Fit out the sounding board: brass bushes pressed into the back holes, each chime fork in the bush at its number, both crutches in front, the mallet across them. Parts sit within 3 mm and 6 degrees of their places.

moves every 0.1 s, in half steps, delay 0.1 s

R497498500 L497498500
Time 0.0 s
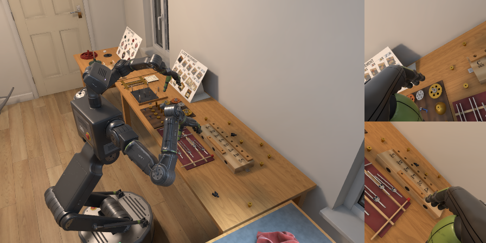C535 R504737557500600500577500564096t515488623i521606624m504606625r487607622l472604602e477733481 L482721656500600500424499435096t515512623i521394624m504394625r487393622l472396602e404700680

R497490500
R496476501
R496460501
R496448501
R497448500
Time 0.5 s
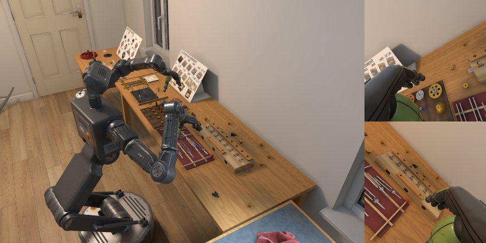C535 R504730557500600499577501564096t515488623i521606624m504606625r487607622l472604602e477726481 L482721656499600500424499435096t515512623i521394624m504394625r487393622l472396602e404700680

R497460500
R496476501
hold
hold
hold
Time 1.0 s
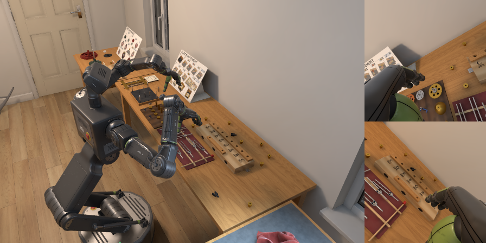C535 R504724557500600500577501564096t515488623i521606624m504606625r487607622l472604602e477721481 L482721656499600500424499435096t515512623i521394624m504394625r487393622l472396602e404700680

hold
hold
R496496501
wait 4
R497496502500498500500
R495496507499498498500
R493496511499496498500
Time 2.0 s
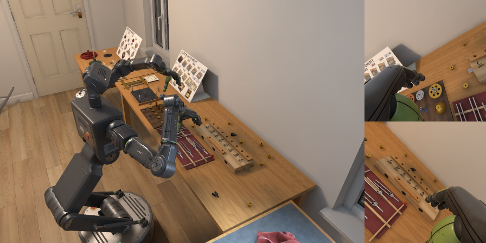C535 R504724557500600499576501565096t515488623i521606624m504606625r487607622l472604602e477720481 L482721656499600500424499435096t515512623i521394624m504394625r487393622l472396602e404700680

R494496512499496498500
R494496512499496498500e493482495
R493496511498496497500e489476493
R495492509498496497500e488470494
Re485476491
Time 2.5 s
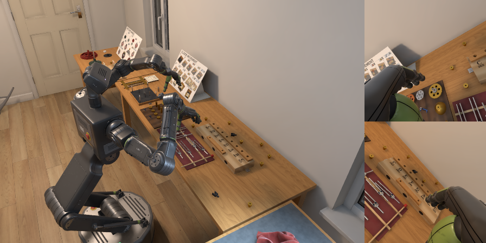C535 R503723560501600497574501567096t515488623i521606624m504606625r487607622l472604602e475713480 L482721656499600500424499435096t515512623i521394624m504394625r487393622l472396602e404700680

R499498498e481480489
R499498496500502500500e480486485
R499498493503504500500e480488488
R500500490503504500500e479492486
R501500489503504500500e478492485
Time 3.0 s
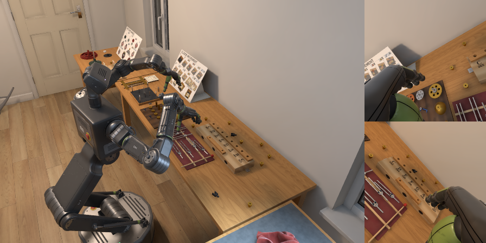C535 R504724559501600498575501566096t515488623i521606624m504606625r487607622l472604602e470709477 L482721656499600500424499435096t515512623i521394624m504394625r487393622l472396602e404700680

R501500492e483496488
R499500493501502502500e488500491
R499498496501502502500e492496496
Re496498498
hold
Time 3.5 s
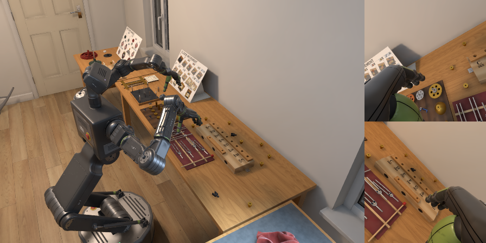C535 R504724557500600500576501564096t515488623i521606624m504606625r487607622l472604602e467708475 L482721656499600500424499435096t515512623i521394624m504394625r487393622l472396602e404700680

R496498501
hold
hold
L497498500499500498500
L498500497496500498500
L498504491492498499500
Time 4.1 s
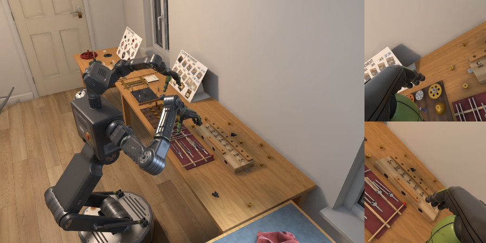C535 R504724557500600500576501564096t515488623i521606624m504606625r487607622l472604602e467708475 L482721656500600498424499435096t515512623i521394624m504394625r487393622l472396602e404700680

L500506484486496498500e500498500
L501508479481496495500e497498502
L502510473475494494500e495498504
L501514466469492496500e498504504
L502510460465488497500e500506503
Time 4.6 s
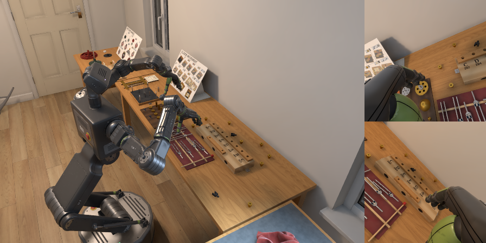C535 R504724557500600500576501564096t515488623i521606624m504606625r487607622l472604602e467708475 L483724649503598482427490433096t515512623i521394624m504394625r487393622l472396602e403701681

L501510456459486497500e497506505
L499510450453484499500e495506507
L498506446447480501500e495506507
L498502443442476505500e495508507
L497496441437474507500e493508508
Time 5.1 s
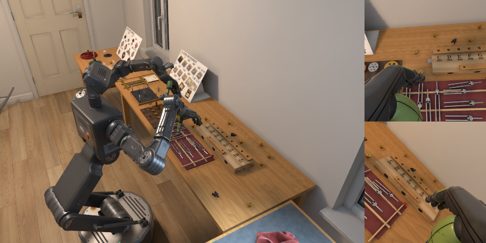C535 R504724557500600500576501564096t515488623i521606624m504606625r487607622l472604602e467708475 L484726633511579439439457433096t515512623i521394624m504394625r487393622l472396602e402703683

L496490440433470512500e492508509
L495484442430466517500e492510509
L495476445425462524500e492510509
L496470450420458530500e489510511
L498464458417456537500e489510511
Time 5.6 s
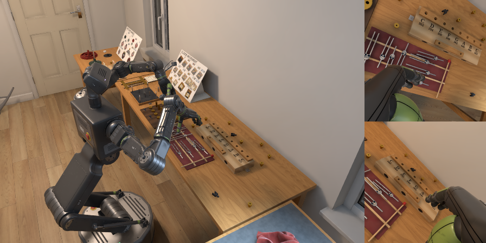C535 R504724557500600500576501564096t515488623i521606624m504606625r487607622l472604602e467708475 L485719616528528408472411464096t515512623i521394624m504394625r487393622l472396602e400705686

L500460467415456544500e489512511
L504456476411456552500e490512510
L507454487410456561500e490512510
L513456497408456567500e490516510
L517456509403456574500e490516510
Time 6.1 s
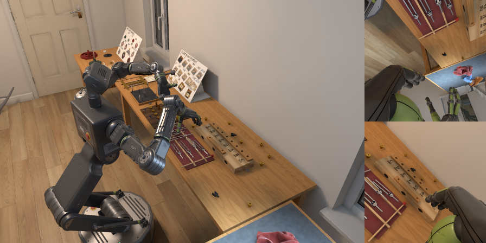C535 R504724557500600500576501564096t515488623i521606624m504606625r487607622l472604602e467708475 L489706611566481427522412542096t515512623i521394624m504394625r487393622l472396602e397708688

L523458520398458578500e492514509
L529460528397458579500e493514508
L538462536392458580500e492508506
L545464541396460572500e497504502
L549466543408458557500e503498498
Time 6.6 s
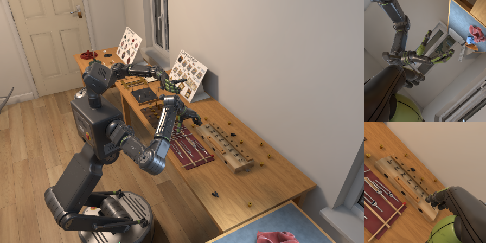C535 R504724557500600500576501564096t515488623i521606624m504606625r487607622l472604602e467708475 L500697621597497477523510597096t515512623i521394624m504394625r487393622l472396602e395710690

L545470538424458542500
L542474533442458530500
L535474528457456523500
L527478525469456519500
L519482524478456515500e522482480
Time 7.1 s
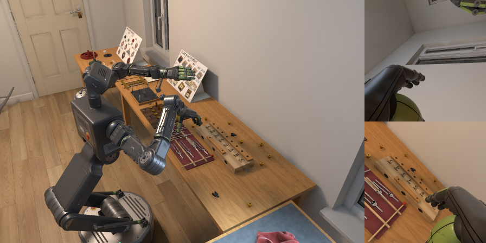C535 R504724557500600500576501564096t515488623i521606624m504606625r487607622l472604602e467708475 L512692631596524512476558578096t515512623i521394624m504394625r487393622l472396602e398706687

L513488523484458515500e524488479
L505496522485458517500e523484477
L496502524485460520500e520480477
L490508526482460522500e517482479
L484518531477460523500e515482480
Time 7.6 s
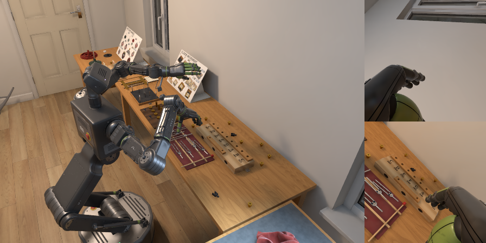C535 R504724557500600500576501564096t515488623i521606624m504606625r487607622l472604602e467708475 L513693639580545540440561551096t515512623i521394624m504394625r487393622l472396602e403702681

L479528535473462527500e513488484
L473534537468462528500e510490487
L467538539461460528500e509490488
L463540537458460528500e505492491
L459542535455460527500e505494493
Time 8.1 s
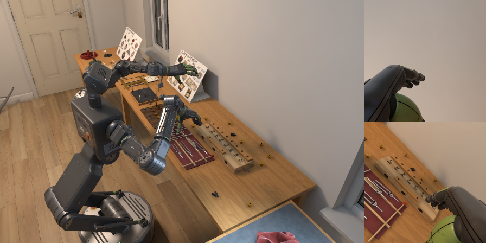C535 R504724557500600500576501564096t515488623i521606624m504606625r487607622l472604602e467708475 L504705649548576544414551505096t515512623i521394624m504394625r487393622l472396602e405699679

L456544532455460527500e503496495
L454540529454460526500e500494497
L453536522457460523500e502500499
L455530517463462521500e502500499
L459528512466468519500
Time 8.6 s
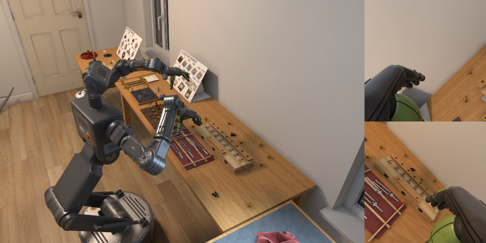C535 R504724557500600500576501564096t515488623i521606624m504606625r487607622l472604602e467708475 L493715655518596523412526461096t515512623i521394624m504394625r487393622l472396602e405699679

L465520510471472518500
L468516508477476516500e499496498
L472510504483480511500
L480506503488486507500
L486502501492492506500
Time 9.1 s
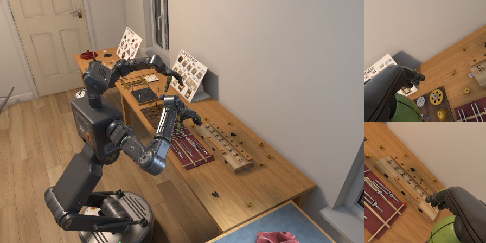C535 R504724557500600500576501564096t515488623i521606624m504606625r487607622l472604602e467708475 L484721656501600502422502437096t515512623i521394624m504394625r487393622l472396602e404700680

L491500502495496504500
hold
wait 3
L494496499
hold
L496496501
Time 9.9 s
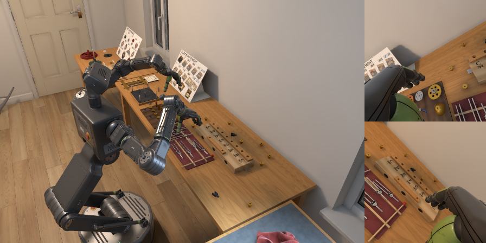C535 R504724557500600500576501564096t515488623i521606624m504606625r487607622l472604602e467708475 L483721656499600500424499435096t515512623i521394624m504394625r487393622l472396602e404700680

hold
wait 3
Li501500500m501500500r500516501l500505503
Li502500500r500544493l502529507
Li502500500m502500500r502561465l507558491
Lr503546448l507557462
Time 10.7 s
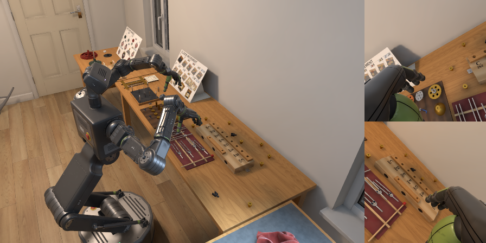C535 R504724557500600500576501564096t515488623i521606624m504606625r487607622l472604602e467708475 L482721656499600500424499435096t515512623i523395624m505394625r487428618l474417609e404700680

Ll503531453
Lr501503483l501505471
Ll500498489
L496498501t500497501i500504501m500504500r500499495l500499496
L485502510500498500500t500488501i500515501m500512500
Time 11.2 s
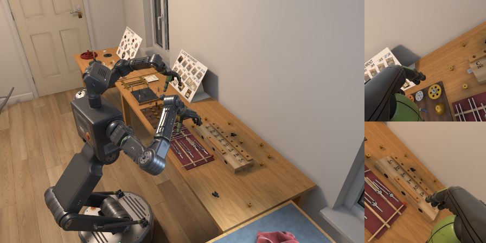C535 R504724557500600500576501564096t515488623i521606624m504606625r487607622l472604602e467708475 L482721656499600500424499435096t515512623i523395624m506394625r490461570l478461561e404700680

L472508519500496500500m500512500
L453516534500492500500t500488500i501511500m500512500
L436522545500490500500t500489500i501511500m500512500
L424526555500488500500t500487500i500512500m500512500e434518549
L420526560500488500500t500487500i500511500m500512500e418500547
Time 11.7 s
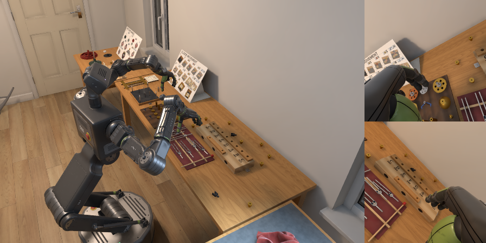C535 R504724557499600500576501564096t515488623i521606624m504606625r487607622l472604602e467708475 L471725664499600500428500431064t515494624i524416626m506414625r490460566l478461560e393704690

L417528560500488500500t500489500m500512500e411500542
L417528560500488500500t500491500i500505500m500505500e414514537
L417528560500488500500t500498500i500504500m500504500e416526533
L417528560498488501500t500497500m500502500e414526527
L419530562498488501500t500495499i500504499m500505499e412528521
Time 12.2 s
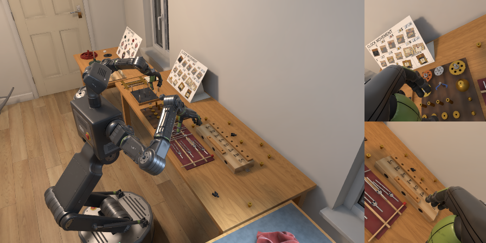C535 R504724557500600500576501564096t515488623i521606624m504606625r487607622l472604602e467708475 L452733679500600500435500424039t515480624i524426626m506425625r490460566l478461560e373706699

L419530562501488502500t500499500i500501500m500501500e410526515
L419528562501486502500
L419528562500486500500t500501500
L417530560500488500500
L417530560501488502500
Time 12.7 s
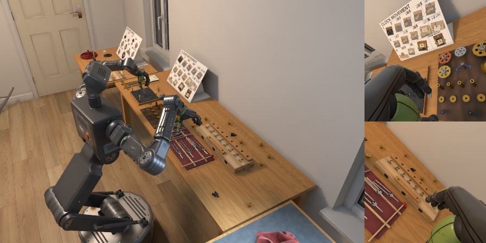C535 R504724557500600500576501564096t515488623i521606624m504606625r487607622l472604602e467708475 L430741695500600500445500416036t515479624i524428626m506428625r490460566l478461560e348714702

L419528562500488500500
L419530562500488500500
L420530560500488500500
L420528560500486500500
L419528562501486502500
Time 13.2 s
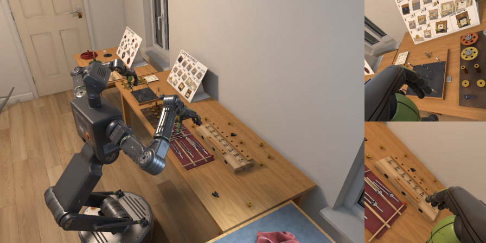C535 R504724557500600500576500564096t515488623i521606624m504606625r487607622l472604602e467708475 L406750714500600500456500410035t515478624i524428626m506428625r490460566l478461560e319722695

L420530560501488502500
L420530560500488500500
L420530560500488500500
L420530560500488500500
L420530560500486500500
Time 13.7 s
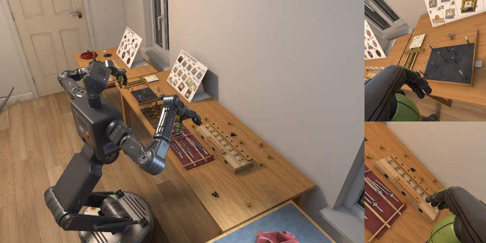C535 R504724557500600500576500564096t515488623i521606624m504606625r487607622l472604602e467708475 L384759730500600500467500406035t515478624i524428626m506428625r490460566l478461560e303723685

L420530560501486502500
L420528560503488500500e469502474
L423528558502488499500e476506476
L432524553500488500500
L447520542500490500500
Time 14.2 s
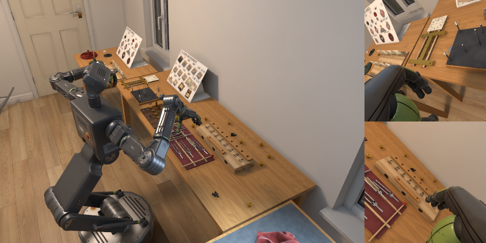C535 R503724557500600500576500564096t515488623i521606624m504606625r487607622l472604602e467709475 L363767746500600500478500402035t515478624i524428626m506428625r490460566l478461560e296724678

L462514530
L480508516501496502500
L492502506501498502500
hold
hold
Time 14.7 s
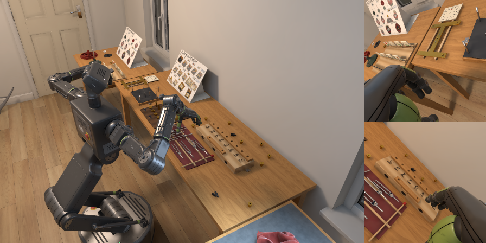C535 R503724557500600500576500564096t515488623i521606624m504606625r487607622l472604602e467709475 L356770752500600500482500402035t515478624i524428626m506428625r490460566l478461560e295724677

hold
hold
L504498499
L507498499
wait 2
L502500499
B502498497
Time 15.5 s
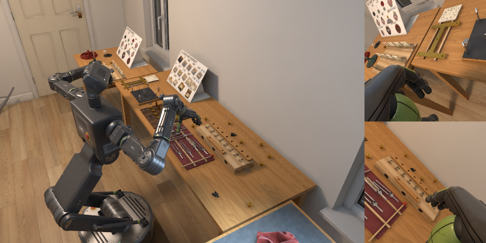C535 R503724557500600500576500564096t515488623i521606624m504606625r487607622l472604602e467709475 L356770752500600500482500402035t515478624i524428626m506428625r490460566l478461560e295724677

B506491489
B512482478
B518473467
B523465457
B528458448
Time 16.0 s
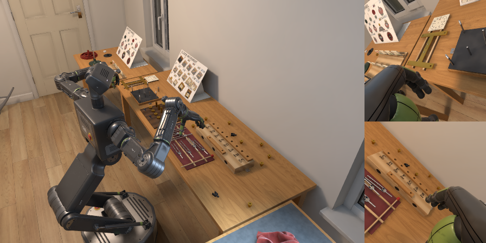C535 R509724548500600499580500560096t515488623i521606624m504606625r487607622l472604602e469709468 L374770750500600500476500403035t515478624i524428626m506428625r490460566l478461560e309724680

B531452441
B533448435
B535444432
B536443430
B536443430
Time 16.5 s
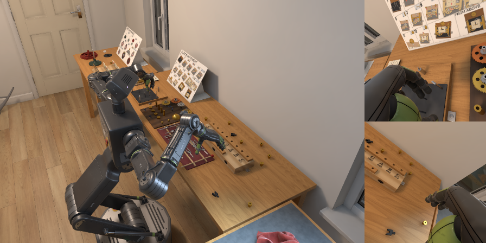C535 R532724504500600500593500538096t515488623i521606624m504606625r487607622l472604602e472709433 L451770734500600500453500412035t515478624i524428626m506428625r490460566l478461560e376724681

B535445432
B533448437
B530453442
B526459449
B522466458
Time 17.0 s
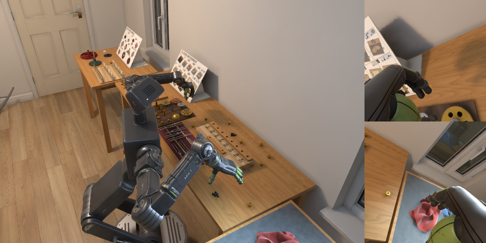C535 R541724461499600500599501517096t515488623i521606624m504606625r487607622l472604602e468709409 L513770703499600500435500424035t515478624i524428626m506428625r490460566l478461560e422724671

B517474468
B512483478
B506492489
hold
hold
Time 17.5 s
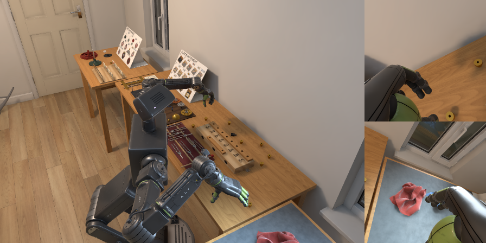C535 R542724439499600500600501506096t515488623i521606624m504606625r487607622l472604602e463708396 L541770683499600501427500432035t515478624i524428626m506428625r490460566l478461560e446724661

hold
hold
hold
L504510499
L505524503
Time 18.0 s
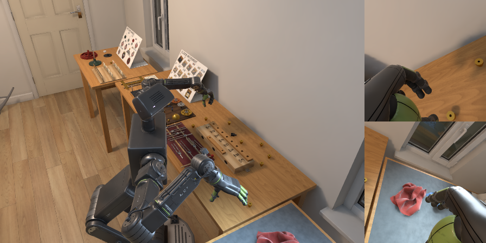C535 R542724440500600500600500506096t515488623i521606624m504606625r487607622l472604602e463709396 L540770684500600500427500432035t515478624i524428626m506428625r490460566l478461560e446724661

L504544505
L504560505
L504564502
L502562499
L502548499
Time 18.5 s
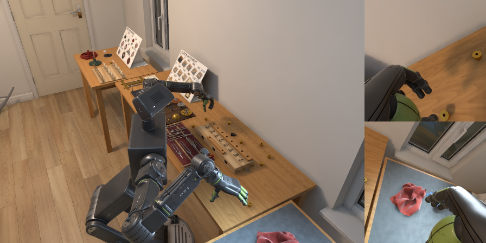C535 R541724440500600500600500506096t515488623i521606624m504606625r487607622l472604602e463709396 L541784685500600500427500432035t515478624i524428626m506428625r490460566l478461560e448723662

L502530499
L502512499
hold
L500498500
hold
hold
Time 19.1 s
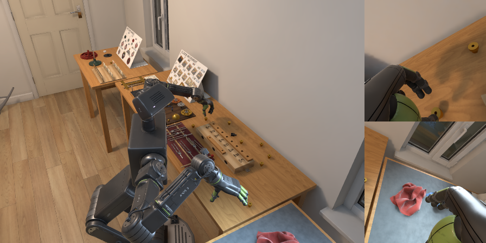C535 R542724440500600500600500506096t515488623i521606624m504606625r487607622l472604602e463709396 L541790685500600500427500432035t515478624i524428626m506428625r490460566l478461560e449724662

hold
L494506499500502500500
L488514501
L488528501
L493538501
L497536500
L500524500
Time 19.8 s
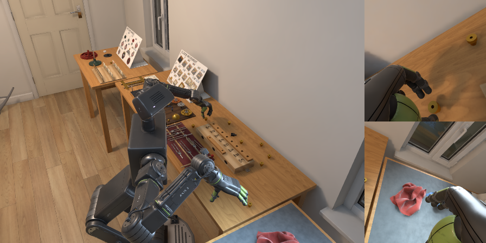C535 R541724440500600500600500506096t515488623i521606624m504606625r487607622l472604602e463709396 L538796685500600500426500433035t515478624i524428626m506428625r490460566l478461560e449723662

hold
hold
L502498499
hold
Lt500496500i500506500m500505500
hold
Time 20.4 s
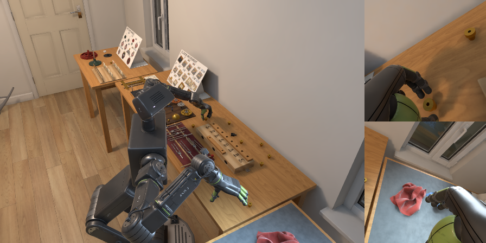C535 R541724440500600500600500506096t515488623i521606624m504606625r487607622l472604602e463709396 L538799686500600500426500432035t515478624i524428626m506428625r490460566l478461560e450724662

Li500506500m500505500
Lt500497500i500506500m500505500
Lt500497500i500506500m500505500
Lt500497501i500506500m500505500
Lt500497501i500506500m500505500
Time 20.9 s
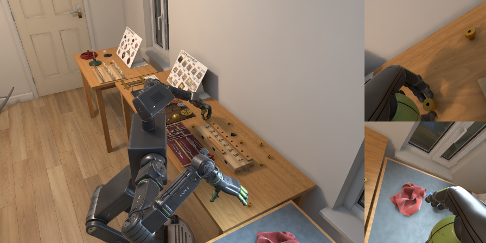C535 R542724440500600500600500506096t515488623i521606624m504606625r487607622l472604602e463709396 L538799686500600500426500432019t515472624i524439626m506438625r490460566l478461560e450724662

Lt500495500i500507500m500505500
Lt500499499i499501499m500505500
Lt500497499i499502499m500501500
Lt501489497i499507498m500503498r500500499l501500499
Lt501482496i499510498m500505497r500500497l501500497
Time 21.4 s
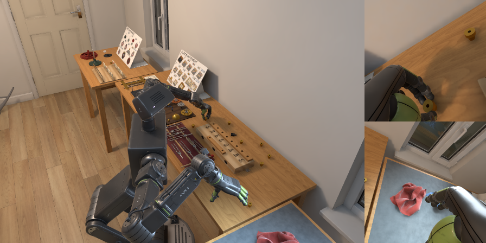C535 R542724440500600500600500506096t515488623i521606624m504606625r487607622l472604602e463709396 L538799686500600500426500432014t515471625i524442626m506441626r490460566l479461559e450724662

L500496500i498510497m500506497
L500484500t501484496m500507497r500500497l501500497
L502468499r500500497
L502452493497492500500t502484495r500500497l500500498
L504440486494484499500r500500497l500500498
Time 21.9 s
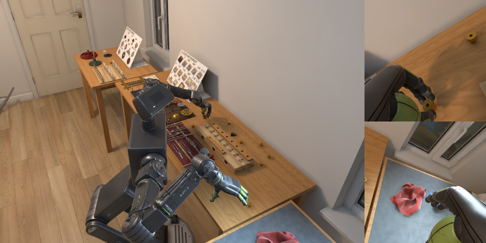C535 R542724440500600500600500506096t515488623i521606624m504606625r487607622l472604602e463709396 L538795685500600500427500432012t514470625i524443626m506441625r490460561l479461555e448723662

L512440467492478499500
L521446445490472500500t503484495i498510496r500499497l500499498
L525458432490468500500l500499498
L528470429489468499500t503482494i497511496m499508496
L529480426489468499500t503480493m499509495r499499499l500499499
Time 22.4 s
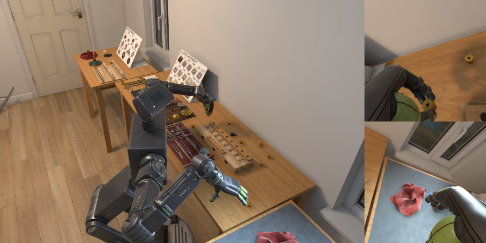C535 R542724440500600500600500506096t515488623i521606624m504606625r487607622l472604602e463709396 L543780671503600491448494415012t515469625i525443626m506441625r491459557l479460552e454724662

L527486425490470497500t503479493i496512495m499510495l500499499
L525496432492472496500m500509496r500499499
L521506443492476496500i497513495r500499499l500499499
L513516464493486498500
L504520486497494500500t502482495i498512496m500508497r500498499
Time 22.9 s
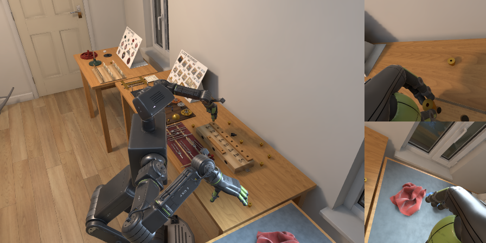C535 R542724440500600500600501506096t515488623i521606624m504606625r487607622l472604602e463709396 L549780654509599485469489406012t515469624i524443626m506442625r490458556l478458551e465726663

L500514497498498501500t502485495i498510496m500506497
L500504500
hold
Li497509497
hold
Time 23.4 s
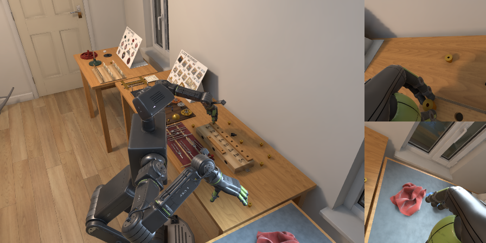C535 R542724440500600500600500506096t515488623i521606624m504606625r487607622l472604602e463709396 L549782654508599485470488405012t515470624i525443626m506442625r490456555l478458551e466726663

hold
L498498501
L500498503
hold
hold
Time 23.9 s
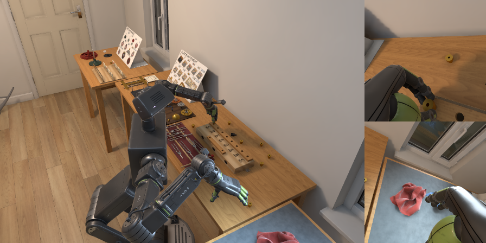C535 R542724440500600500600500506096t515488623i521606624m504606625r487607622l472604602e463709396 L549782655508599485470488406012t515469624i524443626m506441625r490456555l478458551e466726663

hold
L497504502499500496500
L495510504499500493500
L495512504
L498510501
L500506500
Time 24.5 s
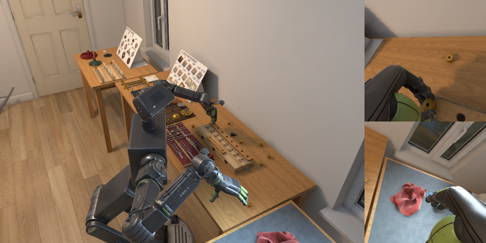C535 R542724440500600500600500506096t515488623i521606624m504606625r487607622l472604602e463709396 L549785655511598485469489406012t515469624i524443626m506441625r490456555l478458551e463726663

L500504500
L498504501
Li497511496
L497504502t501482495i497512496m499507498
L495504504t502480494i497513495m499508497
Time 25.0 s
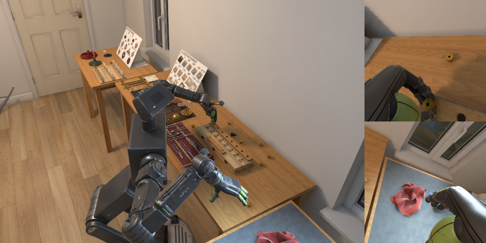C535 R542724440500600500600500506096t515488623i521606624m504606625r487607622l472604602e463709396 L549785655512598485469489406012t516469624i524442626m506442624r490456555l478458551e463726663

L498504504501498502500i497514495
L501504502502498503500t501480493
L502504499507500505500
L500504497509500505500
L502504496509500505500
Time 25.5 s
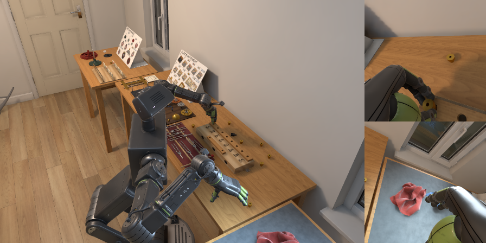C535 R542724440500600500600500506096t515488623i521606624m504606625r487607622l472604602e463709396 L549785656510599487470490405012t516469624i524443626m506442625r490456555l478458551e464726663

L502502496511500507500
L503504495515500509500
L505504493515500509500
L502502496509500505500
Lt500486496i498511496m500505498
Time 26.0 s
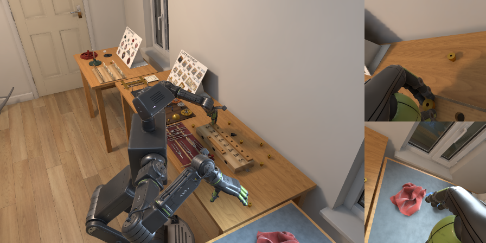C535 R542724440500600500600500506096t515488623i521606624m504606625r487607622l472604602e463709396 L549787655503600499470500405011t516469624i524443626m506442625r490456555l478458551e471728662

hold
hold
L502500499i497510496m500506497
Lt501489497i498507497m500505498
Lt501496499i499502499m500502499
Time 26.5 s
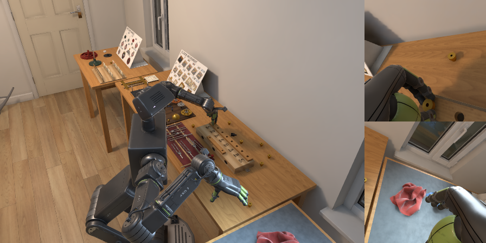C535 R542724440500600500600500506096t515488623i521606624m504606625r487607622l472604602e463709396 L549787655503600500470501405012t514470624i524443626m506442625r490456555l478458551e471728662

Lt500501500i500499500m500499500
L500500500t500503500i500497500m500497500
Lt500504500i500495500m500495500
Lt501512500i500484499m500486500r500502504l500502504
Lt501512500i499482499l500501503
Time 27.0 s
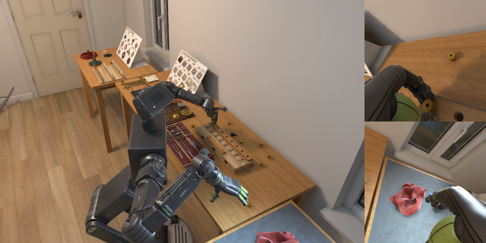C535 R542724440500600500600500506096t515488623i521606624m504606625r487607622l472604602e463709396 L549787655503600500470500405020t514473624i525439626m506437625r490457556l478458551e471728662

Lt501511499i499489499m501492500r500502507l501502505
Lt500503500i499499500m501496500r500501504l500500503
Lt500496500i500503500m501498500r500500504l500500503
Lt500494500i500503500r500500502l500500502
Lt500495500r500500502
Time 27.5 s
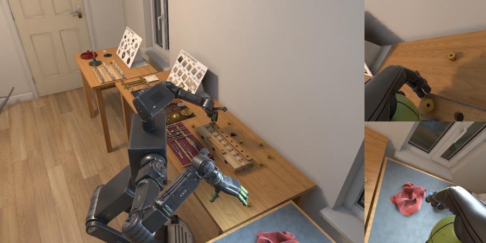C535 R542724440500600500600500506096t515488623i521606624m504606625r487607622l472604602e463709396 L549787655503600500470501405042t515483624i524426625m507426625r490459563l478460557e471728662

Lm500500501r500500502l500500501
Lr500501502l501501502
Lt500492499i500503500m500504500r500500499l501501500
Lt501487497i499506499m499507498r500500497l501500498
L500498500t500501500i500499500m500501500r500500501l500500501
L500488500500500503500r500500502
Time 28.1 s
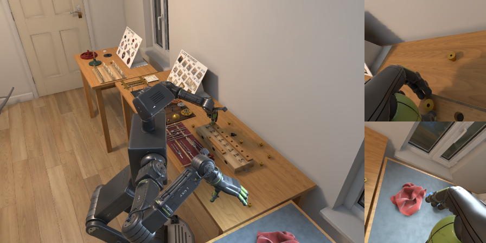C535 R542724440500600500600500506096t515488623i521606624m504606625r487607622l472604602e463709396 L549787655503600500470500405025t516471623i523431625m506431624r490460564l479461558e471728662

L500478503501500504500t499508502i501497501l500500502e506492501
L505482516m500499500e502490503
L510492533501500502500t500501500
L509502531
L505508519
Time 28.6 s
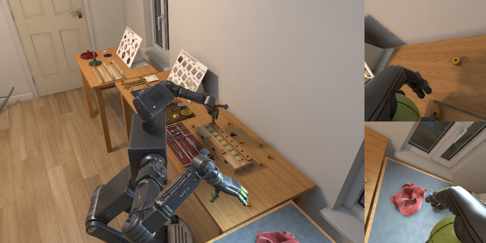C535 R542724440500600500600500506096t515488623i521606624m504606625r487607622l472604602e463709396 L550784660500600500470500405035t515478624i524428626m506428625r490459566l479461560e472727662

L502514509
L501520504
L500528503
L500534503t501497500
L498534504t501496501
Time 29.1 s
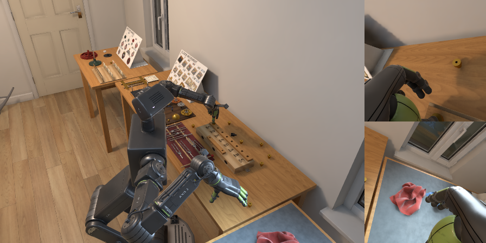C535 R541724439500600500600500506096t515488623i521606624m504606625r487607622l472604602e463709396 L551785660502600499470500405037t514480624i524428626m506428625r490459566l479461560e472727662

L498532504t502496501
L498518504
L498504501t503496501
L495496491
L493492478
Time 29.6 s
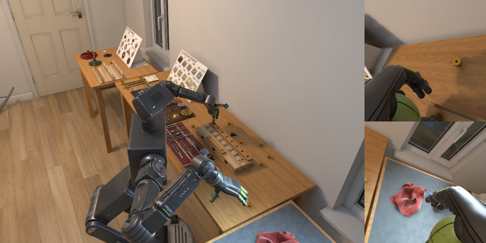C535 R542724440499600500600501506096t515488623i521606624m504606625r487607622l472604602e464709396 L550785660500600499470499405034t515477625i524428626m506428625r490459566l479461560e472727662

L492496471
L492506473t499502499
L494516482
L498520491
L500514497
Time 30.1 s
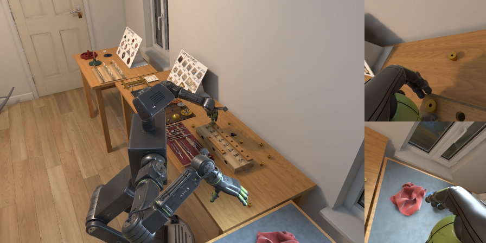C535 R542724440500600500600500506096t515488623i521606624m504606625r487607622l472604602e463709396 L549787654500600500470501405034t515478624i524428626m506428625r490459566l479461560e473727662

hold
L500504500498500501500
hold
Lt500496500i500506500m500504501
hold
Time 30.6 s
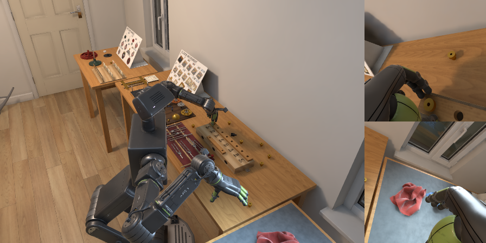C535 R542724440500600500600500506096t515488623i521606624m504606625r487607622l472604602e463709396 L549787654500600501470501405035t515478624i524429626m506428625r490459566l479461560e473728662

L500502500t500501500i500506500
Lt501501500i500506500m500505500
Li500501500m500505500
Lm500505500
Lm500505500
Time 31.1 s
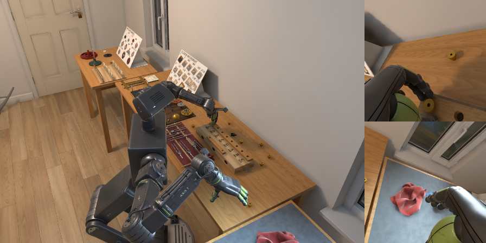C535 R542724440500600500600500506096t515488623i521606624m504606625r487607622l472604602e463709396 L549787655500600501470501405029t515479624i524435626m506434625r490459566l479461560e473728662

Lm500504500
Lm500504500
Lm500504501
Lm500504501
Lt500498500i499502500m500499500
Lt500494499i499504499m500501499r500500499l500500499
Lt501490498i499505498m500503498r500500497l500500497
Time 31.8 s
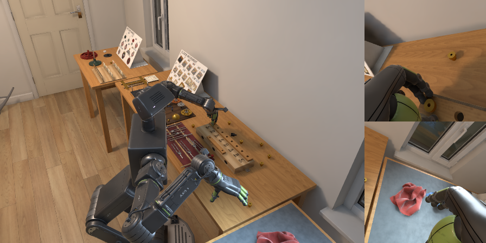C535 R542724440500600500600500506096t515488623i521606624m504606625r487607622l472604602e463709396 L549787655500600501470501405025t514477624i524435626m506439625r490459565l479461558e473727662

Lt501491499m500503499
L499502498t502492499r500500497l501500497
L499498498t502491499i499506499r500500497
L500496500t502490498i499507499m499503499l501499498
L500494500i499508498m499504498r499500497l500500498
Lt502490498i499508498m500506498l500500498
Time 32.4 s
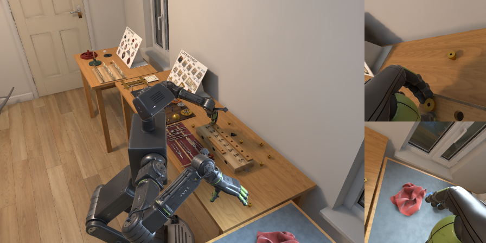C535 R542724440500600500600500506096t515488623i521606624m504606625r487607622l472604602e463709396 L549787655500600500470500405015t514470623i524439625m506440624r490459561l479460555e473727662

Lt501495499i499505499r500499497l500500498
Lt501497500i499504500m500503500l500499498
Lr500499498
Li500503499
Lt500499499i500501499m500501499r500500501
Lt500501500i500499500m500499500l500501501
Lt500503500i500496500m500497500
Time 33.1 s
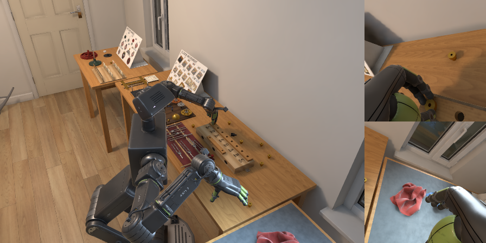C535 R542724440500600500600500506096t515488623i521606624m504606625r487607622l472604602e463709396 L549786655500600500470500405015t515470623i524439625m506441625r490459558l478460552e473727662

Lt500505500i500495500m500495500
Lt500509501i500489500m501486500r500501503l501500503
Lt500506501i500492500m500488500r500502503l501500504
Lm500493500r500502503l501501503
Lm500499500r500500502l500501503
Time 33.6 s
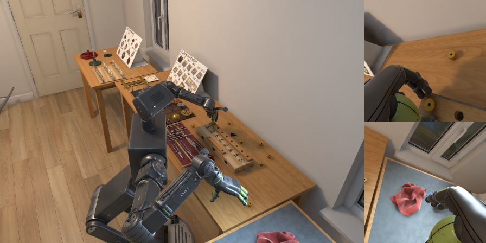C535 R542724440500600500600500506096t515488623i521606624m504606625r487607622l472604602e463709396 L549786654500600500470500405036t514478625i524428625m506427625r491461562l479461557e473727662

Lr500500502
L500496500r500500502l500500502
L500482500r500500502
L497466500500502500500l500500501
L484458505500510500500r500499501
L467460510500518500500r500499501
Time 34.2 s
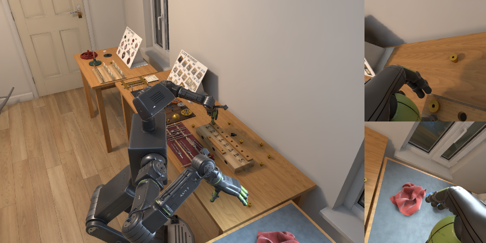C535 R542724440499600500600501506096t515488623i521606624m504606625r487607622l472604602e463709396 L548782654500600500469500405036t514478625i524428625m506427625r491460565l479461559e472727662

L450470514500526500500
L440482517502534499500
L435494518503538500500
L435502518501538502500e392494483
L438510518500536500500e393500475
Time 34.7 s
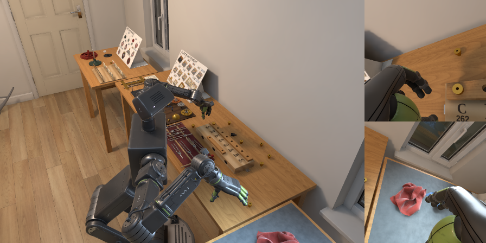C535 R541724440500600500600500506096t515488623i521606624m504606625r487607622l472604602e463709396 L532777659500600501440501420036t514478625i524428625m506427625r491460566l479461559e444723661

L440518517500536500500e403494467
L441526516500536500500e410488464
L447534516500534500500
L460540514500532500500
L473546508501530502500
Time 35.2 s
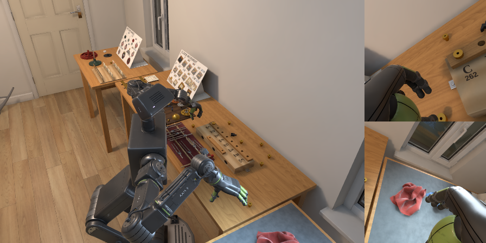C535 R541724440500600500600500506096t515488623i521606624m504606625r487607622l472604602e464709396 L517785663500600500418501443036t514478625i524428625m506427625r491460566l479461559e423721653

L488538504500520500500
L497528502498510501500
L500514500
L502504499
hold
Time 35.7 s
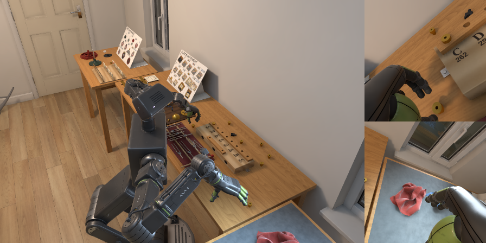C535 R541724440500600500600500506096t515488623i521606624m504606625r487607622l472604602e464709396 L515791664500600500412500452036t514478625i524428625m506427625r491460566l479461559e422719652

hold
hold
hold
L506500501
hold
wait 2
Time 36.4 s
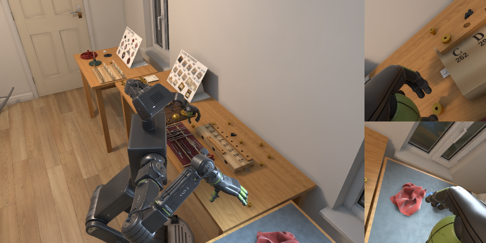C535 R541724440500600500600500506096t515488623i521606624m504606625r487607622l472604602e464709396 L515791664500600500412500452036t514478625i524428625m506427625r491460566l479461559e422720652

L500506500
L498516501502502499500
L500528500e501514502
L503532500
L503528500
L500520500
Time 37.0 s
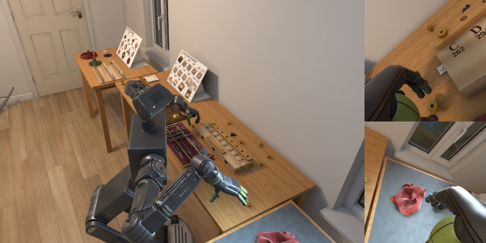C535 R541724440500600500600500506096t515488623i521606624m504606625r487607622l472604602e464709396 L515797664500600500412500453036t514478625i524428625m506427625r491460566l479461559e423722653

L502510499
hold
hold
hold
Lt501494500i500505500m500505500
hold
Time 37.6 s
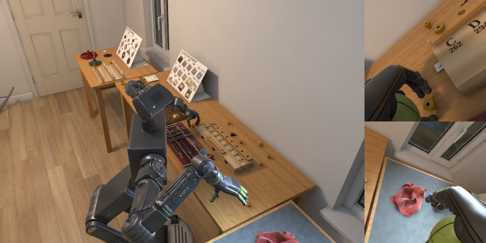C535 R541724440500600500600500506096t515488623i521606624m504606625r487607622l472604602e464709396 L515799664500600501412501452033t515477625i524429625m506429625r491460566l479461559e423722653

Lt500495500i500505500m500505500
Lt500495500i500505500m500505500
Lt500495500i500505500m500505500
Lt500495500i500505500m500505500
Lt500495500i500505500m500505500
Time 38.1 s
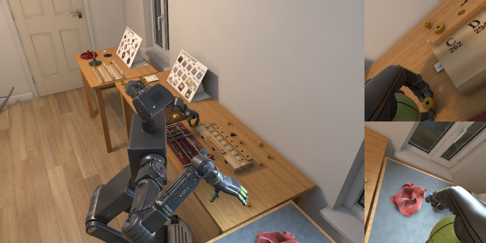C535 R541724440500600500600500506096t515488623i521606624m504606625r487607622l472604602e464709396 L515799664500600501412501452017t515469625i524437626m506437625r491460566l479461559e423722653

Lt500500499i499500500m500505500
Lt500495498i499503499m500501499
Lt501487496i499506498m500504498r499500498l500499499
Lt501483495i499508497m500505497r499500497l501500497
Lt501485496r500500497l501499497
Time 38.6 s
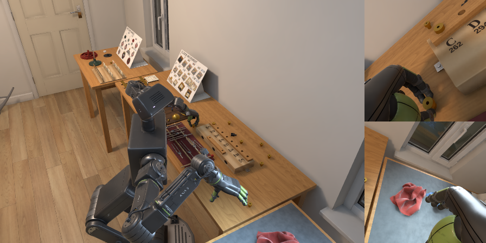C535 R541724440500600500600500506096t515488623i521606624m504606625r487607622l472604602e464709396 L515799664500600501412501452014t515468624i524438626m507439625r490460565l478461559e423722653

L503492500r500500497
L503478500i499508498r500500497l501499498
L503460498498500501500t502486496r500500497l500500498
L507442492497500502500
L518434478496500501500r500499497l500500498
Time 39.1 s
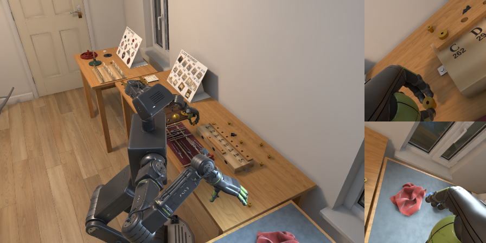C535 R541724440500600500600500506096t515488623i521606624m504606625r487607622l472604602e464709396 L516791664500600499412500452013t515467624i524438626m507439625r490460560l479460554e422720652

L537438456493500501500
L554448442491500502500r500499498l500499498
L566460438491500505500
L573474440491500505500t502485495i498510497m499507497r500499498l500499499
L576482445491500502500t502483494l500499499
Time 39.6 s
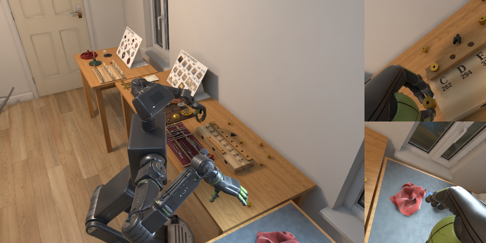C535 R541724440500600500600500506096t515488623i521606624m504606625r487607622l472604602e464709396 L528779651498600493412495452013t515467624i524438626m507439625r490459557l478459552e431720657

L582490456491500502500t502485495r499499499
L590500469491500502500t502487496i498509497m500505498r499499499
L588508486491500502500
L577512503493500501500t502486496r500499500
L554514514496500501500t502484495i499510497m499506498
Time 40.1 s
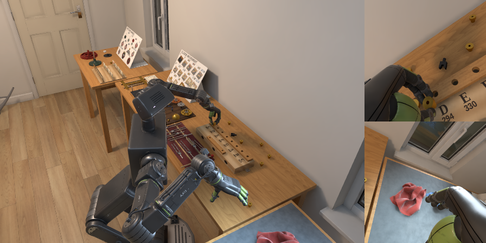C535 R542724440500600500600500506096t515488623i521606624m504606625r487607622l472604602e464709396 L552780642495599484412489453013t515467624i524438626m506439625r490457556l478458551e460725663

L529516511t502482494i499511496m499507497
L509514505t502484495i498510497
Lt501486495i498509497m500505498
L500500500t501487496
Lm500504498
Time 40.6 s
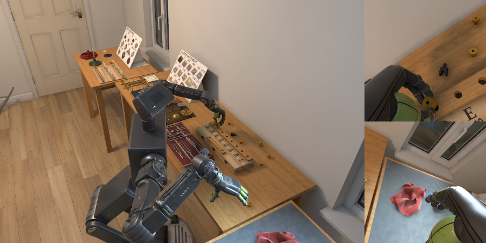C535 R542724440500600500600500506096t515488623i521606624m504606625r487607622l472604602e464709396 L556782644495599484412488453013t515467624i524438626m506440625r490457556l478458551e464726663

hold
hold
hold
L497498500
hold
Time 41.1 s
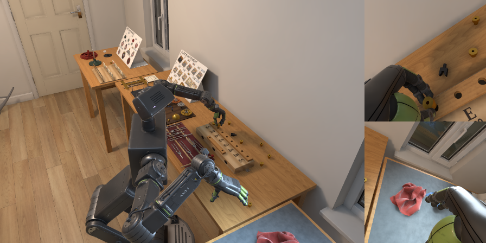C535 R542724440500600500600500506096t515488623i521606624m504606625r487607622l472604602e464709396 L556783644495599484412488453013t515467624i524438626m506440624r490457556l478458551e463726663

L499498498
hold
hold
L497504500494500499500
L496510501492498496500
L497512502495498497500
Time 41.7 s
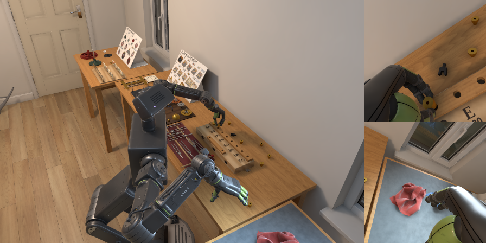C535 R542724440500600500600500506096t515488623i521606624m504606625r487607622l472604602e464709396 L555783644496598481412488453013t515467624i524438626m506440624r490457556l478458551e462725663

L500508500
L502506499
L502504499
L501502502
L500502503
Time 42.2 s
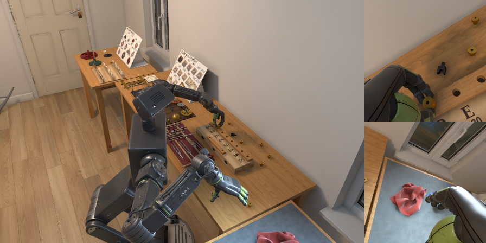C535 R542724440500600500600500506096t515488623i521606624m504606625r487607622l472604602e464709396 L555785644497598480413488453013t515467624i524438626m506440624r490457556l478458551e462726663

L500502503
L498500504
L501500502
L504498499504500499500
L502500499506500498500
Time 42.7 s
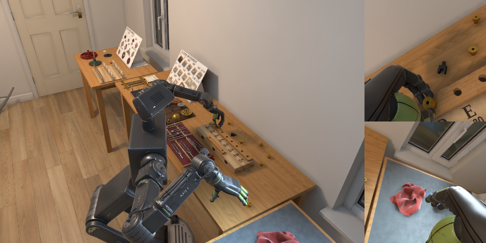C535 R542724440500600500600500506096t515488623i521606624m504606625r487607622l472604602e464709396 L555786644497598480413488453013t515467624i524438625m506440624r490457556l478458551e462726663

L498500497509500498500
L498500497512500499500t502484495i498510497
L501502494513500497500t501487496i498509497m500504499
L499504493515500496500
L498504491516500495500
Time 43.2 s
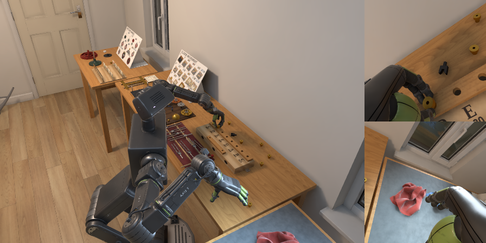C535 R542724440500600500600500506096t515488623i521606624m504606625r487607622l472604602e464709396 L555786644500600490412495452013t514467624i523438626m506440625r490457556l478458551e463726663

hold
hold
hold
hold
Lt502490497i499507498m500503499
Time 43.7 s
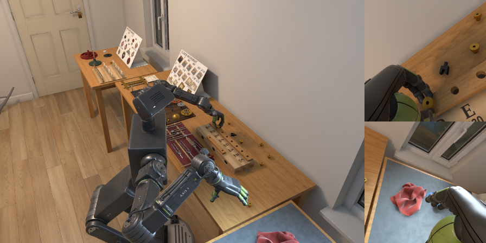C535 R542724440500600500600500506096t515488623i521606624m504606625r487607622l472604602e464709396 L555787643502600496412500452013t514467624i523438626m506439625r490457556l478458551e463726663

Lt501497499i500502499m500501499
Lt500501500i500499500m500499500
Lt500503500i500497500m500497500
Lt500505500i500495500m500495500
Lt500510500i500490500m500489500r500502503l501502502
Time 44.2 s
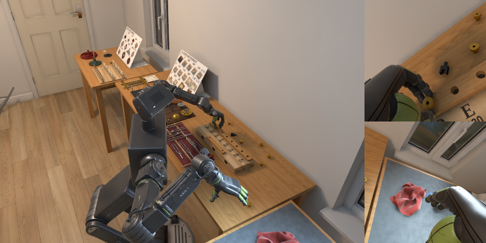C535 R542724440500600500600500506096t515488623i521606624m504606625r487607622l472604602e464709396 L555787643502600496412500452020t514471624i524435626m506436625r490457556l478458551e463726663

Lt501508500i500493500m500492500r500501503l501503503
Li500497500r500502507l501502505
Lm501499500r500500504
Lr500500502l500500503
L500498500503500500500r500500502
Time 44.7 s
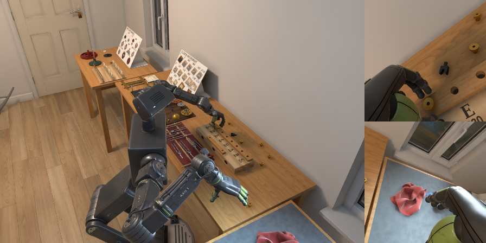C535 R542724440500600500600500506096t515488623i521606624m504606625r487607622l472604602e464709396 L555787643502600496412500452035t515478624i524428626m506428625r490459562l479461556e463726663

L503488500504500502500l500500502
L508478501505500503500r500500502
L520482510505500503500r500500502l501500502
L531492516
L530502515r500501501
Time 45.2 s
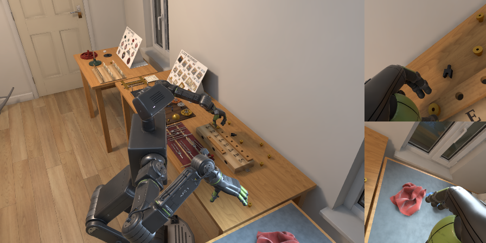C535 R542724440500600500600500506096t515488623i521606624m504606625r487607622l472604602e464709396 L558784644500600500412500452035t515479624i524428626m507428625r490459565l479461559e465726663

L519508511r500501501
L507514505
L501520502
L500528500t500498500
L498534501
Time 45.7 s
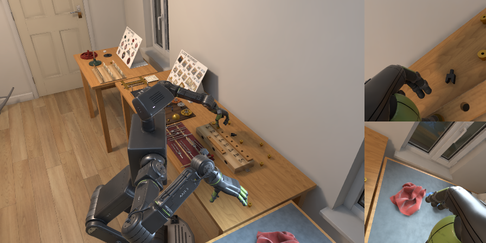C535 R541724440500600500600500506096t515488623i521606624m504606625r487607622l472604602e464709396 L561785646500600499412500452037t515480624i524428626m507428625r490460566l479461560e469727662

L500534503
L500532503t501498501
L498518504t502497501
L495502504
L488494497
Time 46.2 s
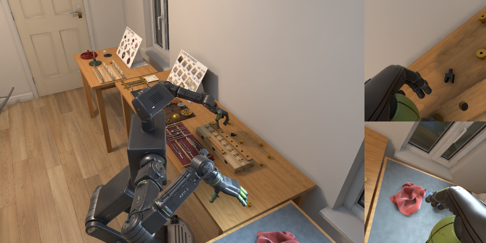C535 R542724440500600500600500506096t515488623i521606624m504606625r487607622l472604602e464709396 L561785646498600499412498452035t515478625i524428626m507428625r490460566l479461560e469727662

L479490489
L473494485t500501500
L476504486
L485516491
L495520497
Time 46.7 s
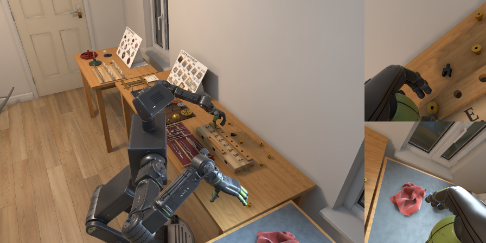C535 R541724440500600500600500506096t515488623i521606624m504606625r487607622l472604602e464709396 L556785643500600500412500452034t515478625i524428626m507428625r490460566l479461560e465727663

L499514498
hold
L500500500
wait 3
Lt500494500i500506500m500504501
hold
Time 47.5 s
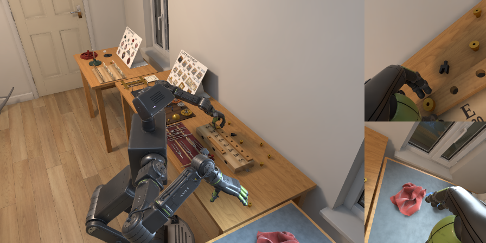C535 R542724440500600500600500506096t515488623i521606624m504606625r487607622l472604602e464709396 L555788643500600500412500452032t515476625i524430626m507429625r490460566l479461560e465727663

Lt500494500i500506500m500505500
Lt499500500i500501500m500506500
Lt500498499i500502499m500502499
Lt500493498i500504499m500504498r500500499l500500499
Lt501489498i499506499m499505498r500500497l500500497
Lt501490498m499506498l501500497
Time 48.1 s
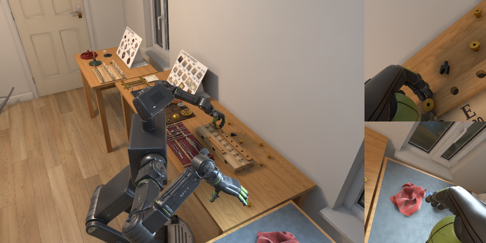C535 R542724440500600500600500506096t515488623i521606624m504606625r487607622l472604602e464709396 L555787643500600500412500452021t515470624i524435625m507433625r490460566l479461559e465727663

L500498500t501489497i499506498r500500497
Lt501490497r500500497l501499497
L500494500
L500492500r500500497l500500498
L500492500r500500497l500500498
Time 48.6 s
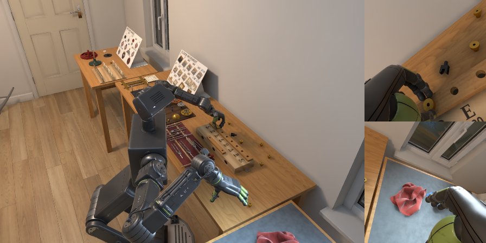C535 R542724440500600500600501506096t515488623i521606624m504606625r487607622l472604602e464709396 L555787643499600500412499452020t515470624i523435625m506433626r490460561l479460555e465727663

hold
Lt501490497m500503499r500499498l500499498
Lt501492498
Lt501498500i500502500m500499501r500498499l500499499
L501500502t500501500i500500501m500499500r500499500
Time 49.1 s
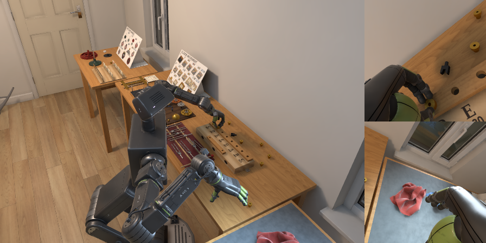C535 R541724440500600500600500506096t515488623i521606624m504606625r487607622l472604602e464709396 L555786643500600500412500452009t515464623i523440624m506439623r490459558l479460552e465726663

Lt500502500i500499500r500501501l500501501
Lt500504500i500496500m500498500l500501501
Lt500505500i500494500m500496500
Lt500510501i500492501m500492501r500500502l500500502
Lt500511502i500493501m500493501r500500502l501501502
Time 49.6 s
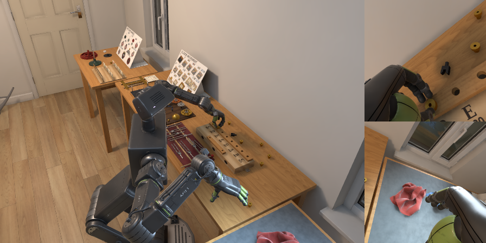C535 R542724440500600500600500506096t515488623i521606624m504606625r487607622l472604602e464709396 L555786643500600500412500452017t515468623i523436624m506437624r491460558l478460553e465726663

Lt500507501m500494501r499499504l501501505
Li501497500r500500504
Lt500501500r500500504
Ll500500502
L500492500r500500502
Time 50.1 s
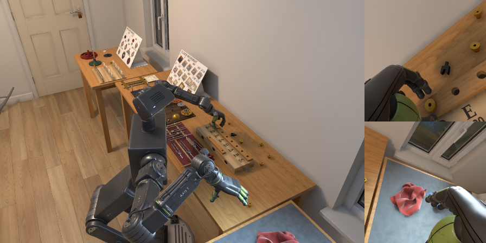C535 R542724440500600500600500506096t515488623i521606624m504606625r487607622l472604602e464709396 L555786643500600500412500452034t515478624i524429625m506428625r490460564l479461558e465727663

L500478500
L506464508
L515456519
L530462538
L544474559
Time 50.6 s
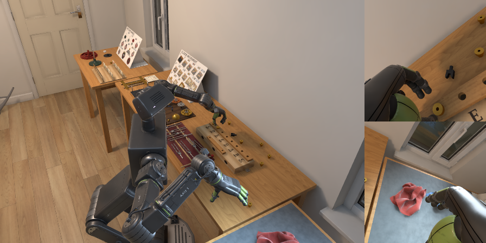C535 R542724440500600500600500506096t515488623i521606624m504606625r487607622l472604602e464709396 L557778646500600500412500452035t514478624i524428625m506428625r490460566l479461559e466726663

L554490572
L558502577502500499500
L555516573
L553528570
L544540559
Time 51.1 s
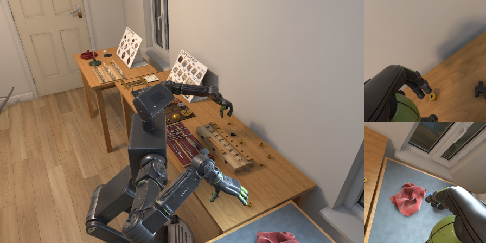C535 R542724440500600500600500506096t515488623i521606624m504606625r487607622l472604602e464709396 L572779665500600500412499452035t514478624i524428625m506428625r490460566l479461559e476729661

L533552542
L520550525
L506538511
L500522503
L499508498
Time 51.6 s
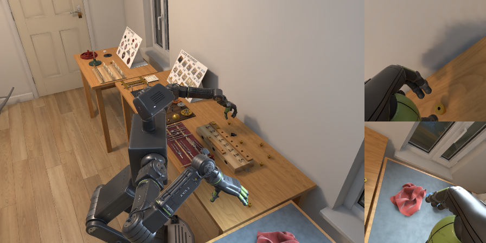C535 R542724440500600500600501506096t515488623i521606624m504606625r487607622l472604602e464709396 L578790673500600500412500452035t514478624i524428625m506428625r490460566l479461559e482732660

hold
hold
hold
L500506500
L500516500
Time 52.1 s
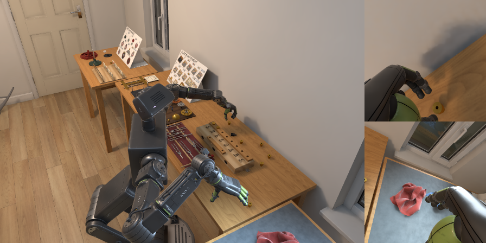C535 R542724440500600500600500506096t515488623i521606624m504606625r487607622l472604602e464709396 L578791673500600500412500452035t514478624i524428625m506428625r490460566l479461559e482732660

L500528500
L500534500500498500500
L499528498
L499520498
hold
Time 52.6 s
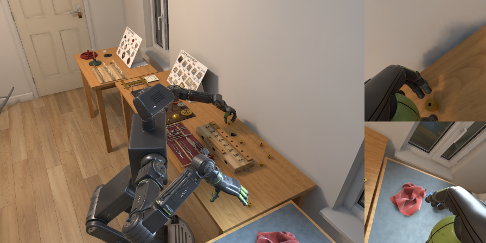C535 R542724440499600500600501506096t515488623i521606624m504606625r487607622l472604602e464709396 L578799673500600500413500452035t514478624i524428625m506428625r490460566l479461559e483734659

hold
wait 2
Lt501495500i500504500m500504500
hold
Li500504500m500504500
Lt500496500i500504500m500504500
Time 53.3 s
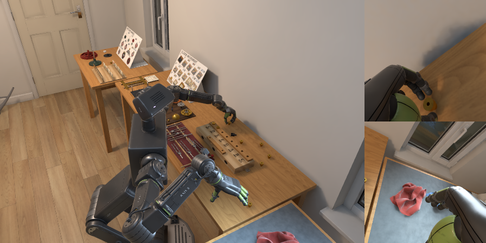C535 R542724440500600500600501506096t515488623i521606624m504606625r487607622l472604602e464709396 L578799673500600500413500452027t515474624i524432625m506432625r490460566l479461559e483734659

Li500504500m500504500
Lt500496500i500504500m500504500
Lt500496500i500504500m500504500
Lt500496500i500504500m500504500
Lt500501500i500505500m500504500
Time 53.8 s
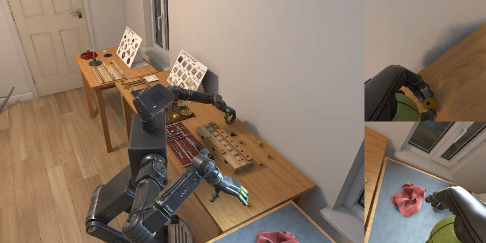C535 R542724440500600500600500506096t515488623i521606624m504606625r487607622l472604602e464709396 L578799673500600500413500452016t515469624i524437625m506438625r490460566l479461559e483734659

Li500499500m500504500
L500500500m500504501
Lm500504500
Lt500496499i499503499m500500499
Lt500490498i499506499m500502498r500500498l500499499
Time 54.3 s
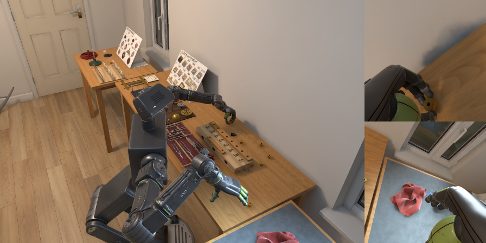C535 R542724440500600500600501506096t515488623i521606624m504606625r487607622l472604602e464709396 L578799674500600500413500452017t515472624i524437625m506443626r490460566l479461559e483734659

L499496498t501489497r500500497l501500497
L499482498i499505499m500504498l501500497
L499464498t501490497i499506498m500505498r500500497l501500497e492484503
L496442488497500500500t501488497i499508497m500506497r500500497e491478505
L490428475494500502500l500500498
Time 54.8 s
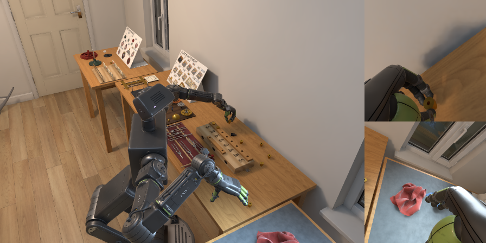C535 R542724440500600500600500506096t515488623i521606624m504606625r487607622l472604602e464709396 L578795673500600500413500452013t515468624i524439625m506442625r491460562l479461556e482733660

L479432450492500503500t501487496m500506497r500500497l500500498
L470444427491502502500t502485496i498508498l500499498
L465458413490502503500t502484495m499507497r500499497l500499498
L464470409490500503500t502482494i498510497m499508497
L464480406490500503500t502482494r499499498l500499499
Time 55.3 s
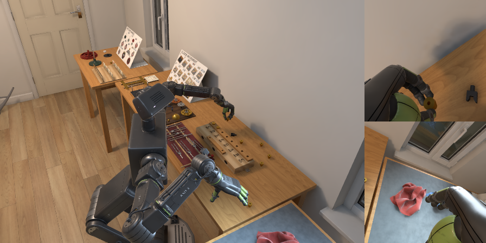C535 R542724440499600500600501506096t515488623i521606624m504606625r487607622l472604602e464709396 L570779653498600492412494452012t515468624i524439626m506443624r491459557l479460552e475728662

L464488406490500503500r499499499l500499499
L466500412490500503500i498511496
L472510425491500505500
L481520454492500503500r500498499l500499499
L492524481
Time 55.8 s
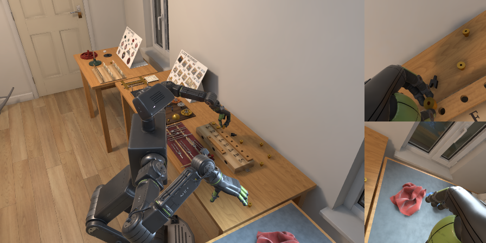C535 R542724440499600500600501506096t515488623i521606624m504606625r487607622l472604602e464709396 L562780633496599484413489452012t515468624i524439625m506443625r490458556l478459551e474728662

L499516496
hold
L500500500
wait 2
L497504502496500498500
L495510507492500496500
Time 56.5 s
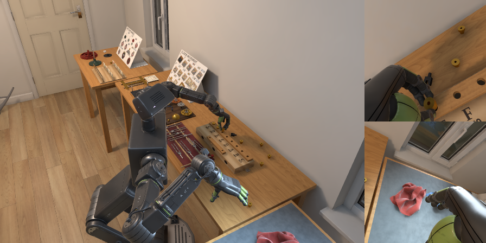C535 R542724440500600500600500506096t515488623i521606624m504606625r487607622l472604602e464709396 L562782632496598483413488453012t515468624i524439625m506443625r490457556l478458550e473728662

L495510507493500495500
L497508502
L500506500
L500504500
L501502502
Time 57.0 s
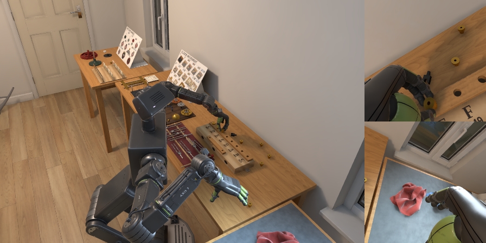C535 R542724440500600500600500506096t515488623i521606624m504606625r487607622l472604602e464709396 L561785633498598480412489453012t515468624i524439625m506443625r490457556l478458550e471728662

L500502503
L500502503
L501500504
L501500502503500500500
L503498500504500499500
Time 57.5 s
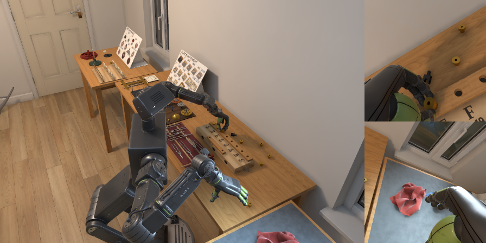C535 R542724440500600500600500506096t515488623i521606624m504606625r487607622l472604602e464709396 L561786633498598480412489453012t515468624i524439625m506444625r490457556l478458550e471728662

L500498497506500498500
L498498497509500498500
L498500497512500499500
L498502494513500497500
L498502491515500496500
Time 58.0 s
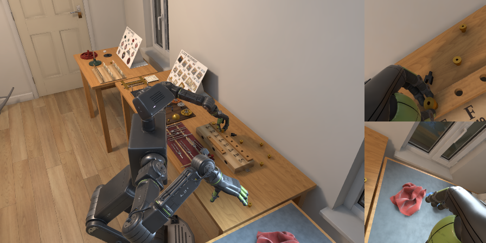C535 R542724440500600500600500506096t515488623i521606624m504606625r487607622l472604602e464709396 L561786633499599487412493453011t515468624i524439625m506444625r490457556l478458550e472729662

L499504493515500496500
L499502496510500497500
L499500498
hold
hold
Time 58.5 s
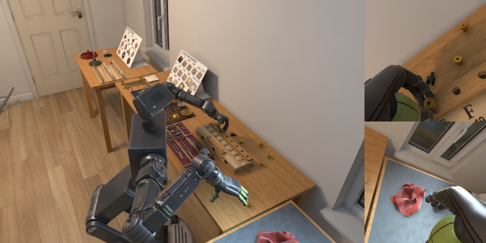C535 R542724440500600500600500506096t515488623i521606624m504606625r487607622l472604602e464709396 L561787632503600497412501452011t515468624i524439625m506444625r490457556l478458550e473730662

hold
Lt501487496i499509497m500505498
Lt500495499i500503499m500502499
Lt500501500i500499500m500499500
Lt500503500i499497500m500497500
Lt500505500i499495500m500495500
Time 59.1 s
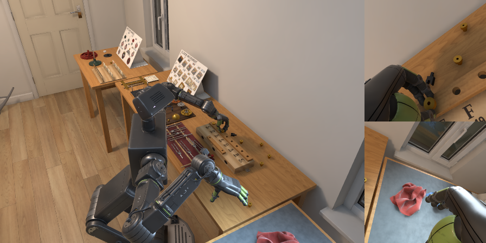C535 R542724440500600500600500506096t515488623i521606624m504606625r487607622l472604602e464709396 L561787632502600497412500452015t515470624i524438626m506442625r490457556l478458550e473730662

Lt500511500i500489500m500485500r500502504l500502504
Lt500507500i500492500m500488500r500501503l500501503
Lr500502506l501502505
L500500500r500501504l501501502
Lr500500504l500500502
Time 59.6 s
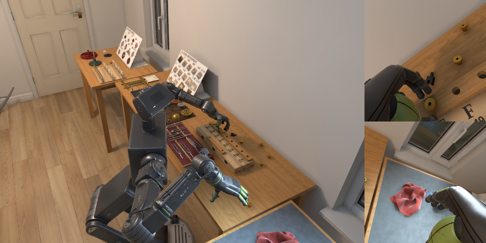C535 R542724440500600500600500506096t515488623i521606624m504606625r487607622l472604602e464709396 L561787632502600497412500452035t515479624i523428625m506428625r490459561l478460555e473730662

L500498500m501500500r500500502l500500502
L503488498504500502500r500500502
L507480499507500505500r500500502l500500502
L521484507r500500502
L530492515l500500502e525496496
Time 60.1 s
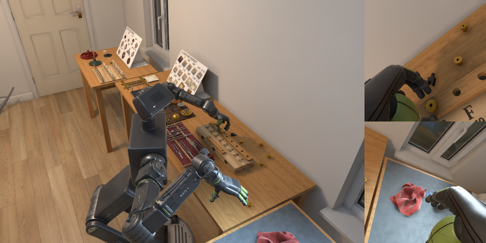C535 R542724440500600500600500506096t515488623i521606624m504606625r487607622l472604602e464709396 L562784632500600499412500452036t515479624i523428625m507428625r490459565l478460558e476730661

L527500515501500502500r500501501l501500501
L517506512
L507516505l501501501
L501520502
L498528501t501498500
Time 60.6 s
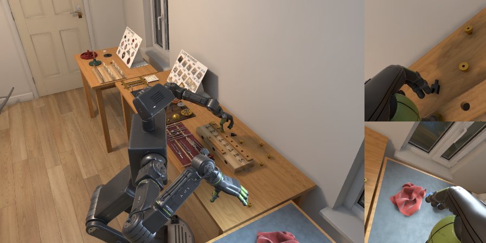C535 R542724440500600500600500506096t515488623i521606624m504606625r487607622l472604602e464709396 L567785635500600500412500452037t514480624i523428625m507428625r490460566l479461559e479730661

L500534503
L500534503t501498501
L500530503t502497501
L498518504t503497501
L497504502
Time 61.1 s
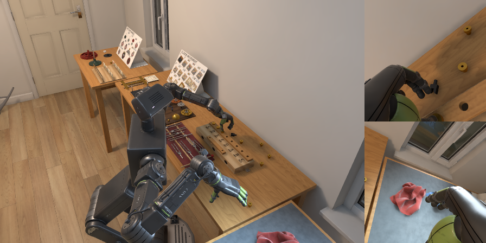C535 R541724440500600500600500506096t515488623i521606624m504606625r487607622l472604602e464709396 L567785634499600499412499453036t513479624i523428625m507428625r490460566l479461560e480730661

L488494497
L479490489t503498501
L473494485t501500500
L476506486t499501500
L484516492
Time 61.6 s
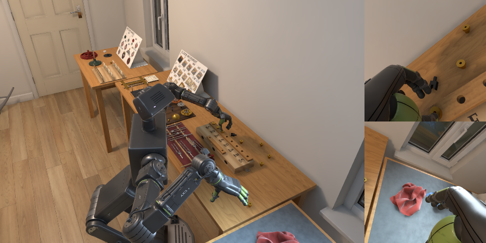C535 R542724440499600500600501506096t515488623i521606624m504606625r487607622l472604602e464709396 L564784633499600500412499452033t516477625i523428625m507428625r490460566l479461560e477729661

L495520497
L499514498
hold
hold
hold
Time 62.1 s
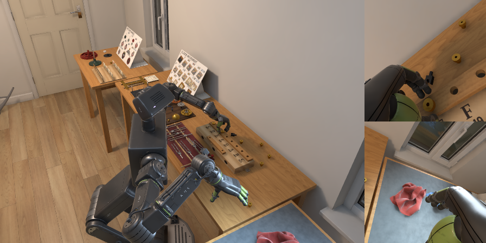C535 R542724440500600500600500506096t515488623i521606624m504606625r487607622l472604602e464709396 L561788632500600500412500452034t515477625i523428625m507428625r490460566l479461560e476730661

Lt500494500i500505500m500504501
hold
L500496500t500494500i500505500m500505500
L500494500t500500499i500506500m500501500
L500494500i500505500
L500494500i500506500
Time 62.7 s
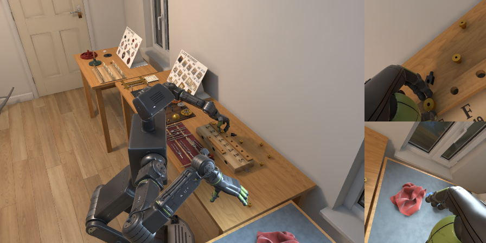C535 R542724440500600500600500506096t515488623i521606624m504606625r487607622l472604602e464709396 L561787632499600500412499452023t515472624i524435626m507432626r490460566l479461560e476730661

Lt500497499i500501499m500503499l500500499
Lt500492499i500502499m499505499r500500498l500499498
Lt501489498i499503498m499506498r500500497l500500497
Lt501491498i499504499r500500497l501500497
Lt500495499i500502499m500501499
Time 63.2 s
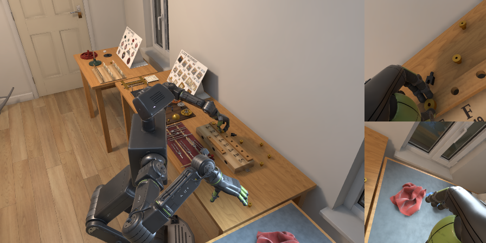C535 R542724440500600500600500506096t515488623i521606624m504606625r487607622l472604602e464709396 L561786632499600500412499452015t515468623i523438625m506438624r490460564l479461557e476730661

Lt500499500i500501500m500499501r500500501l500500501
Lt500503500i500499500m500497501r500500502
Lt500505500i500496500m500495501
Lt500506500i500494500m500493500
Lt500507500i500492500m500493500r500500501l500500501
Lt500506501
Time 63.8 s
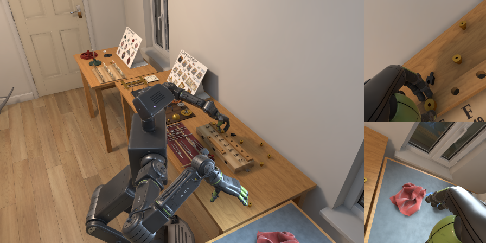C535 R542724440500600500600500506096t515488623i521606624m504606625r487607622l472604602e464709396 L561786632499600500412500452026t515473623i524433625m506432625r490460565l479461558e476730661

Li500496501l500500501
L500496500
L500484500t500501500i500499500
L504468499
L521456494
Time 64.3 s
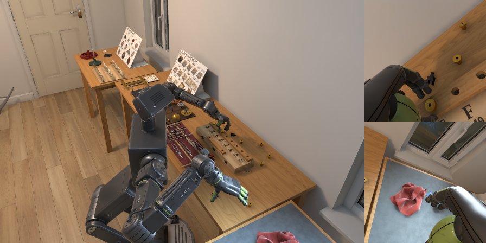C535 R542724440500600500600500506096t515488623i521606624m504606625r487607622l472604602e464709396 L562784632499600500412499452035t515478624i524428625m506428625r490460566l478461559e476729661

L542456485
L568470477
L588490469
L595514469e590514465
L589532471e580514462
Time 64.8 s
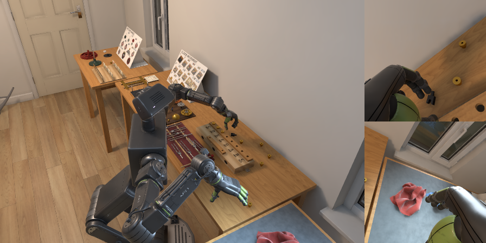C535 R542724440500600500600500506096t515488623i521606624m504606625r487607622l472604602e464709396 L578777626499600500412499452035t515479624i524428625m506428625r490460566l478461559e495732655

L568546477
L546554484
L522548493
L509534498
L500518500
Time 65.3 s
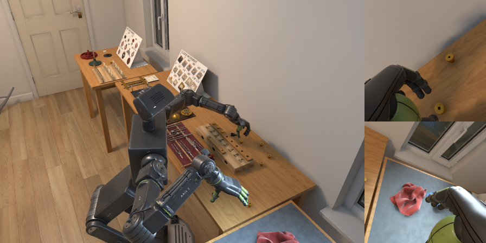C535 R542724440499600500600501506096t515488623i521606624m504606625r487607622l472604602e464709396 L592790621499600500412499452035t515479624i524428625m506428625r490460566l478461559e505737649

hold
hold
hold
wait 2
L498498504
hold
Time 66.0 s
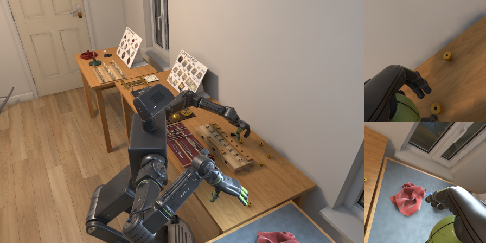C535 R542724440499600500600501506096t515488623i521606624m504606625r487607622l472604602e464709396 L592791621500600500412500452035t515479624i524428625m506428625r490460566l478461559e505737649

L497498502
hold
hold
L498506501
L498516501
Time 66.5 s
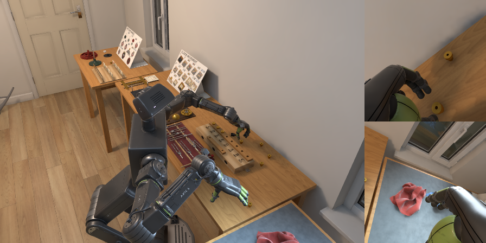C535 R542724440499600500600501506096t515488623i521606624m504606625r487607622l472604602e464709396 L592792622500600500412500452035t515479624i524428625m506428625r490460566l478461559e504737649

L497526500
L497530500500500497500
L500526500
L498520501
L500510500
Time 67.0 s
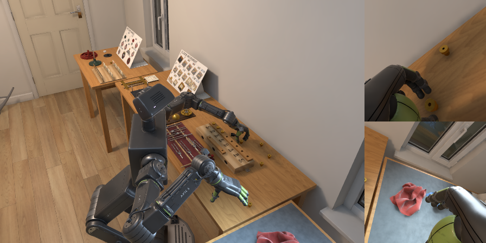C535 R542724440499600500600501506096t515488623i521606624m504606625r487607622l472604602e464709396 L592799622501600500412501452035t515479624i524428625m506428625r490460566l478461559e504740649

hold
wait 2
Lt500495500i500504500m500504500
hold
Li500504500m500504500
Lt500496500i500504500m501504500
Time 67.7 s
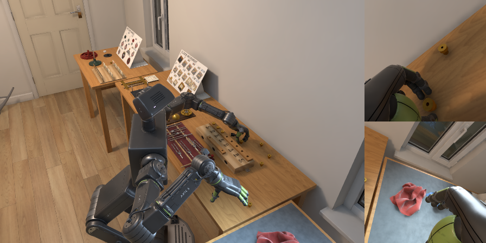C535 R542724440499600500600501506096t515488623i521606624m504606625r487607622l472604602e464709396 L592799622501600500412501452028t515474624i524431625m506432625r490460566l478461559e504740649

Li500504500m501504500
Lt500497500i500504500m500504500
Lt500496500i500504500m500504500
Li500504500m500504500
Lt500496500i500504500m500504500
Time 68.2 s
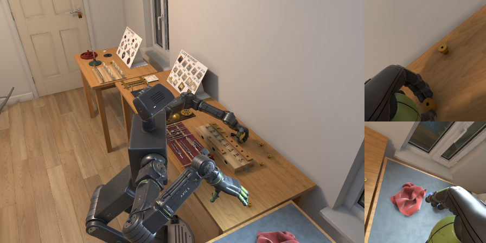C535 R542724440499600500600501506096t515488623i521606624m504606625r487607622l472604602e464709396 L592799622501600500412501452017t515470624i524437625m506438625r490460566l478461559e504740649

Lt500501500i500499500m500504500
Lt500496499i500502500m500501500
Lt501488496i499505498m500503498r500499498l500500499
Lt501484495i499507497m499505497r500500497l501500497
Lt501488497i499506498m499504498
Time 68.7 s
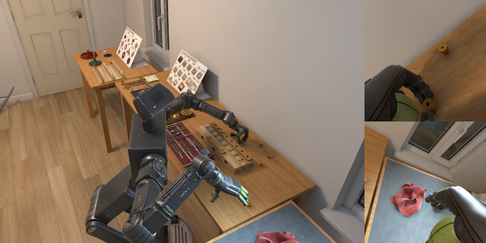C535 R542724440499600500600501506096t515488623i521606624m504606625r487607622l472604602e464709396 L592799622501600500412501452014t515468624i524438625m507440625r490460565l478461559e504740649

L498488501t501488497i499507498m500505498r500500497l501499497
L498472501r500500497
L493450501497500500500t502487496i499508498m500506498r500500497l500499498e496474508
L480430500492500503500t502486496r500500497l500500498
L456426502488500504500t502485495i498508497m499507497l500500498
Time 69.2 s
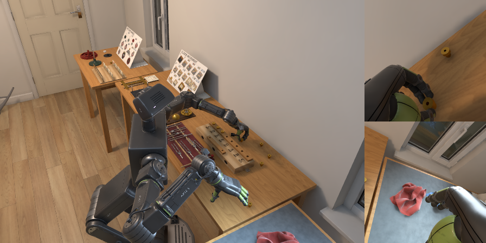C535 R542724440499600500600501506096t515488623i521606624m504606625r487607622l472604602e464709396 L591792621500600499412500452013t515468624i524439625m506440625r491460560l479460554e503736651

L430434499485500504500t502484495i498509497r500499498l500499498
L413454500484500505500t502482494i498510497m500508497l500499498
L412474501484500505500m500508497r499499498
L430496502488500504500r499499499l500499499
L462514500492500503500
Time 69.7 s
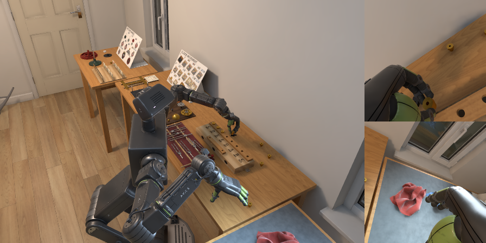C535 R542724440499600500600501506096t515488623i521606624m504606625r487607622l472604602e464709396 L573780621497599487412491452013t515467624i524439625m506441625r490459557l479459552e489731658

L484518500m500508496r500498499
hold
L500502500
hold
hold
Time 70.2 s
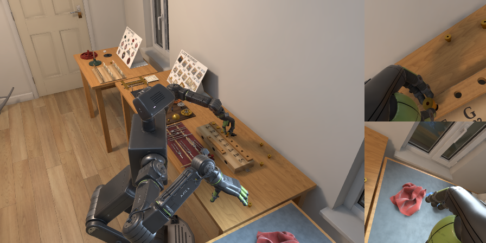C535 R542724440500600500600500506096t515488623i521606624m504606625r487607622l472604602e464709396 L568782621495599484413488453012t515468624i524439625m506441625r490457556l478458551e484731659

hold
L497502500498500497500
L496506501495500494500
L496508501
L500508500
L501508502
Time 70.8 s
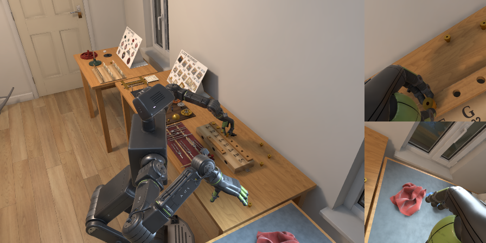C535 R542724440500600500600500506096t515488623i521606624m504606625r487607622l472604602e464709396 L567784621498598481412489453012t515468624i524439625m506441625r490457556l478458551e482732660

L501506502
L500502503
L500500503
L498500504
L498500504
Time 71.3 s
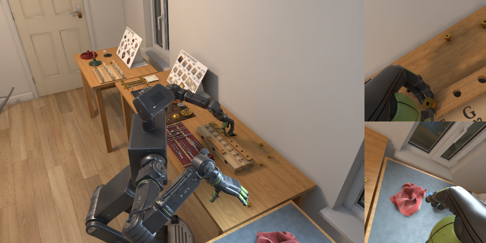C535 R542724440500600500600500506096t515488623i521606624m504606625r487607622l472604602e464709396 L568785621498598481412489453012t516468624i524439625m506441625r490457556l478458551e482732660

L501500502
L502500499504500499500t500482494m499507497
L500500497506500498500
L498500497508500497500
L498500497510500497500
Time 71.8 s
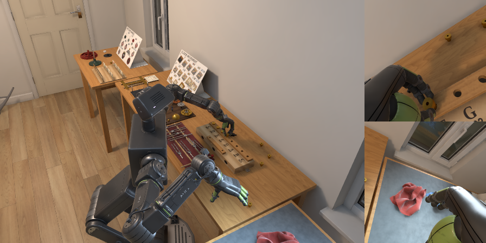C535 R542724440500600500600500506096t515488623i521606624m504606625r487607622l472604602e464709396 L568786621499599485412492453012t515467624i524439625m506441625r490457556l478458551e483732660

L498502494513500497500
L499504493516500498500
L498504494518500496500
hold
L499498498503500498500
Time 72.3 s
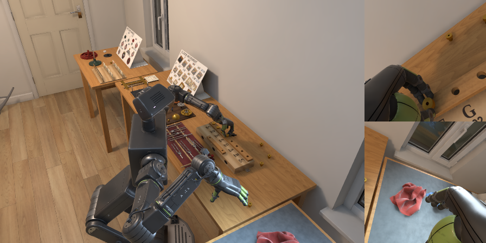C535 R542724440499600500600501506096t515488623i521606624m504606625r487607622l472604602e464709396 L567787620502600498412501452012t515467624i524439625m506441625r490457556l478458551e485733659

hold
hold
Lt501486495i498508497m500506497
Lt500495499i499503499m500502499
Lt500501500i500499500m500499500
Lt500503500i500497500m500497500
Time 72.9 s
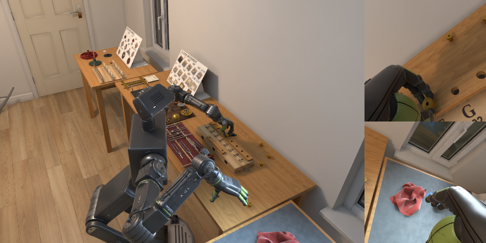C535 R542724440500600500600501506096t515488623i521606624m504606625r487607622l472604602e464709396 L567786620503600498412501452013t514468624i524439625m506440625r490457556l478458551e485733659

Lt500504500i500495500m500495500
Lt500510500i500489500m500488500r500502504l501502502
L500500500t501508500i500492500m500491500r500501503l501503503
Lt501505500i500496500r500502507l500502506
Lm501499500
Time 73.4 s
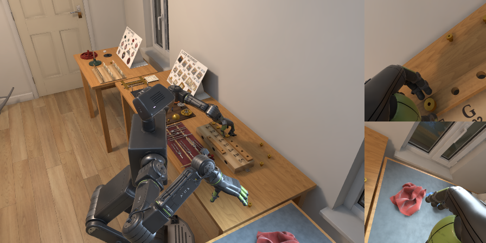C535 R542724440500600500600500506096t515488623i521606624m504606625r487607622l472604602e464709396 L567787620503600498412502452035t515478624i524428625m506429625r490459559l479461554e485733659

Lr500500504l500500503
L500496500r500500502l501500502
L501488502502500503500r500500502
L505480503504500505500l500500502
L520484510502500503500l500500501
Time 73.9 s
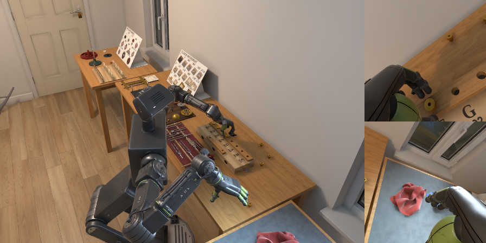C535 R542724440500600500600500506096t515488623i521606624m504606625r487607622l472604602e464709396 L568785620501600499412501452035t515479624i524428626m507428625r490460565l479461559e487733658

L531494516e516496495
L527502515e516492495
L516508510e506500498
L507514505
L500520503t500499500
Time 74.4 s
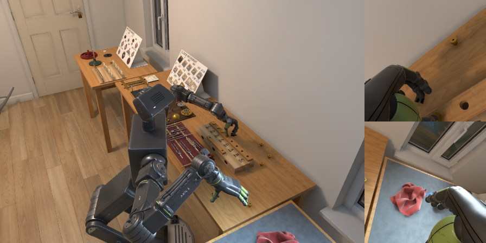C535 R542724440499600500600501506096t515488623i521606624m504606625r487607622l472604602e464709396 L573785623500600500412500452036t515479624i524428626m507428625r490460566l479461559e490733657

L500528503
L498534504t500497500
L498534504t500496500
L498532504
L499518506t501496501
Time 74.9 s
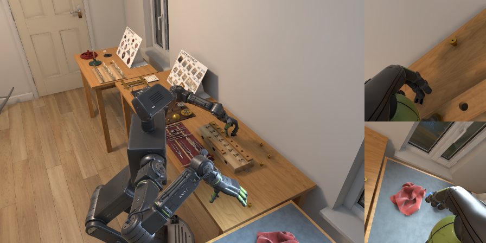C535 R541724440500600500600500506096t515488623i521606624m504606625r487607622l472604602e464709396 L573785623501600499412500453037t514480624i524428626m507428625r490460566l479461559e490733657

L497502502t502495501
L488494497
L478490492
L474496487t500501500
L474506487
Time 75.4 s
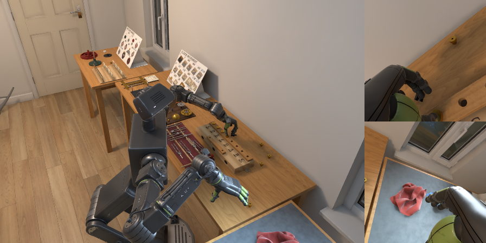C535 R542724440499600500600501506096t515488623i521606624m504606625r487607622l472604602e464709396 L571784622500600499412500452032t516475625i524428626m507428625r490460566l479461559e488733658

L483516491t499502500
L495518497501500502500
L500514500
hold
hold
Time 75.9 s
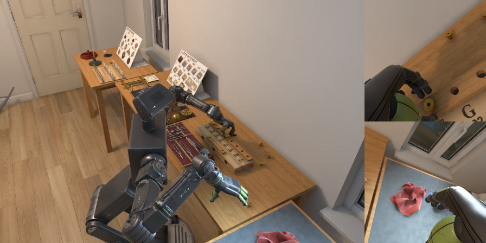C535 R542724440499600500600501506096t515488623i521606624m504606625r487607622l472604602e464709396 L568787620500600500412500452034t515478625i524428626m507428625r490460566l479461559e487734658

hold
Lt500493500i500505500m500504501
hold
L500496500t500493500i500506500m500505500
L498494501t500500499i500506500m500501500
L498494501i500506500
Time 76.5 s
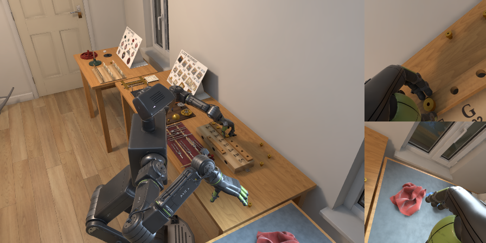C535 R542724440500600500600500506096t515488623i521606624m504606625r487607622l472604602e464709396 L568787620500600500412500452023t515471625i524434626m507433626r490460566l479461559e487734658

L500494500t500499500i500501500m500501500
Lt501493499i499501499m500503499
Lt501489497i499503498m500505498r500500497l500499498
Lt501489497i499504498m499505498l501500497
Li500504499r500500497l501499497
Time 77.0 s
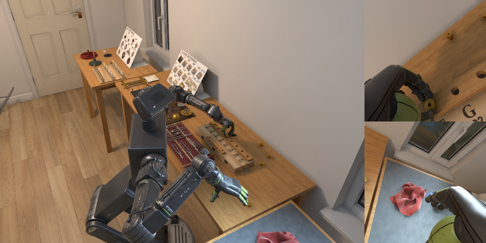C535 R542724440500600500600500506096t515488623i521606624m504606625r487607622l472604602e464709396 L568786620500600500412500452017t515468624i523438625m507435625r490459565l479461559e487733658

Lt500497500i500501500m500500501
Lt500499500m501499501r500500501l500500501
Lt500502500i500499500m501497500
Lt500504500i500496500m500496500
Lt500505500i500494500m500494500l500500501
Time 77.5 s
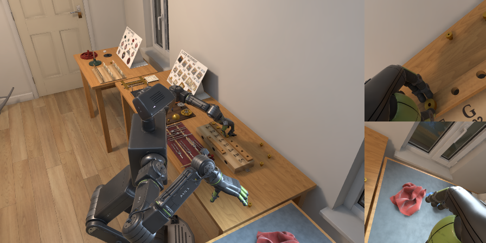C535 R542724440500600500600500506096t515488623i521606624m504606625r487607622l472604602e464709396 L568786620500600500412500452018t515469624i524437625m507435624r490460564l479461557e487733658

Lt500509500i500492500m500494500r500500501l500500501
Lm500495501r500500502l500500501
Li500496501l500500501
L498496501t500502501
L498484501m500499500
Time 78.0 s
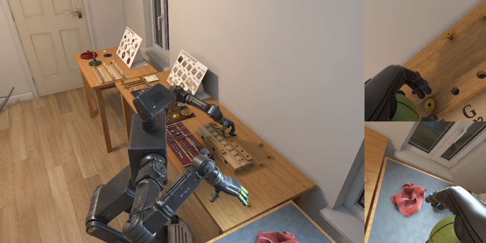C535 R542724440500600500600500506096t515488623i521606624m504606625r487607622l472604602e464709396 L568786620500600500412500452035t515478624i524428626m507428625r490460565l478461559e487733658

L503468500
L523458497
L548458496
L573468493e558496477
L592480491e571498467
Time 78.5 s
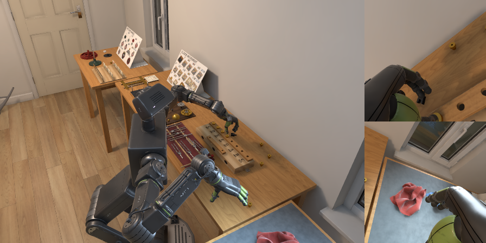C535 R542724440500600500600500506096t515488623i521606624m504606625r487607622l472604602e464709396 L575778620500600500412500452035t515478625i524428626m507428625r490460565l478461559e492732657

L599490490e575502459
L601496492e575502453
L601504492e573504447
L599512490e571506441
L598520492
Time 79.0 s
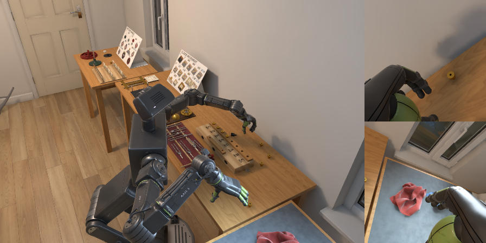C535 R542724440499600500600501506096t515488623i521606624m504606625r487607622l472604602e464709396 L602777617499600500412499452035t515478625i524428626m507428625r490460566l478461559e512732645

L591534492
L575546495
L555552495
L530546499
L510534503
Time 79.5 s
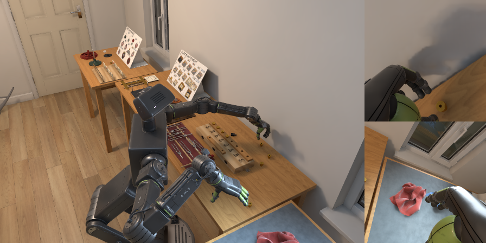C535 R542724440499600500600501506096t515488623i521606624m504606625r487607622l472604602e464709396 L622789615499600500412499452035t515478625i524428626m507428625r490460566l478461559e528737626

L498518504
hold
hold
hold
L498508501
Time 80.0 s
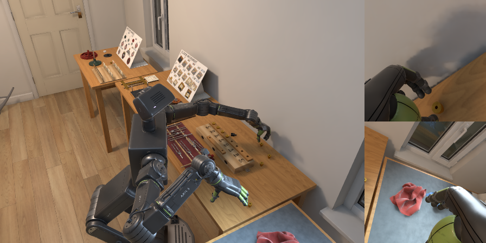C535 R542724440499600500600501506096t515488623i521606624m504606625r487607622l472604602e464709396 L622791615500600500412500452035t515478625i524428626m507428625r490460566l478461559e527738626

L500516503
L500526503
L498530501500498500500
L498528501
L498520501
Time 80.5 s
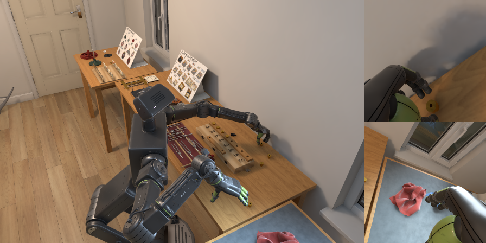C535 R542724440499600500600501506096t515488623i521606624m504606625r487607622l472604602e464709396 L623797615500600500412500452035t515478625i524428626m507428625r490460566l478461559e528741624

L498508501
hold
hold
Lt500494500i500506500m500505500
hold
Lt500494500i500506500m500505500
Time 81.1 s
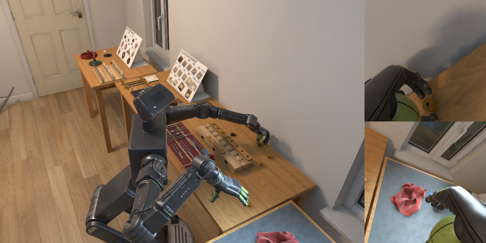C535 R542724440499600500600501506096t515488623i521606624m504606625r487607622l472604602e464709396 L623799615500600501412500452027t515474625i524432626m507431625r490460566l478461559e528742624

Lt500495500i500506500m500505500
Lt500495500i500506500m500505500
Lt500495500i500506500m500505500
Lt500499500m500505500
Li500501499m500505500
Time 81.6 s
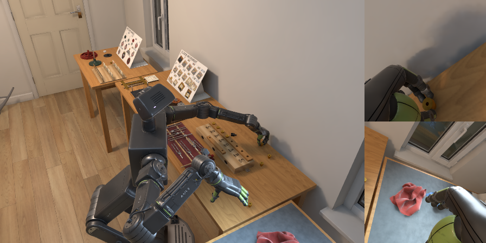C535 R542724440499600500600501506096t515488623i521606624m504606625r487607622l472604602e464709396 L623799615500600501412500452016t515470625i524439626m507438625r490460566l478461559e528742624

Lt500494498i499505498m500501499
Lt501485496i499507498m499503498r500500498l501500499
Lt502481494i499509497m499505497r500500497l501500497
Lt502483495
L498490501t502485495m500506497r500500497l500500498
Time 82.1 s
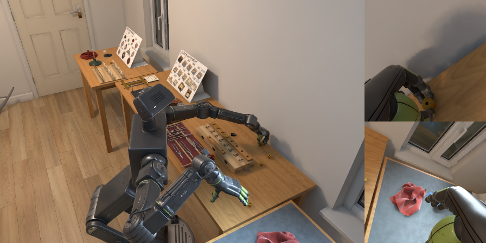C535 R542724440499600500600501506096t515488623i521606624m504606625r487607622l472604602e464709396 L623799615500600501413500452012t514467624i525440626m506439625r490460563l479460557e528742624

L498478501r500500497l500500498
L493458501497500500500t503486496l500499498e500476513
L484440500496500501500r500500497l501499498
L466432499496500501500t503484495i497510497m500506498l500499498
L442438495494500502500r500499497l500499498
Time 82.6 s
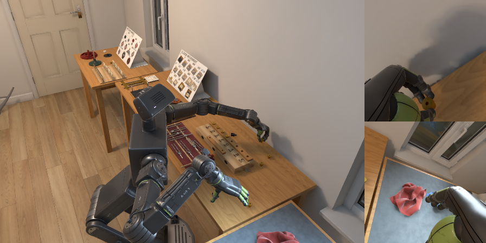C535 R542724440499600500600501506096t515488623i521606624m504606625r487607622l472604602e464709396 L619788615500600498413499452012t514467624i525440626m506440625r491460559l479459553e525737629

L422450495491500502500t503483495l500500498
L413462492490502503500t503481494i498511496m500508497l500499498
L407474492491502505500t503480493i498513496m500509496r499499499e445486556
L406480490491500505500
L405486489492500503500t503480493r499499499
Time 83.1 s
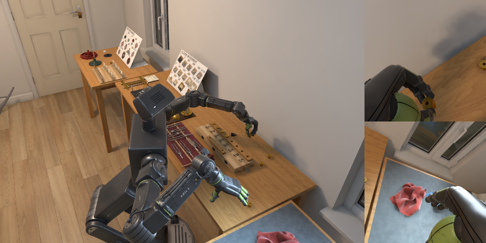C535 R542724440499600500600501506096t515488623i521606624m504606625r487607622l472604602e464709396 L597779612498600491412494452012t515467624i525440626m507440625r490458556l478458551e511733645

L405492489492500503500i497512495r500499499
L410500489491500505500
L420510492491500505500
L442520495492500503500
L473524498
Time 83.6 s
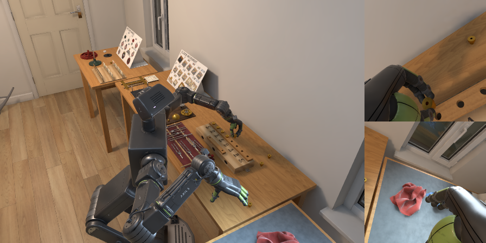C535 R542724440499600500600501506096t515488623i521606624m504606625r487607622l472604602e464709396 L575780610496599484413489452012t515467624i525441626m507440625r490457556l478458551e496734654

L492520499t503483494i497511496m499507497
L498510501t503486496i497509497m499505498
hold
hold
Lt503485495
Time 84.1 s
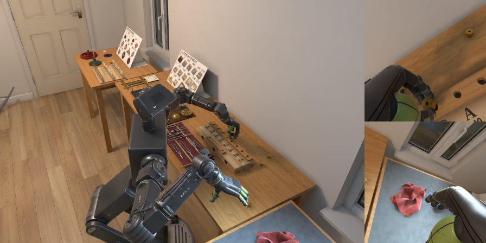C535 R542724440499600500600501506096t515488623i521606624m504606625r487607622l472604602e464709396 L574783610495599484413488453012t515468625i524440626m506440625r490457556l478458551e495735655

L499500498499502498500
L499506498495500497500
L497510500495500497500
L497508500t502484495i498511497m500506498
L498506501i498511496m500506497
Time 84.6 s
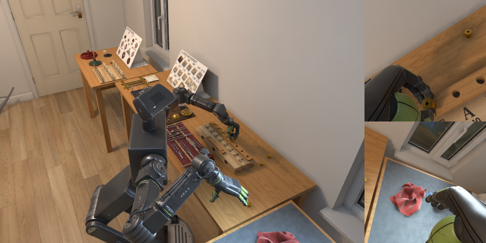C535 R542724440500600500600500506096t515488623i521606624m504606625r487607622l472604602e464709396 L574784609497598481412488453012t515467624i524440626m506440625r490457556l478458551e494735655

L500506500t502483495i498512496
L500504503
L500502503
L499500506
L498500504
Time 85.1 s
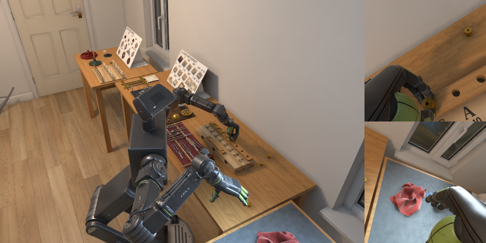C535 R542724440499600500600501506096t515488623i521606624m504606625r487607622l472604602e464709396 L574786610497598481412488453012t515467625i524440626m506440624r490457556l478458551e494736655

L500500503
L503500500502500499500
L502498499506500498500
L498498497509500498500t502482494
L496500498510500497500
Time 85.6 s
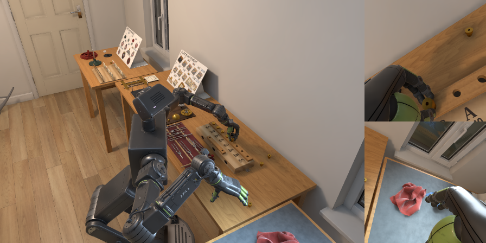C535 R542724440500600500600500506096t515488623i521606624m504606625r487607622l472604602e464709396 L574786610498599485412491453012t515468625i524440626m506440624r490457556l478458551e494736655

L498500497510500497500
L498502494513498497500e515496493
L497504492518498496500
L498504494515500496500
hold
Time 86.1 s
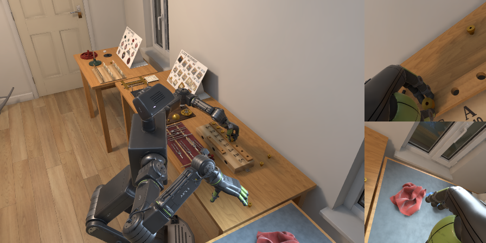C535 R542724440499600500600501506096t515488623i521606624m504606625r487607622l472604602e464709396 L574787609501600497412500452012t514467625i524440626m506440624r490457556l478458551e498736653

hold
hold
Lt501491497i499506498m500503499
Lt500501500i500501500m500501500
Lt500502500i500498500m500498500
Lt500504500i500496500m500496500
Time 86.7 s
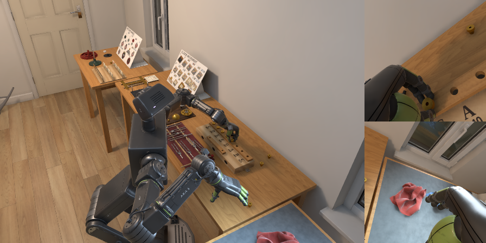C535 R542724440499600500600501506096t515488623i521606624m504606625r487607622l472604602e464709396 L574787609502600498412500452015t514470625i524439626m506439625r490457556l478458551e498736653

Lt501509499i500488499m500489500r500501502l500501501
Lt501509499i499488499m500487500r500502506l501503503
Lt501506500i499492500m501494501r500501505l500501504
Lt500502500i500498500r500501503l500501503
L501492502i500501500r500500502l500501505
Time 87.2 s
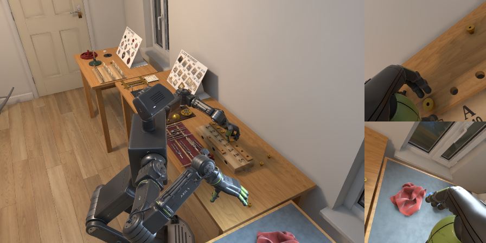C535 R542724440499600500600501506096t515488623i521606624m504606625r487607622l472604602e464709396 L574787609501600498412500452037t515479624i524427626m506428626r490459561l478460555e498736653

L502482503504500502500r500500502
L509478508r500500502l501500504
L524486514r500500502
L529498518r500500502
L523506513r500500502
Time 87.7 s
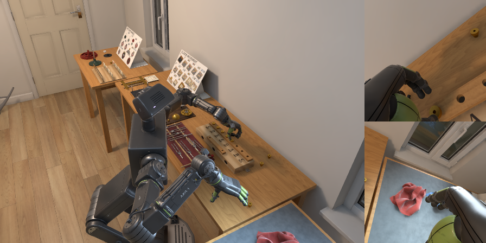C535 R542724440500600500600501506096t515488623i521606624m504606625r487607622l472604602e464709396 L578784611500600500412500452036t515479624i524428625m507428626r490459564l479461560e500735652

L512512509
L504516505
L498524501501500502500t500498500
L497532502
L498534504t501497501
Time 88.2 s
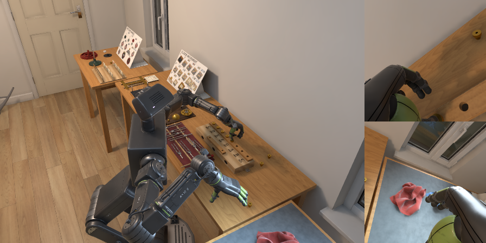C535 R541724440500600500600500506096t515488623i521606624m504606625r487607622l472604602e464709396 L580785612501600499412500452036t514480624i524428625m507428626r490459565l479461560e501736652

Lt502497501
L498524504
L498510504t502497501
L493498501t502497501
L482492494
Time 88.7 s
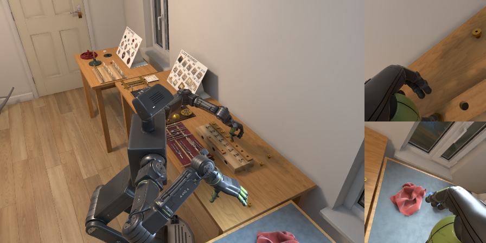C535 R542724440500600500600500506096t515488623i521606624m504606625r487607622l472604602e464709396 L579785612499600499412499452034t515477625i524428625m507428626r490459565l479461560e501736652

L474492487
L473500485t499501500
L479510489t499502499
L488520494
L496518498
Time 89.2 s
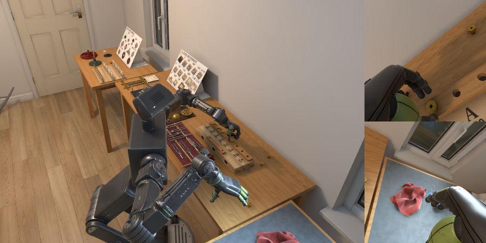C535 R542724440500600500600500506096t515488623i521606624m504606625r487607622l472604602e464709396 L574786609500600500412500452034t515477625i524428625m507428626r490459565l479461560e499736652

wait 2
L498498501
hold
Lt500496500i500505500m500506500
hold
Lt500496500i500505500m500506499
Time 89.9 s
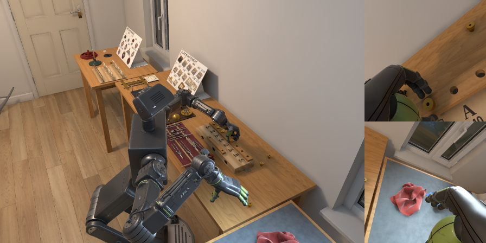C535 R542724440500600500600501506096t515488623i521606624m504606625r487607622l472604602e464709396 L574788609500600500412500452033t515477624i524429625m507430626r490459565l479461560e499737652

Lt500496500i500505500m500500499
Li500505500
Lt500496500i500505500
Lt500496500i500501500
Lt500496500
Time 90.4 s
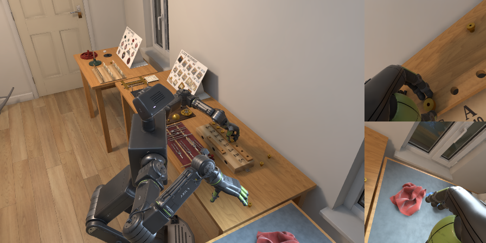C535 R542724440500600500600501506096t515488623i521606624m504606625r487607622l472604602e464709396 L574787609500600500412500452022t515471624i524436626m507432625r490459565l479461560e499737653

Lt499500500i500503499
Lt500496499i499506499m500502500l500500499
Lt500492498i499508498m499504499r500500497l500500497
L500502500500500500500t501490497i499509498m499505499
L500500500r500500497l501500497
L497498500r500500497l501499498
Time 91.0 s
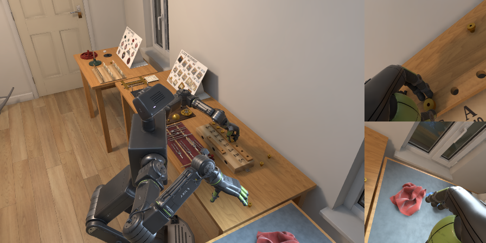C535 R542724440500600500600500506096t515488623i521606624m504606625r487607622l472604602e464709396 L574787609500600500412500452020t515470624i524436626m506433625r490460563l479461557e499737652

L497496500m500504498l501499498
L500494500r500500497l500500498
L500492500
Lt501490497i499510497m500502500r500499497l500500498
Ll500499498
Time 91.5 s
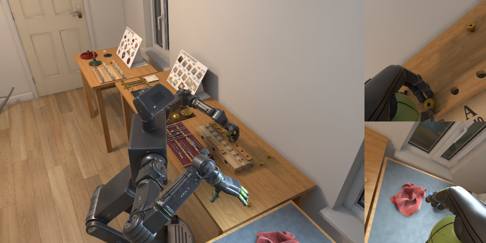C535 R542724440499600500600501506096t515488623i521606624m504606625r487607622l472604602e464709396 L574787609500600500412500452014t515468624i524440625m506437623r490459559l479460554e499737652

Lm500501500l500499498
Lt500497500i499502500m500499501r499499499l500499499
Lt500502501i500498501m500498501r499499500
Lt499508502i500493501m500495501r500501502l501501502
Lt499514502i501486501m500492501r500501506l501502505
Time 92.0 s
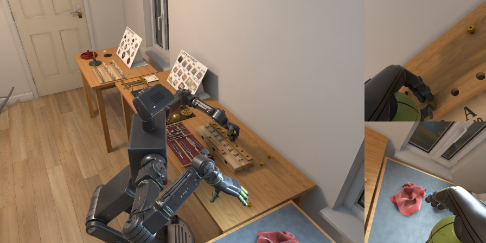C535 R542724440500600500600500506096t515488623i521606624m504606625r487607622l472604602e464709396 L574786609500600500412500452010t516463623i523441625m506435625r490458558l479459552e499737652

Lt499516502i500486501m500492501r500501505l500501504
Lt499515501i500491500
Lt500506500r500500502l500500502
Lt500501500r500500502
Lr500500502l500500502
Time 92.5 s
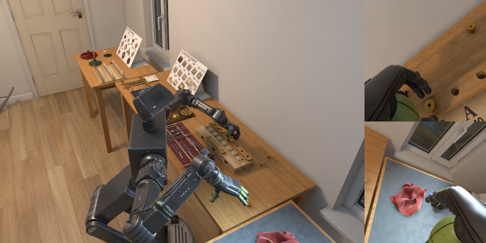C535 R542724440500600500600500506096t515488623i521606624m504606625r487607622l472604602e464709396 L574786609500600500412500452037t515479624i524428625m506427626r490459564l478461558e499737652

L498490501r500500502l500500502
L498474501
L512462496500502500500e515484493
L536458484500504500500e533482484
L561464475500508500500
L584476467500512500500
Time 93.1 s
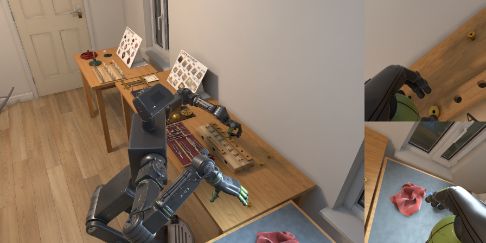C535 R542724440500600500600500506096t515488623i521606624m504606625r487607622l472604602e464709396 L579779607500600500411500454036t515479624i524428625m506427626r490459566l478461560e505734649

L596486463500512500500
L597492462500512500500
L597498462502512499500
L596506463502512499500e562496433
L596516463500512497500
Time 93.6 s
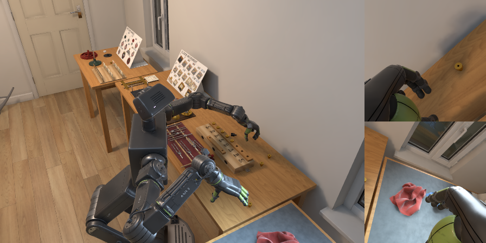C535 R542724440499600500600501506096t515488623i521606624m504606625r487607622l472604602e464709396 L602776597499600500407499463036t515479624i524428625m506427626r490459566l478461560e520734636

L594524464500512497500
L584536467500512497500
L569548474500512497500
L544550485500508497500
L521542494500504497500
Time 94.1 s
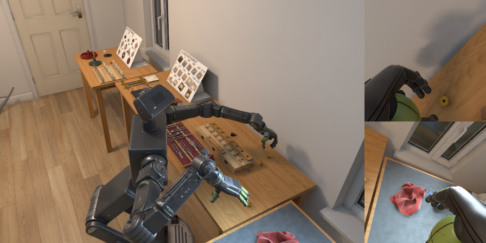C535 R542724440499600500600501506096t515488623i521606624m504606625r487607622l472604602e464709396 L626785588499600500403499474036t515479624i524428625m506427626r490459566l478461560e533736615

L504526502500502497500
L498512501
hold
L498498501
hold
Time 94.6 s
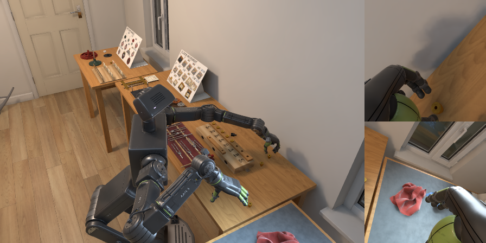C535 R542724440499600500600501506096t515488623i521606624m504606625r487607622l472604602e464709396 L629791587500600501403500477036t515479624i524428625m506427626r490459566l478461560e535739611

L498502504
L498510504
L497520505
L498528504497500500500
L498530504
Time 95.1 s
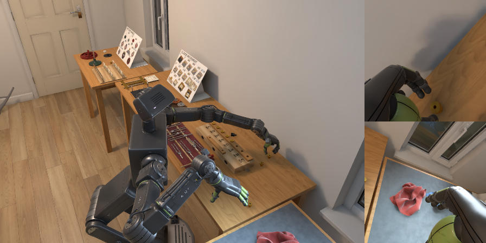C535 R542724440499600500600501506096t515488623i521606624m504606625r487607622l472604602e464709396 L629795587500600501403500477036t515479624i524428625m506427626r490459566l478461560e534742611

L498524501
L498514501
hold
hold
hold
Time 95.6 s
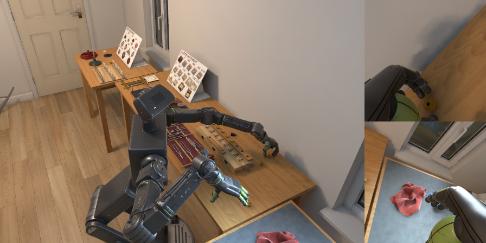C535 R542724440499600500600501506096t515488623i521606624m504606625r487607622l472604602e464709396 L629799587500600500403500477036t515479624i524428625m506427626r490459566l478461560e534743611

Lt500495500i500504500m500506500
hold
Lt500495500i500504500m500506500
Lt500496500i500504500m500506500
Lt500496500i500504500m500506500
Lt500496500i500504500m500506499
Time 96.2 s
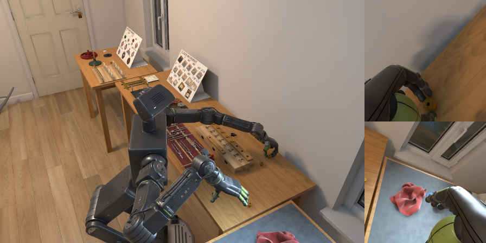C535 R542724440499600500600501506096t515488623i521606624m504606625r487607622l472604602e464709396 L629799587500600500403500477022t515472624i524433625m506436626r490459566l478461560e534743611

Lt500496500i500504500m500506499
Lt500496500i500504500m500505500
Lt500501500i500505500m501500500
Lt500498499i500501500m500501499
Lt501489497i499503499m500504498r500500499l501500499
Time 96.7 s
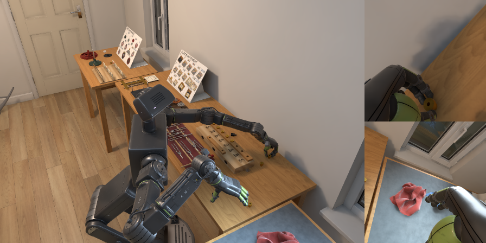C535 R542724440499600500600501506096t515488623i521606624m504606625r487607622l472604602e464709396 L629799588500600500403500477016t515471625i524439626m506441626r490459566l478461560e534743611

Lt502483495i499505498m499507497r500500497l501500497
L498492501i499506498
L498478501t501486496i499507498m500507497r500500497l501500497e501486502
L494456502r500500497e500474513
L485438504498500501500l500500498
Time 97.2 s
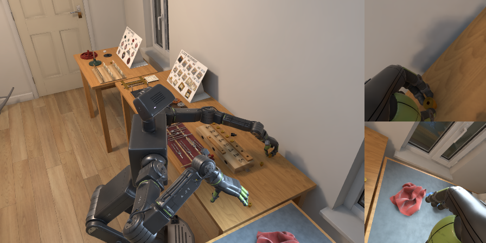C535 R542724440499600500600501506096t515488623i521606624m504606625r487607622l472604602e464709396 L629796587500600500403500477013t515468624i524438626m506442625r490460562l479461556e534742611

L465434510495500504500r500500497l500500498
L441438516492500503500t501486496i499508497l500500498
L424450519492500503500r500499497l500499498
L412462521494500505500t501484495i498508497m499508496l500499498
L408472522492500506500t502481494i498509497m499509496e447492572
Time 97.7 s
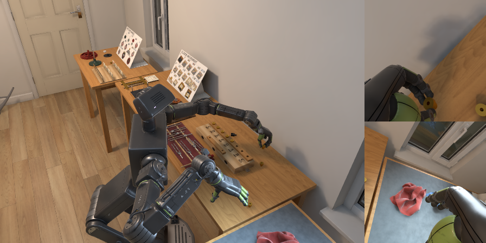C535 R542724440499600500600501506096t515488623i521606624m504606625r487607622l472604602e464709396 L613781591498600495403496476013t515468624i524438625m506442625r490459558l479460552e525736629

L408480522492500506500t502480493r500499499l500499499e444492567
L405486521492502506500e441490564
Re496496501 L405492521492502506500r499499499l500499499
L411500522492500506500
L421510519492500506500
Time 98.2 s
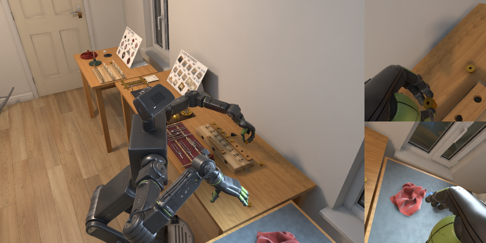C535 R542724440499600500600501506096t515488623i521606624m504606625r487607622l472604602e464709396 L590777596494599489403491477012t516467624i524438625m506442625r490458556l478458551e513735643

L444520513
L472524507497500502500
L491520502t500485495i498509497m500507497r500499499
Lt500488497i498508498m500506498
hold
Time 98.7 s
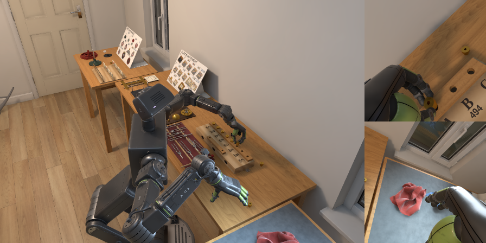C535 R542724440499600500600501506096t515488623i521606624m504606625r487607622l472604602e464709396 L580782598492599485403488477012t516467624i524438625m506442625r490457556l478458551e503736650

hold
Lt500487496
L498500501
L497504502499500498500
L495506504
L497506502499500498500
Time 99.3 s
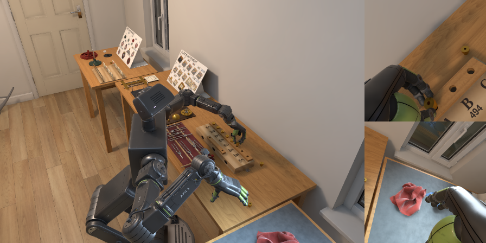C535 R542724440499600500600501506096t515488623i521606624m504606625r487607622l472604602e464709396 L580783598492599485403489477012t516467624i524438626m505443625r490457556l478458551e502736651

L498506501
L498506501
L500504503
L501502504
L501502504
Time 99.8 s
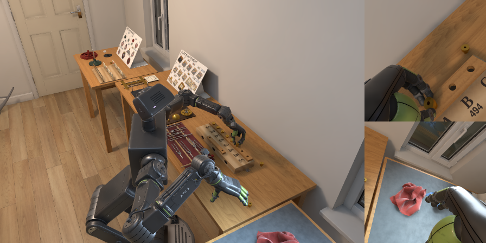C535 R542724440499600500600501506096t515488623i521606624m504606625r487607622l472604602e464709396 L580785598492599485403489477012t515467624i524438626m505443625r490457556l478458551e502737651

L499502506t500485495i498509497m500507497
L500500503502500499500t500487496i498508497m500506497
L502498499503500498500
L500498497505500496500
L497498500506500495500
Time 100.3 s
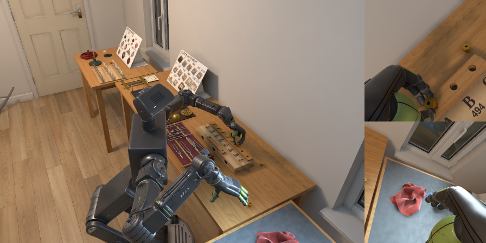C535 R542724440500600500600500506096t515488623i521606624m504606625r487607622l472604602e464709396 L580785599493599486403490477012t515468624i524438625m505443625r490457556l478458551e502737651

L496500498509500495500
L496500495511500494500
L498502494512500493500
L495504494514500492500
L495502494512500493500
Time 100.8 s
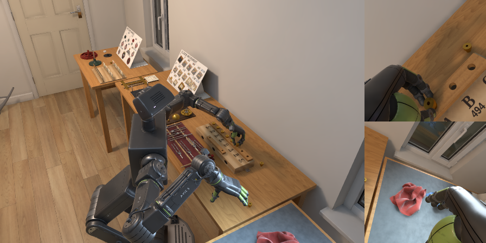C535 R542724440499600500600501506096t515488623i521606624m504606625r487607622l472604602e464709396 L580786598499600496403498477012t515468624i524438625m505443625r490457556l478458551e503738650

hold
L498500501
L498500501
hold
Lt500493498i499504499m500503499
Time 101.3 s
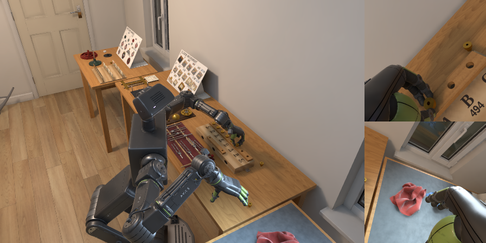C535 R542724440499600500600501506096t515488623i521606624m504606625r487607622l472604602e464709396 L580786598501600500403501477012t515468624i524438625m505443625r490457556l478458551e504738649

Lt500501500i500501500m500501500
Lt500502500i500498500m500498500
Lt500504500i500496500m500496500
Lt500509500i500489500m500486500r500501502l500501501
Lt500509500i500490500m500486500r500502506l501503503
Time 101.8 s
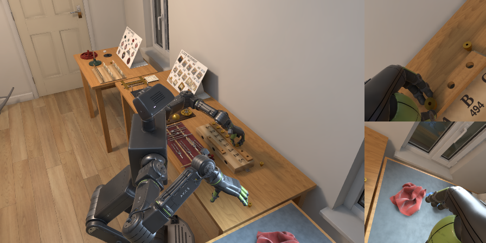C535 R542724440499600500600501506096t515488623i521606624m504606625r487607622l472604602e464709396 L580786598501600500403501477023t515473625i524432626m505437625r490457556l478459551e504738649

Lt500506500i500496500m501491500r500501504l501502505
Lt500502500m501498500r500503504
Lr500502504l500500502
Ll500499503
L501494502
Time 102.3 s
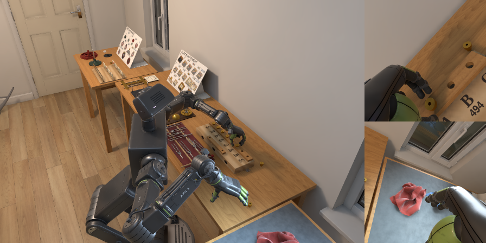C535 R542724440499600500600501506096t515488623i521606624m504606625r487607622l472604602e464709396 L580786598501600500403501477035t515479625i524428625m506428625r490461563l478461557e504738649

L504486502500500503500r500499502l500500502
L512484503
L528488506
L533498510r500500501l501500501
L526504507500500500500
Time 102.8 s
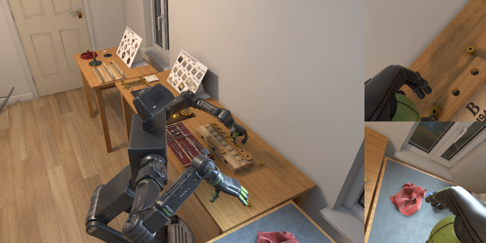C535 R542724440499600500600501506096t515488623i521606624m504606625r487607622l472604602e464709396 L585784599500600500403500477035t515479625i524428625m506428625r490460565l478461559e507738648

L514512504
L504516502
L497524502t500498500
L497532502t501497500
L498536504t501496500
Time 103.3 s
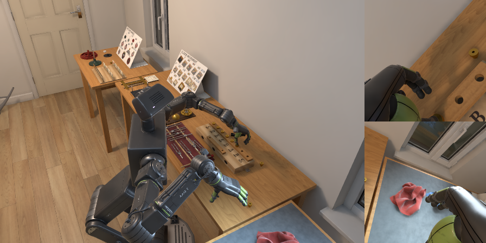C535 R541724440500600500600500506096t515488623i521606624m504606625r487607622l472604602e464709396 L586785599500600499403500477037t514480624i524428625m506428625r490460566l479460559e507738647

hold
L498526504t502496500
L499510506
L492498503t503496500
L480492498
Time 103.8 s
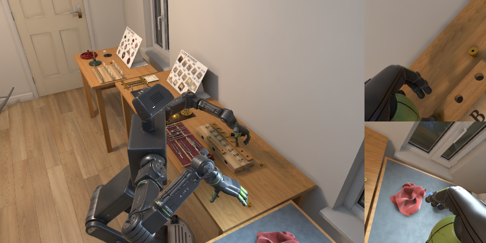C535 R542724440500600500600501506096t515488623i521606624m504606625r487607622l472604602e464709396 L586785599499600499403498477034t515478624i524428625m506428625r490460566l479460559e507738647

L472492494
L469500494t499501500
L476510496t499502500
L488518497e495500504
L497518500
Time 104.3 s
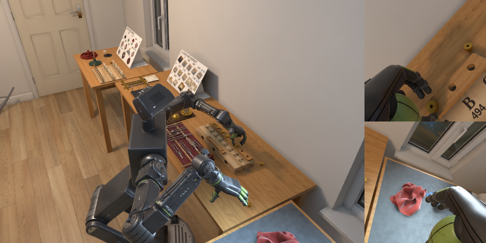C535 R542724440500600500600500506096t515488623i521606624m504606625r487607622l472604602e464709396 L580786598500600500403500477034t516477624i524428625m506428625r490460566l479460559e505739649

hold
L498500501
hold
hold
Lt499496500i500505500m500505500
hold
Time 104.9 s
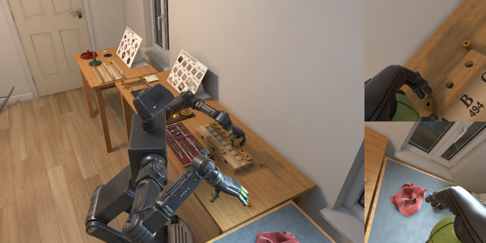C535 R542724440499600500600501506096t515488623i521606624m504606625r487607622l472604602e464709396 L580788598500600500403500477034t516478624i524428626m506428625r490460566l479460559e504739649

Lt500496500i500506500m500505500
Lt500496500i500506500m500505500
Lt500496500i500502500m500505500
Lt500496500m500501500
Lt500498499i499505499m500502499
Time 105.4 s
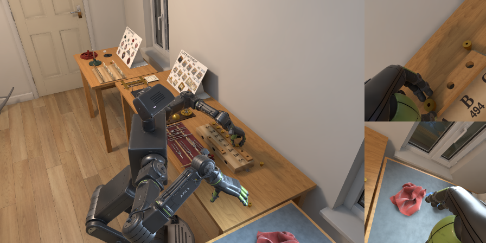C535 R542724440499600500600501506096t515488623i521606624m504606625r487607622l472604602e464709396 L580787598500600500403500477024t515473624i524432626m506434626r490460566l479460559e504738649

Lt500493498i499507498m500504498r500499498l500500499
Lt501489497i499510497m500507497r500500497l500500497
Lr500500497
L497500500r500500497l501500498
L497496500r500500497l501499498
L497494500r500500497l501499498
L497492500r500500497l500500498
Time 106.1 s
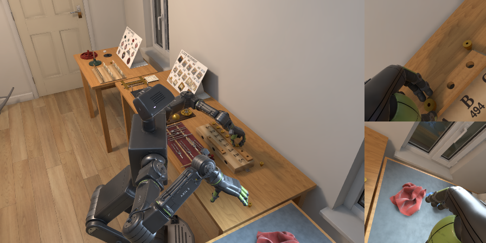C535 R542724440499600500600501506096t515488623i521606624m504606625r487607622l472604602e464709396 L580787598500600500403500476024t515473624i524433626m507435626r490460561l479460555e505738649

Lr500499497l500500498
hold
Lr500499498l500499498
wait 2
Lt500490498i499508498m500505498r500499500
Lt500496499i499503499m500500499r500500503l501501502
Lt499504499i499497499m500495499r499499505l501502505
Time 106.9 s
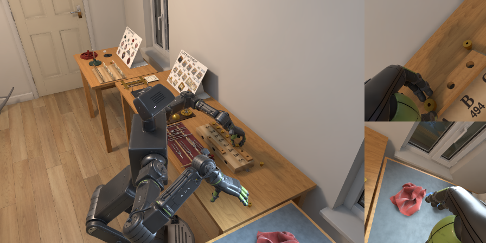C535 R542724440499600500600501506096t515488623i521606624m504606625r487607622l472604602e464709396 L580787598500600500403500476024t516473624i524433626m507435626r490459557l478459552e505738649

L497492500t499506500i499495500m500493500r500501507l500501504
Li500495500
Lr500501503l500500502
Lr500500502
Ll500500502
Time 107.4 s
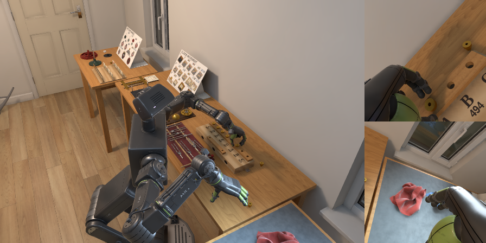C535 R542724440499600500600501506096t515488623i521606624m504606625r487607622l472604602e464709396 L580786598500600500403500477035t515478624i524428625m507427626r490460565l479460558e504738649

L500490500l500500502
L500474500
L507462492500496500500
L522458480500490500500
L547462463500482500500
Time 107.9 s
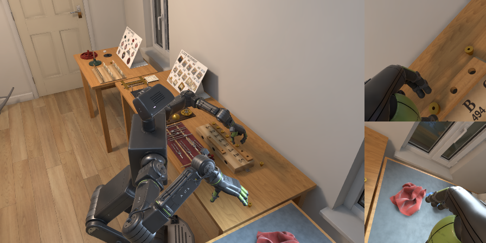C535 R542724440500600500600500506096t515488623i521606624m504606625r487607622l472604602e464709396 L582780596500600500404500473036t515478624i524428625m507427626r490460566l478460559e508736647

L566474448500474500500
L576490438500470500500
L577502437501468502500e583498402
L576514438500468500500e575498395
L574526442502468499500e561504393
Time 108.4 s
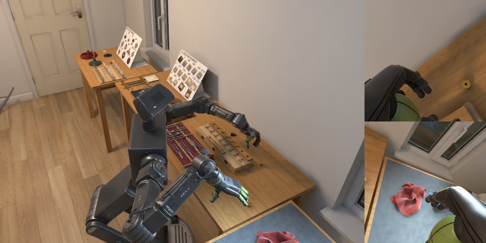C535 R542724440499600500600501506096t515488623i521606624m504606625r487607622l472604602e464709396 L602778579499600500414499448036t515478624i524428625m507427626r490460566l478460559e529736623

L561542452502470499500
L547550463500474497500
L528550478500480497500
L511542491500488497500
L503526500499494498500
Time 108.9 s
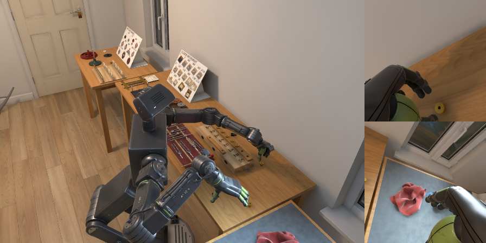C535 R542724440499600500600501506096t515488623i521606624m504606625r487607622l472604602e464709396 L614790570500600501427500432036t515478624i524428625m507427626r490460566l478460559e537741603

hold
hold
hold
L497506502
L497514505
L497524505
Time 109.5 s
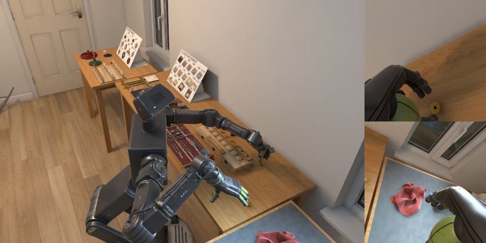C535 R542724440499600500600501506096t515488623i521606624m504606625r487607622l472604602e464709396 L614793570500600500428500431036t515478624i524428625m507427626r490460566l478460559e536742603

L498528504
L498526501
L497518500
L498508501
hold
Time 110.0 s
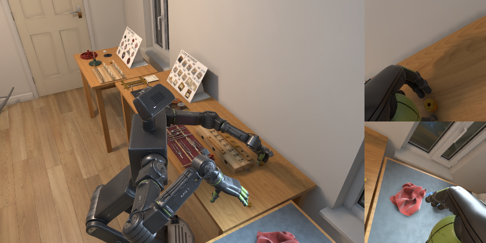C535 R542724440499600500600501506096t515488623i521606624m504606625r487607622l472604602e464709396 L613799571500600500428500431036t515478624i524428625m507427626r490460566l478460559e536745602

L498498501
hold
Lt500495500i500505500m500506500
hold
Lt500495500i500505500m500506500
Lt500496500i500505500m500506500
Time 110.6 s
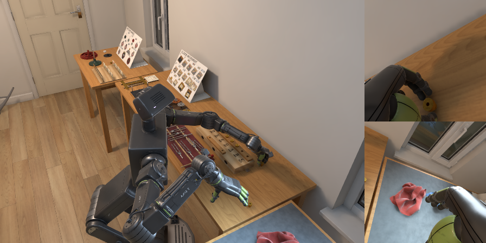C535 R542724440499600500600501506096t515488623i521606624m504606625r487607622l472604602e464709396 L613799571500600500428500431026t515474624i524433625m507433626r490460566l478460559e536745602

Lt500496500i500505500m500506500
Lt500496500i500505500m500506500
Lt500496500i500505500m500506500
Lt500501500i500505500m500501499
Li500506500
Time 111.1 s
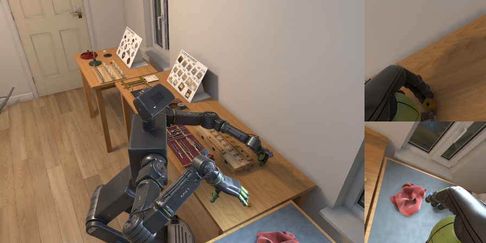C535 R542724440499600500600501506096t515488623i521606624m504606625r487607622l472604602e464709396 L613799571500600500428500431016t515471625i524439626m507440627r490460566l478460559e536745602

Lt501491498i499503499m499505498r500500499
Lt502483495i499504498m499509497r500500497l501500497
Lt501487497i499502499m500506499
L498496501t501487497i499505498m500506498r500500497
L498482501t501486496i499506497m500507497r500500497l500500498
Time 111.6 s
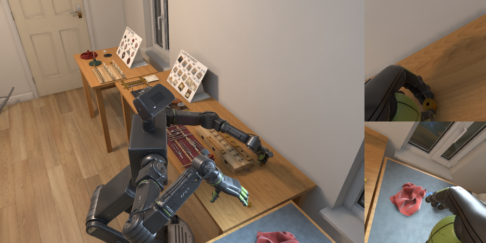C535 R542724440499600500600501506096t515488623i521606624m504606625r487607622l472604602e464709396 L613799571500600500428500431013t515469624i524440626m506441626r490460563l479460557e536745602

L497466502i498507497m499508496r500500497l500500498
L489444509497502500500t501486496r500500497l500499498e500474523
L477430516494502499500r500500497l501499498e495466542
L455432530490500500500t501485495i499507498m500508497l500499498
L434444539487500500500r500499498l500499498
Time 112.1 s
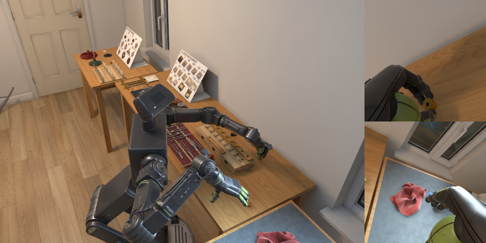C535 R542724440499600500600501506096t515488623i521606624m504606625r487607622l472604602e464709396 L610787573500600497427498432013t515469624i523440625m506441625r491460559l479459554e536740607

L422460549486500501500t501483494i499508497m500509496l500499498
L417474550486500501500t501481494i498509497m500511495r499499499
L422490546488498501500i498510497r499499499
L433502540488498501500l500500499e450502565
L457514526r500499499
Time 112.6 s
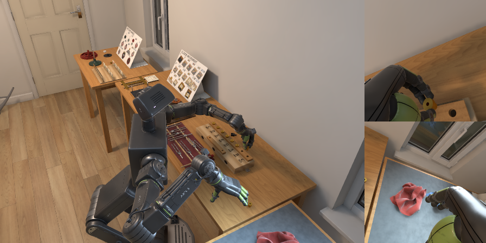C535 R542724440499600500600501506096t515488623i521606624m504606625r487607622l472604602e464709396 L590779584501599486428491432012t515468624i524441625m507441626r490458557l478458551e524740630

L481520512
L495514504498500501500
L498506501
hold
hold
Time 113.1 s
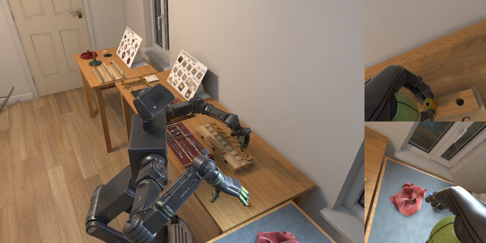C535 R542724440499600500600501506096t515488623i521606624m504606625r487607622l472604602e464709396 L586783586500599483428488432012t515469624i524441625m507441626r490458556l478458551e519741636

L500500503502502503500
L500504503504502505500
L498506501502500503500
L498508501
L498506504
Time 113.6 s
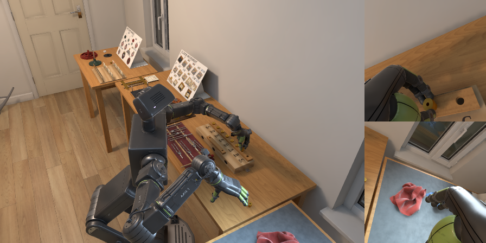C535 R542724440499600500600501506096t515488623i521606624m504606625r487607622l472604602e464709396 L586784587498599485428488432012t514469624i524441625m507441626r490458556l478458551e520742635

L498504504
L498502504t503480493m499511494r500499500
L498502504
L497502505
hold
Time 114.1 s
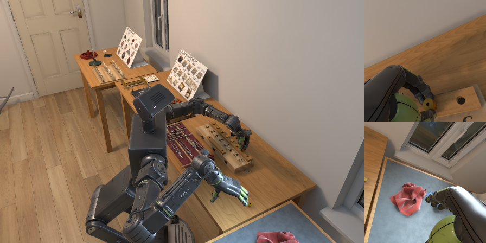C535 R542724440499600500600501506096t515488623i521606624m504606625r487607622l472604602e464709396 L586785587498599485428488432012t515469624i524441625m506442625r490457556l478458551e519742635

L500498503503500500500t501483495i498507497m500509496
L501498502t500486496i499506498m500508497
L500498500507500499500
L497500500510500500500
L498500497510500500500
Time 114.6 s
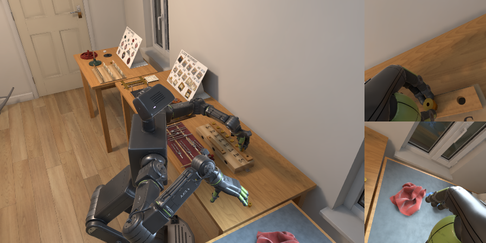C535 R542724440499600500600501506096t515488623i521606624m504606625r487607622l472604602e464709396 L586786587498599489428491432013t515469625i524441625m507442625r490457556l478458551e520742634

L501500494513500500500
L501502494516500500500
L498504494517500499500
hold
L499500498503500500500t502484495m499509496
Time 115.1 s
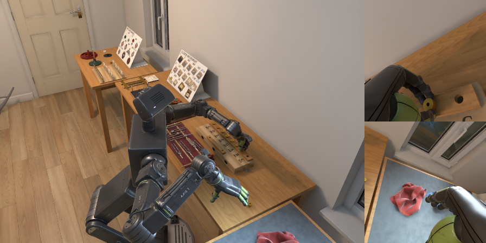C535 R542724440499600500600501506096t515488623i521606624m504606625r487607622l472604602e464709396 L586787586498600502428500431013t515469624i524441625m507442625r490457556l478458551e524742630

hold
L498498501500500500500i498507498
Lt501488496i499505498m500507496
Lt500496499i500502499m500502499
Lt500501500i500499500m500499500
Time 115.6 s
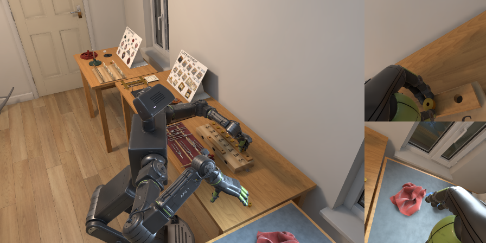C535 R542724440499600500600501506096t515488623i521606624m504606625r487607622l472604602e464709396 L586787586497600502428500431014t515470624i524441625m507441625r490457556l478458551e524742629

Lt500503500i500497500m500497500
Lt500505500i500495500m500495500
Lt500511500i500487500m500486500r500502503l500501504
Lt500506500i499490500m500489500r500503504l500501503
Lm500494500r500502506l501502505
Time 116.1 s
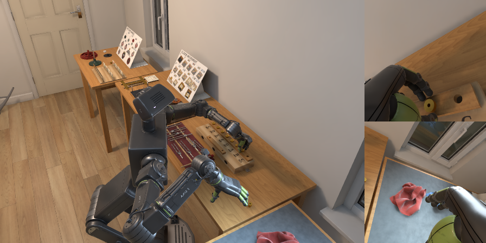C535 R542724440499600500600501506096t515488623i521606624m504606625r487607622l472604602e464709396 L587786586497600502428500431035t515479625i524429625m507428625r490459559l478459553e524742629

Li500499500l500500503
Ll500500503
Lr500500502l500500502
L498490504498500497500r500500502
L499480508495500494500r500500502l500500501
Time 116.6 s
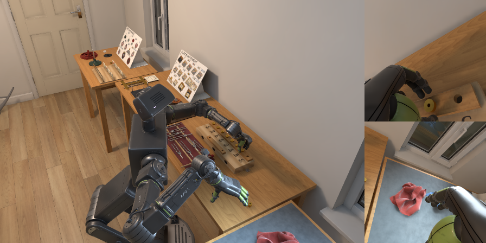C535 R542724440499600500600501506096t515488623i521606624m504606625r487607622l472604602e464709396 L587786586498600502428500431036t515479624i524428625m507428625r490460564l478460558e524741630

L510482520r500500502l500500501
L521494527
L521502524
L514508514l501501501
L506514508
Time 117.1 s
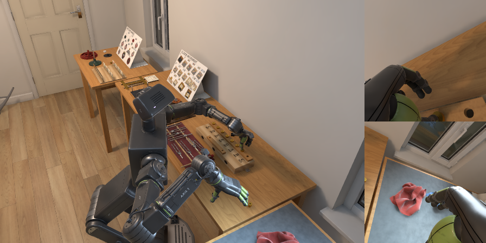C535 R542724440499600500600501506096t515488623i521606624m504606625r487607622l472604602e464709396 L591784591500600500428500431036t515479624i524428625m507428625r490460566l478460559e523741631

L500520503t501499500
L498528504t502497500
L498534504
L498536504
L498532504t503497500
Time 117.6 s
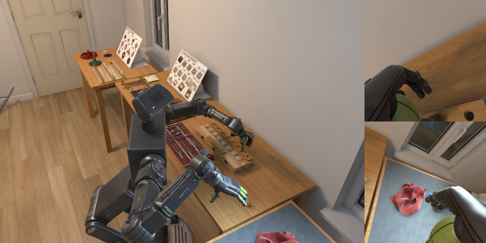C535 R541724440500600500600500506096t515488623i521606624m504606625r487607622l472604602e464709396 L591785591501600499428500431037t513479624i524428625m507428625r490460566l479461560e522741632

L498518504
L497504502t504497501e503494498
L489494493e503488500
L482490484e503494498
L478496479
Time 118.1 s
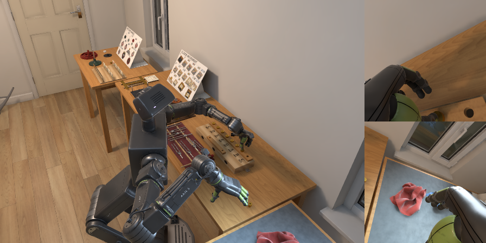C535 R542724440499600500600501506096t515488623i521606624m504606625r487607622l472604602e464709396 L589784589500600500428500431033t517476625i524428625m507428625r490460566l479461560e523740631

L480506480t499502500
L484516490t498502500
L493518498
L498514501
L498504501
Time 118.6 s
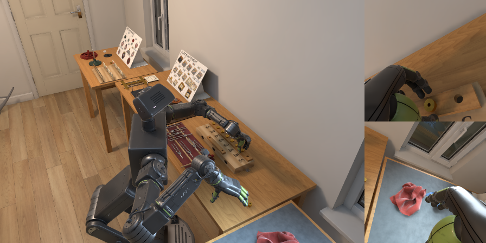C535 R542724440499600500600501506096t515488623i521606624m504606625r487607622l472604602e464709396 L586788586500600500428500431035t515478625i524428625m507428625r490460566l479461560e523742631

hold
hold
Lt500494500i500505500
L498498501
L498496501t500499500i500505500
L498494501i500505500
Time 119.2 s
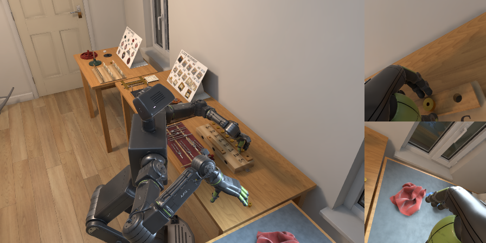C535 R542724440499600500600501506096t515488623i521606624m504606625r487607622l472604602e464709396 L586788586500600500428500431030t515475625i524433625m507427626r490460566l479461560e523742631

L498492501i500505500
L498492501i500505500
Li499505500
Li499505500
Lt500497500i500501500m500501500
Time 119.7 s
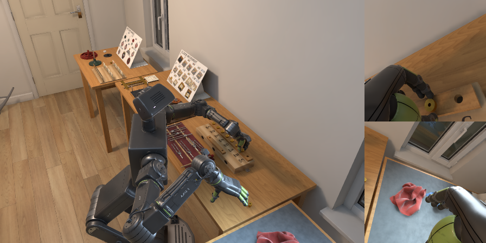C535 R542724440499600500600501506096t515488623i521606624m504606625r487607622l472604602e464709396 L586786586500600500428500431028t515476625i524439626m507428625r490460566l479461560e523742631

Lt500493499i500503499m500503499r500500499l500500499
Lt501489498i499505498m500505499r500500497l500500498
Lt501489497i499506498m500505499l501500497
Li499505498
Lt500497499i499501499m500500499l501500500
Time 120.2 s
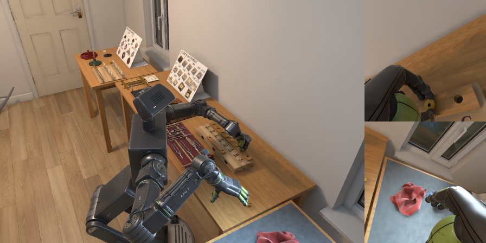C535 R542724440499600500600501506096t515488623i521606624m504606625r487607622l472604602e464709396 L586786586500600500428500431016t515468623i524440625m507433624r490460563l479461557e523742631

Lt500505501i500493500m500496501r500500502l500500501
Lt500510501i500489500m500494501l500500502
Lt500510501i500489500r500500502
Li500494500l500500502
hold
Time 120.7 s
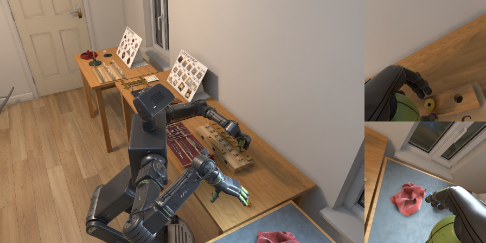C535 R542724440499600500600501506096t515488623i521606624m504606625r487607622l472604602e464709396 L586787586500600500428500431034t515477624i524428625m507428625r490460565l479461559e523742631

hold
L500496503
L498482501
L499468498
L497462480500506500500
L497462454500516500500
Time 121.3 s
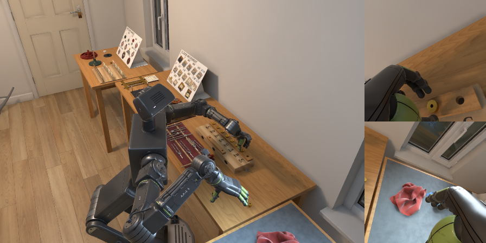C535 R542724440499600500600501506096t515488623i521606624m504606625r487607622l472604602e464709396 L586782586500600500427500431036t515479625i524428625m507427625r490460566l479461560e524740630

L497470426500524500500
L497482408500530500500e533488454
L498488400500532500500e533490448
L498492400500532500500e531494445
L498494400500534500500e528496445
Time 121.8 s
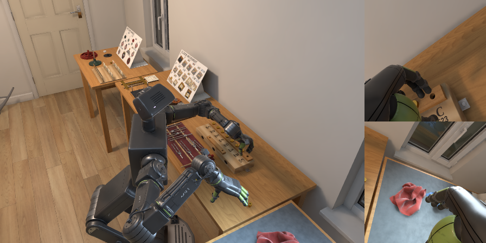C535 R542724440499600500600501506096t515488623i521606624m504606625r487607622l472604602e464709396 L586777563500600500413500451036t515479625i524428625m507427625r490460566l479461560e532737617

L496496401500534500500
L496500401499532498500
L498500400499532498500
L496504401500532500500
L496508401500532500500e515498438
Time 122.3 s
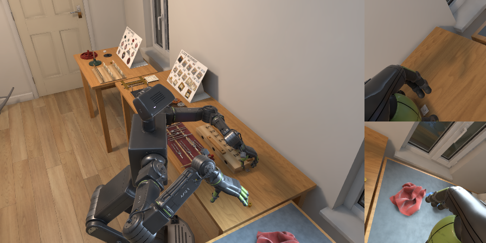C535 R542724440499600500600501506096t515488623i521606624m504606625r487607622l472604602e464709396 L586777535500600501402500480036t515479625i524428625m507427625r490460566l479461560e538738601

L496512401497534500500e512500437
L497514403497534500500e509502437
L496520404499532498500
L497526408499532498500
L497536421499530498500e499506447
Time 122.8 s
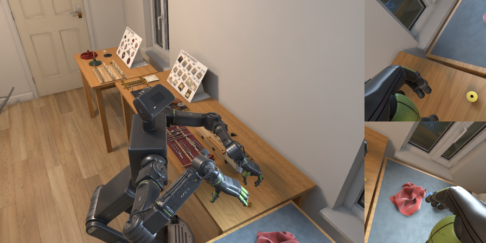C535 R542724440499600500600501506096t515488623i521606624m504606625r487607622l472604602e464709396 L585781511499600501400499508036t515479625i524428625m507427625r490460566l479461560e540738587

L497542441499526498500e499500460
L498536468499516498500e498500478
L498530491499508498500
L497516500
L500504503
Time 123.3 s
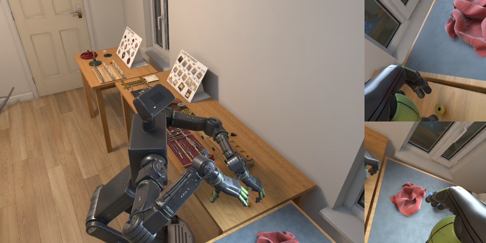C535 R542724440499600500600501506096t515488623i521606624m504606625r487607622l472604602e464709396 L585792497500600501404500528036t515479625i524428625m507427625r490460566l479461560e539740578

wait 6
L497496502
hold
hold
hold
L496506501
L493514501498502501500
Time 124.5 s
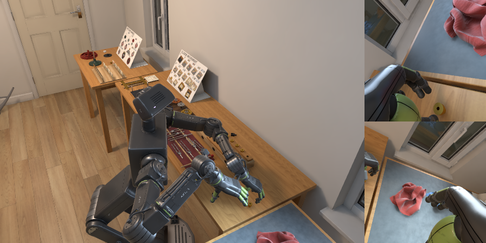C535 R542724440499600500600501506096t515488623i521606624m504606625r487607622l472604602e464709396 L585792497500600501404500528036t515479625i524428625m507427625r490460566l479461560e539740578

L494524499
L497530502
L497528502
L498518501
L497508500
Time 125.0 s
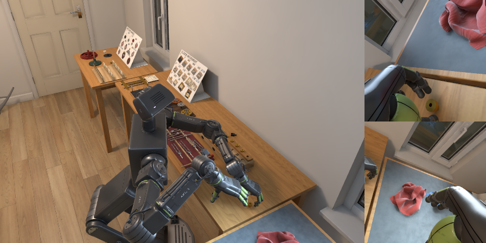C535 R542724440499600500600501506096t515488623i521606624m504606625r487607622l472604602e464709396 L584799497500600500404500528036t515479625i524428625m507427625r490460566l479461560e538745578

hold
hold
hold
Lt500494500i500505500m500505500
hold
Lt500494500i500505500m500505500
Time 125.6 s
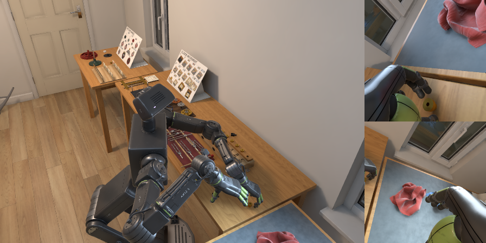C535 R542724440499600500600501506096t515488623i521606624m504606625r487607622l472604602e464709396 L584800497500600500404500529031t515476625i524430625m507430625r490460566l479461560e538745578

Lt500495500i500505500m500505500
Lt500495500i500505500m500505500
Lt500495500i500505500m500505500
Lt500495500i500505500m500505500
Lt500500499i499500500m500505500
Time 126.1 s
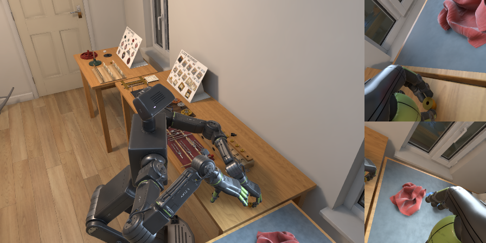C535 R542724440499600500600501506096t515488623i521606624m504606625r487607622l472604602e464709396 L584800497500600500404500529017t515469625i524437625m507437625r490460566l479461560e538745578

Li500499500m500502500
Lt501490497i499505498m500502498l500500499
Lt501482495i499509497m499505497r500500497l500500497
Li499508498l501500497
L498490501i499508498m500506498r500500497
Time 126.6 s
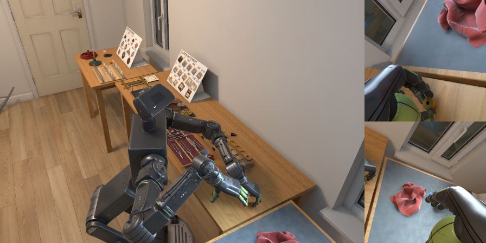C535 R542724440499600500600501506096t515488623i521606624m504606625r487607622l472604602e464709396 L584800497500600500404500529013t515467624i524438625m506440625r490460564l479461558e538745578

L498474501t502486496i499509497r500500497l501499497
L499454511i498510497m500507497
L500438526498500501500t502485496r500500497l500500498e510462525
L506436549498500504500t503484495r500500497l500500498e507464548
L508444575497500505500t503483494l500500498e504472566
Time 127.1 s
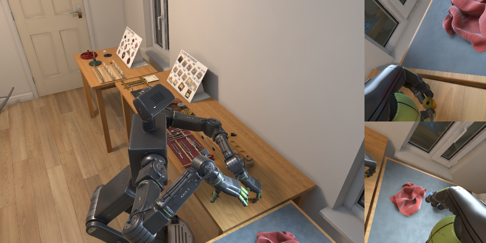C535 R542724440500600500600500506096t515488623i521606624m504606625r487607622l472604602e464709396 L584789500499600499404499529013t514467624i524438625m506440625r491460560l479460554e540738584

L510458594497500505500t503482494i498510497m499507497r499499498l500499498
L511468601497500505500t502481493i498511496
L511474601498500507500t502481493i498512496m500508496l500499499
L511478601498500507500r500499499l500499499
L512482603e475490578
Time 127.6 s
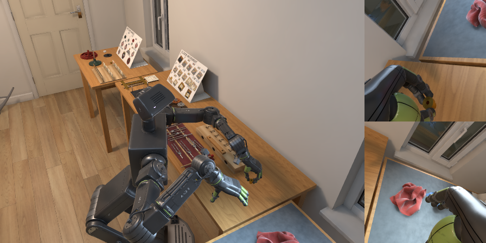C535 R542724440499600500600501506096t515488623i521606624m504606625r487607622l472604602e464709396 L587781523494600497404496528012t515466624i523438626m506440625r490459557l479459552e538736603

L512486605498500504500e471490576
L512488605497500505500m499508497r500498499e469490570
L512492605498500507500
L510494604497500505500
L510498604497498505500
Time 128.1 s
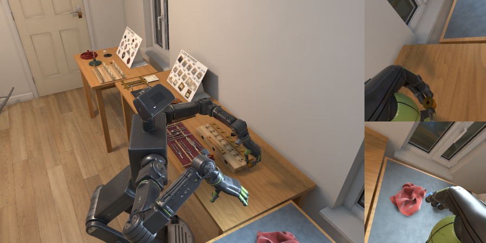C535 R542724440499600500600501506096t515488623i521606624m504606625r487607622l472604602e464709396 L590778550490599494405492529012t515467624i523438626m506440625r490457556l478459551e530734623

L511504598497500505500
L509510589498500504500
L506518566500500503500
L503522536
L500520513
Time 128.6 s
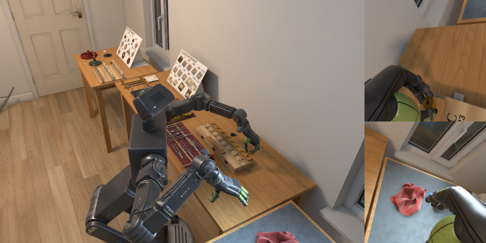C535 R542724440499600500600501506096t515488623i521606624m504606625r487607622l472604602e464709396 L593780574485599492405488529012t515467624i523438626m506440625r490457556l478459551e521736635

hold
hold
hold
hold
L496504501493500501500
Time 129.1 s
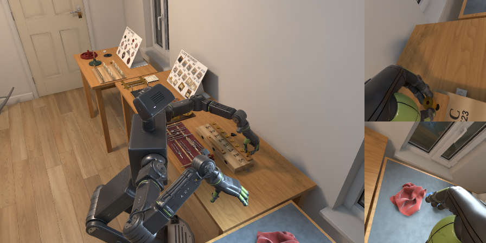C535 R542724440499600500600501506096t515488623i521606624m504606625r487607622l472604602e464709396 L593783575485599492405488529012t515467624i523438626m506440625r490457556l478459551e520737636

L492508503488498501500
L494510505491498502500
L497508502
L498508501
L498504501
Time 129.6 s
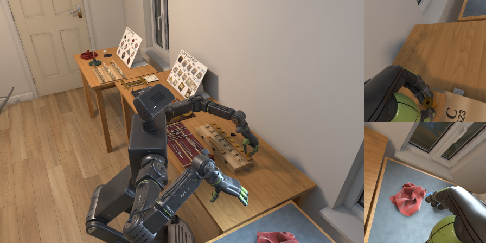C535 R542724440499600500600501506096t515488623i521606624m504606625r487607622l472604602e464709396 L593785575484598486405489528012t515467624i523438626m506440625r490457556l478459551e518739637

L500502503
L500502503
L501502504
hold
L500500500502500499500
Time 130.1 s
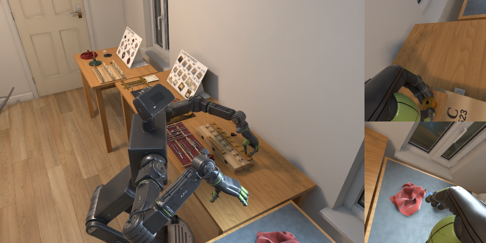C535 R542724440499600500600501506096t515488623i521606624m504606625r487607622l472604602e464709396 L593786576484598486405489529012t515466624i523438626m506440625r490457556l478459551e518739637

L500498497502500496500
L497498500502500493500e497492505
L495498504504500492500
L494498502505500491500
L493500498507500489500
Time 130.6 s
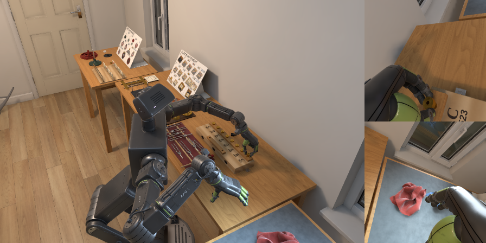C535 R542724440499600500600501506096t515488623i521606624m504606625r487607622l472604602e464709396 L593786576490599490404493528012t515467624i523438626m506441625r490457556l478459551e518738638

L493502498509500485500
L493504498508500484500
L493502498505500491500
Lt503481494i498513496
hold
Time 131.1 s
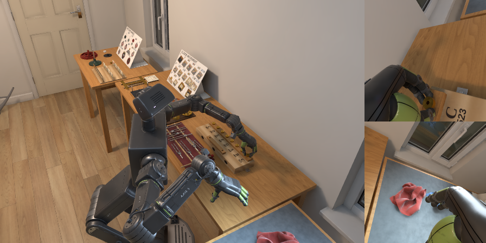C535 R542724440499600500600501506096t515488623i521606624m504606625r487607622l472604602e464709396 L592787575499600495404500528012t515467624i523438626m506441625r490457556l478459551e516739639

hold
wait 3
L498500501
hold
hold
Lt501490497i499507498m500504498
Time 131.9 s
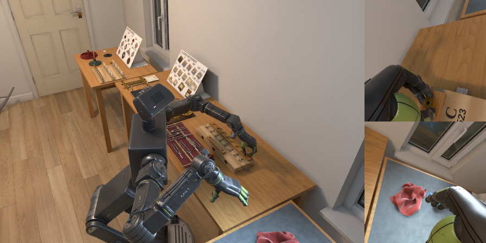C535 R542724440499600500600501506096t515488623i521606624m504606625r487607622l472604602e464709396 L592787575499600495404500528012t515467624i523438626m506441625r490457556l478459551e516739639

Lt500501500i500501500m500501500
Lt500502500i500498500m500498500
Lt500504500i500496500m500496500
Lt500510500i500490499m500489500r500501502l500501501
Lt500513500i500491499m500489500r500503503l501503503
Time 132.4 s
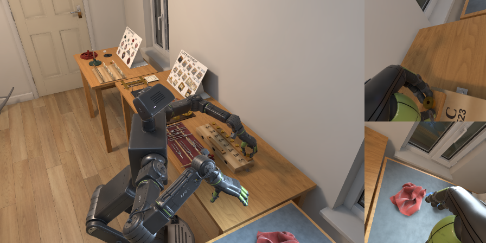C535 R542724440499600500600501506096t515488623i521606624m504606625r487607622l472604602e464709396 L592787575499600495404500528018t515469624i523434626m506437625r490457556l478459551e516739639

Lt500512500i500495500m500493500r500502506l500502505
Lt500508500r500501504l500501503
Li500501500l500500502
Lr500500502l501500502
L498492501502500499500t500498500
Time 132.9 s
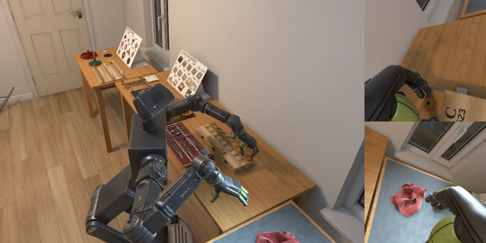C535 R542724440499600500600501506096t515488623i521606624m504606625r487607622l472604602e464709396 L592787575499600495404500528040t515483624i523428626m506428625r490460562l478461556e516739639

L500482497506500498500t500496500r500500502l501500502
L512478493509500498500t500496500r500500502l500500502
L527486489t500497500r500500502
L531496491r500500502
L523504494l500500501
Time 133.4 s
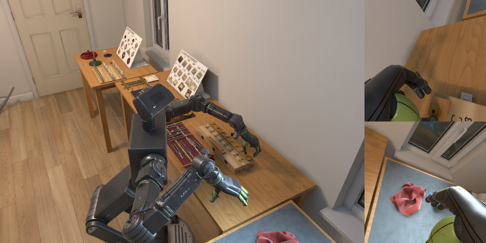C535 R542724440499600500600501506096t515488623i521606624m504606625r487607622l472604602e464709396 L597784573499600500404499528036t515479624i523428625m506428625r490460565l479461559e521738635

L513510497
L504516502
L500526503
L498534504t500496500
L499536506t501494500
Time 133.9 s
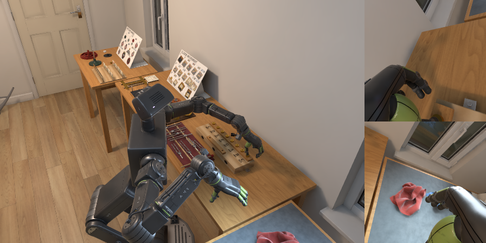C535 R541724440500600500600500506096t515488623i521606624m504606625r487607622l472604602e464709396 L599785572500600500404500528039t514482624i523428625m506428625r490460566l478461560e522738633

L499536506t501494500
L499528506t502493500
L499512506t502492500
L492500506
L483492508t502493500
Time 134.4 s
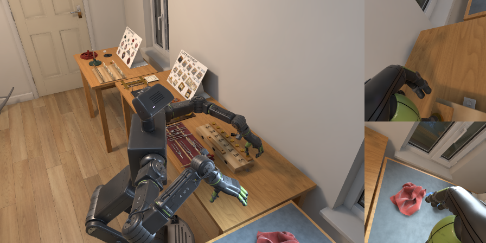C535 R541724440500600500600500506096t515488623i521606624m504606625r487607622l472604602e464709396 L598785573498600500404498528036t515479624i523428625m506428625r490460566l478461560e522738633

L475494510
L470500511t500502500
L475510507t499504500
L487518506t499504500e490500510
L494518502e498502501
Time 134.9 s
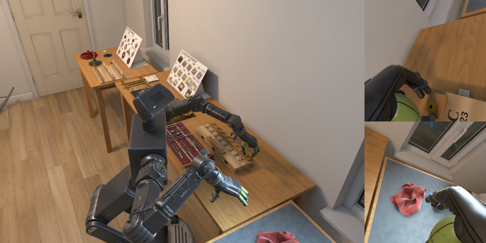C535 R542724440499600500600501506096t515488623i521606624m504606625r487607622l472604602e464709396 L593786574500600500404500528034t516477624i523428625m506428625r490460566l478461560e518739637

Le500502500
hold
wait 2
Lt500496500i500505500m500505500
L497502502
L497500502i500505500m500505500
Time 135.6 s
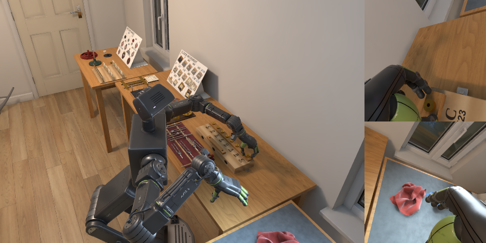C535 R542724440500600500600500506096t515488623i521606624m504606625r487607622l472604602e464709396 L593787574500600500404500528033t515477624i523429625m506429625r490460566l478461560e518739638

L500498503t501496500i500505500m500505500
L501496502t500496500i500505500m500505500
L500494503t500496500i500505500m500505500
L498494501t500496500i500505500m500505500
Lt500496500m500505500
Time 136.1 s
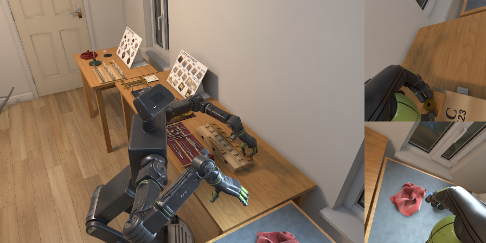C535 R542724440499600500600501506096t515488623i521606624m504606625r487607622l472604602e464709396 L592787575499600500404500528019t515472624i523437626m506438625r490460566l478461560e518738638

Lt500496500i500500499m500505500
Lt500499499i500503499m500501499
Lt500497499m500501499
Lt500499500i500501501m500500499
Lt500501500i500498500m500499500
Lt500504500i500496500m500497500
Lt500506500i500494500m500495500
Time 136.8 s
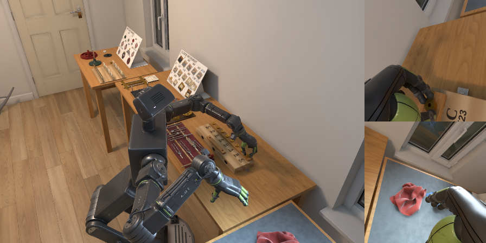C535 R542724440499600500600501506096t515488623i521606624m504606625r487607622l472604602e464709396 L592787575500600500404500528017t515470624i524438626m506439626r490460566l478461560e518738638

Lt500509500i499489500m500488500
Lt500506500i500492500m500490500
Lm500494500
hold
hold
L498494501
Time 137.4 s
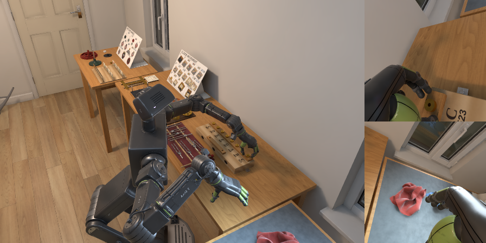C535 R542724440499600500600501506096t515488623i521606624m504606625r487607622l472604602e464709396 L592787575500600500404500528037t515479624i524427626m506427626r490460566l478461560e518738638

L498482501
L498468501
L498464501
L497468502
L498480501
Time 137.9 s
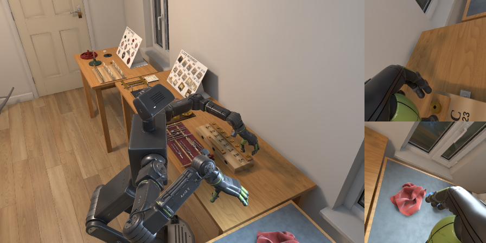C535 R542724440499600500600501506096t515488623i521606624m504606625r487607622l472604602e464709396 L592780575500600500404500528037t515479624i524427626m506427626r490460566l478461560e518736638

L498490501
hold
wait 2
Lt500503501i499495501m500504498
Lt500513502i497484502m499517487
Lt500524501i495474500m499527469
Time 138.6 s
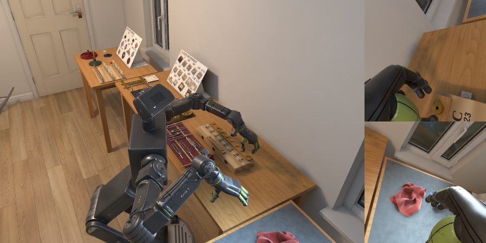C535 R542724440499600500600501506096t515488623i521606624m504606625r487607622l472604602e464709396 L592779575500600500404500528039t514481625i524424627m506431624r490460566l478461560e518735638

Lt501527498i495475497m500523461
Lt501519497i494485496m501511468
hold
Lm500501493
Lm500499496
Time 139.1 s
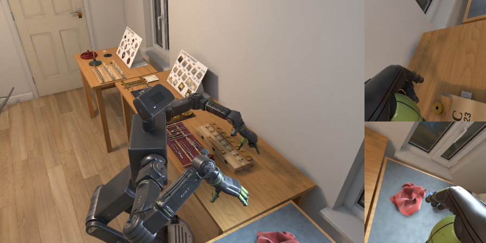C535 R542724440499600500600501506096t515488623i521606624m504606625r487607622l472604602e464709396 L592779575500600500404500528070t515511623i516395624m506457578r490460566l478461560e518735638

L497498502500502500500t500495501i500505501m500499497
L484500512500504500500t500484501i500512501
L469500525500506500500i500514501
L449500542500512497500t500489500i500513500
L432502556500516497500t499488500i499513500
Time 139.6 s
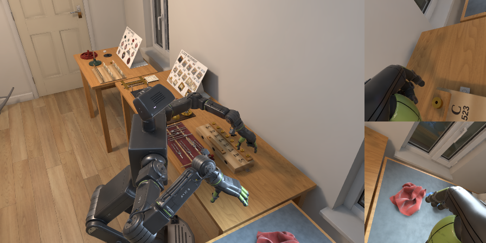C535 R542724440499600500600501506096t515488623i521606624m504606625r487607622l472604602e464709396 L588779578500600500405500532049t516497624i515409625m506457575r490460566l478461560e512735644

L418504564499518498500t499486500i499512500
L414504565500520500500t500488500i500512500
L414504568500520500500t500490500i500512500
L415504567500520500500t500492500i500505500
L414504568500520500500t500497500i500505500
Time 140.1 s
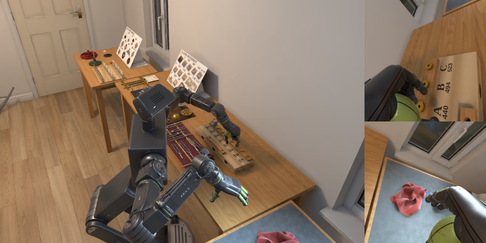C535 R542724440499600500600501506096t515488623i521606624m504606625r487607622l472604602e464709396 L569780593501600500411501546024t515481625i515426625m506457574r490460566l478461560e491733657

L415504567499520498500t500497500i500504500
L416504568497520500500t500498499
L416504568498520501500t501492498i501508498m500500498r500500498l501499498
L416504568500520500500t500498499i500503499m500499500r499500500l501500500
L415506570500520500500t500495499i500505499m500500499r500500499l500500499
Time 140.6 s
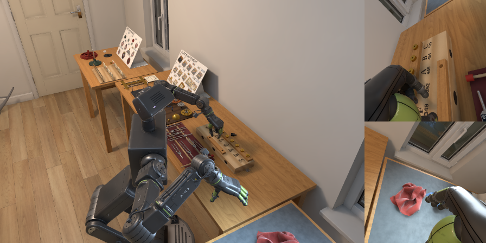C535 R542724440500600500600500506096t515488623i521606624m504606625r487607622l472604602e464709396 L543781613502600498423503563011t515472623i516435625m506457573r490460565l479461559e455723663

L415506570500520500500t500493499i501507499m500500497r500500497l500500497e408474483
L416506568500520500500t500492498i501508498l501500497e417482479
L416506568500522500500t500505501i499494501m500500502r500500502l500500502e423488477
L416506568498522501500m500500502r500500502l500500502
L416506568498522501500t500507502m500500502r500500502l500500502
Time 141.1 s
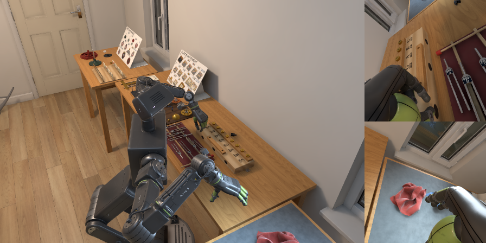C535 R541724440500600500600500506096t515488623i521606624m504606625r487607622l472604602e464709396 L520783632504600497436505577007t515469623i516437624m506457573r490460564l479461558e432718657

L416506568501520502500m500500501r500500501l500500501
L421504565501520502500
L429504559500518503500
L446504545500514503500
L465504533501510502500
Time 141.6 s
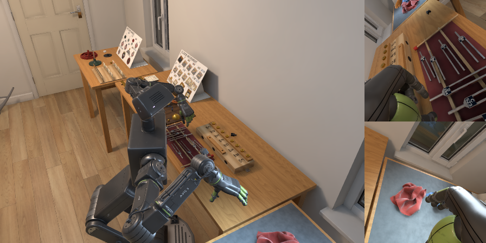C535 R541724440500600500600500506096t515488623i521606624m504606625r487607622l472604602e464709396 L499784649503600495450506586014t515474624i515433625m506457574r490460566l478461559e421717652

L484502515501506502500
L497500505
hold
hold
hold
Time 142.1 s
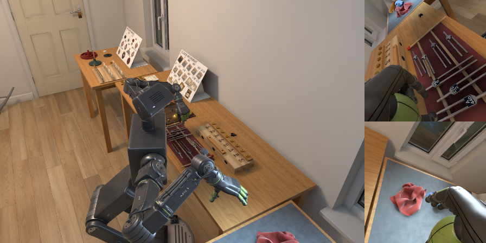C535 R541724440500600500600500506096t515488623i521606624m504606625r487607622l472604602e464709396 L495784652503600495453505588014t515474624i515433625m506457574r490460566l478461560e421717651

hold
L503498498
L506500498
L506500498
hold
hold
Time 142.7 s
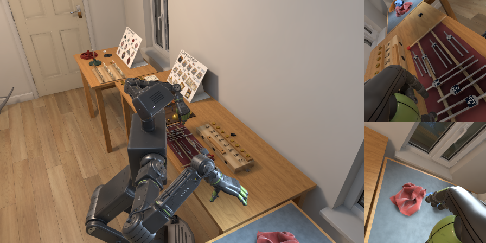C535 R541724440500600500600500506096t515488623i521606624m504606625r487607622l472604602e464709396 L496784651503600495453505588014t515474624i515433625m506457574r490460566l478461560e421717652

hold
B496495500
B487484500
B477472500
B470463500
B467458500
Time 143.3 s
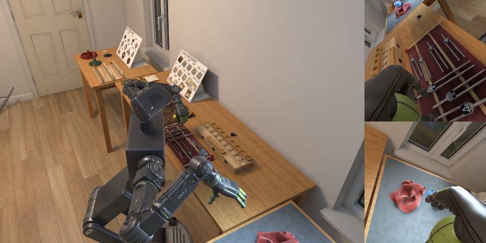C535 R538724435499600499600501506096t515488623i521606624m504606625r487607622l472604602e459710390 L492785646502600495453506588014t515474624i515433625m506457574r490460566l478461560e416717645

B468459500
B473466500
B482477500
B492490500
hold
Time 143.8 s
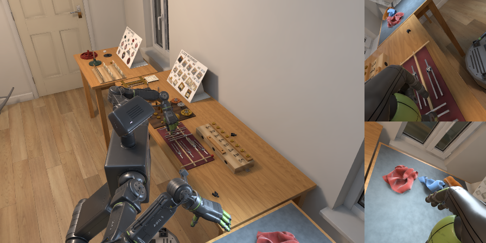C535 R521724412500600500600500506096t515488623i521606624m504606625r487607622l472604602e445709369 L476784623503600496453505588014t515474624i515433625m506457574r490460566l478461560e403717625

hold
hold
hold
hold
hold
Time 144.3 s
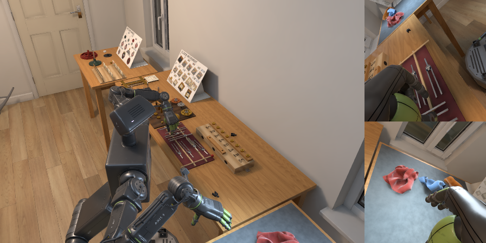C535 R523724414500600500600500506096t515488623i521606624m504606625r487607622l472604602e445709370 L477785625503600495453505588014t515474624i515433625m506457574r490460566l478461560e402717625

hold
hold
L498510501
L494520502
L494524502
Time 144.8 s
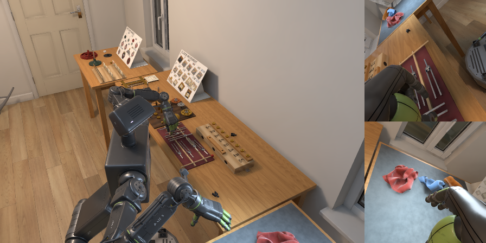C535 R522724414500600500600500506096t515488623i521606624m504606625r487607622l472604602e445709369 L476786625503600495453505588014t515474624i515433625m506457574r490460566l478461560e402717625

L500522500
L503514500
L503504500
hold
hold
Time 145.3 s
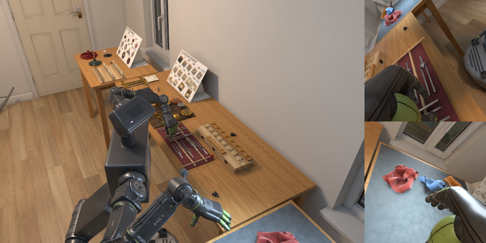C535 R522724414500600500600500506096t515488623i521606624m504606625r487607622l472604602e445709369 L476790625503600495453505588014t515474624i515433625m506457574r490460566l478461560e403718625

L497502505
L491506515498500501500
L484510525
L479514529
L485526522500498500500
L491536512
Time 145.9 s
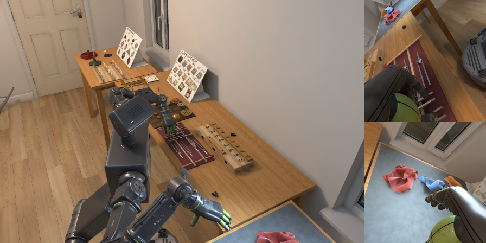C535 R522724414500600500600500506096t515488623i521606624m504606625r487607622l472604602e445709369 L472793630502600495453506588014t515474624i515433625m506457574r490460566l478461560e403719625

L498532504500500500500
L503522500
L502512499
hold
hold
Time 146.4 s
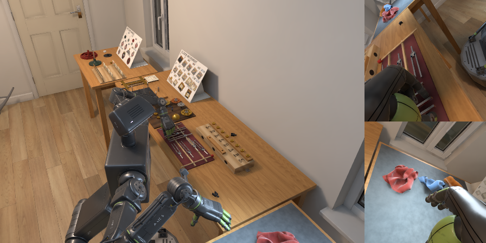C535 R522724414500600500600500506096t515488623i521606624m504606625r487607622l472604602e445709369 L471799631503600494452506588014t515474624i515433625m506457574r490460566l478461560e404720626

hold
Lt500495500i500504500
hold
Lt500495500i500504500
Lt500496500i500504500
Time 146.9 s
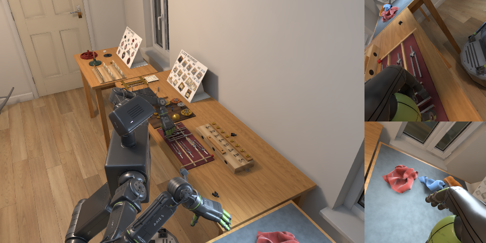C535 R522724414500600500600500506096t515488623i521606624m504606625r487607622l472604602e445709369 L471799631503600494452506588008t515470624i515436625m506457574r490460566l478461560e404720626

Lt500496500i500504500
L503500500t500498499i500502499
Lt501494498i501505498m500500499r500500499l501500499
Lt501492498i501507498m500500497r500500497l501500497
hold
Li501507498m500500497r500500497l501500497
Lt500492498m500500497r500500497
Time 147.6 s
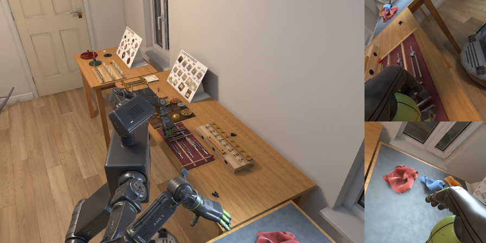C535 R522724414500600500600500506096t515488623i521606624m504606625r487607622l472604602e445709369 L471799631503600494452506588006t515469624i515438625m506457571r490460563l479461556e404720626

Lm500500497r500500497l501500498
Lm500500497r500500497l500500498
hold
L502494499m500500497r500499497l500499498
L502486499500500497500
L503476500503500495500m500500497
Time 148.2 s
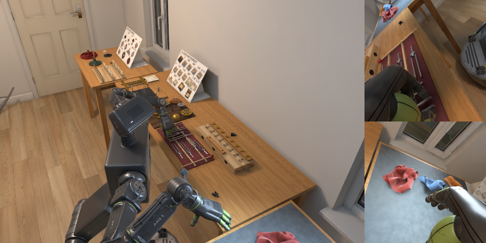C535 R522724414500600500600500506096t515488623i521606624m504606625r487607622l472604602e445709369 L471799631503600494452506588006t515469624i515438625m507456566r491460558l479460553e404720626

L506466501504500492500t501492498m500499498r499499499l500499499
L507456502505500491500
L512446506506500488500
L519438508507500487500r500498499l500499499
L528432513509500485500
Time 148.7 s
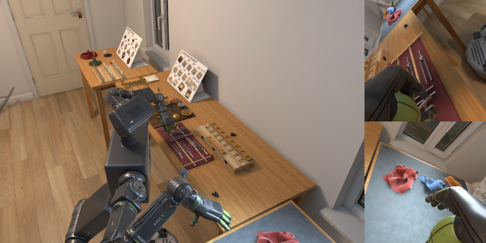C535 R522724414500600500600500506096t515488623i521606624m504606625r487607622l472604602e445709369 L473788632512599499453507588007t515469624i515438625m507455563r490458557l479459552e398718622

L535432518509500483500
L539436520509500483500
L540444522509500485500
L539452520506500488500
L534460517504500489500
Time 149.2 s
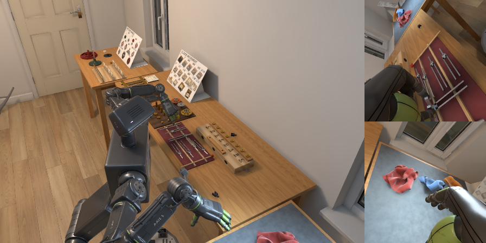C535 R522724414500600500600500506096t515488623i521606624m504606625r487607622l472604602e445709369 L482772637525597507454506589007t515468624i515438625m507455563r490457556l478458551e399719623

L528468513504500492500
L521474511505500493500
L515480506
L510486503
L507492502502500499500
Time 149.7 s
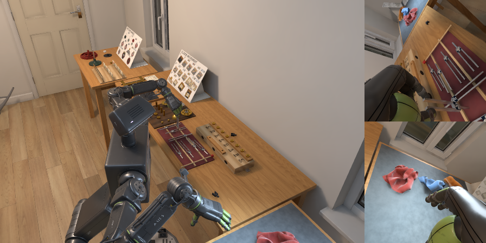C535 R522724414500600500600500506096t515488623i521606624m504606625r487607622l472604602e445709369 L489764641532594510454506589006t515468624i515438625m507455563r490457556l478458551e402719625

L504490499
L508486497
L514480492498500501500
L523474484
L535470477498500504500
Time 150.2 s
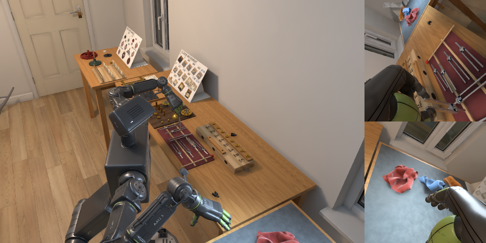C535 R522724414500600500600500506096t515488623i521606624m504606625r487607622l472604602e445709369 L491761641532594510454506589006t515468624i515437625m507455563r490457556l478458551e403719625

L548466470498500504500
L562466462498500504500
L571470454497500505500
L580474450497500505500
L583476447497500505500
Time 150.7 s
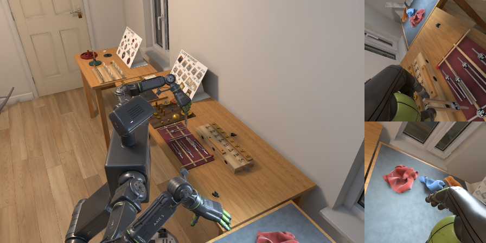C535 R522724414500600500600500506096t515488623i521606624m504606625r487607622l472604602e445709369 L504753632528596508454506589006t515468624i515437625m507455563r490457556l478458551e413718630

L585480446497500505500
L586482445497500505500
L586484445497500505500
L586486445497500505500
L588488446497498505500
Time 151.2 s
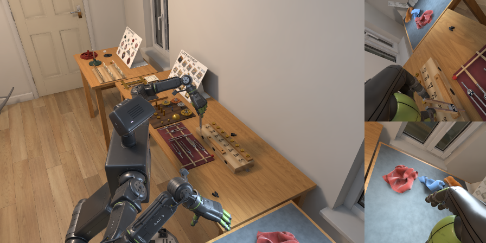C535 R522724414500600500600500506096t515488623i521606624m504606625r487607622l472604602e445709369 L526748617523597506454506589006t515468624i515437625m507455563r490457556l478458551e437722636

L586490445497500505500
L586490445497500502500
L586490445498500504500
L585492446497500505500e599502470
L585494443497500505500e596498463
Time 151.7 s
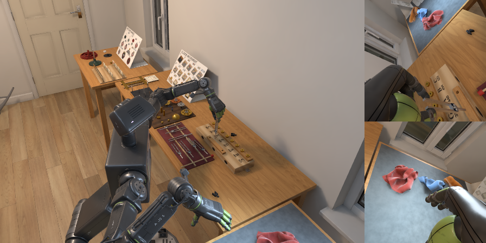C535 R523724414500600500600500506096t515488623i521606624m504606625r487607622l472604602e445709369 L552746601517599502454506588006t515468624i515437625m507455563r490457556l478458551e471727631

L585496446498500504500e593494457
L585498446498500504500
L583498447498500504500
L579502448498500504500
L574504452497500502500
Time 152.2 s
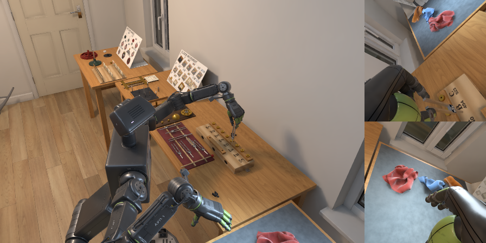C535 R523724413500600500600500506096t515488623i521606624m504606625r487607622l472604602e445709369 L573745587511599500453506588006t515468624i515437625m507455563r490457556l478458551e491726619

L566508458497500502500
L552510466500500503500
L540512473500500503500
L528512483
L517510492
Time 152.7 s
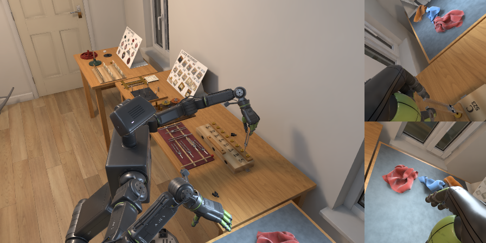C535 R523724413499600500600501506096t515488623i521606624m504606625r487607622l472604602e445709369 L591749576507600498453505588006t515468624i515437625m507455563r490457556l478458551e509723601

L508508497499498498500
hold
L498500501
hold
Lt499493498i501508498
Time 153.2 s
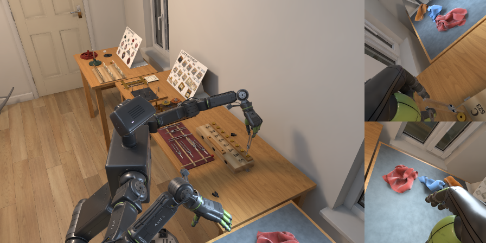C535 R523724413499600500600501506096t515488623i521606624m504606625r487607622l472604602e445709369 L592751575507600497453506588006t515468624i515437625m507455563r490457556l478458551e509723600

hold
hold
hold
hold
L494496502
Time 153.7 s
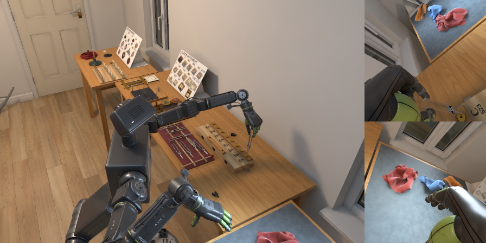C535 R523724413499600500600501506096t515488623i521606624m504606625r487607622l472604602e445709369 L592751575508600497453506588007t514468624i515437625m507455563r490457556l478458551e509723600

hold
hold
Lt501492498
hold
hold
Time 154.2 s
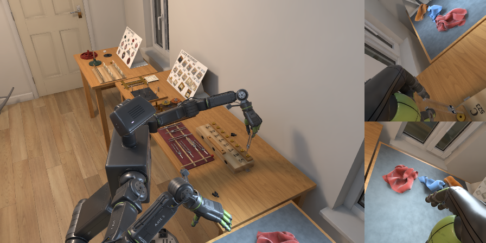C535 R523724413499600500600501506096t515488623i521606624m504606625r487607622l472604602e445709369 L592750575508600497453506588007t514468624i515437625m507455563r490457556l478458551e509724600

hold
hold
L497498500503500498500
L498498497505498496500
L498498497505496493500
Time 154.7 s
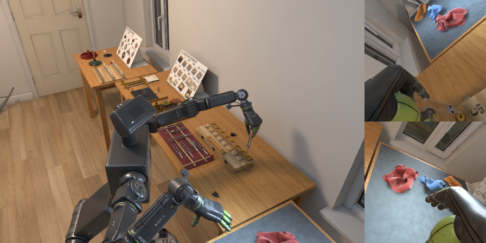C535 R523724413499600500600501506096t515488623i521606624m504606625r487607622l472604602e445709369 L592750575509600499453505588007t514468624i515437625m507455563r490457556l478458551e508724601

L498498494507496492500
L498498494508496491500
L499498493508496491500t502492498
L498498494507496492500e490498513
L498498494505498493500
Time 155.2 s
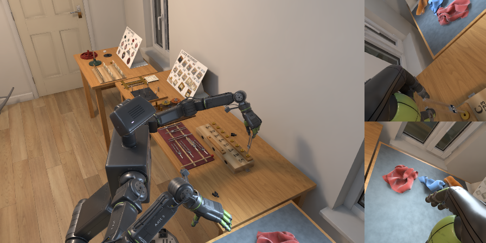C535 R523724413499600500600501506096t515488623i521606624m504606625r487607622l472604602e445709369 L592751573516599506450503586007t515468624i515437625m507455563r490457556l478458551e506725605

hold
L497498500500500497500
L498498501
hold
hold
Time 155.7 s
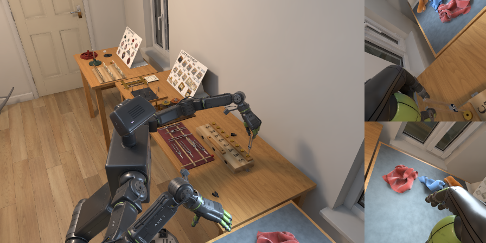C535 R523724413499600500600501506096t515488623i521606624m504606625r487607622l472604602e445709369 L593751572518598508449503586007t515468624i515438625m507455563r490457556l478458551e505725606

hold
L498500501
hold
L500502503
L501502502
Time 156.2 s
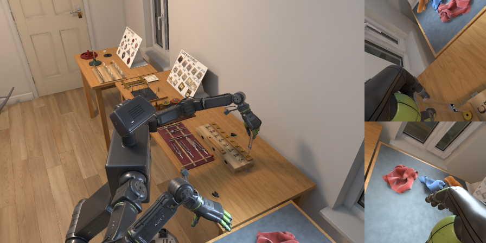C535 R523724413499600500600501506096t515488623i521606624m504606625r487607622l472604602e445709369 L593751572518598508449503586007t515468624i515438625m507455563r490457556l478458551e505725606

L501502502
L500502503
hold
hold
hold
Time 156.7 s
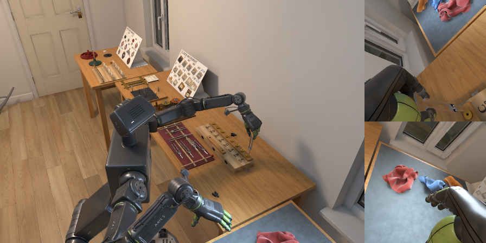C535 R523724413499600500600501506096t515488623i521606624m504606625r487607622l472604602e445709369 L593752573518598508449503586007t515468624i515438625m507455563r490457556l478458551e505726605

hold
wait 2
L497498502
L495498504
L494500505
L494500505
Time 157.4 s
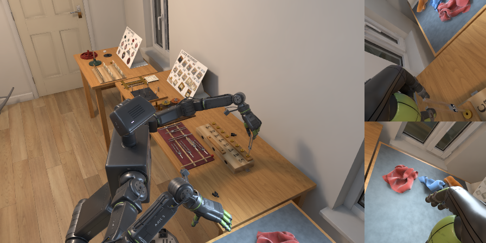C535 R523724413499600500600501506096t515488623i521606624m504606625r487607622l472604602e445709369 L593752573518598508449503586007t515468624i515438625m507455563r490457556l478458551e505726606

L493500508500498500500
L493500508
L495502507
L497502502
L498502501
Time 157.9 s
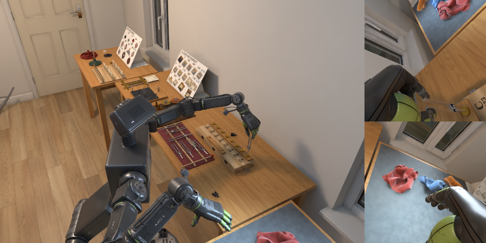C535 R523724413499600500600501506096t515488623i521606624m504606625r487607622l472604602e445709369 L592753575518598508448503585007t515468624i515438625m507455563r490457556l478458551e504726607

L500502500
L500502500
L500502500
L501504502
L501504502
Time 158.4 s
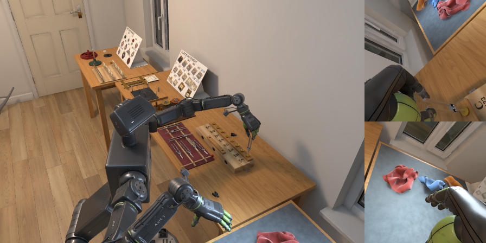C535 R523724413499600500600501506096t515488623i521606624m504606625r487607622l472604602e445709369 L592754574518598508448503586007t515468624i515438625m507455563r490457556l478458551e504727607

L500502500
L500502500
hold
L498500501
hold
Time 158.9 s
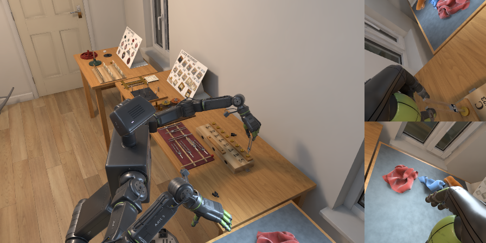C535 R523724413499600500600501506096t515488623i521606624m504606625r487607622l472604602e445709369 L593756574518598508448503586007t515468624i515438625m507455563r490457556l478458551e504728606

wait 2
L497502500503504500500
L493506498503508500500
L495508497
L497512500
L498512501
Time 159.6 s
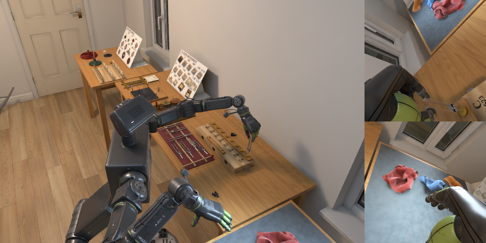C535 R523724413499600500600501506096t515488623i521606624m504606625r487607622l472604602e445709369 L593758574518598509451501587007t515468624i515438625m507455563r490457556l478458551e504729606

L497510502
L497506502
L498504501
hold
hold
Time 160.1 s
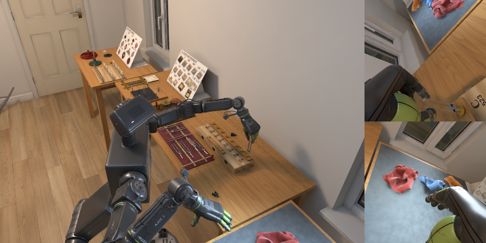C535 R523724413499600500600501506096t515488623i521606624m504606625r487607622l472604602e445709369 L592760574519598508451502587007t515468624i515438625m507455563r490457556l478458551e504730607

hold
Lt500496499i500504499
Lt501500500i500501500
Lt500502500i500498500
Lt500504500i500496500
hold
Lt500503500m500500502r500501501l500501501
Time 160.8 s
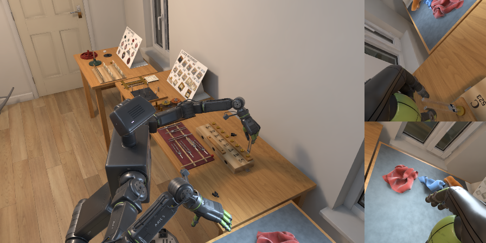C535 R523724413499600500600501506096t515488623i521606624m504606625r487607622l472604602e445709369 L593760574518598509451501587012t515472624i515434625m507455563r490457556l478458551e504730606

Lt500502500m500501505r500500503
Lm500501507r500501504l501502505
L496488501t500501500i500499500m500502505r500503505l501501504
L497472500m500501504r500503504
L488462507500496500500m500500502r500502504l500500502
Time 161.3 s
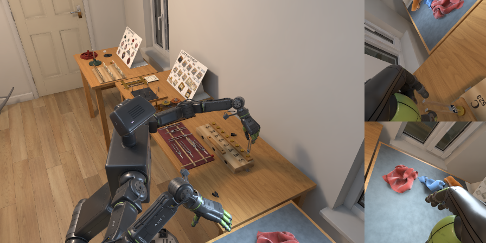C535 R523724413499600500600501506096t515488623i521606624m504606625r487607622l472604602e445709369 L592758574518598509451501587014t515474624i515432625m507458571r490460562l479460555e504729606

L468462518498486501500m500500502r500500502
L445470533497476502500m499499502r500500502l500500502e451492554
L429480546497470502500l500500502e432492566
L422492549495466504500r500499502
L419498549495466504500l500500501
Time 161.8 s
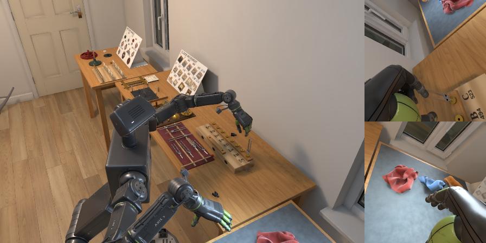C535 R523724413500600500600500506096t515488623i521606624m504606625r487607622l472604602e445710369 L578752583514598510433502574014t515474624i515432625m506457573r490460565l478460558e490727620

L419500549495466504500m500500501
L419502549494464502500l501500501
L420506548494464502500
L420508548494466502500l500501501
L419510546494466502500
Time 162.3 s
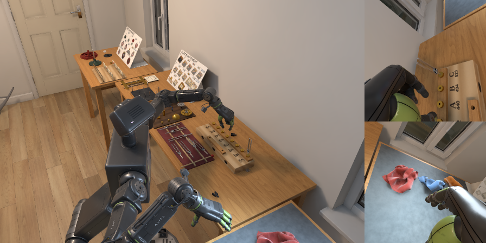C535 R523724413499600500600501506096t515488623i521606624m504606625r487607622l472604602e445710369 L556753596510599510412504548014t515474624i515432625m506457574r490460566l479461560e466727633

L419514546495464504500
L422518546495464504500
L423522548496464501500
L423526545496466501500
L425530544496466501500
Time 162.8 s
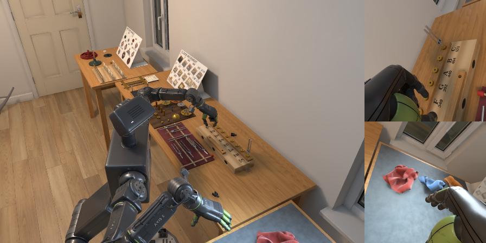C535 R523724414500600500600500506096t515488623i521606624m504606625r487607622l472604602e445710369 L534759608506600508401504516014t515474624i515432625m506457574r490460566l478461560e439723636

L428534544494464499500
L429540543494464499500e412484482
L433546540496466501500
L436552538494466499500
L442562536494464499500
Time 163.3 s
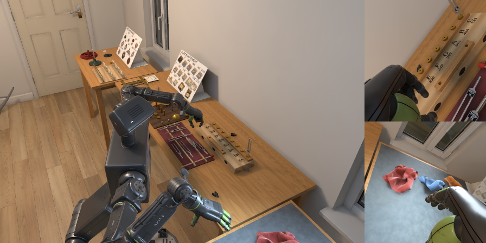C535 R522724414500600500600500506096t515488623i521606624m504606625r487607622l472604602e445710369 L515770620504600505402505483014t515474624i515432625m506457574r490460566l478461560e416718631

L451570531496464498500
L462574523497466500500e478504492
L474574515497470500500e497512500
L489562509499476498500e509516505
L498546504499486498500
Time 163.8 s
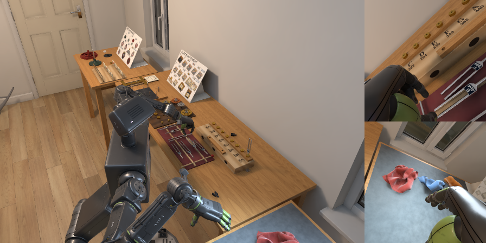C535 R522724413500600500600500506096t515488623i521606624m504606625r487607622l472604602e445710369 L506788625505600503410506457014t515474624i515432625m506457574r490460566l478461560e410718629

L501526502500492500500
L500510500
hold
hold
hold
hold
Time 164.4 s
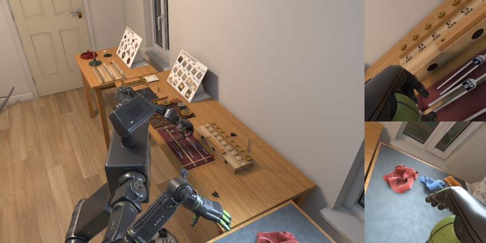C535 R522724414500600500600500506096t515488623i521606624m504606625r487607622l472604602e445710369 L505793625505600503413506452014t515474624i515432625m506457574r490460566l478461560e412720630

L503500500
L506500498
L506500498
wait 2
L501506502
L501514504497500500500
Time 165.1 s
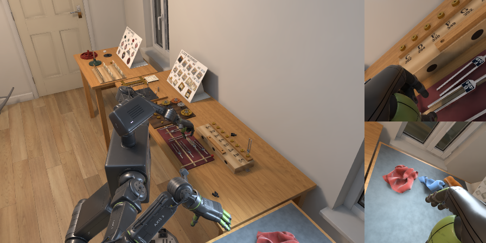C535 R522724414500600500600500506096t515488623i521606624m504606625r487607622l472604602e445710369 L506793625505600503413506452014t515474624i515432625m506457574r490460566l478461560e413720630

L500522503
L500528503
L501526502
L502518499
L502508499
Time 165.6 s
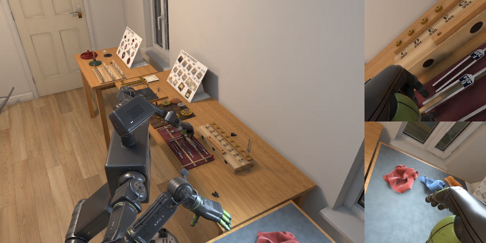C535 R522724414500600500600500506096t515488623i521606624m504606625r487607622l472604602e445710369 L506799626505600502413505452014t515474624i515432625m506457574r490460566l478461560e415721631

hold
hold
Lt501496500i500505500
Lt500496500
Lt500496500i500505500
Lt500496500i500505500
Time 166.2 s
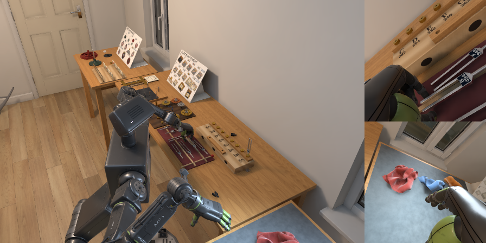C535 R522724413500600500600500506096t515488623i521606624m504606625r487607622l472604602e445710369 L506800626505600502413505452011t515472624i515435625m506457574r490460566l478461560e415721631

Lt500496500i500505500
Lt500498500i500501500
Lt501496499i501505499m500500499r500500499l501500499
Lt501492497i501509497m500500497r500500497l501500497
Lt501491497
Lt500490497i501509497m500500497r500500497l501500497
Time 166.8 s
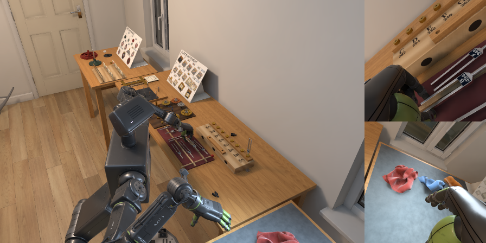C535 R522724413500600500600500506096t515488623i521606624m504606625r487607622l472604602e445710369 L506800626505600502413505452007t515470624i516439626m506457573r490460565l479461559e415721631

Lt500490498m500500497r500500497l501499497
Lm500500497r500500497
Lm500500497r500500497l500500498
Lm500500497r500500497l500500498
L503496500
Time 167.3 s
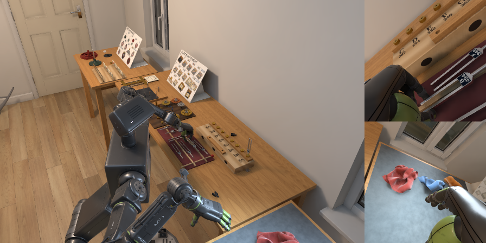C535 R522724413500600500600500506096t515488623i521606624m504606625r487607622l472604602e445710369 L506800626505600502413505452007t515470624i515439625m506456568r491460560l479461554e415721631

L503490500499500498500m500500497r500499498l500499498
L501480502498500497500
L502470499496500498500
L502460496495500497500t501491498m500499498r499499499l500499499
L505452493492500496500
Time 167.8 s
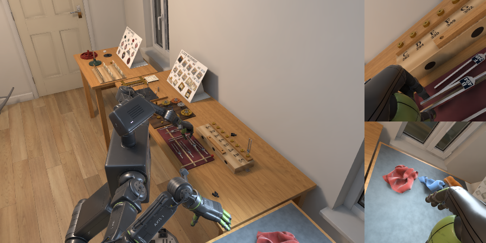C535 R522724414500600500600500506096t515488623i521606624m504606625r487607622l472604602e445710369 L506794625507600499413506451007t515469624i515439625m506456564r490459557l479459552e412719630

L508446491491500495500
L510442484491500495500r500499499l500499500e481498492
L514436476488500494500
L519434470487500493500
L521438465487500493500
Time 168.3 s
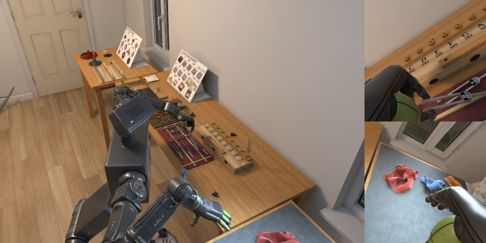C535 R522724413500600500600500506096t515488623i521606624m504606625r487607622l472604602e445710369 L509779621512599490413506451007t515470625i515439625m506455563r490458556l478458551e409718628

L523444464488500494500
L523452464489502496500
L521460468492502496500
L517466474493500495500
L514472479495500497500
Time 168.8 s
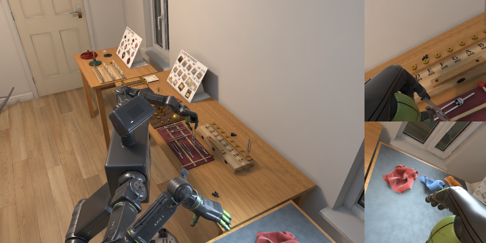C535 R522724414500600500600500506096t515488623i521606624m504606625r487607622l472604602e445710369 L514766611517597481413505451006t515469624i516440625m506455563r490458556l478458551e411718629

L511478481496500498500
L510484487497500500500
L507488492497500500500
L503492498
L503492500500502500500
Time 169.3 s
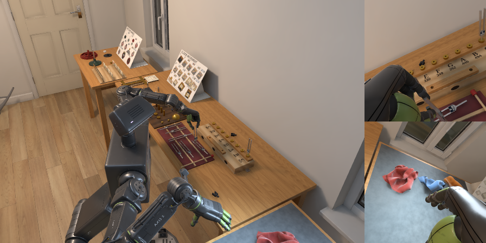C535 R522724413500600500600500506096t515488623i521606624m504606625r487607622l472604602e445710369 L516761607518596478413505450007t515469625i515439625m506455563r490458556l478458551e414719631

L504488499500504500500
L509482498501508502500
L515476496503512500500
L522472493504518502500
L531470491504522502500
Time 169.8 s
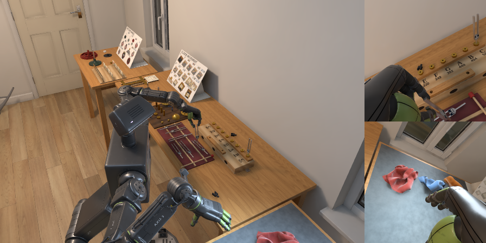C535 R522724414500600500600500506096t515488623i521606624m504606625r487607622l472604602e445710369 L518757607516596478410505457007t515469625i515439625m506455563r490458556l478458551e416719631

L541470488506528501500
L547472486507532502500
L553476484508534501500
L558478483508534501500
L558482483508534501500
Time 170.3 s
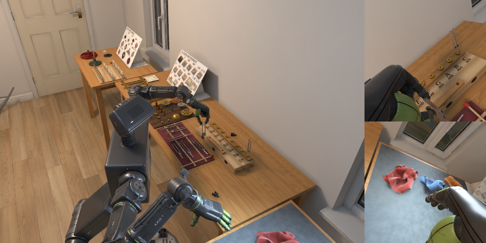C535 R522724414500600500600500506096t515488623i521606624m504606625r487607622l472604602e445710369 L530750603509598480401506485007t515469625i515439625m506455563r490458556l478458551e431721635

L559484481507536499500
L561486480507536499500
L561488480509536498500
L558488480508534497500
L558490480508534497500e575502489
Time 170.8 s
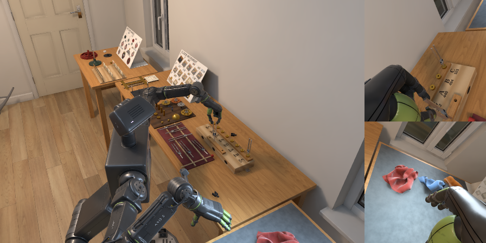C535 R523724414500600500600500506096t515488623i521606624m504606625r487607622l472604602e445710369 L547746598503599486403506522007t515469625i515439625m506455563r490458556l478458551e456725635

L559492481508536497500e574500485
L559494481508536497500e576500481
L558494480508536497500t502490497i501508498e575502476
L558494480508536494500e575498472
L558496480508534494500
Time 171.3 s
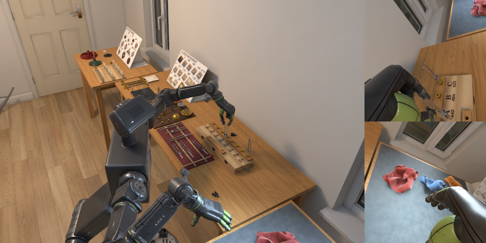C535 R523724414500600500600501506096t515488623i521606624m504606625r487607622l472604602e446710369 L562745593501600491414506551007t515469624i515438626m506455563r490458556l478458551e473725630

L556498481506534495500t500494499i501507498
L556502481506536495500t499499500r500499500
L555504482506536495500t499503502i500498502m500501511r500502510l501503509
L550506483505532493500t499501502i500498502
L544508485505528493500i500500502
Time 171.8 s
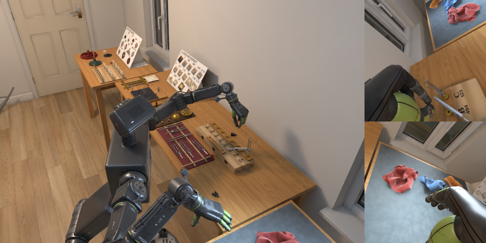C535 R523724413499600500600501506096t515488623i521606624m504606625r487607622l472604602e446710369 L579746587504600496438506578000t515462624i517445625m506457572r490460564l479461558e495724616

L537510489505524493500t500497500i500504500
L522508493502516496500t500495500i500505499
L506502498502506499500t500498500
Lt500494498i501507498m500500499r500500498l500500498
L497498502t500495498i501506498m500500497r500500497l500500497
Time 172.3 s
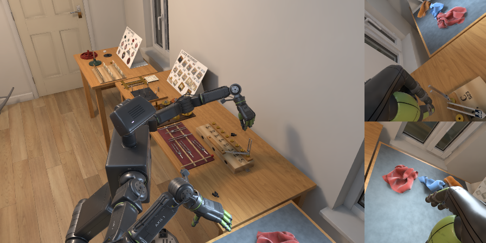C535 R523724413499600500600501506096t515488623i521606624m504606625r487607622l472604602e446710369 L584748586506600497448506585000t515460624i517448626m506456574r490460566l479461560e502723610

Lr500500497
Lm500500497r500500497l501500498
Li501504499m500500497
L496498501500496500500t500499500i500501500m500500499r500500499
L492498499501490502500t500508500i499491501m500500502r500500502l500500501
L490502500501482502500t500515500i498484500m500500505r500499503l500500502
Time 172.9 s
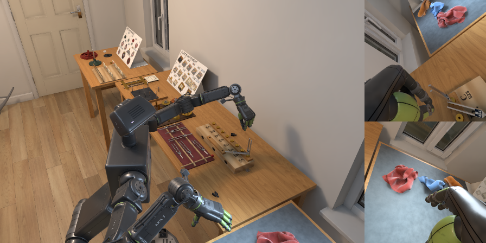C535 R523724413499600500600501506096t515488623i521606624m504606625r487607622l472604602e446710369 L584748586506600498446505584000t515460624i517448626m506456569r490460562l479461556e501724611

L489504499501474504500t500514500i499485499r500499503
L489508499502468506500r500500502l500500502
L489508496502466506500
L490510497501466504500r500501501
L490512497501466504500
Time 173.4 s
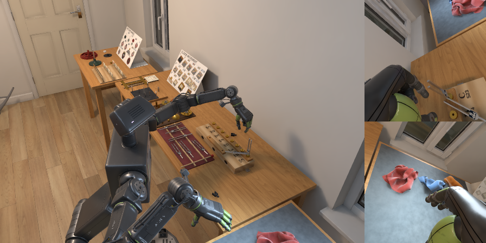C535 R523724413499600500600501506096t515488623i521606624m504606625r487607622l472604602e446710369 L582750585501600501426501567016t515475624i516432625m506456574r490459565l479461559e495725616

L490512500501464507500
L492512499501464507500
L494512499499464506500
L494512499499466506500
L493514501499466508500e497494505
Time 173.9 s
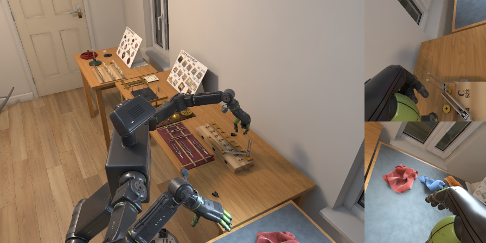C535 R523724413499600500600501506096t515488623i521606624m504606625r487607622l472604602e446710369 L580754585496600501409496541016t515475624i516432625m506456574r490460566l479461559e493726618

L493514501499464508500e497492502
L494512499498464507500
L494514499498464507500
L496516501497464505500
L496514501497466505500
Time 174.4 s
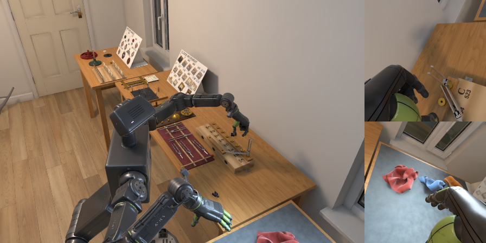C535 R523724413499600500600501506096t515488623i521606624m504606625r487607622l472604602e446710369 L578758585489599497401489509016t515475624i516432625m506456574r490460566l479461559e493725618

L496514501497466505500
L496514501497464505500
L496516501495464507500
L496514501495466507500
L496514501497466505500
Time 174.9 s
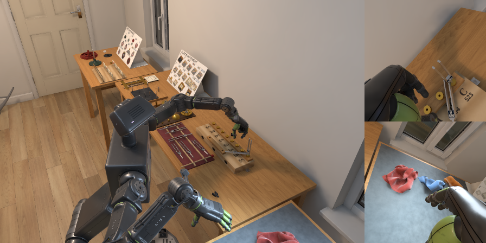C535 R523724413499600500600501506096t515488623i521606624m504606625r487607622l472604602e446710369 L577763585486598489405483474016t515475624i516432625m506456574r490460566l479461559e494726617

L496514501495464504500
L496516501494464505500e508498494
L497516502494464505500
L497514502495466504500
L496514501494466502500
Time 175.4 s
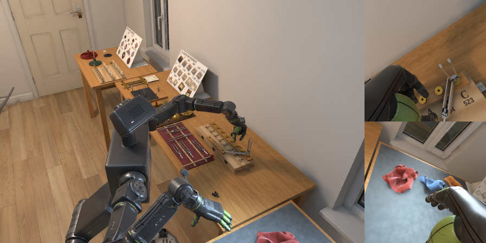C535 R523724413499600500600501506096t515488623i521606624m504606625r487607622l472604602e446710369 L577767584487597481418478447016t515475624i516432625m506456574r490460566l479461559e496726616

L496516501492464503500
L497516502492464503500
L497514502494466502500
L496514501493466501500
L494514502493464501500
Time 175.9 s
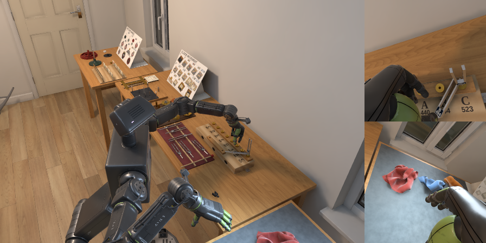C535 R523724413499600500600501506096t515488623i521606624m504606625r487607622l472604602e446710369 L577772584492596471440473425016t515475624i516432625m506456574r490460566l479461559e497729614

L495514504493464501500
L497516502493466501500e506500495
L496516501493466501500e506500495
L496512501494468499500
L496512501494470499500
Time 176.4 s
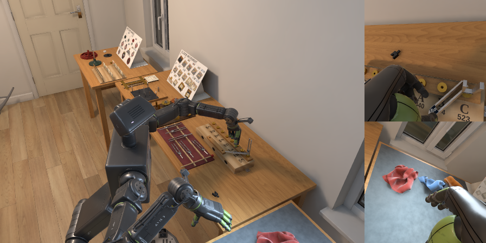C535 R523724413499600500600501506096t515488623i521606624m504606625r487607622l472604602e446710369 L576776584503593464468467411016t515475624i516432625m506456574r490460566l479461559e498730613

L498516501496480498500
L498522501497490500500
L498516501
hold
hold
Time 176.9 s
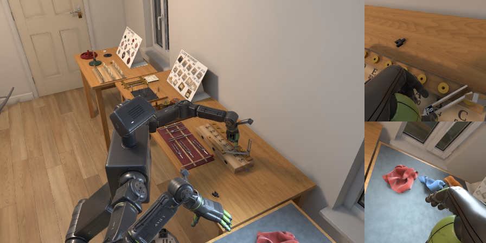C535 R523724413499600500600501506096t515488623i521606624m504606625r487607622l472604602e446710369 L576781584509592463482465408016t515475624i516432625m506456574r490460566l479461559e499733612

hold
hold
L496496501
L494496502
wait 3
L498506497
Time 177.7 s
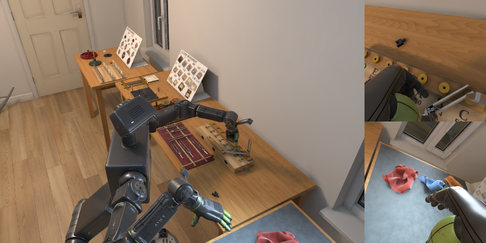C535 R523724413499600500600501506096t515488623i521606624m504606625r487607622l472604602e446710369 L576781585509592463482465408016t515475624i516432625m506456574r490460566l479461559e498733613

L498516494
L500524490500498500500
L499528488
L498526491
L498518494
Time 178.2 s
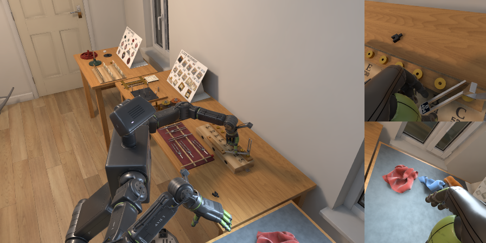C535 R523724413499600500600501506096t515488623i521606624m504606625r487607622l472604602e446710369 L576787582509592463483465408016t515475624i516432625m506456574r490460566l479461559e499736611

hold
L499500498
L498498501
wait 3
Lt500494500i499503500
hold
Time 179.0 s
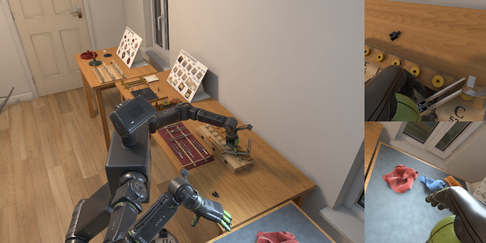C535 R523724413499600500600501506096t515488623i521606624m504606625r487607622l472604602e446710369 L576788582509592463483465408016t515475624i515432625m506456574r490460566l479461559e499736611

Lt500495500i500503500
Lt500496500i500504500
Lt500496500
Lt500498500i500504500
Lt500497499i500502499
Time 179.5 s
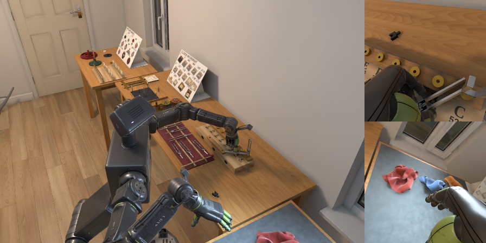C535 R523724413499600500600501506096t515488623i521606624m504606625r487607622l472604602e446710369 L576788582509592463483465408007t515469625i515436625m506456574r490460566l479461559e499736611

Lt501492498i501506498m500500498r500500498l500500499
Lt501487496i502511497m500500497r500500497l500500497
Li502512497m500500497r500500497l501500497
Lt501488496m500500497r500500497
Lm500500497r500500497l501499498
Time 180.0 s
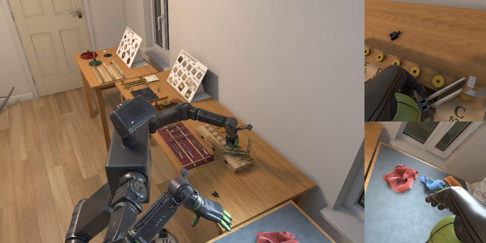C535 R523724413499600500600501506096t515488623i521606624m504606625r487607622l472604602e446710369 L576788582509592463483465408005t515467624i516437625m506456571r490460563l479461556e499736611

Lm500500497r500500497l500500498
Lm500500497r500500497l500500498
Lm500500497r500500497l500500498
hold
Li502512496m500500497r500499498l500499498
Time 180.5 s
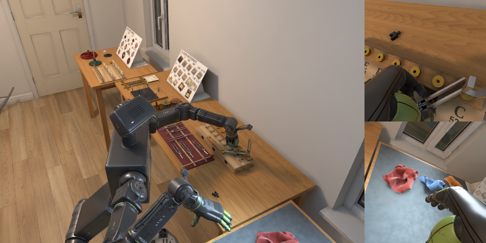C535 R523724413499600500600501506096t515488623i521606624m504606625r487607622l472604602e446710369 L576788582509592463483465408005t515467624i516437625m507456566r491460558l479460553e499736611

L498496501
L497494502
L495492504m500499498r499499499l500499499
L488492504
L479492506
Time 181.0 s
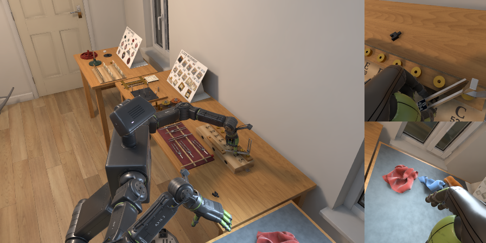C535 R523724413499600500600501506096t515488623i521606624m504606625r487607622l472604602e446710369 L575787582509592463483465408006t515467624i516437625m507455562r490459557l478459551e498736612

L472492507r500498499l500499500
L469490506
L472486509
L476484511
L483484508
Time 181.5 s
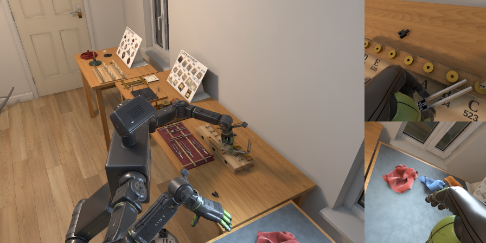C535 R523724413499600500600501506096t515488623i521606624m504606625r487607622l472604602e446710369 L568785584509592463483465408006t515467624i516437625m507455562r490457556l478458551e493735617

hold
L498496501
hold
hold
L498486501
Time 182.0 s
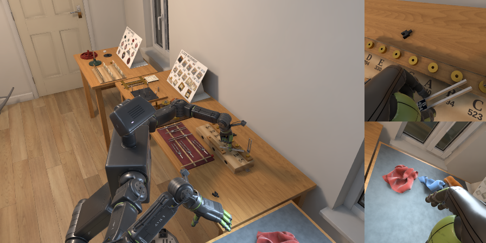C535 R523724413499600500600501506096t515488623i521606624m504606625r487607622l472604602e446710369 L567784585509592463483465408006t515467624i516437625m507455562r490457556l478458551e493735617

L498476501502504499500
L498478501503512498500
L498488504504522499500
L498494507506530498500e487492510
L498496507506534498500
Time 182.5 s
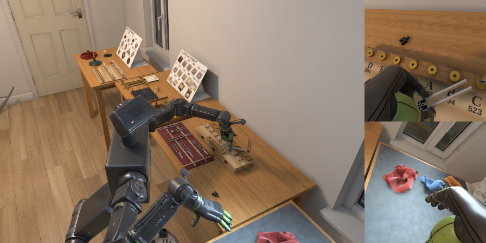C535 R523724413499600500600501506096t515488623i521606624m504606625r487607622l472604602e446710369 L567780585505593465469468411006t515467624i516437625m507455562r490457556l478458551e491733619

L496496508506536498500
L496496508506536495500
L496494508506536495500
L496496508506536495500
L496496508503536495500t502488497
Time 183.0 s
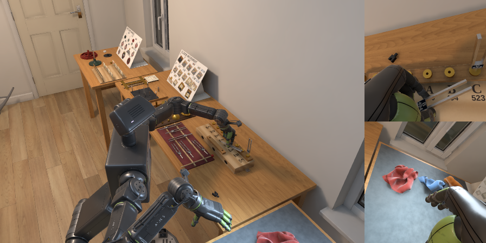C535 R523724413500600500600500506096t515488623i521606624m504606625r487607622l472604602e446710369 L566780587496595470439474425006t515467624i516437625m507455562r490457556l478458551e487732622

L496496508503536495500
L495496507503536495500
L495498507505536493500
L496498508505534493500e481492512
L496498508503534495500
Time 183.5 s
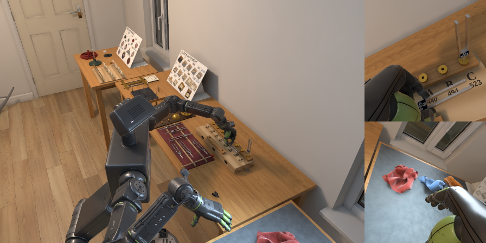C535 R523724413500600500600500506096t515488623i521606624m504606625r487607622l472604602e446710369 L565780589492597476417480449006t516467624i516437625m507455562r490457556l478458551e482732625

L496496508502536493500
L496498508502536493500
L498498507502536493500
L498498507502536493500
L496498508501536492500
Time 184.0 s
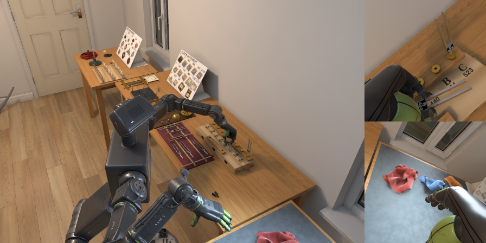C535 R523724413499600500600501506096t515488623i521606624m504606625r487607622l472604602e446710369 L565779591490598481403486480006t516467624i516437625m507455562r490457556l478458551e477732628

L496500508499536493500
L496500508499536493500
L496500508499536493500
L496500508499536493500
L498500507499536493500
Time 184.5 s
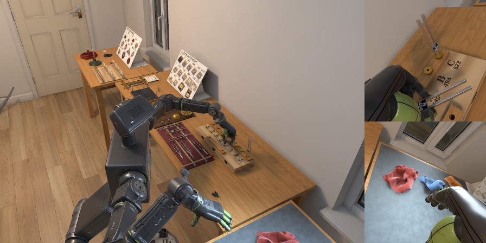C535 R523724413500600500600500506096t515488623i521606624m504606625r487607622l472604602e446710369 L564780593490598484401492513006t516467624i516437625m507455562r490457556l478458551e474733629

L498500507499534493500
L497502505499536493500
L495502507498536494500
L496502508498536494500
L498502507498536494500e509500495
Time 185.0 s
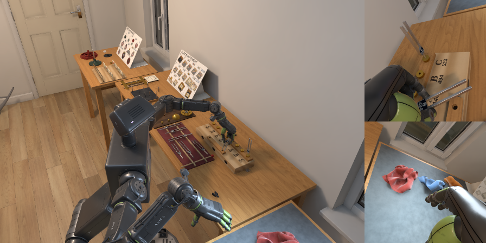C535 R523724413500600500600500506096t515488623i521606624m504606625r487607622l472604602e446710369 L564781595491598485409498542006t516467624i516437625m507455562r490457556l478458551e474734629

L497502505496536495500
L497502505495536494500
L497506505495536494500
L498506504496536495500
L500506503496536495500
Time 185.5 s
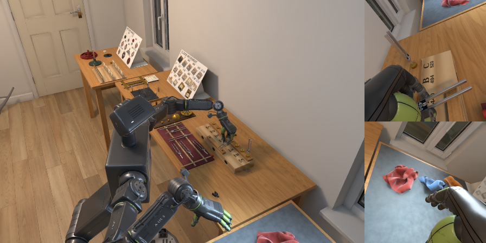C535 R523724414500600500600500506096t515488623i521606624m504606625r487607622l472604602e446710369 L563782597491598484431505572006t516467624i516437625m507455562r490457556l478458551e479737626

L500506503498532497500
L498506501498526497500
L497508500497518500500
L498510501500510500500
L498506501
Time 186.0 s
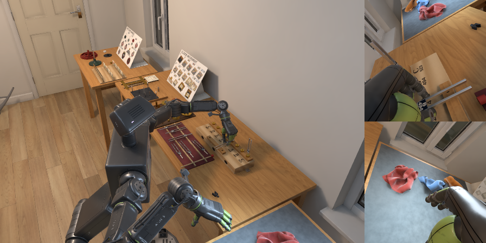C535 R523724413499600500600501506096t515488623i521606624m504606625r487607622l472604602e446710369 L563784597489598483447508585006t516467624i516438625m507455562r490457556l478458551e485739622

L497500500500500500500
hold
hold
L502504499503500500500
L503512495506502501500
L503514495506502501500
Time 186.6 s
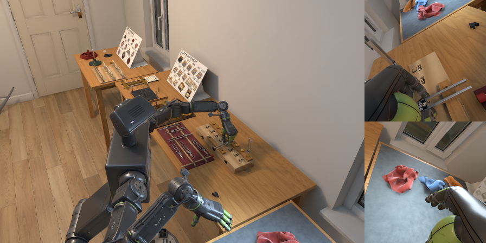C535 R523724414499600500600501506096t515488623i521606624m504606625r487607622l472604602e446710369 L563786597489598485448507585006t516467624i516438625m507455562r490457556l478458551e486740621

L502512496504500502500
L500506497
hold
hold
Lt502490497i501508497
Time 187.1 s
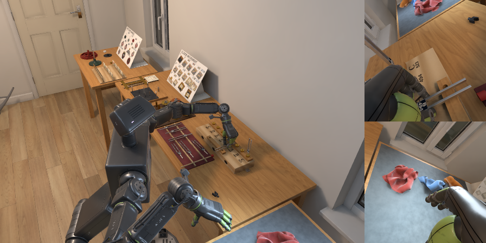C535 R523724413499600500600501506096t515488623i521606624m504606625r487607622l472604602e446710369 L564789596488598487449505586006t516467624i516438625m507455562r490457556l478458551e487740621

Lt500497499i500503499
Lt500501500i500499500
L498498501t499503500i500497500
Lt500505500i501496500
Lt500504500i500497500
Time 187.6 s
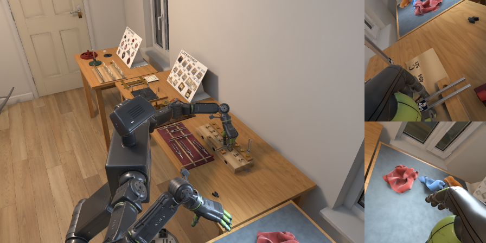C535 R523724413499600500600501506096t515488623i521606624m504606625r487607622l472604602e446710369 L564789596488598487449505586010t516470625i516435625m507455562r490457556l478458551e487740621

Lt500504500i500499500m500501503r500502502l500501502
Li499500500m500502507r500501504l500501503
Lm500501509r500503505l501502505
Li499499501r500501506l501501503
L499496498m500500502r500500504l500500502
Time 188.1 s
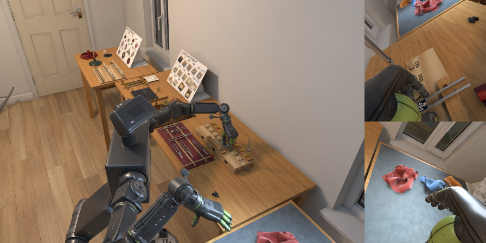C535 R523724413499600500600501506096t515488623i521606624m504606625r487607622l472604602e446710369 L564789596488598487449505586014t516474624i515433625m507457569r490459560l478459554e487740621

L499484498m499500502r500499503l500500502
L496470498502502499500t499500500r500500502
L479464486504502492500m500500502r500500502l500500502
L460468468507502487500m500500502l500500501
L445478456508502484500r500500501
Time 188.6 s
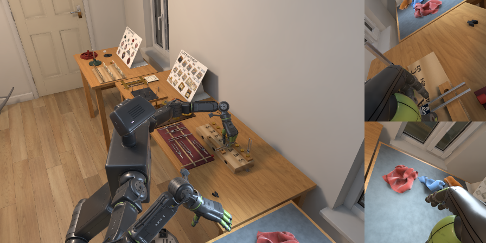C535 R523724413499600500600501506096t515488623i521606624m504606625r487607622l472604602e446710369 L561783594491599490450505586015t515475624i515431626m506457573r490459565l478460558e481738625

L441488455506504482500l501501501e435484534
L453494463504504486500
L471496477502502493500
L486498488500500497500
hold
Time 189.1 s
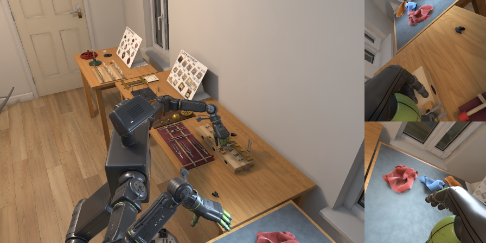C535 R523724413500600500600500506096t515488623i521606624m504606625r487607622l472604602e446710369 L550781585503600495452506588015t515475624i515431626m506457574r490459566l479461559e469735631

hold
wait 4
L500500500
hold
hold
L500498500
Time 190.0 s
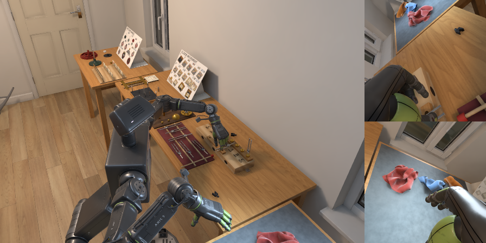C535 R523724413500600500600500506096t515488623i521606624m504606625r487607622l472604602e446710369 L550781585503600495452506588015t515475624i515431626m506457574r490459566l479461559e469735631

hold
L498500504
L496506508500496500500
L495518509500492500500
L495530507500492500500
L498532504500494500500
L498526501
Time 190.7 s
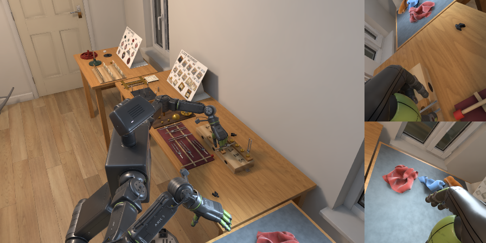C535 R523724413500600500600500506096t515488623i521606624m504606625r487607622l472604602e446710369 L549786586503600495448506585015t515475624i515431626m506457574r490459566l479461559e467736631

L500514500
L500506500
hold
hold
hold
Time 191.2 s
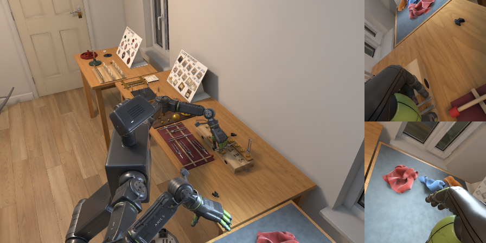C535 R523724413500600500600500506096t515488623i521606624m504606625r487607622l472604602e446710369 L549789587503600495447506585015t515475624i515431626m506457574r490459566l479461559e467737631

Lt500494500i500507500
hold
Lt500495500i501508500
Lt500495500i501508500
Lt501497499i501506498
Lt501492497i501509496m500500498r500500498l500500498
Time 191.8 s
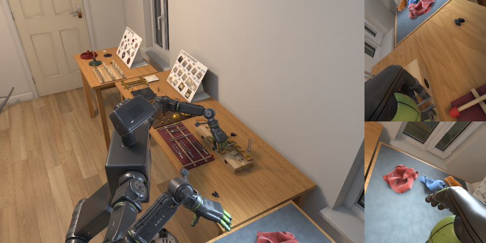C535 R523724413500600500600500506096t515488623i521606624m504606625r487607622l472604602e446710369 L550789587503600495447506585007t515470625i515438627m506457574r490459566l479461559e467737631

Lt501490497i501509496m500500497r500500497
Lt501488497m500500497l501500497
Lt501489498m500500497r500500497
Lt501490498m500500497r500500497l501499498
Lm500500497r500500497l500500498
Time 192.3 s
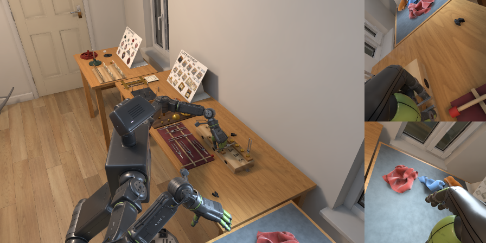C535 R523724413500600500600500506096t515488623i521606624m504606625r487607622l472604602e446710369 L549789587503600495447506585007t515470625i515439625m506457570r490460562l479461556e467737631

hold
L499494498t501490497m500500497r500500497l500500498
L499486498500500497500
L500476500502500496500m500500497r500499497l500499498
L501468502503500495500
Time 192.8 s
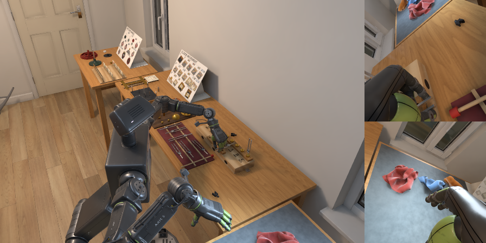C535 R523724413500600500600500506096t515488623i521606624m504606625r487607622l472604602e446710369 L550787587504600495447506585007t515469624i515439625m506456566r491460558l479460553e467736631

L501460502505500493500m500500497l500499499
L504454505504500492500m500499498r499499499l500499499
L508446507505500491500
L514438512507500489500
L521436514507500489500r500498499
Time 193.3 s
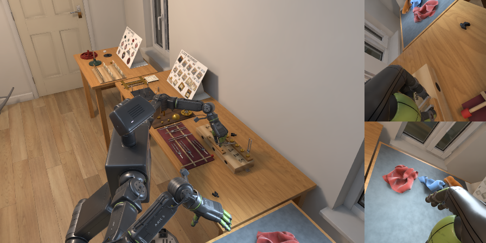C535 R523724413500600500600500506096t515488623i521606624m504606625r487607622l472604602e446710369 L551777588510599499448506585007t515469624i515439625m506456563r490458556l478459551e466734632

L528434519509500488500
L533436522509500488500
L534442524507500489500e519484495
L532450521507500489500t500494498i501507498
L528458519505500491500t500501500i500501500r500501501
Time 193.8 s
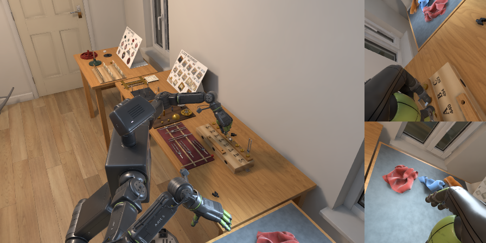C535 R523724414499600500600501506096t515488623i521606624m504606625r487607622l472604602e446710369 L560759594522597507449506586000t516461622i517447623m506455563r490457556l478459551e471729631

L524466517504500492500t500502501i500499501m500500502r500501502l500500501
L521472514503500495500i500500501
L517478512503498498500t499501502i499499502m500501511r500502509l501502508
L512484509502500496500t499499501i499500501r500502509
L507488505t499498501i500503501
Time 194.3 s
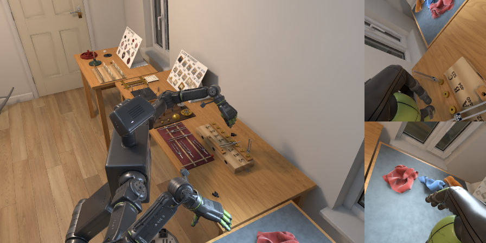C535 R523724413499600500600501506096t515488623i521606624m504606625r487607622l472604602e446710369 L566752597526596510449506586000t516463623i516446625m506456567r490459560l478460554e475728629

L501492502t500496500i501504500
Lt500496500
Lt500495500
L500502500t500499500
L502512503498502504500t500504500i499496500
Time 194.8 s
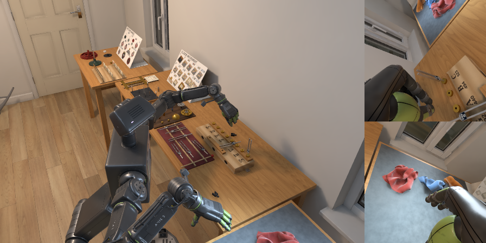C535 R523724413500600500600500506096t515488623i521606624m504606625r487607622l472604602e446710369 L567750598528596510449506586000t515460625i517448626m506456574r490460566l479461559e475728629

L506528508496506508500t500511500i498488500
L507550509493508513500t500514500i498484500
L507570509491510517500i499487499
L508584507489512519500
L507588505489514521500
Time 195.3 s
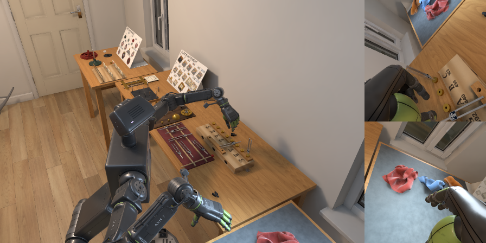C535 R523724413500600500600500506096t515488623i521606624m504606625r487607622l472604602e446710369 L569763600517598503454506589014t515474625i515433626m506456574r490460566l479461559e481733625

L505584503490512520500
L504568502492510516500
L500548500496506511500
L499528498
L498512501
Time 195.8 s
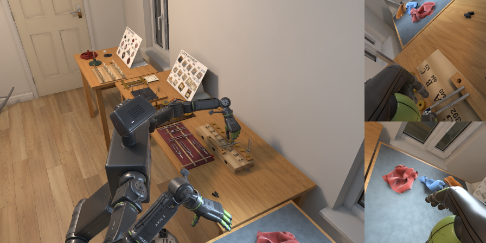C535 R523724413499600500600501506096t515488623i521606624m504606625r487607622l472604602e446710369 L569782600502600494461506592016t515475625i515432626m506456574r490460566l479461559e489739620

hold
hold
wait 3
L497496500
hold
hold
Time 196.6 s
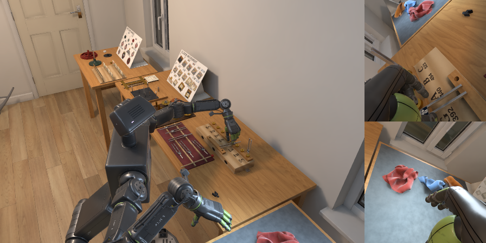C535 R523724413499600500600501506096t515488623i521606624m504606625r487607622l472604602e446710369 L569782600502600495461506592016t515475625i515432626m506456574r490460566l479461559e489739620

L500508500
L499520498500502500500e503504498
L499526498e503504498
L500522500
L498514501
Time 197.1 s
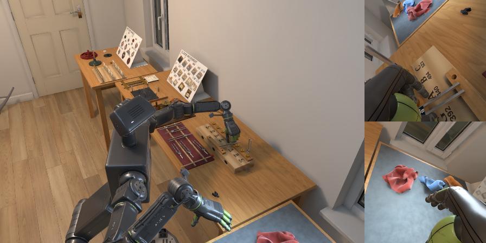C535 R523724413499600500600501506096t515488623i521606624m504606625r487607622l472604602e446710369 L569786600502600495462506592016t515475625i515432626m506456574r490460566l479461559e489740619

L497504500
hold
hold
Lt500493500i500506500
hold
Lt500493500i500506500
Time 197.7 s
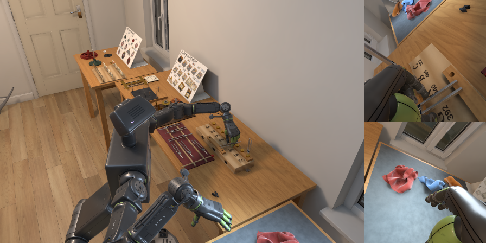C535 R523724413499600500600501506096t515488623i521606624m504606625r487607622l472604602e446710369 L569788600502600495462506592014t515474625i515433626m506456574r490460566l479461559e489740619

Lt500494500i500506500
Lt500496499i500504499
Lt501492497i501508497m500500498r500500498l500500499
Lt501489496i502511496m500500497r500500497l500500497
Lm500500497r500500497
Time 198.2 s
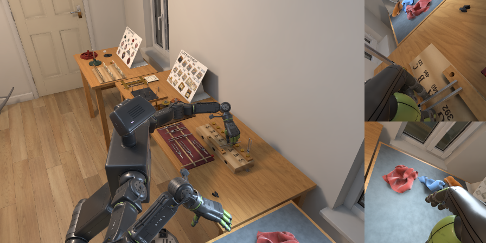C535 R523724413499600500600501506096t515488623i521606624m504606625r487607622l472604602e446710369 L569788600502600495462506592006t515469625i515438626m506456573r490460565l479461559e489740619

Lt501488497i502511497m500500497r500500497l501500497
Lm500500497r500500497
Lt501489497m500500497r500500497l501499498
L498496501m500500497r500500497l500500498
L497494500
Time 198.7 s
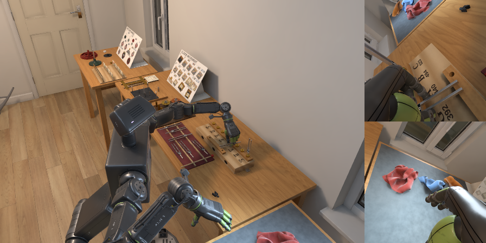C535 R523724413499600500600501506096t515488623i521606624m504606625r487607622l472604602e446710369 L569788600502600495462506592006t515468625i516438626m507456569r490460561l479460555e489740619

L491494495500496500500m500500497r500499497l500500498
L481496489500492500500
L469498484500490500500m500500497
L464498480500490500500m500500497r499499499l500499499
L468498482499490498500
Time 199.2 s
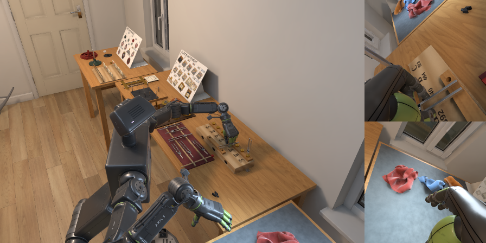C535 R523724413499600500600501506096t515488623i521606624m504606625r487607622l472604602e446710369 L565788597502600495457505590006t515468625i516438626m507456564r490459557l479460552e481740624

L477498487499492498500
L487498493m500499500r500499499l500499499
L496500498
hold
hold
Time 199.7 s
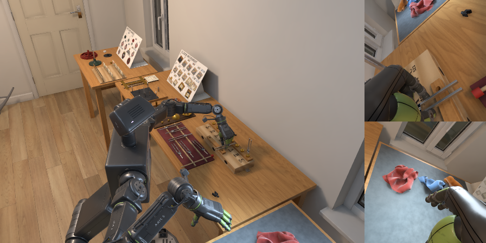C535 R523724413499600500600501506096t515488623i521606624m504606625r487607622l472604602e446710369 L561788595503600495453506588006t515468625i516438626m507455563r490458556l478458551e477740626

L499498498
hold
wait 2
Lt501494499i501506499
Lt499500500i500501500
Lt500502500i500498500
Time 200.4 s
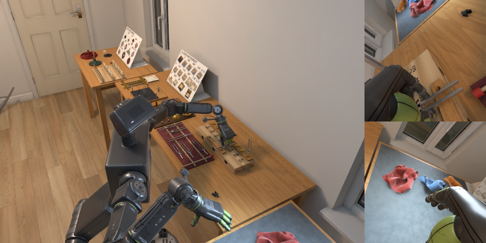C535 R523724413499600500600501506096t515488623i521606624m504606625r487607622l472604602e446710369 L561788595503600495453506588007t515469625i516438626m507455563r490458556l478458551e477740626

Lt500504500i500496500
Lt500506499i499494499m500500502r500501502l500501501
Lm500499504r500503503l501503503
Lt500502500i499498500m500502508r500501506l501502505
Lm499502508r500501504
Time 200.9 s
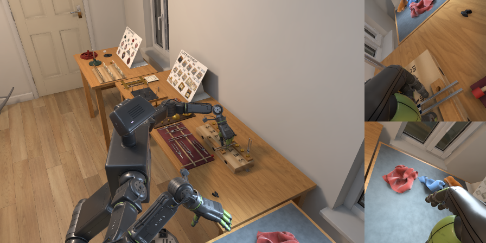C535 R523724413500600500600501506096t515488623i521606624m504606625r487607622l472604602e446710369 L561788595503600495453506588017t514475624i515431625m507455566r490460558l478460553e477740626

Lr500500503l500500502
Lm500500502r500500502l500500503
L498492501m500499502r500500502
L498478501r500500502
L487472493r500500502l500500502
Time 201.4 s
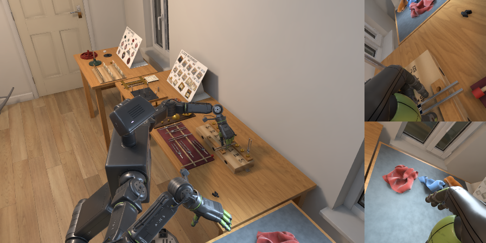C535 R523724413499600500600501506096t515488623i521606624m504606625r487607622l472604602e446710369 L561787595503600495453506588016t514475625i515431626m506457573r490460564l478461558e477740626

L464478480r500500502
L448490472500502500500
L444504471l501500500
L457514478
L480522490
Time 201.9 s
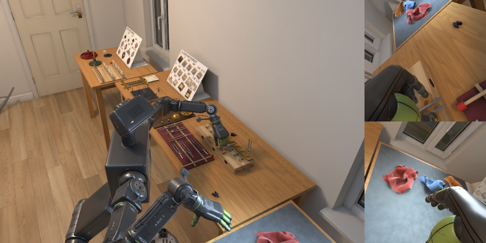C535 R523724413500600500600500506096t515488623i521606624m504606625r487607622l472604602e446710369 L549785589503600495454506588016t514475625i515431626m506456574r490460566l479461559e468738631

L496520498
L500512500
L500502500
hold
hold
Lt501494500i501507500
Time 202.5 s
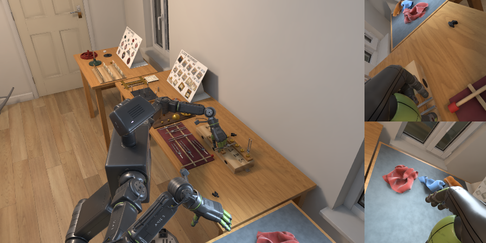C535 R523724413500600500600500506096t515488623i521606624m504606625r487607622l472604602e446710369 L549788588503600495454506588016t514475625i515431626m506456574r490460566l479461559e467739631

hold
Lt500494500i500507500
Lt500495500i500507500
Lt500497499i500505499
Lt501493498i502509497m500500498r500500498l500500498
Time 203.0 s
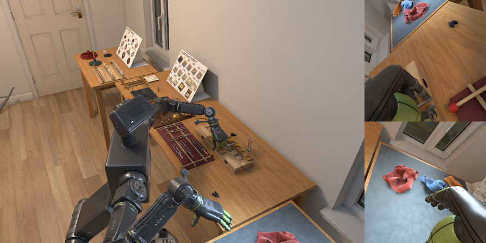C535 R523724413500600500600500506096t515488623i521606624m504606625r487607622l472604602e446710369 L549788588503600495454506588008t515470625i515438627m506456574r490460566l479461559e467739631

Lt501491497i502509496m500500497r500500497
Lt501488497i502510497m500500497r500500497l501500497
Lm500500497r500500497
Lt501489497m500500497r500500497l501500498
Lm500500497r500500497l500500498
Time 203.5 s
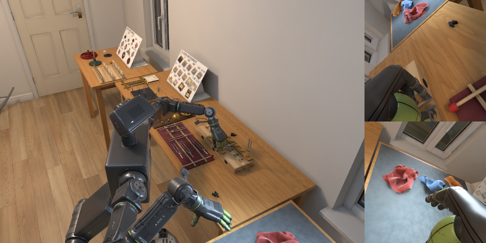C535 R523724413500600500600500506096t515488623i521606624m504606625r487607622l472604602e446710369 L549788588503600495454506588007t515469625i516439626m506456570r490460561l479461556e467739631

hold
Li501511497m500500497r500499497l500500498
hold
L500494500e501492502
L500488500m500500497r499499499l500499499
L500478500502500496500
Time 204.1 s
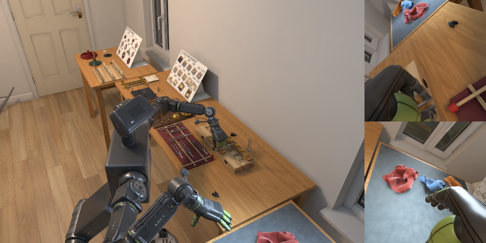C535 R523724414500600500600501506096t515488623i521606624m504606625r487607622l472604602e446710369 L549787588503600495454506588007t515469625i516439626m506456565r490459558l479460553e467737631

L500470500503500495500
L501460502503500495500m500499499r500499499l500499499
L505454503504500492500
L511446507504500489500
L515440509506500488500
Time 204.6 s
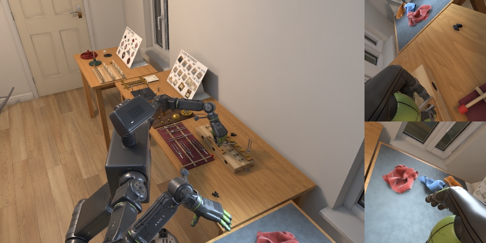C535 R523724413499600500600501506096t515488623i521606624m504606625r487607622l472604602e446710369 L550777589510599498454506589007t515469625i516439626m506455563r490458557l478459552e466735632

L513450507505500491500
L508474504
hold
hold
hold
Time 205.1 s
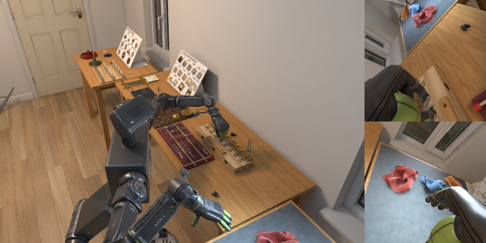C535 R523724413500600500600500506096t515488623i521606624m504606625r487607622l472604602e446710369 L553770590514599500454506589007t515469624i516439626m506455563r490458557l478459552e467733632

hold
hold
L499500498
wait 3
L502494503502500499500
L505488503502500496500
L509480505503500495500
L513472507503500495500
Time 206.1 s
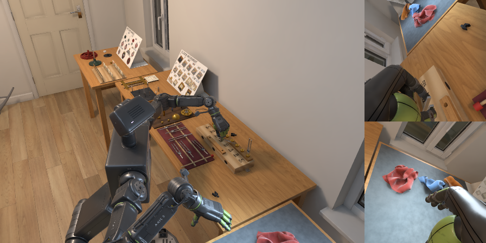C535 R523724414500600500600500506096t515488623i521606624m504606625r487607622l472604602e446710369 L553769591515599501455506589007t515469624i516439626m506455563r490458557l478459552e467733632

L517468509502500493500
L519466511504500492500
L523460513505500491500
L527458515505500491500
L530460515504500492500
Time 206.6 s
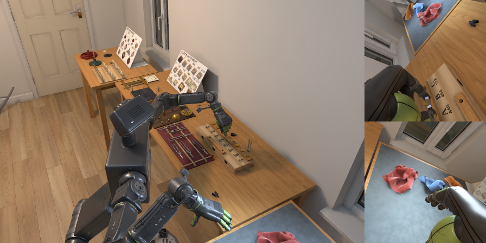C535 R523724414500600500600500506096t515488623i521606624m504606625r487607622l472604602e446710369 L559761593522598505455506589007t515469624i516439626m506455563r490458557l478459552e471732631

L527464515504500492500
L523468513504500492500e516484495
L517474509503500495500e512484496
L513478507e513492494
L509486505500500497500
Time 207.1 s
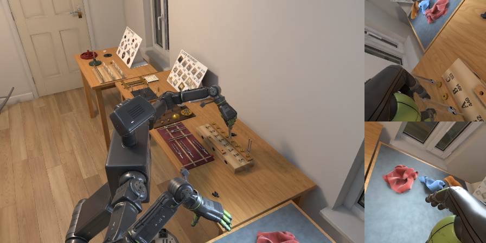C535 R523724413500600500600501506096t515488623i521606624m504606625r487607622l472604602e446710369 L566752597528596508456506589006t515468624i516440626m506455563r490458557l478459552e476729628

L504490502
L501492502
L502490499
L506486495500500503500
L516484488498498507500
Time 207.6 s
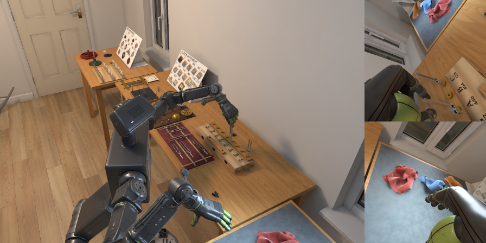C535 R523724414500600500600500506096t515488623i521606624m504606625r487607622l472604602e446710369 L568750597529595508456506589007t515469624i516439626m506455563r490458557l478459552e478728628

L526484482495498509500
L538488477494500512500
L546490471494500515500
L551496468492500516500
L548502470491498515500
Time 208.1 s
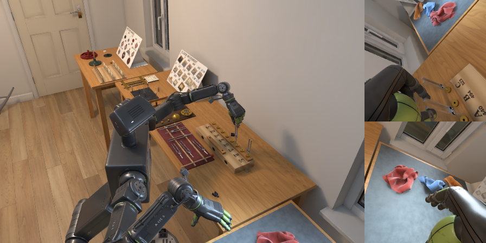C535 R523724414500600500600500506096t515488623i521606624m504606625r487607622l472604602e446710369 L577747591518598503454506589007t515469624i516439626m506455563r490458557l478459552e494726617

L540506476494498512500
L529510482495500509500
L519508488497500505500
L511508494498500504500
L503506498
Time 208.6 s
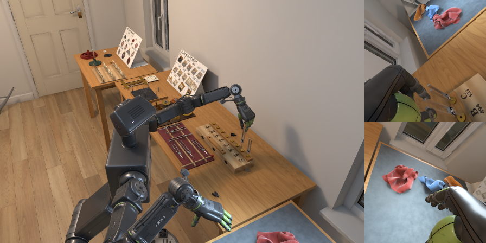C535 R523724413499600500600501506096t515488623i521606624m504606625r487607622l472604602e446710369 L585749586508600498453506588007t515469624i516439626m506455563r490458557l478459552e503724608

hold
L498500501
hold
hold
hold
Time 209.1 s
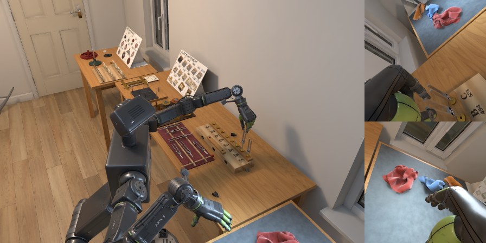C535 R523724413499600500600501506096t515488623i521606624m504606625r487607622l472604602e446710369 L586750586507600497453506588007t515469624i516439626m506455563r490458557l478459552e504724607

Lt500490498r500499499
hold
L496496501
hold
hold
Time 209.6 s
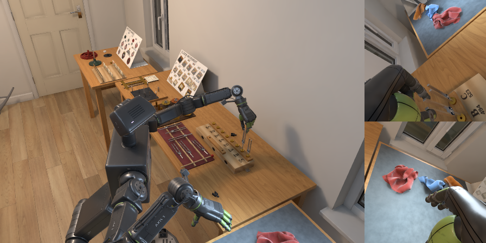C535 R523724413499600500600501506096t515488623i521606624m504606625r487607622l472604602e446710369 L586750586507600497453506588007t515469625i516439626m506455563r490457556l478459551e504724607

hold
L498498501
L500498500
L502500499
L503502500
L503502500
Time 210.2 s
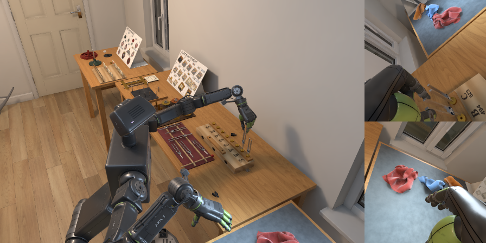C535 R523724413499600500600501506096t515488623i521606624m504606625r487607622l472604602e446710369 L587751585507600497453506588007t514469625i516439626m506455563r490457556l478459551e504724607

L503502500
L503502500
L501502502
L501502502
hold
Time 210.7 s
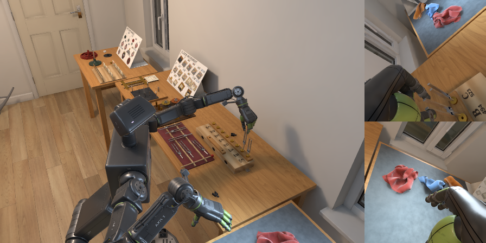C535 R523724413499600500600501506096t515488623i521606624m504606625r487607622l472604602e446710369 L588752586507600497453506588007t514469625i516439626m506455563r490457556l478459551e505724606

Lt502490497
hold
hold
hold
hold
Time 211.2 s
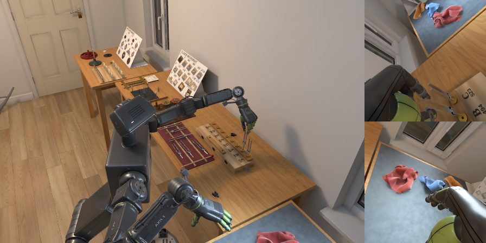C535 R523724413499600500600501506096t515488623i521606624m504606625r487607622l472604602e446710369 L588752585507600497453506588007t515469625i516439626m506455563r490457556l478459551e505724605

hold
L497498502
L497498505
L495498507
L495498507
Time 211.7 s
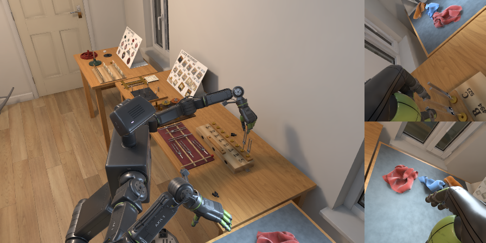C535 R523724413499600500600501506096t515488623i521606624m504606625r487607622l472604602e446710369 L588752586507600497453506588007t515469625i516439626m506455563r490457556l478459551e505725606

L495500507
hold
L497500502
L498502501
L498504501
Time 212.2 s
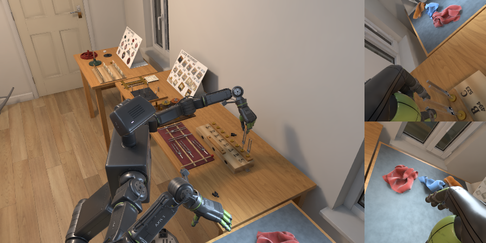C535 R523724413499600500600501506096t515488623i521606624m504606625r487607622l472604602e446710369 L587753587507600497453506588007t515469625i516439626m506455563r490457556l478459551e504725606

L500504500
L500502500
L500504500
L500506500
L500508500
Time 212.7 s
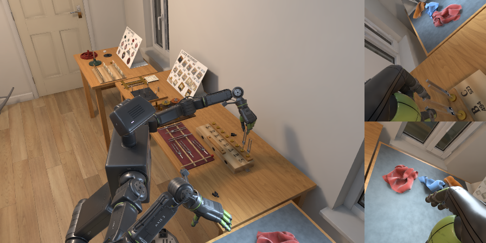C535 R523724413499600500600501506096t515488623i521606624m504606625r487607622l472604602e446710369 L588754587508600497453506588007t515469624i516439626m506455563r490457556l478459551e505725606

L500508500
L500506500
hold
hold
hold
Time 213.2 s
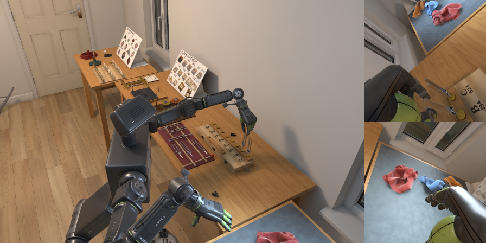C535 R523724413499600500600501506096t515488623i521606624m504606625r487607622l472604602e446710369 L588756587507600497453506588007t515469625i516439626m506455563r490457556l478459551e505726606

L498498501
hold
L497498500
L491500495501498502500
L485504491503496500500
L488508494503498500500
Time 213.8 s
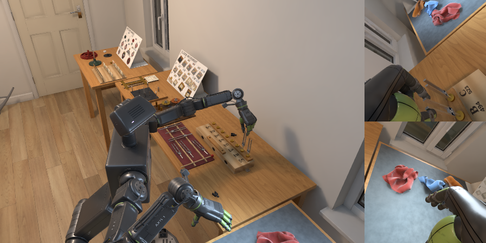C535 R523724413499600500600501506096t515488623i521606624m504606625r487607622l472604602e446710369 L587756586507600498452505588007t515469625i516439626m506455563r490457556l478459551e504727606

L494512499
L497514500
L498510501
L498504501
L498502501
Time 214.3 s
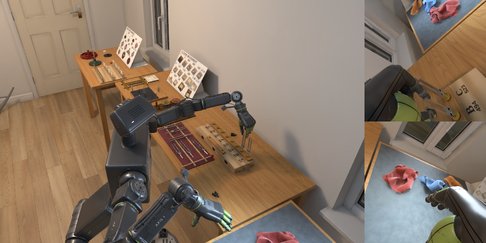C535 R523724413499600500600501506096t515488623i521606624m504606625r487607622l472604602e446710369 L586759585507600499452504588007t515469625i516439626m506455563r490457556l478459551e503729608

hold
L498502501
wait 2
Lt500493498i501509497
Lt500498499i500503499
Lt500501500i500499500
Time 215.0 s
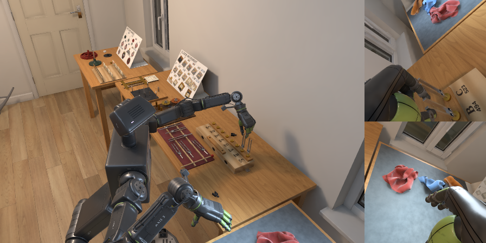C535 R523724413499600500600501506096t515488623i521606624m504606625r487607622l472604602e446710369 L586759585507600499452504588008t515470625i515439626m506455563r490457556l478459551e503729608

Lt500503500i500496500
Lt501504500i500495500
Lt500506500i499492499m500502503r500502504l500501502
Lt500502500i500495500m500501504r500501504l501502506
Li500498500m500500505r500502507
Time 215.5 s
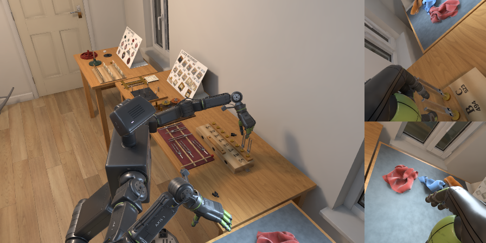C535 R523724413499600500600501506096t515488623i521606624m504606625r487607622l472604602e446710369 L586760585506600499452504588016t515476624i515432626m506456565r490459558l478460553e503729608

L497494500i500501500m500500504l500500502
L497482500t500499500m500502505r500499503l500500502
L494466502m500502504r500500502e500478503
L475454507m500501503r500500502
L451454516l501500502
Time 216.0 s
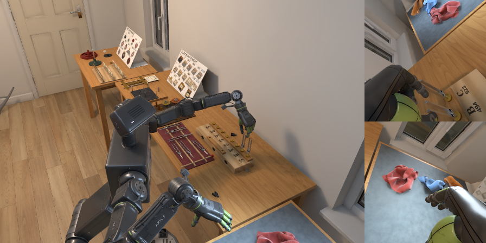C535 R523724413499600500600501506096t515488623i521606624m504606625r487607622l472604602e446710369 L586755586507600499452504588015t515475624i515431626m507458572r490459564l478461558e501726610

L425468524498502501500m500499502r500500501
L407484530
L398496532498502501500
L398504532497502502500
L397510530497504502500e403504551
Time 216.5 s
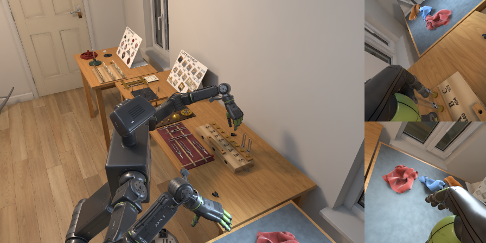C535 R523724414499600500600501506096t515488623i521606624m504606625r487607622l472604602e446710369 L564750592506600499453504588015t515474624i515432626m507457574r490459566l479461560e481729626

L398514529e398496545
L400518531
L402524531498502504500
L404530530
L405538529497504502500
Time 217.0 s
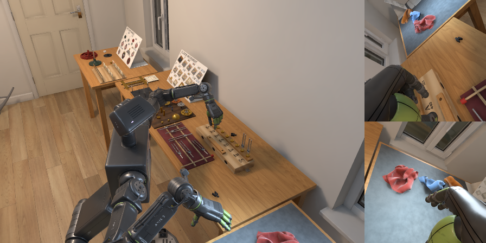C535 R523724414500600500600500506096t515488623i521606624m504606625r487607622l472604602e446710369 L537755601505600497454504589015t515474624i515432626m507457574r490459566l479461560e453727635

L410546528
L416554526
L423564522500502503500
L435572521
L454578516497502502500
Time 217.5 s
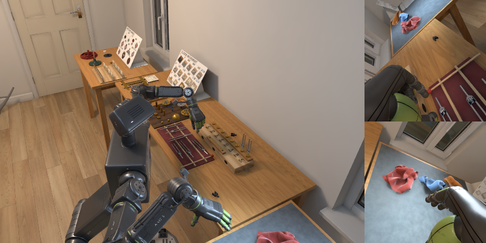C535 R522724414500600500600500506096t515488623i521606624m504606625r487607622l472604602e446710369 L515768607504600496456505590015t515474624i515432626m507457574r490459566l479461560e433720635

L469578509
L484566505498502501500
L494544502
L498522501
hold
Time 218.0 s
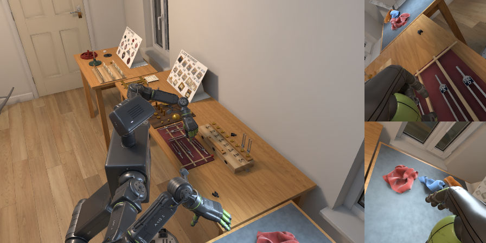C535 R522724414500600500600500506096t515488623i521606624m504606625r487607622l472604602e446710369 L507786610503600494457506590015t515474624i515432626m507457574r490459566l479461560e429718635

hold
L502498499
hold
hold
L504500499
hold
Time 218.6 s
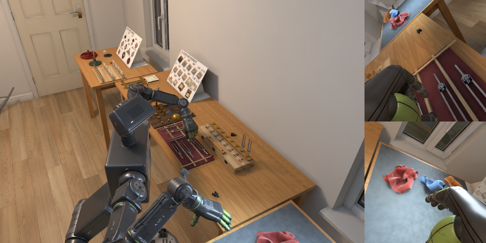C535 R522724414500600500600500506096t515488623i521606624m504606625r487607622l472604602e446710369 L507787610503600494457506590015t515474624i515432626m507457574r490459566l479461560e429718635

L504500499
hold
hold
hold
B500503500
B499512500
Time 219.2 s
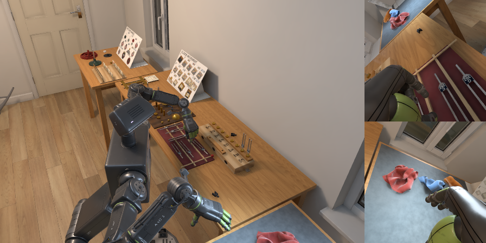C535 R522724414500600500600500506096t515488623i521606624m504606625r487607622l472604602e446710370 L508787610503600495457506590015t515474624i515432626m507457574r490459566l479461560e429718635

B497525500
B495538500
B494548500
B494554500
B494556500
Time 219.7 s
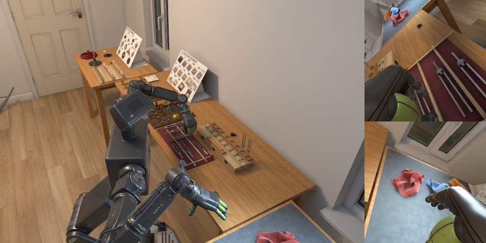C535 R519724432500600500600500506096t515488623i521606624m504606625r487607622l472604602e442710390 L504787628503600494457506590015t515474624i515432626m507457574r490459566l479461560e426718656

B493554500
B494548500
B495539500
L501496494 B497527500
B498514500
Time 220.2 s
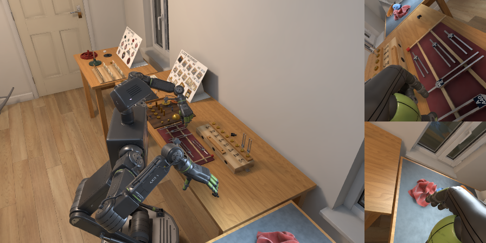C535 R515724458500600499600500506096t515488623i521606624m504606625r487607622l472604602e438711414 L500787654503600494457507590015t515474624i515432626m507457574r490459566l479461560e421718679

hold
hold
hold
hold
hold
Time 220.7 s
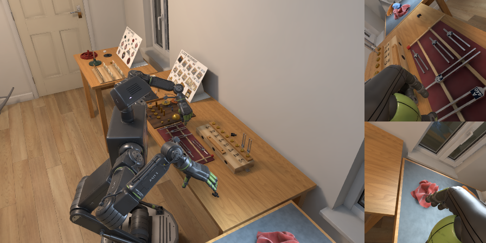C535 R515724458500600500600500506096t515488623i521606624m504606625r487607622l472604602e438710415 L500786654503600495457506590015t515474624i515432626m507457574r490459566l479461560e421718680

hold
hold
hold
L497508502
L493518508
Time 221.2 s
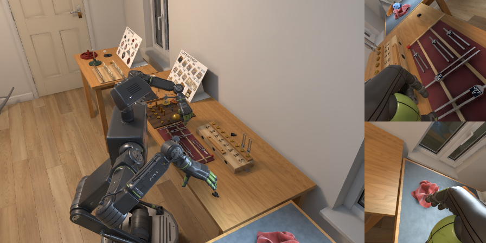C535 R514724459500600500600500506096t515488623i521606624m504606625r487607622l472604602e438710415 L500787655503600494457506590015t515474624i515432626m507457574r490459566l479461560e421718680

L495522507
L500522503
L500514500
hold
hold
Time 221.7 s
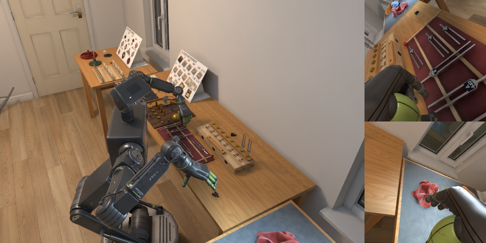C535 R514724459500600500600500506096t515488623i521606624m504606625r487607622l472604602e438710415 L499792656503600494457506590015t515474624i515432626m507457574r490459566l479461560e422718680

hold
L504512499
L507526499501500502500
L506532498
L503528500
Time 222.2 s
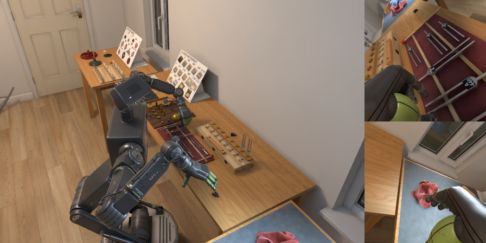C535 R514724459500600500600500506096t515488623i521606624m504606625r487607622l472604602e438710415 L499796656502600495457506590015t515474624i515432626m507457574r490459566l479461560e423719681

L500518500
hold
hold
hold
Lt500495500i500506500
hold
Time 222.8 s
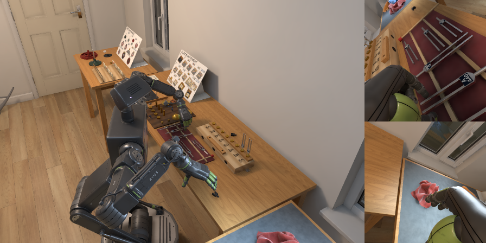C535 R514724459500600500600500506096t515488623i521606624m504606625r487607622l472604602e438710415 L499799656502600495457505590013t515473624i515433626m507457574r490459566l479461560e425720681

Lt499495500i500506500
Lt500496500i501506500
Lt500499499i500503499
Lt501495499i501506498m500500499r500500499l500500499
Lt501490497i502510497m500500497r500500497l500500497
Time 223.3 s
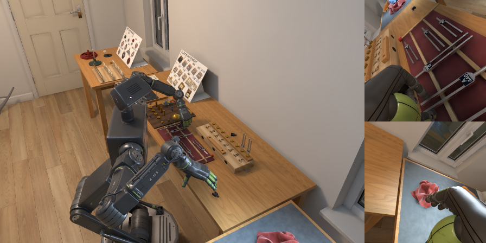C535 R514724459500600500600500506096t515488623i521606624m504606625r487607622l472604602e438710415 L499799656502600495457505590007t515470624i515438626m507457574r490459566l479461560e425720681

hold
Li501509497m500500497r500500497l501500497
Lm500500497r500500497
Lm500500497l501499498
Lm500500497r500500497l500500498
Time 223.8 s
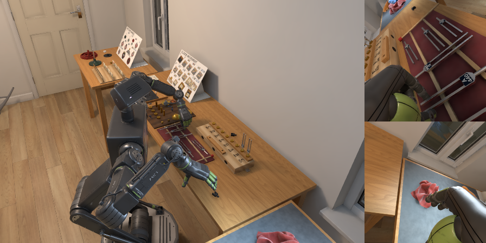C535 R514724459500600500600500506096t515488623i521606624m504606625r487607622l472604602e438710415 L499799656502600495457505590006t516469624i515439625m507457569r490460561l479461556e425720681

hold
Lm500500497r500499497l500500498
hold
L502492499498500501500m500500497l500499498
L500482500m500499498r499499498
L500474500498500504500
L498466497498500507500
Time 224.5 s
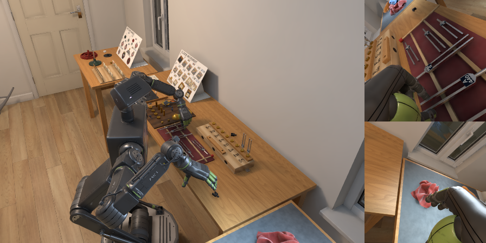C535 R515724459500600500600500506096t515488623i521606624m504606625r487607622l472604602e438710415 L499796656501600494457506590007t516469624i515439625m507456564r490458557l479460552e424720681

L495460497496500508500m500499499r500499499l500499499
L491452495496500508500
L484444492496500511500
L479440489494500512500
L470438485494500512500
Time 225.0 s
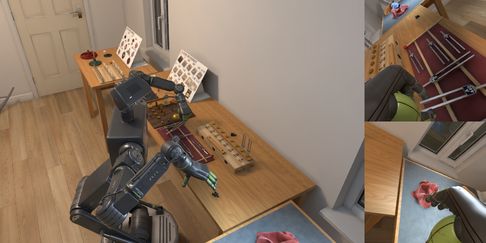C535 R515724459500600500600500506096t515488623i521606624m504606625r487607622l472604602e438710415 L496784654493599491457505590007t515469624i515439625m507455563r490457556l478458551e421717680

L464436483493500513500
L462442481493500513500
L465450482494500512500
L468458482496500511500
L470464485496500508500
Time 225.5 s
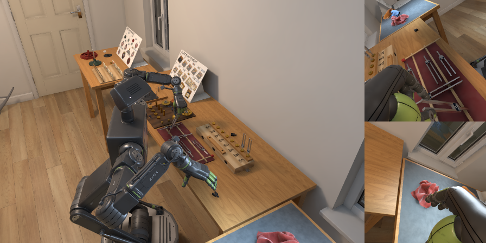C535 R514724459500600500600500506096t515488623i521606624m504606625r487607622l472604602e438710415 L486769650483597486456505590007t515469624i515439625m507455563r490457556l478458551e414713678

L476470489497500505500
L481474489497500505500
L487480493
L491486495498500504500
L498492497
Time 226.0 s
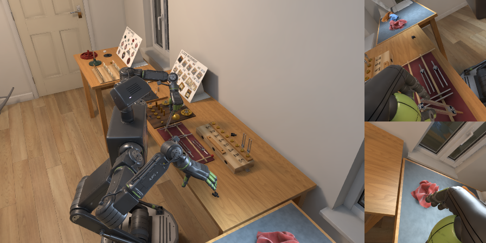C535 R514724459500600500600500506096t515488623i521606624m504606625r487607622l472604602e438710415 L480762647478596483456505589007t515469624i515439625m507455563r490457556l478458551e410711676

L502494499
L504488499
L509482495
L518476491502500499500
L530470486502500496500
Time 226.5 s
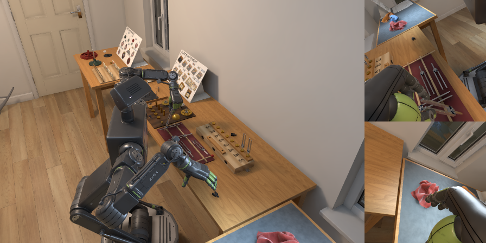C535 R514724459500600500600500506096t515488623i521606624m504606625r487607622l472604602e438710415 L480760646478596483456505589007t515469624i515439625m507455563r490457556l478458551e410711677

L544466478502500496500
L556466471502498496500
L568468467502498493500
L579470461502498493500
L586474458502498493500
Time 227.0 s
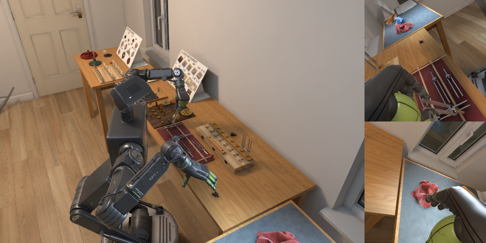C535 R514724459500600500600500506096t515488623i521606624m504606625r487607622l472604602e438710415 L493751640482597485455505589007t515469624i515439625m507455563r490457556l478458551e422717680

L589478455504498492500
L589480455504498492500
L589482455504500492500e608534486
L589484455503500490500
L588486453504498492500
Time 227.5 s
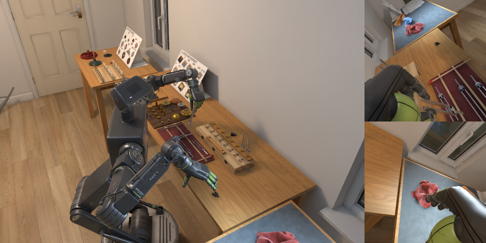C535 R515724459500600500600500506096t515488623i521606624m504606625r487607622l472604602e438711415 L519746627489599489455505589007t515469624i515439625m507455563r490457556l478458551e456730678

L588490453504498492500
L589492455504498492500
L589494455505498491500
L589494455504498489500
L588496456503498490500
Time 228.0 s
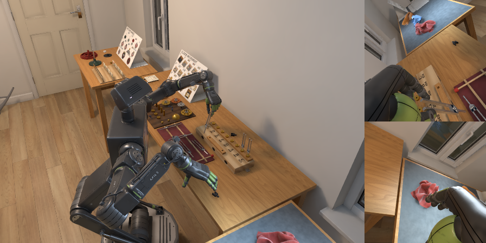C535 R515724459500600500600500506096t515488623i521606624m504606625r487607622l472604602e438711415 L542744616495600492454505589007t515469624i515439625m507455563r490457556l478458551e477732669

L588498456504498492500
L586500458505500491500
L583502460505500491500e555482444
L574506465504498492500
L565510472504498492500
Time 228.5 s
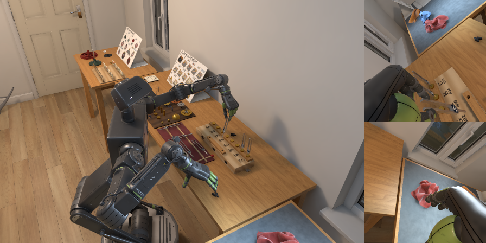C535 R515724459499600500600501506096t515488623i521606624m504606625r487607622l472604602e438711415 L568744602503600496453505588007t515469624i515439625m507455563r490457556l478458551e497729650

L551514478502500493500
L536512484501500494500
L522512493501498494500
L513510497
L504508499
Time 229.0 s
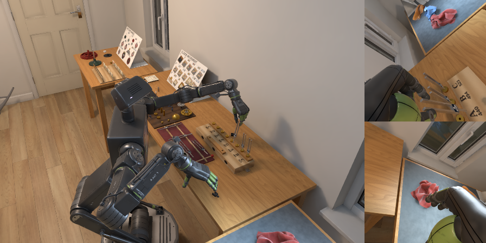C535 R515724459499600500600501506096t515488623i521606624m504606625r487607622l472604602e438711415 L579747597507600497453506588007t515469624i515439625m507455563r490457556l478458551e502729643

L500504500
hold
hold
hold
hold
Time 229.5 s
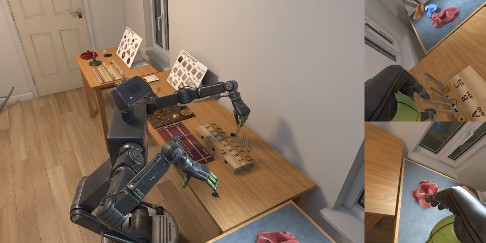C535 R515724459499600500600501506096t515488623i521606624m504606625r487607622l472604602e438711415 L580749597507600497453506588007t515469624i515439625m507455563r490457556l478458551e503729643

L495498504
L494496505
hold
hold
hold
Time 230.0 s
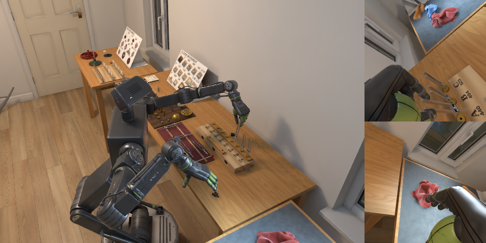C535 R515724459499600500600501506096t515488623i521606624m504606625r487607622l472604602e438711415 L579748597507600497453506588007t515469624i515439625m507455563r490457556l478458551e502729643

hold
L497498502502500499500
L497498500503500495500
L497500500505500493500t502490498
L497500500507500489500
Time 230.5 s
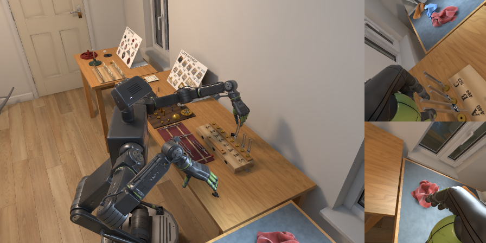C535 R515724459499600500600501506096t515488623i521606624m504606625r487607622l472604602e438711415 L579748597509600499453506588007t515469624i515439625m507455563r490457556l478458551e502729644

L499500498509498485500
L496502495510498484500
L496502495512500483500
L498502497512500483500
L498502497510500484500
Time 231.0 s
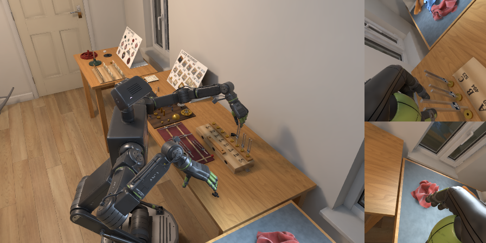C535 R515724459499600500600501506096t515488623i521606624m504606625r487607622l472604602e438711415 L580749596523597509453503588007t516469625i515439625m507455563r490457556l478458551e499731647

L496500498507500489500
L497498500504498492500
L497498500503498495500
hold
hold
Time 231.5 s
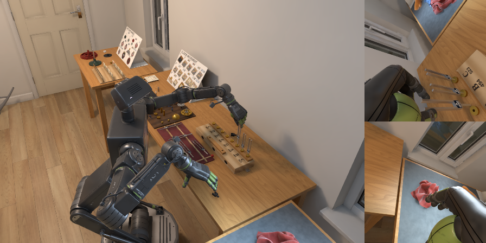C535 R515724459499600500600501506096t515488623i521606624m504606625r487607622l472604602e438711415 L580750596531594514452502588007t516469625i515439625m507455563r490457556l478458551e498732649

hold
L497498502
L497500502
L497502502
L497502502t499490497i501508498
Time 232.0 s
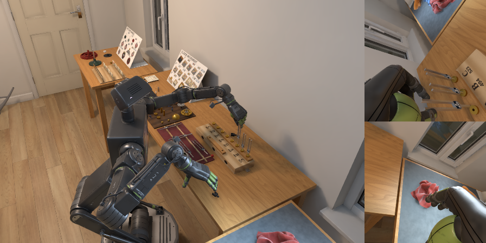C535 R515724459499600500600501506096t515488623i521606624m504606625r487607622l472604602e438711415 L580750596531594514452502588007t516469625i515439625m507455563r490457556l478458551e498732649

L498502504
L498502504
hold
hold
hold
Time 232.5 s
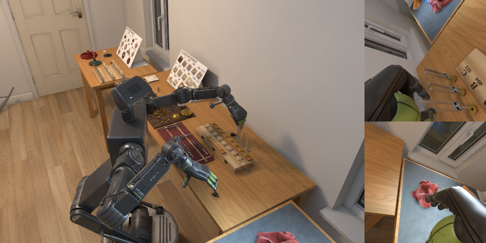C535 R515724459499600500600501506096t515488623i521606624m504606625r487607622l472604602e438711415 L580751596531594514452502588007t515468624i515438626m507455563r490457556l478458551e498732649

hold
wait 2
L497498500
hold
L499500498
L502500499
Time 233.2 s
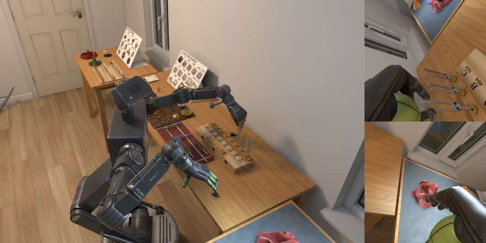C535 R515724459499600500600501506096t515488623i521606624m504606625r487607622l472604602e438711415 L580751596531594514452502588007t515468624i515438626m507455563r490457556l478458551e498732649

L502500499
L502498499
hold
L499498498
Lt502491497i502510497
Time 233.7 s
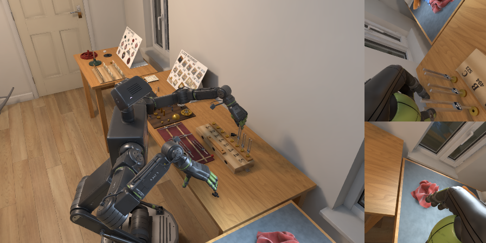C535 R515724459499600500600501506096t515488623i521606624m504606625r487607622l472604602e438711415 L581752595531594514452502588007t515468624i515438626m507455563r490457556l478458551e499732648

L498498501
hold
hold
hold
hold
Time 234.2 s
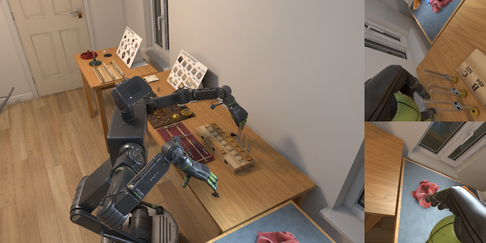C535 R515724459499600500600501506096t515488623i521606624m504606625r487607622l472604602e438711415 L581752595531594514452502588007t516469624i516438626m507455563r490457556l478458551e499732648

hold
L500496503
L501496504
hold
L500496503
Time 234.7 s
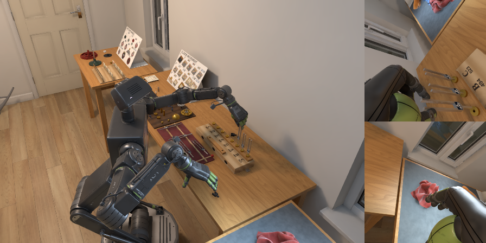C535 R515724459499600500600501506096t515488623i521606624m504606625r487607622l472604602e438711415 L581752595531594514452502588007t516469624i516438626m507455563r490457556l478458551e499732648

L500496503
hold
hold
hold
hold
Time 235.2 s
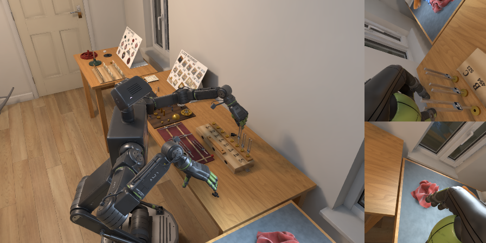C535 R515724459499600500600501506096t515488623i521606624m504606625r487607622l472604602e438711415 L581752595531594514452502588007t516469624i516438626m507455563r490457556l478458551e499732648

hold
hold
L497498502
L495498504
L495498507
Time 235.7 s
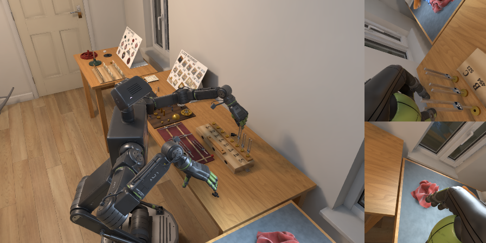C535 R515724459499600500600501506096t515488623i521606624m504606625r487607622l472604602e438711415 L581752595531594514452502588007t516469624i516438626m507455563r490457556l478458551e499732648

L493498508
L493500508
L492500506
L494500505e497498505
L497500502e497494505
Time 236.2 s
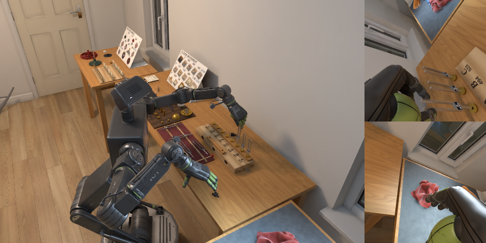C535 R515724459499600500600501506096t515488623i521606624m504606625r487607622l472604602e438711415 L580752597531594514452502588007t516469624i516438626m507455563r490457556l478458551e498733650

L500502503
L500502503
L501502502
L501504502
L501504502
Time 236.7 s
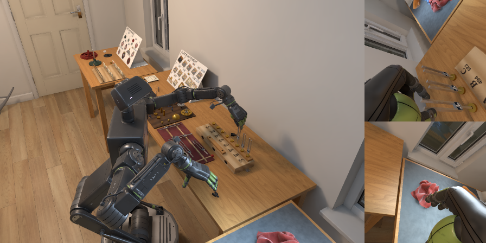C535 R515724459499600500600501506096t515488623i521606624m504606625r487607622l472604602e438711415 L581753597531594514452502588007t516469624i516438626m507455563r490457556l478458551e498732650

L501504502
hold
L498502501
L498502501
hold
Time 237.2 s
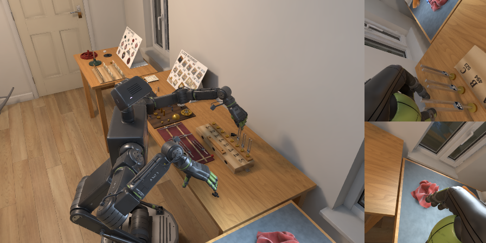C535 R515724459499600500600501506096t515488623i521606624m504606625r487607622l472604602e438711415 L581755597531594514452502588007t516469624i516438626m507455563r490457556l478458551e498733649

hold
hold
L492500503499504498500
L488504504496506498500
L490510503
L494512502
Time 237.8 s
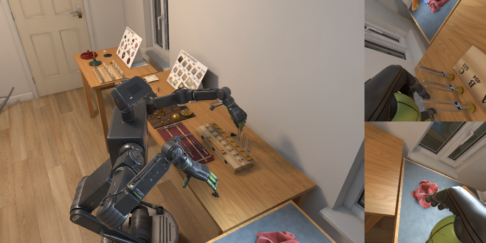C535 R515724459499600500600501506096t515488623i521606624m504606625r487607622l472604602e438711415 L580756597532594513454503589007t516469624i516438626m507455563r490457556l478458551e497734650

L498514501
L498510501
L498506501t500491498
L497502502
hold
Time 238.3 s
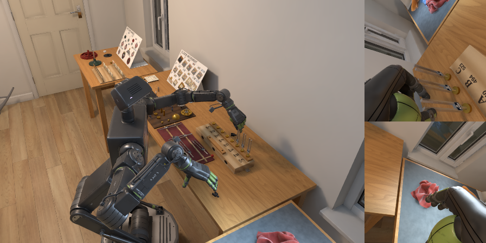C535 R515724459499600500600501506096t515488623i521606624m504606625r487607622l472604602e438711415 L580759597532594512455504589007t516469624i516438626m507455563r490457556l478458551e496736651

hold
L498500501
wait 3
Rm500499500
Ri498500500m500485500r500492501l500499501
Ri496500500m500453485r500462496l502480507
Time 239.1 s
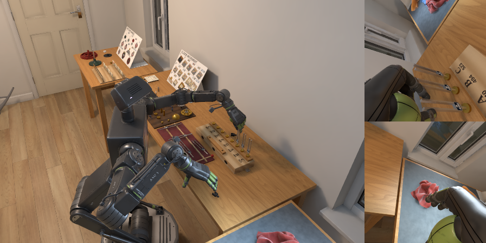C535 R515724459499600500600501506096t515488623i521606624m504602625r488605622l472604602e438711415 L580759597532594512455504589007t516469624i516438626m507455563r490457556l478458551e496736651

Ri495500500m501446465r502438471l505448498
Rm502461454r502449450l507439471
Ri498500500m502484466r503476452l505461452
Rl502488465
Rl500501484
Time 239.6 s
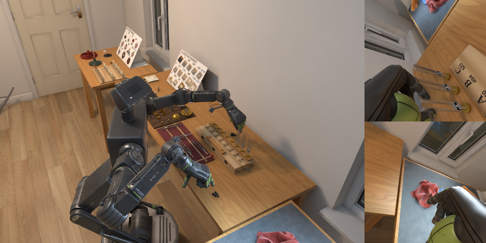C535 R515724459499600500600501506072t515488623i516605624m506544577r490540570l479538569e438711415 L580759597532594512455504589007t516469624i516438626m507455563r490457556l478458551e496736651

Rr500500498l500501496
Rt500511501i500489501m500500499l500501497 Lt500495499i500505499
Ri500489502 Lt501500500i500501500
Rt500512500i500487499 Lt500502500i500498500
Rt500510496i500488490 Lt500504500i500496500
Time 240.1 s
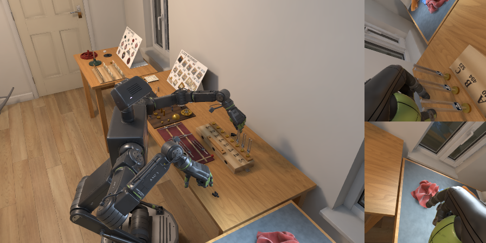C535 R515724459499600500600501506054t515500624i515593625m506544574r490540566l478539560e438711415 L580759597532594512455504589009t515470625i516437626m507455563r490457556l478458551e496736651

Rt500512489i500487485 Lt500504500i500495500
Rt501512484i501489485 Lm500500502r500501502l500501501
Rt501510487i501490492 Lm500501505r500503503
Rt501512492i501490497 Lm499500506r500502506l500501504
Rt501510497i501494499 Lm499500506r500501504
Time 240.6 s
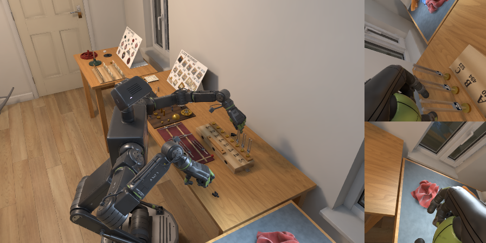C535 R515724459499600500600501506027t516517608i516574608m506544574r490540566l478539560e438711415 L580760597532594512455504589015t515474624i516432626m507456566r490460558l478459552e496736651

Rt500504499i501495500 Lm500500503r500500503l501501506
Lm500500502r500499504
Rt500499500i500498500 Lm500500502l501501504
Rt500502500 Lm500500502r500500502
Rt501503500 Lm500500502r500500502
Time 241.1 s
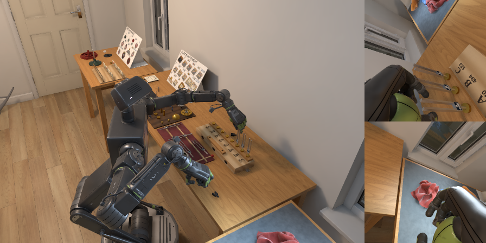C535 R515724459499600500600501506017t517523606i517567608m506544574r490540566l478539560e438711415 L580760597532594512455504589015t515474624i516432626m506456572r490459565l479461559e496736651

Rt500500499i500498500
Rt500504499i501494498m500500498r500501498l501500498 Lm500500501r500500501
R501504507t500501500i500498500m499500500r500501500l501500500 L498490501m500501501
R505516516t500506499i500497498m500500498r500500498l500500499 L497474502
R514534530t500500501i499504501m500500501r500500501l500500501 L491456507m500501501
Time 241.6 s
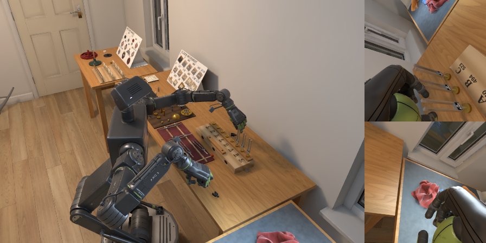C535 R515725459500600500600500506012t517527606i518564607m506543573r490541565l479539559e438711415 L580758597532594512455504589015t515474624i516432626m506456573r490460566l479461560e496736651

R522552544500502500500 L476442519m500500501
R531566555 L454446536
R533572561499502498500m500500501 L434462555
R535574564 L421478565
R536576566500502497500 L418488567500500500500
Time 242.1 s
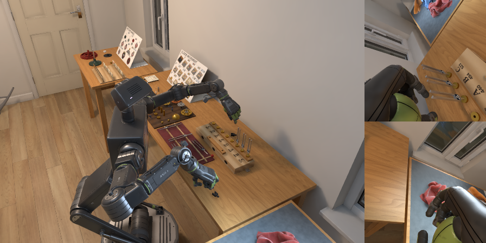C535 R524744474499600499600501505013t517527607i517567608m506543574r490540566l479539560e446698418 L567746608532594512455504589015t515474624i516432626m506456574r490460566l479461560e487732661

R538578564 L418492567e416494561
R538580564502502499500e594446548 L418494567
R537580563 L417494566
R535580564 L418498564
R535576564502502496500 L417494566
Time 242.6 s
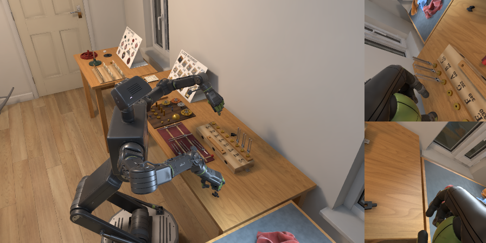C535 R534766491498600499600502504013t517527607i517567608m506543574r490540566l479539560e471684432 L545745625532594512455504589015t515474624i516432626m506456574r490460566l479461560e463731676

R535578564 L418496567
R533574561 L420496566
R530570558502502499500 L418494564
R526558546 L421494562
R519540531500502497500 L428494557
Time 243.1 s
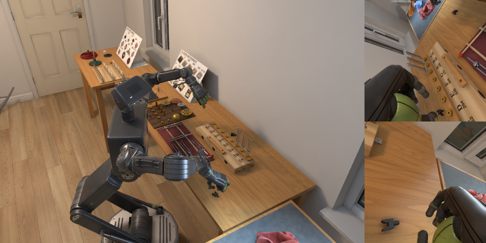C535 R542784505498600500600502502013t517527607i517567608m506543574r490540566l479539560e493689446 L526744642532594512455504589015t515474624i516432626m506456574r490460566l479461560e440725681

R511522517 L439492545
R505508506 L456492532e447488494
R500500500502500499500 L475494517e473496495
L491496507e489500499
hold
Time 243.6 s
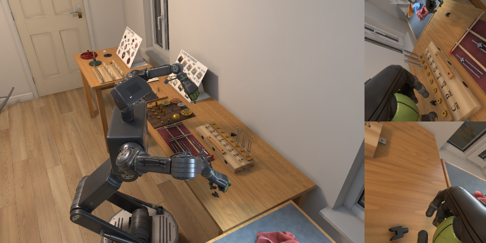C535 R544789509500600500600500502013t517527607i517567608m506543574r490540566l479539560e500693451 L514743652532594511455505589015t515474624i516432626m506456574r490460566l479461560e421718680

hold
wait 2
R500498497 L498498497
R501498494 L499498493
hold
L499498496502500499500
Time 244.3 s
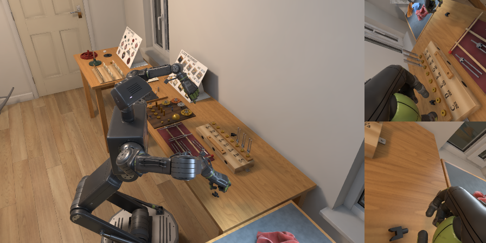C535 R544789508500600500600500501013t517527607i517567608m506543574r490540566l479539560e500693451 L514743651532594511455504589015t515474624i516432626m506456574r490460566l479461560e421718680

L499498498
hold
hold
B496504505
B489512515
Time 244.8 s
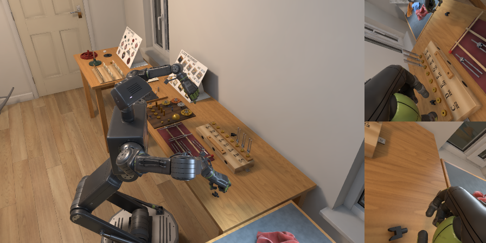C535 R544789509499600500600501502013t517527607i517567608m506543574r490540566l479539560e499693451 L514743652532594512454504589015t515474624i516432626m506456574r490460566l479461560e420718681

B481521526
B473529536
B465536545
R495496504 B460541551
B457544556
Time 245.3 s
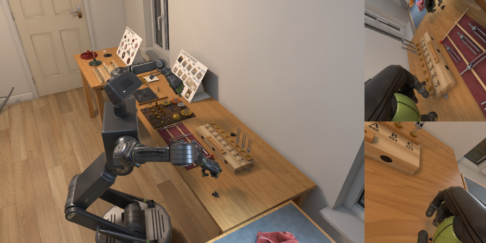C535 R533789537499600500599500514013t517527607i517567608m506543574r490540566l479539560e497693470 L486743675530594516444504583015t515474624i516432626m506456574r490460566l479461560e394718690

L499498498500500500500 B455545558
L502498496 B455545559
B456544556
B460540552
B466535545
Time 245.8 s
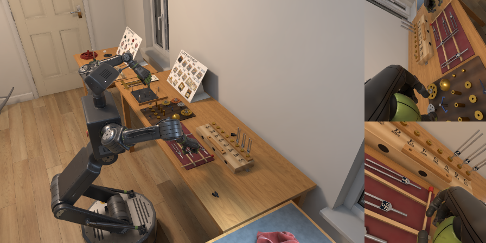C535 R503788584500600500593500537013t517527607i517567608m506543574r490540566l479539560e483693514 L425743708526594522426504567015t515474624i516432626m506456574r490460566l479461560e328718702

B473529537
B480521526
B488512515
hold
hold
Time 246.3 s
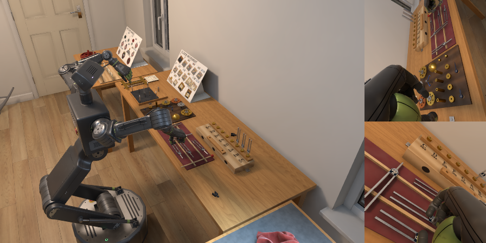C535 R490788600500600500589500545013t517527607i517567608m506543574r490540566l479539560e475693528 L401743716524594525421504561015t515474624i516432626m506456574r490460566l479461560e306718702

hold
hold
hold
hold
hold
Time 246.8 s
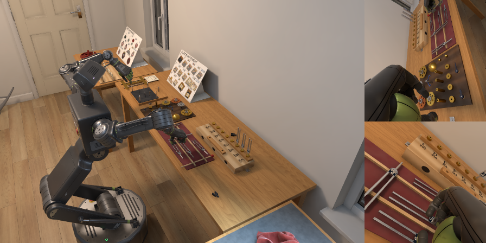C535 R491789600500600500590500544013t517527607i517567608m506543574r490540566l479539560e475693528 L402743716524594525421504561015t515474624i516432626m506456574r490460566l479461560e306718702

hold
R501508502
R499520506
R499532506
R501538502
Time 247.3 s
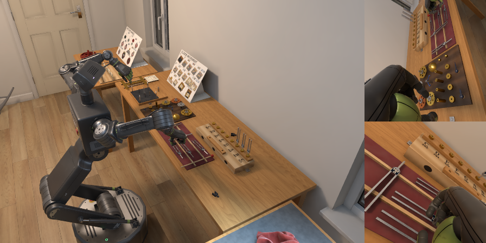C535 R490793601500600500590500545013t517527607i517567608m506543574r490540566l479539560e477696531 L402743716524594525421504561015t515474624i516432626m506456574r490460566l479461560e306718702

R499534498
R500524497
R500512497
hold
hold
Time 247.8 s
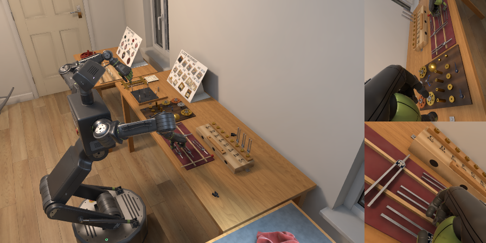C535 R490799601500600500590500545013t517527607i517567608m506543574r490540566l479539560e479700532 L402743716524594525421504561015t515474624i516432626m506456574r490460566l479461560e306718702

hold
R496500495500500503500
R491500492498500507500
R483500488494500512500
R479502486490502516500e499496498
R479506486489502519500e501504494
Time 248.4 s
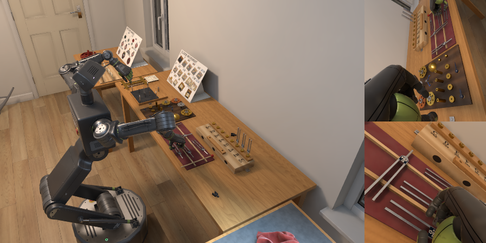C535 R487799599493600497589508544013t517527607i517567608m506543574r490540566l479539560e478699532 L402743716524594525421504561015t515474624i516432626m506456574r490460566l479461560e306718702

R482510486491500517500e500504497
R488516491494500512500
R495518494
R495512494
R492504493
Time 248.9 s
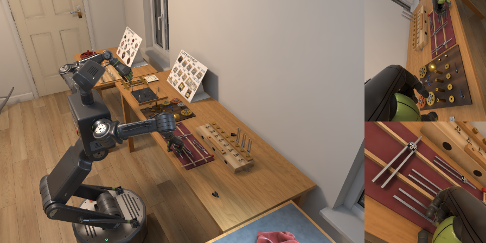C535 R484802597483598491588519543013t517527607i517567607m506543574r490540566l479539560e479701532 L402743716524594525421504561015t515474624i516432626m506456574r490460566l479461560e306718702

R488504491i500500501
R488504491
R491504492
R495502494i500499501
R496494495
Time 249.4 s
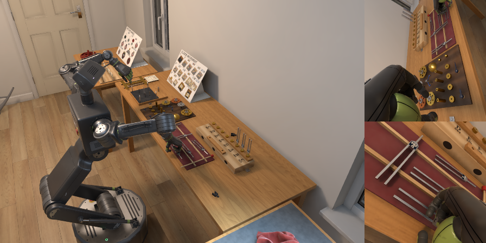C535 R482802596483598491588519543014t517527607i517568607m506543574r490540566l479539560e479701531 L402743716524594525421504561015t515474624i516432626m506456574r490460566l479461560e306718702

R499486496500500497500
R508484501505500491500
R517486505509500485500
R521492507509500483500
R521496507509500483500
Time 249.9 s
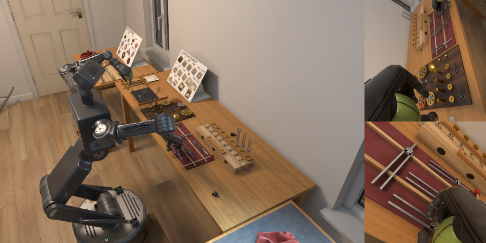C535 R485799597492600496590509544013t517527607i517567608m506543574r490540566l479539560e479701529 L402743716524594525421504561015t515474624i516432626m506456574r490460566l479461560e306718702

R517498505509500485500
R511496501505500491500
R504498499502500496500
hold
hold
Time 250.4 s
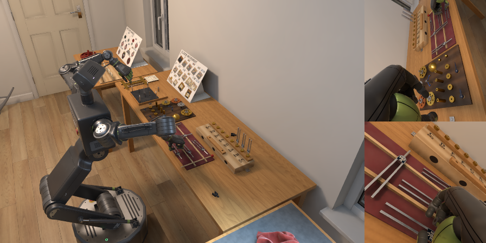C535 R488799598500600500590500544013t517527607i517567608m506543574r490540566l479539560e479703529 L402743716524594525421504561015t515474624i516432626m506456574r490460566l479461560e306718702

R499498498
R499500498
R499512498502498499500e501496514
R498524497502496499500e501494527
R499526498500496500500e502494532
R500520497e501496524
Re500498513
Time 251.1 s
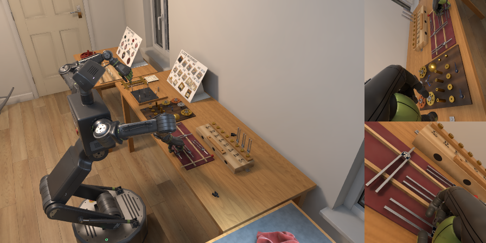C535 R488804598500600500589500546013t517527607i517566608m506543574r490540566l479539560e479702534 L402743716524594525421504561015t515474624i516432626m506456574r490460566l479461560e306718702

Ri500501500
hold
hold
Ri500501501
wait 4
R499506496
R499508496
hold
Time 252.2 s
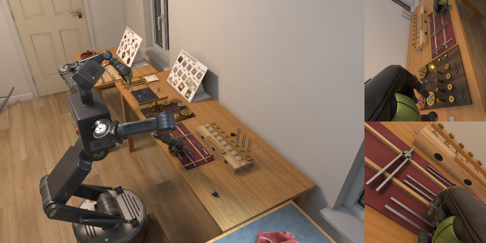C535 R488804598501600501589499546013t517527607i517567607m506543574r490540566l479539560e479702534 L402743716524594525421504561015t515474624i516432626m506456574r490460566l479461560e306718702

Ri499501501
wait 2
R499504496
R499500496
Re501504494
Ri500500501
hold
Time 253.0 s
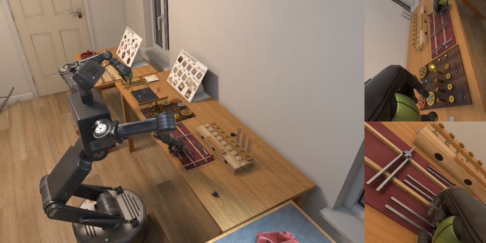C535 R487804598501600500589499546014t517527607i517568608m506543574r490540566l479539560e479702534 L402743716524594525421504561015t515474624i516432626m506456574r490460566l479461560e306718702

hold
Rt501505500i501494500
Ri501494499
Rt500504500i501494499
Rt500497500i501494500
Rt500498499i500498499
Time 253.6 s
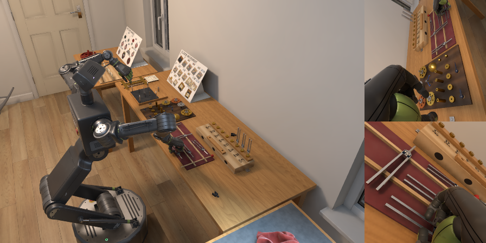C535 R487804598500600500589500546007t518531607i518562608m506543574r490540566l479539560e479702534 L402743716524594525421504561015t515474624i516432626m506456574r490460566l479461560e306718702

Rt500502498i500497498m500500498r500500498l500500498
Rm500500497r500500497
Rt500505499i500497499m500500497r500500497l500500497
Ri501495499m500500497r500500497
Rt500504498i501494498m500500497r500500497l501501498
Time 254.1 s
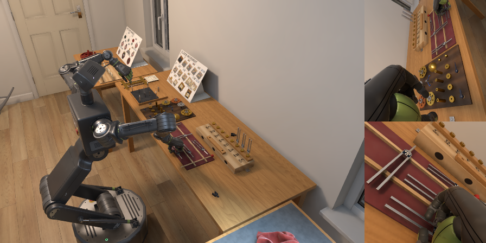C535 R487804598500600500589500546007t518531606i518562608m506544571r490540563l478539557e479702534 L402743716524594525421504561015t515474624i516432626m506456574r490460566l479461560e306718702

R502496499t500505498m500500497r500500497l501501498
R502492499t500505497i501493496m500500497r500500497l500501498
R502486499t501507497i502491496m500500497l500500498
R500482497m500500497r500501498l500500498e497494487
R500482497e498500481
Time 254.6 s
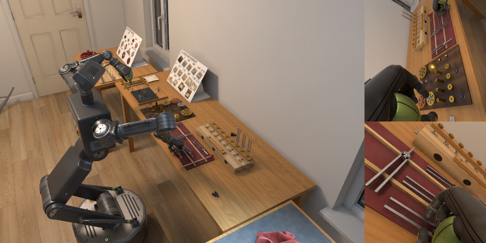C535 R488802598500600500589500546007t518531607i518561608m506544566r490540559l479540554e479701533 L402743716524594525421504561015t515474624i516432626m506456574r490460566l479461560e306718702

R500486497m500501498r499501498l500501498e499504483
R498488497e499502486
R498486497501498502500e497494490
R495480494501494502500m500501499r500501499
R490476490500490500500
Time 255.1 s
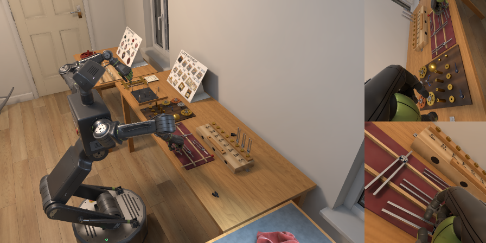C535 R487798598500600500588500547007t518531607i519561608m506545564r490541557l478541552e478701529 L402743716524594525421504561015t515474624i516432626m506456574r490460566l479461560e306718702

R485476484500486500500
R478476479500480500500
R472478471500474500500
R467482465500470500500
R463488463500468500500
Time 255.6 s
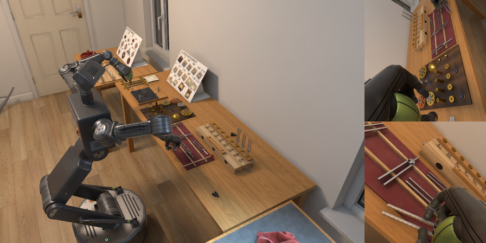C535 R480792592499600500577500564007t519531607i519560608m506545563r490542556l478541551e474696517 L402743716524594525421504561015t515474624i516432626m506456574r490460566l479461560e306718702

R459492461500464500500
R458498459500464500500
R458502459499464498500
R459508461499464498500
R457512462500464500500
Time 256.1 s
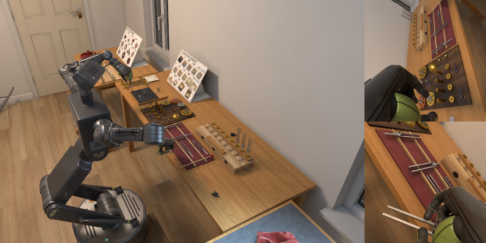C535 R469792581500600500551500586007t519531607i519560608m506545563r490542556l478541551e466696502 L402743716524594525421504561015t515474624i516432626m506456574r490460566l479461560e306718702

R459516464498466501500
R462520464498464501500
R464526467498464501500
R468530469500466500500
R472532474500468500500
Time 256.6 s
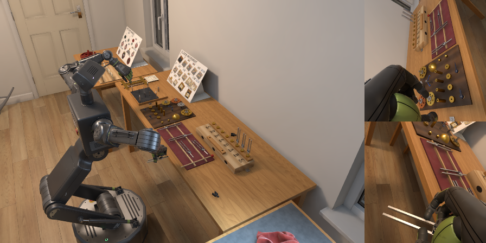C535 R458798573500600500520500598007t519531607i519560608m506545563r490542556l478541551e462698494 L402743716524594525421504561015t515474624i516432626m506456574r490460566l479461560e305718702

R477532477498470501500
R484532482498474501500
R489528489500480500500
R492522493500484500500
R496516495498488501500
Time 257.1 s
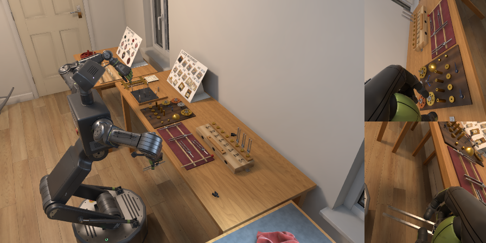C535 R454806569500600500498500600007t519531607i519560609m506545563r490542556l478541551e464702495 L402743715524594525421504561015t515474624i516432626m506456574r490460566l479461560e306718702

R498510497
R499504498500498500500
hold
hold
hold
hold
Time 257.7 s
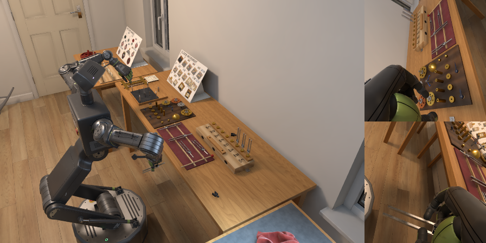C535 R453808568500600500495500600007t519531607i519561609m506545563r490542556l478541551e465703496 L402743715524594525421504561015t515474624i516432626m506456574r490460566l479461560e306718702

R501500502
hold
R501500502500498500500
hold
hold
hold
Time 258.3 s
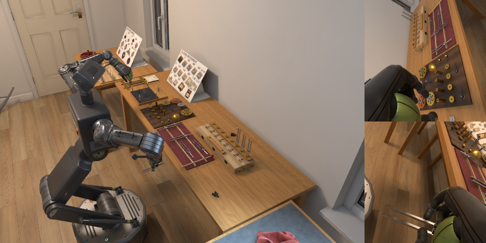C535 R454808569500600500494500600007t519531608i519561609m506545563r490542556l478541551e466703497 L402743716524594525421504561015t515474624i516432626m506456574r490460566l479461560e306718702

R500494497 L500494500
R500480497e500480500 L500482500e500484500
R500464500e501464502 L502464499e500464500
R501452502e500454500 L502450499e500454500
R500448500e497448500 L499448498e501456502
R499448498e497448500 L500448500e501458502
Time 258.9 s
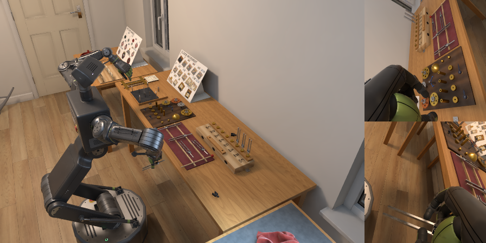C535 R454801569500600500494500600007t519531608i519561609m506545563r490542556l478541551e466696497 L402736716524594525421504561015t515474624i516432626m506456574r490460566l479461560e306712702

R499456498e500458500 L500458500e500456500
R500472500e504474499 L502472499e496458498
Re504490499 L500488497
hold
R500498497
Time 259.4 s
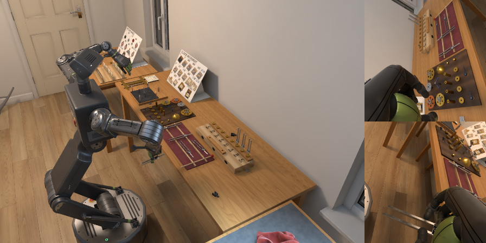C535 R454792569500600500494500600007t519531608i519561609m506545563r490542556l478541551e466687497 L402727716524594525421504561015t515474624i516432626m506456574r490460566l479461560e305702702

hold
hold
B501500502
R500498500 B506500511
B515501525
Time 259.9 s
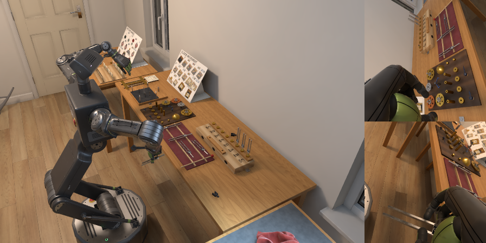C535 R454792569500600500494500600007t519531608i519561609m506545563r490542556l478541551e468687498 L402727716524594525420504560015t515474624i516432626m506456574r490460566l479461560e305702701

B524502541
B531502554
B536503563
B539503569
B539503570
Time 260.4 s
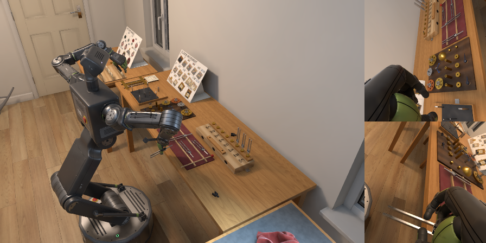C535 R468792594499600500475500597007t519531608i519561609m506545563r490542556l478541551e497687530 L390727728518594529411504545015t515474624i516432626m506456574r490460566l479461560e296702696

B538503567
B534503559
B528503550
B520502536
B512501520
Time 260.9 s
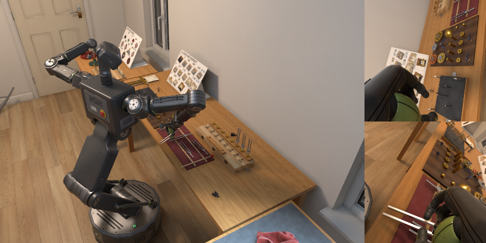C535 R478792627499600499454500589007t519531608i519561609m506545563r490542556l478541551e519687567 L372727741512594532403504524015t515474624i516432626m506456574r490460566l479461560e288702688

hold
hold
hold
hold
hold
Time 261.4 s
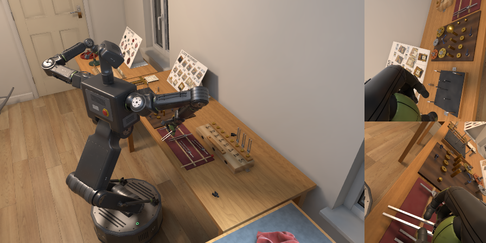C535 R478792630500600500453500588007t519531608i519561609m506545563r490542556l478541551e520687569 L369727741511594533402504522015t515474624i516432626m506456574r490460566l479461560e288702688

Rt500508495r500501499
hold
hold
R500498500
R502498503
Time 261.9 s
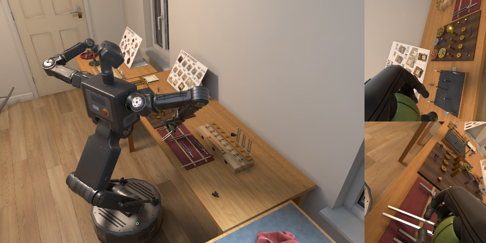C535 R478792630500600500453500588007t519531607i519561609m506545563r490543556l478541551e520687570 L370727741511594532402504522015t515474624i516432626m506456574r490460566l479461560e288702688

R506500508
R510502513
R515502519
R520504525
R524506530
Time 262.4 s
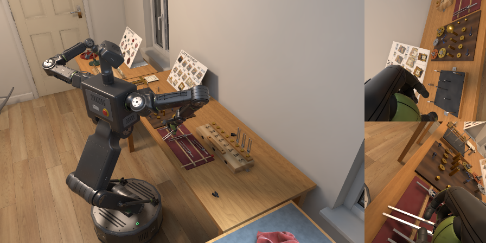C535 R480793633499600500453500588007t519531607i519561609m506545563r490543556l478541551e520687572 L370727741511594532402504522015t515474624i516432626m506456574r490460566l479461560e288702688

R522510531502502499500
R521512527
R516514520
R511512514
R506510508
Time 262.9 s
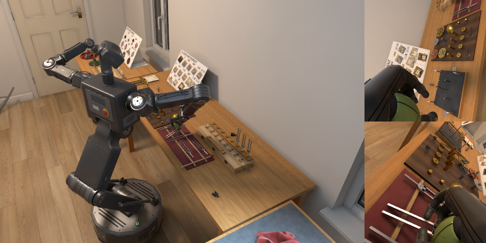C535 R486796641500600500453500588007t519531607i519561609m506545563r490543556l478541551e522690580 L370727741511594532402504522015t515474624i516432626m506456574r490460566l479461560e288702688

R503506500
R502502499
hold
hold
hold
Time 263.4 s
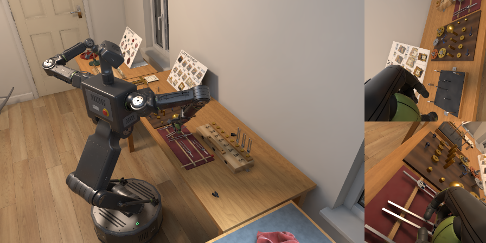C535 R487798641500600500453500588007t519531607i519561609m506545563r490543556l478541551e522691580 L370727741511594532402504522015t515474624i516432626m506456574r490460566l479461560e288702688

hold
hold
R500498497
hold
hold
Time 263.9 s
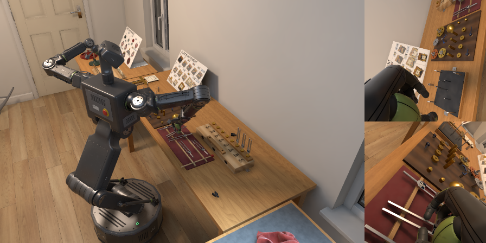C535 R487798641500600500453500588006t519532607i519561609m506545563r490543556l478541551e522691579 L370727741511594532402504522015t515474624i516432626m506456574r490460566l479461560e288702688

R499498498
hold
hold
hold
hold
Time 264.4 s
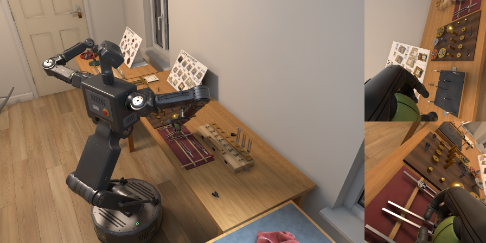C535 R487798641500600500453500588006t519532606i519561609m506545563r490543556l478541551e522691579 L370727741511594532402504522015t515474624i516432626m506456574r490460566l479461560e288702688

Re499496506
hold
R500502500
R500512500
R501520502e505516509
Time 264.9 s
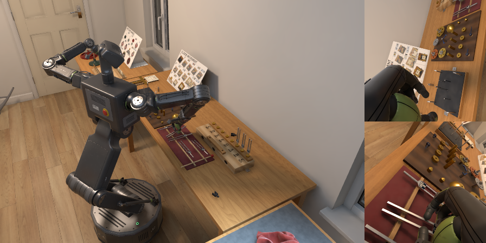C535 R486798641500600500453500588006t518532606i519561609m506545563r490543556l478541551e522692580 L370727741511594532402504522015t515474624i516432626m506456574r490460566l479461560e288702688

R503522500e502516519
R500520500501500502500e502510519
hold
R500516497t499506498
hold
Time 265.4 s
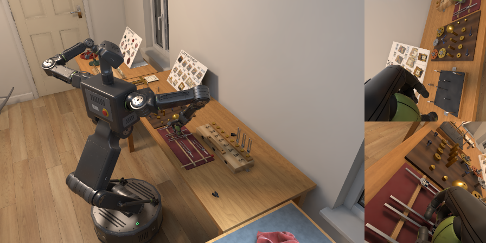C535 R486801642500600501453499588006t519532606i519561607m506545563r490543556l478541551e522693583 L369727741511594532402504522015t515474624i516432626m506456574r490460566l479461560e288702688

hold
Rt500504499i500493498
Rt500502499i500497499
Rt500499500i500501500
Rt500496500i500503500
Rt500495502i500503501
Rt500496501
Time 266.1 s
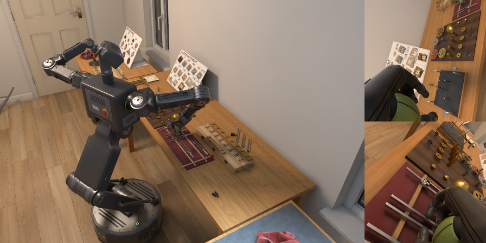C535 R486803641500600500453500588010t518530605i518564607m506545563r490543556l478541551e523694584 L370727741511594532402504522015t515474624i516432626m506456574r490460566l479461560e288702688

R500496500
R499480498
R500466497500502500500i500501500m500499502r500499501l500499501
R505456493500510500500t499500500i499501500m500499505r500499502l500499504
R513456487500520500500i499501500m500500506r500499505l500499503
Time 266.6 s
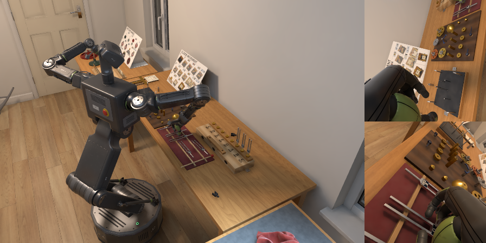C535 R487800641500600500454500589013t518527606i519566607m506545564r490543556l478541551e522691583 L370727741511594532402504522015t515474624i516432626m506456574r490460566l479461560e288702688

R522466480500528500500i499501500m500500506r500499504l501499506
R530480474500534500500m500499505r500499506l501499504
R534488468500536500500m500499504r500499505l501499504
R535492467500536500500r500499504e491482466
R535494467500536500500m500500502r500500502e491484472
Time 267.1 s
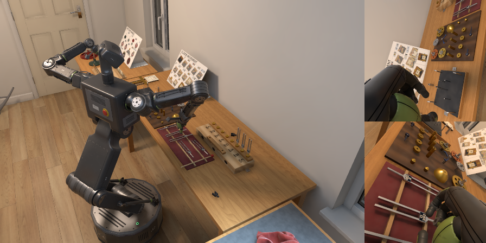C535 R493792636500600500479500598013t517527606i517567608m506544573r490541564l479539559e519682575 L370727741511594532402504522015t515474624i516432626m506456574r490460566l479461560e288702688

R535494467500536500500e490486475
R534496468500536500500
R536496469500536500500
R536498469500536500500
R535498470500536500500
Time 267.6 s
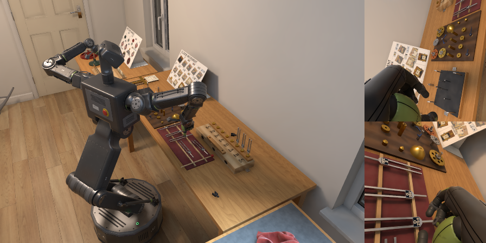C535 R502791628500600501513499599013t517527606i517567608m506543574r490540566l479539560e516679566 L370727741511594532402504522015t515474624i516432626m506456574r490460566l479461560e288702688

R535500470499536498500
R535500470499536498500
R535502470500536500500e495494494
R536502469500538500500
R536504469500536500500
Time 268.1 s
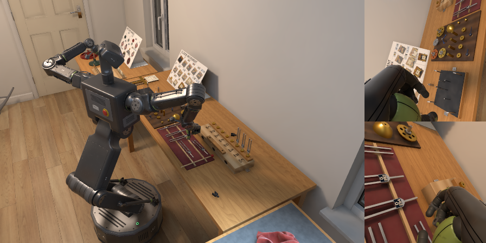C535 R513791619500600501549499587013t517527606i517567608m506543574r490540566l479539560e514678561 L370727741511594532402504522015t515474624i516432626m506456574r490460566l479461560e288703688

R535506470500536500500
R533508471500536500500
R533508471498536501500e502504503
R530512474498534501500e505510503
R525516480500530500500e507518499
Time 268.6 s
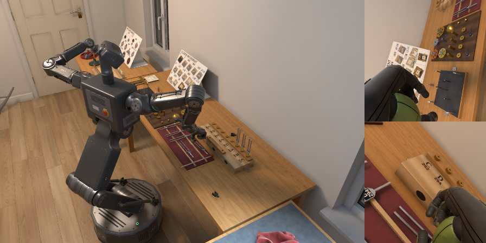C535 R521793612500600501573500568013t517527606i517567608m506543574r490540566l479539560e514679559 L370727741511594532402504522015t515474624i516432626m506456574r490460566l479461560e288702688

R514520489500520500500
R506520495499510498500
R502512496499504498500
hold
R500498500
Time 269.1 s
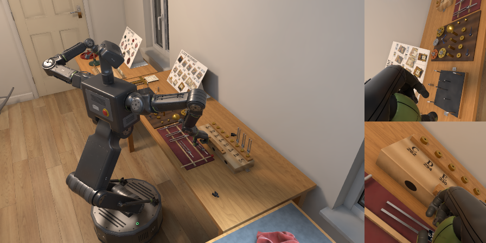C535 R525798609500600500583500555013t517527606i517567608m506543574r490540566l479539560e516685558 L370727741511594532402504522015t515474624i516432626m506456574r490460566l479461560e288702688

hold
hold
hold
R504502502503500498500
R508504504505502493500
R513504507507502487500
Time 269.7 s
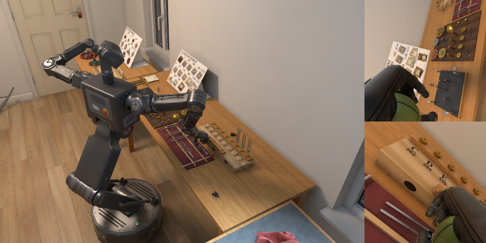C535 R525798609502600502584497555013t517527606i517567608m506543574r490540566l479539560e516687556 L370727741511594532402504522015t515474624i516432626m506456574r490460566l479461560e288702688

R517506509508500481500
R520512510510500480500t500500501
R520520510509502483500e497562464
R518526506504502489500i499505501
R518530504i499506501
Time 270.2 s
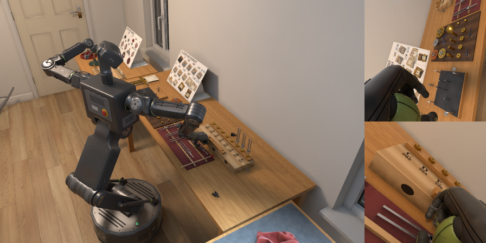C535 R527800611519598510582479553012t517527607i518564607m506543574r490540566l479539560e515698549 L369727741511594533403504522015t515474624i516432626m506456574r490460566l479461560e288702688

R521526504
R525524506
R532524508i499505501
R508506504498500501500t501500500i500504501 B500500500
R508506504498500501500
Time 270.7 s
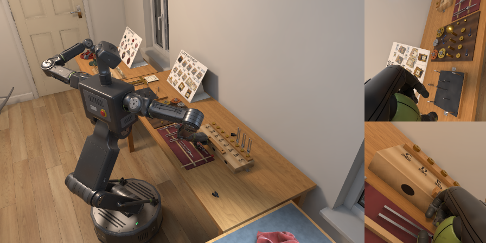C535 R527801611521597513582476552012t517527607i517565608m506544574r490540566l479539560e514704545 L368727741512594533403504522015t515474624i516432626m506456574r490460566l479461560e289703689

hold
hold
Rt502500500
hold
R508508501
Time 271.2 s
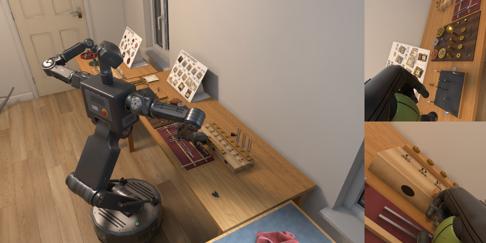C535 R527801612521597513582475552012t516528606i517567608m506544574r490540566l479539560e514703545 L369727741511594532402504522015t515474624i516432626m506456574r490460566l479461560e288702688

R508506501t503500500
R506504501
R504502499i500502500
hold
R503500500
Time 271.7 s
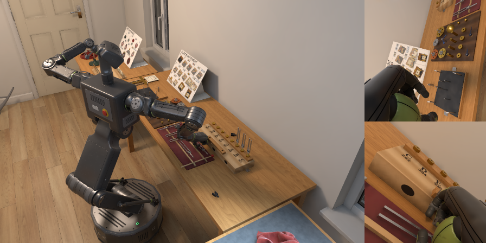C535 R527801611521597512582476553012t518528606i518567608m506544574r490540566l479539560e514702546 L370727741511594532402504522015t515474624i516432626m506456574r490460566l479461560e288702688

R502500499i500501500
R502498499
R500490500t499500500i499500500
R497480500
R496468498i500499500e506448531
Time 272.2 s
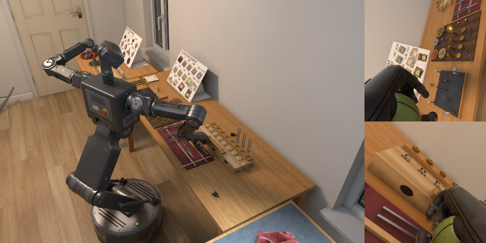C535 R527799611520597512582477552013t518528606i517568608m506544574r490540566l479539560e515698549 L370727741511594532402504522015t515474624i516432626m506456574r490460566l479461560e288702688

R496462498t499500500i500498500e503444533
R494468499e500458526
R496478498 L500500500
hold
hold
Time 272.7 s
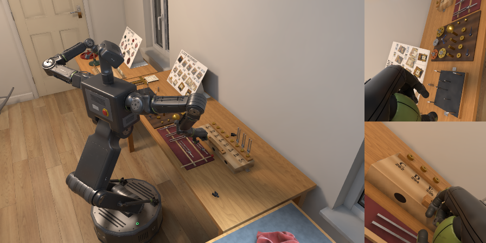C535 R526792610520597511582477552012t517528606i517566608m506544574r490540566l479539560e515688554 L370727741511594532403504522015t515474624i516432626m506456574r490460566l479461560e288702688

hold
hold
hold
R500498500
hold
R500500503
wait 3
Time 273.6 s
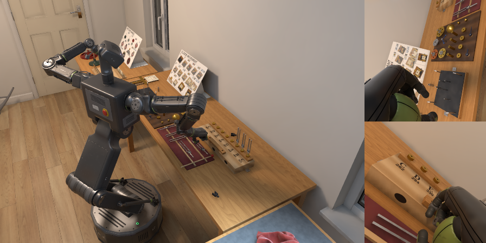C535 R526792610520597511582477552012t517528606i517566608m506544574r490540566l479539560e515688554 L370727741511594532403504522015t515474624i516432626m506456574r490460566l479461560e288702688

B496502500
B485507500
B471514500
B459520500
R488490494 B452523500
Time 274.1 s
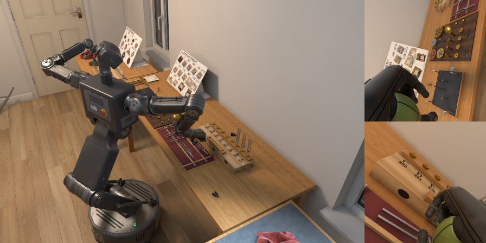C535 R521793608519598511582478552012t517528606i517566608m506544574r490540566l479539560e509688551 L366727739510594532402503522015t515474624i516432626m506456574r490460566l479461560e282702685

R493494498502500499500 B450523500
B455521500
B465517500
B478510500
hold
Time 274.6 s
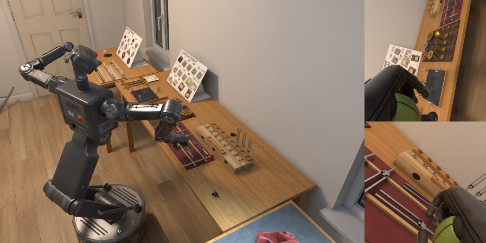C535 R494791594521597512582476552012t517528606i517566608m506544574r490540566l479539560e484689537 L338727724512594533403504522015t515474624i516432626m506456574r490460566l479461560e257702672

hold
hold
hold
R495494497
hold
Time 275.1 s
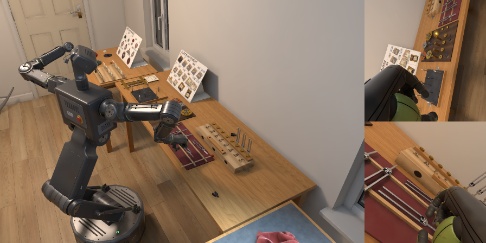C535 R495792594520597512582477552012t517528606i517566608m506544574r490540566l479539560e484689537 L340727725511594532402504522015t515474624i516432626m506456574r490460566l479461560e257702671

hold
hold
hold
hold
Re493512475
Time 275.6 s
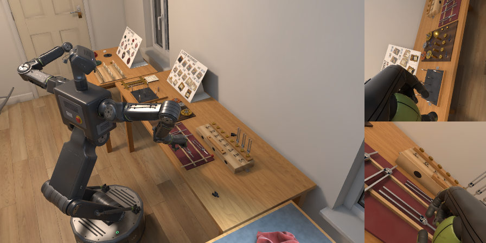C535 R495792594520597512582477552012t517528606i517566608m506544574r490540566l479539560e484688537 L339727724511594532402504522015t515474624i516432626m506456574r490460566l479461560e257702671

R500498497e485522456
Re484524454
Re485524461
R500500500e487524467
Re488522471
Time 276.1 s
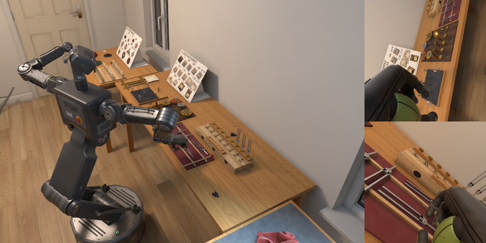C535 R495792593520597512582477552012t517528606i517566608m506544574r490540566l479539560e481693528 L339727724511594532403504522015t515474624i516432626m506456574r490460566l479461560e257702671

Re489518476
R500500500e490518480
Re491514482
Re492514486
Re492514486
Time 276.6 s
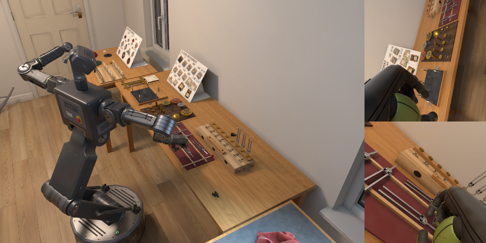C535 R495792594520597512582477552012t517528606i517566608m506544574r490540566l479539560e478698522 L339727724511594532403504522015t515474624i516432626m506456574r490460566l479461560e257702671

Re492514486
hold
Re493508488
Re491514489
Re492512486 L500498500
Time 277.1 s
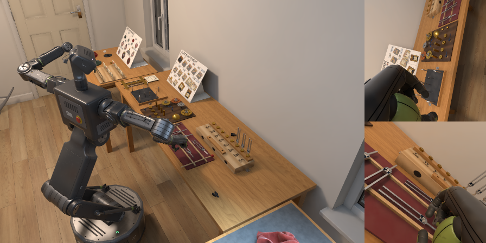C535 R495792594520597512582476552012t517528606i517566608m506544574r490540566l479539560e475701518 L339727724511594532403504522015t515474624i516432626m506456574r490460566l479461560e257702671

hold
Re494512492
hold
Re493514491
R500500497498500501500
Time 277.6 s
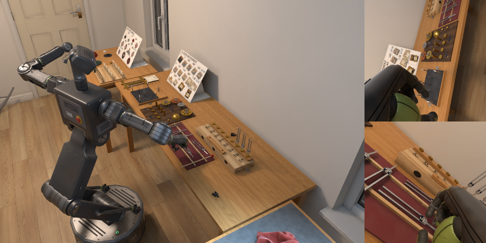C535 R495792594520597512582476552012t517528606i517566608m506544574r490540566l479539560e474703516 L339727724511594532403504522015t515474624i516432626m506456574r490460566l479461560e257702671

Re491514489
Re491516489
Re491518489
Re488520484 Le498500501
Re484526480
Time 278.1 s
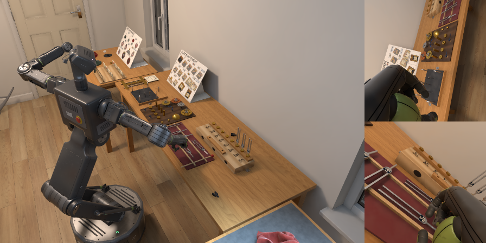C535 R495792593520597512582477552012t517528606i517566608m506544574r490540566l479539560e472706513 L338727724511594532402504522015t515474624i516432626m506456574r490460566l479461560e257702671

Re484526482 Le500504503
Re486518488
Re489516489 Le499494498
hold
hold
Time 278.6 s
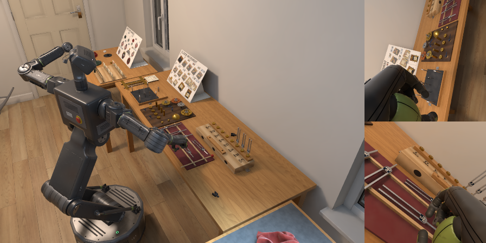C535 R494792594520597512582477552012t517528606i517566608m506544574r490540566l479539560e469711510 L338727724511594532402504522015t515474624i516432626m506456574r490460566l479461560e257702671

hold
hold
R508500507497502502500t500499500i500501500
R516502518495504507500
R528504532491504515500
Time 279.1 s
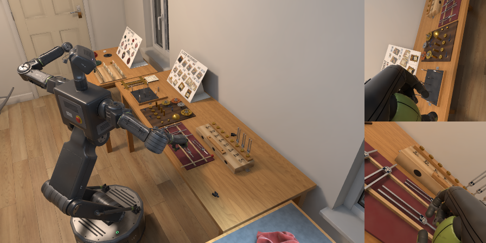C535 R496792595518598510583480551013t517527606i517567608m506544574r490540566l479539560e471711512 L338727724511594532403504522015t515474624i516432626m506456574r490460566l479461560e257702671

R535506541489506519500
R536510543489508521500
R531516539489506519500
R519520524493504513500
R506520508496502508500
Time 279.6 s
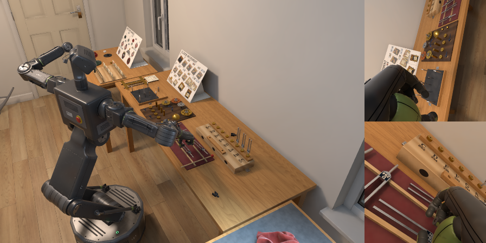C535 R503796604502600501587498549013t517527606i517567608m506544574r490540566l479539560e479711523 L339727724511594532402504522015t515474624i516432626m506456574r490460566l479461560e257702671

R500512500
hold
hold
hold
R503500500502500496500
R507502505504500492500
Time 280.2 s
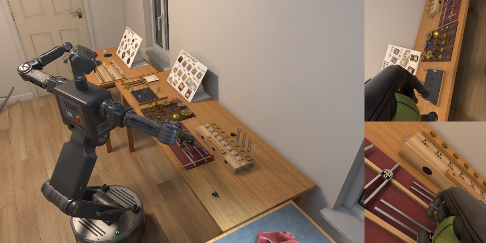C535 R504798604500600500588500548013t517527606i517567608m506544574r490540566l479539560e481712526 L339727724511594532402504522015t515474624i516432626m506456574r490460566l479461560e257702671

R510504510507500487500
R514506512509500483500
R512510509511500481500
R508514507511500481500
R502520503506500488500
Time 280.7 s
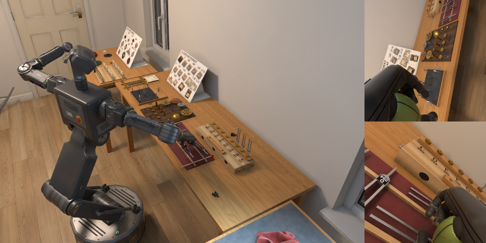C535 R507800607514599507587484547013t517527606i517567608m506544574r490540566l479539560e483713529 L339727724511594532403504522015t515474624i516432626m506456574r490460566l479461560e257702671

R501520502
R506514501
R512514503500500500500
R517514505
R521514507
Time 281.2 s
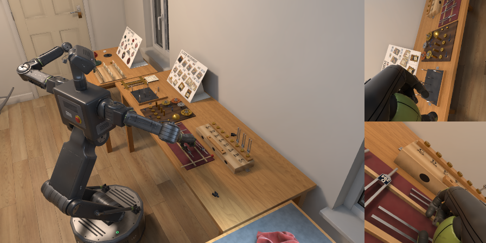C535 R508802607517598509586481547014t516527607i517567608m506544574r490540566l479539560e484714530 L338727724511594532403504522015t515474624i516432626m506456574r490460566l479461560e257702671

R518512506
R515510503t501498502
hold
R510510500
R506502498
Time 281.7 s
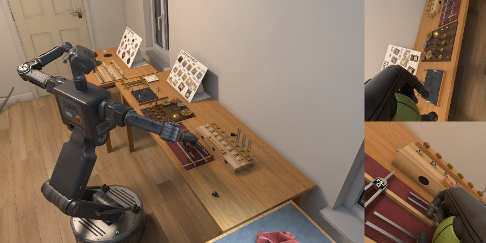C535 R511802609517598509586481547013t517527606i517567608m506544574r490540566l479539560e485714532 L338727724511594532403504522015t515474624i516432626m506456574r490460566l479461560e257702671

R503494498498500501500t501499502
R498488494496500508500
R490486490493500513500
R484490490491500517500t500501499
R481494489491500517500
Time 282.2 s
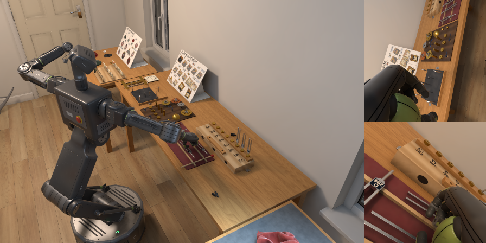C535 R510800608510599504587489548014t518526608i517567608m506544574r490540566l479539560e483713529 L339727724511594532402504522015t515474624i516432626m506456574r490460566l479461560e257702671

R487496493493500513500
R492496496495500509500
Rt499500500
R499498498500500503500
hold
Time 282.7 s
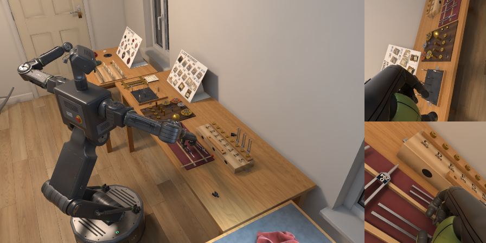C535 R507800606501600500588500548013t517527607i517567608m506544574r490540566l479539560e483712528 L339727724511594532403504522015t515474624i516432626m506456574r490460566l479461560e257702671

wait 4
R500500497
hold
hold
hold
R501500502502500496500
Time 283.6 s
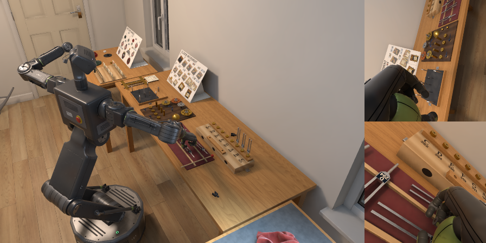C535 R507800606500600500588500548013t517527607i517567608m506544574r490540566l479539560e483712528 L339727724511594532403504522015t515474624i516432626m506456574r490460566l479461560e257702671

R502500503504500492500
R504500505506500488500
R507502505509500483500
R505506503511500481500
R502508503509500483500
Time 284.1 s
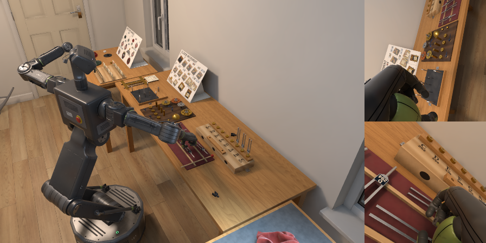C535 R508800607511599505587488548013t517527607i517567608m506544574r490540566l479539560e483713529 L339727724511594532403504522015t515474624i516432626m506456574r490460566l479461560e257702671

R501514502506500488500
R500516500
R503512500
R506512501500502500500
R510510503t501498501
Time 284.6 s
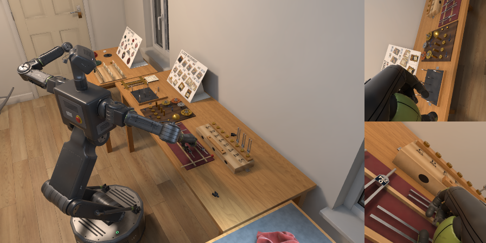C535 R509802608518598509586480547012t516528606i517567608m506544574r490540566l479539560e484714531 L338727724511594532403504522015t515474624i516432626m506456574r490460566l479461560e257702671

R512510503t502499501
R515510503t502499501
R514510504t502499501
hold
hold
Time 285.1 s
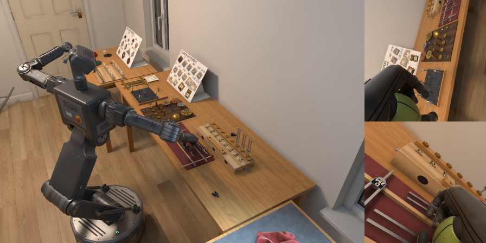C535 R511802609517598509586481547013t517527606i517567608m506544574r490540566l479539560e484714532 L338727724511594532403504522015t515474624i516432626m506456574r490460566l479461560e257702671

R505500496500500500500t502498502
R503492498498500501500
R498488494496500508500
R488486491493500513500t499500500
R484490490491500517500t499501499
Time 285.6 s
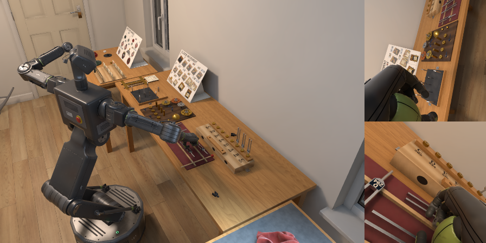C535 R511801608513599506587486547015t519526607i517567608m506544574r490540566l479539560e483713530 L339727724511594532402504522015t515474624i516432626m506456574r490460566l479461560e257702671

R483494491491500517500t499501499
R487496493494500515500
R491496495496500511500
hold
R499498498498500501500
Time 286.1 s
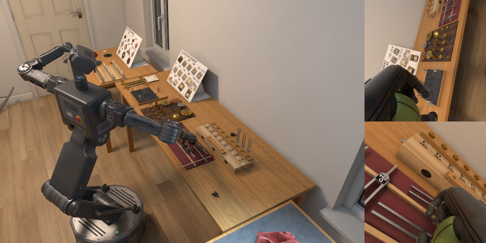C535 R507799606500600500588500548014t518526607i517567608m506544574r490540566l479539560e483712528 L339727724511594532403504522015t515474624i516432626m506456574r490460566l479461560e257702671

hold
hold
R495510497
R491522495
R492528496
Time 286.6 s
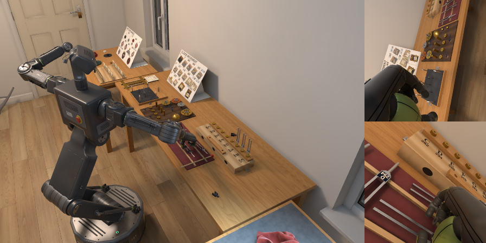C535 R506802605500600500588500548014t518526607i517567608m506544574r490540566l479539560e483713529 L339727724511594532403504522015t515474624i516432626m506456574r490460566l479461560e257702671

R497526500
R499516498
hold
hold
hold
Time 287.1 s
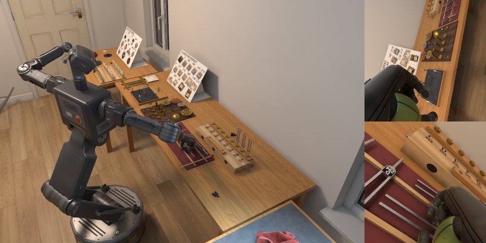C535 R505803605500600500588500548013t516528605i517567608m506544574r490540566l479539560e483713530 L338727724511594532403504522015t515474624i516432626m506456574r490460566l479461560e257702671

R502510496t502499503
R502506496
Rt502498503
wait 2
Rt501504501i501495500
Rt501505500
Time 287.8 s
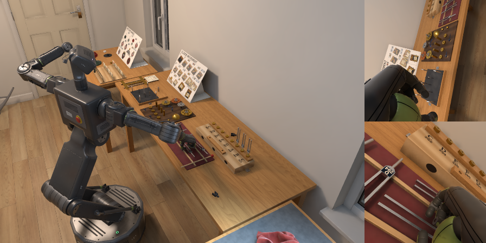C535 R505803605500600500588500548012t517528606i518566608m506544574r490540566l479539560e483713529 L338727724511594532403504522015t515474624i516432626m506456574r490460566l479461560e257702671

Ri500495500
R502508499t500503500i500495500
Ri500495500
Rt500499500i500498499
Rt501502498i501497497m500500498r500500499l500500499
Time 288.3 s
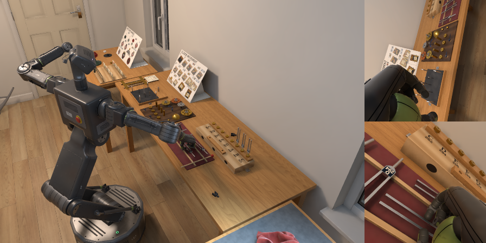C535 R505803605500600500588500548007t517530607i518561609m506544574r490540566l479539560e483713529 L338727724511594532403504522015t515474624i516432626m506456574r490460566l479461560e257702671

Rt501505497i501495496m500500497r500500497l500500497
Rt501506498i501493497m500500497l501500497
Rt501506498i501492497m500500497r500500497
Rm500500497r500500497l501501497
Rm500500497
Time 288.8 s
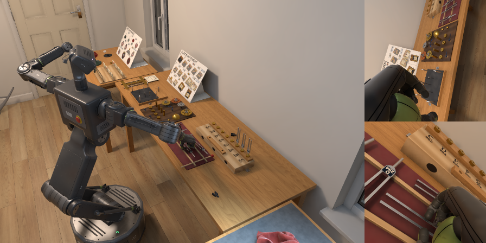C535 R505803605500600500588500548007t517531606i518562608m506544570r490540562l479539556e483713529 L338727724511594532403504522015t515474624i516432626m506456574r490460566l479461560e257702671

Rm500500497r500500497l500500498
R502500499m500500497r500500497l500500498
R502494499
R502488499t501506497m500500497r499501498l500501498
R502482499
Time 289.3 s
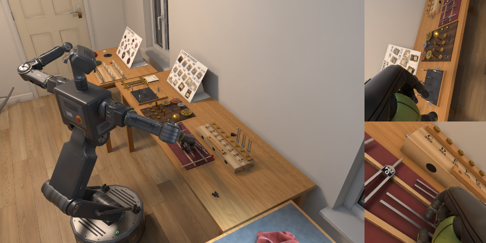C535 R505802605500600499588500548007t518531607i518561608m506544565r490540558l479540552e483713529 L339727724511594532402504522015t515474624i516432626m506456574r490460566l479461560e257702671

R500482500
R500486500m500501498r500501499l500501499
R500488500500498500500
R500486500500496500500
R498484501500492500500r500502499
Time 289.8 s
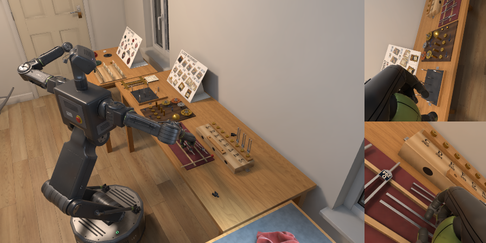C535 R505799605500600500587500549007t518531607i518561608m506545562r490542556l478541551e482712527 L339727724511594532403504522015t515474624i516432626m506456574r490460566l479461560e257702671

R498480504500488500500
R497480505500482500500
R497484505500476500500
R496488508500472500500
R496490511500468500500
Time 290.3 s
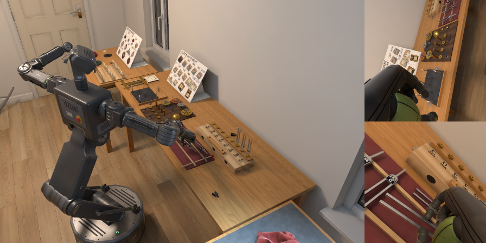C535 R505795606500600500578500562007t518531607i518561608m507545562r490543556l478541551e480711524 L339727724511594532403504522015t515474624i516432626m506456574r490460566l479461560e257702671

R494492512498466501500
R493494511498464501500
R493496511500464500500
R493496511500464500500
R494496512498464501500
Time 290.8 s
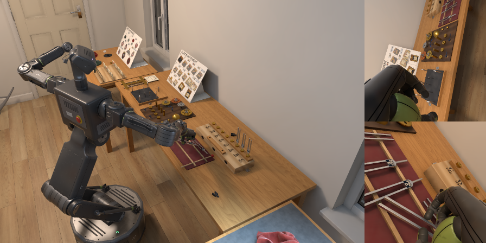C535 R503794610500600499551501586007t518531607i518561608m506545562r490543556l478541551e479711522 L339727724511594532403504522015t515474624i516432626m506456574r490460566l479461560e257702671

R494496512498464501500
R493496513500464500500
R493498513500462500500
R494498512500462500500
R493500511500464500500
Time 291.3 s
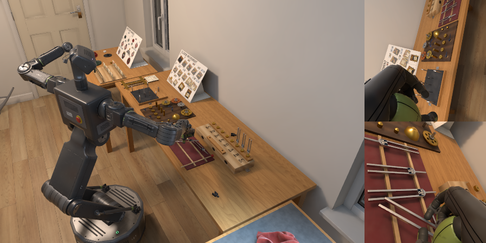C535 R501793613500600499520501598007t518531607i518561608m507545562r490543556l478541551e481711525 L339727724511594532403504522015t515474624i516432626m506456574r490460566l479461560e257702671

R491500512501464502500
R491500512501462502500
R491500512500462500500
R493500513500464500500e517498528
R493502513500464500500
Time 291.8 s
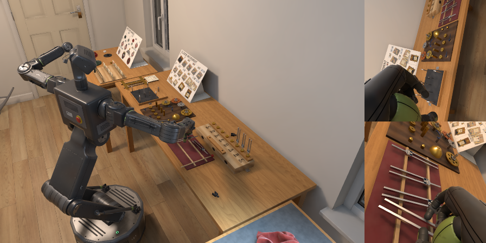C535 R500794616500600499489501599006t518531607i518561608m507545562r490543556l478541551e483712529 L339727724511594532402504522015t515474624i516432626m506456574r490460566l479461560e257702671

R494502512500466500500
R492506509500468500500
R493504508500472500500
R495506504500478500500
R497508502500484500500
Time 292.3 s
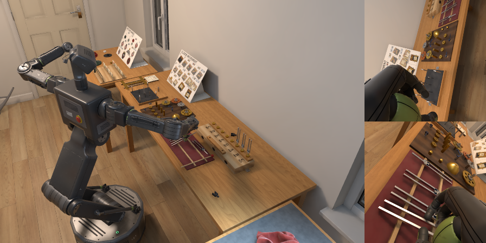C535 R498796619500600499459501591006t518532607i518560608m507545562r490543556l478541551e487713537 L339727724511594532402504522015t515474624i516432626m506456574r490460566l479461560e256702671

R498508501500488500500
R498506501500492500500t500505498i501495498
R500506500i501496499
Rt499501503i500499503m500499512r500497510l501498509
Rt499501503i499499503
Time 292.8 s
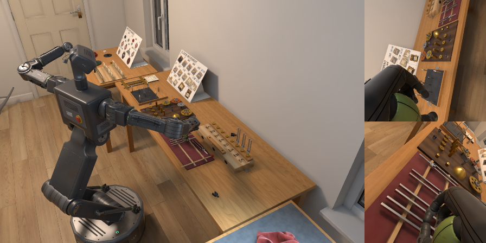C535 R498797619500600499454501589000t518539604i520552606m507544565r490542558l479540553e488714539 L339727724511594532402504522015t515474624i516432626m506456574r490460566l479461560e256702671

Rt500502502r500498508
Rt500504500i500499500
Rt500501499
R500496500t501503498i501496498m500500499r500500499l500500499
R500488500t501502499i501497499m500500497r500500497l500500497
R499478498t500502499i500497499
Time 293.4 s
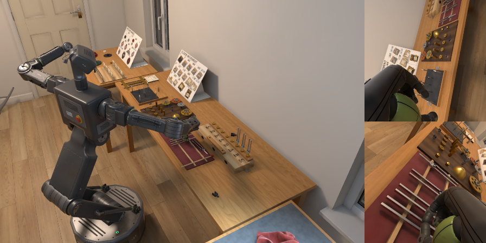C535 R498797619500600499454501589000t518540606i519551608m507544573r490540565l479539559e487713539 L339727724511594532402504522015t515474624i516432626m506456574r490460566l479461560e256702671

R499474498i500498499m500500497r500500497l500500497
R499478498m500500497r500501498l500501498
hold
R500494500r500501499
hold
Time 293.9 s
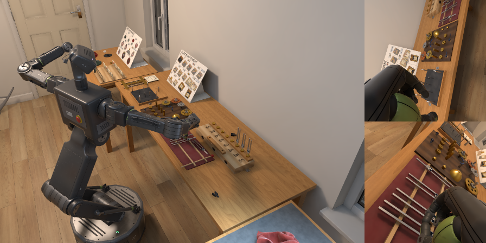C535 R498793619500600499454501589000t517540606i519551608m507544569r490541561l479540556e487712537 L339727724511594532403504522015t515474624i516432626m506456574r490460566l479461560e256702671

hold
Rt500501499
Rt501497505i499505507
Rt499483515i496523517m500500502r500500501
Rt498464518i495544516m500499503r500500502l500499501
Rt497456511i498545507m499500505l501499503
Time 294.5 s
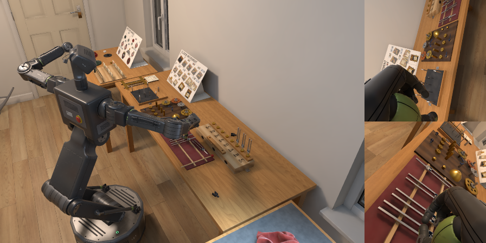C535 R498792619500600499454501589002t518534613i517560618m507544569r490541561l479540555e487712537 L339727724511594532403504522015t515474624i516432626m506456574r490460566l479461560e256702671

Rt499470503r500500502l501499503
Rt500485498i501512497r500500502
Rt500493498i500504499m500500501r500500502l500500502
hold
Rr500499501
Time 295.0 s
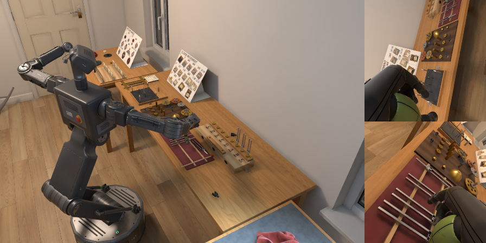C535 R498792619500600499454501589071t515489623i515606623m506543574r490541565l479539559e487712537 L339727724511594532403504522015t515474624i516432626m506456574r490460566l479461560e256702671

hold
R502500499t500512502i500493502
R503498498500506500500t500517502i500488502
R508498497500514500500t500515501i500487501
R512498493501520502500t500510500i500488500
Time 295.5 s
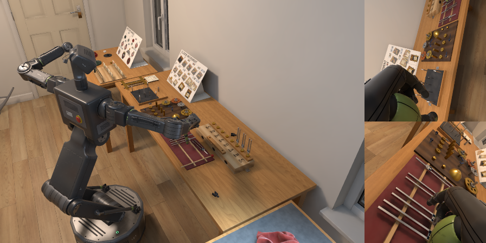C535 R498792619500600499455501589058t515498625i515598626m506543574r490540566l479539560e487712537 L339727724511594532402504522015t515474624i516432626m506456574r490460566l479461560e256702671

R517498492503526500500t500510500i500489500
R520496490503532500500t500512500i500489500
R520496490500534500500t500510500i500489500
R521496491500534500500t500509500i500489500
R521496491503536500500t500508500i500488500
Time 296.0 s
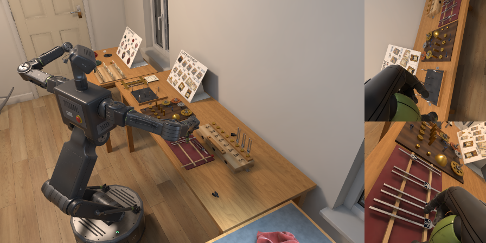C535 R503792617500600500482500598028t515517625i515578626m506543574r490540566l479539560e484712531 L339727724511594532403504522015t515474624i516432626m506456574r490460566l479461560e256702671

R520498490503536500500t500509500i500494500
R521498488502534499500t500504500i500495500
R523498490502534499500t500502499i500496499
R523498490502536499500t500506498i500491498m500500498r500500499l500500499
R520498490500536500500t500501500i500499500m500501500r499500500l500500499
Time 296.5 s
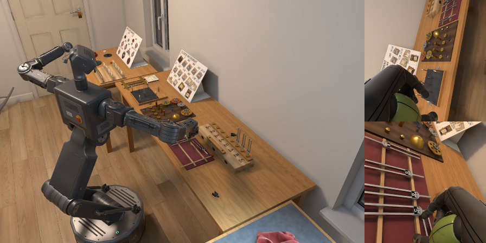C535 R509792615500600502512498599015t515525625i515568626m506543574r490540566l479539560e482711528 L339727724511594532403504522015t515474624i516432626m506456574r490460566l479461560e256702671

R519496492502536499500m500500501r500500501l500499500
R521496491502536499500m500500501r500500501l500500501
R521496491503536500500
R523496490503536500500
R521498491502534499500
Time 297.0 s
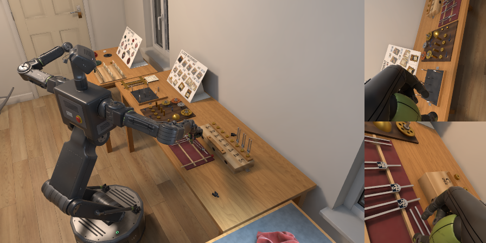C535 R514791613501600503544497590014t515526625i516567626m506543574r490540566l479539560e481711525 L339727724511594532403504522015t515474624i516432626m506456574r490460566l479461560e256702671

R521498491502534499500
R521496491502536499500
R521496491502536499500
R519496492502534499500
R518496494502532499500
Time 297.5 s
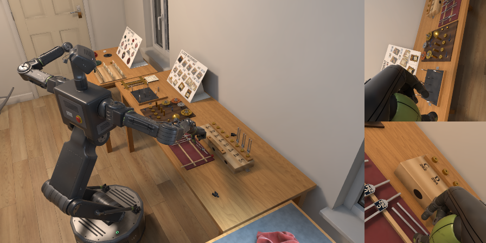C535 R521791610503600504573495569014t515526625i516567626m506543574r490540566l479539560e481711526 L339727724511594532403504522015t515474624i516432626m506456574r490460566l479461560e256702671

R515498493502528499500
R511506494500518500500
R506510498499508498500
R502506499499504498500
hold
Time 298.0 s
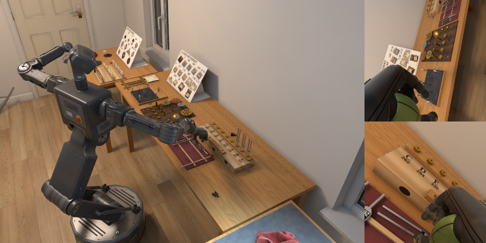C535 R524792609505600503583494555014t515526625i516567626m506543574r490540566l479539560e482712527 L339727724511594532403504522015t515474624i516432626m506456574r490460566l479461560e256702671

hold
hold
hold
R502506503
R503516508500498500500
R502530506
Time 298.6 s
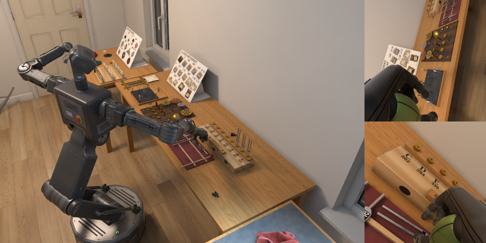C535 R524794609505600503583494555014t515526625i516567626m506543574r490540566l479539560e483712529 L339727724511594532403504522015t515474624i516432626m506456574r490460566l479461560e256702671

R501538502e512502519
R500532500
R501520502
hold
R499514496t501501500
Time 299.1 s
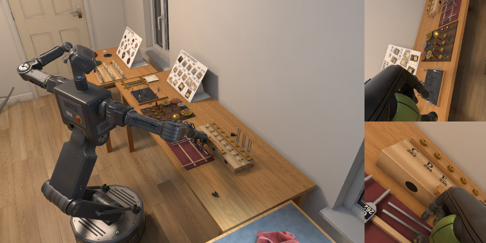C535 R524799610505600504583494555013t514527624i516567626m506543574r490540566l479539560e485713532 L338727724511594532403504522015t515474624i516432626m506456574r490460566l479461560e256702671

hold
hold
R503512495t502499500
R505514493
R508512497
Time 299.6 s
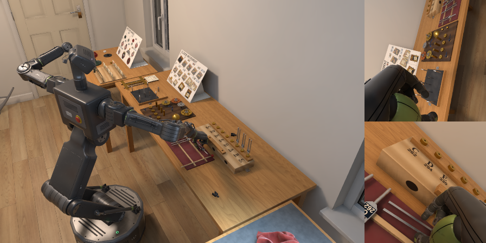C535 R524800610505600503583494555013t515527624i516567626m506543574r490540566l479539560e485713532 L338727724511594532403504522015t515474624i516432626m506456574r490460566l479461560e256702671

R506512498
R507512499t501500501
R508512501
hold
hold
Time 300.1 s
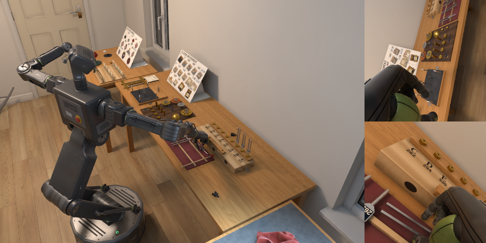C535 R525799610504600503583494555016t515524625i516567626m506543574r490540566l479539560e485713533 L338727724511594532403504522015t515474624i516432626m506456574r490460566l479461560e256702671

R502514496498500501500t501504500
R501514494497500505500t501505500
R502516496t501505500
R503518498
R502522496
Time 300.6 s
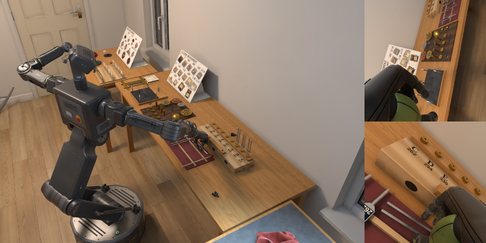C535 R525800610502600502583498555015t515525625i516567626m506543574r490540566l479539560e485713533 L338727724511594532403504522015t515474624i516432626m506456574r490460566l479461560e256702671

R502524496t500504499
Rt501504499
hold
Rt502504500
hold
Rt501506500i500495500
R503518495t501505500
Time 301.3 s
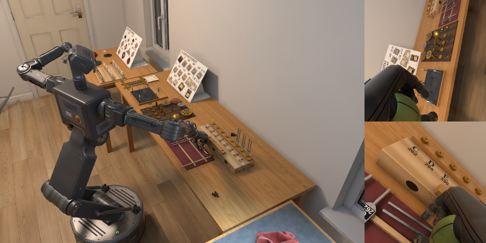C535 R525800610501600502583498555014t514526624i516567626m506543574r490540566l479539560e485713533 L338727724511594532403504522015t515474624i516432626m506456574r490460566l479461560e257702671

R504516492i500494500
R504516492t501505500i500494500
Rt500505500i500494500
Rt500506500i500499500
R503516495t500505499i501495498r500500499l500500499
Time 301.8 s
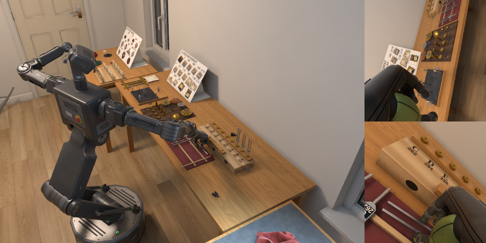C535 R525800610501600502583498555009t515528625i515559626m506543574r490540566l479539560e485713533 L338727724511594532403504522015t515474624i516432626m506456574r490460566l479461560e256702671

Rt500507498i501493497m500500497r500500497l501500497
hold
Rt500508498i501493498m500500497r500500497l501500497
Ri501494499m500500497r500500497
Rm500500497l500500498
hold
R503514495m500500497r500501498l500501498
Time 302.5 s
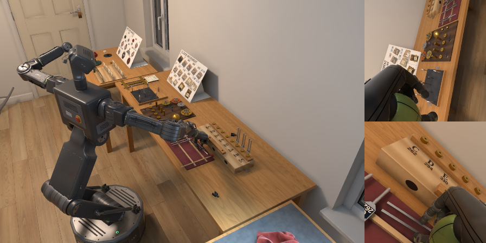C535 R525800610502600502583497555008t515527624i516558626m506544569r490540561l479539555e485713533 L338727724511594532403504522015t515474624i516432626m506456574r490460566l479461560e256702671

R502510493
R498508491
R495506491r499501499
hold
hold
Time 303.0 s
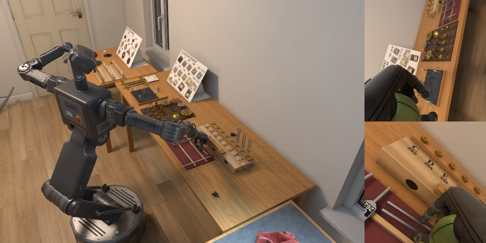C535 R524800609502600502583497555007t516529624i516559626m506544567r490541559l479540554e484713532 L339727724511594532402504522015t515474624i516432626m506456574r490460566l479461560e256702671

hold
Rt500503500i501496499
Rt500499500i500499500
Rt500498500i500502500
Rt500495500i499504500
Rt500494500i500504499
hold
R499504496t499494501i499503500
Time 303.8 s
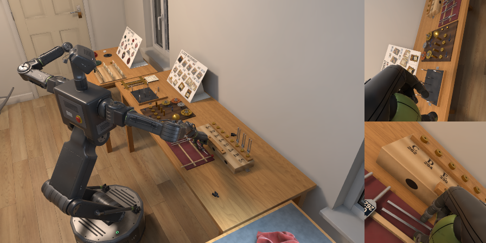C535 R524800609502600502583497555011t516528623i516563626m506544567r490541559l479540554e484713531 L339727724511594532403504522015t515474624i516432626m506456574r490460566l479461560e256702671

Rt499493501i499501500
hold
Rt499492501
R498496494t499491501
R498480494
R498458497498500501500t498492501
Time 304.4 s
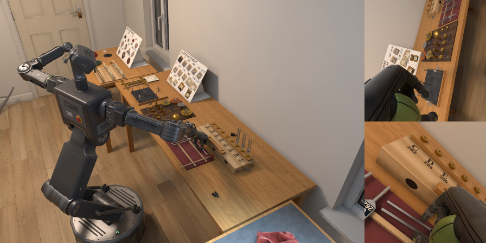C535 R524800608502600502583497555014t516525624i515564626m506544566r490541559l479540554e484713531 L339727725511594532402504522015t515474624i516432626m506456574r490460566l479461560e256702671

R498436497497500502500t499499500i500503500m500500501r500500501l500500501
R498434497497500502500t500507500m500499503r500499504l500499502
R498450497497500502500t500509500i500502500m500498504r500499504l500499504
R499470498m500499504r500500504l501499504
Rr500500502
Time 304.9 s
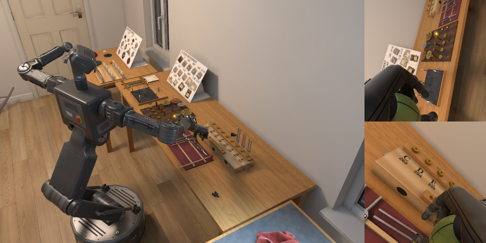C535 R524786608501600500583500555015t515524624i515567626m506542569r490540562l478539556e482710526 L339727724511594532403504522015t515474624i516432626m506456574r490460566l479461560e256702671

Ri500499500m500500502r500500502
Rm500501502r500500502l500500501
hold
Rt500499500i499502500
Rt500491502i499511502
Rt500477502i499525501m500500501
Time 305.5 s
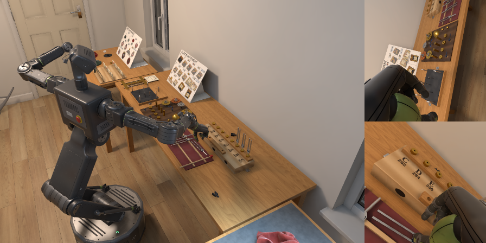C535 R524785607500600499583500555014t515526625i515568626m506543573r490540566l478539559e481710526 L339727724511594532403504522015t515474624i516432626m506456574r490460566l479461560e256702671

Rt500468499i500532498
Rt500471496i501526496m500501501
hold
hold
hold
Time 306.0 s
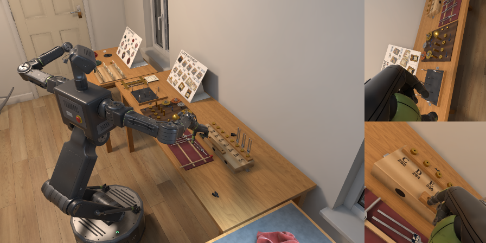C535 R524785607500600499583500555070t515489623i515605624m506544574r490540566l478539559e481710526 L339727724511594532403504522015t515474624i516432626m506456574r490460566l479461560e256702671

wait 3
Rt500506502i500494502
Rt501516501i500482498
Rt501517498
Rt500512495i500488492
Rt500510489i501488485
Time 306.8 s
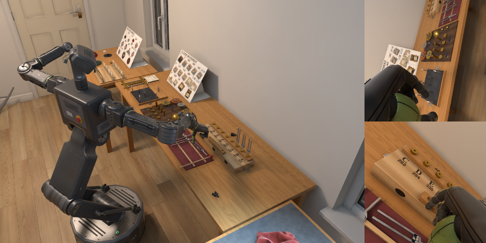C535 R524785608500600499583500555049t515502624i515588623m506544574r490540566l478539559e481710526 L339727724511594532402504522015t515474624i516432626m506456574r490460566l479461560e256702671

Rt500510486i501489487
Rt501512488i501491492
Rt501512493i501492498
hold
Rt501503499i501495500
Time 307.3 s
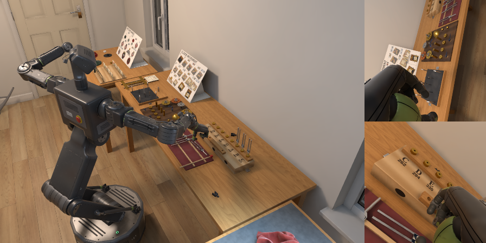C535 R524785608500600499583500555020t517522607i517570608m506544574r490540566l478539559e481710526 L339727724511594532403504522015t515474624i516432626m506456574r490460566l479461560e256702671

hold
Rt500499500
Rt500502500
Rt500503500
Rt499500500i500498499
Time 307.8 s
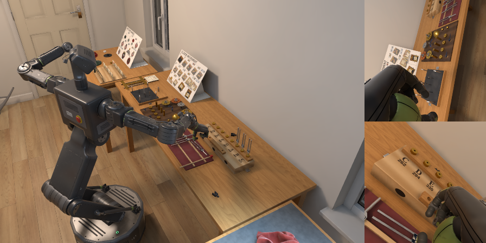C535 R524785607500600499583500555015t517525606i518567608m506544574r490540566l478539559e481710526 L339727724511594532403504522015t515474624i516432626m506456574r490460566l479461560e256702671

Rt500502499i500496498m500500498r500500498l500500498
Rt500501500i500499500m500499500r501500500l501500500
Rt500503500i500498500m500500499r500500499l501500499
Rt500501501i499502501m500500501r500500501l500500501
Ri500502500l500500501
hold
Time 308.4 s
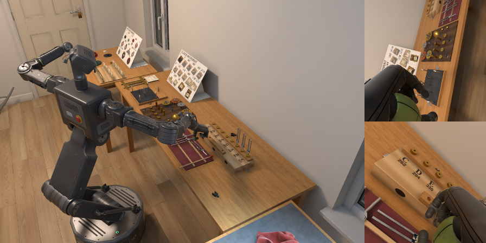C535 R524785607500600499583500555012t517528607i517566608m506544574r490540566l479539559e481710526 L339727724511594532403504522015t515474624i516432626m506456574r490460566l479461560e256702671

Ri500501500
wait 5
R500500500
R500502500501500502500
R500504500
R500506500
R500508500
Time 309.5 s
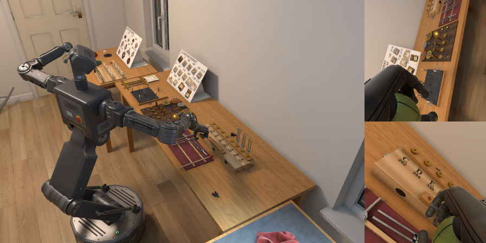C535 R524786608500600500583500555012t517528607i517567607m506544574r490540566l479539560e481710526 L339727724511594532403504522015t515474624i516432626m506456574r490460566l479461560e256702671

R500510500
R498514501
R500514503
R501514502
R501514502
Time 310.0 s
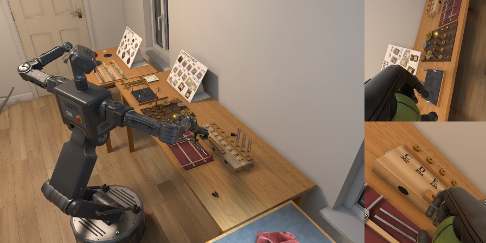C535 R524789608499600500583500555012t517528607i517567607m506544574r490540566l479539560e482711527 L339727724511594532403504522015t515474624i516432626m506456574r490460566l479461560e256702671

R500516500
R498514501
R498512501
R500510500
R500506500
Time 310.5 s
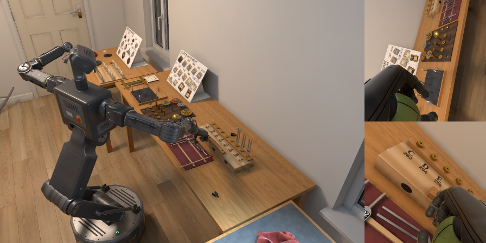C535 R524794608499600500583500555012t517528607i517567607m506544574r490540566l479539560e483711529 L339727724511594532402504522015t515474624i516432626m506456574r490460566l479461560e256702671

hold
R500498500
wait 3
R498508497498500501500
R496520495497502502500
R498532497497502505500
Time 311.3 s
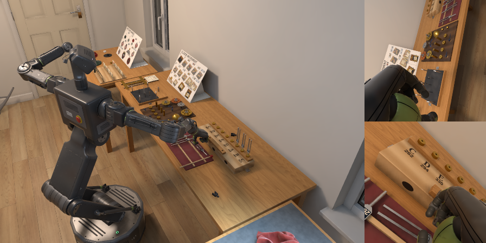C535 R524796608499600499584502555012t517528607i517567607m506544574r490540566l479539560e484712530 L339727724511594532403504522015t515474624i516432626m506456574r490460566l479461560e256702671

R499540498497502505500
R500538500
R500526500
R500512500
hold
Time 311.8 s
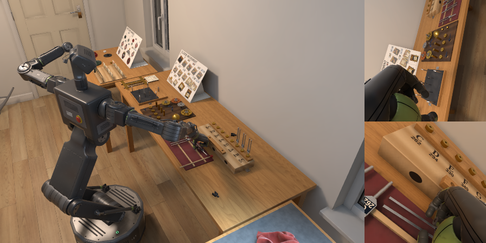C535 R524804608496600497584505554012t516528606i517567607m506544574r490540566l479539560e485714534 L338727724511594532403504522015t515474624i516432626m506456574r490460566l479461560e256702671

Rt501499500
R499506498
Rt501504501i500495501
R500504500i500495500
Ri500495500
R503504500t501498501i501495500
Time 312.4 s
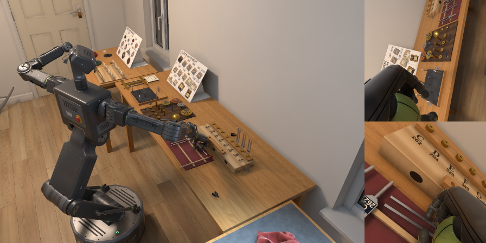C535 R524804608496600497584505554008t517531606i518563608m506544574r490540566l479539560e485714534 L338727724511594532403504522015t515474624i516432626m506456574r490460566l479461560e256702671

Rt501498500i500499500
Rt501501499i501498498m500500499r500500499l500500499
R499504498t501506498i501496497m500500497r500500497l500500497
Rt501506498i501494497l501500497
Rm500500497r500500497l501501497
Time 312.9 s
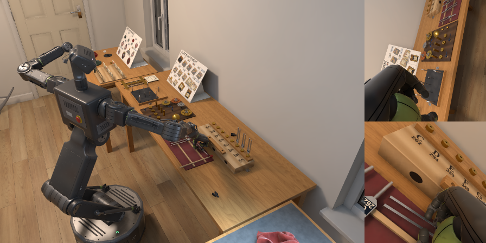C535 R524804608496600497584505554007t517531606i518562608m507544572r490540563l479539557e486714534 L338727724511594532403504522015t515474624i516432626m506456574r490460566l479461560e256702671

R500496500m500500497r500500497l501501497
R502490499m500500497r500500497
R502484499m500500497r500500497l500500498
R500482500
R497484500500504500500m500500497r500501497l500500498
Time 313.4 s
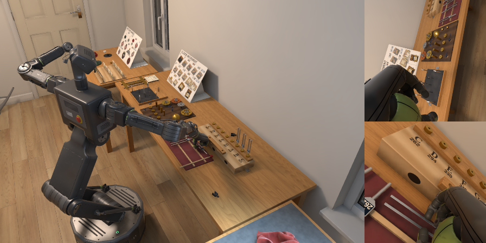C535 R524802608496600497584505554007t518531607i518561608m507544567r490540559l479540553e485713533 L339727724511594532402504522015t515474624i516432626m506456574r490460566l479461560e256702671

R496488498500510500500
R493492498500520500500m500500497l500501498
R489496496500528500500m500501498r499501499e505494506
R486498496500532500500
R486496496500534500500
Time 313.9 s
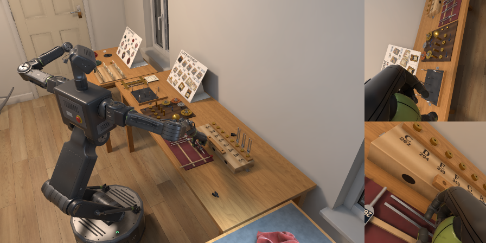C535 R522800607496600498592505539007t518531607i518561608m507544564r490541557l478541551e485713533 L339727724511594532402504522015t515474624i516432626m506456574r490460566l479461560e256702671

R485498494500536500500m500501499r500502499l500501500
R485498494500536500500
R487498493500536500500
R485498494500534500500
R485500494500534500500
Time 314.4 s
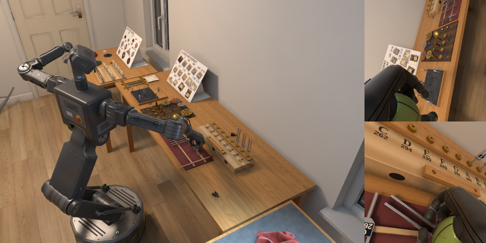C535 R519800606495600500600505506008t518531607i518561608m507546563r490543556l478542551e487713537 L339727724511594532403504522015t515474624i516432626m506456574r490460566l479461560e256702671

R486500496500536500500
R486498496500536500500
R485498494500536500500
R485498494498536501500
R485498494498536501500
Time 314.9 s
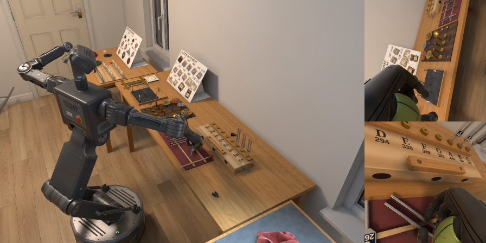C535 R515800604496600501596504473008t518531607i518561608m507546563r490543556l478542551e488715542 L339727724511594532403504522015t515474624i516432626m506456574r490460566l479461560e256702671

R486498496500534500500e507498525
R487500493500534500500
R486500496500536500500t499505496
R485500494500536500500
R485500494501536502500
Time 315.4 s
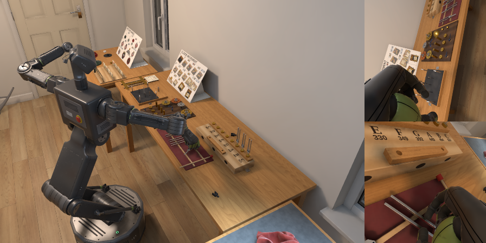C535 R511800603496600503580504440008t517531607i518562608m507546563r490543556l478542551e490716549 L339727725511594532403504522015t515474624i516432626m506456574r490460566l479461560e256702671

R487500493501536502500
R488500494500532500500
R489500496498528501500
R492504496498520501500
R496508498500512500500
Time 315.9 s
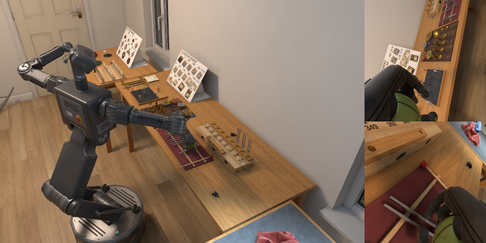C535 R508801602497600503561505421007t517531606i518562608m507546563r490543556l478542551e491718552 L339727725511594532402504522015t515474624i516432626m506456574r490460566l479461560e256702671

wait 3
Rt500502499i501497499
Rt499500500i500499500
Rt500498500i500502500
Rt499495500i499505500
Rt500494501i499507500m500499503r500499502l500499501
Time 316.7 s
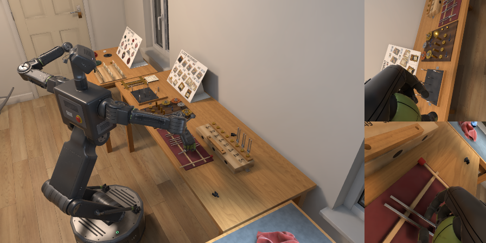C535 R508802602497600504559505419009t517530606i518563608m507546563r490543556l478542551e491718553 L339727725511594532403504522015t515474624i516432626m506456574r490460566l479461560e256702671

Rt500497500i499504500m500499506r500498505l500500503
Rr500499504l500499503
Rm500500506r500497504l501498506
R499490498m500499505r500498504 L501504494500502500500
R499476498m500499505 L504516486497504500500
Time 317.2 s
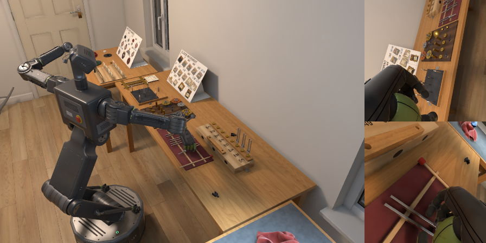C535 R508801602497600504559505419015t517526606i517568608m507544571r490540562l479539557e491718553 L339727724511594532403504522015t515474624i516432626m506456574r490460566l479461560e256702671

R500462497500496500500r500500502l500500502 L509536473493508501500
R500454497500488500500r500500502 L515554460490512503500
R500456500500478500500 L519568450490516503500
R500460500499470498500 L522576444487518503500
R500464500499466498500r500501501 L523580441485518504500
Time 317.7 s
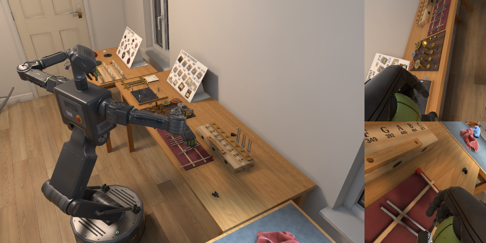C535 R508792602497600503568505427015t517526606i517568608m507543574r490540565l478539559e490715549 L342741715512596524405504532015t515474624i516432626m506456574r490460566l479461560e256701670

R500466500500466500500 L523580441485518504500
R500466500500466500500 L522580444487518506500
R499464498499464498500 L524582443487520506500
R499466498499464498500 L524582443488520504500
R497466500500466500500 L523580441487518506500
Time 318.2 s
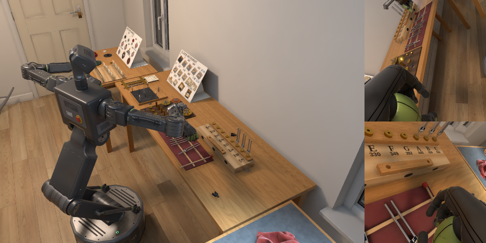C535 R508782601497600501588503453015t517526606i517568608m507543574r490540566l478539559e488712541 L349764698510599508412505548015t515474624i516432626m506456574r490460566l479461560e259703675

R498466501500466500500 L522576444488518507500
R498466501500466500500 L522570447489516506500
R497466500502466499500 L518558458491512505500
R496464501500466497500 L512540470495510504500
R496464501499464498500 L506524482497506502500
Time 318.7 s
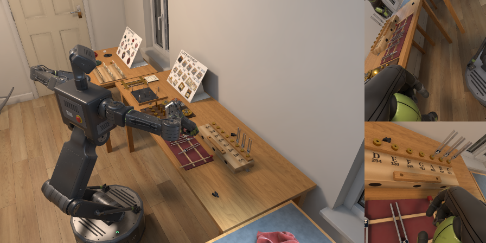C535 R507772602497600500599503487015t517526606i517568608m507543574r490540566l478539559e484710530 L354783684505600497420506560015t515474624i516432626m506456574r490460566l479461560e266713685

R496466501500464500500 L502508493
R493466501502466499500
R493466501502466499500 L499498498
R491466502500464500500
R492466503500464500500
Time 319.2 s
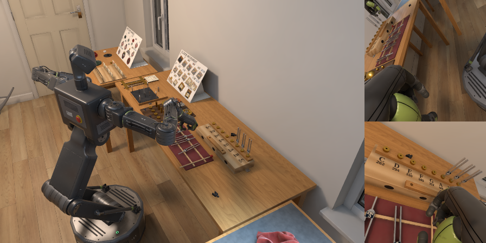C535 R506764602498600500599502517015t517526606i517568608m507543574r490540566l478539559e479709522 L354784683505600496421506560015t515474624i516432626m506456574r490460566l479461560e267713686

R491468505500466500500
R488468504500466500500e483506478
R488466507502464499500e482508481
R488468504502464499500e484506482
R488466504500466500500e485502484
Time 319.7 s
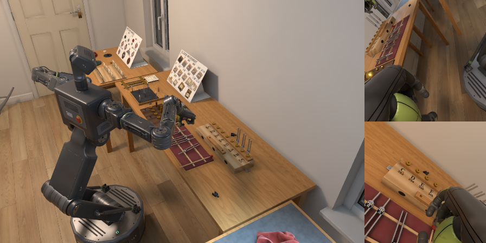C535 R503755604499600499586501551015t517526606i517568608m507543574r490540566l478539559e474710515 L354784683505600496421506560015t515474624i516432626m506456574r490460566l479461560e267714686

R488468504500466500500e489502489
R489468506500464500500e489502486
R489468506500464500500e493504491
R491468505502466499500
R492472503503470500500
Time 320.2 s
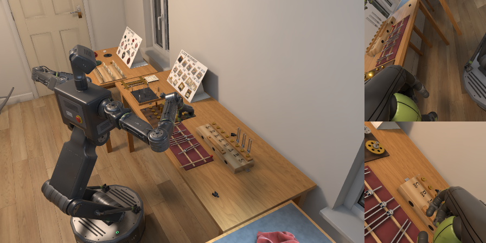C535 R500747605500600500565500576015t517526606i517568608m507543574r490540566l478539559e471710513 L354784683505600496420506560015t515474624i516432626m506456574r490460566l479461560e267713686

R494474502501474502500
R496480501500480500500
R498488501500488500500
R498494501
hold
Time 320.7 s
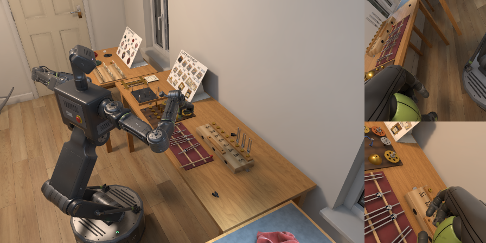C535 R499743606500600500552500585015t517526606i517568608m507543574r490540566l478539559e471710512 L354784683505600496421506560015t515474624i516432626m506456574r490460566l479461560e267713686

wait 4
L500500503
hold
L498500501
hold
hold
hold
B502495497
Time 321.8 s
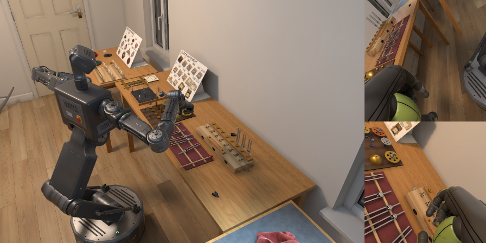C535 R499743606500600500553500585015t517526606i517568608m507543574r490540566l478539559e471710512 L354785683505600496420506560015t515474624i516432626m506456574r490460566l479461560e267713686

B504487491
B507477485
B510469479
B512460473
B514453468
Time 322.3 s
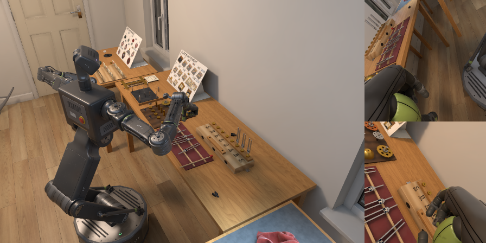C535 R510742595500600500557500582015t517526606i517568608m507543574r490540566l478539559e479710501 L369785680505600496424506564015t515474624i516432626m506456574r490460566l479461560e286714687

B516447465
B517442462
B517438459
B518436457
B518436457
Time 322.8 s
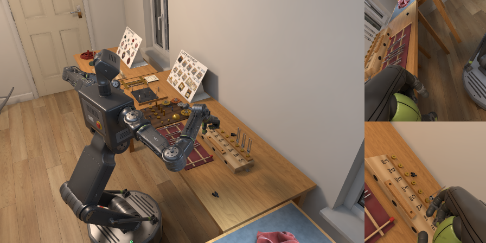C535 R539743562500600500568500573015t517526606i517568608m507543574r490540566l478539559e495710472 L411785666504600495434506575015t515474624i516432626m506456574r490460566l479461560e331713684

B518436458
B518438459
B517442461
B515448464
B513454469
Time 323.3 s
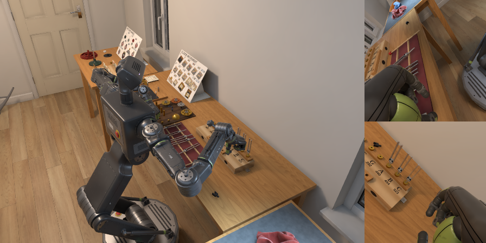C535 R564743522500600500578500562015t517526606i517568608m507543574r490540566l478539559e507710441 L455785644503600495446506584015t515474624i516432626m506456574r490460566l479461560e377714675

B512461474
B510469480
B507478485
B504488492
hold
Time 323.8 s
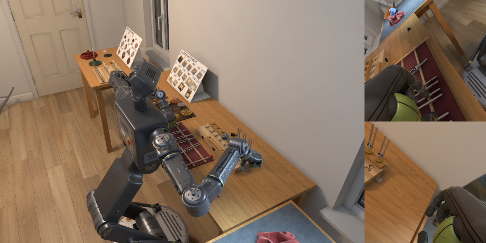C535 R575743499500600501583500556015t517526606i517568608m507543574r490540566l478539559e511710426 L475784630502600495453506588015t515474624i516432626m506456574r490460566l479461560e397713668

hold
hold
hold
hold
hold
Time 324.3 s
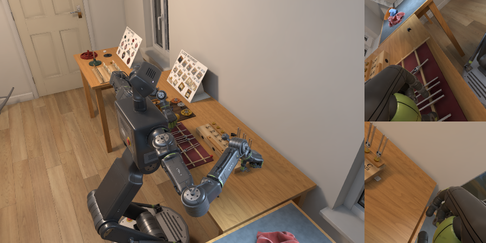C535 R574742500500600500583500555015t517526606i517568608m507543574r490540566l478539559e511710426 L475785630503600495453506588015t515474624i516432626m506456574r490460566l479461560e397713669

hold
hold
L505508496
L510516490500502500500
L507520492
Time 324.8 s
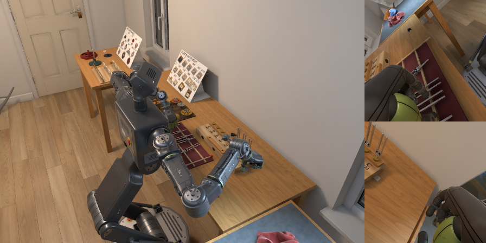C535 R575742499500600500583500555015t517526606i517568608m507543574r490540566l478539559e511710426 L476786629503600495453506588015t515474624i516432626m506456574r490460566l479461560e399715669

L503520498
L500514500
hold
hold
hold
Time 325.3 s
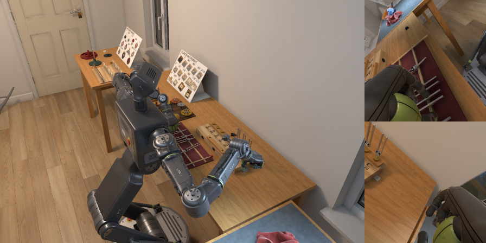C535 R575743499500600500583500555015t517526606i517568608m507543574r490540566l478539559e511710426 L477789629503600495454506588015t515474624i516432626m506456574r490460566l479461560e400716669

L495502507
L488506514
L480510526500498500500
L476514531
L481526525
L490538513502498499500
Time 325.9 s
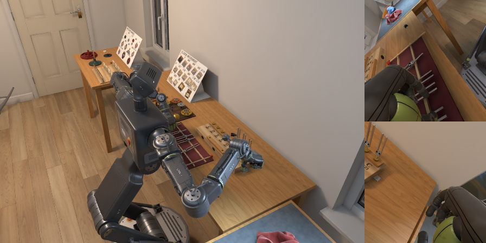C535 R575742499500600500583500555015t517526606i517568608m507543574r490540566l478539559e511710426 L473792634503600495453506588015t515474624i516432626m506456574r490460566l479461560e397714668

L497534505
L498524501500500500500
L500510500
L500502500
hold
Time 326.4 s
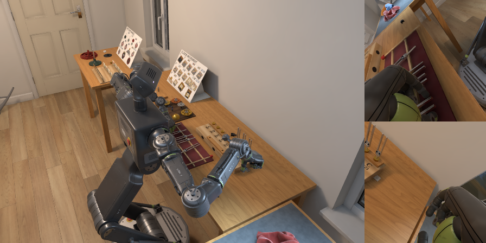C535 R575743499500600500583500555015t517526606i517568608m507543574r490540566l478539559e511710426 L472799635503600495452506588015t515474624i516432626m506456574r490460566l479461560e398716669

hold
Lt500495500i500506500
hold
Lt500495500i500507500
Lt499496500i500507500
Lt500498499i500505498
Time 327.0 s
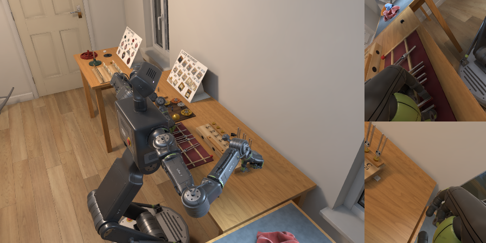C535 R575743499500600500583500555015t517526606i517568608m507543574r490540566l478539559e511710426 L472799635503600495452506588008t515470625i515438627m506456574r490460566l479461560e398716669

Lt500493498i501508497m500500498r500500498l500499499
Lt501489496i502510496m500500497r500500497l501500497
Lt501488497m500500497r500500497l501500497
Lm500500497r500500497l501500497
Li501510497m500500497r500500497
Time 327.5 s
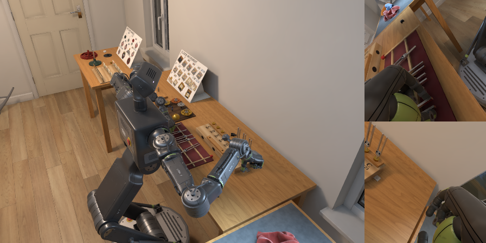C535 R575743499500600500583500555015t517526606i517568608m507543574r490540566l478539559e511710426 L472799635503600495452506588007t515469624i516439626m506456571r490460562l479461556e398716669

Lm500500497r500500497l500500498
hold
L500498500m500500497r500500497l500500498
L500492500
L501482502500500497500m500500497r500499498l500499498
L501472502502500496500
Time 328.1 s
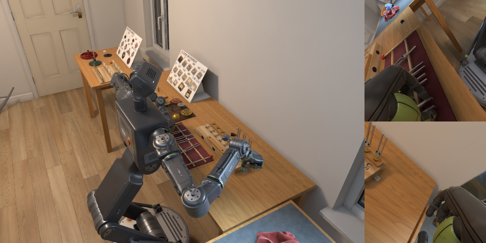C535 R575743499500600500583500555015t517526606i517568608m507543574r490540566l478539559e511710426 L472798635503600495452506588007t515469624i515439626m507456566r491460558l479461553e397715668

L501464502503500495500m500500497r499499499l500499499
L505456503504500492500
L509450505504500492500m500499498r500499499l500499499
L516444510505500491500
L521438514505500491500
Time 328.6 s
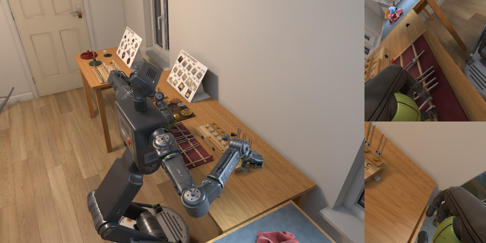C535 R575742499500600500583500555015t517526606i517568608m507543574r490540566l478539559e511710426 L473788636509600498453506588007t515469624i515439626m507456563r490459557l478459552e394711667

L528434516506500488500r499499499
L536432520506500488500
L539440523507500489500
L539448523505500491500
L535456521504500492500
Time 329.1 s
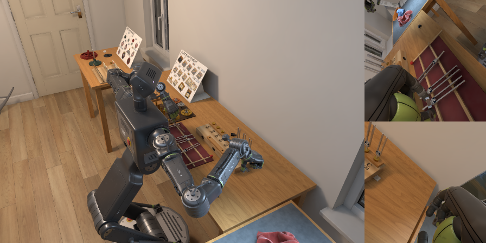C535 R575742499500600500583500555015t517526606i517568608m507543574r490540566l478539559e511710426 L482772641519598504454506588007t515469624i515439626m507455563r490457556l478459551e393709667

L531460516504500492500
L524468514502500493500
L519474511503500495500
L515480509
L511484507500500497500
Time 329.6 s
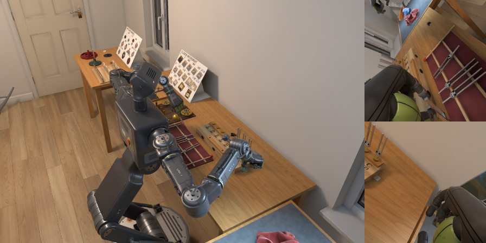C535 R575743499500600500583500555015t517526606i517568608m507543574r490540566l478539559e511710426 L490762645526596507454506589007t515469624i515439626m507455563r490457556l478459551e397711668

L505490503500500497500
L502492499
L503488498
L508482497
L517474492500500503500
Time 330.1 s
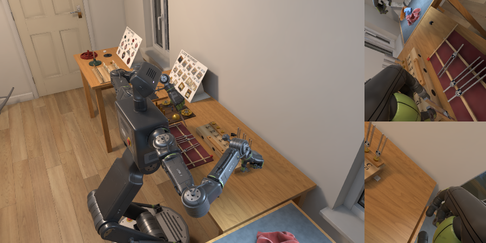C535 R575742499500600500583500555015t517526606i517568608m507543574r490540566l478539559e511710426 L492759646527596507454506589007t515469624i515439626m507455563r490457556l478459551e398711669

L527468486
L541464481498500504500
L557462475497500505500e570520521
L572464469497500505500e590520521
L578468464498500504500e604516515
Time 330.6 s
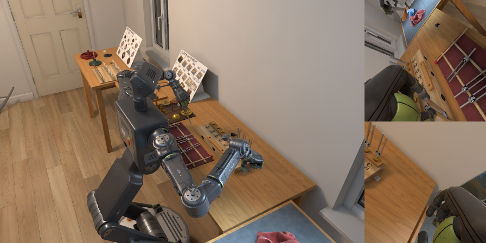C535 R575742499500600500583500555015t517526606i517568608m507543574r490540566l478539559e511710426 L503750641523597506454506589007t515469624i515439626m507455563r490457556l478459551e415716673

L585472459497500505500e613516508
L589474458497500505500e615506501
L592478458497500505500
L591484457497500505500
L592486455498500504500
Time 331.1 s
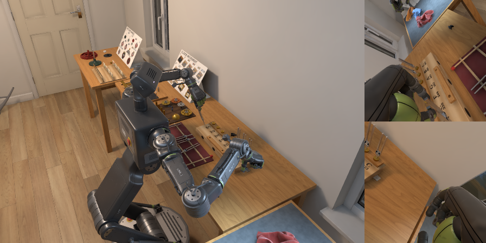C535 R575743499500600500583500555015t517526606i517568608m507543574r490540566l478539559e511710426 L527744630517598502454506588007t515469624i515439626m507455563r490457556l478459551e446718672

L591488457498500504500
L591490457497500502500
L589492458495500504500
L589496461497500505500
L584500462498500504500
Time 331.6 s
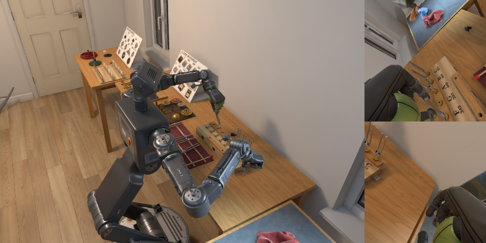C535 R575743499500600500583500555015t517526606i517568608m507543574r490540566l478539559e511710426 L550742619512599500454506588007t515469624i515439626m507455563r490457556l478459551e468717663

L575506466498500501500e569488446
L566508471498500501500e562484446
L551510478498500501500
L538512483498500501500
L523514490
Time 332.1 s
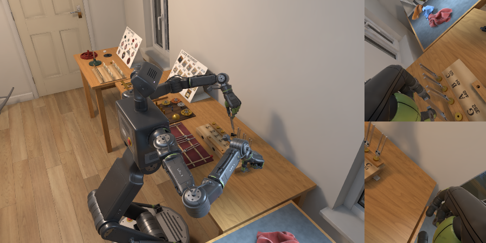C535 R575743499500600500583500555015t517526606i517568608m507543574r490540566l478539559e510710426 L571745609507600498454506588007t515469624i515439626m507455563r490457556l478459551e489713646

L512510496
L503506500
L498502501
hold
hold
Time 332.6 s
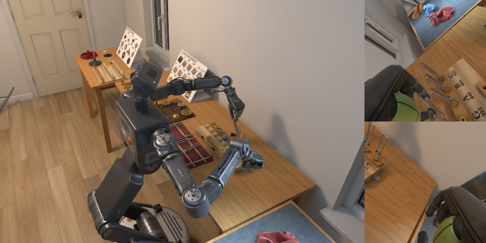C535 R575743499500600500583500555015t517526606i517568608m507543574r490540566l478539559e510710426 L574747608507600497454506588007t515469624i515439626m507455563r490457556l478459551e490714644

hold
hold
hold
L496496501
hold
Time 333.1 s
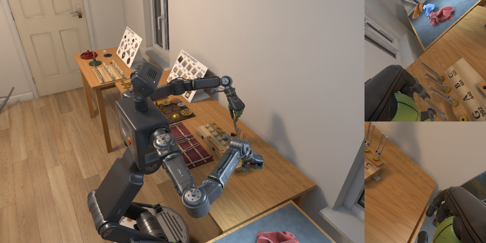C535 R575743499500600500583500555015t517526606i517568608m507543574r490540566l478539559e510710426 L574747608508600497454506588007t515469624i515439626m507455563r490457556l478459551e490714644

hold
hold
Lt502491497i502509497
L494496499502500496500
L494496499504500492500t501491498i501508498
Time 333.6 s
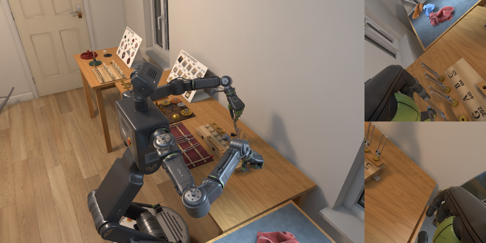C535 R575743499500600500583500555015t517526606i517568608m507543574r490540566l478539559e510710426 L574747608508600498453506588007t516469624i516439626m507455563r490457556l478459551e489714645

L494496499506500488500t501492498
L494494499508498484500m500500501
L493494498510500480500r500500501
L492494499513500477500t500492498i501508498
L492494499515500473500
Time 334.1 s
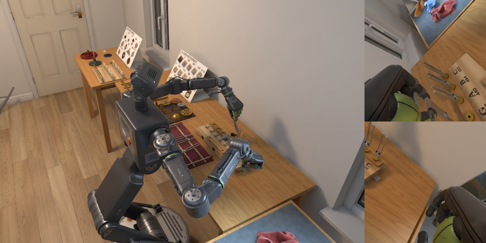C535 R575743499500600500583500556015t517526606i517568608m507543574r490540566l478539559e510710426 L573746608522597505454506589007t516469624i515439626m507455563r490458556l478459551e484716650

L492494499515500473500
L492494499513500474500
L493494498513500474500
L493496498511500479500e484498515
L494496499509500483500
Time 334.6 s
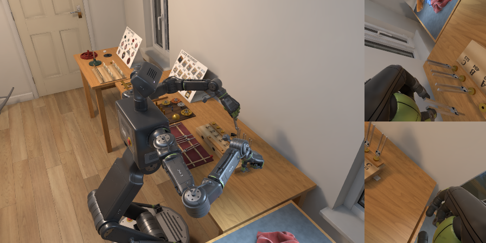C535 R575743499500600500583500555015t517526606i517568608m507543574r490540566l478539559e511711426 L573745607544588517455505589007t516469624i515438626m507455563r490458557l478459551e478717656

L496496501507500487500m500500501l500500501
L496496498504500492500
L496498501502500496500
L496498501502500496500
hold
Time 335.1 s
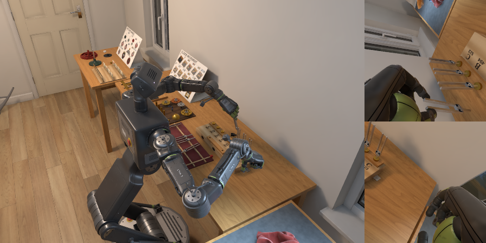C535 R575743499500600500583500555015t517526606i517568608m507543574r490540566l478539559e511711426 L573745607552583521456505590007t516469624i515438626m507455564r490458557l478459552e476718658

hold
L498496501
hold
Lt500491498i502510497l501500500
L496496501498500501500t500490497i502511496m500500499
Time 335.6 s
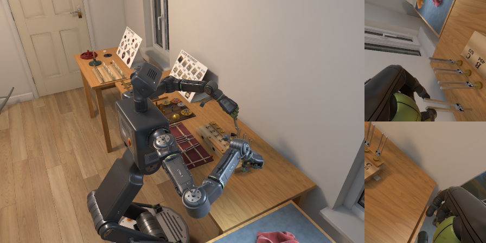C535 R575743499500600500583500556015t517526606i517568608m507543574r490540566l478539559e511711426 L573745607552582521456505590007t516469624i515438626m507455564r490458557l478459552e476718658

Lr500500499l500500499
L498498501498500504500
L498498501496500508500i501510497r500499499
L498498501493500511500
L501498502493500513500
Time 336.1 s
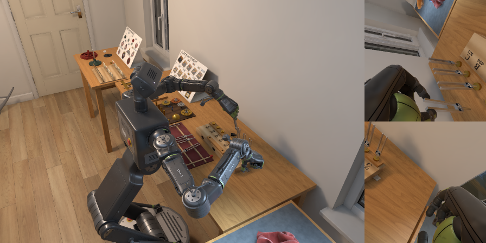C535 R575743499500600500583500555015t517526606i517568608m507543574r490540566l478539559e511711426 L573745607549585520456505589007t516469624i516439625m507455563r490457556l478459551e477717657

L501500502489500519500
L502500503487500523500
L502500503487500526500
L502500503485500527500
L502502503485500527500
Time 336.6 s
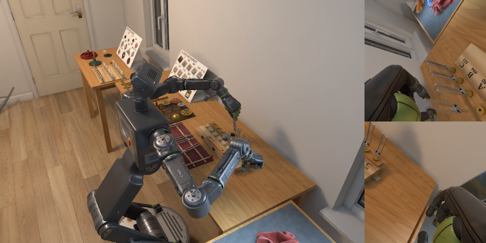C535 R575743499500600500583500555015t517526606i517568608m507543574r490540566l478539559e511711426 L573746607530595510454506589007t515469624i515439625m507455563r490457556l478459551e484716651

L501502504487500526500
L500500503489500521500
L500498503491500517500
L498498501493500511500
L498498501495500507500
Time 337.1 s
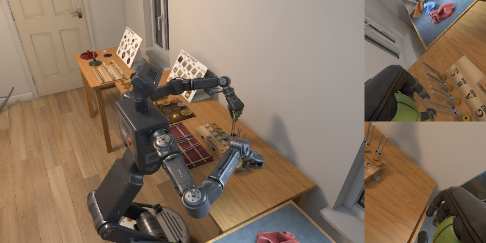C535 R575743499500600500583500555015t517526606i517568608m507543574r490540566l478539559e511711426 L574747608510599499453506588007t515469624i515439625m507455563r490457556l478459551e489715645

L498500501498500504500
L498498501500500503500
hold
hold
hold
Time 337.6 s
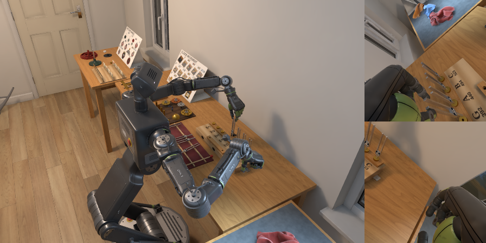C535 R575743499500600500583500555015t517526606i517568608m507543574r490540566l478539559e511711426 L574747608507600497453506588007t515469624i515439625m507455563r490457556l478459551e490714644

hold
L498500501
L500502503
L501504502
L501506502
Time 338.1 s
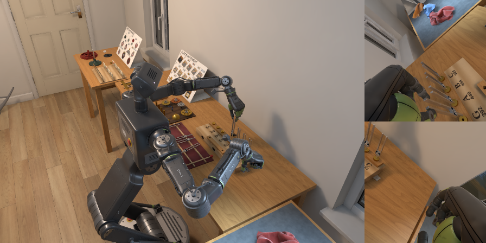C535 R575743499500600500583500555015t517526606i517568608m507543574r490540566l478539559e511711426 L574747608507600497453506588007t515469624i515439625m507455563r490457556l478459551e490715644

L504506502
L502506503
L501504502
hold
L498500501
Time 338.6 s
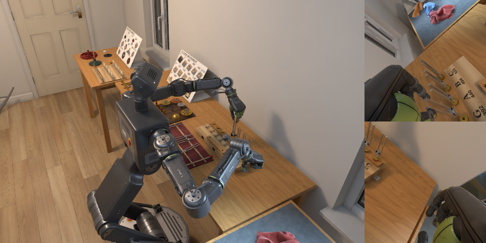C535 R575743499500600500583500555015t517526606i517568608m507543574r490540566l478539559e511711426 L576750608507600497453506588007t515469624i515439625m507455563r490457556l478459551e491715642

hold
hold
hold
hold
hold
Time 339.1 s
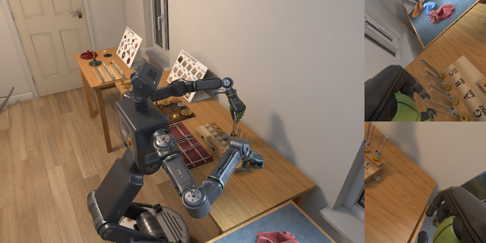C535 R575743499500600500583500555015t517526606i517568608m507543574r490540566l478539559e511711426 L576750608507600497453506588007t515469624i515439625m507455563r490457556l478459551e491716642

L498496501
L500496500
hold
L500496500
hold
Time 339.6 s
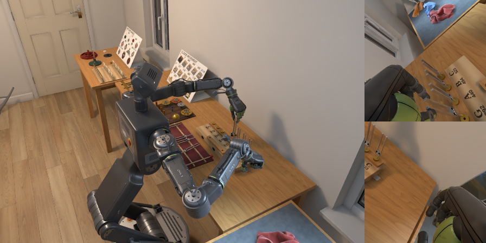C535 R575743499500600500583500555015t517526606i517568608m507543574r490540566l478539559e511711426 L576750608507600497453506588007t515469624i515439625m507455563r490457556l478459551e492715642

L500496500
Lt500489497
L498496501
hold
hold
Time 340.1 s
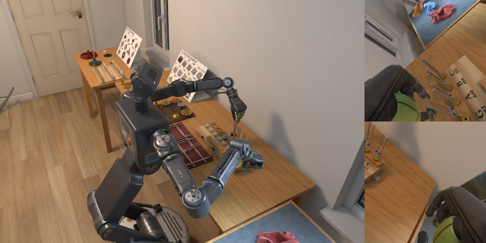C535 R575743499500600500583500555015t517526606i517568608m507543574r490540566l478539559e511711426 L577750608507600497453506588007t515469624i515439626m507455563r490457556l478459551e492715641

hold
hold
hold
L497498502
L495498504
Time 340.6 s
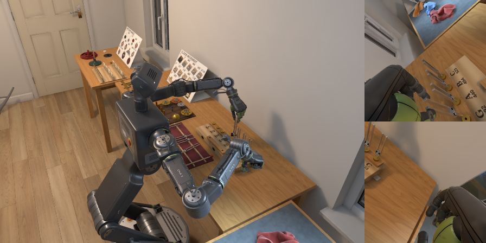C535 R575743499500600500583500555015t517526606i517568608m507543574r490540566l478539559e511711426 L577750608507600497453506588007t515469624i515439626m507455563r490457556l478459551e492715641

L492500503
L491500505
L492500506
L494498505
L494500502
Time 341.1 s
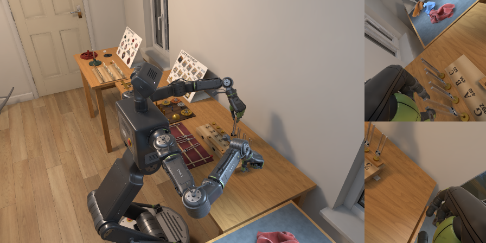C535 R575743499500600500583500555015t517526606i517568608m507543574r490540566l478539559e511711426 L576750609507600497453506588007t515469624i515439626m507455563r490457556l478459551e491716642

L494500502
L497502502e502496499
L498502501e502492499
L500502500e502498496
L500504500
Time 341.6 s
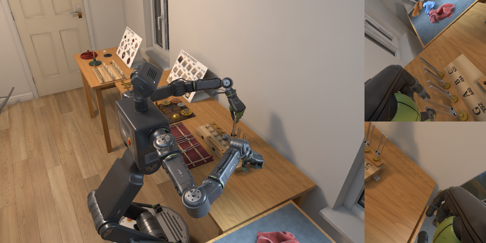C535 R575743499500600500583500555015t517526606i517568608m507543574r490540566l478539559e511710426 L576751610507600497453506588007t515469624i515439626m507455563r490457556l478459551e491715643

L499506498
L499508498
L498508501
L498510501
hold
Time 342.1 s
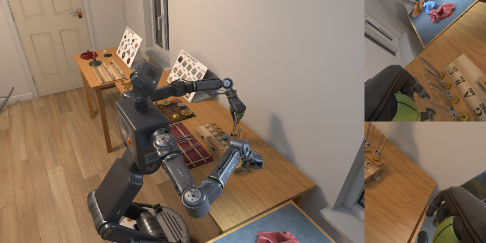C535 R575743499500600500583500555015t517526606i517568608m507543574r490540566l478539559e511710426 L576752609508600497453506588007t514469624i515439626m507455563r490457556l478459551e492716642

L497510502
L497506502
hold
Lt503490497
hold
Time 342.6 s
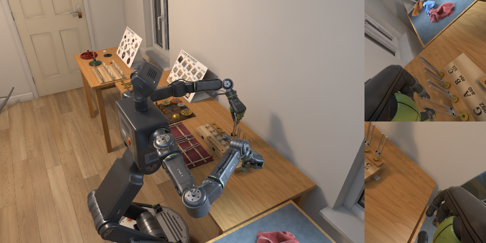C535 R575743499500600500583500555015t517526606i517568608m507543574r490540566l478539559e511710426 L576753609508600497453506588006t514469624i515439626m507455563r490457556l478459551e491716642

hold
L498502501
L497498500
L496496501
L496492501
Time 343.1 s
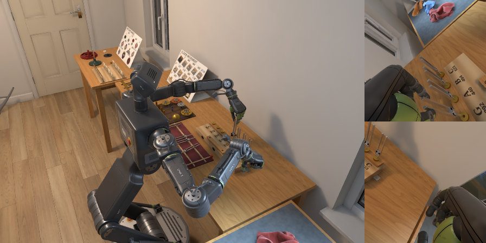C535 R575743499500600500583500555015t517526606i517568608m507543574r490540566l478539559e511710426 L577752609507600497453506588007t515469624i515439626m507455563r490457556l478459551e492716642

L496488498
L498486497
L499486496
L499488496
L498492497
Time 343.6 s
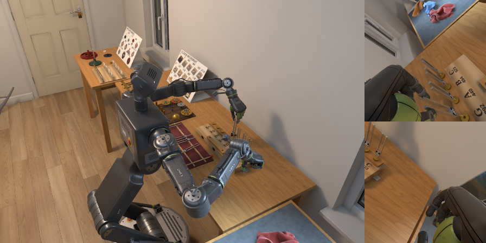C535 R575743499500600500583500555015t517526606i517568608m507543574r490540566l478539559e511710426 L577750609507600497453506588007t515469624i515439626m507455563r490457556l478459551e492715642

hold
hold
hold
hold
hold
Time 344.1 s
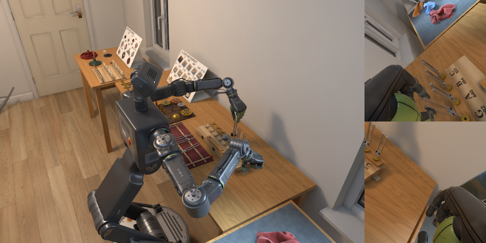C535 R575743499500600500583500555015t517526606i517568608m507543574r490540566l478539559e511710426 L577750608507600497453506588007t515469624i515439626m507455563r490457556l478459551e492715641

hold
hold
hold
hold
hold
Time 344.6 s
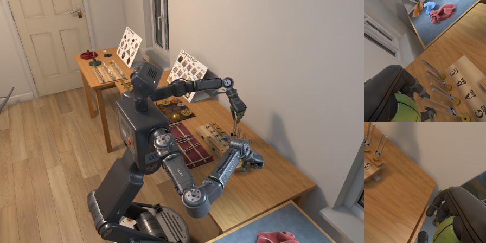C535 R575743499500600500583500555015t517526606i517568608m507543574r490540566l478539559e511710426 L577750608507600497453506588007t515469624i515439626m507455563r490457556l478459551e492715641

hold
L494496499
hold
hold
L494498499
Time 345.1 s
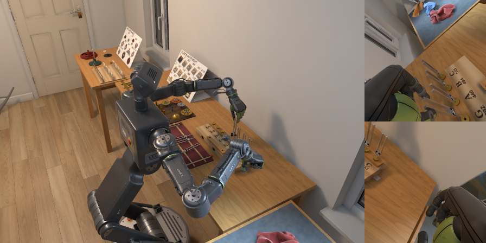C535 R575743499500600500583500555015t517526606i517568608m507543574r490540566l478539559e511710426 L576750608507600497453506588007t515469624i515439626m507455563r490457556l478459551e492715642

hold
L494496499
hold
L496496501
hold
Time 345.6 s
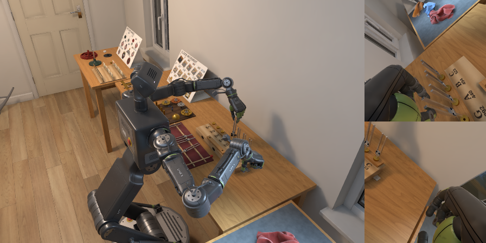C535 R575743499500600500583500555015t517526606i517568608m507543574r490540566l478539559e511710426 L576750608507600497453506588007t515469624i515439626m507455563r490457556l478459551e491715642

hold
hold
hold
L496498501
L494498502
L494500505
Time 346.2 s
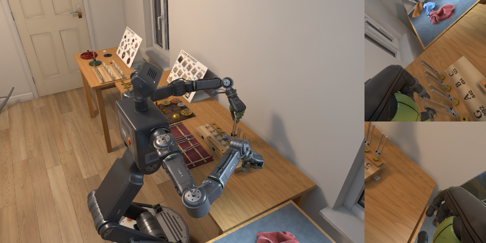C535 R575743499500600500583500555015t517526606i517568608m507543574r490540566l478539559e511710426 L576750608507600497453506588007t515469624i515439626m507455563r490457556l478459551e491715643

L492500506
L492500506
L492500506
L494500505
L495500504
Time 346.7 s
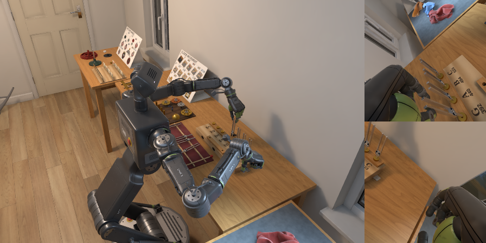C535 R575743499500600500583500555015t517526606i517568608m507543574r490540566l478539559e511710426 L574750609507600497453506588007t515469624i515439626m507455563r490457556l478459551e490716644

L498502501
L500504500
L500504500
L500502500t500490498
L499502498
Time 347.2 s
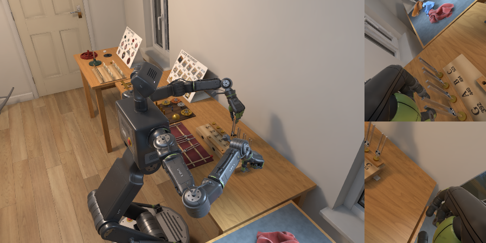C535 R575743499500600500583500555015t517526606i517568608m507543574r490540566l478539559e511710426 L575752610507600497453506588007t515469624i515439626m507455563r490457556l478459551e490716643

L499504498
L498504501
L498504501
hold
hold
L497504502
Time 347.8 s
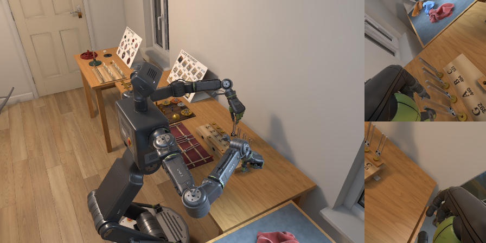C535 R575743499500600500583500555015t517526606i517568608m507543574r490540566l478539559e511710426 L575753609507600497453506588007t514469624i515439626m507455563r490457556l478459551e491717643

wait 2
L496502501
L496500501
L497496500
L497492500t502489497
L499488498
L498486497
L496488495
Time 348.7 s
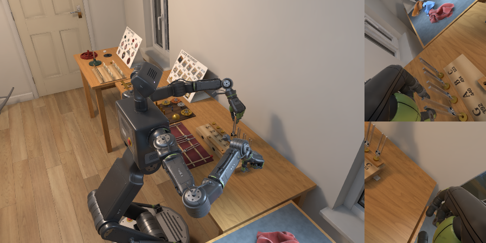C535 R575743499500600500583500555015t517526606i517568608m507543574r490540566l478539559e511710426 L576751609507600497453506588007t515469624i515439626m507455563r490457556l478459551e491716643

L496490495
hold
L497494500
L497496500
hold
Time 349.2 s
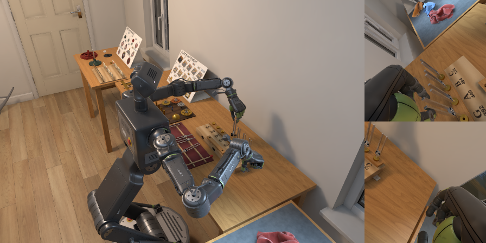C535 R575743499500600500583500555015t517526606i517568608m507543574r490540566l478539559e511710426 L576750608507600497453506588007t515469624i515439626m507455563r490457556l478459551e491715642

hold
hold
hold
hold
hold
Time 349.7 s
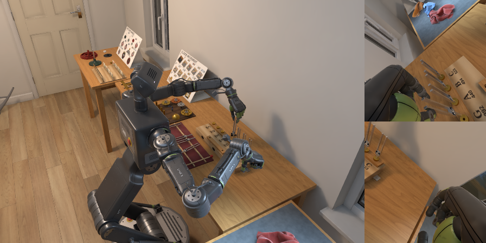C535 R575743499500600500583500555015t517526606i517568608m507543574r490540566l478539559e511710426 L576750608507600497453506588007t515469624i515439626m507455563r490457556l478459551e491715642

hold
hold
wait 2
L494496502
hold
L495498504
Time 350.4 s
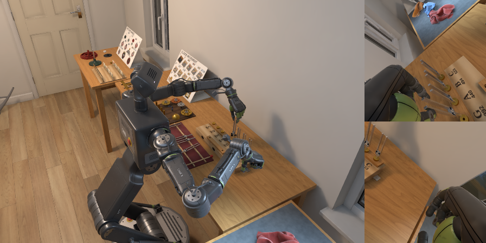C535 R575743499500600500583500555015t517526606i517568608m507543574r490540566l478539559e511710426 L575750608507600497453506588007t515469624i515439626m507455563r490457556l478459551e491715643

hold
hold
L496496501
hold
hold
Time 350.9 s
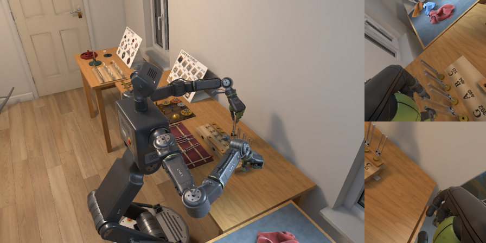C535 R575743499500600500583500555015t517526606i517568608m507543574r490540566l478539559e511710426 L575750608507600497453506588007t515469624i515439626m507455563r490457556l478459551e491715643

hold
hold
hold
L494498502
L495498504
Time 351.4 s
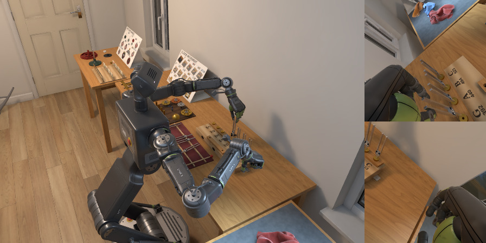C535 R575743499500600500583500555015t517526606i517568608m507543574r490540566l478539559e511710426 L575750608507600497453506588007t515469624i515439626m507455563r490457556l478459551e491716643

L494498505
L494498505
L492500506
L494500505
L495500504
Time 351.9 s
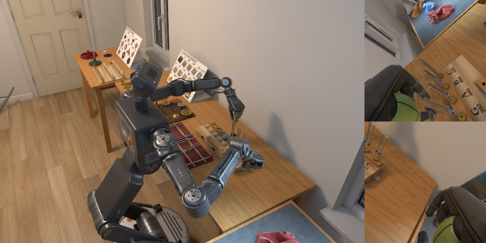C535 R575743499500600500583500555015t517526606i517568608m507543574r490540566l478539559e511710426 L574750610507600497453506588007t515469624i515439626m507455563r490457556l478459551e490716644

L497500502
L497502502
L498502501
L500504500
L500504500
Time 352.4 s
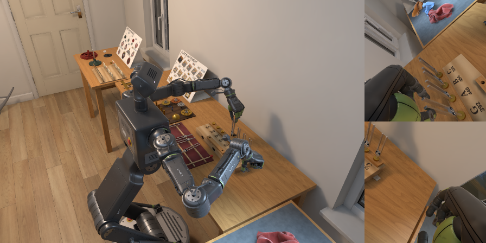C535 R575743499500600500583500555015t517526606i517568608m507543574r490540566l478539559e511710426 L574751610507600497453506588007t515469624i515439626m507455563r490457556l478459551e490717644

L500504500
L499502498
L499502498
L498502501
hold
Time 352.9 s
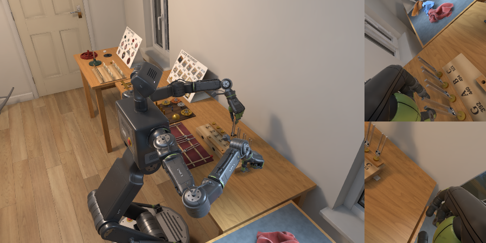C535 R575743499500600500583500555015t517526606i517568608m507543574r490540566l478539559e511710426 L575753610507600497453506588007t515469624i515439626m507455563r490457556l478459551e490717643

L497500500t503489497i502510498
hold
hold
hold
L493500498501504502500
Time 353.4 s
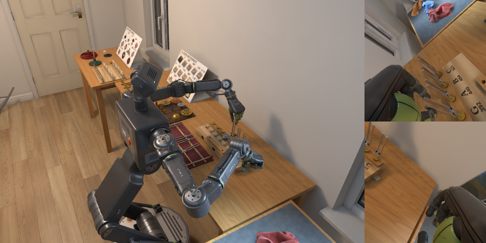C535 R575743499500600500583500555015t517526606i517568608m507543574r490540566l478539559e511710426 L575753610507600497453506588007t517469624i516439626m507455563r490457556l478459551e490718643

L491504495504506502500
L493510495
L496512498e500498500
L497512500
L496508501
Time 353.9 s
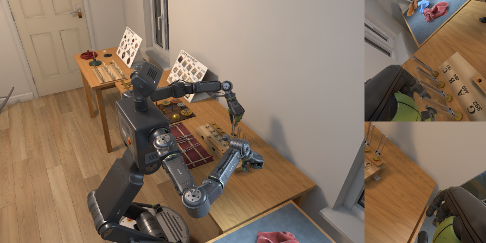C535 R575743499500600500583500555015t517526606i517568608m507543574r490540566l478539559e511710426 L574756609506600499456504590007t517469624i516439626m507455563r490457556l478459551e490718643

L496506501t500489497
L497502502
L498500501
hold
hold
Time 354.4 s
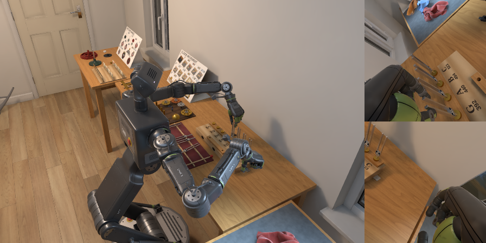C535 R575743499500600500583500555015t517526606i517568608m507543574r490540566l478539559e511710426 L574758609506600499455504589007t516469624i516439626m507455563r490457556l478459551e490718643

hold
L496498501t500495498i500505498
Lt501500500i500501500
Lt500502500i500498500
Lt500504500i500496500
Lt500507500i500492499m500500502r500501502l500500501
Lt499505500i499494499m500499504r500502505l501503503
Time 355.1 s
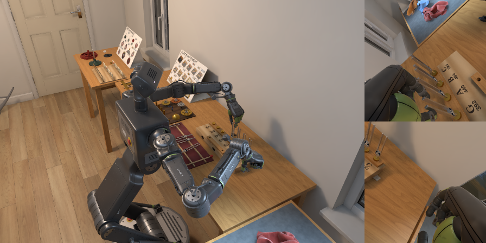C535 R575743499500600500583500555015t517526606i517568608m507543574r490540566l478539559e511710426 L574758609506600499455504589012t516472624i516435626m507455563r490457556l478459551e490718643

Lt499501500i499497499m500502508r500501504l501502505
Li499501500m499502508r500503504l501501503
L497488500m499502504r500502504l501500502
L497472500t500499500m500500502l501500502
L488452501i500501500m500499502r500500502
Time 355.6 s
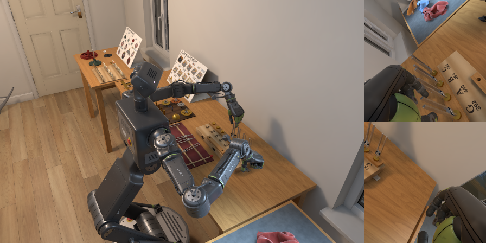C535 R575743499500600500583500555015t517526606i517568608m507543574r490540566l478539559e511710426 L574757609506600499455504589016t515475624i515431626m506457572r490460562l478461556e490718643

L474436503500498500500r500500502l500500502
L450438504498496501500l500500502
L418456506498496501500r500499501
L399480508498496501500r500499501l500500501e425504569
L394504507498494501500
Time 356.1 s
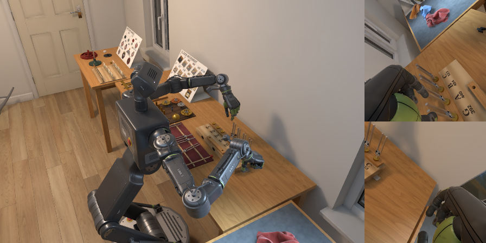C535 R575743499500600500583500556015t517526606i517568608m507543574r490540566l478539559e511710426 L561743610506600499453504588015t515474624i515432626m506456574r490460566l479461559e479714656

L397522508497494502500
L401536507497496502500
L408552506497496502500
L417564504497496502500
L427576504497494502500e428528521
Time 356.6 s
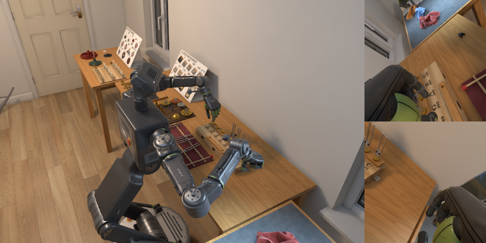C535 R575743499500600500583500555015t517526606i517568608m507543574r490540566l478539559e511710426 L537751611505600498449505586015t515474624i515432626m506456574r490460566l478461559e460720667

L440584504
L451592506498496501500
L462596504498494501500
L473596501498494501500
L483588501498496501500
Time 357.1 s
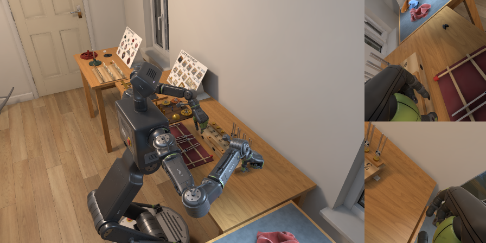C535 R575743499500600500583500555015t517526606i517568608m507543574r490540566l478539559e511710426 L522777612504600496444505583015t515474624i515432626m506456574r490460566l478461559e442732670

L491574502498498501500
L497550502499498498500
L497528500
hold
L498500501500500500500
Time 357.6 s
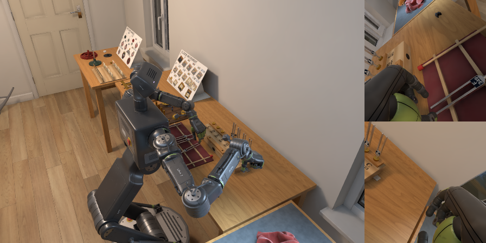C535 R575743499500600500583500555015t517526606i517568608m507543574r490540566l478539559e511710426 L520792612504600495443506582015t515474624i515432626m506456574r490460566l478461559e440737668

hold
hold
hold
L497506500500498500500
L497514500500496500500
L497524500500496500500e500502500
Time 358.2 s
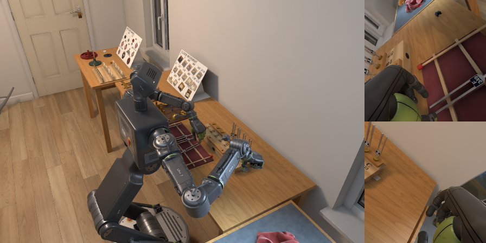C535 R575743499500600500583500555015t517526606i517568608m507543574r490540566l478539559e511710426 L520793612503600495442506581015t515474624i515432626m506456574r490460566l478461559e440737668

L497528500500496500500
L497524500
L498516501
L498508501
hold
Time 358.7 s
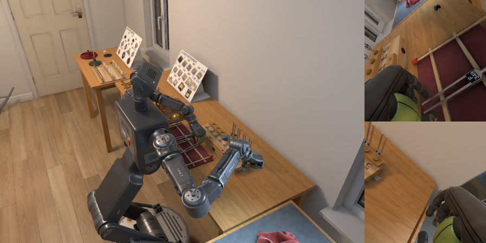C535 R575743499500600500583500555015t517526606i517568608m507543574r490540566l478539559e511711426 L520799612503600495440506580015t515474624i515432626m506456574r490460566l478461559e441739668

hold
Lt500495500i500506500
hold
Lt500495500i501506500
Lt500496500i501506500
Lt500499499i500503499
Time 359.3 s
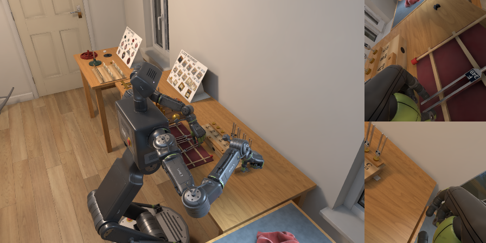C535 R575743499500600500583500555015t517526606i517568608m507543574r490540566l478539559e511711426 L520799612503600495440506580008t515470625i515437626m506456574r490460566l478461559e441739668

Lt500495499i500507498m500500499r500500499
Lt501490497i502510496m500500497r500500497l501500497
Lt501489497i502510497
Lt501488497i502511497m500500497r500500497
Lm500500497r500500497l501499498
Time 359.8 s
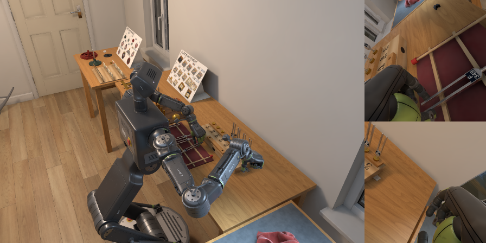C535 R575743499500600500583500555015t517526606i517568608m507543574r490540566l478539559e511711426 L520799612503600495440506580007t515469624i516439625m506456571r490460563l479461557e441739668

Lm500500497l501499498
Lm500500497r500500497l500500498
Lm500500497l500500498
Lm500500497r500499497l500500498
hold
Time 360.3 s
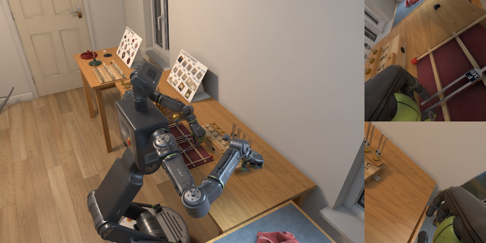C535 R575743499500600500583500555015t517526606i517568608m507543574r490540566l478539559e511711426 L520799612503600495440506580006t515469624i516439626m506456566r490460559l479460553e441739668

L497492500m500500497r500499498l500499498
L497482500497500502500
L497472500497500505500m500499498r500499498
L494464499495500507500
L492454496493500508500
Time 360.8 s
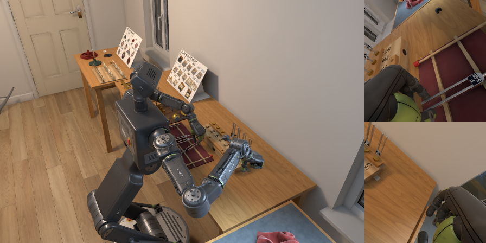C535 R575743499500600500583500555015t517526606i517568608m507543574r490540566l478539559e511711426 L519794612500600493440506580007t515469624i516439626m507455563r490458556l478459551e441737668

L489446493493500511500r499499499l500499500
L484440490491500512500
L477434487490500513500
L468432479488500514500
L465432474487500516500
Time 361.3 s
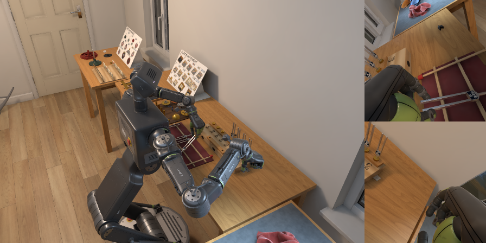C535 R575743499500600500583500555015t517526606i517568608m507543574r490540566l478539559e511711426 L514778608489598485439506579007t515469624i516439626m507455563r490457556l478458551e441732670

L462436474488502514500
L462444474490502513500
L463452476491500512500e497476505
L468460479493500511500
L475468484493500508500
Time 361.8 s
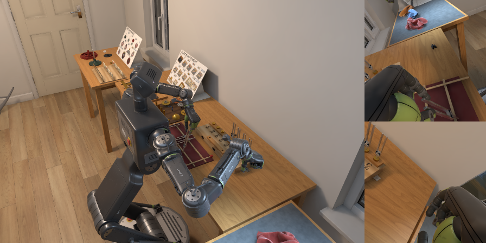C535 R575743499500600500583500556015t517526606i517568608m507543574r490540566l478539559e511710426 L505764601478595477439505579006t515468624i516440626m507455563r490457556l478458551e439726672

L479476486495500507500t503490497
L484480490495500504500
L489484493497500502500
L493488498
L497490500
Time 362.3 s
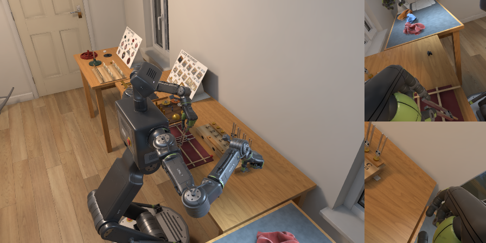C535 R575743499500600500583500555015t517526606i517568608m507543574r490540566l478539559e511710426 L501759598475593474438506579006t517469624i516440626m507455563r490457556l478458551e439725672

L501486502
L505480503502502499500
L515472506502502496500
L526464510505502493500
L541460513507504492500
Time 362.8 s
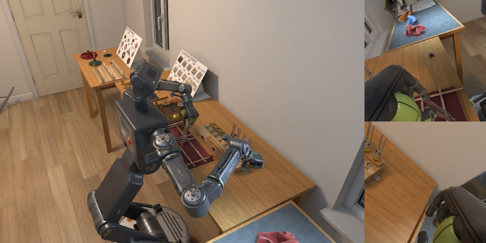C535 R575743499500600500583500555015t517526606i517568608m507543574r490540566l478539559e511710426 L504754599476594475439506579007t517469624i516439626m507455563r490457556l478458551e441724672

L556458519507504489500
L570460524509504488500
L579464529509506488500
L588470530509506485500e562480482
L592474532510506484500e564476478
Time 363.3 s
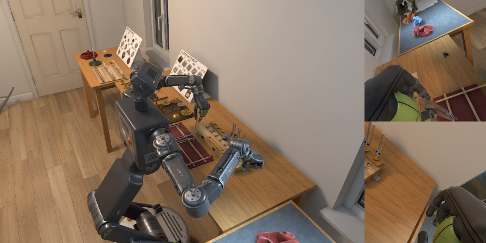C535 R575743499500600500583500555015t517526606i517568608m507543574r490540566l478539559e511710426 L526744606486598484444506583007t517469624i516439626m507455563r490457556l478458551e457718668

L592480532510506484500t500489497
L592484532509504485500
L592490532509504485500
L589496532509506485500
L581502528509504485500
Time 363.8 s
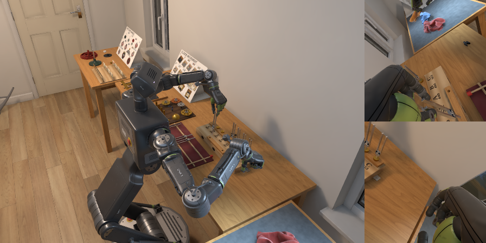C535 R575743499500600500583500555015t517526606i517568608m507543574r490540566l478539559e511711426 L552741615498600492450506586007t516469624i516439626m507455563r490457556l478458551e474715659

L570506524507504487500
L555510521507504489500e533490471
L538514516505502491500
L524512511
L512512506502500496500
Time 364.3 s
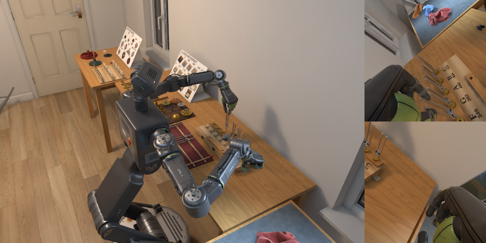C535 R575743499500600500583500555015t517526606i517568608m507543574r490540566l478539559e510710426 L566744620506600497452506588007t516469624i516439626m507455563r490457556l478458551e483714652

L505506503
L501504502
hold
L496498501
hold
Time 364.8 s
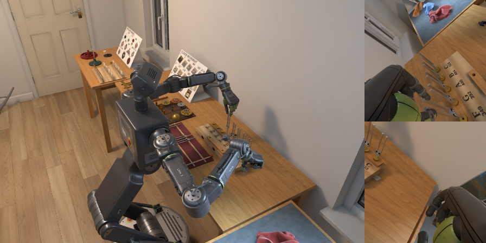C535 R575743499500600500583500555015t517526606i517568608m507543574r490540566l478539559e510710426 L567746620507600497452506588007t516469624i516439626m507455563r490457556l478458551e483714652

hold
L497498500
L499500498
L500502497
L502504499
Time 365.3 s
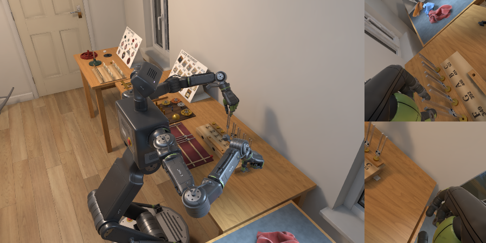C535 R575743499500600500583500555015t517526606i517568608m507543574r490540566l478539559e510710426 L568746620507600497452506588007t516469624i516439626m507455563r490457556l478458551e484714651

L502504499
L500504497
L499502498
L499500498
hold
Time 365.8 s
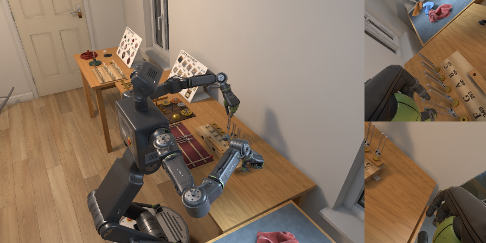C535 R575743499500600500583500555015t517526606i517568608m507543574r490540566l478539559e510710426 L568748619507600497452506588007t516469624i516439626m507455563r490457556l478458551e484715651

hold
hold
hold
hold
L495498504
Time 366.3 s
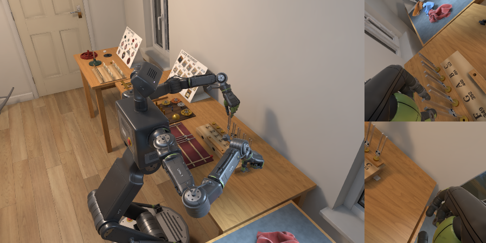C535 R575743499500600500583500555015t517526606i517568608m507543574r490540566l478539559e510710426 L569748619507600497452506588007t516469624i516439626m507455563r490457556l478458551e484715651

hold
L494498505
L494498505
L492500506
L494500505
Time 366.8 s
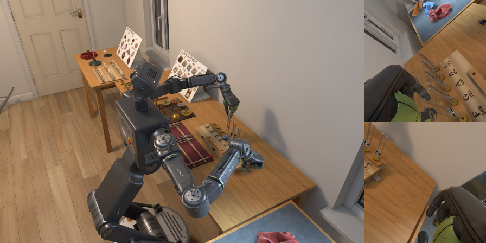C535 R575743499500600500583500555015t517526606i517568608m507543574r490540566l478539559e510710426 L568748620507600497452506588007t516469624i516439626m507455563r490457556l478458551e484715651

L495500507
L497502505
L498502501
L499502498
L499502498
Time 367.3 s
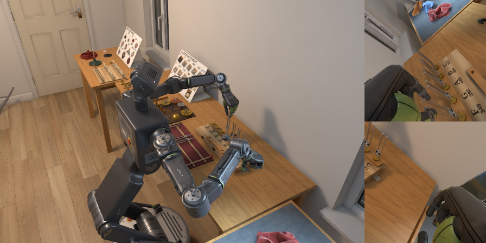C535 R575743499500600500583500555015t517526606i517568608m507543574r490540566l478539559e510710426 L568749621507600497452506588007t516469624i516439626m507455563r490457556l478458551e483716652

L500504500
L500504500
L500504500
L498502501
L498502501
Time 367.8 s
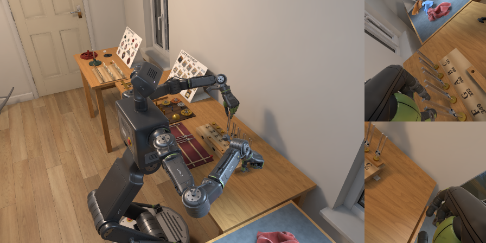C535 R575743499500600500583500555015t517526606i517568608m507543574r490540566l478539559e510710426 L568751621507600497452506588007t516469624i516439626m507455563r490457556l478458551e484717651

hold
L497500500
hold
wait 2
L493500498
L490504497502500499500
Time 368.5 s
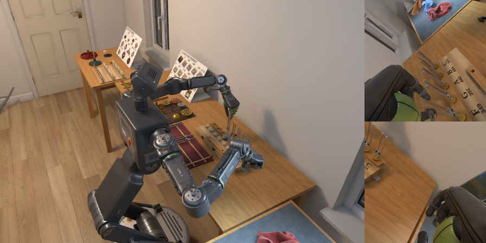C535 R575743499500600500583500555015t517526606i517568608m507543574r490540566l478539559e510710426 L568752620507600497452506588007t516469624i516439626m507455563r490457556l478458551e484717651

L490510497
L494512499
L497512500
L500510500
L497506500
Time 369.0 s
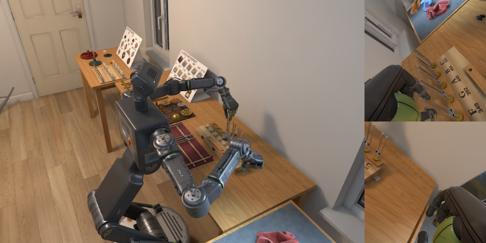C535 R575743499500600500583500555015t517526606i517568608m507543574r490540566l478539559e510710426 L567755620507600498452505588007t516469624i516439626m507455563r490457556l478458551e483719652

L497502500
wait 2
L496498501
hold
Lt501492498i501508497
Lt500497499i500503499
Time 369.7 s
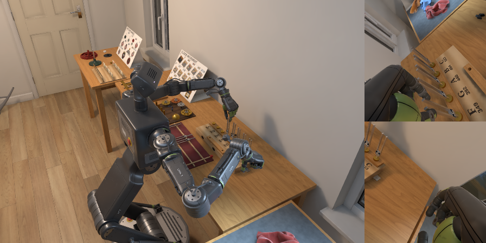C535 R575743499500600500583500555015t517526606i517568608m507543574r490540566l478539559e510710426 L567756620507600498452505588007t516469624i516439626m507455563r490457556l478458551e482720652

Lt500501500i500499500
Lt500503500i500497500
Lt500505500i500495500
L498498501t500506500i500494500m500502503r500500503l501502502
Lt499502500i499496500m500501503r500501504l501503503
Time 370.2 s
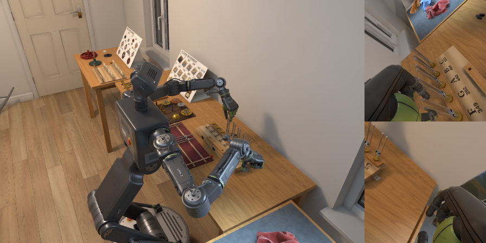C535 R575743499500600500583500555015t517526606i517568608m507543574r490540566l478539559e510710426 L567756620507600498452505588014t516474624i516434626m507455563r490457556l478458551e482720652

Lm500502508r500502507l500501504
L497496500m500501507r500501504l500501503
L496482501i500501500m500500505r500500504
L492466503m500499504r500500502l501500502
L474460515m500500502r500500502l501500502
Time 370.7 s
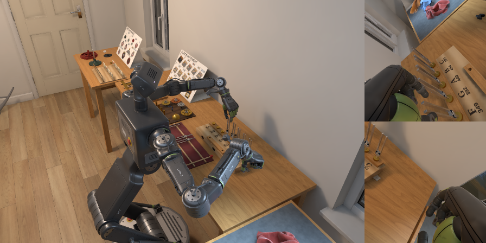C535 R575743499500600500583500555015t517526606i517568608m507543574r490540566l478539559e510710426 L567754620507600498452505588015t515475624i515432626m507457572r490459563l478461556e482718652

L451464528500502503500m500499502r500500502e465482533
L428476547l500500502
L415486554r500501501
L408496557498500501500
L407502556
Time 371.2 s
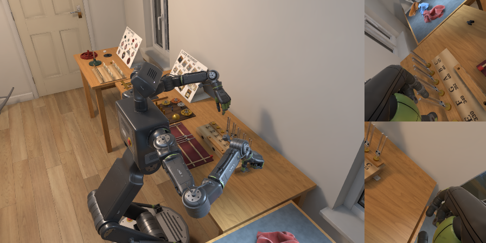C535 R575743499500600500583500556015t517526606i517568608m507543574r490540566l478539559e511710426 L554747629506600498453505588015t515475624i515432626m507456574r490459566l478461559e471717662

L407510556l501500501e416506538
L411514555497502502500e415504531
L411518555
L411524555
L414530555500500503500
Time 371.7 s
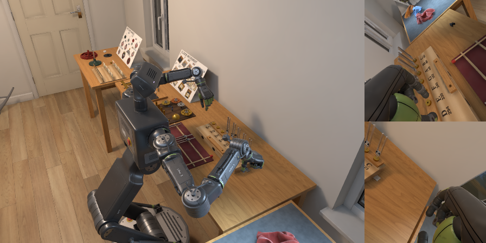C535 R575743499500600500583500555015t517526606i517568608m507543574r490540566l478539559e510710426 L530750644506600496454506588015t515475624i515432626m507456574r490460566l479461560e447719672

L415534554
L417542550
L420550548498502501500
L426560545
L432568543e445498495
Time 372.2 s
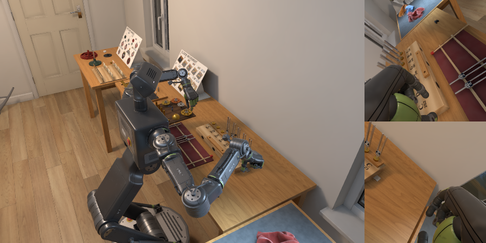C535 R575743499500600500583500555015t517526606i517568608m507543574r490540566l478539559e511710426 L507761658505600496454506589015t515475624i515432626m507456574r490460566l479461560e424721674

L440578537500500503500e458498495
L451584531
L468586520
L480580510498502501500
L491560505
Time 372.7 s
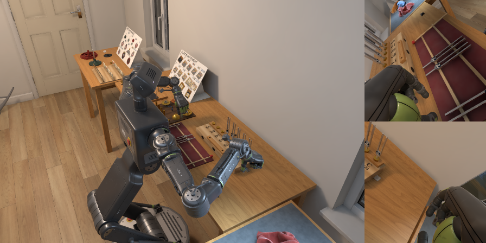C535 R575743499500600500583500555015t517526606i517568608m507543574r490540566l478539559e511710426 L492785667503600495454506589015t515475624i515432626m507456574r490460566l479461560e415724672

L497538502
L500518500
L499504498
hold
hold
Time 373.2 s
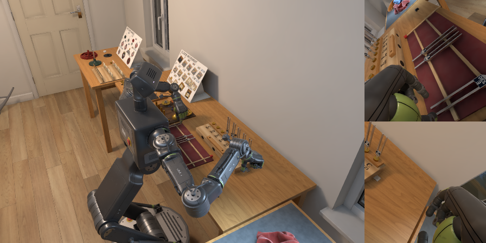C535 R575743499500600500583500555015t517526606i517568608m507543574r490540566l478539559e511710426 L491792668503600494455506589015t515475624i515432626m507456574r490460566l479461560e415726672

hold
hold
L502498499
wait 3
L496504501
L490510503502498499500
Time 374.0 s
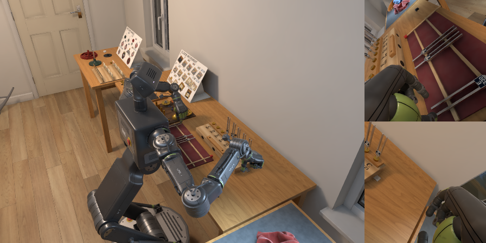C535 R575743499500600500583500555015t517526606i517568608m507543574r490540566l478539559e511710426 L492792668503600494455506589015t515475624i515432626m507456574r490460566l479461560e416727672

L490520503
L496526501
L499526498
L500518500
L499510498
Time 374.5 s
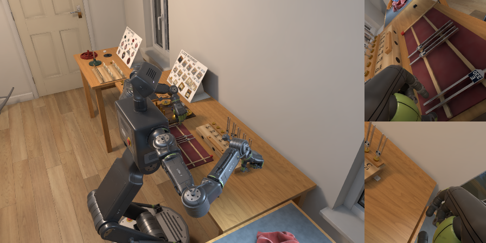C535 R575743499500600500583500555015t517526606i517568608m507543574r490540566l478539559e511710426 L490798668503600495454506589015t515475624i515432626m507456574r490460566l479461560e415728671

hold
hold
hold
L498498501t500495500i500507500
hold
Lt500495500i501507500
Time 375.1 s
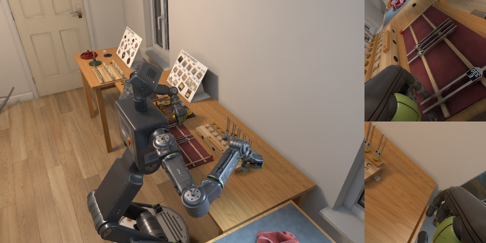C535 R575743499500600500583500555015t517526606i517568608m507543574r490540566l478539559e511710426 L490799668503600495454506589013t515473624i515434626m507456574r490460566l479461560e415729671

Lt500496500i501507500
Lt500497499i501506498
Lt500493498i501509497m500500498r500499498l500500498
Lt501488496i502512495m500500497r500500497
Li502511496m500500497r500500497l501500497
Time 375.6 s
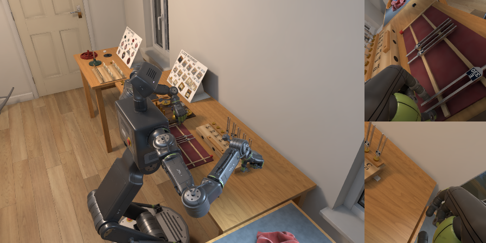C535 R575743499500600500583500555015t517526606i517568608m507543574r490540566l478539559e511710426 L490799668503600495454506589008t515471624i516440626m507456573r490460565l479461559e415729671

Lt501487496i502512496m500500497r500500497
Lt501488497m500500497r500500497l501499497
Lm500500497r500500497
hold
Lm500500497r500499497l500500498
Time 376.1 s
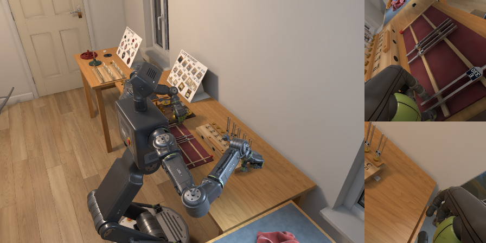C535 R575743499500600500583500555015t517526606i517568608m507543574r490540566l478539559e511710426 L490799668503600495454506589007t515470624i516440626m507456568r490460560l479460554e415729671

hold
L500494500500498503500m500500497r500499497l500500498
L500486500
L499476498498500504500m500500497r500499499l500499499
L496466498497502505500
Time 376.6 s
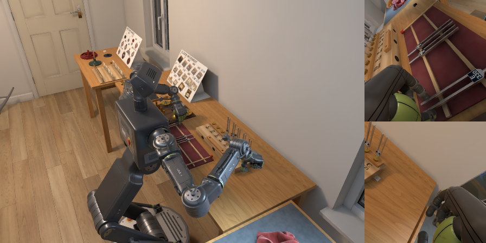C535 R575743499500600500583500555015t517526606i517568608m507543574r490540566l478539559e511710426 L490797668502600495453505588007t515470624i516440626m507456565r490459557l479460552e416728671

L493458498496500508500
L492450496495500509500m500499499r499499499l500499499
L487442493493500513500
L479434489491500515500
L472432484491500515500
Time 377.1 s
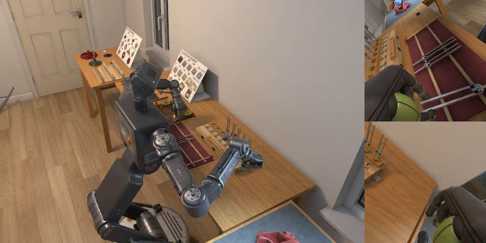C535 R575743499500600500583500555015t517526606i517568608m507543574r490540566l478539559e511710426 L488784667492599490453505588007t515470624i516440626m507455562r490458556l478458551e415725672

L464430480491500517500e484470502
L460432478491502517500
L458440479491502515500
L460448478493500513500
L462456481494500512500
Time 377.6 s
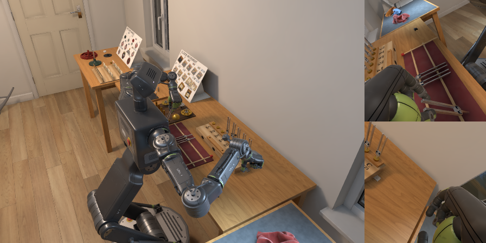C535 R575743499500600500583500555015t517526606i517568608m507543574r490540566l478539559e511710426 L477767661478596482453505588007t515469624i516441625m507455562r490458556l478458551e410718672

L469464484493500511500
L474470487493500508500
L480476490497500505500
L487482493498500504500
L492486496
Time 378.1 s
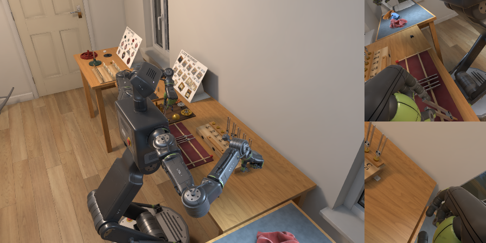C535 R575742499500600500583500555015t517526606i517568608m507543574r490540566l478539559e511710426 L470758657471593478452505588005t515468624i516442625m507455562r490458556l478458551e405715671

L496490498498500501500
L502490499
L506486498
L515478496502500499500
L524470491502500496500t502490497i501509497r500499500
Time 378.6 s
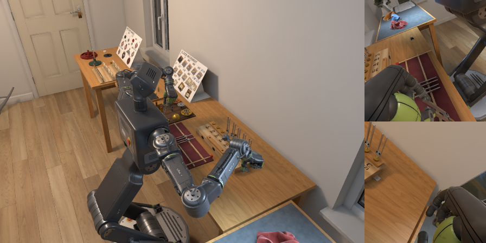C535 R575742499500600500583500555015t517526606i517568608m507543574r490540566l478539559e511710426 L470756657471593478452506588004t515468624i516442625m507455562r490458556l478458551e405714671

L539464487502500493500
L555460482504500492500
L571462480505500491500
L581466477507500489500
L591470474506498488500
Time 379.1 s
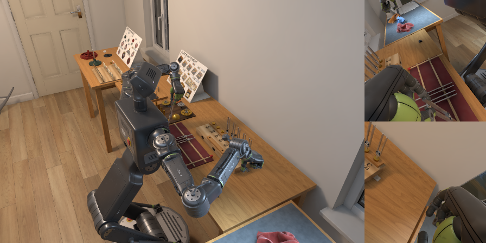C535 R575743499500600500583500555015t517526606i517568608m507543574r490540566l478539559e511710426 L487746652478596482453505588004t516467624i516442625m507455562r490457556l478458551e418717674

L596472470506498488500e581500505
L596476470506500488500
L597482472506500488500
L599484470506498488500
L599486470507498487500
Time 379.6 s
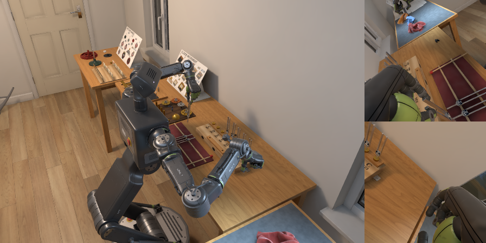C535 R575743499500600500583500555015t517526606i517568608m507543574r490540566l478539559e511710426 L515741644488598487452506588007t516469624i515440626m507455562r490457556l478458551e442717673

L599488470507500487500
L599492470506500488500
L597496472506498488500e577488472
L595500471507498487500
L587502475507500487500
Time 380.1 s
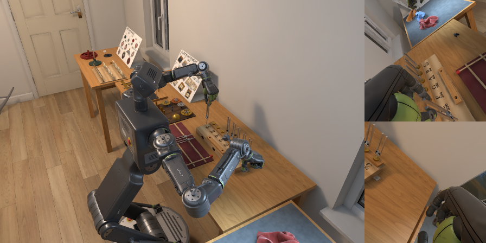C535 R575743499500600500583500555015t517526606i517568608m507543574r490540566l478539559e511710426 L542740637499600493452506588007t516469624i515440626m507455562r490457556l478458551e464715666

L577506478506500488500
L565510482505498491500
L550512486504498492500
L534512491502500493500
L520512497
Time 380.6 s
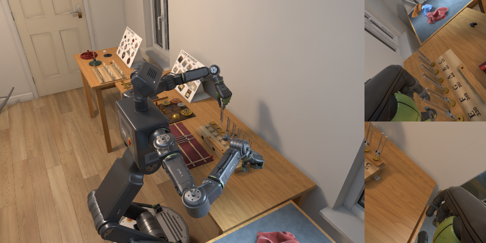C535 R575743499500600500583500555015t517526606i517568608m507543574r490540566l478539559e510710426 L560743632506600497453506588007t516469624i515440626m507455562r490457556l478458551e477715658

L509510498
hold
L497502500
L497500500502500499500
hold
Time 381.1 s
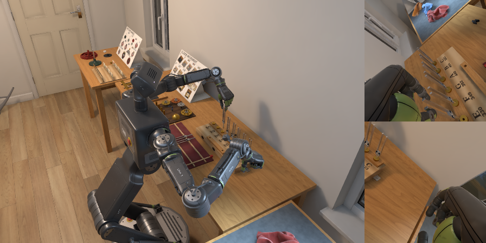C535 R575743499500600500583500555015t517526606i517568608m507543574r490540566l478539559e510710426 L561745631507600497453506588007t516469624i515440626m507455562r490457556l478458551e478715657

hold
hold
hold
L494496502i502513496
hold
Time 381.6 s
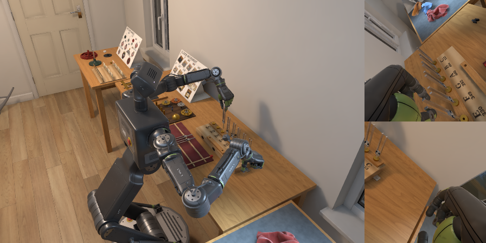C535 R575743499500600500583500555015t517526606i517568608m507543574r490540566l478539559e510710426 L561745631507600498453506588007t516469624i515440626m507455562r490457556l478458551e477715657

hold
hold
hold
L497498500498500501500
L499500498
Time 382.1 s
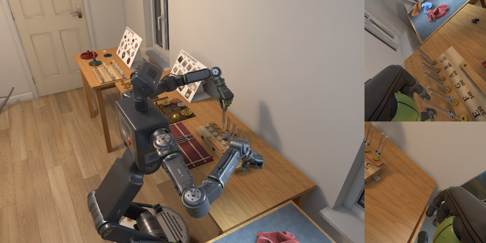C535 R575743499500600500583500555015t517526606i517568608m507543574r490540566l478539559e510710426 L561745631507600497453506588007t516469624i515440626m507455562r490457556l478458551e477715657

L500500497497500502500
L500500497498500504500
L500500497498500504500
L499500498498500504500
L499500498498502504500
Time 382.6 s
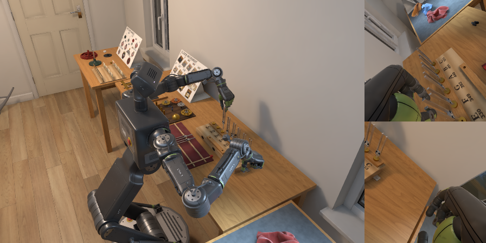C535 R575743499500600500583500555015t517526606i517568608m507543574r490540566l478539559e510710426 L562745631504600495453506588007t516469624i515440626m507455562r490457556l478458551e479715655

L499500498
L499498498498500501500
hold
L496498501t500488497
hold
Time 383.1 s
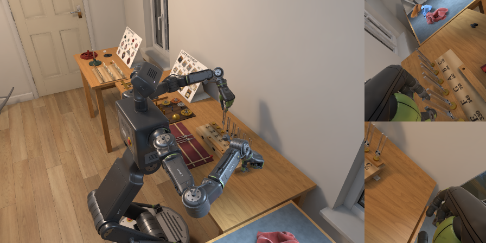C535 R575743499500600500583500555015t517526606i517568608m507543574r490540566l478539559e510710426 L562746630502600494453506588007t516469624i515440626m507455562r490457556l478458551e481715654

hold
hold
hold
L497500502
L497502502
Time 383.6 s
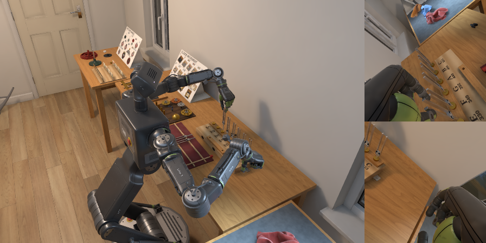C535 R575743499500600500583500555015t517526606i517568608m507543574r490540566l478539559e510710426 L562746630502600494453506588007t515470624i515440626m507455562r490457556l478458551e480715654

L497502500
L497502500
hold
hold
L496498501
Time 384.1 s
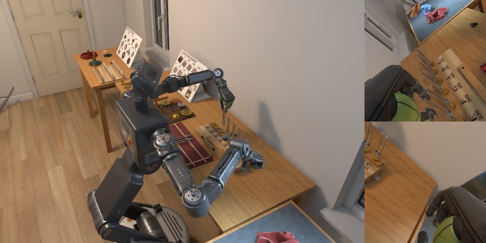C535 R575743499500600500583500555015t517526606i517568608m507543574r490540566l478539559e510710426 L562747630502600494453506588007t515470624i515440626m507455562r490457556l478458551e480716654

hold
hold
hold
hold
hold
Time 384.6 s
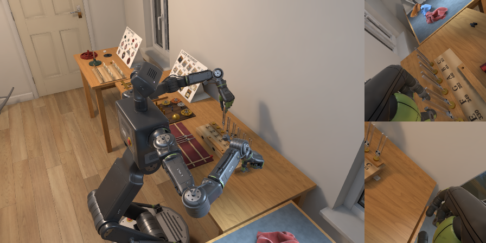C535 R575743499500600500583500555015t517526606i517568608m507543574r490540566l478539559e510710426 L561747630502600494453506588007t515470624i515440626m507455562r490457556l478458551e480716655

L497498502
L494498505
L492498506
L493498508
L495500507
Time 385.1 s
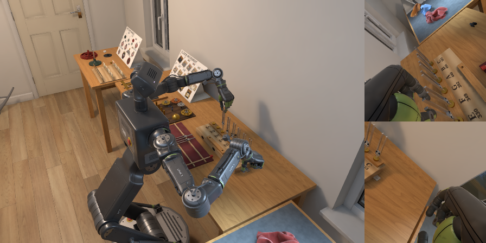C535 R575743499500600500583500555015t517526606i517568608m507543574r490540566l478539559e510710426 L561747631502600494453506588007t515470624i515440626m507455562r490457556l478458551e479716655

L495500504
L497502502
hold
L498502501
L499504498
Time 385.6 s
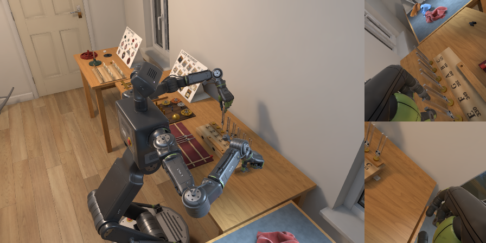C535 R575743499500600500583500555015t517526606i517568608m507543574r490540566l478539559e510710426 L561748632502600494453506588007t515470624i515440626m507455562r490457556l478458551e479716655

L499504498
L500504500
L500504500
L499504498
L497502500
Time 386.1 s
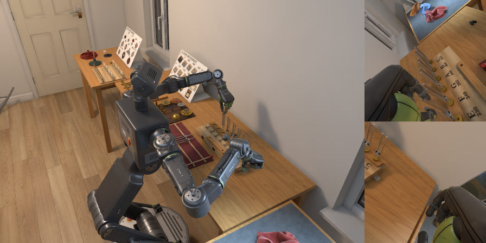C535 R575743499500600500583500555015t517526606i517568608m507543574r490540566l478539559e510710426 L561750632502600494453506588007t515470624i515440626m507455562r490457556l478458551e480717655

L498502501
hold
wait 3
L496498501
L497494500
L497490500
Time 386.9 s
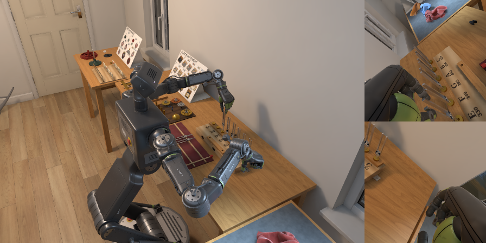C535 R575743499500600500583500555015t517526606i517568608m507543574r490540566l478539559e511710426 L562750632502600494453506588007t515470624i515440626m507455562r490457556l478458551e480717654

L498486497
L498486497
L498488497
L498490497
L498492497e500492500
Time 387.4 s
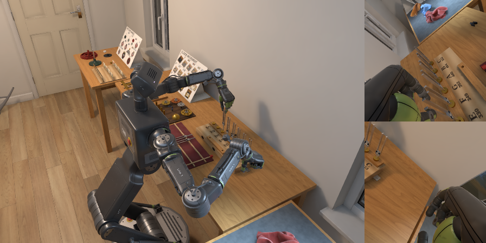C535 R575743499500600500583500555015t517526606i517568608m507543574r490540566l478539559e510710426 L562747631502600494453506588007t515470624i515440626m507455562r490457556l478458551e480716654

L496494498e498494501
Le500498500
Lt502488496i502512496
hold
hold
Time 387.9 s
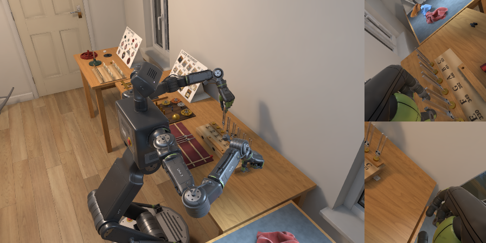C535 R575743499500600500583500555015t517526606i517568608m507543574r490540566l478539559e510710426 L562747630502600494453506588007t515470624i515440626m507455562r490457556l478458551e480715655

hold
hold
hold
hold
hold
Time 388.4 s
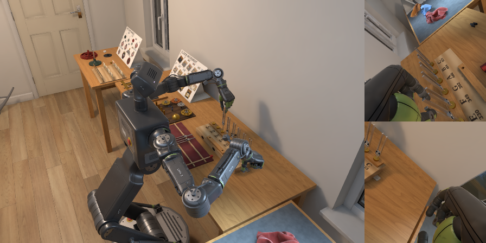C535 R575743499500600500583500555015t517526606i517568608m507543574r490540566l478539559e510710426 L562747630502600494453506588007t516470624i516440626m507455562r490457556l478458551e480715654

hold
L497498502
L495498504
L492498503
L492500503
L494500505
L495500504
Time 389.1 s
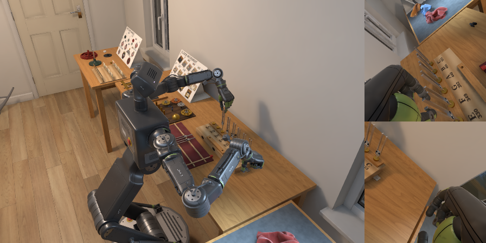C535 R575743499500600500583500555015t517526606i517568608m507543574r490540566l478539559e510710426 L561747631502600494453506588007t516470624i516440626m507455562r490457556l478458551e479716655

L497500502
L498502501
L497504500
L499504498
L500504500
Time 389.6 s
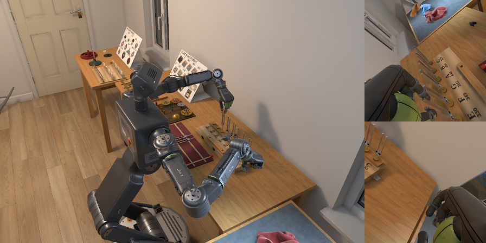C535 R575743499500600500583500555015t517526606i517568608m507543574r490540566l478539559e510710426 L561749631502600494453506588007t516470624i516440626m507455562r490457556l478458551e479716655

L500504500
L498504501
L497502500
L497502500
hold
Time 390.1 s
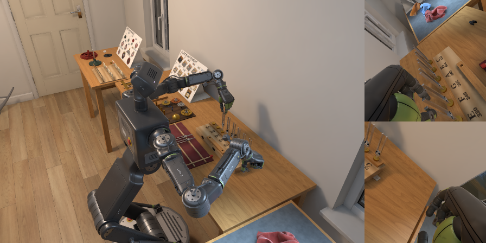C535 R575743499500600500583500555015t517526606i517568608m507543574r490540566l478539559e510710426 L561750631502600494453506588007t516470624i516440626m507455562r490457556l478458551e480717655

L498500501
hold
hold
L497498500
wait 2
L496500501
L496504501
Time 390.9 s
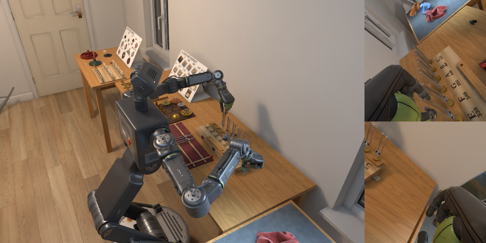C535 R575743499500600500583500555015t517526606i517568608m507543574r490540566l478539559e510710426 L562751631502600494453506588007t516470624i516440626m507455562r490457556l478458551e480718654

L498510501
L498512501
L497512500
L496510501
L497506502
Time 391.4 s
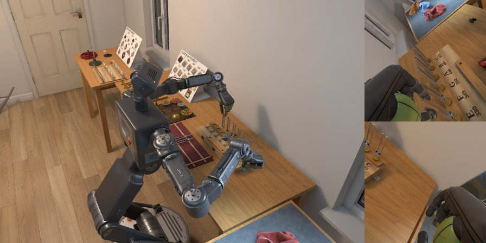C535 R575743499500600500583500555015t517526606i517568608m507543574r490540566l478539559e510710426 L562754631502600494453506588007t516470624i516440626m507455562r490457556l478458551e480719654

L498502501
hold
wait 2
L496498501t500494499i501506498
Lt500501500i500501500
Lt500502500i500498500
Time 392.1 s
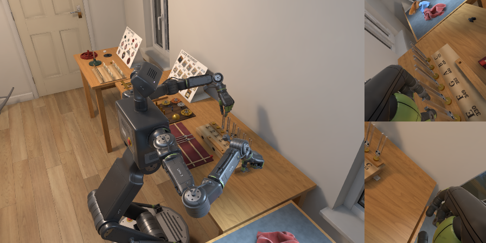C535 R575743499500600500583500555015t517526606i517568608m507543574r490540566l478539559e510710426 L562755631502600494453506588008t516470624i515440626m507455562r490457556l478458551e479720654

Lt500504500i499496500
Lt500505500i499492500m500500502r500501502l500501501
Lt500504500i500494500m500503504r500500504l501503503
Lt500499500m499501505r500501504l500501504
Lt500498500m499501507l500501503
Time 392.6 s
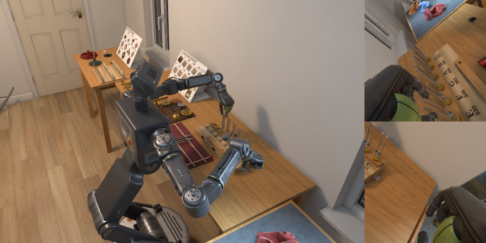C535 R575743499500600500583500555015t517526606i517568608m507543574r490540566l478539559e510710426 L562755631502600494453506588017t515476624i515432626m507457565r490457559l478460553e479720654

L497488500m500500503r500503504l500499504
L497472500m500501504r500502504l501501504
L483462498i500501499m500501503r500501505l501501504
L454462493m500500502r500500502e464488531
L424470488m500499502r500500502e438498547
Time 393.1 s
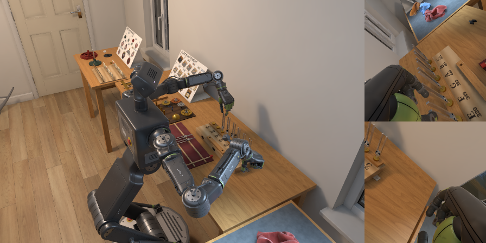C535 R575743499500600500583500555015t517526606i517568608m507543574r490540566l478539559e510710426 L560749631502600494453506588014t515474624i515432625m506458572r490460565l479461559e476717658

L404482484500500500500e420508550
L392494483m500499502e415512547
L388502481e408510542
L390508480
L393514480500502500500
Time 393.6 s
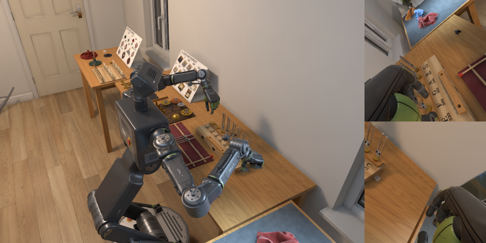C535 R575743499500600500583500555015t517526606i517568608m507543574r490540566l478539559e510710426 L536747627502600495453505588015t515474624i515432625m506457574r490460566l479461560e457719668

L394522482
L397528482
L400536482
L401544481
L405554483
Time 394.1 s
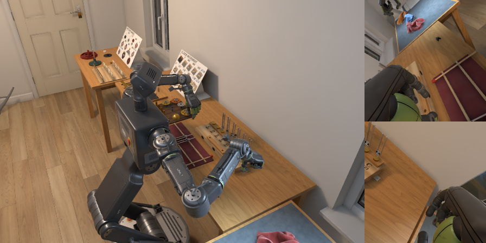C535 R575743499500600500583500556015t517526606i517568608m507543574r490540566l478539559e511710426 L506755621502600495454505588015t515474624i515432625m507456574r490460566l479461560e426722674

L412562485
L423572487
L434582488499502498500
L450588491
L468586495
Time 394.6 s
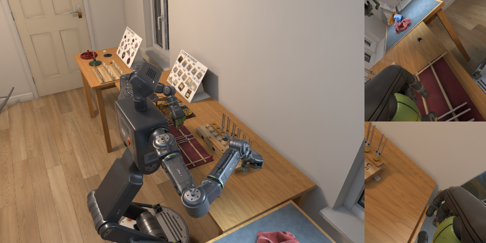C535 R575743499500600500583500556015t517526606i517568608m507543574r490540566l478539559e511710426 L486771617503600495454506589015t515474624i515432625m507456574r490460566l479461560e408720671

L483572498
L494552499
L499530498e507502502
L500510500e504498502
hold
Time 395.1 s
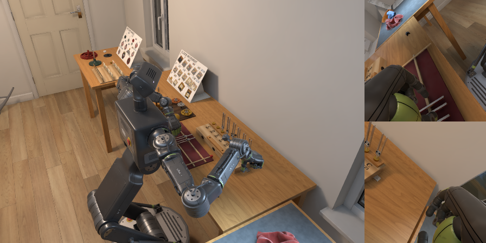C535 R575743499500600500583500555015t517526606i517568608m507543574r490540566l478539559e511710426 L481789616503600494455506589015t515474624i515432625m507456574r490460566l479461560e406723670

hold
hold
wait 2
L501500502
L503500500
hold
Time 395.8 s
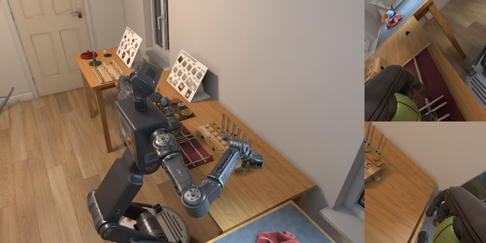C535 R575743499500600500583500555015t517526606i517568608m507543574r490540566l478539559e511710426 L482789616503600495454506589015t515474624i515432625m507456574r490460566l479461560e406723670

hold
hold
L493502508
L490508516
L483514524
L480520526
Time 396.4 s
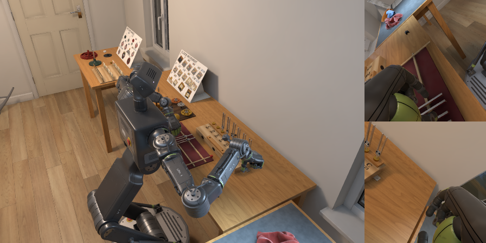C535 R575743499500600500583500555015t517526606i517568608m507543574r490540566l478539559e511710426 L480790618503600495455506589015t515474624i515432625m507456574r490460566l479461560e404722670

L485532520500502500500
L493540511
L498534504
L498522501
L499510498
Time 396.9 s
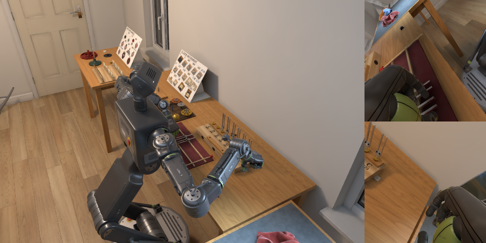C535 R575743499500600500583500555015t517526606i517568608m507543574r490540566l478539559e511710426 L478798622503600494455506589015t515474624i515432625m507456574r490460566l479461560e404723670

L500502500
hold
hold
Lt500496500i500503500
hold
Lt500496500i500503500
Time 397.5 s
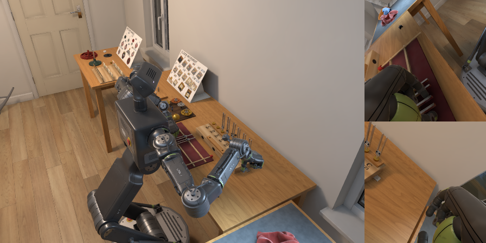C535 R575743499500600500583500555015t517526606i517568608m507543574r490540566l478539559e511710426 L478799622503600495455506589011t516471624i516434625m507456574r490460566l479461560e404724670

Lt500496500i500503500
Li500503500
Lt500496500i500504500
Lt500498499i500502499r500500499
Lt500493498i501506498m500500498r500499498l500499498
Lt501489496i502511496m500500497r500500497l501500497
Li501510497m500500497r500500497l501499497
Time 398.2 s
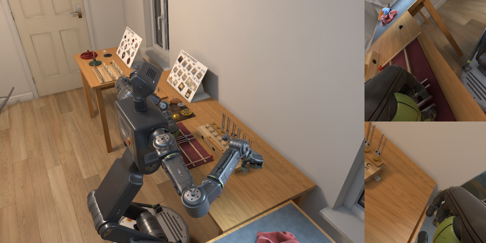C535 R575743499500600500583500555015t517526606i517568608m507543574r490540566l478539559e511710426 L478799622503600495455506589006t516468624i516437625m507456573r490460565l478461558e404724670

Lt500489497i501510497m500500497r500500497l501499497
Lm500500497r500500497
Lm500500497r500500497l500500498
Lt501489497m500500497r500500497l500500498
hold
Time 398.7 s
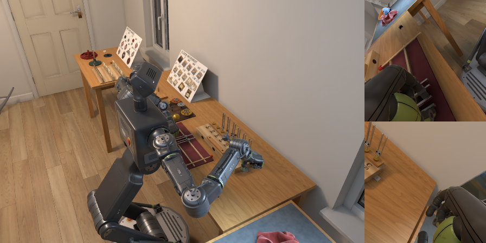C535 R575743499500600500583500555015t517526606i517568608m507543574r490540566l478539559e511710426 L478799622503600495455506589006t515467624i515437625m507456568r490460560l479460554e404724670

Lm500500497r500499497l500499498
L500494500
L500486500502500499500m500500497l500499498
L501476502502500496500
L501468502502500496500m500499498r500499499
L502458503503500495500
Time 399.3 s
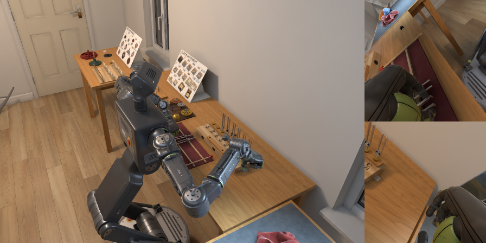C535 R575743499500600500583500555015t517526606i517568608m507543574r490540566l478539559e511710426 L478796622505600496455506589006t515467624i515437625m507456564r490459557l478459551e403721670

L507448505504500492500
L512440509506500488500r499498499
L519434511506500488500
L527428515507500487500
L536426520506500485500
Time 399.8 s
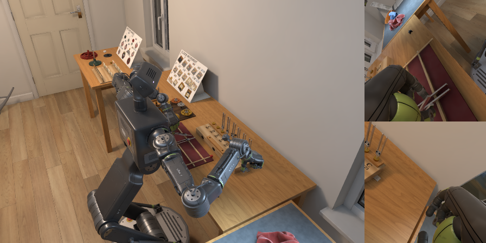C535 R575743499500600500583500555015t517526606i517568608m507543574r490540566l478539559e511710426 L482781624514599500456506590006t515467624i515437625m507455563r490457556l478459551e399715669

L540428522506500485500
L544436524507500487500
L542446521506500488500
L536454520504500489500
L531462516504500492500
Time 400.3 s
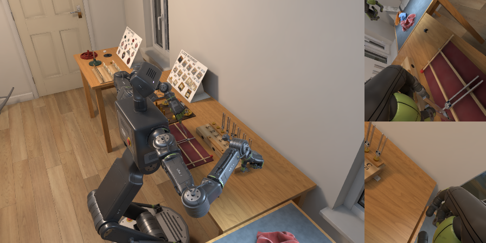C535 R575743499500600500583500555015t517526606i517568608m507543574r490540566l478539559e511710426 L494764630526596506457506590006t515467624i515437625m507455563r490457556l478459551e403715670

L526468513503500495500
L520474510502500496500
L513482507502500496500
L508488507
L502492503
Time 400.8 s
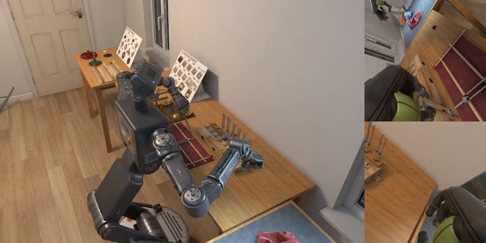C535 R575743499500600500583500555015t517526606i517568608m507543574r490540566l478539559e511710426 L500757633531595508457506590006t515467624i515437625m507455563r490457556l478459551e406716671

L501490502
L503482500
L511474501498500501500e517498505
L521468504498500504500e535500508
L536462507497498505500
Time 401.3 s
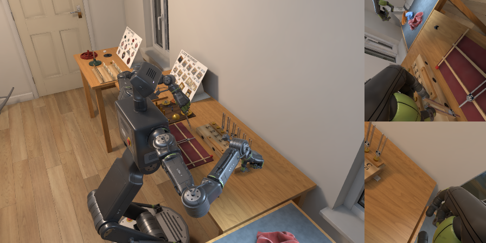C535 R575742499500600500583500555015t517526606i517568608m507543574r490540566l478539559e511710426 L502753634530595508457506590006t515467624i515437625m507455563r490457556l478459551e410716672

L550458509496498508500
L566456512496498508500
L578460515495498509500
L589466516493498511500
L595472517494500512500
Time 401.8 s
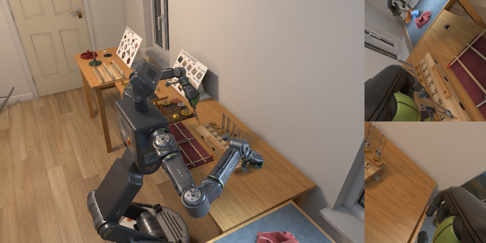C535 R575743499500600500583500555015t517526606i517568608m507543574r490540566l478539559e511711426 L519742637522597504455507589006t515467624i515437625m507455563r490457556l478459551e435719674

L598480517496500511500
L598486517497498510500e604486474
L589496516496498508500e592478471
L578502515496498508500e585486466
L564508513498498507500e570494466
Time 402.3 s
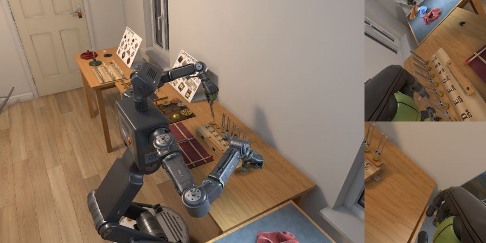C535 R575743499500600500583500555015t517526606i517568608m507543574r490540566l478539559e511710426 L545739641511599499454506588006t515467624i515437625m507455563r490457556l478459551e463715666

L549512510498498504500e552492472
L533512510
L518512506500500500500
L508510504500500500500
L501506502
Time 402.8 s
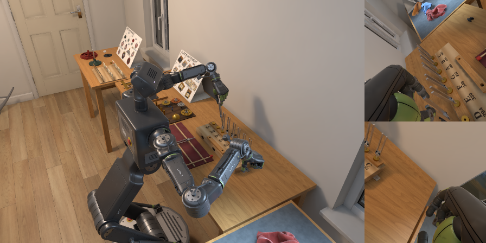C535 R575743499500600500583500555015t517526606i517568608m507543574r490540566l478539559e510710426 L555743643507600497453506588006t515467624i515437625m507455563r490457556l478459551e472714661

hold
hold
hold
hold
hold
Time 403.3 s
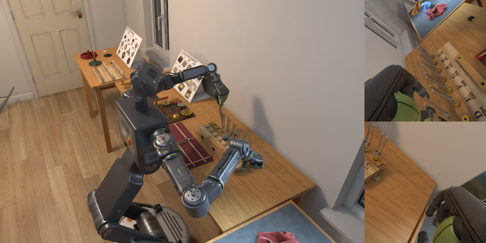C535 R575743499500600500583500555015t517526606i517568608m507543574r490540566l478539559e510710426 L555743643508600497453506588006t515467624i515437625m507455563r490457556l478459551e472715661

L496498501
hold
L496498501
hold
hold
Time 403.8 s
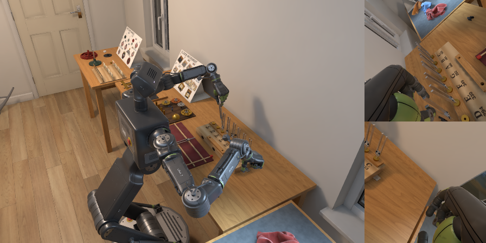C535 R575743499500600500583500555015t517526606i517568608m507543574r490540566l478539559e510710426 L555744643508600497453506588006t515467624i515437625m507455563r490457556l478459551e472715661

Lt501491497i502509498
Li501509498
L496496501502500496500t501492498i501508498
L494496499502500493500t501493498
L494496499505500491500
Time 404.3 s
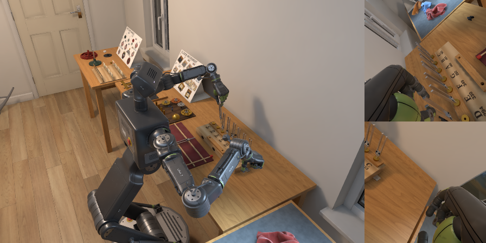C535 R575743499500600500583500555015t517526606i517568608m507543574r490540566l478539559e510710426 L555743643509600498453506588006t516467624i515436625m507455563r490457556l478459551e471715662

L494494499507500487500t500493498
L493494498509500483500
L493494498511500479500
L492494499513500474500
L492492499513500474500i501507498
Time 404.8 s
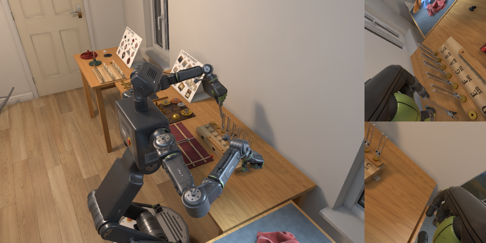C535 R575743499500600500583500555015t517526606i517568608m507543574r490540566l478539559e510710426 L555743643524597507454506589006t516467624i515437625m507455563r490457556l478459551e463718666

L493494498511500476500
L493494498511500479500
L494496499511500481500
L496496501508500484500
L496496501506500488500
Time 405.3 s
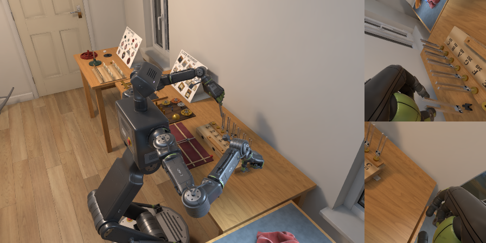C535 R575743499500600500583500555015t517526606i517568608m507543574r490540566l478539559e510710426 L555742642543589517455505589006t516467624i515437625m507455563r490457556l478459551e455721669

L494496499504500492500
hold
hold
hold
Lt500491497i501510497
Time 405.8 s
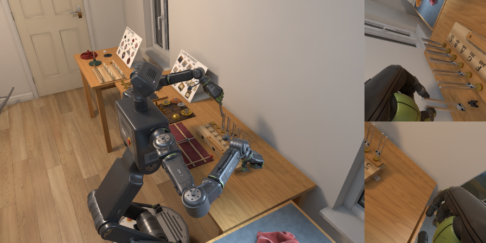C535 R575743499500600500583500555015t517526606i517568608m507543574r490540566l478539559e511710426 L554741642547586519455505589006t516467624i515437625m507455563r490457556l478459551e454721669

Lt501490497i502511497
L498498501500500503500t501489497
L498498501497500505500i502511497
L500500500495500509500
L501500502493500513500
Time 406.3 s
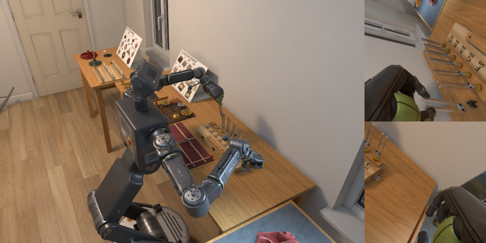C535 R575743499500600500583500555015t517526606i517568608m507543574r490540566l478539559e511710426 L554741642545587518455505589006t516467624i516437625m507455563r490457556l478459551e455721669

L501500502491500517500
L501500502490500520500
L501500502487500523500
L502502503486500524500e534484486
L502502503487500523500
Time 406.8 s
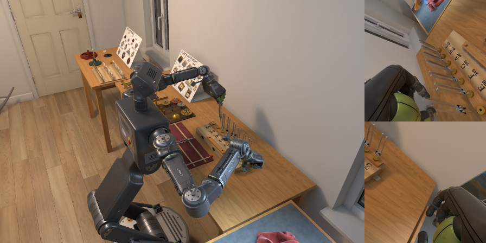C535 R575743499500600500583500555015t517526606i517568608m507543574r490540566l478539559e511710426 L555742642530595509454506589006t516467624i516437625m507455563r490457556l478459551e462719666

L500500503489500521500
L500500503491500517500
L500502503492500516500
L500500503494500512500
L498498501496500508500
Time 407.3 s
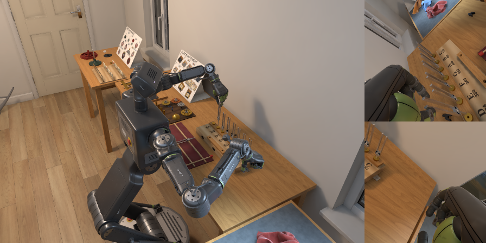C535 R575743499500600500583500555015t517526606i517568608m507543574r490540566l478539559e511711426 L555744643511599500453506588006t516467624i516437625m507455563r490457556l478459551e470716662

hold
L497498500
hold
hold
hold
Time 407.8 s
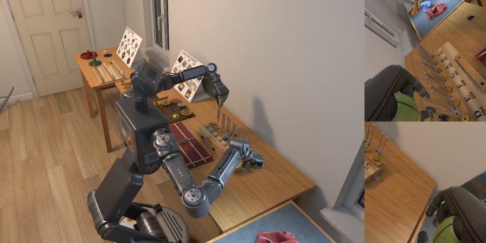C535 R575743499500600500583500555015t517526606i517568608m507543574r490540566l478539559e510711426 L555744643508600498453505588006t516467624i516437625m507455563r490457556l478459551e472715661

L498500501
L501502502
L501504502
L503504500
L504506502
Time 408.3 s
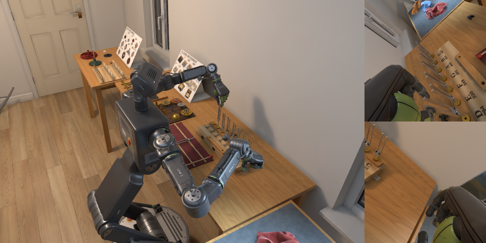C535 R575743499500600500583500555015t517526606i517568608m507543574r490540566l478539559e510711426 L556745643508600498453505588006t516467624i516437625m507455563r490457556l478459551e473715660

L504504502
L501502502
L500500500
hold
hold
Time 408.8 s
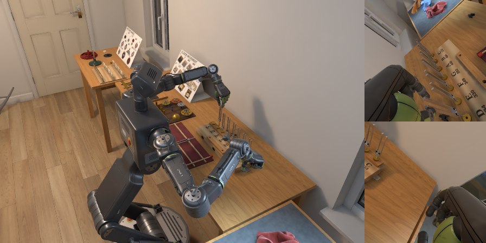C535 R575743499500600500583500555015t517526606i517568608m507543574r490540566l478539559e511711426 L558746643508600498453505588006t516467624i516437625m507455563r490457556l478459551e474716659

L498498501
hold
hold
L496498501
hold
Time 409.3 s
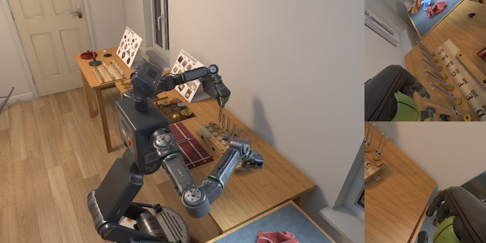C535 R575743499500600500583500555015t517526606i517568608m507543574r490540566l478539559e511711426 L558746643508600498453505588006t516467624i516437625m507455563r490457556l478459551e474716659

hold
hold
hold
L494498502
L492498503
L492498503
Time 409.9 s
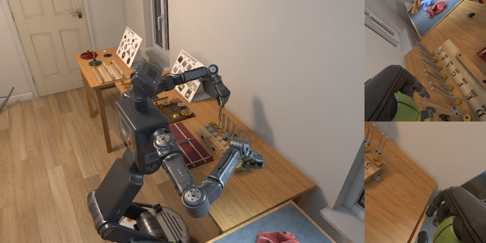C535 R575743499500600500583500555015t517526606i517568608m507543574r490540566l478539559e511711426 L557746643508600498453505588006t516467624i516437625m507455563r490457556l478459551e474716660

L492498503
L492498506
L494500505
hold
L497502500
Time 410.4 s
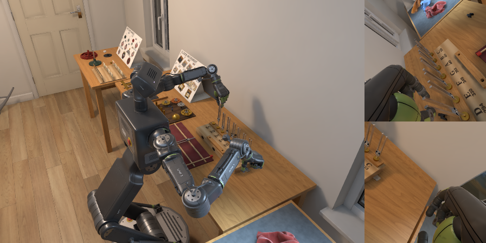C535 R575743499500600500583500555015t517526606i517568608m507543574r490540566l478539559e511711426 L556746644508600498453505588006t516467624i516437625m507455563r490457556l478459551e473716660

L498502501
L498504501
L500504500t502490497
L499504498
L499504498
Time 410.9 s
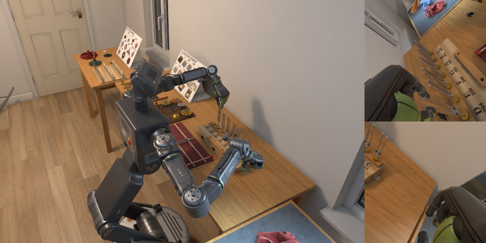C535 R575743499500600500583500555015t517526606i517568608m507543574r490540566l478539559e511711426 L557748644508600498453505588006t516467624i516437625m507455563r490457556l478459551e473717660

L499504498
L498502501
L498502501
hold
hold
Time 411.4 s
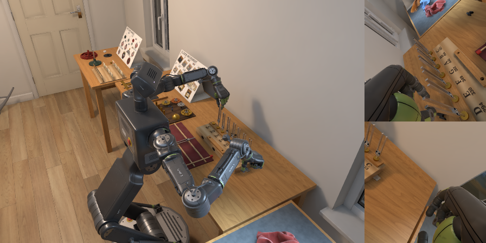C535 R575743499500600500583500555015t517526606i517568608m507543574r490540566l478539559e511711426 L557749644508600498453505588006t516467624i516437625m507455563r490457556l478459551e473718660

hold
L492500496
L489504493500502500500
L490510497
L494512499
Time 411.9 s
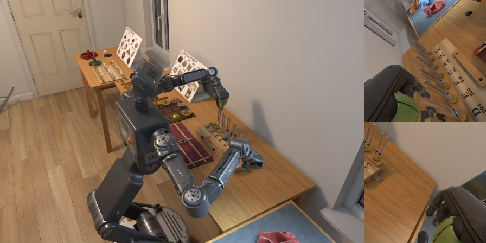C535 R575743499500600500583500555015t517526606i517568608m507543574r490540566l478539559e510711426 L556750643508600498453505588006t516467624i516437625m507455563r490457556l478459551e472718660

L496512501
L498510501
L498506501
L497504500
hold
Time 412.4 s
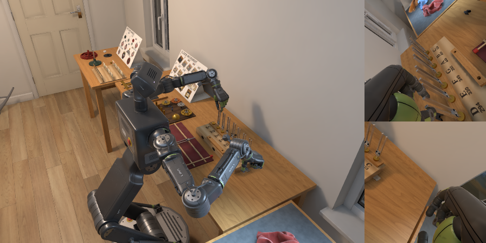C535 R575743499500600500583500555015t517526606i517568608m507543574r490540566l478539559e511711426 L556754643508600498454505588006t516467624i516437625m507455563r490457556l478459551e472720660

hold
L497500502
hold
Lt501492498i501509498
Lt500497499i500503499
Lt500501500i500499500
Lt500503500i500497500
Lt500504500i500497500
hold
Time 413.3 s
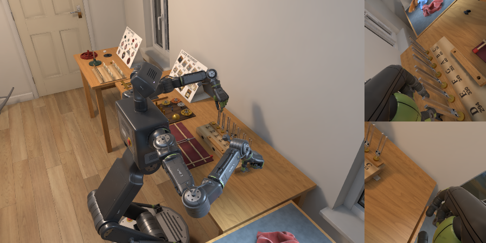C535 R575743499500600500583500555015t517526606i517568608m507543574r490540566l478539559e511711426 L556754643507600498454505588009t516469624i516435625m507455563r490457556l478459551e472720660

Lt500503500m500501504r500501502l500501501
Lt500503500m500502507r500502506l501502505
L497494500t499502500m500502507r500501504l500501504
L497480500m499500506r501503504l500501503
L493466498i499500500m499499504r501502504l500500502e501476504
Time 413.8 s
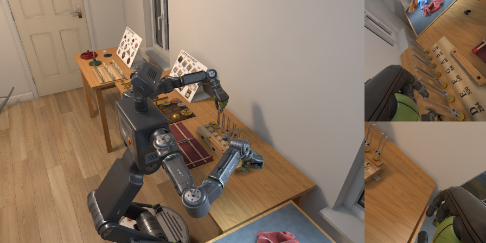C535 R575743499500600500583500555015t517526606i517568608m507543574r490540566l478539559e511711426 L556754643507600498453505588013t516473624i516433625m507457569r490459560l478460555e472720660

L471460489m500500502e478480517
L446464476m500500502r500500502l501500502
L420478463498500501500r499500502
L407488456l500500502
L403498454498502501500r500499501l500500502
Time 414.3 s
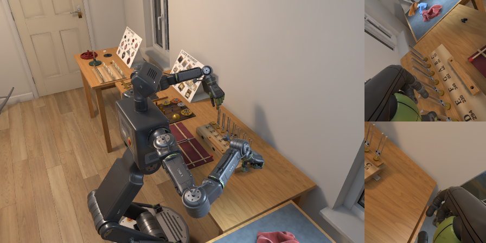C535 R575743499500600500583500555015t517526606i517568608m507543574r490540566l478539559e510711426 L543746637507600498453505588014t515474624i515432625m506457574r490461565l479461558e458719668

L402506453r500499501
L403514454497502502500e418506522
L403520454
L406528455
L407534456497502502500
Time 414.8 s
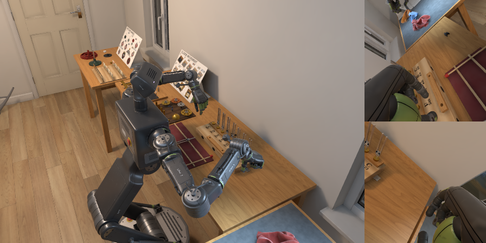C535 R575743499500600500583500555015t517526606i517568608m507543574r490540566l478539559e511710426 L520748626506600498454505589014t515474624i515432625m506457574r490460566l478461559e441720673

L410542457
L414550458
L421560461498500504500
L427568463
L438578470498502501500
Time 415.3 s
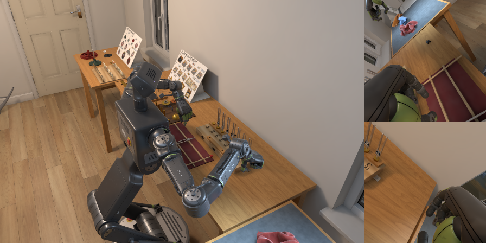C535 R575743499500600500583500556015t517526606i517568608m507543574r490540566l478539559e511710426 L494763613504600496455505589014t515474624i515432625m506457574r490460566l478461559e418723673

L449586477498502501500e458504492
L465588484498502501500
L479582489
L489564496498500501500
L496540498
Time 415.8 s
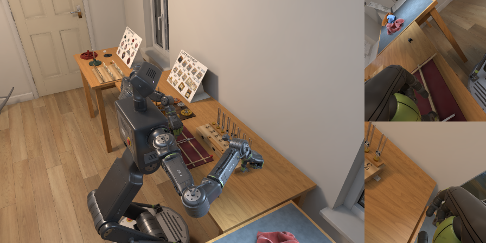C535 R575743499500600500583500555015t517526606i517568608m507543574r490540566l478539559e511710426 L484785608503600495456506590014t515474624i515432625m506457574r490460566l478461559e412726671

L500518500
hold
L500500503
hold
L498500504
L496506511
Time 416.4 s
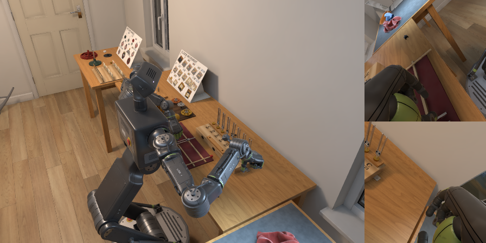C535 R575743499500600500583500555015t517526606i517568608m507543574r490540566l478539559e511710426 L484789608503600495456506590014t515474624i515432625m506457574r490460566l478461559e412727671

L493516521
L492534522499498498500
L492548519
L494546512500498500500
L498534504
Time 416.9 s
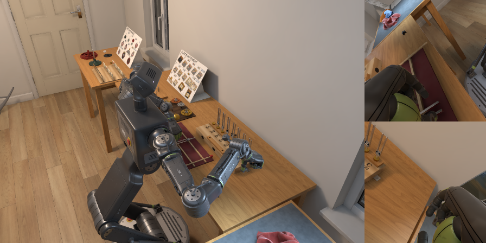C535 R575743499500600500583500555015t517526606i517568608m507543574r490540566l478539559e511710426 L482797612503600494455506589014t515474624i515432625m506457574r490460566l478461559e409728670

L500516500
hold
Lt499501501
hold
hold
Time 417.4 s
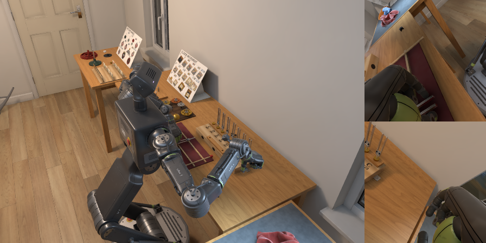C535 R575743499500600500583500555015t517526606i517568608m507543574r490540566l478539559e511710426 L482800613503600495454506589014t515474624i515432625m506457574r490460566l478461559e410729670

L496502501
L493498501
hold
Lt500502500
L498498501
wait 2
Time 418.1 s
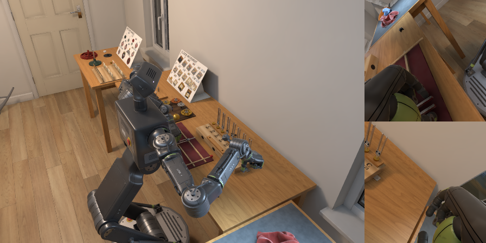C535 R575743499500600500583500555015t517526606i517568608m507543574r490540566l478539559e511710426 L481799613503600495455506589015t514475624i515432625m506457574r490460566l478461559e409728670

Lt501500500
L501498502t501499500
hold
L503500500
hold
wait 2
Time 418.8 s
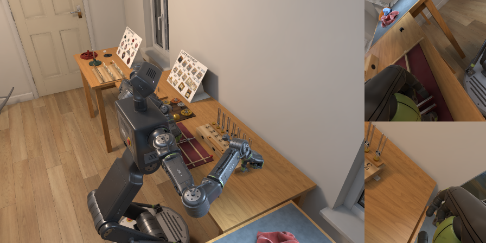C535 R575743499500600500583500555015t517526606i517568608m507543574r490540566l478539559e511710426 L482799613503600495454506589014t515474624i515432625m506457574r490460566l478461559e409729670

Lt500495500i500505500
hold
Lt500495500i501505500
Lt500496500i501505500
Lt500500499i500502500
Lt500495498i500505498r500500499
Lt501490497i501510497m500500497r500500497l500500498
Lt501486496i502512496l501500497
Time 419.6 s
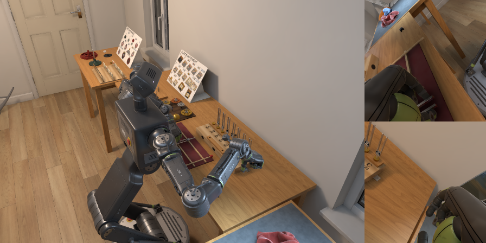C535 R575743499500600500583500555015t517526606i517568608m507543574r490540566l478539559e511710426 L482799613503600495455506589007t515470624i515438625m506457574r490460566l478461559e409729670

L498498501m500500497r500500497
Lm500500497r500500497l501499498
Lm500500497r500500497l501500498
Lm500500497r500500497l500500498
hold
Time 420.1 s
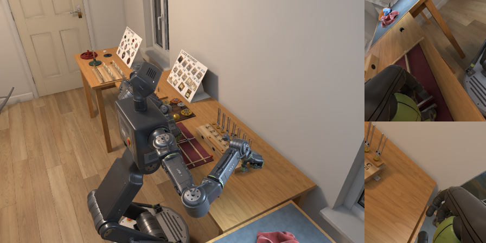C535 R575743499500600500583500555015t517526606i517568608m507543574r490540566l478539559e511710426 L482799613503600495455506589006t515469624i516439625m506456569r490460561l479460555e409729670

Lt501488497m500500497r500499497l500500498
L500494500
L500486500502500499500m500500497r500499498l500499498
L498476501502500496500
L500466503502500493500
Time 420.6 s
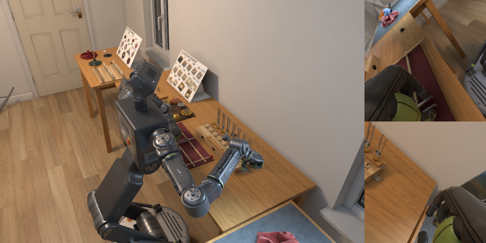C535 R575743499500600500583500555015t517526606i517568608m507543574r490540566l478539559e511710426 L482797613504600495455506589006t515469624i516439625m506456565r490459557l478459552e409728670

L504456502504500492500m500499499r499499499l500499499
L508448504505500491500
L512440509506500488500
L520432512506500485500m500499499r500498499
L528426516508500484500
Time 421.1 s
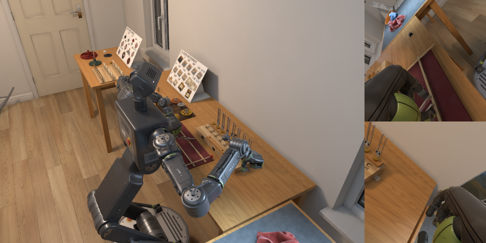C535 R575743499500600500583500555015t517526606i517568608m507543574r490540566l478539559e511710426 L485782615515599500455506589007t515469624i516439625m506455563r490458556l478458551e405721670

L536424520509500483500
L541428523509500483500
L544436524509500485500
L543446522506500488500
L536454520504500489500
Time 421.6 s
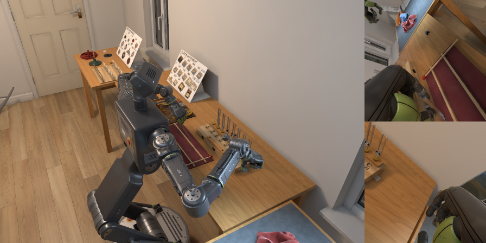C535 R575743499500600500583500555015t517526606i517568608m507543574r490540566l478539559e511710426 L496766620527596507456506590006t515468624i516439625m507455562r490457556l478458551e407719671

L531462516505500491500
L525468516505500491500e514494504
L520474512e509492505
L513480507502500496500
L508488504
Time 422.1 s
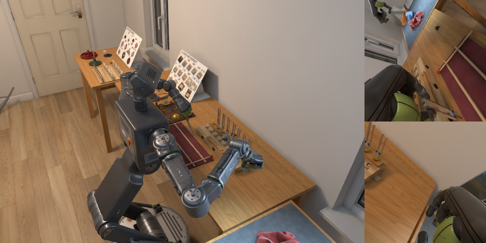C535 R575743499500600500583500555015t517526606i517568608m507543574r490540566l478539559e511710426 L504757624535593511457506590007t515468624i516439625m507455562r490457556l478458551e412718673

L502492503
L500490503
L502484503
L508474507498500501500
L514466512498500504500
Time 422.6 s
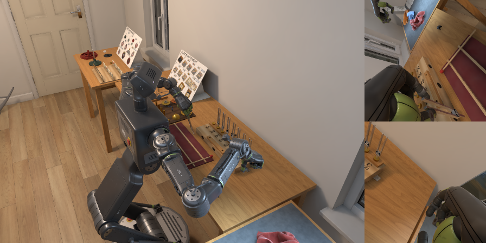C535 R575743499500600500583500555015t517526606i517568608m507543574r490540566l478539559e511710426 L505754625535593511457506590007t515468624i516439625m507455562r490457556l478458551e413718673

L528460519498498507500
L539458527495498509500
L553456538493500511500
L563458545494500512500
L572464550494498512500
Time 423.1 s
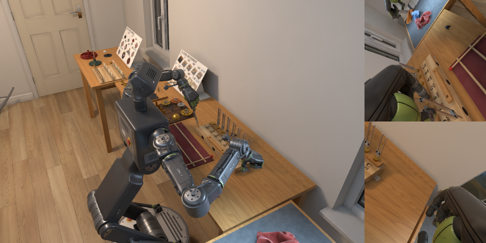C535 R575743499500600500583500555015t517526606i517568608m507543574r490540566l478539559e511710426 L517742633526596506456506589007t515468624i516439625m507455562r490457556l478458551e429718674

L578470553494498512500
L579478555493498513500t502488496
L579486555494498512500e593482483
L574496551496500511500
L564502546496500511500
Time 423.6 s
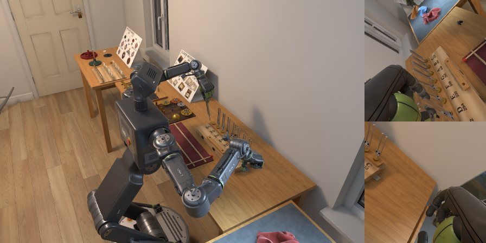C535 R575743499500600500583500555015t517526606i517568608m507543574r490540566l478539559e511711426 L538738647514599500454507588007t516468624i516439625m507455562r490457556l478458551e454716670

L551508539497498510500
L539512530499498506500
L527512522500500503500
L516512513500500503500
L506510508
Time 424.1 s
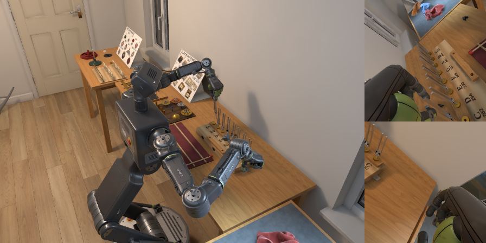C535 R575743499500600500583500555015t517526606i517568608m507543574r490540566l478539559e510711426 L548741654508600497453506588007t516468624i516439625m507455562r490457556l478458551e466714664

hold
L497502502
hold
hold
hold
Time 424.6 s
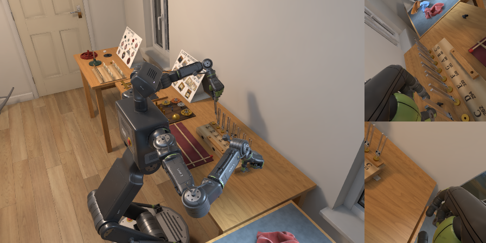C535 R575743499500600500583500555015t517526606i517568608m507543574r490540566l478539559e510711426 L549742655507600498453506588007t516468624i516439625m507455562r490457556l478458551e468714664

hold
hold
L494496499
hold
hold
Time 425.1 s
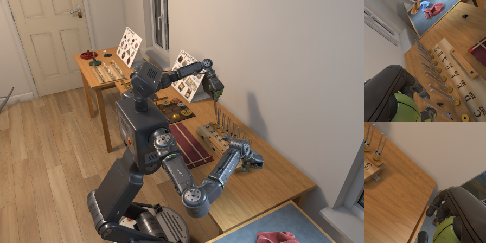C535 R575743499500600500583500555015t517526606i517568608m507543574r490540566l478539559e510711426 L549742655507600498453506588007t516468624i516439625m507455562r490457556l478458551e468714664

hold
L497498500498500501500
L499498498
L499498498498500504500
L500498500497500505500
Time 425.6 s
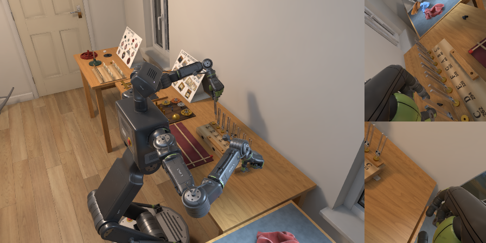C535 R575743499500600500583500555015t517526606i517568608m507543574r490540566l478539559e511711426 L549742654506600496453506588007t516468624i516439625m507455562r490457556l478458551e468714663

L502500499495500509500
L503500498494500512500
L503500498494500512500
L502500499494500512500
L500500497495500509500
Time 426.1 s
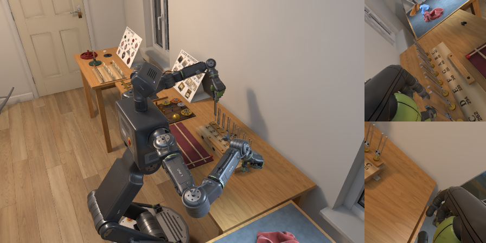C535 R575743499500600500583500555015t517526606i517568608m507543574r490540566l478539559e511711426 L550743654495599491452506588007t516468624i516439625m507455562r490457556l478458551e475712659

L500500497496500508500
hold
hold
L496498501500500500500
hold
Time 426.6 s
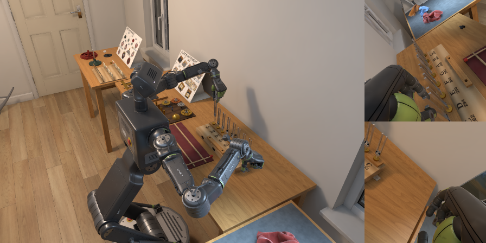C535 R575743499500600500583500555015t517526606i517568608m507543574r490540566l478539559e510711426 L550743653491599489452505588007t516468624i516439625m507455562r490457556l478458551e478711657

hold
hold
hold
L497500500
L496500498
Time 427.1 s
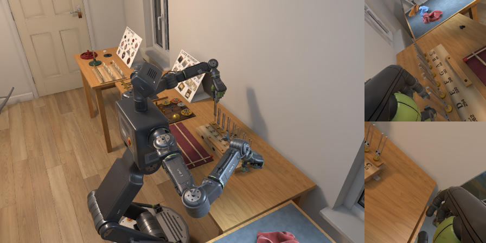C535 R575743499500600500583500555015t517526606i517568608m507543574r490540566l478539559e510711426 L550743653491599489452505587007t516468624i516439625m507455562r490457556l478458551e478711657

L495502497
hold
L494502499
hold
hold
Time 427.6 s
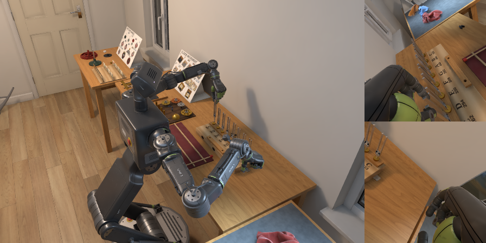C535 R575743499500600500583500555015t517526606i517568608m507543574r490540566l478539559e510711426 L549744653491599489452505588007t516468624i516439625m507455562r490457556l478458551e477712658

L497498500
hold
hold
hold
hold
L494498502
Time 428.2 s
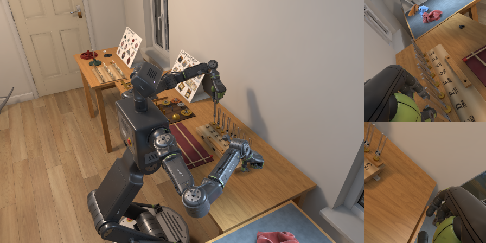C535 R575743499500600500583500555015t517526606i517568608m507543574r490540566l478539559e510711426 L550744653491599489452505588007t516468624i516439625m507455562r490457556l478458551e477712658

L494498505t500488497i502512496
L494498505
L494498505
L492500506
L492500506
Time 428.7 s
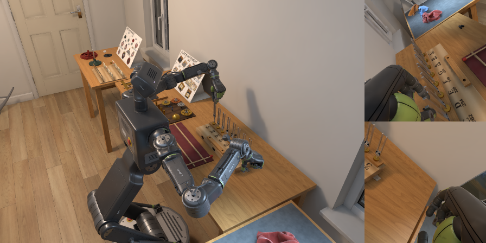C535 R575743499500600500583500555015t517526606i517568608m507543574r490540566l478539559e510711426 L549744654491599489452505587007t515469624i516439625m507455562r490457556l478458551e476712658

L494500505
L495500504
L496502501
L497504500
L500504500
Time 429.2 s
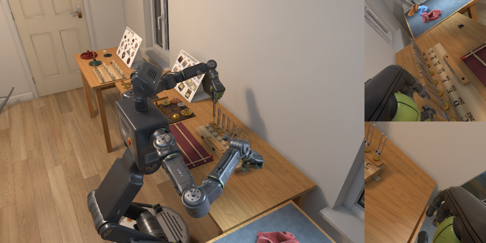C535 R575743499500600500583500555015t517526606i517568608m507543574r490540566l478539559e510711426 L548745654491599489452505588007t515469624i516439625m507455562r490457556l478458551e476713659

L500504500
L499504498
L499504498
L498502501
L498504501t502488496
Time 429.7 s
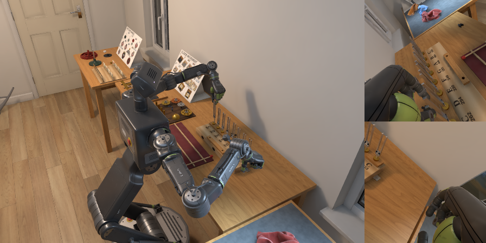C535 R575743499500600500583500555015t517526606i517568608m507543574r490540566l478539559e510711426 L549747654491599489452505588007t515469624i516439625m507455562r490457556l478458551e476713658

hold
L497506500
hold
L497504502
hold
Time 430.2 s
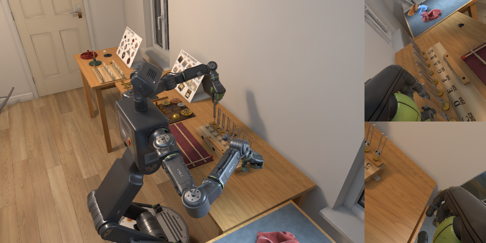C535 R575743499500600500583500555015t517526606i517568608m507543574r490540566l478539559e511711426 L549747654492599489452506587007t516468624i516439625m507455562r490457556l478458551e476714658

hold
L497502502
L496500501
L496496501
L497492500
L499488498
L498486497
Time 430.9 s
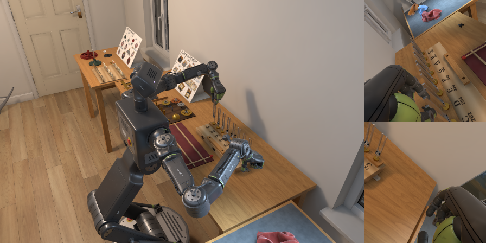C535 R575743499500600500583500555015t517526606i517568608m507543574r490540566l478539559e511711426 L549746654491599489452505587007t516469624i516439625m507455562r490457556l478458551e477713658

L496488495
L496490495
hold
L497496500
hold
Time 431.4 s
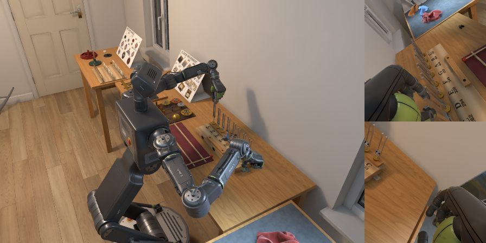C535 R575743499500600500583500555015t517526606i517568608m507543574r490540566l478539559e510711426 L549744653491599489452505587007t516469624i516439625m507455562r490457556l478458551e476713658

hold
hold
hold
hold
hold
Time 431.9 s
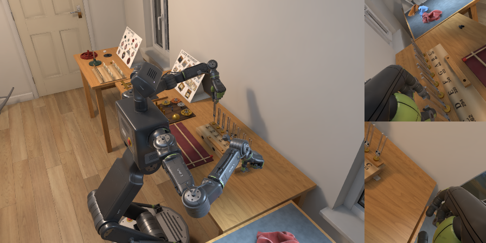C535 R575743499500600500583500555015t517526606i517568608m507543574r490540566l478539559e510711426 L549744653491599489452505587007t516469624i516439625m507455562r490457556l478458551e476713658

hold
hold
hold
hold
L497498502
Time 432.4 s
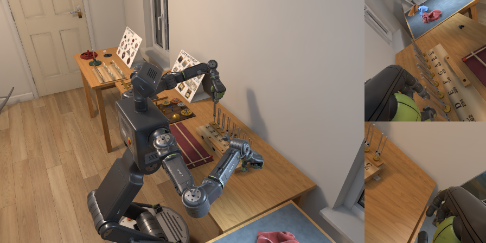C535 R575743499500600500583500555015t517526606i517568608m507543574r490540566l478539559e510711426 L549744653491599489452505587007t516469624i516439625m507455562r490457556l478458551e476713658

L495498504
L495498507
L493498508
L495498507
L495500504
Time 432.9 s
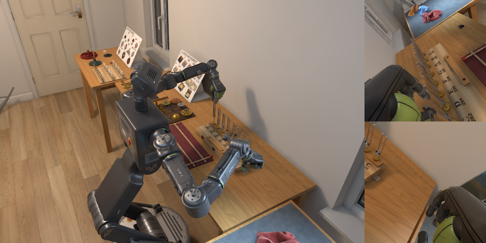C535 R575743499500600500583500555015t517526606i517568608m507543574r490540566l478539559e510711426 L549745654491599489452505587007t516469624i516439625m507455562r490457556l478458551e476712658

L497500502
L497502502
L497502500e503496500
L499504498e502498499
L500504500t502488497e503498498
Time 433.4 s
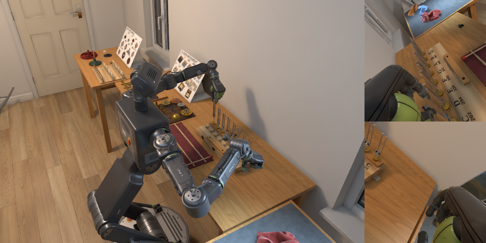C535 R575743499500600500583500555015t517526606i517568608m507543574r490540566l478539559e510710426 L549746655491599489452505588007t516469624i516439625m507455562r490457556l478458551e476712658

L499504498
L499504498
L498504501
L498502501
L497504500
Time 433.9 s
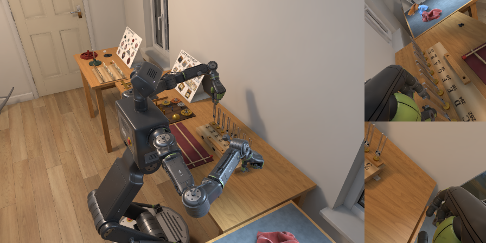C535 R575743499500600500583500555015t517526606i517568608m507543574r490540566l478539559e510710426 L549747654491599489452505588007t516469624i516439625m507455562r490457556l478458551e477712658

hold
hold
L497504502
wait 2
L496502501
L496500501
L497496500
L497492500
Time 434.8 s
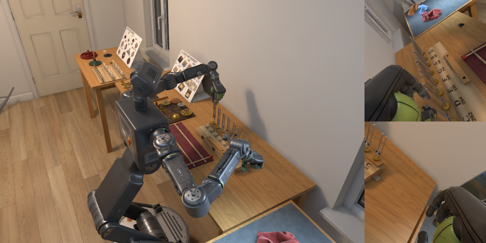C535 R575743499500600500583500555015t517526606i517568608m507543574r490540566l478539559e510710426 L549747654491599489452505587007t517469624i516439625m507455562r490457556l478458551e477712658

L499488498
L498486497
L496486495
L498488497
hold
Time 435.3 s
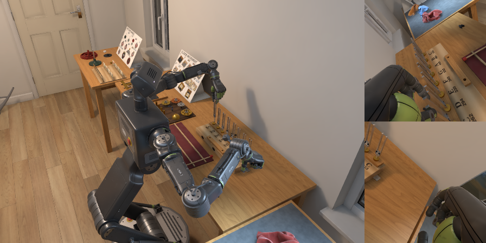C535 R575743499500600500583500555015t517526606i517568608m507543574r490540566l478539559e510710426 L549744653491599489452505588007t516469624i516439625m507455562r490457556l478458551e477712658

L499496498
hold
hold
hold
hold
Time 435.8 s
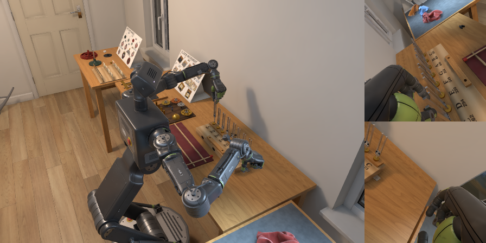C535 R575743499500600500583500555015t517526606i517568608m507543574r490540566l478539559e510710426 L550744653491599489452505587007t516469624i516439625m507455562r490457556l478458551e477711657

hold
hold
hold
hold
hold
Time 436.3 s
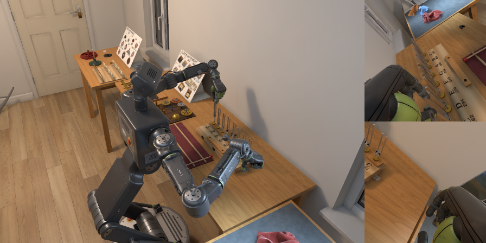C535 R575743499500600500583500555015t517526606i517568608m507543574r490540566l478539559e510710426 L550744653491599489452505587007t516469624i516439625m507455562r490457556l478458551e477711657

L496498501
L494498502
L492500506
L492500506
L493500508
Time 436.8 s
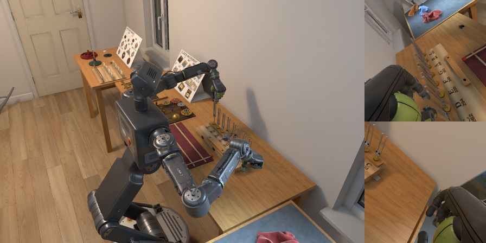C535 R575743499500600500583500555015t517526606i517568608m507543574r490540566l478539559e510710426 L549744654491599489452505587007t516469624i516439625m507455562r490457556l478458551e477712658

L493500508
L494502505
L495502504
L497502502
L497502500
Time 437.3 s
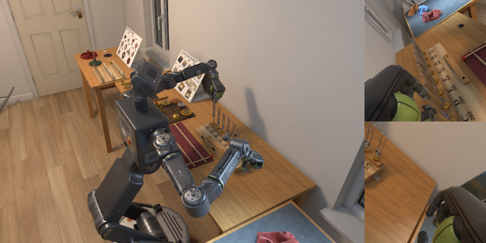C535 R575743499500600500583500555015t517526606i517568608m507543574r490540566l478539559e510710426 L548745655491599489452505587007t516469624i516439625m507455562r490457556l478458551e476712658

L499504498
L500504500
L500506500
L497506500
L497504500
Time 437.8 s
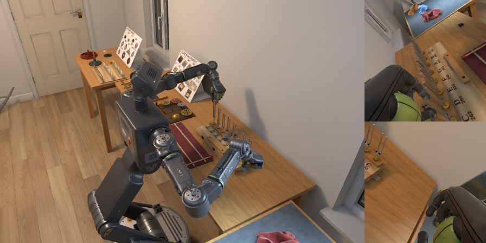C535 R575743499500600500583500555015t517526606i517568608m507543574r490540566l478539559e510710426 L549747655491599489452505588007t516469624i516439625m507455562r490457556l478458551e477713658

hold
L498500501t500488496
hold
L497500500
hold
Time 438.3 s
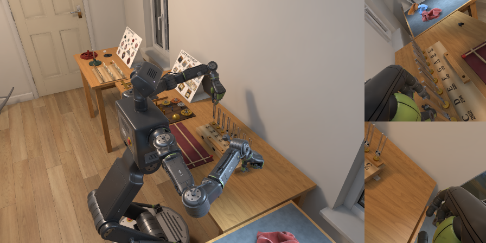C535 R575743499500600500583500555015t517526606i517568608m507543574r490540566l478539559e510710426 L549748655491599489452505588007t516469624i516439625m507455562r490457556l478458551e477713658

hold
hold
L497500500500498500500
L499504498501498502500
L500510500
L500512500
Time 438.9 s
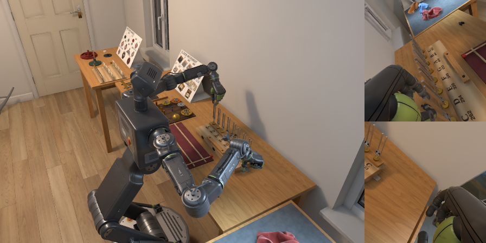C535 R575743499500600500583500555015t517526606i517568608m507543574r490540566l478539559e510710426 L549749655491599490451504587007t516469624i516439625m507455562r490457556l478458551e477714657

L497512500
L497510500
L496506501
L497504500
hold
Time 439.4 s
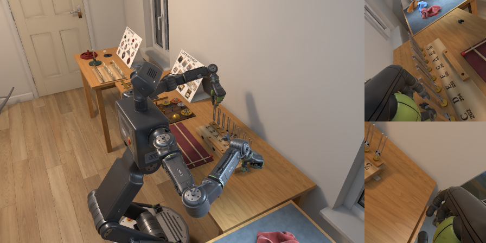C535 R575743499500600500583500555015t517526606i517568608m507543574r490540566l478539559e510710426 L549752655491599490451504587007t516469624i516439625m507455562r490457556l478458551e477715657

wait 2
Lt501494499i501506499
Lt500499500i500501500
Lt500502500i500498500
Lt500504500i500496500
Lt500505500i500494500m500500502r500501502l500501501
Li499495500m500501506r500504504l500500503
Lm500502507r500501505l500501504
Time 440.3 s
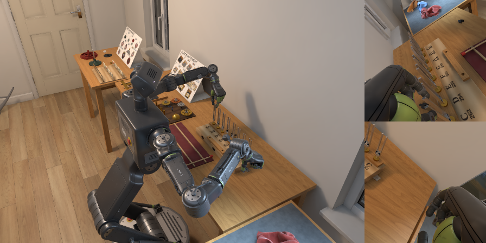C535 R575743499500600500583500555015t517526606i517568608m507543574r490540566l478539559e510710426 L550752655491599490451504587015t516474624i516433625m507455564r490457557l478459552e477715657

Lm500501508r500501503
L496490501r500499504l501502505
L496474501m500500503l501502503
L500458497503500495500m500500502r500500503l501501503
L507450492507504489500r500500502
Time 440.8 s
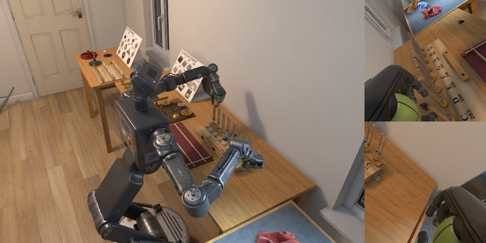C535 R575743499500600500583500555015t517526606i517568608m507543574r490540566l478539559e510710426 L550749655491599490451504587016t515475624i515431625m507457573r490459563l478461558e477713658

L516456485511508481500t500501500
L529470472516510475500r500501501l500500501e497488505
L536484469516512472500r500501501
L538492467515512470500
L541500468515512468500
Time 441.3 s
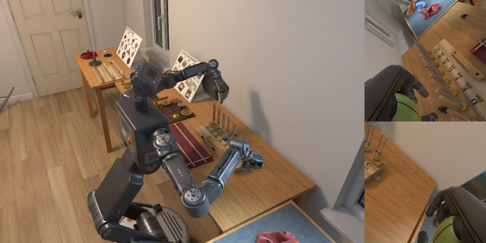C535 R575743499500600500583500555015t517526606i517568608m507543574r490540566l478539559e510710426 L557741650508600501458503591017t515476624i515431625m507457574r490460565l478461560e476711658

L541506468515512468500
L539510469512512467500
L538516470512512467500
L530522474511512469500
L524528479509510470500
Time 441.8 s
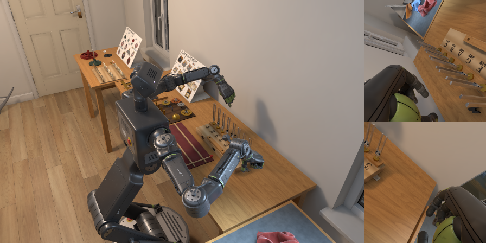C535 R575743499500600500583500555015t517526606i517568608m507543574r490540566l478539559e511710426 L569744641537592511470501595017t515476624i515431625m507457574r490460566l478461560e476717658

L516530488509508475500
L505524493505506483500e487518506
L499514498503504490500e488512504
Le494504502
L497500500
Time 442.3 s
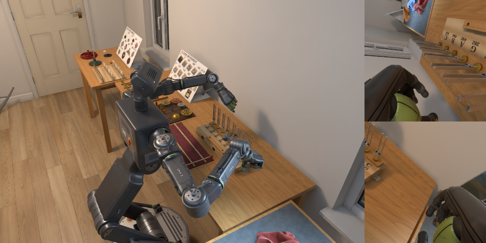C535 R575743499500600500583500556015t517526606i517568608m507543574r490540566l478539559e511710426 L574750638555582513477500597017t515476624i515431625m507457574r490460566l478461560e473724659

hold
hold
B500503498
B500511491
B500523480
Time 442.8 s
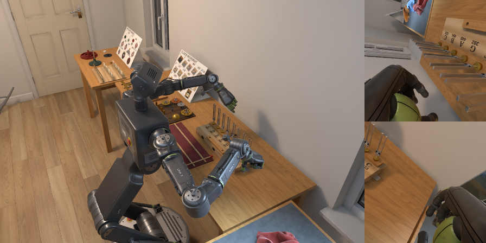C535 R575743499500600501583500555015t517526606i517568608m507543574r490540566l478539559e510710426 L574750637555582513477500597017t515476624i515431625m507457574r490460566l478461560e473723659

L493498508499500498500 B500535470
L492498509 B500545462
B500554456
B500560450
B501563446
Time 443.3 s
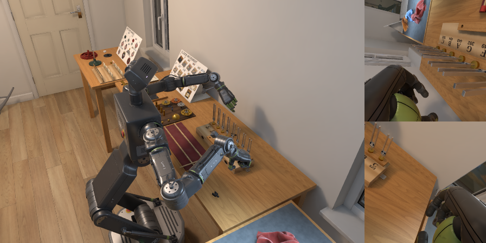C535 R557742503500600500590500544015t517526606i517568608m507543574r490540566l478539559e480710441 L575750640557582505490500600017t515476624i515431625m507457574r490460566l478461560e478724678

B501565444
B501564446
B501561448
B501555454
B501548460
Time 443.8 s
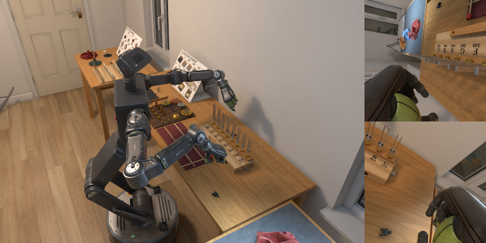C535 R534742511500600500596500526015t517526606i517568608m507543574r490540566l478539559e450710462 L578750643557582495509500600017t515476624i515431625m507457574r490460566l478461560e488723695

B500538468
B500527477
B500515487
hold
hold
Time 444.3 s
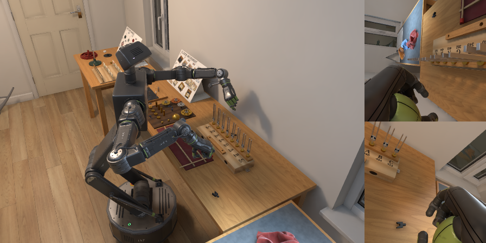C535 R522742519500600500599500516015t517526606i517568608m507543574r490540566l478539559e433710478 L580750645556582488520501598017t515476624i515431625m507457574r490460566l478461560e496723706

hold
hold
hold
hold
hold
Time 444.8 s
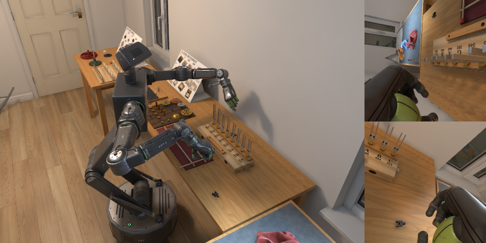C535 R522743518500600500599500516015t517526606i517568608m507543574r490540566l478539559e433710478 L579750644556582489519500598017t515476624i515431625m507457574r490460566l478461560e496723706

hold
hold
hold
L498512501
L500528503
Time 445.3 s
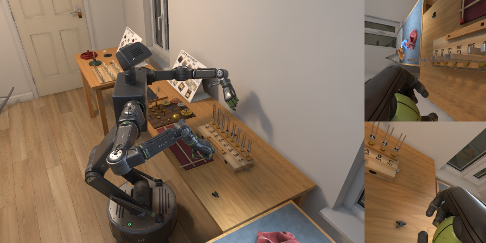C535 R522743518500600501599500516015t517526606i517568608m507543574r490540566l478539559e433710478 L579750644556582489519500598017t515476624i515431625m507457574r490460566l478461560e496723706

L500550500
L502566499
L500584500
L501594502
L501598502
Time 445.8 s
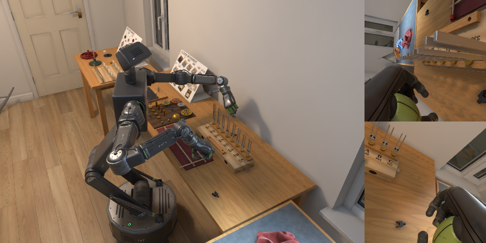C535 R522743518500600500599500516015t517526606i517568608m507543574r490540566l478539559e433710478 L580768643556582489520500598017t515476624i515431625m507457574r490460566l478461560e494734703

L498596501e492540483
L498588501e492532483
L498574501
L497554500
L498534501
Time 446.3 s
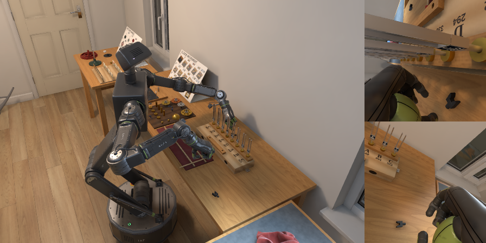C535 R522743518500600500599500516015t517526606i517568608m507543574r490540566l478539559e433710478 L580791643556582489520500598017t515476624i515431625m507457574r490460566l478461560e493742699

L498514501
L497502502
L497498502
hold
hold
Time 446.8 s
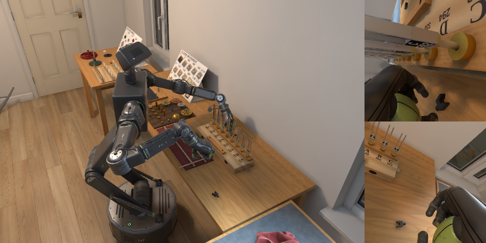C535 R522743518500600500599500516015t517526606i517568608m507543574r490540566l478539559e433710478 L580795643556582489520500598017t515476624i515431625m507457574r490460566l478461560e493744698

L502504499
L502512496
L501524494
L500530497
L500526500500500497500
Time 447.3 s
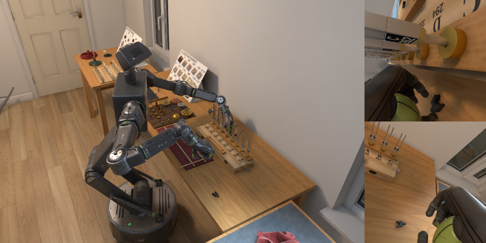C535 R522743518500600500599500516015t517526606i517568608m507543574r490540566l478539559e433710478 L581800642556582489520500598017t515476624i515431625m507457574r490460566l478461560e493745695

L498516501
L497508502
L497506502
hold
hold
Lt501496500i500505500
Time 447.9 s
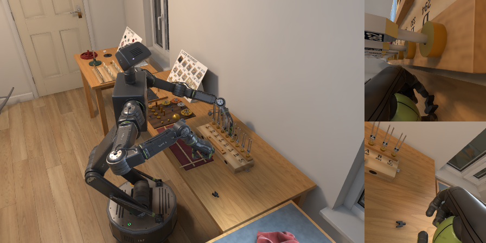C535 R522743518500600500599500516015t517526606i517568608m507543574r490540566l478539559e433710478 L581802642557581489520500598017t514476624i515431625m507457574r490460566l478461560e493747694

hold
Li501506500
Lt501496500i501507500
Lt501496500
Lt500496500i501508499
Lt500496500i501509499
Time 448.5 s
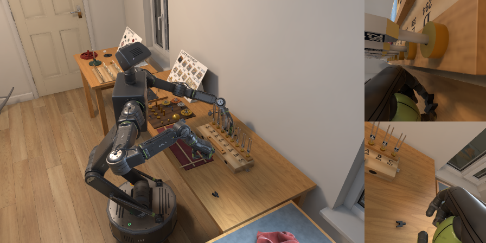C535 R522743518500600501599500516015t517526606i517568608m507543574r490540566l478539559e433710478 L581802642557581488520500598010t515471624i515435626m507456574r490460566l478461560e493747693

Lt501498499i501507498
Lt501493498i502512497m500500499r500500499l501500498
Lt502488496i503516494m500500497r500500497
L498494507t502486496i503517494l501500497
L498474507i503517494m500500497r500500497
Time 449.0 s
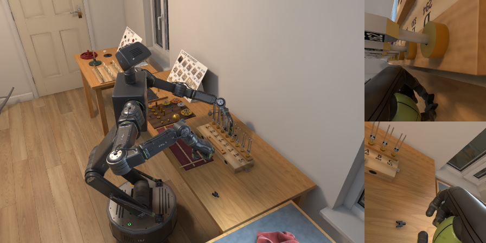C535 R522743518500600500599500516015t517526606i517568608m507543574r490540566l478539559e433710478 L581802642557581488520500598008t515470624i516439626m507456572r490460563l479461558e493747694

L498442504t501488497i502513496m500500497r500500497l501500497
L497416500t500492498i501509498m500500497r500500497
L497400502t501493498i501507498m500500497r500500497l500500498e509454531
L496394501m500500497r500499498l500499498e509450528
L498400501500496503500m500500497e510452520
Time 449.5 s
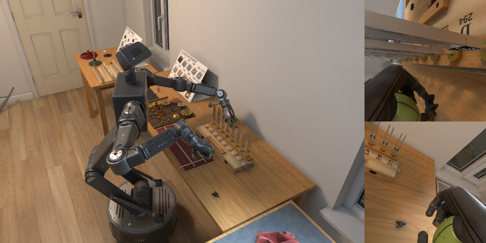C535 R522743518500600501599500516015t517526606i517568608m507543574r490540566l478539559e433710478 L581780642557581489520500598009t515471624i515438626m507456567r490460559l479461554e494738701

L499416498501490507500l500499499
L499432498501484512500r499499499l500499499
L499450498500476516500
L496460498499472518500
L493462495499472521500
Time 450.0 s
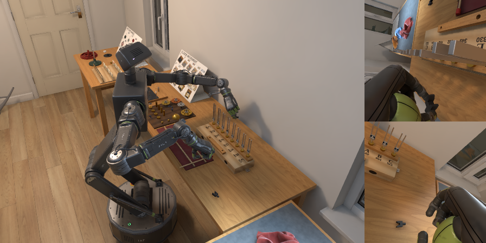C535 R522743518500600500599500516015t517526606i517568608m507543574r490540566l478539559e433710478 L581764642548588499502500600009t515471624i516438626m507456565r490459558l478459552e497728703

L492462493499472521500
L492466493498470520500
L491466495496470521500
L488468494495470519500
L487470493495472519500
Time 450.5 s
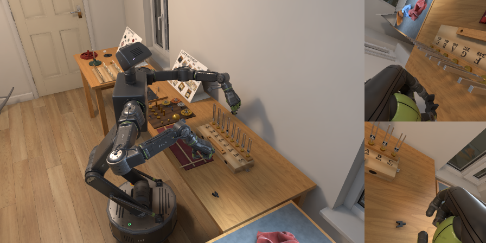C535 R522743518500600500599500516015t517526606i517568608m507543574r490540566l478539559e433710478 L578756640529595507474500597009t515471624i516438626m507456565r490458558l478459552e499720701

L485470494493472521500e508472494
L484470492490470520500
L484472492491470517500
L481474492491472517500
L480474490488472517500
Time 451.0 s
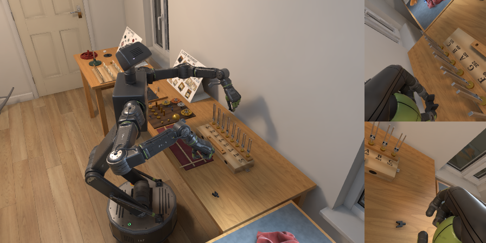C535 R522743518500600500599500516015t517526606i517568608m507543574r490540566l478539559e433710478 L574749638512599506451500587009t515471624i516438626m507456565r490458558l478459552e500716701

L480476490488470517500
L478478492488470517500
L477478490485472517500
L475480491484472515500
L475482491483472514500
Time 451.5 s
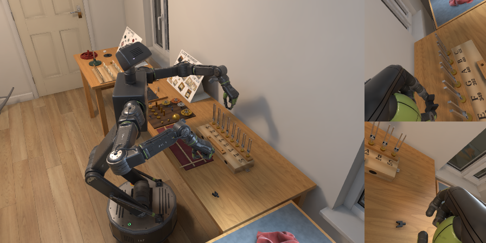C535 R522743518500600500599500516015t517526606i517568608m507543574r490540566l478539559e433710478 L568743634494600494428500569009t515471624i516438626m507456565r490458558l478459552e499713703

L474484490483470514500
L473486488484470512500e489494519
L473488491483472511500
L473488491480472510500
L470492491480472510500
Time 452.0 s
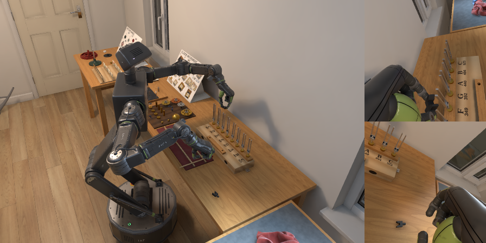C535 R522743518500600501599500516015t517526606i517568608m507543574r490540566l478539559e433710478 L561740630488596475411501546009t515471624i516438626m507456565r490458558l478459552e496714708

L469492489482472509500
L469494489481470508500
L470496488479470506500
L469498489479472506500
L469502489478472505500
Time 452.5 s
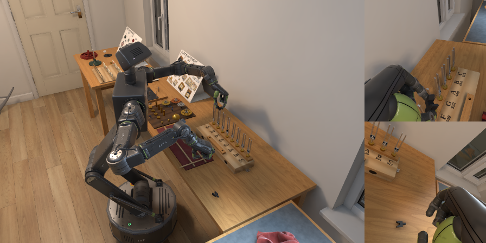C535 R522743518500600501599500516015t517526606i517568608m507543574r490540566l478539559e433710478 L554739627490590457403500523009t515471624i516438626m507456565r490458558l478459552e493716713

L469506489478470505500
L469508489480470503500
L469510489480472500500
L469514489479472499500
L473518491479470499500
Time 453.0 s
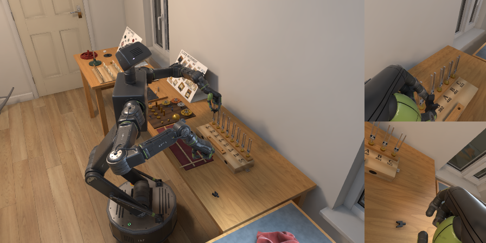C535 R522743518500600501599500516015t517526606i517568608m507543574r490540566l478539559e433710478 L545741622505579439400500493009t515471624i516438626m507456565r490458558l478459552e488724717

L475522491478470497500e487538503
L477526493478472497500
L481528495479472496500
L483530495479470493500
L488534497481472492500
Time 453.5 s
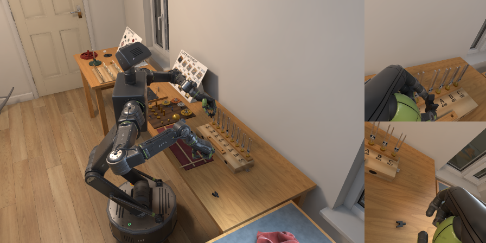C535 R522743518500600500599500516015t517526606i517568608m507543574r490540566l478539559e433710478 L541748620526565429406500466009t515471624i516438626m507456565r490458558l478459552e484737716

L490542500482474494500t501491498r500499500
L494558502488480494500t501492498e476554486
L496582501t501491498e469548494
L500596500t501492498e466544496
L500596503e466540496
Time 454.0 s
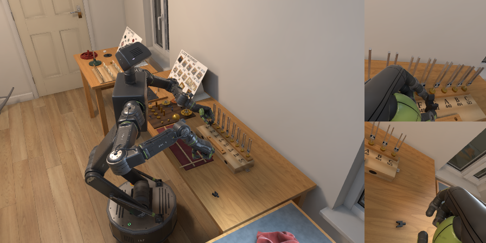C535 R522743518500600500599500516015t517526606i517568608m507543574r490540566l478539559e433710478 L540767619538558428412500453008t515471624i516438626m507456565r490458558l478459552e476751713

L500582503t500492498e472534494
L498566501e479526493
L498540501
L497516502
hold
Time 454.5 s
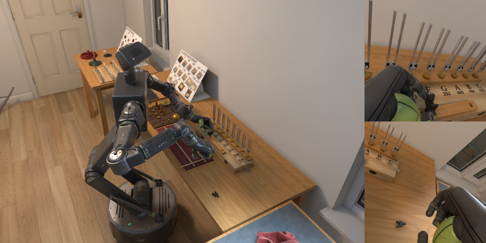C535 R522743518500600500599500516015t517526606i517568608m507543574r490540566l478539559e433710478 L540782619538557428411501453008t515471624i516438626m507456565r490458558l478459552e471757712

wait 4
L501498502
hold
hold
hold
L494502505504496505500
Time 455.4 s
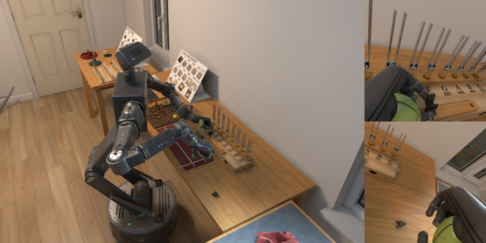C535 R522743518500600500599500516015t517526606i517568608m507543574r490540566l478539559e433710478 L541782619538558428412500453008t515471624i516438626m507456565r490458558l478459552e471757712

L489506509507492509500
L491506505506494508500
L497504502
L501504502
L503504500
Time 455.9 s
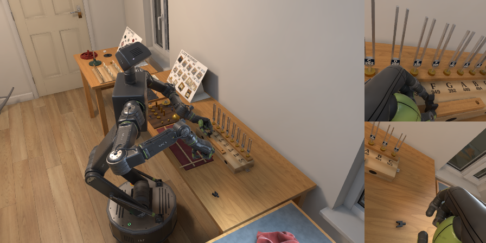C535 R522743518500600500599500516015t517526606i517568608m507543574r490540566l478539559e433710478 L539783620538562432413498450008t515471624i516438626m507456565r490458558l478459552e472758711

L503504500
L501504502
L500504500
L500504500
L498502501
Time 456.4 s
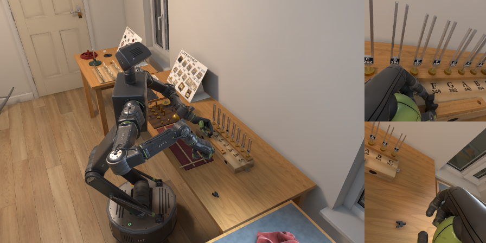C535 R522743518500600500599500516015t517526606i517568608m507543574r490540566l478539559e433710478 L540785620538562432413498450008t515471624i516438626m507456565r490458558l478459552e472758711

Lt502492498
hold
hold
L497504502
L496508501
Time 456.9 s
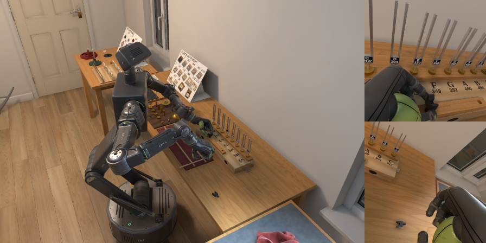C535 R522743518500600500599500516015t517526606i517568608m507543574r490540566l478539559e433710478 L540785620538562432413498450008t516471624i516438626m507456565r490458558l478459552e472758711

L496510501
L498508501
L498504501
hold
hold
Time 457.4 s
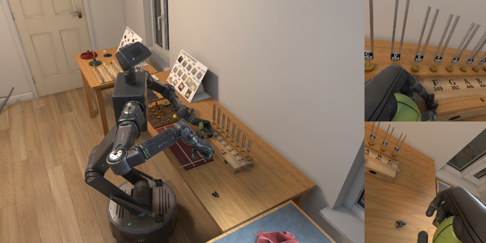C535 R522743518500600500599500516015t517526606i517568608m507543574r490540566l478539559e433710478 L540788620538562432413498450008t516470624i516438626m507456565r490458558l478459552e471759710

hold
hold
L496498501
hold
hold
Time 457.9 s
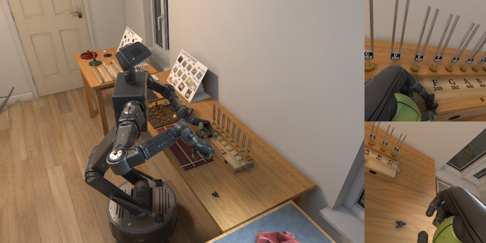C535 R522743518500600500599500516015t517526606i517568608m507543574r490540566l478539559e433710478 L540788620538562432413498450008t516470624i516437626m507456565r490458558l478459552e471759710

Lt501491498i501509498
Rt501498504i499504505 Lm500499499r500500499
Rt501488513i498515514 Li501510498l500499499
Rt500474517i498528515 Lt501493498i501511497
Rt500469512i499530508
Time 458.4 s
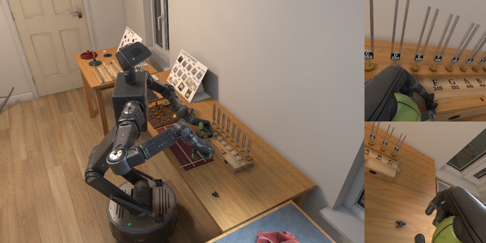C535 R522743518500600500599500516037t518513620i515586623m507543574r490540566l478539559e433710478 L540788620538562432413498450008t515469624i515437626m507455564r490458557l478458552e471759710

Rt500475503i501519501
Rt498488499i501508499
Rt498495499
hold
hold
Lt501490498i502511497m500500499r500499499
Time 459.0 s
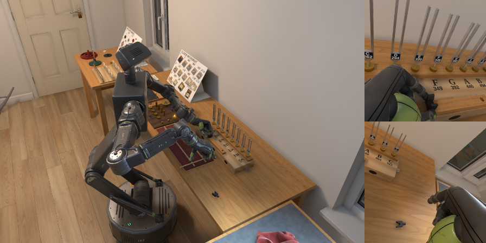C535 R522743518500600500599500516072t515488623i515606624m507543574r490540566l478539559e433710478 L540788620538562432413498450008t515470624i515437626m507455564r490458557l478458551e471759710

Lt501489497i502513496
Lt501487497i502514496
Lt502489497i502513496
Lt502488497i502514496
Rt500517502i500483502 Lt501494498i501507498
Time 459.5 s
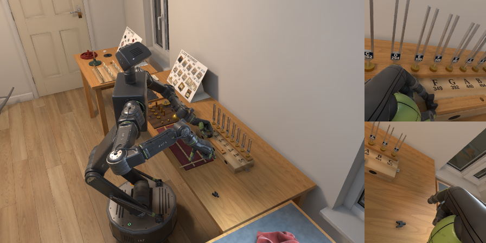C535 R522743518500600500599500516072t515488623i515606624m507543574r490540566l478539559e433710478 L540788620538562432413498450008t515469624i515437626m507455563r490457556l478458551e471759710

Lt499500500i499500500
Rt500514500i500486500 Lt500502500i500498500
Rt500509500i500489500 Lt500504500i500496500
Rt500511500i500488500 Lt501507500i500493499m500500502r500501502l500501501
Rt500513500i500488500 Lt500505500m500501505r500500504l500500503
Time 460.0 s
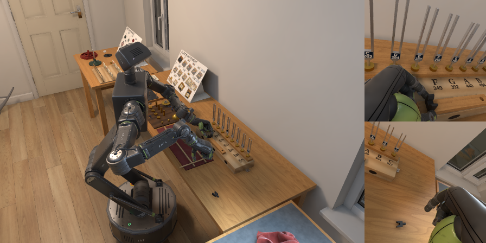C535 R522743518500600500599500516040t516508625i515583625m507543574r490540566l478539559e433710478 L540788620538562432413498450013t515473624i515434626m507455563r490457556l478458551e471759710

Ri500488500 Lt500502500i500497499m499500506r500501504l500501504
Rt500508500i500495500 Li500501500m499500506
Rt500499500 Lm500500502r500503504l501503504
Rt500503499i500494499m500500499r500500499 Lm500500502r500502504l501502503
Rt500504500i500497500m499500500r500499500 Lm500500502l501501503
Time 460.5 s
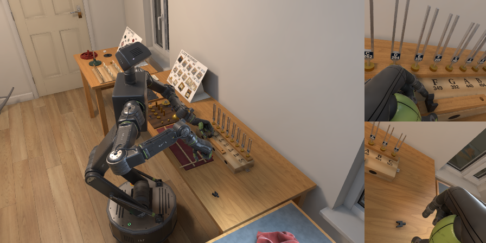C535 R522743518500600500599500516023t515519625i515572625m507543574r490540566l478539559e433710478 L540788620538562432413498450018t515476624i515430626m506456570r490460563l478461557e471759710

Rt500505499i500497499r500500499 Lr500500502
Rt500503500i500501500m500500501r500500501 Lm500500502
Lm500500502r500500501
R504498502497498500500t499500500 L498490501
R514502502494496499500 L498474501e512486506
R527512502488492497500 L498450504m500500501e517476509
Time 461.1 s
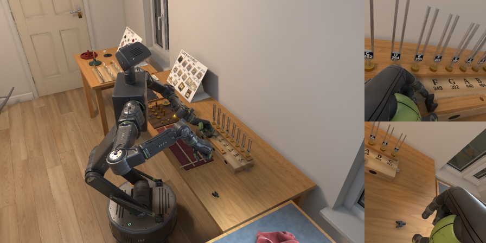C535 R523743518500600499599500517017t515524624i516569625m506543574r490540566l478539559e435710478 L540787620538562432413498450018t515476624i515430626m506456574r490460566l479461559e472758711

R538526503482486496500 L496428508e520470512
R544538504478484495500 L493414521e516462523
R542550502474482493500 L487412538500502500500e505454539
R537560502473480491500 L481414556e490448551
R531566504473480488500 L475422568e474442561
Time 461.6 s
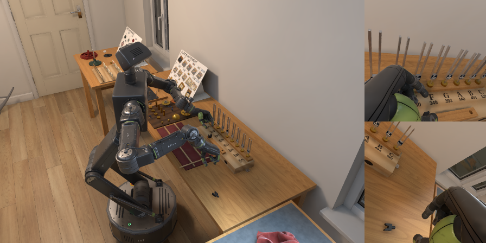C535 R534753517505598481595501530017t515524624i515569625m506543574r490540567l478539559e445709478 L538766626538562431413498450017t515476624i515430626m506456574r490460566l479461559e474747719

R525568503474480487500 L472432578e456438570
R520570502474480487500 L470442585e439436571
R514574502473480485500 L468450589502500499500e425432569
R510574503473478485500 L467454590e411426565
R505574503475478484500 L466458593500502500500
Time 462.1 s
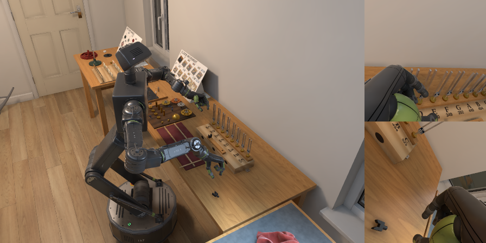C535 R541773516521589460588500548017t515524624i515569625m506543574r490540567l478539559e452710479 L531750648538562432413499450017t515476624i515430626m506456574r490460566l479461559e456729738

R504574502476480483500 L467464594
R501572502478480485500 L467468597
R500566503480482485500 L466474596
R497554502484486487500 L464478597
R498538501491492492500 L466480598
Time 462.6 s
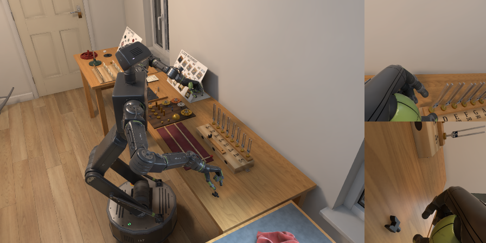C535 R542792517541576449578500563017t515524624i515569625m506543574r490540567l478539559e458715481 L522742673538562431413498451017t515476624i515430626m506456574r490460566l479461559e424706746

R500520500496496495500 L467482597e399420478
R500506500 L469488593
L472492584
L480494565
L488496550502498499500e524376456
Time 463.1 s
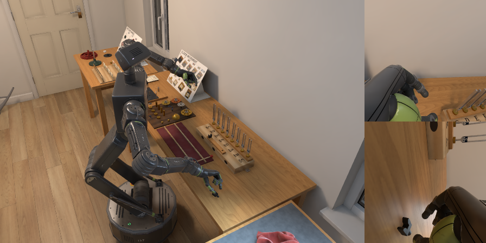C535 R542795517544573448576500565017t515524624i515569625m506543574r490540567l478539559e459716482 L514738698538562431413498451017t515476624i515430626m506456574r490460566l479461559e407679737

R500500497 L491500537500500500500e539400459
L486502531e534428466
L486504537e527452473
R498498501 L481510553
L475518565
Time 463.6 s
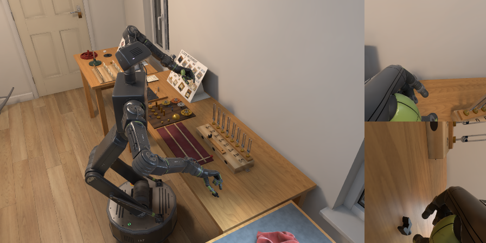C535 R542796516544573448576500565017t515524624i515569625m506543574r490540567l478539559e459716481 L511739709538562432413499450017t515476624i515430626m506456574r490460566l479461559e415661729

L480522552
L489524529
L496514511
L500504503
hold
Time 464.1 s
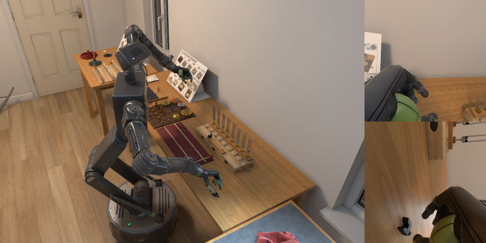C535 R542796517544573448576500565017t515524624i515569625m506543574r490540567l478539559e459716481 L507743718538562431413499450017t515476624i515430626m506456574r490460566l479461559e417661730

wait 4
L502498499
hold
hold
L499500498
hold
R497502500
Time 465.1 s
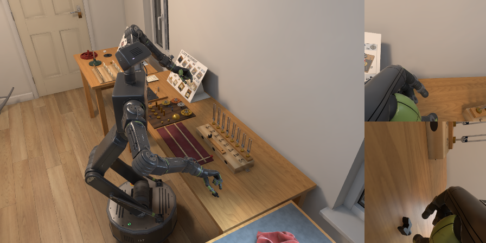C535 R542796517544573448576500565017t515524624i515569625m506543574r490540567l478539559e459716481 L508744718538562432413499450017t515476624i515430626m506456574r490460566l479461559e417662730

R490506497500498500500
R488514497
R490524497500498500500
R494528499500498500500
R497524500
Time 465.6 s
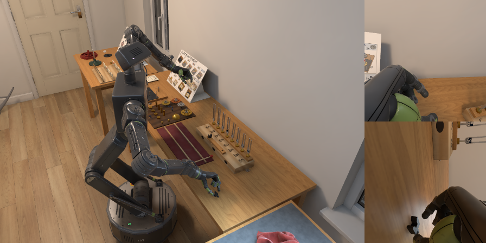C535 R540800516545573449575500566017t515524624i515569625m506543574r490540567l478539559e458717481 L508744718538562432413499450017t515476624i515430626m506456574r490460566l479461559e417662730

R500514500
R500506500
Rt501503500i500498500r500500499
Rt501508499i501494499m500500497r500500497l501500498
Rt502512498i502489498
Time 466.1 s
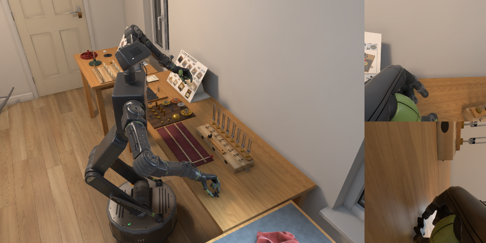C535 R540802516546573449575499566016t514525624i515568625m506543574r490540566l478539559e460718482 L508744718538562432413499450017t515476624i515430626m506456574r490460566l479461559e417662730

Rt502512497i502487497m500500497r500500497l501500497
Rt502510497i502488497m500500497r500500497
R498496497i502488497m500500497r500500497l501500498
R498480497m500500497r500500497l500500498
R500460500504500505500t500507499i501491498m500500497r500500497l500500498
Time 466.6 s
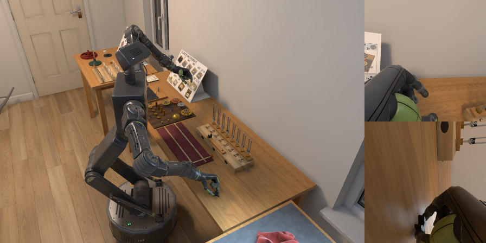C535 R540801516545573449575500566007t515532623i516564624m507543569r490540561l479539555e459718482 L508744718538562432413499450017t515476624i515430626m506456574r490460566l479461559e417662730

R503446508511502511500t500504499i500496499m500500497l500500498
R508442517518504516500t500503500i500498500m500500497r500501498l500501498
R510446533525504521500m500501498
R513454546529506523500t500505499i500495499r499502499l500501499
R515460552530506522500m500501500l500501500
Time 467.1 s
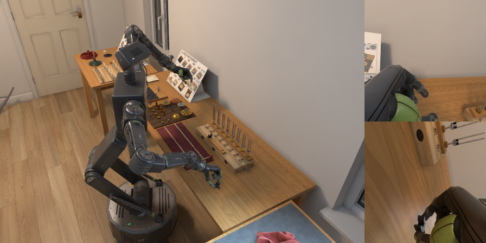C535 R542787523531587462577500564008t515531624i515564625m507544564r490541558l479540552e457713481 L508744718538562432413499450017t515476624i515430626m506456574r490460566l479461559e417662730

R515466554530506522500e532486508
R516470556529506523500t501505499i501494499m500500501
R515474557529504523500
R515478557530504522500
R516480556530506522500
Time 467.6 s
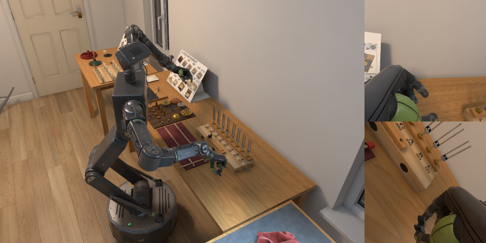C535 R545781537513598483580500560008t515531624i515564625m507544565r490542558l478541552e464710483 L508744718538562432413499450017t515476624i515430626m506456574r490460566l479461559e417662730

R516482556529506521500
R515486557529504521500e539494517
R515488557532504521500e539496520
R516488556530506519500
R515490557530506519500
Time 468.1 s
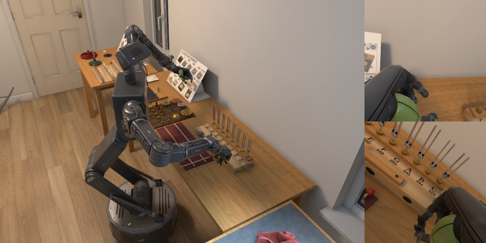C535 R550777555491599514583500556008t515531624i515564625m507544565r490542558l478541552e477710489 L508744718538562432413499450017t515476624i515430626m506456574r490460566l479461559e417662730

R513494556530504519500
R513496556530504519500
R515496557530506519500
R515498557530506519500
R513502556532504518500
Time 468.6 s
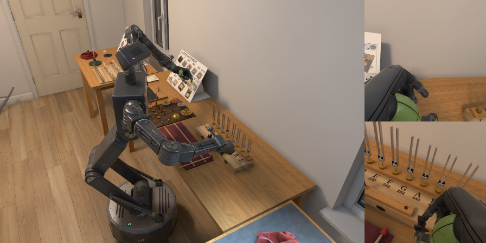C535 R554776572475588541586500551008t515531624i515564625m507544565r490542558l478541552e486715496 L508744718538562432413499450017t515476624i515430626m506456574r490460566l479461559e417662730

R513504556532504518500
R512508551531506516500t500506498i501494498
R512514547527506515500t500506499e519536528
R506520533521504511500
R502522516512502506500
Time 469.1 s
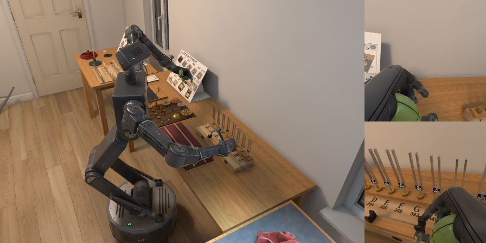C535 R557778586466570563588500548008t514531624i516564625m507544565r490542558l478541552e492726503 L508744718538562432413499450017t515476624i515430626m506456574r490460566l479461559e417662730

R498518504505502503500i500495499
R497508500
hold
hold
hold
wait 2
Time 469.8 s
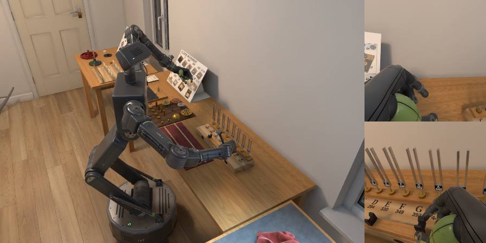C535 R557781586465568565588500547008t514531624i515564625m507544565r490542558l478541552e492728504 L508744718538562432413499450017t515476624i515430626m506456574r490460566l479461559e417662730

R498496497
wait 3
R499502493499500496500
R499506488498500494500
R497508490
R498504497499500498500
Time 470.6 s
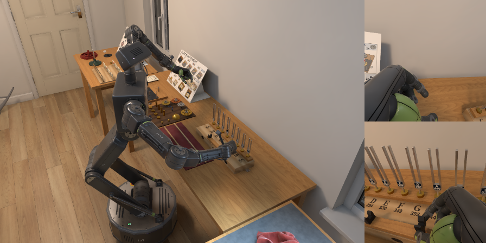C535 R557782585467570564588498547008t514531624i515564625m507544565r490542558l478541552e491729503 L508744718538562432413499450017t515476624i515430626m506456574r490460566l479461559e417662730

R500504500
R500504503
R500504503
R498504501
R500506500t500507498i501493498
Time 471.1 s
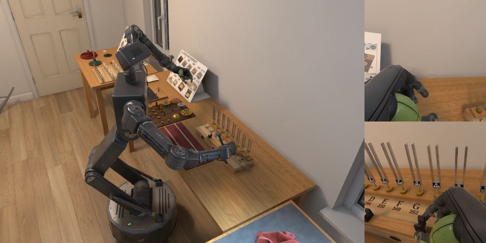C535 R557783585467570564588498547008t515531624i515564625m507544565r490542558l478541552e492729504 L508744718538562432413499450017t515476624i515430626m506456574r490460566l479461559e417662730

R499508498t499508498i501491498m500501499r500501499l500500499
Rt499509497i502490497m500501498
Rt499510497i502488497r500501499
Rt501506498i501493498r500501499l500501499
R497498500t501505499i500495499l501500500
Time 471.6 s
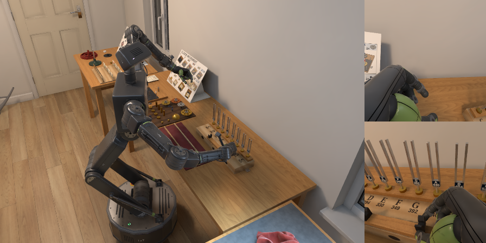C535 R558785585467570563588498547008t514531624i516564625m507545563r490543557l478541552e492730505 L508744718538562432413499450017t515476624i515430626m506456574r490460566l479461559e417662730

Rm500499501r500499500
Rr500499501l501499501
R499500498500502500500
R496504498500506500500
R495508497500508500500
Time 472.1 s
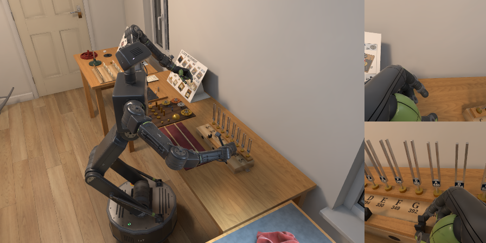C535 R558785585468570564588498547008t514531624i515564625m507544564r490542557l479541552e492730504 L508744718538562432413499450017t515476624i515430626m506456574r490460566l479461559e417662730

R498508497
R499506498
hold
hold
Rt501504499i501495499m500500501
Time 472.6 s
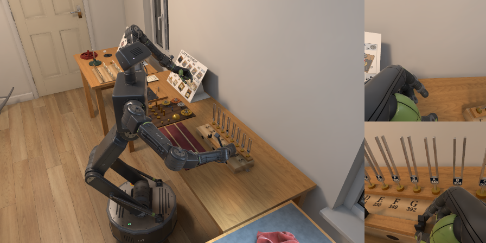C535 R557787585470570565590498544008t514531624i515564625m507544564r490542557l479541552e491731504 L508744718538562432413499450017t515476624i515430626m506456574r490460566l479461559e417662730

Rt500501500i500498500m500500501
Rt500499500i500501500m500500499
Rt500497500i500503500m500500499
Rt500495500i500505500
Rt500496500
Ri500502500m500499504r500500502l500499502
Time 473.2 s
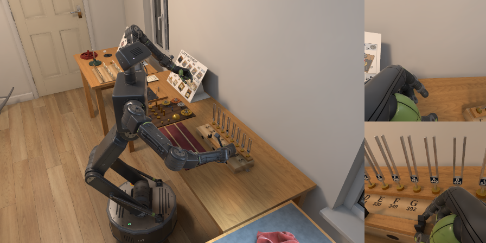C535 R557787585470570565590499544013t514528624i515568626m507544564r490542557l479541552e491731504 L508744718538562432413499450017t515476624i515430626m506456574r490460566l479461559e417662730

Rt501498500m500500506r500500504l501498503
R499494498m499500506r500499504l500499505
R499482498m499500506r500500503
R499468498r500500502l500500503
R497464500r500500502
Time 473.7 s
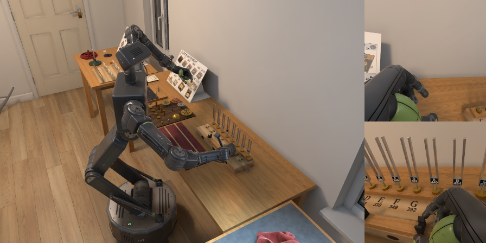C535 R558784585470570565590498544017t515525624i515570626m506543572r490542562l478539557e491729503 L508744718538562432413499450017t515476624i515430626m506456574r490460566l479461559e417662730

R497466500m500500502r500500502l500500502e503478495
R497478500e502484496
Rr500499501e498494497
Rm500501500r500499501
Rl501500500
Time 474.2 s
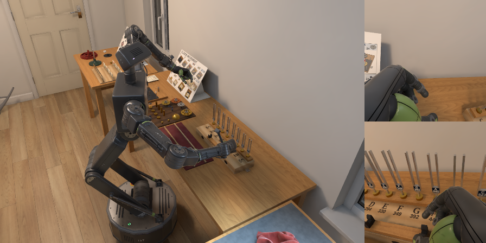C535 R557779585470570565590498544017t515524624i515570626m506543574r490541565l478539559e491726502 L508744718538562432413499450017t515476624i515430626m506456574r490460566l479461559e417662730

hold
R499498498t500496501i499505501
Rt500485502i499517502
Rt500473501i500528500
Rt500470498i500528497r500499501
Rt500479496i501517496
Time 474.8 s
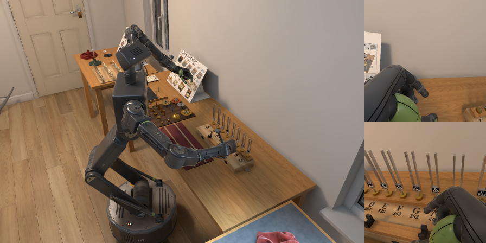C535 R557779585470570565590499544051t515503626i515594627m506544574r490541565l479539559e491726502 L508744718538562432413499450017t515476624i515430626m506456574r490460566l479461559e417662730

hold
Rt500496499
hold
hold
hold
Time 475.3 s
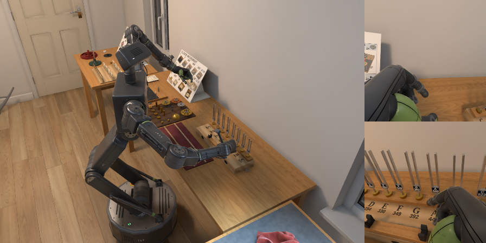C535 R557779585470570565590499544070t515488623i515601625m506544574r490540566l479539559e491726502 L508744718538562432413499450017t515476624i515430626m506456574r490460566l479461559e417662730

hold
hold
Re494514499
Rt500502500i499498500
R496494498499504498500t500511501i499489500e493506495
R496486498496508498500t500515501i500490500
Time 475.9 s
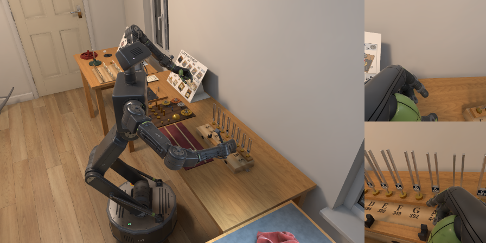C535 R557779585470570565590499544066t515490623i515598626m506544574r490540566l479539559e490728502 L508744718538562432413499450017t515476624i515430626m506456574r490460566l479461559e417662730

R492480496492516496500t500514497i500493497
R488472497489522496500t500512491i500491487
R482472496489524496500t501512483i501489482
R481478495489522496500t501510486i502491486
R481482495490520497500t501511491i502491494
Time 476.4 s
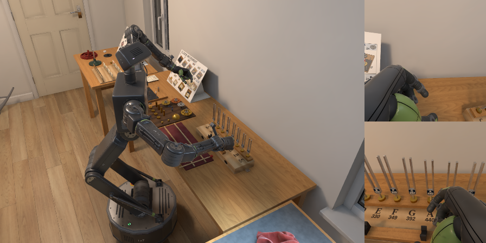C535 R554774584485577562597498526031t516515609i516578609m506544574r490540566l479539559e488714497 L508744718538562432413499450017t515476624i515430626m506456574r490460566l479461559e417662730

R478484495492518499500t501510497i501490499e497446492
R473486495490520500500t501509500i501494500e490466490
R472486494489522499500t500502499i500499499m500500499r500500499e483496485
R468490492489526499500t500504500i500496500m500500501r500501500
R465488492487530500500t499495500i500497500m500499500
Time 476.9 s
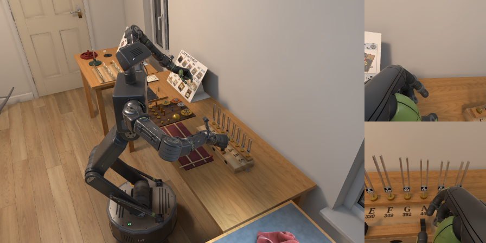C535 R548771583497583556600499507016t517525606i517569607m506544574r490540566l479539559e484709494 L508744718538562432413499450017t515476624i515430626m506456574r490460566l479461559e417662730

R464492490484534500500t500500499i501493498m500500498r500500498l500500498
R463496491483534501500t500503500i500498500m500501500r500499500l500500501
R461500493484532502500t501504500m500500501r500500501l500500501
R462504494485532504500r500500501
R462508494485532504500t500501499i500497499m500500499r500500499l500500499
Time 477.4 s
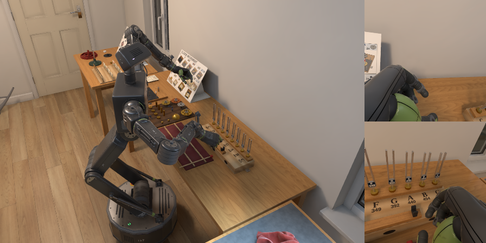C535 R538770580511590542597499476012t517527606i517565608m506543574r490540566l479539560e485712494 L508744718538562432413499450017t515476624i515430626m506456574r490460566l479461559e417662730

R464512493485532507500t500501500i500500501m500500501r499500500l501500500
R464516493485530510500i500501500m500500501r499500500
R465520494485530510500m500500501r500500501e542506541
R468524495485532510500e546508548
R471526495485532510500
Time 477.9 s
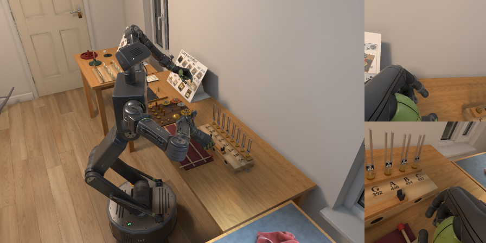C535 R530775578516595526586499449011t517529606i518565608m506543574r490540566l479539560e495714504 L508744718538562432413499450017t515476624i515430626m506456574r490460566l479461559e417662730

R473530495486532511500
R476530496489532511500
R479532496489532511500
R482532496487532513500
R486534498488532514500
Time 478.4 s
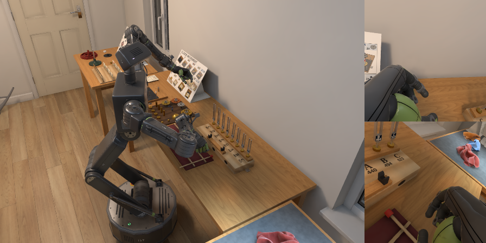C535 R524783576511599510567500425011t517529606i518565608m506543574r490540566l479539560e503722517 L508744718538562432413499450017t515476624i515430626m506456574r490460566l479461559e417662730

R489536499490530513500e517526540
R493534498491530512500e515516539
R496532498494528512500e516504536
R497528500496520511500e513498526
R499522498497512505500
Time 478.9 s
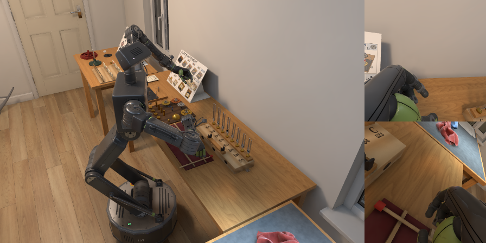C535 R522793576501600501545500411011t517529606i518565608m506543574r490540566l479539560e507725526 L508744718538562432413498450017t515476624i515430626m506456574r490460566l479461559e417662730

R499514498498506501500
hold
hold
hold
R499504493
R497512490501498502500
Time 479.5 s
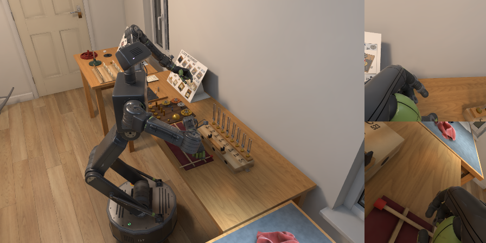C535 R522795575501600500543500410011t517529606i518565608m506543574r490540566l479539560e507726527 L508744718538562432413499450017t515476624i515430626m506456574r490460566l479461559e417662730

R497522490500496503500
R498528494500494500500
R499526498
R499518498
R499510498
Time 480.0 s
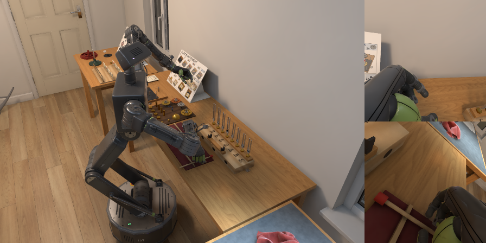C535 R522801574500600500546500411011t517529606i518565608m506543574r490540566l479539560e506729526 L508744718538562432413499450017t515476624i515430626m506456574r490460566l479461559e417662730

R499502498500500500500
hold
hold
R499500498
R499502498
hold
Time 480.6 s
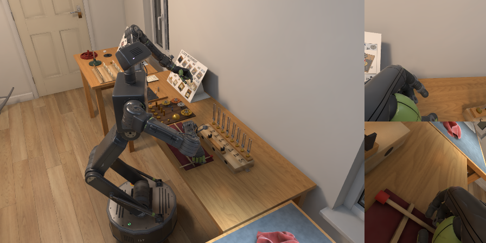C535 R522802574500600500546500411011t517529606i518565608m506543574r490540566l479539560e506730526 L508744718538562432413499450017t515476624i515430626m506456574r490460566l479461559e417662730

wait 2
Rt500505500i500495500
hold
Ri500495500
Ri500495500
Rt500501500i500495500
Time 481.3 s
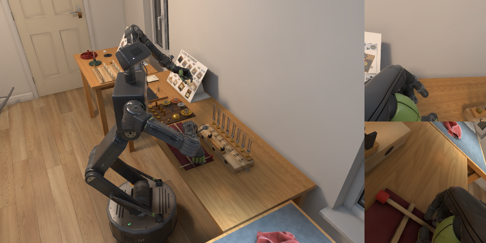C535 R522802574500600500546500411004t517533606i518561608m506543574r490540566l479539560e506730526 L508744718538562432413499450017t515476624i515430626m506456574r490460566l479461559e417662730

Rt500502500i500495500
Rt500503500i500495500
Rt500503500i501495500
Rt500503500
Rt500500499i500498499r500500499
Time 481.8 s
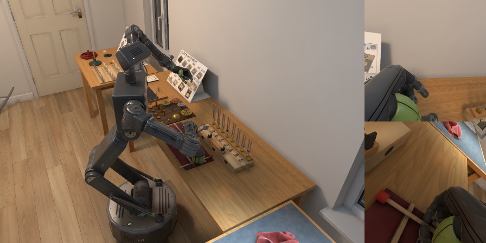C535 R522802574500600500546500411000t517536607i519554609m506543574r490540566l479539560e506730526 L508744718538562432413499450017t515476624i515430626m506456574r490460566l479461559e417662730

Rt501502498i501497497m500500498r500500498l500500498
Rt501505497i501495496m500500497r500500497l500500497
R499490498t501505497m500500497r500500497
R498474497t501506497i501494497m500500497r500500497l501500497
R498462497502494499500m500500497r500500497
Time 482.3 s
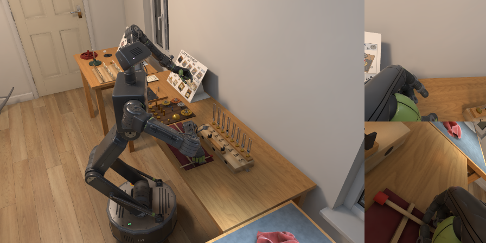C535 R522802574500600500546500411000t518536606i519553608m506543572r490540563l479539557e506730526 L508744718538562432413499450017t515476624i515430626m506456574r490460566l479461559e417662730

R498462497500484500500m500500497r500500497l501501498
R497466492501476502500m500500497r500500497l500500498e498468478
R496472488501468502500m500500497l500500498e494466469
R495476484501464502500m500500497r500501497l500500498e487468461
R492480481501464502500e483470455
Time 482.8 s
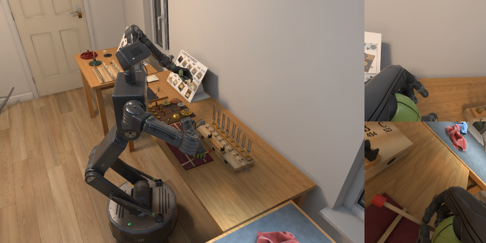C535 R521792573499600501563501422000t518537606i520553608m506543566r490540559l479540553e505721519 L508744718538562432413499450017t515476624i515430626m506456574r490460566l479461559e417662730

R493484478503464500500m500501498l500501499e477472455
R493486475501464502500
R493486475501462502500m500501498r499501499l500501499
R491488476501462502500
R490488475501464502500
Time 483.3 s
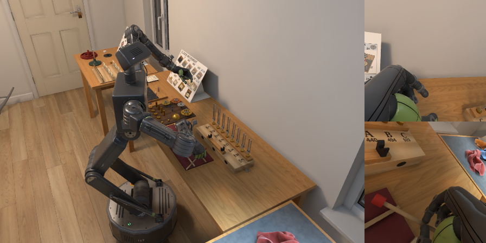C535 R519789568497600502584503445000t518537606i520553608m506545564r490541557l478541552e499715509 L508744718538562432413499450017t515476624i515430626m506456574r490460566l479461559e417662730

R492490473501464502500r500502499l500501499
R492492473501464502500
R492492473501464502500e447478452
R491492472500464503500
R492492473500464503500
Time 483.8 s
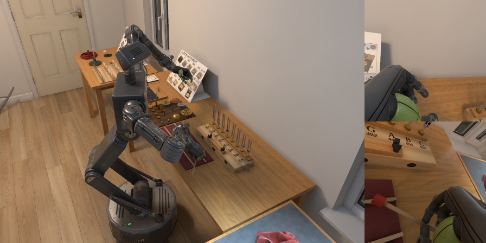C535 R517787562495600501597506477000t518537606i520553608m506545563r490543556l478542551e486710495 L508744718538562432413499450017t515476624i515430626m506456574r490460566l479461559e417662730

R492494473500464503500
R492494473500464503500
R489496473500464503500
R491496472500464503500
R491496472500464503500
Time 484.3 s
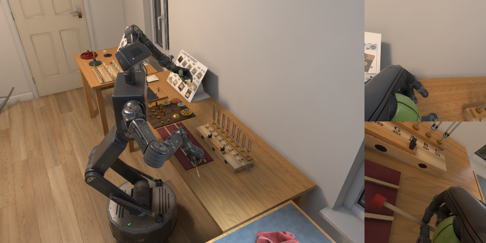C535 R514785555492600499599508511000t518537606i520553608m506545563r490543556l478542551e469708485 L508744718538562432413499450017t515476624i515430626m506456574r490460566l479461559e417662730

R490494475500464503500 L500498500
R490494475500462503500
R492496473498462504500
R492496473497462502500
R491496476498464501500
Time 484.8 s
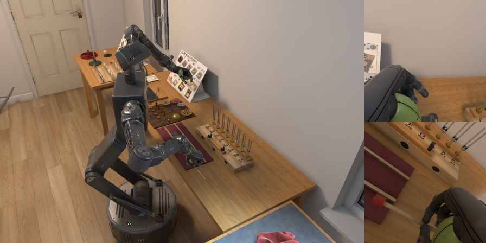C535 R511784547490599495588511547000t518537606i520553608m506545563r490543556l478542551e451709479 L508744718538562432413499450017t515476624i515430626m506456574r490460566l479461559e417662730

R491496476500464503500
R491496476498462504500
R490496475497462502500
R490496475498462501500
R491496476498464501500
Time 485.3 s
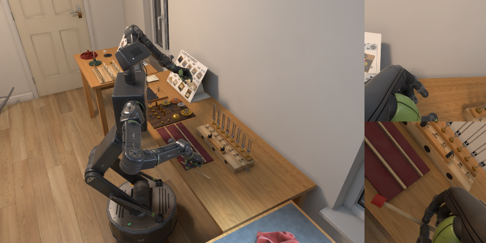C535 R509783541491599490567513573000t518537606i520553608m506545563r490543556l478542551e444711478 L508744718538562432413499450017t515476624i515430626m506456574r490460566l479461559e417662730

R491496476497464502500
R490496475497462502500
R490496477498462501500
R490496477498462501500
R490496475498462501500
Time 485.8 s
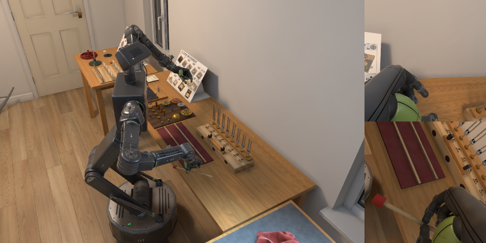C535 R506782534494599486538515591000t518537606i520553608m506545563r490543556l478542551e443711478 L508744718538562432413499450017t515476624i515430626m506456574r490460566l479461559e417662730

R490498475496464501500
R491498476496464501500
R491496476497464500500
R491496476498464501500
R490496475497464502500
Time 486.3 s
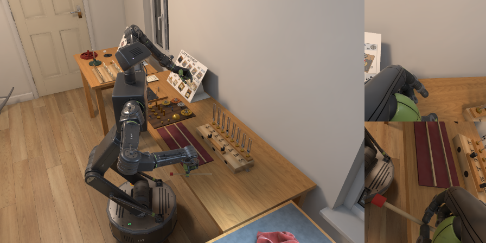C535 R504782528499599483508517598000t518537606i520553608m506545563r490543556l478542551e443711478 L508744718538562432413499450017t515476624i515430626m506456574r490460566l479461559e417662730

R490496477496462501500
R490496477497462500500
R489496476497464500500
R490496475497464500500
R490496475497464500500
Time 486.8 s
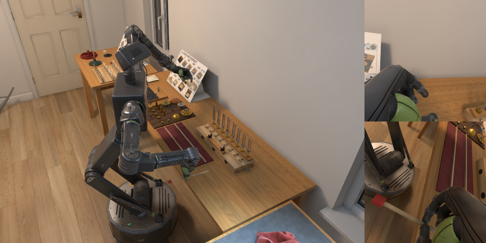C535 R502781521506598482474519595000t518537606i520553608m506545563r490543556l478542551e444710478 L508744718538562432413499450017t515476624i515430626m506456574r490460566l479461559e417662730

R490496477497464500500
R490496477497464500500
R490496475497464500500
R490494475496464498500
R490494475496464498500
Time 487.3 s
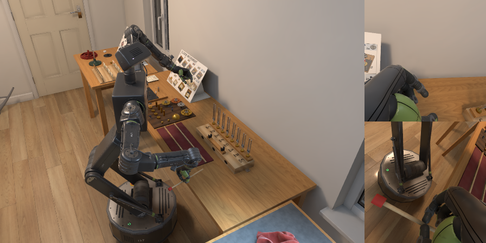C535 R499780514514598483442522578000t518537606i520553608m506545563r490543556l478542551e444710478 L508744718538562432413499450017t515476624i515430626m506456574r490460566l479461559e417662730

R489494476497464500500t501505498
R490496475497464500500
R490496475497464500500
R491494476499464498500
R491494479499466498500
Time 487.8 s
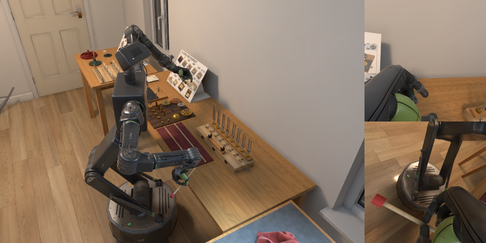C535 R496779507521597487419524553000t518536606i520553608m506545563r490543556l478542551e442710478 L508744718538562432413499450017t515476624i515430626m506456574r490460566l479461559e417662730

R492494481497472500500
R493496485497478500500
R497496490499486498500
R499498496
hold
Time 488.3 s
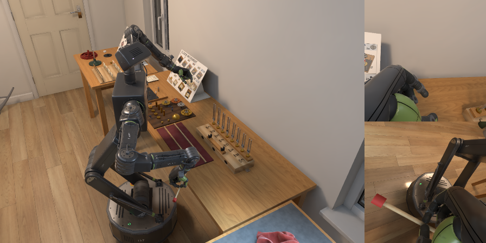C535 R495778503524597491410526535000t518536606i520553608m506545563r490543556l478542551e440710478 L508743718538562432413499450017t515476624i515430626m506456574r490460566l479461559e417662730

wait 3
R501500502
hold
hold
R501498502
hold
hold
B500500506
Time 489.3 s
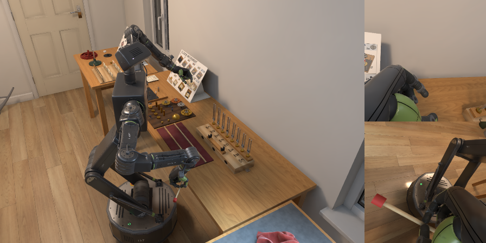C535 R495778504524597491410526535000t518536606i520553608m506545563r490543556l478542551e441710478 L508743718538562432413499450017t515476624i515430626m506456574r490460566l479461559e417662730

B500501515
B500501526
B500501536
B500502546
B501503555
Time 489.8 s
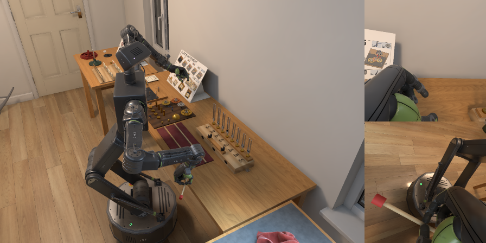C535 R504778511525597493407526527000t518536606i520553608m506545563r490543556l478542551e455710481 L498743725544562435418499443017t515476624i515430626m506456574r490460566l479461559e404662729

B501502562
B500502570
B500503574
B500504577
B500503579
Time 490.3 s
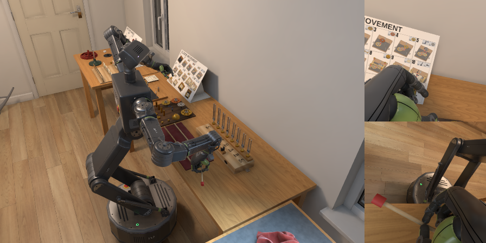C535 R527778536526597499403526503000t518536606i520553608m506545563r490543556l478542551e488710496 L467743742559562448435499424017t515476624i515430626m506456574r490460566l479461559e374662722

B500503580
B501503578
B501503576
B500503572
B500503567
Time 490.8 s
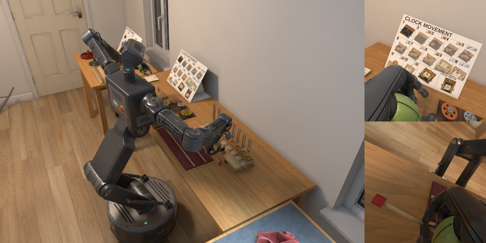C535 R544778571525597507407526475000t518536606i520553608m506545563r490543556l478542551e518710521 L427744751571562468460499408017t515476624i515430626m506456574r490460566l479461559e345662705

B500502560
B500502551
B501502542
B501501533
B500501523
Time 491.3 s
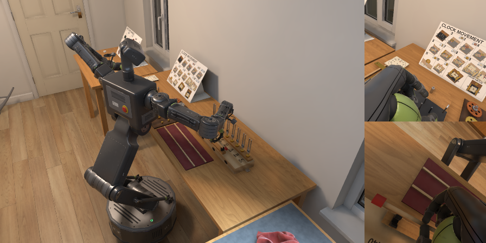C535 R550778597523597512414526457000t518536606i520553608m506545563r490543556l478542551e533710541 L399743750576562483479499402017t515476624i515430626m506456574r490460566l479461559e329662691

B500501511
hold
hold
Rt502505499i501494496
hold
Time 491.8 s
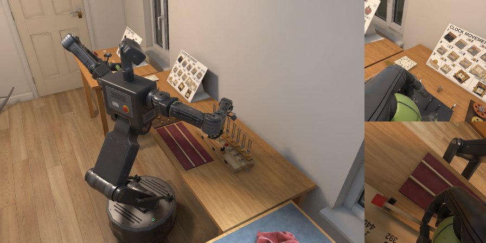C535 R550778602523597512415526454000t518536606i520553608m506545563r490543556l478542551e534710543 L395743750577562485482499402017t515476624i515430626m506456574r490460566l479461559e327662689

hold
hold
R502500493
R502504486
R501516489
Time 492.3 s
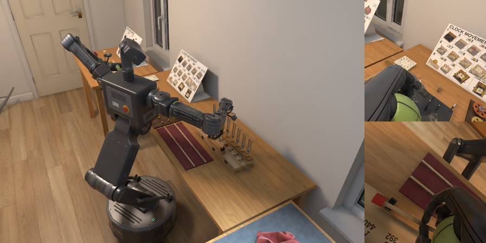C535 R550778601523597512415526455000t519536607i521553608m506545563r490543556l478542551e534710543 L395744750577562485482499402017t515476624i515430626m506456574r490460566l479461559e327662689

R500524497
R500518500
hold
hold
hold
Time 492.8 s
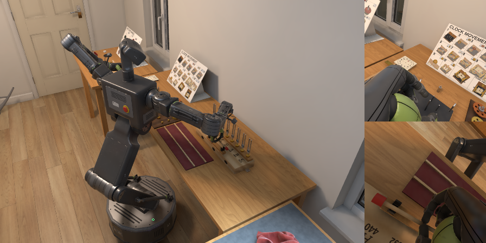C535 R550782599523597512415526455000t519536607i521553608m506545563r490543556l478542551e534711543 L395744750577562485482499402017t515476624i515430626m506456574r490460566l479461559e327662689

R499502496495506497500
R497508492488510494500
R498514494
R499516498496502498500
R500514500
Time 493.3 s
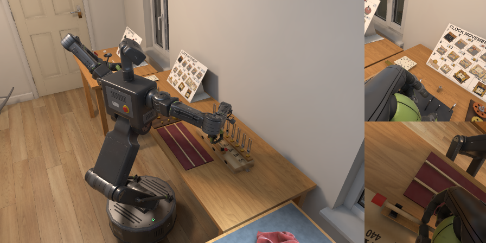C535 R550785598526596506413526457000t519536607i521553608m506545563r490543556l478542551e535710544 L395744750577562485482499402017t515476624i515430626m506456574r490460566l479461559e327662689

R500512500
R500510500
R501508502
R501504502
R500502500
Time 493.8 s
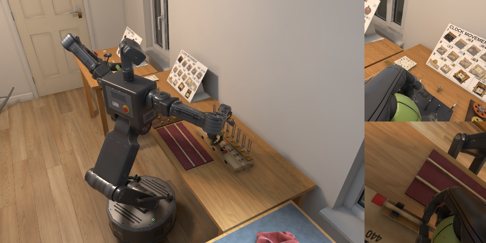C535 R550788598526596505414526457000t519536607i521553608m506545563r490543556l478542551e535710545 L395743750577562485482499402017t515476624i515430626m506456574r490460566l479461559e327662689

hold
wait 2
Rt501503499i500497498
Rt499500500i500499500
Rt500498500i500502500
Rt500495501i500504500
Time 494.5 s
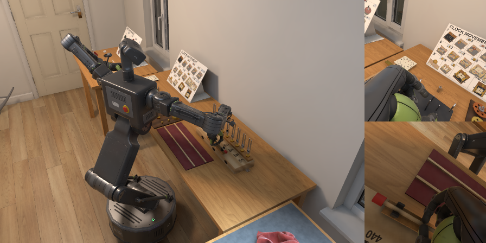C535 R550788598526596505414526457000t519536607i520553608m506545563r490543556l478542551e535710545 L395743750577562485482499402017t515476624i515430626m506456574r490460566l479461559e327662689

Rt500490501i499512500m500499503r500499502l500499501
R500500500t499493500i498510500m500499506r500497503l501497503
Rt499498499m500500506r500498506l500499504
Ri498502500m500500506r500499504l500499503
R498492501m500500505l501499506
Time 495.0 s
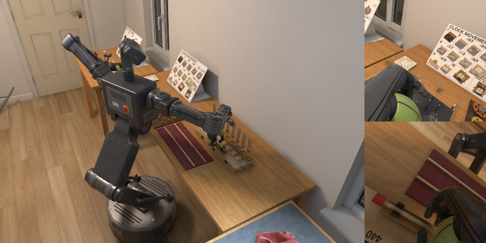C535 R550788598526596505414526457011t518528607i519564608m506544568r490540559l478540553e535710545 L395743750577562485482499402017t515476624i515430626m506456574r490460566l479461559e327662689

R498478501m500500504r500500502
R500460500r500500502
R499442498r500500502
R488428494m500500501r500500502
R474422487r500500502
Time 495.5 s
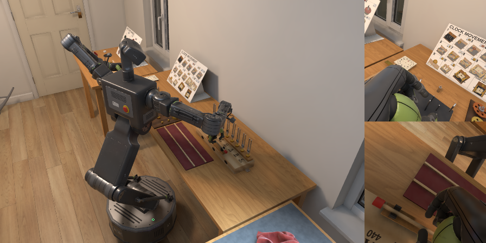C535 R550780598526596506414526457010t518529607i518565608m506544573r490540563l479539559e534710543 L395744750577562485482499402017t515476624i515430626m506456574r490460566l479461559e327662689

R459428477r500500502
R441442467e460516455
R434454465e458516457
R441464467501500502500e459504461
R455472475e469490474
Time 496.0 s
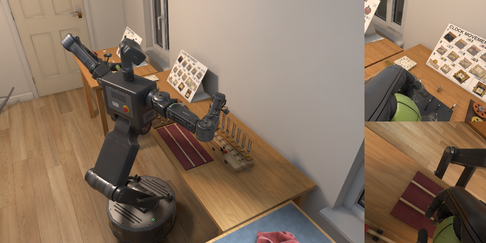C535 R536762591527596506414527457010t518529607i518565608m506544574r490540566l479539559e522713531 L395743750577562485481499402017t515476624i515430626m506456574r490460566l479461559e327662689

R469480484e479490483
R484486492498500501500e491490492
Re496498495
R498498501
hold
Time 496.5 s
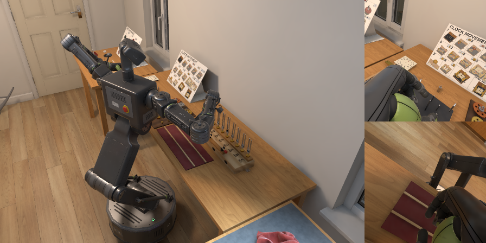C535 R530758587526596506414526457010t518529607i518565608m506544574r490540566l479539559e519711529 L395743750577562485482499402017t515476624i515430626m506456574r490460566l479461559e327662689

hold
hold
hold
hold
hold
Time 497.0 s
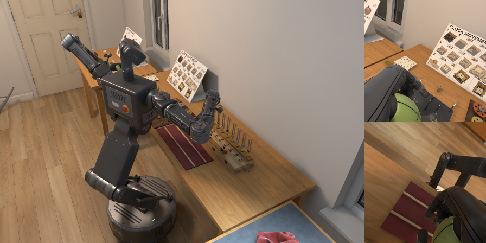C535 R530758587526596506414526457010t518529607i518565608m506544574r490540566l479539559e519711529 L395743750577562485482499402017t515476624i515430626m506456574r490460566l479461559e327662689

hold
hold
hold
hold
hold
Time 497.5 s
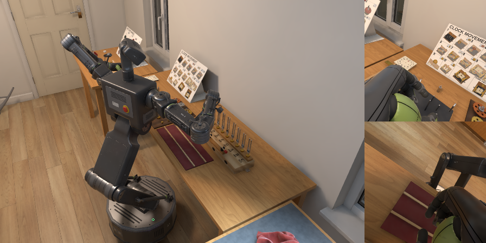C535 R530758587526596506414526457010t518529607i518565608m506544574r490540566l479539559e520711529 L395743750577562485482499402017t515476624i515430626m506456574r490460566l479461559e327662689

done
